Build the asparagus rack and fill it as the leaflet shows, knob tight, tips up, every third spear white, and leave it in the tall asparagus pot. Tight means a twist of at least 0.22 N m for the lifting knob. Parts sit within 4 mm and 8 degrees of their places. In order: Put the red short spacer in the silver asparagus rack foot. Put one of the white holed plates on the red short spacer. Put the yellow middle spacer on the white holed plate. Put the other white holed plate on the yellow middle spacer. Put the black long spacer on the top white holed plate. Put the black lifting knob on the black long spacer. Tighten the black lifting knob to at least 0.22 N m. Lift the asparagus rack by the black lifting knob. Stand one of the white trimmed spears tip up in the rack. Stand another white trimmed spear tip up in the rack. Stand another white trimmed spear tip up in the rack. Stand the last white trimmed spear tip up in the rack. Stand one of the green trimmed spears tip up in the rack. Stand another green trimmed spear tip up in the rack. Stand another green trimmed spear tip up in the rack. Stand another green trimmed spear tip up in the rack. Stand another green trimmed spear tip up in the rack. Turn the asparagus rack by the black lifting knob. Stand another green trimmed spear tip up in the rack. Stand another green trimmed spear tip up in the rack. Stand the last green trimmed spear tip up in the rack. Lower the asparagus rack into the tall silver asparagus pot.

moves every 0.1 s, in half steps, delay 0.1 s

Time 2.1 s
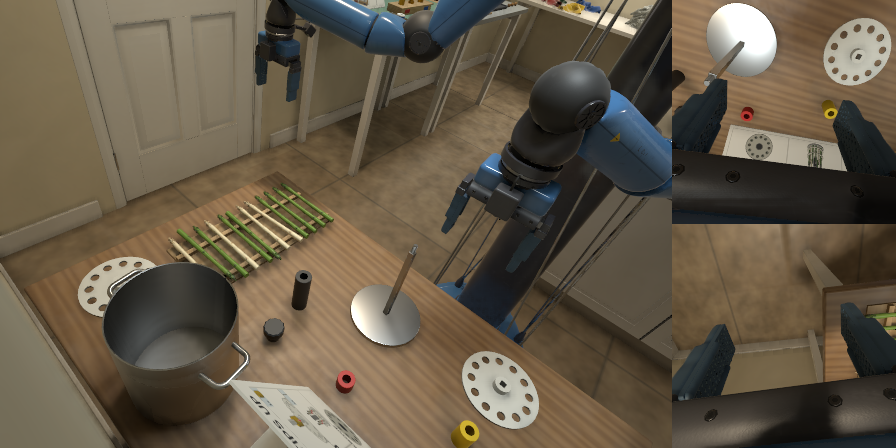C543 R480610487500600500579500438094e555556459 L569593349500600500579500438094e644559366

hold
B502499499
B507496498
B514491496
B521487495
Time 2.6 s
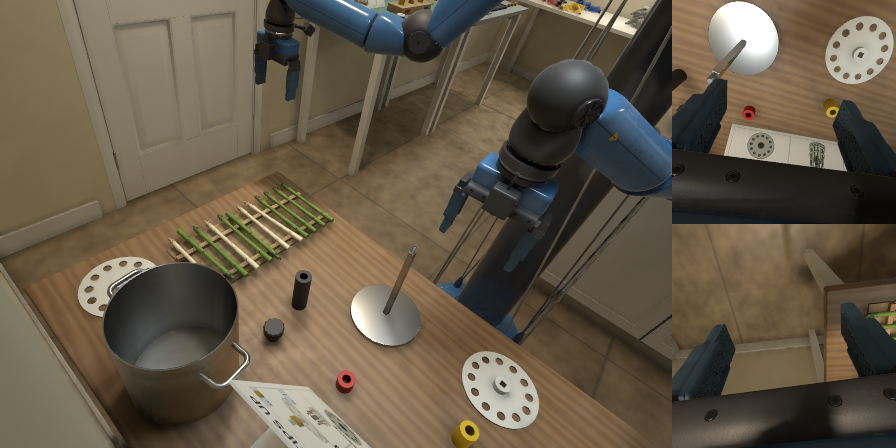C543 R479610487500600500578500438094e554556459 L568593349500600500578500438094e642559366

B526484493
B530481492
B533479491
B534478490
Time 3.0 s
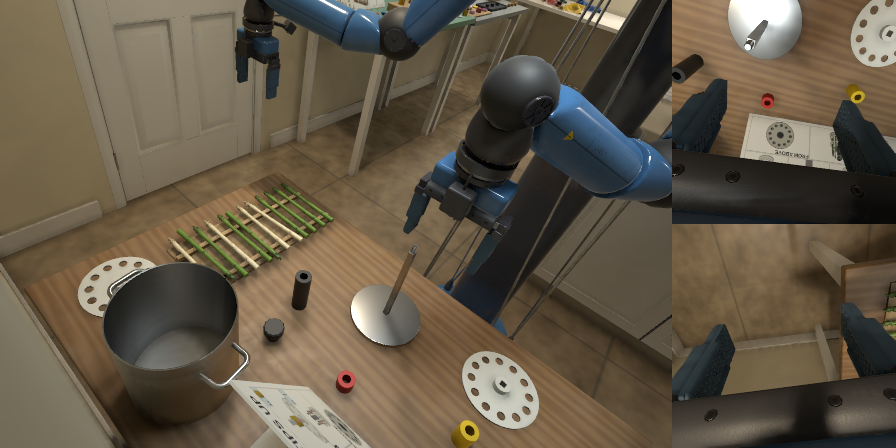C543 R464610485500600500577500436094e538556456 L549593345500600500577500436094e624559360

B533479490
B532480491
R502498501 B529483493
B524485494
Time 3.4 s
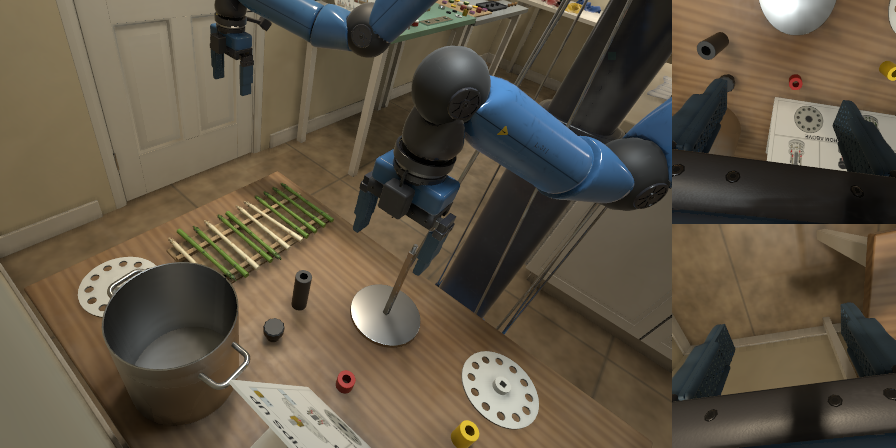C543 R450610485500600500575500434094e523556454 L531593343500600500575500434094e606559356

B518489495
B512493496
B505497498
hold
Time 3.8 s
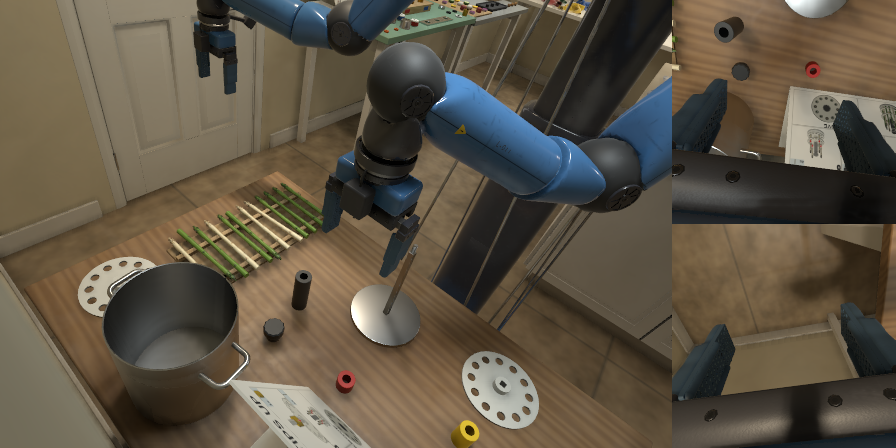C543 R444611485501600500574500433094e518556453 L523594342500600500574500433094e599559354

hold
hold
hold
hold
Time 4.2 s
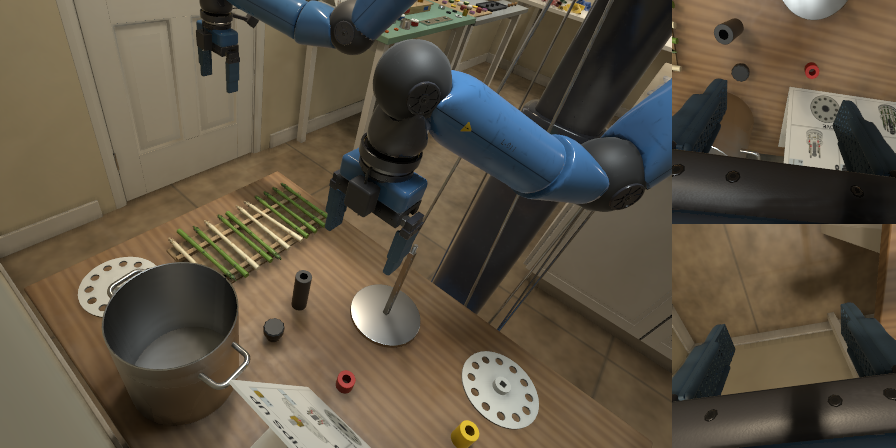C543 R445610486500600500574500433094e518556453 L524593342500600500574500433094e599559354

L498500499
hold
hold
hold
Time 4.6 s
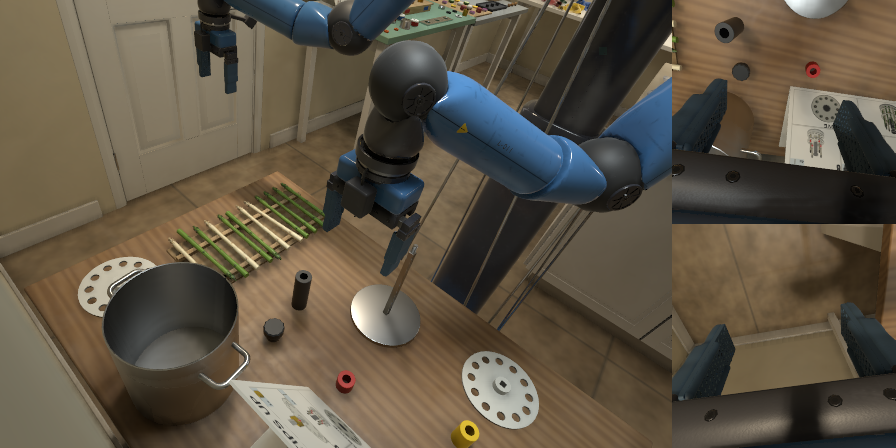C543 R445610485500600500574500433094e518556453 L524593342500600500574500433094e599559354

R500504500e500506500 L500506500e500506500
R500518500e500518500 L500518500e500518500
R500532500e500532500 L500530500e500532500
R500542500e500540500 L500540500e500540500
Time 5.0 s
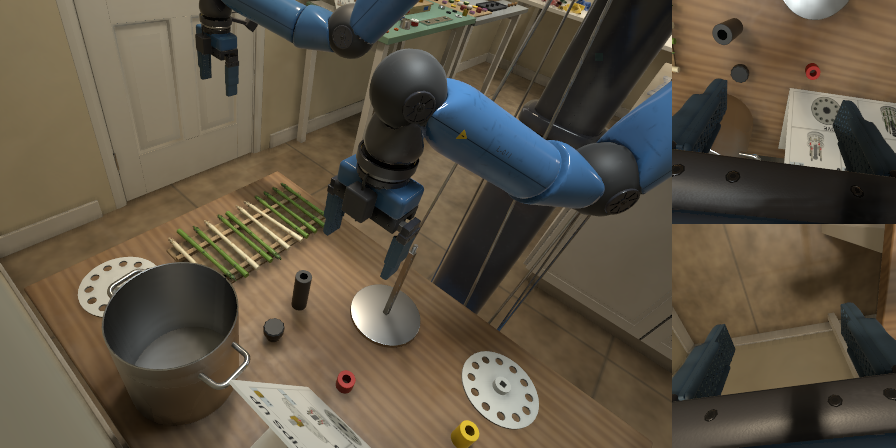C543 R445613485500600500574500433094e518558453 L524596342500600500574500433094e599561354

R500550500e500542500 L500550500e502542501
R500548500e500540500 L500548500e502542501
R500540500e500540500 L500542500e500540500
R500536500e500540500 L500538500e500540500
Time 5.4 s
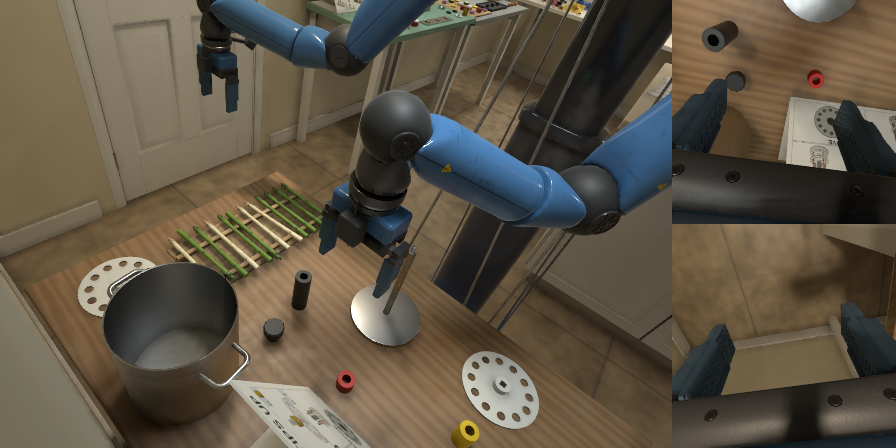C543 R445625485500600500574500433094e518569453 L524608342500600500574500433094e599572354

R500538500e500540500 L500538500e500540500
R500542500e500540500 L500542500e500540500
R500540500e500540500 L500542500e500540500
R500536500e500540500 L500538500e500540500
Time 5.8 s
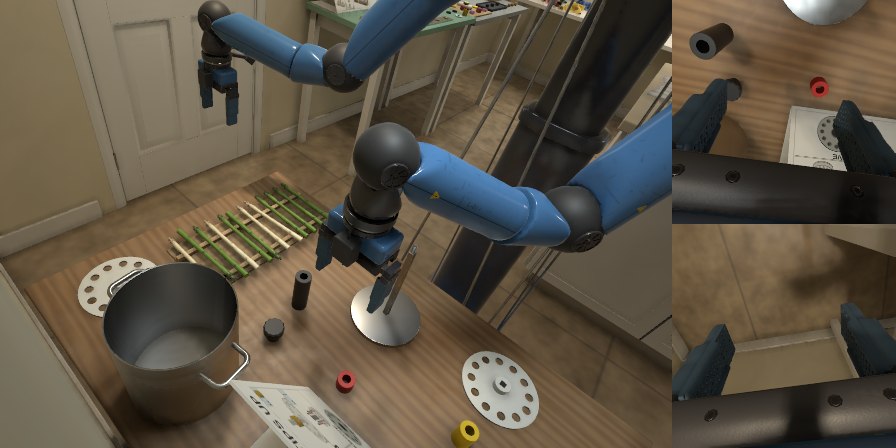C543 R445634485500600500574500433094e518578453 L524617342500600500574500433094e600581354

R500536500e500540500 L500536500e500540500
R500538500e500540500 L502538501e500540500
R502540501e500540500 L502538501e500540500
R502536501e500540500 L500534500e498540499
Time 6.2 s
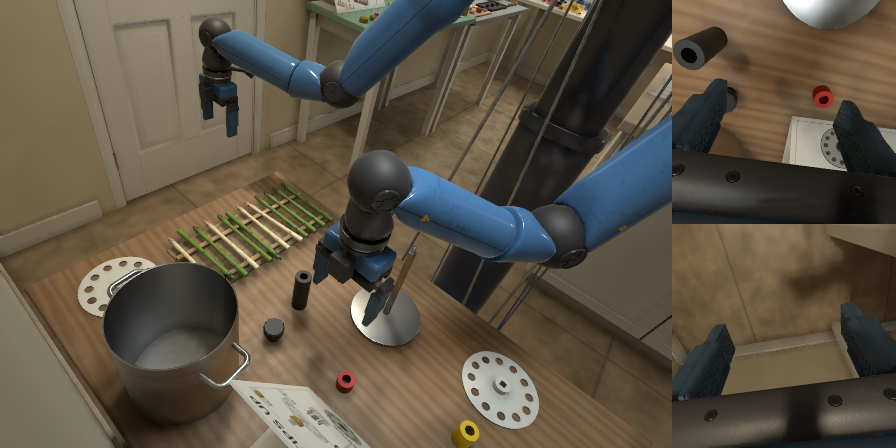C543 R445642485500600500574500433094e518585453 L524625342500600500574500433094e600588354

R500524500e500538500 L500524500e496536499
R500510500e500522500 L500512500e498520499
hold
hold
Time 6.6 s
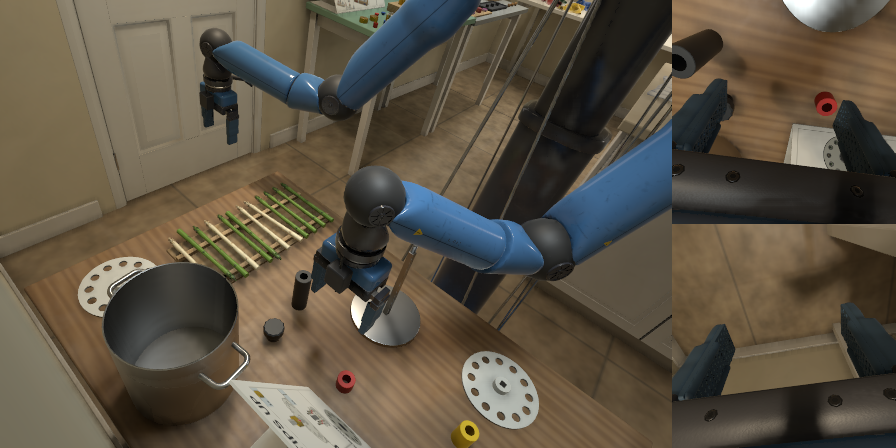C543 R445646485500600500574500433094e518592453 L524629342500600500574500433094e599595354

hold
hold
L507506494512492507500
L513512488524482516477
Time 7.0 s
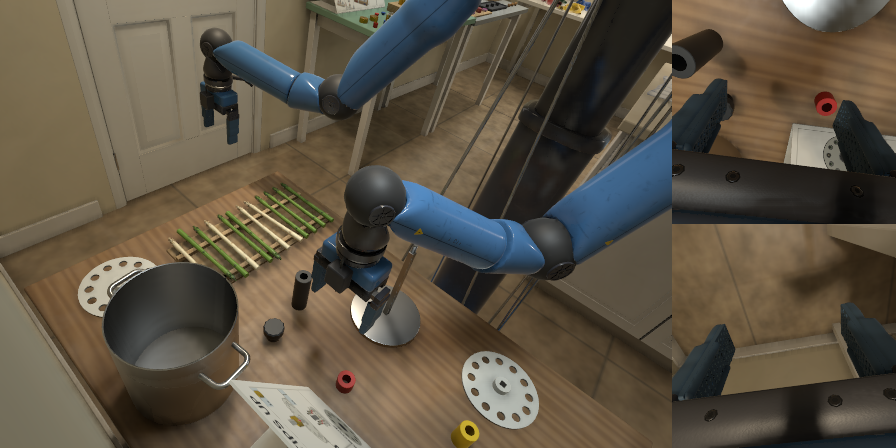C543 R445646486500600500574500433094e518592453 L524630342498600504576504435094e601596353

L523516481535470525500
L531518478546460531500
L535516473551450534500
L533510470553444530500
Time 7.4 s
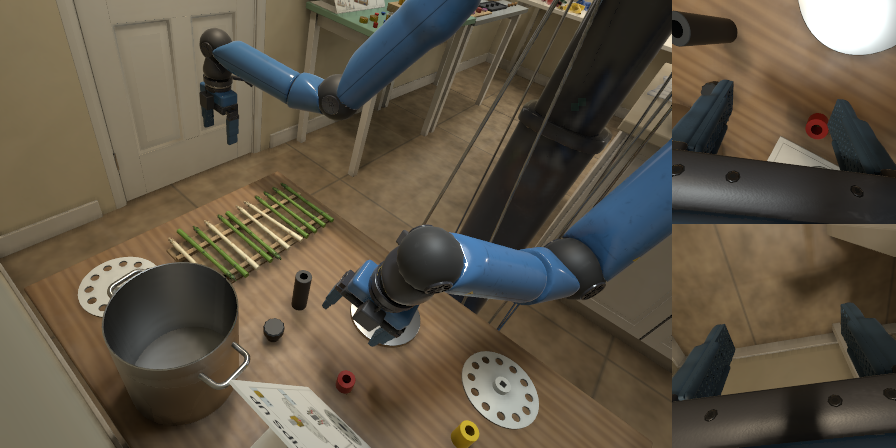C543 R445646485500600500574500433094e518592453 L530633337471591531586539467071e618602350

L531506467553440519500
L525504465555438509500
L520504461556438499500
L517508457558440491500
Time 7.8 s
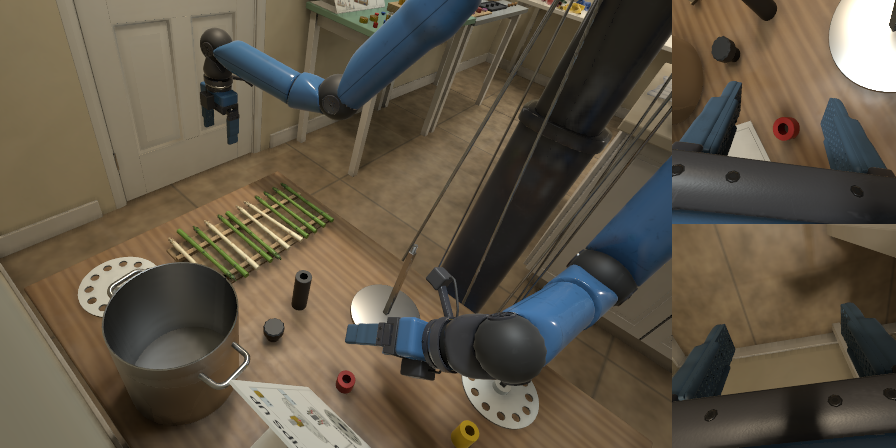C543 R445646486500600500574500433094e518592453 L536634330447573544585549520071e629604351

L513510458556442488500
L507510460559444487500
L501514466556450488500
R500500500 L493520475549456490500
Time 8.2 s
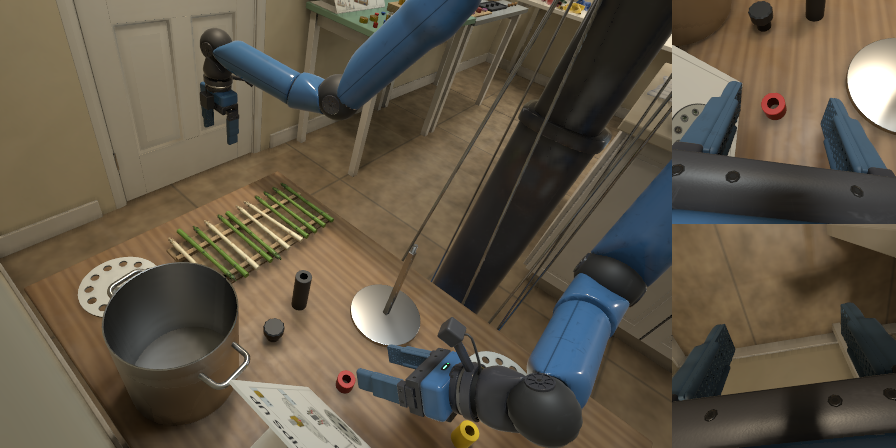C543 R445646485500600500574500433094e518592453 L538637320431556547564515575071e633605351

L484528491533472494500
L479532504516488498500
L485520505505496498500
hold
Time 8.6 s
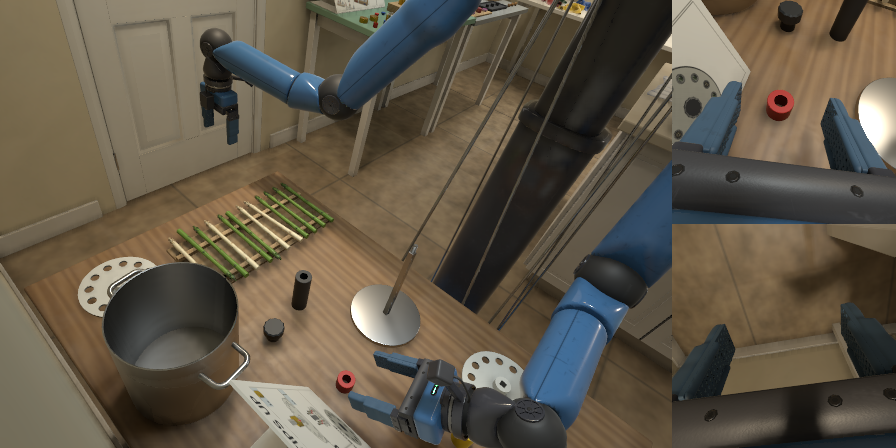C543 R445646485500600500574500433094e518592453 L534643319427550546553500585071e632605350

hold
hold
L491514507499500502475
L480528513
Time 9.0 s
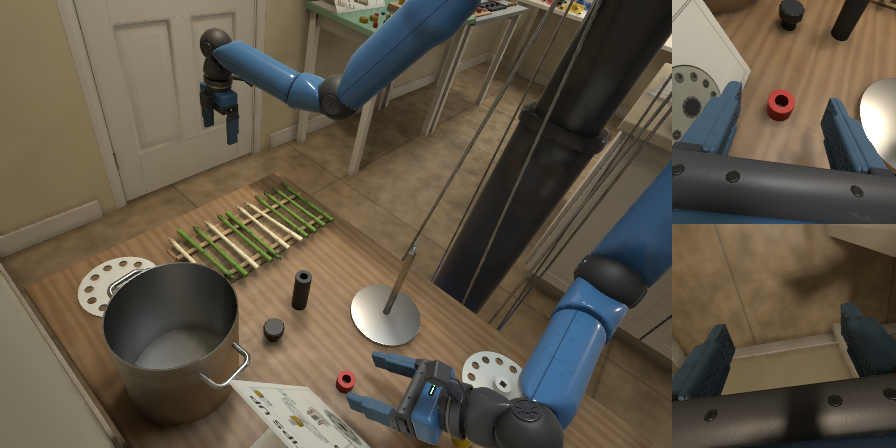C543 R445646485500600500574500433094e518592453 L533644320427550546553500585071e631605350

L475534518
L478534517
L482526512
L488516508
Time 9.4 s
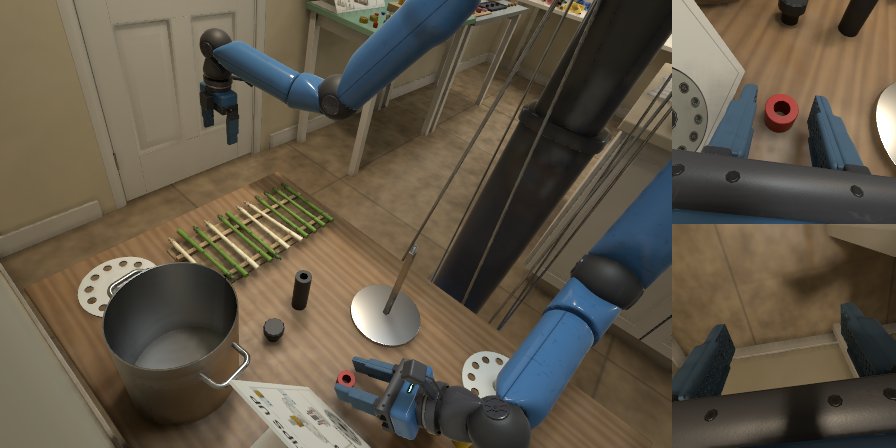C543 R445646485500600500574500433094e518592453 L528651323427550546553500585046e629604349

L494508504
hold
hold
L502500501500498500477
hold
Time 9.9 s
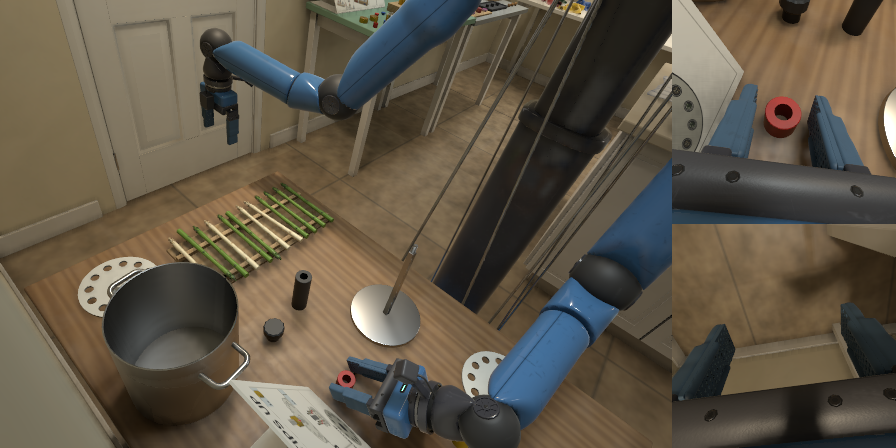C543 R445646485500600500574500433094e518592453 L528652324427550546553500585046e628604349

L500500500500500500500
L498500499
hold
hold
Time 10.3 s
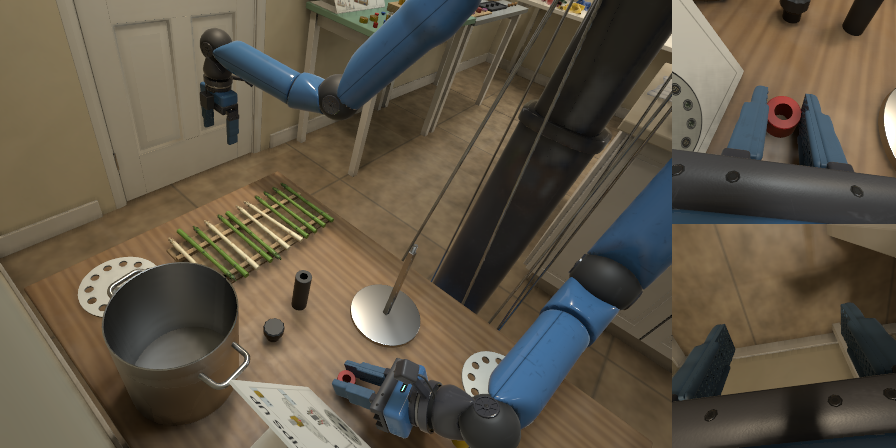C543 R445646485500600500574500433094e518592453 L527652324426550546553500585028e629604349

hold
L500500500500500500495
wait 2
L502474501
L503446503
L518422514500504500500
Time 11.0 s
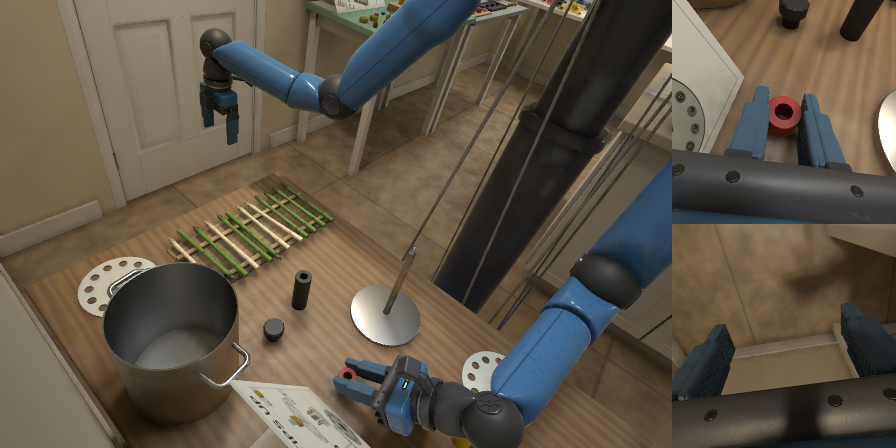C543 R445646485500600500574500433094e518592453 L528646324426550545553500585027e630604350

L534402527502508501500
L556396542503510499500
L572396553504514500500
L579400560504514501500
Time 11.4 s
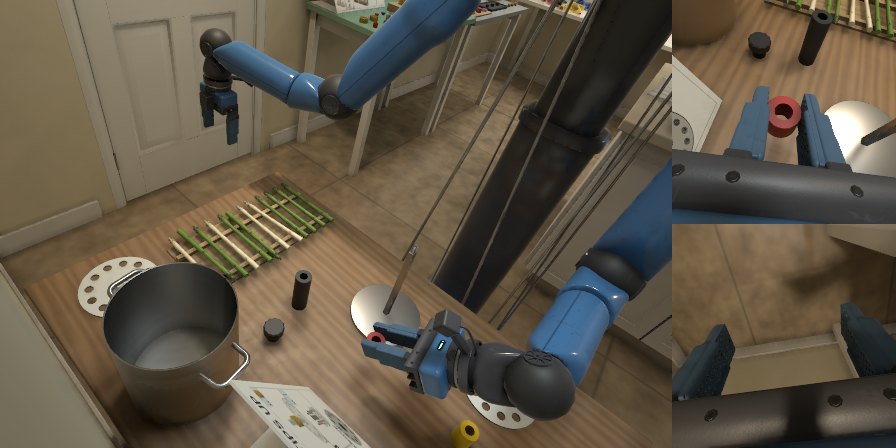C543 R445646485500600500574500433094e518592453 L539624332430550551558499581027e638606357

L581402561502514501500
L580408558500514500500
L573416553500512500500
L556436542500508500500
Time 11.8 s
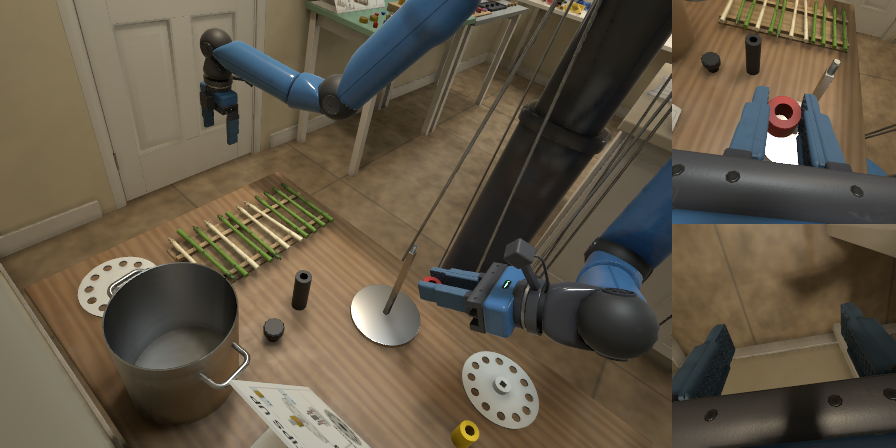C543 R445646485500600500574500433094e518592453 L557604345434550556565500576027e646606365

L537458530500506500500
L517478516
L505494504
hold
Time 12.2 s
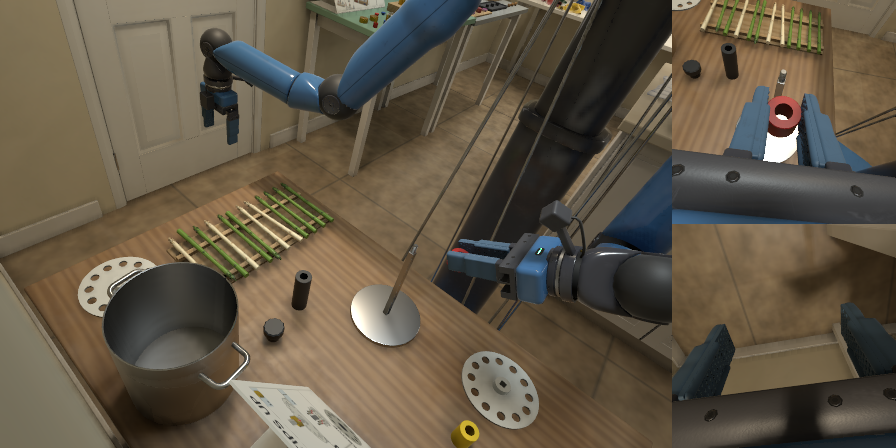C543 R445646485500600500574500433094e518592453 L562598349436550558567500574027e648606367

hold
L481492516
L461486534
L446488549
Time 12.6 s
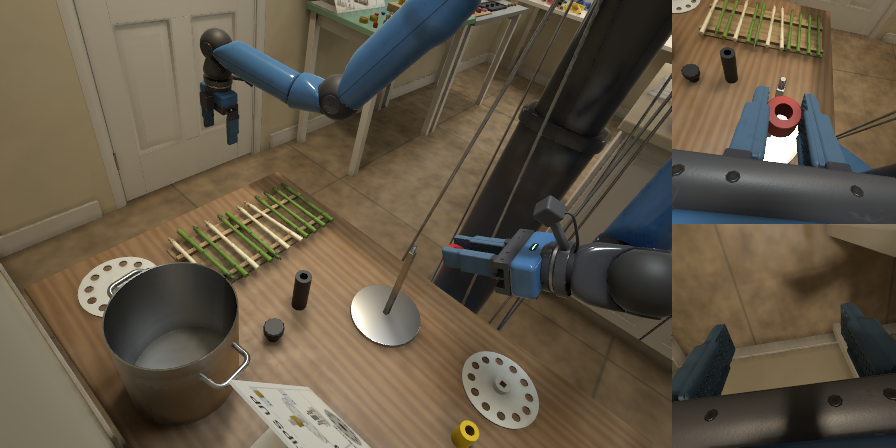C543 R445646485500600500574500433094e518592453 L558597352436551558567500574027e647606365

L439496555501500503500
L457516537
L484534513
L497538501
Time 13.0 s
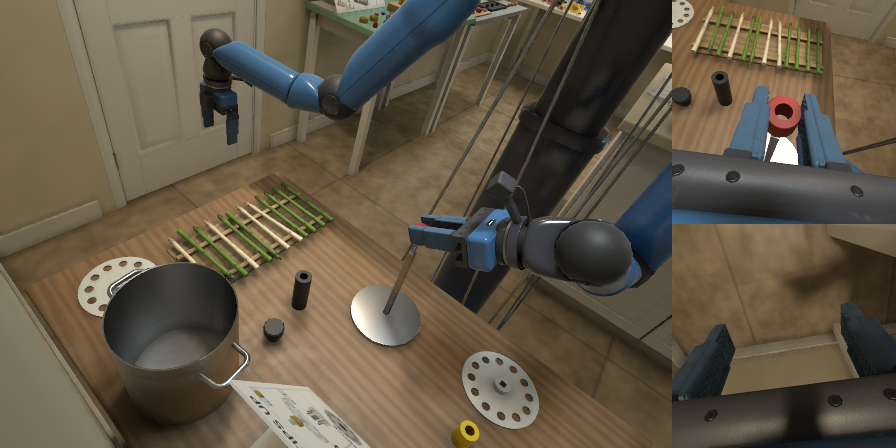C543 R445646485500600500574500433094e518592453 L548600360435550558567500574027e647606364

L503532499
L502528501
L500526500
L500530500
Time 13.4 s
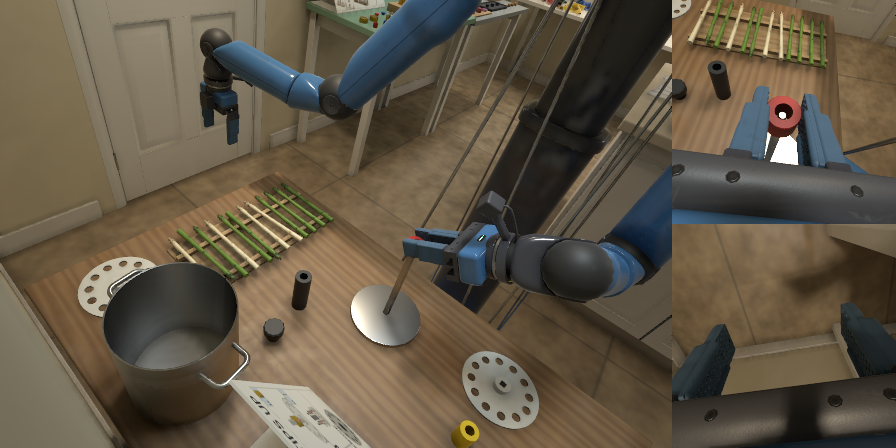C543 R445646485500600500574500433094e518592453 L549606360435549558567501574027e650605366

L500544500
L500560500
L500578500
L498588499
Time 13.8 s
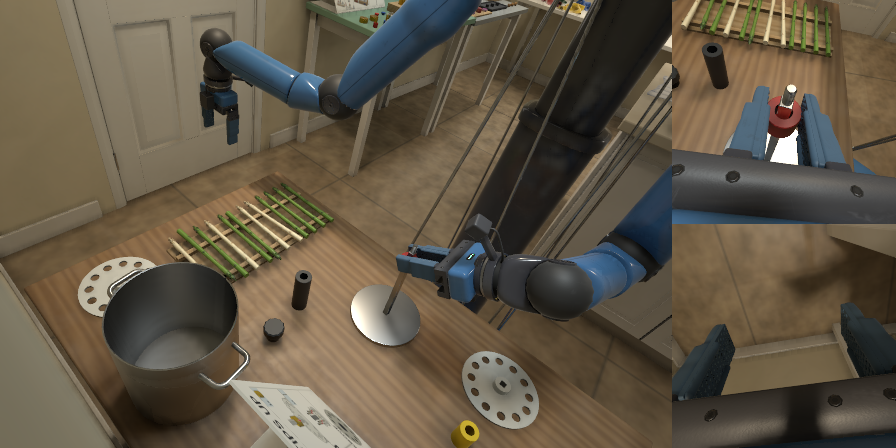C543 R445646485500600500574500433094e518592453 L549617360435549558567500574027e652605367

L500590500
L500588500
L500584500
L500574500
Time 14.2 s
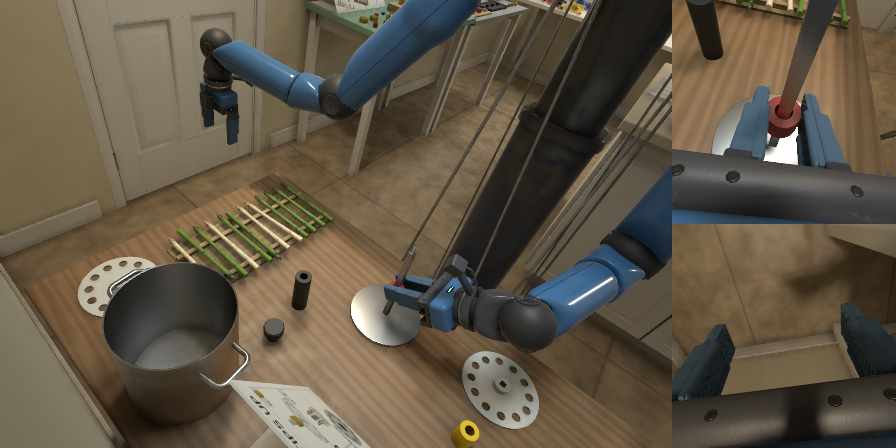C543 R445646485500600500574500433094e518592453 L549640360435549558567500574027e654605369

L500560500
L500542500
L500526500
L500512500
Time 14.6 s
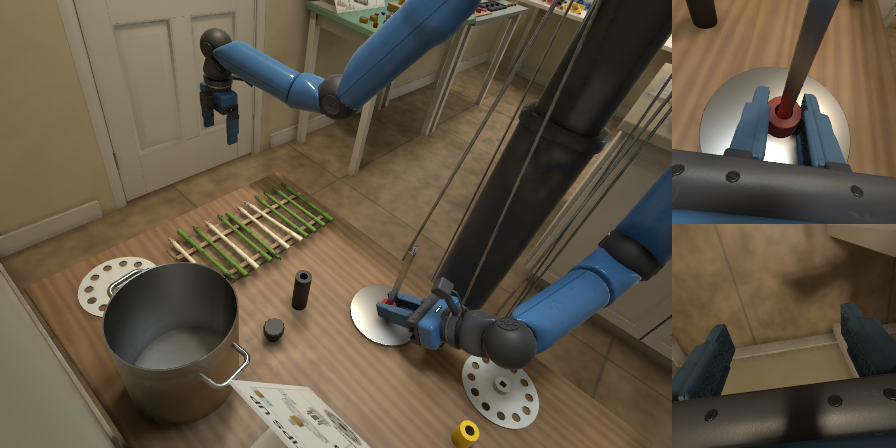C543 R445646485500600500574500433094e518592453 L548650360435549558567500574027e653605368

hold
hold
R497500475494516498500 L500504500499500497519
R494498446488534497477
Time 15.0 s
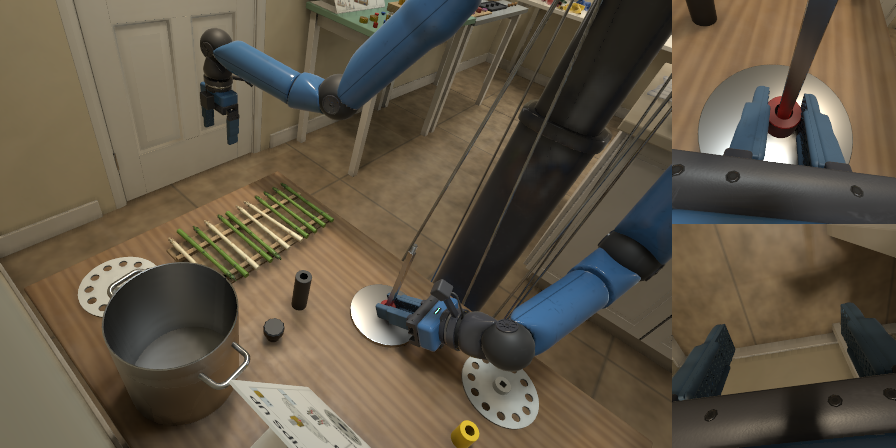C543 R445646483501600498571498429094e517592453 L548650360435549558567500574027e653605368

R489496414483554495500 L501502498
R487494389478570491500 L503498497
R485490377475578488500 L513480488
R485490371473580487500 L524460477
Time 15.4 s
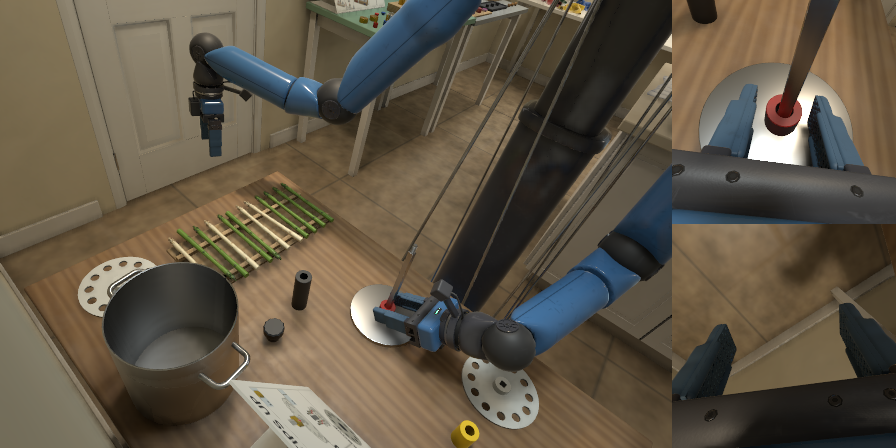C543 R442645461502598482527482405077e517593447 L550648359436550558567500574046e653605368

R486488369472582484500 L532442468500498500500
R486488369471582482500 L534426460500494500500
R484486368470582477500 L511412446500482496500
R483486370469580475500 L484400433500470489500
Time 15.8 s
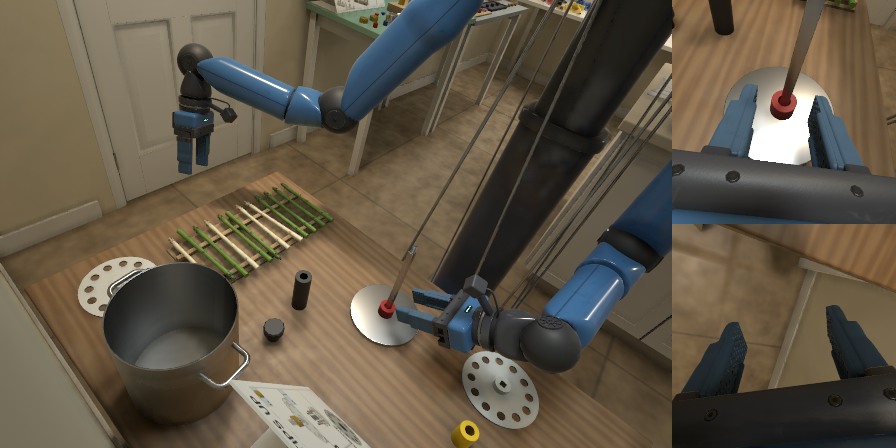C543 R438642432498592462464464414071e518594441 L555632349432551553561500579046e654604372

R481486370467578474500 L463396427498460488500
R481486370466578473500 L451398429495454491500
R482484372464578471500 L451402433495454496500
R484484375464576466500 L458410438496456499500
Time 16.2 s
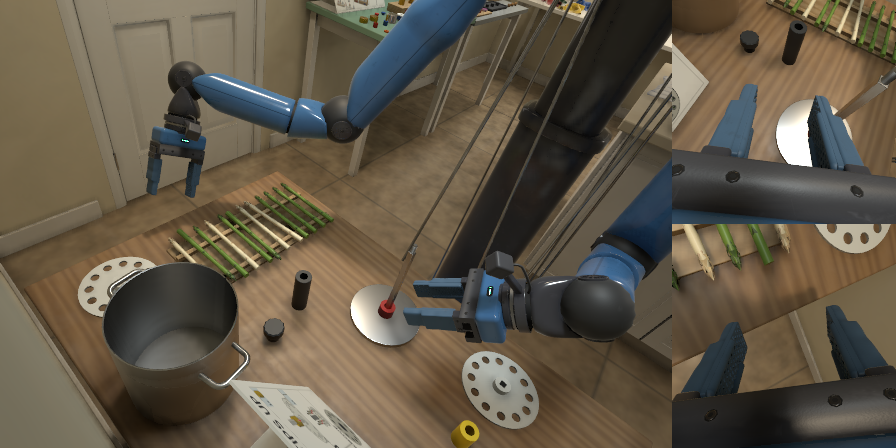C543 R434639403488582444416462461071e521596434 L546610334423557527532499595046e648606366

R482486379462572465500 L470430451497464501500
R480490384462570465500 L480452468497474501500
R481496393463566464500 L491476485
R482504405464556466500 L498492495499496502500
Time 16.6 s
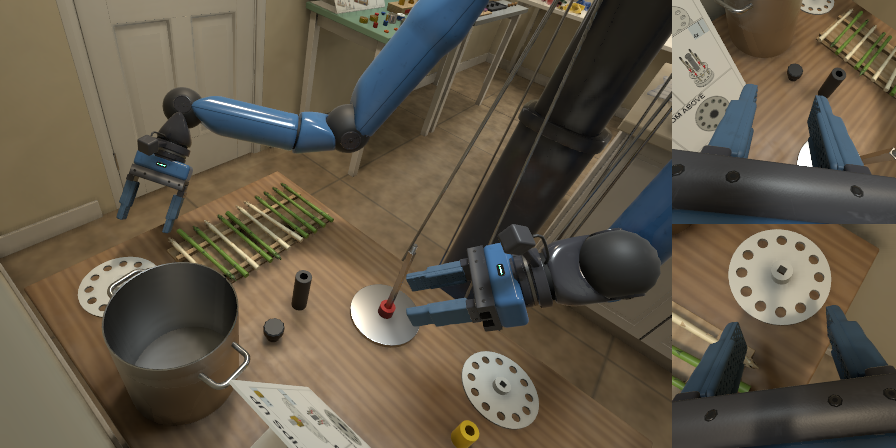C543 R430637377477570432403486519071e523597428 L541598326419557511513500599046e643606362

R485518431475536477500
R487526458487518488500
R493518480
R498504495499502502500
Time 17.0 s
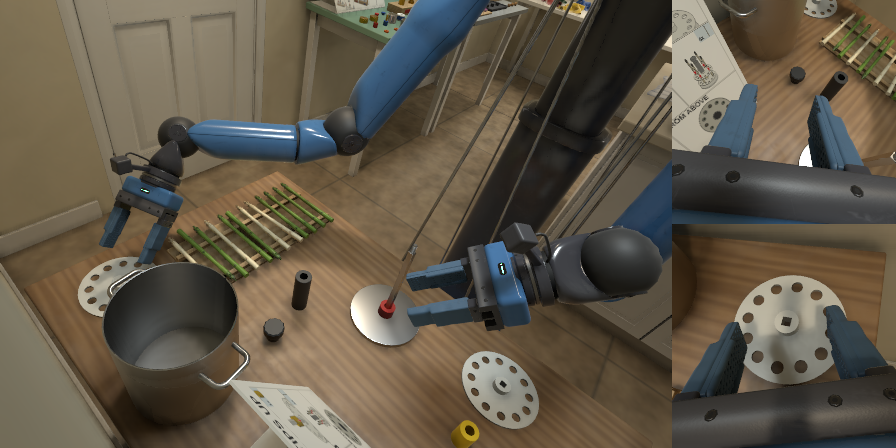C543 R428642366472565429407501537071e522596425 L541598326418557510512500599046e643606362

hold
hold
R500506496500514500500
R498516488500526500473
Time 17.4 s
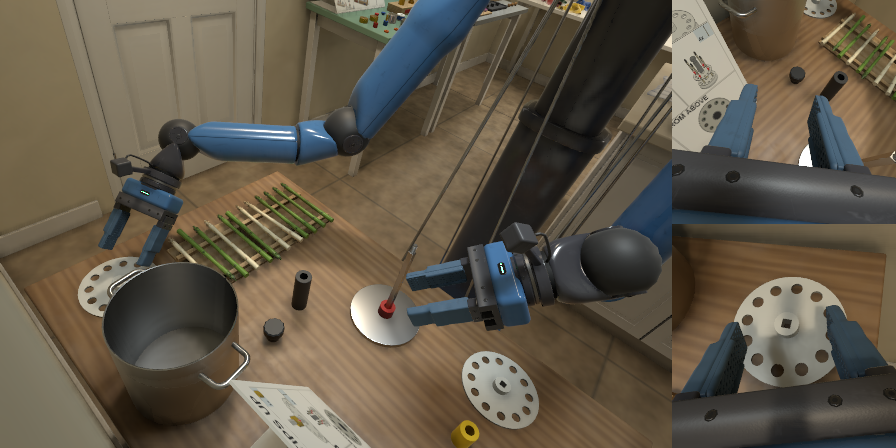C543 R428642366468564430409500541071e524597424 L541598326418557510512500599046e643606362

R497526481500524500500
R492532477500516500500
R491534479500508500500
R489528485
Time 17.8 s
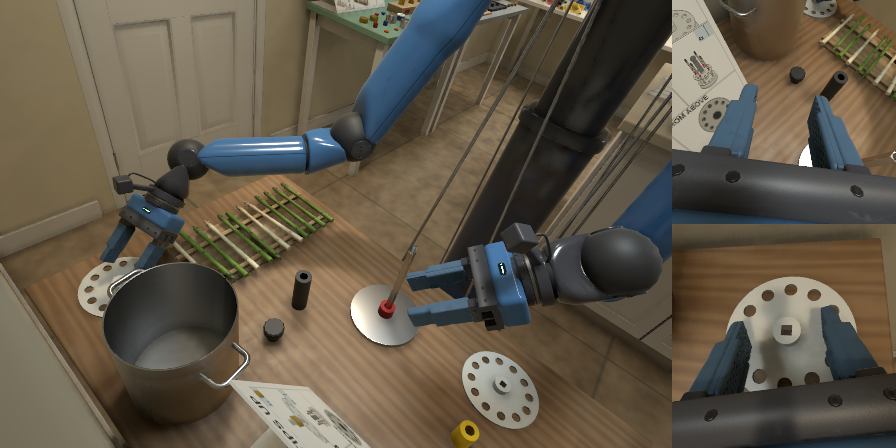C543 R426649361460564435415500553048e525597422 L541598326418557510512500599046e643606362

R492520488
R497512492
R499504497
R500500500
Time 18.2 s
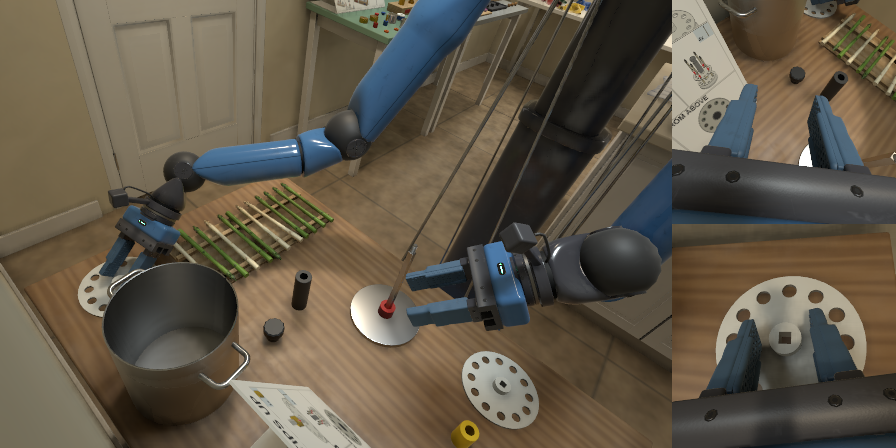C543 R425652359460564435415500553044e523596421 L541598326418557510512500599046e643606362

hold
R500500500500500500477
hold
R500502500
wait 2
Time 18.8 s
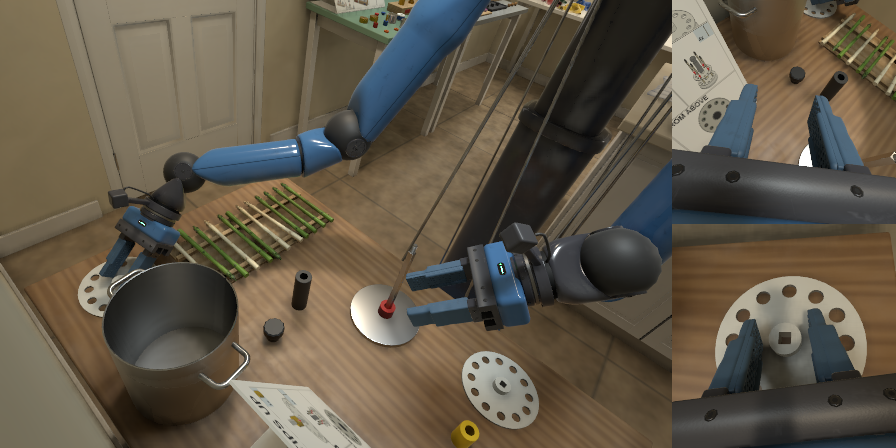C543 R425652359460564435415500553028e523596421 L541598326418557510512500599046e643606362

hold
hold
R500498500500500500493
R500498500500500500504
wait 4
R502474501
R502450501
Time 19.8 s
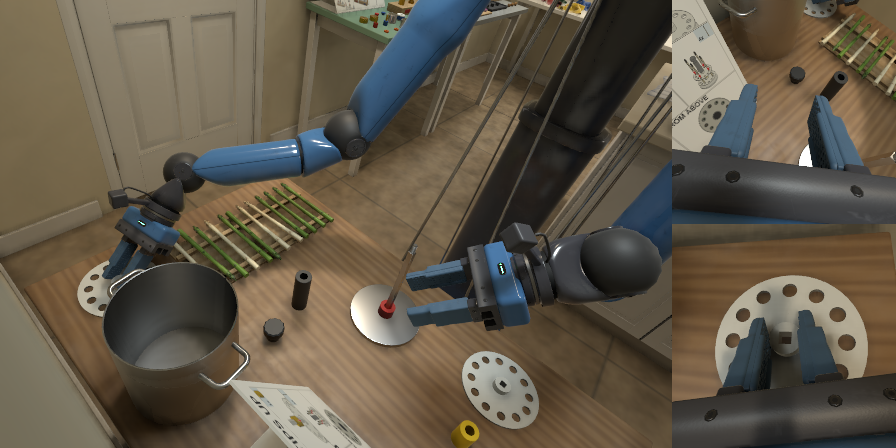C543 R425652359460564435415500553027e523596421 L541598326418557510512500599046e643606362

R500442500
R500448500
R500468500
hold
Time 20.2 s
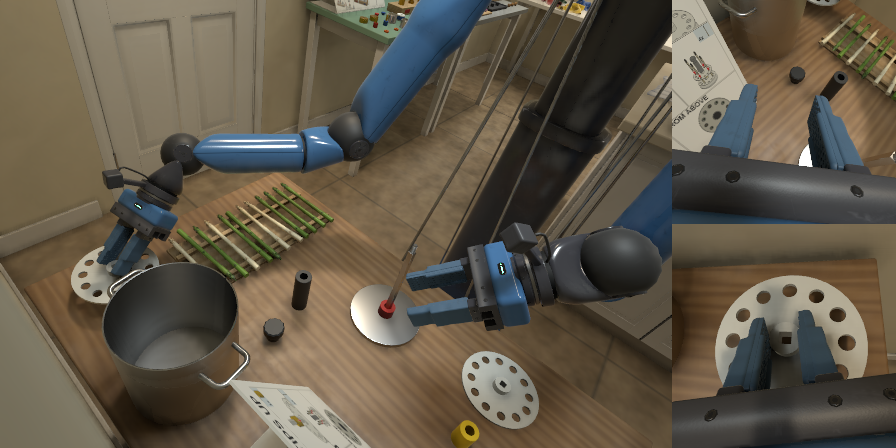C543 R425640359460564435415500553027e525597422 L541598326418557510512500599046e643606362

hold
hold
hold
R502492501e502494501 L502492501e498494499
R500482500e502484501 L500482500e498484499
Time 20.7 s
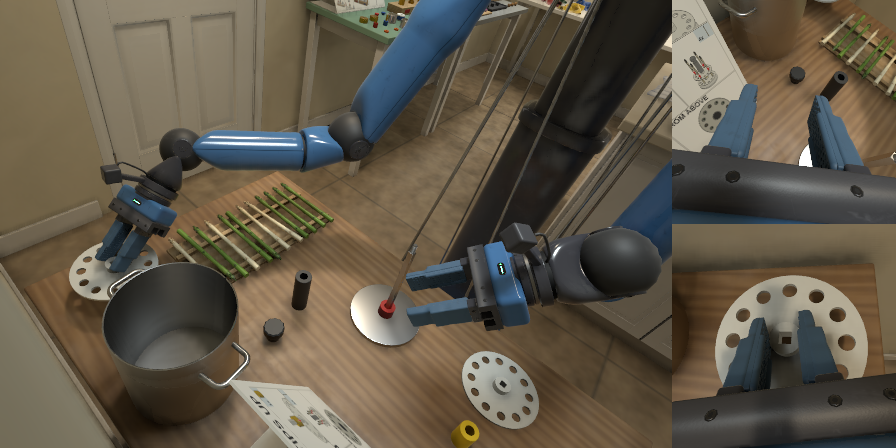C543 R425640359460564435415500553027e525597422 L541598326418557510512500599046e643606362

R500472500e500472500 L500472500e498470499
R500462500e502464501 L500462500e498462499
R502452501e502460501 L502452501e495460496
R502450501e502462501 L502450501e495460496
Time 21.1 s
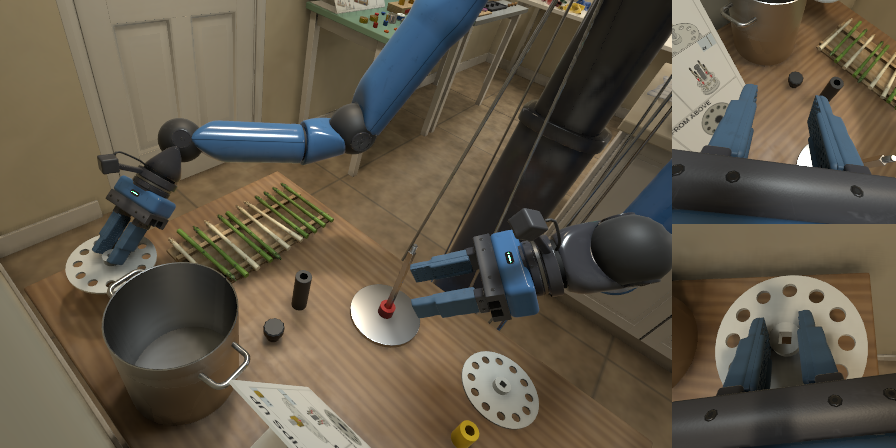C543 R425632359460564435415500553027e525589422 L541591326418557510512500599046e643598361

R500454500e500462500 L500456500e497460497
R500460500e500462500 L500460500e498460499
R500460500e500462500 L500460500e498460499
R500462500e502462501 L500462500e500460500
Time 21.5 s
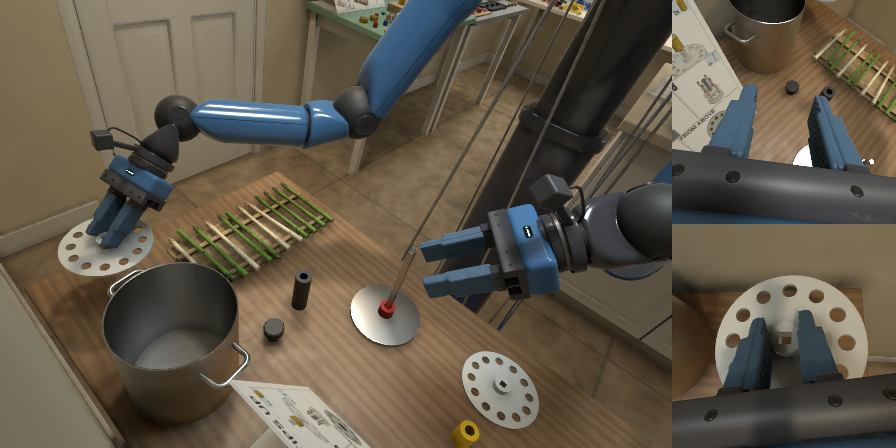C543 R425622359460564435415500553027e525580422 L541581326418557510512500599046e642589361

R500462500e502462501 L500462500e500460500
R500462500e500462500 L502464501e500460500
R500460500e502462501 L502462501e500462500
R500462500e502462501 L500462500e500462500
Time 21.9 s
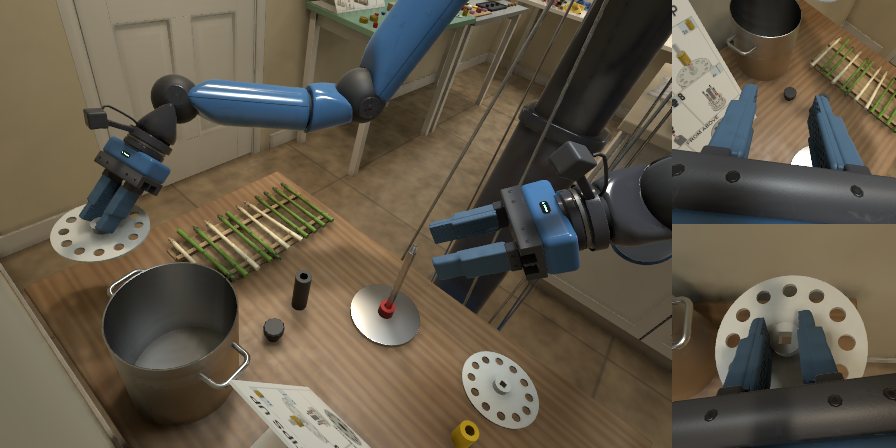C543 R425614359460564435415500553027e525572422 L541573326418557510512500599046e642581361

R502464501e502462501 L500462500e498462499
R500462500e502462501 L500462500e500462500
R500460500e502462501 L500462500e498462499
R500460500e502462501 L500462500e500462500
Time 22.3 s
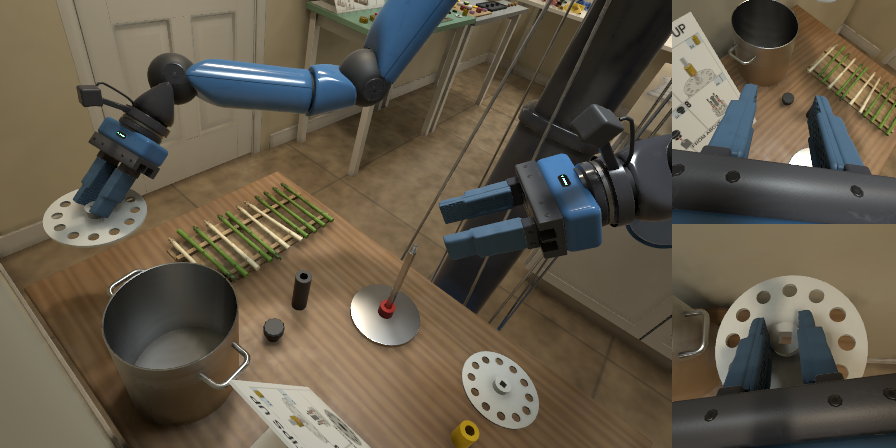C543 R425605359460564435415500553027e525563422 L541564326418557510512500599046e642572361

R502462501e502462501 L502462501e500462500
R502464501e502462501 L502462501e500462500
R500468500e500462500 L500468500e502462501
R500478500e500464500 L500478500e505464504
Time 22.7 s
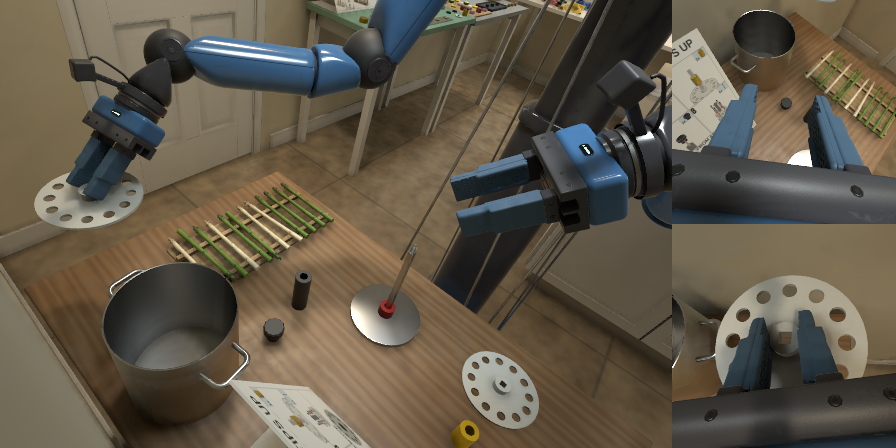C543 R425598359460564435415500553027e525557422 L541557326418557510512500599046e642566361

R500488500e500480500 Le505480504
R500496500
hold
hold
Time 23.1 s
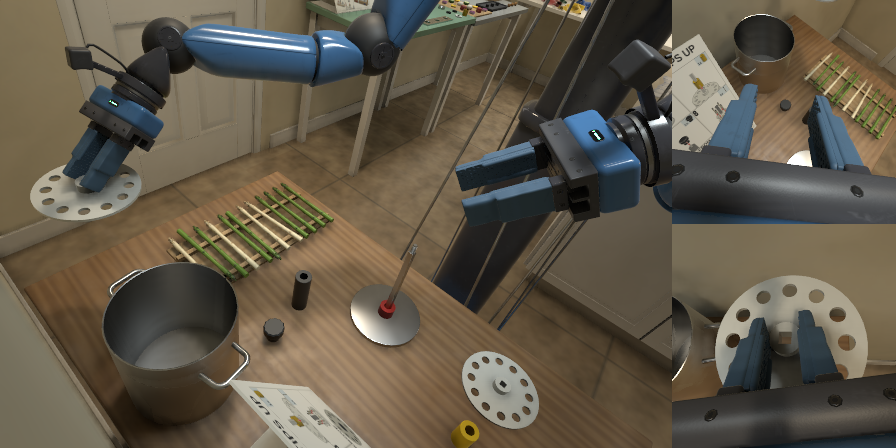C543 R425595359460564435415500553027e525552422 L541554326418557510512500599046e643561362

hold
R527502492503490499500
R561506482503478497500
R593508473503464497500
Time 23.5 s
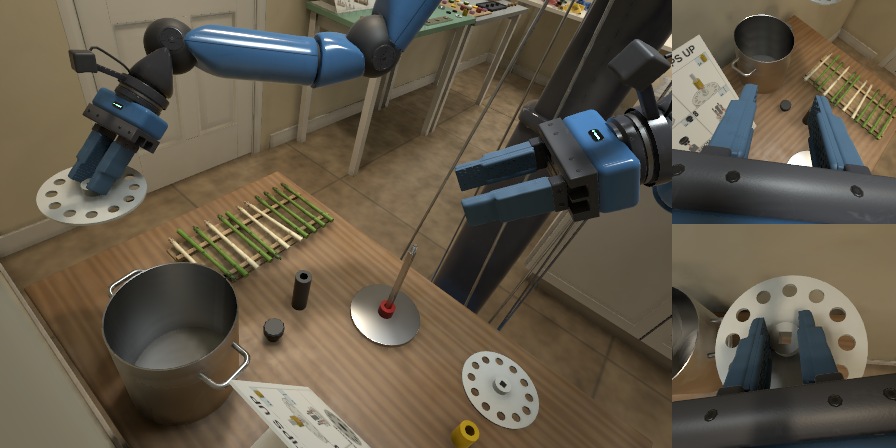C543 R429596358464566434412500548027e525553422 L541554326418557510512500599046e643561362

R619510466504452495500 L502498501
R635510464504448495500
R641508466504446495500
R645508468501442496500
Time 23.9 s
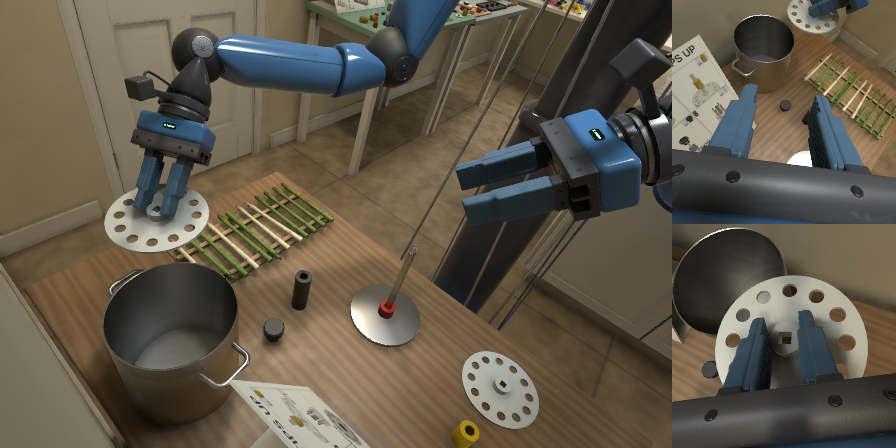C543 R460598350494569428401502510027e537557423 L541554326418557510512500599046e643561362

R646506470500442496500
R644502474499444497500
R645500477497444497500
R646496479494444498500
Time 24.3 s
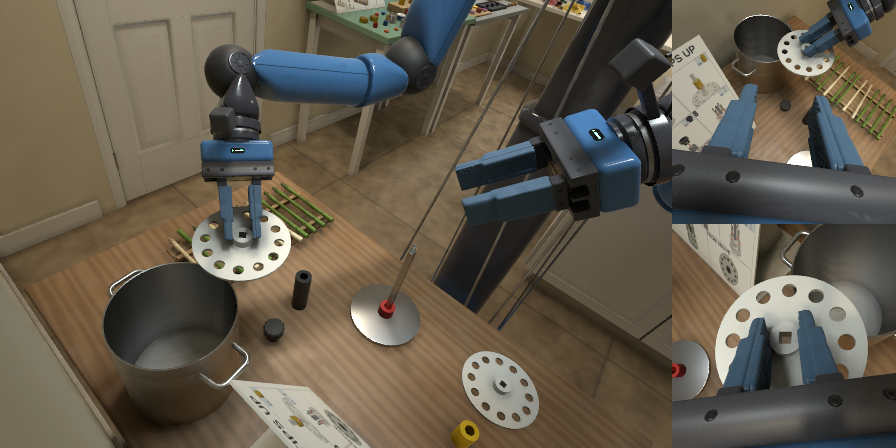C543 R492599344526569432405504468026e546559424 L541554326418557510512500599046e643561362

R643494482494446500500
R635494485494448500500
R626494488494452500500
R596494491494464498500
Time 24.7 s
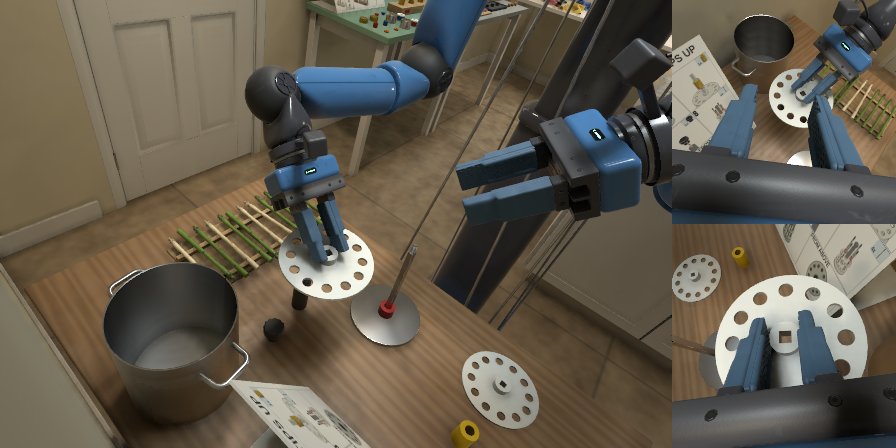C543 R522598341550566444425501434026e553560425 L541554326418557510512500599046e643561362

R564494496494476498500
R532496500496486499500
R511498500
hold
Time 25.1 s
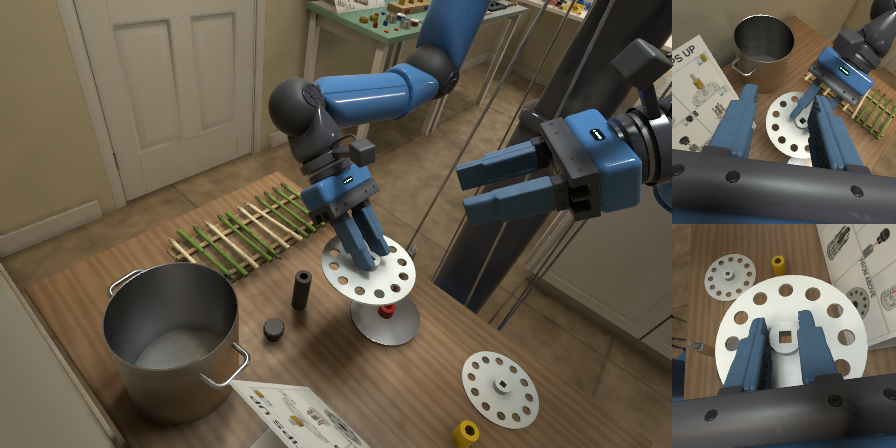C543 R531598340557564449433500426026e554561426 L541554326418557510512500599046e643561362

hold
R519492516500504500500
R542484534500506500500
R569476554499506502500
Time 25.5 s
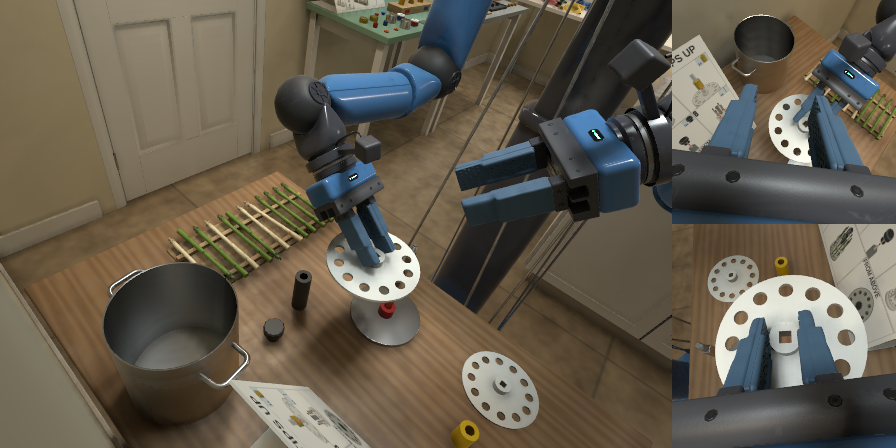C543 R535596344556565448431500427026e559561431 L541554325418557510512500599046e643561362

R583474566500508500500
R575498560501508498500
R556528544
R528540522
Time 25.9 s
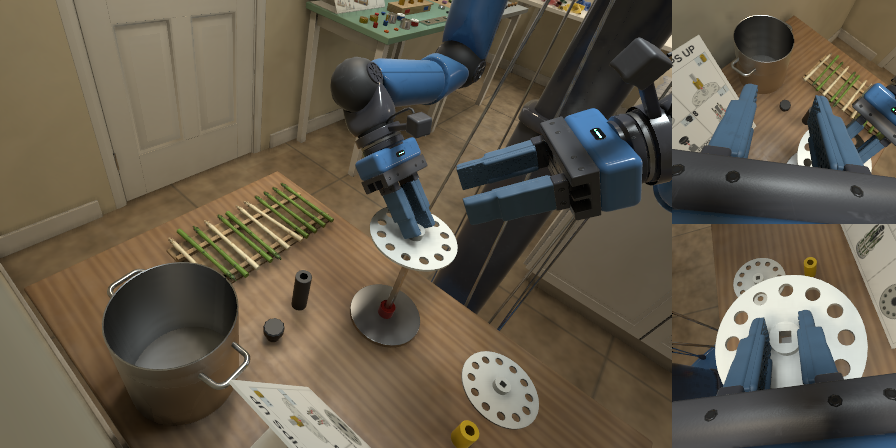C543 R551596356553565445428500431026e574560446 L541554326418557510512501599046e643561362

R507540505
R498534499
R498530499
R500526500
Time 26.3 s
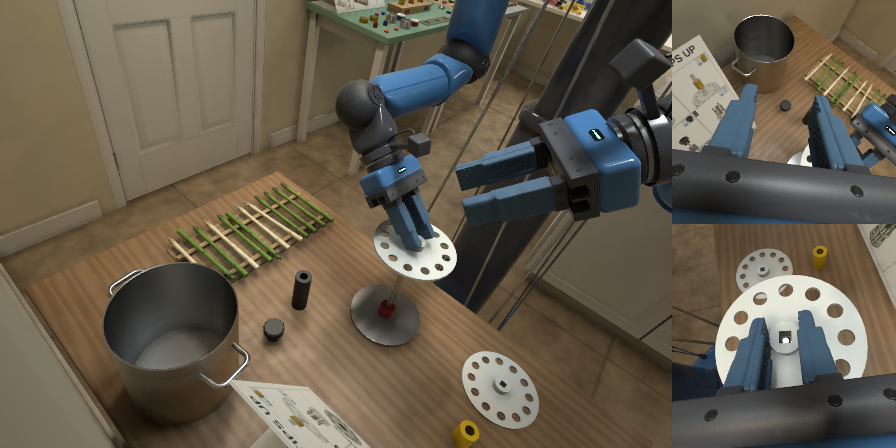C543 R551604357553565445428501430026e575559447 L541554325418557510512500599046e643561362

R502520501
R501512503
hold
R498500499
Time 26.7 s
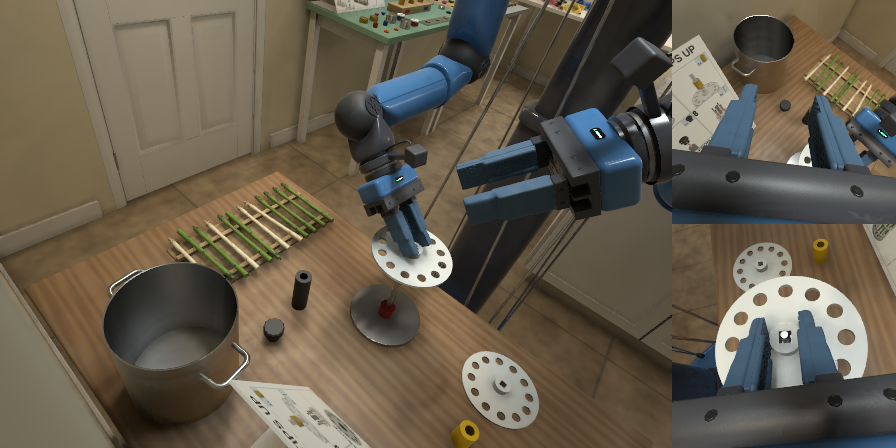C543 R552607357553565445428500431026e575559447 L541554326418557510512501599046e643561362

hold
hold
hold
R500524500
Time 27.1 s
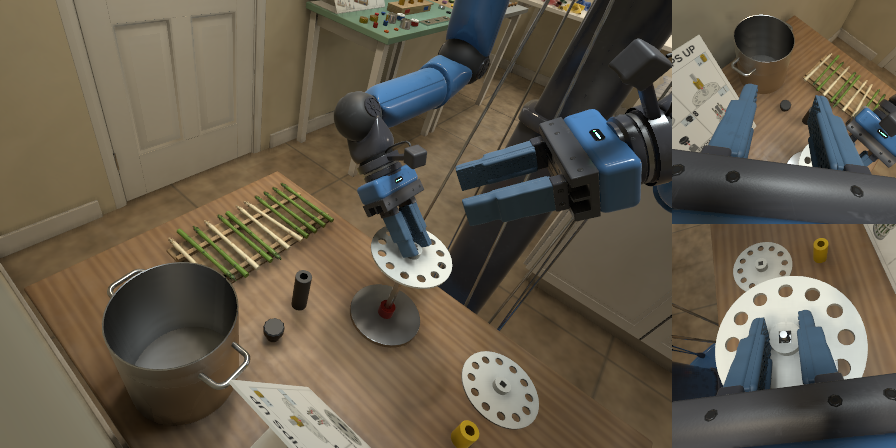C543 R552607357553565445428500431026e575559447 L541554326418557510512500599046e643561362

R500552500
R498572499
R498582499
R498586499500502500500
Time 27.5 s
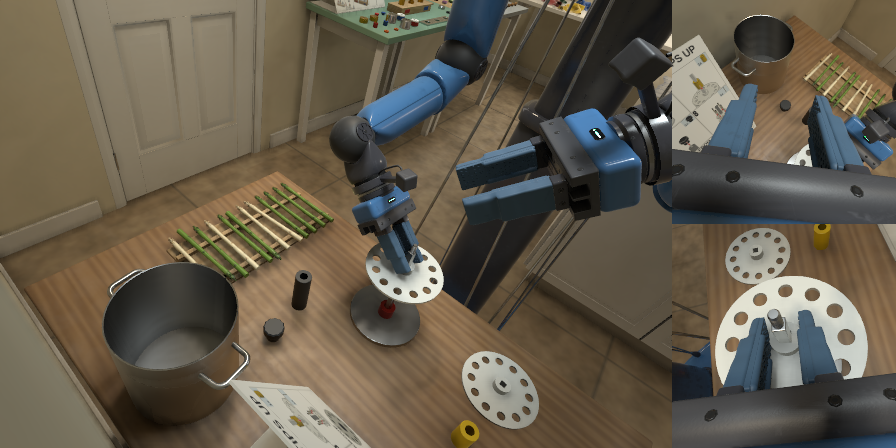C543 R552622357554564445428500430026e573560444 L541554326418557510512500599046e643561362

R498584499
R498576499
R498566499
R500548500
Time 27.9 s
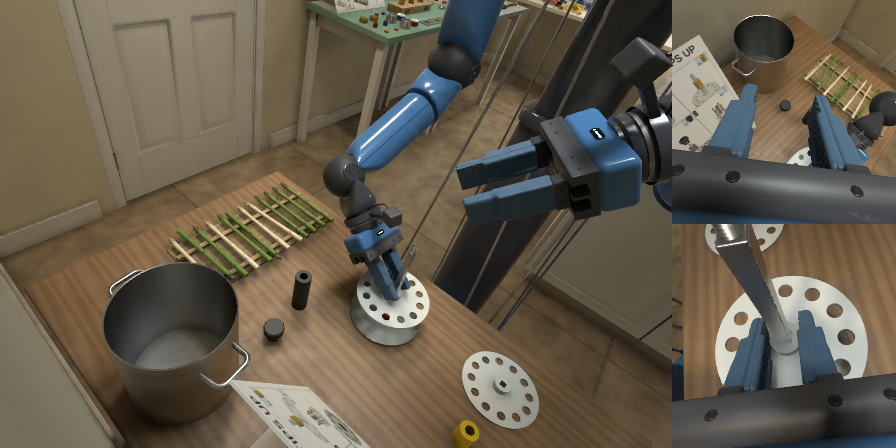C543 R552640357553564445428501431026e568561439 L541554326418557510512501599046e643561362

R500530500499498502500
R500514500500490500500
R500504500500482500500
R500500500500478500500
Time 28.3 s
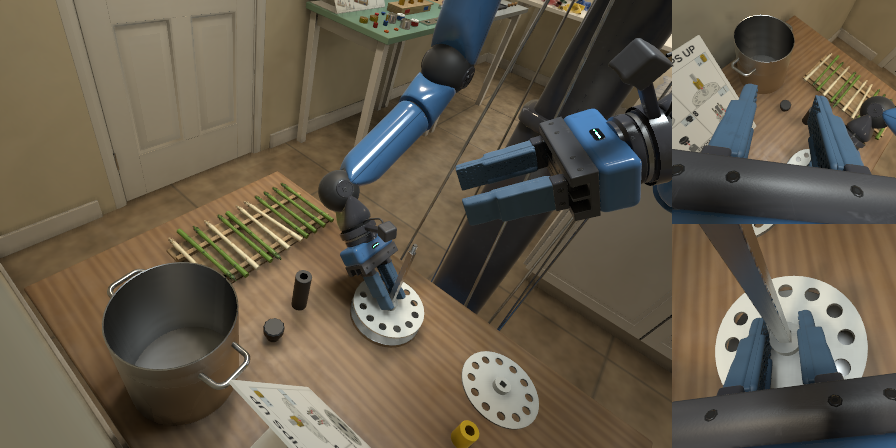C543 R552644357557564449433500426026e564561435 L541554326418557510512500599046e643561362

R500498500500480500500
R500498500499488502500
R500498500
R500500500500502500500
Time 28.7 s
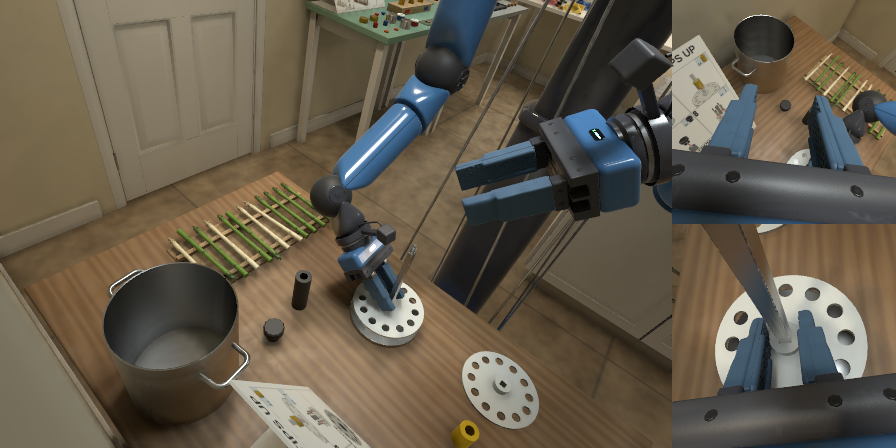C543 R552644357561564454440500420026e561561432 L541554326418557510512500599046e643561362

R500500500500508500500
R500500500500512500500
R500502500500512500500
hold
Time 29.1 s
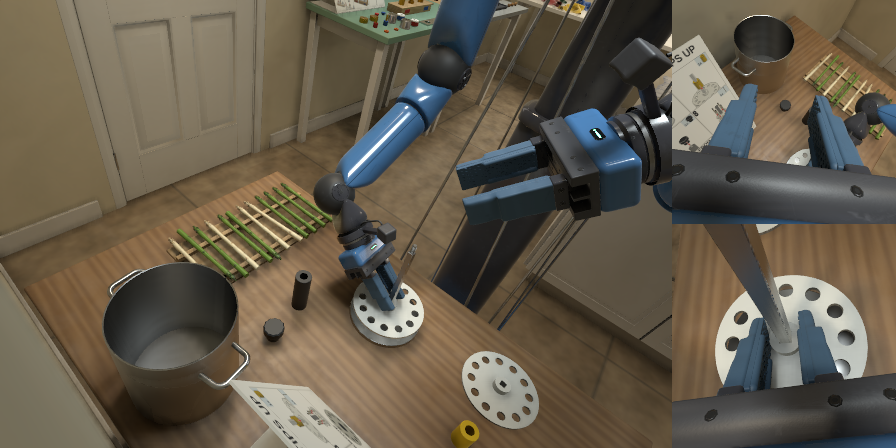C543 R552644357558564449434500425026e563561434 L541554326418557510512500599046e643561362

R500500500500502500500
hold
hold
R500498500500500500518 L511522494501502496500
L524548484502506494524
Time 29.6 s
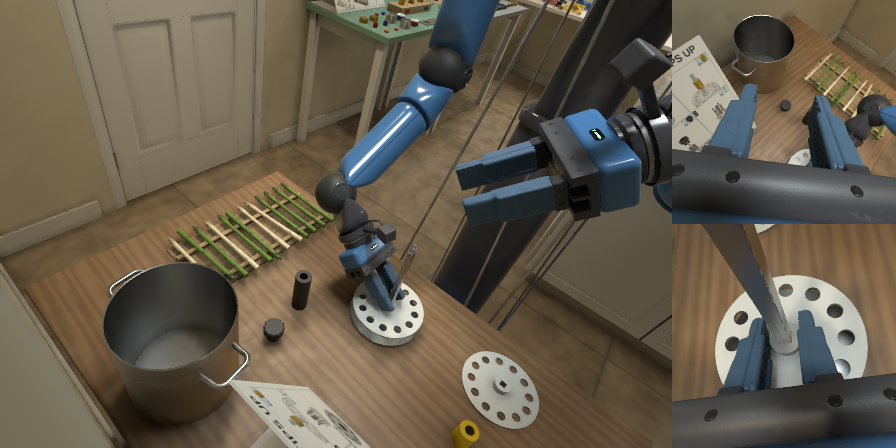C543 R552644357557564449433500425026e563561435 L541554326419557510513500599046e644561362

L538574474503510493500
R499496504 L549596468504510491500
R488480513 L557606465505508493500
R476460523 L562610464504508495500
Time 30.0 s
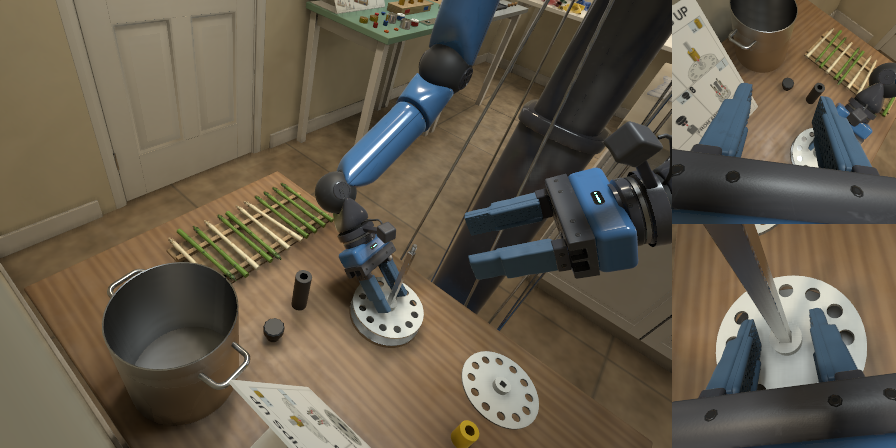C543 R551643358557564449433500425044e565561436 L550573319423561517519496598069e647561367

R463444528500498504500 L564612465501506496500
R451434530498492514500 L565610466499504497500
R434432514493478538500 L565610466
R420434496490466563500 L565612468
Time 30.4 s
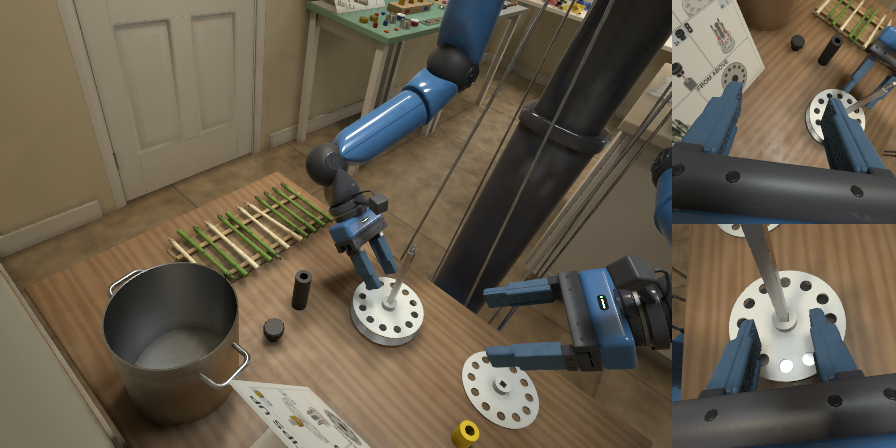C543 R541630364553569451437493423044e569561439 L565598312425562522524495597070e646561370

R415438481491462576500 L563612467496500499500
R415438475494462579500 L560612468494498498500
R414434472495464582500 L550610473493496497500
R417432471495466582500 L536604480493496497500
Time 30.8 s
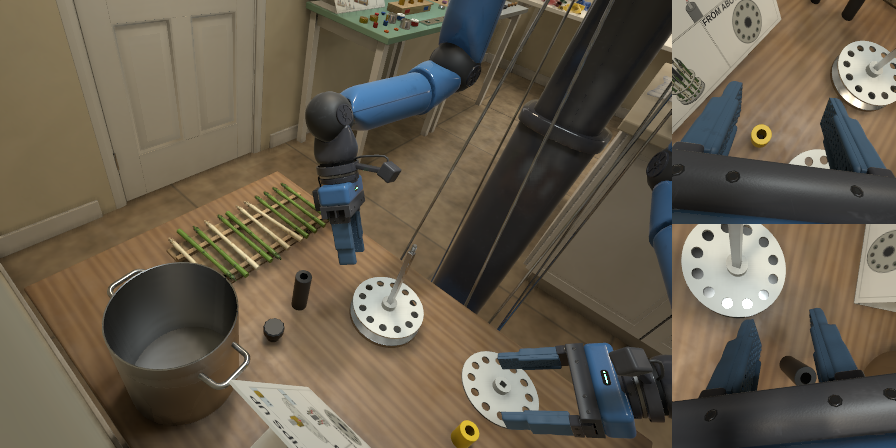C543 R525618360525586456470464412044e569561440 L577620306424562520523496597070e644561367

R419430472498466581500 L513580488495496496500
R421426472501466582500 L494552498
R423422471503468583500 L491526501
R427418473504470581500 L496506499498500499500
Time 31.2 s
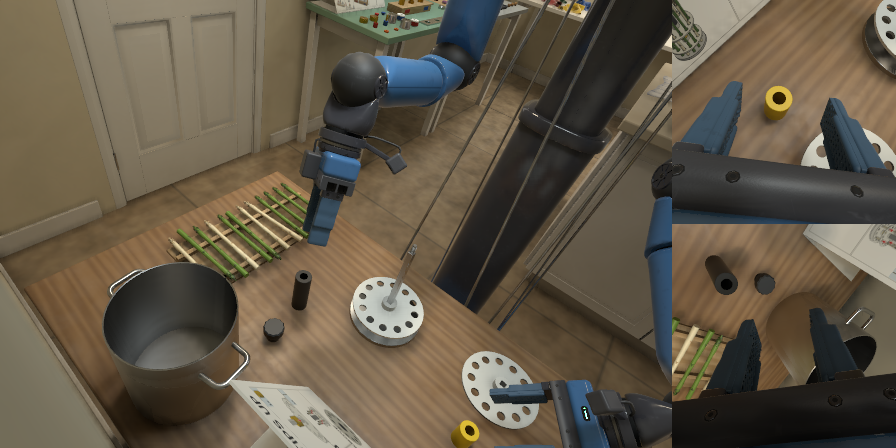C543 R507602354480588456520460411044e568561441 L581638303425564517521499598070e642561361

R432418475505472578500
R442424477508476572500
R459440484508482555500
R474460490505490536500
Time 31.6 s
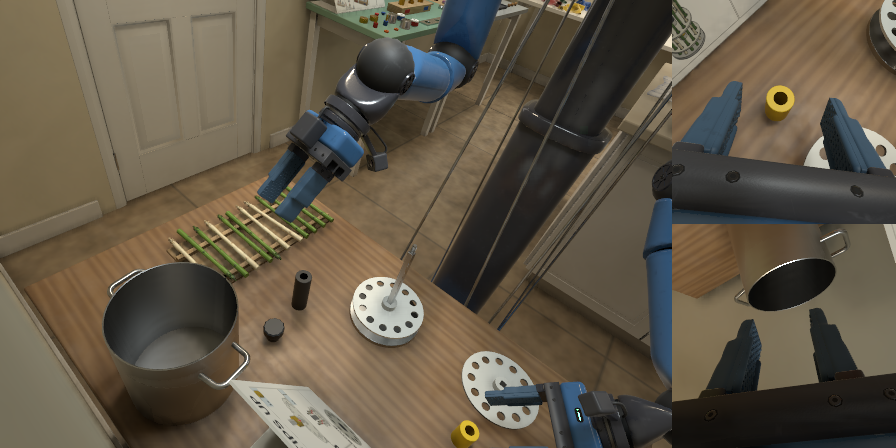C543 R492584348444567451556488418044e568561442 L580639303425564516521500598070e642561360

R487480495501496520500
hold
R500500500500500500500
hold
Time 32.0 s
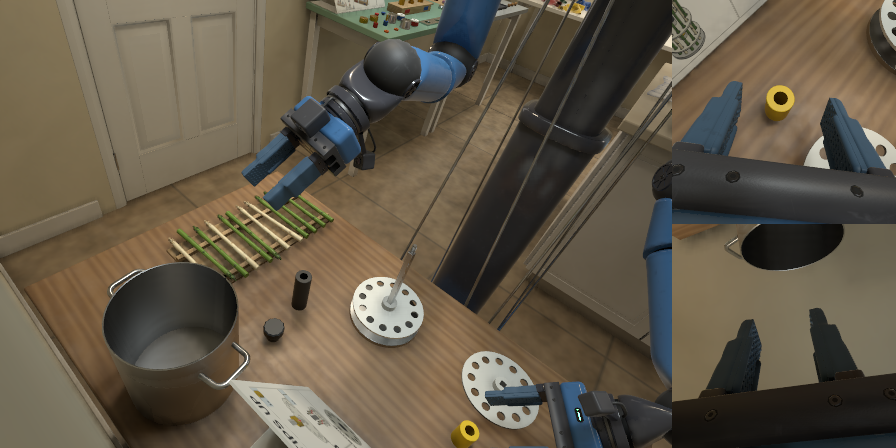C543 R488579347435557450561500421044e568561443 L580639303425564516521500598070e642561360

L499502502500500500476
L490518503
L480532503
L477538504
L478536502
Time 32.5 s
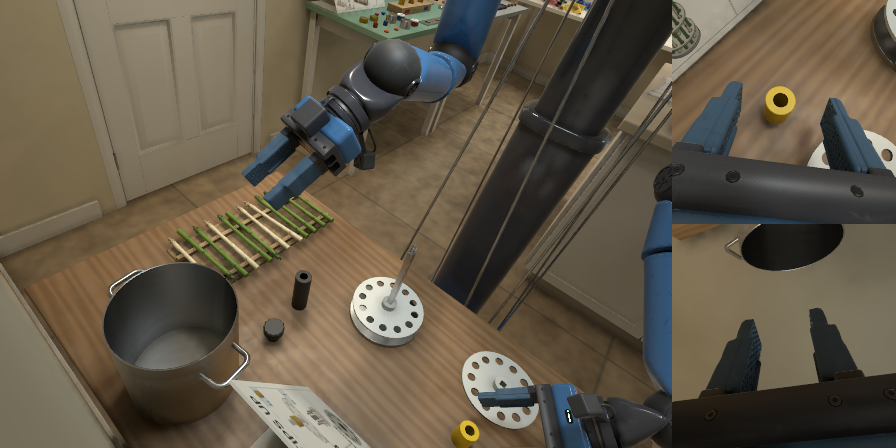C543 R488579347435557450561500421044e568561442 L577644303425564516521500598059e640561356

L483526504
L490514503
L497508501
hold
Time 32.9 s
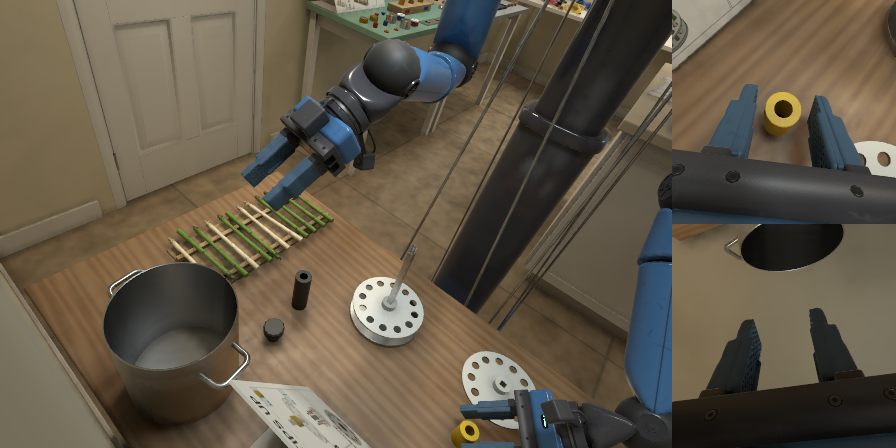C543 R488579347435558450561500421044e568561442 L574649304425564516521500598046e639561353

hold
L500498500500500500476
L497500501
hold
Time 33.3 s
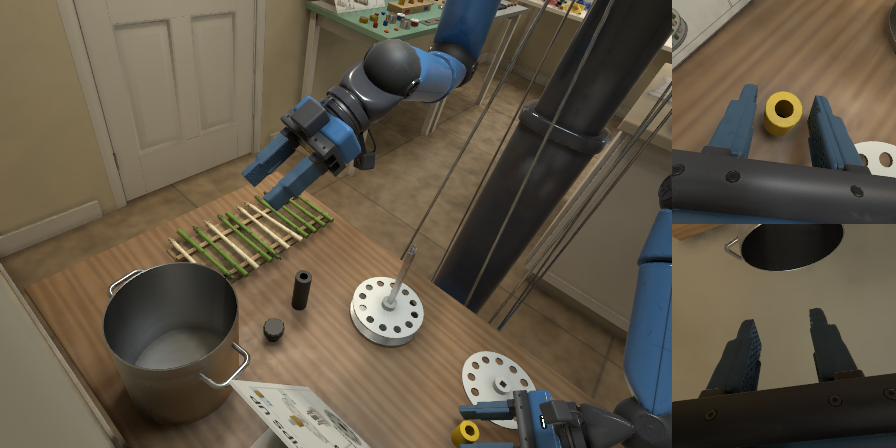C543 R488579347435557450561500421044e568561442 L574649304425564516521500598046e639561353

L500500500
hold
hold
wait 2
L500484500
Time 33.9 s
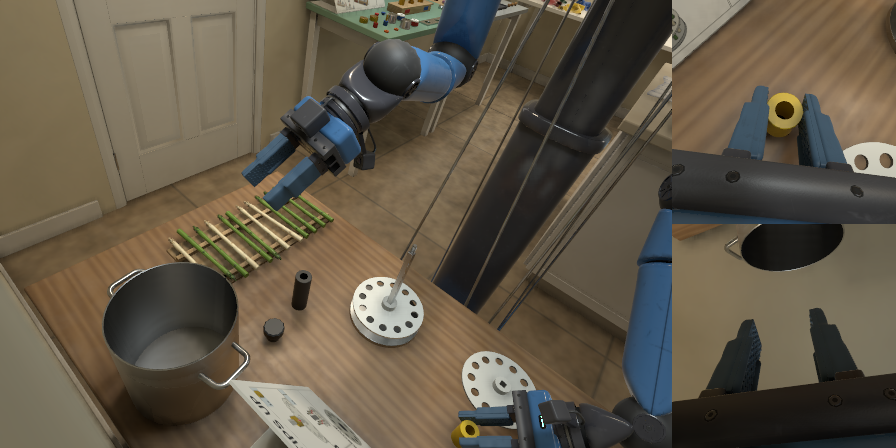C543 R488579347435557450561500421044e568561442 L574649304425564516521500598029e639561353

L500466500
L499452504
L495440513500504500500
L485422537500514500500
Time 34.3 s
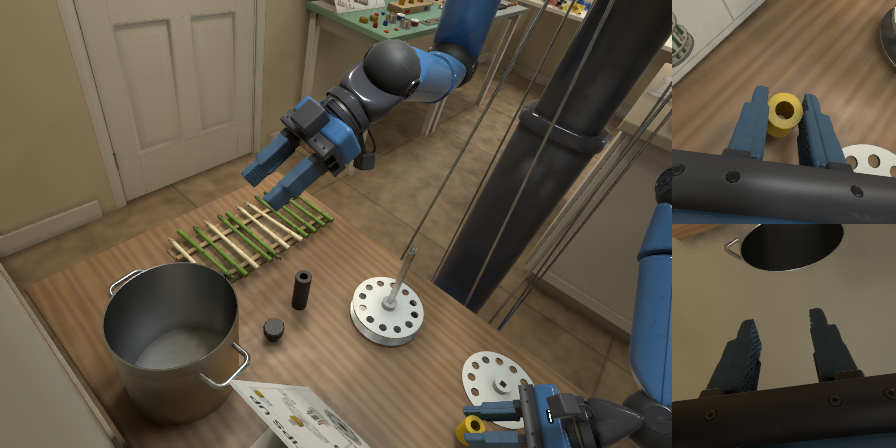C543 R488579347435557450561500421044e568561442 L574641305425564516521500598028e642561360

L473408562500526500500
L464406578501532498500
L461408586504534500500
L460408588504534501500
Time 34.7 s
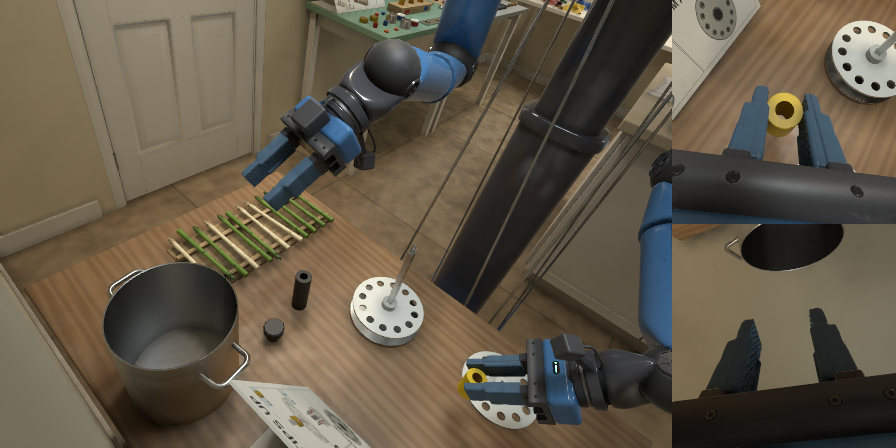C543 R488579347435557450561500421044e568561442 L567621319431566530539500592029e646561368

L462412588503534503500
L466416585503532503500
L471424577501528503500
L479442558499520502500
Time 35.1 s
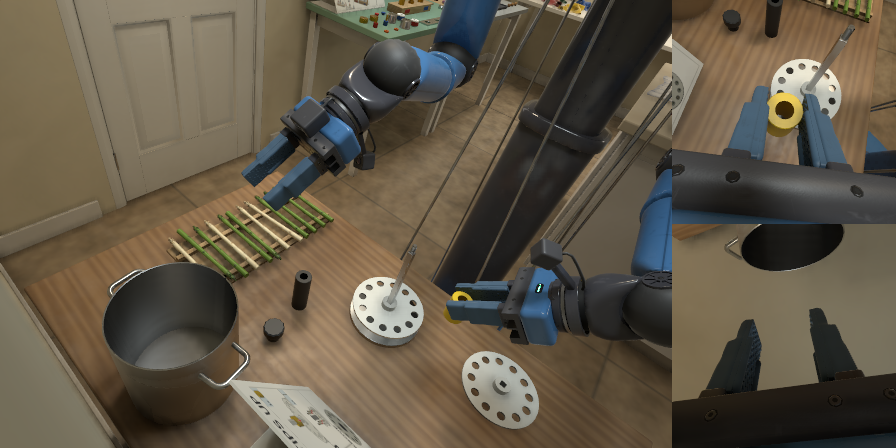C543 R488579347435557450561500421044e568561442 L560602337439565546560499580029e650561369

L486460540501514503500
L492478520
hold
hold
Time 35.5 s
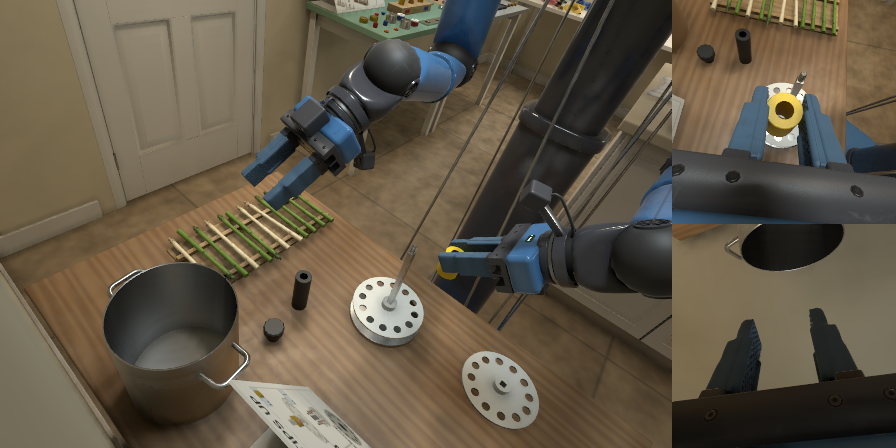C543 R488579347435557450561500421044e568561442 L557595345443564551567500575029e650561368

hold
L488492523
L474486548498500499500
L465490566
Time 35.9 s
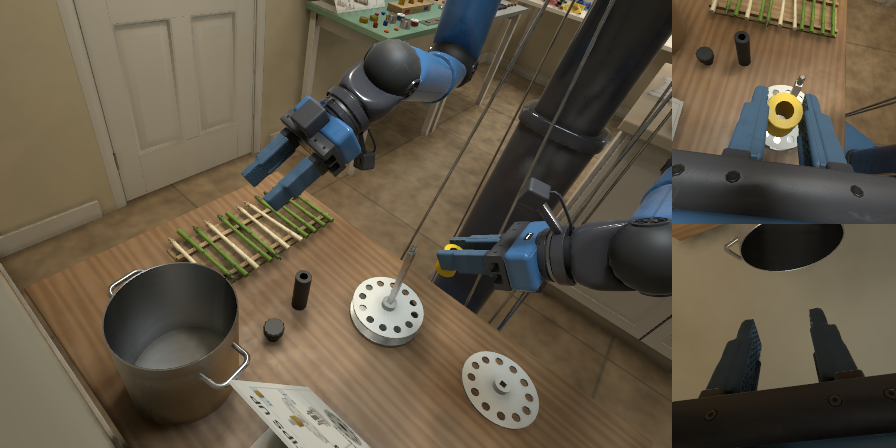C543 R488579347435557450561500421044e568561442 L556594346443564551567500575028e650561368

L461498570502500501500
L473516545
L491534516
L499538502
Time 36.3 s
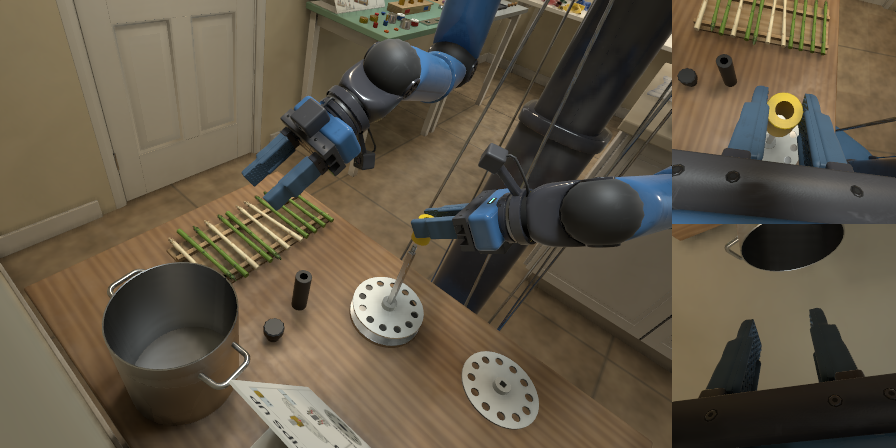C543 R488579347435557450561500421044e568561442 L549596360443564551567500574028e653560367

L501532498
L501526498
L500526500
L499534502
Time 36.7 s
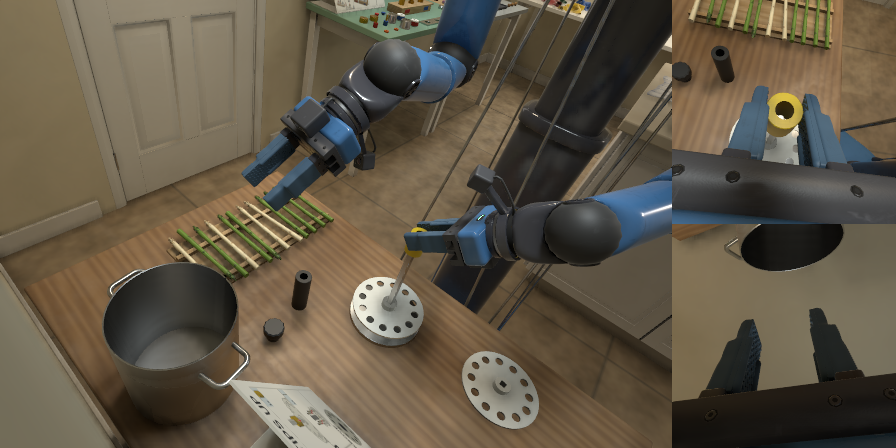C543 R488579347435557450561500421044e568561442 L549603359443564551567500574028e653560366

L500546500
L501564498
L501580498
L500590500
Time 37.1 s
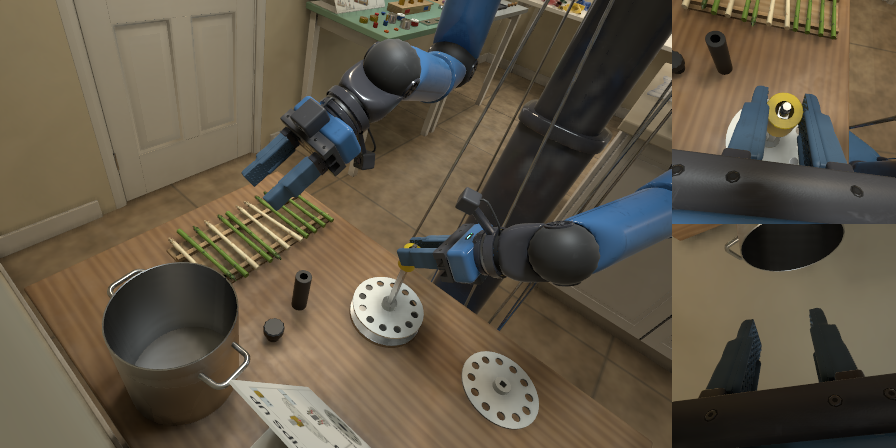C543 R488579347435557450561500421044e568561442 L548615360443564552567500574028e651561365

L500588500
L500572500
L500552500
L502534501
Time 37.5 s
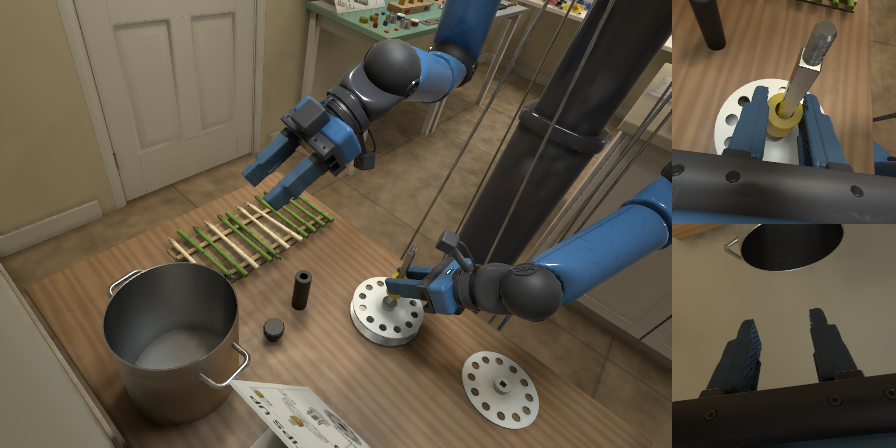C543 R488579347435558450561500421044e568561442 L548633360443564552567500574028e645561363

L502522501
L501512498
hold
hold
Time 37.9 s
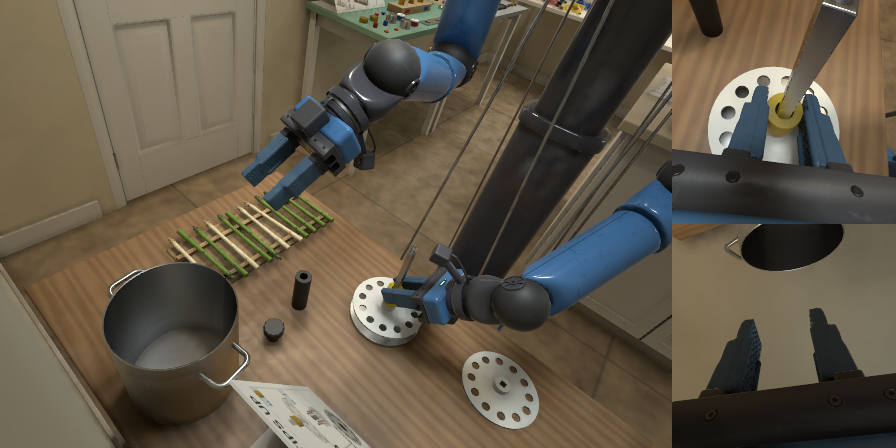C543 R488579347435557450561500421044e568561442 L548637360443564552567500574028e644561362

L500500500500500500517
hold
hold
hold
hold
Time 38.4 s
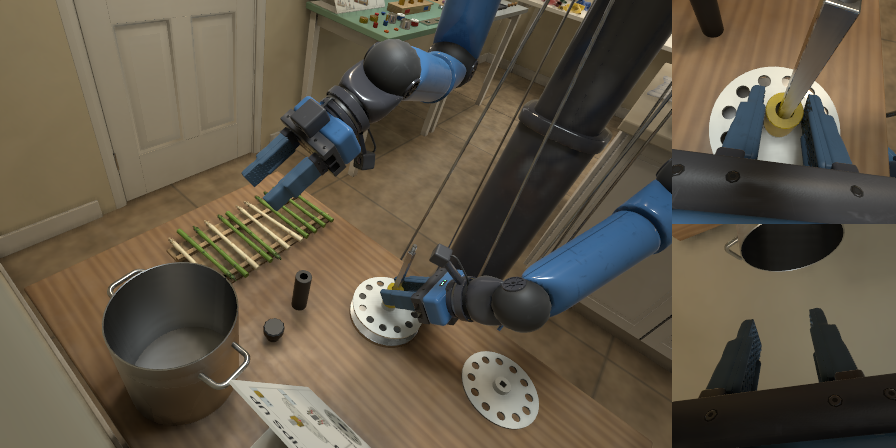C543 R488579347435557450561500421044e568561442 L549637359443564552567500574046e644561362

hold
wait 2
L503496497
L515478489
L527458476
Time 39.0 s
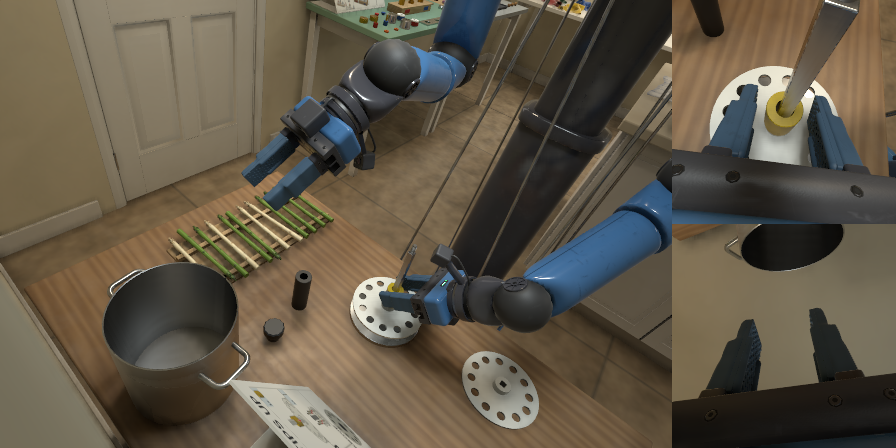C543 R488579347435557450561500421044e568561442 L549636359443564552567500574045e644561362

L542444465
L557440456501500498525
L580460441499502497500
L599486430500504496500
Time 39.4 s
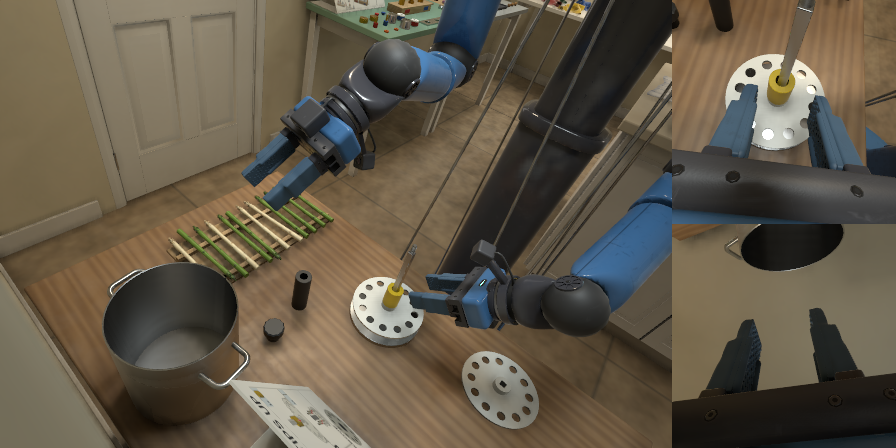C543 R488579347435557450561500421044e568561442 L563624348443565551567500574052e651560370

L606508429
L609522427503502499500
L611528428
L609534432500500500500
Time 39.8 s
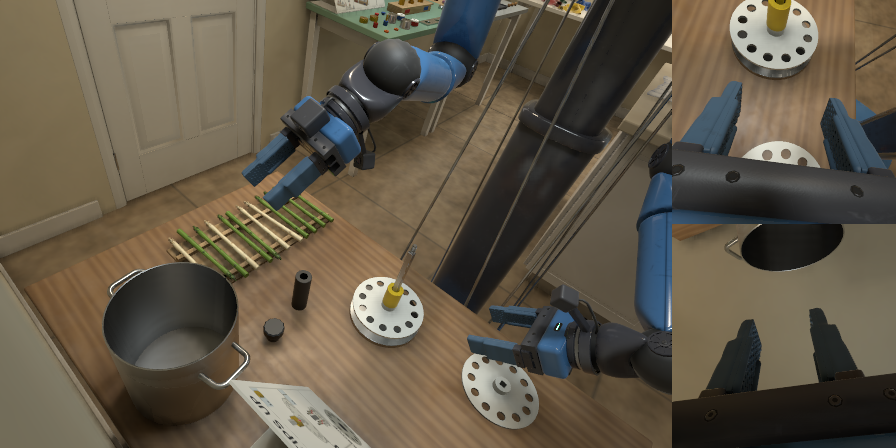C543 R488579347435557450561500421044e568561443 L584626334444564553568498574070e647560372

L600546439497500501500
L584556452497500501500
L543554479498500499500
L506548500
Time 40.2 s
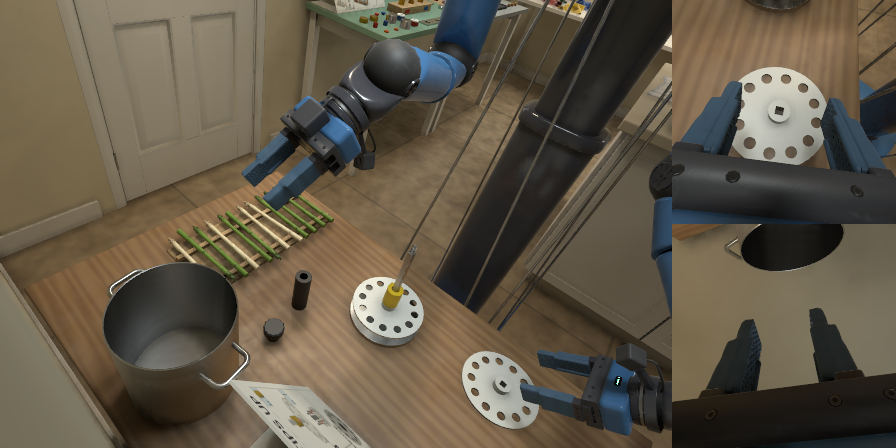C543 R488579347435557450561500421044e568561442 L604638322442563552567500574070e642561361

L495528507
L497508503
hold
hold
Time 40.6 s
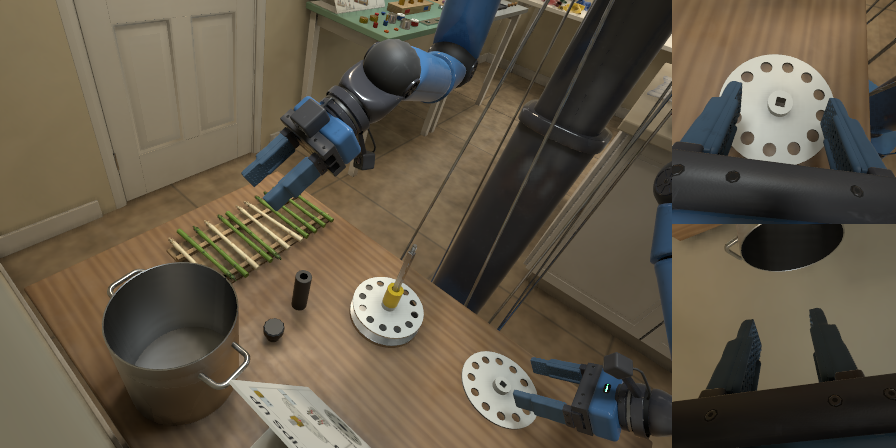C543 R488579347435557450561500421044e568561442 L603642323443564552567500574070e642561360

L493516506500500500473
L486532514
L483538517
L483536515
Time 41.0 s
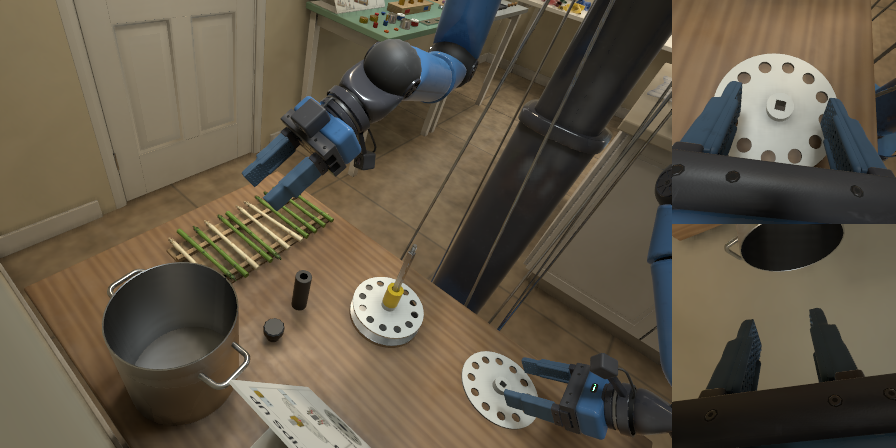C543 R488579347435557450561500421044e568561442 L601648325443564552567500574070e642561358

L487528510
L493518508
L497508503
hold
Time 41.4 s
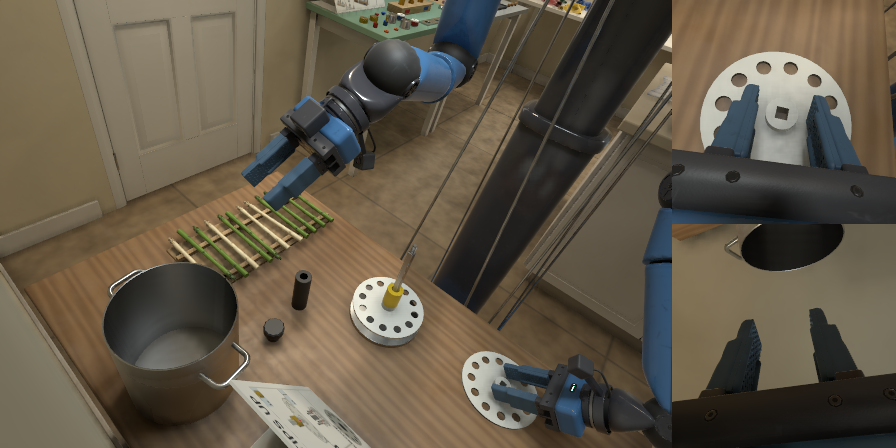C543 R488579347435557450561500421044e568561442 L599652327443564552567500574043e641561356

hold
L500500500500498500477
hold
hold
L500500500
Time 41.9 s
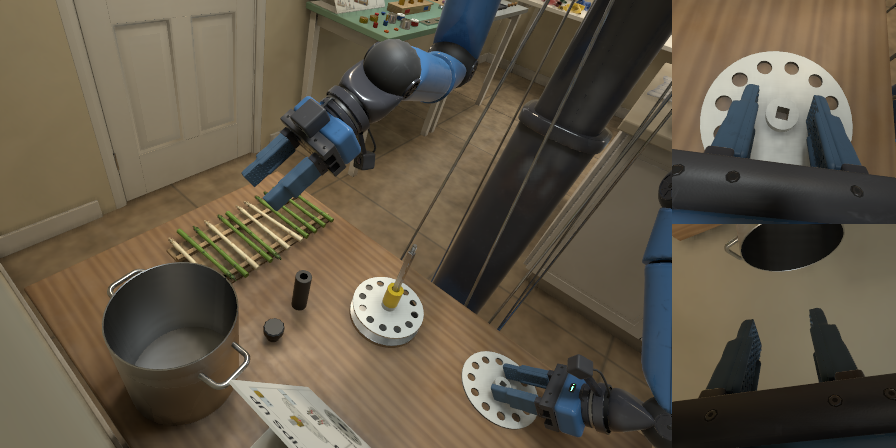C543 R488579347435557450561500421044e568561442 L599652327443564551567500575043e641561356

hold
hold
hold
hold
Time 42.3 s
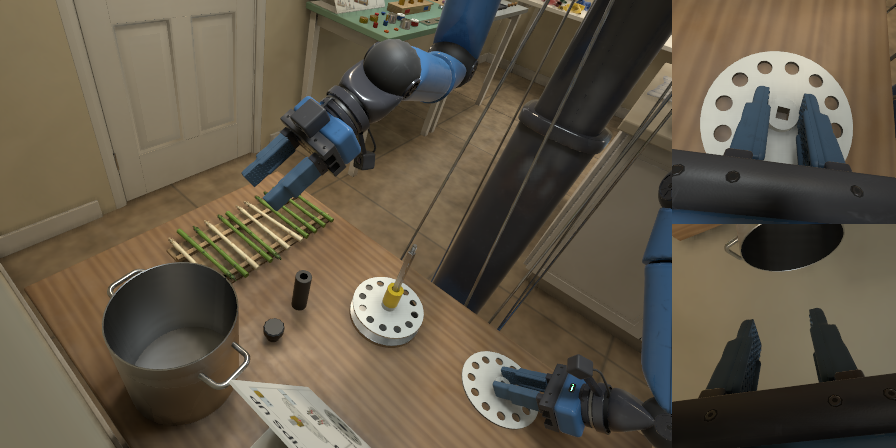C543 R488579347435557450561500421044e568561442 L599652327443564551567500575026e641561356

hold
L500500500500500500493
L500500500500500500504
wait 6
L499484502
L499466502
L498450506500502500500
L493436512501504498500
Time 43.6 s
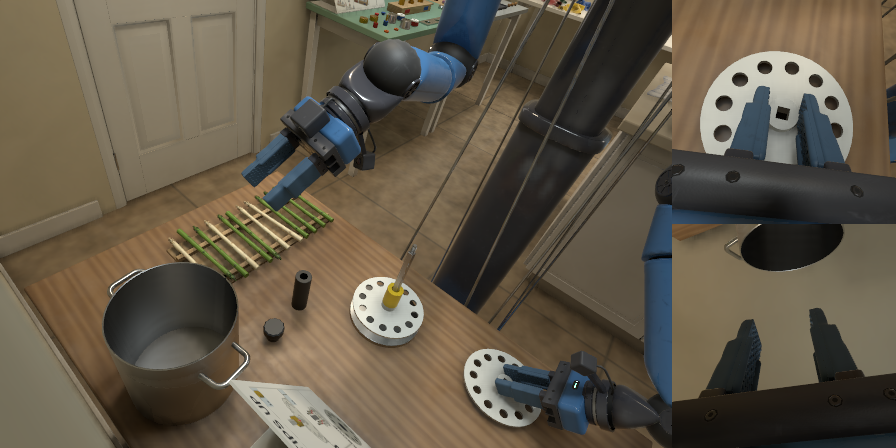C543 R488579347435558450561500421044e568561442 L599649327443565551567500575026e642561359

L474422537502508494500
L456412562504512491500
L447410578504512491500
L444412585
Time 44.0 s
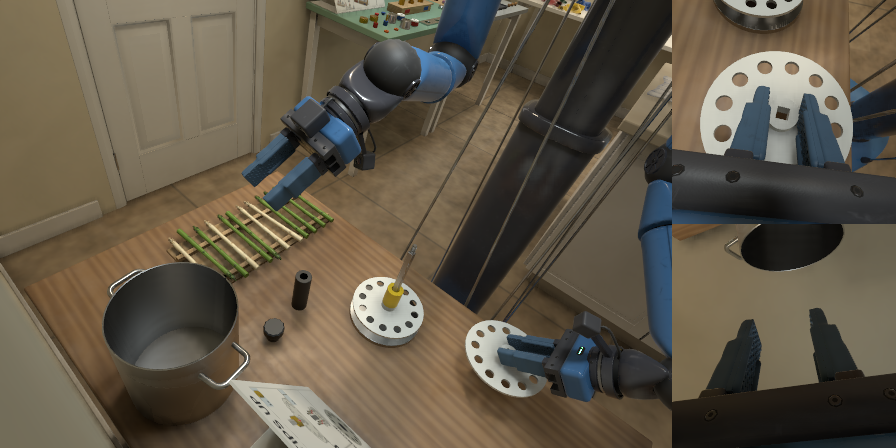C543 R488579347435557450561500421044e568561442 L593632335450567554571496571026e646560372

L444414590501500503500
L451414590500496506500
L459414587501492509500
L465418576500490511500
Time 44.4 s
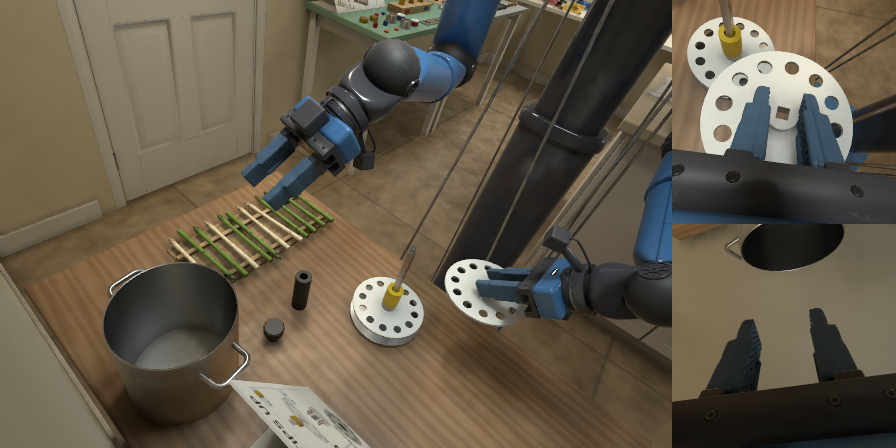C543 R488579347435557450561500421044e568561442 L580611356450568554571496570026e664556383

L474434559503492510500
L482456538503496508500
L490478520
hold
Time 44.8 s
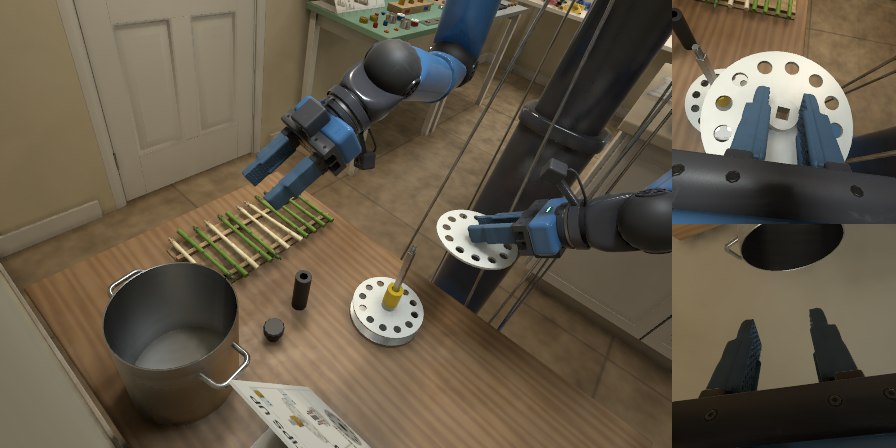C543 R488579347435557450561500421044e568561442 L575598367444565552568500573026e673553383

hold
L500500500
L496498499
L475492492
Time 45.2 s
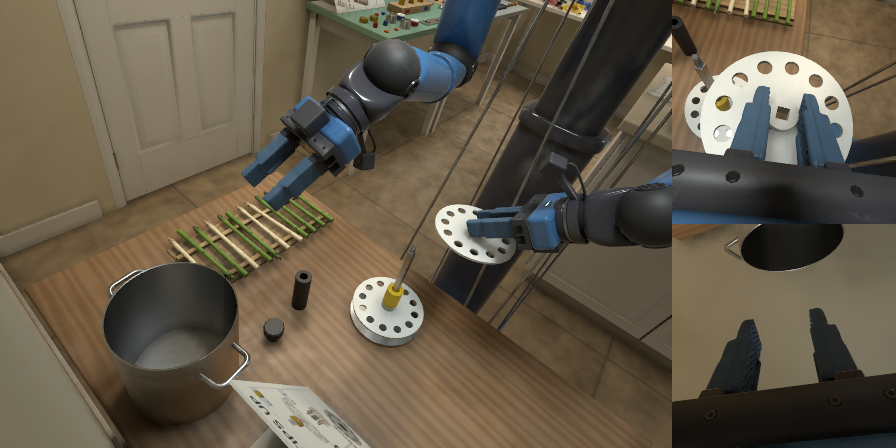C543 R488579347435557450561500421044e568561442 L575598368444564552568500573026e673553382

L450484484
L418476473
L398476465500498500500
L407500469
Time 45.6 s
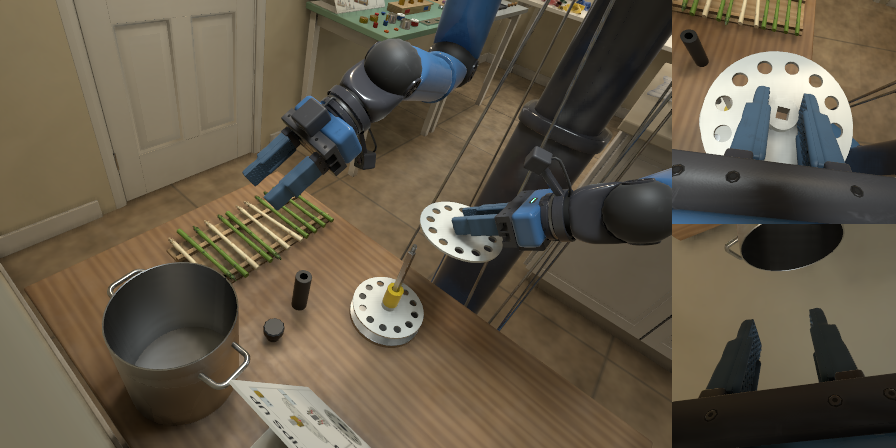C543 R488579347435557450561500421044e568561442 L561594363444564552568500573026e660559371

L433526479
L465536490
L492536499
L504534501
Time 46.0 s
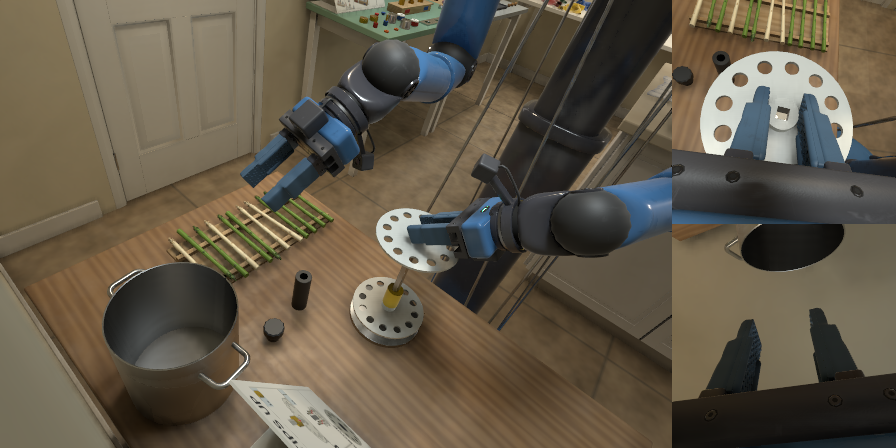C543 R488579347435558450561500421044e568561442 L548600359444564552568499574026e652561366

L504532500
L501528498
L498522499
L498512499
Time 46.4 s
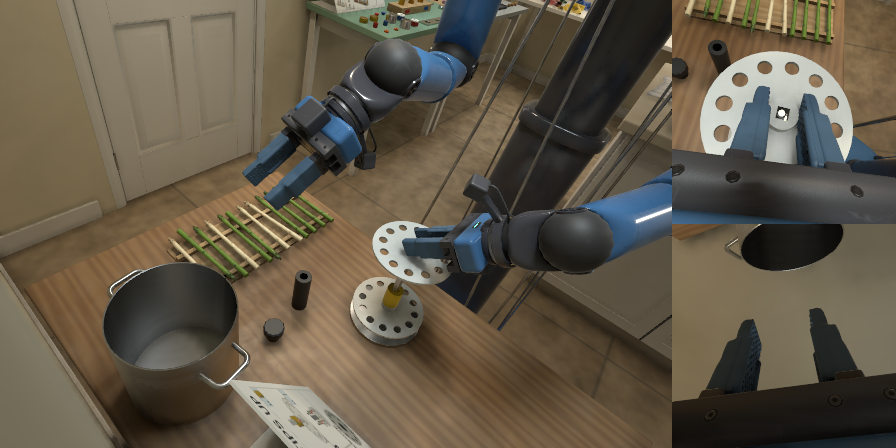C543 R488579347435557450561500421044e568561442 L549606359443564552567500574026e652561366

hold
hold
hold
hold
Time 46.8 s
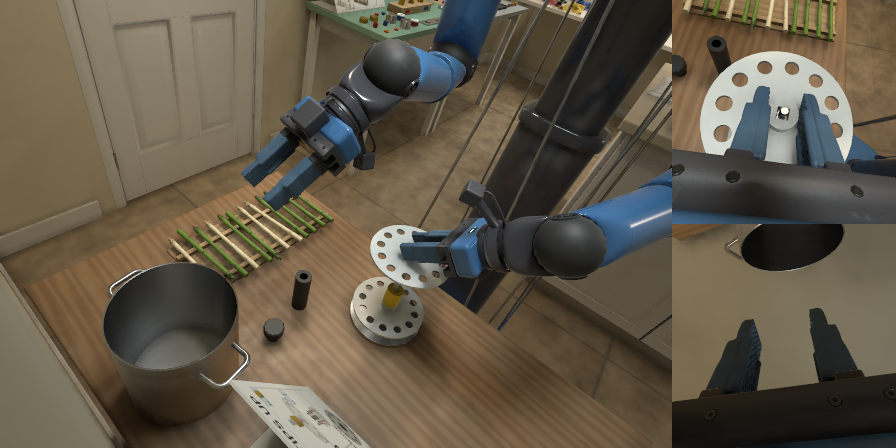C543 R488579347435557450561500421044e568561442 L549607359444564552567500574026e652561366

L500522500
L500548500
L500566500
L500574500
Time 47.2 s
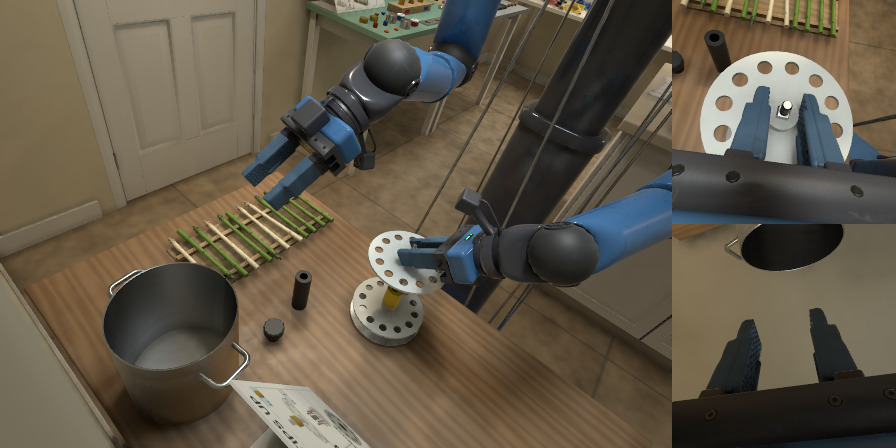C543 R488579347435557450561500421044e568561442 L549614360444564552567500574026e651561365

L500568500
L500552500
L500536500
L500522500
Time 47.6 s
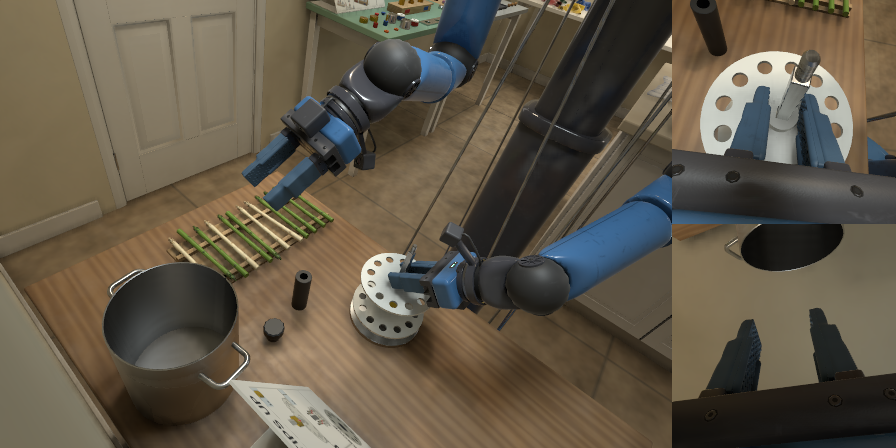C543 R488579347435557450561500421044e568561442 L549628360443564552567500574026e647561364

L500510500
hold
hold
R500512504494506487500 L500500500500500500518
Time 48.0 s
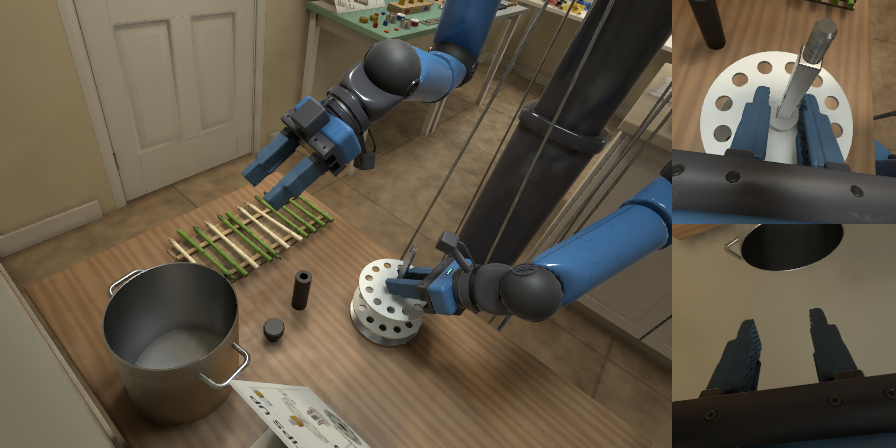C543 R488579347435557450561500421044e568561442 L549630360443564552567500574026e647561363

R504526510490516472526
R508540518485524457500
R513550522479532444500 L503496497
R517556526478540437500 L513478488
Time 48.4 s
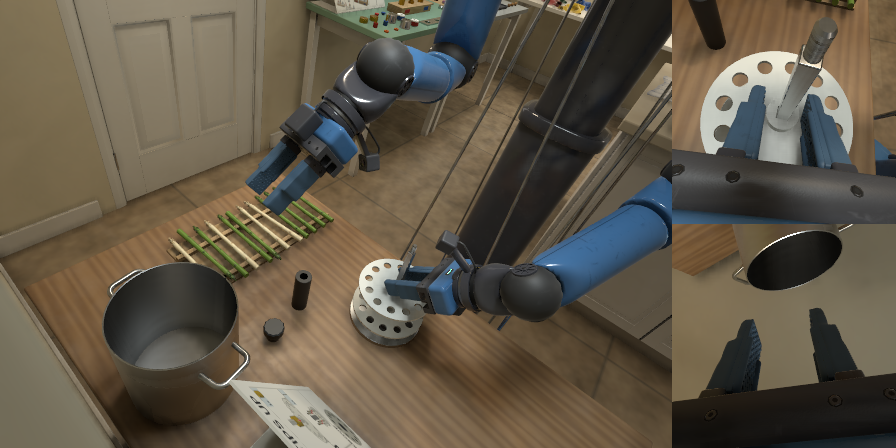C543 R489586350444568452546478414053e568561441 L549630359443564552567500574044e647561364

R519558529479542435500 L524458477
R521556528479544433500 L529440464500498500500
R524554527482546432500 L524430451500494500500
R524552527484546433500 L486426432502486501500
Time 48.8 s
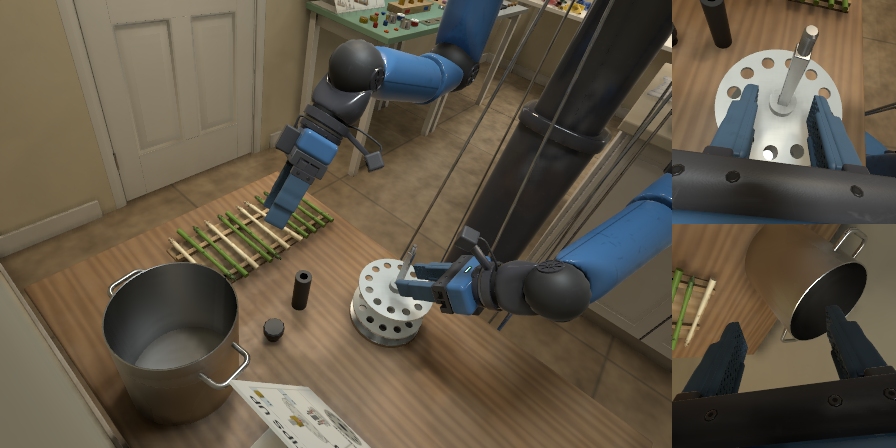C543 R494599356468583454497451413070e568561439 L554620353443564551566500575044e651561367

R524552525484546433500 L446428416501476503500
R525552523486548434500 L420432410501472503500
R525550523487548435500 L411436410503472503500
R526548521488548435500 L409438410503472503500
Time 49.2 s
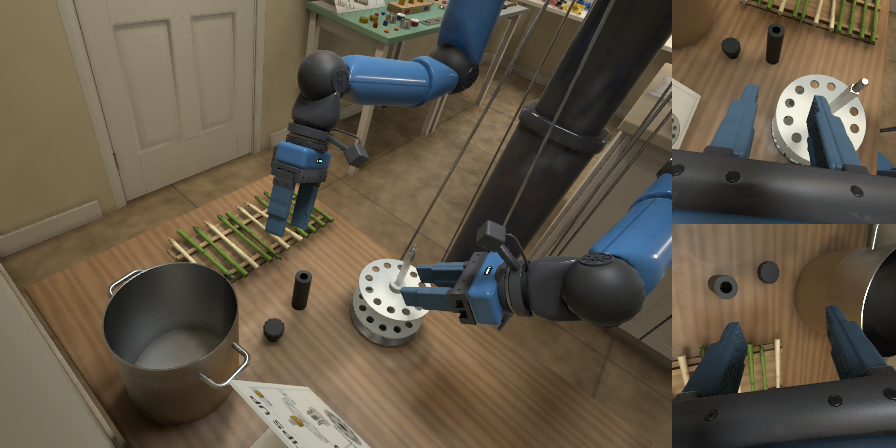C543 R499609361492587452449455427070e567561437 L544606337435563542554500584044e644561363

R527548519489548435500 L411440410500472504500
R524550514492546441500 L410438412500470504500
R521550506493540448500 L412440413500470504500
R517548496496526466500 L417442417500472504500
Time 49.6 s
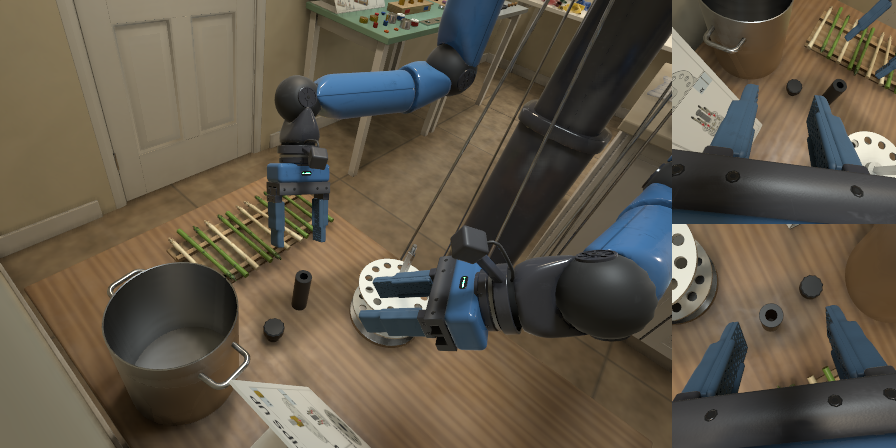C543 R505621365516579442409490461070e565561435 L521590314424560526532500595044e626559348

R508540490499512487500 L427446425500474504500
R505522493500504496500 L444456441500478504500
R503506499 L464470462499484502500
L483484483499492502500
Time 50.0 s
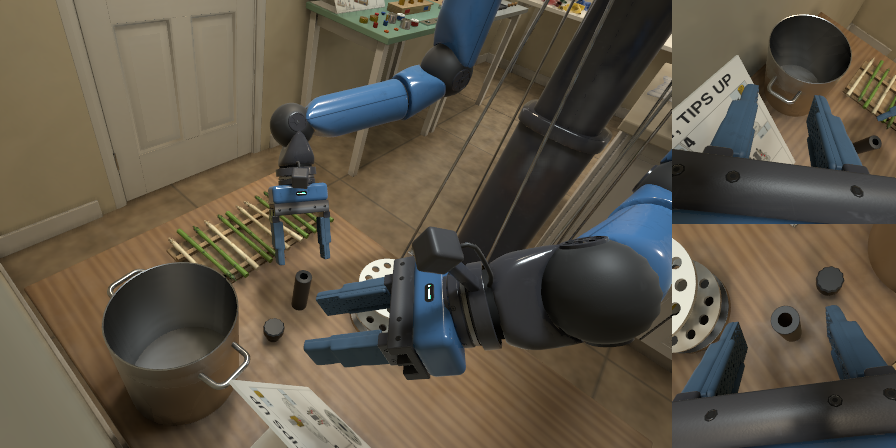C543 R507628363520576439405501469070e564561434 L507580299419558512515500599044e616555341

hold
hold
R500500500 L500500500
R501504498500500500476
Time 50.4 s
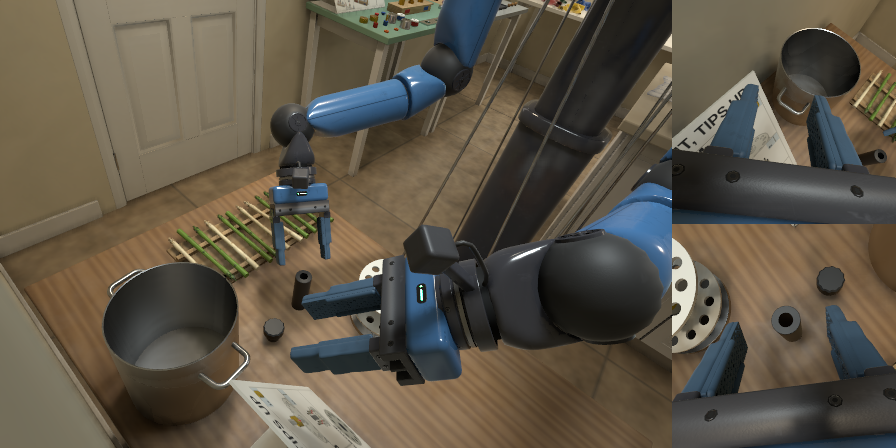C543 R507628364520577439405500469070e564561434 L505579298419557510512500599044e616555341

R501518492
R503532486
R505540483
R507540483
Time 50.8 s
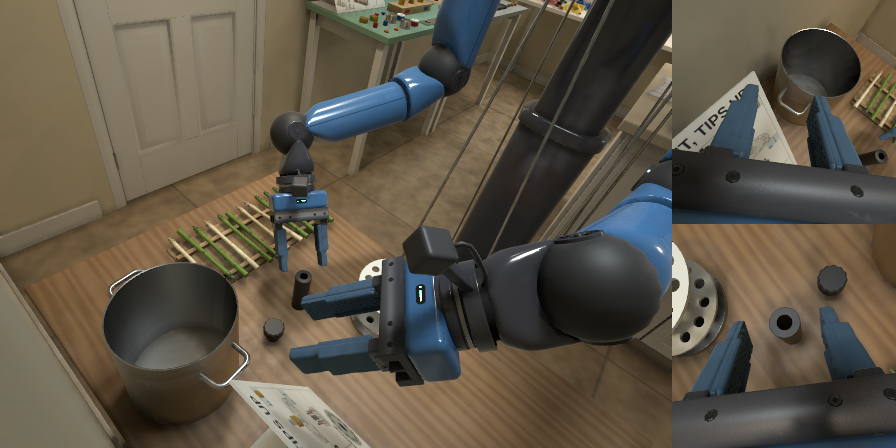C543 R508634361520577439405500469047e561561433 L505579298419557510512500599044e616555341

R504530489
R503518493
R501510496
hold
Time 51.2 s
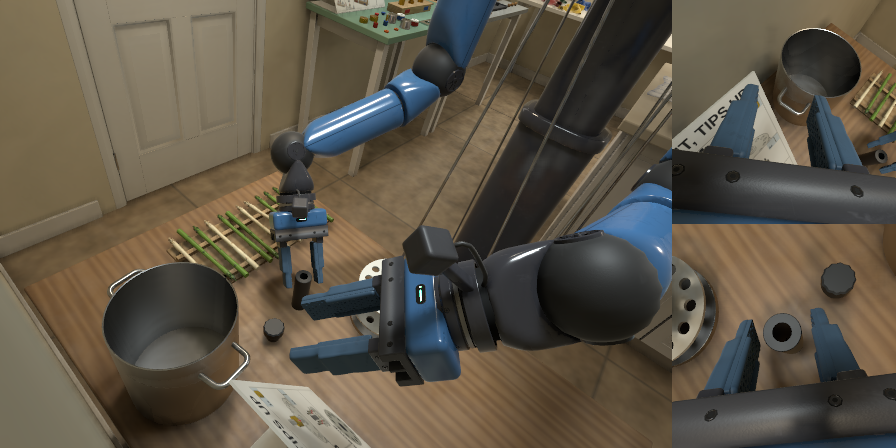C543 R509640359520577439405500469046e559561432 L505579298419557510512500599044e616555341

hold
R500500500500500500476
hold
hold
hold
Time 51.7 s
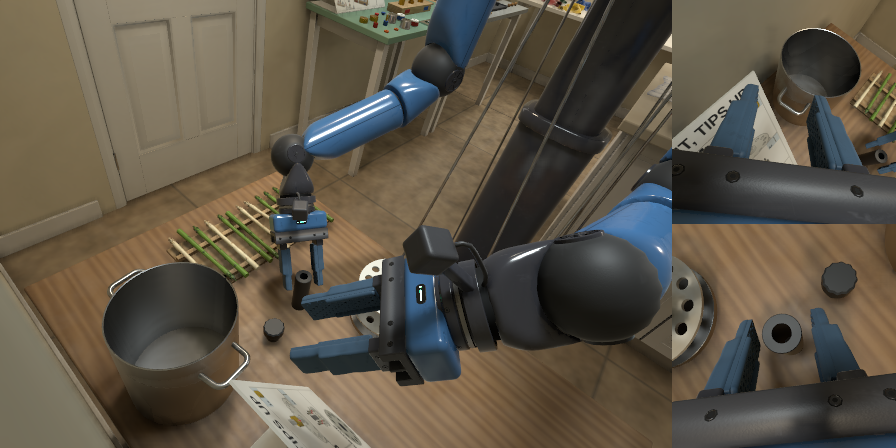C543 R509640359520577439405500469045e559561432 L505579298419557510512500599044e616555341

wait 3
R502500501500500500493
R502500501500500500504
hold
R500500500
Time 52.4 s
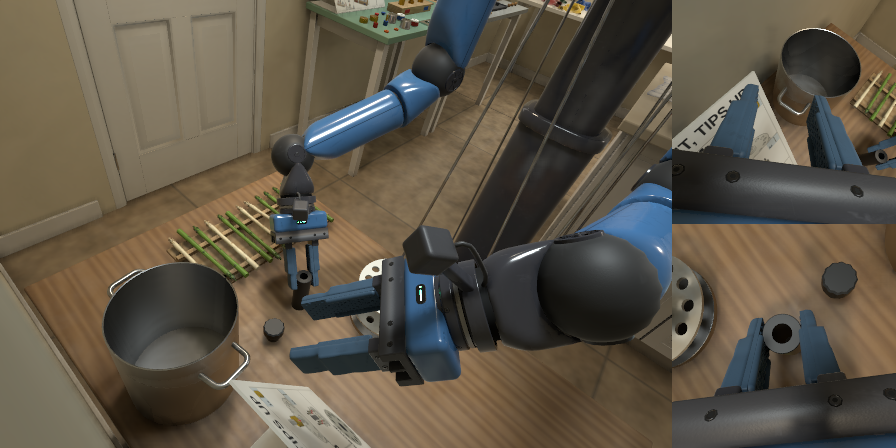C543 R509640359520577439405500469029e559561432 L505579298419557510512500599044e616555341

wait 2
R500476500
R502450501
R516428504502496501500
R533410509500492500500
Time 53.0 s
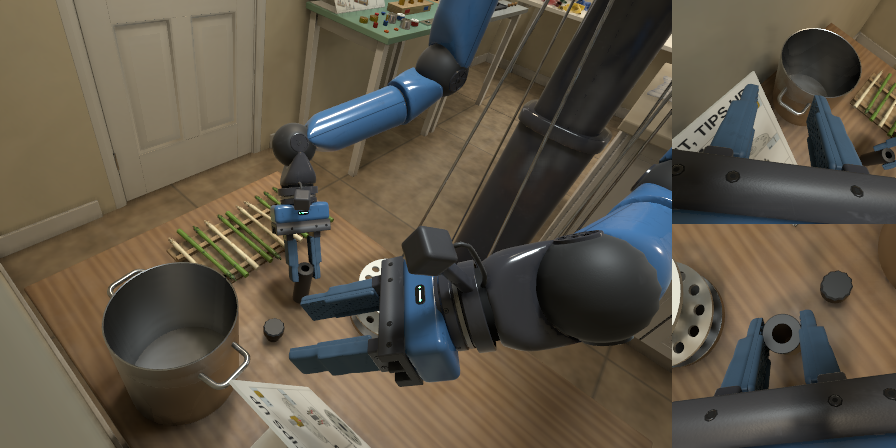C543 R510630359520577440405500468029e563561434 L505579298419557510512500599044e616555341

R554398515500488500500
R574394519500482500500
R584396521501480498500
R587398524499480497500
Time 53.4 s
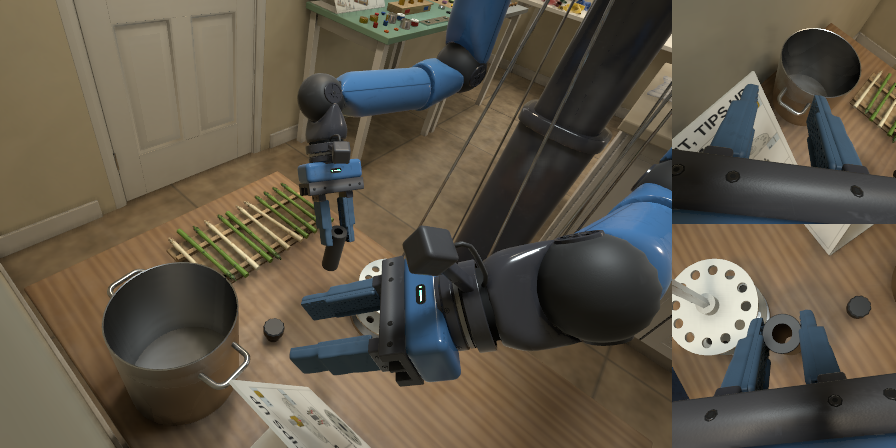C543 R525607363526578443409500458029e575560442 L505579298419557510513500599044e616555341

R583404525499482497500
R575414524499484497500
R557432519498486499500
R540454512498490499500
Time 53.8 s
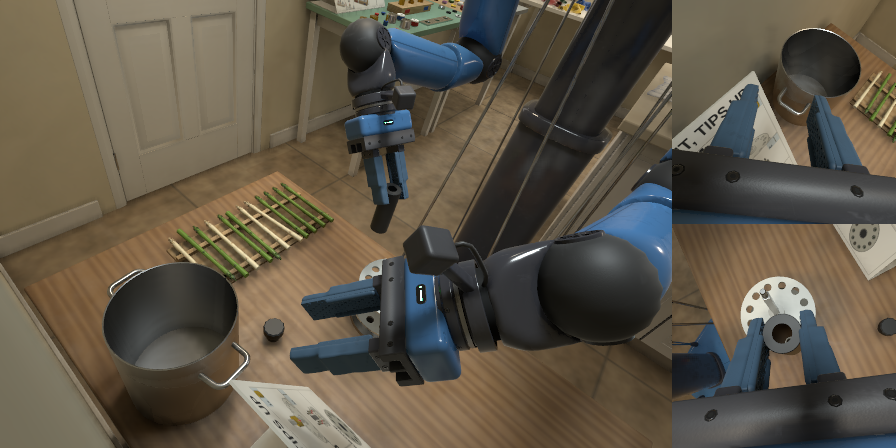C543 R540589368533577446415500448029e582558450 L505579298419557510512500599044e616555341

R521478506
hold
R500498500
hold
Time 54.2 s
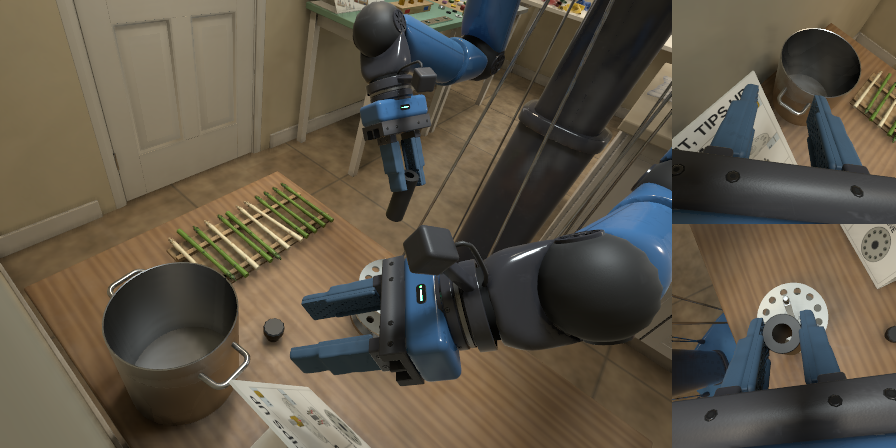C543 R543586369535577446416500446029e583557451 L505579298419557510512500599044e616555341

R501498496
R511494483
R522490468
R533488451
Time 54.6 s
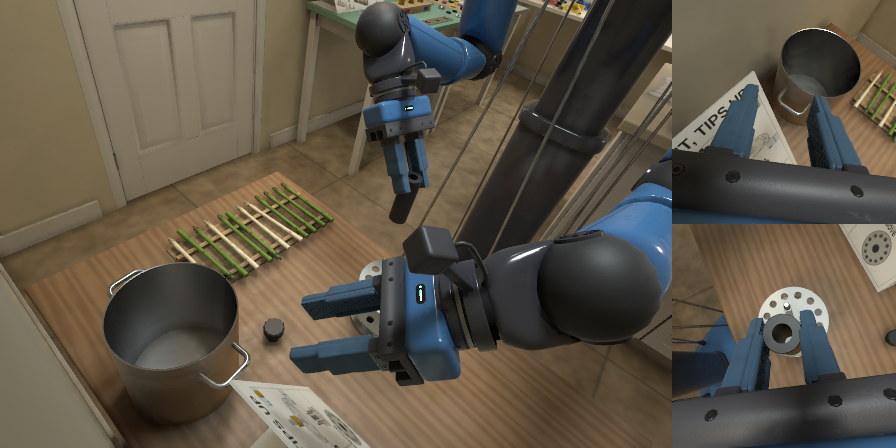C543 R546585365534577446416500446029e581558452 L505579298419557510512500599044e616555341

R538492442499500497500
R527512459
R510532480498500499500
R502536494
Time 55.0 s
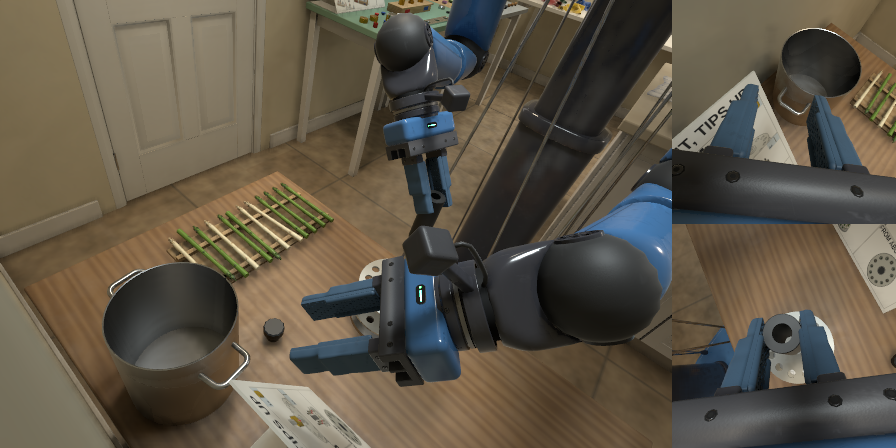C543 R551587356535577446416501446029e575558452 L505579298419557510512500599044e616555341

R501532503
R501526503
R500524500
R500526500
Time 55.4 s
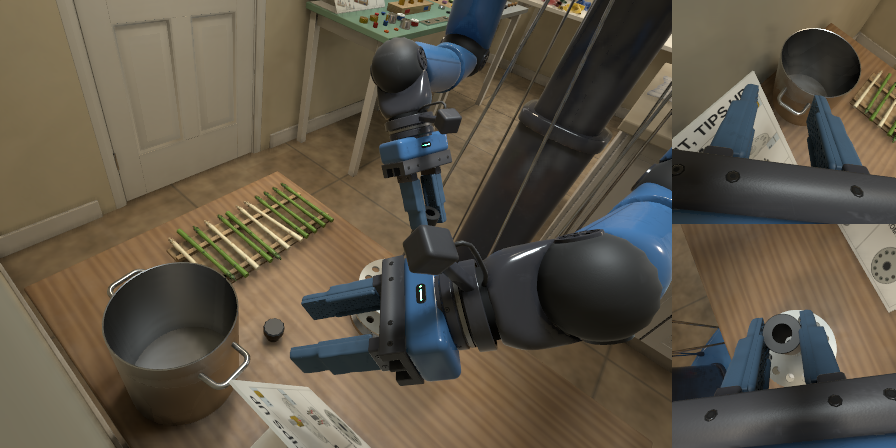C543 R551593356535576446416500446029e576558453 L505579298419557510512500599044e616555341

R500532500
R500550500
R500566500
R500564500
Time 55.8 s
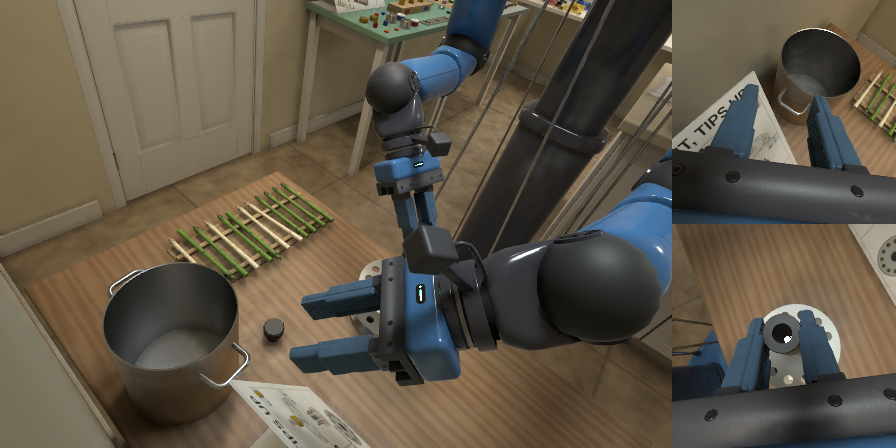C543 R551605356535576446416500446029e576558454 L505579298419557510512500599044e616555341

R500552500
R500536500
R500524500
R500512500
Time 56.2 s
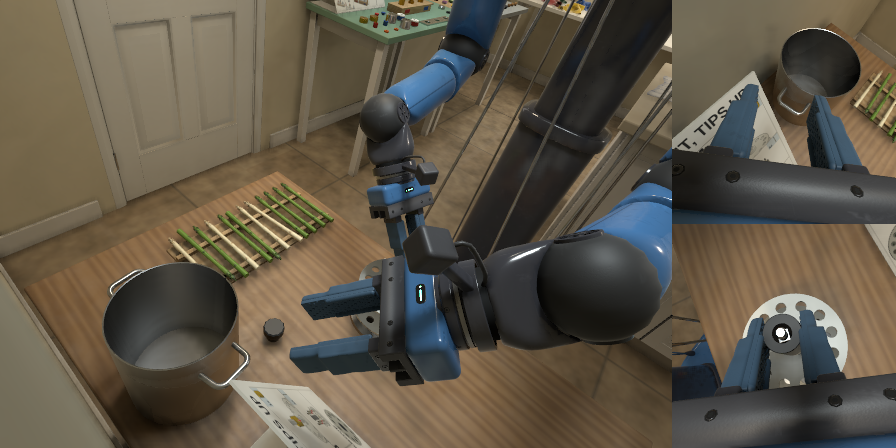C543 R551614357535576446416500446029e576558453 L505579298419557510512500599044e616555341

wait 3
R500502500500500500517
hold
hold
R500500500
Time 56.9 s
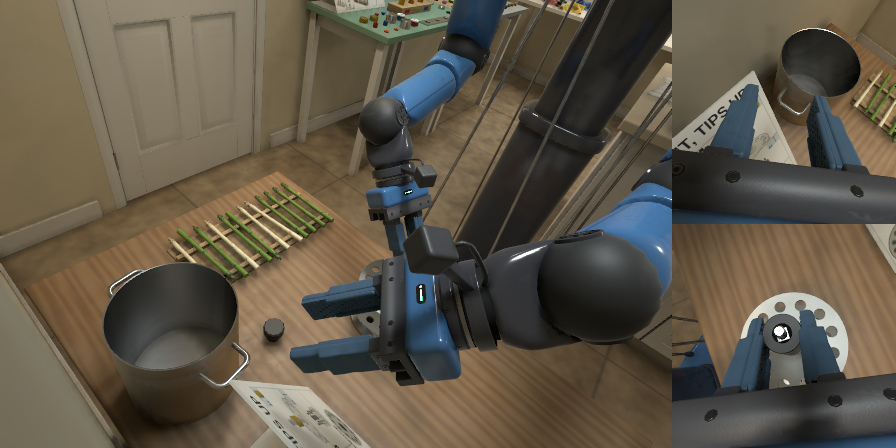C543 R551614357535576446416500446029e576558453 L505579298419557510512500599044e616555341

hold
hold
hold
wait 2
R500500500
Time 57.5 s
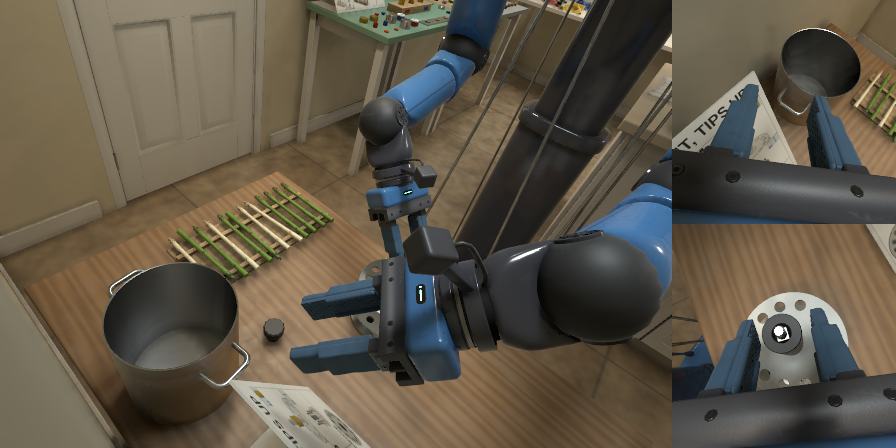C543 R551614356535576446416500446046e576558453 L505579298419557510512500599044e616555341

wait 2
R494488509
R487468521
R478452532499496502500
R468440541499490508500
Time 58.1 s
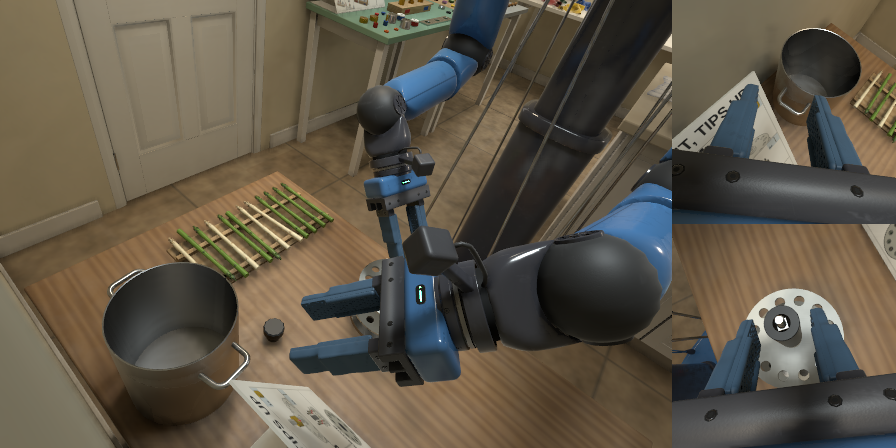C543 R548608361535576446417499445046e579557453 L505579298419557510512500599044e616555341

R461452534494472519525
R457484517490446535500
R452508500487430542500
R450522491487424542500
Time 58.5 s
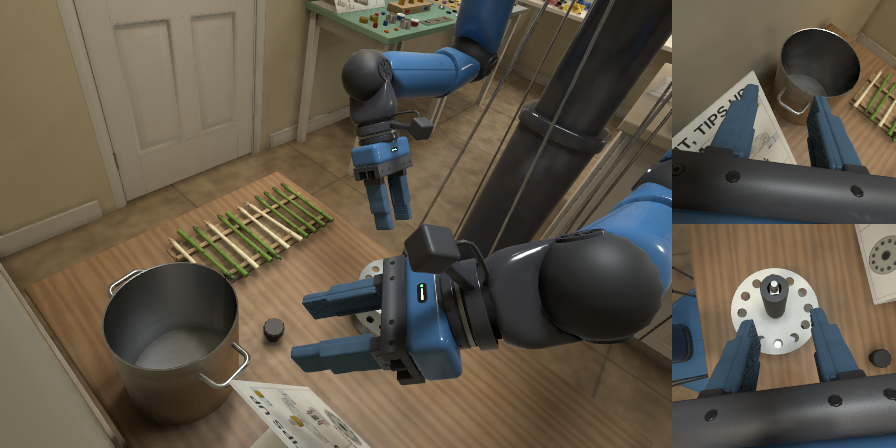C543 R540602366535580452438481424046e579558449 L506579298419557510512500599044e616555341

R450528484487424542500
R451532482488422540500
R451536482491422539500
R449536482491422537500
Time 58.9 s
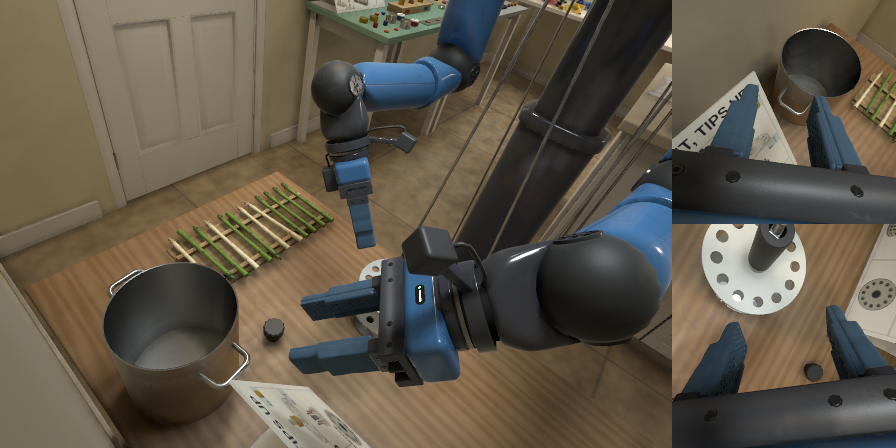C543 R528610362533588466508462408071e566561437 L505579298419557510512500599044e616555341

R450536480492420536500
R448536479492418536500
R448536479495418535500
R447536476495418533500
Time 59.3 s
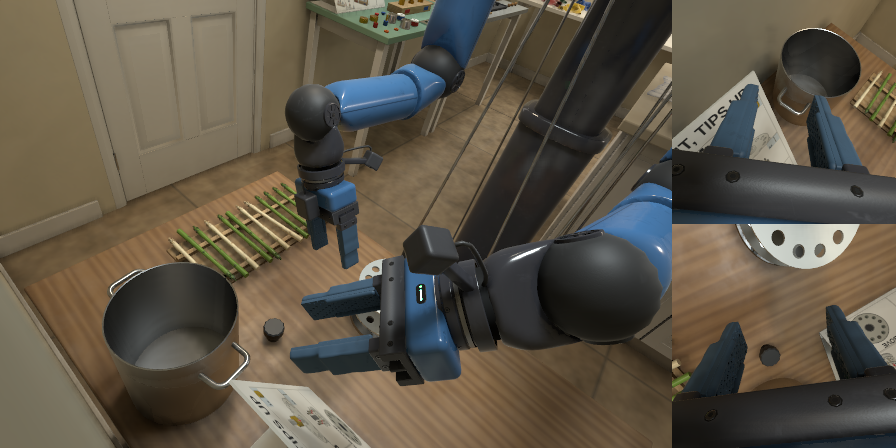C543 R518618358527594478563466430071e558561429 L505579298419557510512500599044e616555341

R447538476497418529500
R447540476500416528500
R450540475500416528500
R450542474502416527500
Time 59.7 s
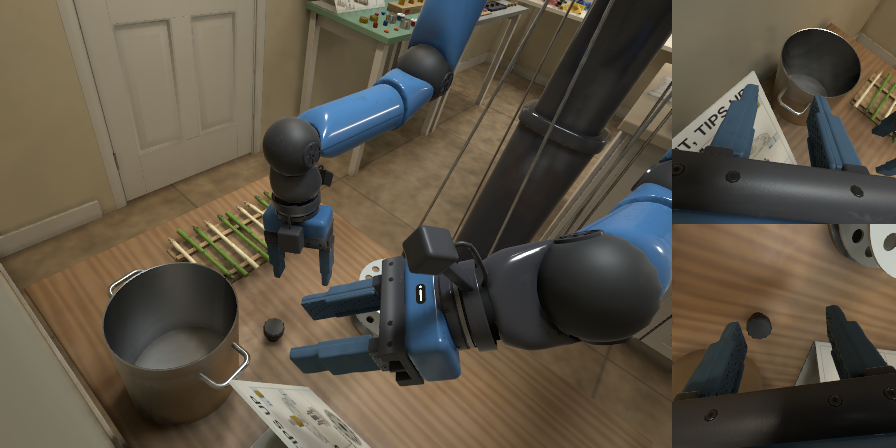C543 R504628351514599492599486492071e548558416 L505579298419557510512500599044e616555341

R457546474504422523500
R463552474505430519500
R476550480505448515500
R491540485501472507500
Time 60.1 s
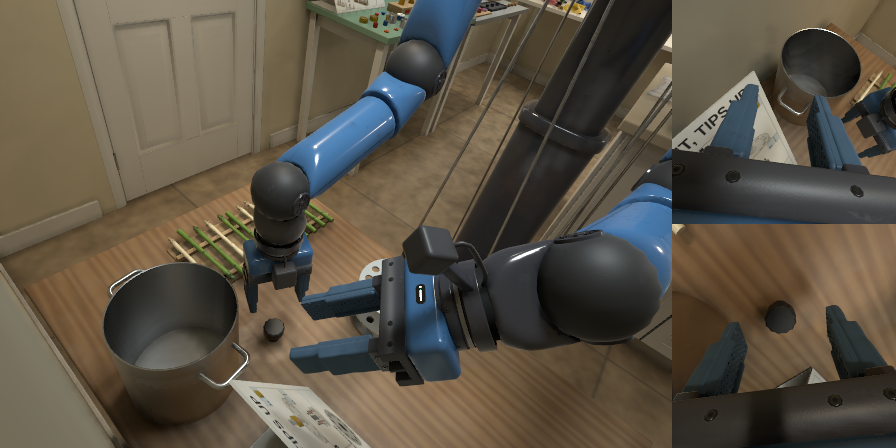C543 R496639346502600500590498543071e541555406 L505579298419557510512500599044e616555341

R499526493499490504500
R501510498
hold
hold
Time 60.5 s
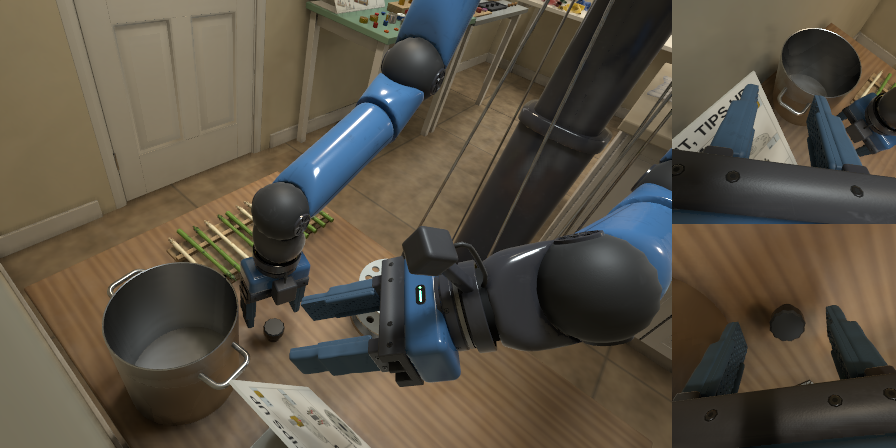C543 R496643345500600500588500547071e540554404 L505579298419557510512500599044e616555341

hold
R501514496500500500481
R506528491
R506534491
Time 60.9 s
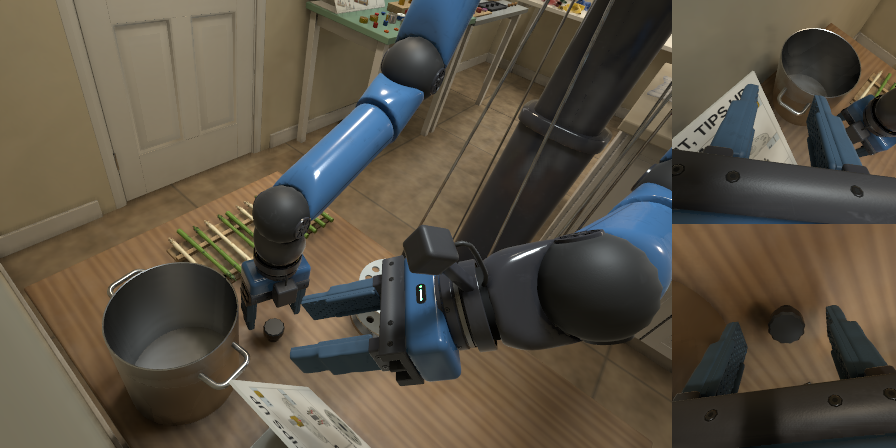C543 R496645344500600500588500547071e540553404 L505579298419557510512500599044e616555341

R504532491
R503528493
R503522493
R504516495
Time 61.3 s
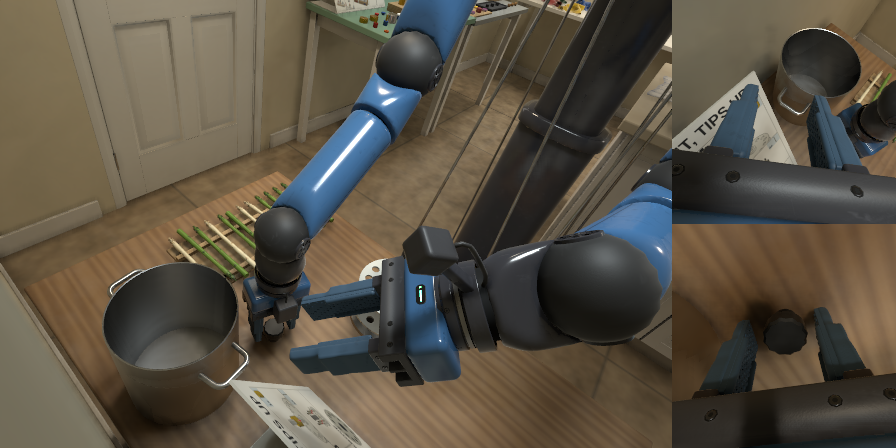C543 R497653342500600500588500547052e536549397 L505579298419557510512500599044e616555341

R503510499
R501506498
R501504498
hold
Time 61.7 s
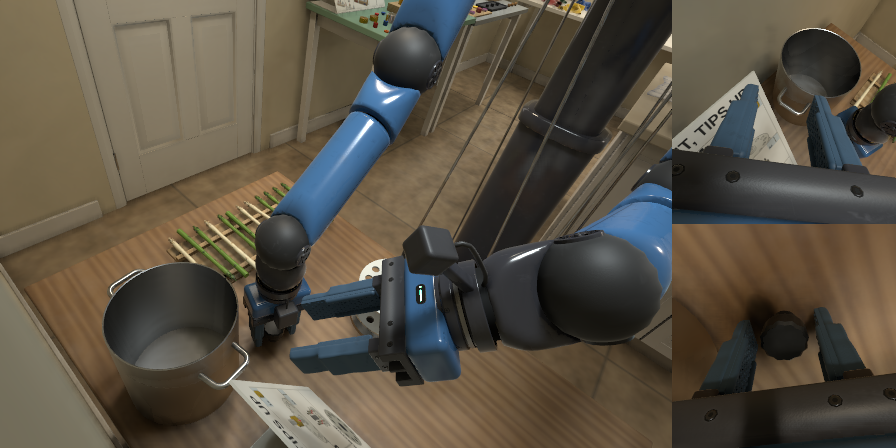C543 R498654342500600500588500547052e535548395 L505579298419557510512500599044e616555341

R500502500
R500500500500500500477
R500500500
hold
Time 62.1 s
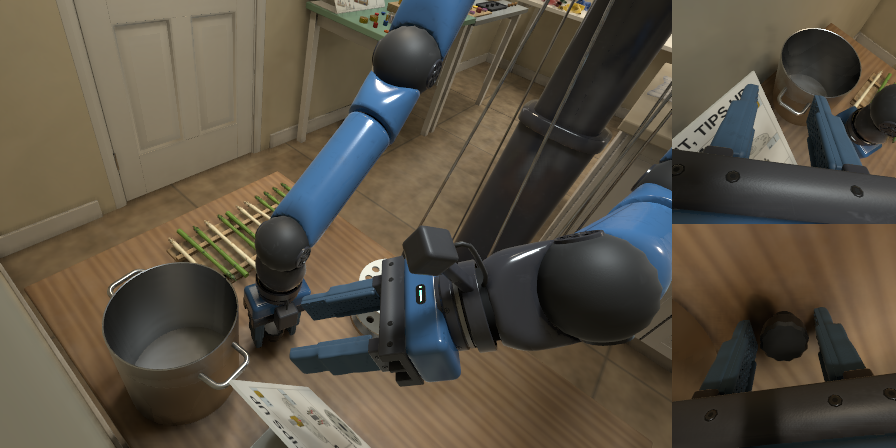C543 R498655342500600500588500547052e535548394 L505579298419557510512500599044e616555341

hold
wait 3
R500500500500500500493
hold
R500500500500500500504
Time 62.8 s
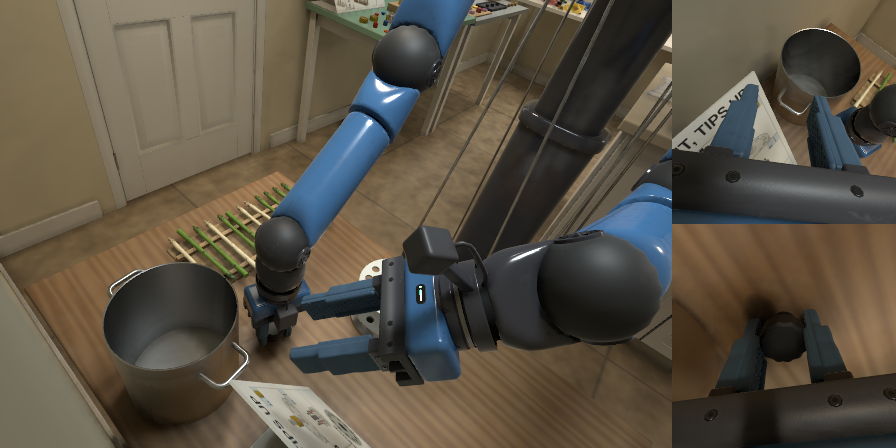C543 R498655342500600500588500547035e534547394 L505579298419557510512500599044e616555341

hold
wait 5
R500490500
R500480500
R502470501
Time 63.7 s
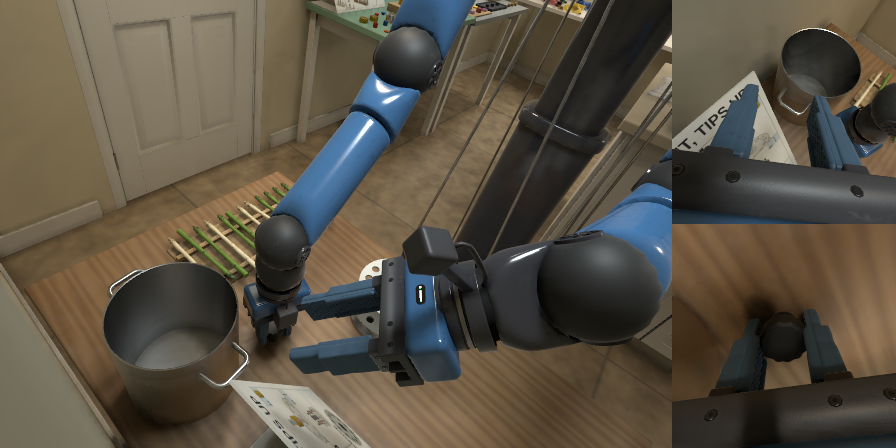C543 R498653342500600500588500547035e536549396 L505579298419557510512500599044e616555341

R504462501500498500500
R514452502498486499500
R527442502496472499500
R551436501494448498500
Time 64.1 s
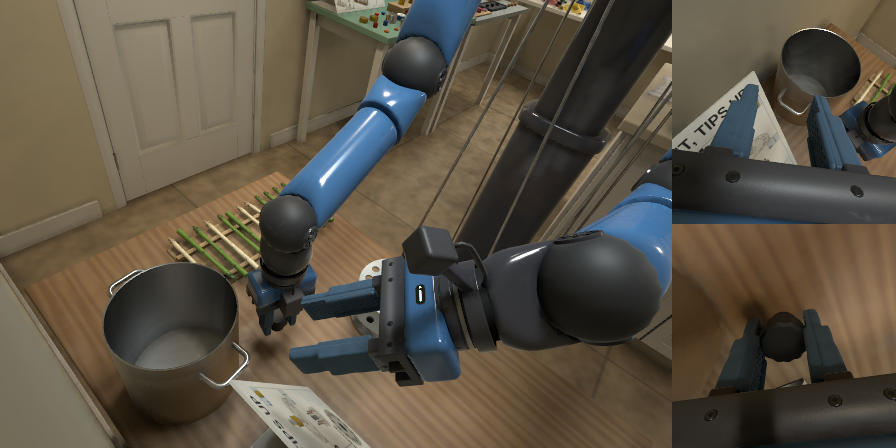C543 R501642342500600498583501556035e543554405 L505579298419557510513500599044e616555341

R575432500490424498500
R591430500490412498500
R599430501492410499500
R601430500493410501500
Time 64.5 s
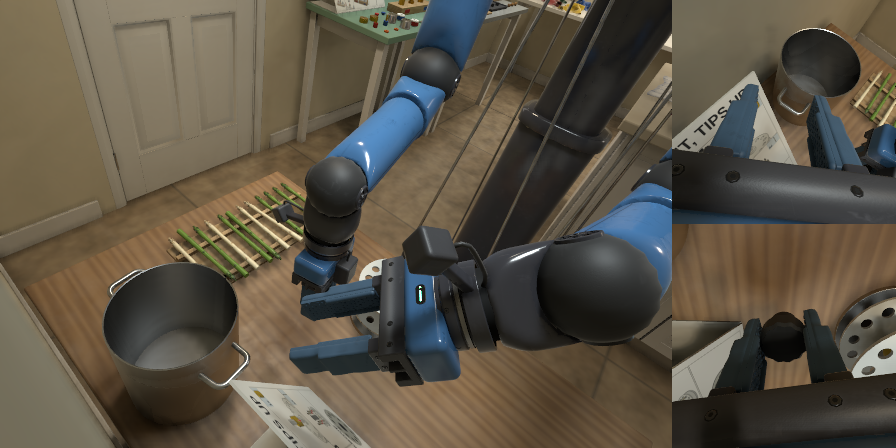C543 R519626342504600492534506594035e554559417 L505579298419557510513500599044e616555341

R603430496494408504500
R601430495493408506500
R600432499495410507500
R598438509497410507500
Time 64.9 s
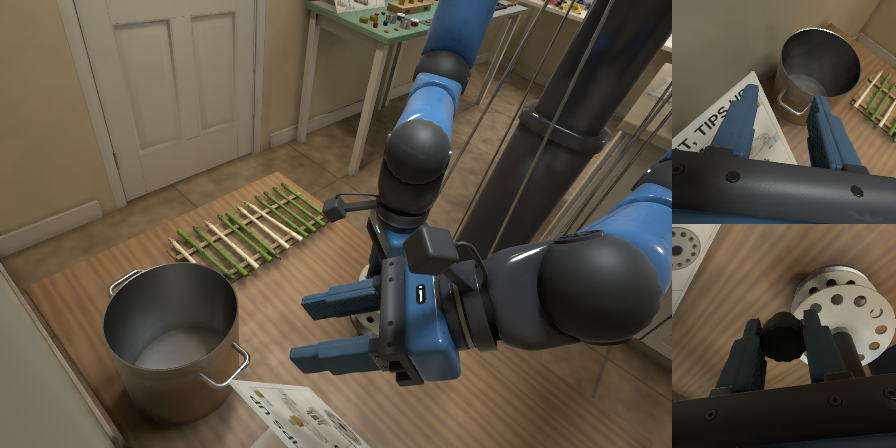C543 R539613341504599491474510596035e559561423 L505579298419557510512500599044e616555341

R592444522500410506500
R581458541503414508500
R565472552507422509500
R544486552510442506500
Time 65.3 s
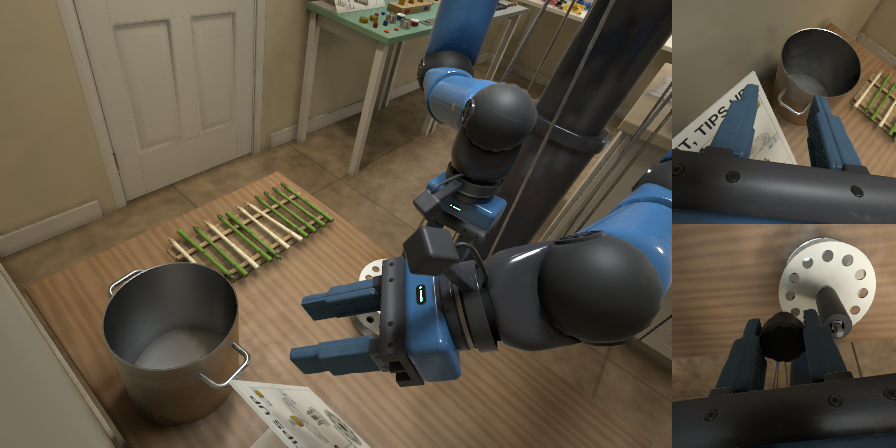C543 R559601350502600495416504554035e562561430 L505579298419557510512500599044e616555341

R523496544511460504500
R510500523507478503500
R501502507502494501500
R500500500
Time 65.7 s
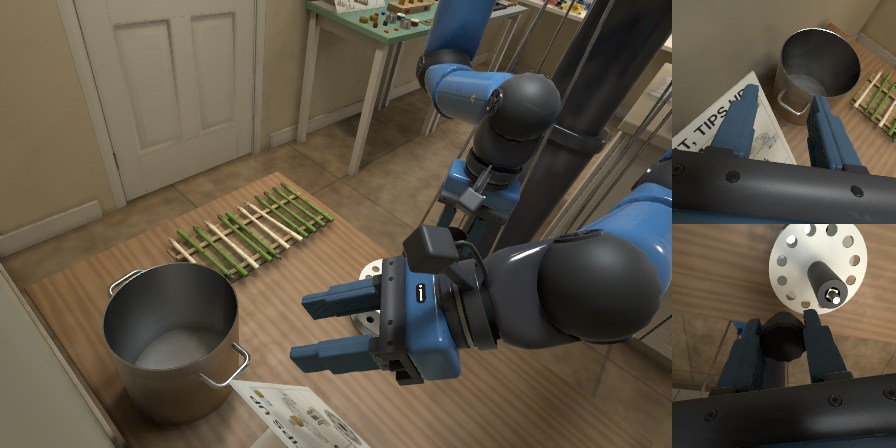C543 R562600355500600500407500538035e562561433 L505579298419557510512500599044e616555341

hold
hold
hold
R481496505
R461492512
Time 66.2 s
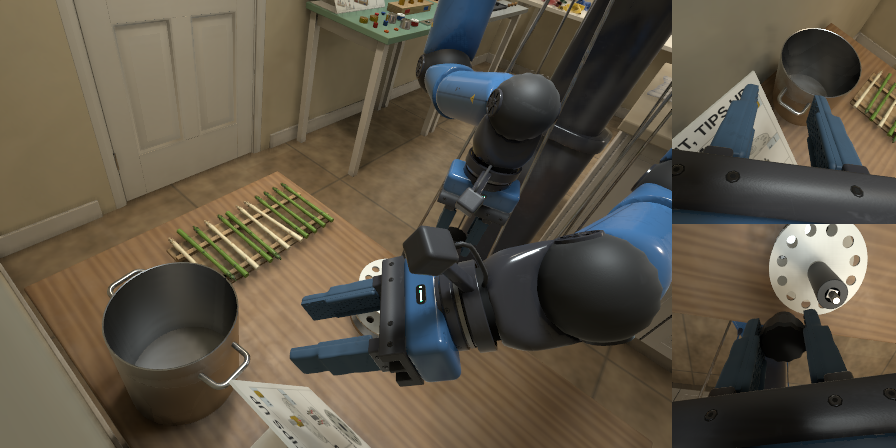C543 R562600355500600500407500538035e562561433 L505579298419557510512500599044e616555341

R449496514
R445504513
R464516509
R488522504
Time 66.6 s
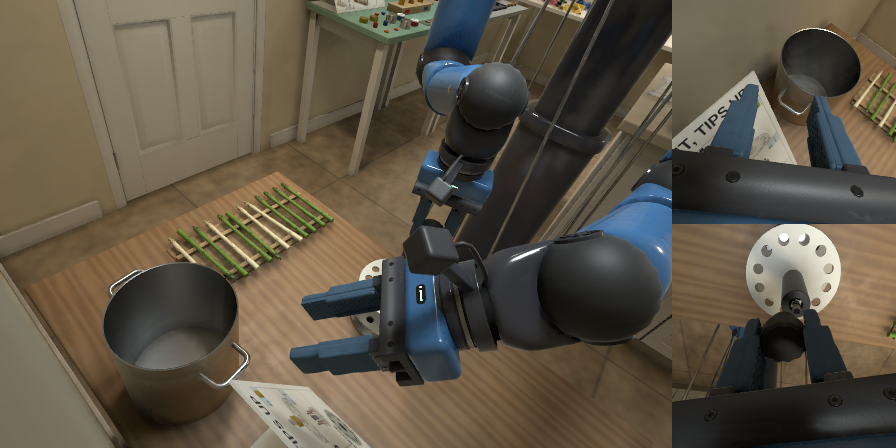C543 R551600358501600500407501538035e562561435 L505579298419557510512500599044e616555341

R500520500
R502516501
R502516501
R500516500500506500500
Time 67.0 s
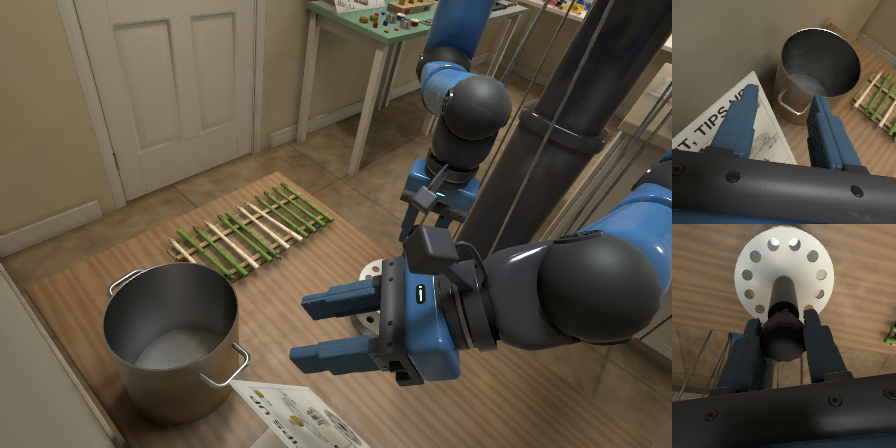C543 R550605359500600500407500538035e563561436 L505579298419557510512500599044e616555341

R500510500500546500500
R502506501500588500500
R502506501500604500500
R502506501500608500500
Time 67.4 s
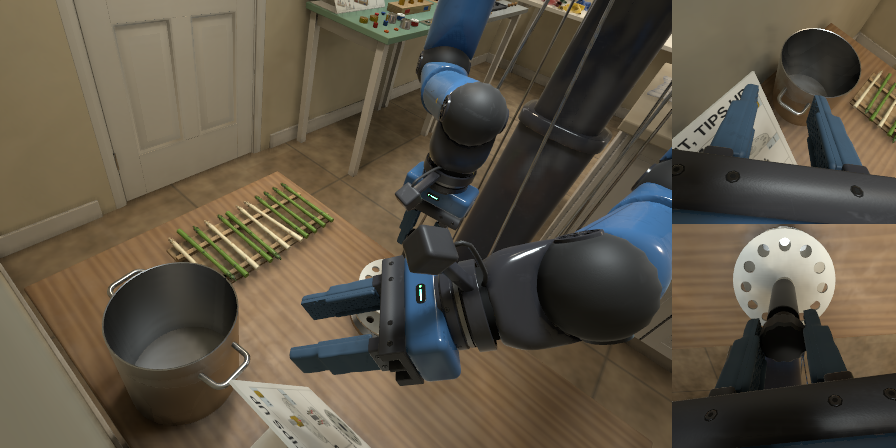C543 R550606358500600500433500574035e563561436 L505579298419557510512500599044e616555341

R502506501500610500500
R500506500500610500500
R500506500500608500500
R500506500500608500500
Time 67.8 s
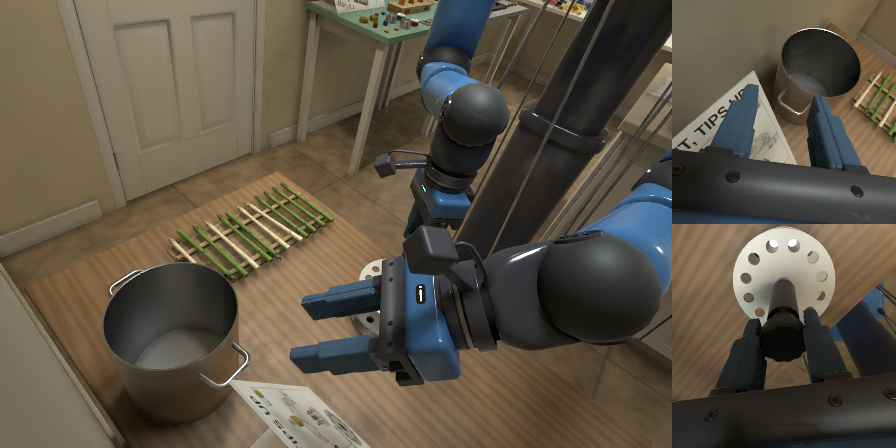C543 R550606358500600500499500600035e563561436 L505579298419557510512500599044e616555341

R500506500500610500500
R500506500500610500500
R500506500500608500500
R500506500500608500500
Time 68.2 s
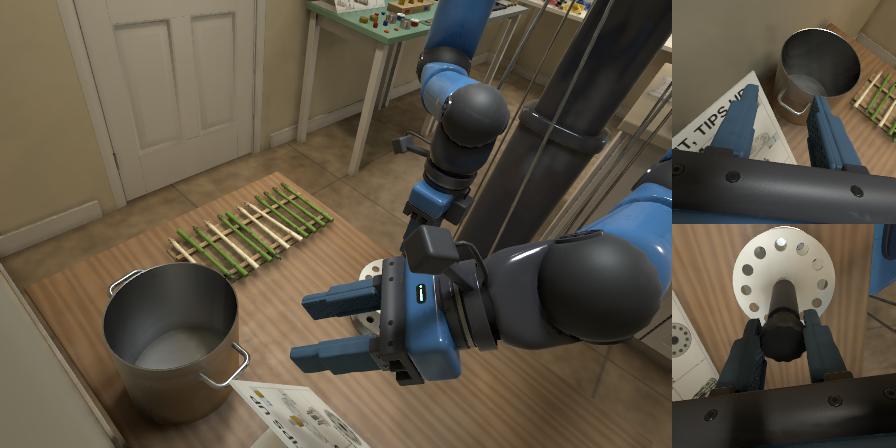C543 R550606358500600500580500560035e562561436 L505579298419557510512500599044e616555341

R500506500500610500500
R500506500500610500500
R500506500500608500500
R500506500500610500500
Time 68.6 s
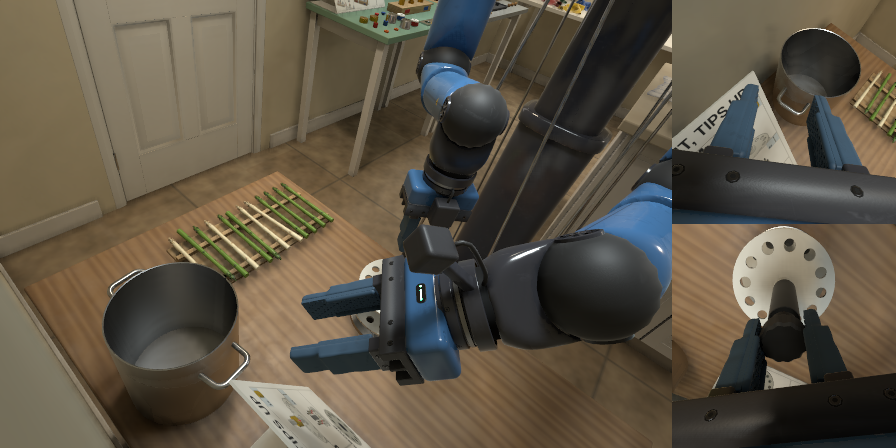C543 R550606358500600500600500492035e562561435 L505579298419557510512500599044e616555341

R500506500500610500500
R500506500500608500500
R501506503500610500500
R501506503500610500500
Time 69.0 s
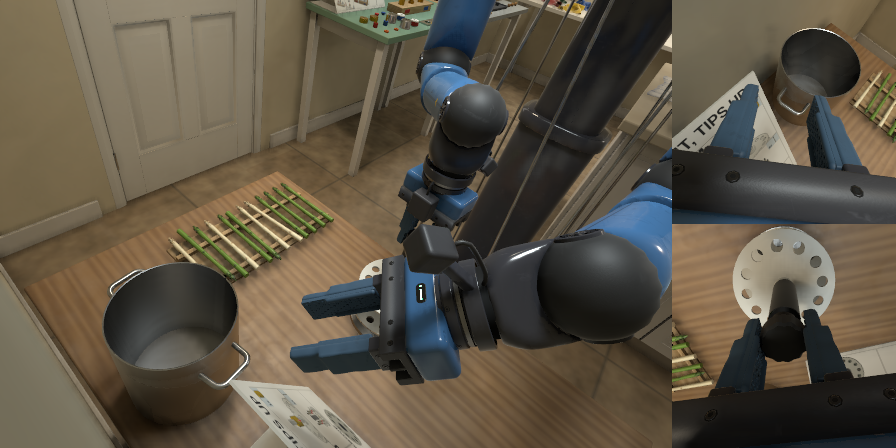C543 R550606358500600500552500415035e562561436 L505579298419557510512500599044e616555341

R502506501500608500500
R502506501500608500500
R502506501500610500500
R502506501500610500500
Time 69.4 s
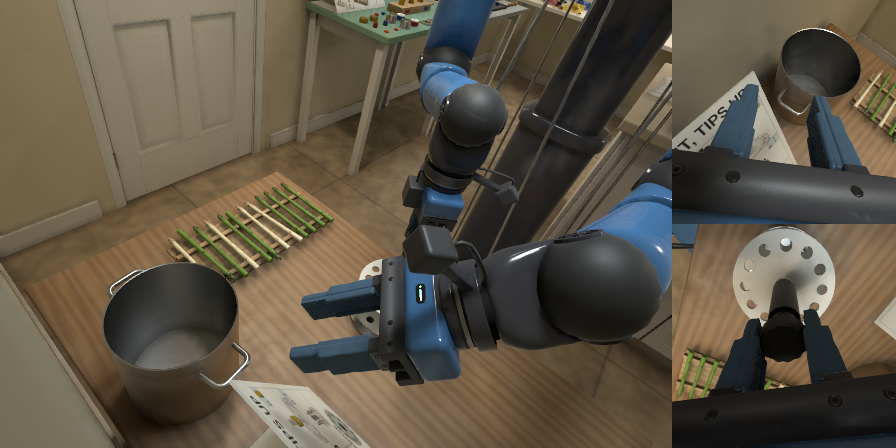C543 R550606358500600500472500404035e562561436 L505579298419557510512500599044e616555341

R502506501500610500500
R502506501500610500500
R502506501500608500500
R502506501500602500500
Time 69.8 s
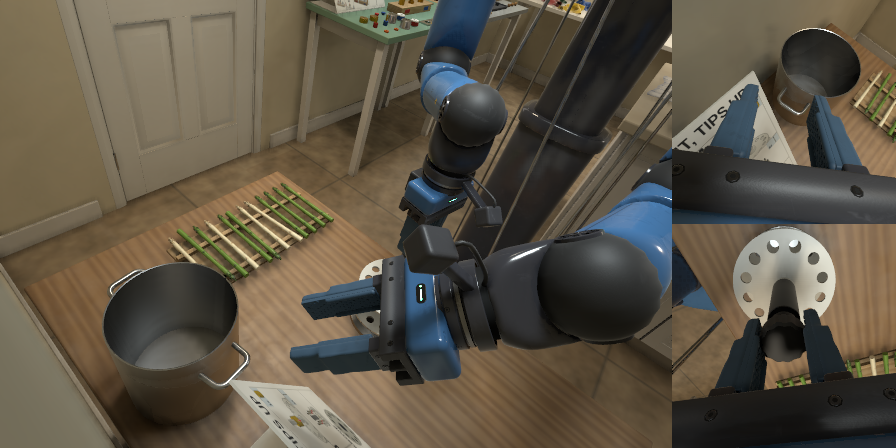C543 R550606358500600500410500456035e563561436 L505579298419557510512500599044e616555341

R502506501500564500500
hold
hold
hold
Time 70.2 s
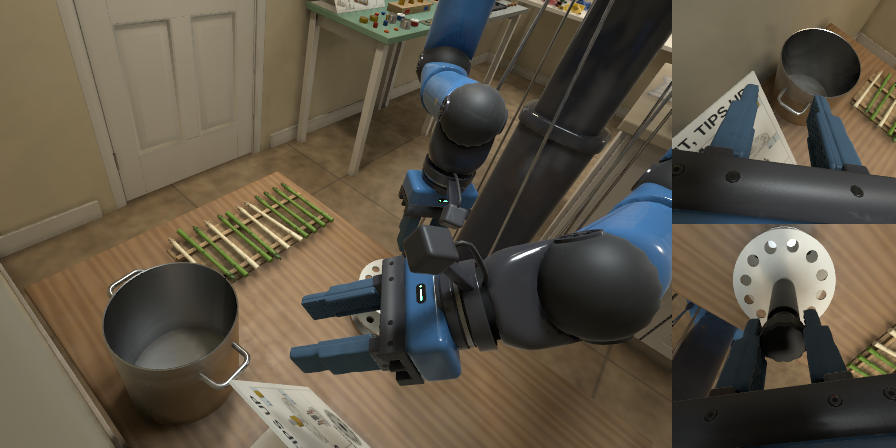C543 R550606358500600500400500493035e563561436 L505579298419557510512500599044e616555341

R500506500500498500514
R500506500500486500513
R500504500500448500500
R500500500500412500500
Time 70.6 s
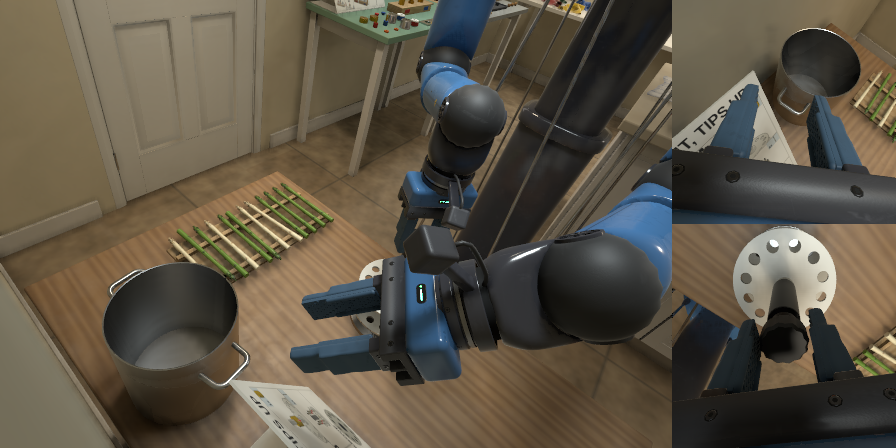C543 R550607358500600500403500474049e563561436 L505579298419557510512500599044e616555341

R500498500500396500500
R501498498500394500500
R501498498500394500500
R500498500500392500500
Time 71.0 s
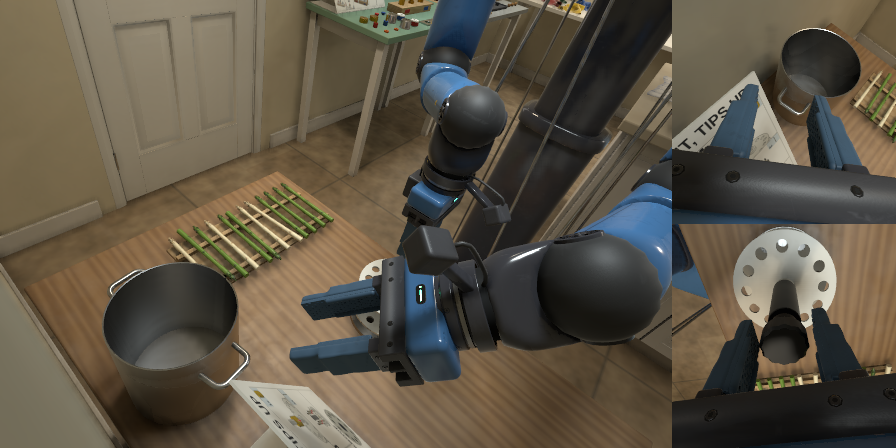C543 R550607358500600500452500412048e563561436 L505579298419557510512500599044e616555341

R500498500500392500500
R500498500500394500500
R500498500500394500500
R502500501500392500500
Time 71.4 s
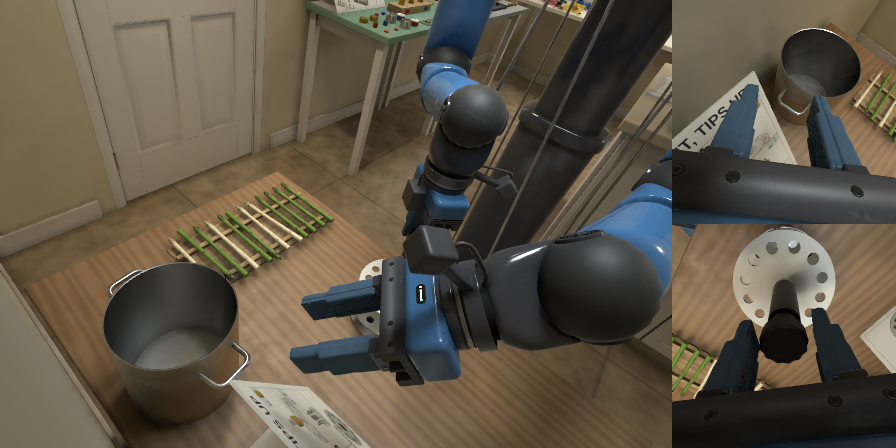C543 R550606358500600500532500405048e563561436 L505579298419557510512500599044e616555341

R502500501500392500500
R500500500500394500500
R500500500500394500500
R500500500500392500500
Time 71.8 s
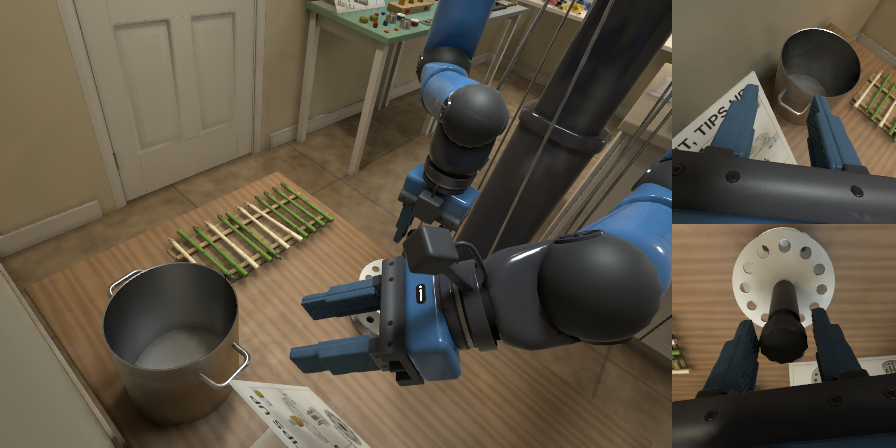C543 R550607358500600500592500460048e563561436 L505579298419557510512500599044e616555341

R500500500500392500500
R500500500500394500500
R500500500500394500500
R500500500500394500500
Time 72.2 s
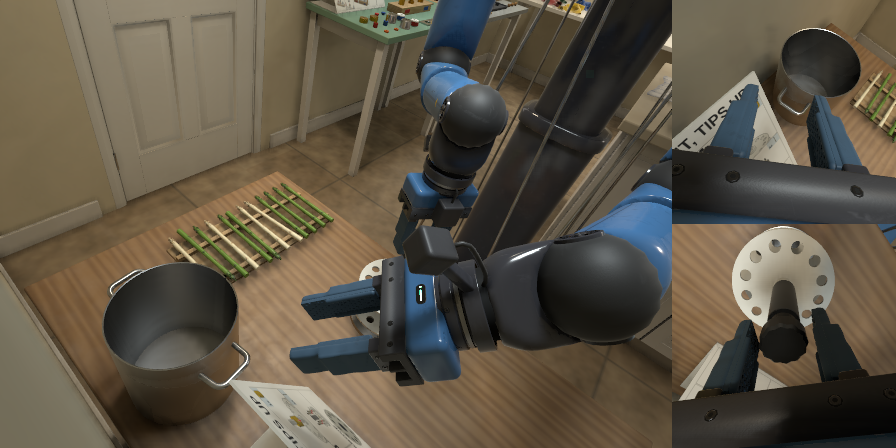C543 R550607358500600500592500540048e563561436 L505579298419557510512500599044e616555341

R500498500500394500500
R500498500500392500500
R500500500500392500500
R499500502500394500500
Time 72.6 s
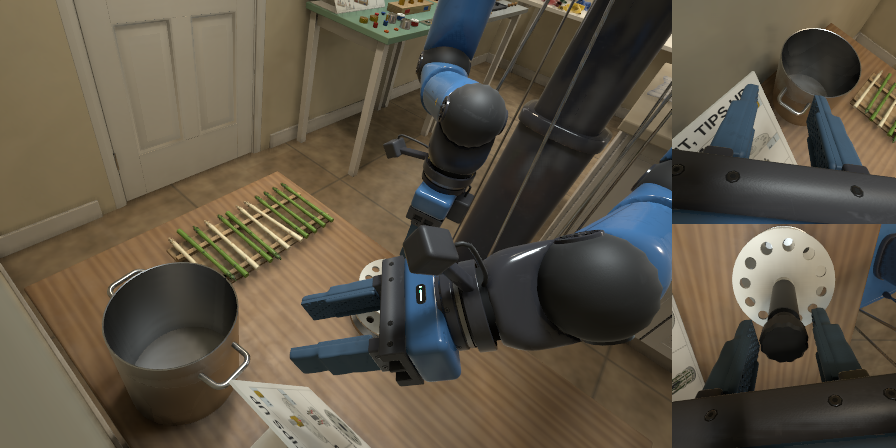C543 R550607358500600500532500595048e563561436 L505579298419557510512500599044e616555341

R500500500500394500500
R502500501499392502500
R502500501499392502500
R500500500500394500480
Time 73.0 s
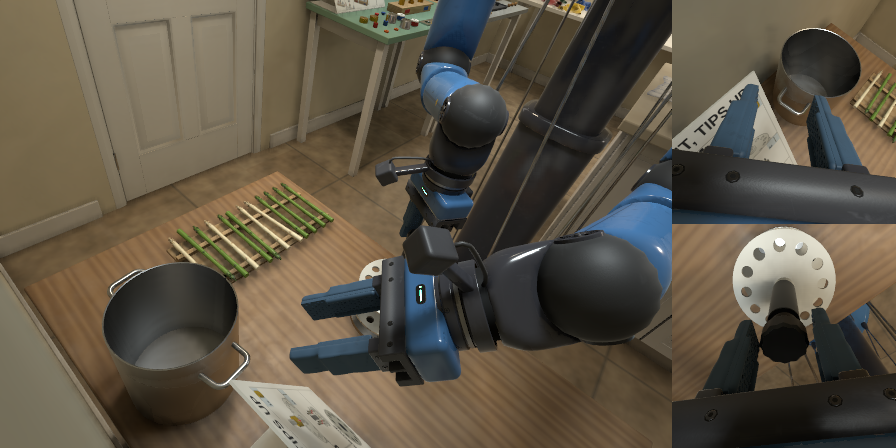C543 R550607358500600500452500588048e563561436 L505579298419557510512500599044e616555341

R500498500500394500500
R500498500500400500500
R500500500500442500500
R500500500500494500500
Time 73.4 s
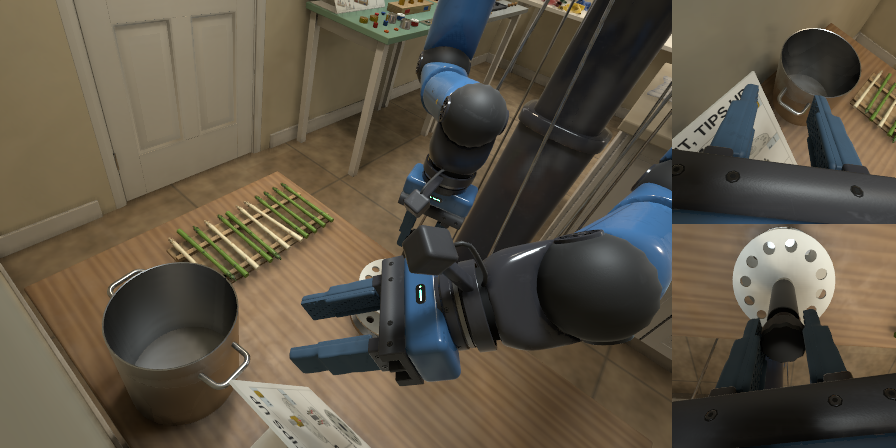C543 R550606358500600500408500540034e563561436 L505579298419557510512500599044e616555341

R500500500500548500500
R500500500500588500493
R500500500500604500504
R500500500500608500500
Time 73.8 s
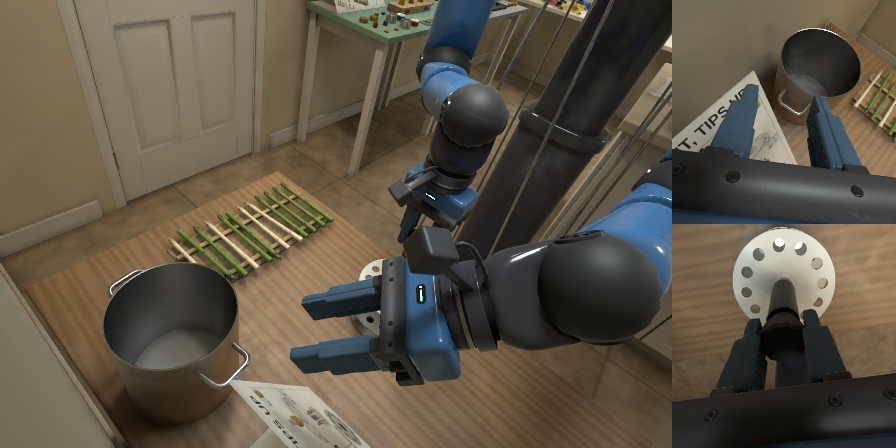C543 R550606358500600500443500582034e563561436 L505579298419557510512500599044e616555341

R500500500500608500500
R500500500500606500500
R500500500500608500500
R500500500500608500500
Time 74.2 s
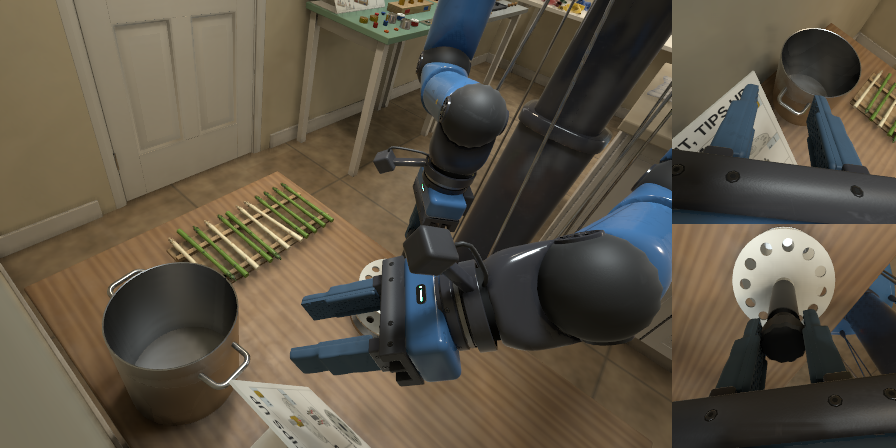C543 R550606358500600500523500597034e563561436 L505579298419557510512500599044e616555341

R500500500500608500500
R500500500500606500500
R500500500500606500500
R500500500500608500500
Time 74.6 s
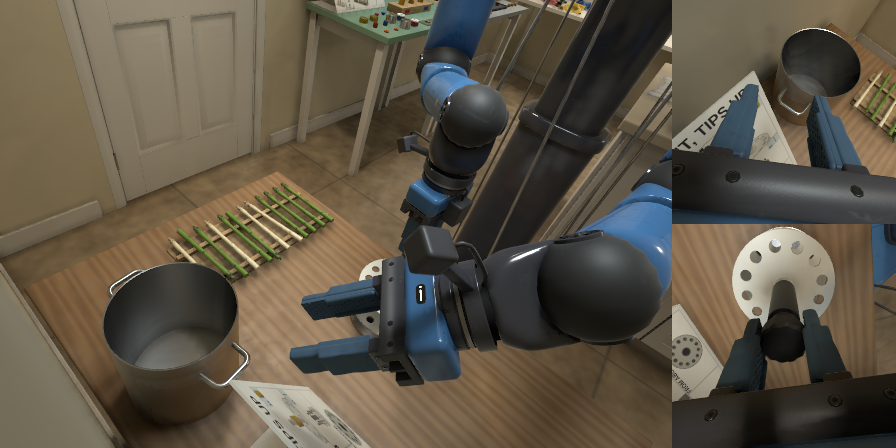C543 R550607358500600500587500549034e563561436 L505579298419557510512500599044e616555341

R500500500500608500500
R502500501500606500500
R502500501500608500500
R502500501500608500500
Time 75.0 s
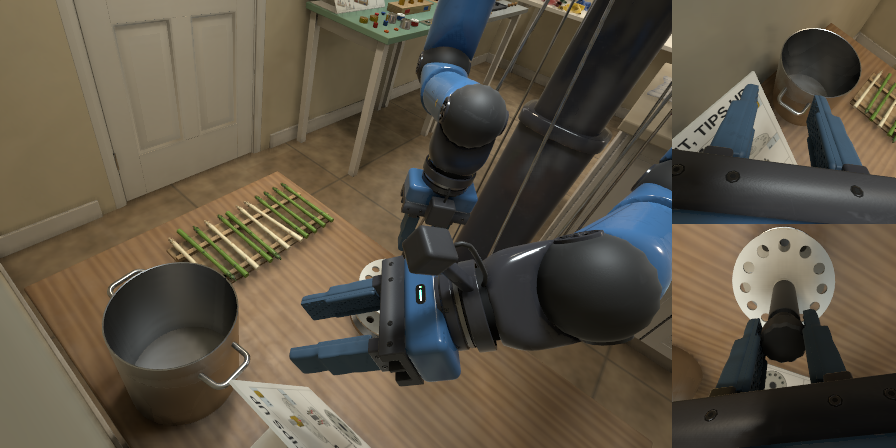C543 R550607358500600500595500469034e562561436 L505579298419557510512500599044e616555341

R502500501500606500500
R502500501500606500500
R502500501500608500500
R502500501500608500500
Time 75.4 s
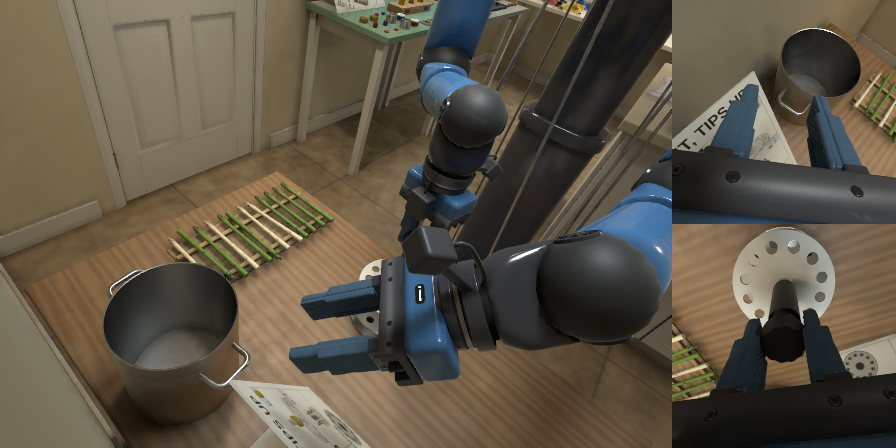C543 R550607358500600500542500409034e562561436 L505579298419557510512500599044e616555341

R502500501500608500500
R502500501500606500500
R502500501500606500500
R502500501500608500500
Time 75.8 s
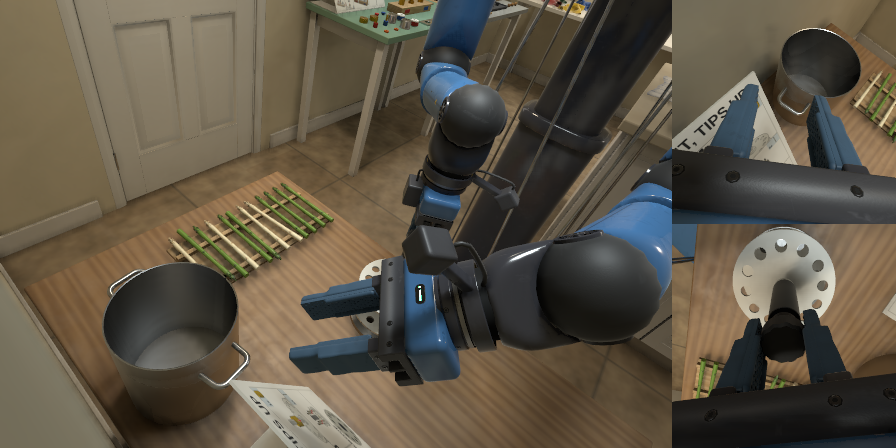C543 R550607358500600500471500404034e563561436 L505579298419557510512500599044e616555341

R502500501500608500500
R502500501500608500500
R502500501500606500500
R502500501500600500500
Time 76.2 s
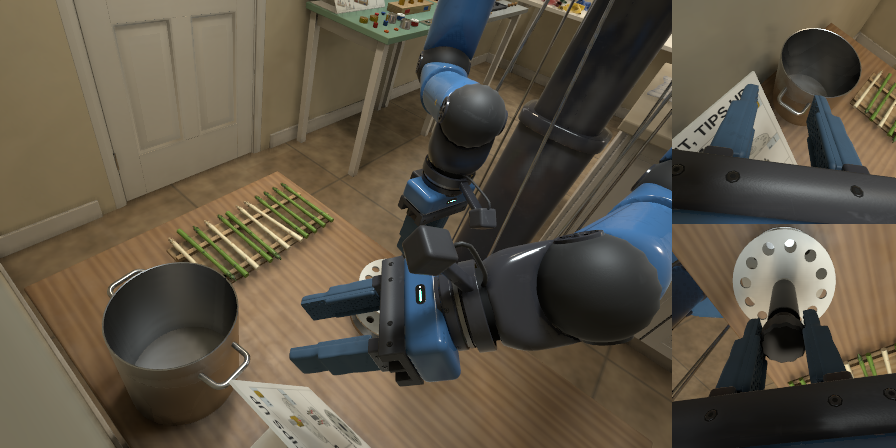C543 R550607358500600500406500466034e563561436 L505579298419557510512500599044e616555341

R502500501500562500500
R500500500500520500500
hold
hold
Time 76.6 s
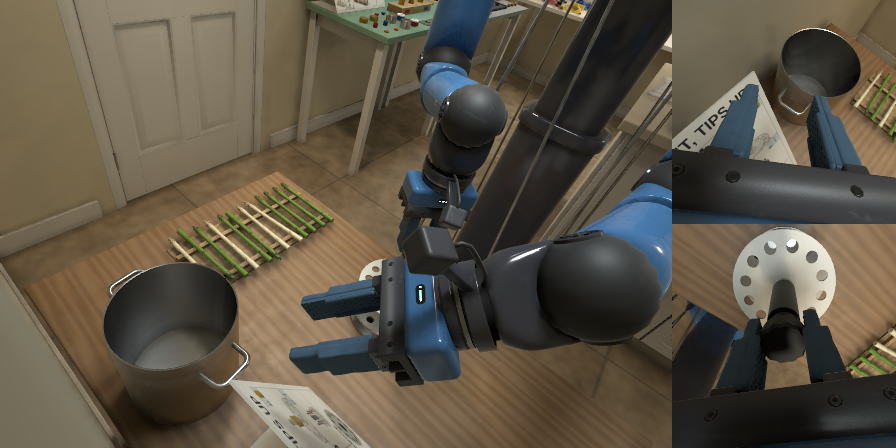C543 R550607358500600500400500493034e563561436 L505579298419557510512500599044e616555341

R500500500500496500515
R500500500500486500514
R500500500500450500500
R502500501500412500500
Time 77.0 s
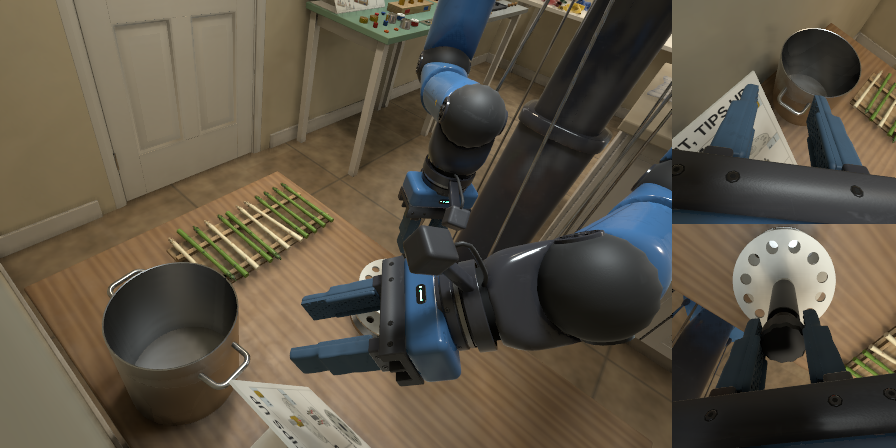C543 R550607358500600500403500475040e563561436 L505579298419557510512500599044e616555341

R502500501500394500500
R500500500500392500500
R500500500500394500500
R500500500500394500500
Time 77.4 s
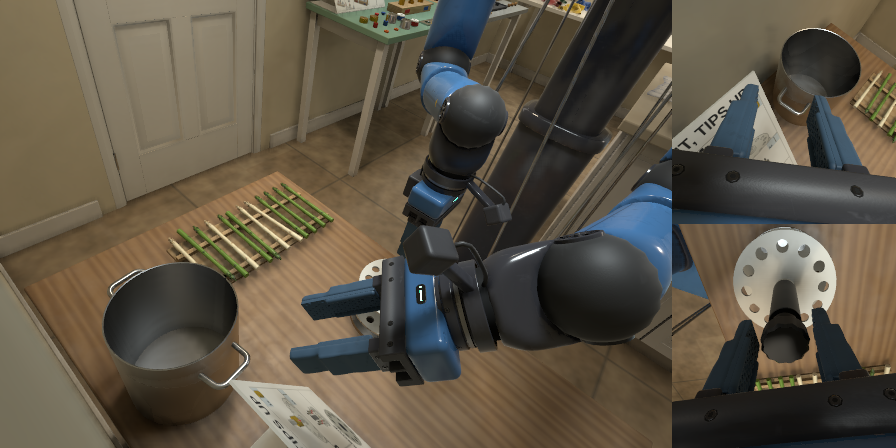C543 R550607358500600500452500412048e563561436 L505579298419557510512500599044e616555341

R500500500500392500500
R500500500500392500500
R500498500500394500500
R500498500500394500500
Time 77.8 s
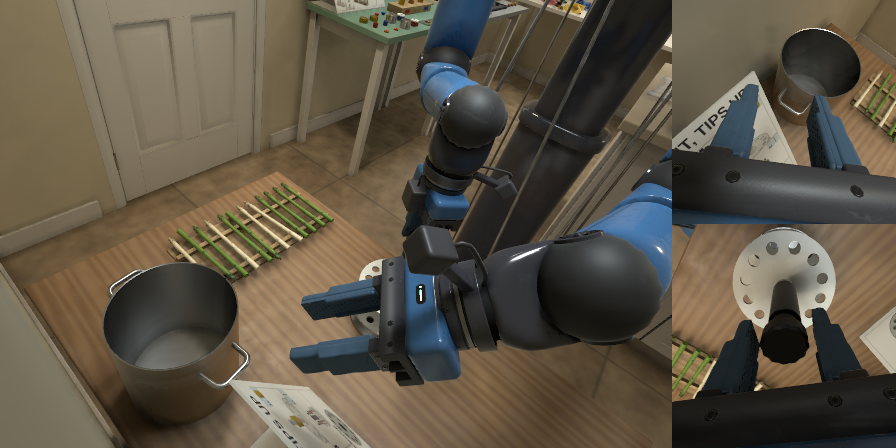C543 R550607358500600500532500405048e563561436 L505579298419557510512500599044e616555341

R500500500500392500500
R500500500500392500500
R500500500500394500500
R500500500500394500500
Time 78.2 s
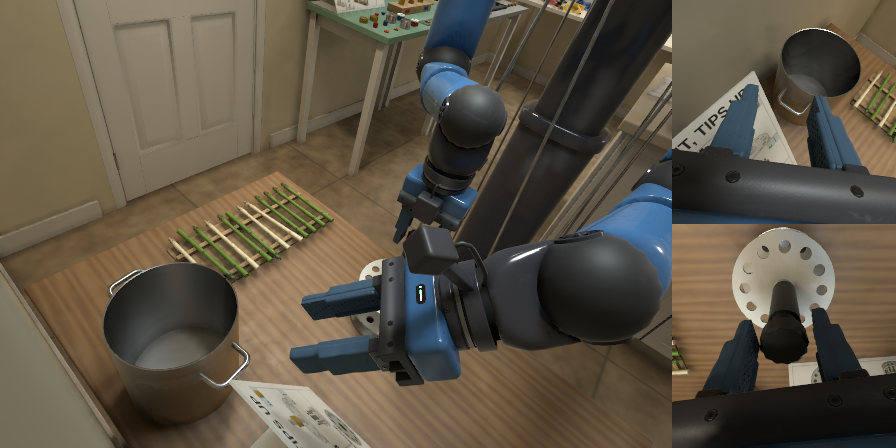C543 R550607358500600500592500460048e563561436 L505579298419557510512500599044e616555341

R500500500500392500500
R500498500500394500500
R500498500500394500500
R500500500499392502500
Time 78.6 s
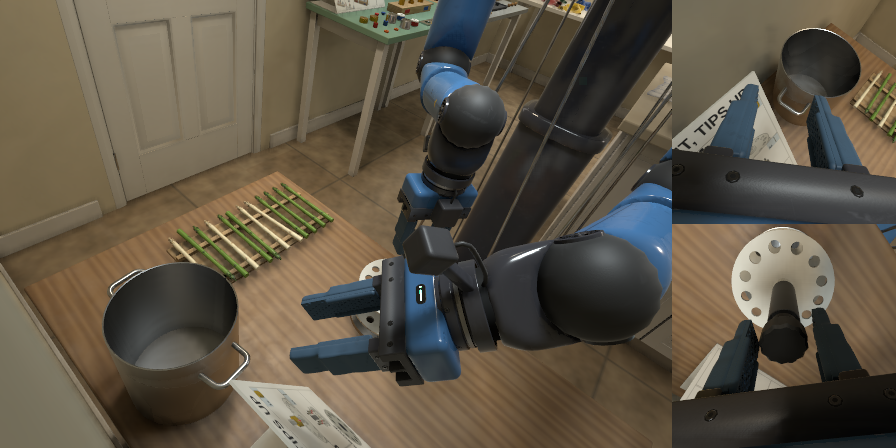C543 R550607358501600500592499540048e563561436 L505579298419557510512500599044e616555341

R500500500499392502500
R502500501500394500500
R502500501500394500500
R500500500500392500500
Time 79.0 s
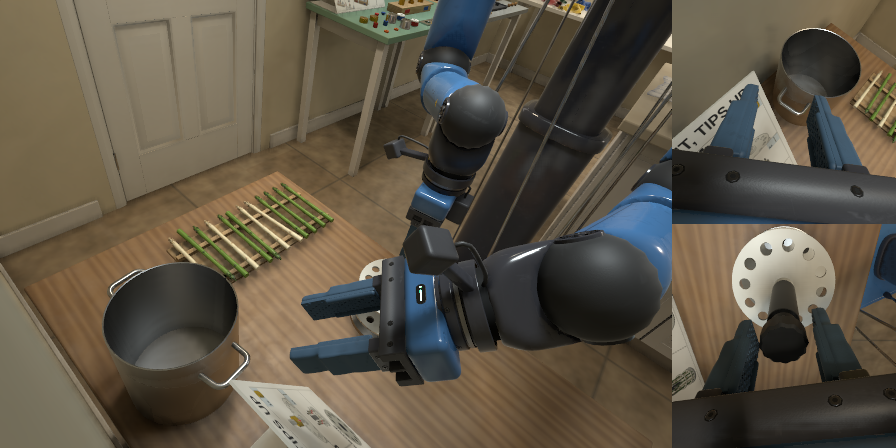C543 R550607358500600500533500594048e563561436 L505579298419557510512500599044e616555341

R500498500500392500500
R500498500500394500500
R500500500500394500500
R500500500500392500480
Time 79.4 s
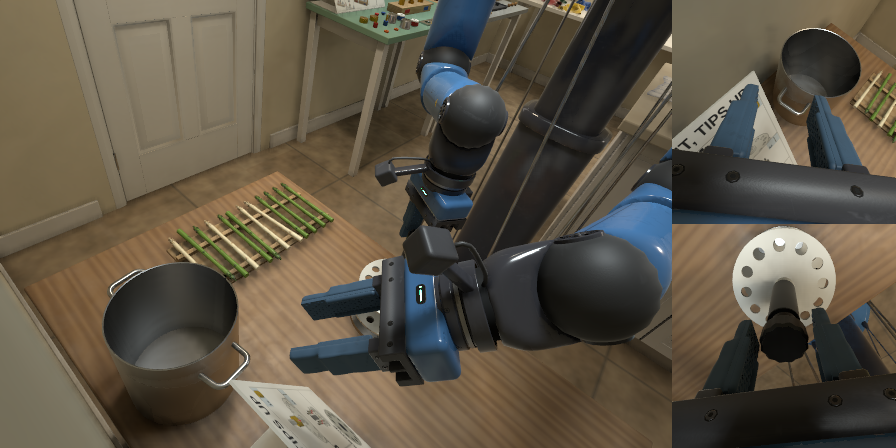C543 R550607358500600500452500588048e563561436 L505579298419557510512500599044e616555341

R500500500500392500500
R500500500500400500500
R500500500500444500500
R500500500498494499500
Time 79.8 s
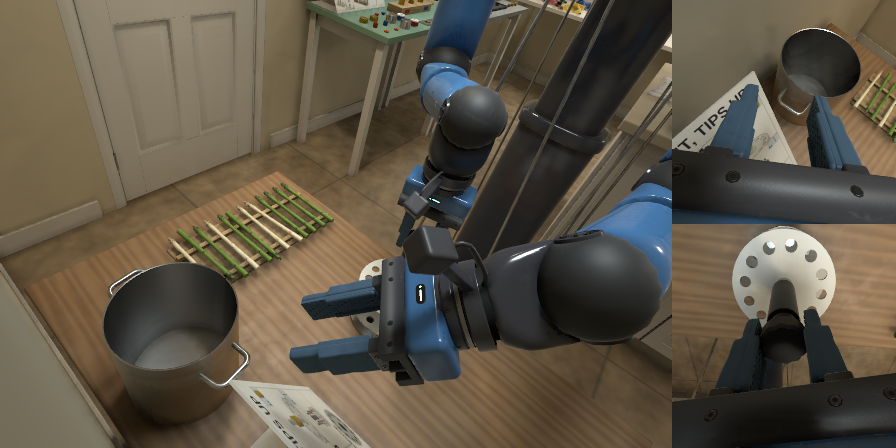C543 R550607358500600500408500540035e563561436 L505579298419557510512500599044e616555341

R500500500500548500500
R502500501500588500492
R500500500500604500500
R500500500500608500500
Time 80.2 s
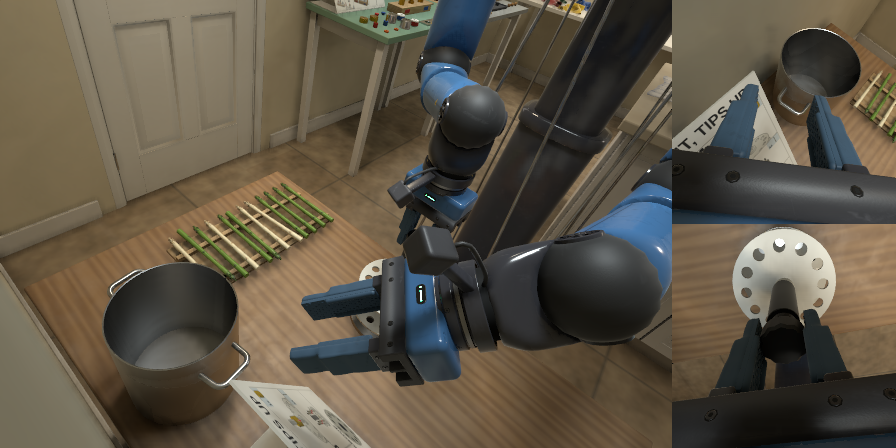C543 R550607358500600500444500583035e563561436 L505579298419557510512500599044e616555341

R500500500500608500500
R500500500500608500500
R500500500500608500500
R500500500500606500500
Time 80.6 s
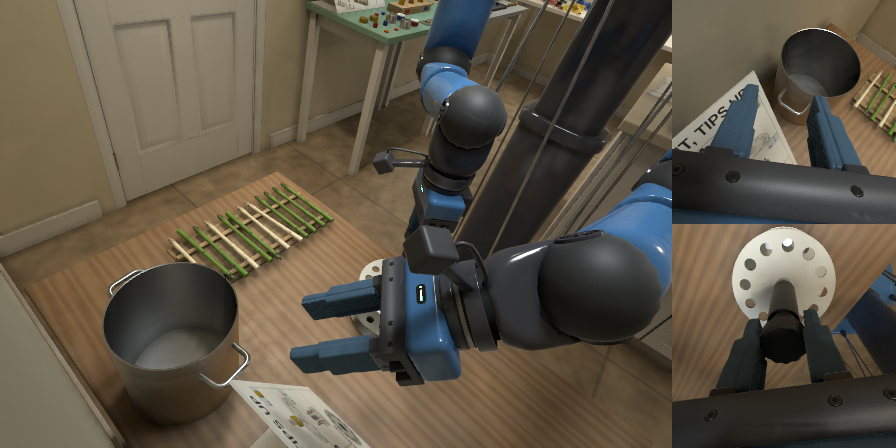C543 R550607358500600500523500597035e563561436 L505579298419557510512500599044e616555341

R502500501500606500500
R502500501500608500500
R502500501500608500500
R500500500500606500500
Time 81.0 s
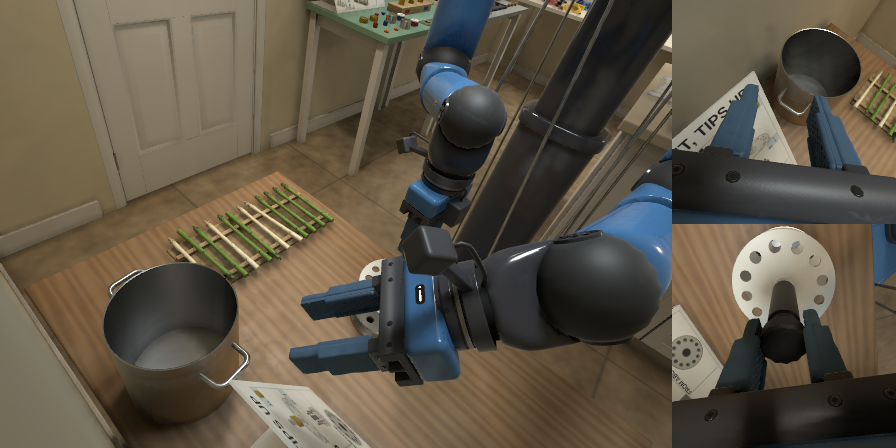C543 R550607358500600500582500558035e563561436 L505579298419557510512500599044e616555341

R500500500500606500500
R502500501500608500500
R502500501500608500500
R502500501500606500500
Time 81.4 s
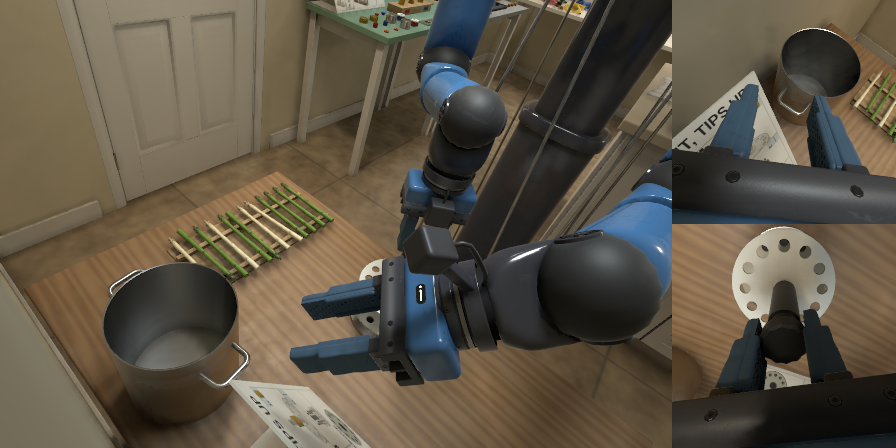C543 R550607358500600500595500469035e563561436 L505579298419557510512500599044e616555341

R502500501500606500500
R502500501500608500500
R502500501500608500500
R502500501500606500500
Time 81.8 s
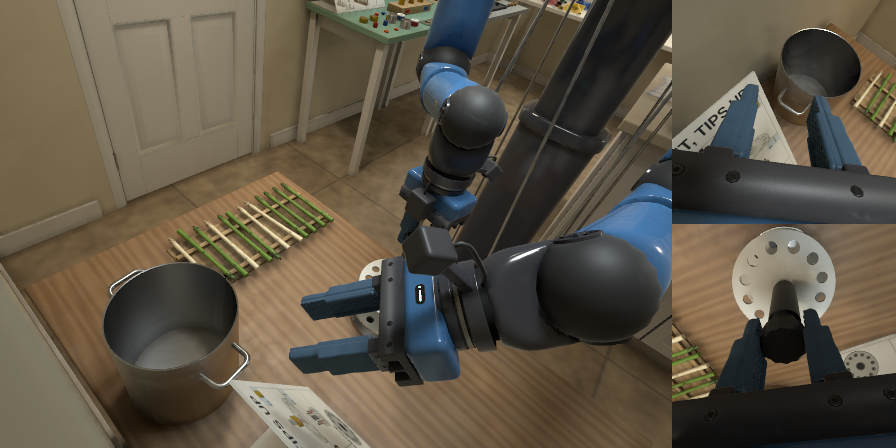C543 R550607358500600500542500409035e563561436 L505579298419557510512500599044e616555341

R502500501500606500500
R502500501500608500500
R502500501500608500500
R502500501500608500500
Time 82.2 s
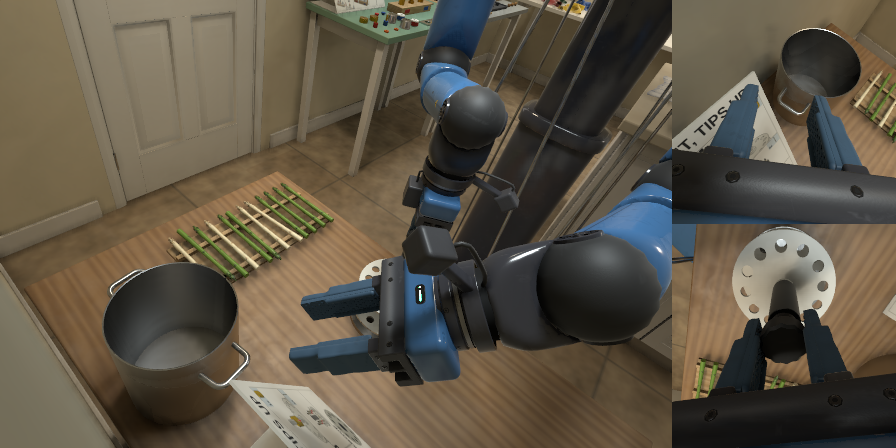C543 R550607358500600500461500408035e563561436 L505579298419557510512500599044e616555341

R502500501500608500500
R502500501500608500500
R502500501500606500500
R502500501500598500500
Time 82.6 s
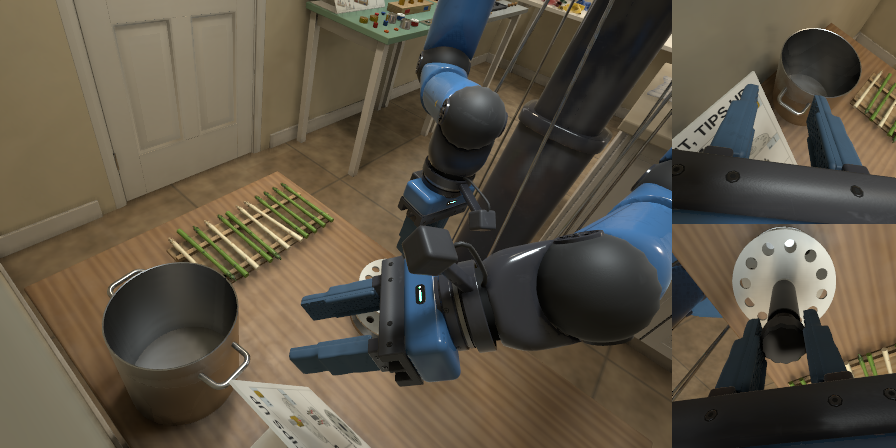C543 R550607358500600500410500457035e563561436 L505579298419557510512500599044e616555341

R500500500500562500500
hold
hold
hold
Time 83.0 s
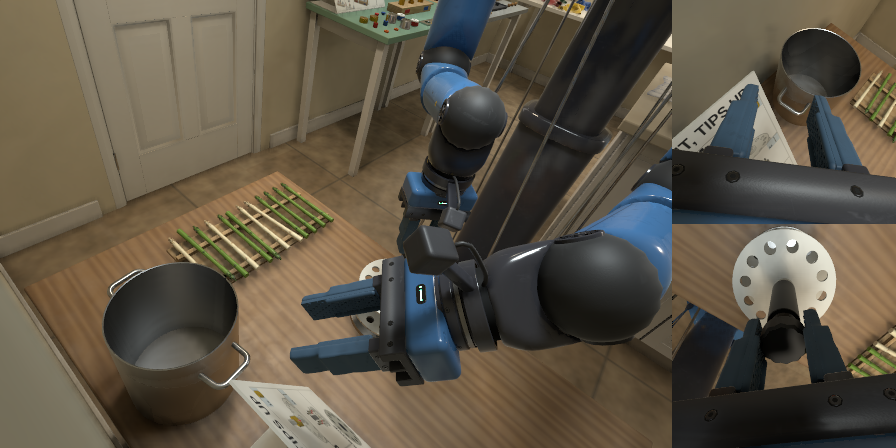C543 R550607358500600500400500493035e563561436 L505579298419557510512500599044e616555341

R502498501500496500514
R502498501500486500513
R502498501500448500500
R502498501500412500500
R502500501500396500500
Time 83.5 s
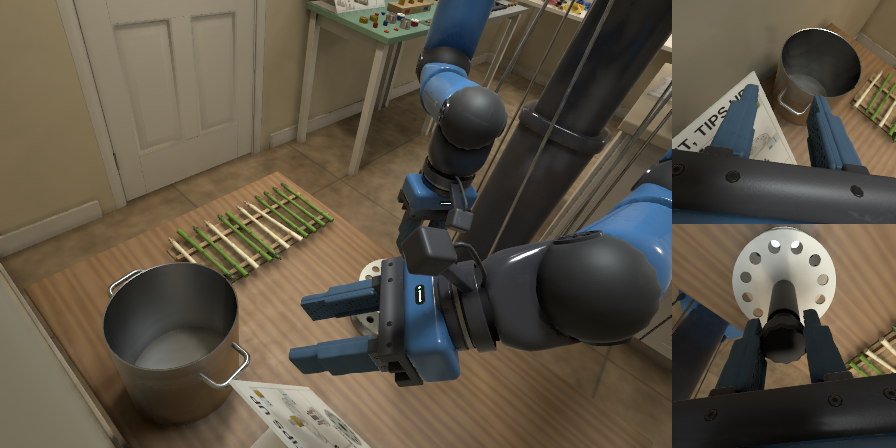C543 R550607358500600500406500465039e563561436 L505579298419557510512500599044e616555341

R500500500500394500500
R500500500500392500500
R498500499500392500500
R500500500500394500500
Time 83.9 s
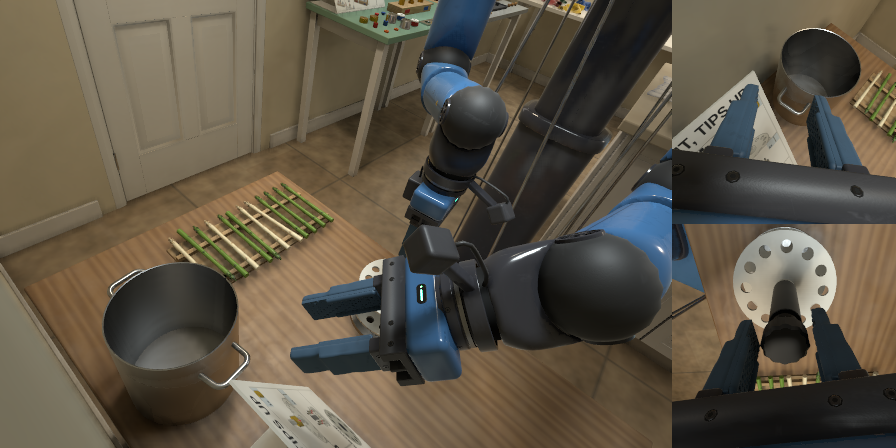C543 R550607358500600500462500408048e563561436 L505579298419557510512500599044e616555341

R500498500500394500500
R500498500500392500500
R500500500500392500500
R500500500500394500500
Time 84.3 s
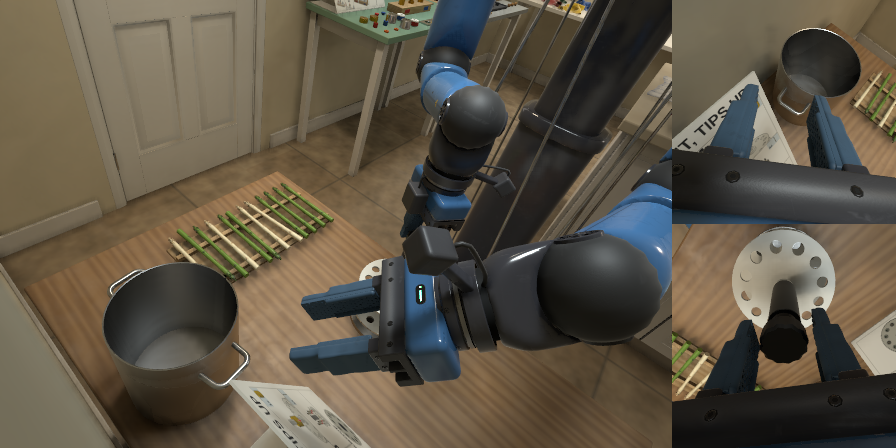C543 R550607358500600500542500409048e563561436 L505579298419557510512500599044e616555341

R500500500500394500500
R500500500500392500500
R499500502502392501500
R501498503502394501500
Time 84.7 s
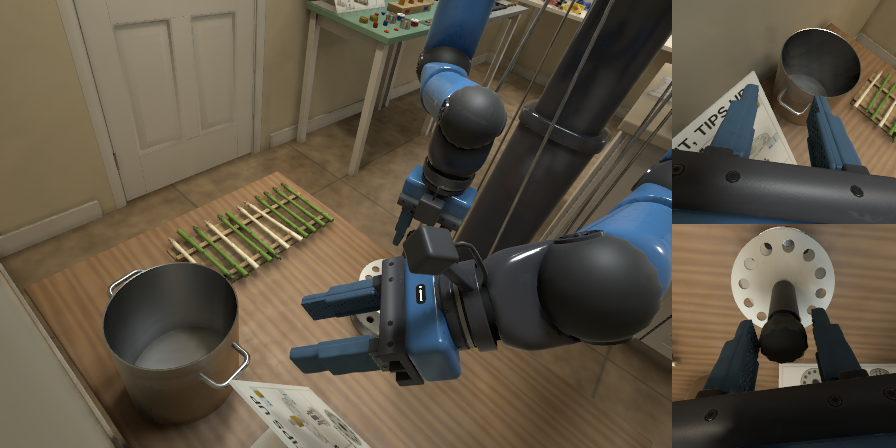C543 R550607358500600500595500470048e563561436 L505579298419557510512500599044e616555341

R502498501500394500500
R501500498500392500500
R500500500500392500500
R500500500500394500500
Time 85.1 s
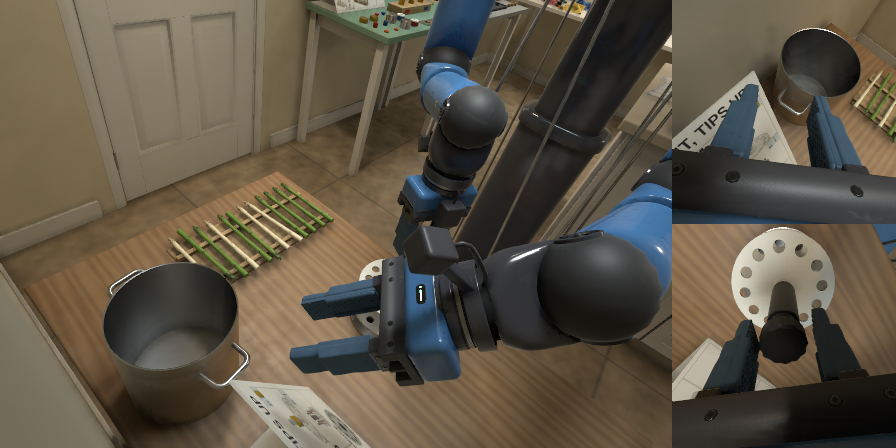C543 R550607358500600500591500540048e563561436 L505579298419557510512500599044e616555341

R500500500500394500500
R500500500500392500500
R500498500500392500500
R500498500500394500500
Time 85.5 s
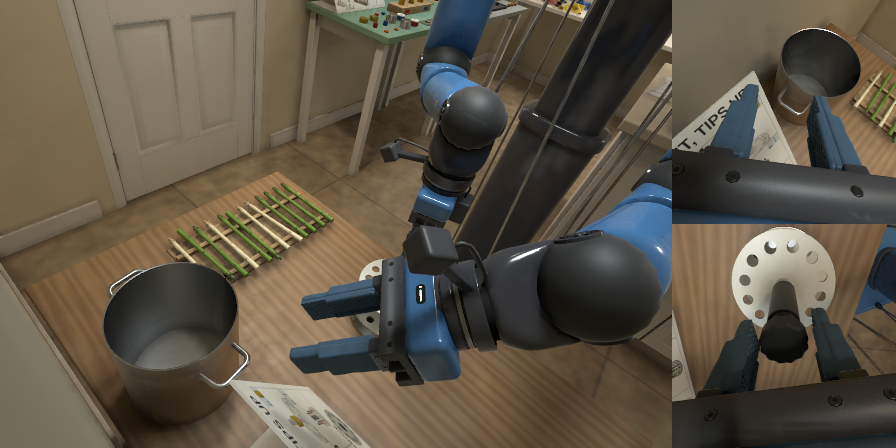C543 R550607358500600500522500598048e563561436 L505579298419557510512500599044e616555341

R500500500500394500500
R500500500500392500500
R500500500500392500480
R500500500500394500500
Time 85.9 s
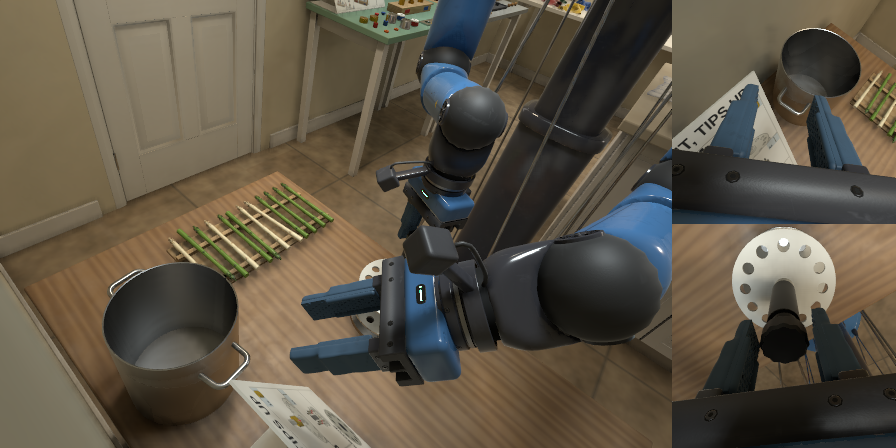C543 R550607358500600500452500588048e563561436 L505579298419557510512500599044e616555341

R502500501498402499500
R502498501498442499500
R500498500500494500500
R500498500500548500500
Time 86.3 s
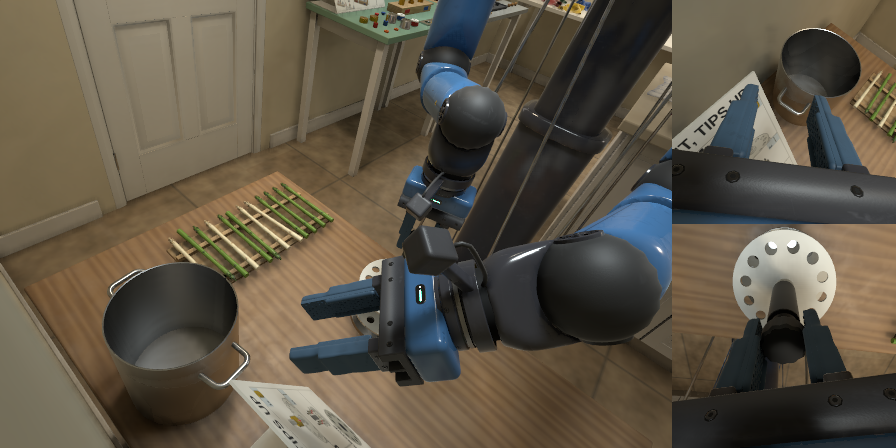C543 R550607358500600500408500540034e563561436 L505579298419557510512500599044e616555341

R500500500500588500493
R500498500500604500504
R500498500500608500500
R500498500500608500500
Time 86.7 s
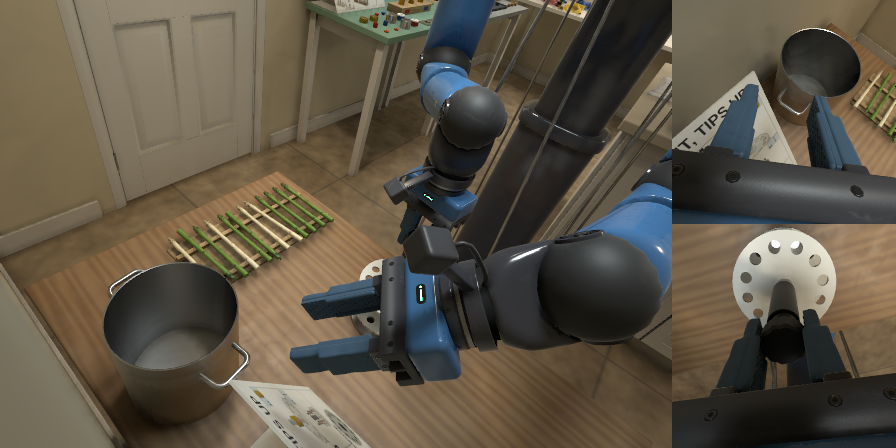C543 R550607358500600500443500582034e563561436 L505579298419557510512500599044e616555341

R500498500500606500500
R500498500500606500500
R500498500500608500500
R500498500500608500500
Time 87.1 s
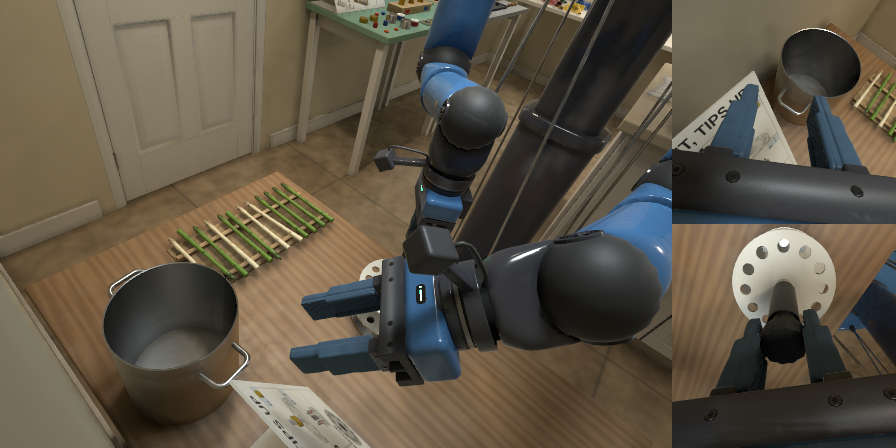C543 R550607358500600500522500597034e563561436 L505579298419557510512500599044e616555341

R500500500500608500500
R500500500500608500500
R500500500500608500500
R500500500500606500500
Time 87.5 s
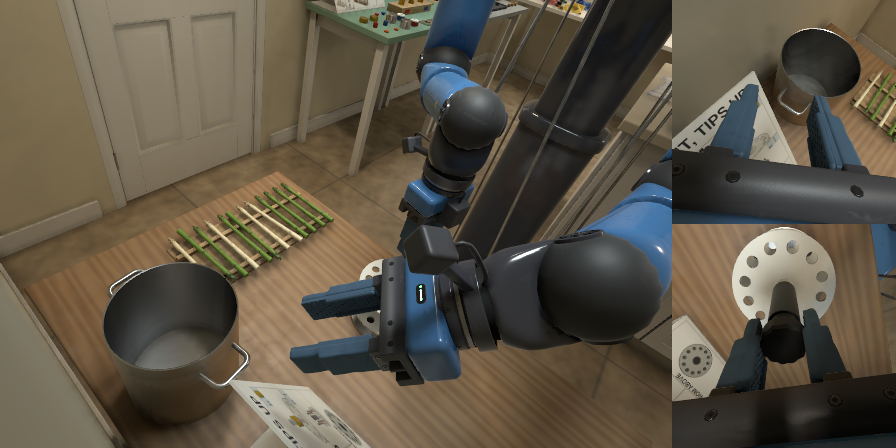C543 R550607358500600500592500540034e563561436 L505579298419557510512500599044e616555341

R500500500500606500500
R500500500500608500500
R500498500500608500500
R500498500500606500500
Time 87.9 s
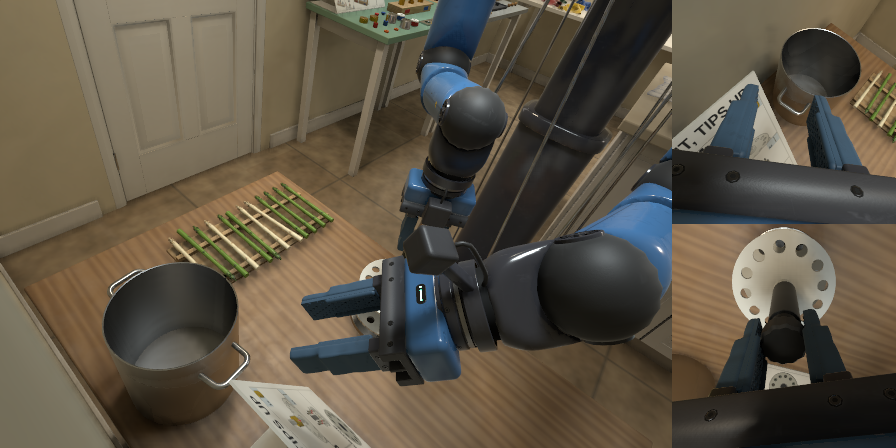C543 R550607358500600500591500459034e563561436 L505579298419557510512500599044e616555341

R500498500500606500500
R500498500500608500500
R500498500500608500500
R500500500500608500500
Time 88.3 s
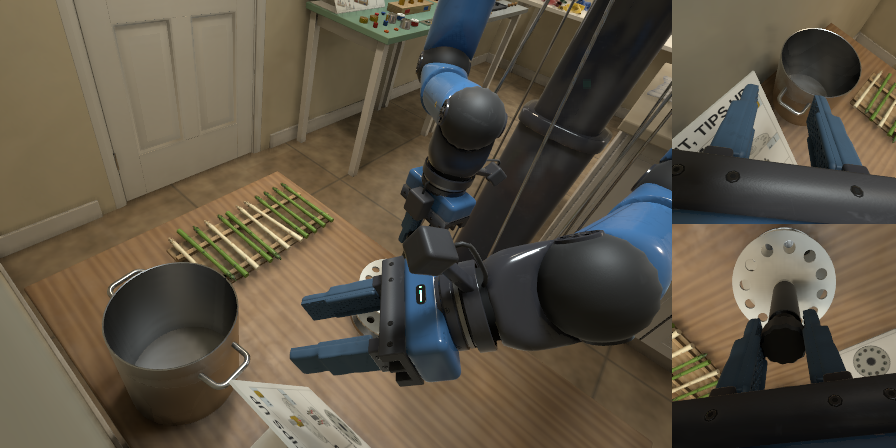C543 R550607358500600500542500409034e563561436 L505579298419557510512500599044e616555341

R500500500500608500500
R500500500500608500500
R500500500500606500500
R500500500500606500500
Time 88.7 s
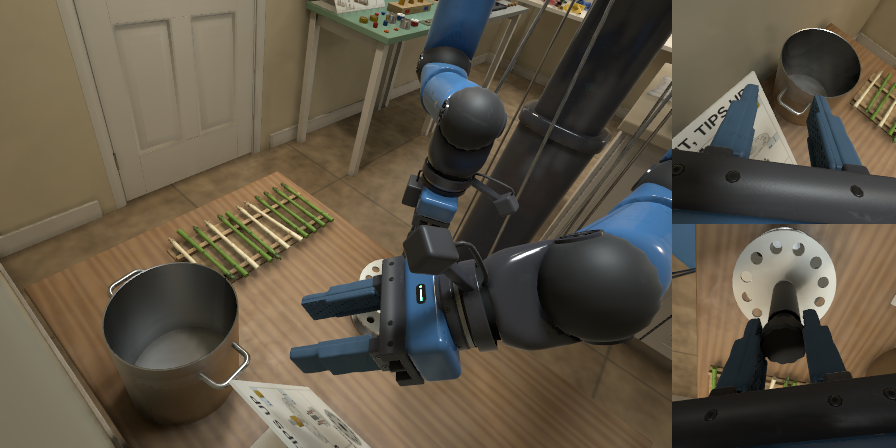C543 R550607358500600500452500412034e563561436 L505579298419557510512500599044e616555341

R500500500500608500500
R500500500500608500500
R500498500500600500500
R500498500500562500500
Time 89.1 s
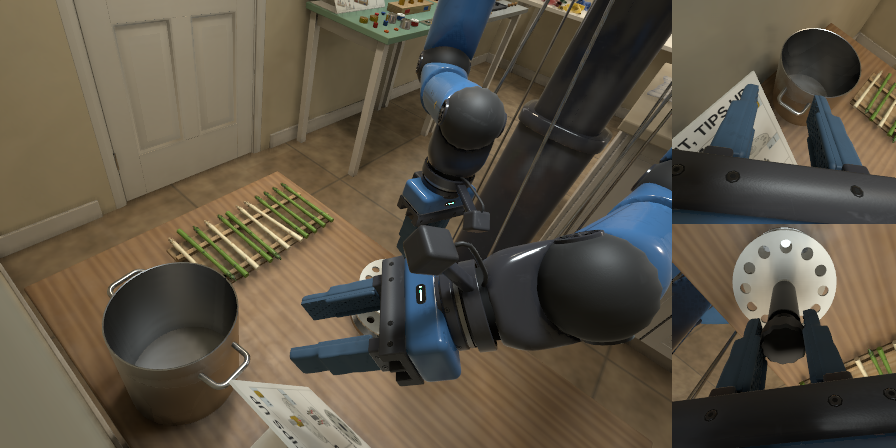C543 R550607358500600500403500475034e563561436 L505579298419557510512500599044e616555341

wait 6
R500496500
hold
hold
R500496500500496500514
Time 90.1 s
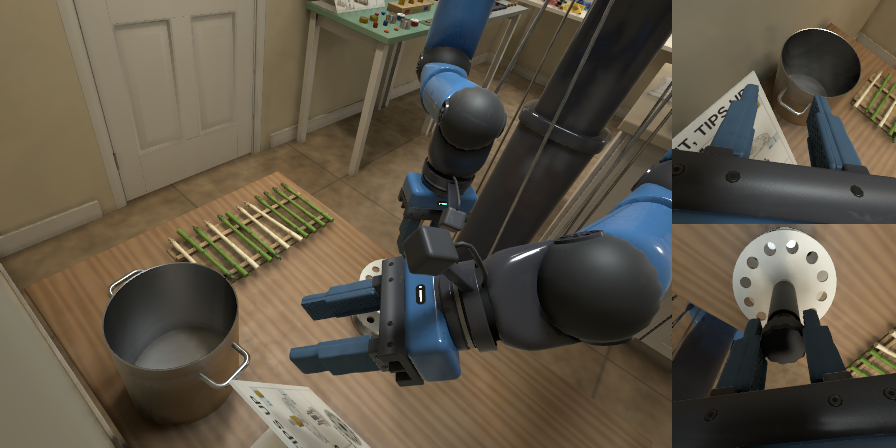C543 R550607358500600500400500493034e563561436 L505579298419557510512500599044e616555341

R500496500500486500500
R500496500500450500500
R500496500500412500500
R499498502500394500500
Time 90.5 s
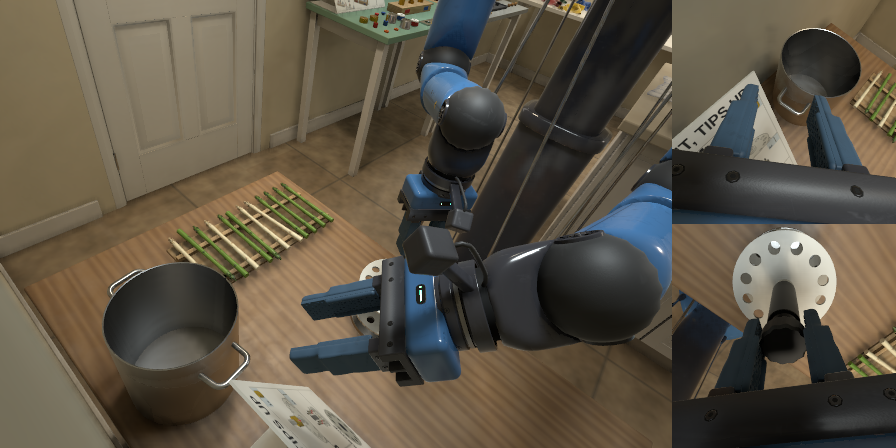C543 R550607358500600500406500466048e563561436 L505579298419557510512500599044e616555341

R499500502500392500500
R502502501500392500500
R502500501500392500500
R500500500500392500500
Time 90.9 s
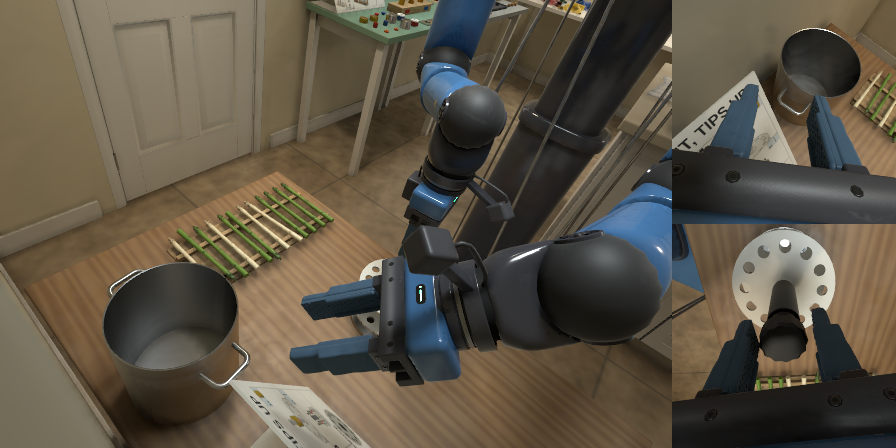C543 R550607358500600500462500407048e563561436 L505579298419557510512500599044e616555341

R500500500500392500500
R500500500500392500500
R500500500500392500500
R500500500500392500500
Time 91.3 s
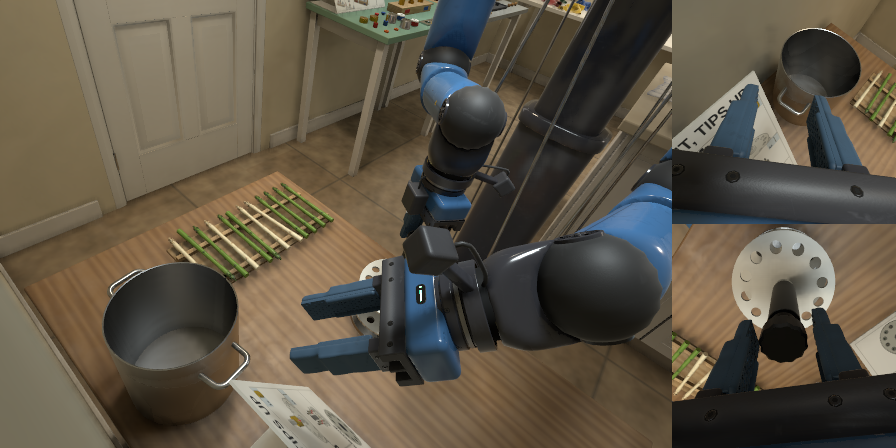C543 R550607358500600500543500410048e563561436 L505579298419557510512500599044e616555341

R500498500500392500500
R499498502500392500500
R500500500500392500500
R502500501500392500500
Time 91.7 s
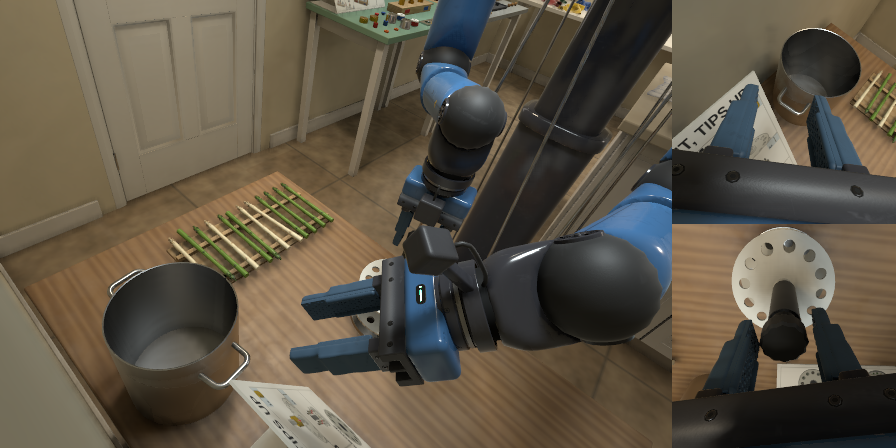C543 R550607358500600500592500462048e563561436 L505579298419557510512500599044e616555341

R500500500500392500500
R500500500500392500500
R500498500499394502480
R500498500499392502500
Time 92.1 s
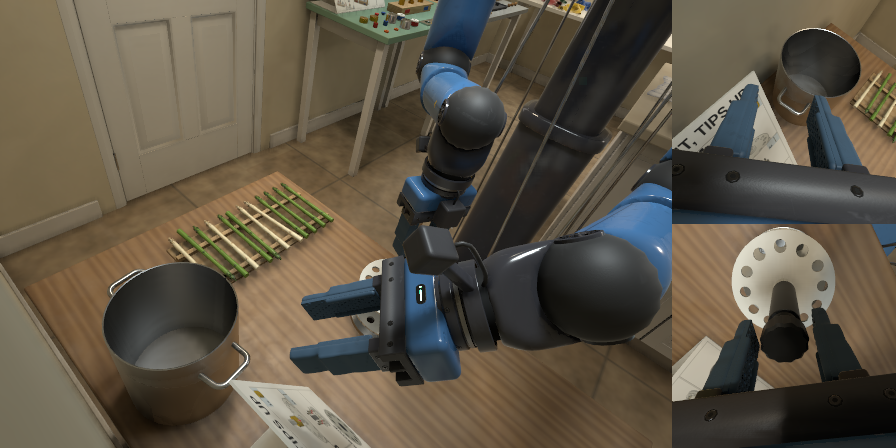C543 R550607358500600500590499543048e563561436 L505579298419557510512500599044e616555341

R500500500500400500500
R500500500500442500500
R500500500500494500500
R500500500500546500500
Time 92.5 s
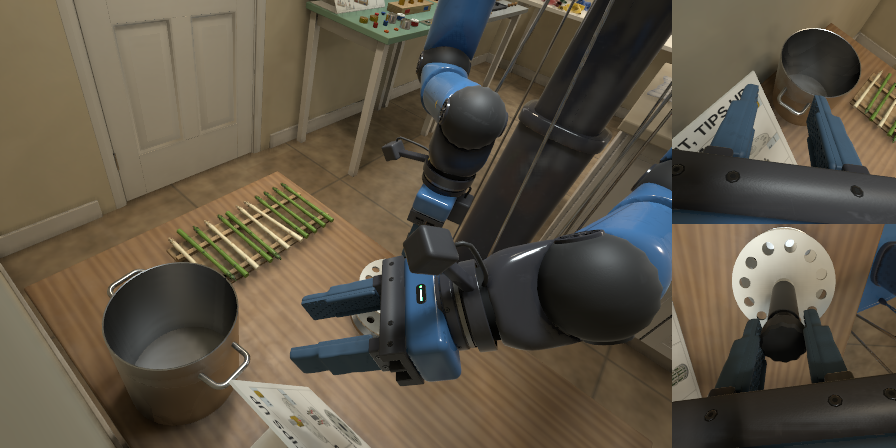C543 R550607358500600500545500589035e563561436 L505579298419557510512500599044e616555341

R500500500500586500500
R500502500500600500492
R500502500500602500500
R500502500500602500500
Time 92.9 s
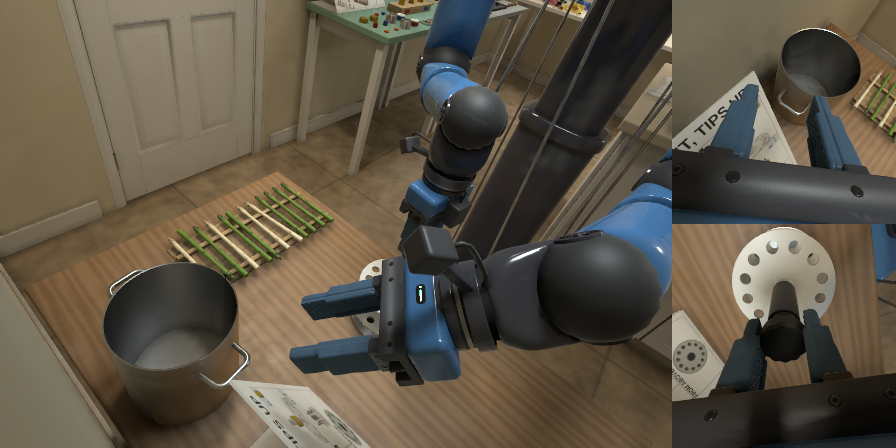C543 R550607358500600500589500545034e563561436 L505579298419557510512500599044e616555341

R500502500500602500500
R500504500500604500500
R500504500500602500500
R500504500500602500500
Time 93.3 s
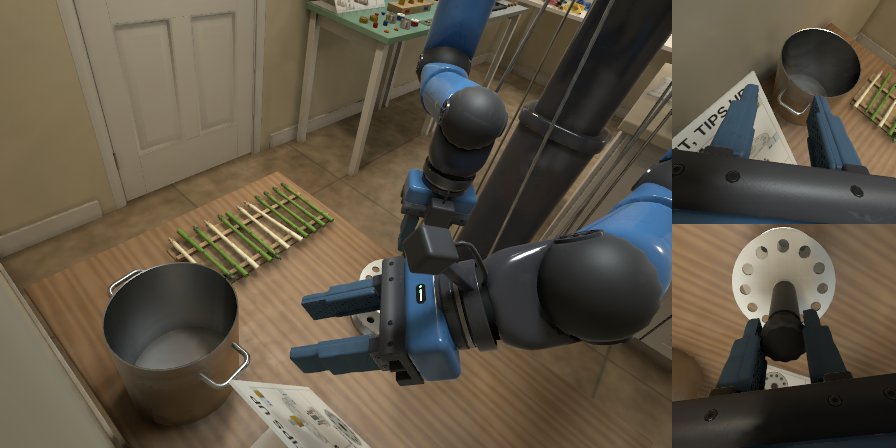C543 R550607358500600500598500478034e563561436 L505579298419557510512500599044e616555341

R500504500500602500500
R500506500500602500500
R500506500500600500500
R500506500500590500500
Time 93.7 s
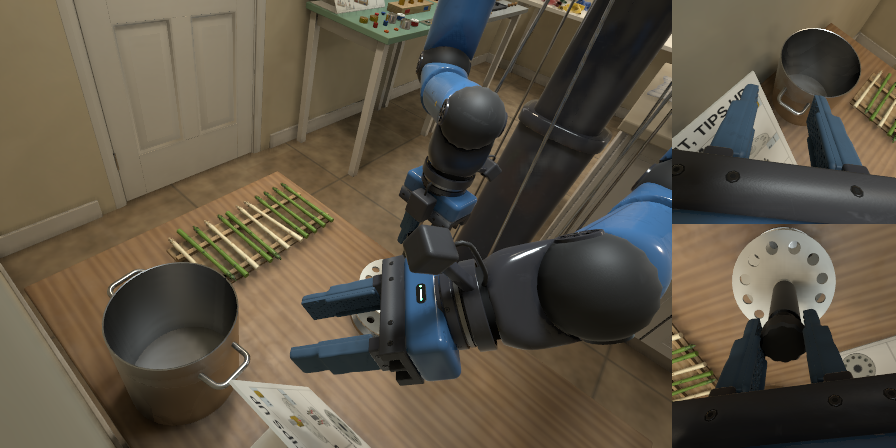C543 R550607358500600500545500411034e563561436 L505579298419557510512500599044e616555341

R500506500500578500500
R500506500500574500500
R500506500500572500500
R500506500500572500500
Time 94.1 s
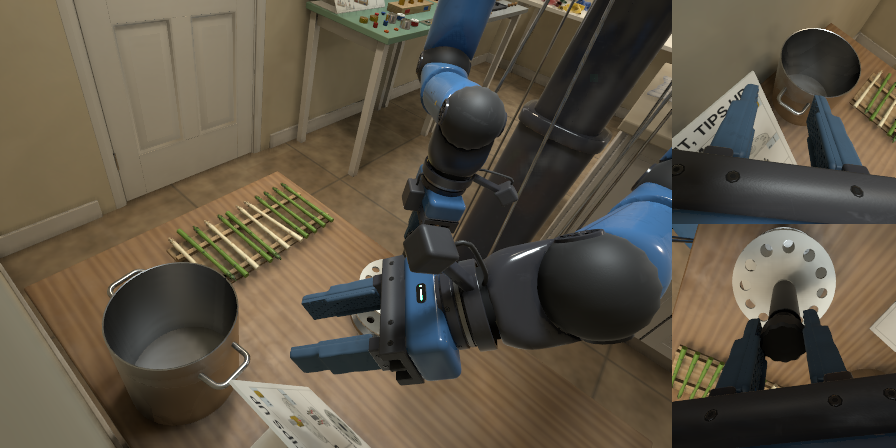C543 R550607358500600500492500400034e563561436 L505579298419557510512500599044e616555341

R500506500500568500500
R500506500500542500500
R500506500500514500500
R500506500500504500500
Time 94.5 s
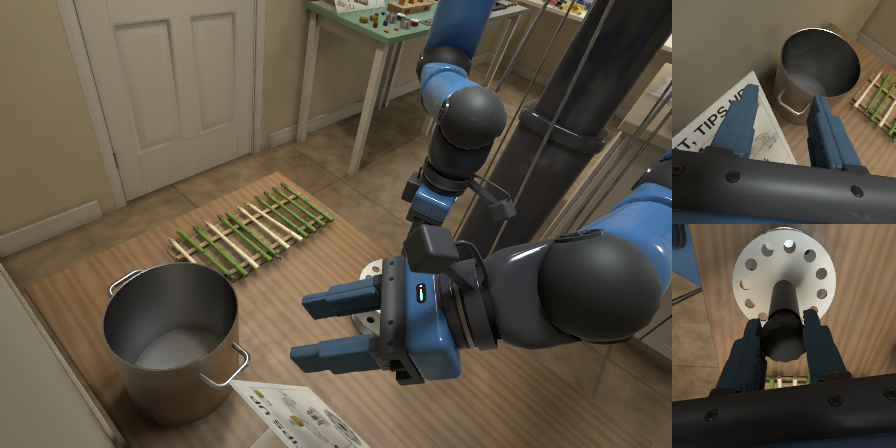C543 R550607358500600500450500414034e563561436 L505579298419557510512500599044e616555341

hold
R500506500500506500500
R500506500500528500500
R500506500500552500500
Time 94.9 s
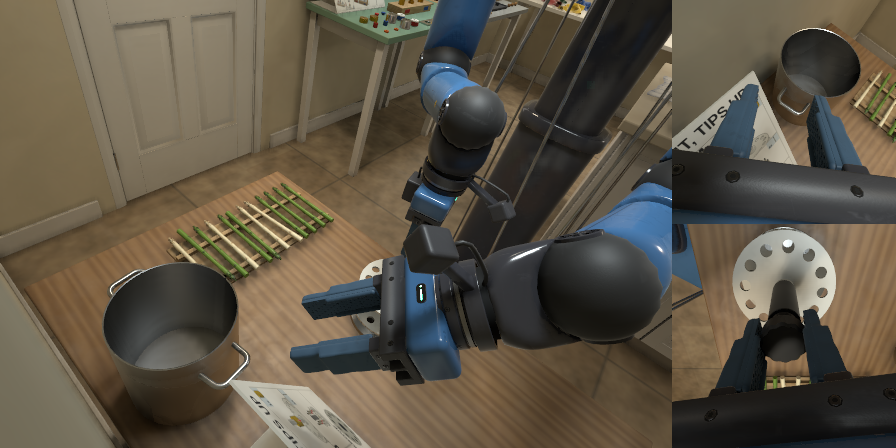C543 R550607358500600500445500416034e563561436 L505579298419557510512500599044e616555341

R500506500500564500500
R500506500500562500500
R500506500500540500500
hold
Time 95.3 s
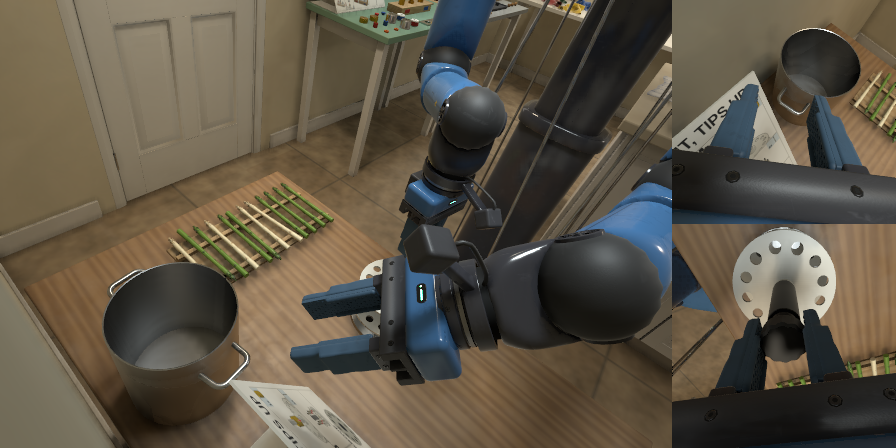C543 R550607358500600500416500446034e563561436 L505579298419557510512500599044e616555341

hold
R499506502502502501517
hold
R499504502
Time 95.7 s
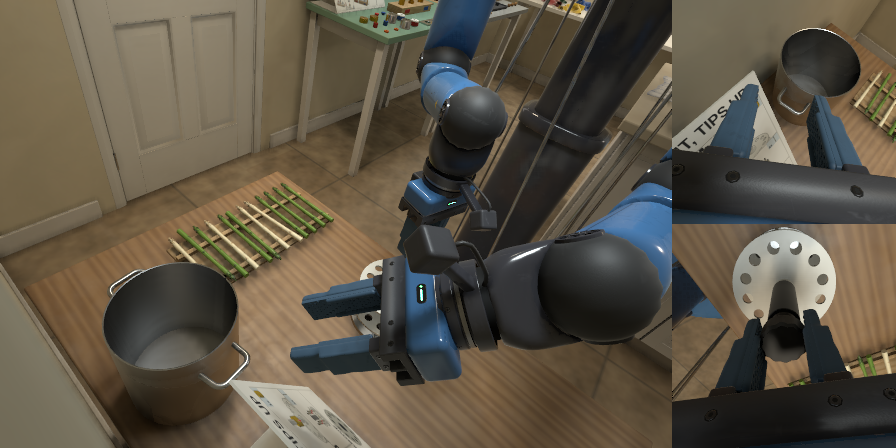C543 R550607358500600500415500448034e563561436 L505579298419557510512500599044e616555341

hold
R498502499500502500500
hold
hold
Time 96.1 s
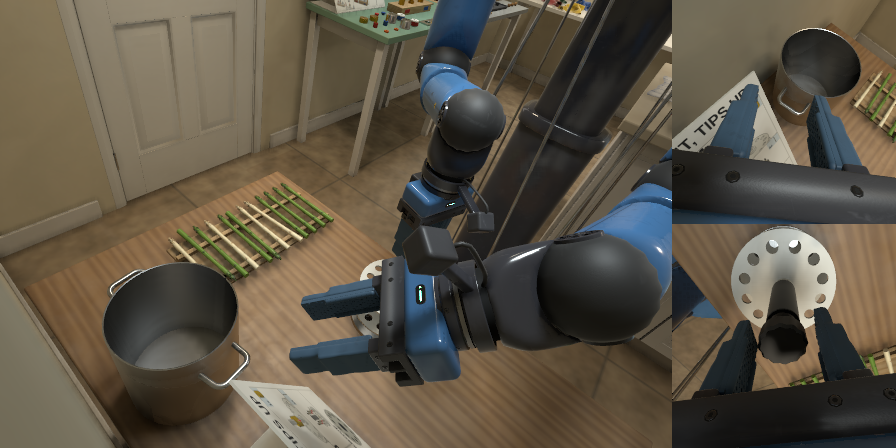C543 R550608358500600500414500449051e563561436 L505579298419557510512500599044e616555341

R502498501
R502494501
R500472500
R499446497498500499500 L503500503
R494424483489504500500 L517502517500506500500
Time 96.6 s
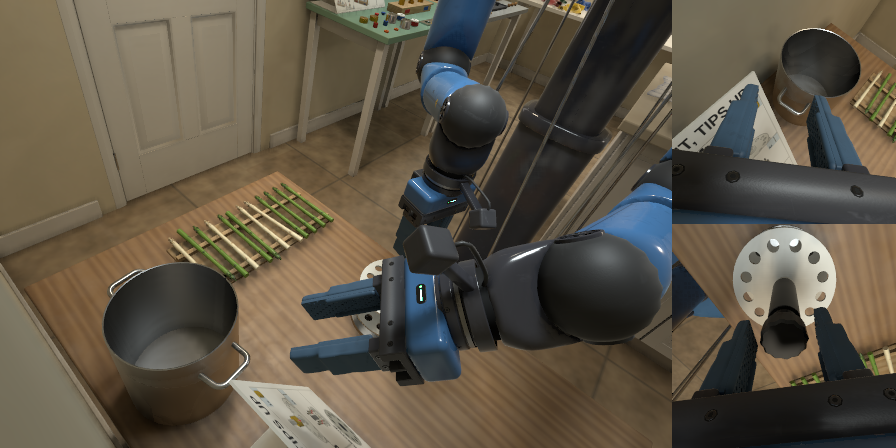C543 R550603358500600500414500449051e562561435 L505579298419557510512500599044e616555341

R482410465478510502500 L534506538499512497518
R458404444460528499500 L556512559499518497500
R435404431442544494500 L573512577499524497500
R419404429433550490500 L583512587498528495500
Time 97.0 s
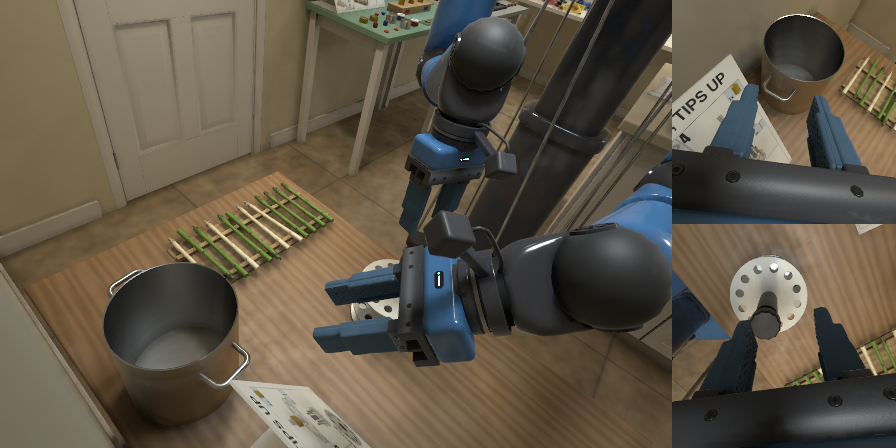C543 R543584348499597476407490464051e562561432 L515581308421558518523500597050e625559348

R410404429429552489500 L587514593498530495500
R411406438432550488500 L589514594499530497500
R418412447436544487500 L590514592500530496500
R436430461448532490500 L590516592500530496500
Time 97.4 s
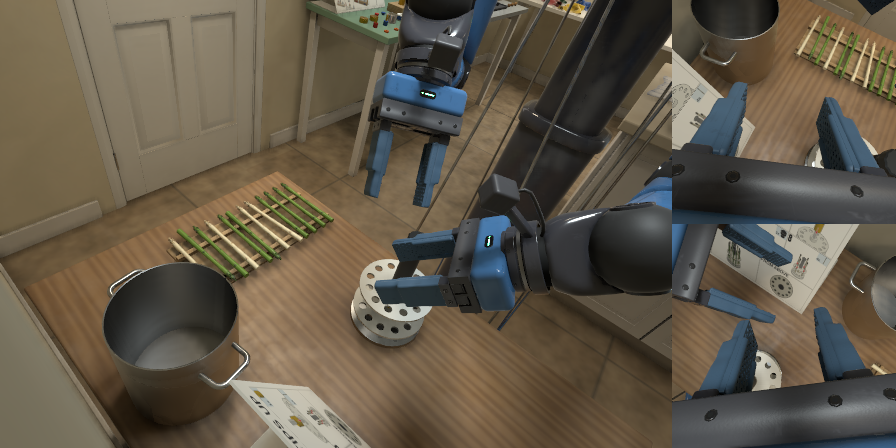C543 R524562334490574433401492506051e562561433 L534583329428561534544501590062e640561359

R456452476464522492500 L589520594500530496500
R477476488480512496500 L576526591500530496500
R493492497 L558532581500528496500
L529536557499518497500
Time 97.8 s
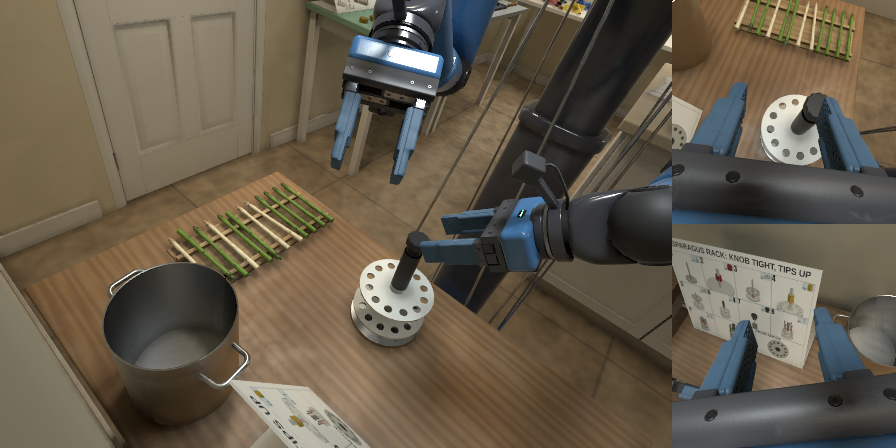C543 R516554329483557420402500521051e563561434 L552588348439564548562501578062e652560368

L504536532500508500500
L495522513
L497506503
hold
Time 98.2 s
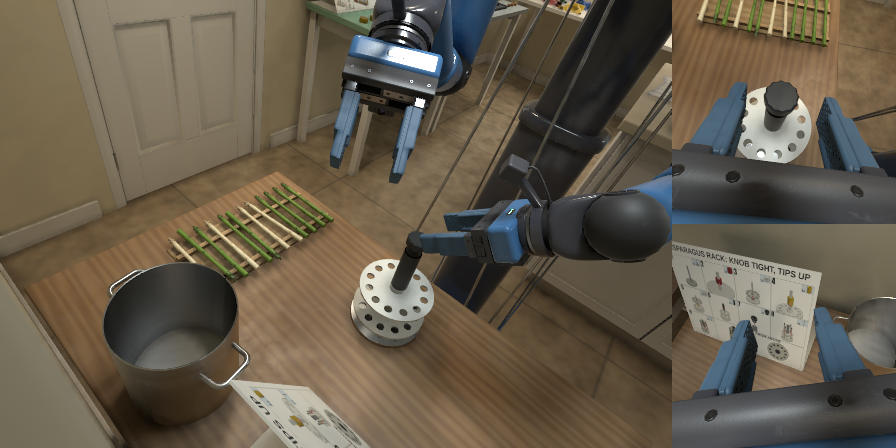C543 R516554329483557420402500521051e563561434 L554594355443564551567500574062e654560369

hold
hold
hold
hold
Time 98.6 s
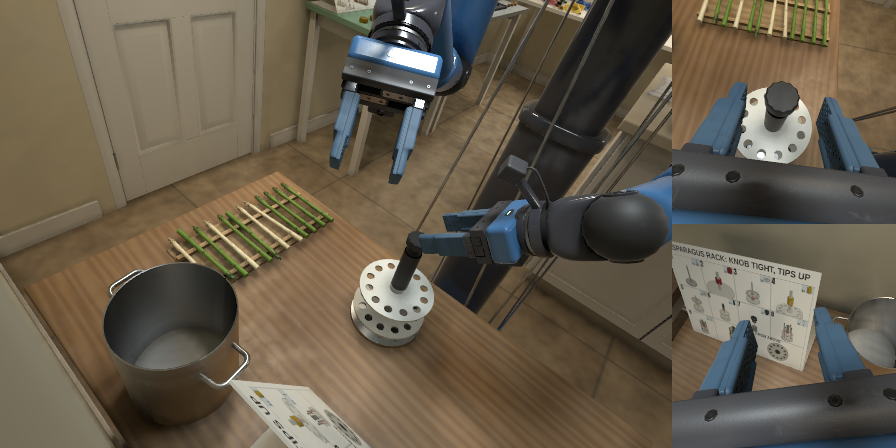C543 R516554329483557420402500521051e563561434 L554594355443564551567500574062e654560369

R501502498
hold
R500500500
hold
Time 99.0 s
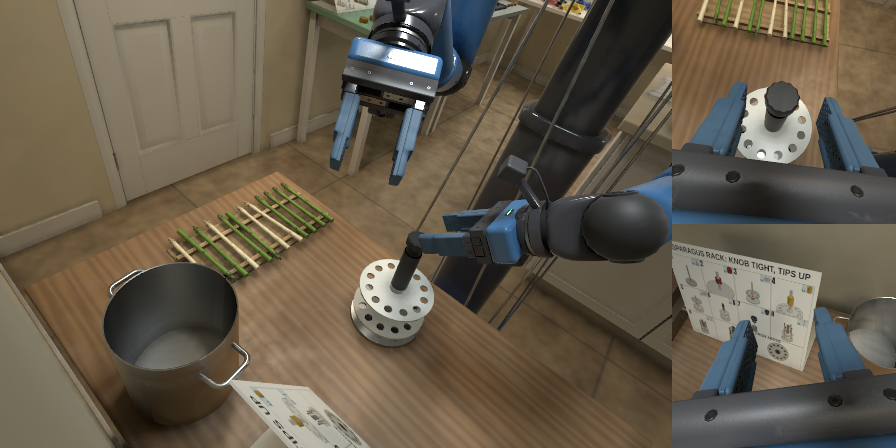C543 R516554329483557420402500521051e563561435 L554594355443564551567500574062e654560369

hold
L493516508500500500490
L486532514
L483536515
L483534515
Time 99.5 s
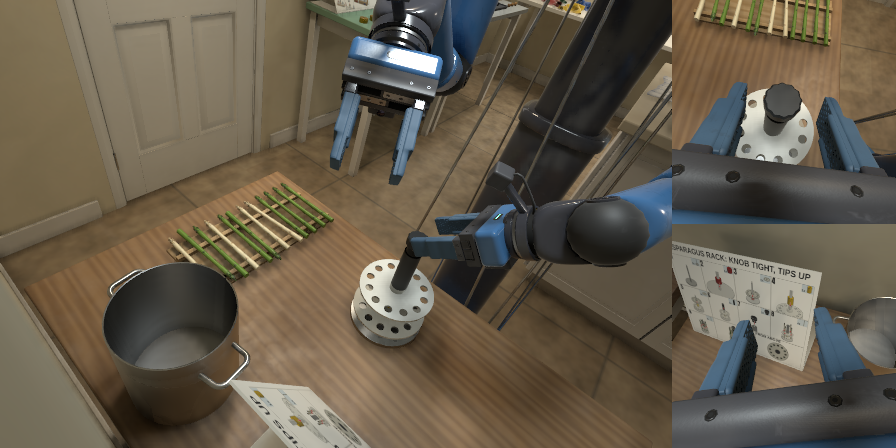C543 R516554329483557420402500521051e563561434 L552599357443564551567500574057e654560368

L488528513
L492520510
hold
L499502502
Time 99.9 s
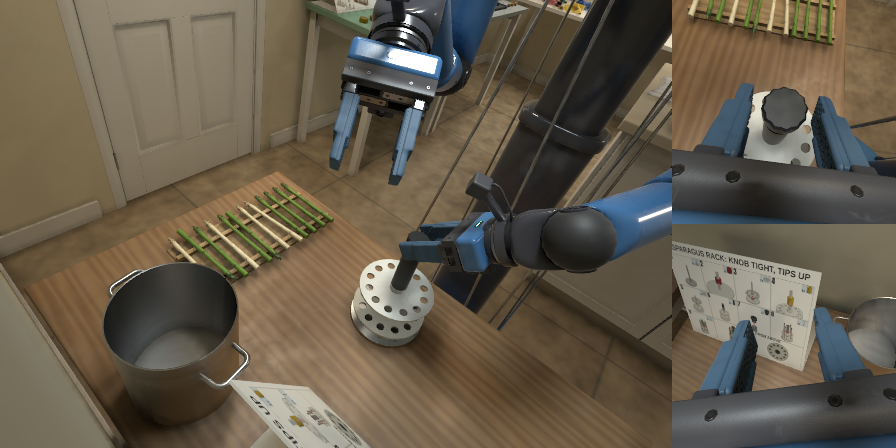C543 R516554329483557420402500521051e563561434 L549604359443564551567500574052e653560367

L500500500500500500474
hold
L500500500
hold
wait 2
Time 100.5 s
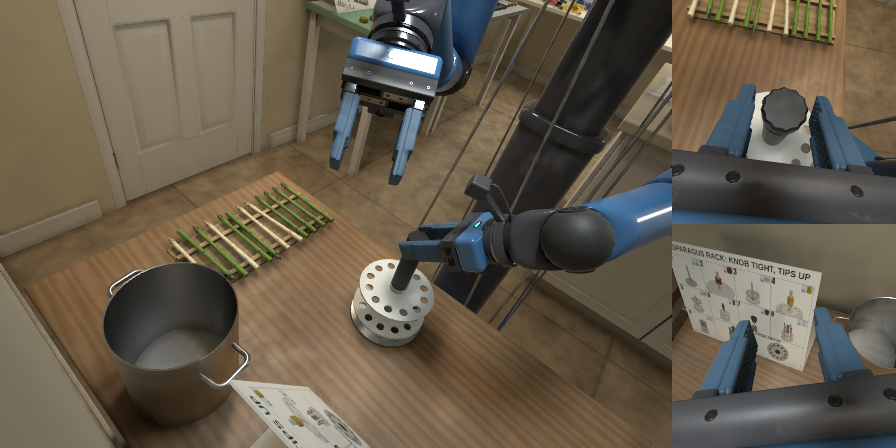C543 R516554329483557420402500521051e563561434 L549605359443564551567500574035e653560367

hold
hold
hold
L500500500500500500490
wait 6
L500482500
L500460500
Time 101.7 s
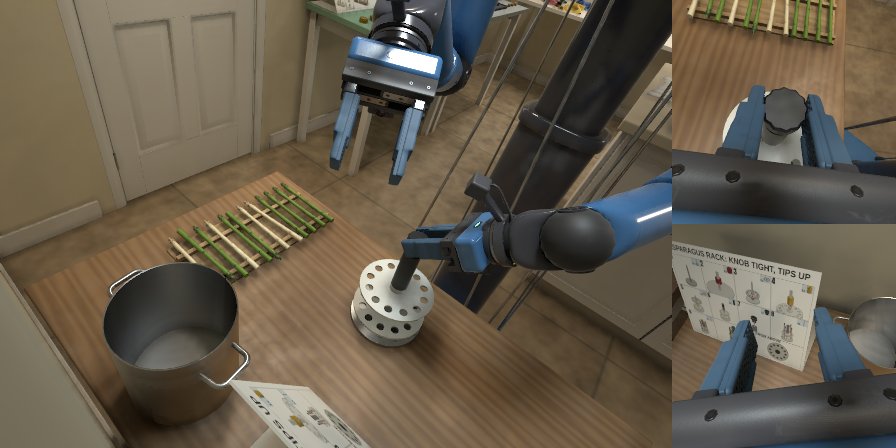C543 R516554329483557420402500521051e563561434 L549604359443565551567500574034e653560367

L494432493500498500500
L487414478501494503500
L468428446500486504500
L445458417500478506500
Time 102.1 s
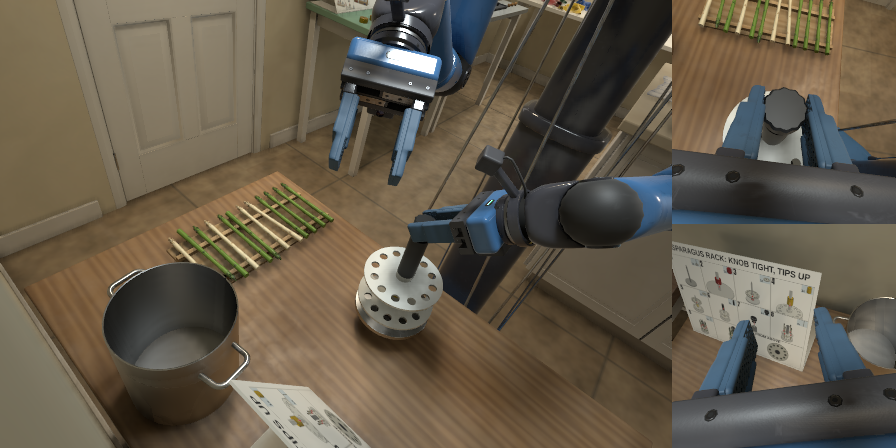C543 R516554329483557420402500521051e563561434 L546591354442565548563498578034e649561365

L434486402499476504500
L437508404499480502500
L455534430499486502500
L473550459499492502500
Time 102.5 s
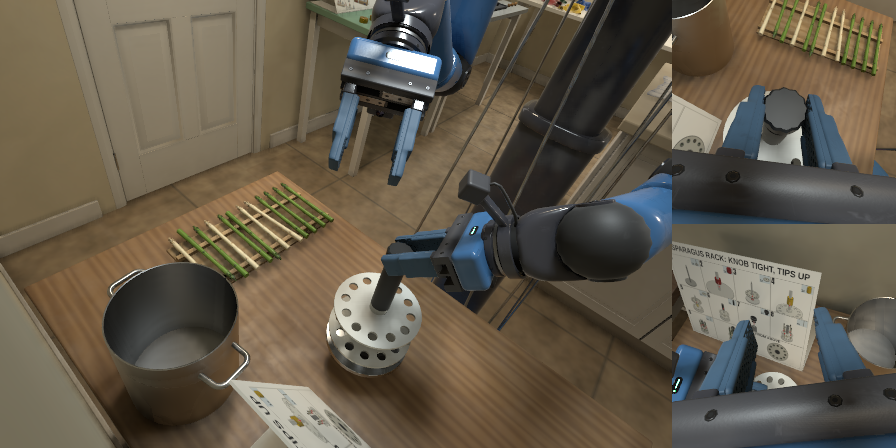C543 R516554329483557420402500521051e563561434 L533593336435565539552500586034e639561359

R505498504500500500500 L491544484
L503526497502498501500
L506514502
L504512501
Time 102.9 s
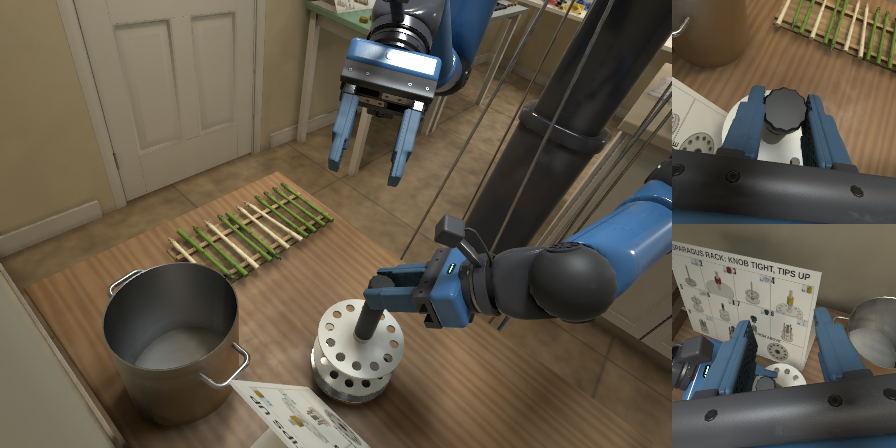C543 R516554329483557420402500521051e563561434 L531603332434565538549500587034e635561356

L502504501
hold
hold
L504496501
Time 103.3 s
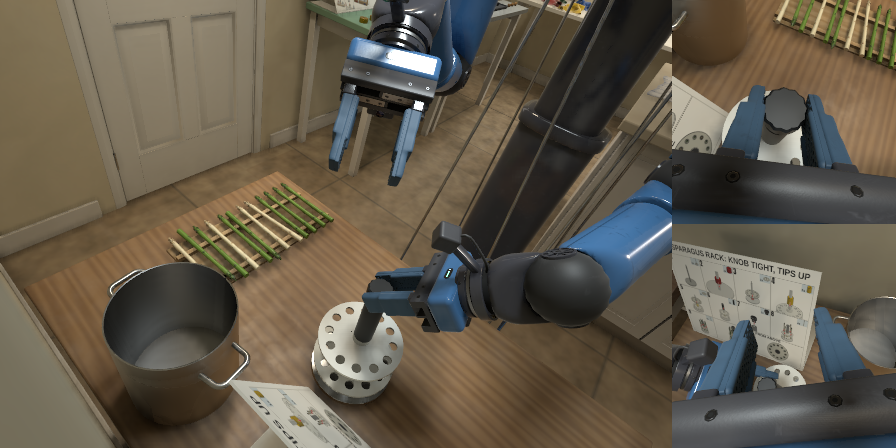C543 R516554329483557420402500521051e563561434 L531604332434565538549499587034e635561356

L501502503499500502517
hold
L504500501
hold
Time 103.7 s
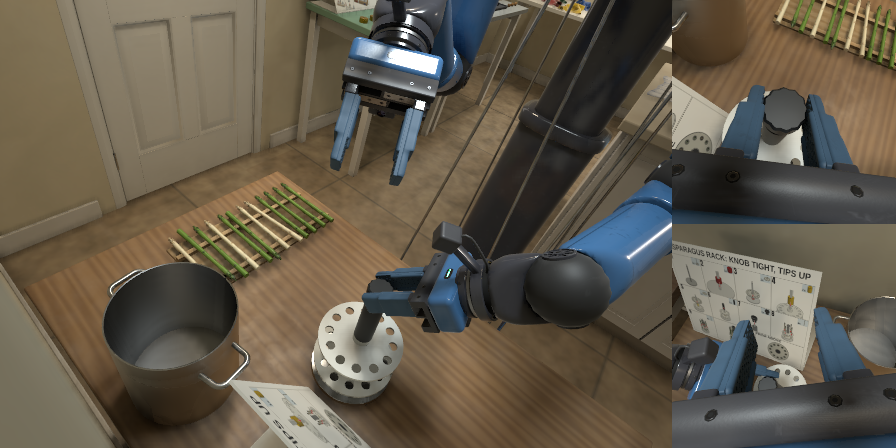C543 R516554329483557420402500521051e563561434 L531604332433564538549500587049e635561356

hold
L500502500
hold
hold
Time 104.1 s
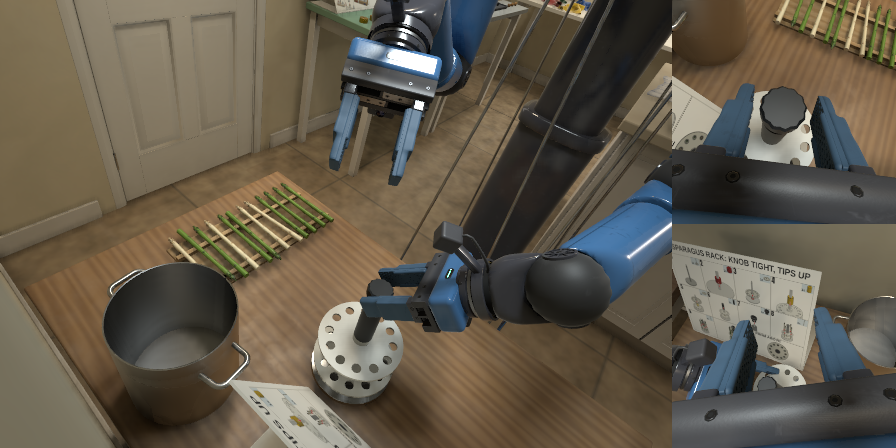C543 R516554329483557420402500521051e563561434 L531605332433564538549500587051e635561356

L503496499
L514482493
L527464487
L535446482
L535434482
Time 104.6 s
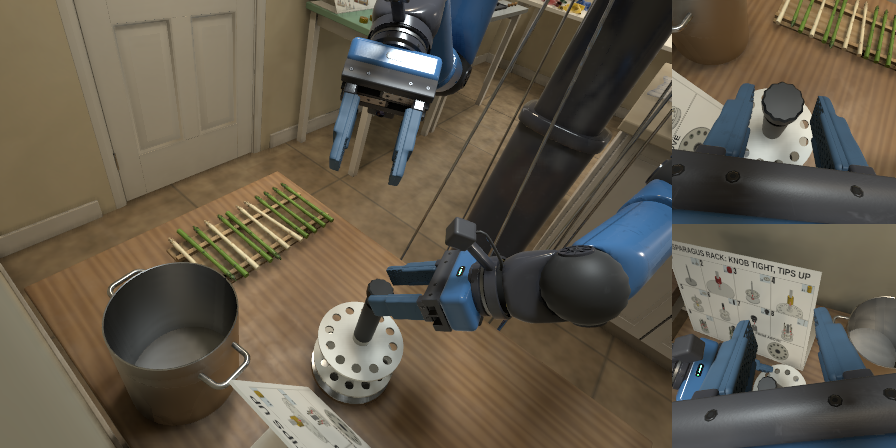C543 R516554329483557420402500521051e563561434 L535599330433564537549500587051e638561358

L504426500
L470426516
L459442520
L469462518
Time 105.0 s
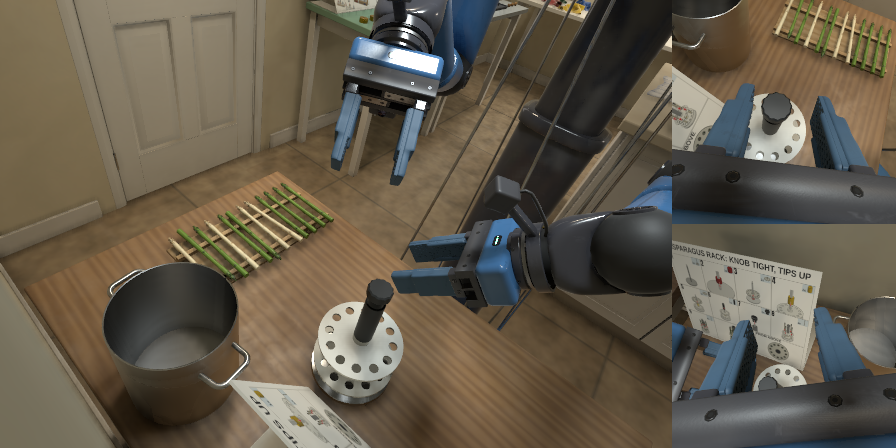C543 R516554329483557420402500521051e563561434 L534583331433564537549500587051e635561356

L484480509
hold
L502498501
hold
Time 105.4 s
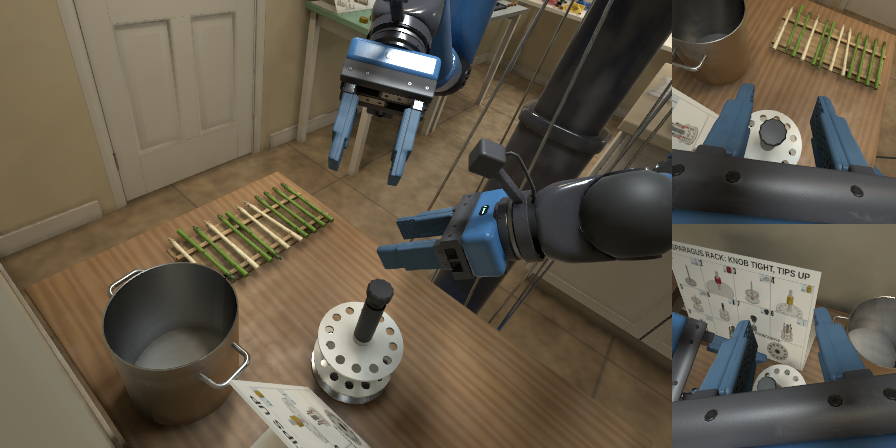C543 R516554329483557420402500521051e563561434 L531580332433564538549500587051e634561355

B500500501
B497499508
B493496522
B488493537
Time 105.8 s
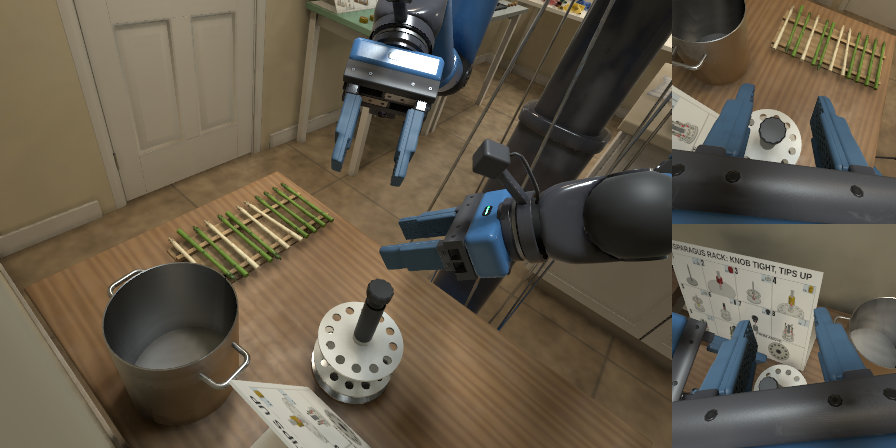C543 R517554329483557420402500520051e563561434 L532580332433564537548500588051e634561356

B484491550
B480490560
B478488566
B478488568
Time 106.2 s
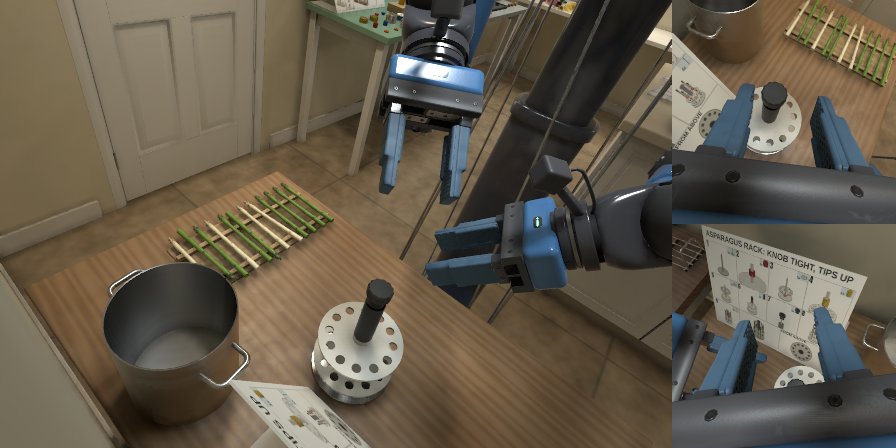C543 R532554322496557418400500506051e562561434 L546580328428564527535500594051e644561367

B479488567
B481489561
B484490551
B488493539
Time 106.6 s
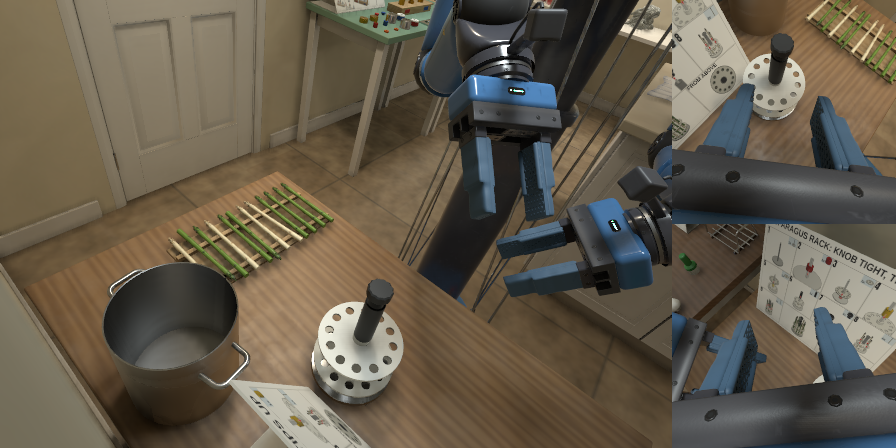C543 R556554318514557419401500483051e560561433 L569580327424564510513500599051e656561387

B492496525
hold
hold
hold
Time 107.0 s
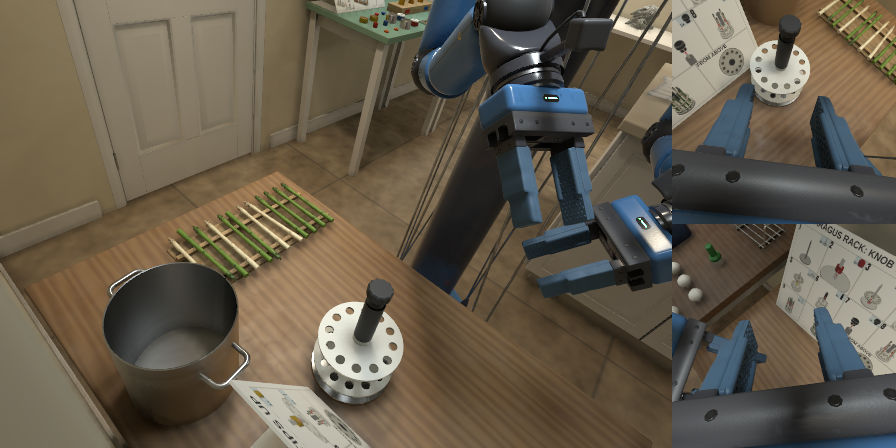C543 R563554318519557420403500477051e560561433 L575579328424564505507500600051e658561392

hold
hold
hold
hold
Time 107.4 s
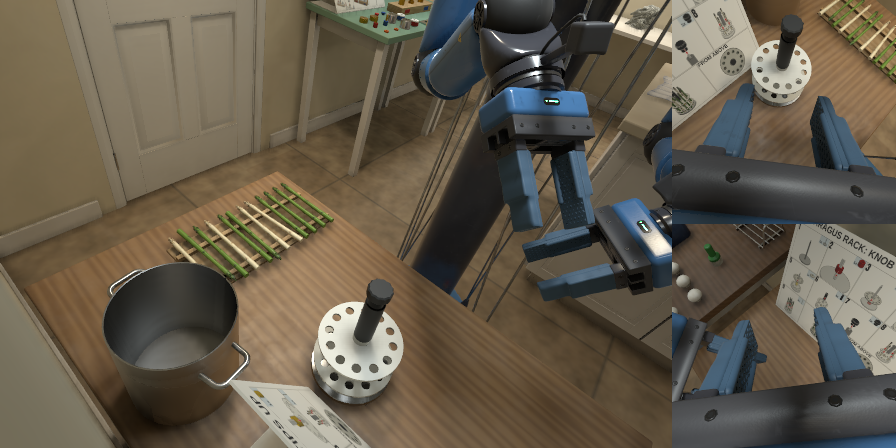C543 R562554318519557420403500477051e560561433 L574580327424564506507500600051e658561391

hold
hold
hold
R500506500 L500506500
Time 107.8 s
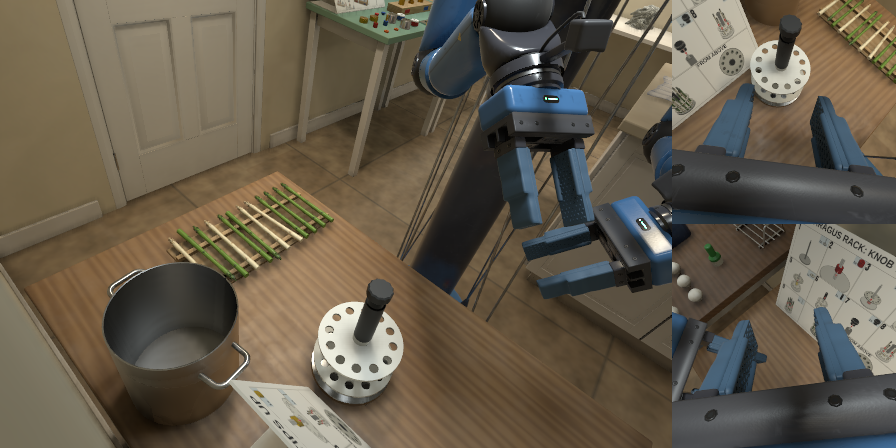C543 R563554318519557420403500477051e560561433 L575580327424564505507500600051e658561391

R500518500e500518500 L500518500e500518500
R501532501e499536499 L501532501e500536500
R500536500e500544497 L500538500e500544500
R500530500e500534497 L499530499e499534499
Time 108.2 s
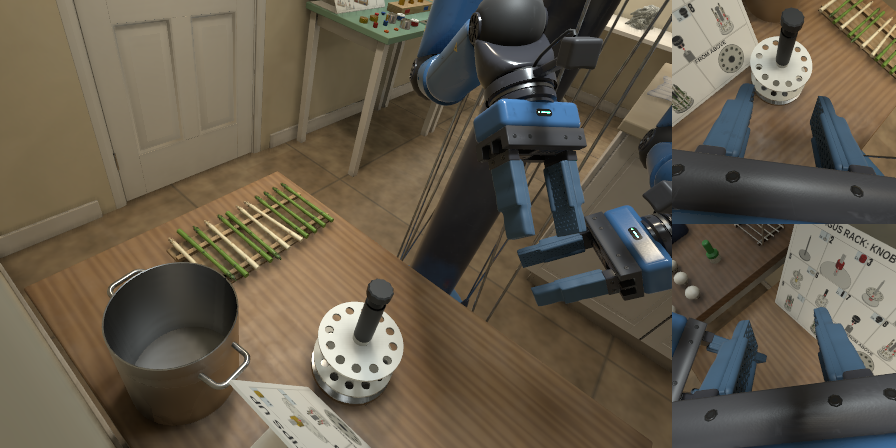C543 R563559318519557420403500477051e560568433 L575585327424564505507500600051e658567391

R500516500e500518500 L500516500e500518500
hold
hold
hold
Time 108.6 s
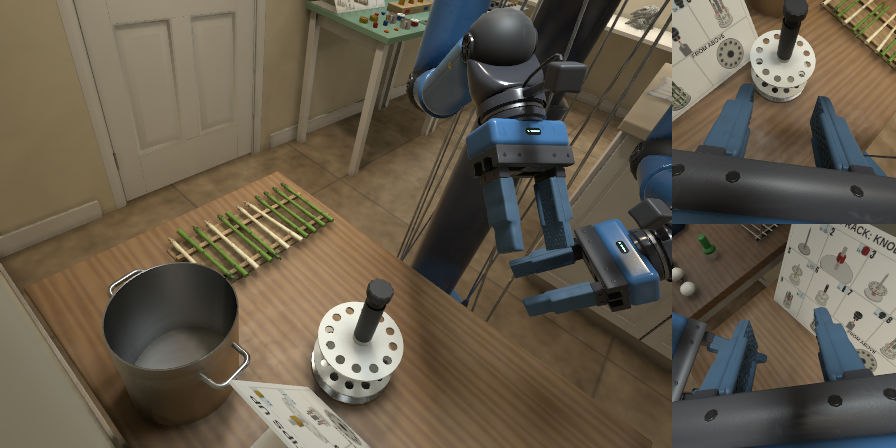C543 R562562318519557420403500477051e560570433 L575588327424564505507500600051e658569391

hold
R482514513506496503500 L492488491496514504540
R463532531514492506500 L484474482490532510540
R444548549519490509500 L477458475484550515540
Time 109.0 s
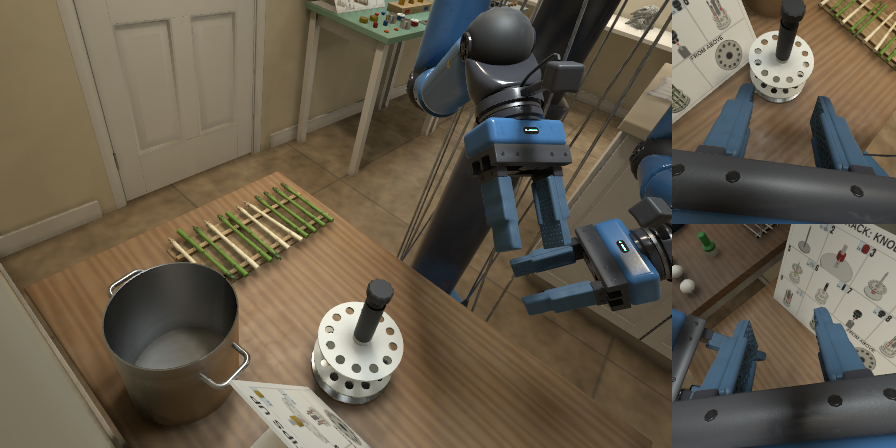C543 R560565320519560422403499475051e560570434 L573586326423563510515503599052e655568386

R430560562525486512481 L474448469478562520535
R421568573526484514500 L474444466475566523500
R419570580525482512500 L476446471477562522500
R417568585524482511500 L482456478481548515500
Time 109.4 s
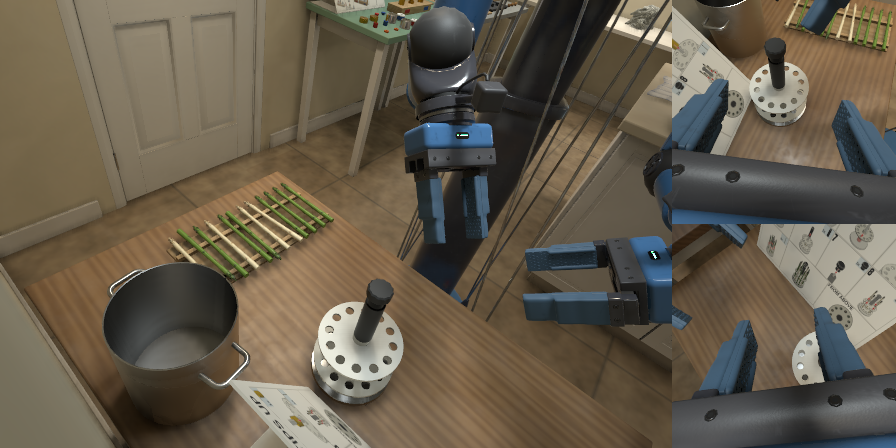C543 R544578335521575437407496464051e563570437 L568575319424554536555524580094e645561365

R417564585524482511500 L489470485485532511500
R419562586522484512500 L495484494493516507500
R419562589521484511500
R419562592518482508500
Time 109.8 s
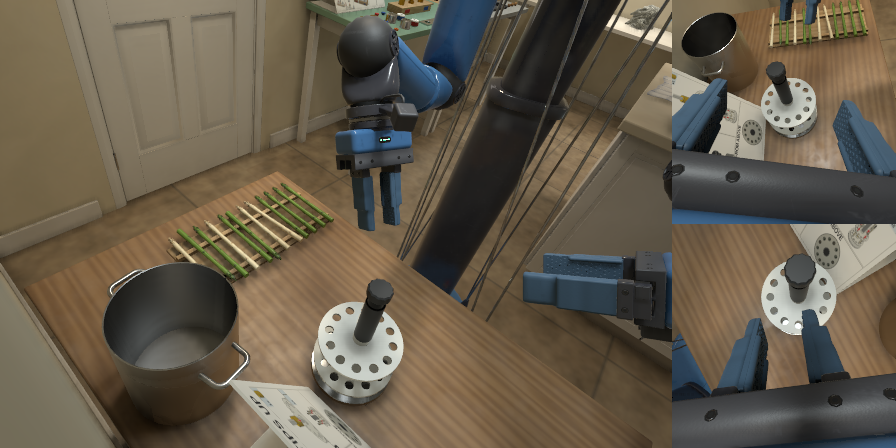C543 R526593354522585453413496451032e564570436 L566570316429553547569535564094e642557358

R419560592515482508500 L500500500500500500500
R421558592515484508500 L500500500
R423558593515486508500
R421556595514486506500
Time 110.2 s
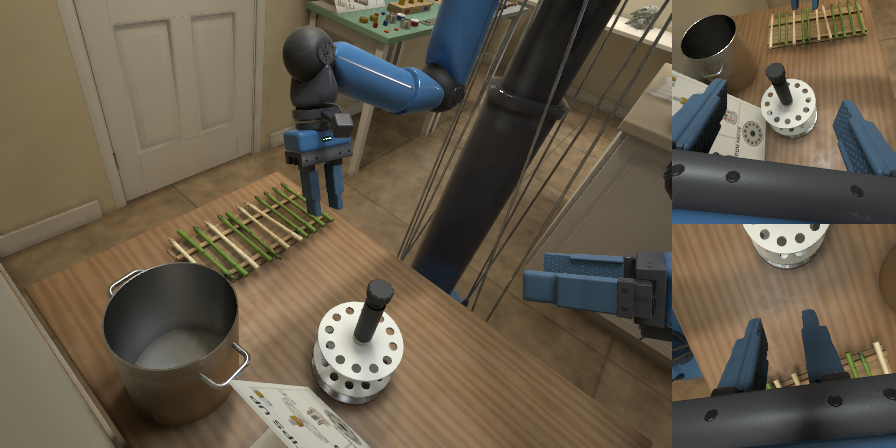C543 R509606374524591465420498440032e562570433 L566570316429553547569535564094e642557358

R423554596512484508500
R424554598511484506500
R427554600511484506500
R427552600510484507500
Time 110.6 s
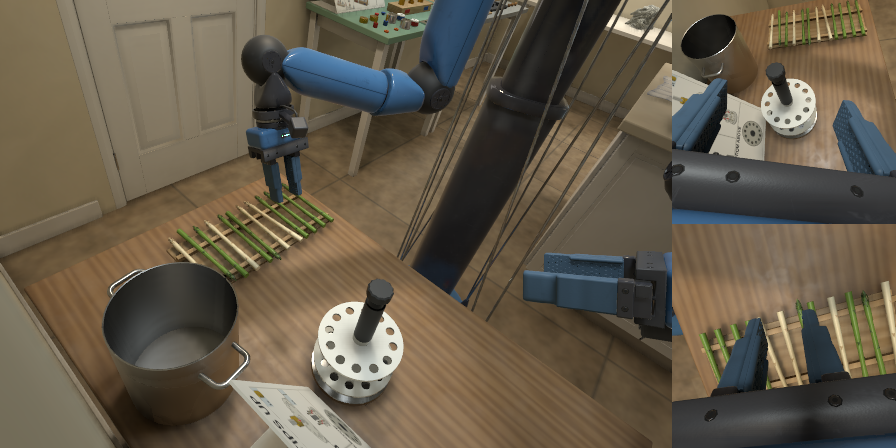C543 R492618395524594475428500431032e554570430 L566570316429553547569535564094e642557358

R427552600508484509500
R433552592507484507500
R442552581505486506500
R457546556505490506500
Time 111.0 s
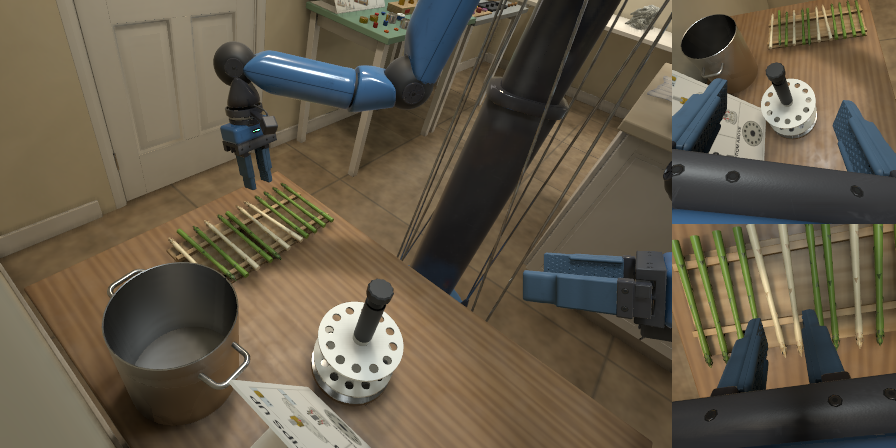C543 R478630416523595481437500423032e542568431 L566570316429553547569535564094e642557358

R473538533
R487522515
hold
hold
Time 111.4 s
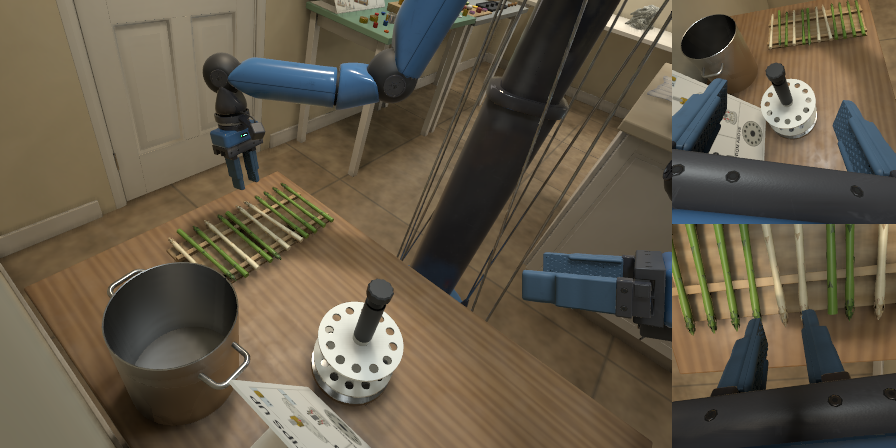C543 R473637423522596484439500421032e539567432 L566570316429553547569535564094e642557358

hold
R493526510500500500485
R484550518
R479552519
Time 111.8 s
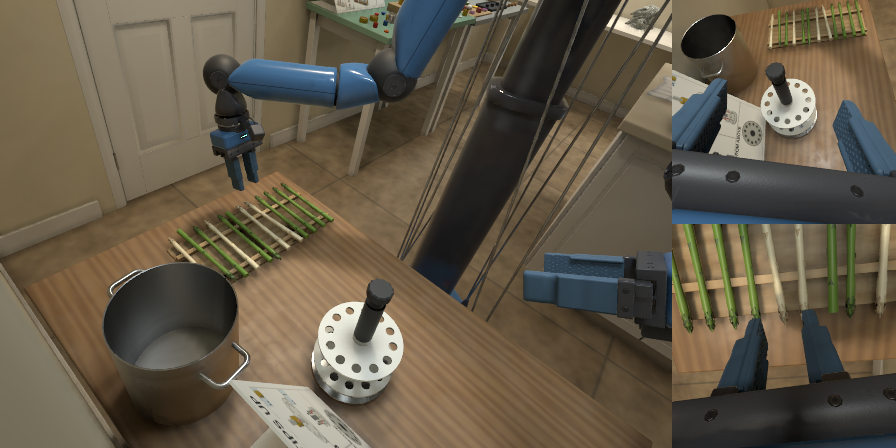C543 R472639424522596484439500421032e538567432 L566570316429553547569535564094e642557358

R484542518499502501500
R491524511500502503492
R499508501
R509510492
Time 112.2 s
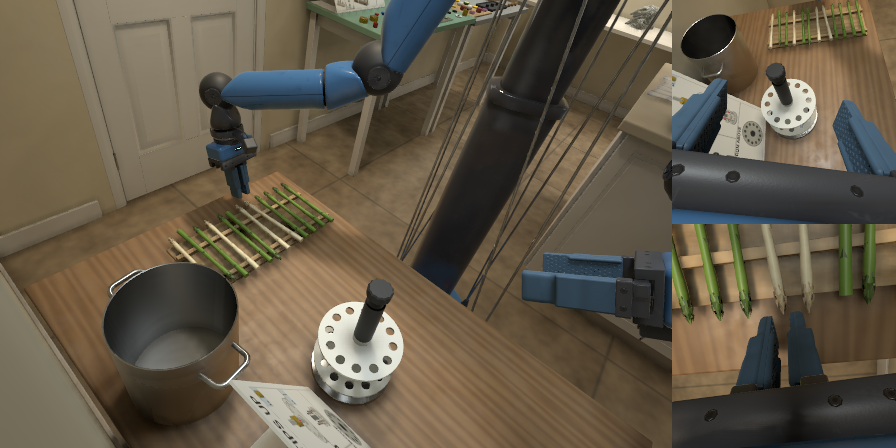C543 R469649427521596483438500421013e532565433 L565570317429553547569535564094e642557358

R518520487500500500500
R522520482
R523512481
R526506481
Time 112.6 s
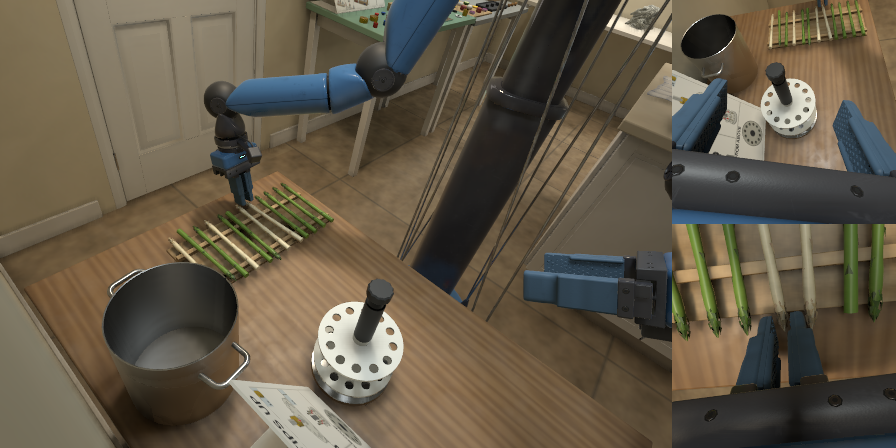C543 R473652424521596483439500421013e535566432 L566570316429553547569535564094e642557358

R523502484
R516502491
R504500496500500500494
hold
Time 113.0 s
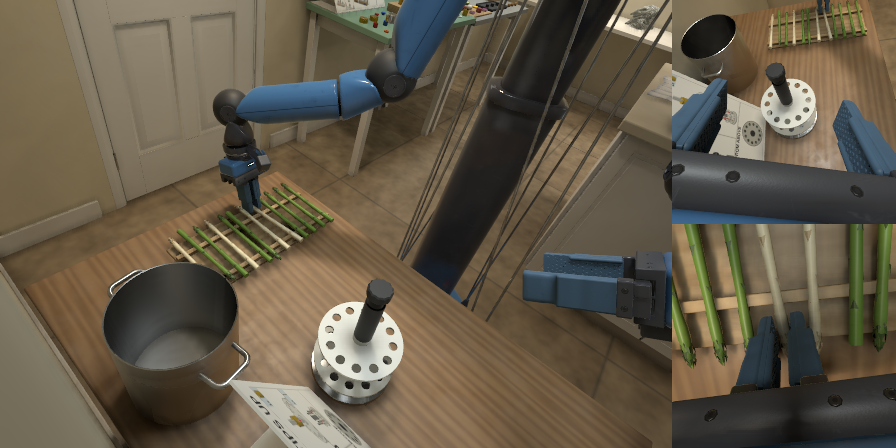C543 R477653421521596483438500421013e539567431 L566570316429553547569535564094e642557358

hold
hold
R500496500
R501478501
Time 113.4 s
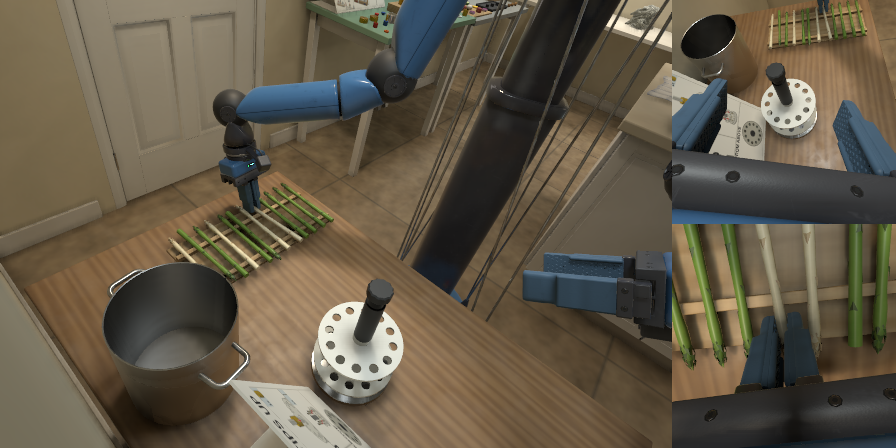C543 R476653421521596483438500421009e539567431 L566570316429553547569535564094e642557358

R503458497499496501500
R508440476489482502500
R515428451476466506500
R523432424464450511500
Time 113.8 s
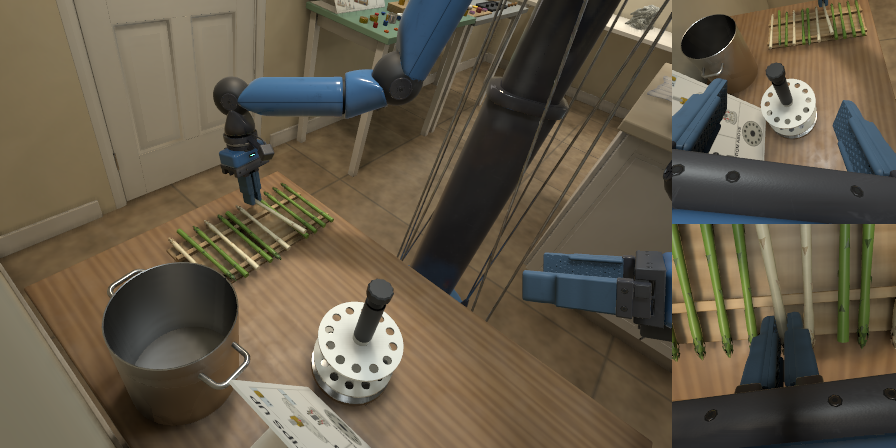C543 R477642417521596480446494416009e544568431 L566570316429553547569535564094e642557358

R528440403457438515500
R532444394453432519500
R535444391450432522500
R538446388448436523500
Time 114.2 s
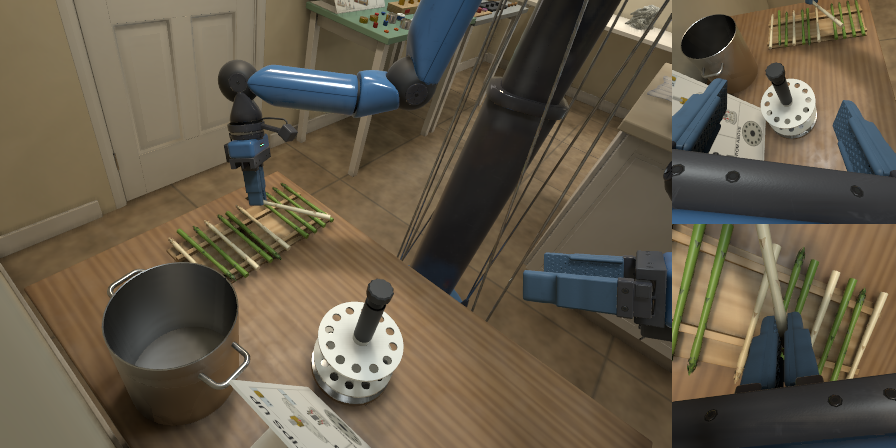C543 R483630399522590463486465407009e549569430 L566570316429553547569535564094e642557358

R541444386447436525500
R544444388447438528500
R545442390444440530500
R547442391442442532500
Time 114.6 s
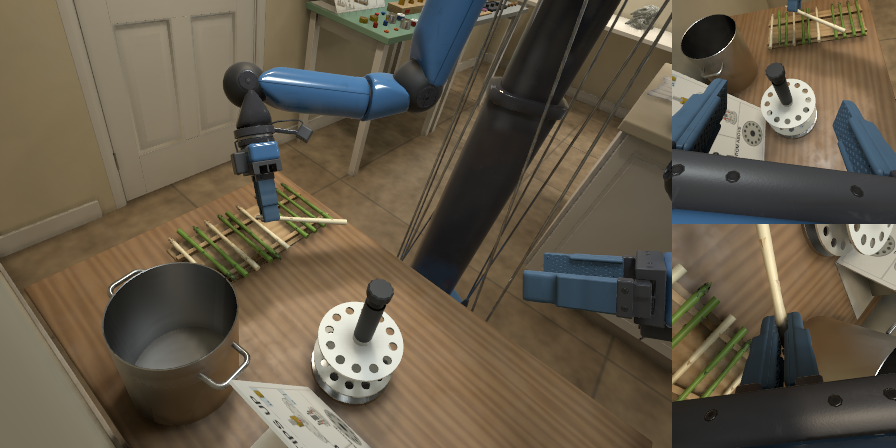C543 R493616371531574440542433439009e552569429 L566570316429553547569535564094e642557358

R547442394444444533500
R549440394442448535500
R554438396439450537500
R555438400439452540500
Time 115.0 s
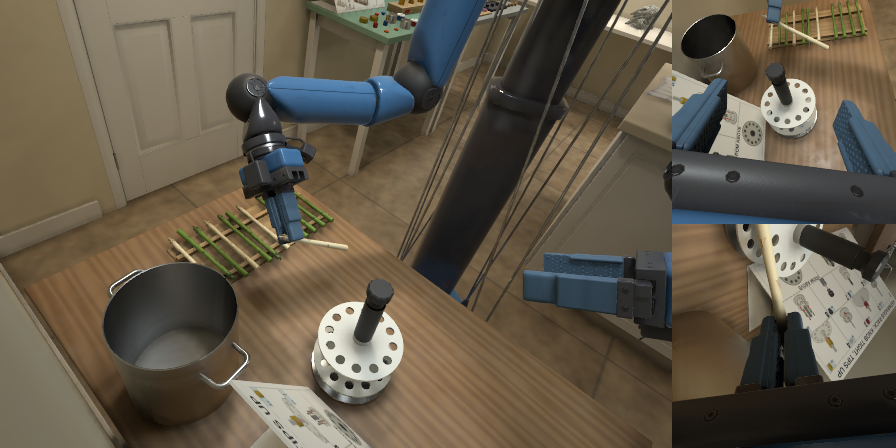C543 R504604348542555428575435494009e550569427 L566570316429553547569535564094e642557358

R556440402439454540500
R557444409438458541500
R556450419439460543500
R552472438448468538500
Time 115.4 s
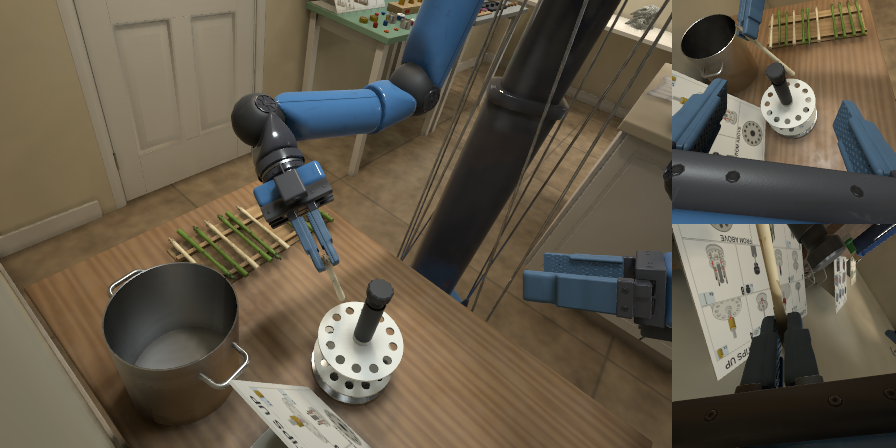C543 R517591327553535423584471545009e547568421 L566570316429553547569535564094e642557358

R543496458458476528500
R526516481475486517500
R511526498
R503520503
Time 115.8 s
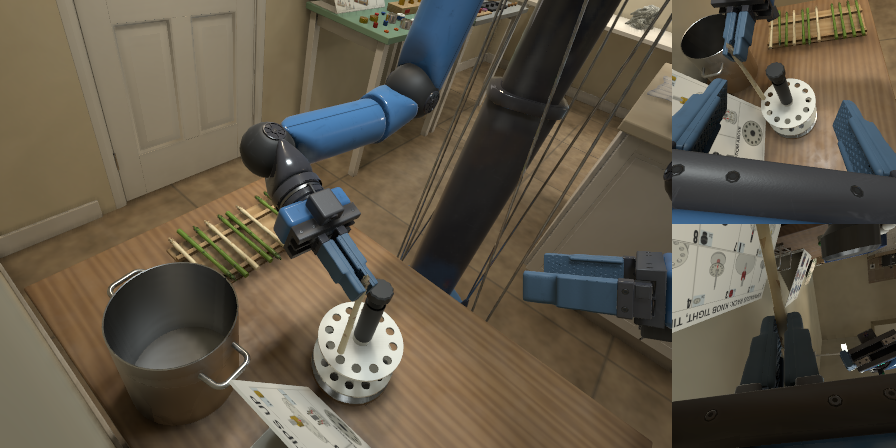C543 R524591320560526424579500562009e547568419 L566570316429553547569535564094e642557358

R501506501
hold
hold
R501508501
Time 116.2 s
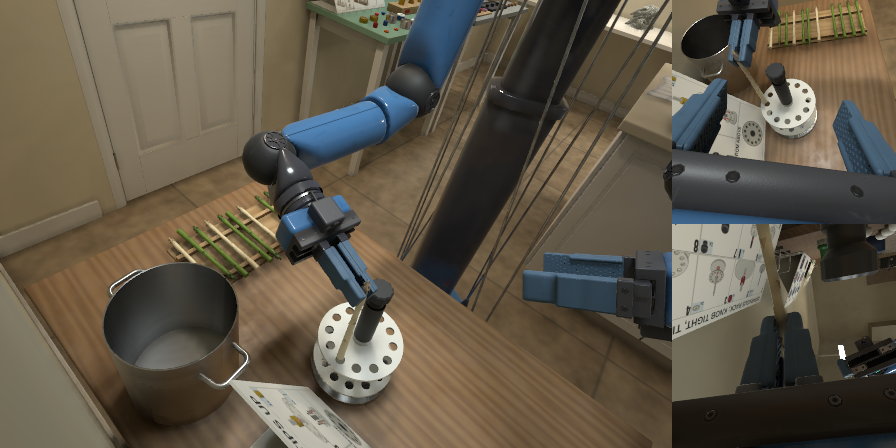C543 R525593320560526424579500562009e547568419 L566570316429553547569535564094e642557358

R500514503
R500516503
R500516500
R500516500
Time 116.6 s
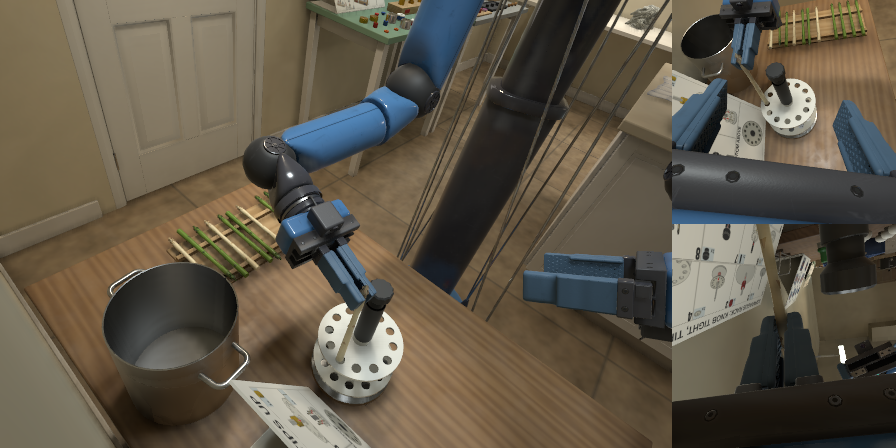C543 R525596320559526424579500562009e547568419 L566570316429553547569535564094e642557358

R500514500
R500508500499500501500
hold
hold
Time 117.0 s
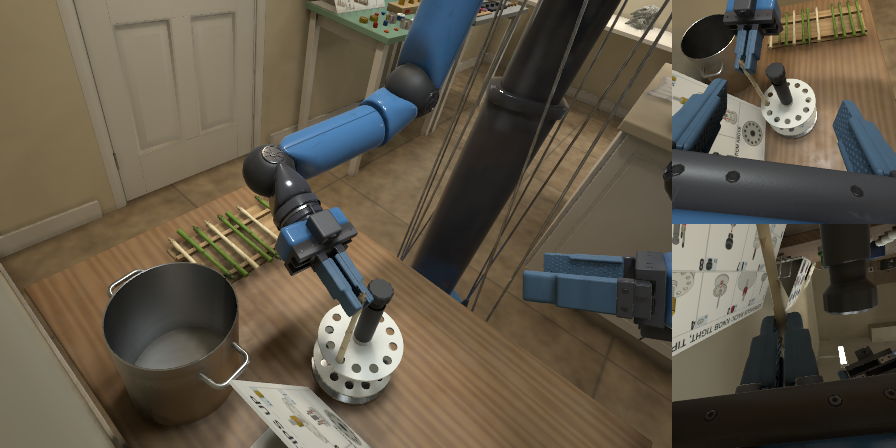C543 R525599320559526424579500562009e546568419 L566570316429553547569535564094e642557358

hold
R501524501
R501550501
R500550500
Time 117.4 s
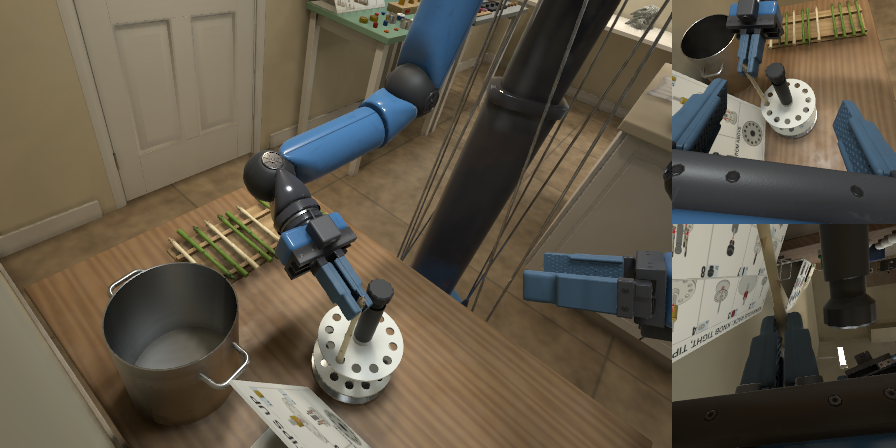C543 R525604320559526424579500562009e546568418 L566570316429553547569535564094e642557358

R500542500
R500534500
R501524501
R501512501
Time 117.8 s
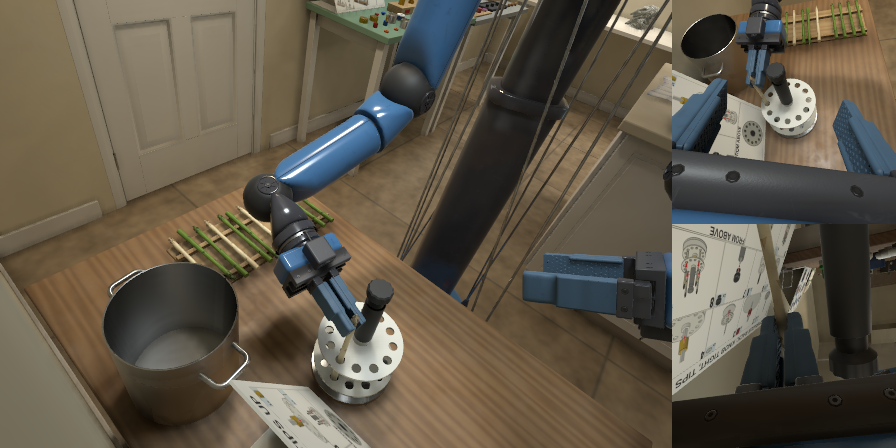C543 R525612320560526424579500562009e544567416 L566570316429553547569535564094e642557358

R500504500
hold
hold
R500510500
R500520500
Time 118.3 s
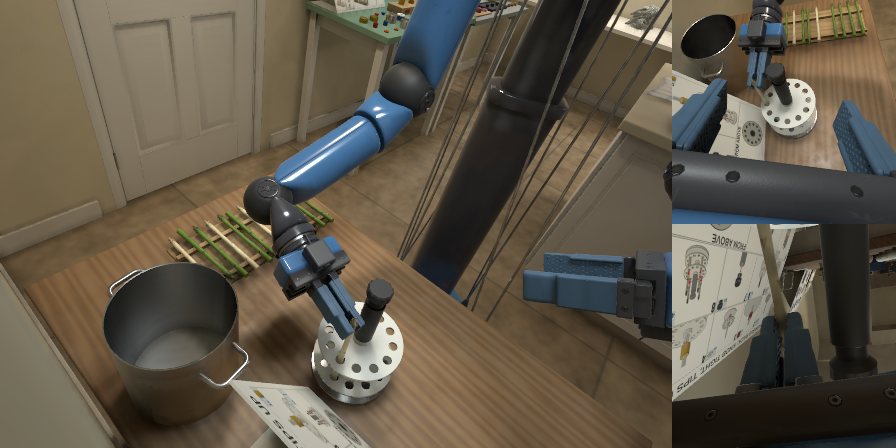C543 R525613320559526424579500562009e543567416 L566570316429553547569535564094e642557358

R500518500
R501514501500500500505
hold
hold
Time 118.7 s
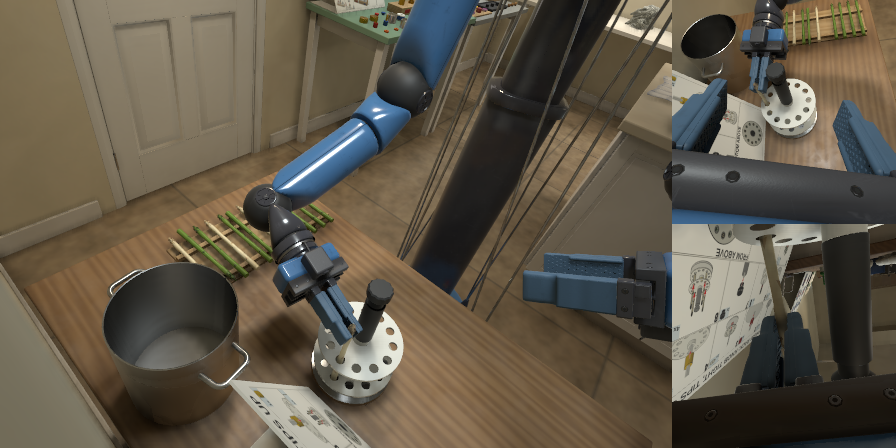C543 R525616320559526424579500562009e542567415 L566570316429553547569535564094e642557358

hold
hold
hold
hold
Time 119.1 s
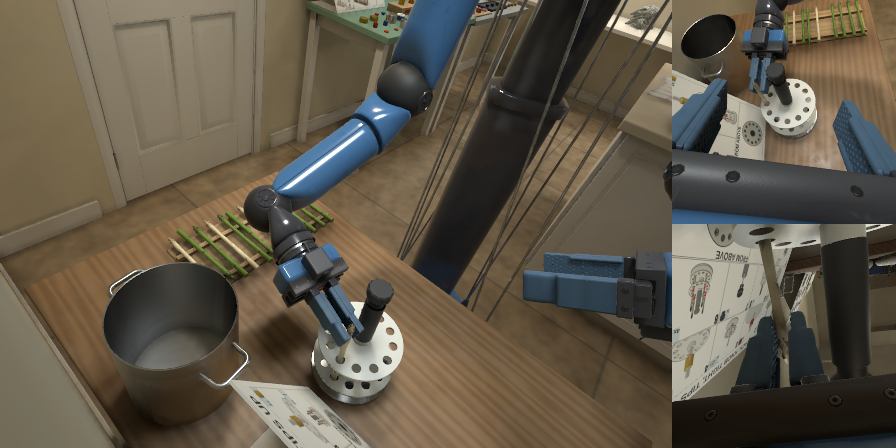C543 R525617320559526424579500562014e542567415 L566570316429553547569535564094e642557358

hold
R496498504
R485490519
R473482536
R458478552501500501500
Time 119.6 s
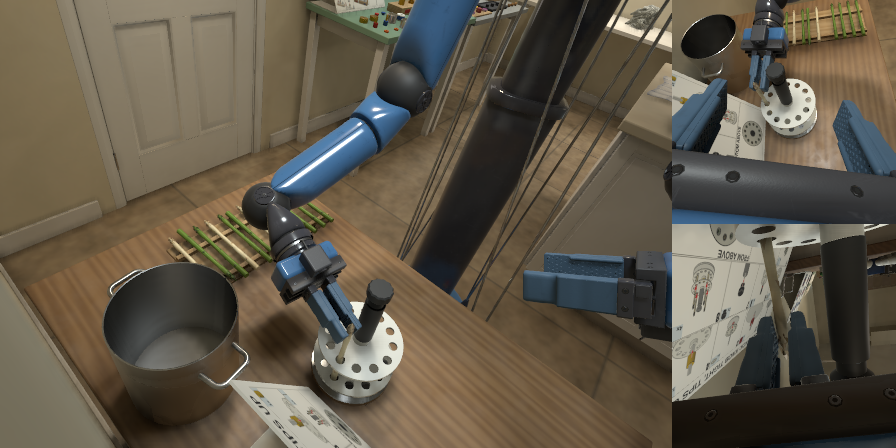C543 R523615323559526424579500562014e542567417 L566570316429553547569535564094e642557358

R446478566504498504519
R433492581514496515500
R421510592524494526500
R414522596530494532500
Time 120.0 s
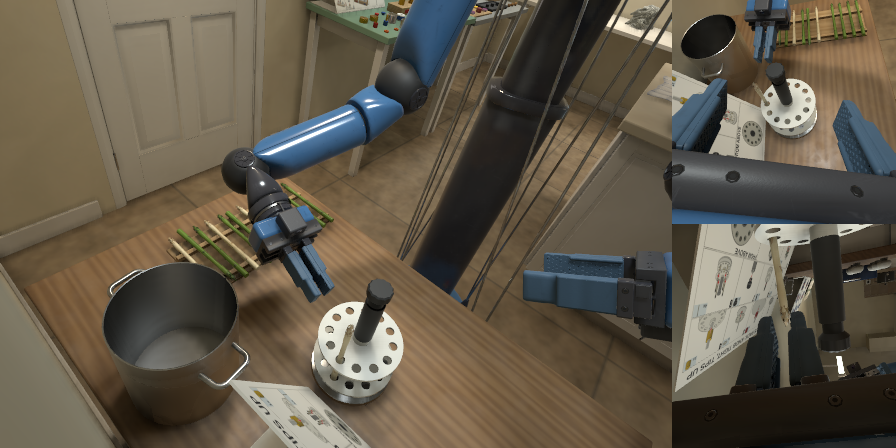C543 R509613339558537427578502563021e541567421 L566570316429553547569535564094e642557358

R414528596531494534500
R413530597534496534500
R413530600534496534500
R414530601537496534500
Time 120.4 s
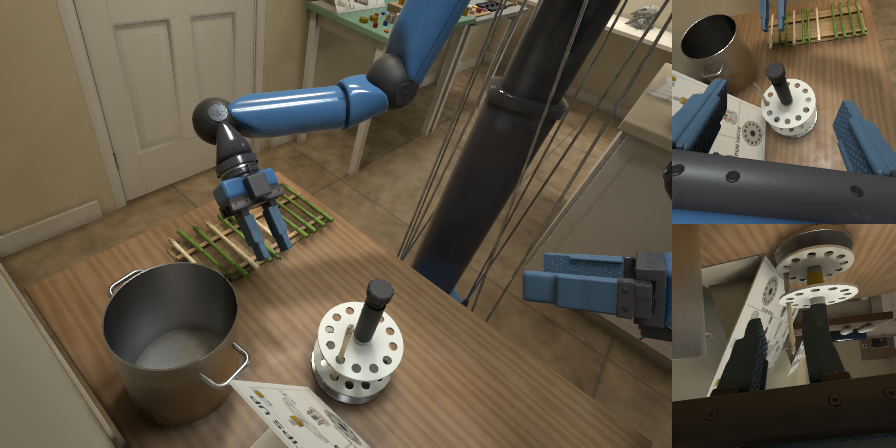C543 R490619361547566442574506567033e536566423 L566570316429553547569535564094e642557358

R412528603538496535500
R413528603538496535500
R411526604537496534500
R411526604537494534500
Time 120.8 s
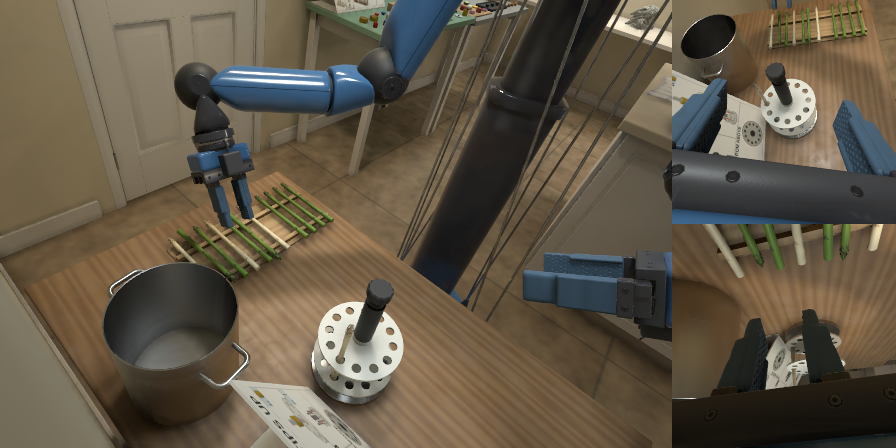C543 R474624381531587461572506570033e532565424 L566570316429553547569535564094e642557358

R414532604540494534500
R421538595538494533500
R435544577533494527500
R460544545523496516500
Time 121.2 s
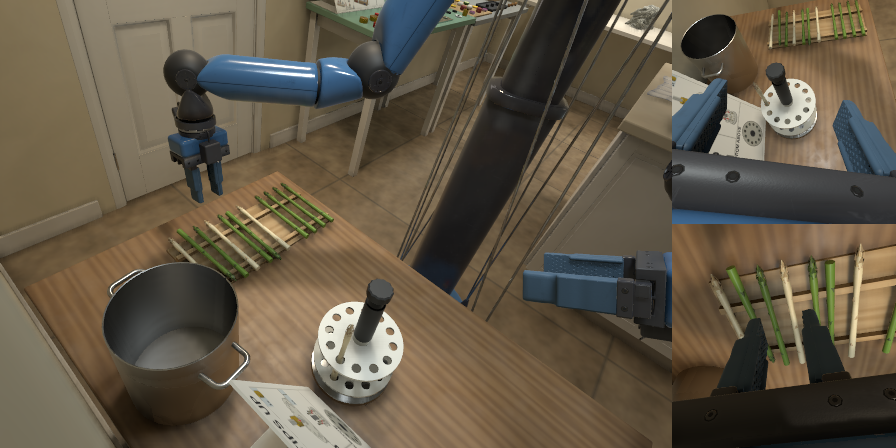C543 R453633405507599491567502574033e527563425 L566570316429553547569535564094e642557358

R482540516512498510500
R494526503
hold
hold
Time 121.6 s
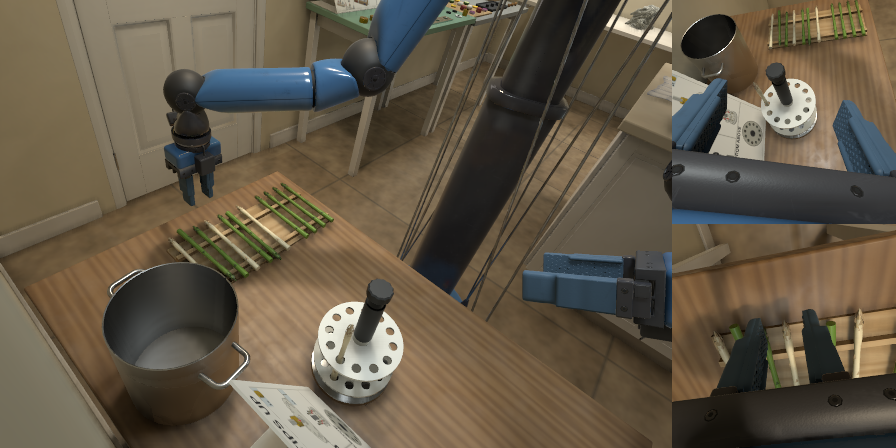C543 R450640409501600499566500575033e526563425 L566570316429553547569535564094e642557358

hold
R503520497500500500484
R506540492
R505542490500502500500
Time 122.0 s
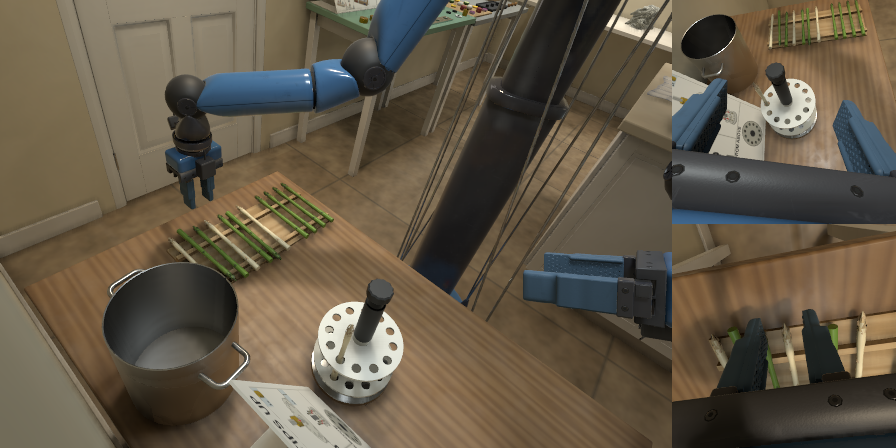C543 R450644409501600499566500575033e525563424 L566570317429553547569535564094e642557358

R503534492
R502520496500500500483
hold
hold
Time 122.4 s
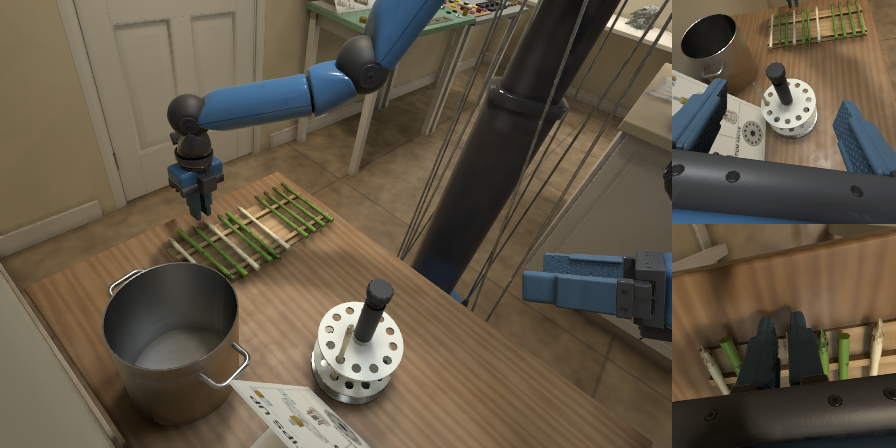C543 R451649407501600499566500575014e523562424 L566570316429553547569535564094e642557358

R501500499
R507510493
R515520486
R522520482
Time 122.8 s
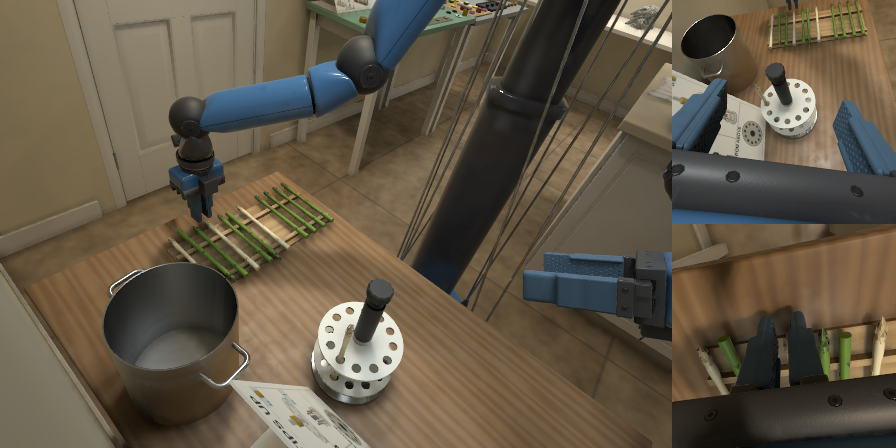C543 R452651406501600499566500575014e523562423 L566570317429553547569535564094e642557358

R525512480
R523506478
R521502481
R515502489
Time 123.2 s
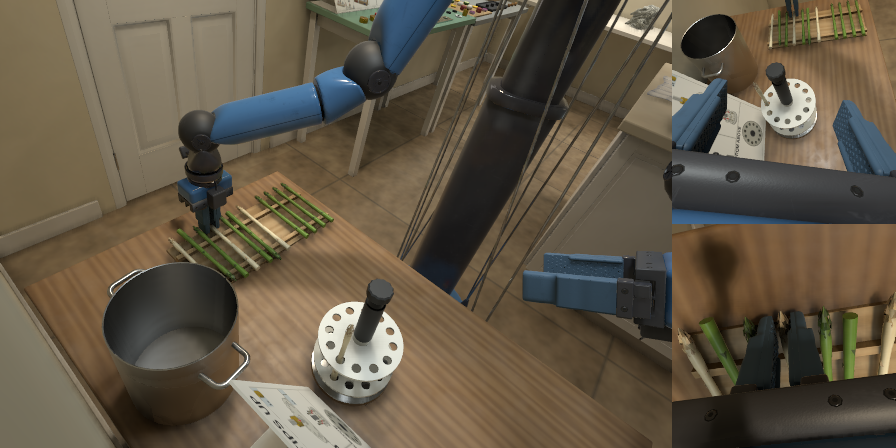C543 R457653401501600499566500575014e528563422 L566570316429553547569535564094e642557358

R504500496500500500494
hold
hold
hold
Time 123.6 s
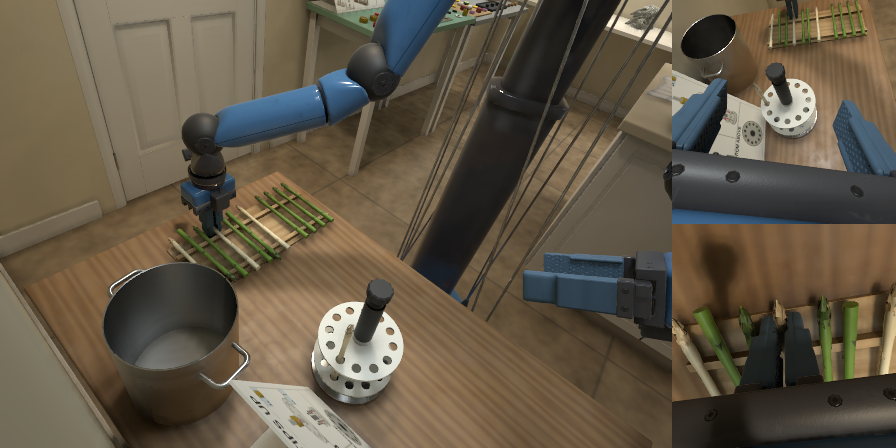C543 R458654401501600499566500575009e528564422 L566570316429553547569535564094e642557358

R501496501
R501480501500500500497
R501458499
R509438483501500504500
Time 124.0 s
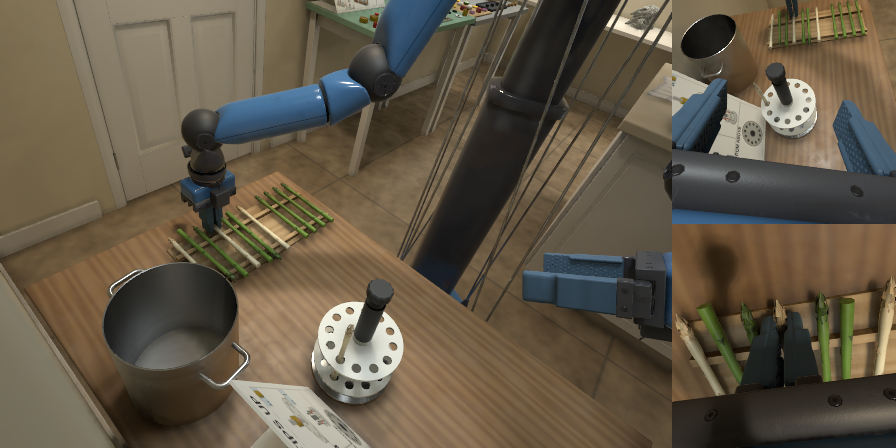C543 R458650401501600499566500575009e529564422 L566570316429553547569535564094e642557358

R520424463504498510500
R534420436505496517500
R544420415506496524500
R550422407503494530500
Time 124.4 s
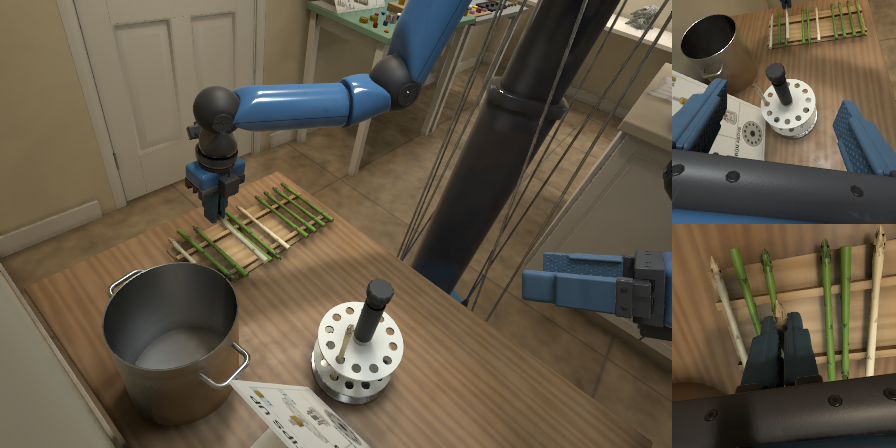C543 R465631388487599503564506576009e543568423 L566570317429553547569535564094e642557358

R550424404500492533500
R555426403494494535500
R556428402490494539500
R556426402483494543500
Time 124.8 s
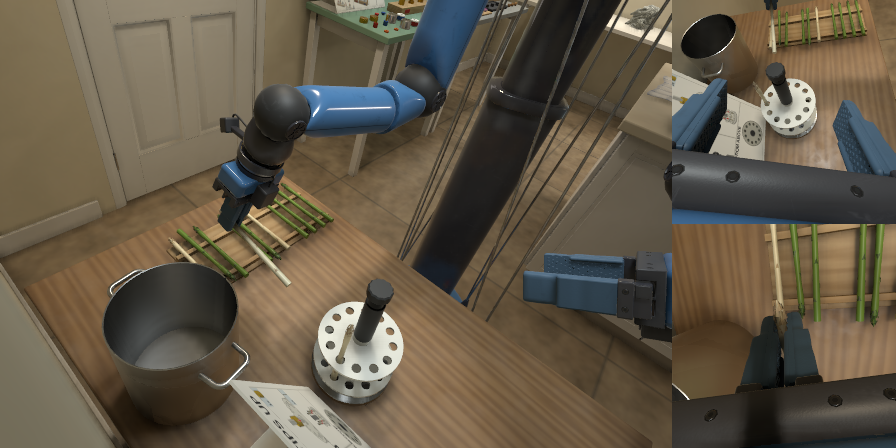C543 R475617369464593500558522579009e551569424 L566570316429553547569535564094e642557358

R556424402477494546500
R562422402471492548500
R567422402467486550500
R577428407471472551500
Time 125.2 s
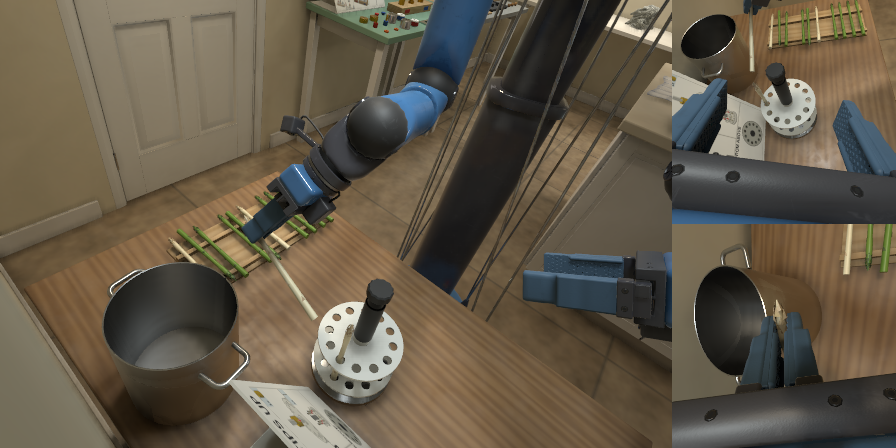C543 R490597345431569479535558573009e559570431 L566570316429553547569535564094e642557358

R588434413478460556500
R599446425489450559500
R609460438503442562500
R608476449517440566500
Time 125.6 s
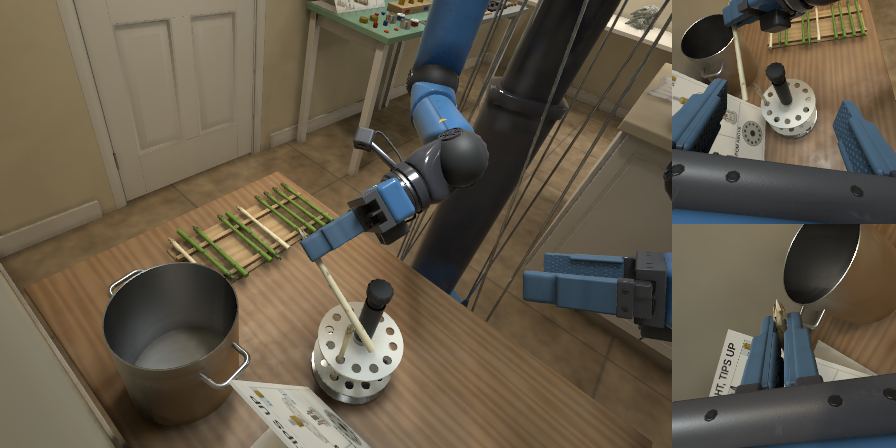C543 R508586330421538451488569572009e560570437 L566570316429553547569535564094e642557358

R606488459523442569500
R602496469526448572500
R596504477527452570500
R580518486524460565500
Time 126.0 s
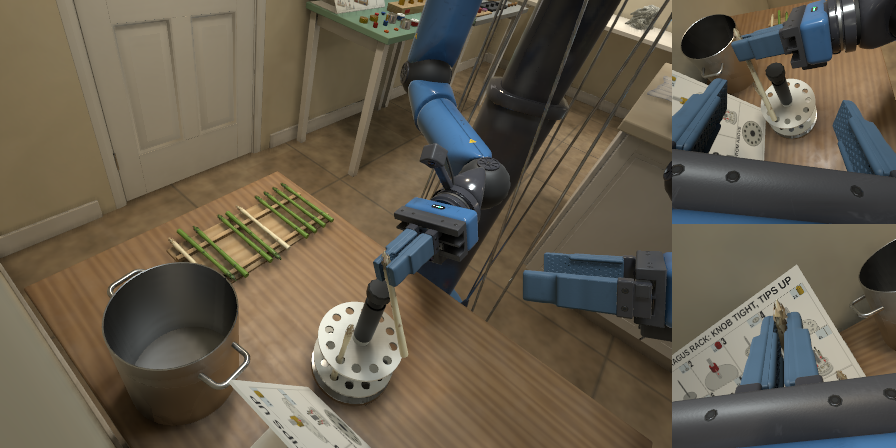C543 R531584322435510425431534565009e558569444 L566570316429553547569535564094e642557358

R560532494519470556500
R533540500510482534500
R510538502504492513500
R501522501
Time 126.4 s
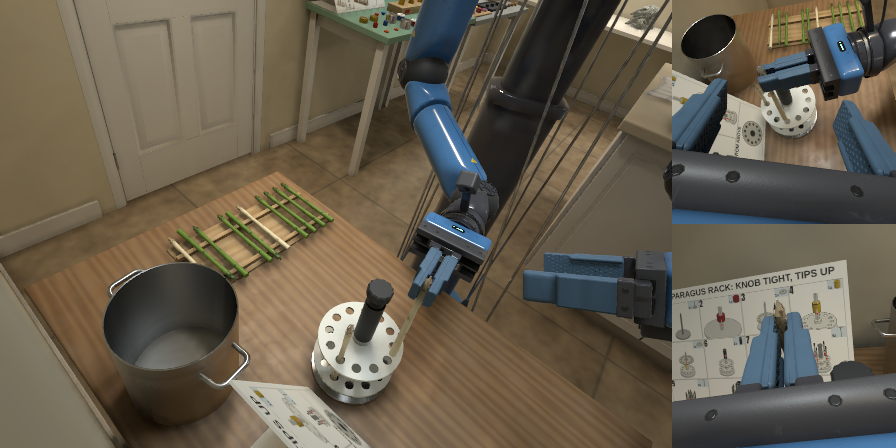C543 R541592321448500415415500552009e557569446 L566570316429553547569535564094e642557358

hold
hold
hold
R501510501
R501518501
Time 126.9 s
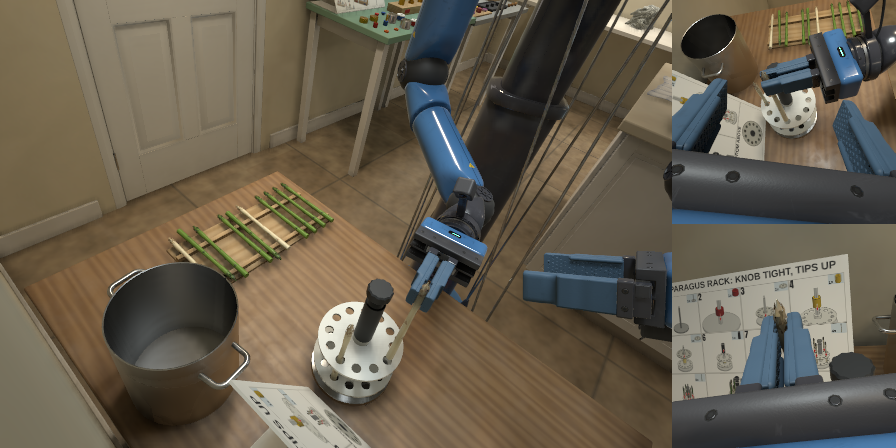C543 R541592321448500414414500552009e557569446 L566570316429553547569535564094e642557358

R501520501
R501520501
R500512500
hold
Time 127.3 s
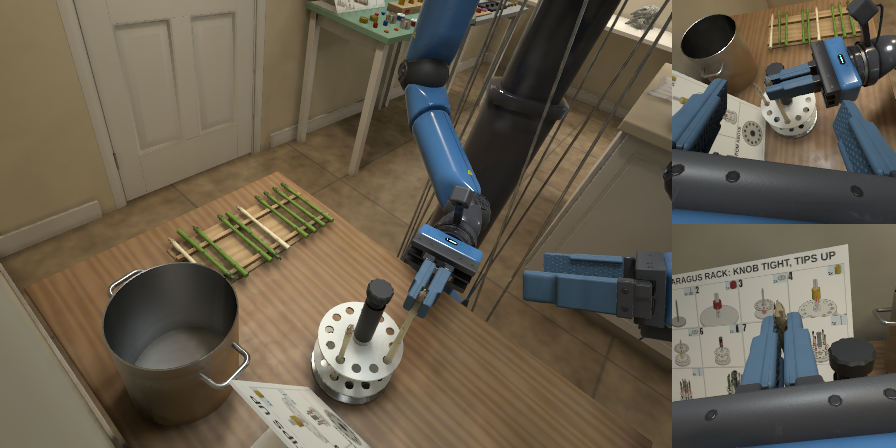C543 R541597321448500414414500552009e557569444 L566570316429553547569535564094e642557358

hold
hold
R501526501
R501550501
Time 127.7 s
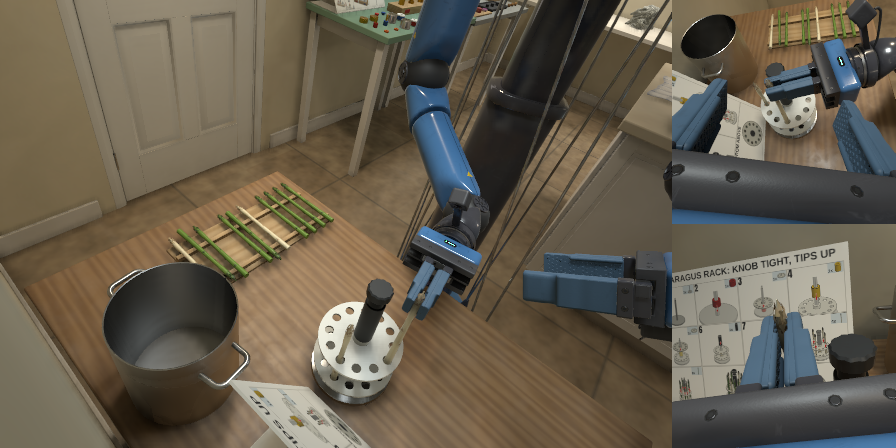C543 R541600321448500414414500552009e557569444 L566570317429553547569535564094e642557358

R500552500
R500544500
R500534500
R501524499
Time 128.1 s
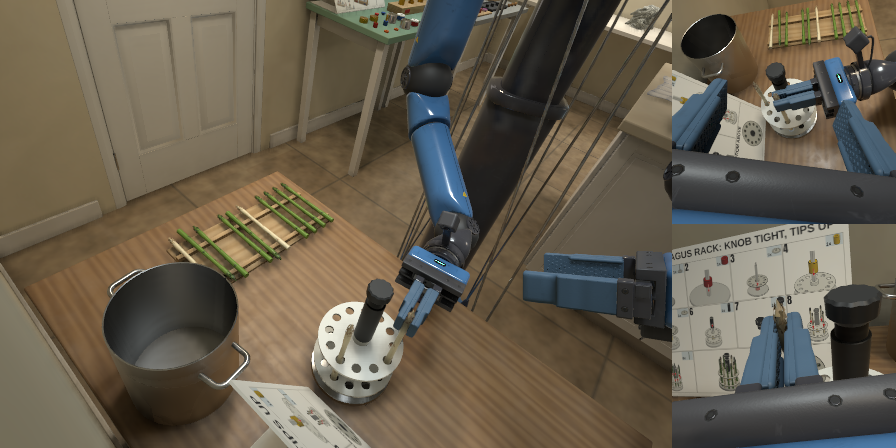C543 R541609321448500414414500552009e558569440 L566570316429553547569535564094e642557358

R500512500
hold
hold
R500512500
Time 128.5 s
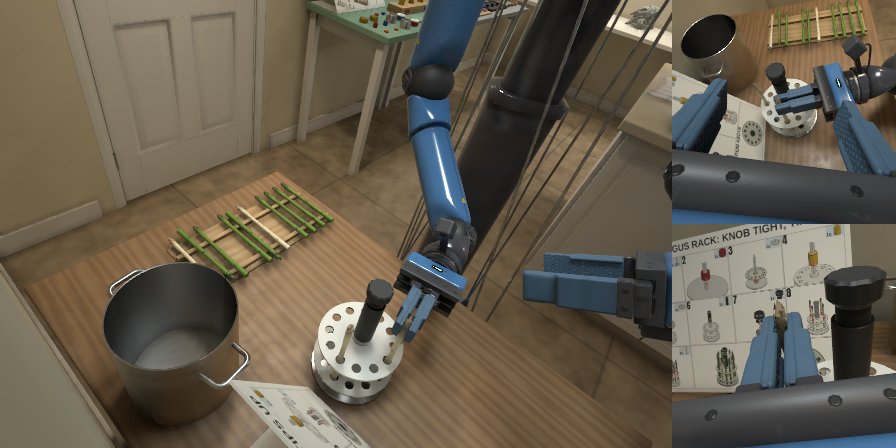C543 R542611321448500414414500552009e558570438 L566570316429553547569535564094e642557358

R500522500
R500520500
R501516501500500500506
hold
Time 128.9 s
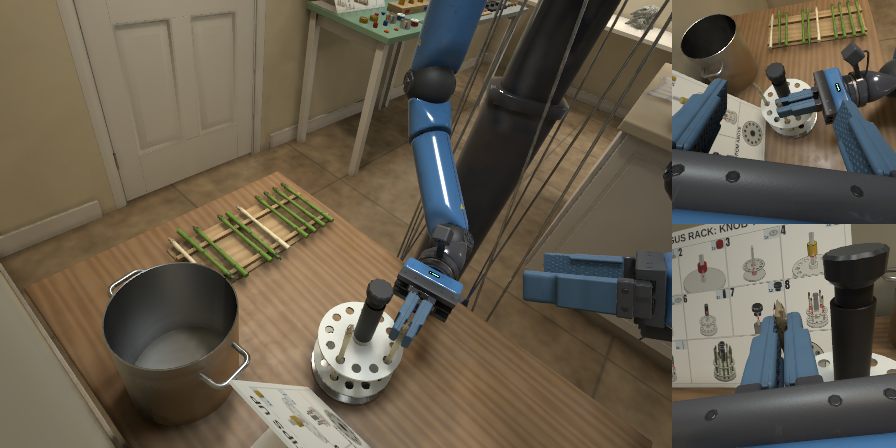C543 R542616321448500414414500552009e559570435 L566570316429553547569535564094e642557358

hold
hold
hold
hold
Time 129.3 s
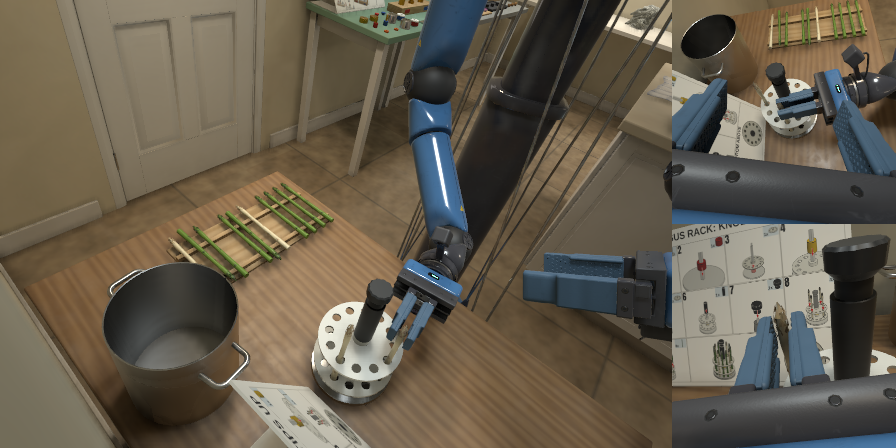C543 R542616321448500414414500552015e559570435 L566570316429553547569535564094e642557358

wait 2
R501498504
R511490520
R521482540501500499500
R519478562503506494500
R503478577503514489518
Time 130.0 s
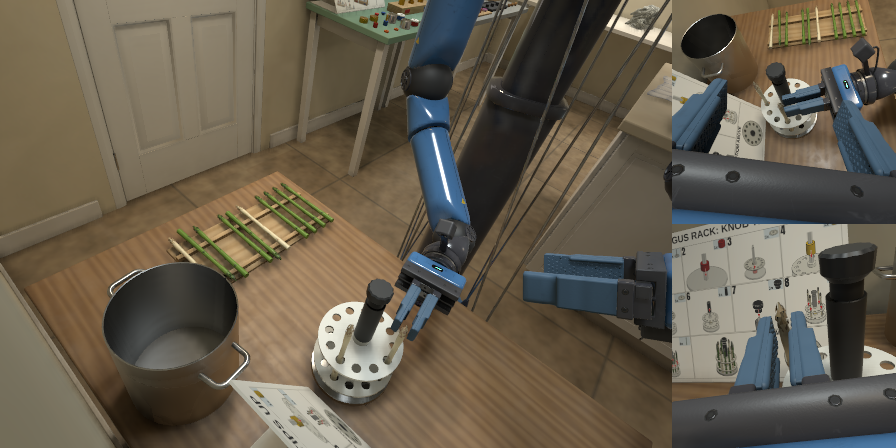C543 R545613327448501415415501552015e556569444 L566570316429553547569535564094e642557358

R456498582511532476500
R408520583517550462500
R391530585521560458500
R392532586523564460500
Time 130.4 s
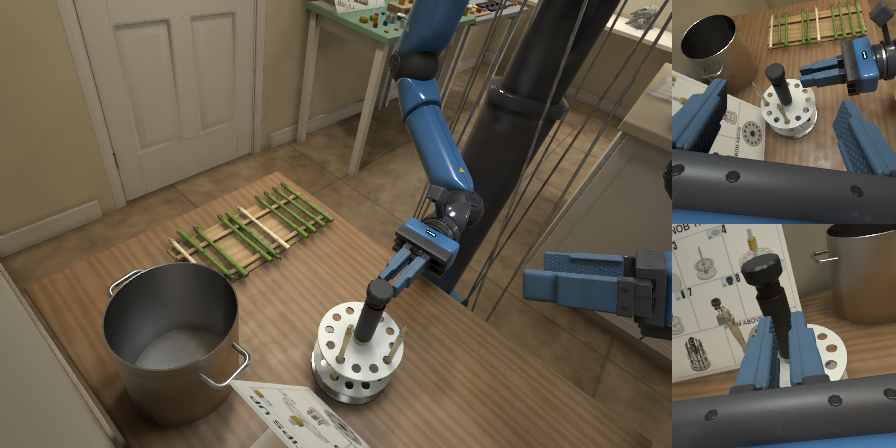C543 R532614346428522434434511575024e553567454 L566570317429553547569535564094e642557358

R395532589523564460500
R399530591521564461500
R409526590518560461500
R419524586517556462500
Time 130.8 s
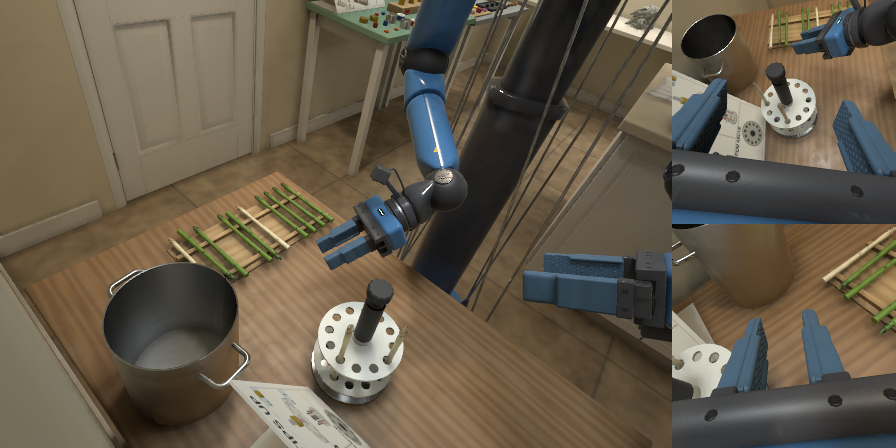C543 R509621365419554478479510597033e562567455 L566570316429553547569535564094e642557358

R427522584514550462500
R432518579510546464500
R435516577507544463500
R439514578506540465500
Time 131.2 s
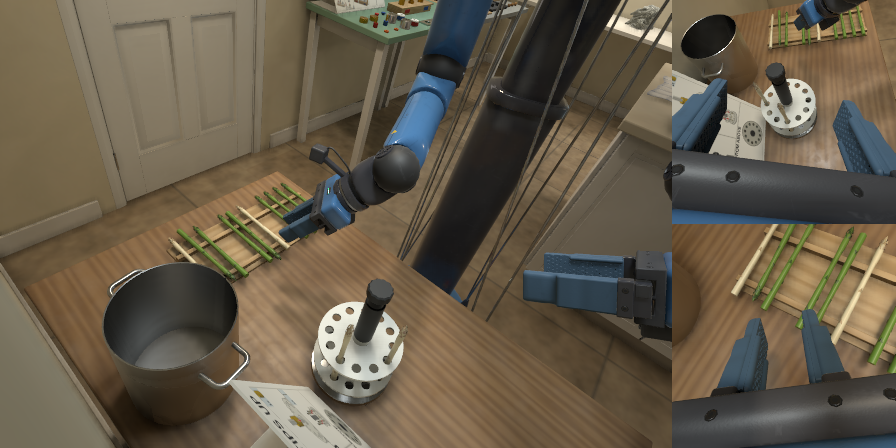C543 R496625381433574507513502599033e567568449 L566570316429553547569535564094e642557358

R442512578501536466500
R442512578496534466500
R443510580493532466500
R443510583489530467500
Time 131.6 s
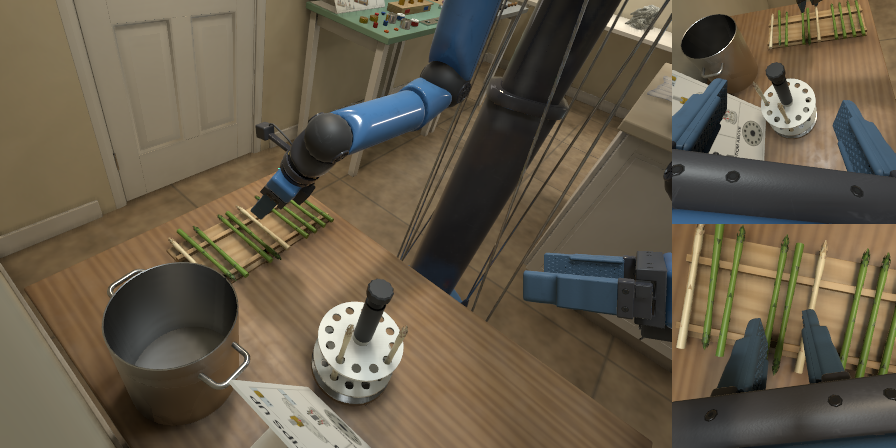C543 R482629400464591522541494591033e564570435 L566570316429553547569535564094e642557358

R443512583483530467500
R443514583477528469500
R446520577473526473500
R453526568473524479500
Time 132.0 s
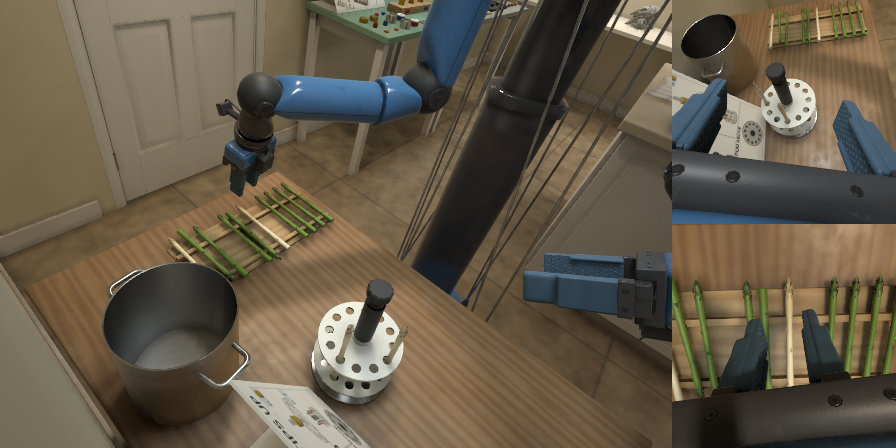C543 R469632418492599512558495581033e550569430 L566570316429553547569535564094e642557358

R470532541481518488500
R487534515490510495500
R497522503
R500506500500500500500
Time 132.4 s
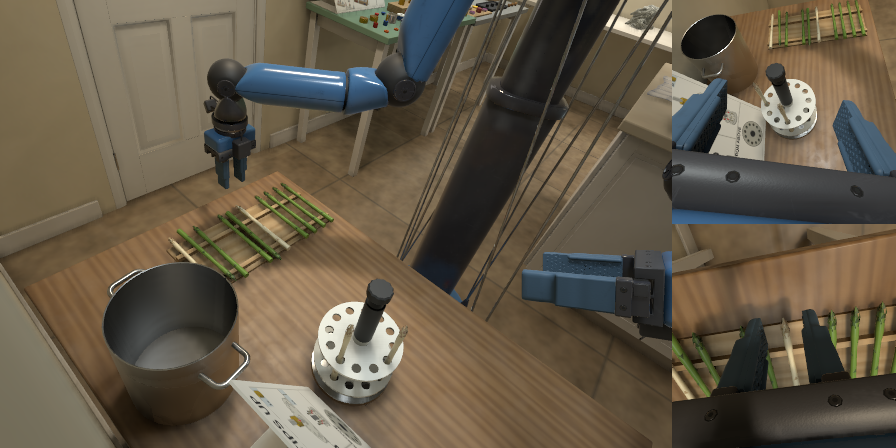C543 R464639425501600499567500575033e542568430 L566570317429553547569535564094e642557358

hold
hold
R503518497500500500484
R503538494
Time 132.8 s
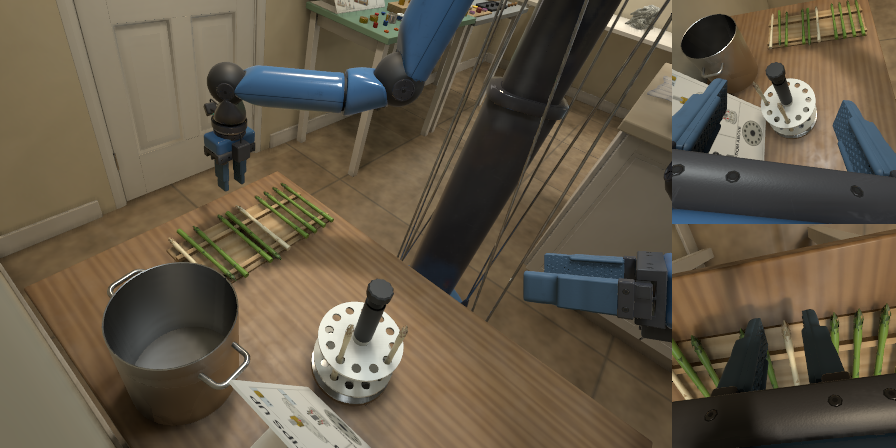C543 R464640425501600499567500575033e542568430 L566570316429553547569535564094e642557358

R503542492
R503534492
R502520496
R500506500500500500495
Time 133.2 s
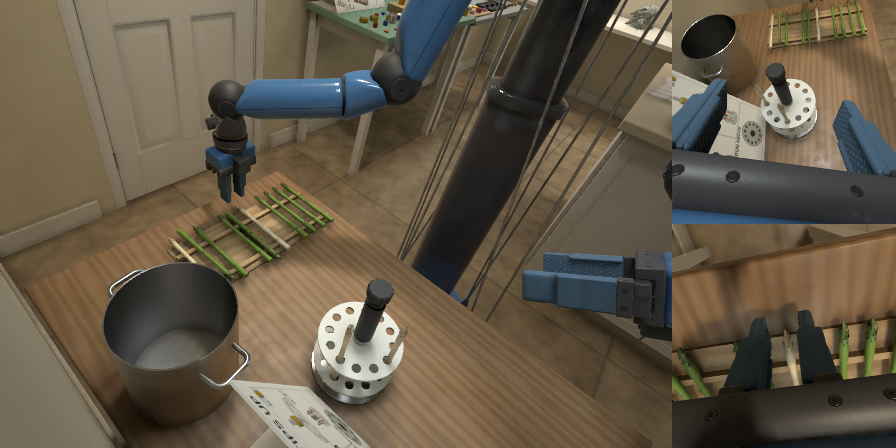C543 R465649423501600499566500575017e540568430 L566570316429553547569535564094e642557358

hold
R501500499
R507510493
R515520486
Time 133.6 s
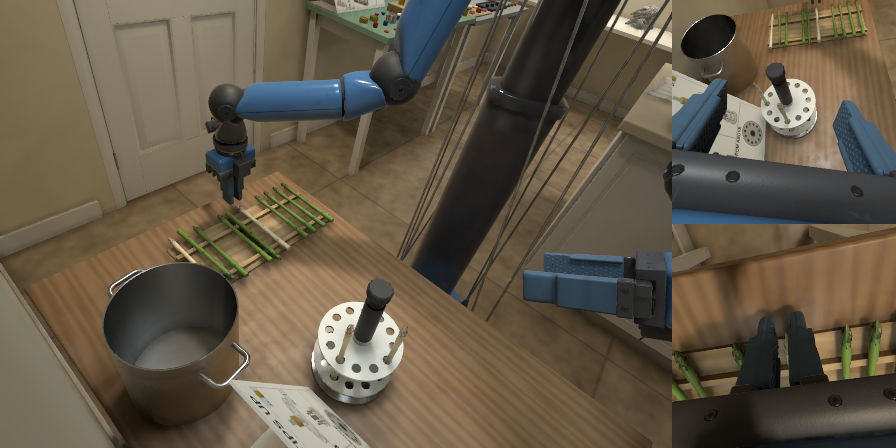C543 R465650423501600499566500575014e541568430 L566570317429553547569535564094e642557358

R521520481
R525512480
R526506478
R523502481
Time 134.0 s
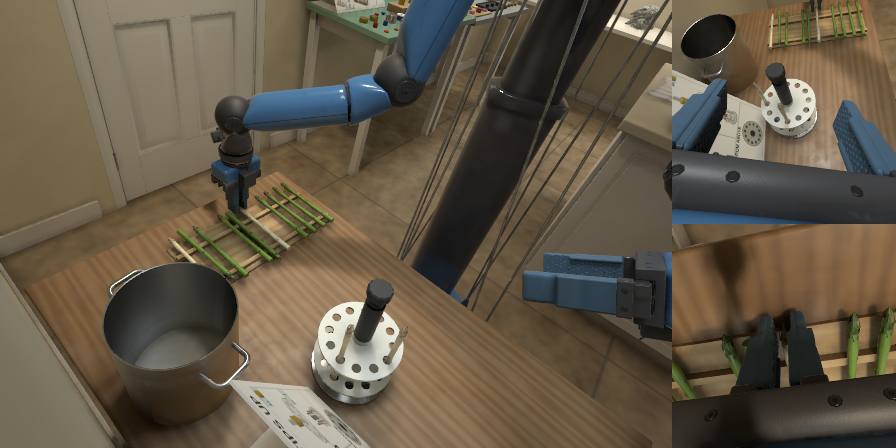C543 R469653419501600499566500575014e543568429 L566570316429553547569535564094e642557358

R512500489
R503500497500500500494
R500500500
hold
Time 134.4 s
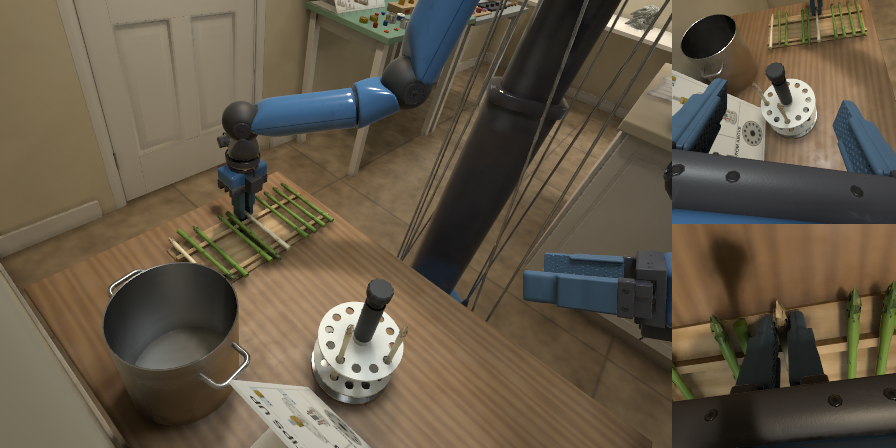C543 R472653417501600499567500575014e546569429 L566570316429553547569535564094e642557358

hold
R500496500
R500476500500500500497
R502452496503498503500
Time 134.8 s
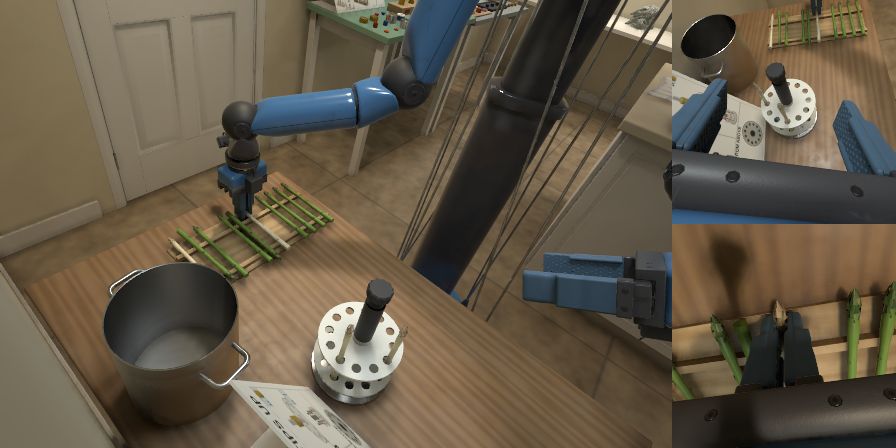C543 R472652417501600499567500575009e547569429 L566570316429553547569535564094e642557358

R511436476508488512500
R524428453515476522500
R535432432520468533500
R541440418520464542500
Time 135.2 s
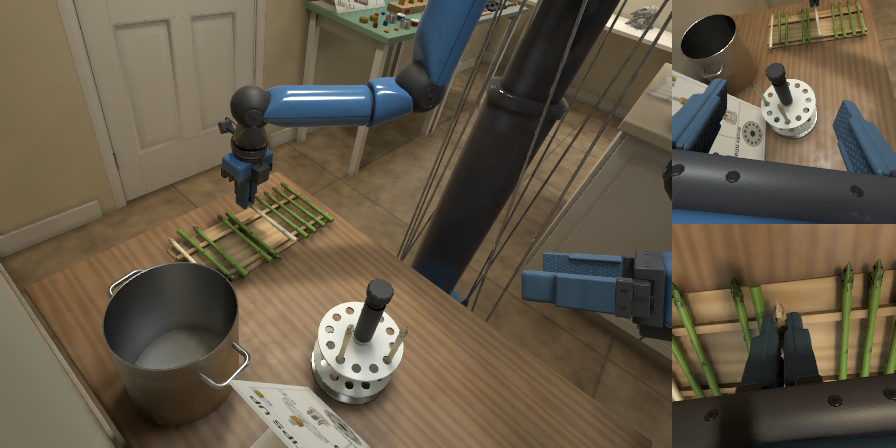C543 R475638409488599507557501582009e559570431 L566570317429553547569535564094e642557358

R544444413514460547500
R546446411505458550500
R550446413497456549500
R557442412491452552500
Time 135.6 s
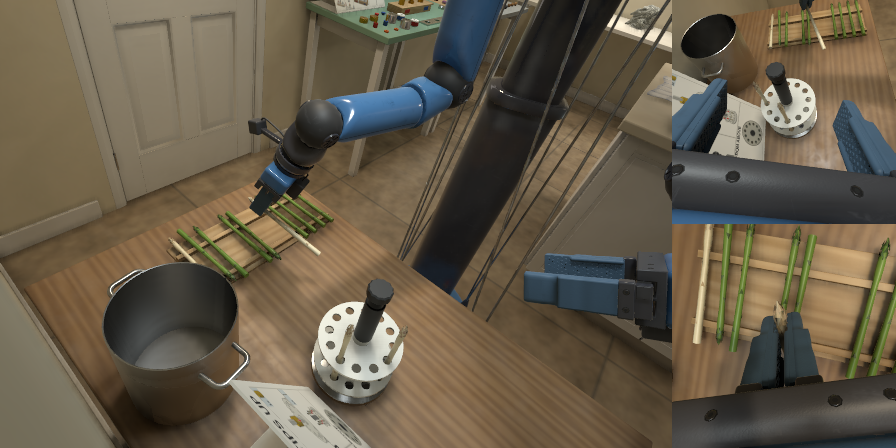C543 R485625390451587506527508596009e571568445 L566570316429553547569535564094e642557358

R566436409484444553500
R576430408480436552500
R584426408477432551500
R591422410473430550500
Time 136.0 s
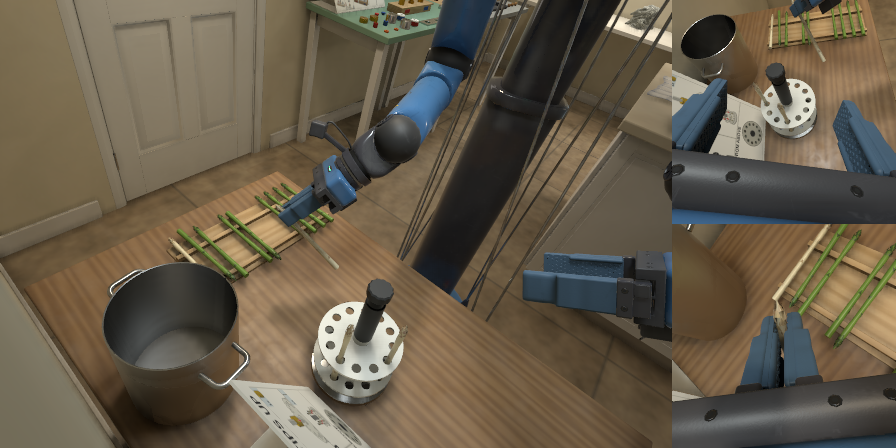C543 R501611370426560470479521595009e569563465 L566570316429553547569535564094e642557358

R600422413473428547500
R607426418474428546500
R613432422477432549500
R616442428480436549500
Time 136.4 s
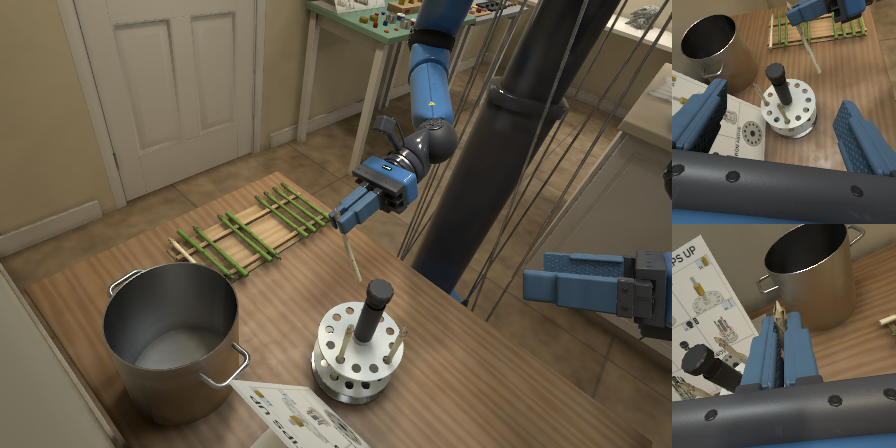C543 R522594352439524425427519566009e559560474 L566570317429553547569535564094e642557358

R596468439484450542500
R564498452489466532500
R532518470492480518500
R509528486
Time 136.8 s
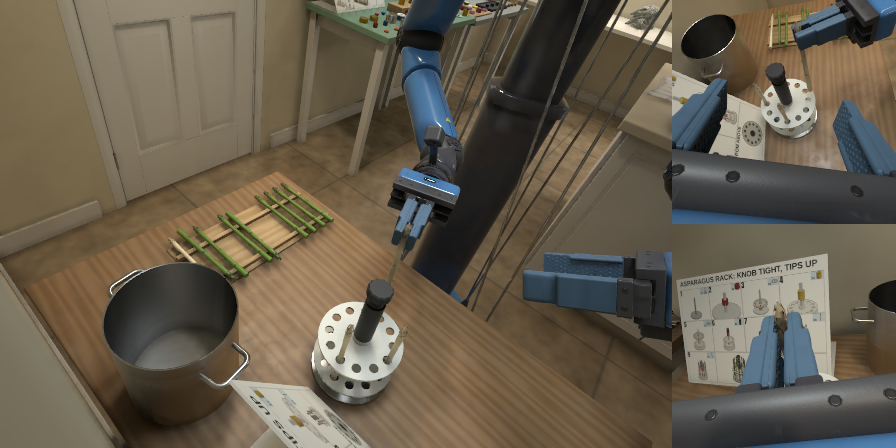C543 R539588341461502408408502539009e557561470 L566570316429553547569535564094e642557358

R502520496
hold
hold
hold
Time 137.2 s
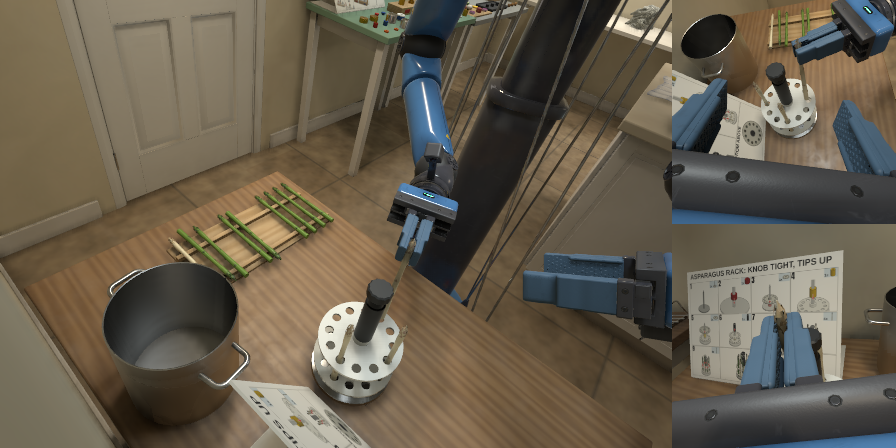C543 R540592339464500407407500536009e558562468 L566570316429553547569535564094e642557358

R503506503
R503512506
R501514504
R501514501
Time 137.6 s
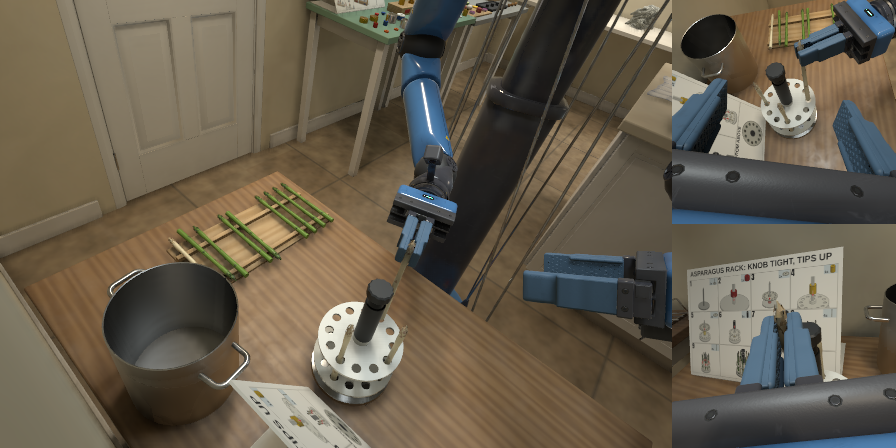C543 R541594340464500407407500536009e557562468 L566570316429553547569535564094e642557358

R500516500
R500514500
R500508500
hold
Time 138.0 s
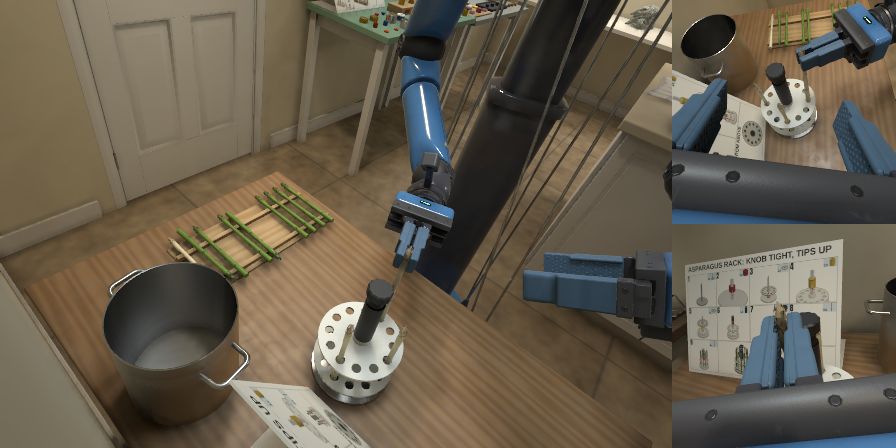C543 R541597340464500407407500536009e557563466 L566570316429553547569535564094e642557358

hold
hold
R500524500
R500548500
R500550500
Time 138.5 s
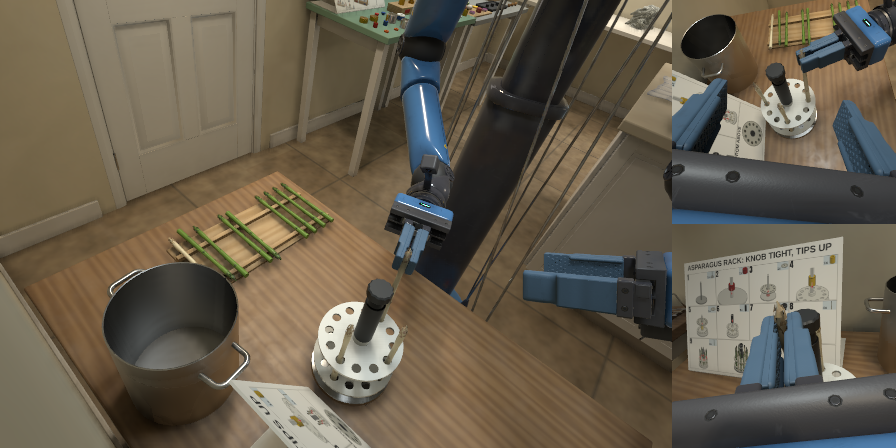C543 R541601340464500407407500536009e558564464 L566570317429553547569535564094e642557358

R500544500
R500534500
R500526503
R501514501
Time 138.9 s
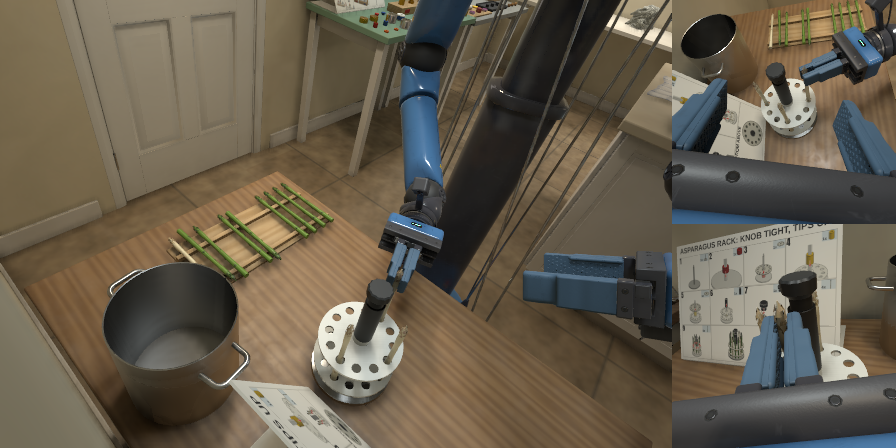C543 R541609340464500407407500536009e558565461 L566570316429553547569535564094e642557358

hold
hold
hold
R499510501 L512506508501492504500
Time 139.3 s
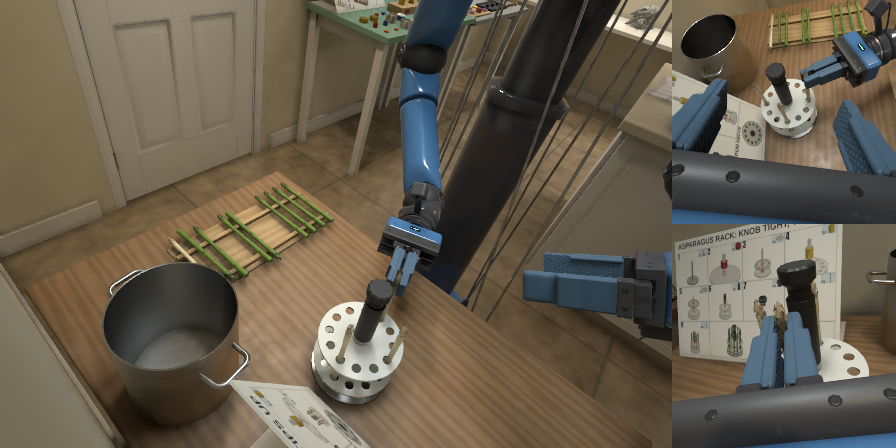C543 R541611340464500407407500536009e558565460 L566570316429553547569535564094e642557358

R499522501 L525514515502484509500
R500520500 L536520524504476513500
R503516500500500500506 L540520528505470514500
R501508501 L537518526505474514500
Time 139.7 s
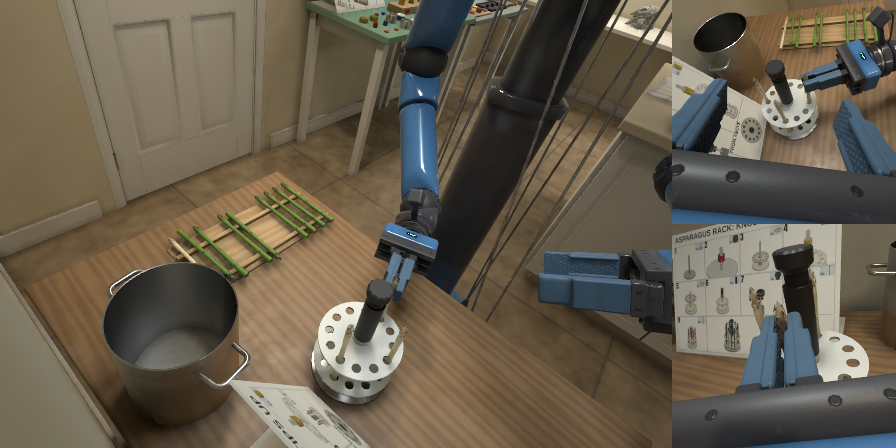C543 R541616340464500407407500536009e558566457 L573574321418545535553538576094e651565373

L526512517504482510500
R499500501 L511506509501492504500
R500498503
R508490520 L499502499500500500500
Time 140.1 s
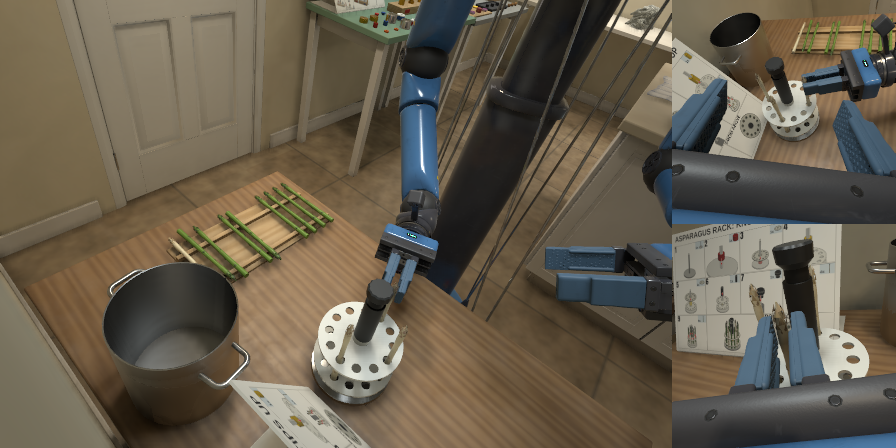C543 R541616340464500407407500536015e558566457 L576575324413541528545540580094e655567380

R514482542
R510476561500506497500
R495476568503516492518
R445496556508538479500
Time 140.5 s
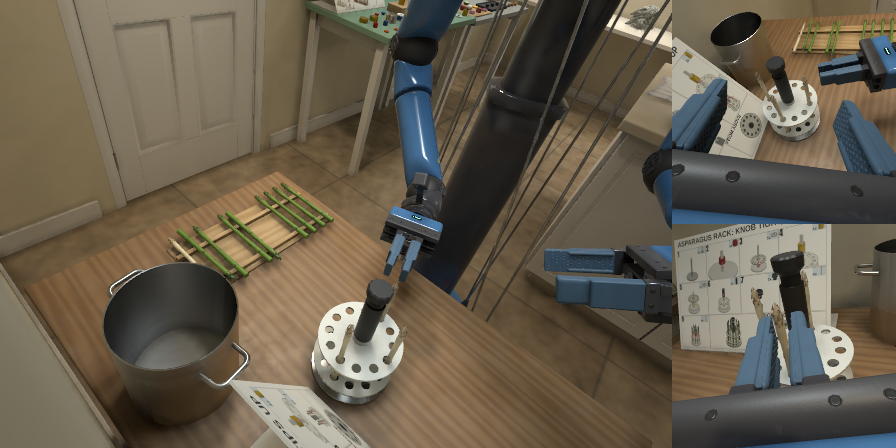C543 R542611352459503409409503541015e550562468 L576575323413540528545540580094e655567380

R398518540513562467500
R381530531514574462500
R380534526514578462500 L500500497
R383534527513578461500
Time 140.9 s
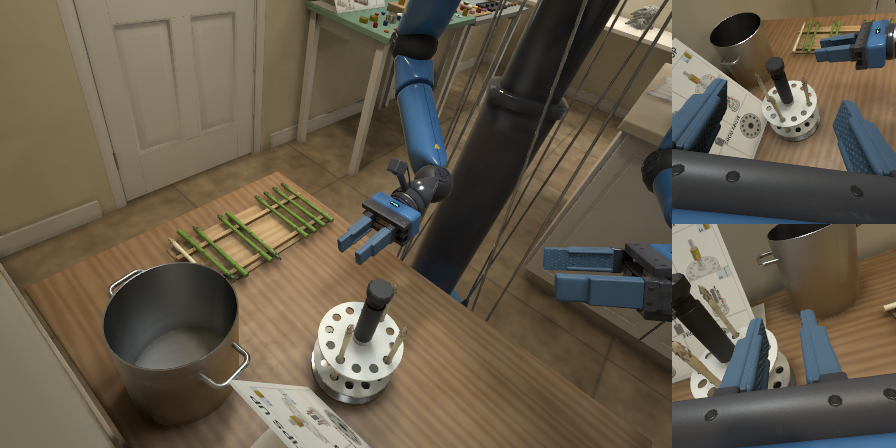C543 R518617360423526442444517581033e556564465 L576576323413541528545540580094e655567380

R384534531514578460500
R388534532515574454500
R390534531512570451500
R394530530508562447500
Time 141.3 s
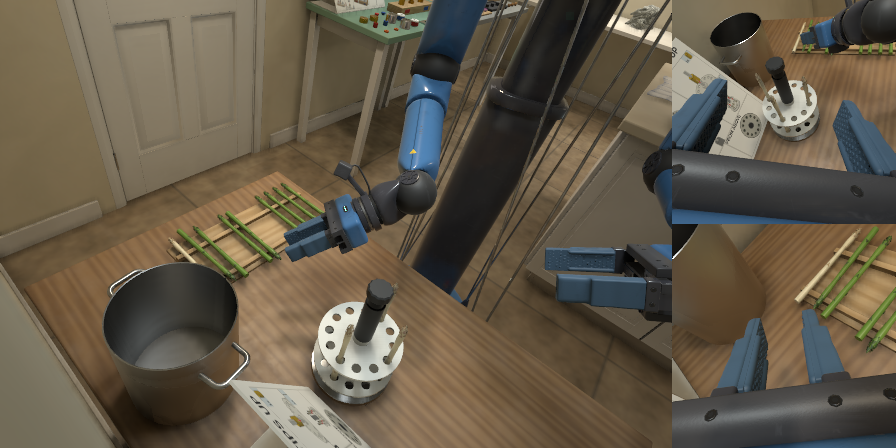C543 R493625367419558492502517599033e564569445 L576575323413541528545540580094e655567380

R398528529504556445500
R400526530498552442500
R401524532491546437500
R403524530483542434500
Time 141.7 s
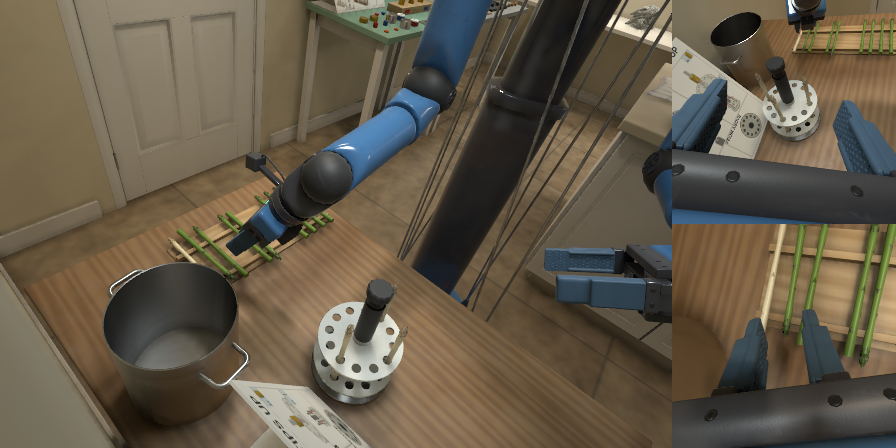C543 R472631373455588515544507589033e552569423 L576575323413541528545540580094e655567380

R408524528476538435500
R427526521472530447500
R447530513473522462500
R470530506484514480500
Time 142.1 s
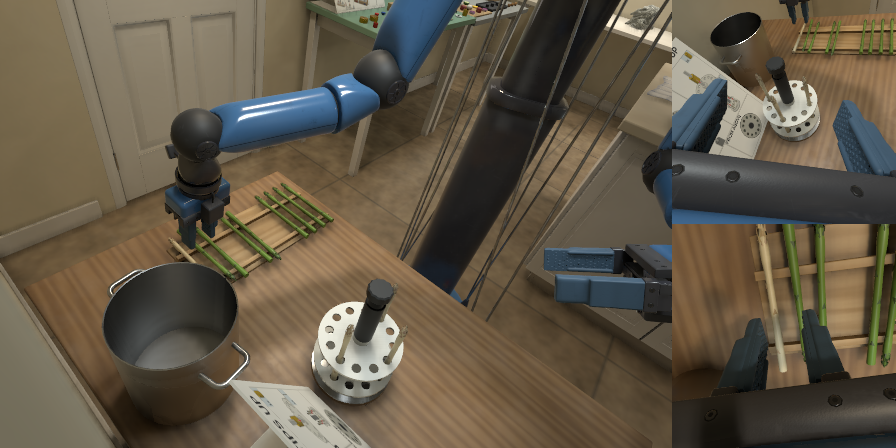C543 R455638378498600502565500576033e526561413 L576575323413541528545540580094e655567380

R489526500493506493500
R499514499
R500504500
hold
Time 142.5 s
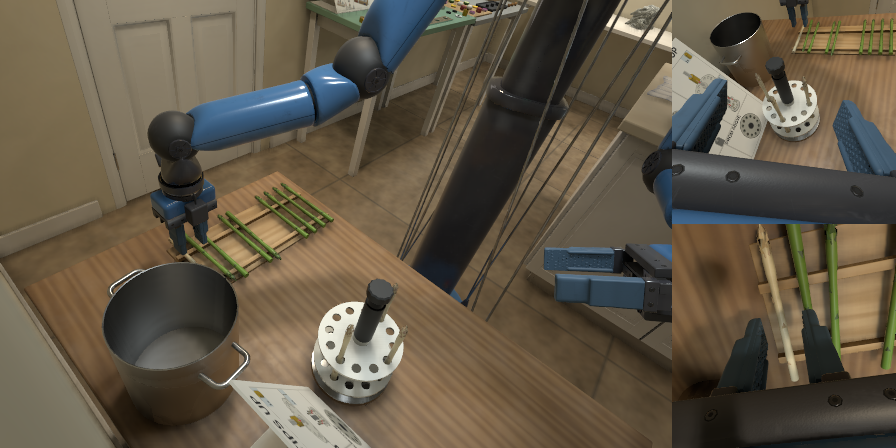C543 R454642378501600499567500574033e521559412 L576575323413541528545540580094e655567380

hold
R499512499500500500484
R497524497
R496526496500498500500
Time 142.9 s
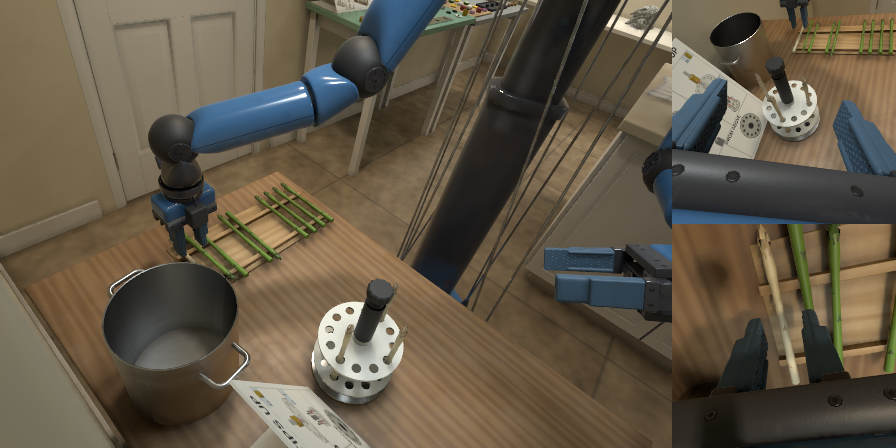C543 R454644378501600499567500574033e521559412 L576575323413541528545540580094e655567380

R497520497
R499510499
hold
hold
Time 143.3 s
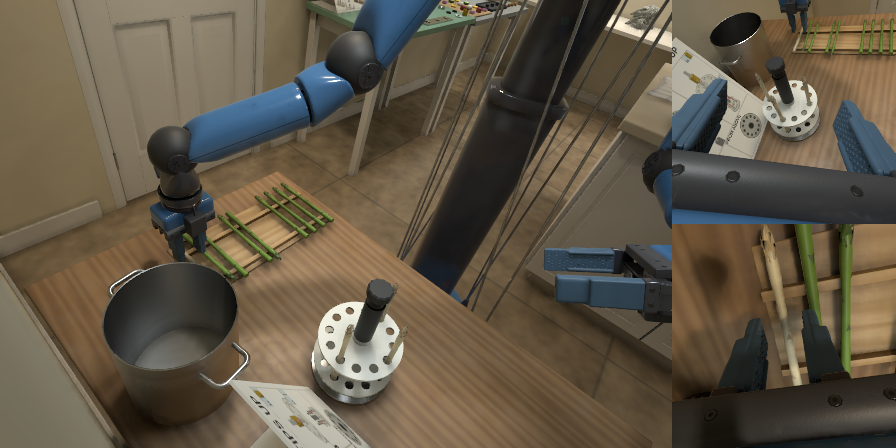C543 R453648377501600499567500575031e518557410 L576575323413541528545540580094e655567380

R501500501500500500489
hold
R500502500
R500508500
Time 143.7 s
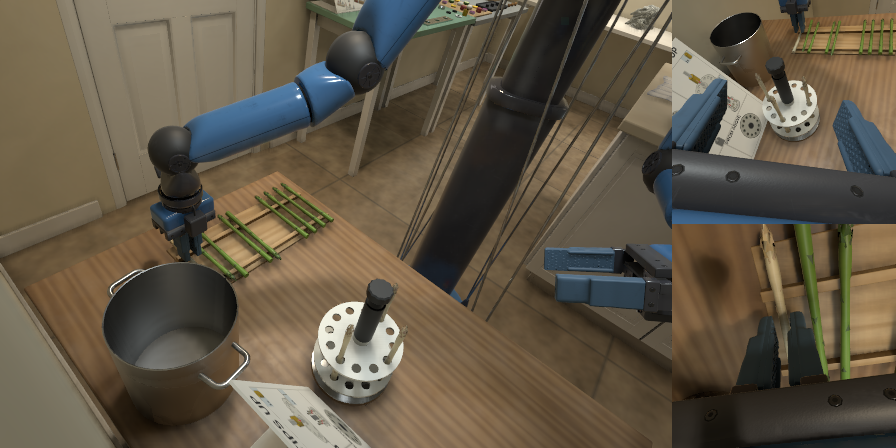C543 R453648377501600499567500575013e518557410 L576575323413541528545540580094e655567380

R500516500
R500518500
R500516500
R500514500
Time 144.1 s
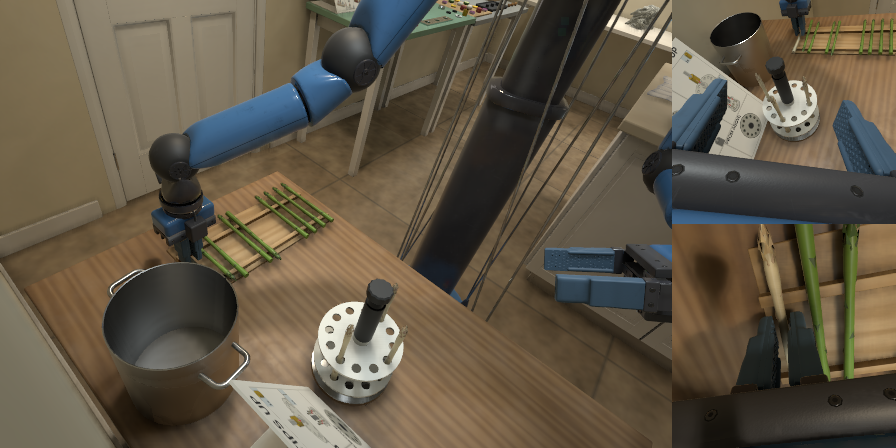C543 R453651377501600499567500575013e516556410 L576575323413541528545540580094e655567380

R500512500
hold
R499500501500500500493
R500500500
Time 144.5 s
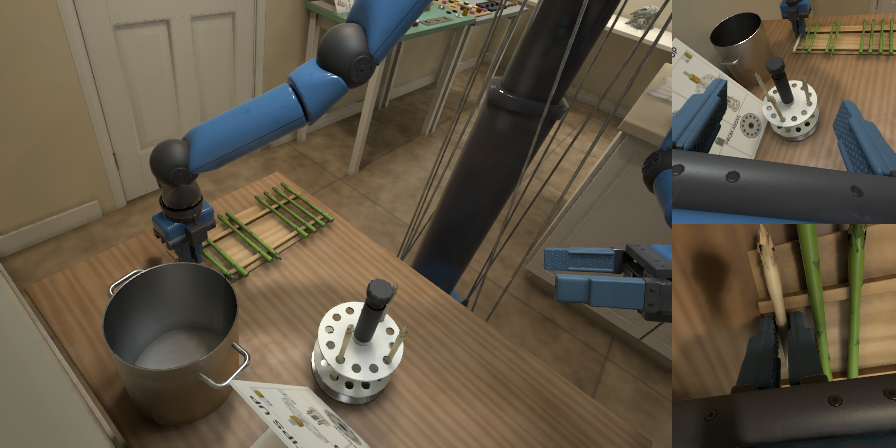C543 R453653377501600499567500575013e514554409 L576575323413541528545540580094e655567380

R500500500
hold
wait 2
R500498500
R500486500
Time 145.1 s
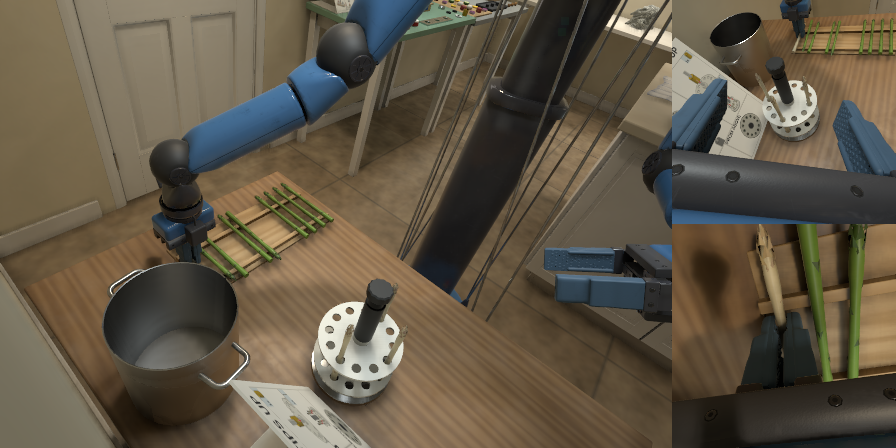C543 R453653377501600499567500575008e514554408 L576575323413541528545540580094e655567380

R500474500
R503462500501498501500
R507452496504496507500
R516448488509486522500
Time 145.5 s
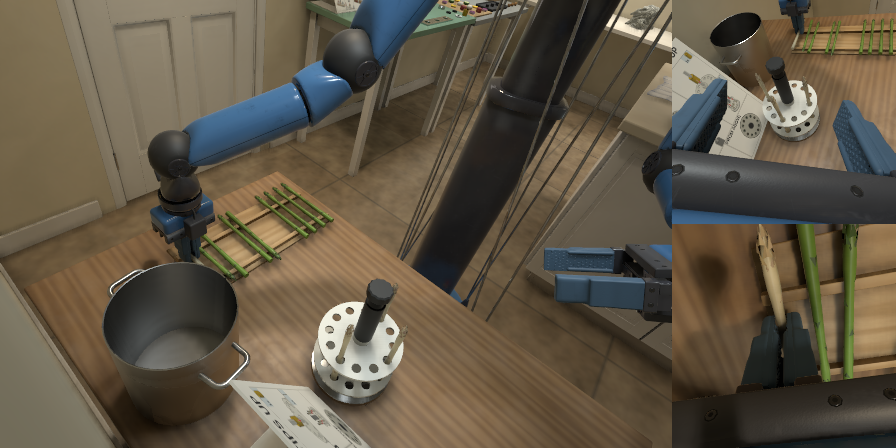C543 R453647377500600500566500575008e521559411 L576575323413541528545540580094e655567380

R529446476516478535500
R545446464518470552500
R558442454516464564500
R571438448511458571500
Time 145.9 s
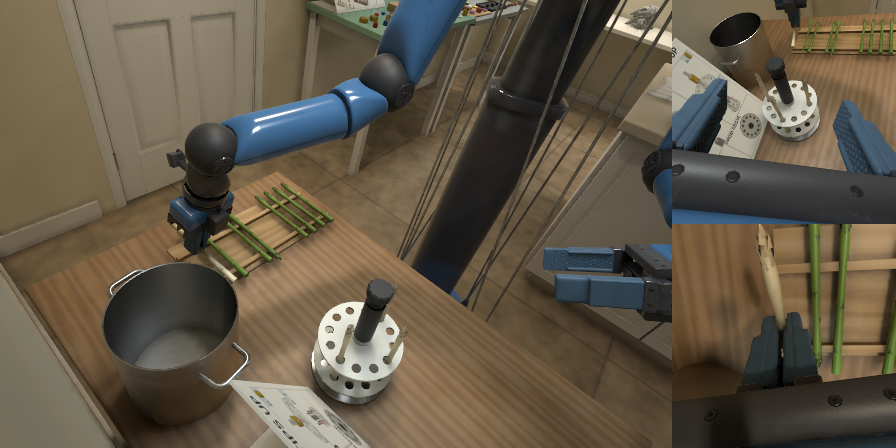C543 R461635370468594508549509587008e544567418 L576576323413541529545539580094e655567380

R581432444504452575500
R587430444498446575500
R593426444496440572500
R600424443492436568500
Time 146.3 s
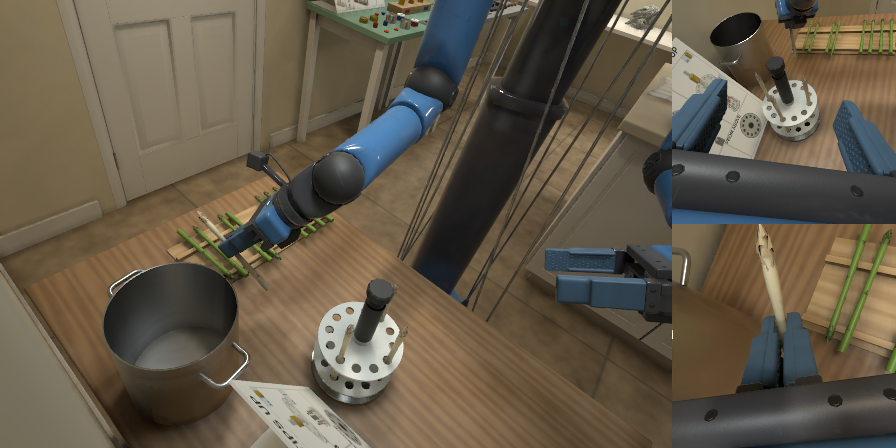C543 R476621360426567493511522597008e560570432 L576575323413540529545540580094e655567380

R607426442490432563500
R615432442492432562500
R624440443492432559500
R618466448497442552500
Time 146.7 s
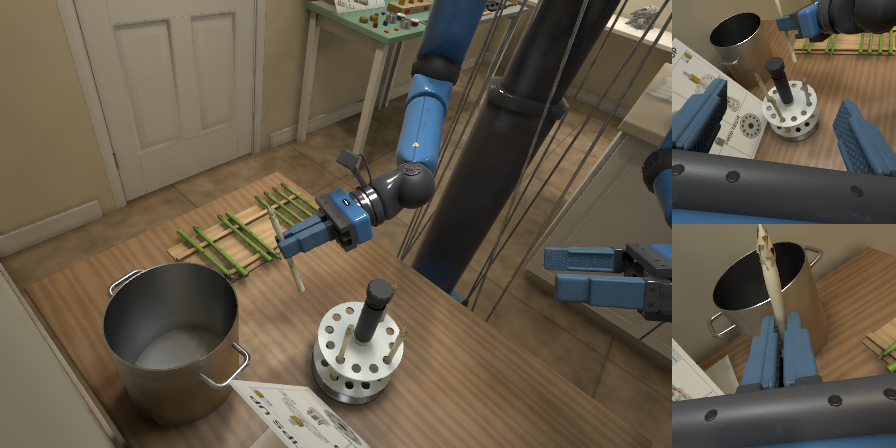C543 R503603346419520446448516584008e563567455 L576575323413541529545540580094e655567380

R601496456498456542500
R562518470499474525500
R526530484
R509522492500496503500
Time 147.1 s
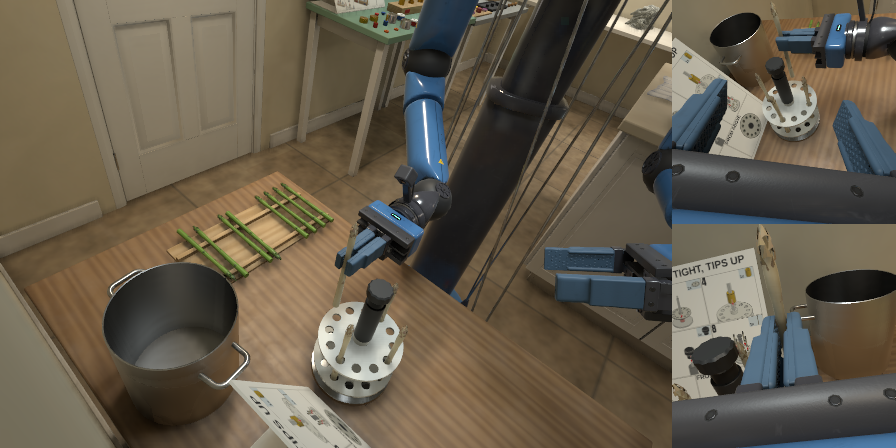C543 R521603339433500426426500567008e559567453 L576575323413541528545540580094e655567380

hold
R501502501
hold
hold
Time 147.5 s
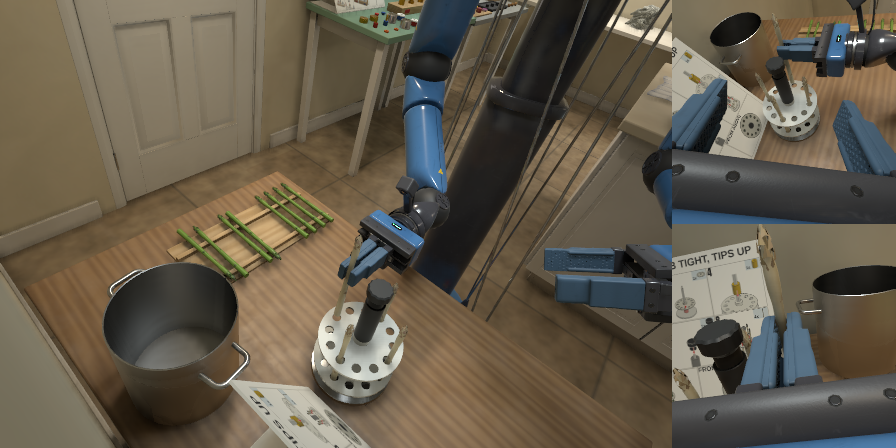C543 R521605338434500425425500566008e559567453 L576575323413541528545540580094e655567380

hold
R501508499
R503514500
R503516500
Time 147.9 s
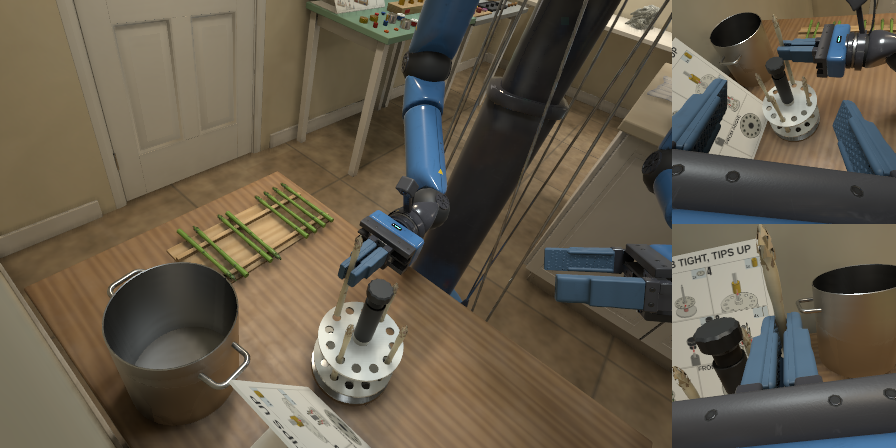C543 R521606338434500425425500566008e559567452 L576575323413541528545540580094e655567380

R500516500
R500516500
R500514500
hold
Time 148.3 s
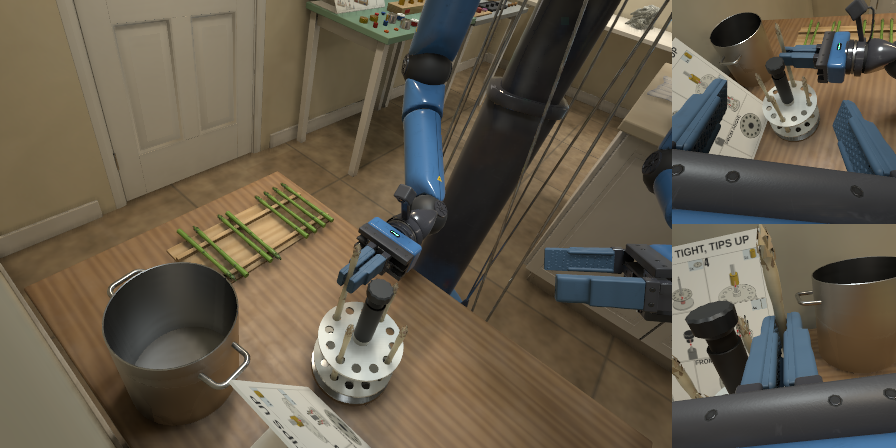C543 R522610338434500425425500566008e559568450 L576575323413541528545540580094e655567380

hold
hold
R500520500
R500540500
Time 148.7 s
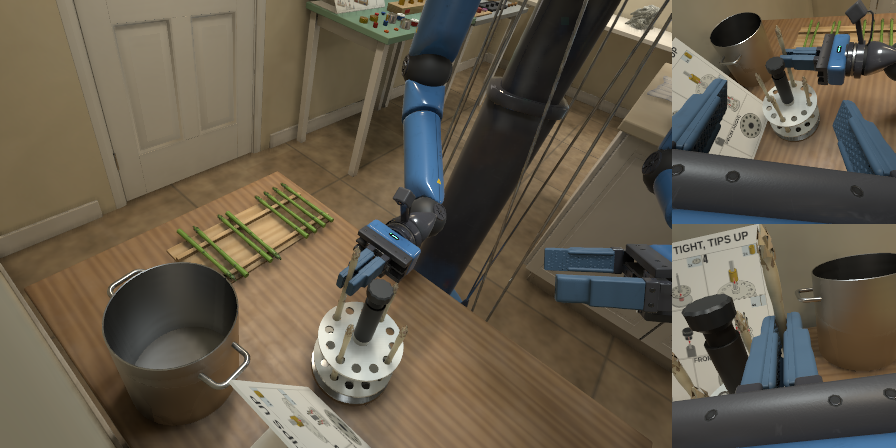C543 R522610338434500425425500566008e559568450 L576575323413541528545540580094e655567380

R500544500
R500542500
R501532499
R500522500
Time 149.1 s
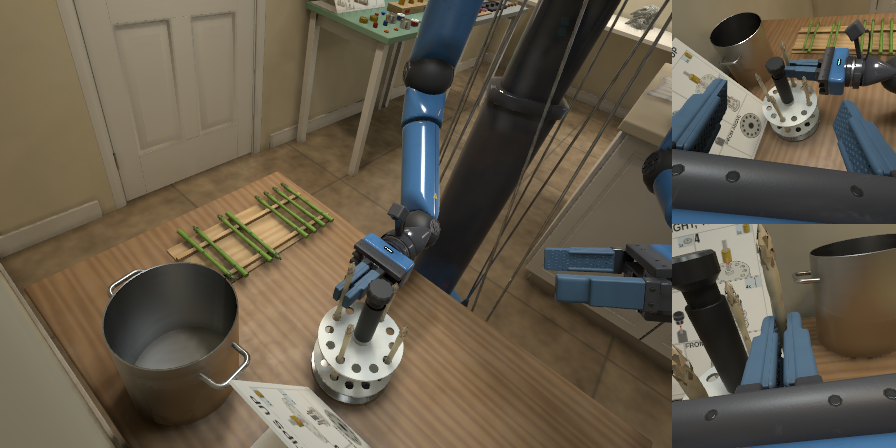C543 R522620338434500425425500566008e559569444 L576575323413541528545540580094e655567380

R500518500
R500516503
R500508500
hold
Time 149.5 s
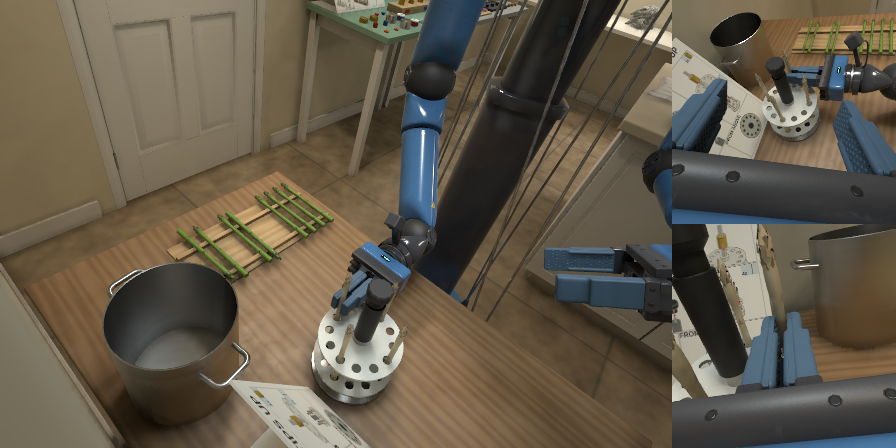C543 R522624338434500425425500566008e559569440 L576575323413541528545540580094e655567380

hold
hold
R501510501 L489494491499508496500
R501518501 L475486482498518491500
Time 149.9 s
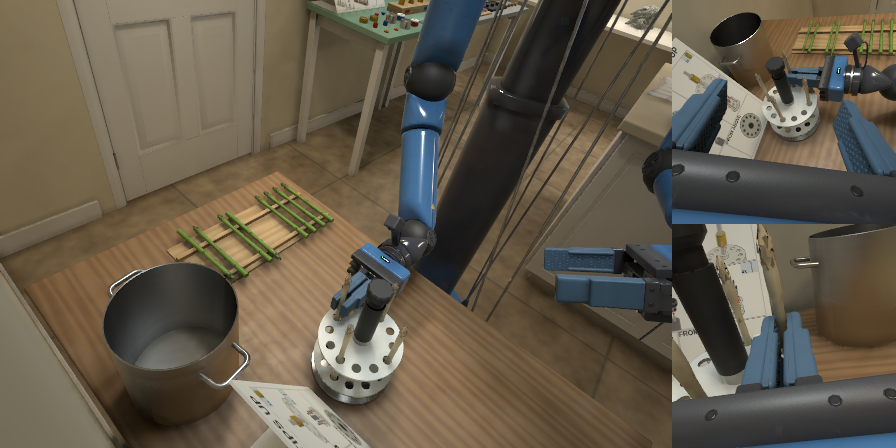C543 R522625338434500425425500566008e559569439 L575575323414542530547539579094e654567378

R499520499 L461482473496526487500
R499516499500500500506 L456480467496528484500
L463480472496524487500
L475484482496516490500
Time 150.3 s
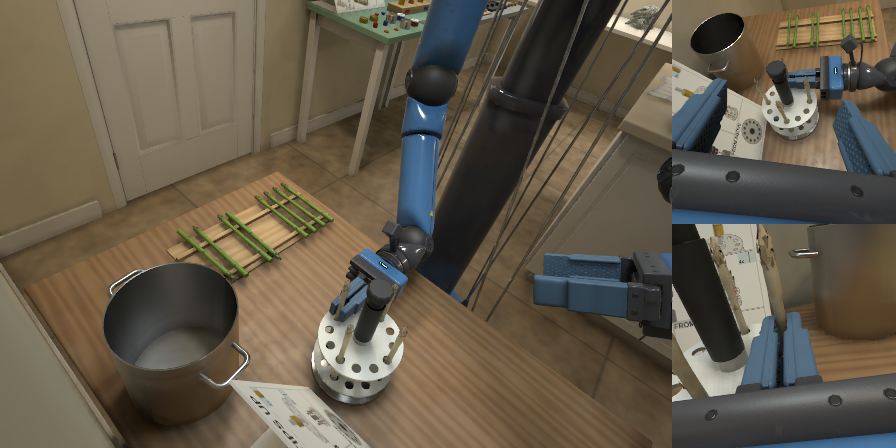C543 R522628338434500425425500566008e559570436 L567571316426550545565536567094e644559361

L488490492497508494500
R504498507
R516490520
R530480538501500499500
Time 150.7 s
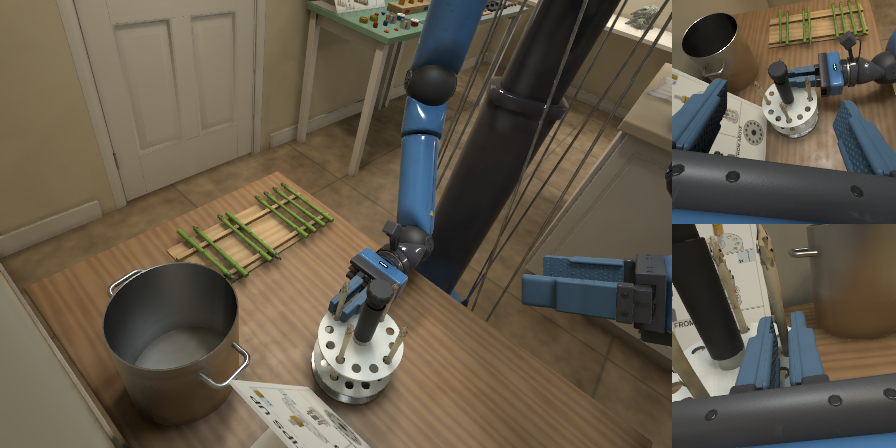C543 R523628340434500425425500566014e559569439 L565570315429553547569534564094e641556357

R527476559502508493500
R510478575503520486519
R461494588511542474500
R418512594517564460500
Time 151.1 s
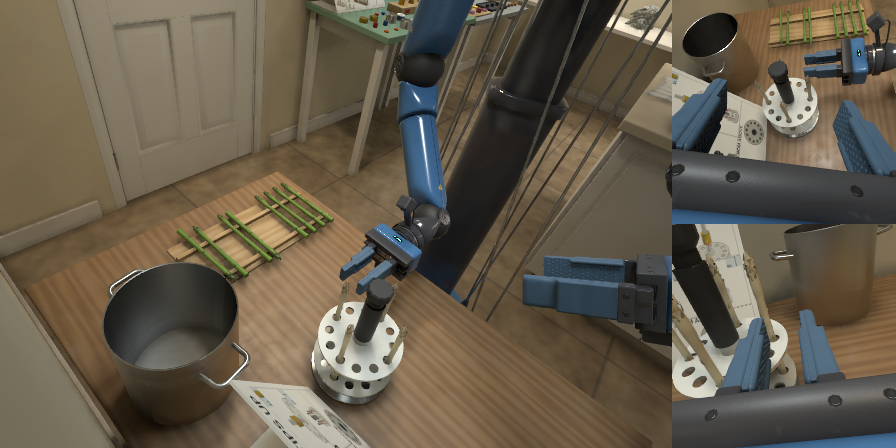C543 R523624356423512437438505578033e555567454 L565570315429553547568535564094e642556357

R406520598520574454500
R408522601522574453500
R420520602520570454500
R431516596516566455500
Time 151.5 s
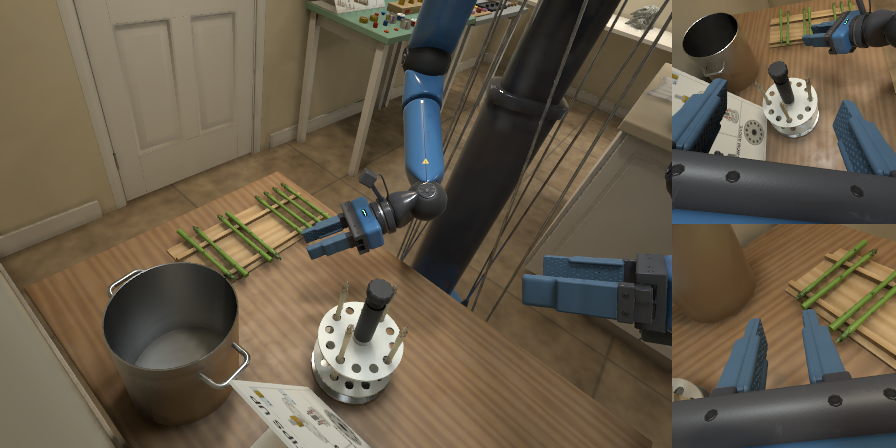C543 R504629378413548488489504599033e562566457 L565570315429553547568535564094e642556357

R440512588513560455500
R447510584509552456500
R452508580504546458500
R455506577502542460500
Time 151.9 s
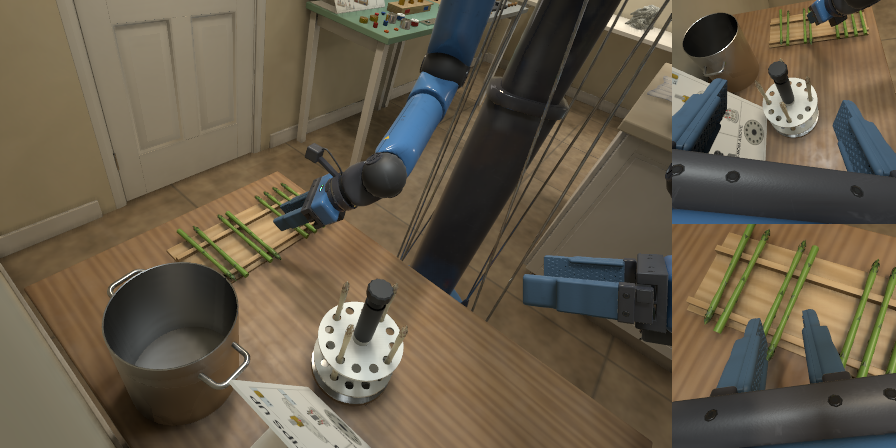C543 R492631397437574523528494596033e570568449 L565570315429553547568535564094e642556358

R457502575497538462500
R459500576492534461500
R460500578487530463500
R462500579483528464500
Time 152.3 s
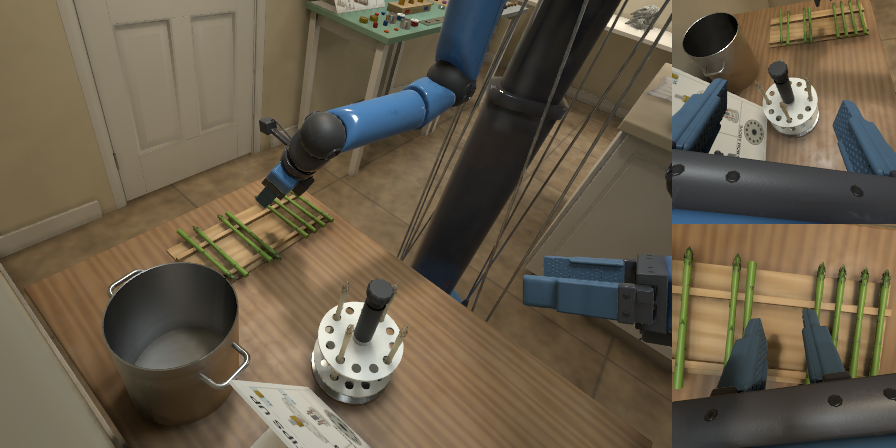C543 R484632413469590530548488587033e569569437 L565570315429553547568535564094e642556357

R464502579479526468500
R464504579471524472500
R466510575467524476500
R471516565467522482500
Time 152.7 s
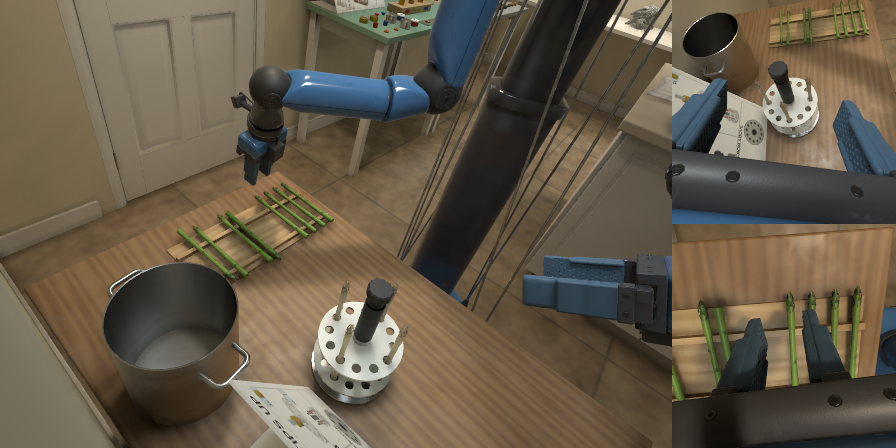C543 R476633430495599512561494579033e558570431 L565570315429553547568535564094e642556358

R481528542476514489500
R492536518487508495500
R497524506
hold
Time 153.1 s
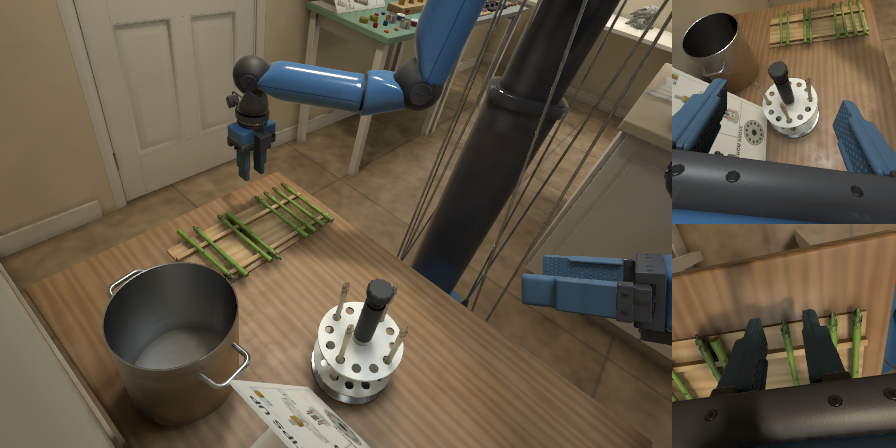C543 R473640435501600499567500574033e552570432 L565570315429553547568535564094e642556358

R500498500500500500500
hold
hold
R500520497500500500484
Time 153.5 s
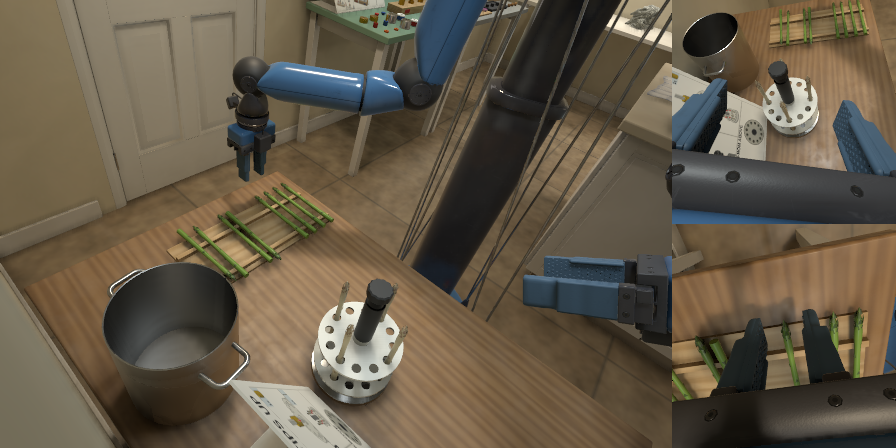C543 R473640435501600499567500574033e552569432 L565570315429553547568535564094e642556357

R502540493
R502542490
R503536492
R502520496501498501489
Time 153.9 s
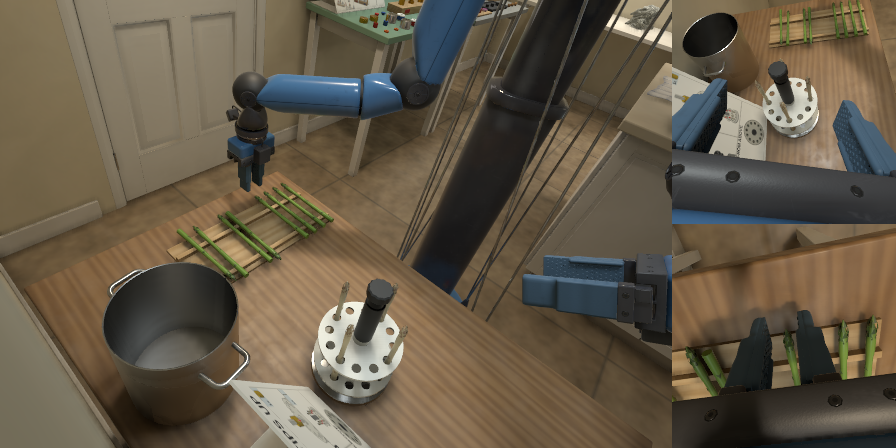C543 R474648434501600499567500574017e550569432 L565570315429553547568535564094e642556357

R501508499
R510512493500500500500 L501498501
R518520487
R521518481
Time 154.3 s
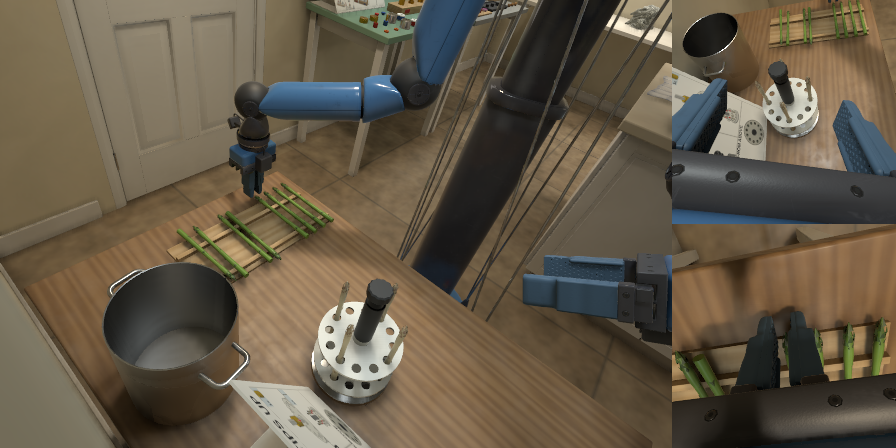C543 R476652432501600500566500575014e552569432 L565570315429553547568535564094e642556358

R523512478
R522506480
R522502482
R512500489
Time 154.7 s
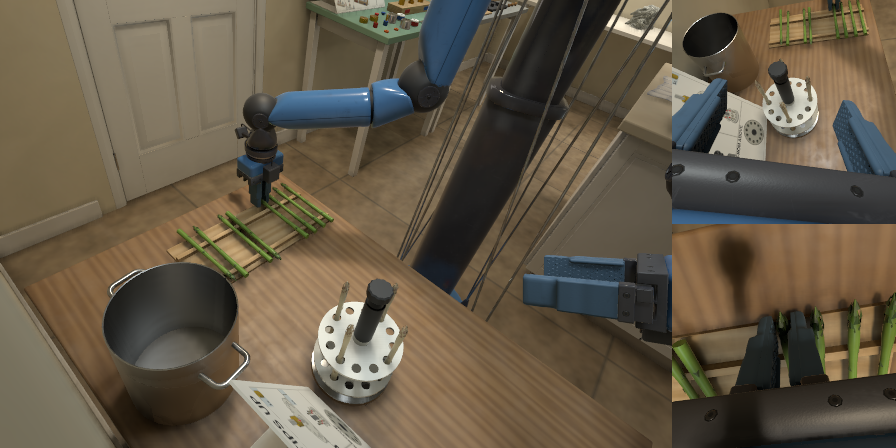C543 R481653427501600500566500575014e556570431 L565570315429553547568535564094e642556358

R504500496500500500494
hold
hold
hold
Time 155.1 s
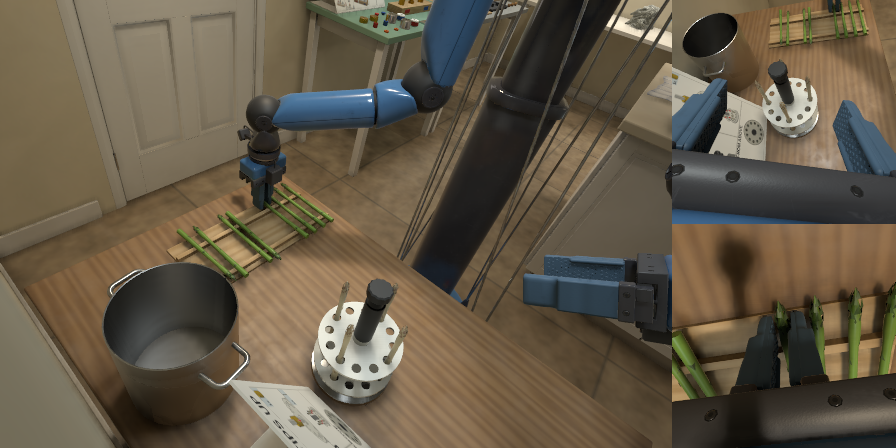C543 R481654427501600500566500575010e557570431 L565570315429553547568535564094e642556358

hold
hold
R500496500500500500497
R500476500
R502452496501498501500
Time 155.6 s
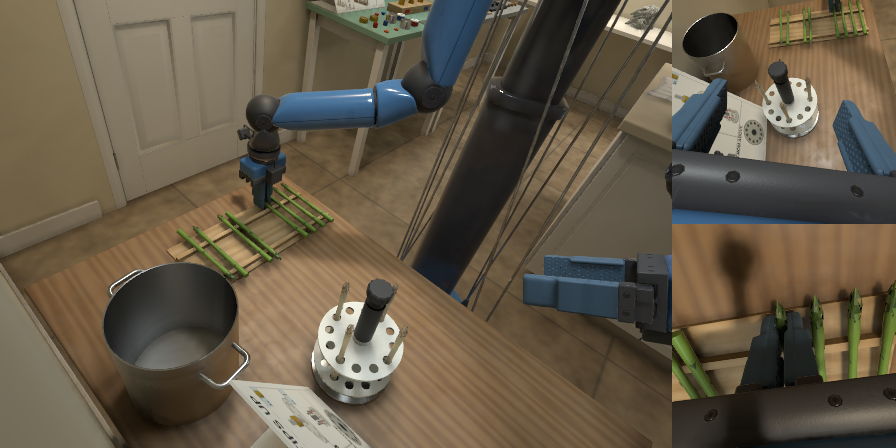C543 R481651427501600500566500575009e557570431 L565570315429553547568535564094e642556358

R504434475507490507500
R505426452516480515500
R507432431522474523500
R509442415522470529500
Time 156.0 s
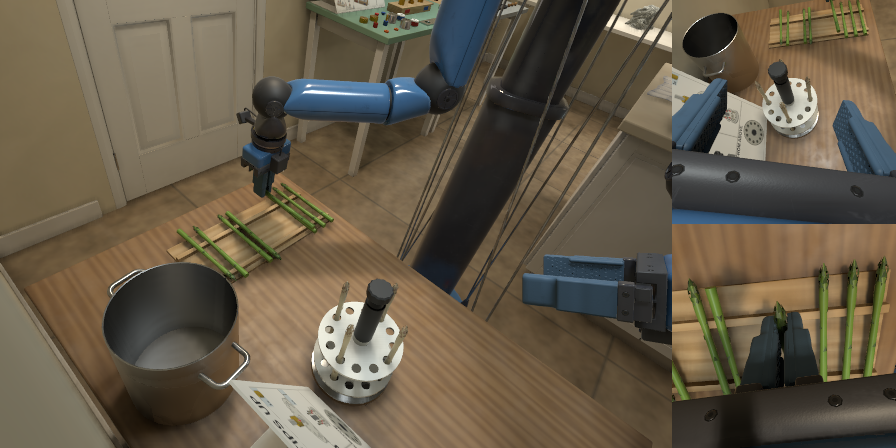C543 R482636417489599510556498583009e565570433 L565570315429553547568535564094e642556358

R511446411520468536500
R512448410517468542500
R515448407508464547500
R521446407499460552500
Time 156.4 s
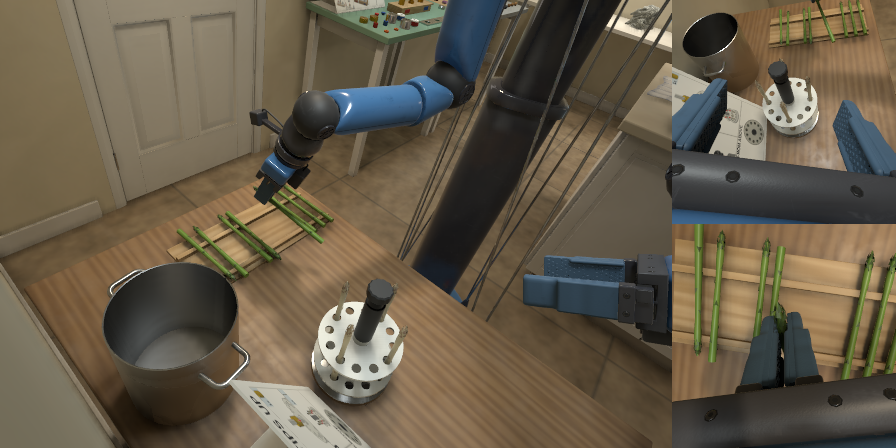C543 R485624397455588515534501594009e571569441 L565570315429553547568535564094e642556358

R531440406491452558500
R541434403483444562500
R549428403478438559500
R559422405475434556500
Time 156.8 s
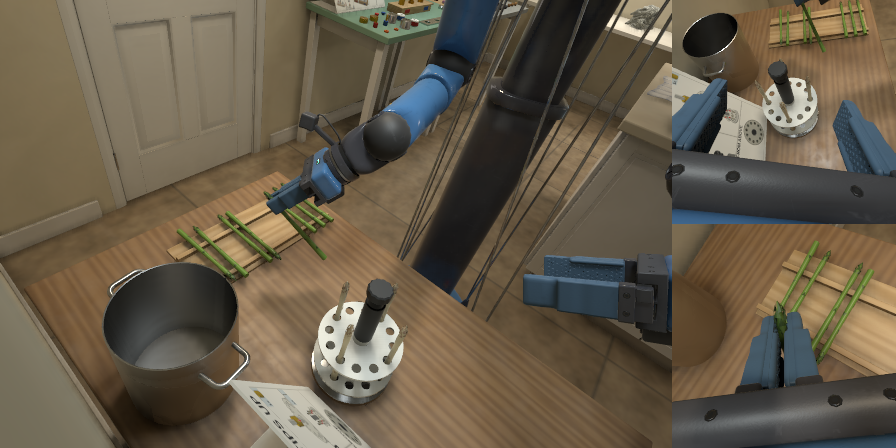C543 R492612379424564488497515599009e573566454 L565570315429553547568535564094e642556358

R572420407475430556500
R583422407477428554500
R596428409481430550500
R604440412485434549500
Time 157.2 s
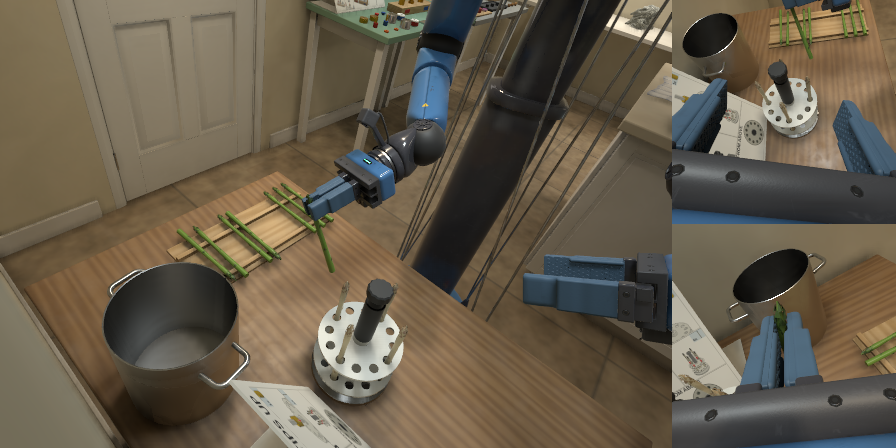C543 R508594359425525439442518580009e568561469 L565570315429553547568535564094e642556358

R594468422490446545500
R576494435494460535500
R546516458496478520500
R518528481498492507500
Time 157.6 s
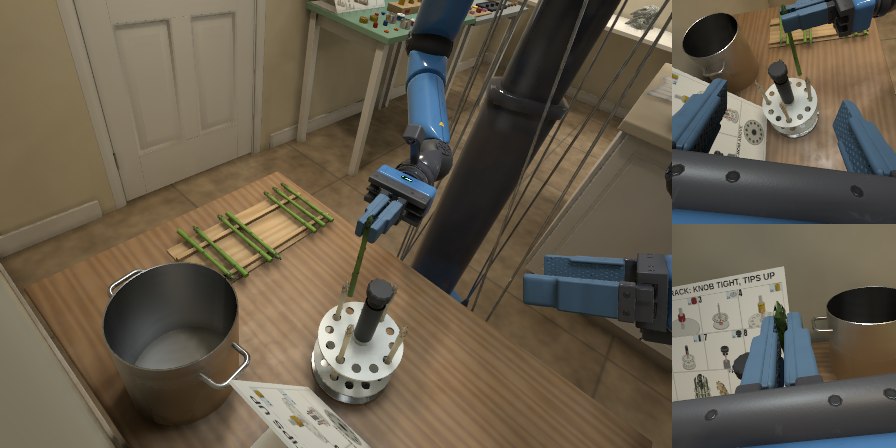C543 R526590343447501415415500553009e561562468 L565570315429553547568535564094e642556358

R506520492
R501508499500498500500
hold
R501500501
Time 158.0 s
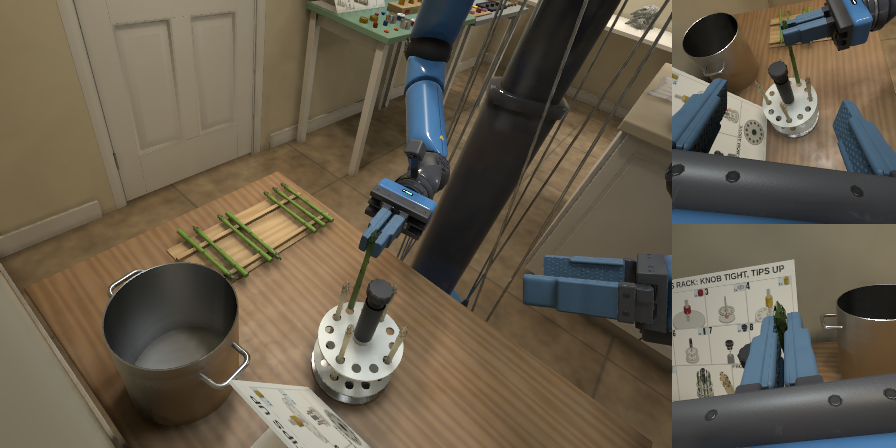C543 R527593342448500414414500552009e561563466 L565570315429553547568535564094e642556358

hold
R501508499
R501516499
R503520500
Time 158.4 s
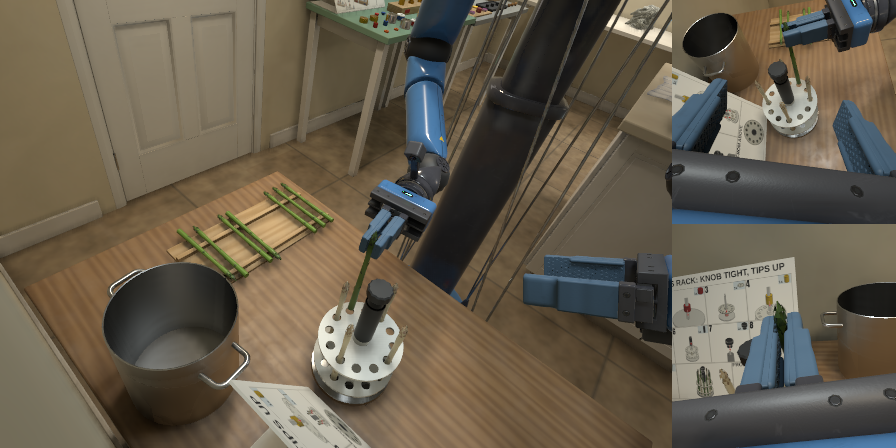C543 R527594342448500414414500552009e561563465 L565570315429553547568535564094e642556358

R501520501
R500512500
hold
hold
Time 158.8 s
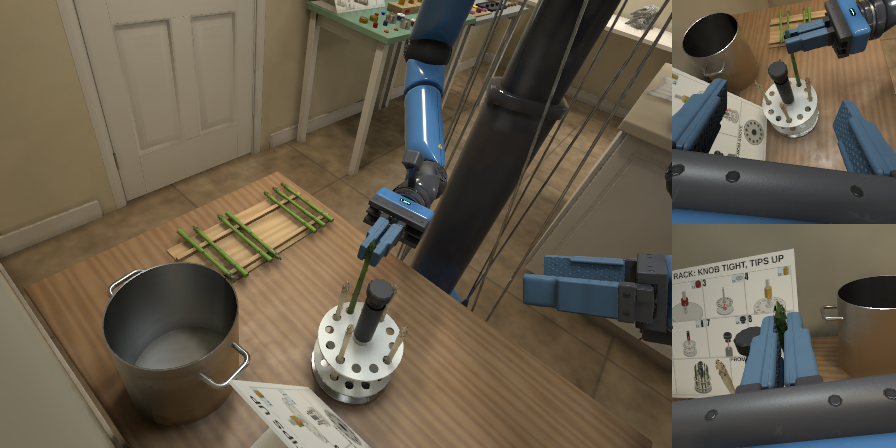C543 R528597341448500414414500552009e561564464 L565570315429553547568535564094e642556358

R500524500
R500548500
R500550500
R500544500
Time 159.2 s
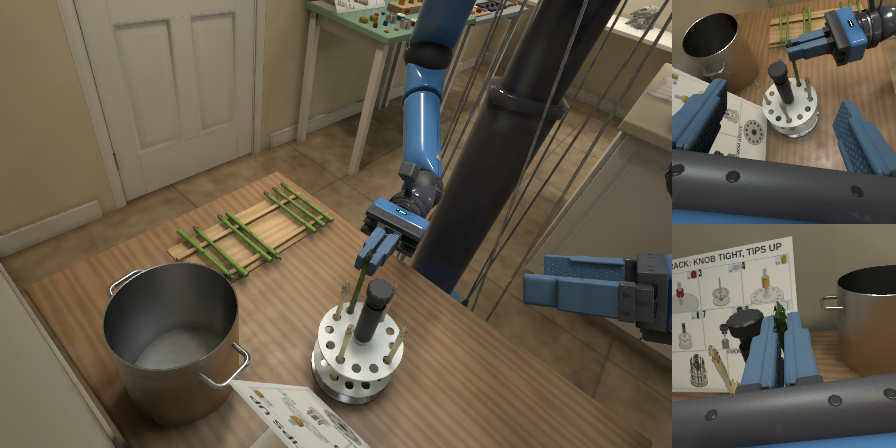C543 R528604341448500414414500552009e561565462 L565570315429553547568535564094e642556358

R500536500
R500524500
R500512500
R500504500
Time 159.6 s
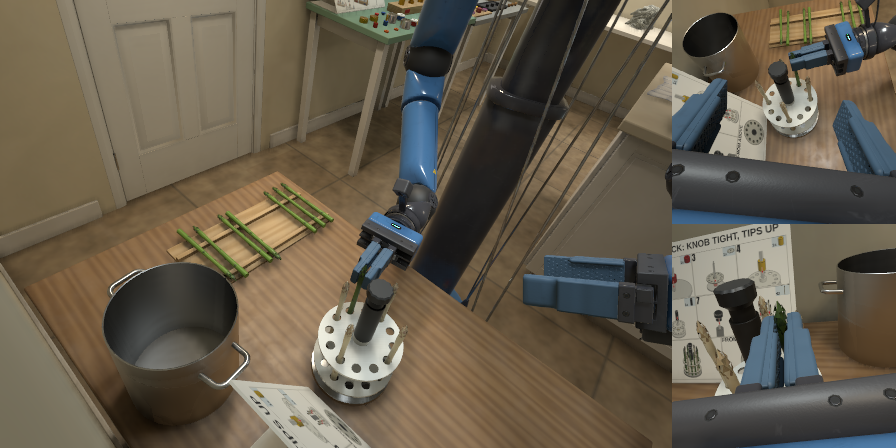C543 R528611341448500414414500552009e561566458 L565570315429553547568535564094e642556358

hold
hold
R500510500 L512510513495500507500
R499520501 L527520529491498517500
R501520501 L545530546485496525500
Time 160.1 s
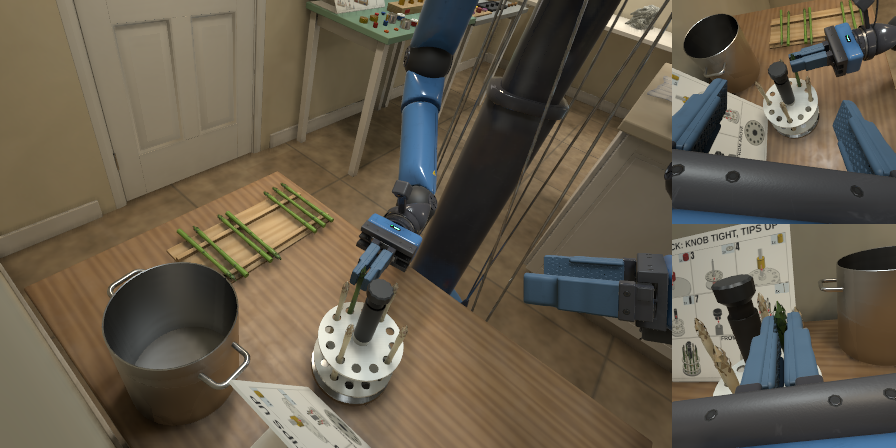C543 R527612341448500414414500552009e561566457 L566571316428552546568537564094e643558359

R501516501500500500506 L556536557479494530500
R501508501 L558538563476490530500
L556536560475490526500
R501498501 L543526547481492518500
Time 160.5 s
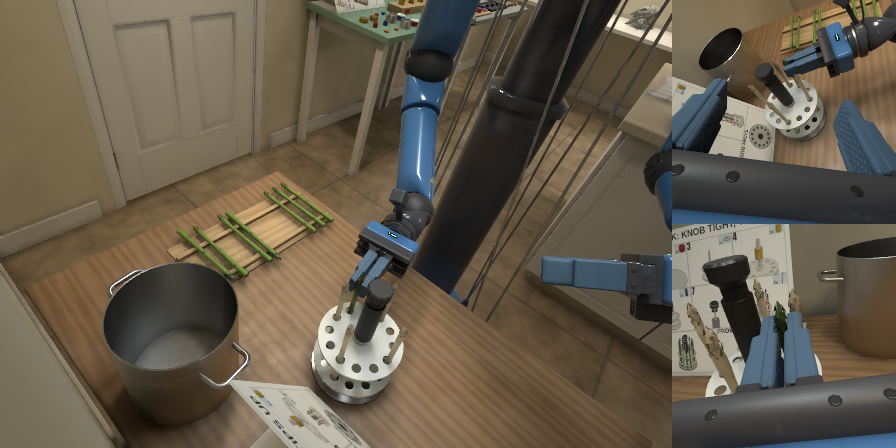C543 R528616342448500414414500552009e561567455 L579579330415541533552562559094e658569387

R501496504 L527518532487494512500
R511490520 L512510516
R520484539
R519478559502506496500 L500500500500500500500
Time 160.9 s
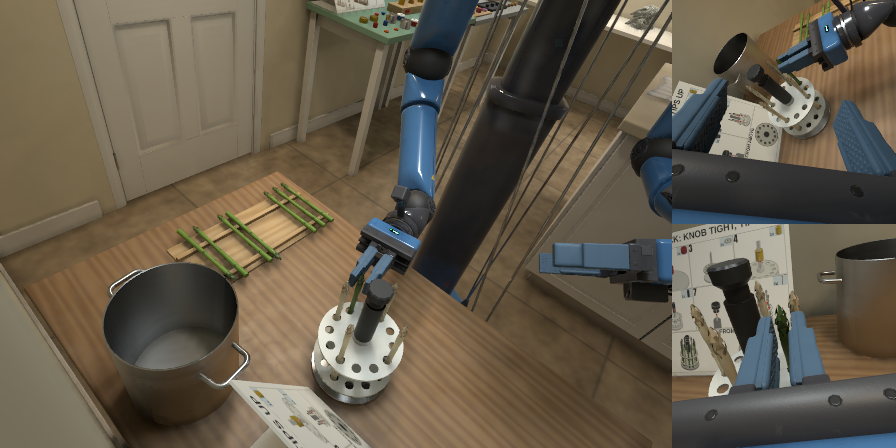C543 R529614345448500414414500552015e559565460 L585583336411536526545571555094e661570396

R502478569502518490518 L500500500
R449498569508542479500
R398520564514566468500
R380530562514578462500
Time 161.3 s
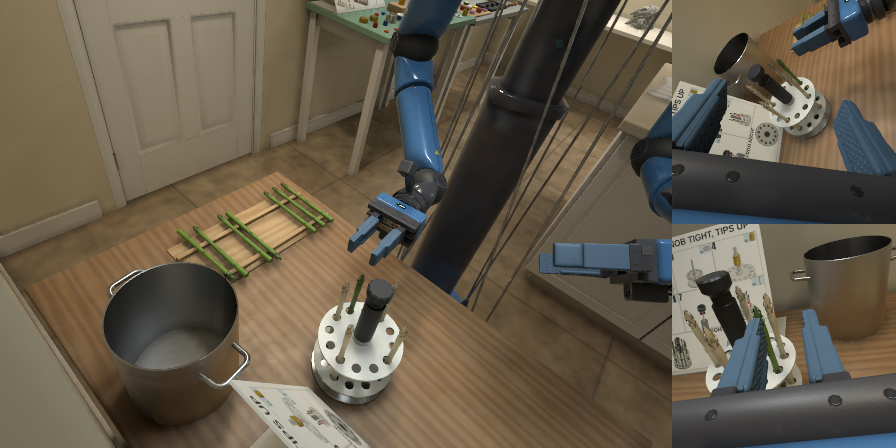C543 R526611358435508424424505565033e554562468 L585583336411536526545571555094e661570396

R380532559514580462500
R386534559516578461500
R389534562514576460500
R393530561512570457500
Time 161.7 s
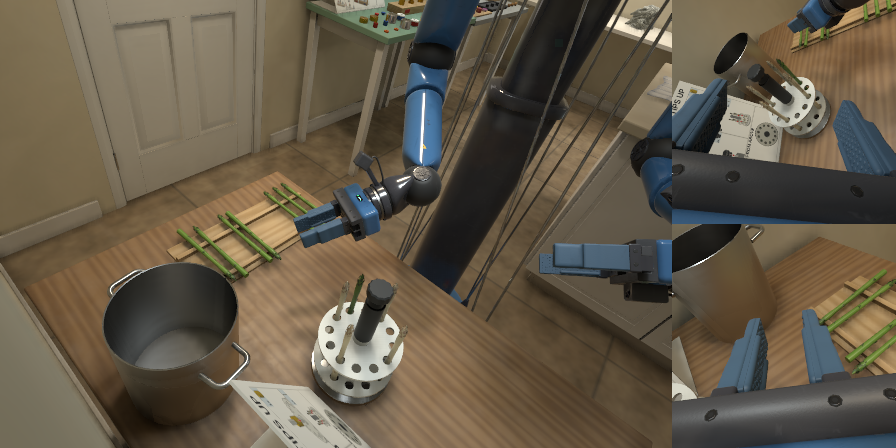C543 R497620373411541480483510598033e566567455 L585583335411536526545571555094e661570396

R399528558509564454500
R404526556503556451500
R407524556499550449500
R407522556494544446500
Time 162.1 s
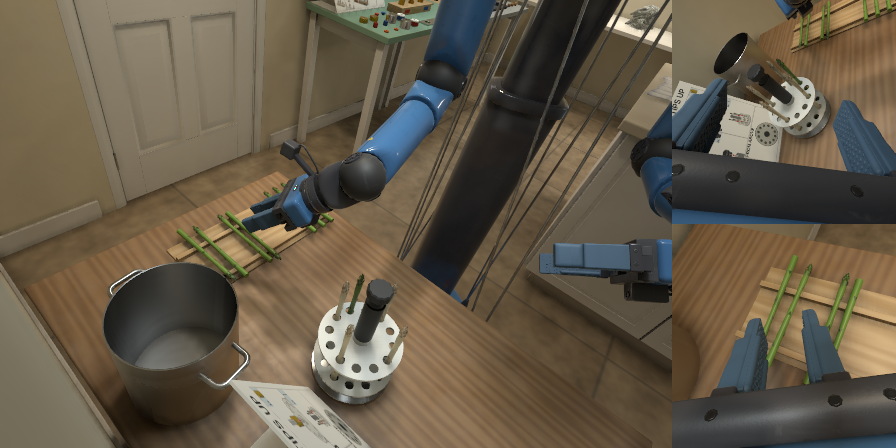C543 R476626386432571519530503595033e562570434 L585583336411536526545571555094e661570396

R407520559487540444500
R408518560477536442500
R414518558467532444500
R425522548462528453500
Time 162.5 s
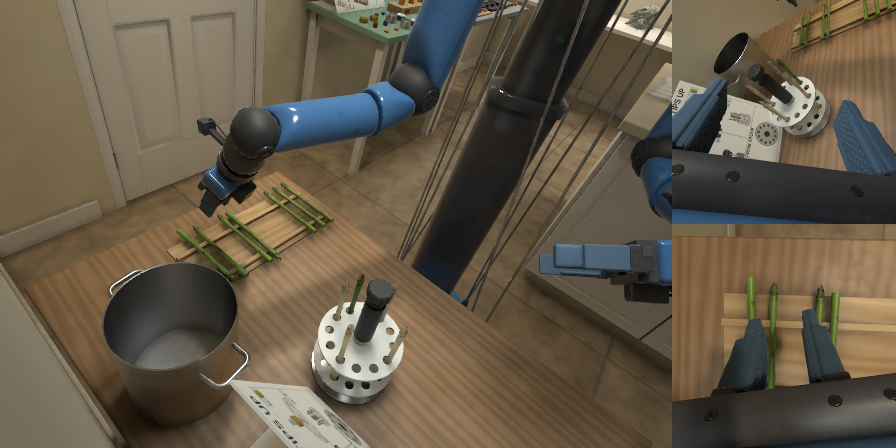C543 R456631398475595521555496583033e537567421 L585583335411536526545571555094e661570396

R441526536463522463500
R468530519474514478500
R489530502488506492500
R500518497497502500500
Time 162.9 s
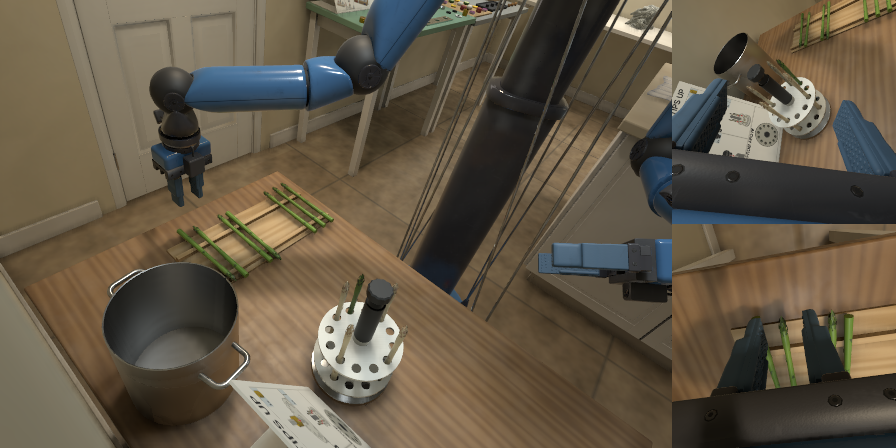C543 R445638405501600500566499575033e520560422 L584583336411537526545571555094e661570396

R501504499
hold
hold
hold
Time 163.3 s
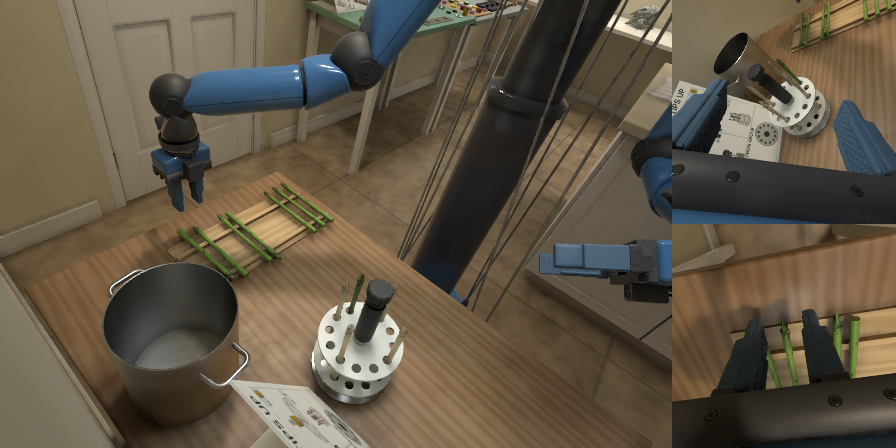C543 R446640404501600500566500575033e520560422 L585583335411536526545571555094e661570396

hold
R502520496500500500484
R502540490
R500542492
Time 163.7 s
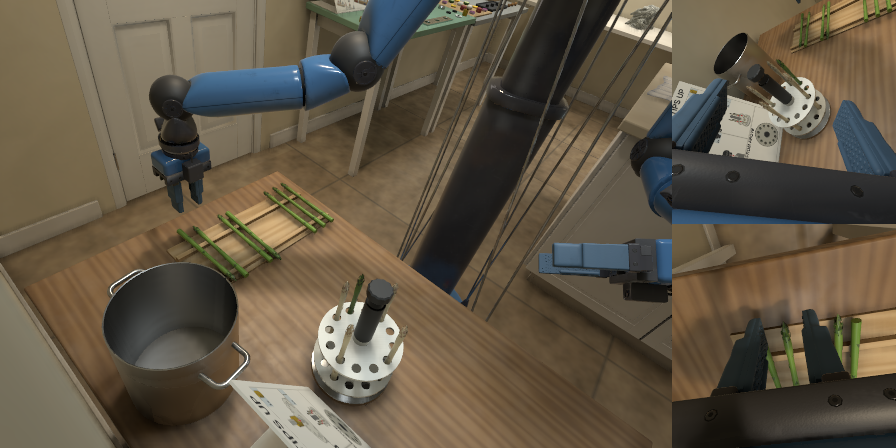C543 R446643404501600500566500575033e519559421 L585583336411536526545571555094e661570396

R500534494500502500500
R500518497500502500488
R501506499
R509512495
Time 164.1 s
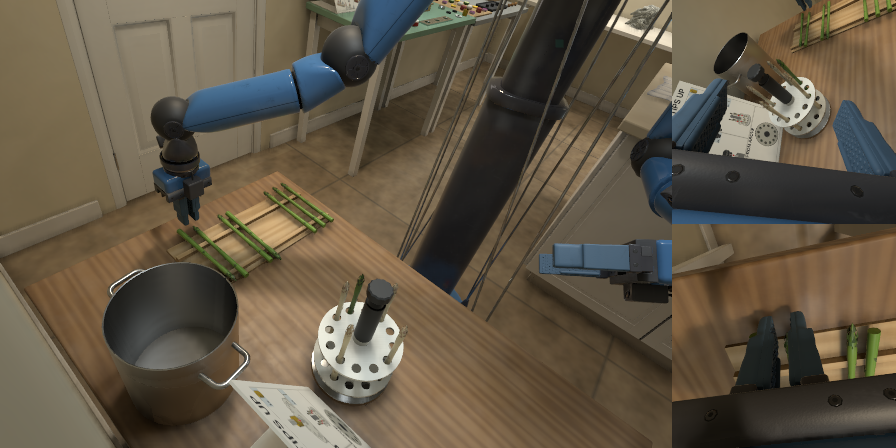C543 R446649402501600500567500574014e516558420 L584583335411536526545571555094e661570396

R515520489
R521518481
R525512477
R525508477
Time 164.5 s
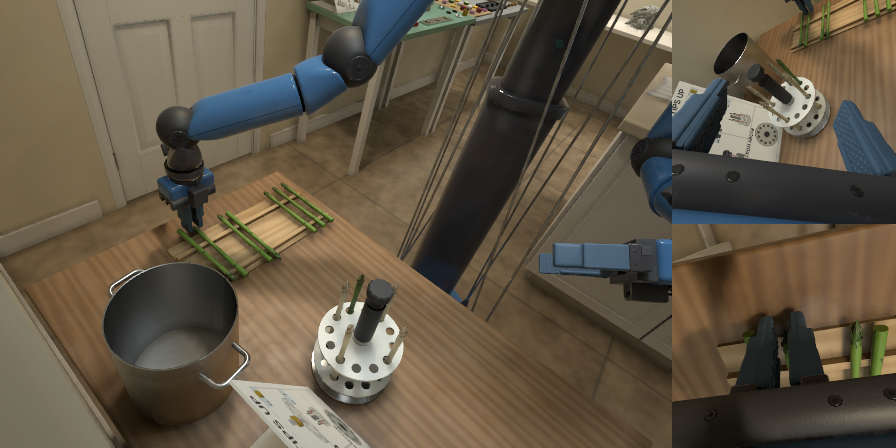C543 R449653399501600500567500574014e518559419 L585583336411536526545571555094e661570396

R521504481
R513500491
R506500497500500500494
hold
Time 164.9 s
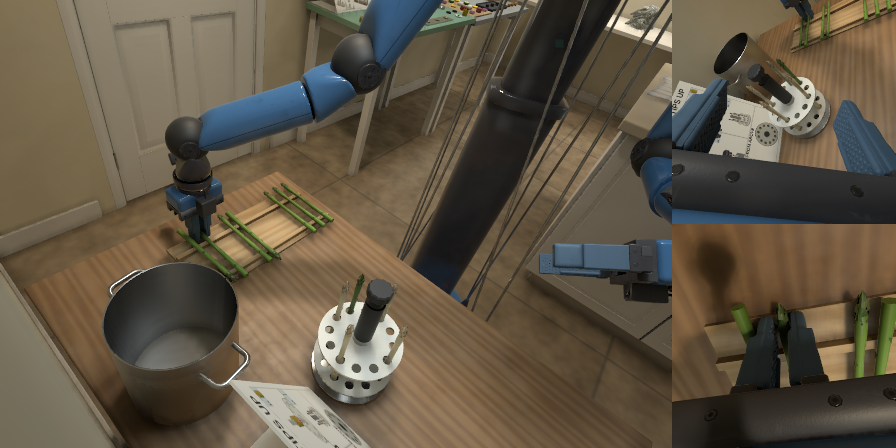C543 R453654396501600500567500574014e521560419 L585583336411536526545571555094e661570396

hold
hold
hold
hold
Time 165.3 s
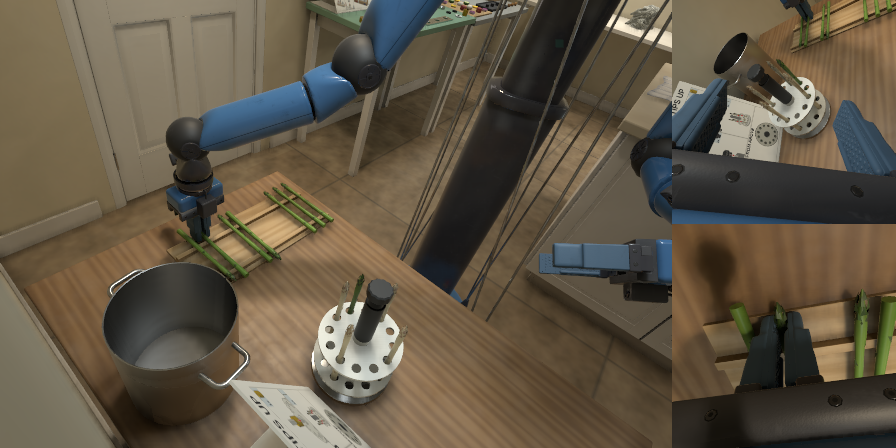C543 R453654396501600500567500574009e521560419 L584583336411536526545571555094e661570396

R500496500500500500497
R500482500
R503466500
R507452496501496504500
R515444489507490510500
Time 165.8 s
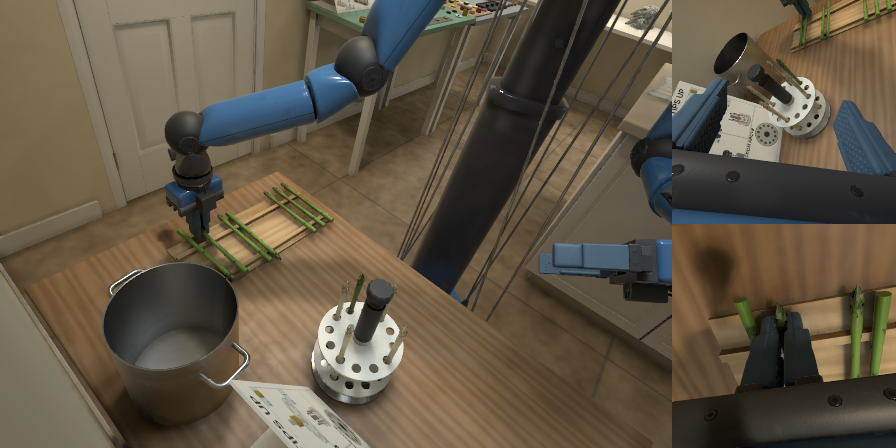C543 R453648396500600500567500575009e526562420 L584583336411536526545571555094e661570396

R528442474515482525500
R546442458520472539500
R564440446521466552500
R575434439516462559500
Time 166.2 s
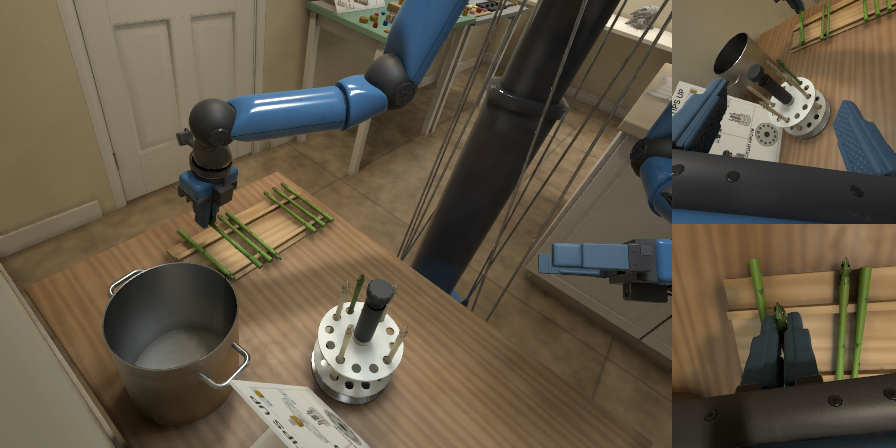C543 R461635388476597509553505585009e547569423 L584583336411536526545571555094e661570396

R582430435509458560500
R585430435502454561500
R587430435498450559500
R590428436492446556500
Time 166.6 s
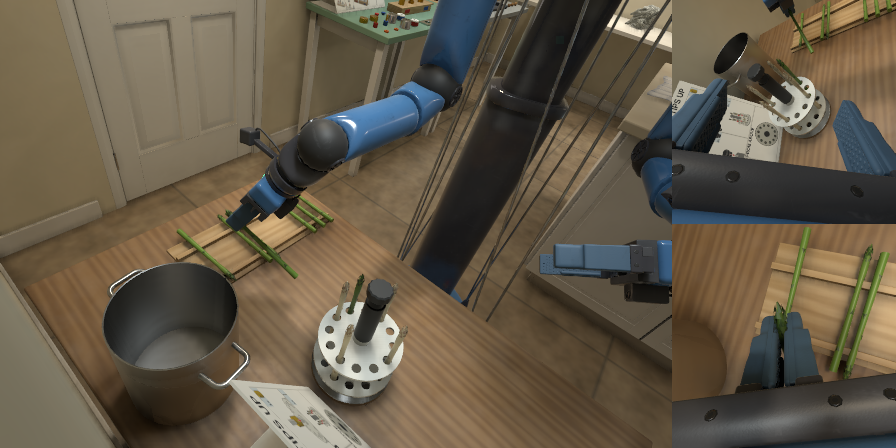C543 R479620374434575500518516597009e566569442 L585583335411536526545571555094e661570396

R594426437489442553500
R600424437487438550500
R604424436484436548500
R610428439484434548500
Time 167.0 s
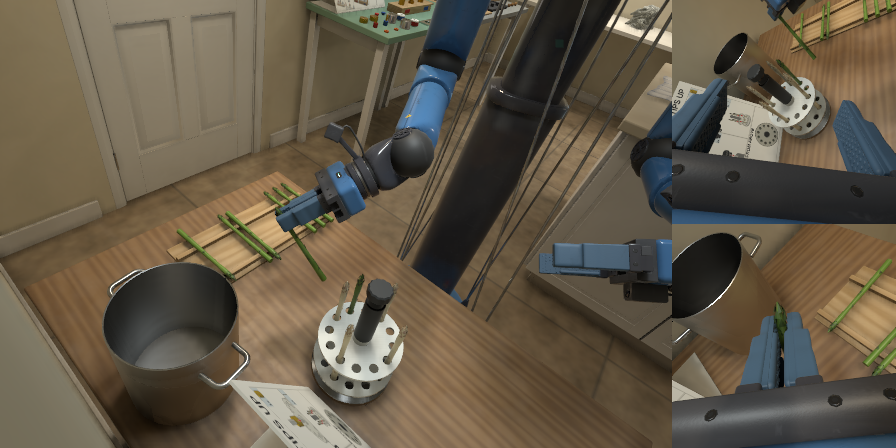C543 R501603361418543461467521592009e565564462 L585583336411536526545571555094e661570396

R615432442487434548500
R618440442487436548500
R604464445488446543500
R583492451490458536500
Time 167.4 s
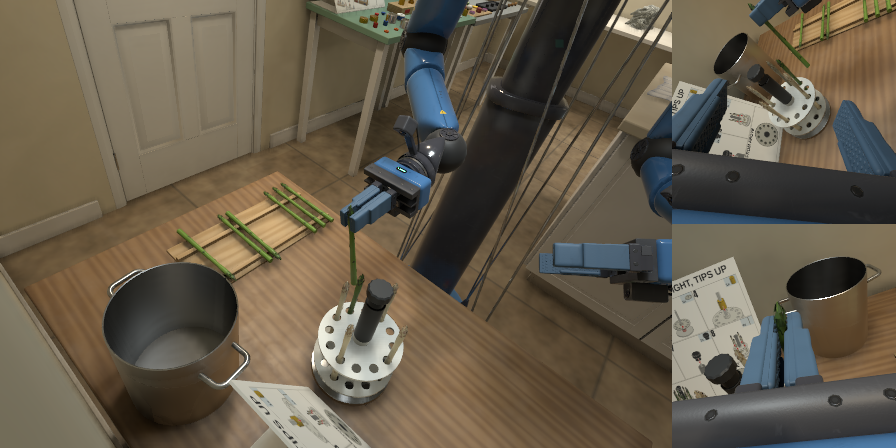C543 R525589348437511423424509564009e556561470 L584583336411536526545571555094e661570396

R548516466495474521500
R520530484500490508500
R506520495
R501508499500498500500
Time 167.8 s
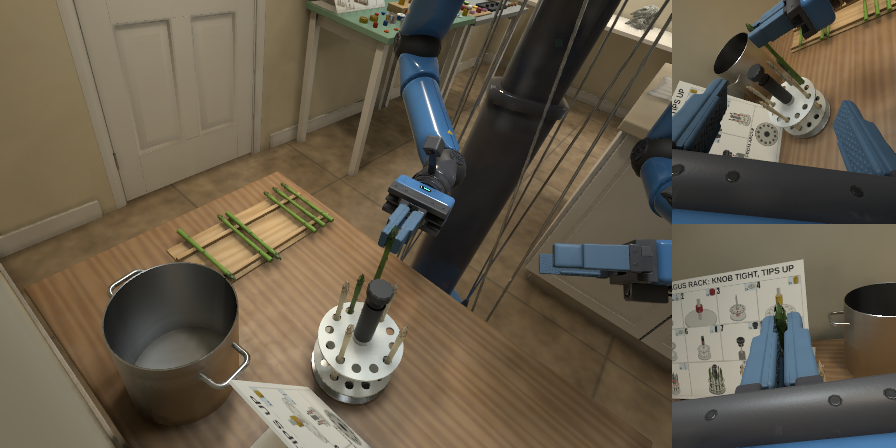C543 R534592342448500415415500552009e555563466 L585583335411536526545571555094e661570396

hold
hold
R500508500
R500518500
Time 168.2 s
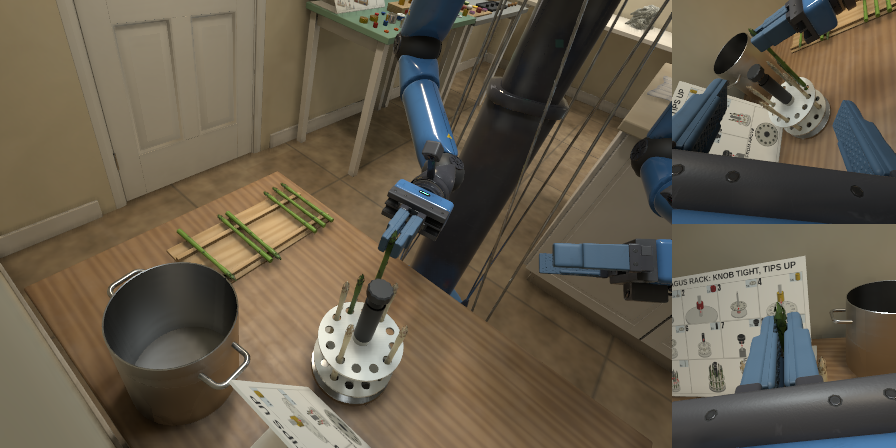C543 R534592342448500414414500552009e555563466 L585583336411536526545571555094e661570396

R500522500
R500520500
R500512500
hold
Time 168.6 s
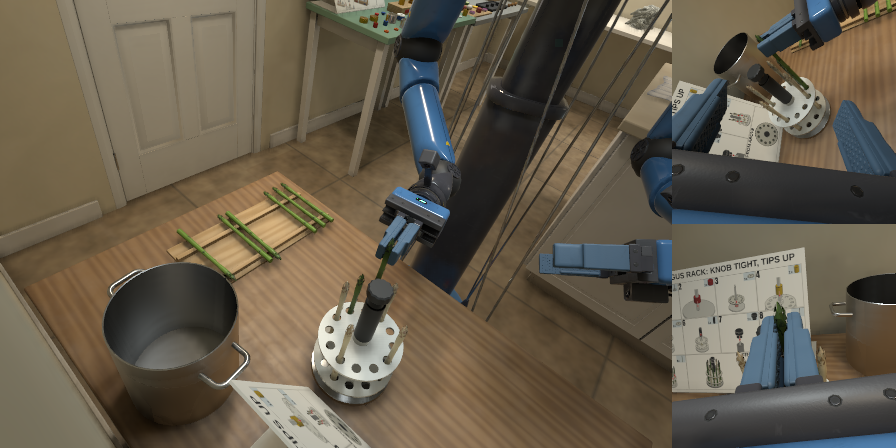C543 R534597342448500414414500552009e556564464 L585583336411536526545571555094e661570396

hold
hold
R500524500
R500548500
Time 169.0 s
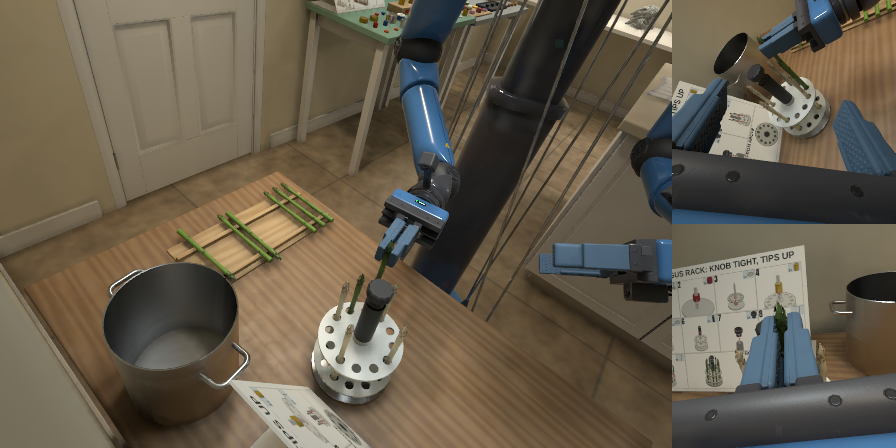C543 R534600342448500414414500552009e556564464 L585583336411536526545571555094e661570396

R500550500
R500544500
R500536500
R500524500
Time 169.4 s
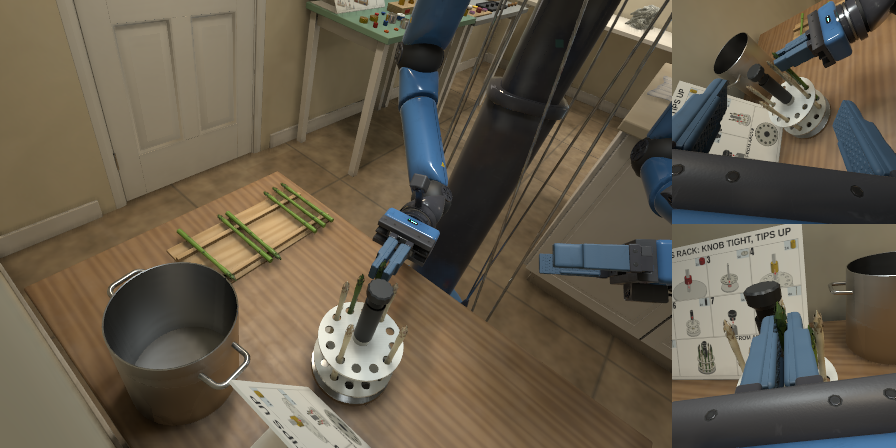C543 R534609342449500414414500551009e556566459 L584583335411536526545571555094e661570396

R501514501
hold
hold
hold
R500510500 L486514488514496501500
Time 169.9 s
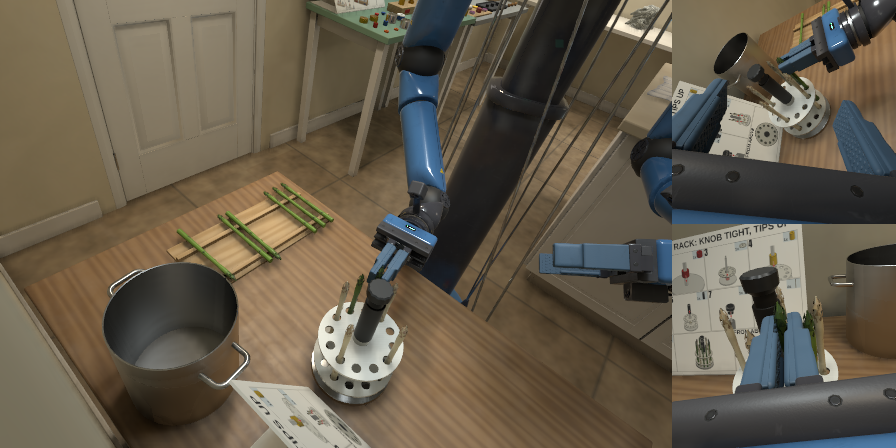C543 R534611342449500414414500551009e556566458 L585583336411536526545571555094e661570396

R500520500 L470528473525494501500
R499522499 L456540459535492500500
R499518499500500500506 L450548451543490499500
L458542460537490499500
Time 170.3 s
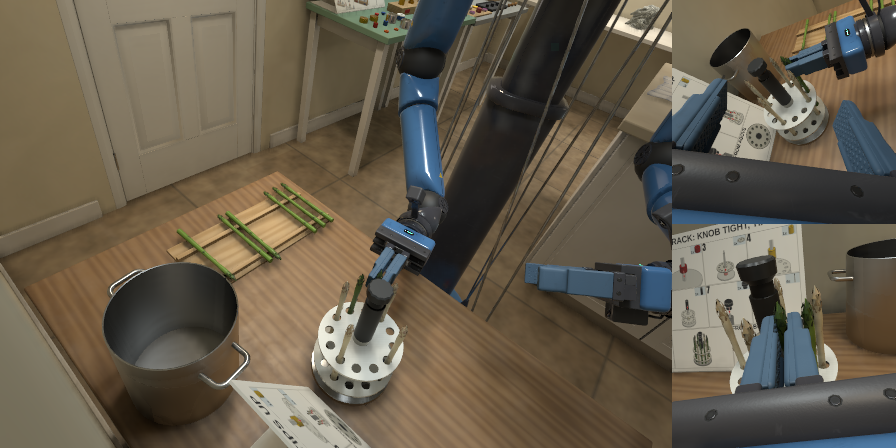C543 R534615342448500414414500552009e557567455 L577590329409530529542557571094e657568385

L470528473526492498500
L486512488513494499500
R503496506 L497502497
R513490520
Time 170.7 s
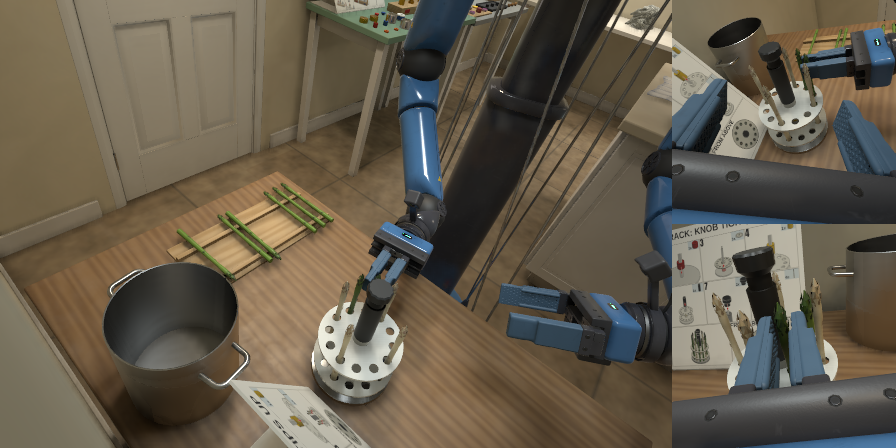C543 R534616342448500414414500552015e556567455 L571595324408525529538544582094e655567380

R523484536
R525478548499502499500
R515476554495508491500
R482484560487526471500
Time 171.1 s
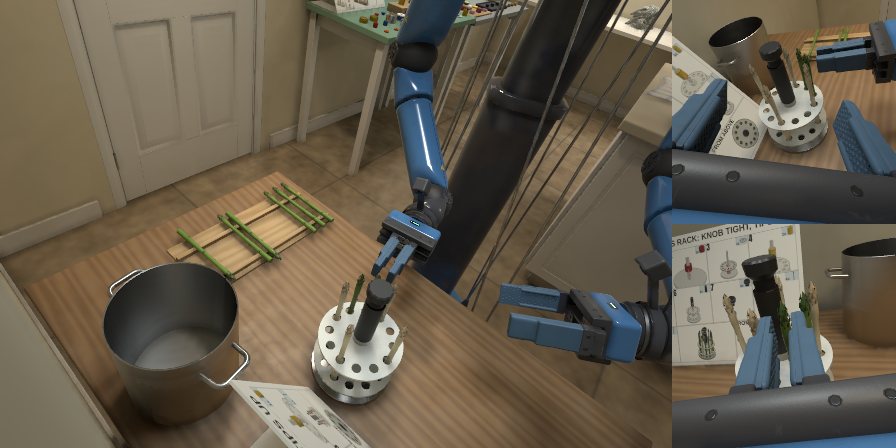C543 R539612351447500415415502553015e548564462 L572595324408526529538544581094e655567380

R448492564479544451518
R432502562474556445500
R431508561470562446500
R435512560466566452500
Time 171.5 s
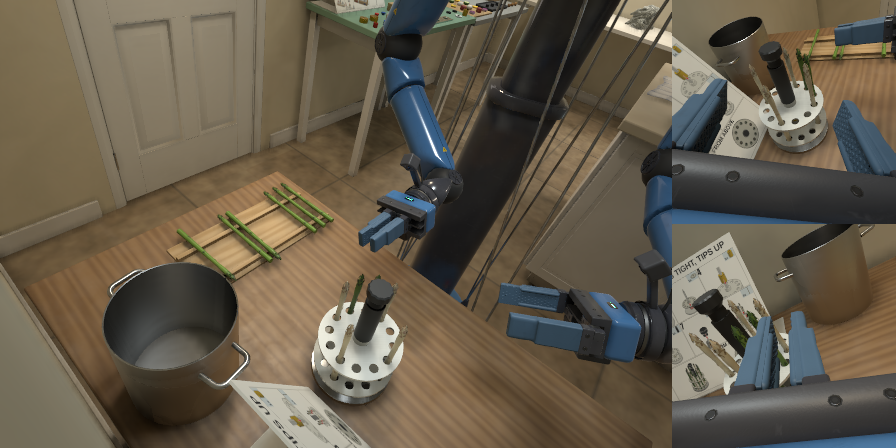C543 R527611365423511437444538574024e546563464 L572595324408526529538544581094e655567380

R438512563468570456500
R444512566466572460500
R448514567466574463500
R455514569467576468500
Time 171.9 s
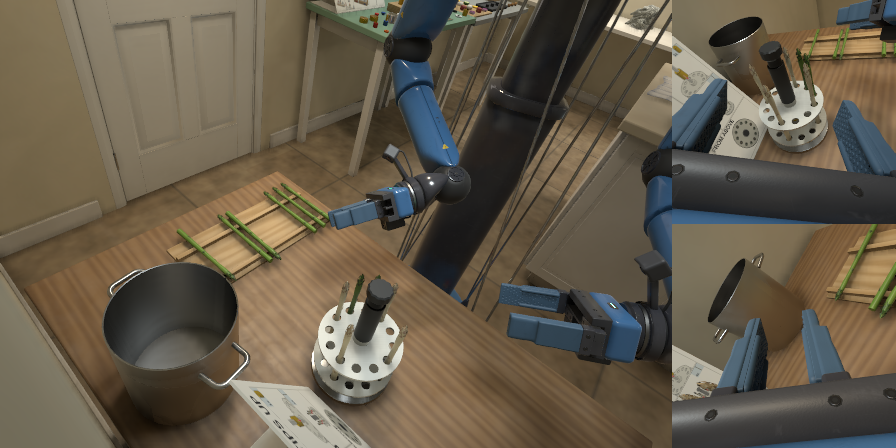C543 R516613377408526472495564576033e551564463 L572595324408526529538544581094e655567380

R461514569467578473500 L500500500
R465514568467580476500
R471514565465580477500
R476514566467580479500
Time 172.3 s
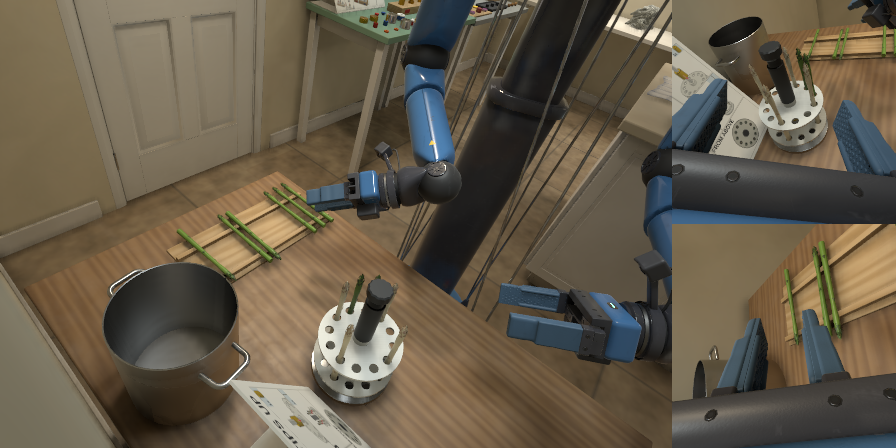C543 R506617394415548522553576539033e562566457 L572595324408526529538544581094e655567380

R481514564468580480500
R482516563468582483500
R485514560468582486500
R486514559469580487500
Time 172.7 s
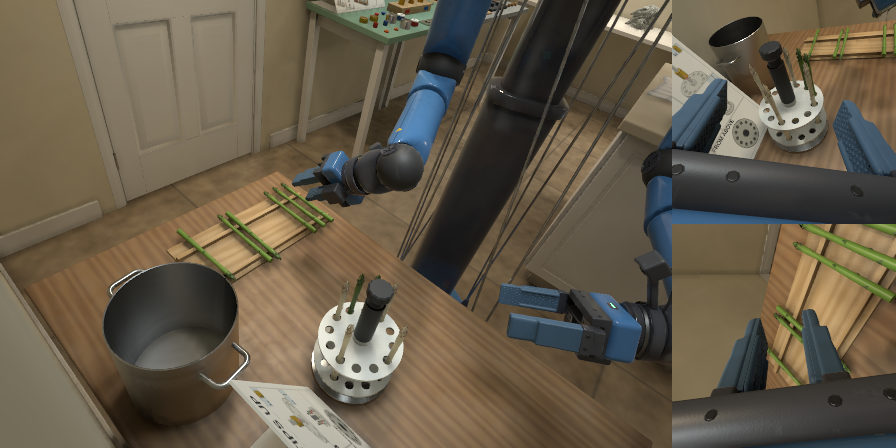C543 R503621407442566548570570489033e568567451 L572595324408526529538544581094e655567380

R488514555469580487500
R488512552468580489500
R488510552469576490500
R488510549469574493500
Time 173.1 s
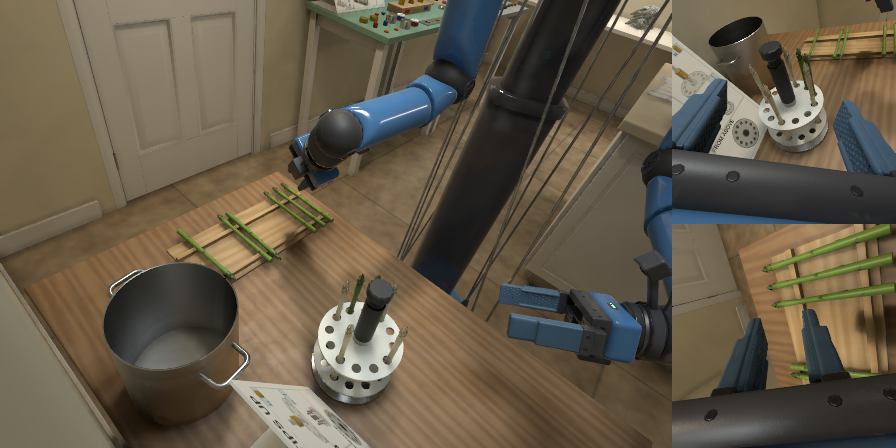C543 R501624419483583553553554434033e570569441 L572595324408526529538544581094e655567380

R490512548469574493500
R490512548469574493500
R488512546469576496500
R488514543469576499500
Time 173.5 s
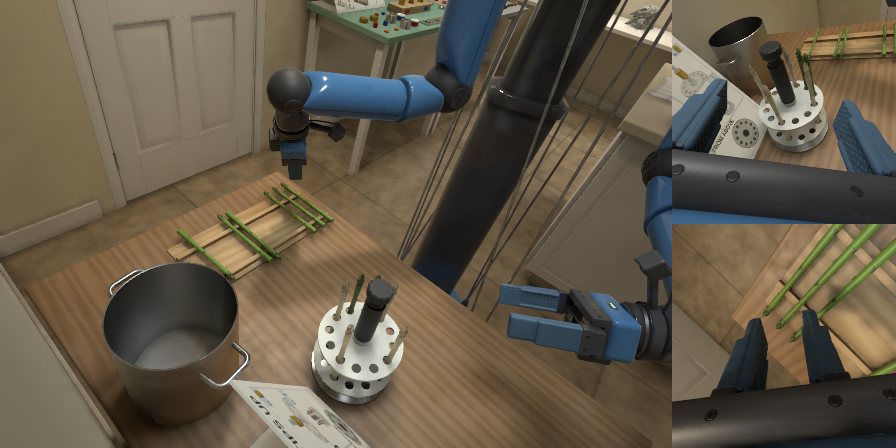C543 R498627431516595528500528404033e565570433 L572595324408526529538544581094e655567380

R486516543467576500500
R483520540470572500500
R480524537474564502500
R483530532482546501500
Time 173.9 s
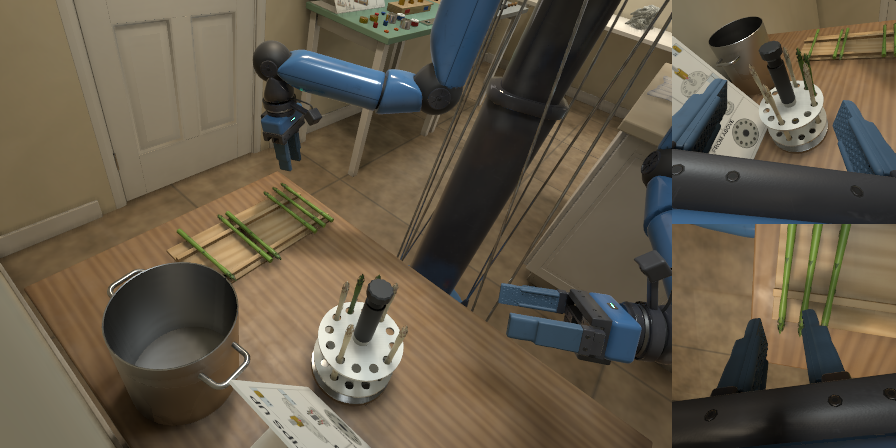C543 R494631440523597492447505415033e559570432 L572595324408526529538544581094e655567380

R486532524492524500500
R494520511499508501500
R499506501
R501500499500500500500
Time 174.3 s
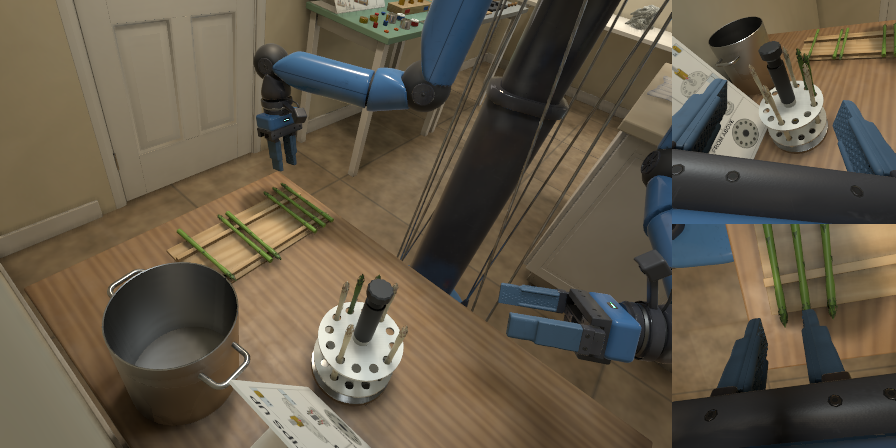C543 R492637444520596482433500425033e557570432 L571595324408526529538544581094e655567380

hold
R500504503500500500484
R491526511
R485546519
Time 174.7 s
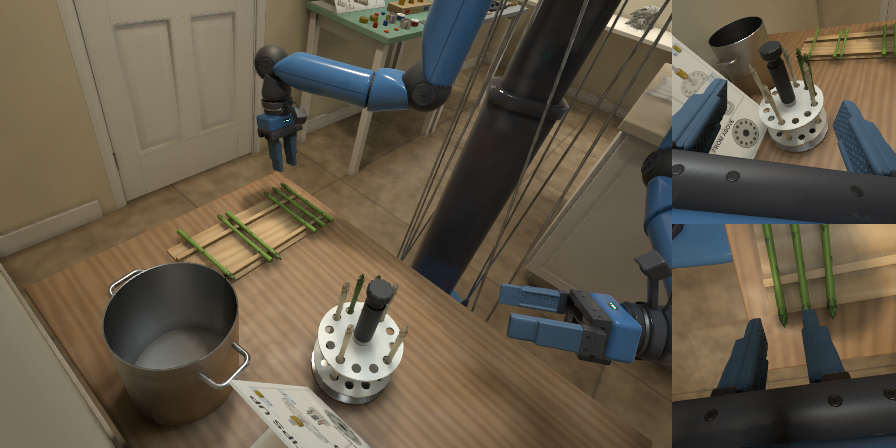C543 R492638444520596482433500426032e555570433 L572595324408526529538544581094e655567380

R484550521
R485544519500500500497
R491524511
R500508503
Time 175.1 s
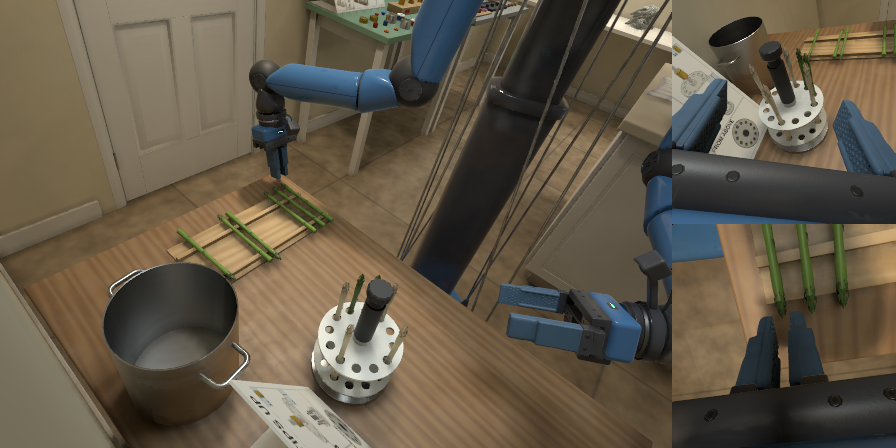C543 R489648449521596481433500426014e549569435 L571595324408526529538544581094e655567380

R507510493
R516520485
R521520481
R525512480
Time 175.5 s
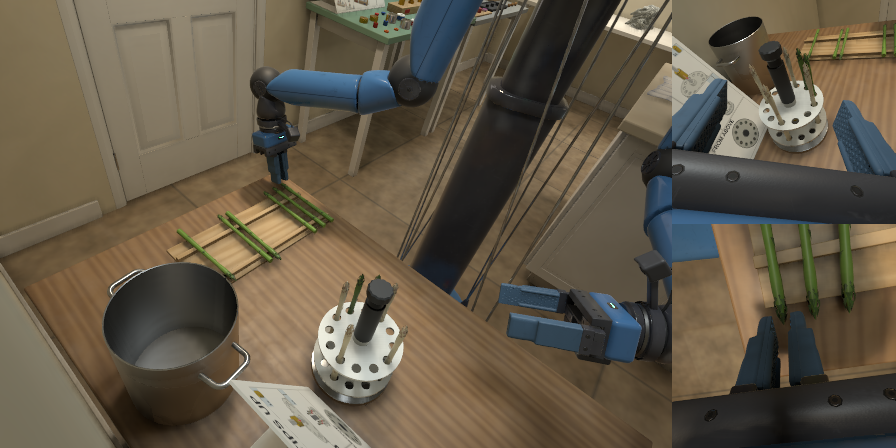C543 R491651447520596482433500425014e552569434 L572595324408526529538544581094e655567380

R525506480
R521502481
R512500489
R504500496500502500494
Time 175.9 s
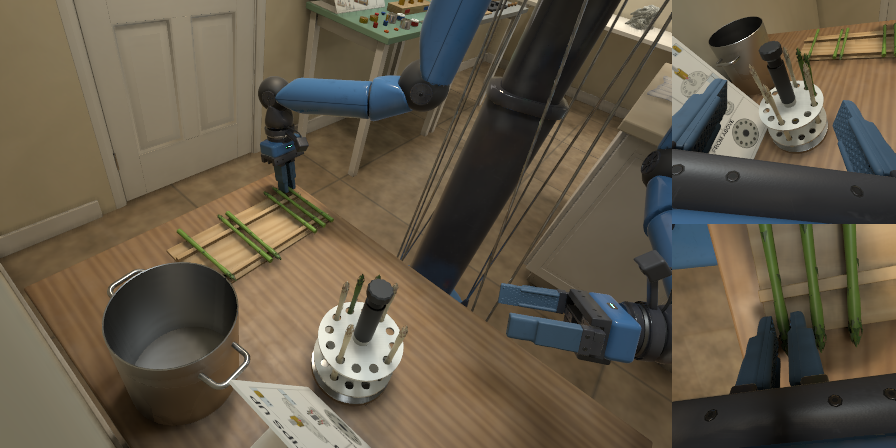C543 R496653442520596482433500425014e556570432 L572595324408526529538544581094e655567380

hold
R500500500500500500500
hold
R500496500
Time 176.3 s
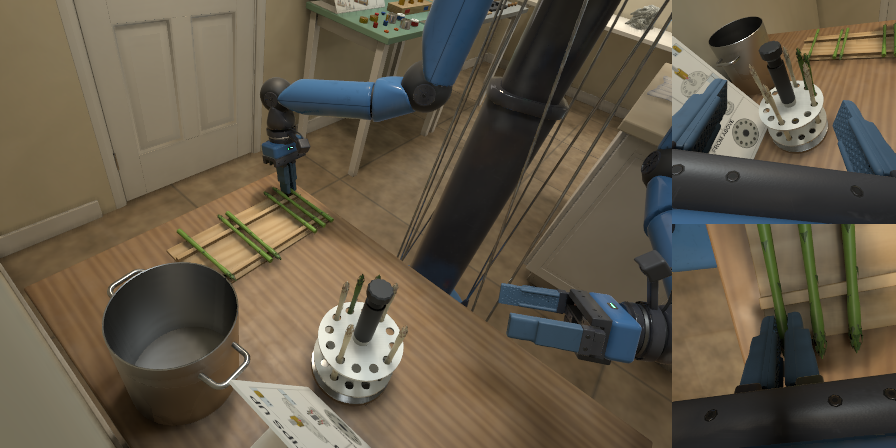C543 R496653442520596482433500426009e557570432 L572595324408526529538544581094e655567380

R500478500500500500497
R502456496499496501500
R501438472488482505500
R502428443478464512500
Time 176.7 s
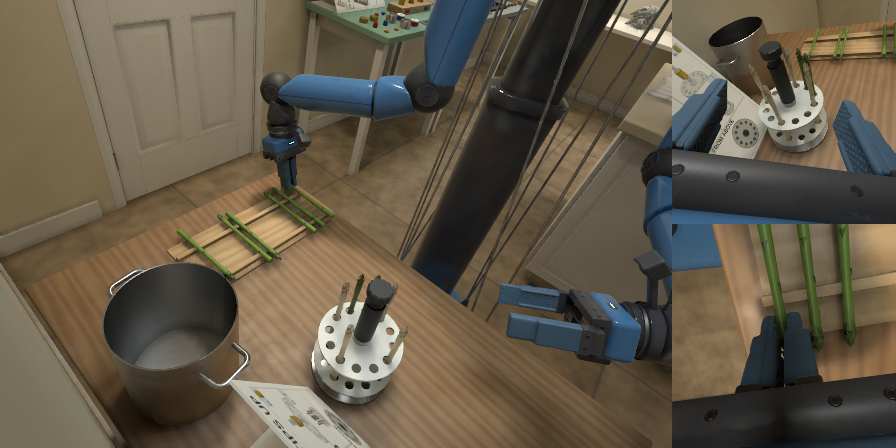C543 R496646441519596481435498424009e560570431 L571595324408526529538544581094e655567380

R502432417468446519500
R501440395459436524500
R503446385457432527500
R507446381455432528500
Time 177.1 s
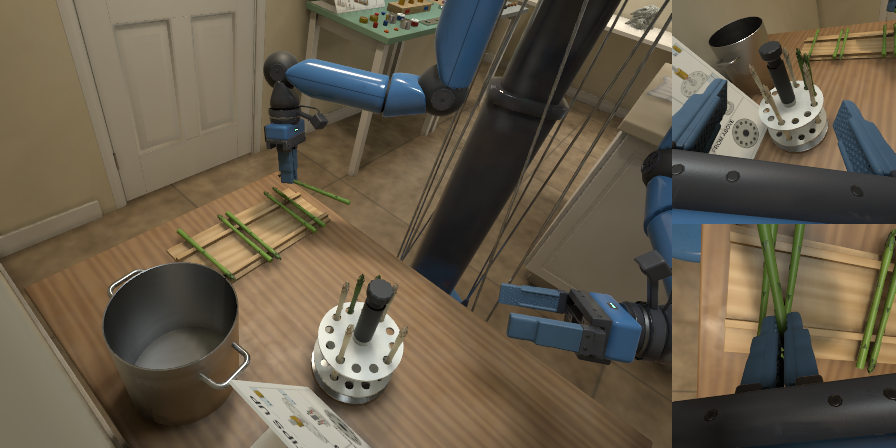C543 R496631421516592465474469408009e566570431 L572595324408526529538544581094e655567380

R509444377453434532500
R511444376453436535500
R515444377453438535500
R516442379452440536500
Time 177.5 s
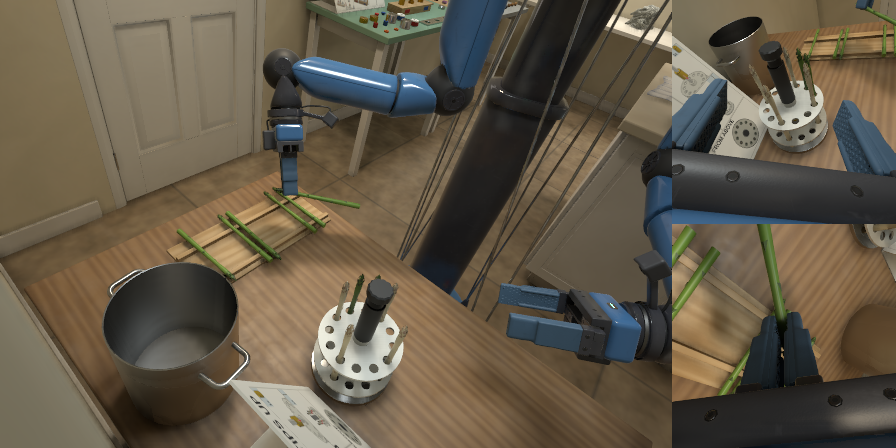C543 R498619394518581444529441425009e567569432 L572595324408526529538544581094e655567380

R519440379449440539500
R520440380449442542500
R520440383452446545500
R523440386450448546500
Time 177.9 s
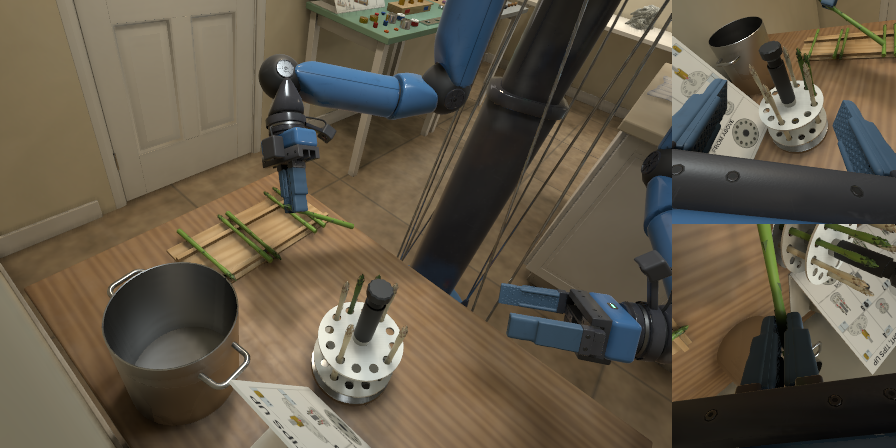C543 R502607368525564427573438471009e564570433 L572595324408526529538544581094e655567380

R527442388447450549500
R531442389447452549500
R540442390447456546500
R547448394446460542500
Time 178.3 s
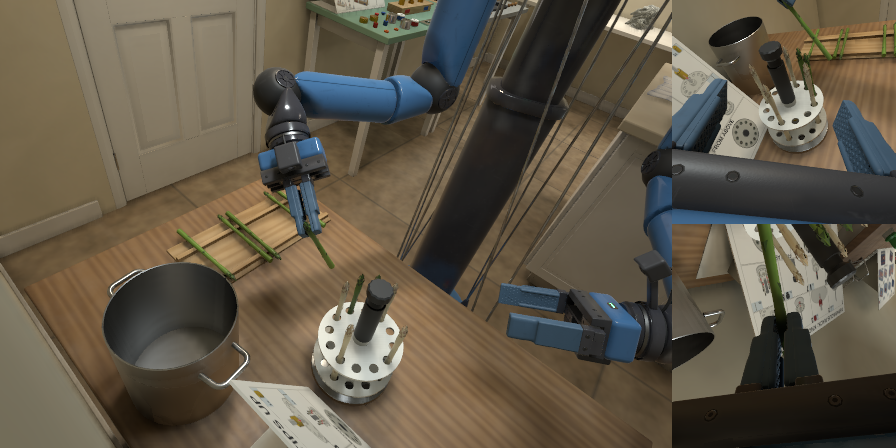C543 R509594343535544418592469522009e557570430 L572595324408526529538544581094e655567380

R551472414453468532500
R551496437464476520500
R535516467480486511500
R516526491
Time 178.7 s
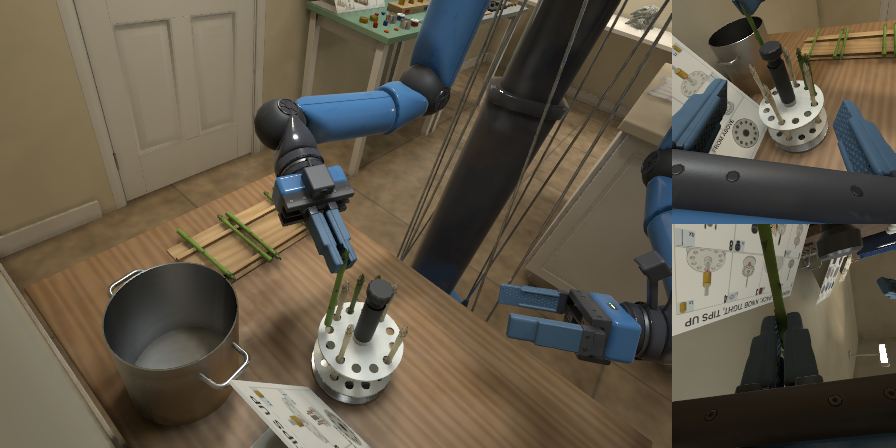C543 R520590326546527416588499548009e554569427 L572595324408526529538544581094e655567380

R506518500
hold
hold
hold
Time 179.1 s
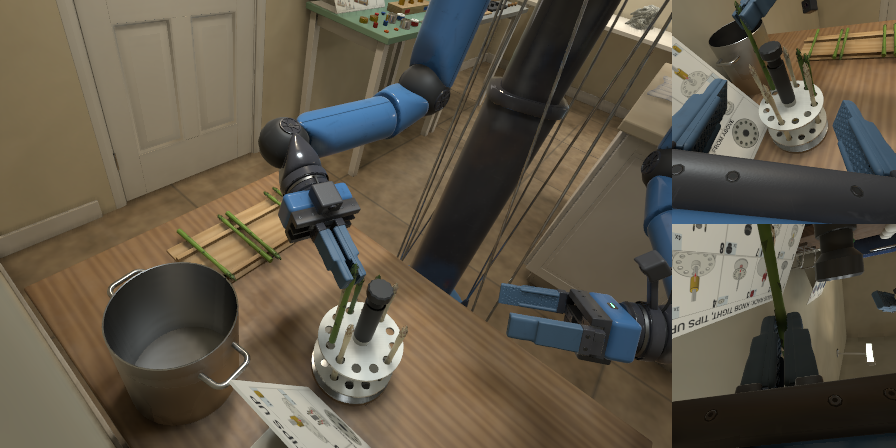C543 R521593326547526416588500548009e554570427 L572595324408526529538544581094e655567380

R499506499
R500512497
R500514497
R500516500
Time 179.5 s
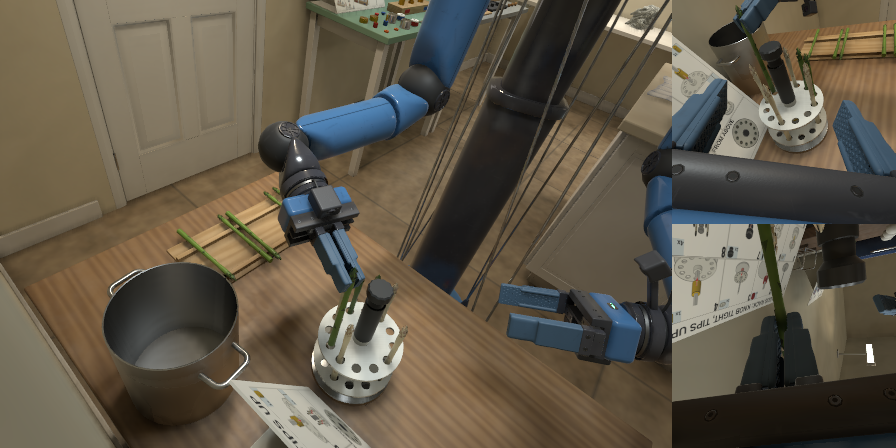C543 R521595325547526416588500548009e554569427 L572595324408526529538544581094e655567380

R500516500
R500512500
R500508500
hold
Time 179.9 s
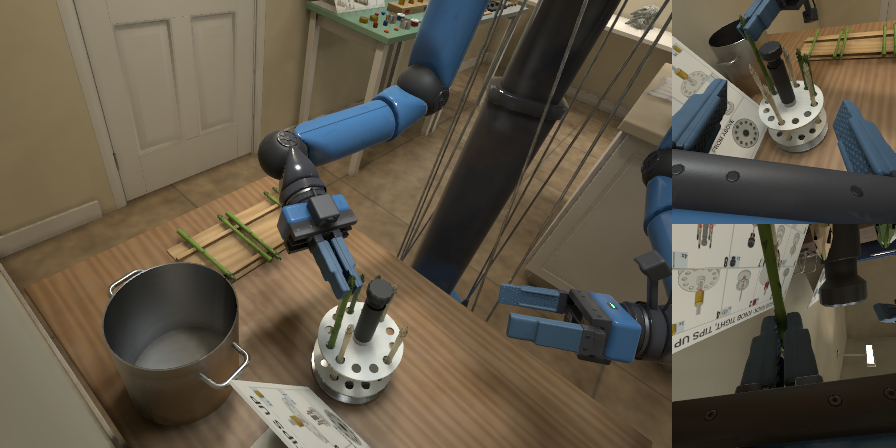C543 R521598325547526416588500548009e553569426 L572595324408526529538544581094e655567380

hold
hold
R501522501
R501546501
R500550500
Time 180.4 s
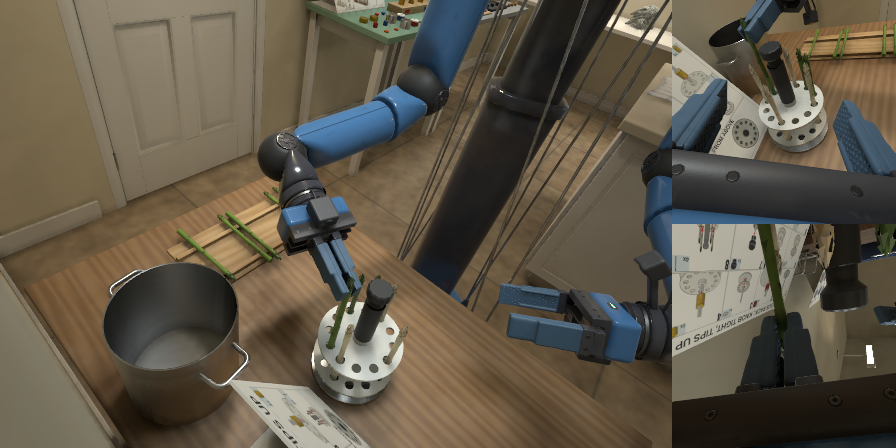C543 R521602325547526416587500548009e553569426 L572595324408526529538544581094e655567380

R500544500
R500536500500500500500
R500526500
R500514500
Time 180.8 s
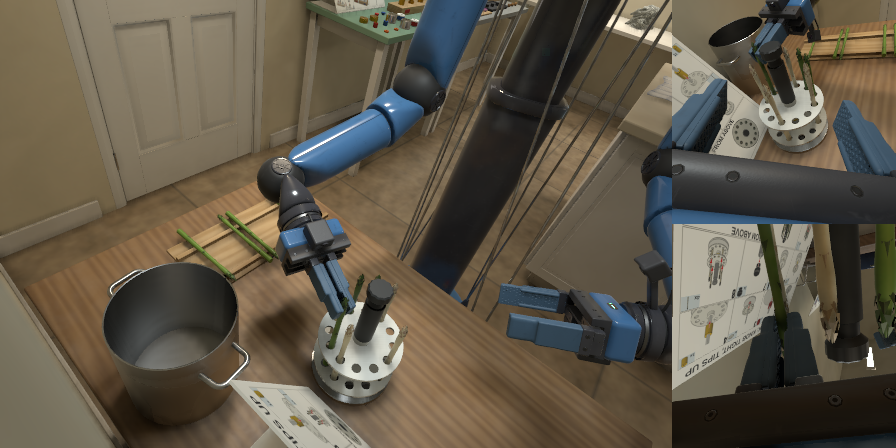C543 R521610325547526416587500548009e551569424 L572595324408526529538544581094e655567380

hold
hold
hold
R501500499
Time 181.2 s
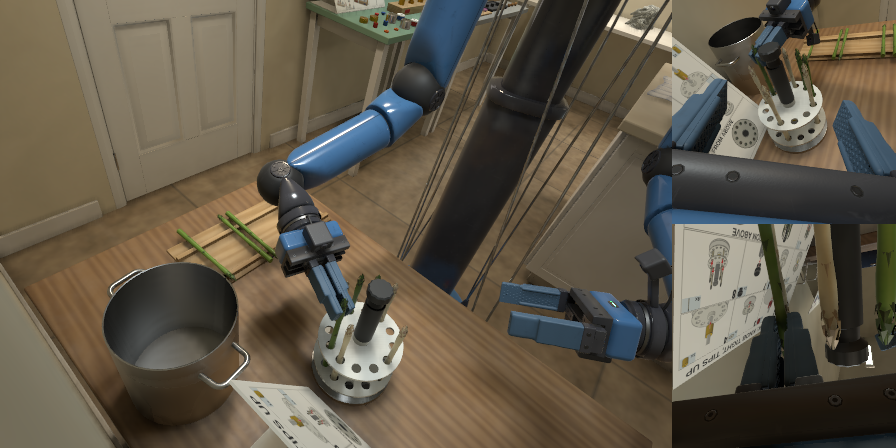C543 R521610325547525415587501548009e550569424 L572595324408526529538544581094e655567380

R503488500
R503486500
R503494500
R503510500
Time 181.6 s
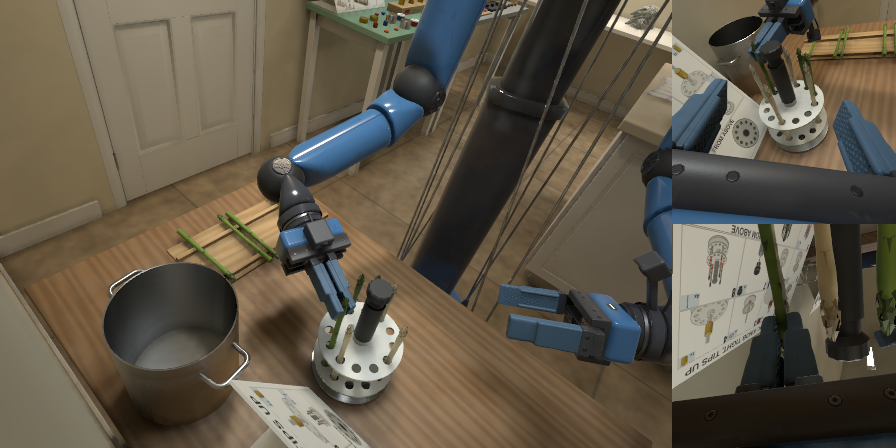C543 R521609325547526416588500548009e552569425 L571595324408526529538544581094e655567380

R501522501
R499516501
hold
hold
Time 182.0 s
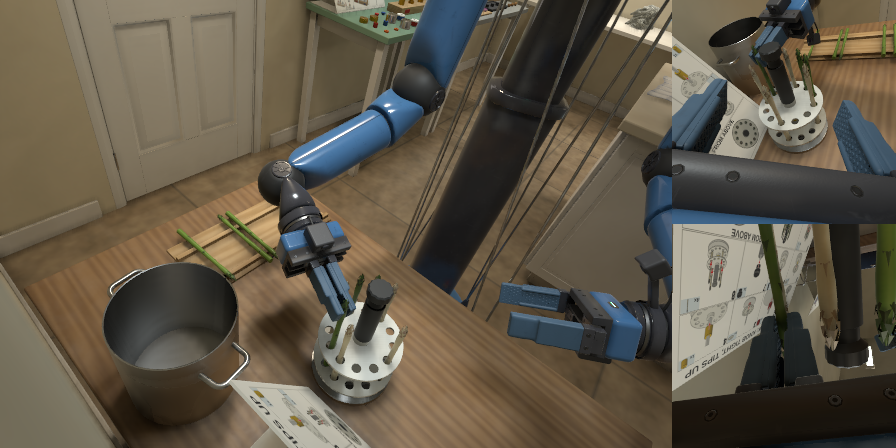C543 R521610325547525415588500548009e551569424 L572595324408526529538544581094e655567380

hold
R503500500
R503488500
R497486500
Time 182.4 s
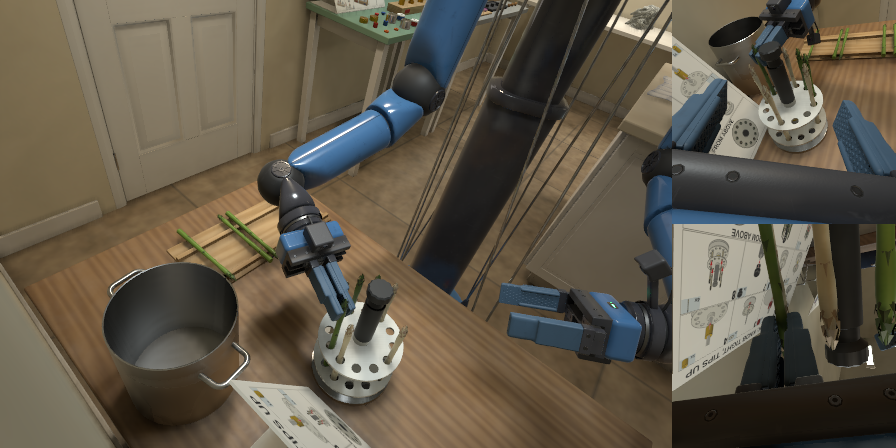C543 R522610325547526415588500548009e552569425 L572595324408526529538544581094e655567380

R496494501
R497510503
R499522501
R499516499
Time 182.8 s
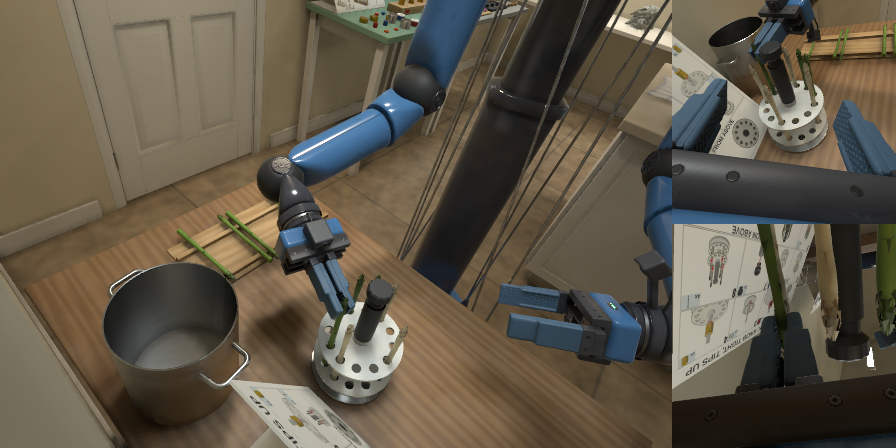C543 R521610325547526416588500548009e551569424 L572595324408526529538544581094e655567380

R500506500
hold
hold
R500510500 L496496498487510501500
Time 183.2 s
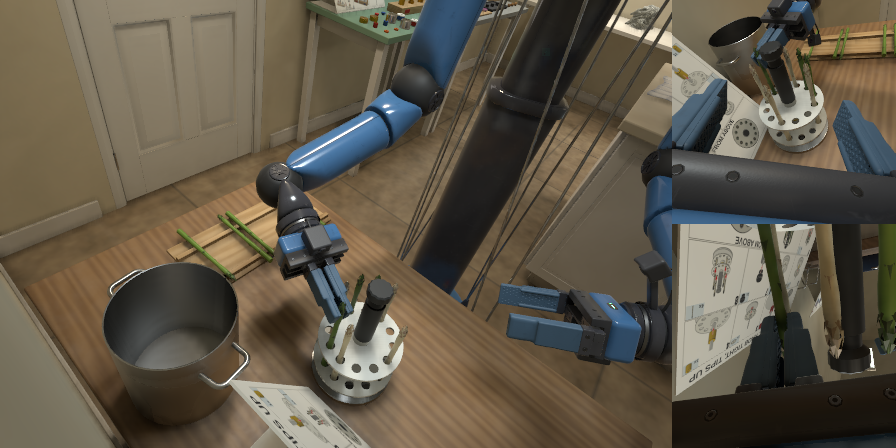C543 R521612325547526416588500548009e550569424 L572595324408526529538544581094e655567380

R500520500 L490492498473522503500
R500522500 L482486495456534505500
R499518499500500500508 L478484493445546508500
L478482491439552510500
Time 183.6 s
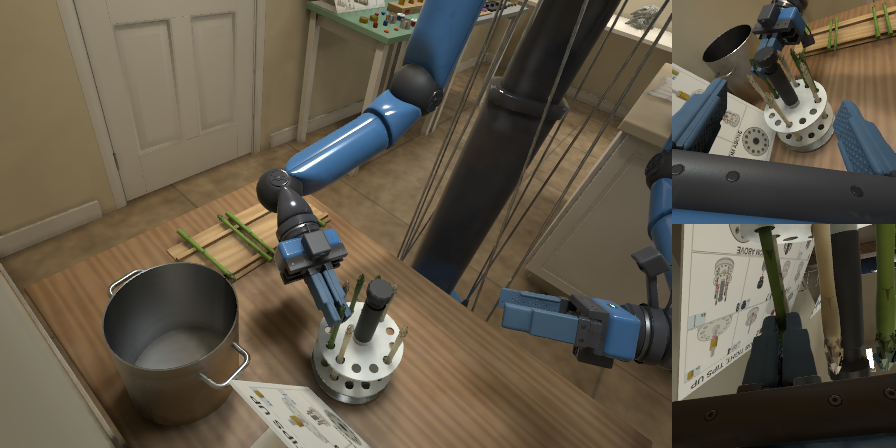C543 R521615325547526416588500548007e549569423 L569593323412530538548560564094e652565374

L479482489437556512500
L479480489439558513500
R498496507 L478480488439560513500
R488488525 L479482486440560515500
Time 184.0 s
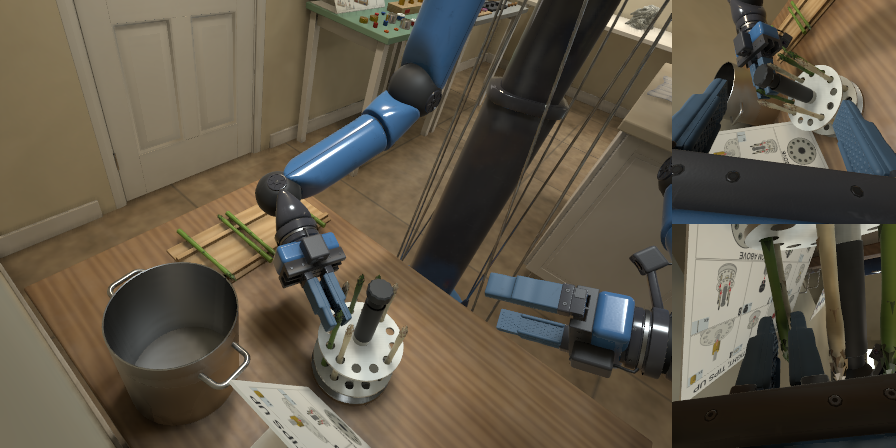C543 R521616325547526416588500548015e549569423 L564589321431547555555583498094e640556357

R476482544501500499500 L479480484441562516500
R459478562510506493500 L478480479443564515500
R446480572523514484518 L477480478444564513500
R435498560541530470500 L478480479447566514500
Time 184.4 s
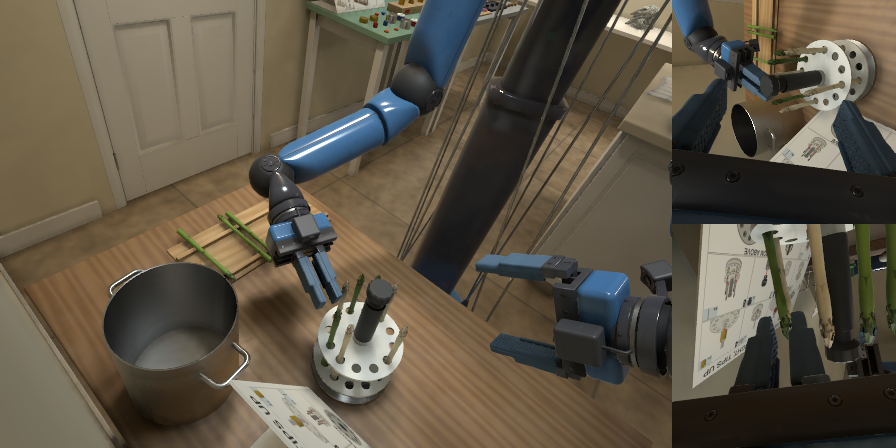C543 R514613336545529416589494545022e552569427 L559585316453566558529574439094e629546349

R432518544557544461500 L480480478449570512500
R432526536562552459500 L478478474450572511500
R432528533562556461500 L478478474453572511500
R434530531561560466500 L480476472456574508500
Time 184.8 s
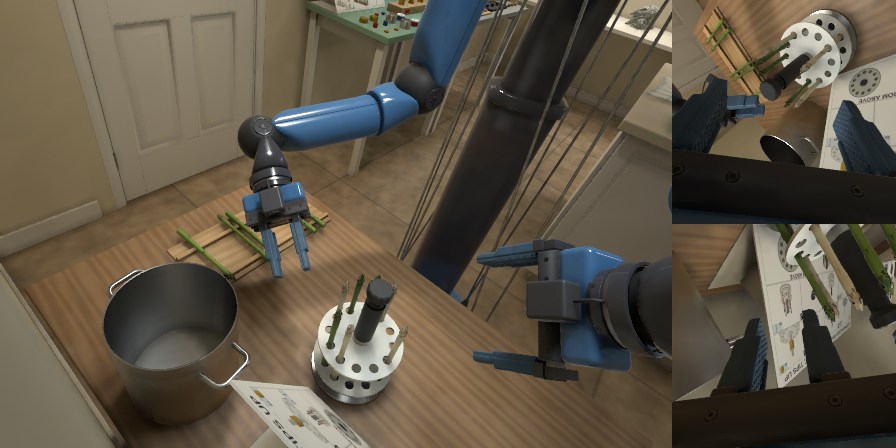C543 R499616346528554421590457503033e552569428 L554580311475584548481545412094e617535345

R435530533559564470500 L480474472457576504500
R438528536555570474500 L480470472460576501500
R442526537553572478500 L480470472463576499500
R445524537549574482500 L480472472468574497500
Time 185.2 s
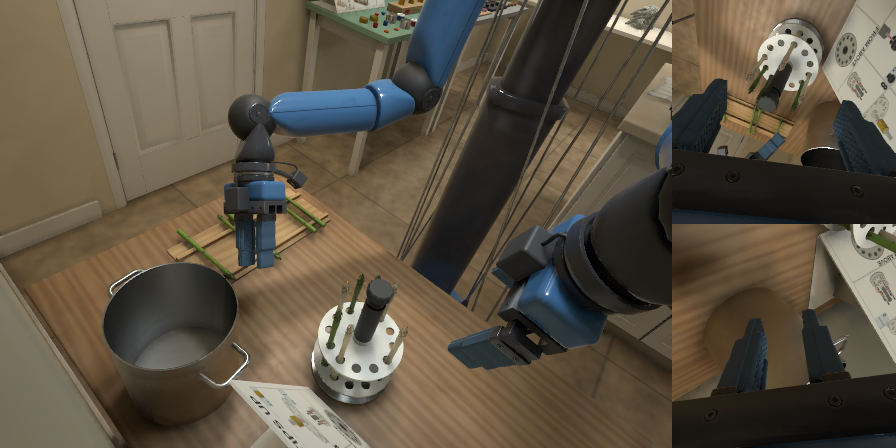C543 R485623354508581442564451441033e549569426 L550574305495596528432518429094e607525345

R447522540547578486500 L481474474472568496500
R450522543544582492500 L485478478477552496500
R452520545541582497500 L489486485485534495500
R456522546538584503500 L496494493492518497500
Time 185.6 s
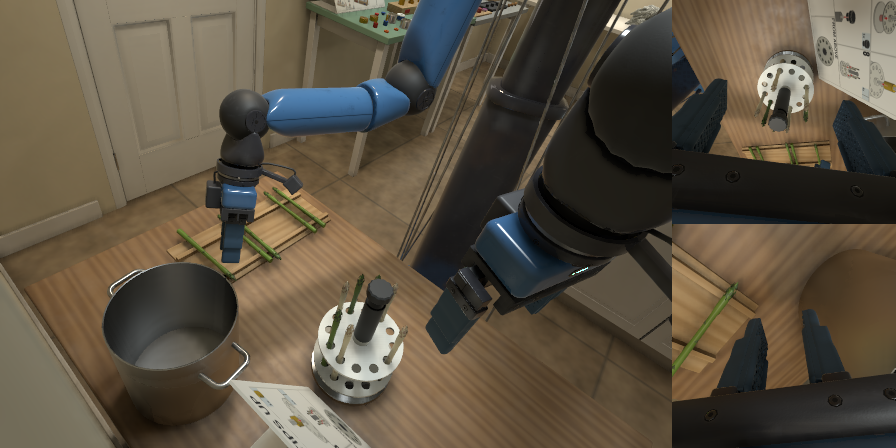C543 R473628364490596474511475404033e545568422 L546569299507599509407510464094e601519347

R461522547535584508500
R469526545532580514500
R474532543528572515500
R485540531517550512500
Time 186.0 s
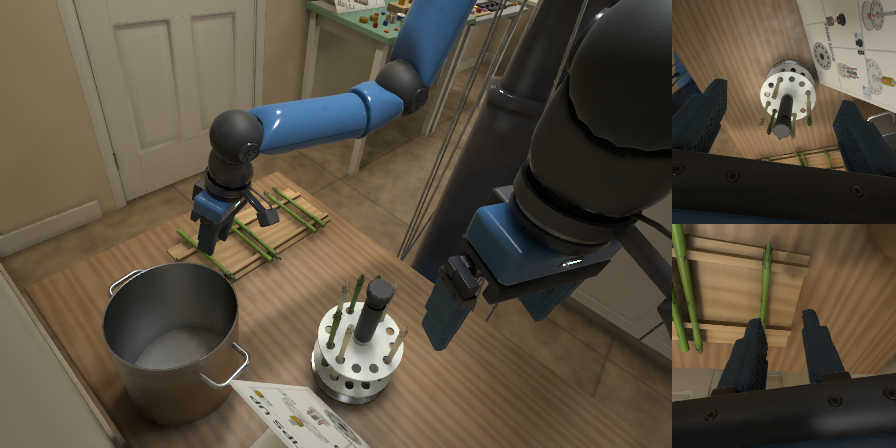C543 R464634374478597510452498412033e539566416 L545569299508599506405510469094e601520347

R494542517508526509500
R500526508
hold
hold
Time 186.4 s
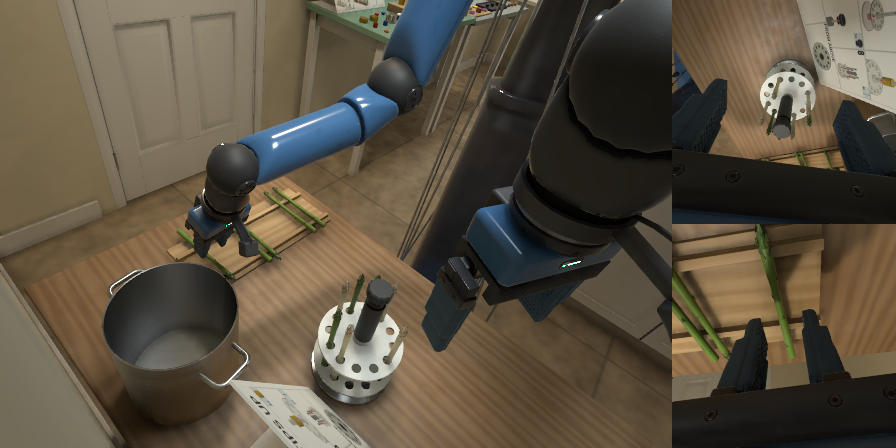C543 R463641377476595520437500423033e538565414 L545569299508599506406510469094e601520347

hold
R503520503500502500481 L500498500
R504540504
R503544503
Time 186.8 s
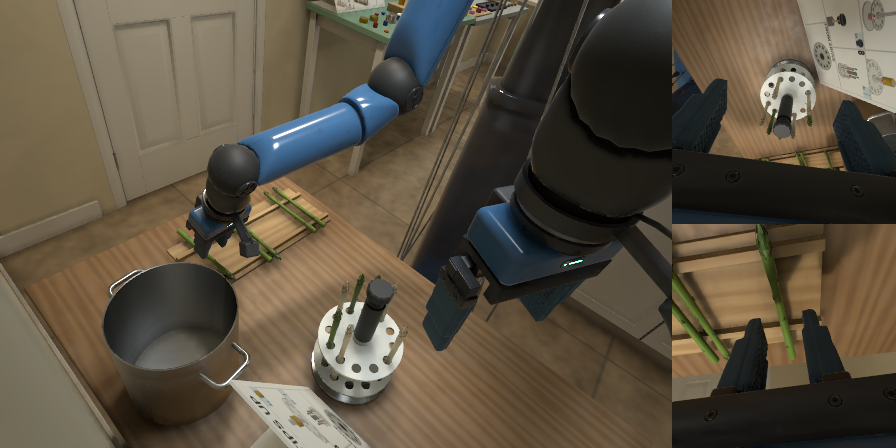C543 R463644378476595520436500423033e537565413 L545568299508599506406510469094e601520347

R503538503
R501530501
R501522501
hold
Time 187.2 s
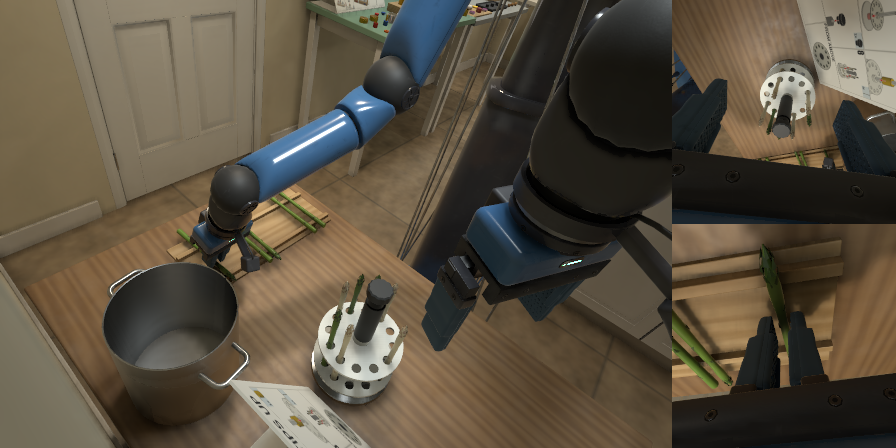C543 R463652378476595520436500423014e535564412 L545569299508599506406510469094e601520347

R501502499500500500493
hold
R500500500
hold
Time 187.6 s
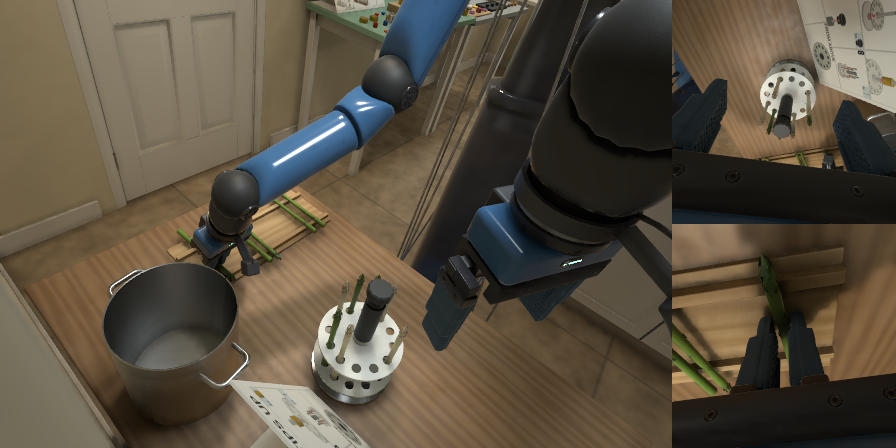C543 R464653378476595520436500423013e535564411 L545569299508599506406510469094e601520347

hold
hold
R501496501500500500497
R501480501
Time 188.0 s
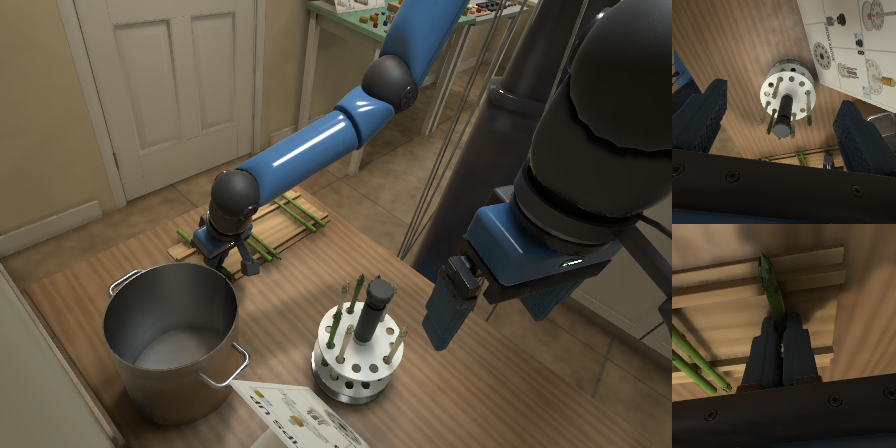C543 R464652378476595520436500423008e535564412 L545569299508599506406510469094e601520347

R503458497497500497500
R515436486490502490500
R534422472481504479500
R561418449466504463500
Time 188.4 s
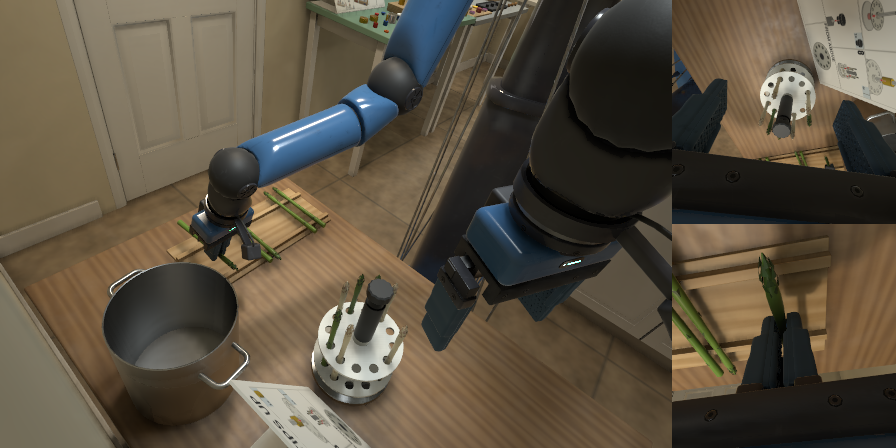C543 R467639375484598513435499424008e539566415 L545569299508599506406510469094e601519347

R582418427455504449500
R594418416451502441500
R597418413447500440500
R598416415446500438500
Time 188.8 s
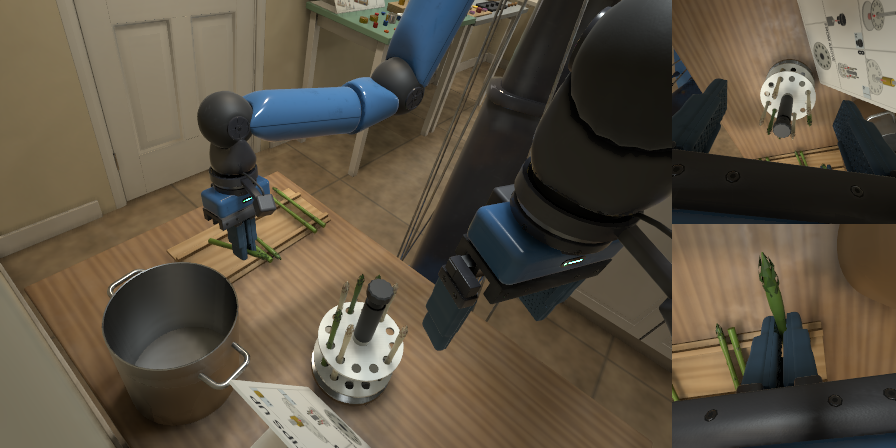C543 R487621357524594477433498425008e538566417 L545568299508599506406510469094e601520347

R601412418444500437500
R604410421446498436500
R603414426446496436500
R592442437451498441500
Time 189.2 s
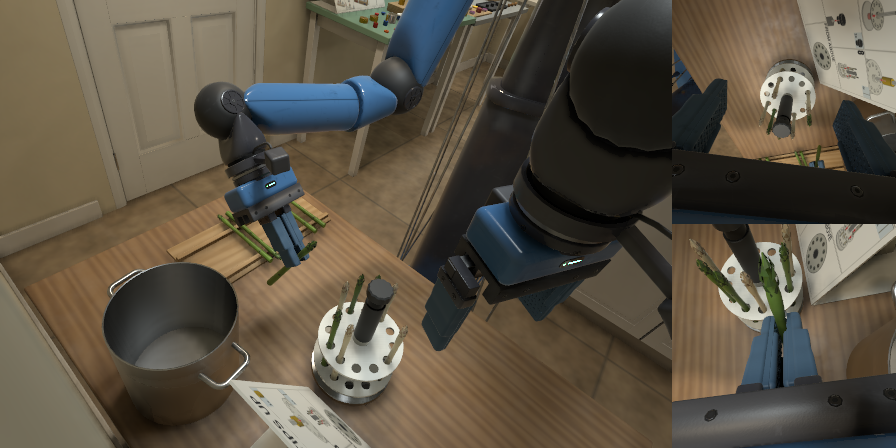C543 R510602340561557446434499425008e539566417 L545568299508599506406510469094e601520347

R575476452462500453500
R546506473477500472500
R520524489
R506520497
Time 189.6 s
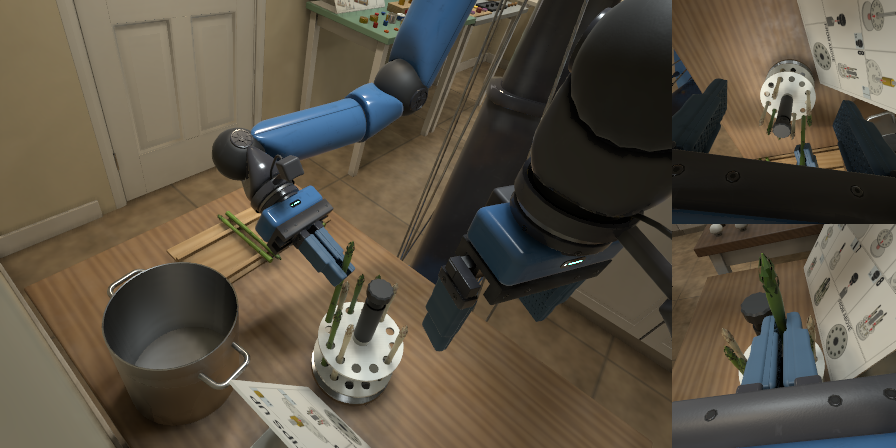C543 R521602333572532438435500424008e541567417 L545569299508599506406510469094e601520347

R503508500499502499500
R501500501
hold
R500500500
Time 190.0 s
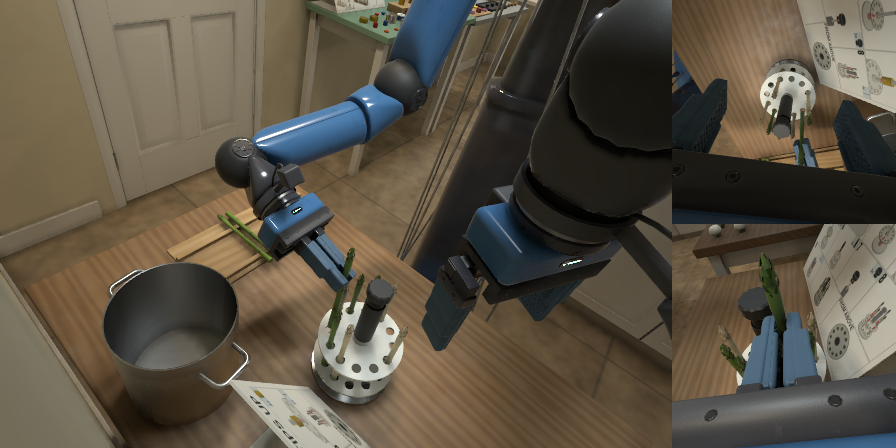C543 R521603333571531437434500425008e541567417 L545569299508599506406510469094e601520347

hold
R500504500
R500510500
R499514499
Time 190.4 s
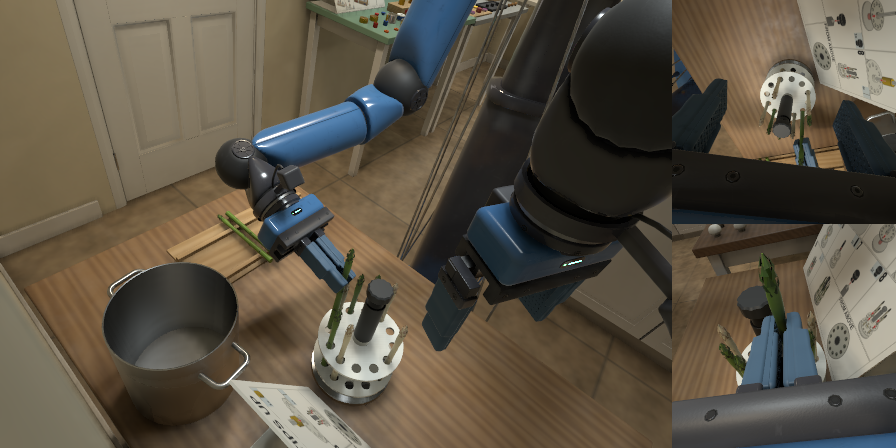C543 R521604333571531437434500425008e541567417 L545569299508599506406510469094e601520347

R500514500
R500514500
R500516500
R500512500
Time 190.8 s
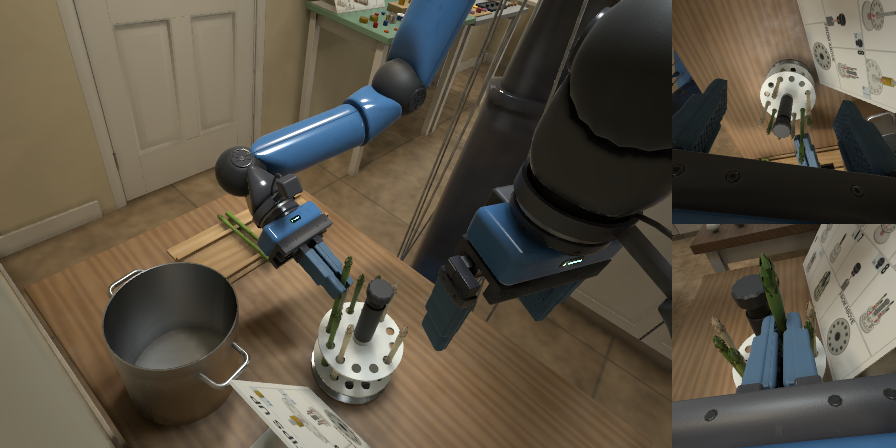C543 R521607333571531437434500425008e540566416 L545569299508599506406510469094e601520347

hold
hold
hold
R501520501
R501542499
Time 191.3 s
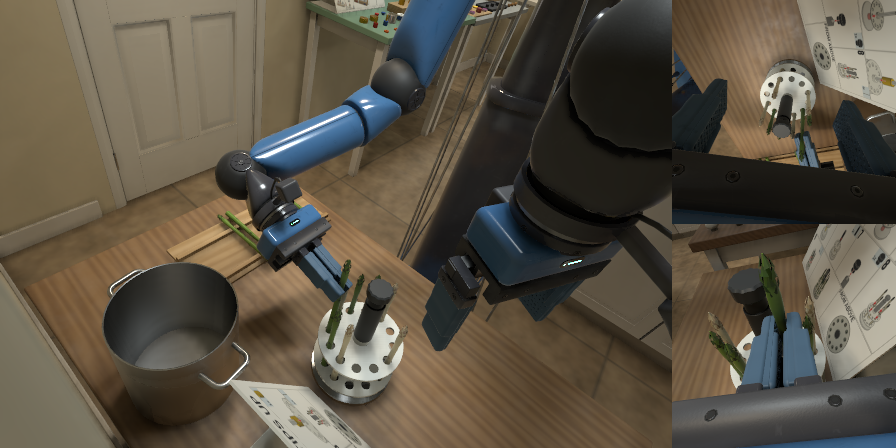C543 R521609333571531437434500425008e539566416 L545569299508599506406510469094e601520347

R501546499
R500540500
R500530500
R500522500
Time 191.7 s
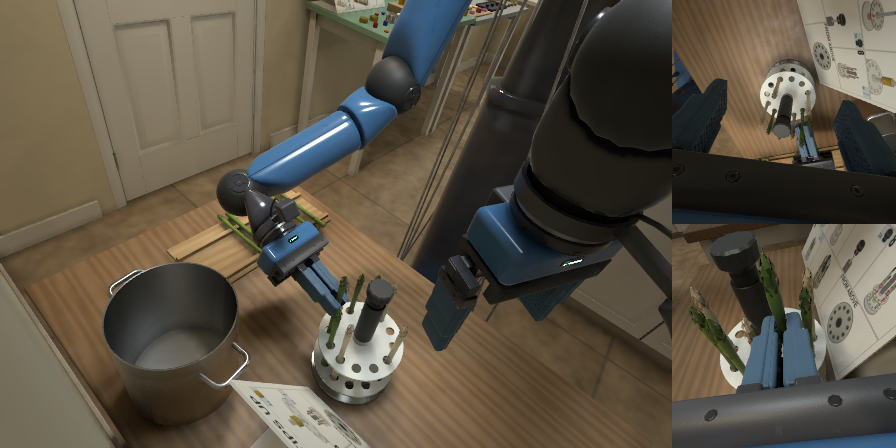C543 R521618332571531437434500425008e535565413 L545569299508599506406510469094e601520347

R500516500
R501514501
R501510501
hold
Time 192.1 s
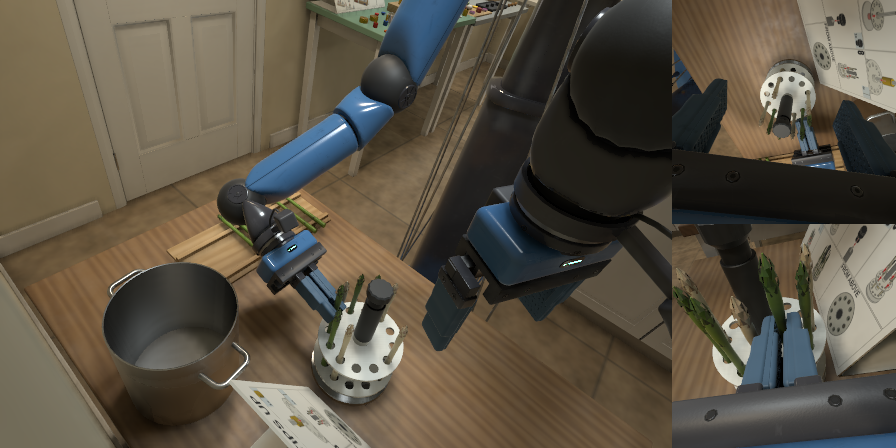C543 R521622332571531437434500425008e534564412 L545569299508599506406510469094e601520347

hold
hold
R500508500 L505502506506484503500
R500518500 L508506512511466506500
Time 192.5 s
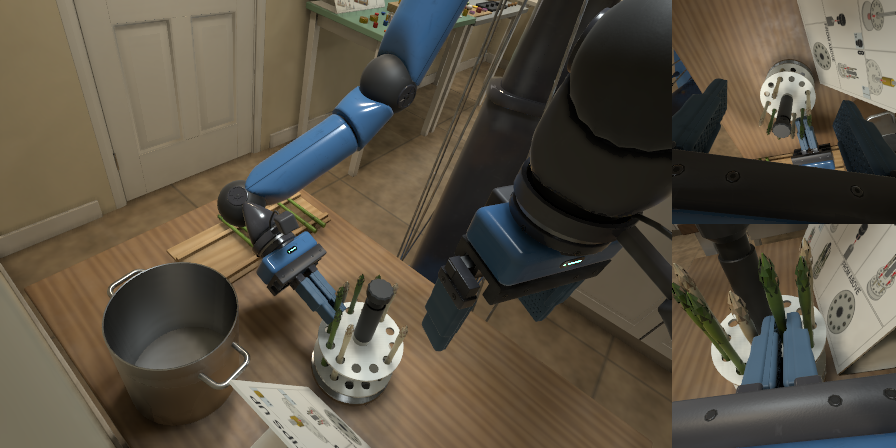C543 R521623332571531437434500425008e534564412 L545569299508599507406510467094e601520347

R500518500 L513512518519448509500
R500514500500500500507 L516514520525432509500
L520516522529424508500
L519516523534422507500
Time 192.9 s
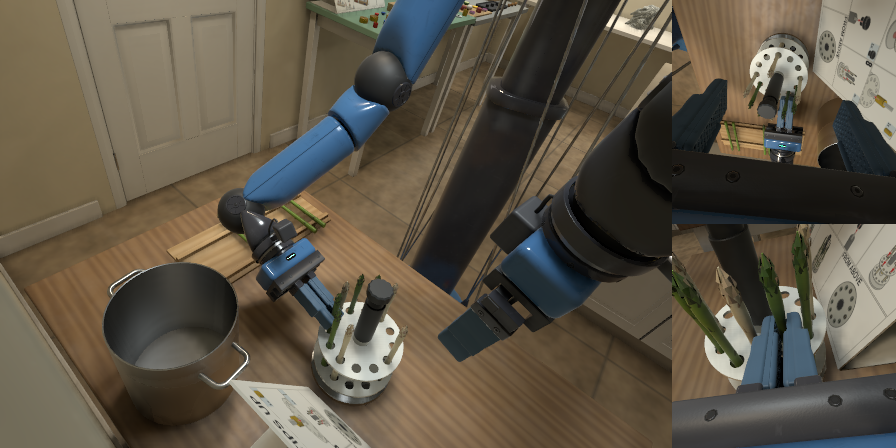C543 R521626332571531437434500425008e531562409 L549572304492596525434514426094e609528345

R500500503 L520514525538420503500
R497498506 L522510523540420499500
R482490516 L523508525541424497500
R465480533500498500500 L525506524544424495500
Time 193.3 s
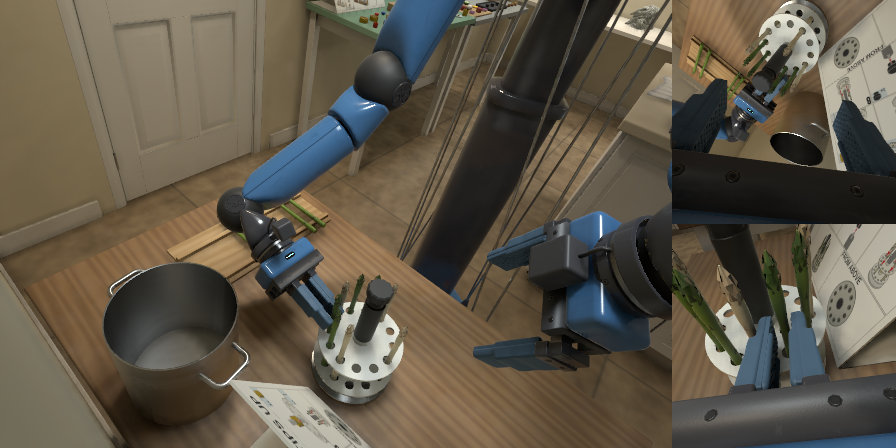C543 R519625334571531437434500425015e531562410 L554574309471586541486539409094e620538346

R450476552494494508500 L526504525547426489500
R441476568488488519518 L529502525550428486500
R447490581477474540500 L530502527553430486500
R456504587465460560500 L532500525553432486500
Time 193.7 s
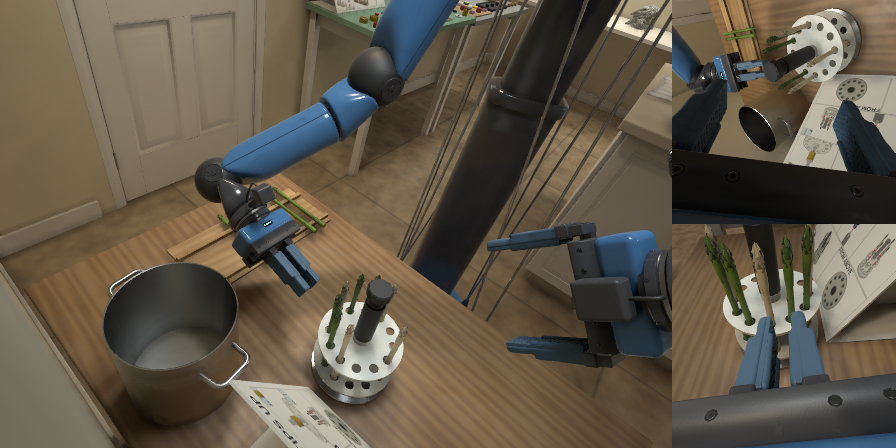C543 R507621349572537441444481419015e528563415 L560575314452572550537568437094e631549351

R462512592461454564500 L532500522554434485500
R465518595461452564500 L530500521557434485500
R467520596459450565500 L529502520559436484500
R465520598461448564500 L530502518559436484500
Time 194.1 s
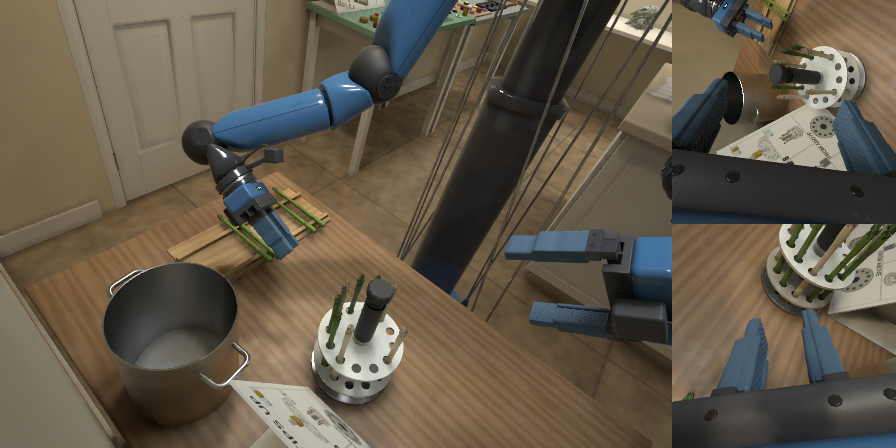C543 R500624367569554451486444419033e529564420 L566575318436559549562577488094e639556358

R466520599464444561500 L529500517559436487500
R468518598466442561500 L528498515560438488500
R468516598468440560500 L528500512558444490500
R469514599469436558500 L526500511554450491500
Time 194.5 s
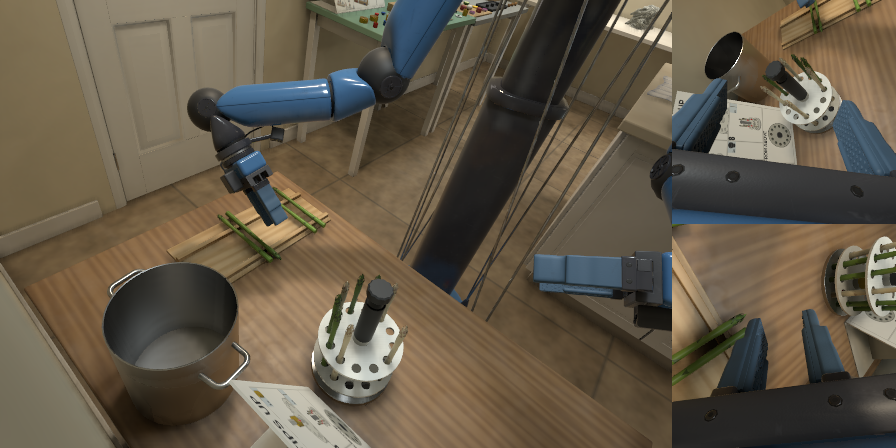C543 R491629391556573461553432449033e535566427 L573575322419545536558558558094e651565373

R471510601472432556500 L521500508543462493500
R471506601475430553500 L514500506530474497500
R473506601477428549500
R475504602478426547500 L501500501503496500500
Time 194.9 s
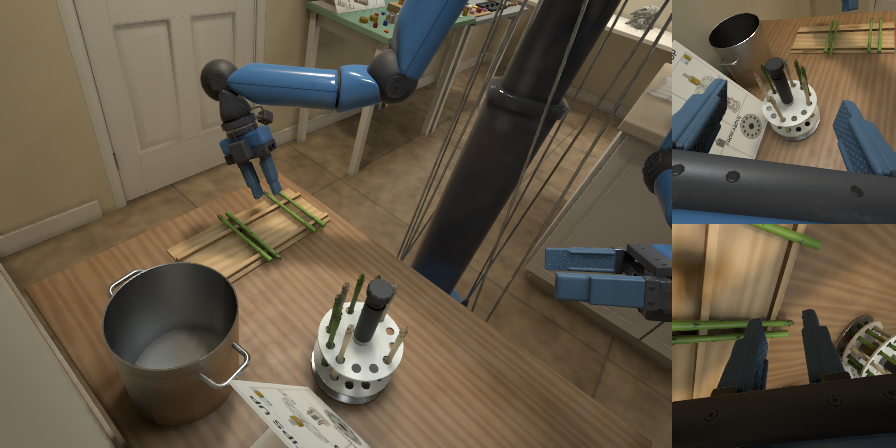C543 R486630411543585469588453493033e539567431 L577575324413541529545540580094e655567380

R476504598483424546500
R478508594486422543500
R480514584489424538500
R482522569493432534500
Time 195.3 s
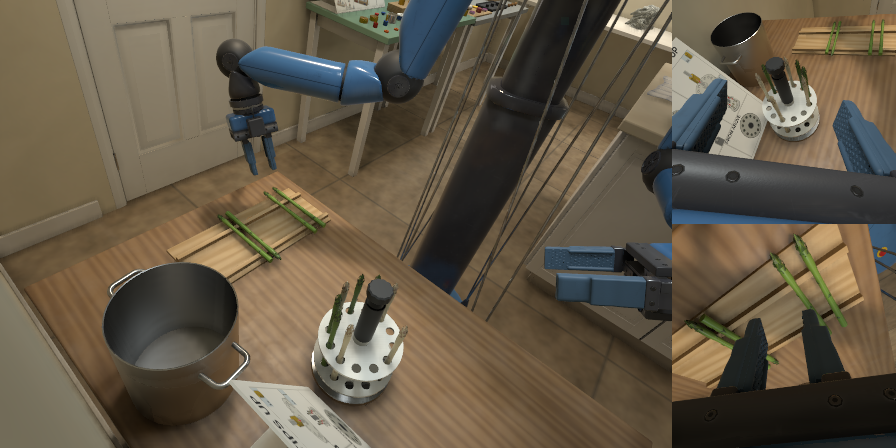C543 R481632432528593477586486550033e542568434 L577575324413540528544539580094e655567380

R489534541495452524500 L500500500
R494540517498474513500
R497528506501488507500
hold
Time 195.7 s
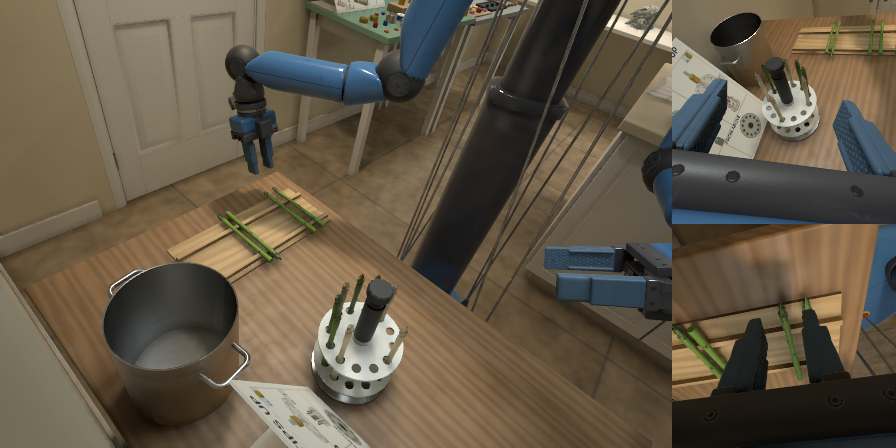C543 R478639440520596482567500574033e543568435 L577575324413541528544540580094e655567380

hold
hold
R502518496500500500484
R502538490
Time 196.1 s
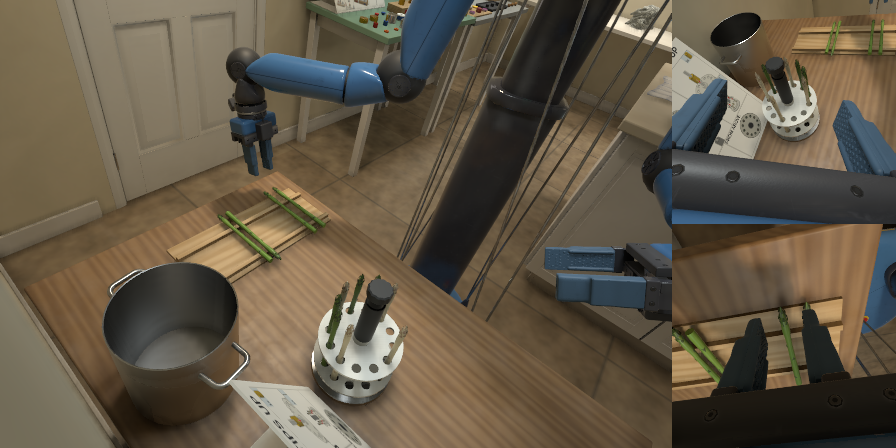C543 R479641440520596482567500574033e544568435 L577575324413540528544540580094e655567380

R502542490
R502534493
R502520496500500500489
R501508499
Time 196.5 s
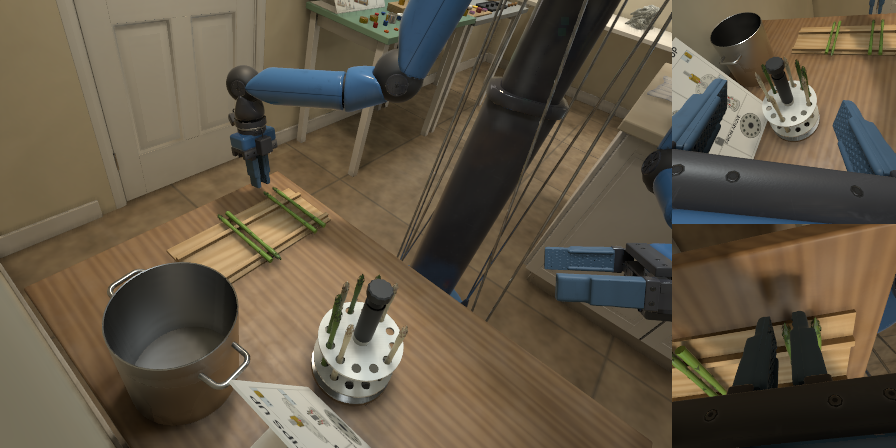C543 R479648438520596482567500574013e542568435 L576575324413541528544540580094e655567380

R507512493
R516520485
R522518482
R525512480
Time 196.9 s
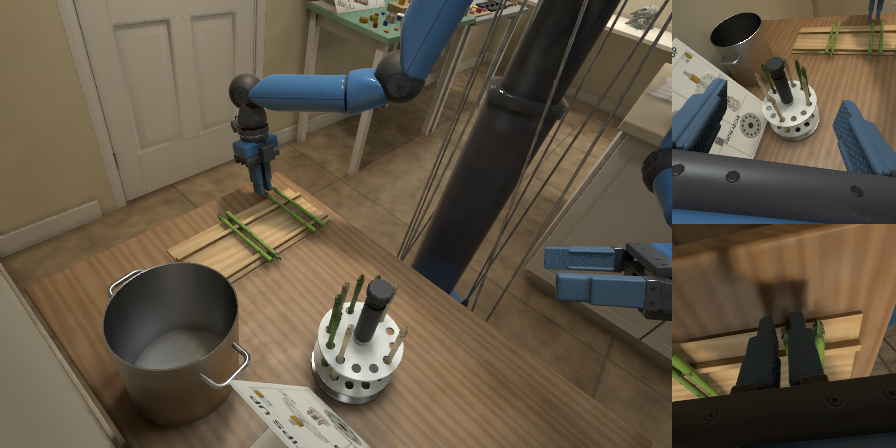C543 R482652435520596482567500574013e544568434 L577575324413541528544540580094e655567380

R523506478
R521502481
R512500489
R504500496500500500494
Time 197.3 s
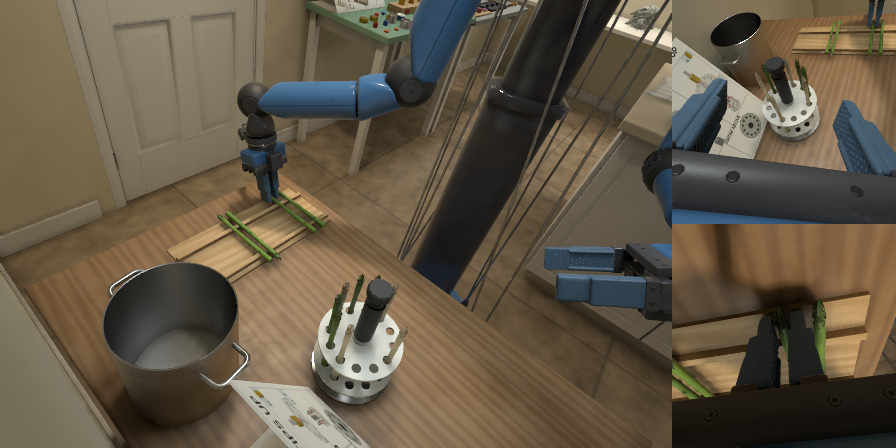C543 R486653432520596482567500574013e548569433 L577575324413541528544540580094e655567380

hold
hold
hold
hold
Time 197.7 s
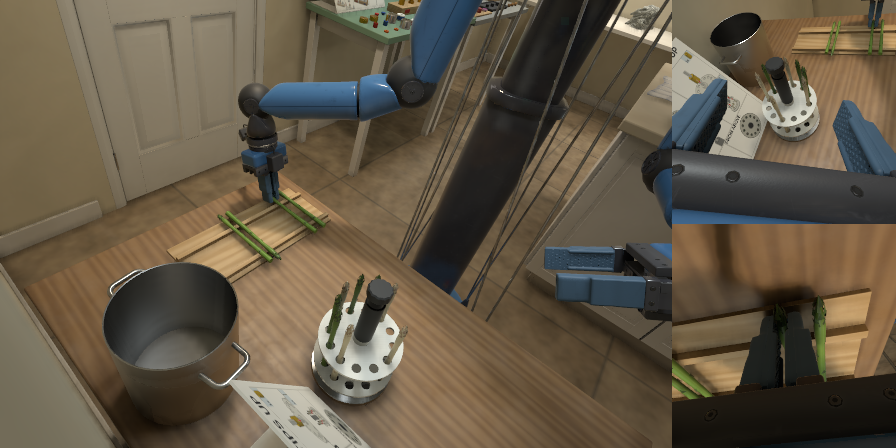C543 R486653431520596482567500574009e549569433 L576575324413541528544540580094e655567380

hold
R500496500
R500476500
R503452494500498500500
R515434469503484503500
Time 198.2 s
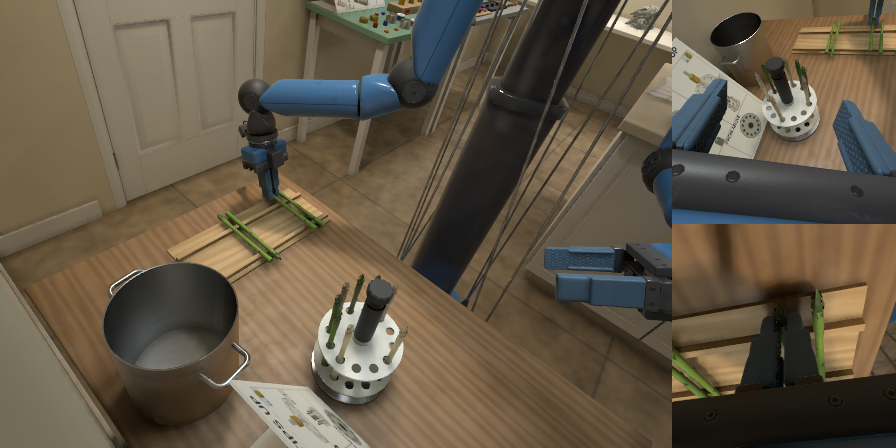C543 R486647431520596482566500575009e551569432 L576575324413541528544540580094e655567380

R529428440507470505500
R539432415511460509500
R545440398509454513500
R550448392508452517500
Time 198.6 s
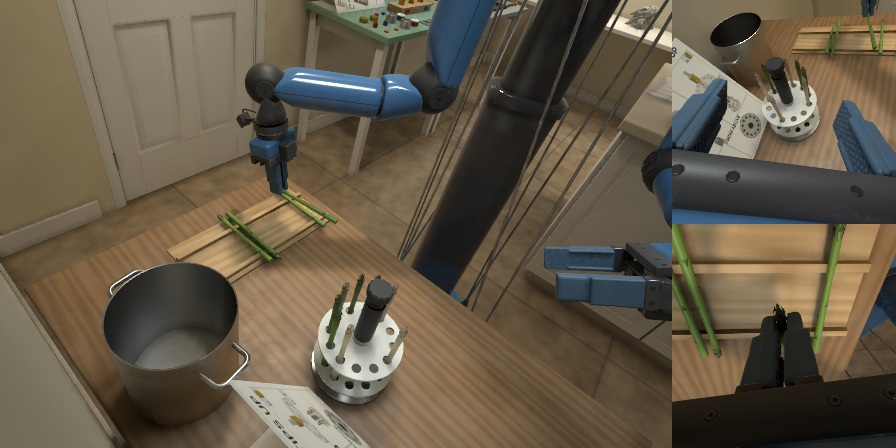C543 R494632414516599495543498590009e563570432 L577575324413540528544540580094e655567380

R550452392503454521500
R551454393499458525500
R554454396493458528500
R556454399486458532500
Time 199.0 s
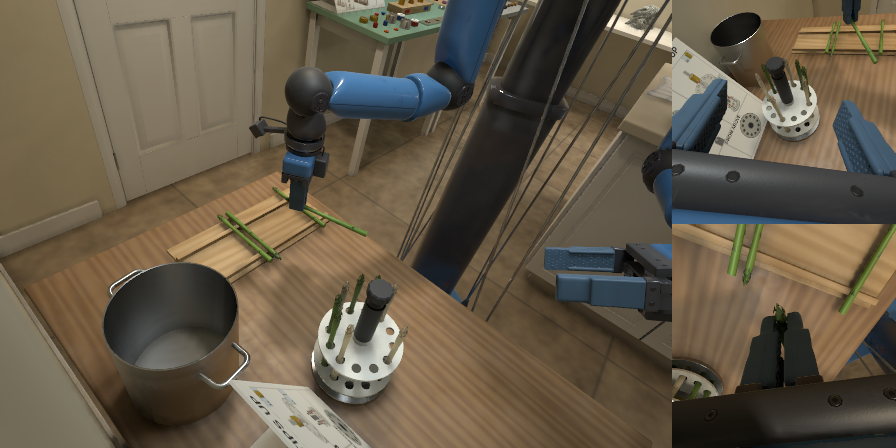C543 R505622390497600499510502599009e570569439 L576575324413541528544540580094e655567380

R559452399482458536500
R563448398474456537500
R568444396467452538500
R572440395460452539500
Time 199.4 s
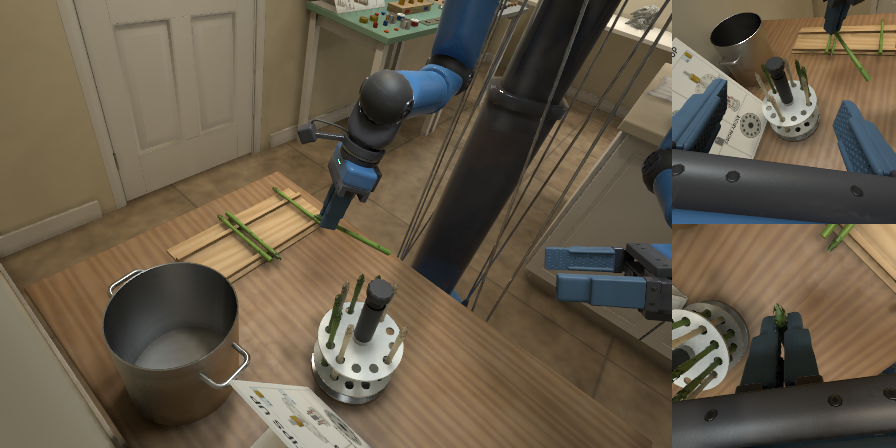C543 R519610367472593476474516595009e570567452 L577575324413540528544540580094e655567380

R576436394456450541500
R579434394453448543500
R580432396451446548500
R570436402454448556500
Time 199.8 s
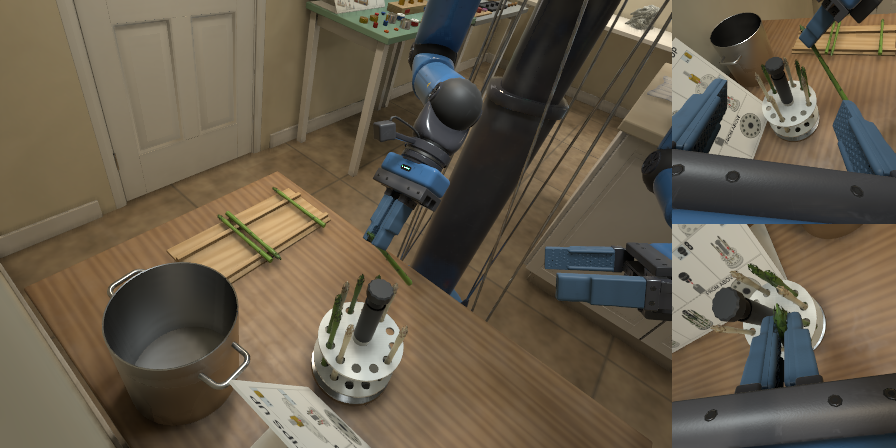C543 R535596344461566436433528569009e560565462 L577575324413541528544540580094e655567380

R559444413459452562500
R544468430466458561500
R528494447477468554500
R514518471487480533500
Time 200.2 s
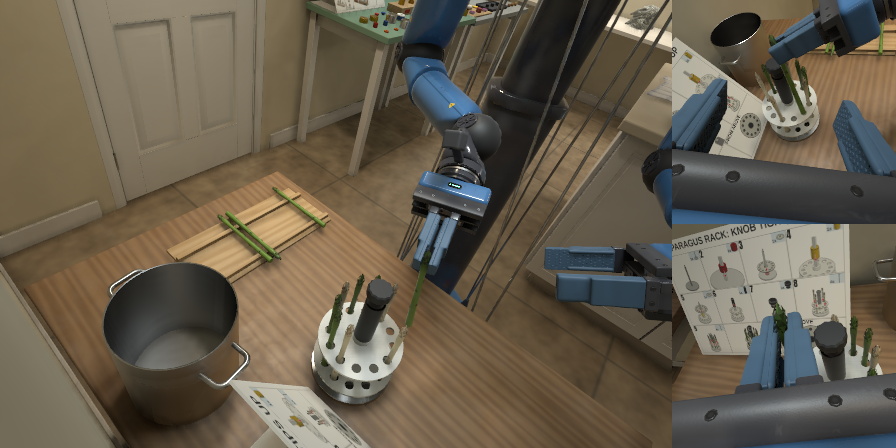C543 R544589329463530412408505540009e556565459 L577575324413541528544540580094e655567380

R503530492495490513500
R497522500
R499508501
hold
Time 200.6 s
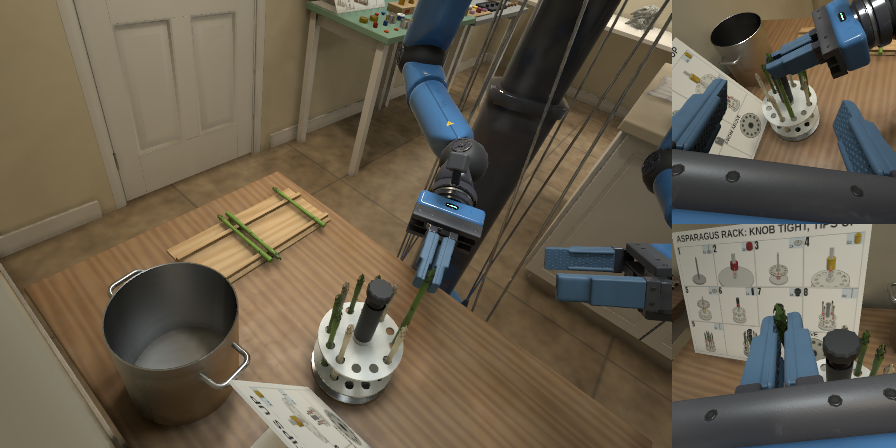C543 R545593327466526410407501536009e557566459 L577575324413541528544540580094e655567380

hold
R501506501
R501512501
R500516500
R500514500
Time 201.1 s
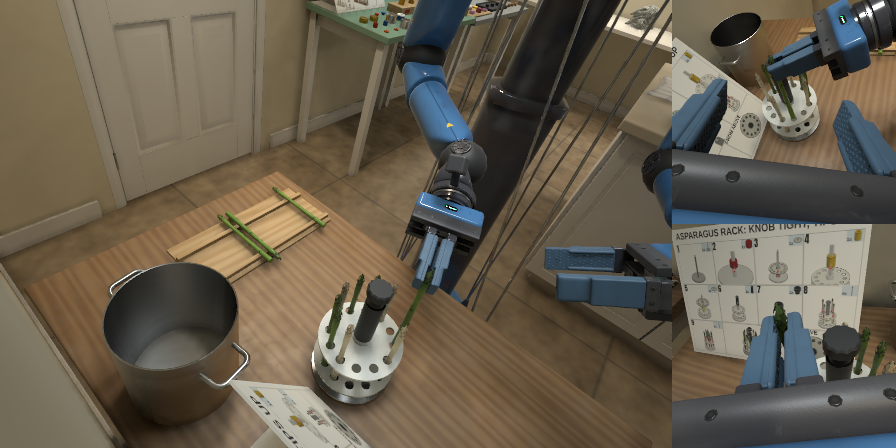C543 R545595327466526410407501536009e557566459 L577575324413541528544540580094e655567380

R500514500
R500514500
R500508500
hold
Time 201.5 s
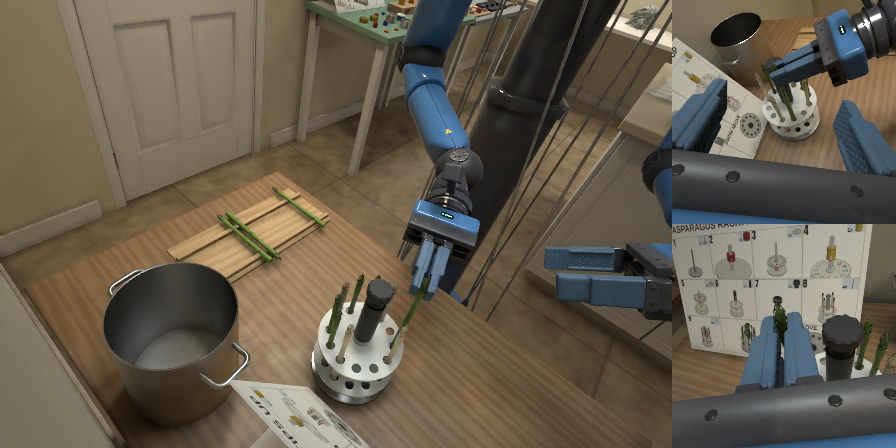C543 R545598327466526410407501536009e557566458 L577575324413541528544540580094e655567380

hold
R501524501
R501546501
R500548500
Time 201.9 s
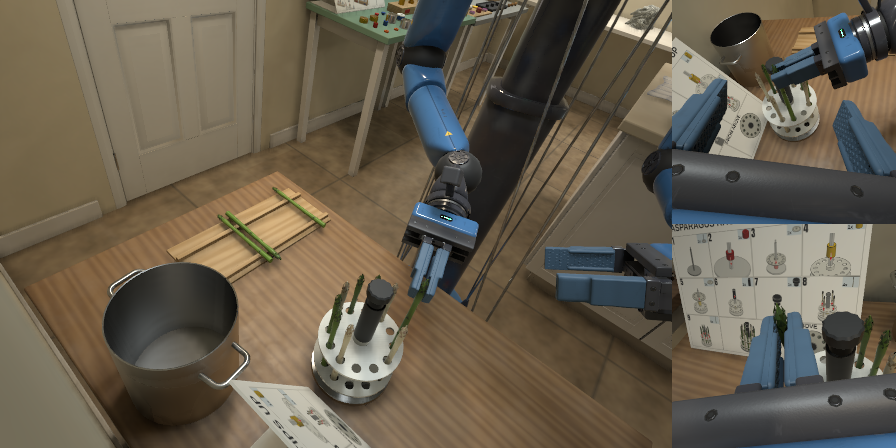C543 R545600328466526410407501536009e557566458 L577575324413541528544540580094e655567380

R500544500
R500538500
R500528500
hold
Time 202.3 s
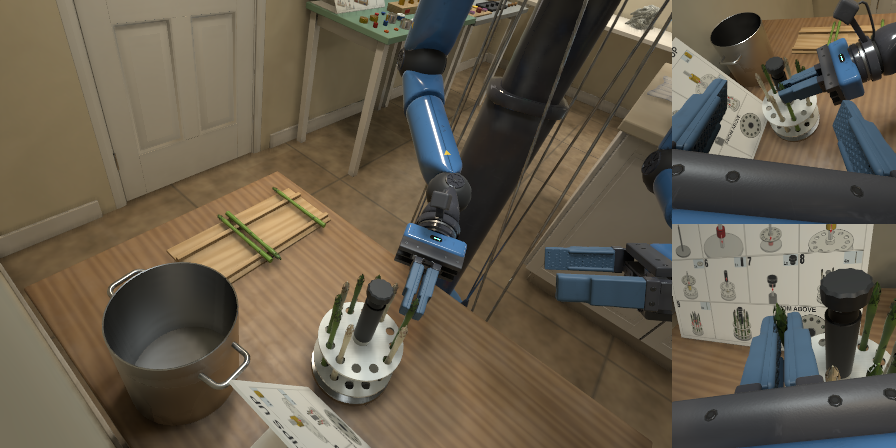C543 R545610327466526410407501536009e557567455 L577575324413541528544540580094e655567380

R501502501
R501500501
hold
R500502500
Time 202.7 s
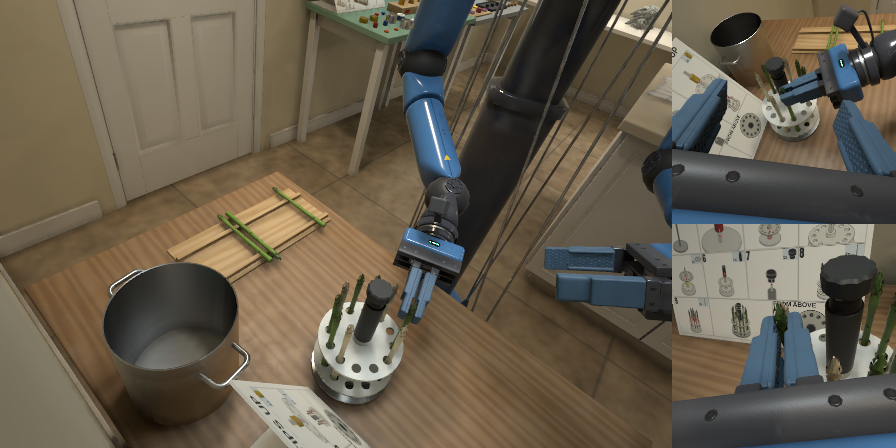C543 R545612328466526410407501536009e557567454 L577575324413541528544540580094e655567380

R500510500
R500518500
R500520500
R500516500499500501506
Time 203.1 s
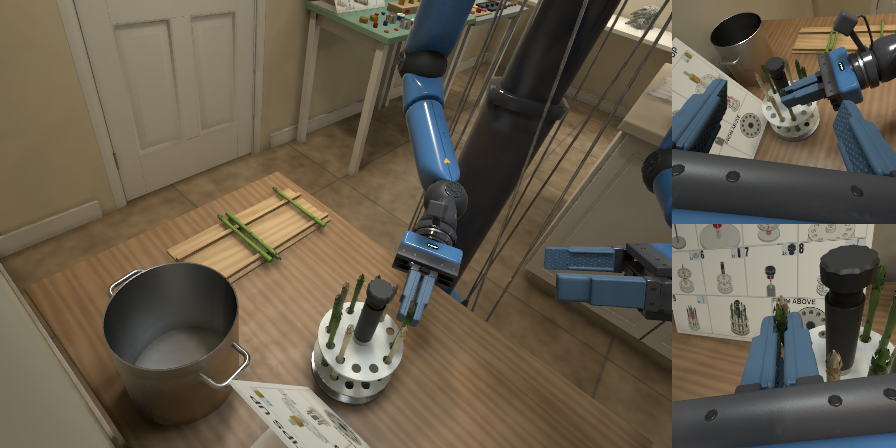C543 R545615328466526410407501536009e557567453 L577575324413541528544540580094e655567380

R499510501
hold
R500498500
hold
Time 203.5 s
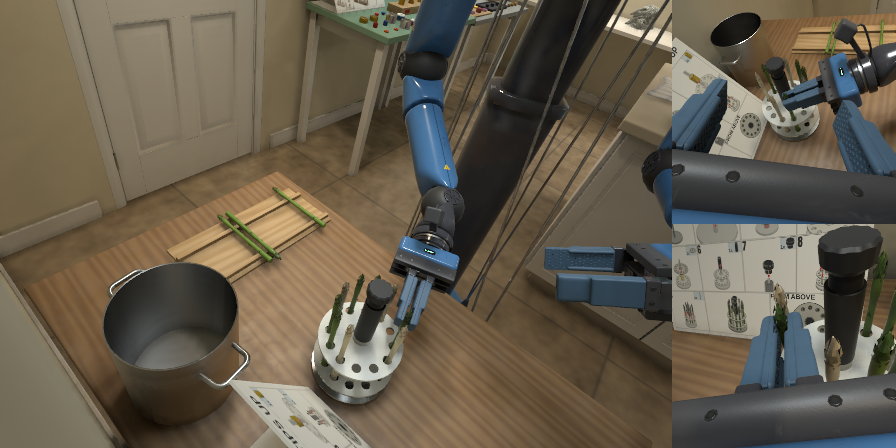C543 R545617328465525410407500536011e557567452 L577575324413541528544540580094e655567380

hold
hold
hold
R503498506
R509488524
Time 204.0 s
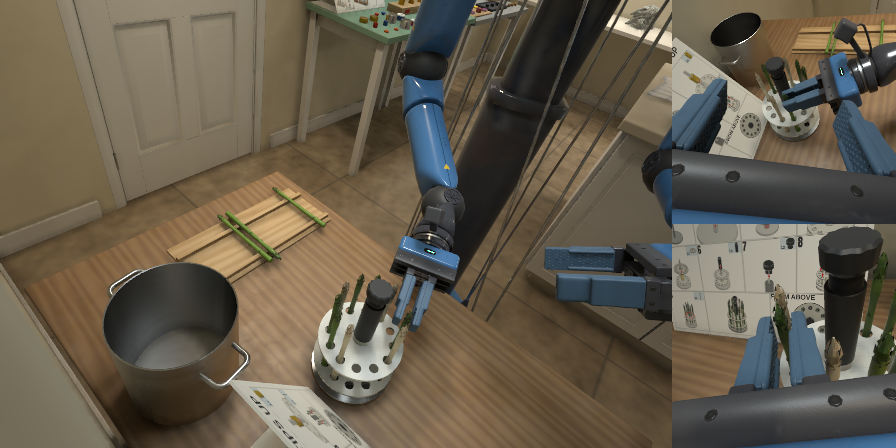C543 R545616328465525410407500536015e557567453 L577575324413541528544540580094e655567380

R517478545500502497500
R517464560495508488500
R510450561487518477540
R496444537476532457540
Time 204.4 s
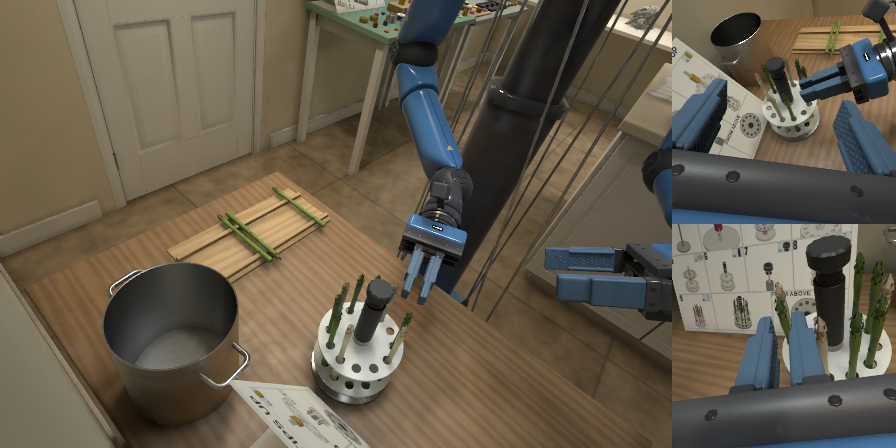C543 R548609340461525411410511542015e550564463 L577575324413540528544540580094e655567380

R481446509466544439540
R473452495460550436540
R475456491460552436540
R476462489457552436534
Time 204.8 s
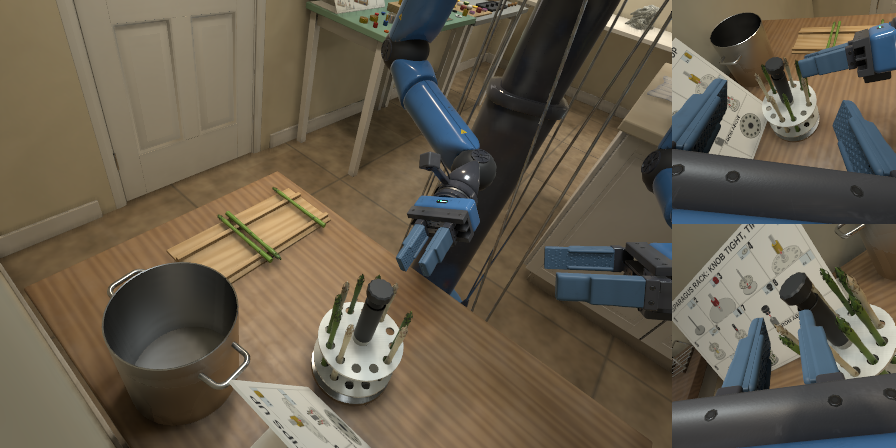C543 R543598340442524422447561558042e549565459 L576575324413541528544540580094e655567380

R476468492457552439500
R478472491457552439500
R479476489456552440500
R482482489457552442500
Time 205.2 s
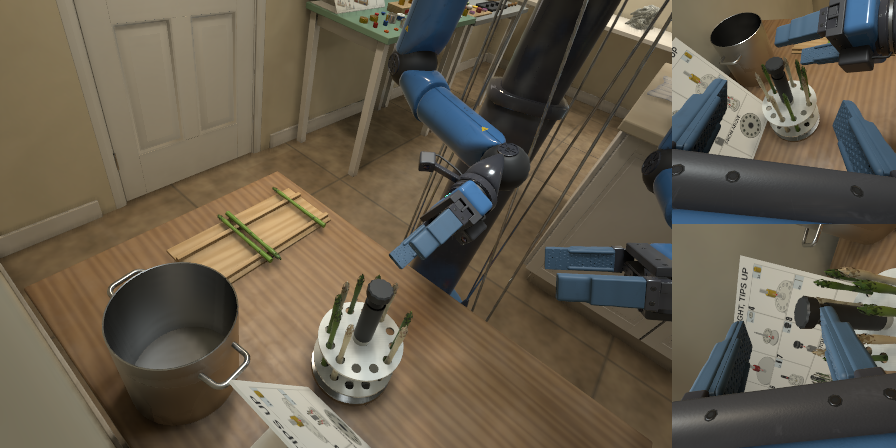C543 R538591338427532439505591541062e553568449 L577575324413541528544540580094e655567380

R486486488457552442500
R488486490456554443500
R489488491456556443500
R492490491457558445500
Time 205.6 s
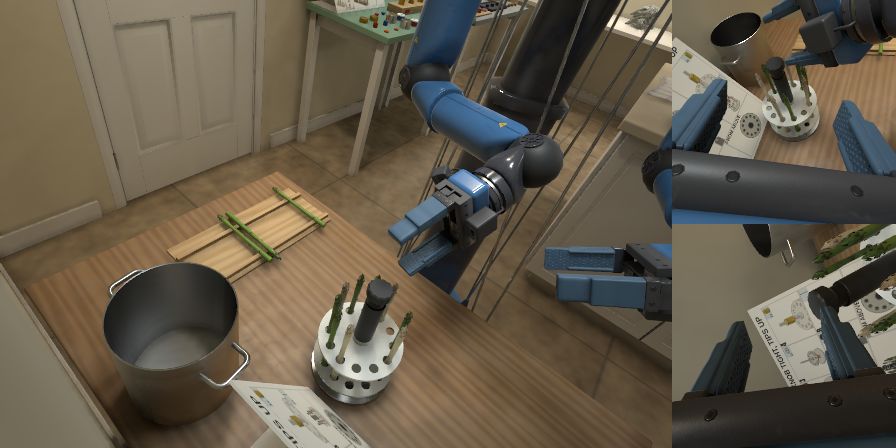C543 R535589336424548457555584496062e558570437 L577575324413541528544540580094e655567380

R495490491458560446500
R495492491460562447500
R496494493461562449500
R499496493462564450500
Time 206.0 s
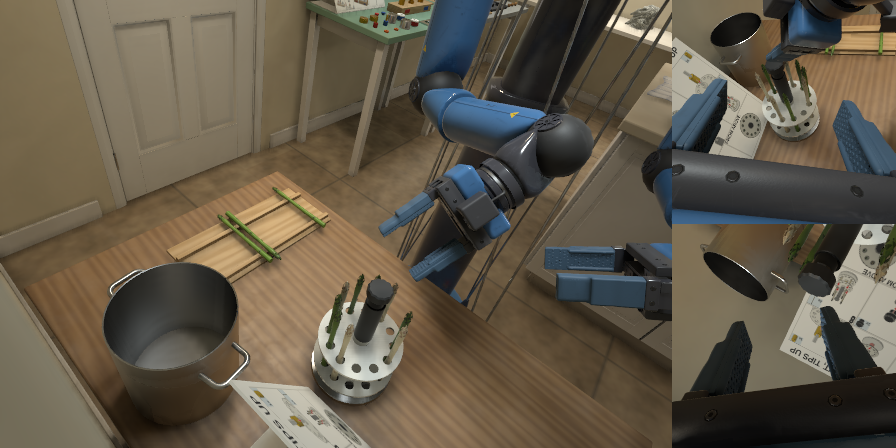C543 R534587334431568474568547444062e561570425 L577575324413541528544540580094e655567380

R500500492462564450500
R500506492466562455500
R500512492470558459500
R498526491480542472500
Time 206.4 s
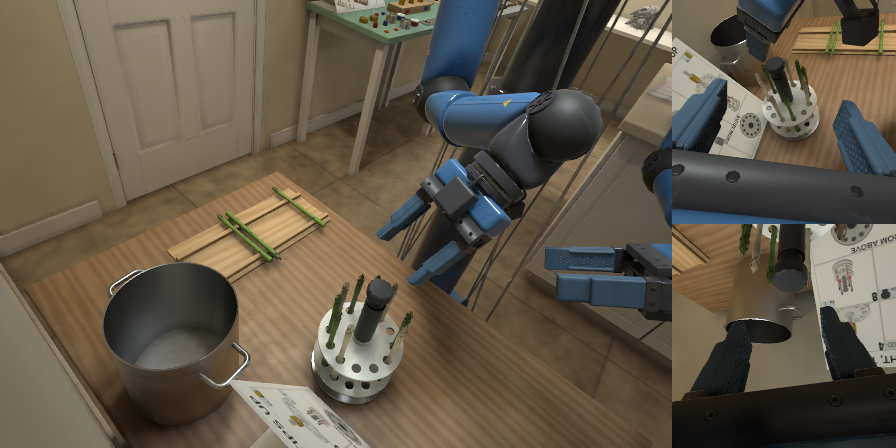C543 R534588332448584483541507409062e560568416 L577575324413541528544540580094e655567380

R495536494491524484500
R494524497496510493500
hold
hold
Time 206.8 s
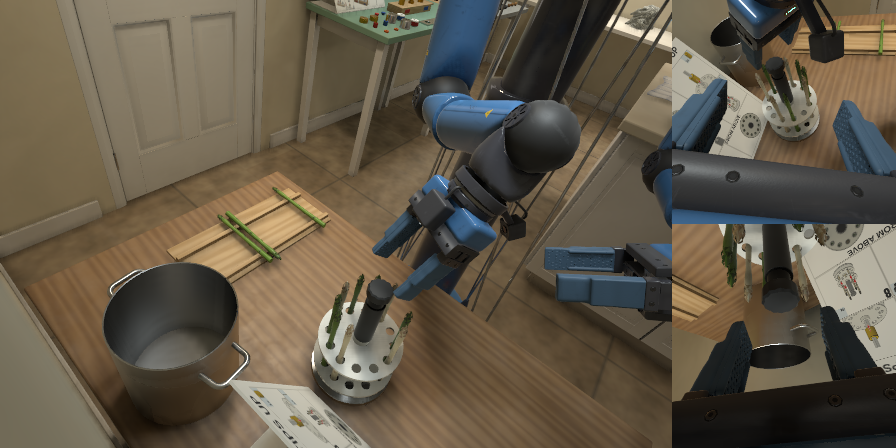C543 R533594331452587485531501405062e560568416 L576575324413541528544540580094e655567380

R501498501500500500500
R500502500500500500490
R496518498
R493534498
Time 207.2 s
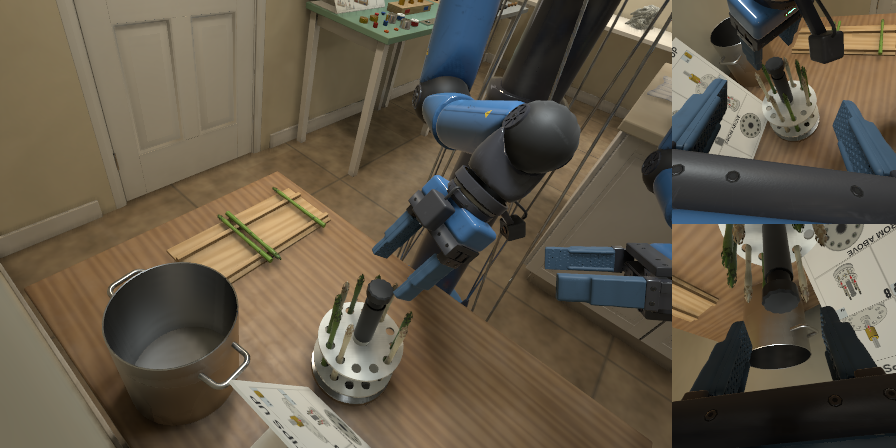C543 R533595331452587485531500405062e560568416 L577575324413540528544540580094e655567380

R492540500
R492540500
R494532500
R497522500
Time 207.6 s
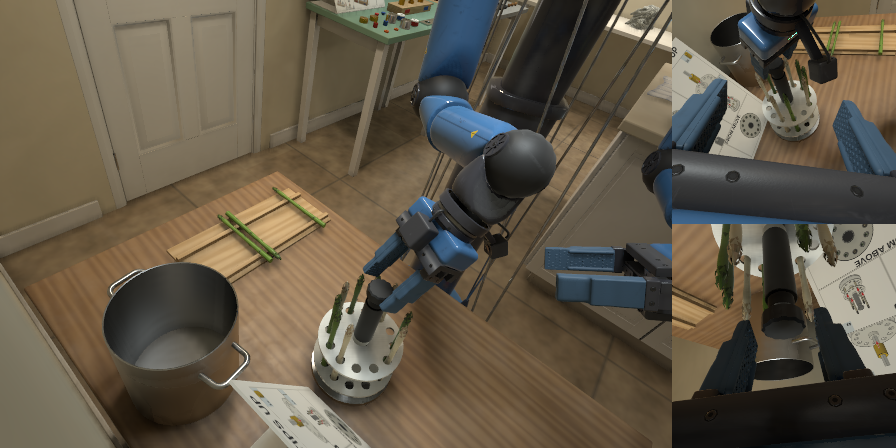C543 R531603331452587485531501405052e560569418 L577575324413541528544540580094e655567380

R499512499
hold
hold
R500500500499500499475
hold
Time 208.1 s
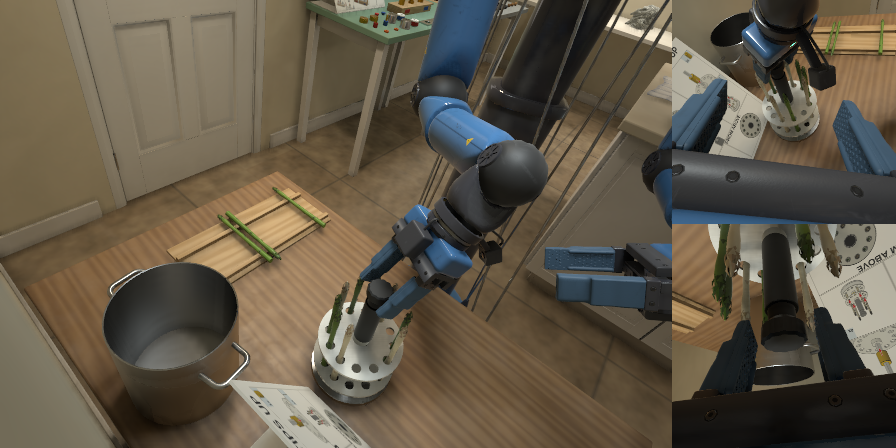C543 R531605331452587485531501405052e559569418 L577575324413541528544540580094e655567380

hold
hold
hold
hold
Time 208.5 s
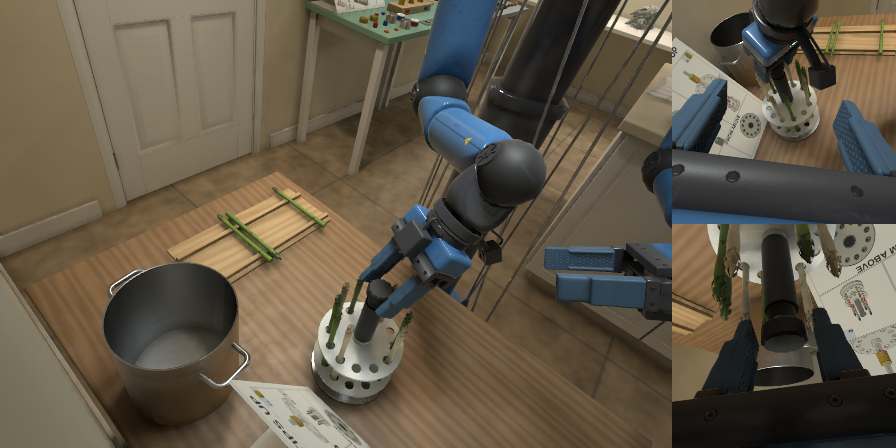C543 R531605331453587485531500405036e559569418 L577575324413541528544540580094e655567380

hold
hold
hold
R500500500499500501490
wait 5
R500488500
R500480500500498500500
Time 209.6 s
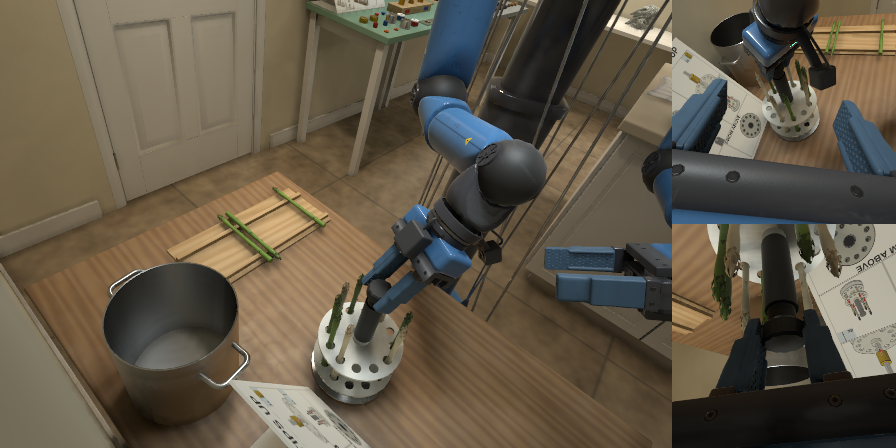C543 R531605331453587484531500405034e559569419 L576575323413541528544539580094e655567380

R500476500500484500500
R501478499499468501500
R503484500497450503500
R504488502498436504500
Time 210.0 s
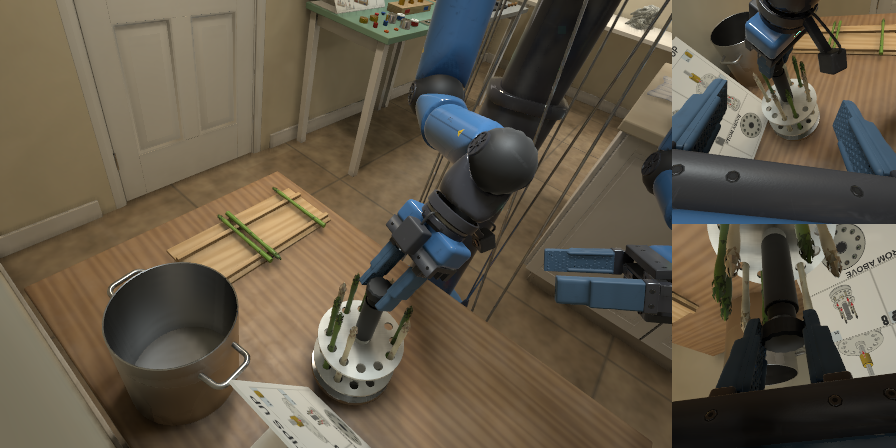C543 R531604330459587473553499416034e559570424 L576575323413541528545539580094e655567380

R504488502500430503500
R506488500501426501500
R506490500499426501500
R506482503497428503500
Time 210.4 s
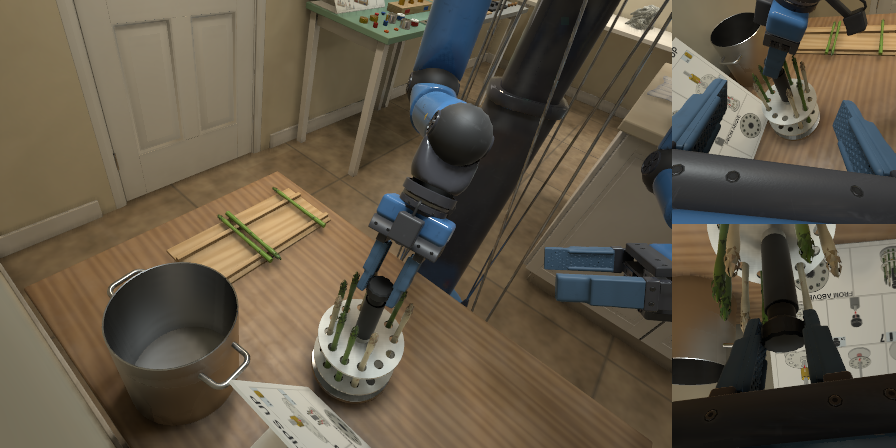C543 R531604330477587457587499451034e559570431 L576575323413541528544539580094e655567380

R504480504500428503500
R504484504500428503500
R504490504498428504500
R503490503497428503500
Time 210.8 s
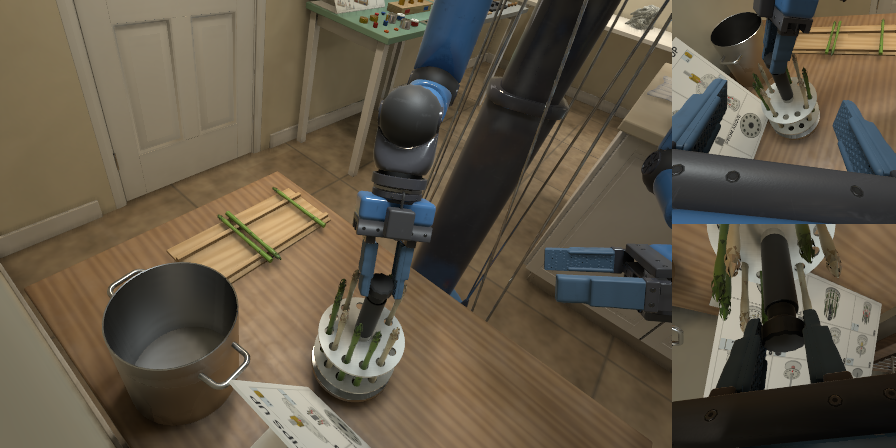C543 R532603330507587451599499513034e559570430 L576575323413541528544539580094e655567380

R503490503499426501500
R503490503500428503500
R501490504499438501500
R503490506499450501500
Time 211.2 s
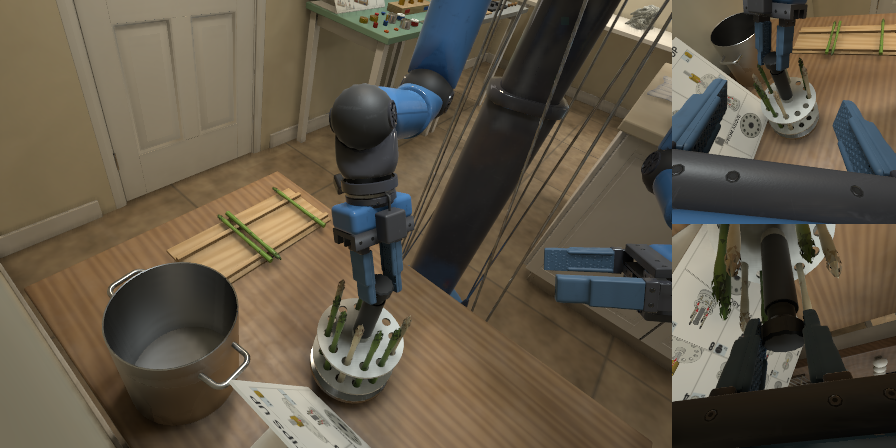C543 R532603330531587462578499563034e553569420 L576576323413541528544539580094e655567380

R503492506499468501500
R501498504499486501500
R501502504
R501504504499500499500
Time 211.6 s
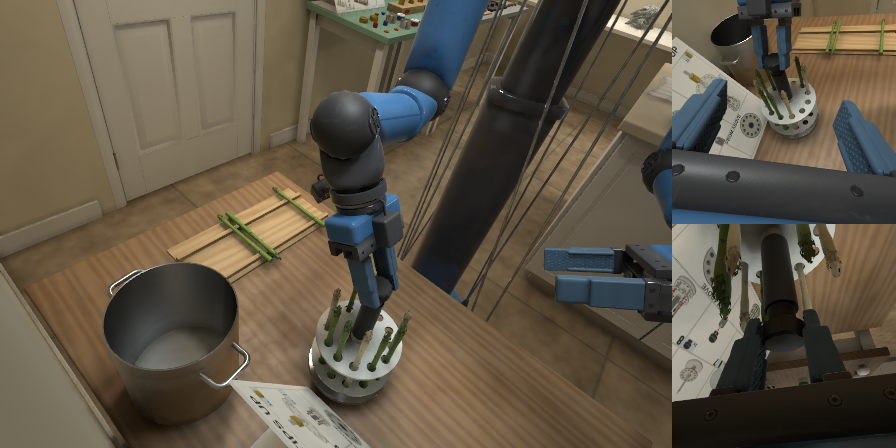C543 R533604330536587467567500574034e551568418 L576576323413541528544539580094e655567380

R500500503
hold
hold
R503502503500498500518
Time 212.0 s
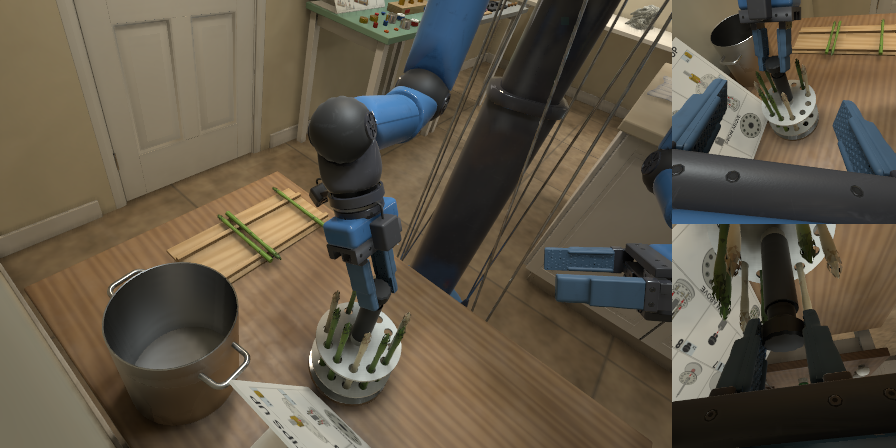C543 R533605330537587466567500574034e551568418 L576575323413541528544539580094e655567380

hold
hold
hold
hold
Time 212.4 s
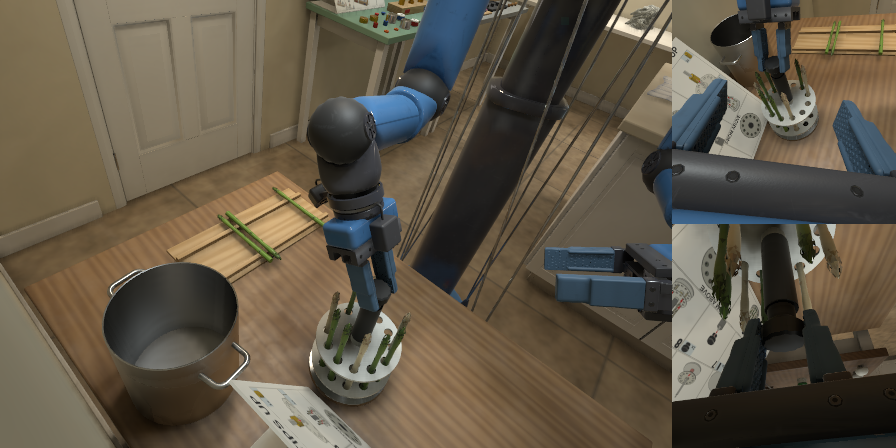C543 R533605330537587467567500575045e551568417 L576575323413541528544540580094e655567380

hold
hold
R499500501
R499496501
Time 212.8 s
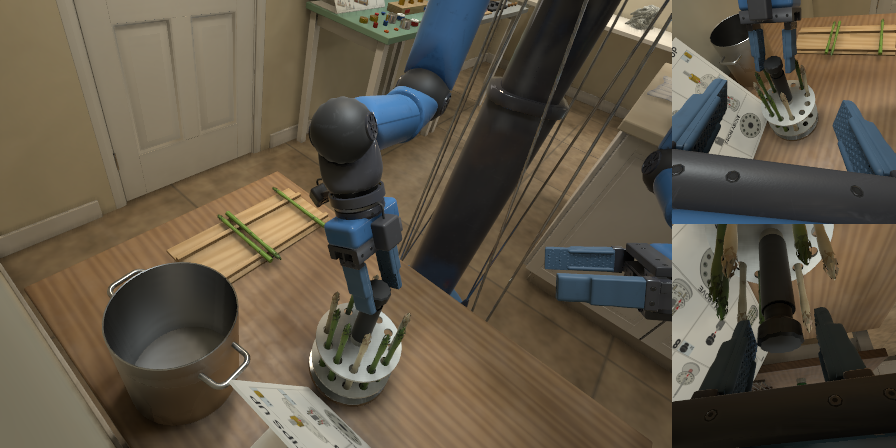C543 R533605330537587467567500575052e551568418 L577575324413541528544540580094e655567380

R493476507
R484454515500502500500
R473440530504512496500
R466440545510524490481
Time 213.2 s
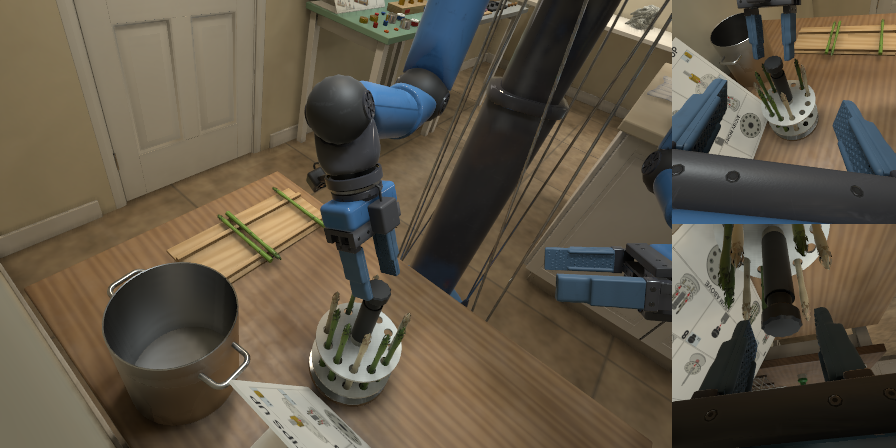C543 R530599333537587466568499573052e551568417 L577575323413540528544540580094e655567380

R459468565519546482500
R454504580528566477500
R454526589531576474500
R453536593532578473500
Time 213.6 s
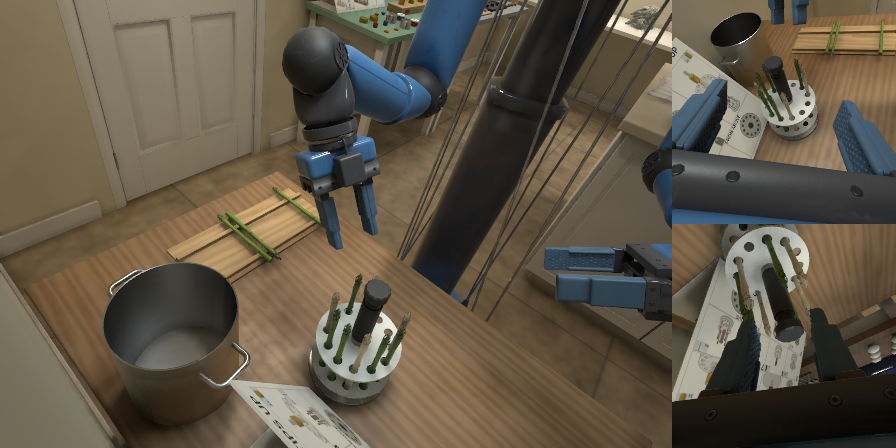C543 R521594348535587465590479539038e551569422 L577575324413540528544540580094e655567380

R454542597532578476500
R455544599532580476500
R456544600531580477500
R458544602532580479500
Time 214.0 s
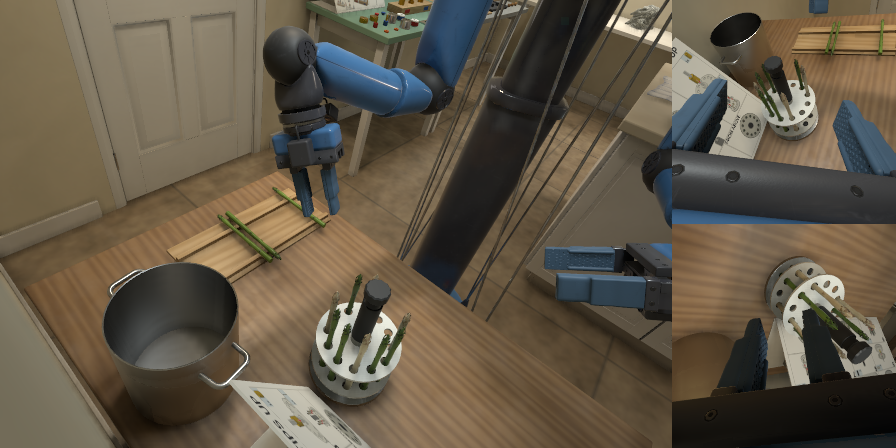C543 R509604372531589465585458468033e559570431 L577575324413540528544540580094e655567380

R459544603533580480500
R463544605533580480500
R466544605531582480500
R466544608532582481500
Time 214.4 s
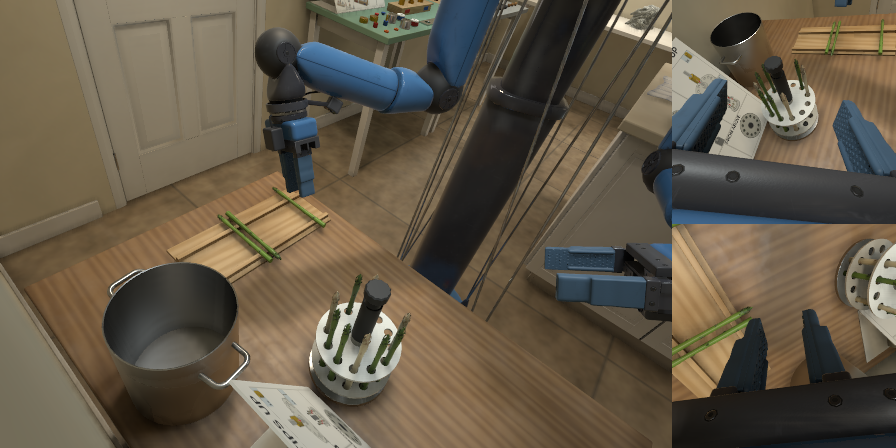C543 R501613395525592469541461417033e563570432 L577575324413540528544540580094e655567380

R467544609532580481500
R469544611532582481500
R472544608530582483500
R472546605529580484500
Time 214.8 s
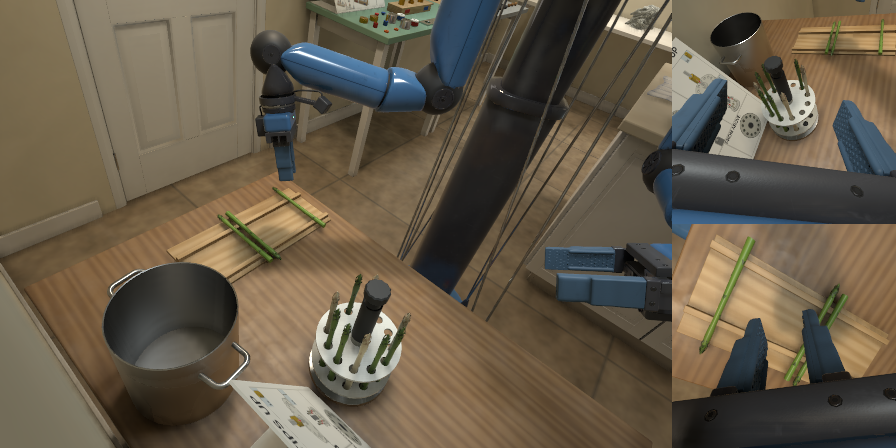C543 R494622416522594475486478404033e562570432 L577575324413540528544540580094e655567380

R474548598527576486500
R475550585523566487500
R482550560514542492500
R486542535509520498500
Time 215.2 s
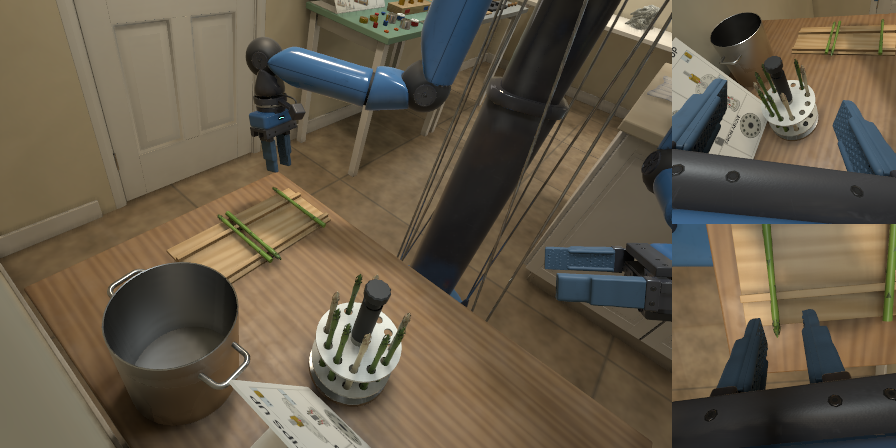C543 R489632436521596480437497422033e556570432 L577575324413541528544540580094e655567380

R492524515506508500500
R498508504
hold
hold
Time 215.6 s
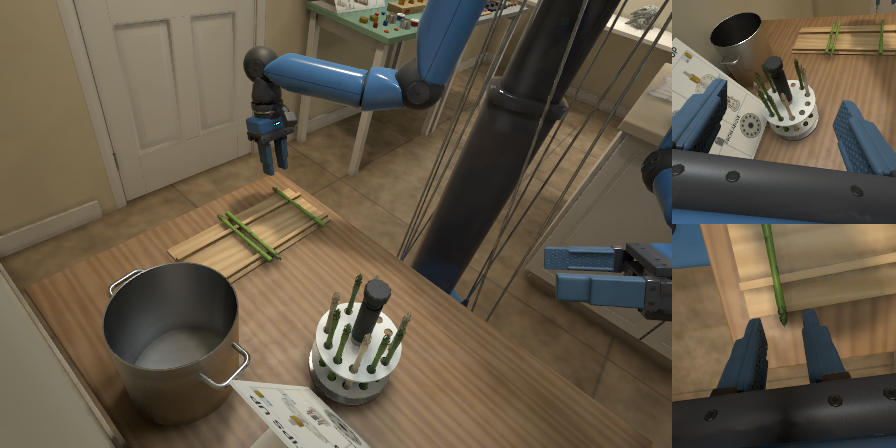C543 R487637439520596482433500426033e553570433 L576575324413541528544540580094e655567380

R495518507500500500480
R491540514
R487552518
R487552518
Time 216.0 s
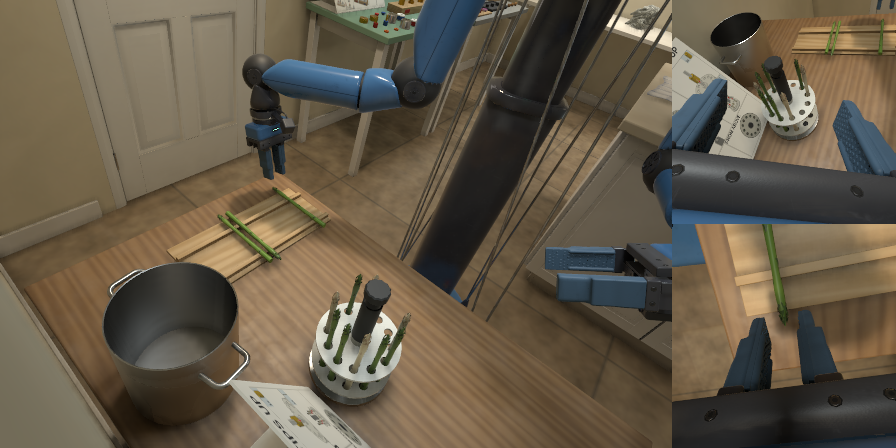C543 R486643441520596482433500426019e551569433 L577575324413540528544540580094e655567380

R497542506
R510532493
R519520485
R523510478
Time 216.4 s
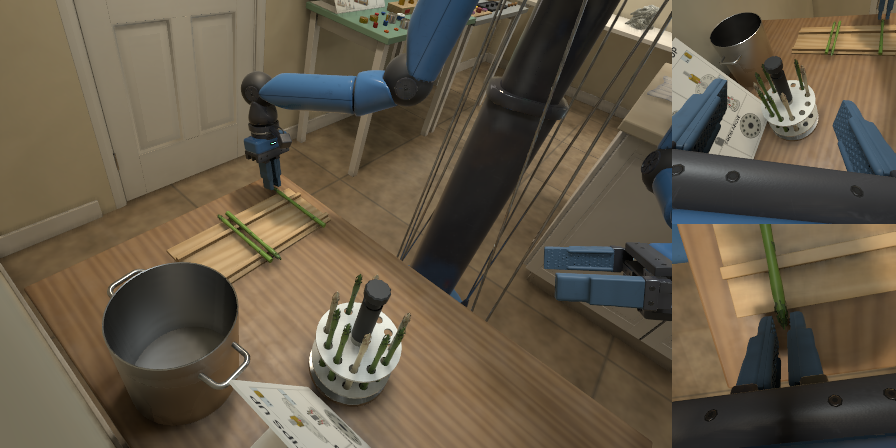C543 R486652441520596482433500426013e548569434 L576575324413541528544540580094e655567380

R523504478
R520502484
R512502489
R504500496500500500494
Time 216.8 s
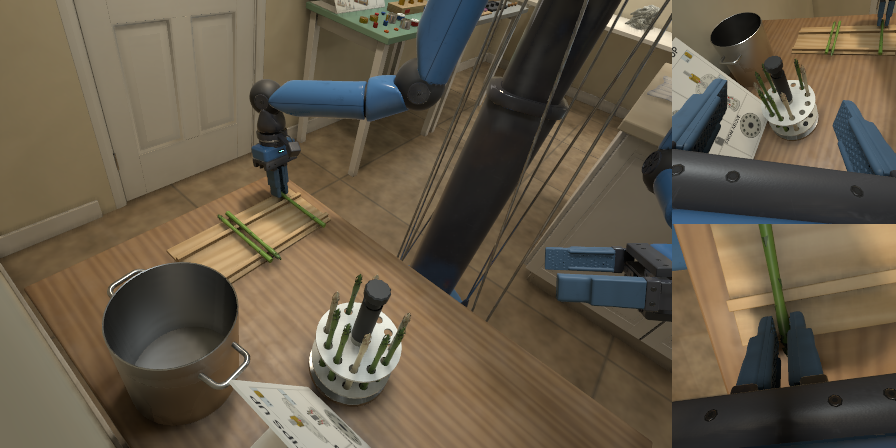C543 R491653437520596482433500426013e553570433 L577575324413540528544540580094e655567380

R500500500
hold
hold
hold
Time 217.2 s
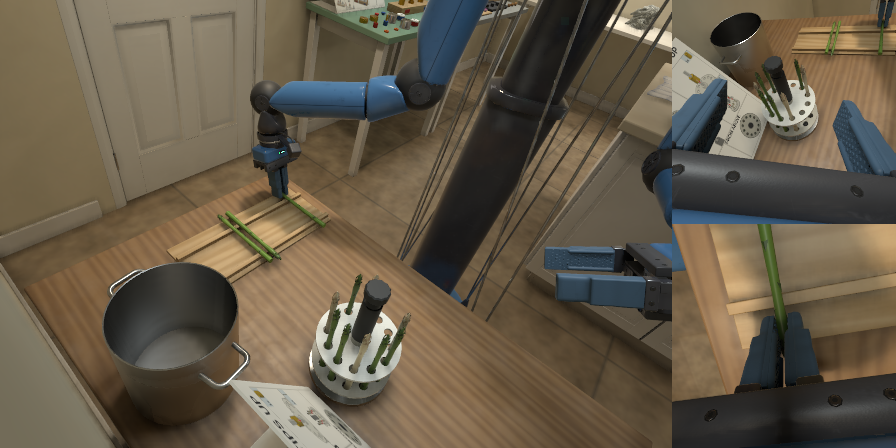C543 R491653437520596482433500426009e554570433 L576575324413541528544540580094e655567380

hold
R500494500
R500474500
R500452494497496500500
R504432469484478506500
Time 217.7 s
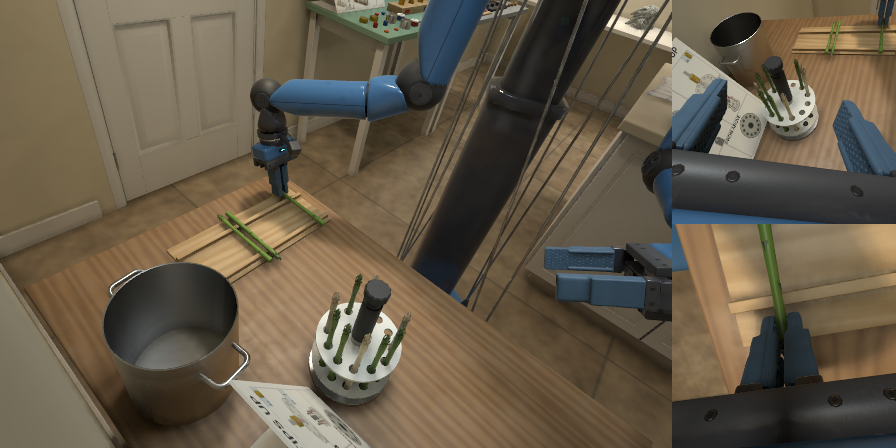C543 R491649437520596482433500425009e555570432 L576575324413541528544540580094e655567380

R509422440473456514500
R513426414462440521500
R517432397455432525500
R520436389452428531500
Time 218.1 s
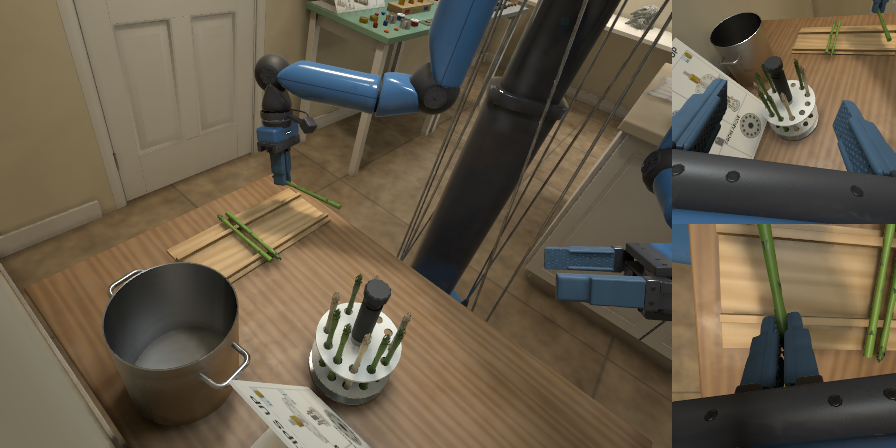C543 R493633422517593467465474410009e563570431 L577575324413540528544540580094e655567380

R520438386451428532500
R524438385449430533500
R527436385448432538500
R528434386446434539500
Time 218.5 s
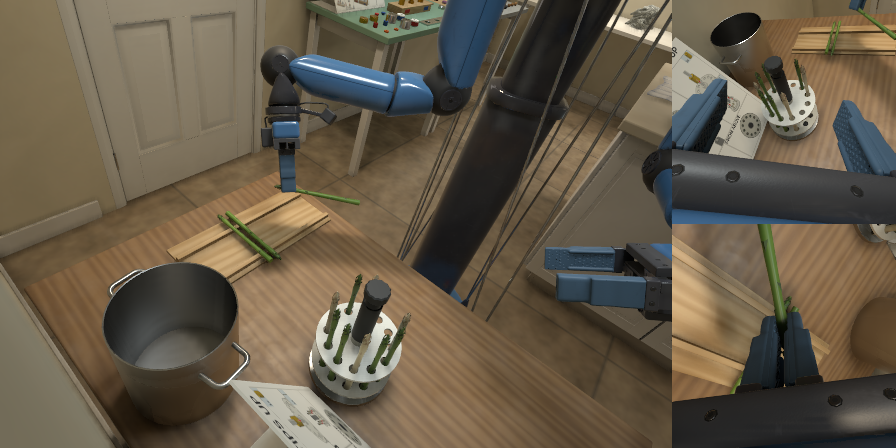C543 R497621400518583447517444419009e567570432 L577575324413541528544540580094e655567380

R531434389445436540500
R534434392445440543500
R537434392443442544500
R539434395440446547500
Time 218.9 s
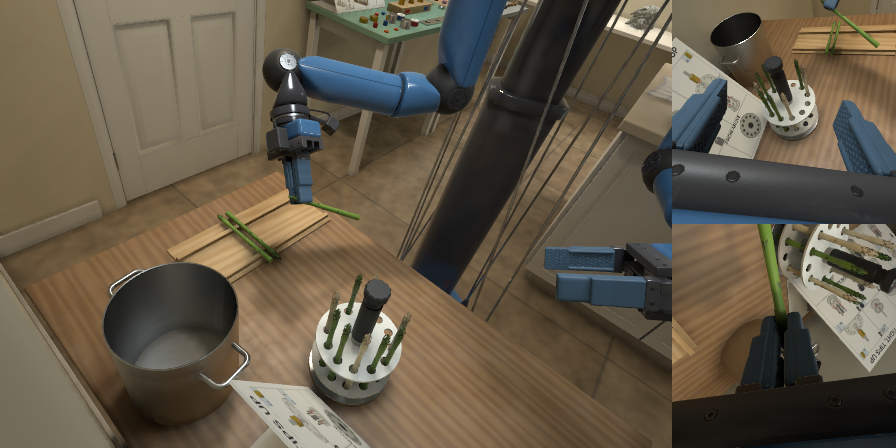C543 R505604373527562426571436472009e567569433 L577575324413541528544540580094e655567380

R542434398440450550500
R546440403439452551500
R547448407439454551500
R544470418447462546500
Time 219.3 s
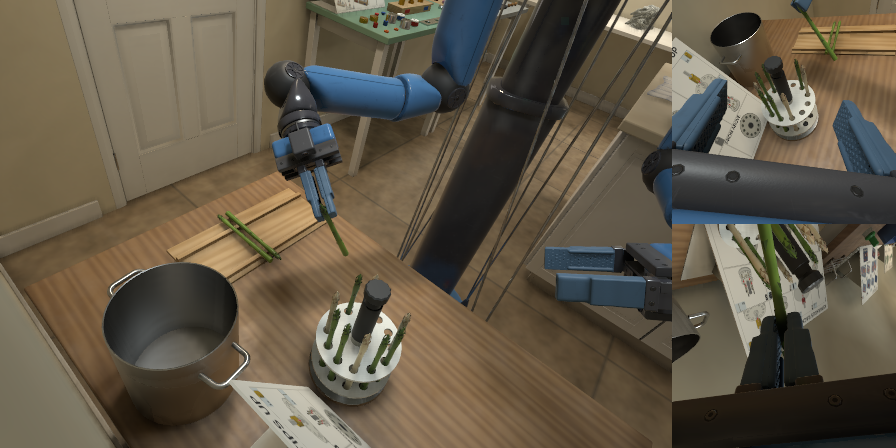C543 R515591350539538416591468528009e564570434 L577575324413541528544540580094e655567380

R539494434456472538500
R524516458474484522500
R512528481490494510500
R504520496497500503500
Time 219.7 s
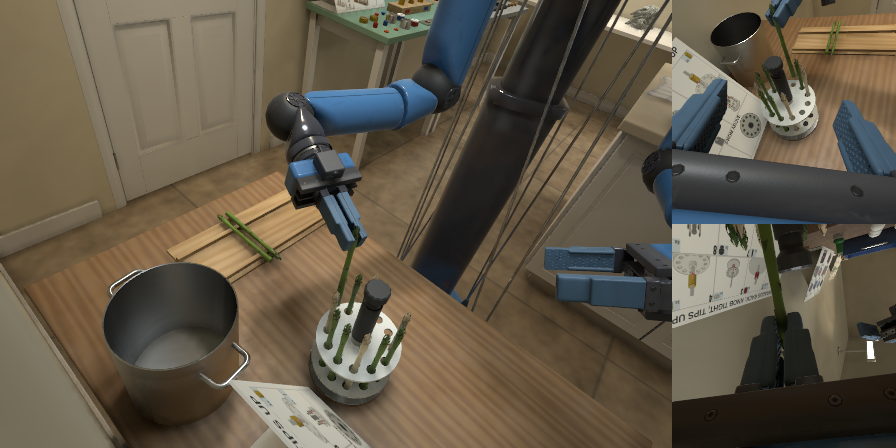C543 R522591338547526416587499548009e561570432 L577575323413541528544540580094e655567380

R501506501
hold
hold
R501506499
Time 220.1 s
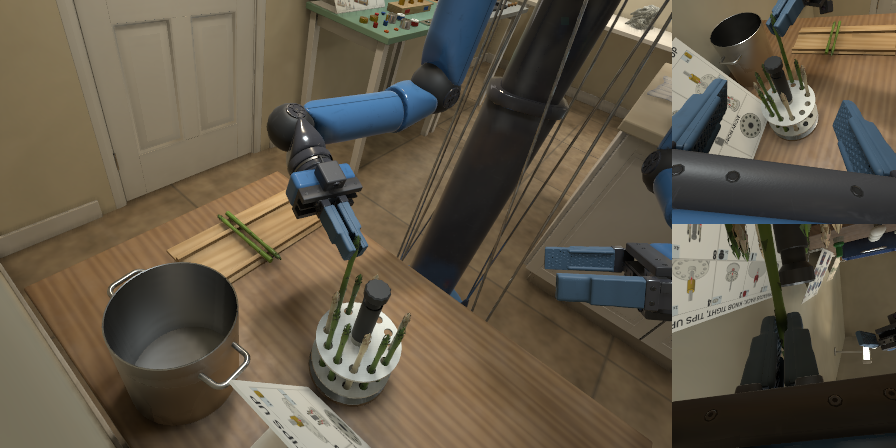C543 R522593338547526415588500548009e561570432 L577575324413541528544540580094e655567380

R503512497
R503516500
R501516501
R500514500
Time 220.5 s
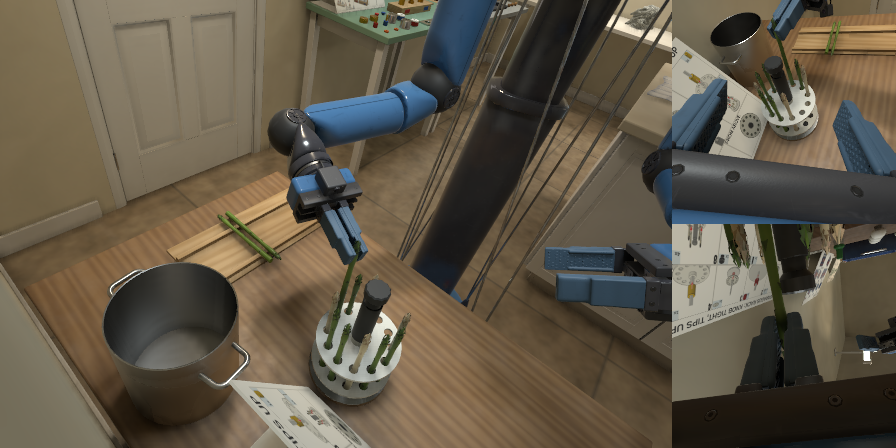C543 R523596338546526415588500548009e561570432 L577575324413541528544540580094e655567380

R500512500
R500508500
hold
hold
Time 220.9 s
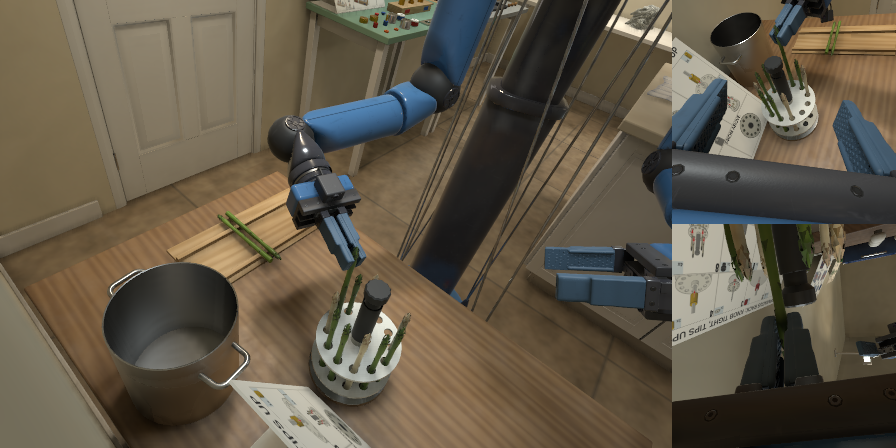C543 R523598338546526415588500548009e561570432 L577575324413541528544540580094e655567380

hold
R501522501
R501546501
R499550501
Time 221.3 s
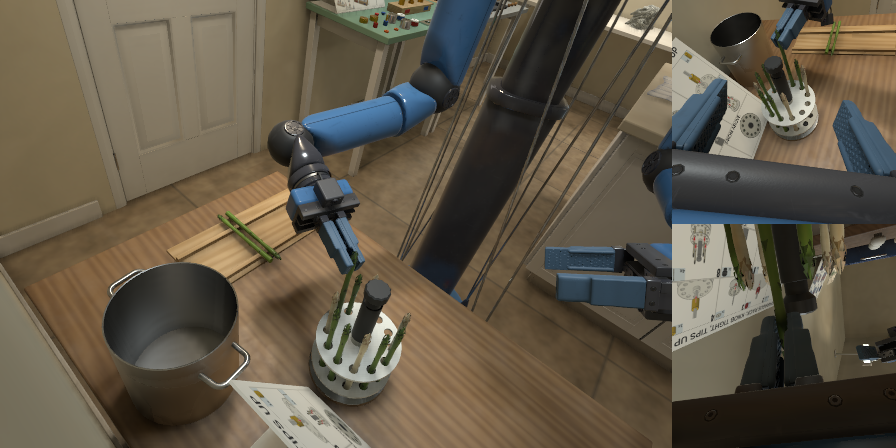C543 R523603338547526415588500548009e560570432 L577575324413541528544540580094e655567380

R499544501
R500536500
R500528500
R501514501
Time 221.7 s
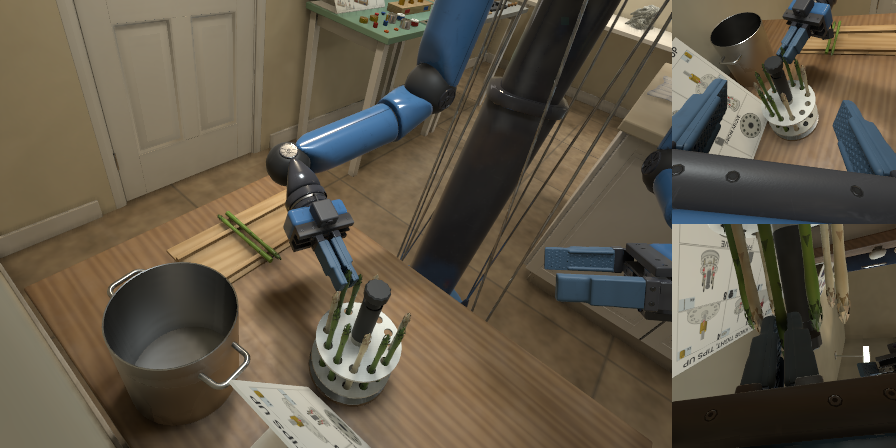C543 R523611338547526415588500548009e558570430 L576575324413541528544540580094e655567380

hold
R500500500
hold
hold
R500510500
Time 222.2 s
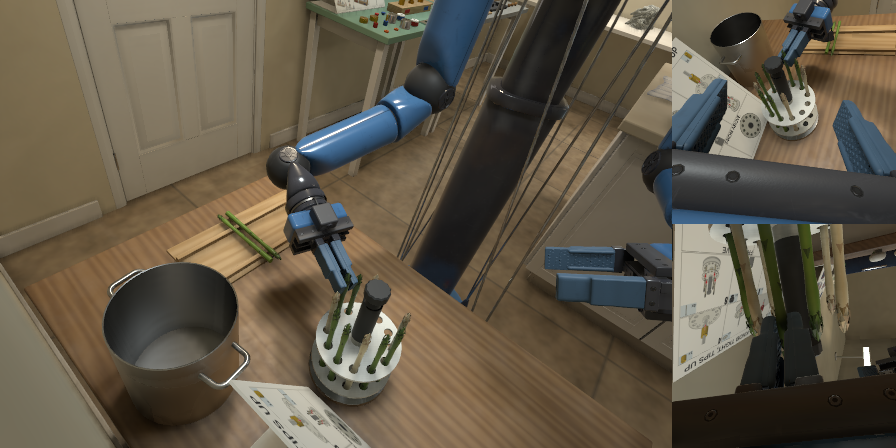C543 R523612338546526415588500548009e558570430 L577575324413541528544540580094e655567380

R500520500
R500520500
R500516500500500500506
hold
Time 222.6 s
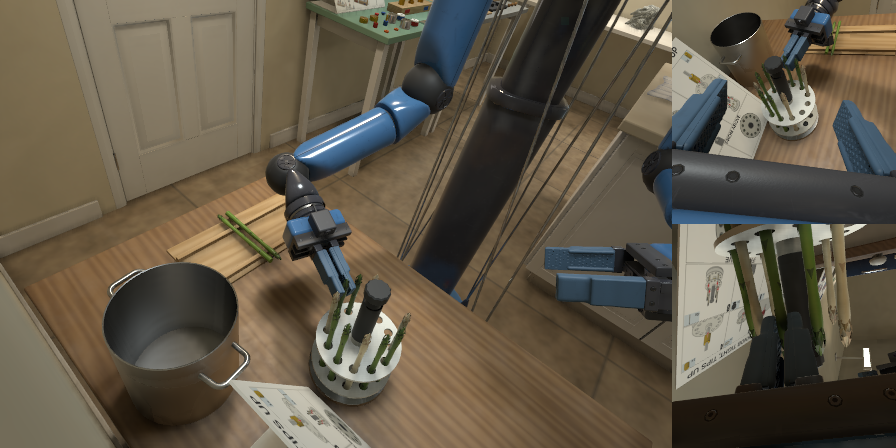C543 R523616338547526415588500548009e556570429 L577575324413541528544540580094e655567380

hold
R500500503
hold
hold
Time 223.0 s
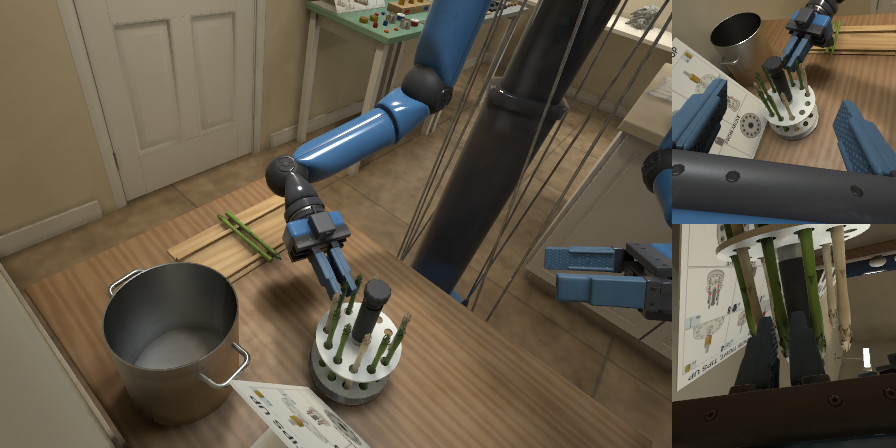C543 R523617338546526415588500548015e556570429 L577575324413541528544540580094e655567380

R498496504
R489488521
R477482540501500499500
R465478560507504493500
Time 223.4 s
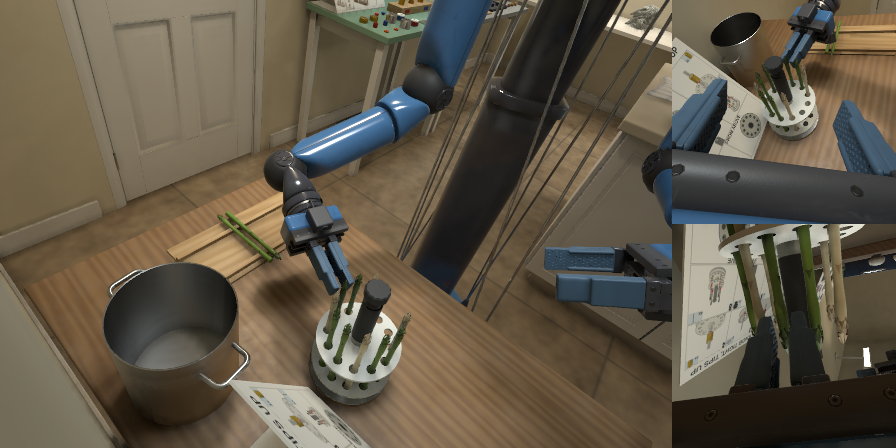C543 R520614343546526415588499548015e557570430 L577575323413540528544540580094e655567380

R459480568519510485500
R460498556536522472500
R463516540551536458500
R469526529559544451500
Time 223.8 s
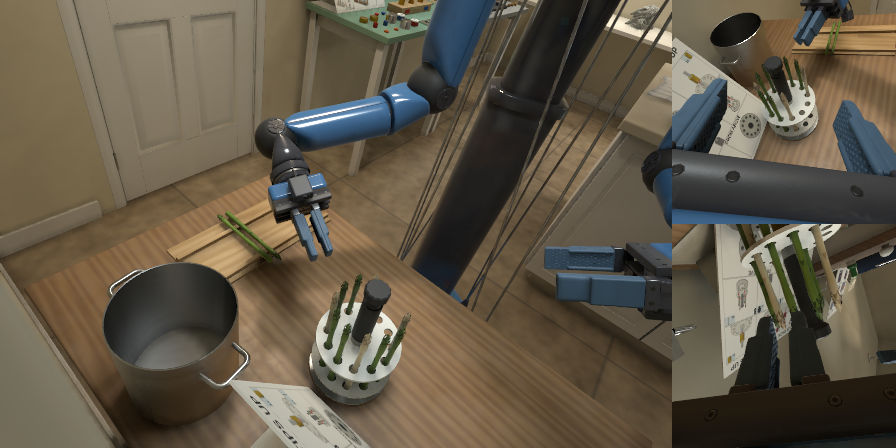C543 R511614355539539417591470528015e561570432 L576575324413541528544540580094e655567380

R471530524558546454485
R472532523558548457500
R475532523558552460500
R476530525555556463500
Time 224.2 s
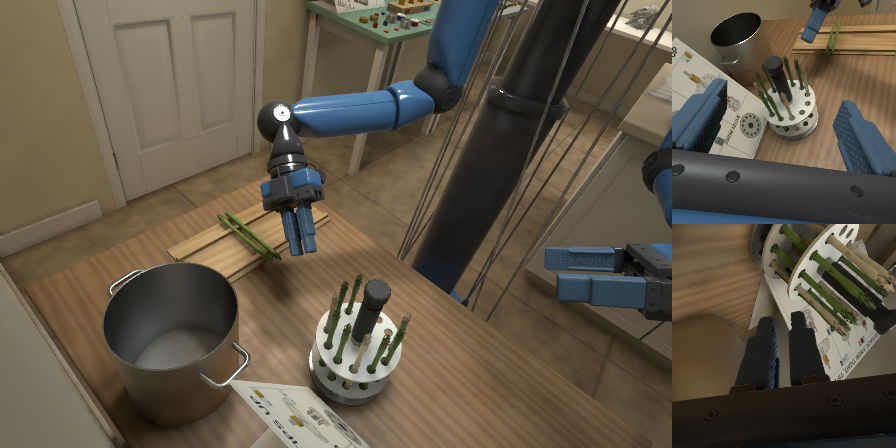C543 R505621361527564428576440475014e563570433 L577575324413540528544540580094e655567380

R478530526554560467500
R481530526554564470500
R482530528551566472500
R482530528549568476500
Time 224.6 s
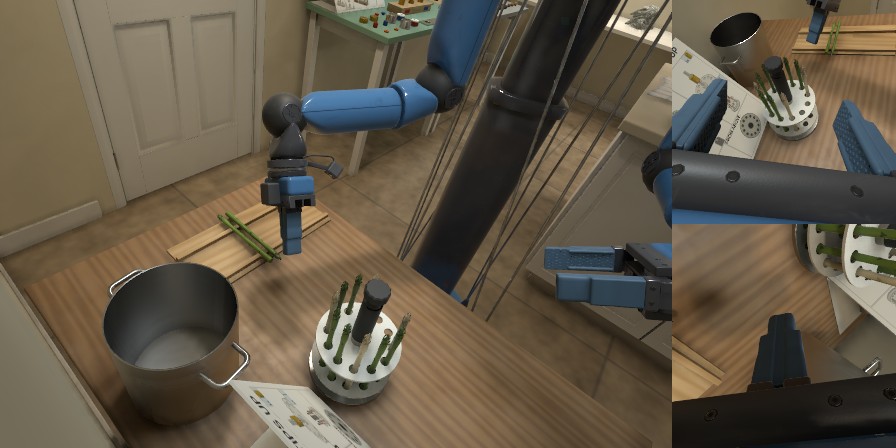C543 R501628367514585448535447423000e563570433 L577575324413541528544540580094e655567380

R482528530547572481500
R485528531545574483500
R486532532543576488500
R489534532541578492500
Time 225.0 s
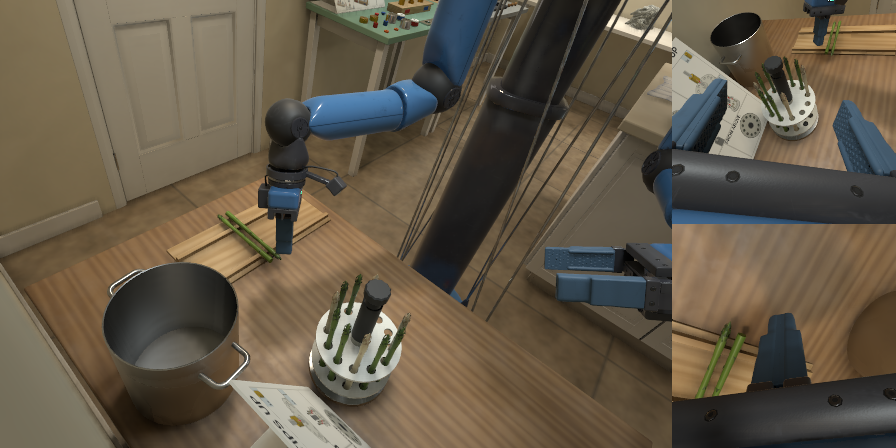C543 R497635373504597476480477405000e560570432 L577575324413541528544540580094e655567380

R492538532538576494500
R492554527530564497500
R495568518521550499500
R498564510513528502500
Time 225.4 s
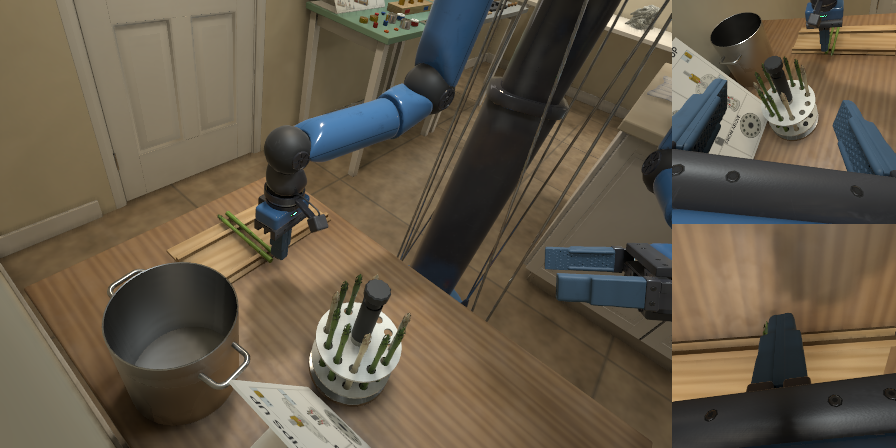C543 R495645379501600497439498421000e557570430 L577575324413541528544540580094e655567380

R501550504
R507526507
R512506513
R511498512
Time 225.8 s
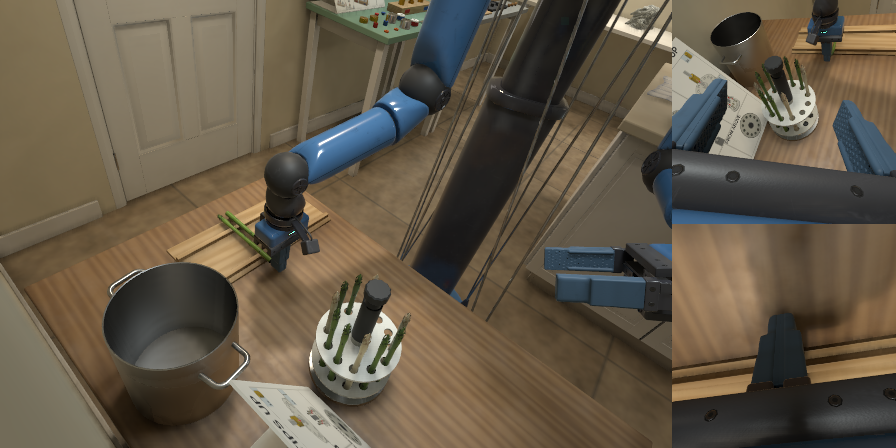C543 R497654381500600500433500426000e556570428 L576575324413541528544540580094e655567380

R504494504
R499480499
R496464498501500501533
R493458504514498515500
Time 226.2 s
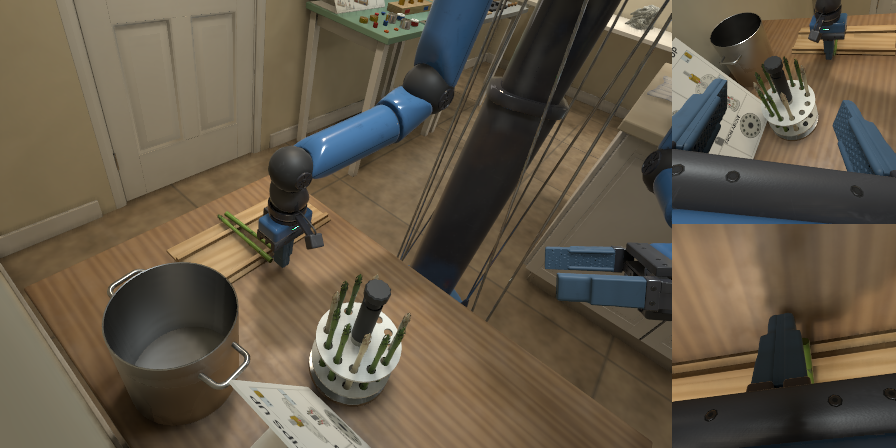C543 R497649381499600501433500426000e557570430 L577575324413541528544540580094e655567380

R491462514527494527500
R489468521535492538500
R492476524538492544500
R492482518528494536500
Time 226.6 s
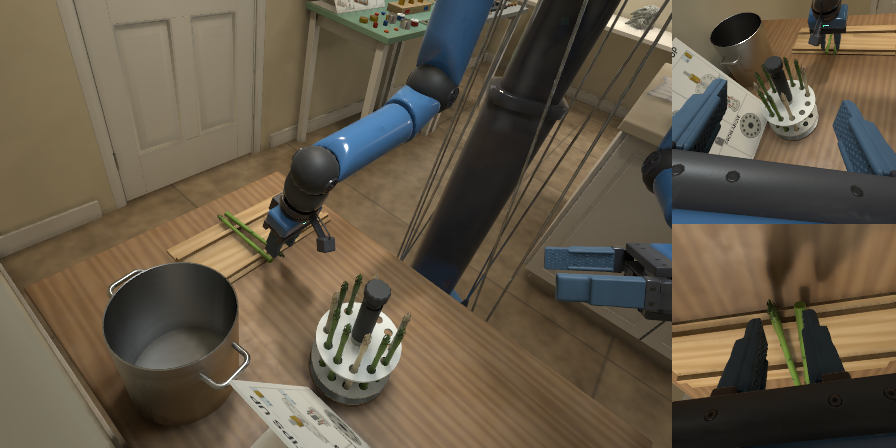C543 R495642386472593524437501422033e560570432 L577575324413540528544540580094e655567380

R494486511517494528500
R497492506
R500498503503500503500
hold
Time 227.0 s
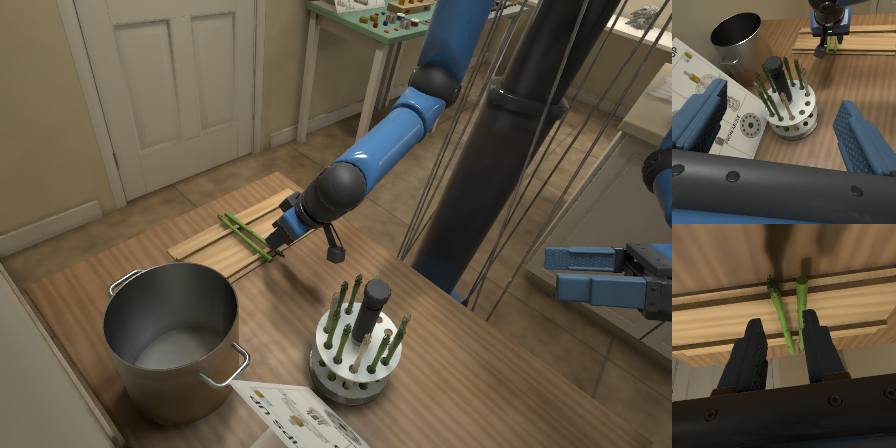C543 R494640387460586531439500421033e561570433 L577575324413541528544540580094e655567380

hold
R501512504500500500484
R500524508
R498526510
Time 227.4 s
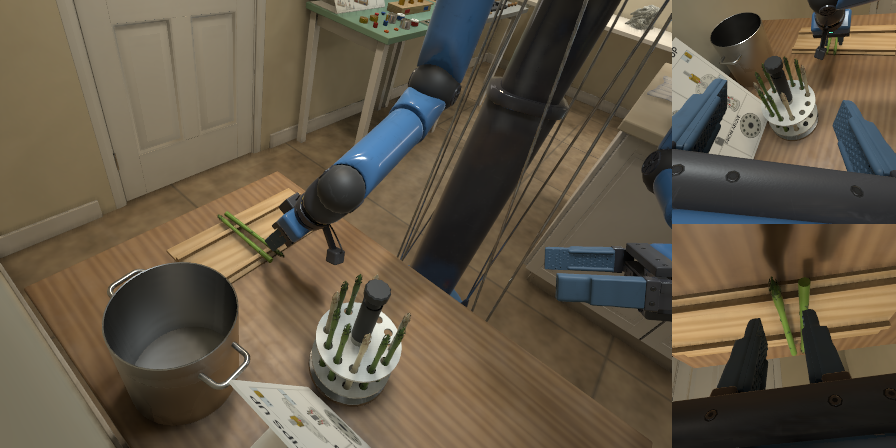C543 R494643388460586531439500421033e561570433 L577575324413540528544540580094e655567380

R498522507
R500512503500500500485
R501504501
hold
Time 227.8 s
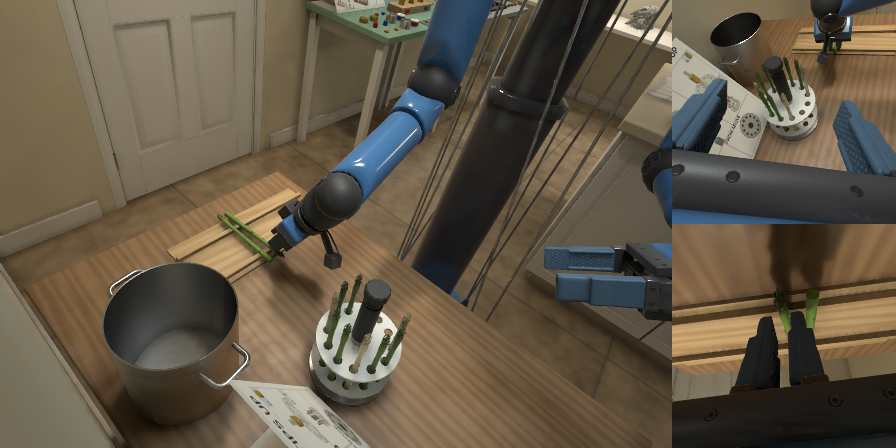C543 R494646389460586531439500421014e560570433 L576575324413541528544540580094e655567380

R500502500
R496512504
R490524507
R488526508
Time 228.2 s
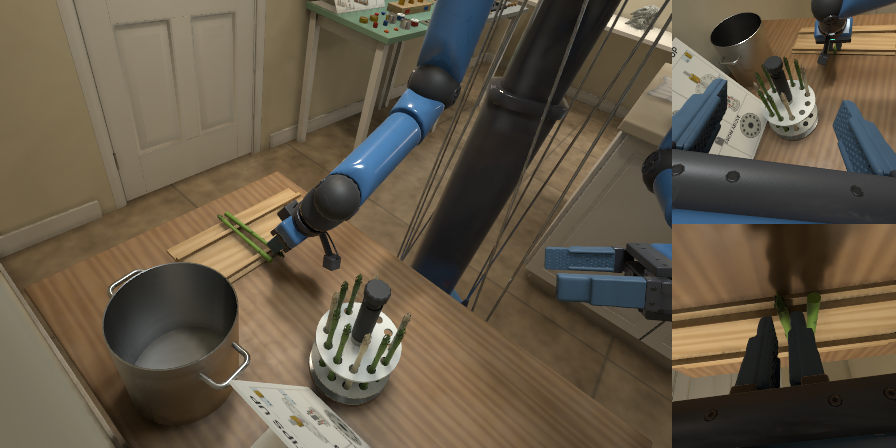C543 R493649390460586531439500421014e560570432 L577575324413540528544540580094e655567380

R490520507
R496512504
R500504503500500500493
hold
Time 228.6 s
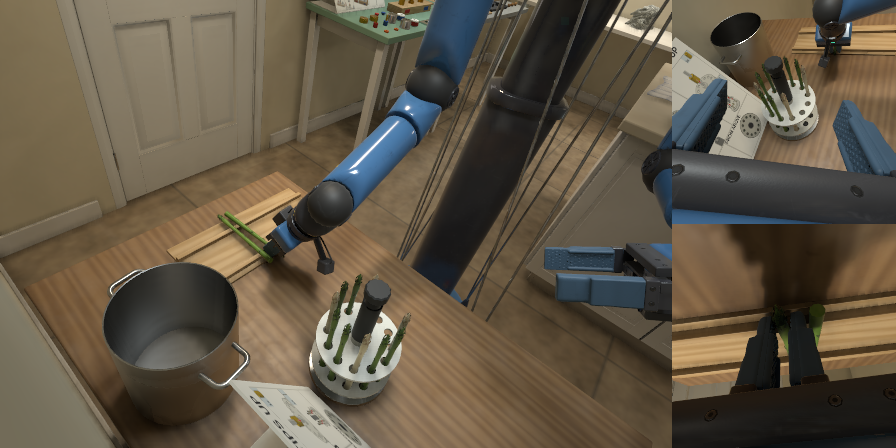C543 R491652391460586531438500421014e559570431 L576575324413541528544540580094e655567380

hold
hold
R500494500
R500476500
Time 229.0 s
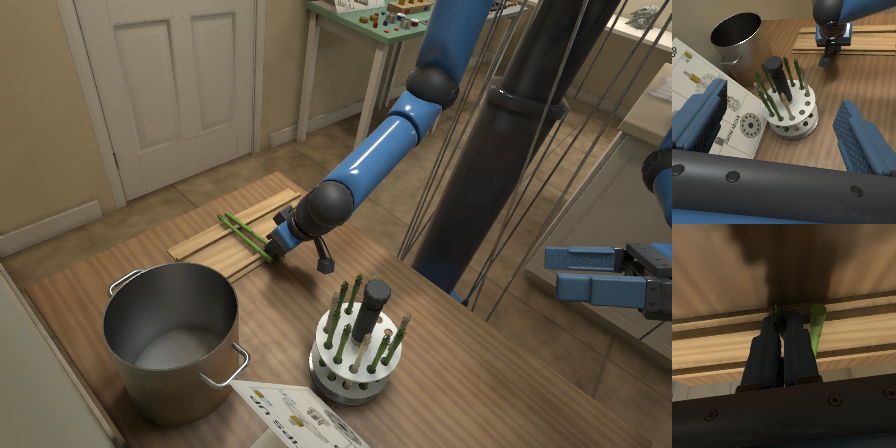C543 R491652391460586531439500421009e559570431 L577575324413541528544540580094e655567380

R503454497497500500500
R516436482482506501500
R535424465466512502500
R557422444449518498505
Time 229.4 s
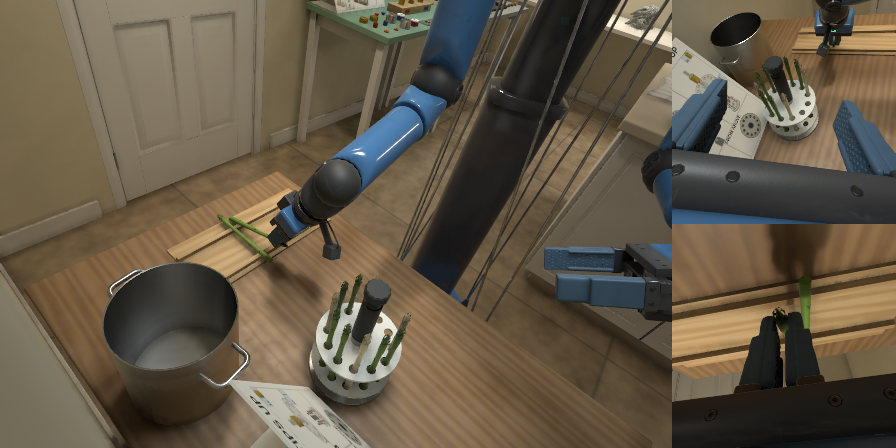C543 R495638387461590521435489425009e564569438 L576575324413541528544540580094e655567380

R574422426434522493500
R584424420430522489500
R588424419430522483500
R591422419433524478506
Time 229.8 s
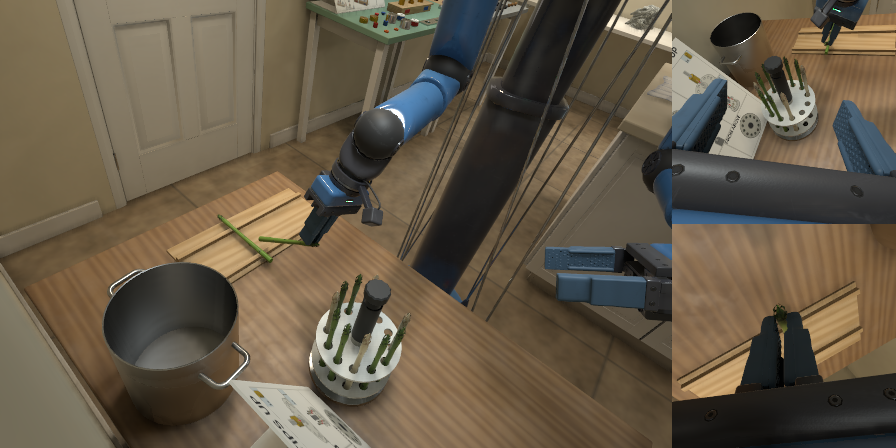C543 R511623372467593485424464446009e570568448 L577575324413540528544540580094e655567380

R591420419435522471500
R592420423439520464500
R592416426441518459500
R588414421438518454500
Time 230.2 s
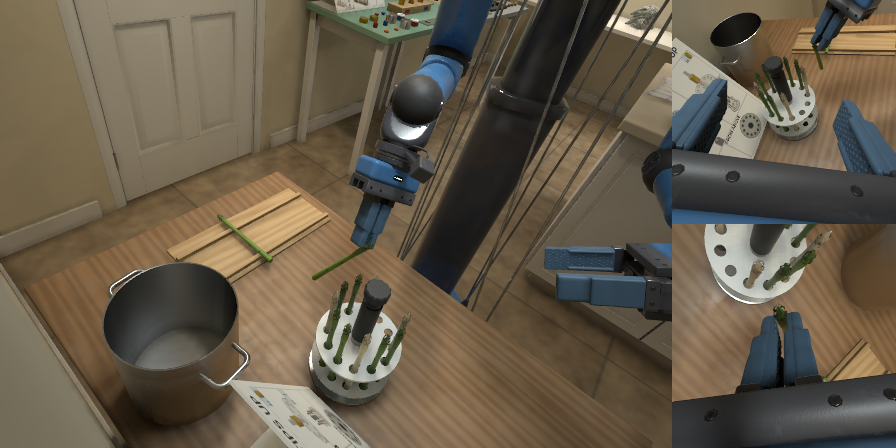C543 R533603353484580443407468481008e571564461 L577575324413540528544540580094e655567380

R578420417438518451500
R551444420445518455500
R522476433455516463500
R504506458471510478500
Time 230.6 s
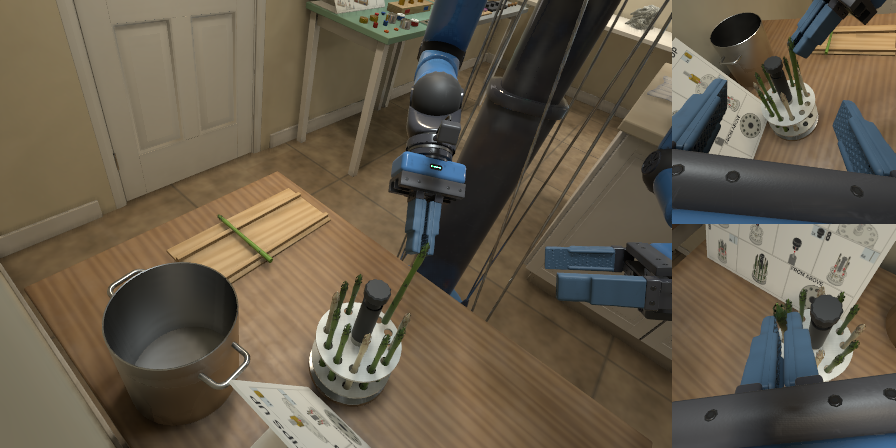C543 R545591338496557418400493501008e568564463 L577575324413540528544540580094e655567380

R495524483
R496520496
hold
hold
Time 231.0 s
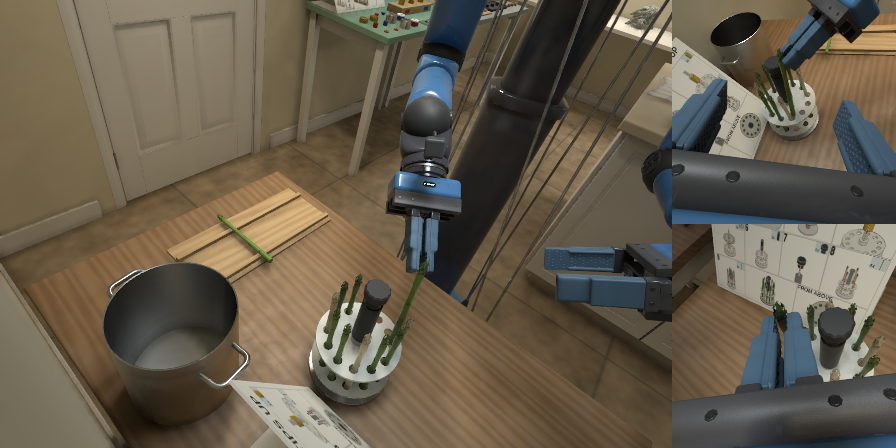C543 R544594334497550414400500504009e568564462 L577575324413541528544540580094e655567380

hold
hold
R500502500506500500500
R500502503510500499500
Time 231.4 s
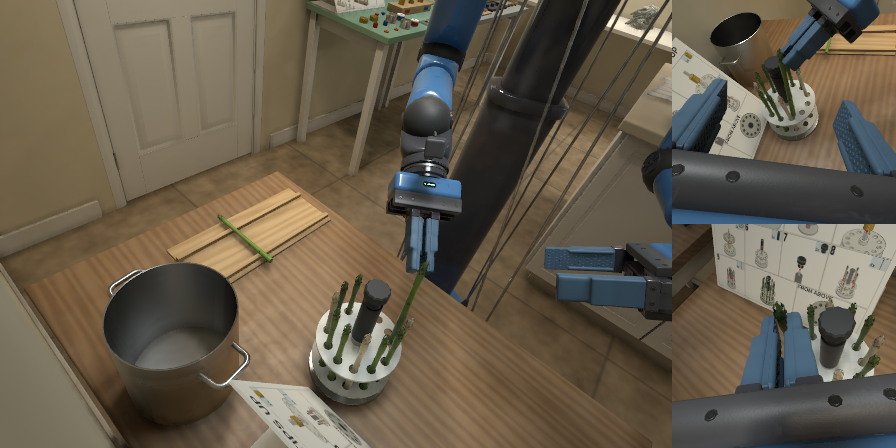C543 R544595334497552415400500504009e568564461 L577575324413541528544540580094e655567380

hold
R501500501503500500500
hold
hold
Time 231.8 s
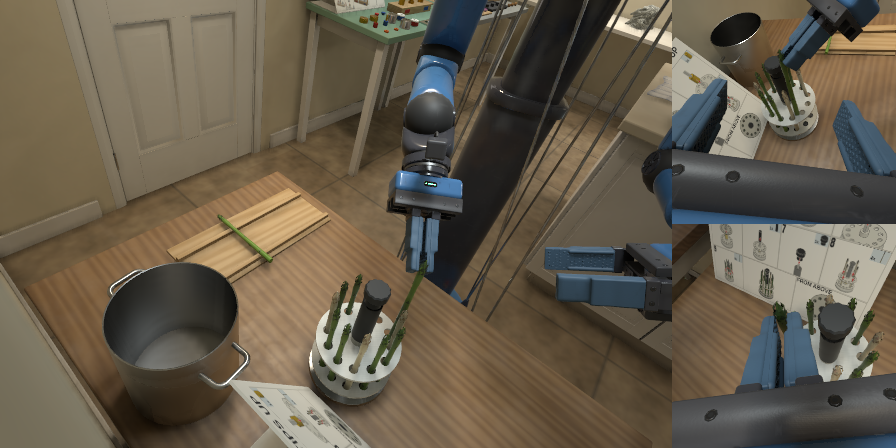C543 R544595334497555416400500504009e568565461 L577575324413541528544540580094e655567380

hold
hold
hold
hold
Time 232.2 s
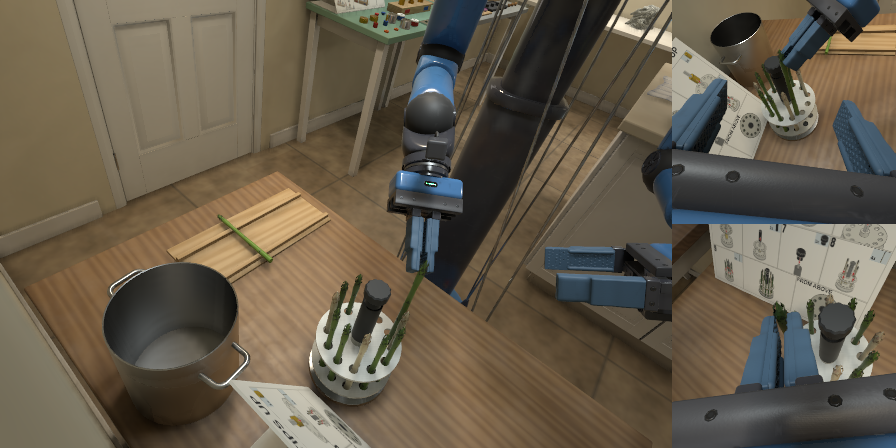C543 R544595334497555416400500504009e568565461 L577575324413541528544540580094e655567380

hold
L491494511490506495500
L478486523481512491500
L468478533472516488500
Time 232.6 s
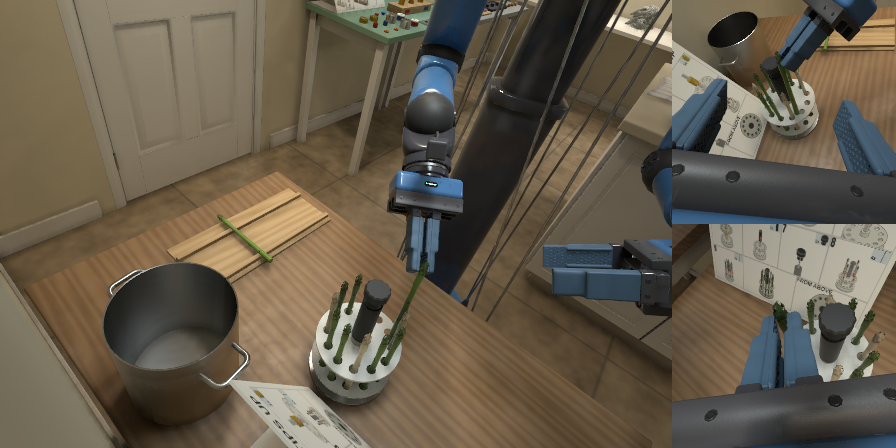C543 R545595334497555416400500504009e568565461 L575574325415544529548542577094e655567380

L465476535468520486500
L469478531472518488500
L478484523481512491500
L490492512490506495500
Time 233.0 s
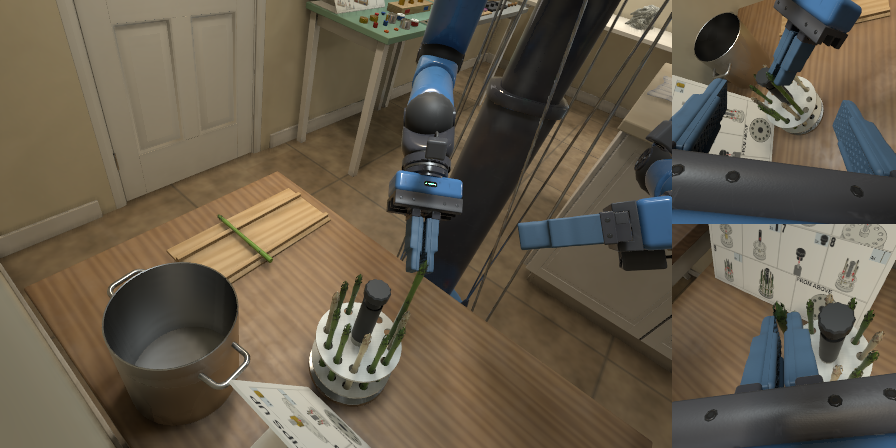C543 R544595334497555416400500504009e568565461 L568570333424559528562552558094e650566379

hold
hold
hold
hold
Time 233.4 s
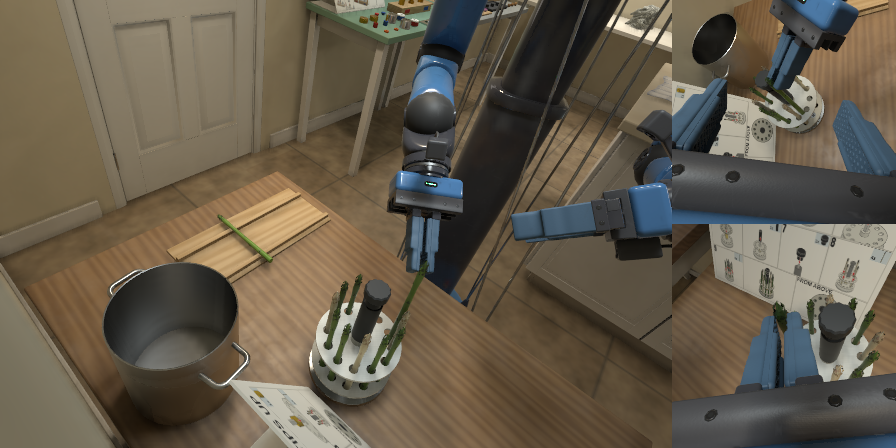C543 R545595334497555416400500504009e568565461 L567569333425560528563553557094e650566379

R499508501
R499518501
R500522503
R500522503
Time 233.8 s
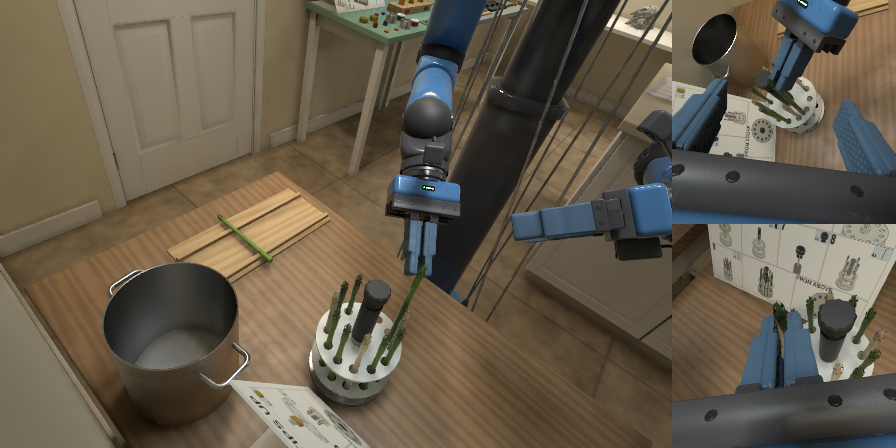C543 R544596334497553415400500504009e568564461 L567569333425560528563553557094e650566379

R500524503
hold
hold
hold
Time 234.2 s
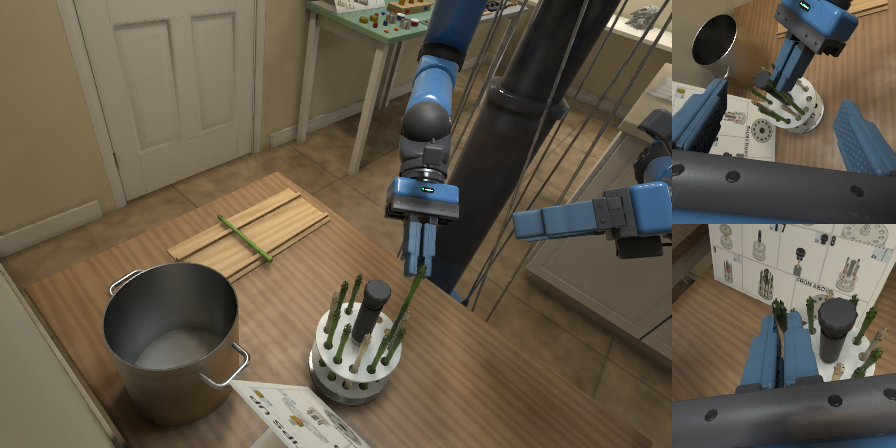C543 R544597334496552415400500504009e568564461 L568569334425560528563553557094e650566379

R500504503
R501492504
R500482503507500499500
R498478504506500500500
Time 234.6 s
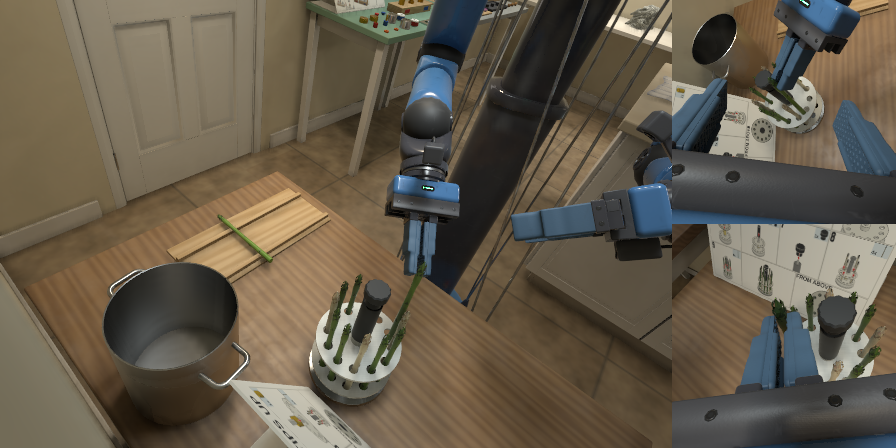C543 R544596335497556417400500504008e568565461 L567569333425560528563552557094e650566379

R498486504504500502500
hold
hold
hold
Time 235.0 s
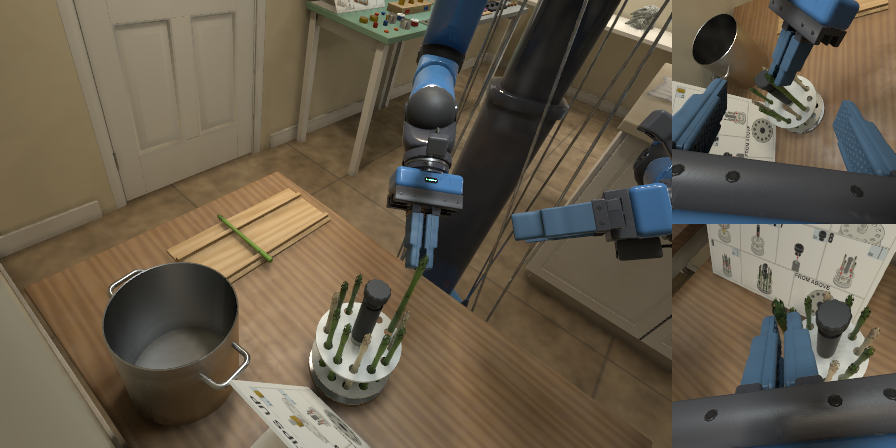C543 R544594335497557418400500504008e568565460 L567569333425560528563553557094e650566379

R500500503501500499500
hold
R500500503
hold
hold
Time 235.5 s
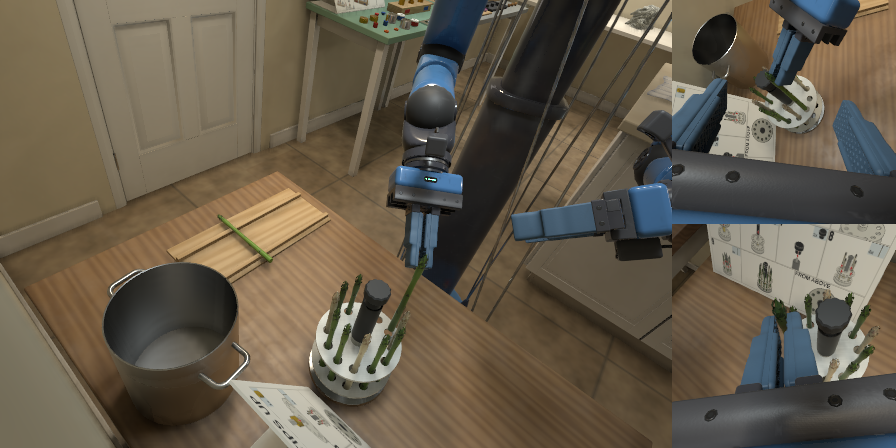C543 R544594336497558418400500504008e568565461 L567569333425560528563553557094e650566379

hold
R500508500
R500516500
R500520500
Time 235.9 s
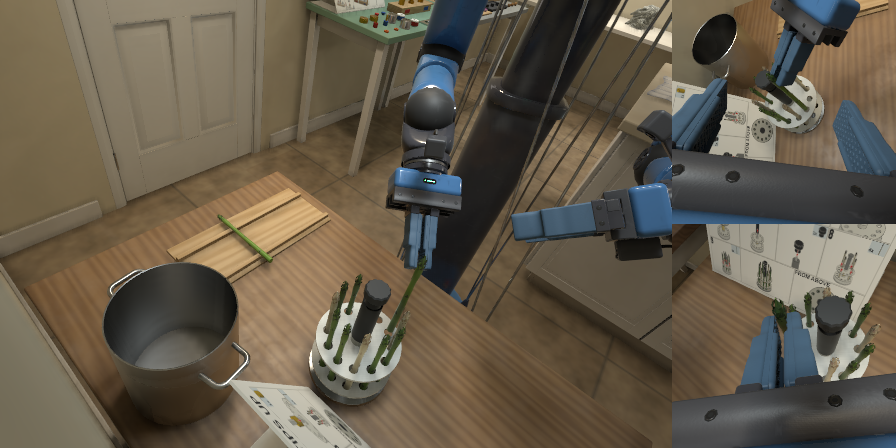C543 R544596336497558418400500504008e568565461 L567569333425560528563553557094e650566379

R500518503
R500512503
R500504500
hold
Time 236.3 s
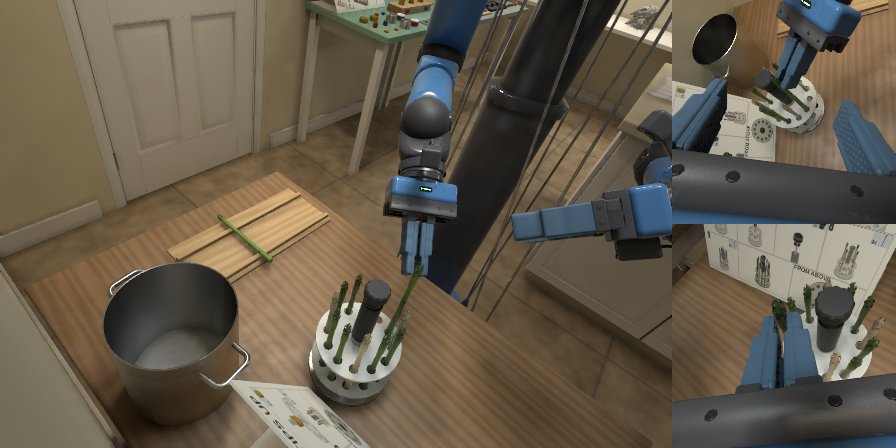C543 R544599336497558418400500504008e568565461 L567569333425560528563553557094e650566379

hold
R500522500
R501544501
R501550501
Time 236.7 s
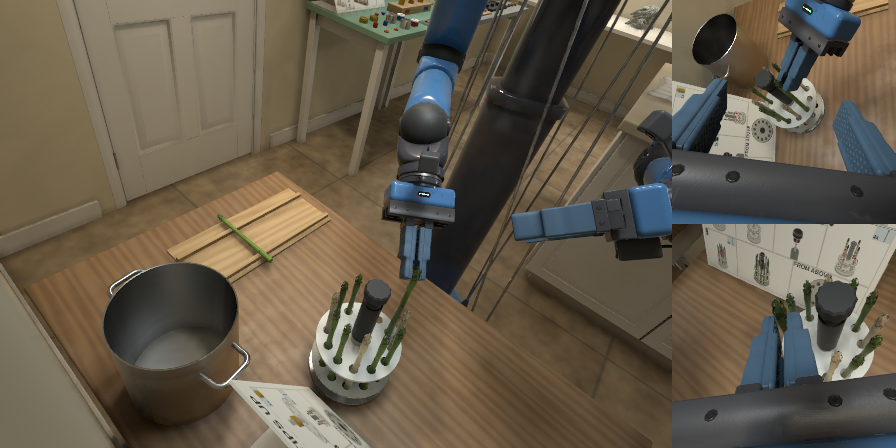C543 R544604336497558418400500504008e568565461 L567569333425560528563553557094e650566379

R501546501
R500536500
R499526501
R499514501
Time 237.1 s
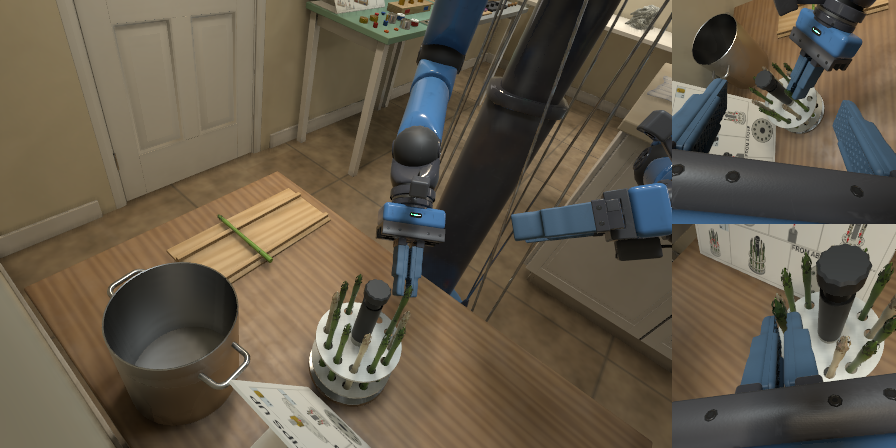C543 R544612336497558418400500504008e568565460 L567569333425560528563553557094e650566379

hold
hold
R500510500
R500522500
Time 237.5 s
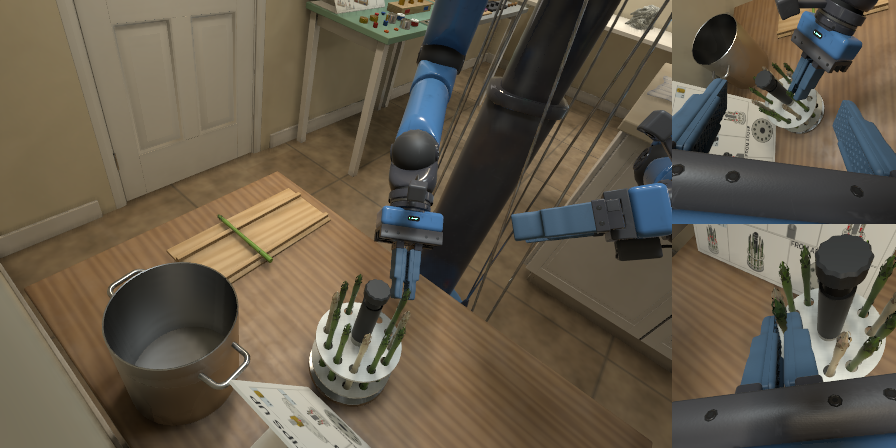C543 R544614336497558418400500504008e568565460 L567569333425560528563553557094e650566379

R500522500
R500516500500500500515
R501510501500500500506
R501502501
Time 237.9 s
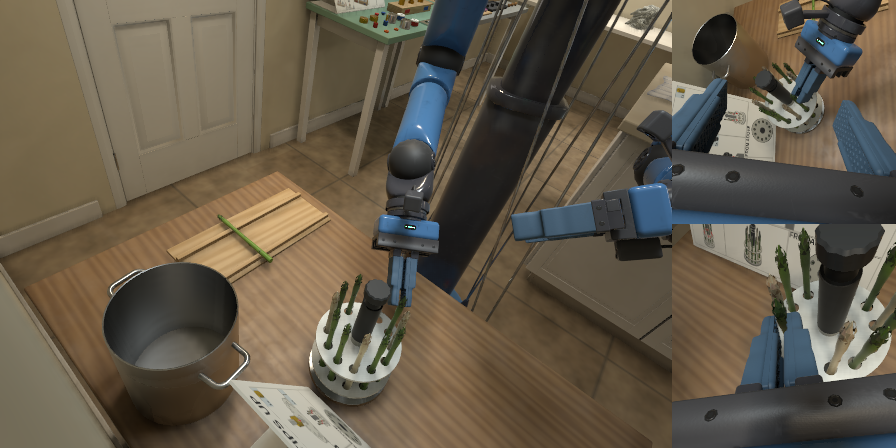C543 R544618336497558418400500504008e567565459 L567569333425560528563553557094e650566379

hold
hold
hold
hold
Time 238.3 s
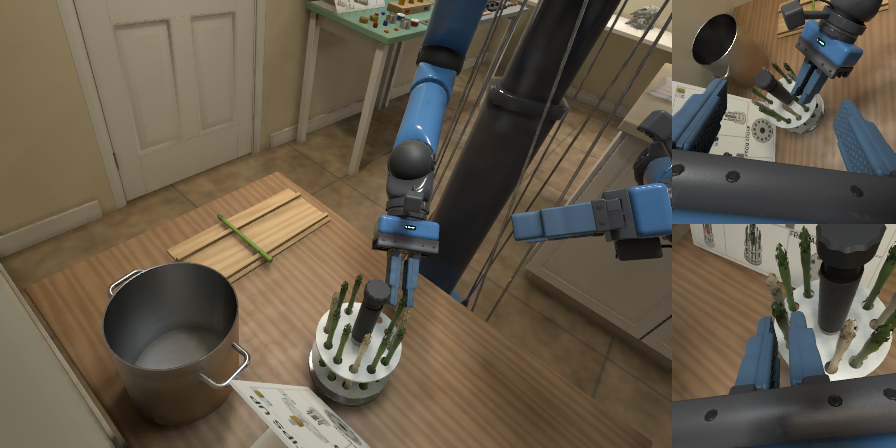C543 R544617336497558418400500504014e567565459 L567569333425560528563553557094e650566379

hold
R500496503
R501478513
R499458525501498501500
R494446538507492510500
R490444545512484522500
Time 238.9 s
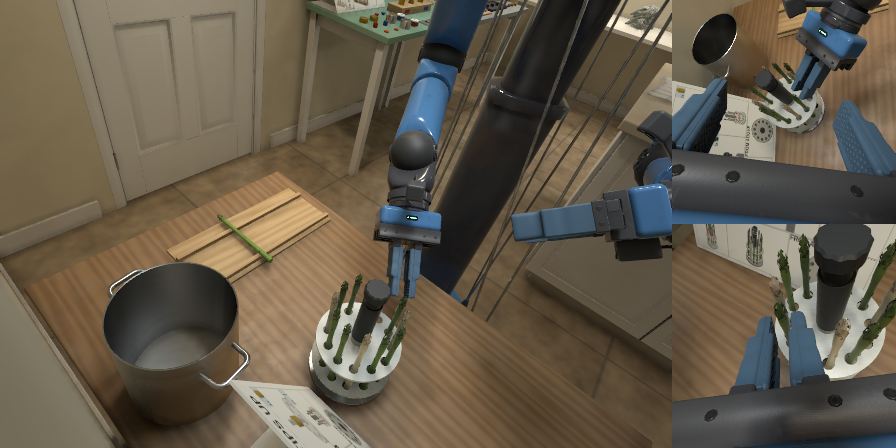C543 R544611340497559419400499502014e570563464 L567569333425560528563552557094e650566379

R476472539521468538500
R462502530530454554519
R452518528535446558500
R446524530536442554500
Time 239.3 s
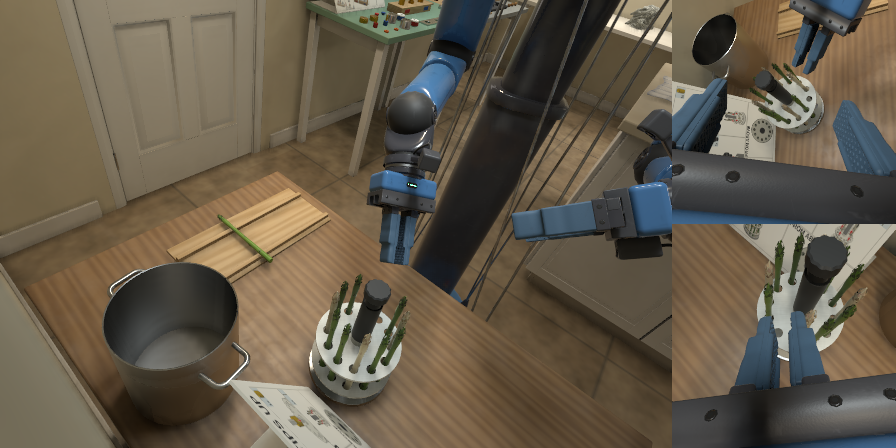C543 R538607349497572430409469473017e574564461 L567569333425560528563553557094e650566379

R441526536536438548500
R438524539535434544500
R435524541534430540500
R432524547531426537500
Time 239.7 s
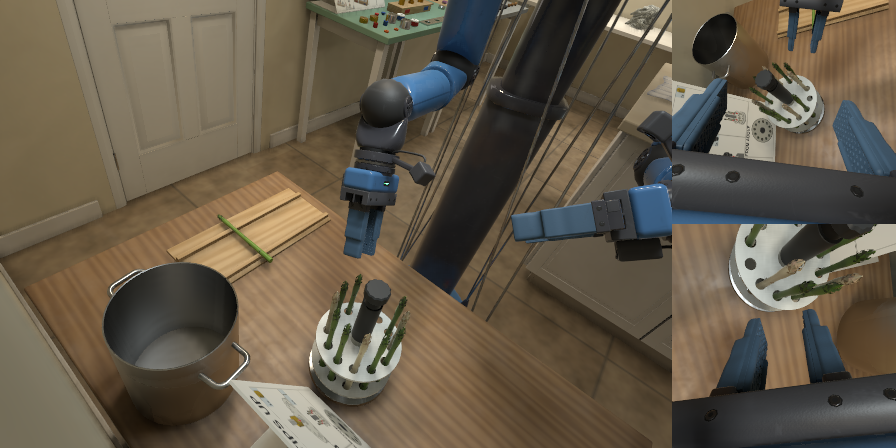C543 R524612357498586450449456426033e573567449 L567569333425560528563553557094e650566379

R429524550530424532500
R427524551526422528500
R426522555523418525500
R426520558520418522500
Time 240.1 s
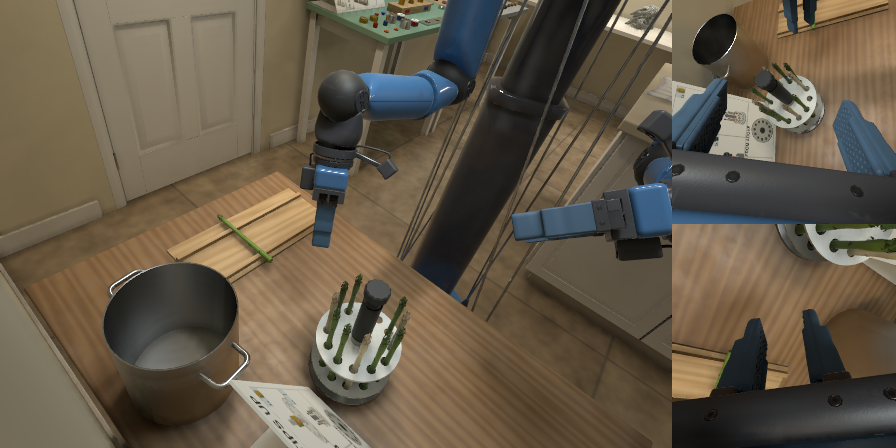C543 R509617368501595468510468406033e568569438 L567569333425560528563553557094e650566379

R425520561515418519500
R428522564513416518500
R427520565512416516500
R425520566511416515500
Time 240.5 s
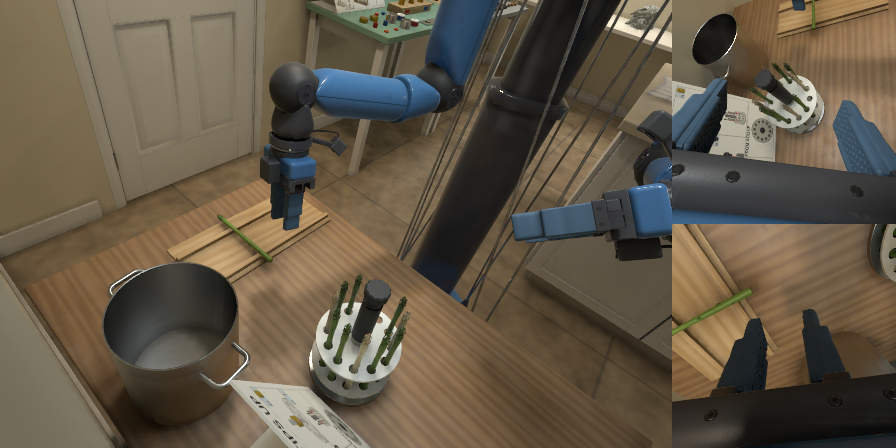C543 R495621380503598478563481424033e562570433 L567569333425560528563553557094e650566379

R425520566509414513500
R425520566509414513500
R425520566508414512500
R427520565507414510500
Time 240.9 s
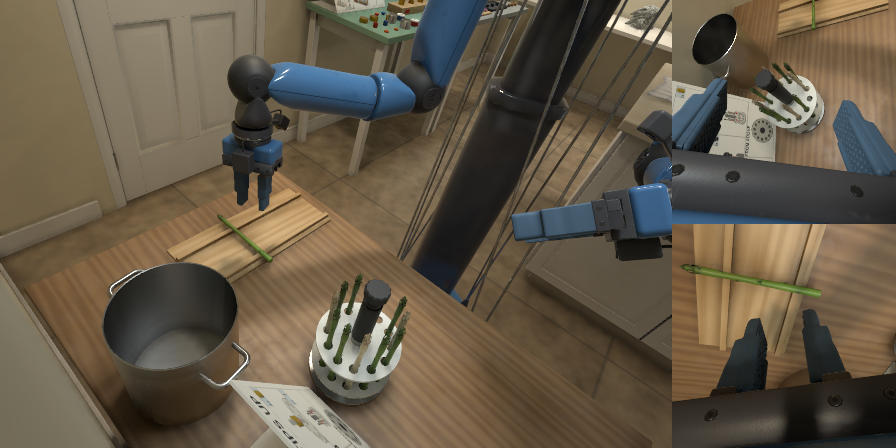C543 R477626397505599489599494486033e548569428 L567569333425560528563553557094e650566379

R430522562507414510500
R433524560507414510500
R441528552507418510500
R449532542505426509500
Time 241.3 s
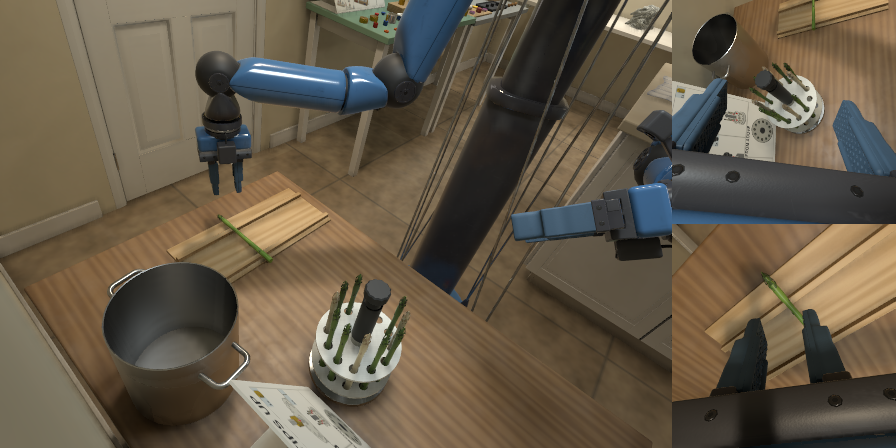C543 R463631409504600495591499542033e539567427 L567569333425560528563553557094e650566379

R466538526505450506500
R484540509503474503500
R496526501501490501500
hold
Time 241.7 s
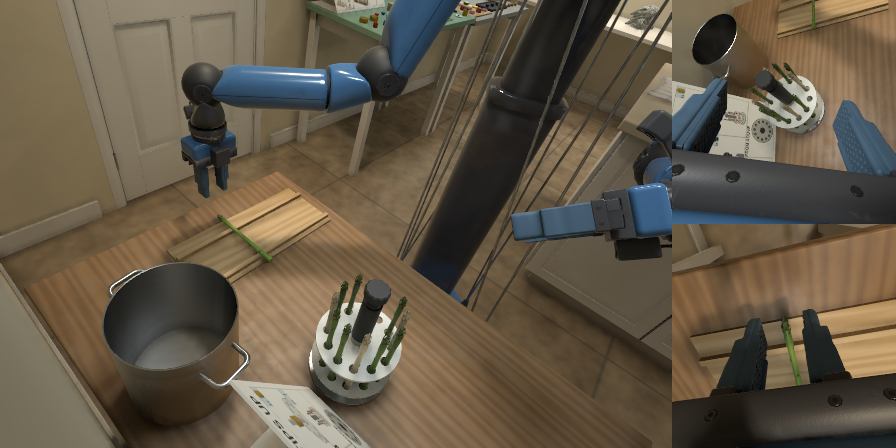C543 R456639415502600499567500574033e533566427 L567569333425560528563553557094e650566379

hold
hold
R502524496500500500480
R503548492
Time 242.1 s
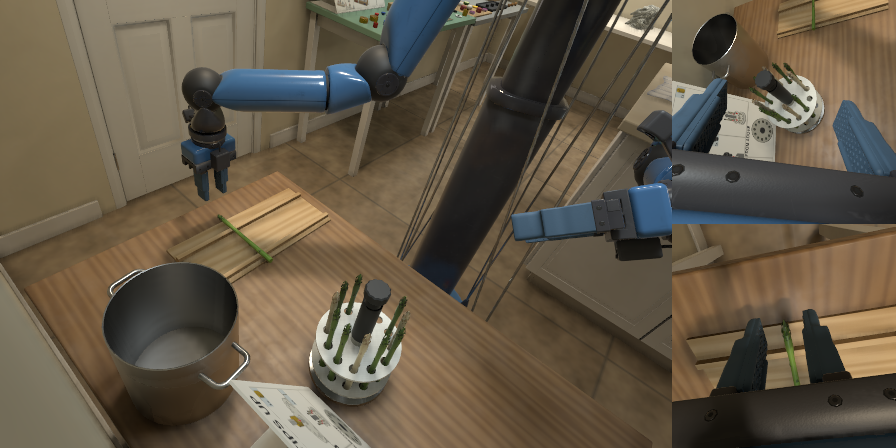C543 R456640415501600499566500575033e533566427 L567569333425560528563553557094e650566379

R508552488
R513546485
R522534480
R528518477
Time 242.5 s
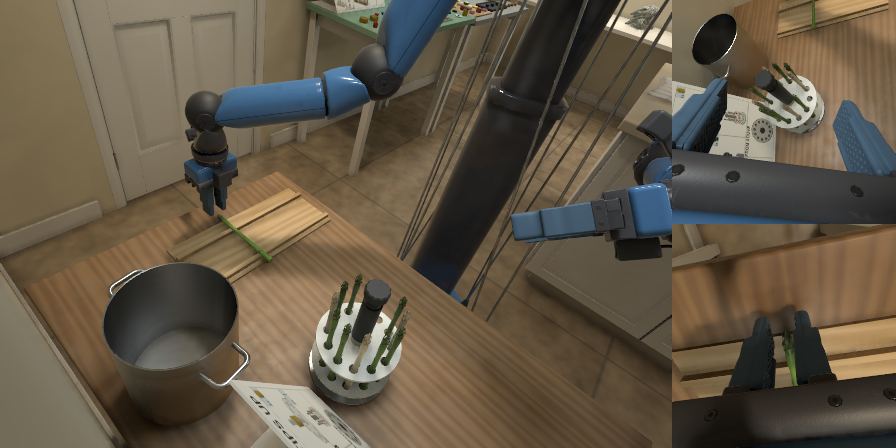C543 R458652412502600499566500575013e531565426 L567569333425560528563552557094e650566379

R528508477
R522502480
R513500488
R504500496500500500494
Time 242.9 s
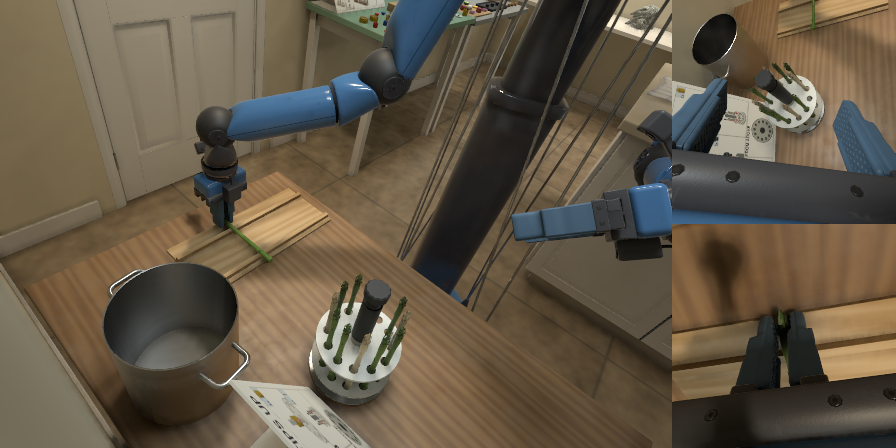C543 R463653407501600499566500575013e535566425 L567569333425560528563553557094e650566379

hold
hold
hold
R501500501
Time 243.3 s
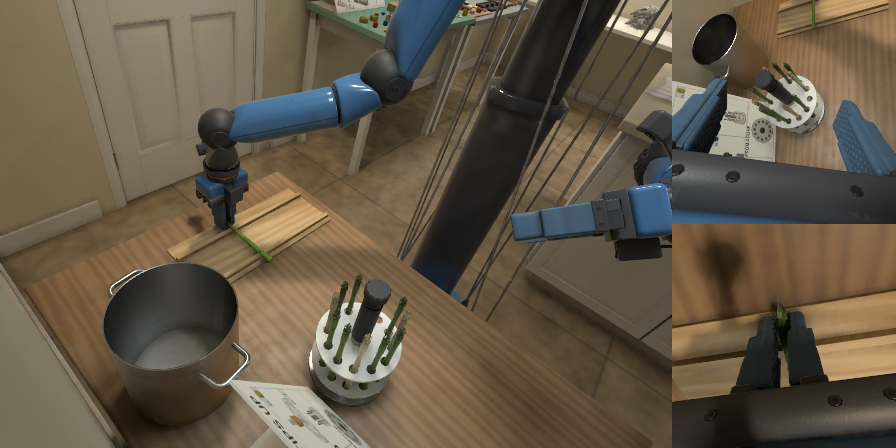C543 R463653407501600499566500575013e535566425 L567569333425560528563552557094e650566379

hold
R500496500
R500478500500500500497
R503456497501500501500
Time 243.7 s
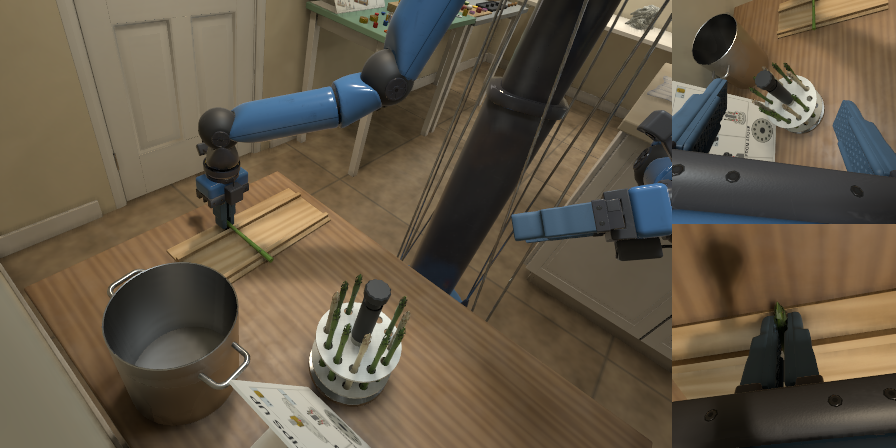C543 R464652407501600499566500575009e536567426 L567569333425560528563553557094e650566379

R512442486505492512500
R525434471509482522500
R542434448514472536500
R558436427515462549500
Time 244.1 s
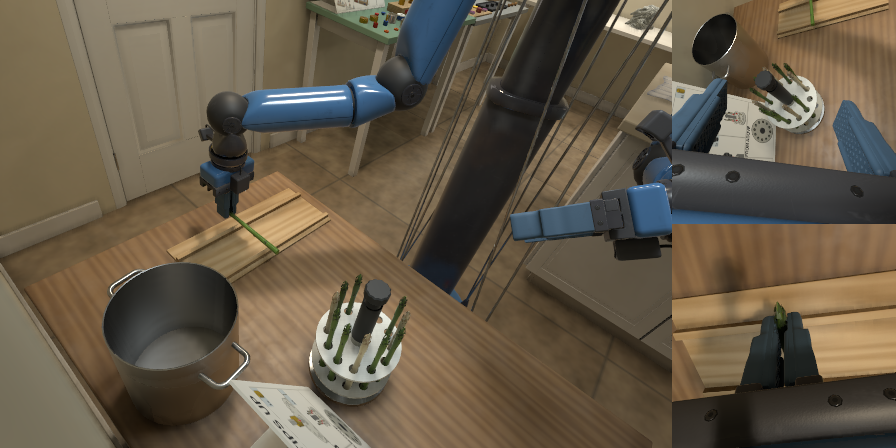C543 R466641404492600503561502579009e545569427 L567569333425560528563552557094e650566379

R567436419509458557500
R571436418502456558500
R574436418494452555500
R577436421489448553500
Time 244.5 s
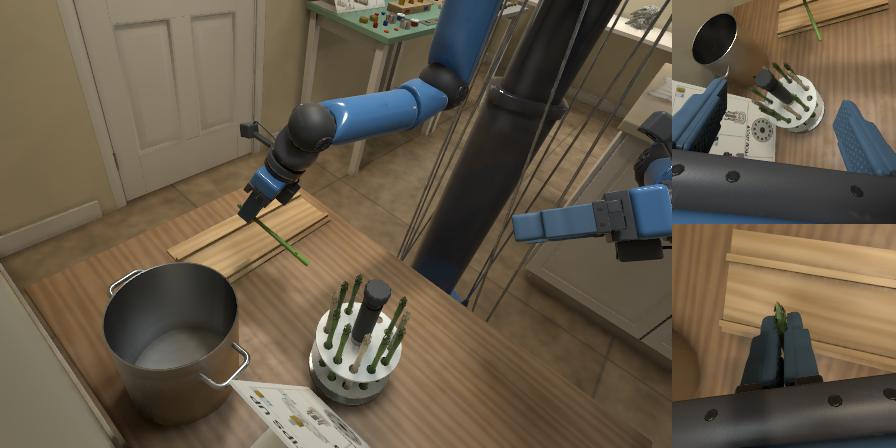C543 R482625384448585499526517595009e571568444 L568569333425560528563552557094e650566379

R582434421485444552500
R589430420481440550500
R595426420478436547500
R602424422477434546500
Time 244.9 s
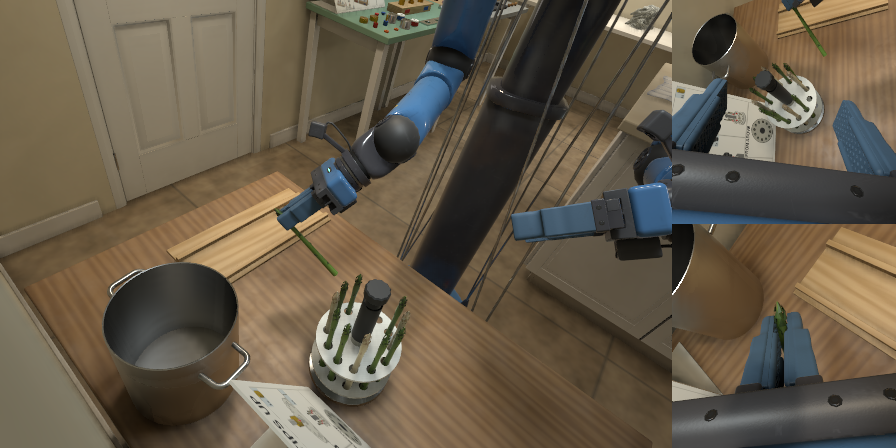C543 R501610367427558464476528593009e570563465 L567569333425560528563553557094e650566379

R605426425476434544500
R610430428477434543500
R615436429480436549500
R610444431482440555500
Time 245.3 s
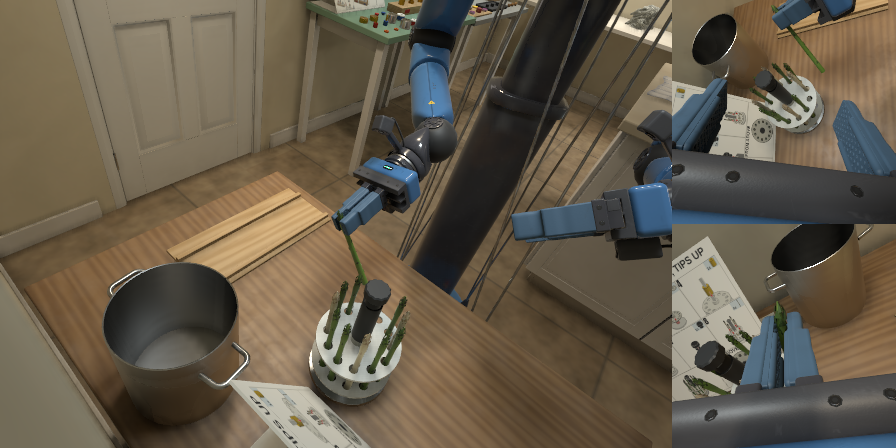C543 R524593351441525423427524564009e559559474 L567569333425560528563553557094e650566379

R583470440487454548500
R554498453490472536500
R527520470495486521500
R509528486498492510500
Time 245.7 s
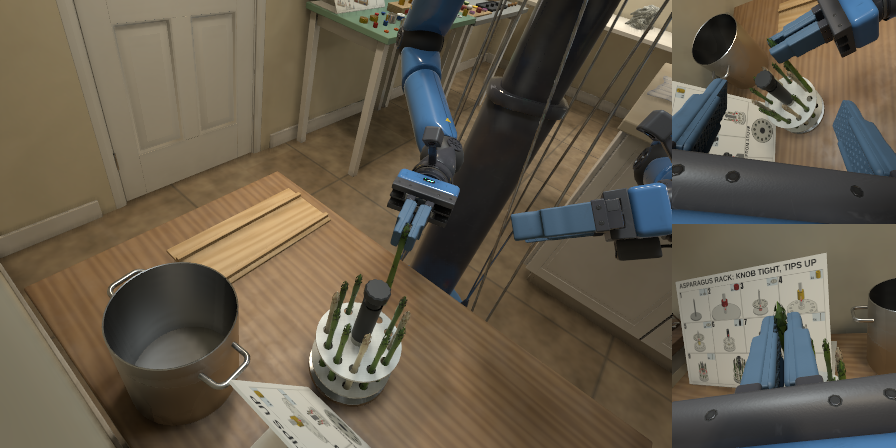C543 R539588340460502409409503540009e557561470 L567569333425560528563553557094e650566379

R502518496
R500506500
hold
hold
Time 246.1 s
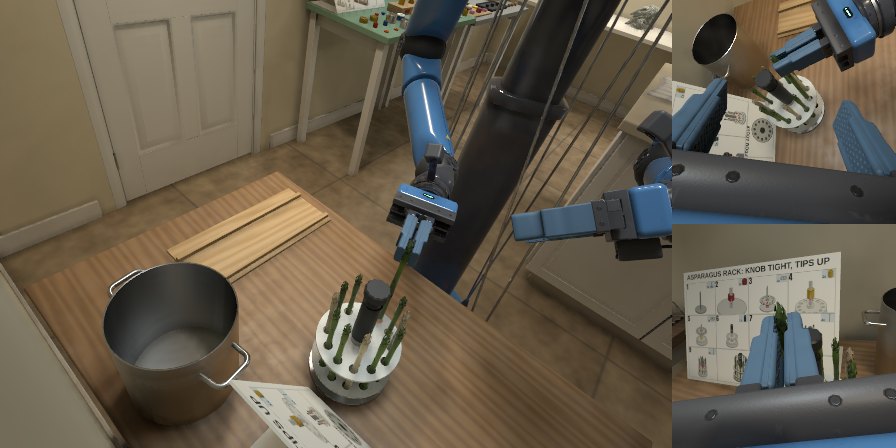C543 R540592338463500407407500537009e558563467 L567569333425560528563553557094e650566379

R501506501
R503512503
R503516503
R501514501
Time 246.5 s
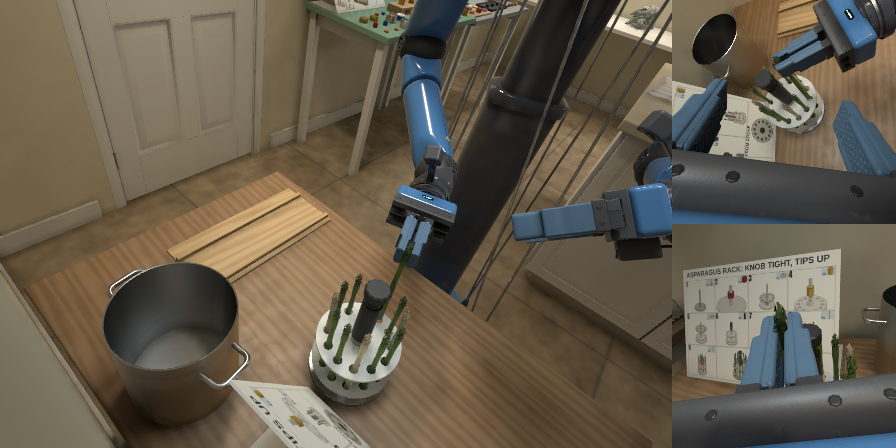C543 R540594339463500407407500537009e557563467 L567569333425560528563553557094e650566379

R500514500
R500514500
hold
hold
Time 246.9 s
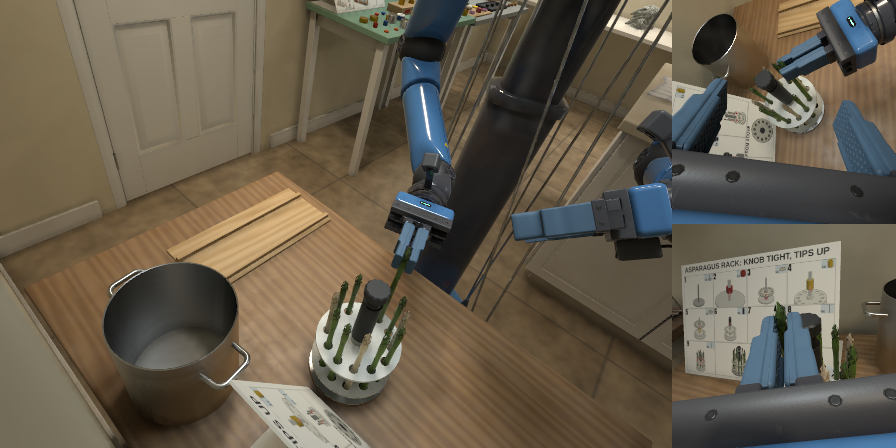C543 R540597339463500407407499537009e557563466 L567569333425560528563553557094e650566379

hold
R500524500
R500548500
R499552499
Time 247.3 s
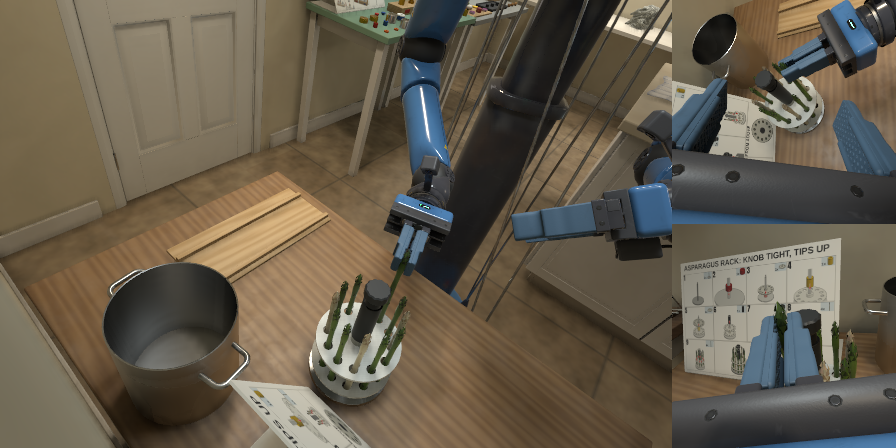C543 R540601339463500407407500537009e558564463 L567569333425560528563553557094e650566379

R499546499
R500534500
R500524503
R501514501
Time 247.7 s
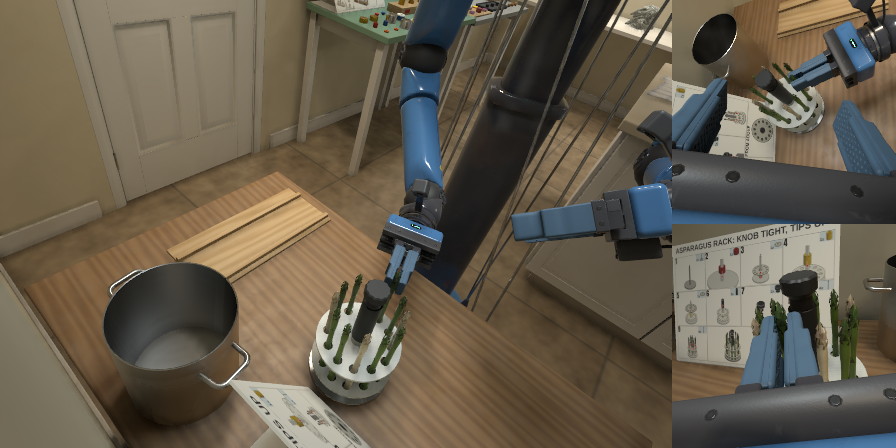C543 R540610339463500407407500537009e558565460 L567569333425560528563552557094e650566379

hold
hold
hold
R499510501 L502508487507484499500
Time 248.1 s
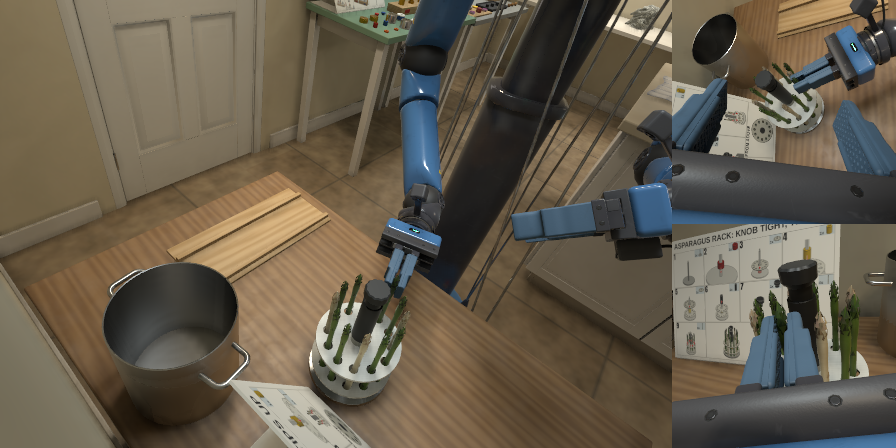C543 R540611339463500407407500537009e558566459 L567569333425560528563553557094e650566379

R499520501 L507518472517468498500
R500520500 L513528458527452497500
R501516499500500500506 L518536448535436497500
L521542440540426499500
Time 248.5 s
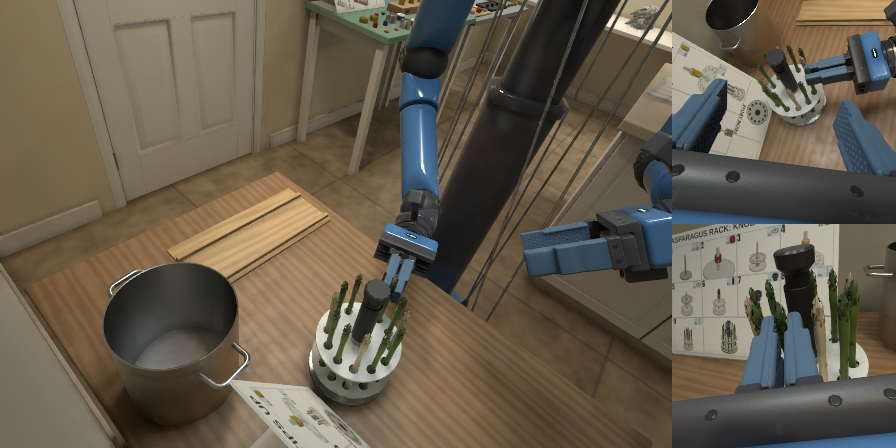C543 R540615339463500407407500537009e558566457 L569574326420558515544540580094e652567382

L524544437541424500500
L526542440538426503500
R500498506 L526538446534432504500
R506492521 L521530458527448505500
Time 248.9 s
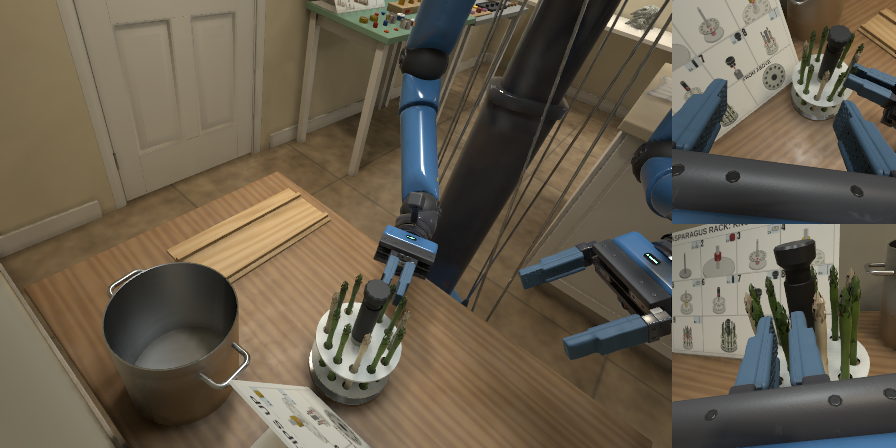C543 R540616339463500407407499537015e558566457 L575585311420557483485508599094e658569390

R516484537 L515520472517466503500
R522474550499502499500 L508510488508482500500
R520468557500504497540 L501502499503494500500
R508460539506514495540 L500500500
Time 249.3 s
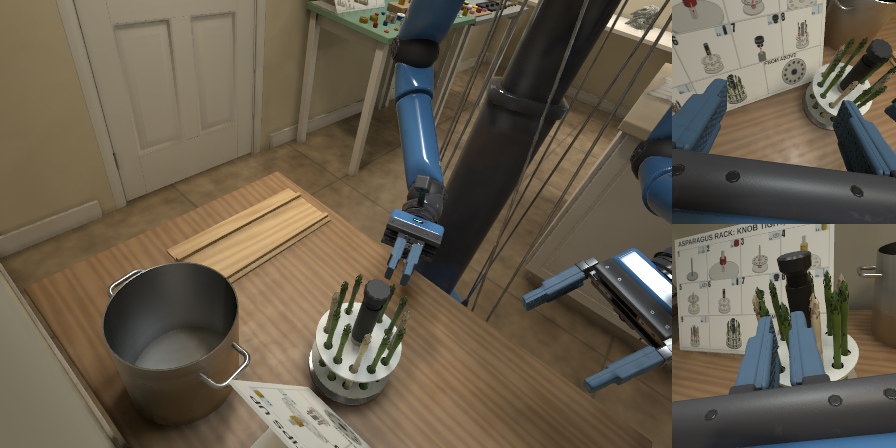C543 R544611348462500408408500538015e554564463 L577587307422557475469500595094e659569392

R497452511512526489540
R488450484522534482540
R483452467529540478540
R485448457535542473530
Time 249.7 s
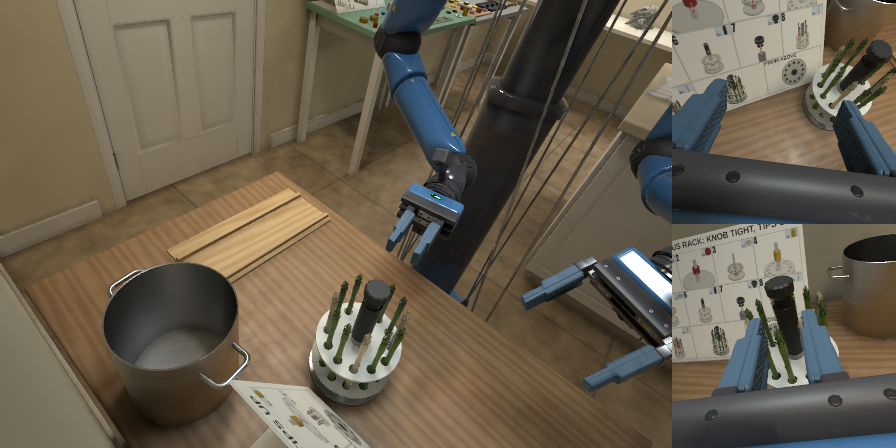C543 R542600348441520421420503560046e545563464 L577588307422557475469500595094e659569392

R489446453542540466500
R486458450544530462500
R479478448540520461500
R476500457528510471500
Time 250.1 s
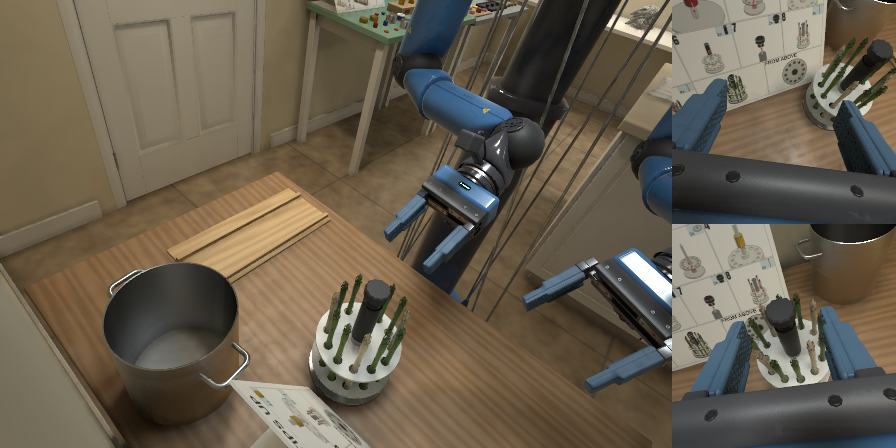C543 R538591337437558448437501578062e556569444 L577587307422557475469500595094e659569392

R480520472512504486500
R486520488
R494508497500500500500
hold
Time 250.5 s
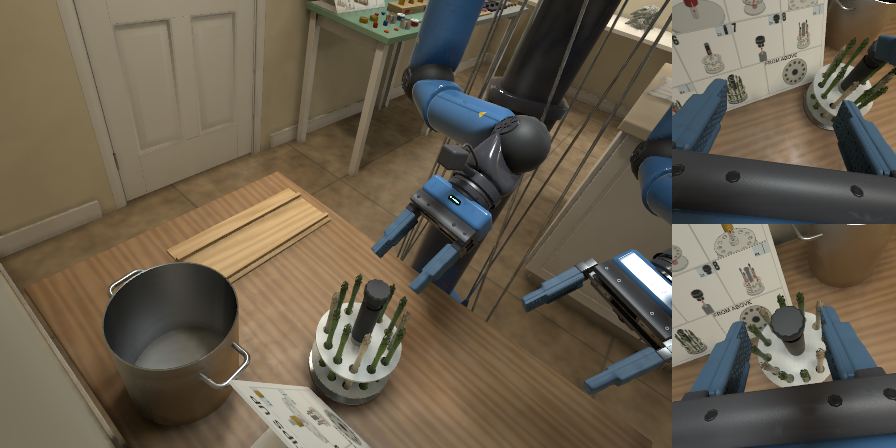C543 R535594333440565453438500579062e558569439 L577588307422557475469500595094e659569392

hold
R493516495500500500490
R485532490
R482536487
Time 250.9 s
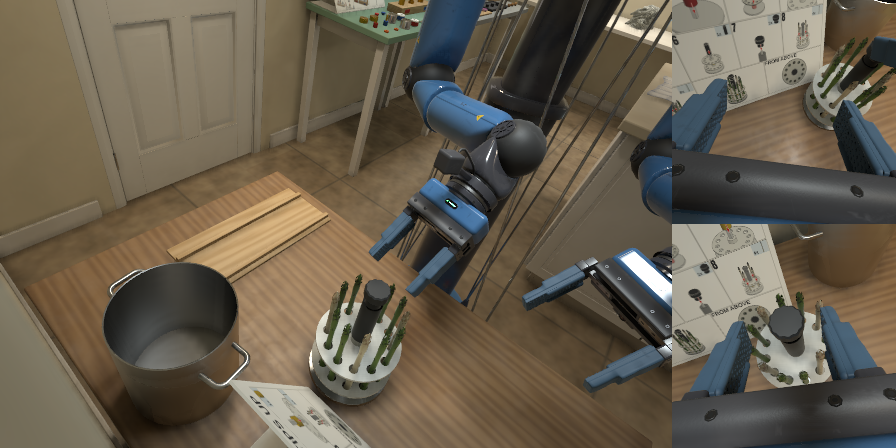C543 R533598332440565453438500579056e559570438 L577588307422557475469500595094e659569392

R482534487
R485526490
R492518494
R496510498
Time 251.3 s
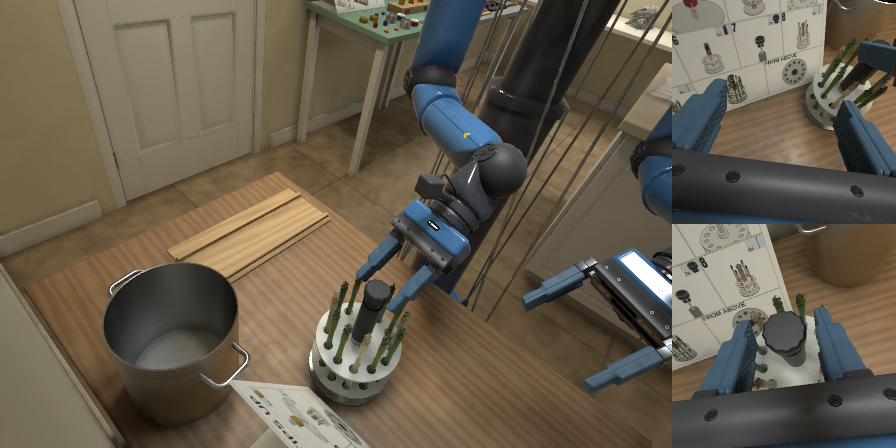C543 R530604330440565453438500579052e559570437 L577588307422557475469500595094e659569392

hold
R500500500
R500500500500500500475
hold
R500500500
hold
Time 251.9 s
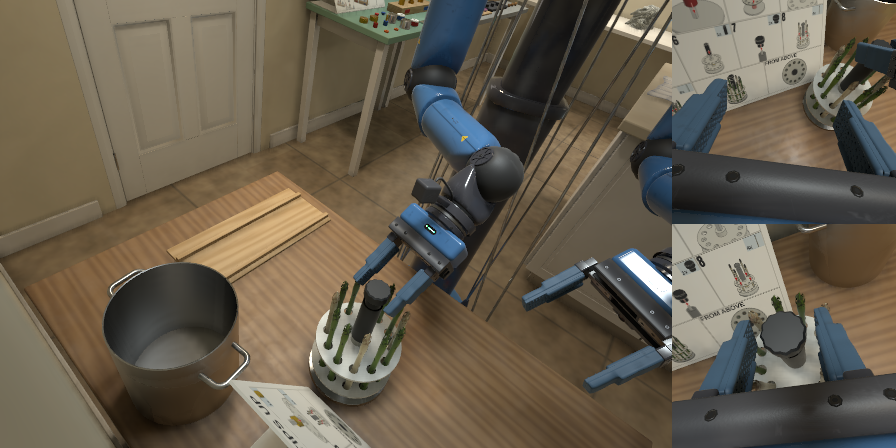C543 R530605330440565453438500579039e559570437 L577588307422557475469500595094e659569392

hold
hold
hold
R500500500500500500490
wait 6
R500482500
R500462500
R496432498499502501500
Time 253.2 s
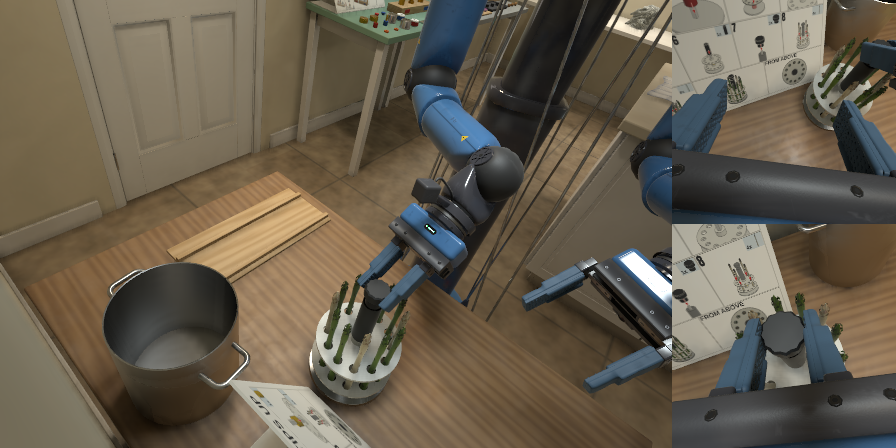C543 R530604330440566454438499579034e559570437 L577588307422558475469500595094e659569392

R489414500494508503500
R469396504496516504500
R449392506496524504500
R437396506496526504500
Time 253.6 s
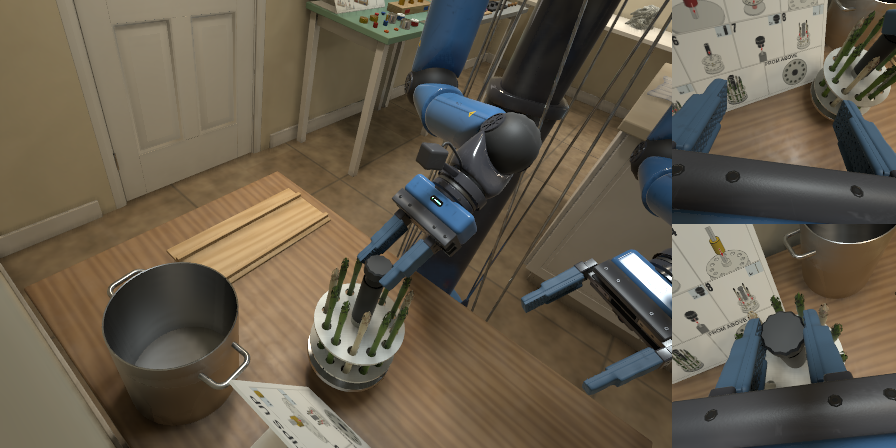C543 R526589330438566458443499582034e559570432 L577588307422558475469500595094e659569392

R436402505497526503500
R444398495497524503500
R451398483496522504500
R455408463496526504500
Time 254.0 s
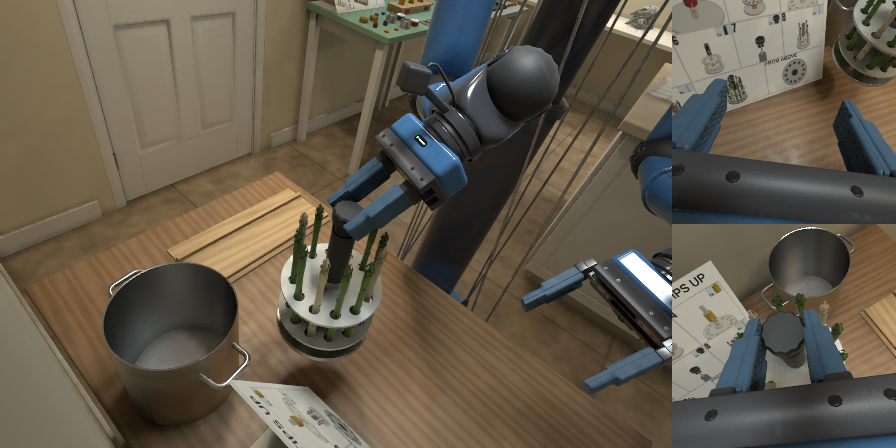C543 R510567330430566473462499593034e558568412 L577588307422558475469500595094e659569392

R459424450497530503500
R469450455496528501500
R479474468496522501500
R491488487499512501500
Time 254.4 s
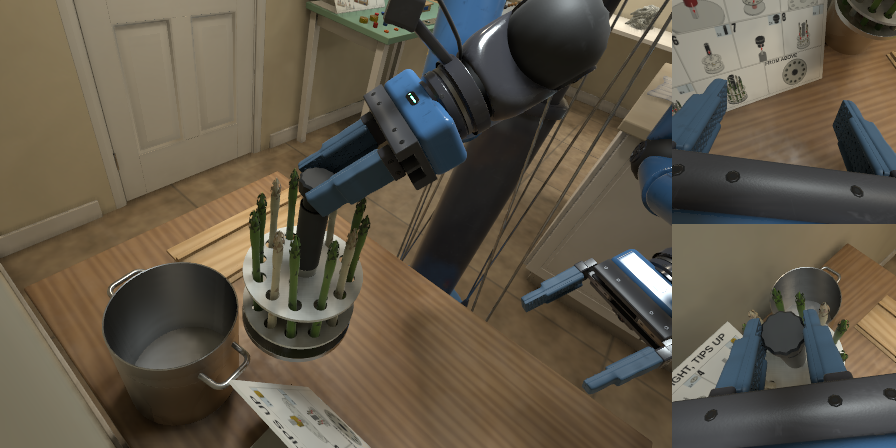C543 R502555320425565487483500599034e554561392 L577588307422558475469500595094e659569392

hold
hold
hold
R506488503498500504500
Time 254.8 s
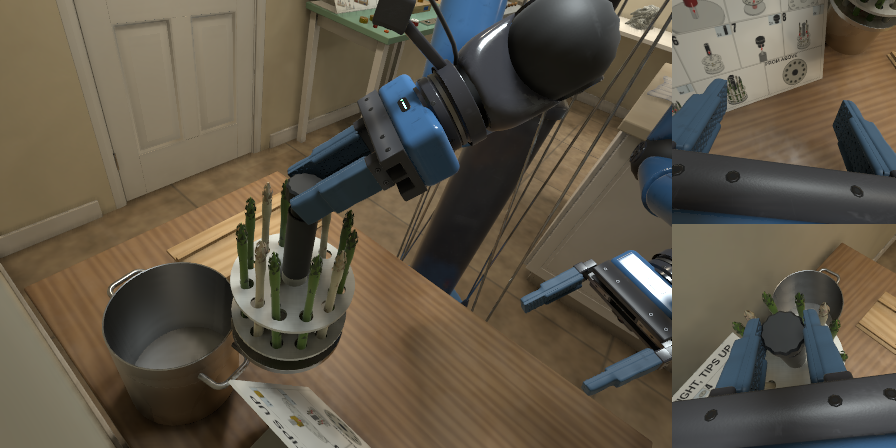C543 R500555319425565490486500599034e554560391 L577588307422558475469500595094e659569392

hold
hold
hold
hold
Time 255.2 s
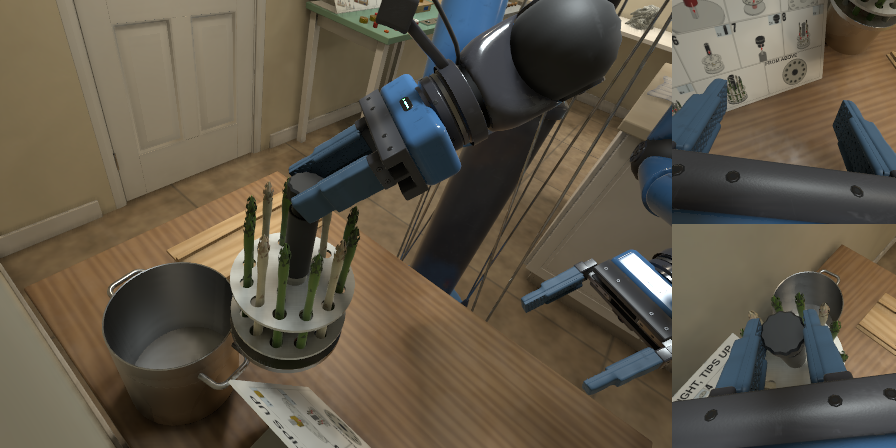C543 R500555319424565490486500599034e554560392 L577588307422558475469500595094e659569392

hold
hold
hold
hold
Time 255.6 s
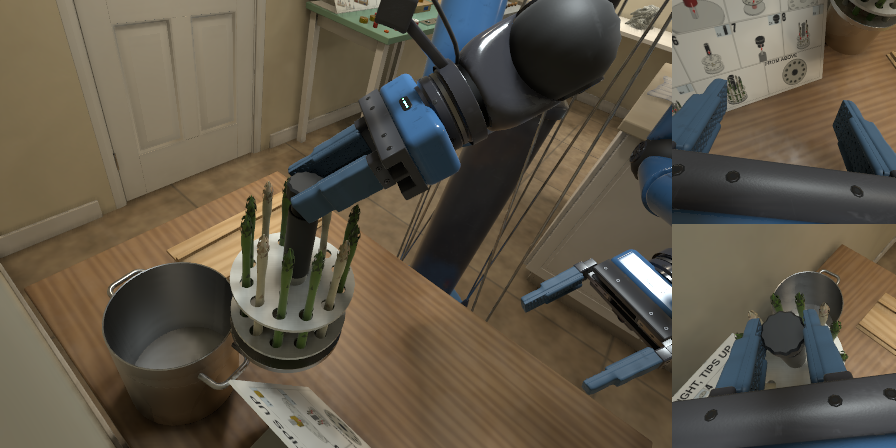C543 R500555319424565490486500599034e554560392 L577588307422558475469500595094e659569392

hold
hold
hold
hold
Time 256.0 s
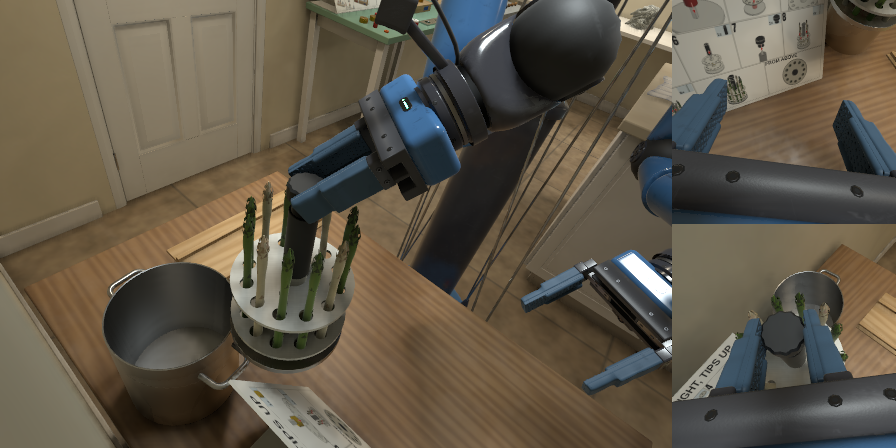C543 R500555319424565490486500599034e554560392 L577588307422558475469500595094e659569392

hold
hold
R483486505
R460480507
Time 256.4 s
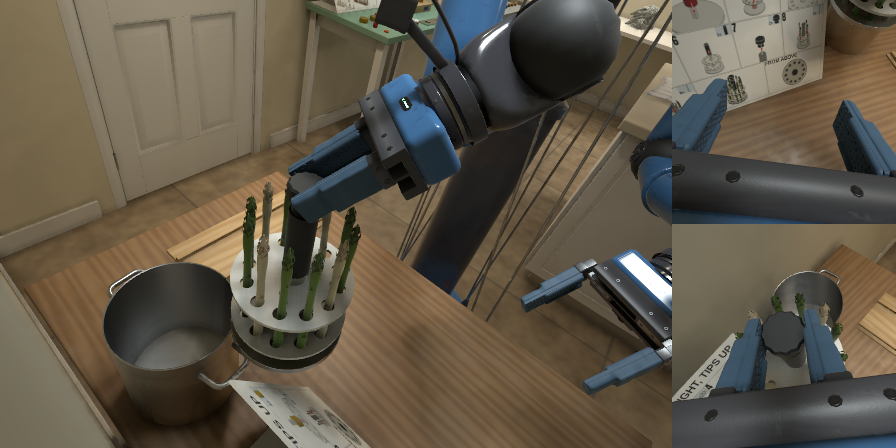C543 R500555319425565490486500599034e553560391 L577588307422558475469500595094e659569392

R443476509
R435476509498502504500
R432476511
R433474510
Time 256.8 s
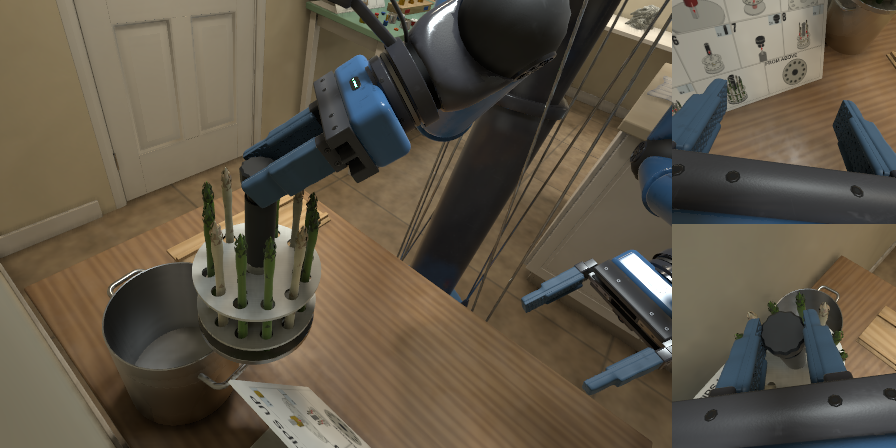C543 R486552320424564490487500599034e547559390 L577588307422558475469500595094e659569392

R434476512
R437482512
R440496512500498503500
R449510509
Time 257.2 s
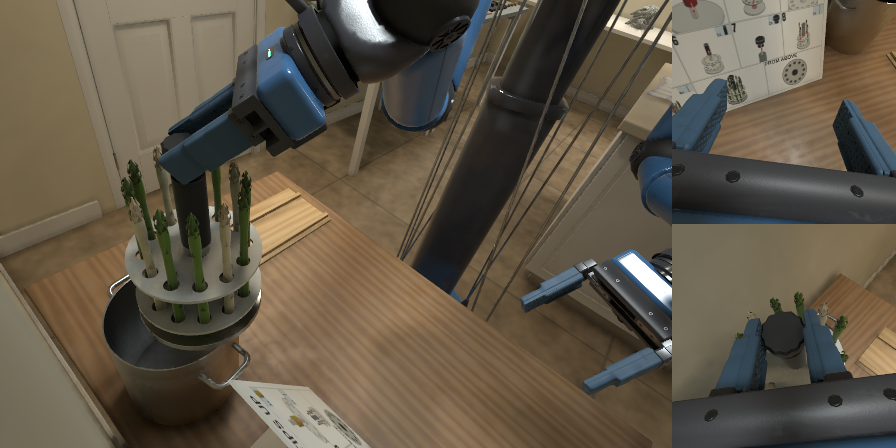C543 R471551321424564490487500599034e542557389 L577588307422558475469500595094e659569392

R471524507
R494528505
R507524502
R510518502
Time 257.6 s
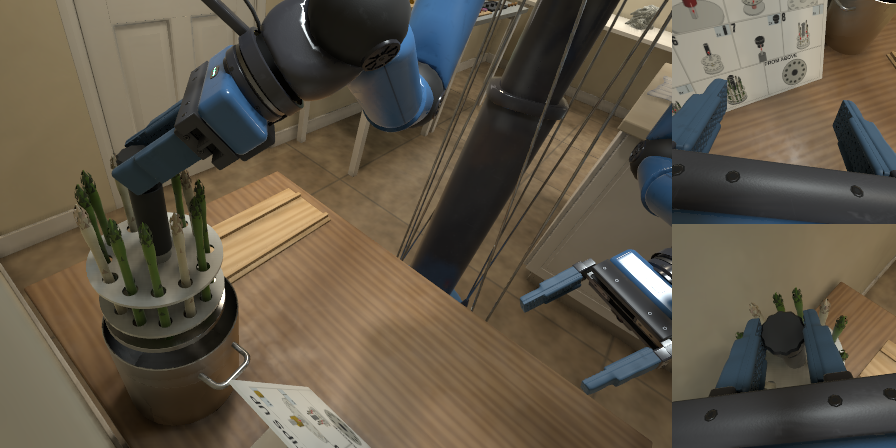C543 R463558322424564489486500599034e540559392 L577588307422558475469500595094e659569392

R510516502
R508514503
R506502503
hold
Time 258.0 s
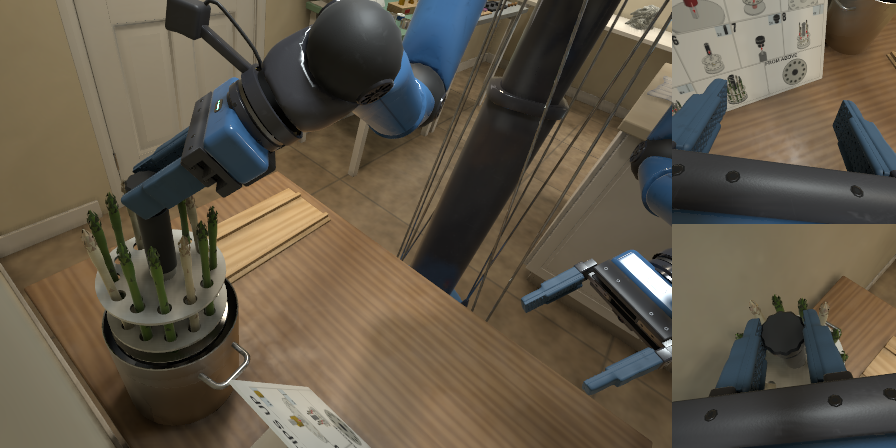C543 R463564322424564489486500599034e541560394 L577588307422558475469500595094e659569392

hold
R507488505
hold
hold
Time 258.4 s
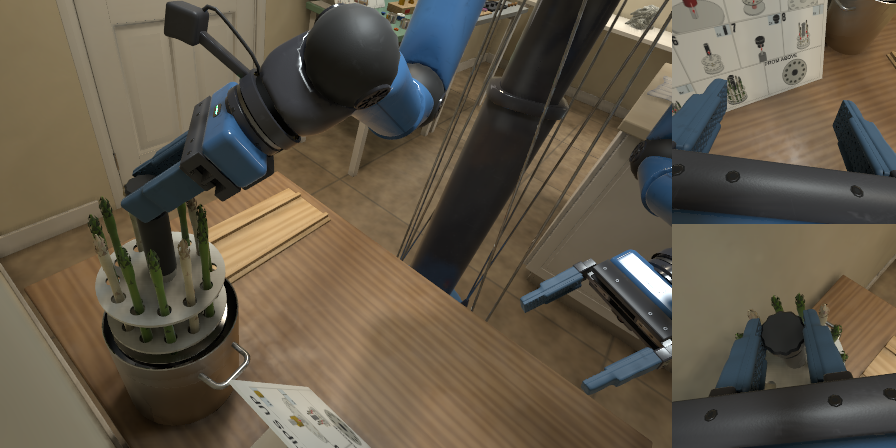C543 R463564322424564489486500599034e541560394 L577588307422558475469500595094e659569392

R507488505
R508484506
hold
hold
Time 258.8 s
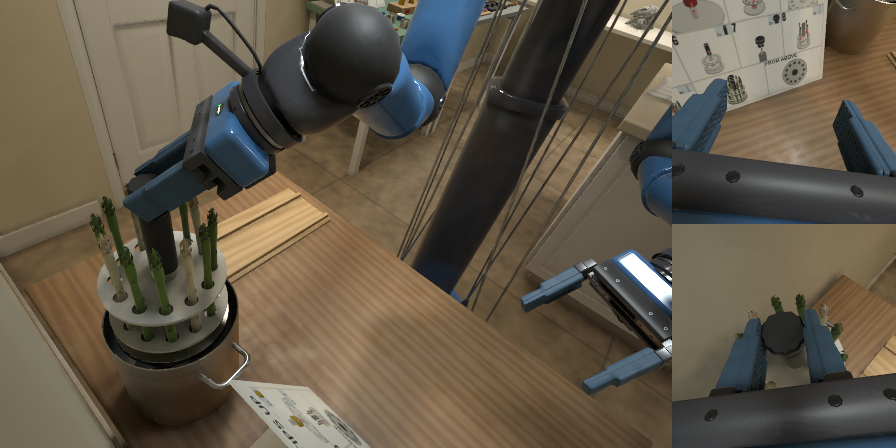C543 R463564323424564490486500599034e541560394 L577588307422558475469500595094e659569392

hold
hold
hold
hold
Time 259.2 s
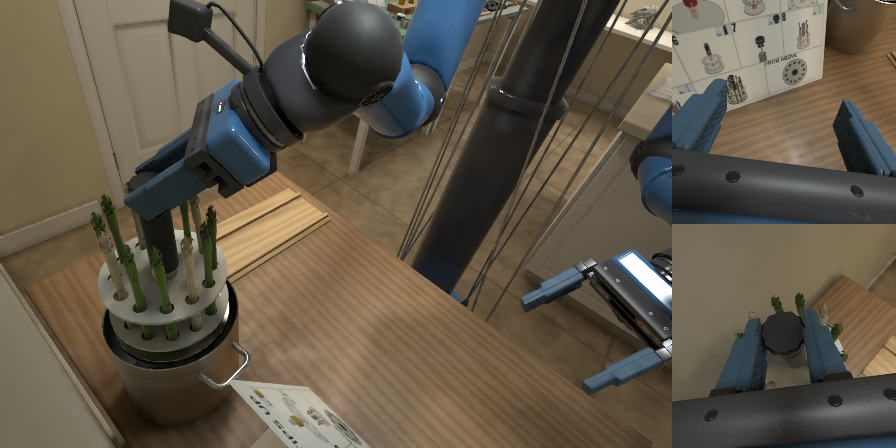C543 R464564323424564489486500599034e541560394 L577588307422558475469500595094e659569392

hold
hold
hold
hold
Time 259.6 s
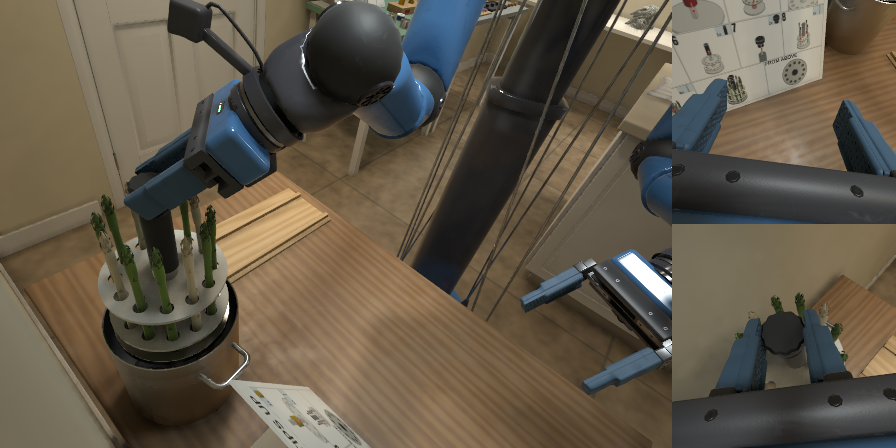C543 R464564323424564489486500599034e541560394 L577588307422558475469500595094e659569392

hold
hold
hold
hold
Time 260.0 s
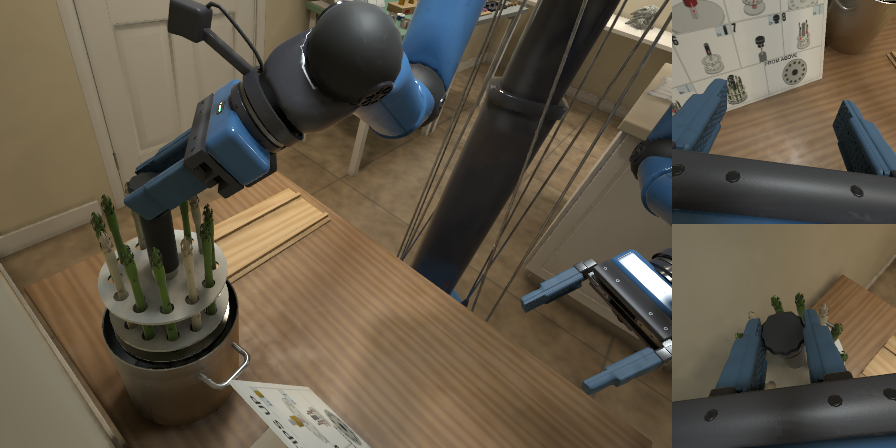C543 R464564323424564489486500599034e541560394 L577588307422558475469500595094e659569392

hold
R506512503
R506536503
R507554505
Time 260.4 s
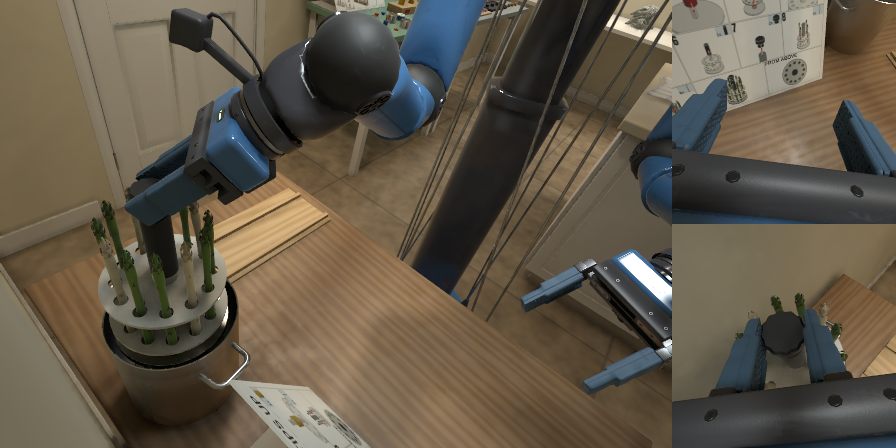C543 R464567323424564489486501599034e541560395 L577588307422558475469500595094e659569392

R506556503
R506560503
R506558503
R506560503
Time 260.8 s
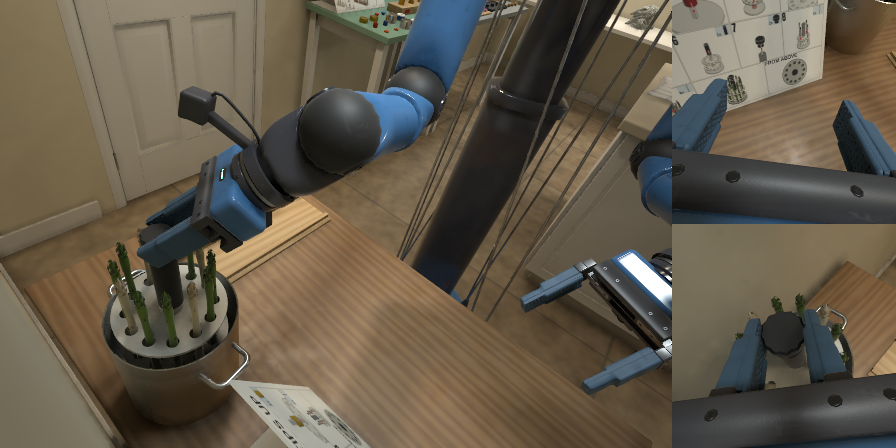C543 R463585323424564489486501599034e544562400 L577588307422558475469500595094e659569392

R506558503
R506548503
R506536503
R506520503
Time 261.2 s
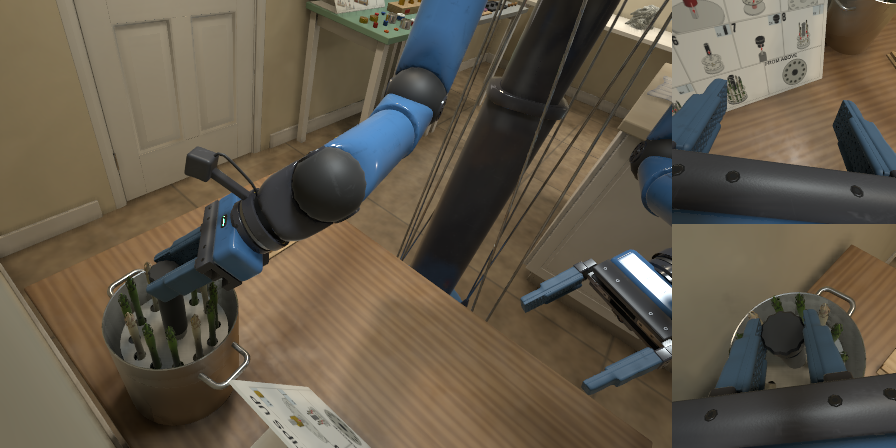C543 R463599323424564489486500599034e544563401 L577588307422558475469500595094e659569392

R506508503
R506504503
R506502503
R506496503
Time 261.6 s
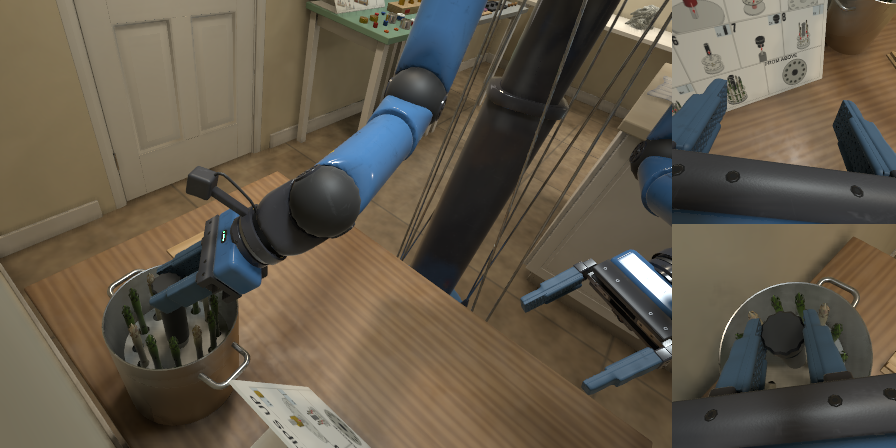C543 R463603323424564489486500599034e544563401 L577588307422558475469500595094e659569392

hold
R506488503
hold
hold
R503496503500500500522
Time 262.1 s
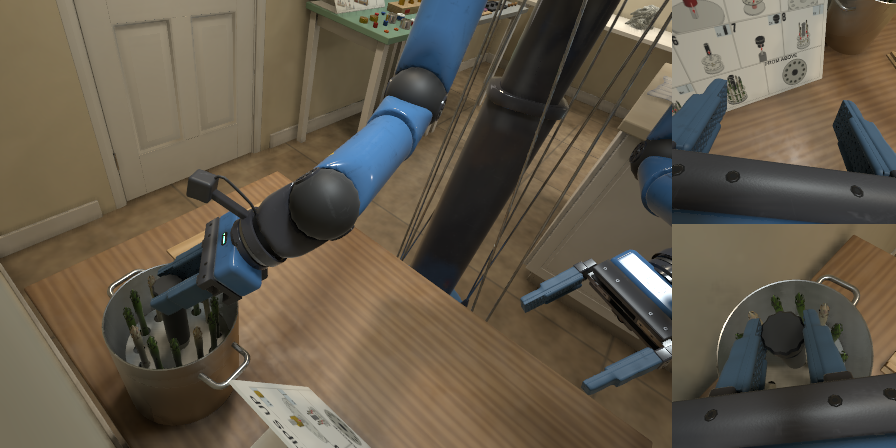C543 R463603323424564489486500599034e544563401 L577588307422558475469500595094e659569392

hold
R506492503
hold
hold
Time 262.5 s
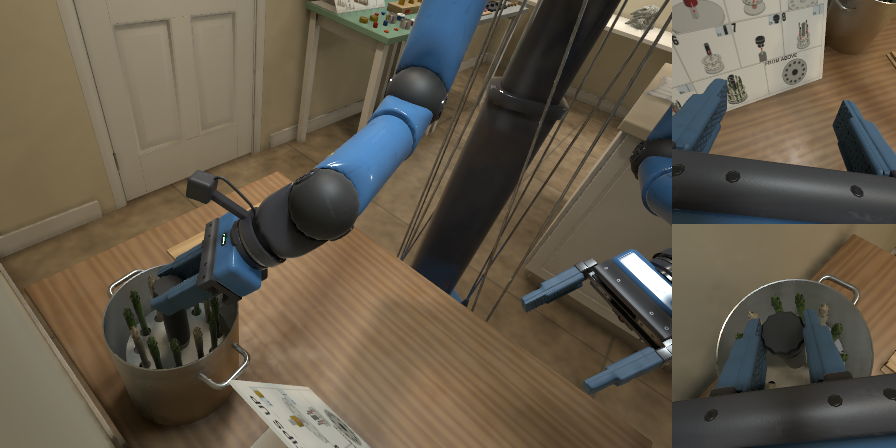C543 R463603323424565489486500599034e544563400 L577588307422558475469500595094e659569392

hold
hold
hold
hold
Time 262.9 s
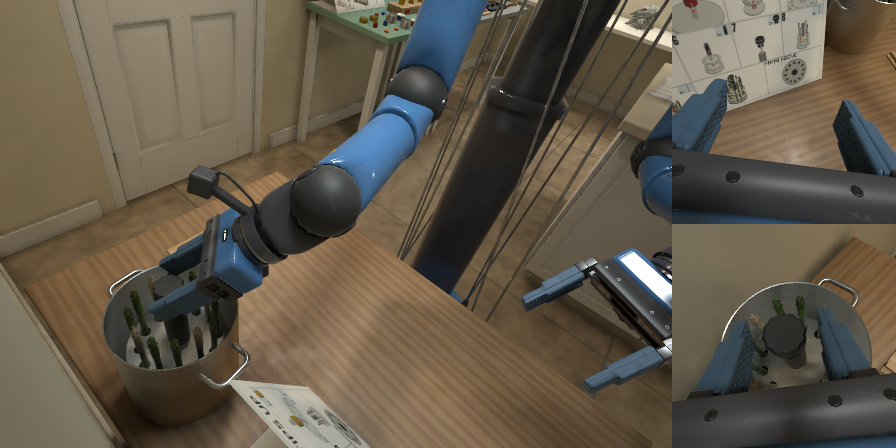C543 R464602323424564489486500599056e544563401 L577587307422557475469500595094e659569392

hold
R503500500
R517482503
R534460507500500500538
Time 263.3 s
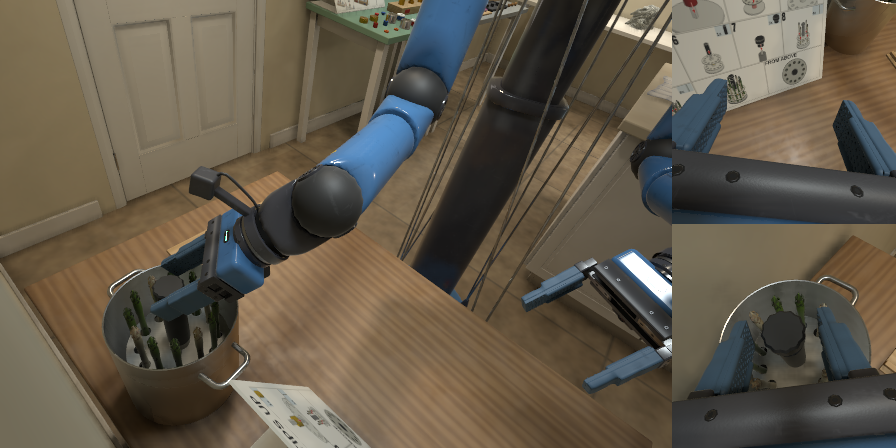C543 R464602323424564489486500599056e544563401 L577588307422557475469500595094e659569392

R546442509
R552428509
R555422509
R552418506
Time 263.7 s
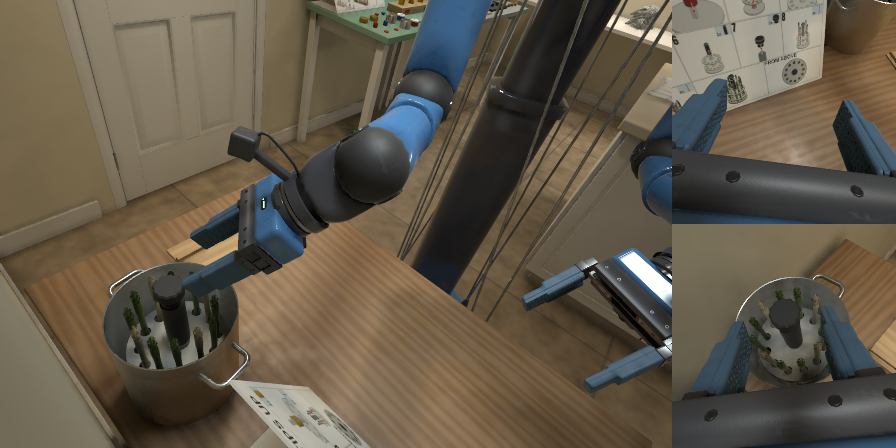C543 R477585325424564489486500599076e549565404 L577588307422557475469500595094e659569392

R541432506
R528452504
R514476503
hold
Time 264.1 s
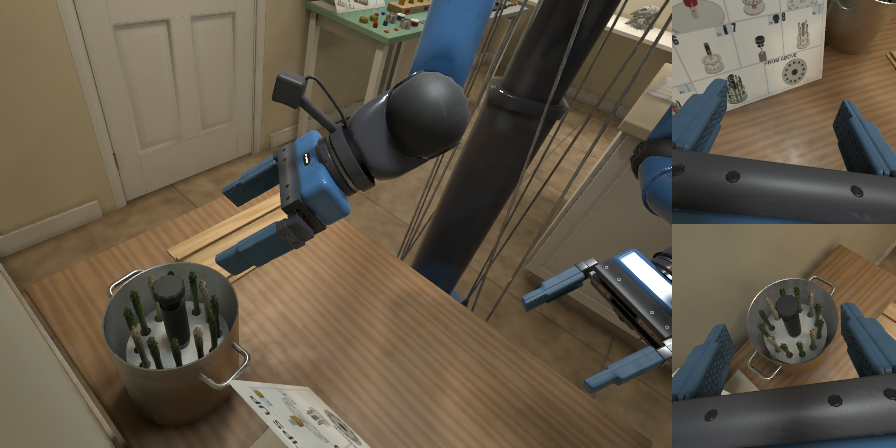C543 R483575326424564489486500599094e551565403 L577588307422557475469500595094e659569392

hold
hold
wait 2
R499500499
R497502497
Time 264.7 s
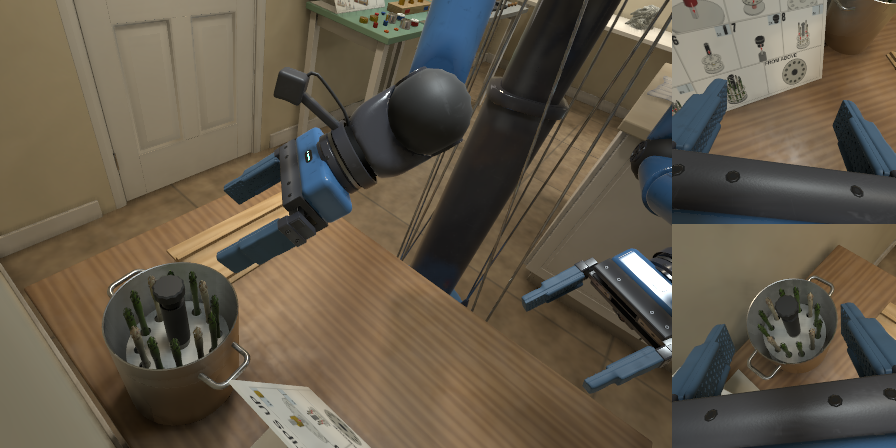C543 R483575326424564489486500599094e550565403 L577588307422557475469500595094e659569392

R497502497
hold
hold
hold
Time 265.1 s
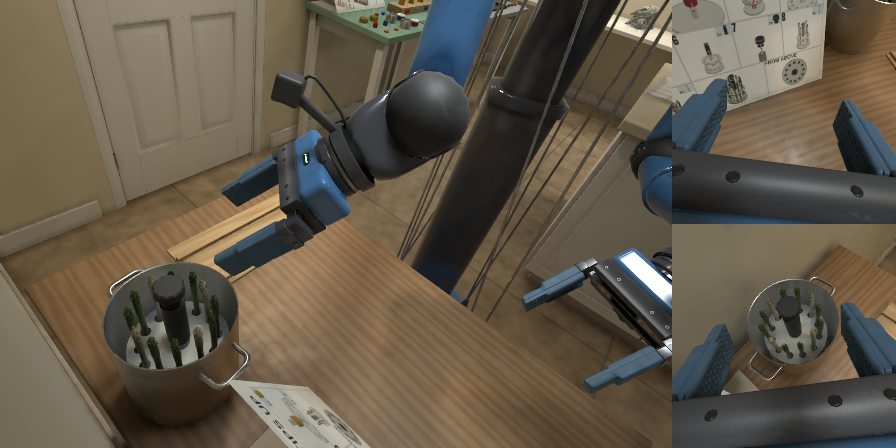C543 R483575325424564489486500599094e550565403 L577588307422557475469500595094e659569392

hold
hold
hold
hold
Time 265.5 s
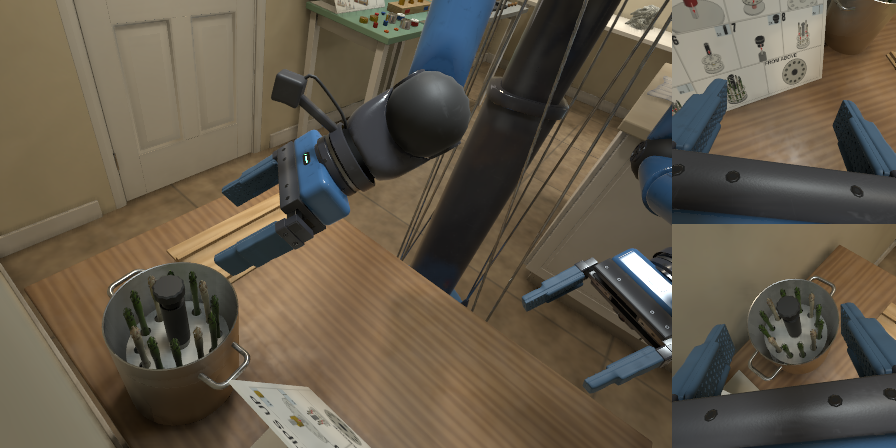C543 R483575325424564489486500599094e550565403 L577588307422557475469500595094e659569392

hold
hold
hold
hold
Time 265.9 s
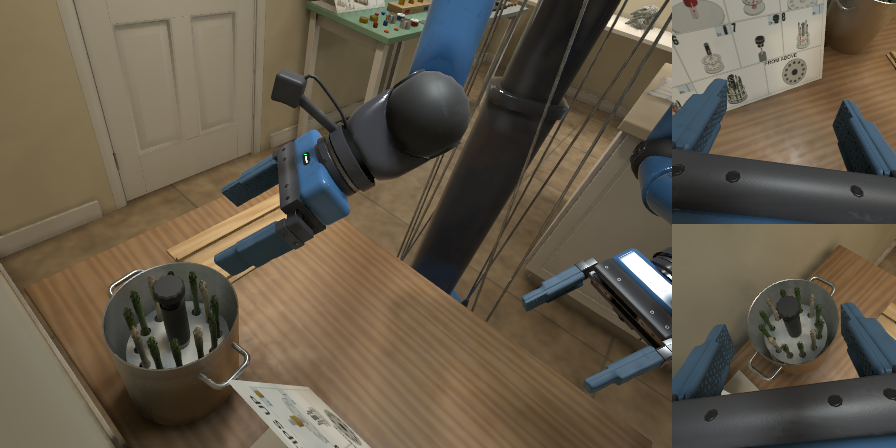C543 R483575325424564489486500599094e550565403 L577588307422557475469500595094e659569392

done
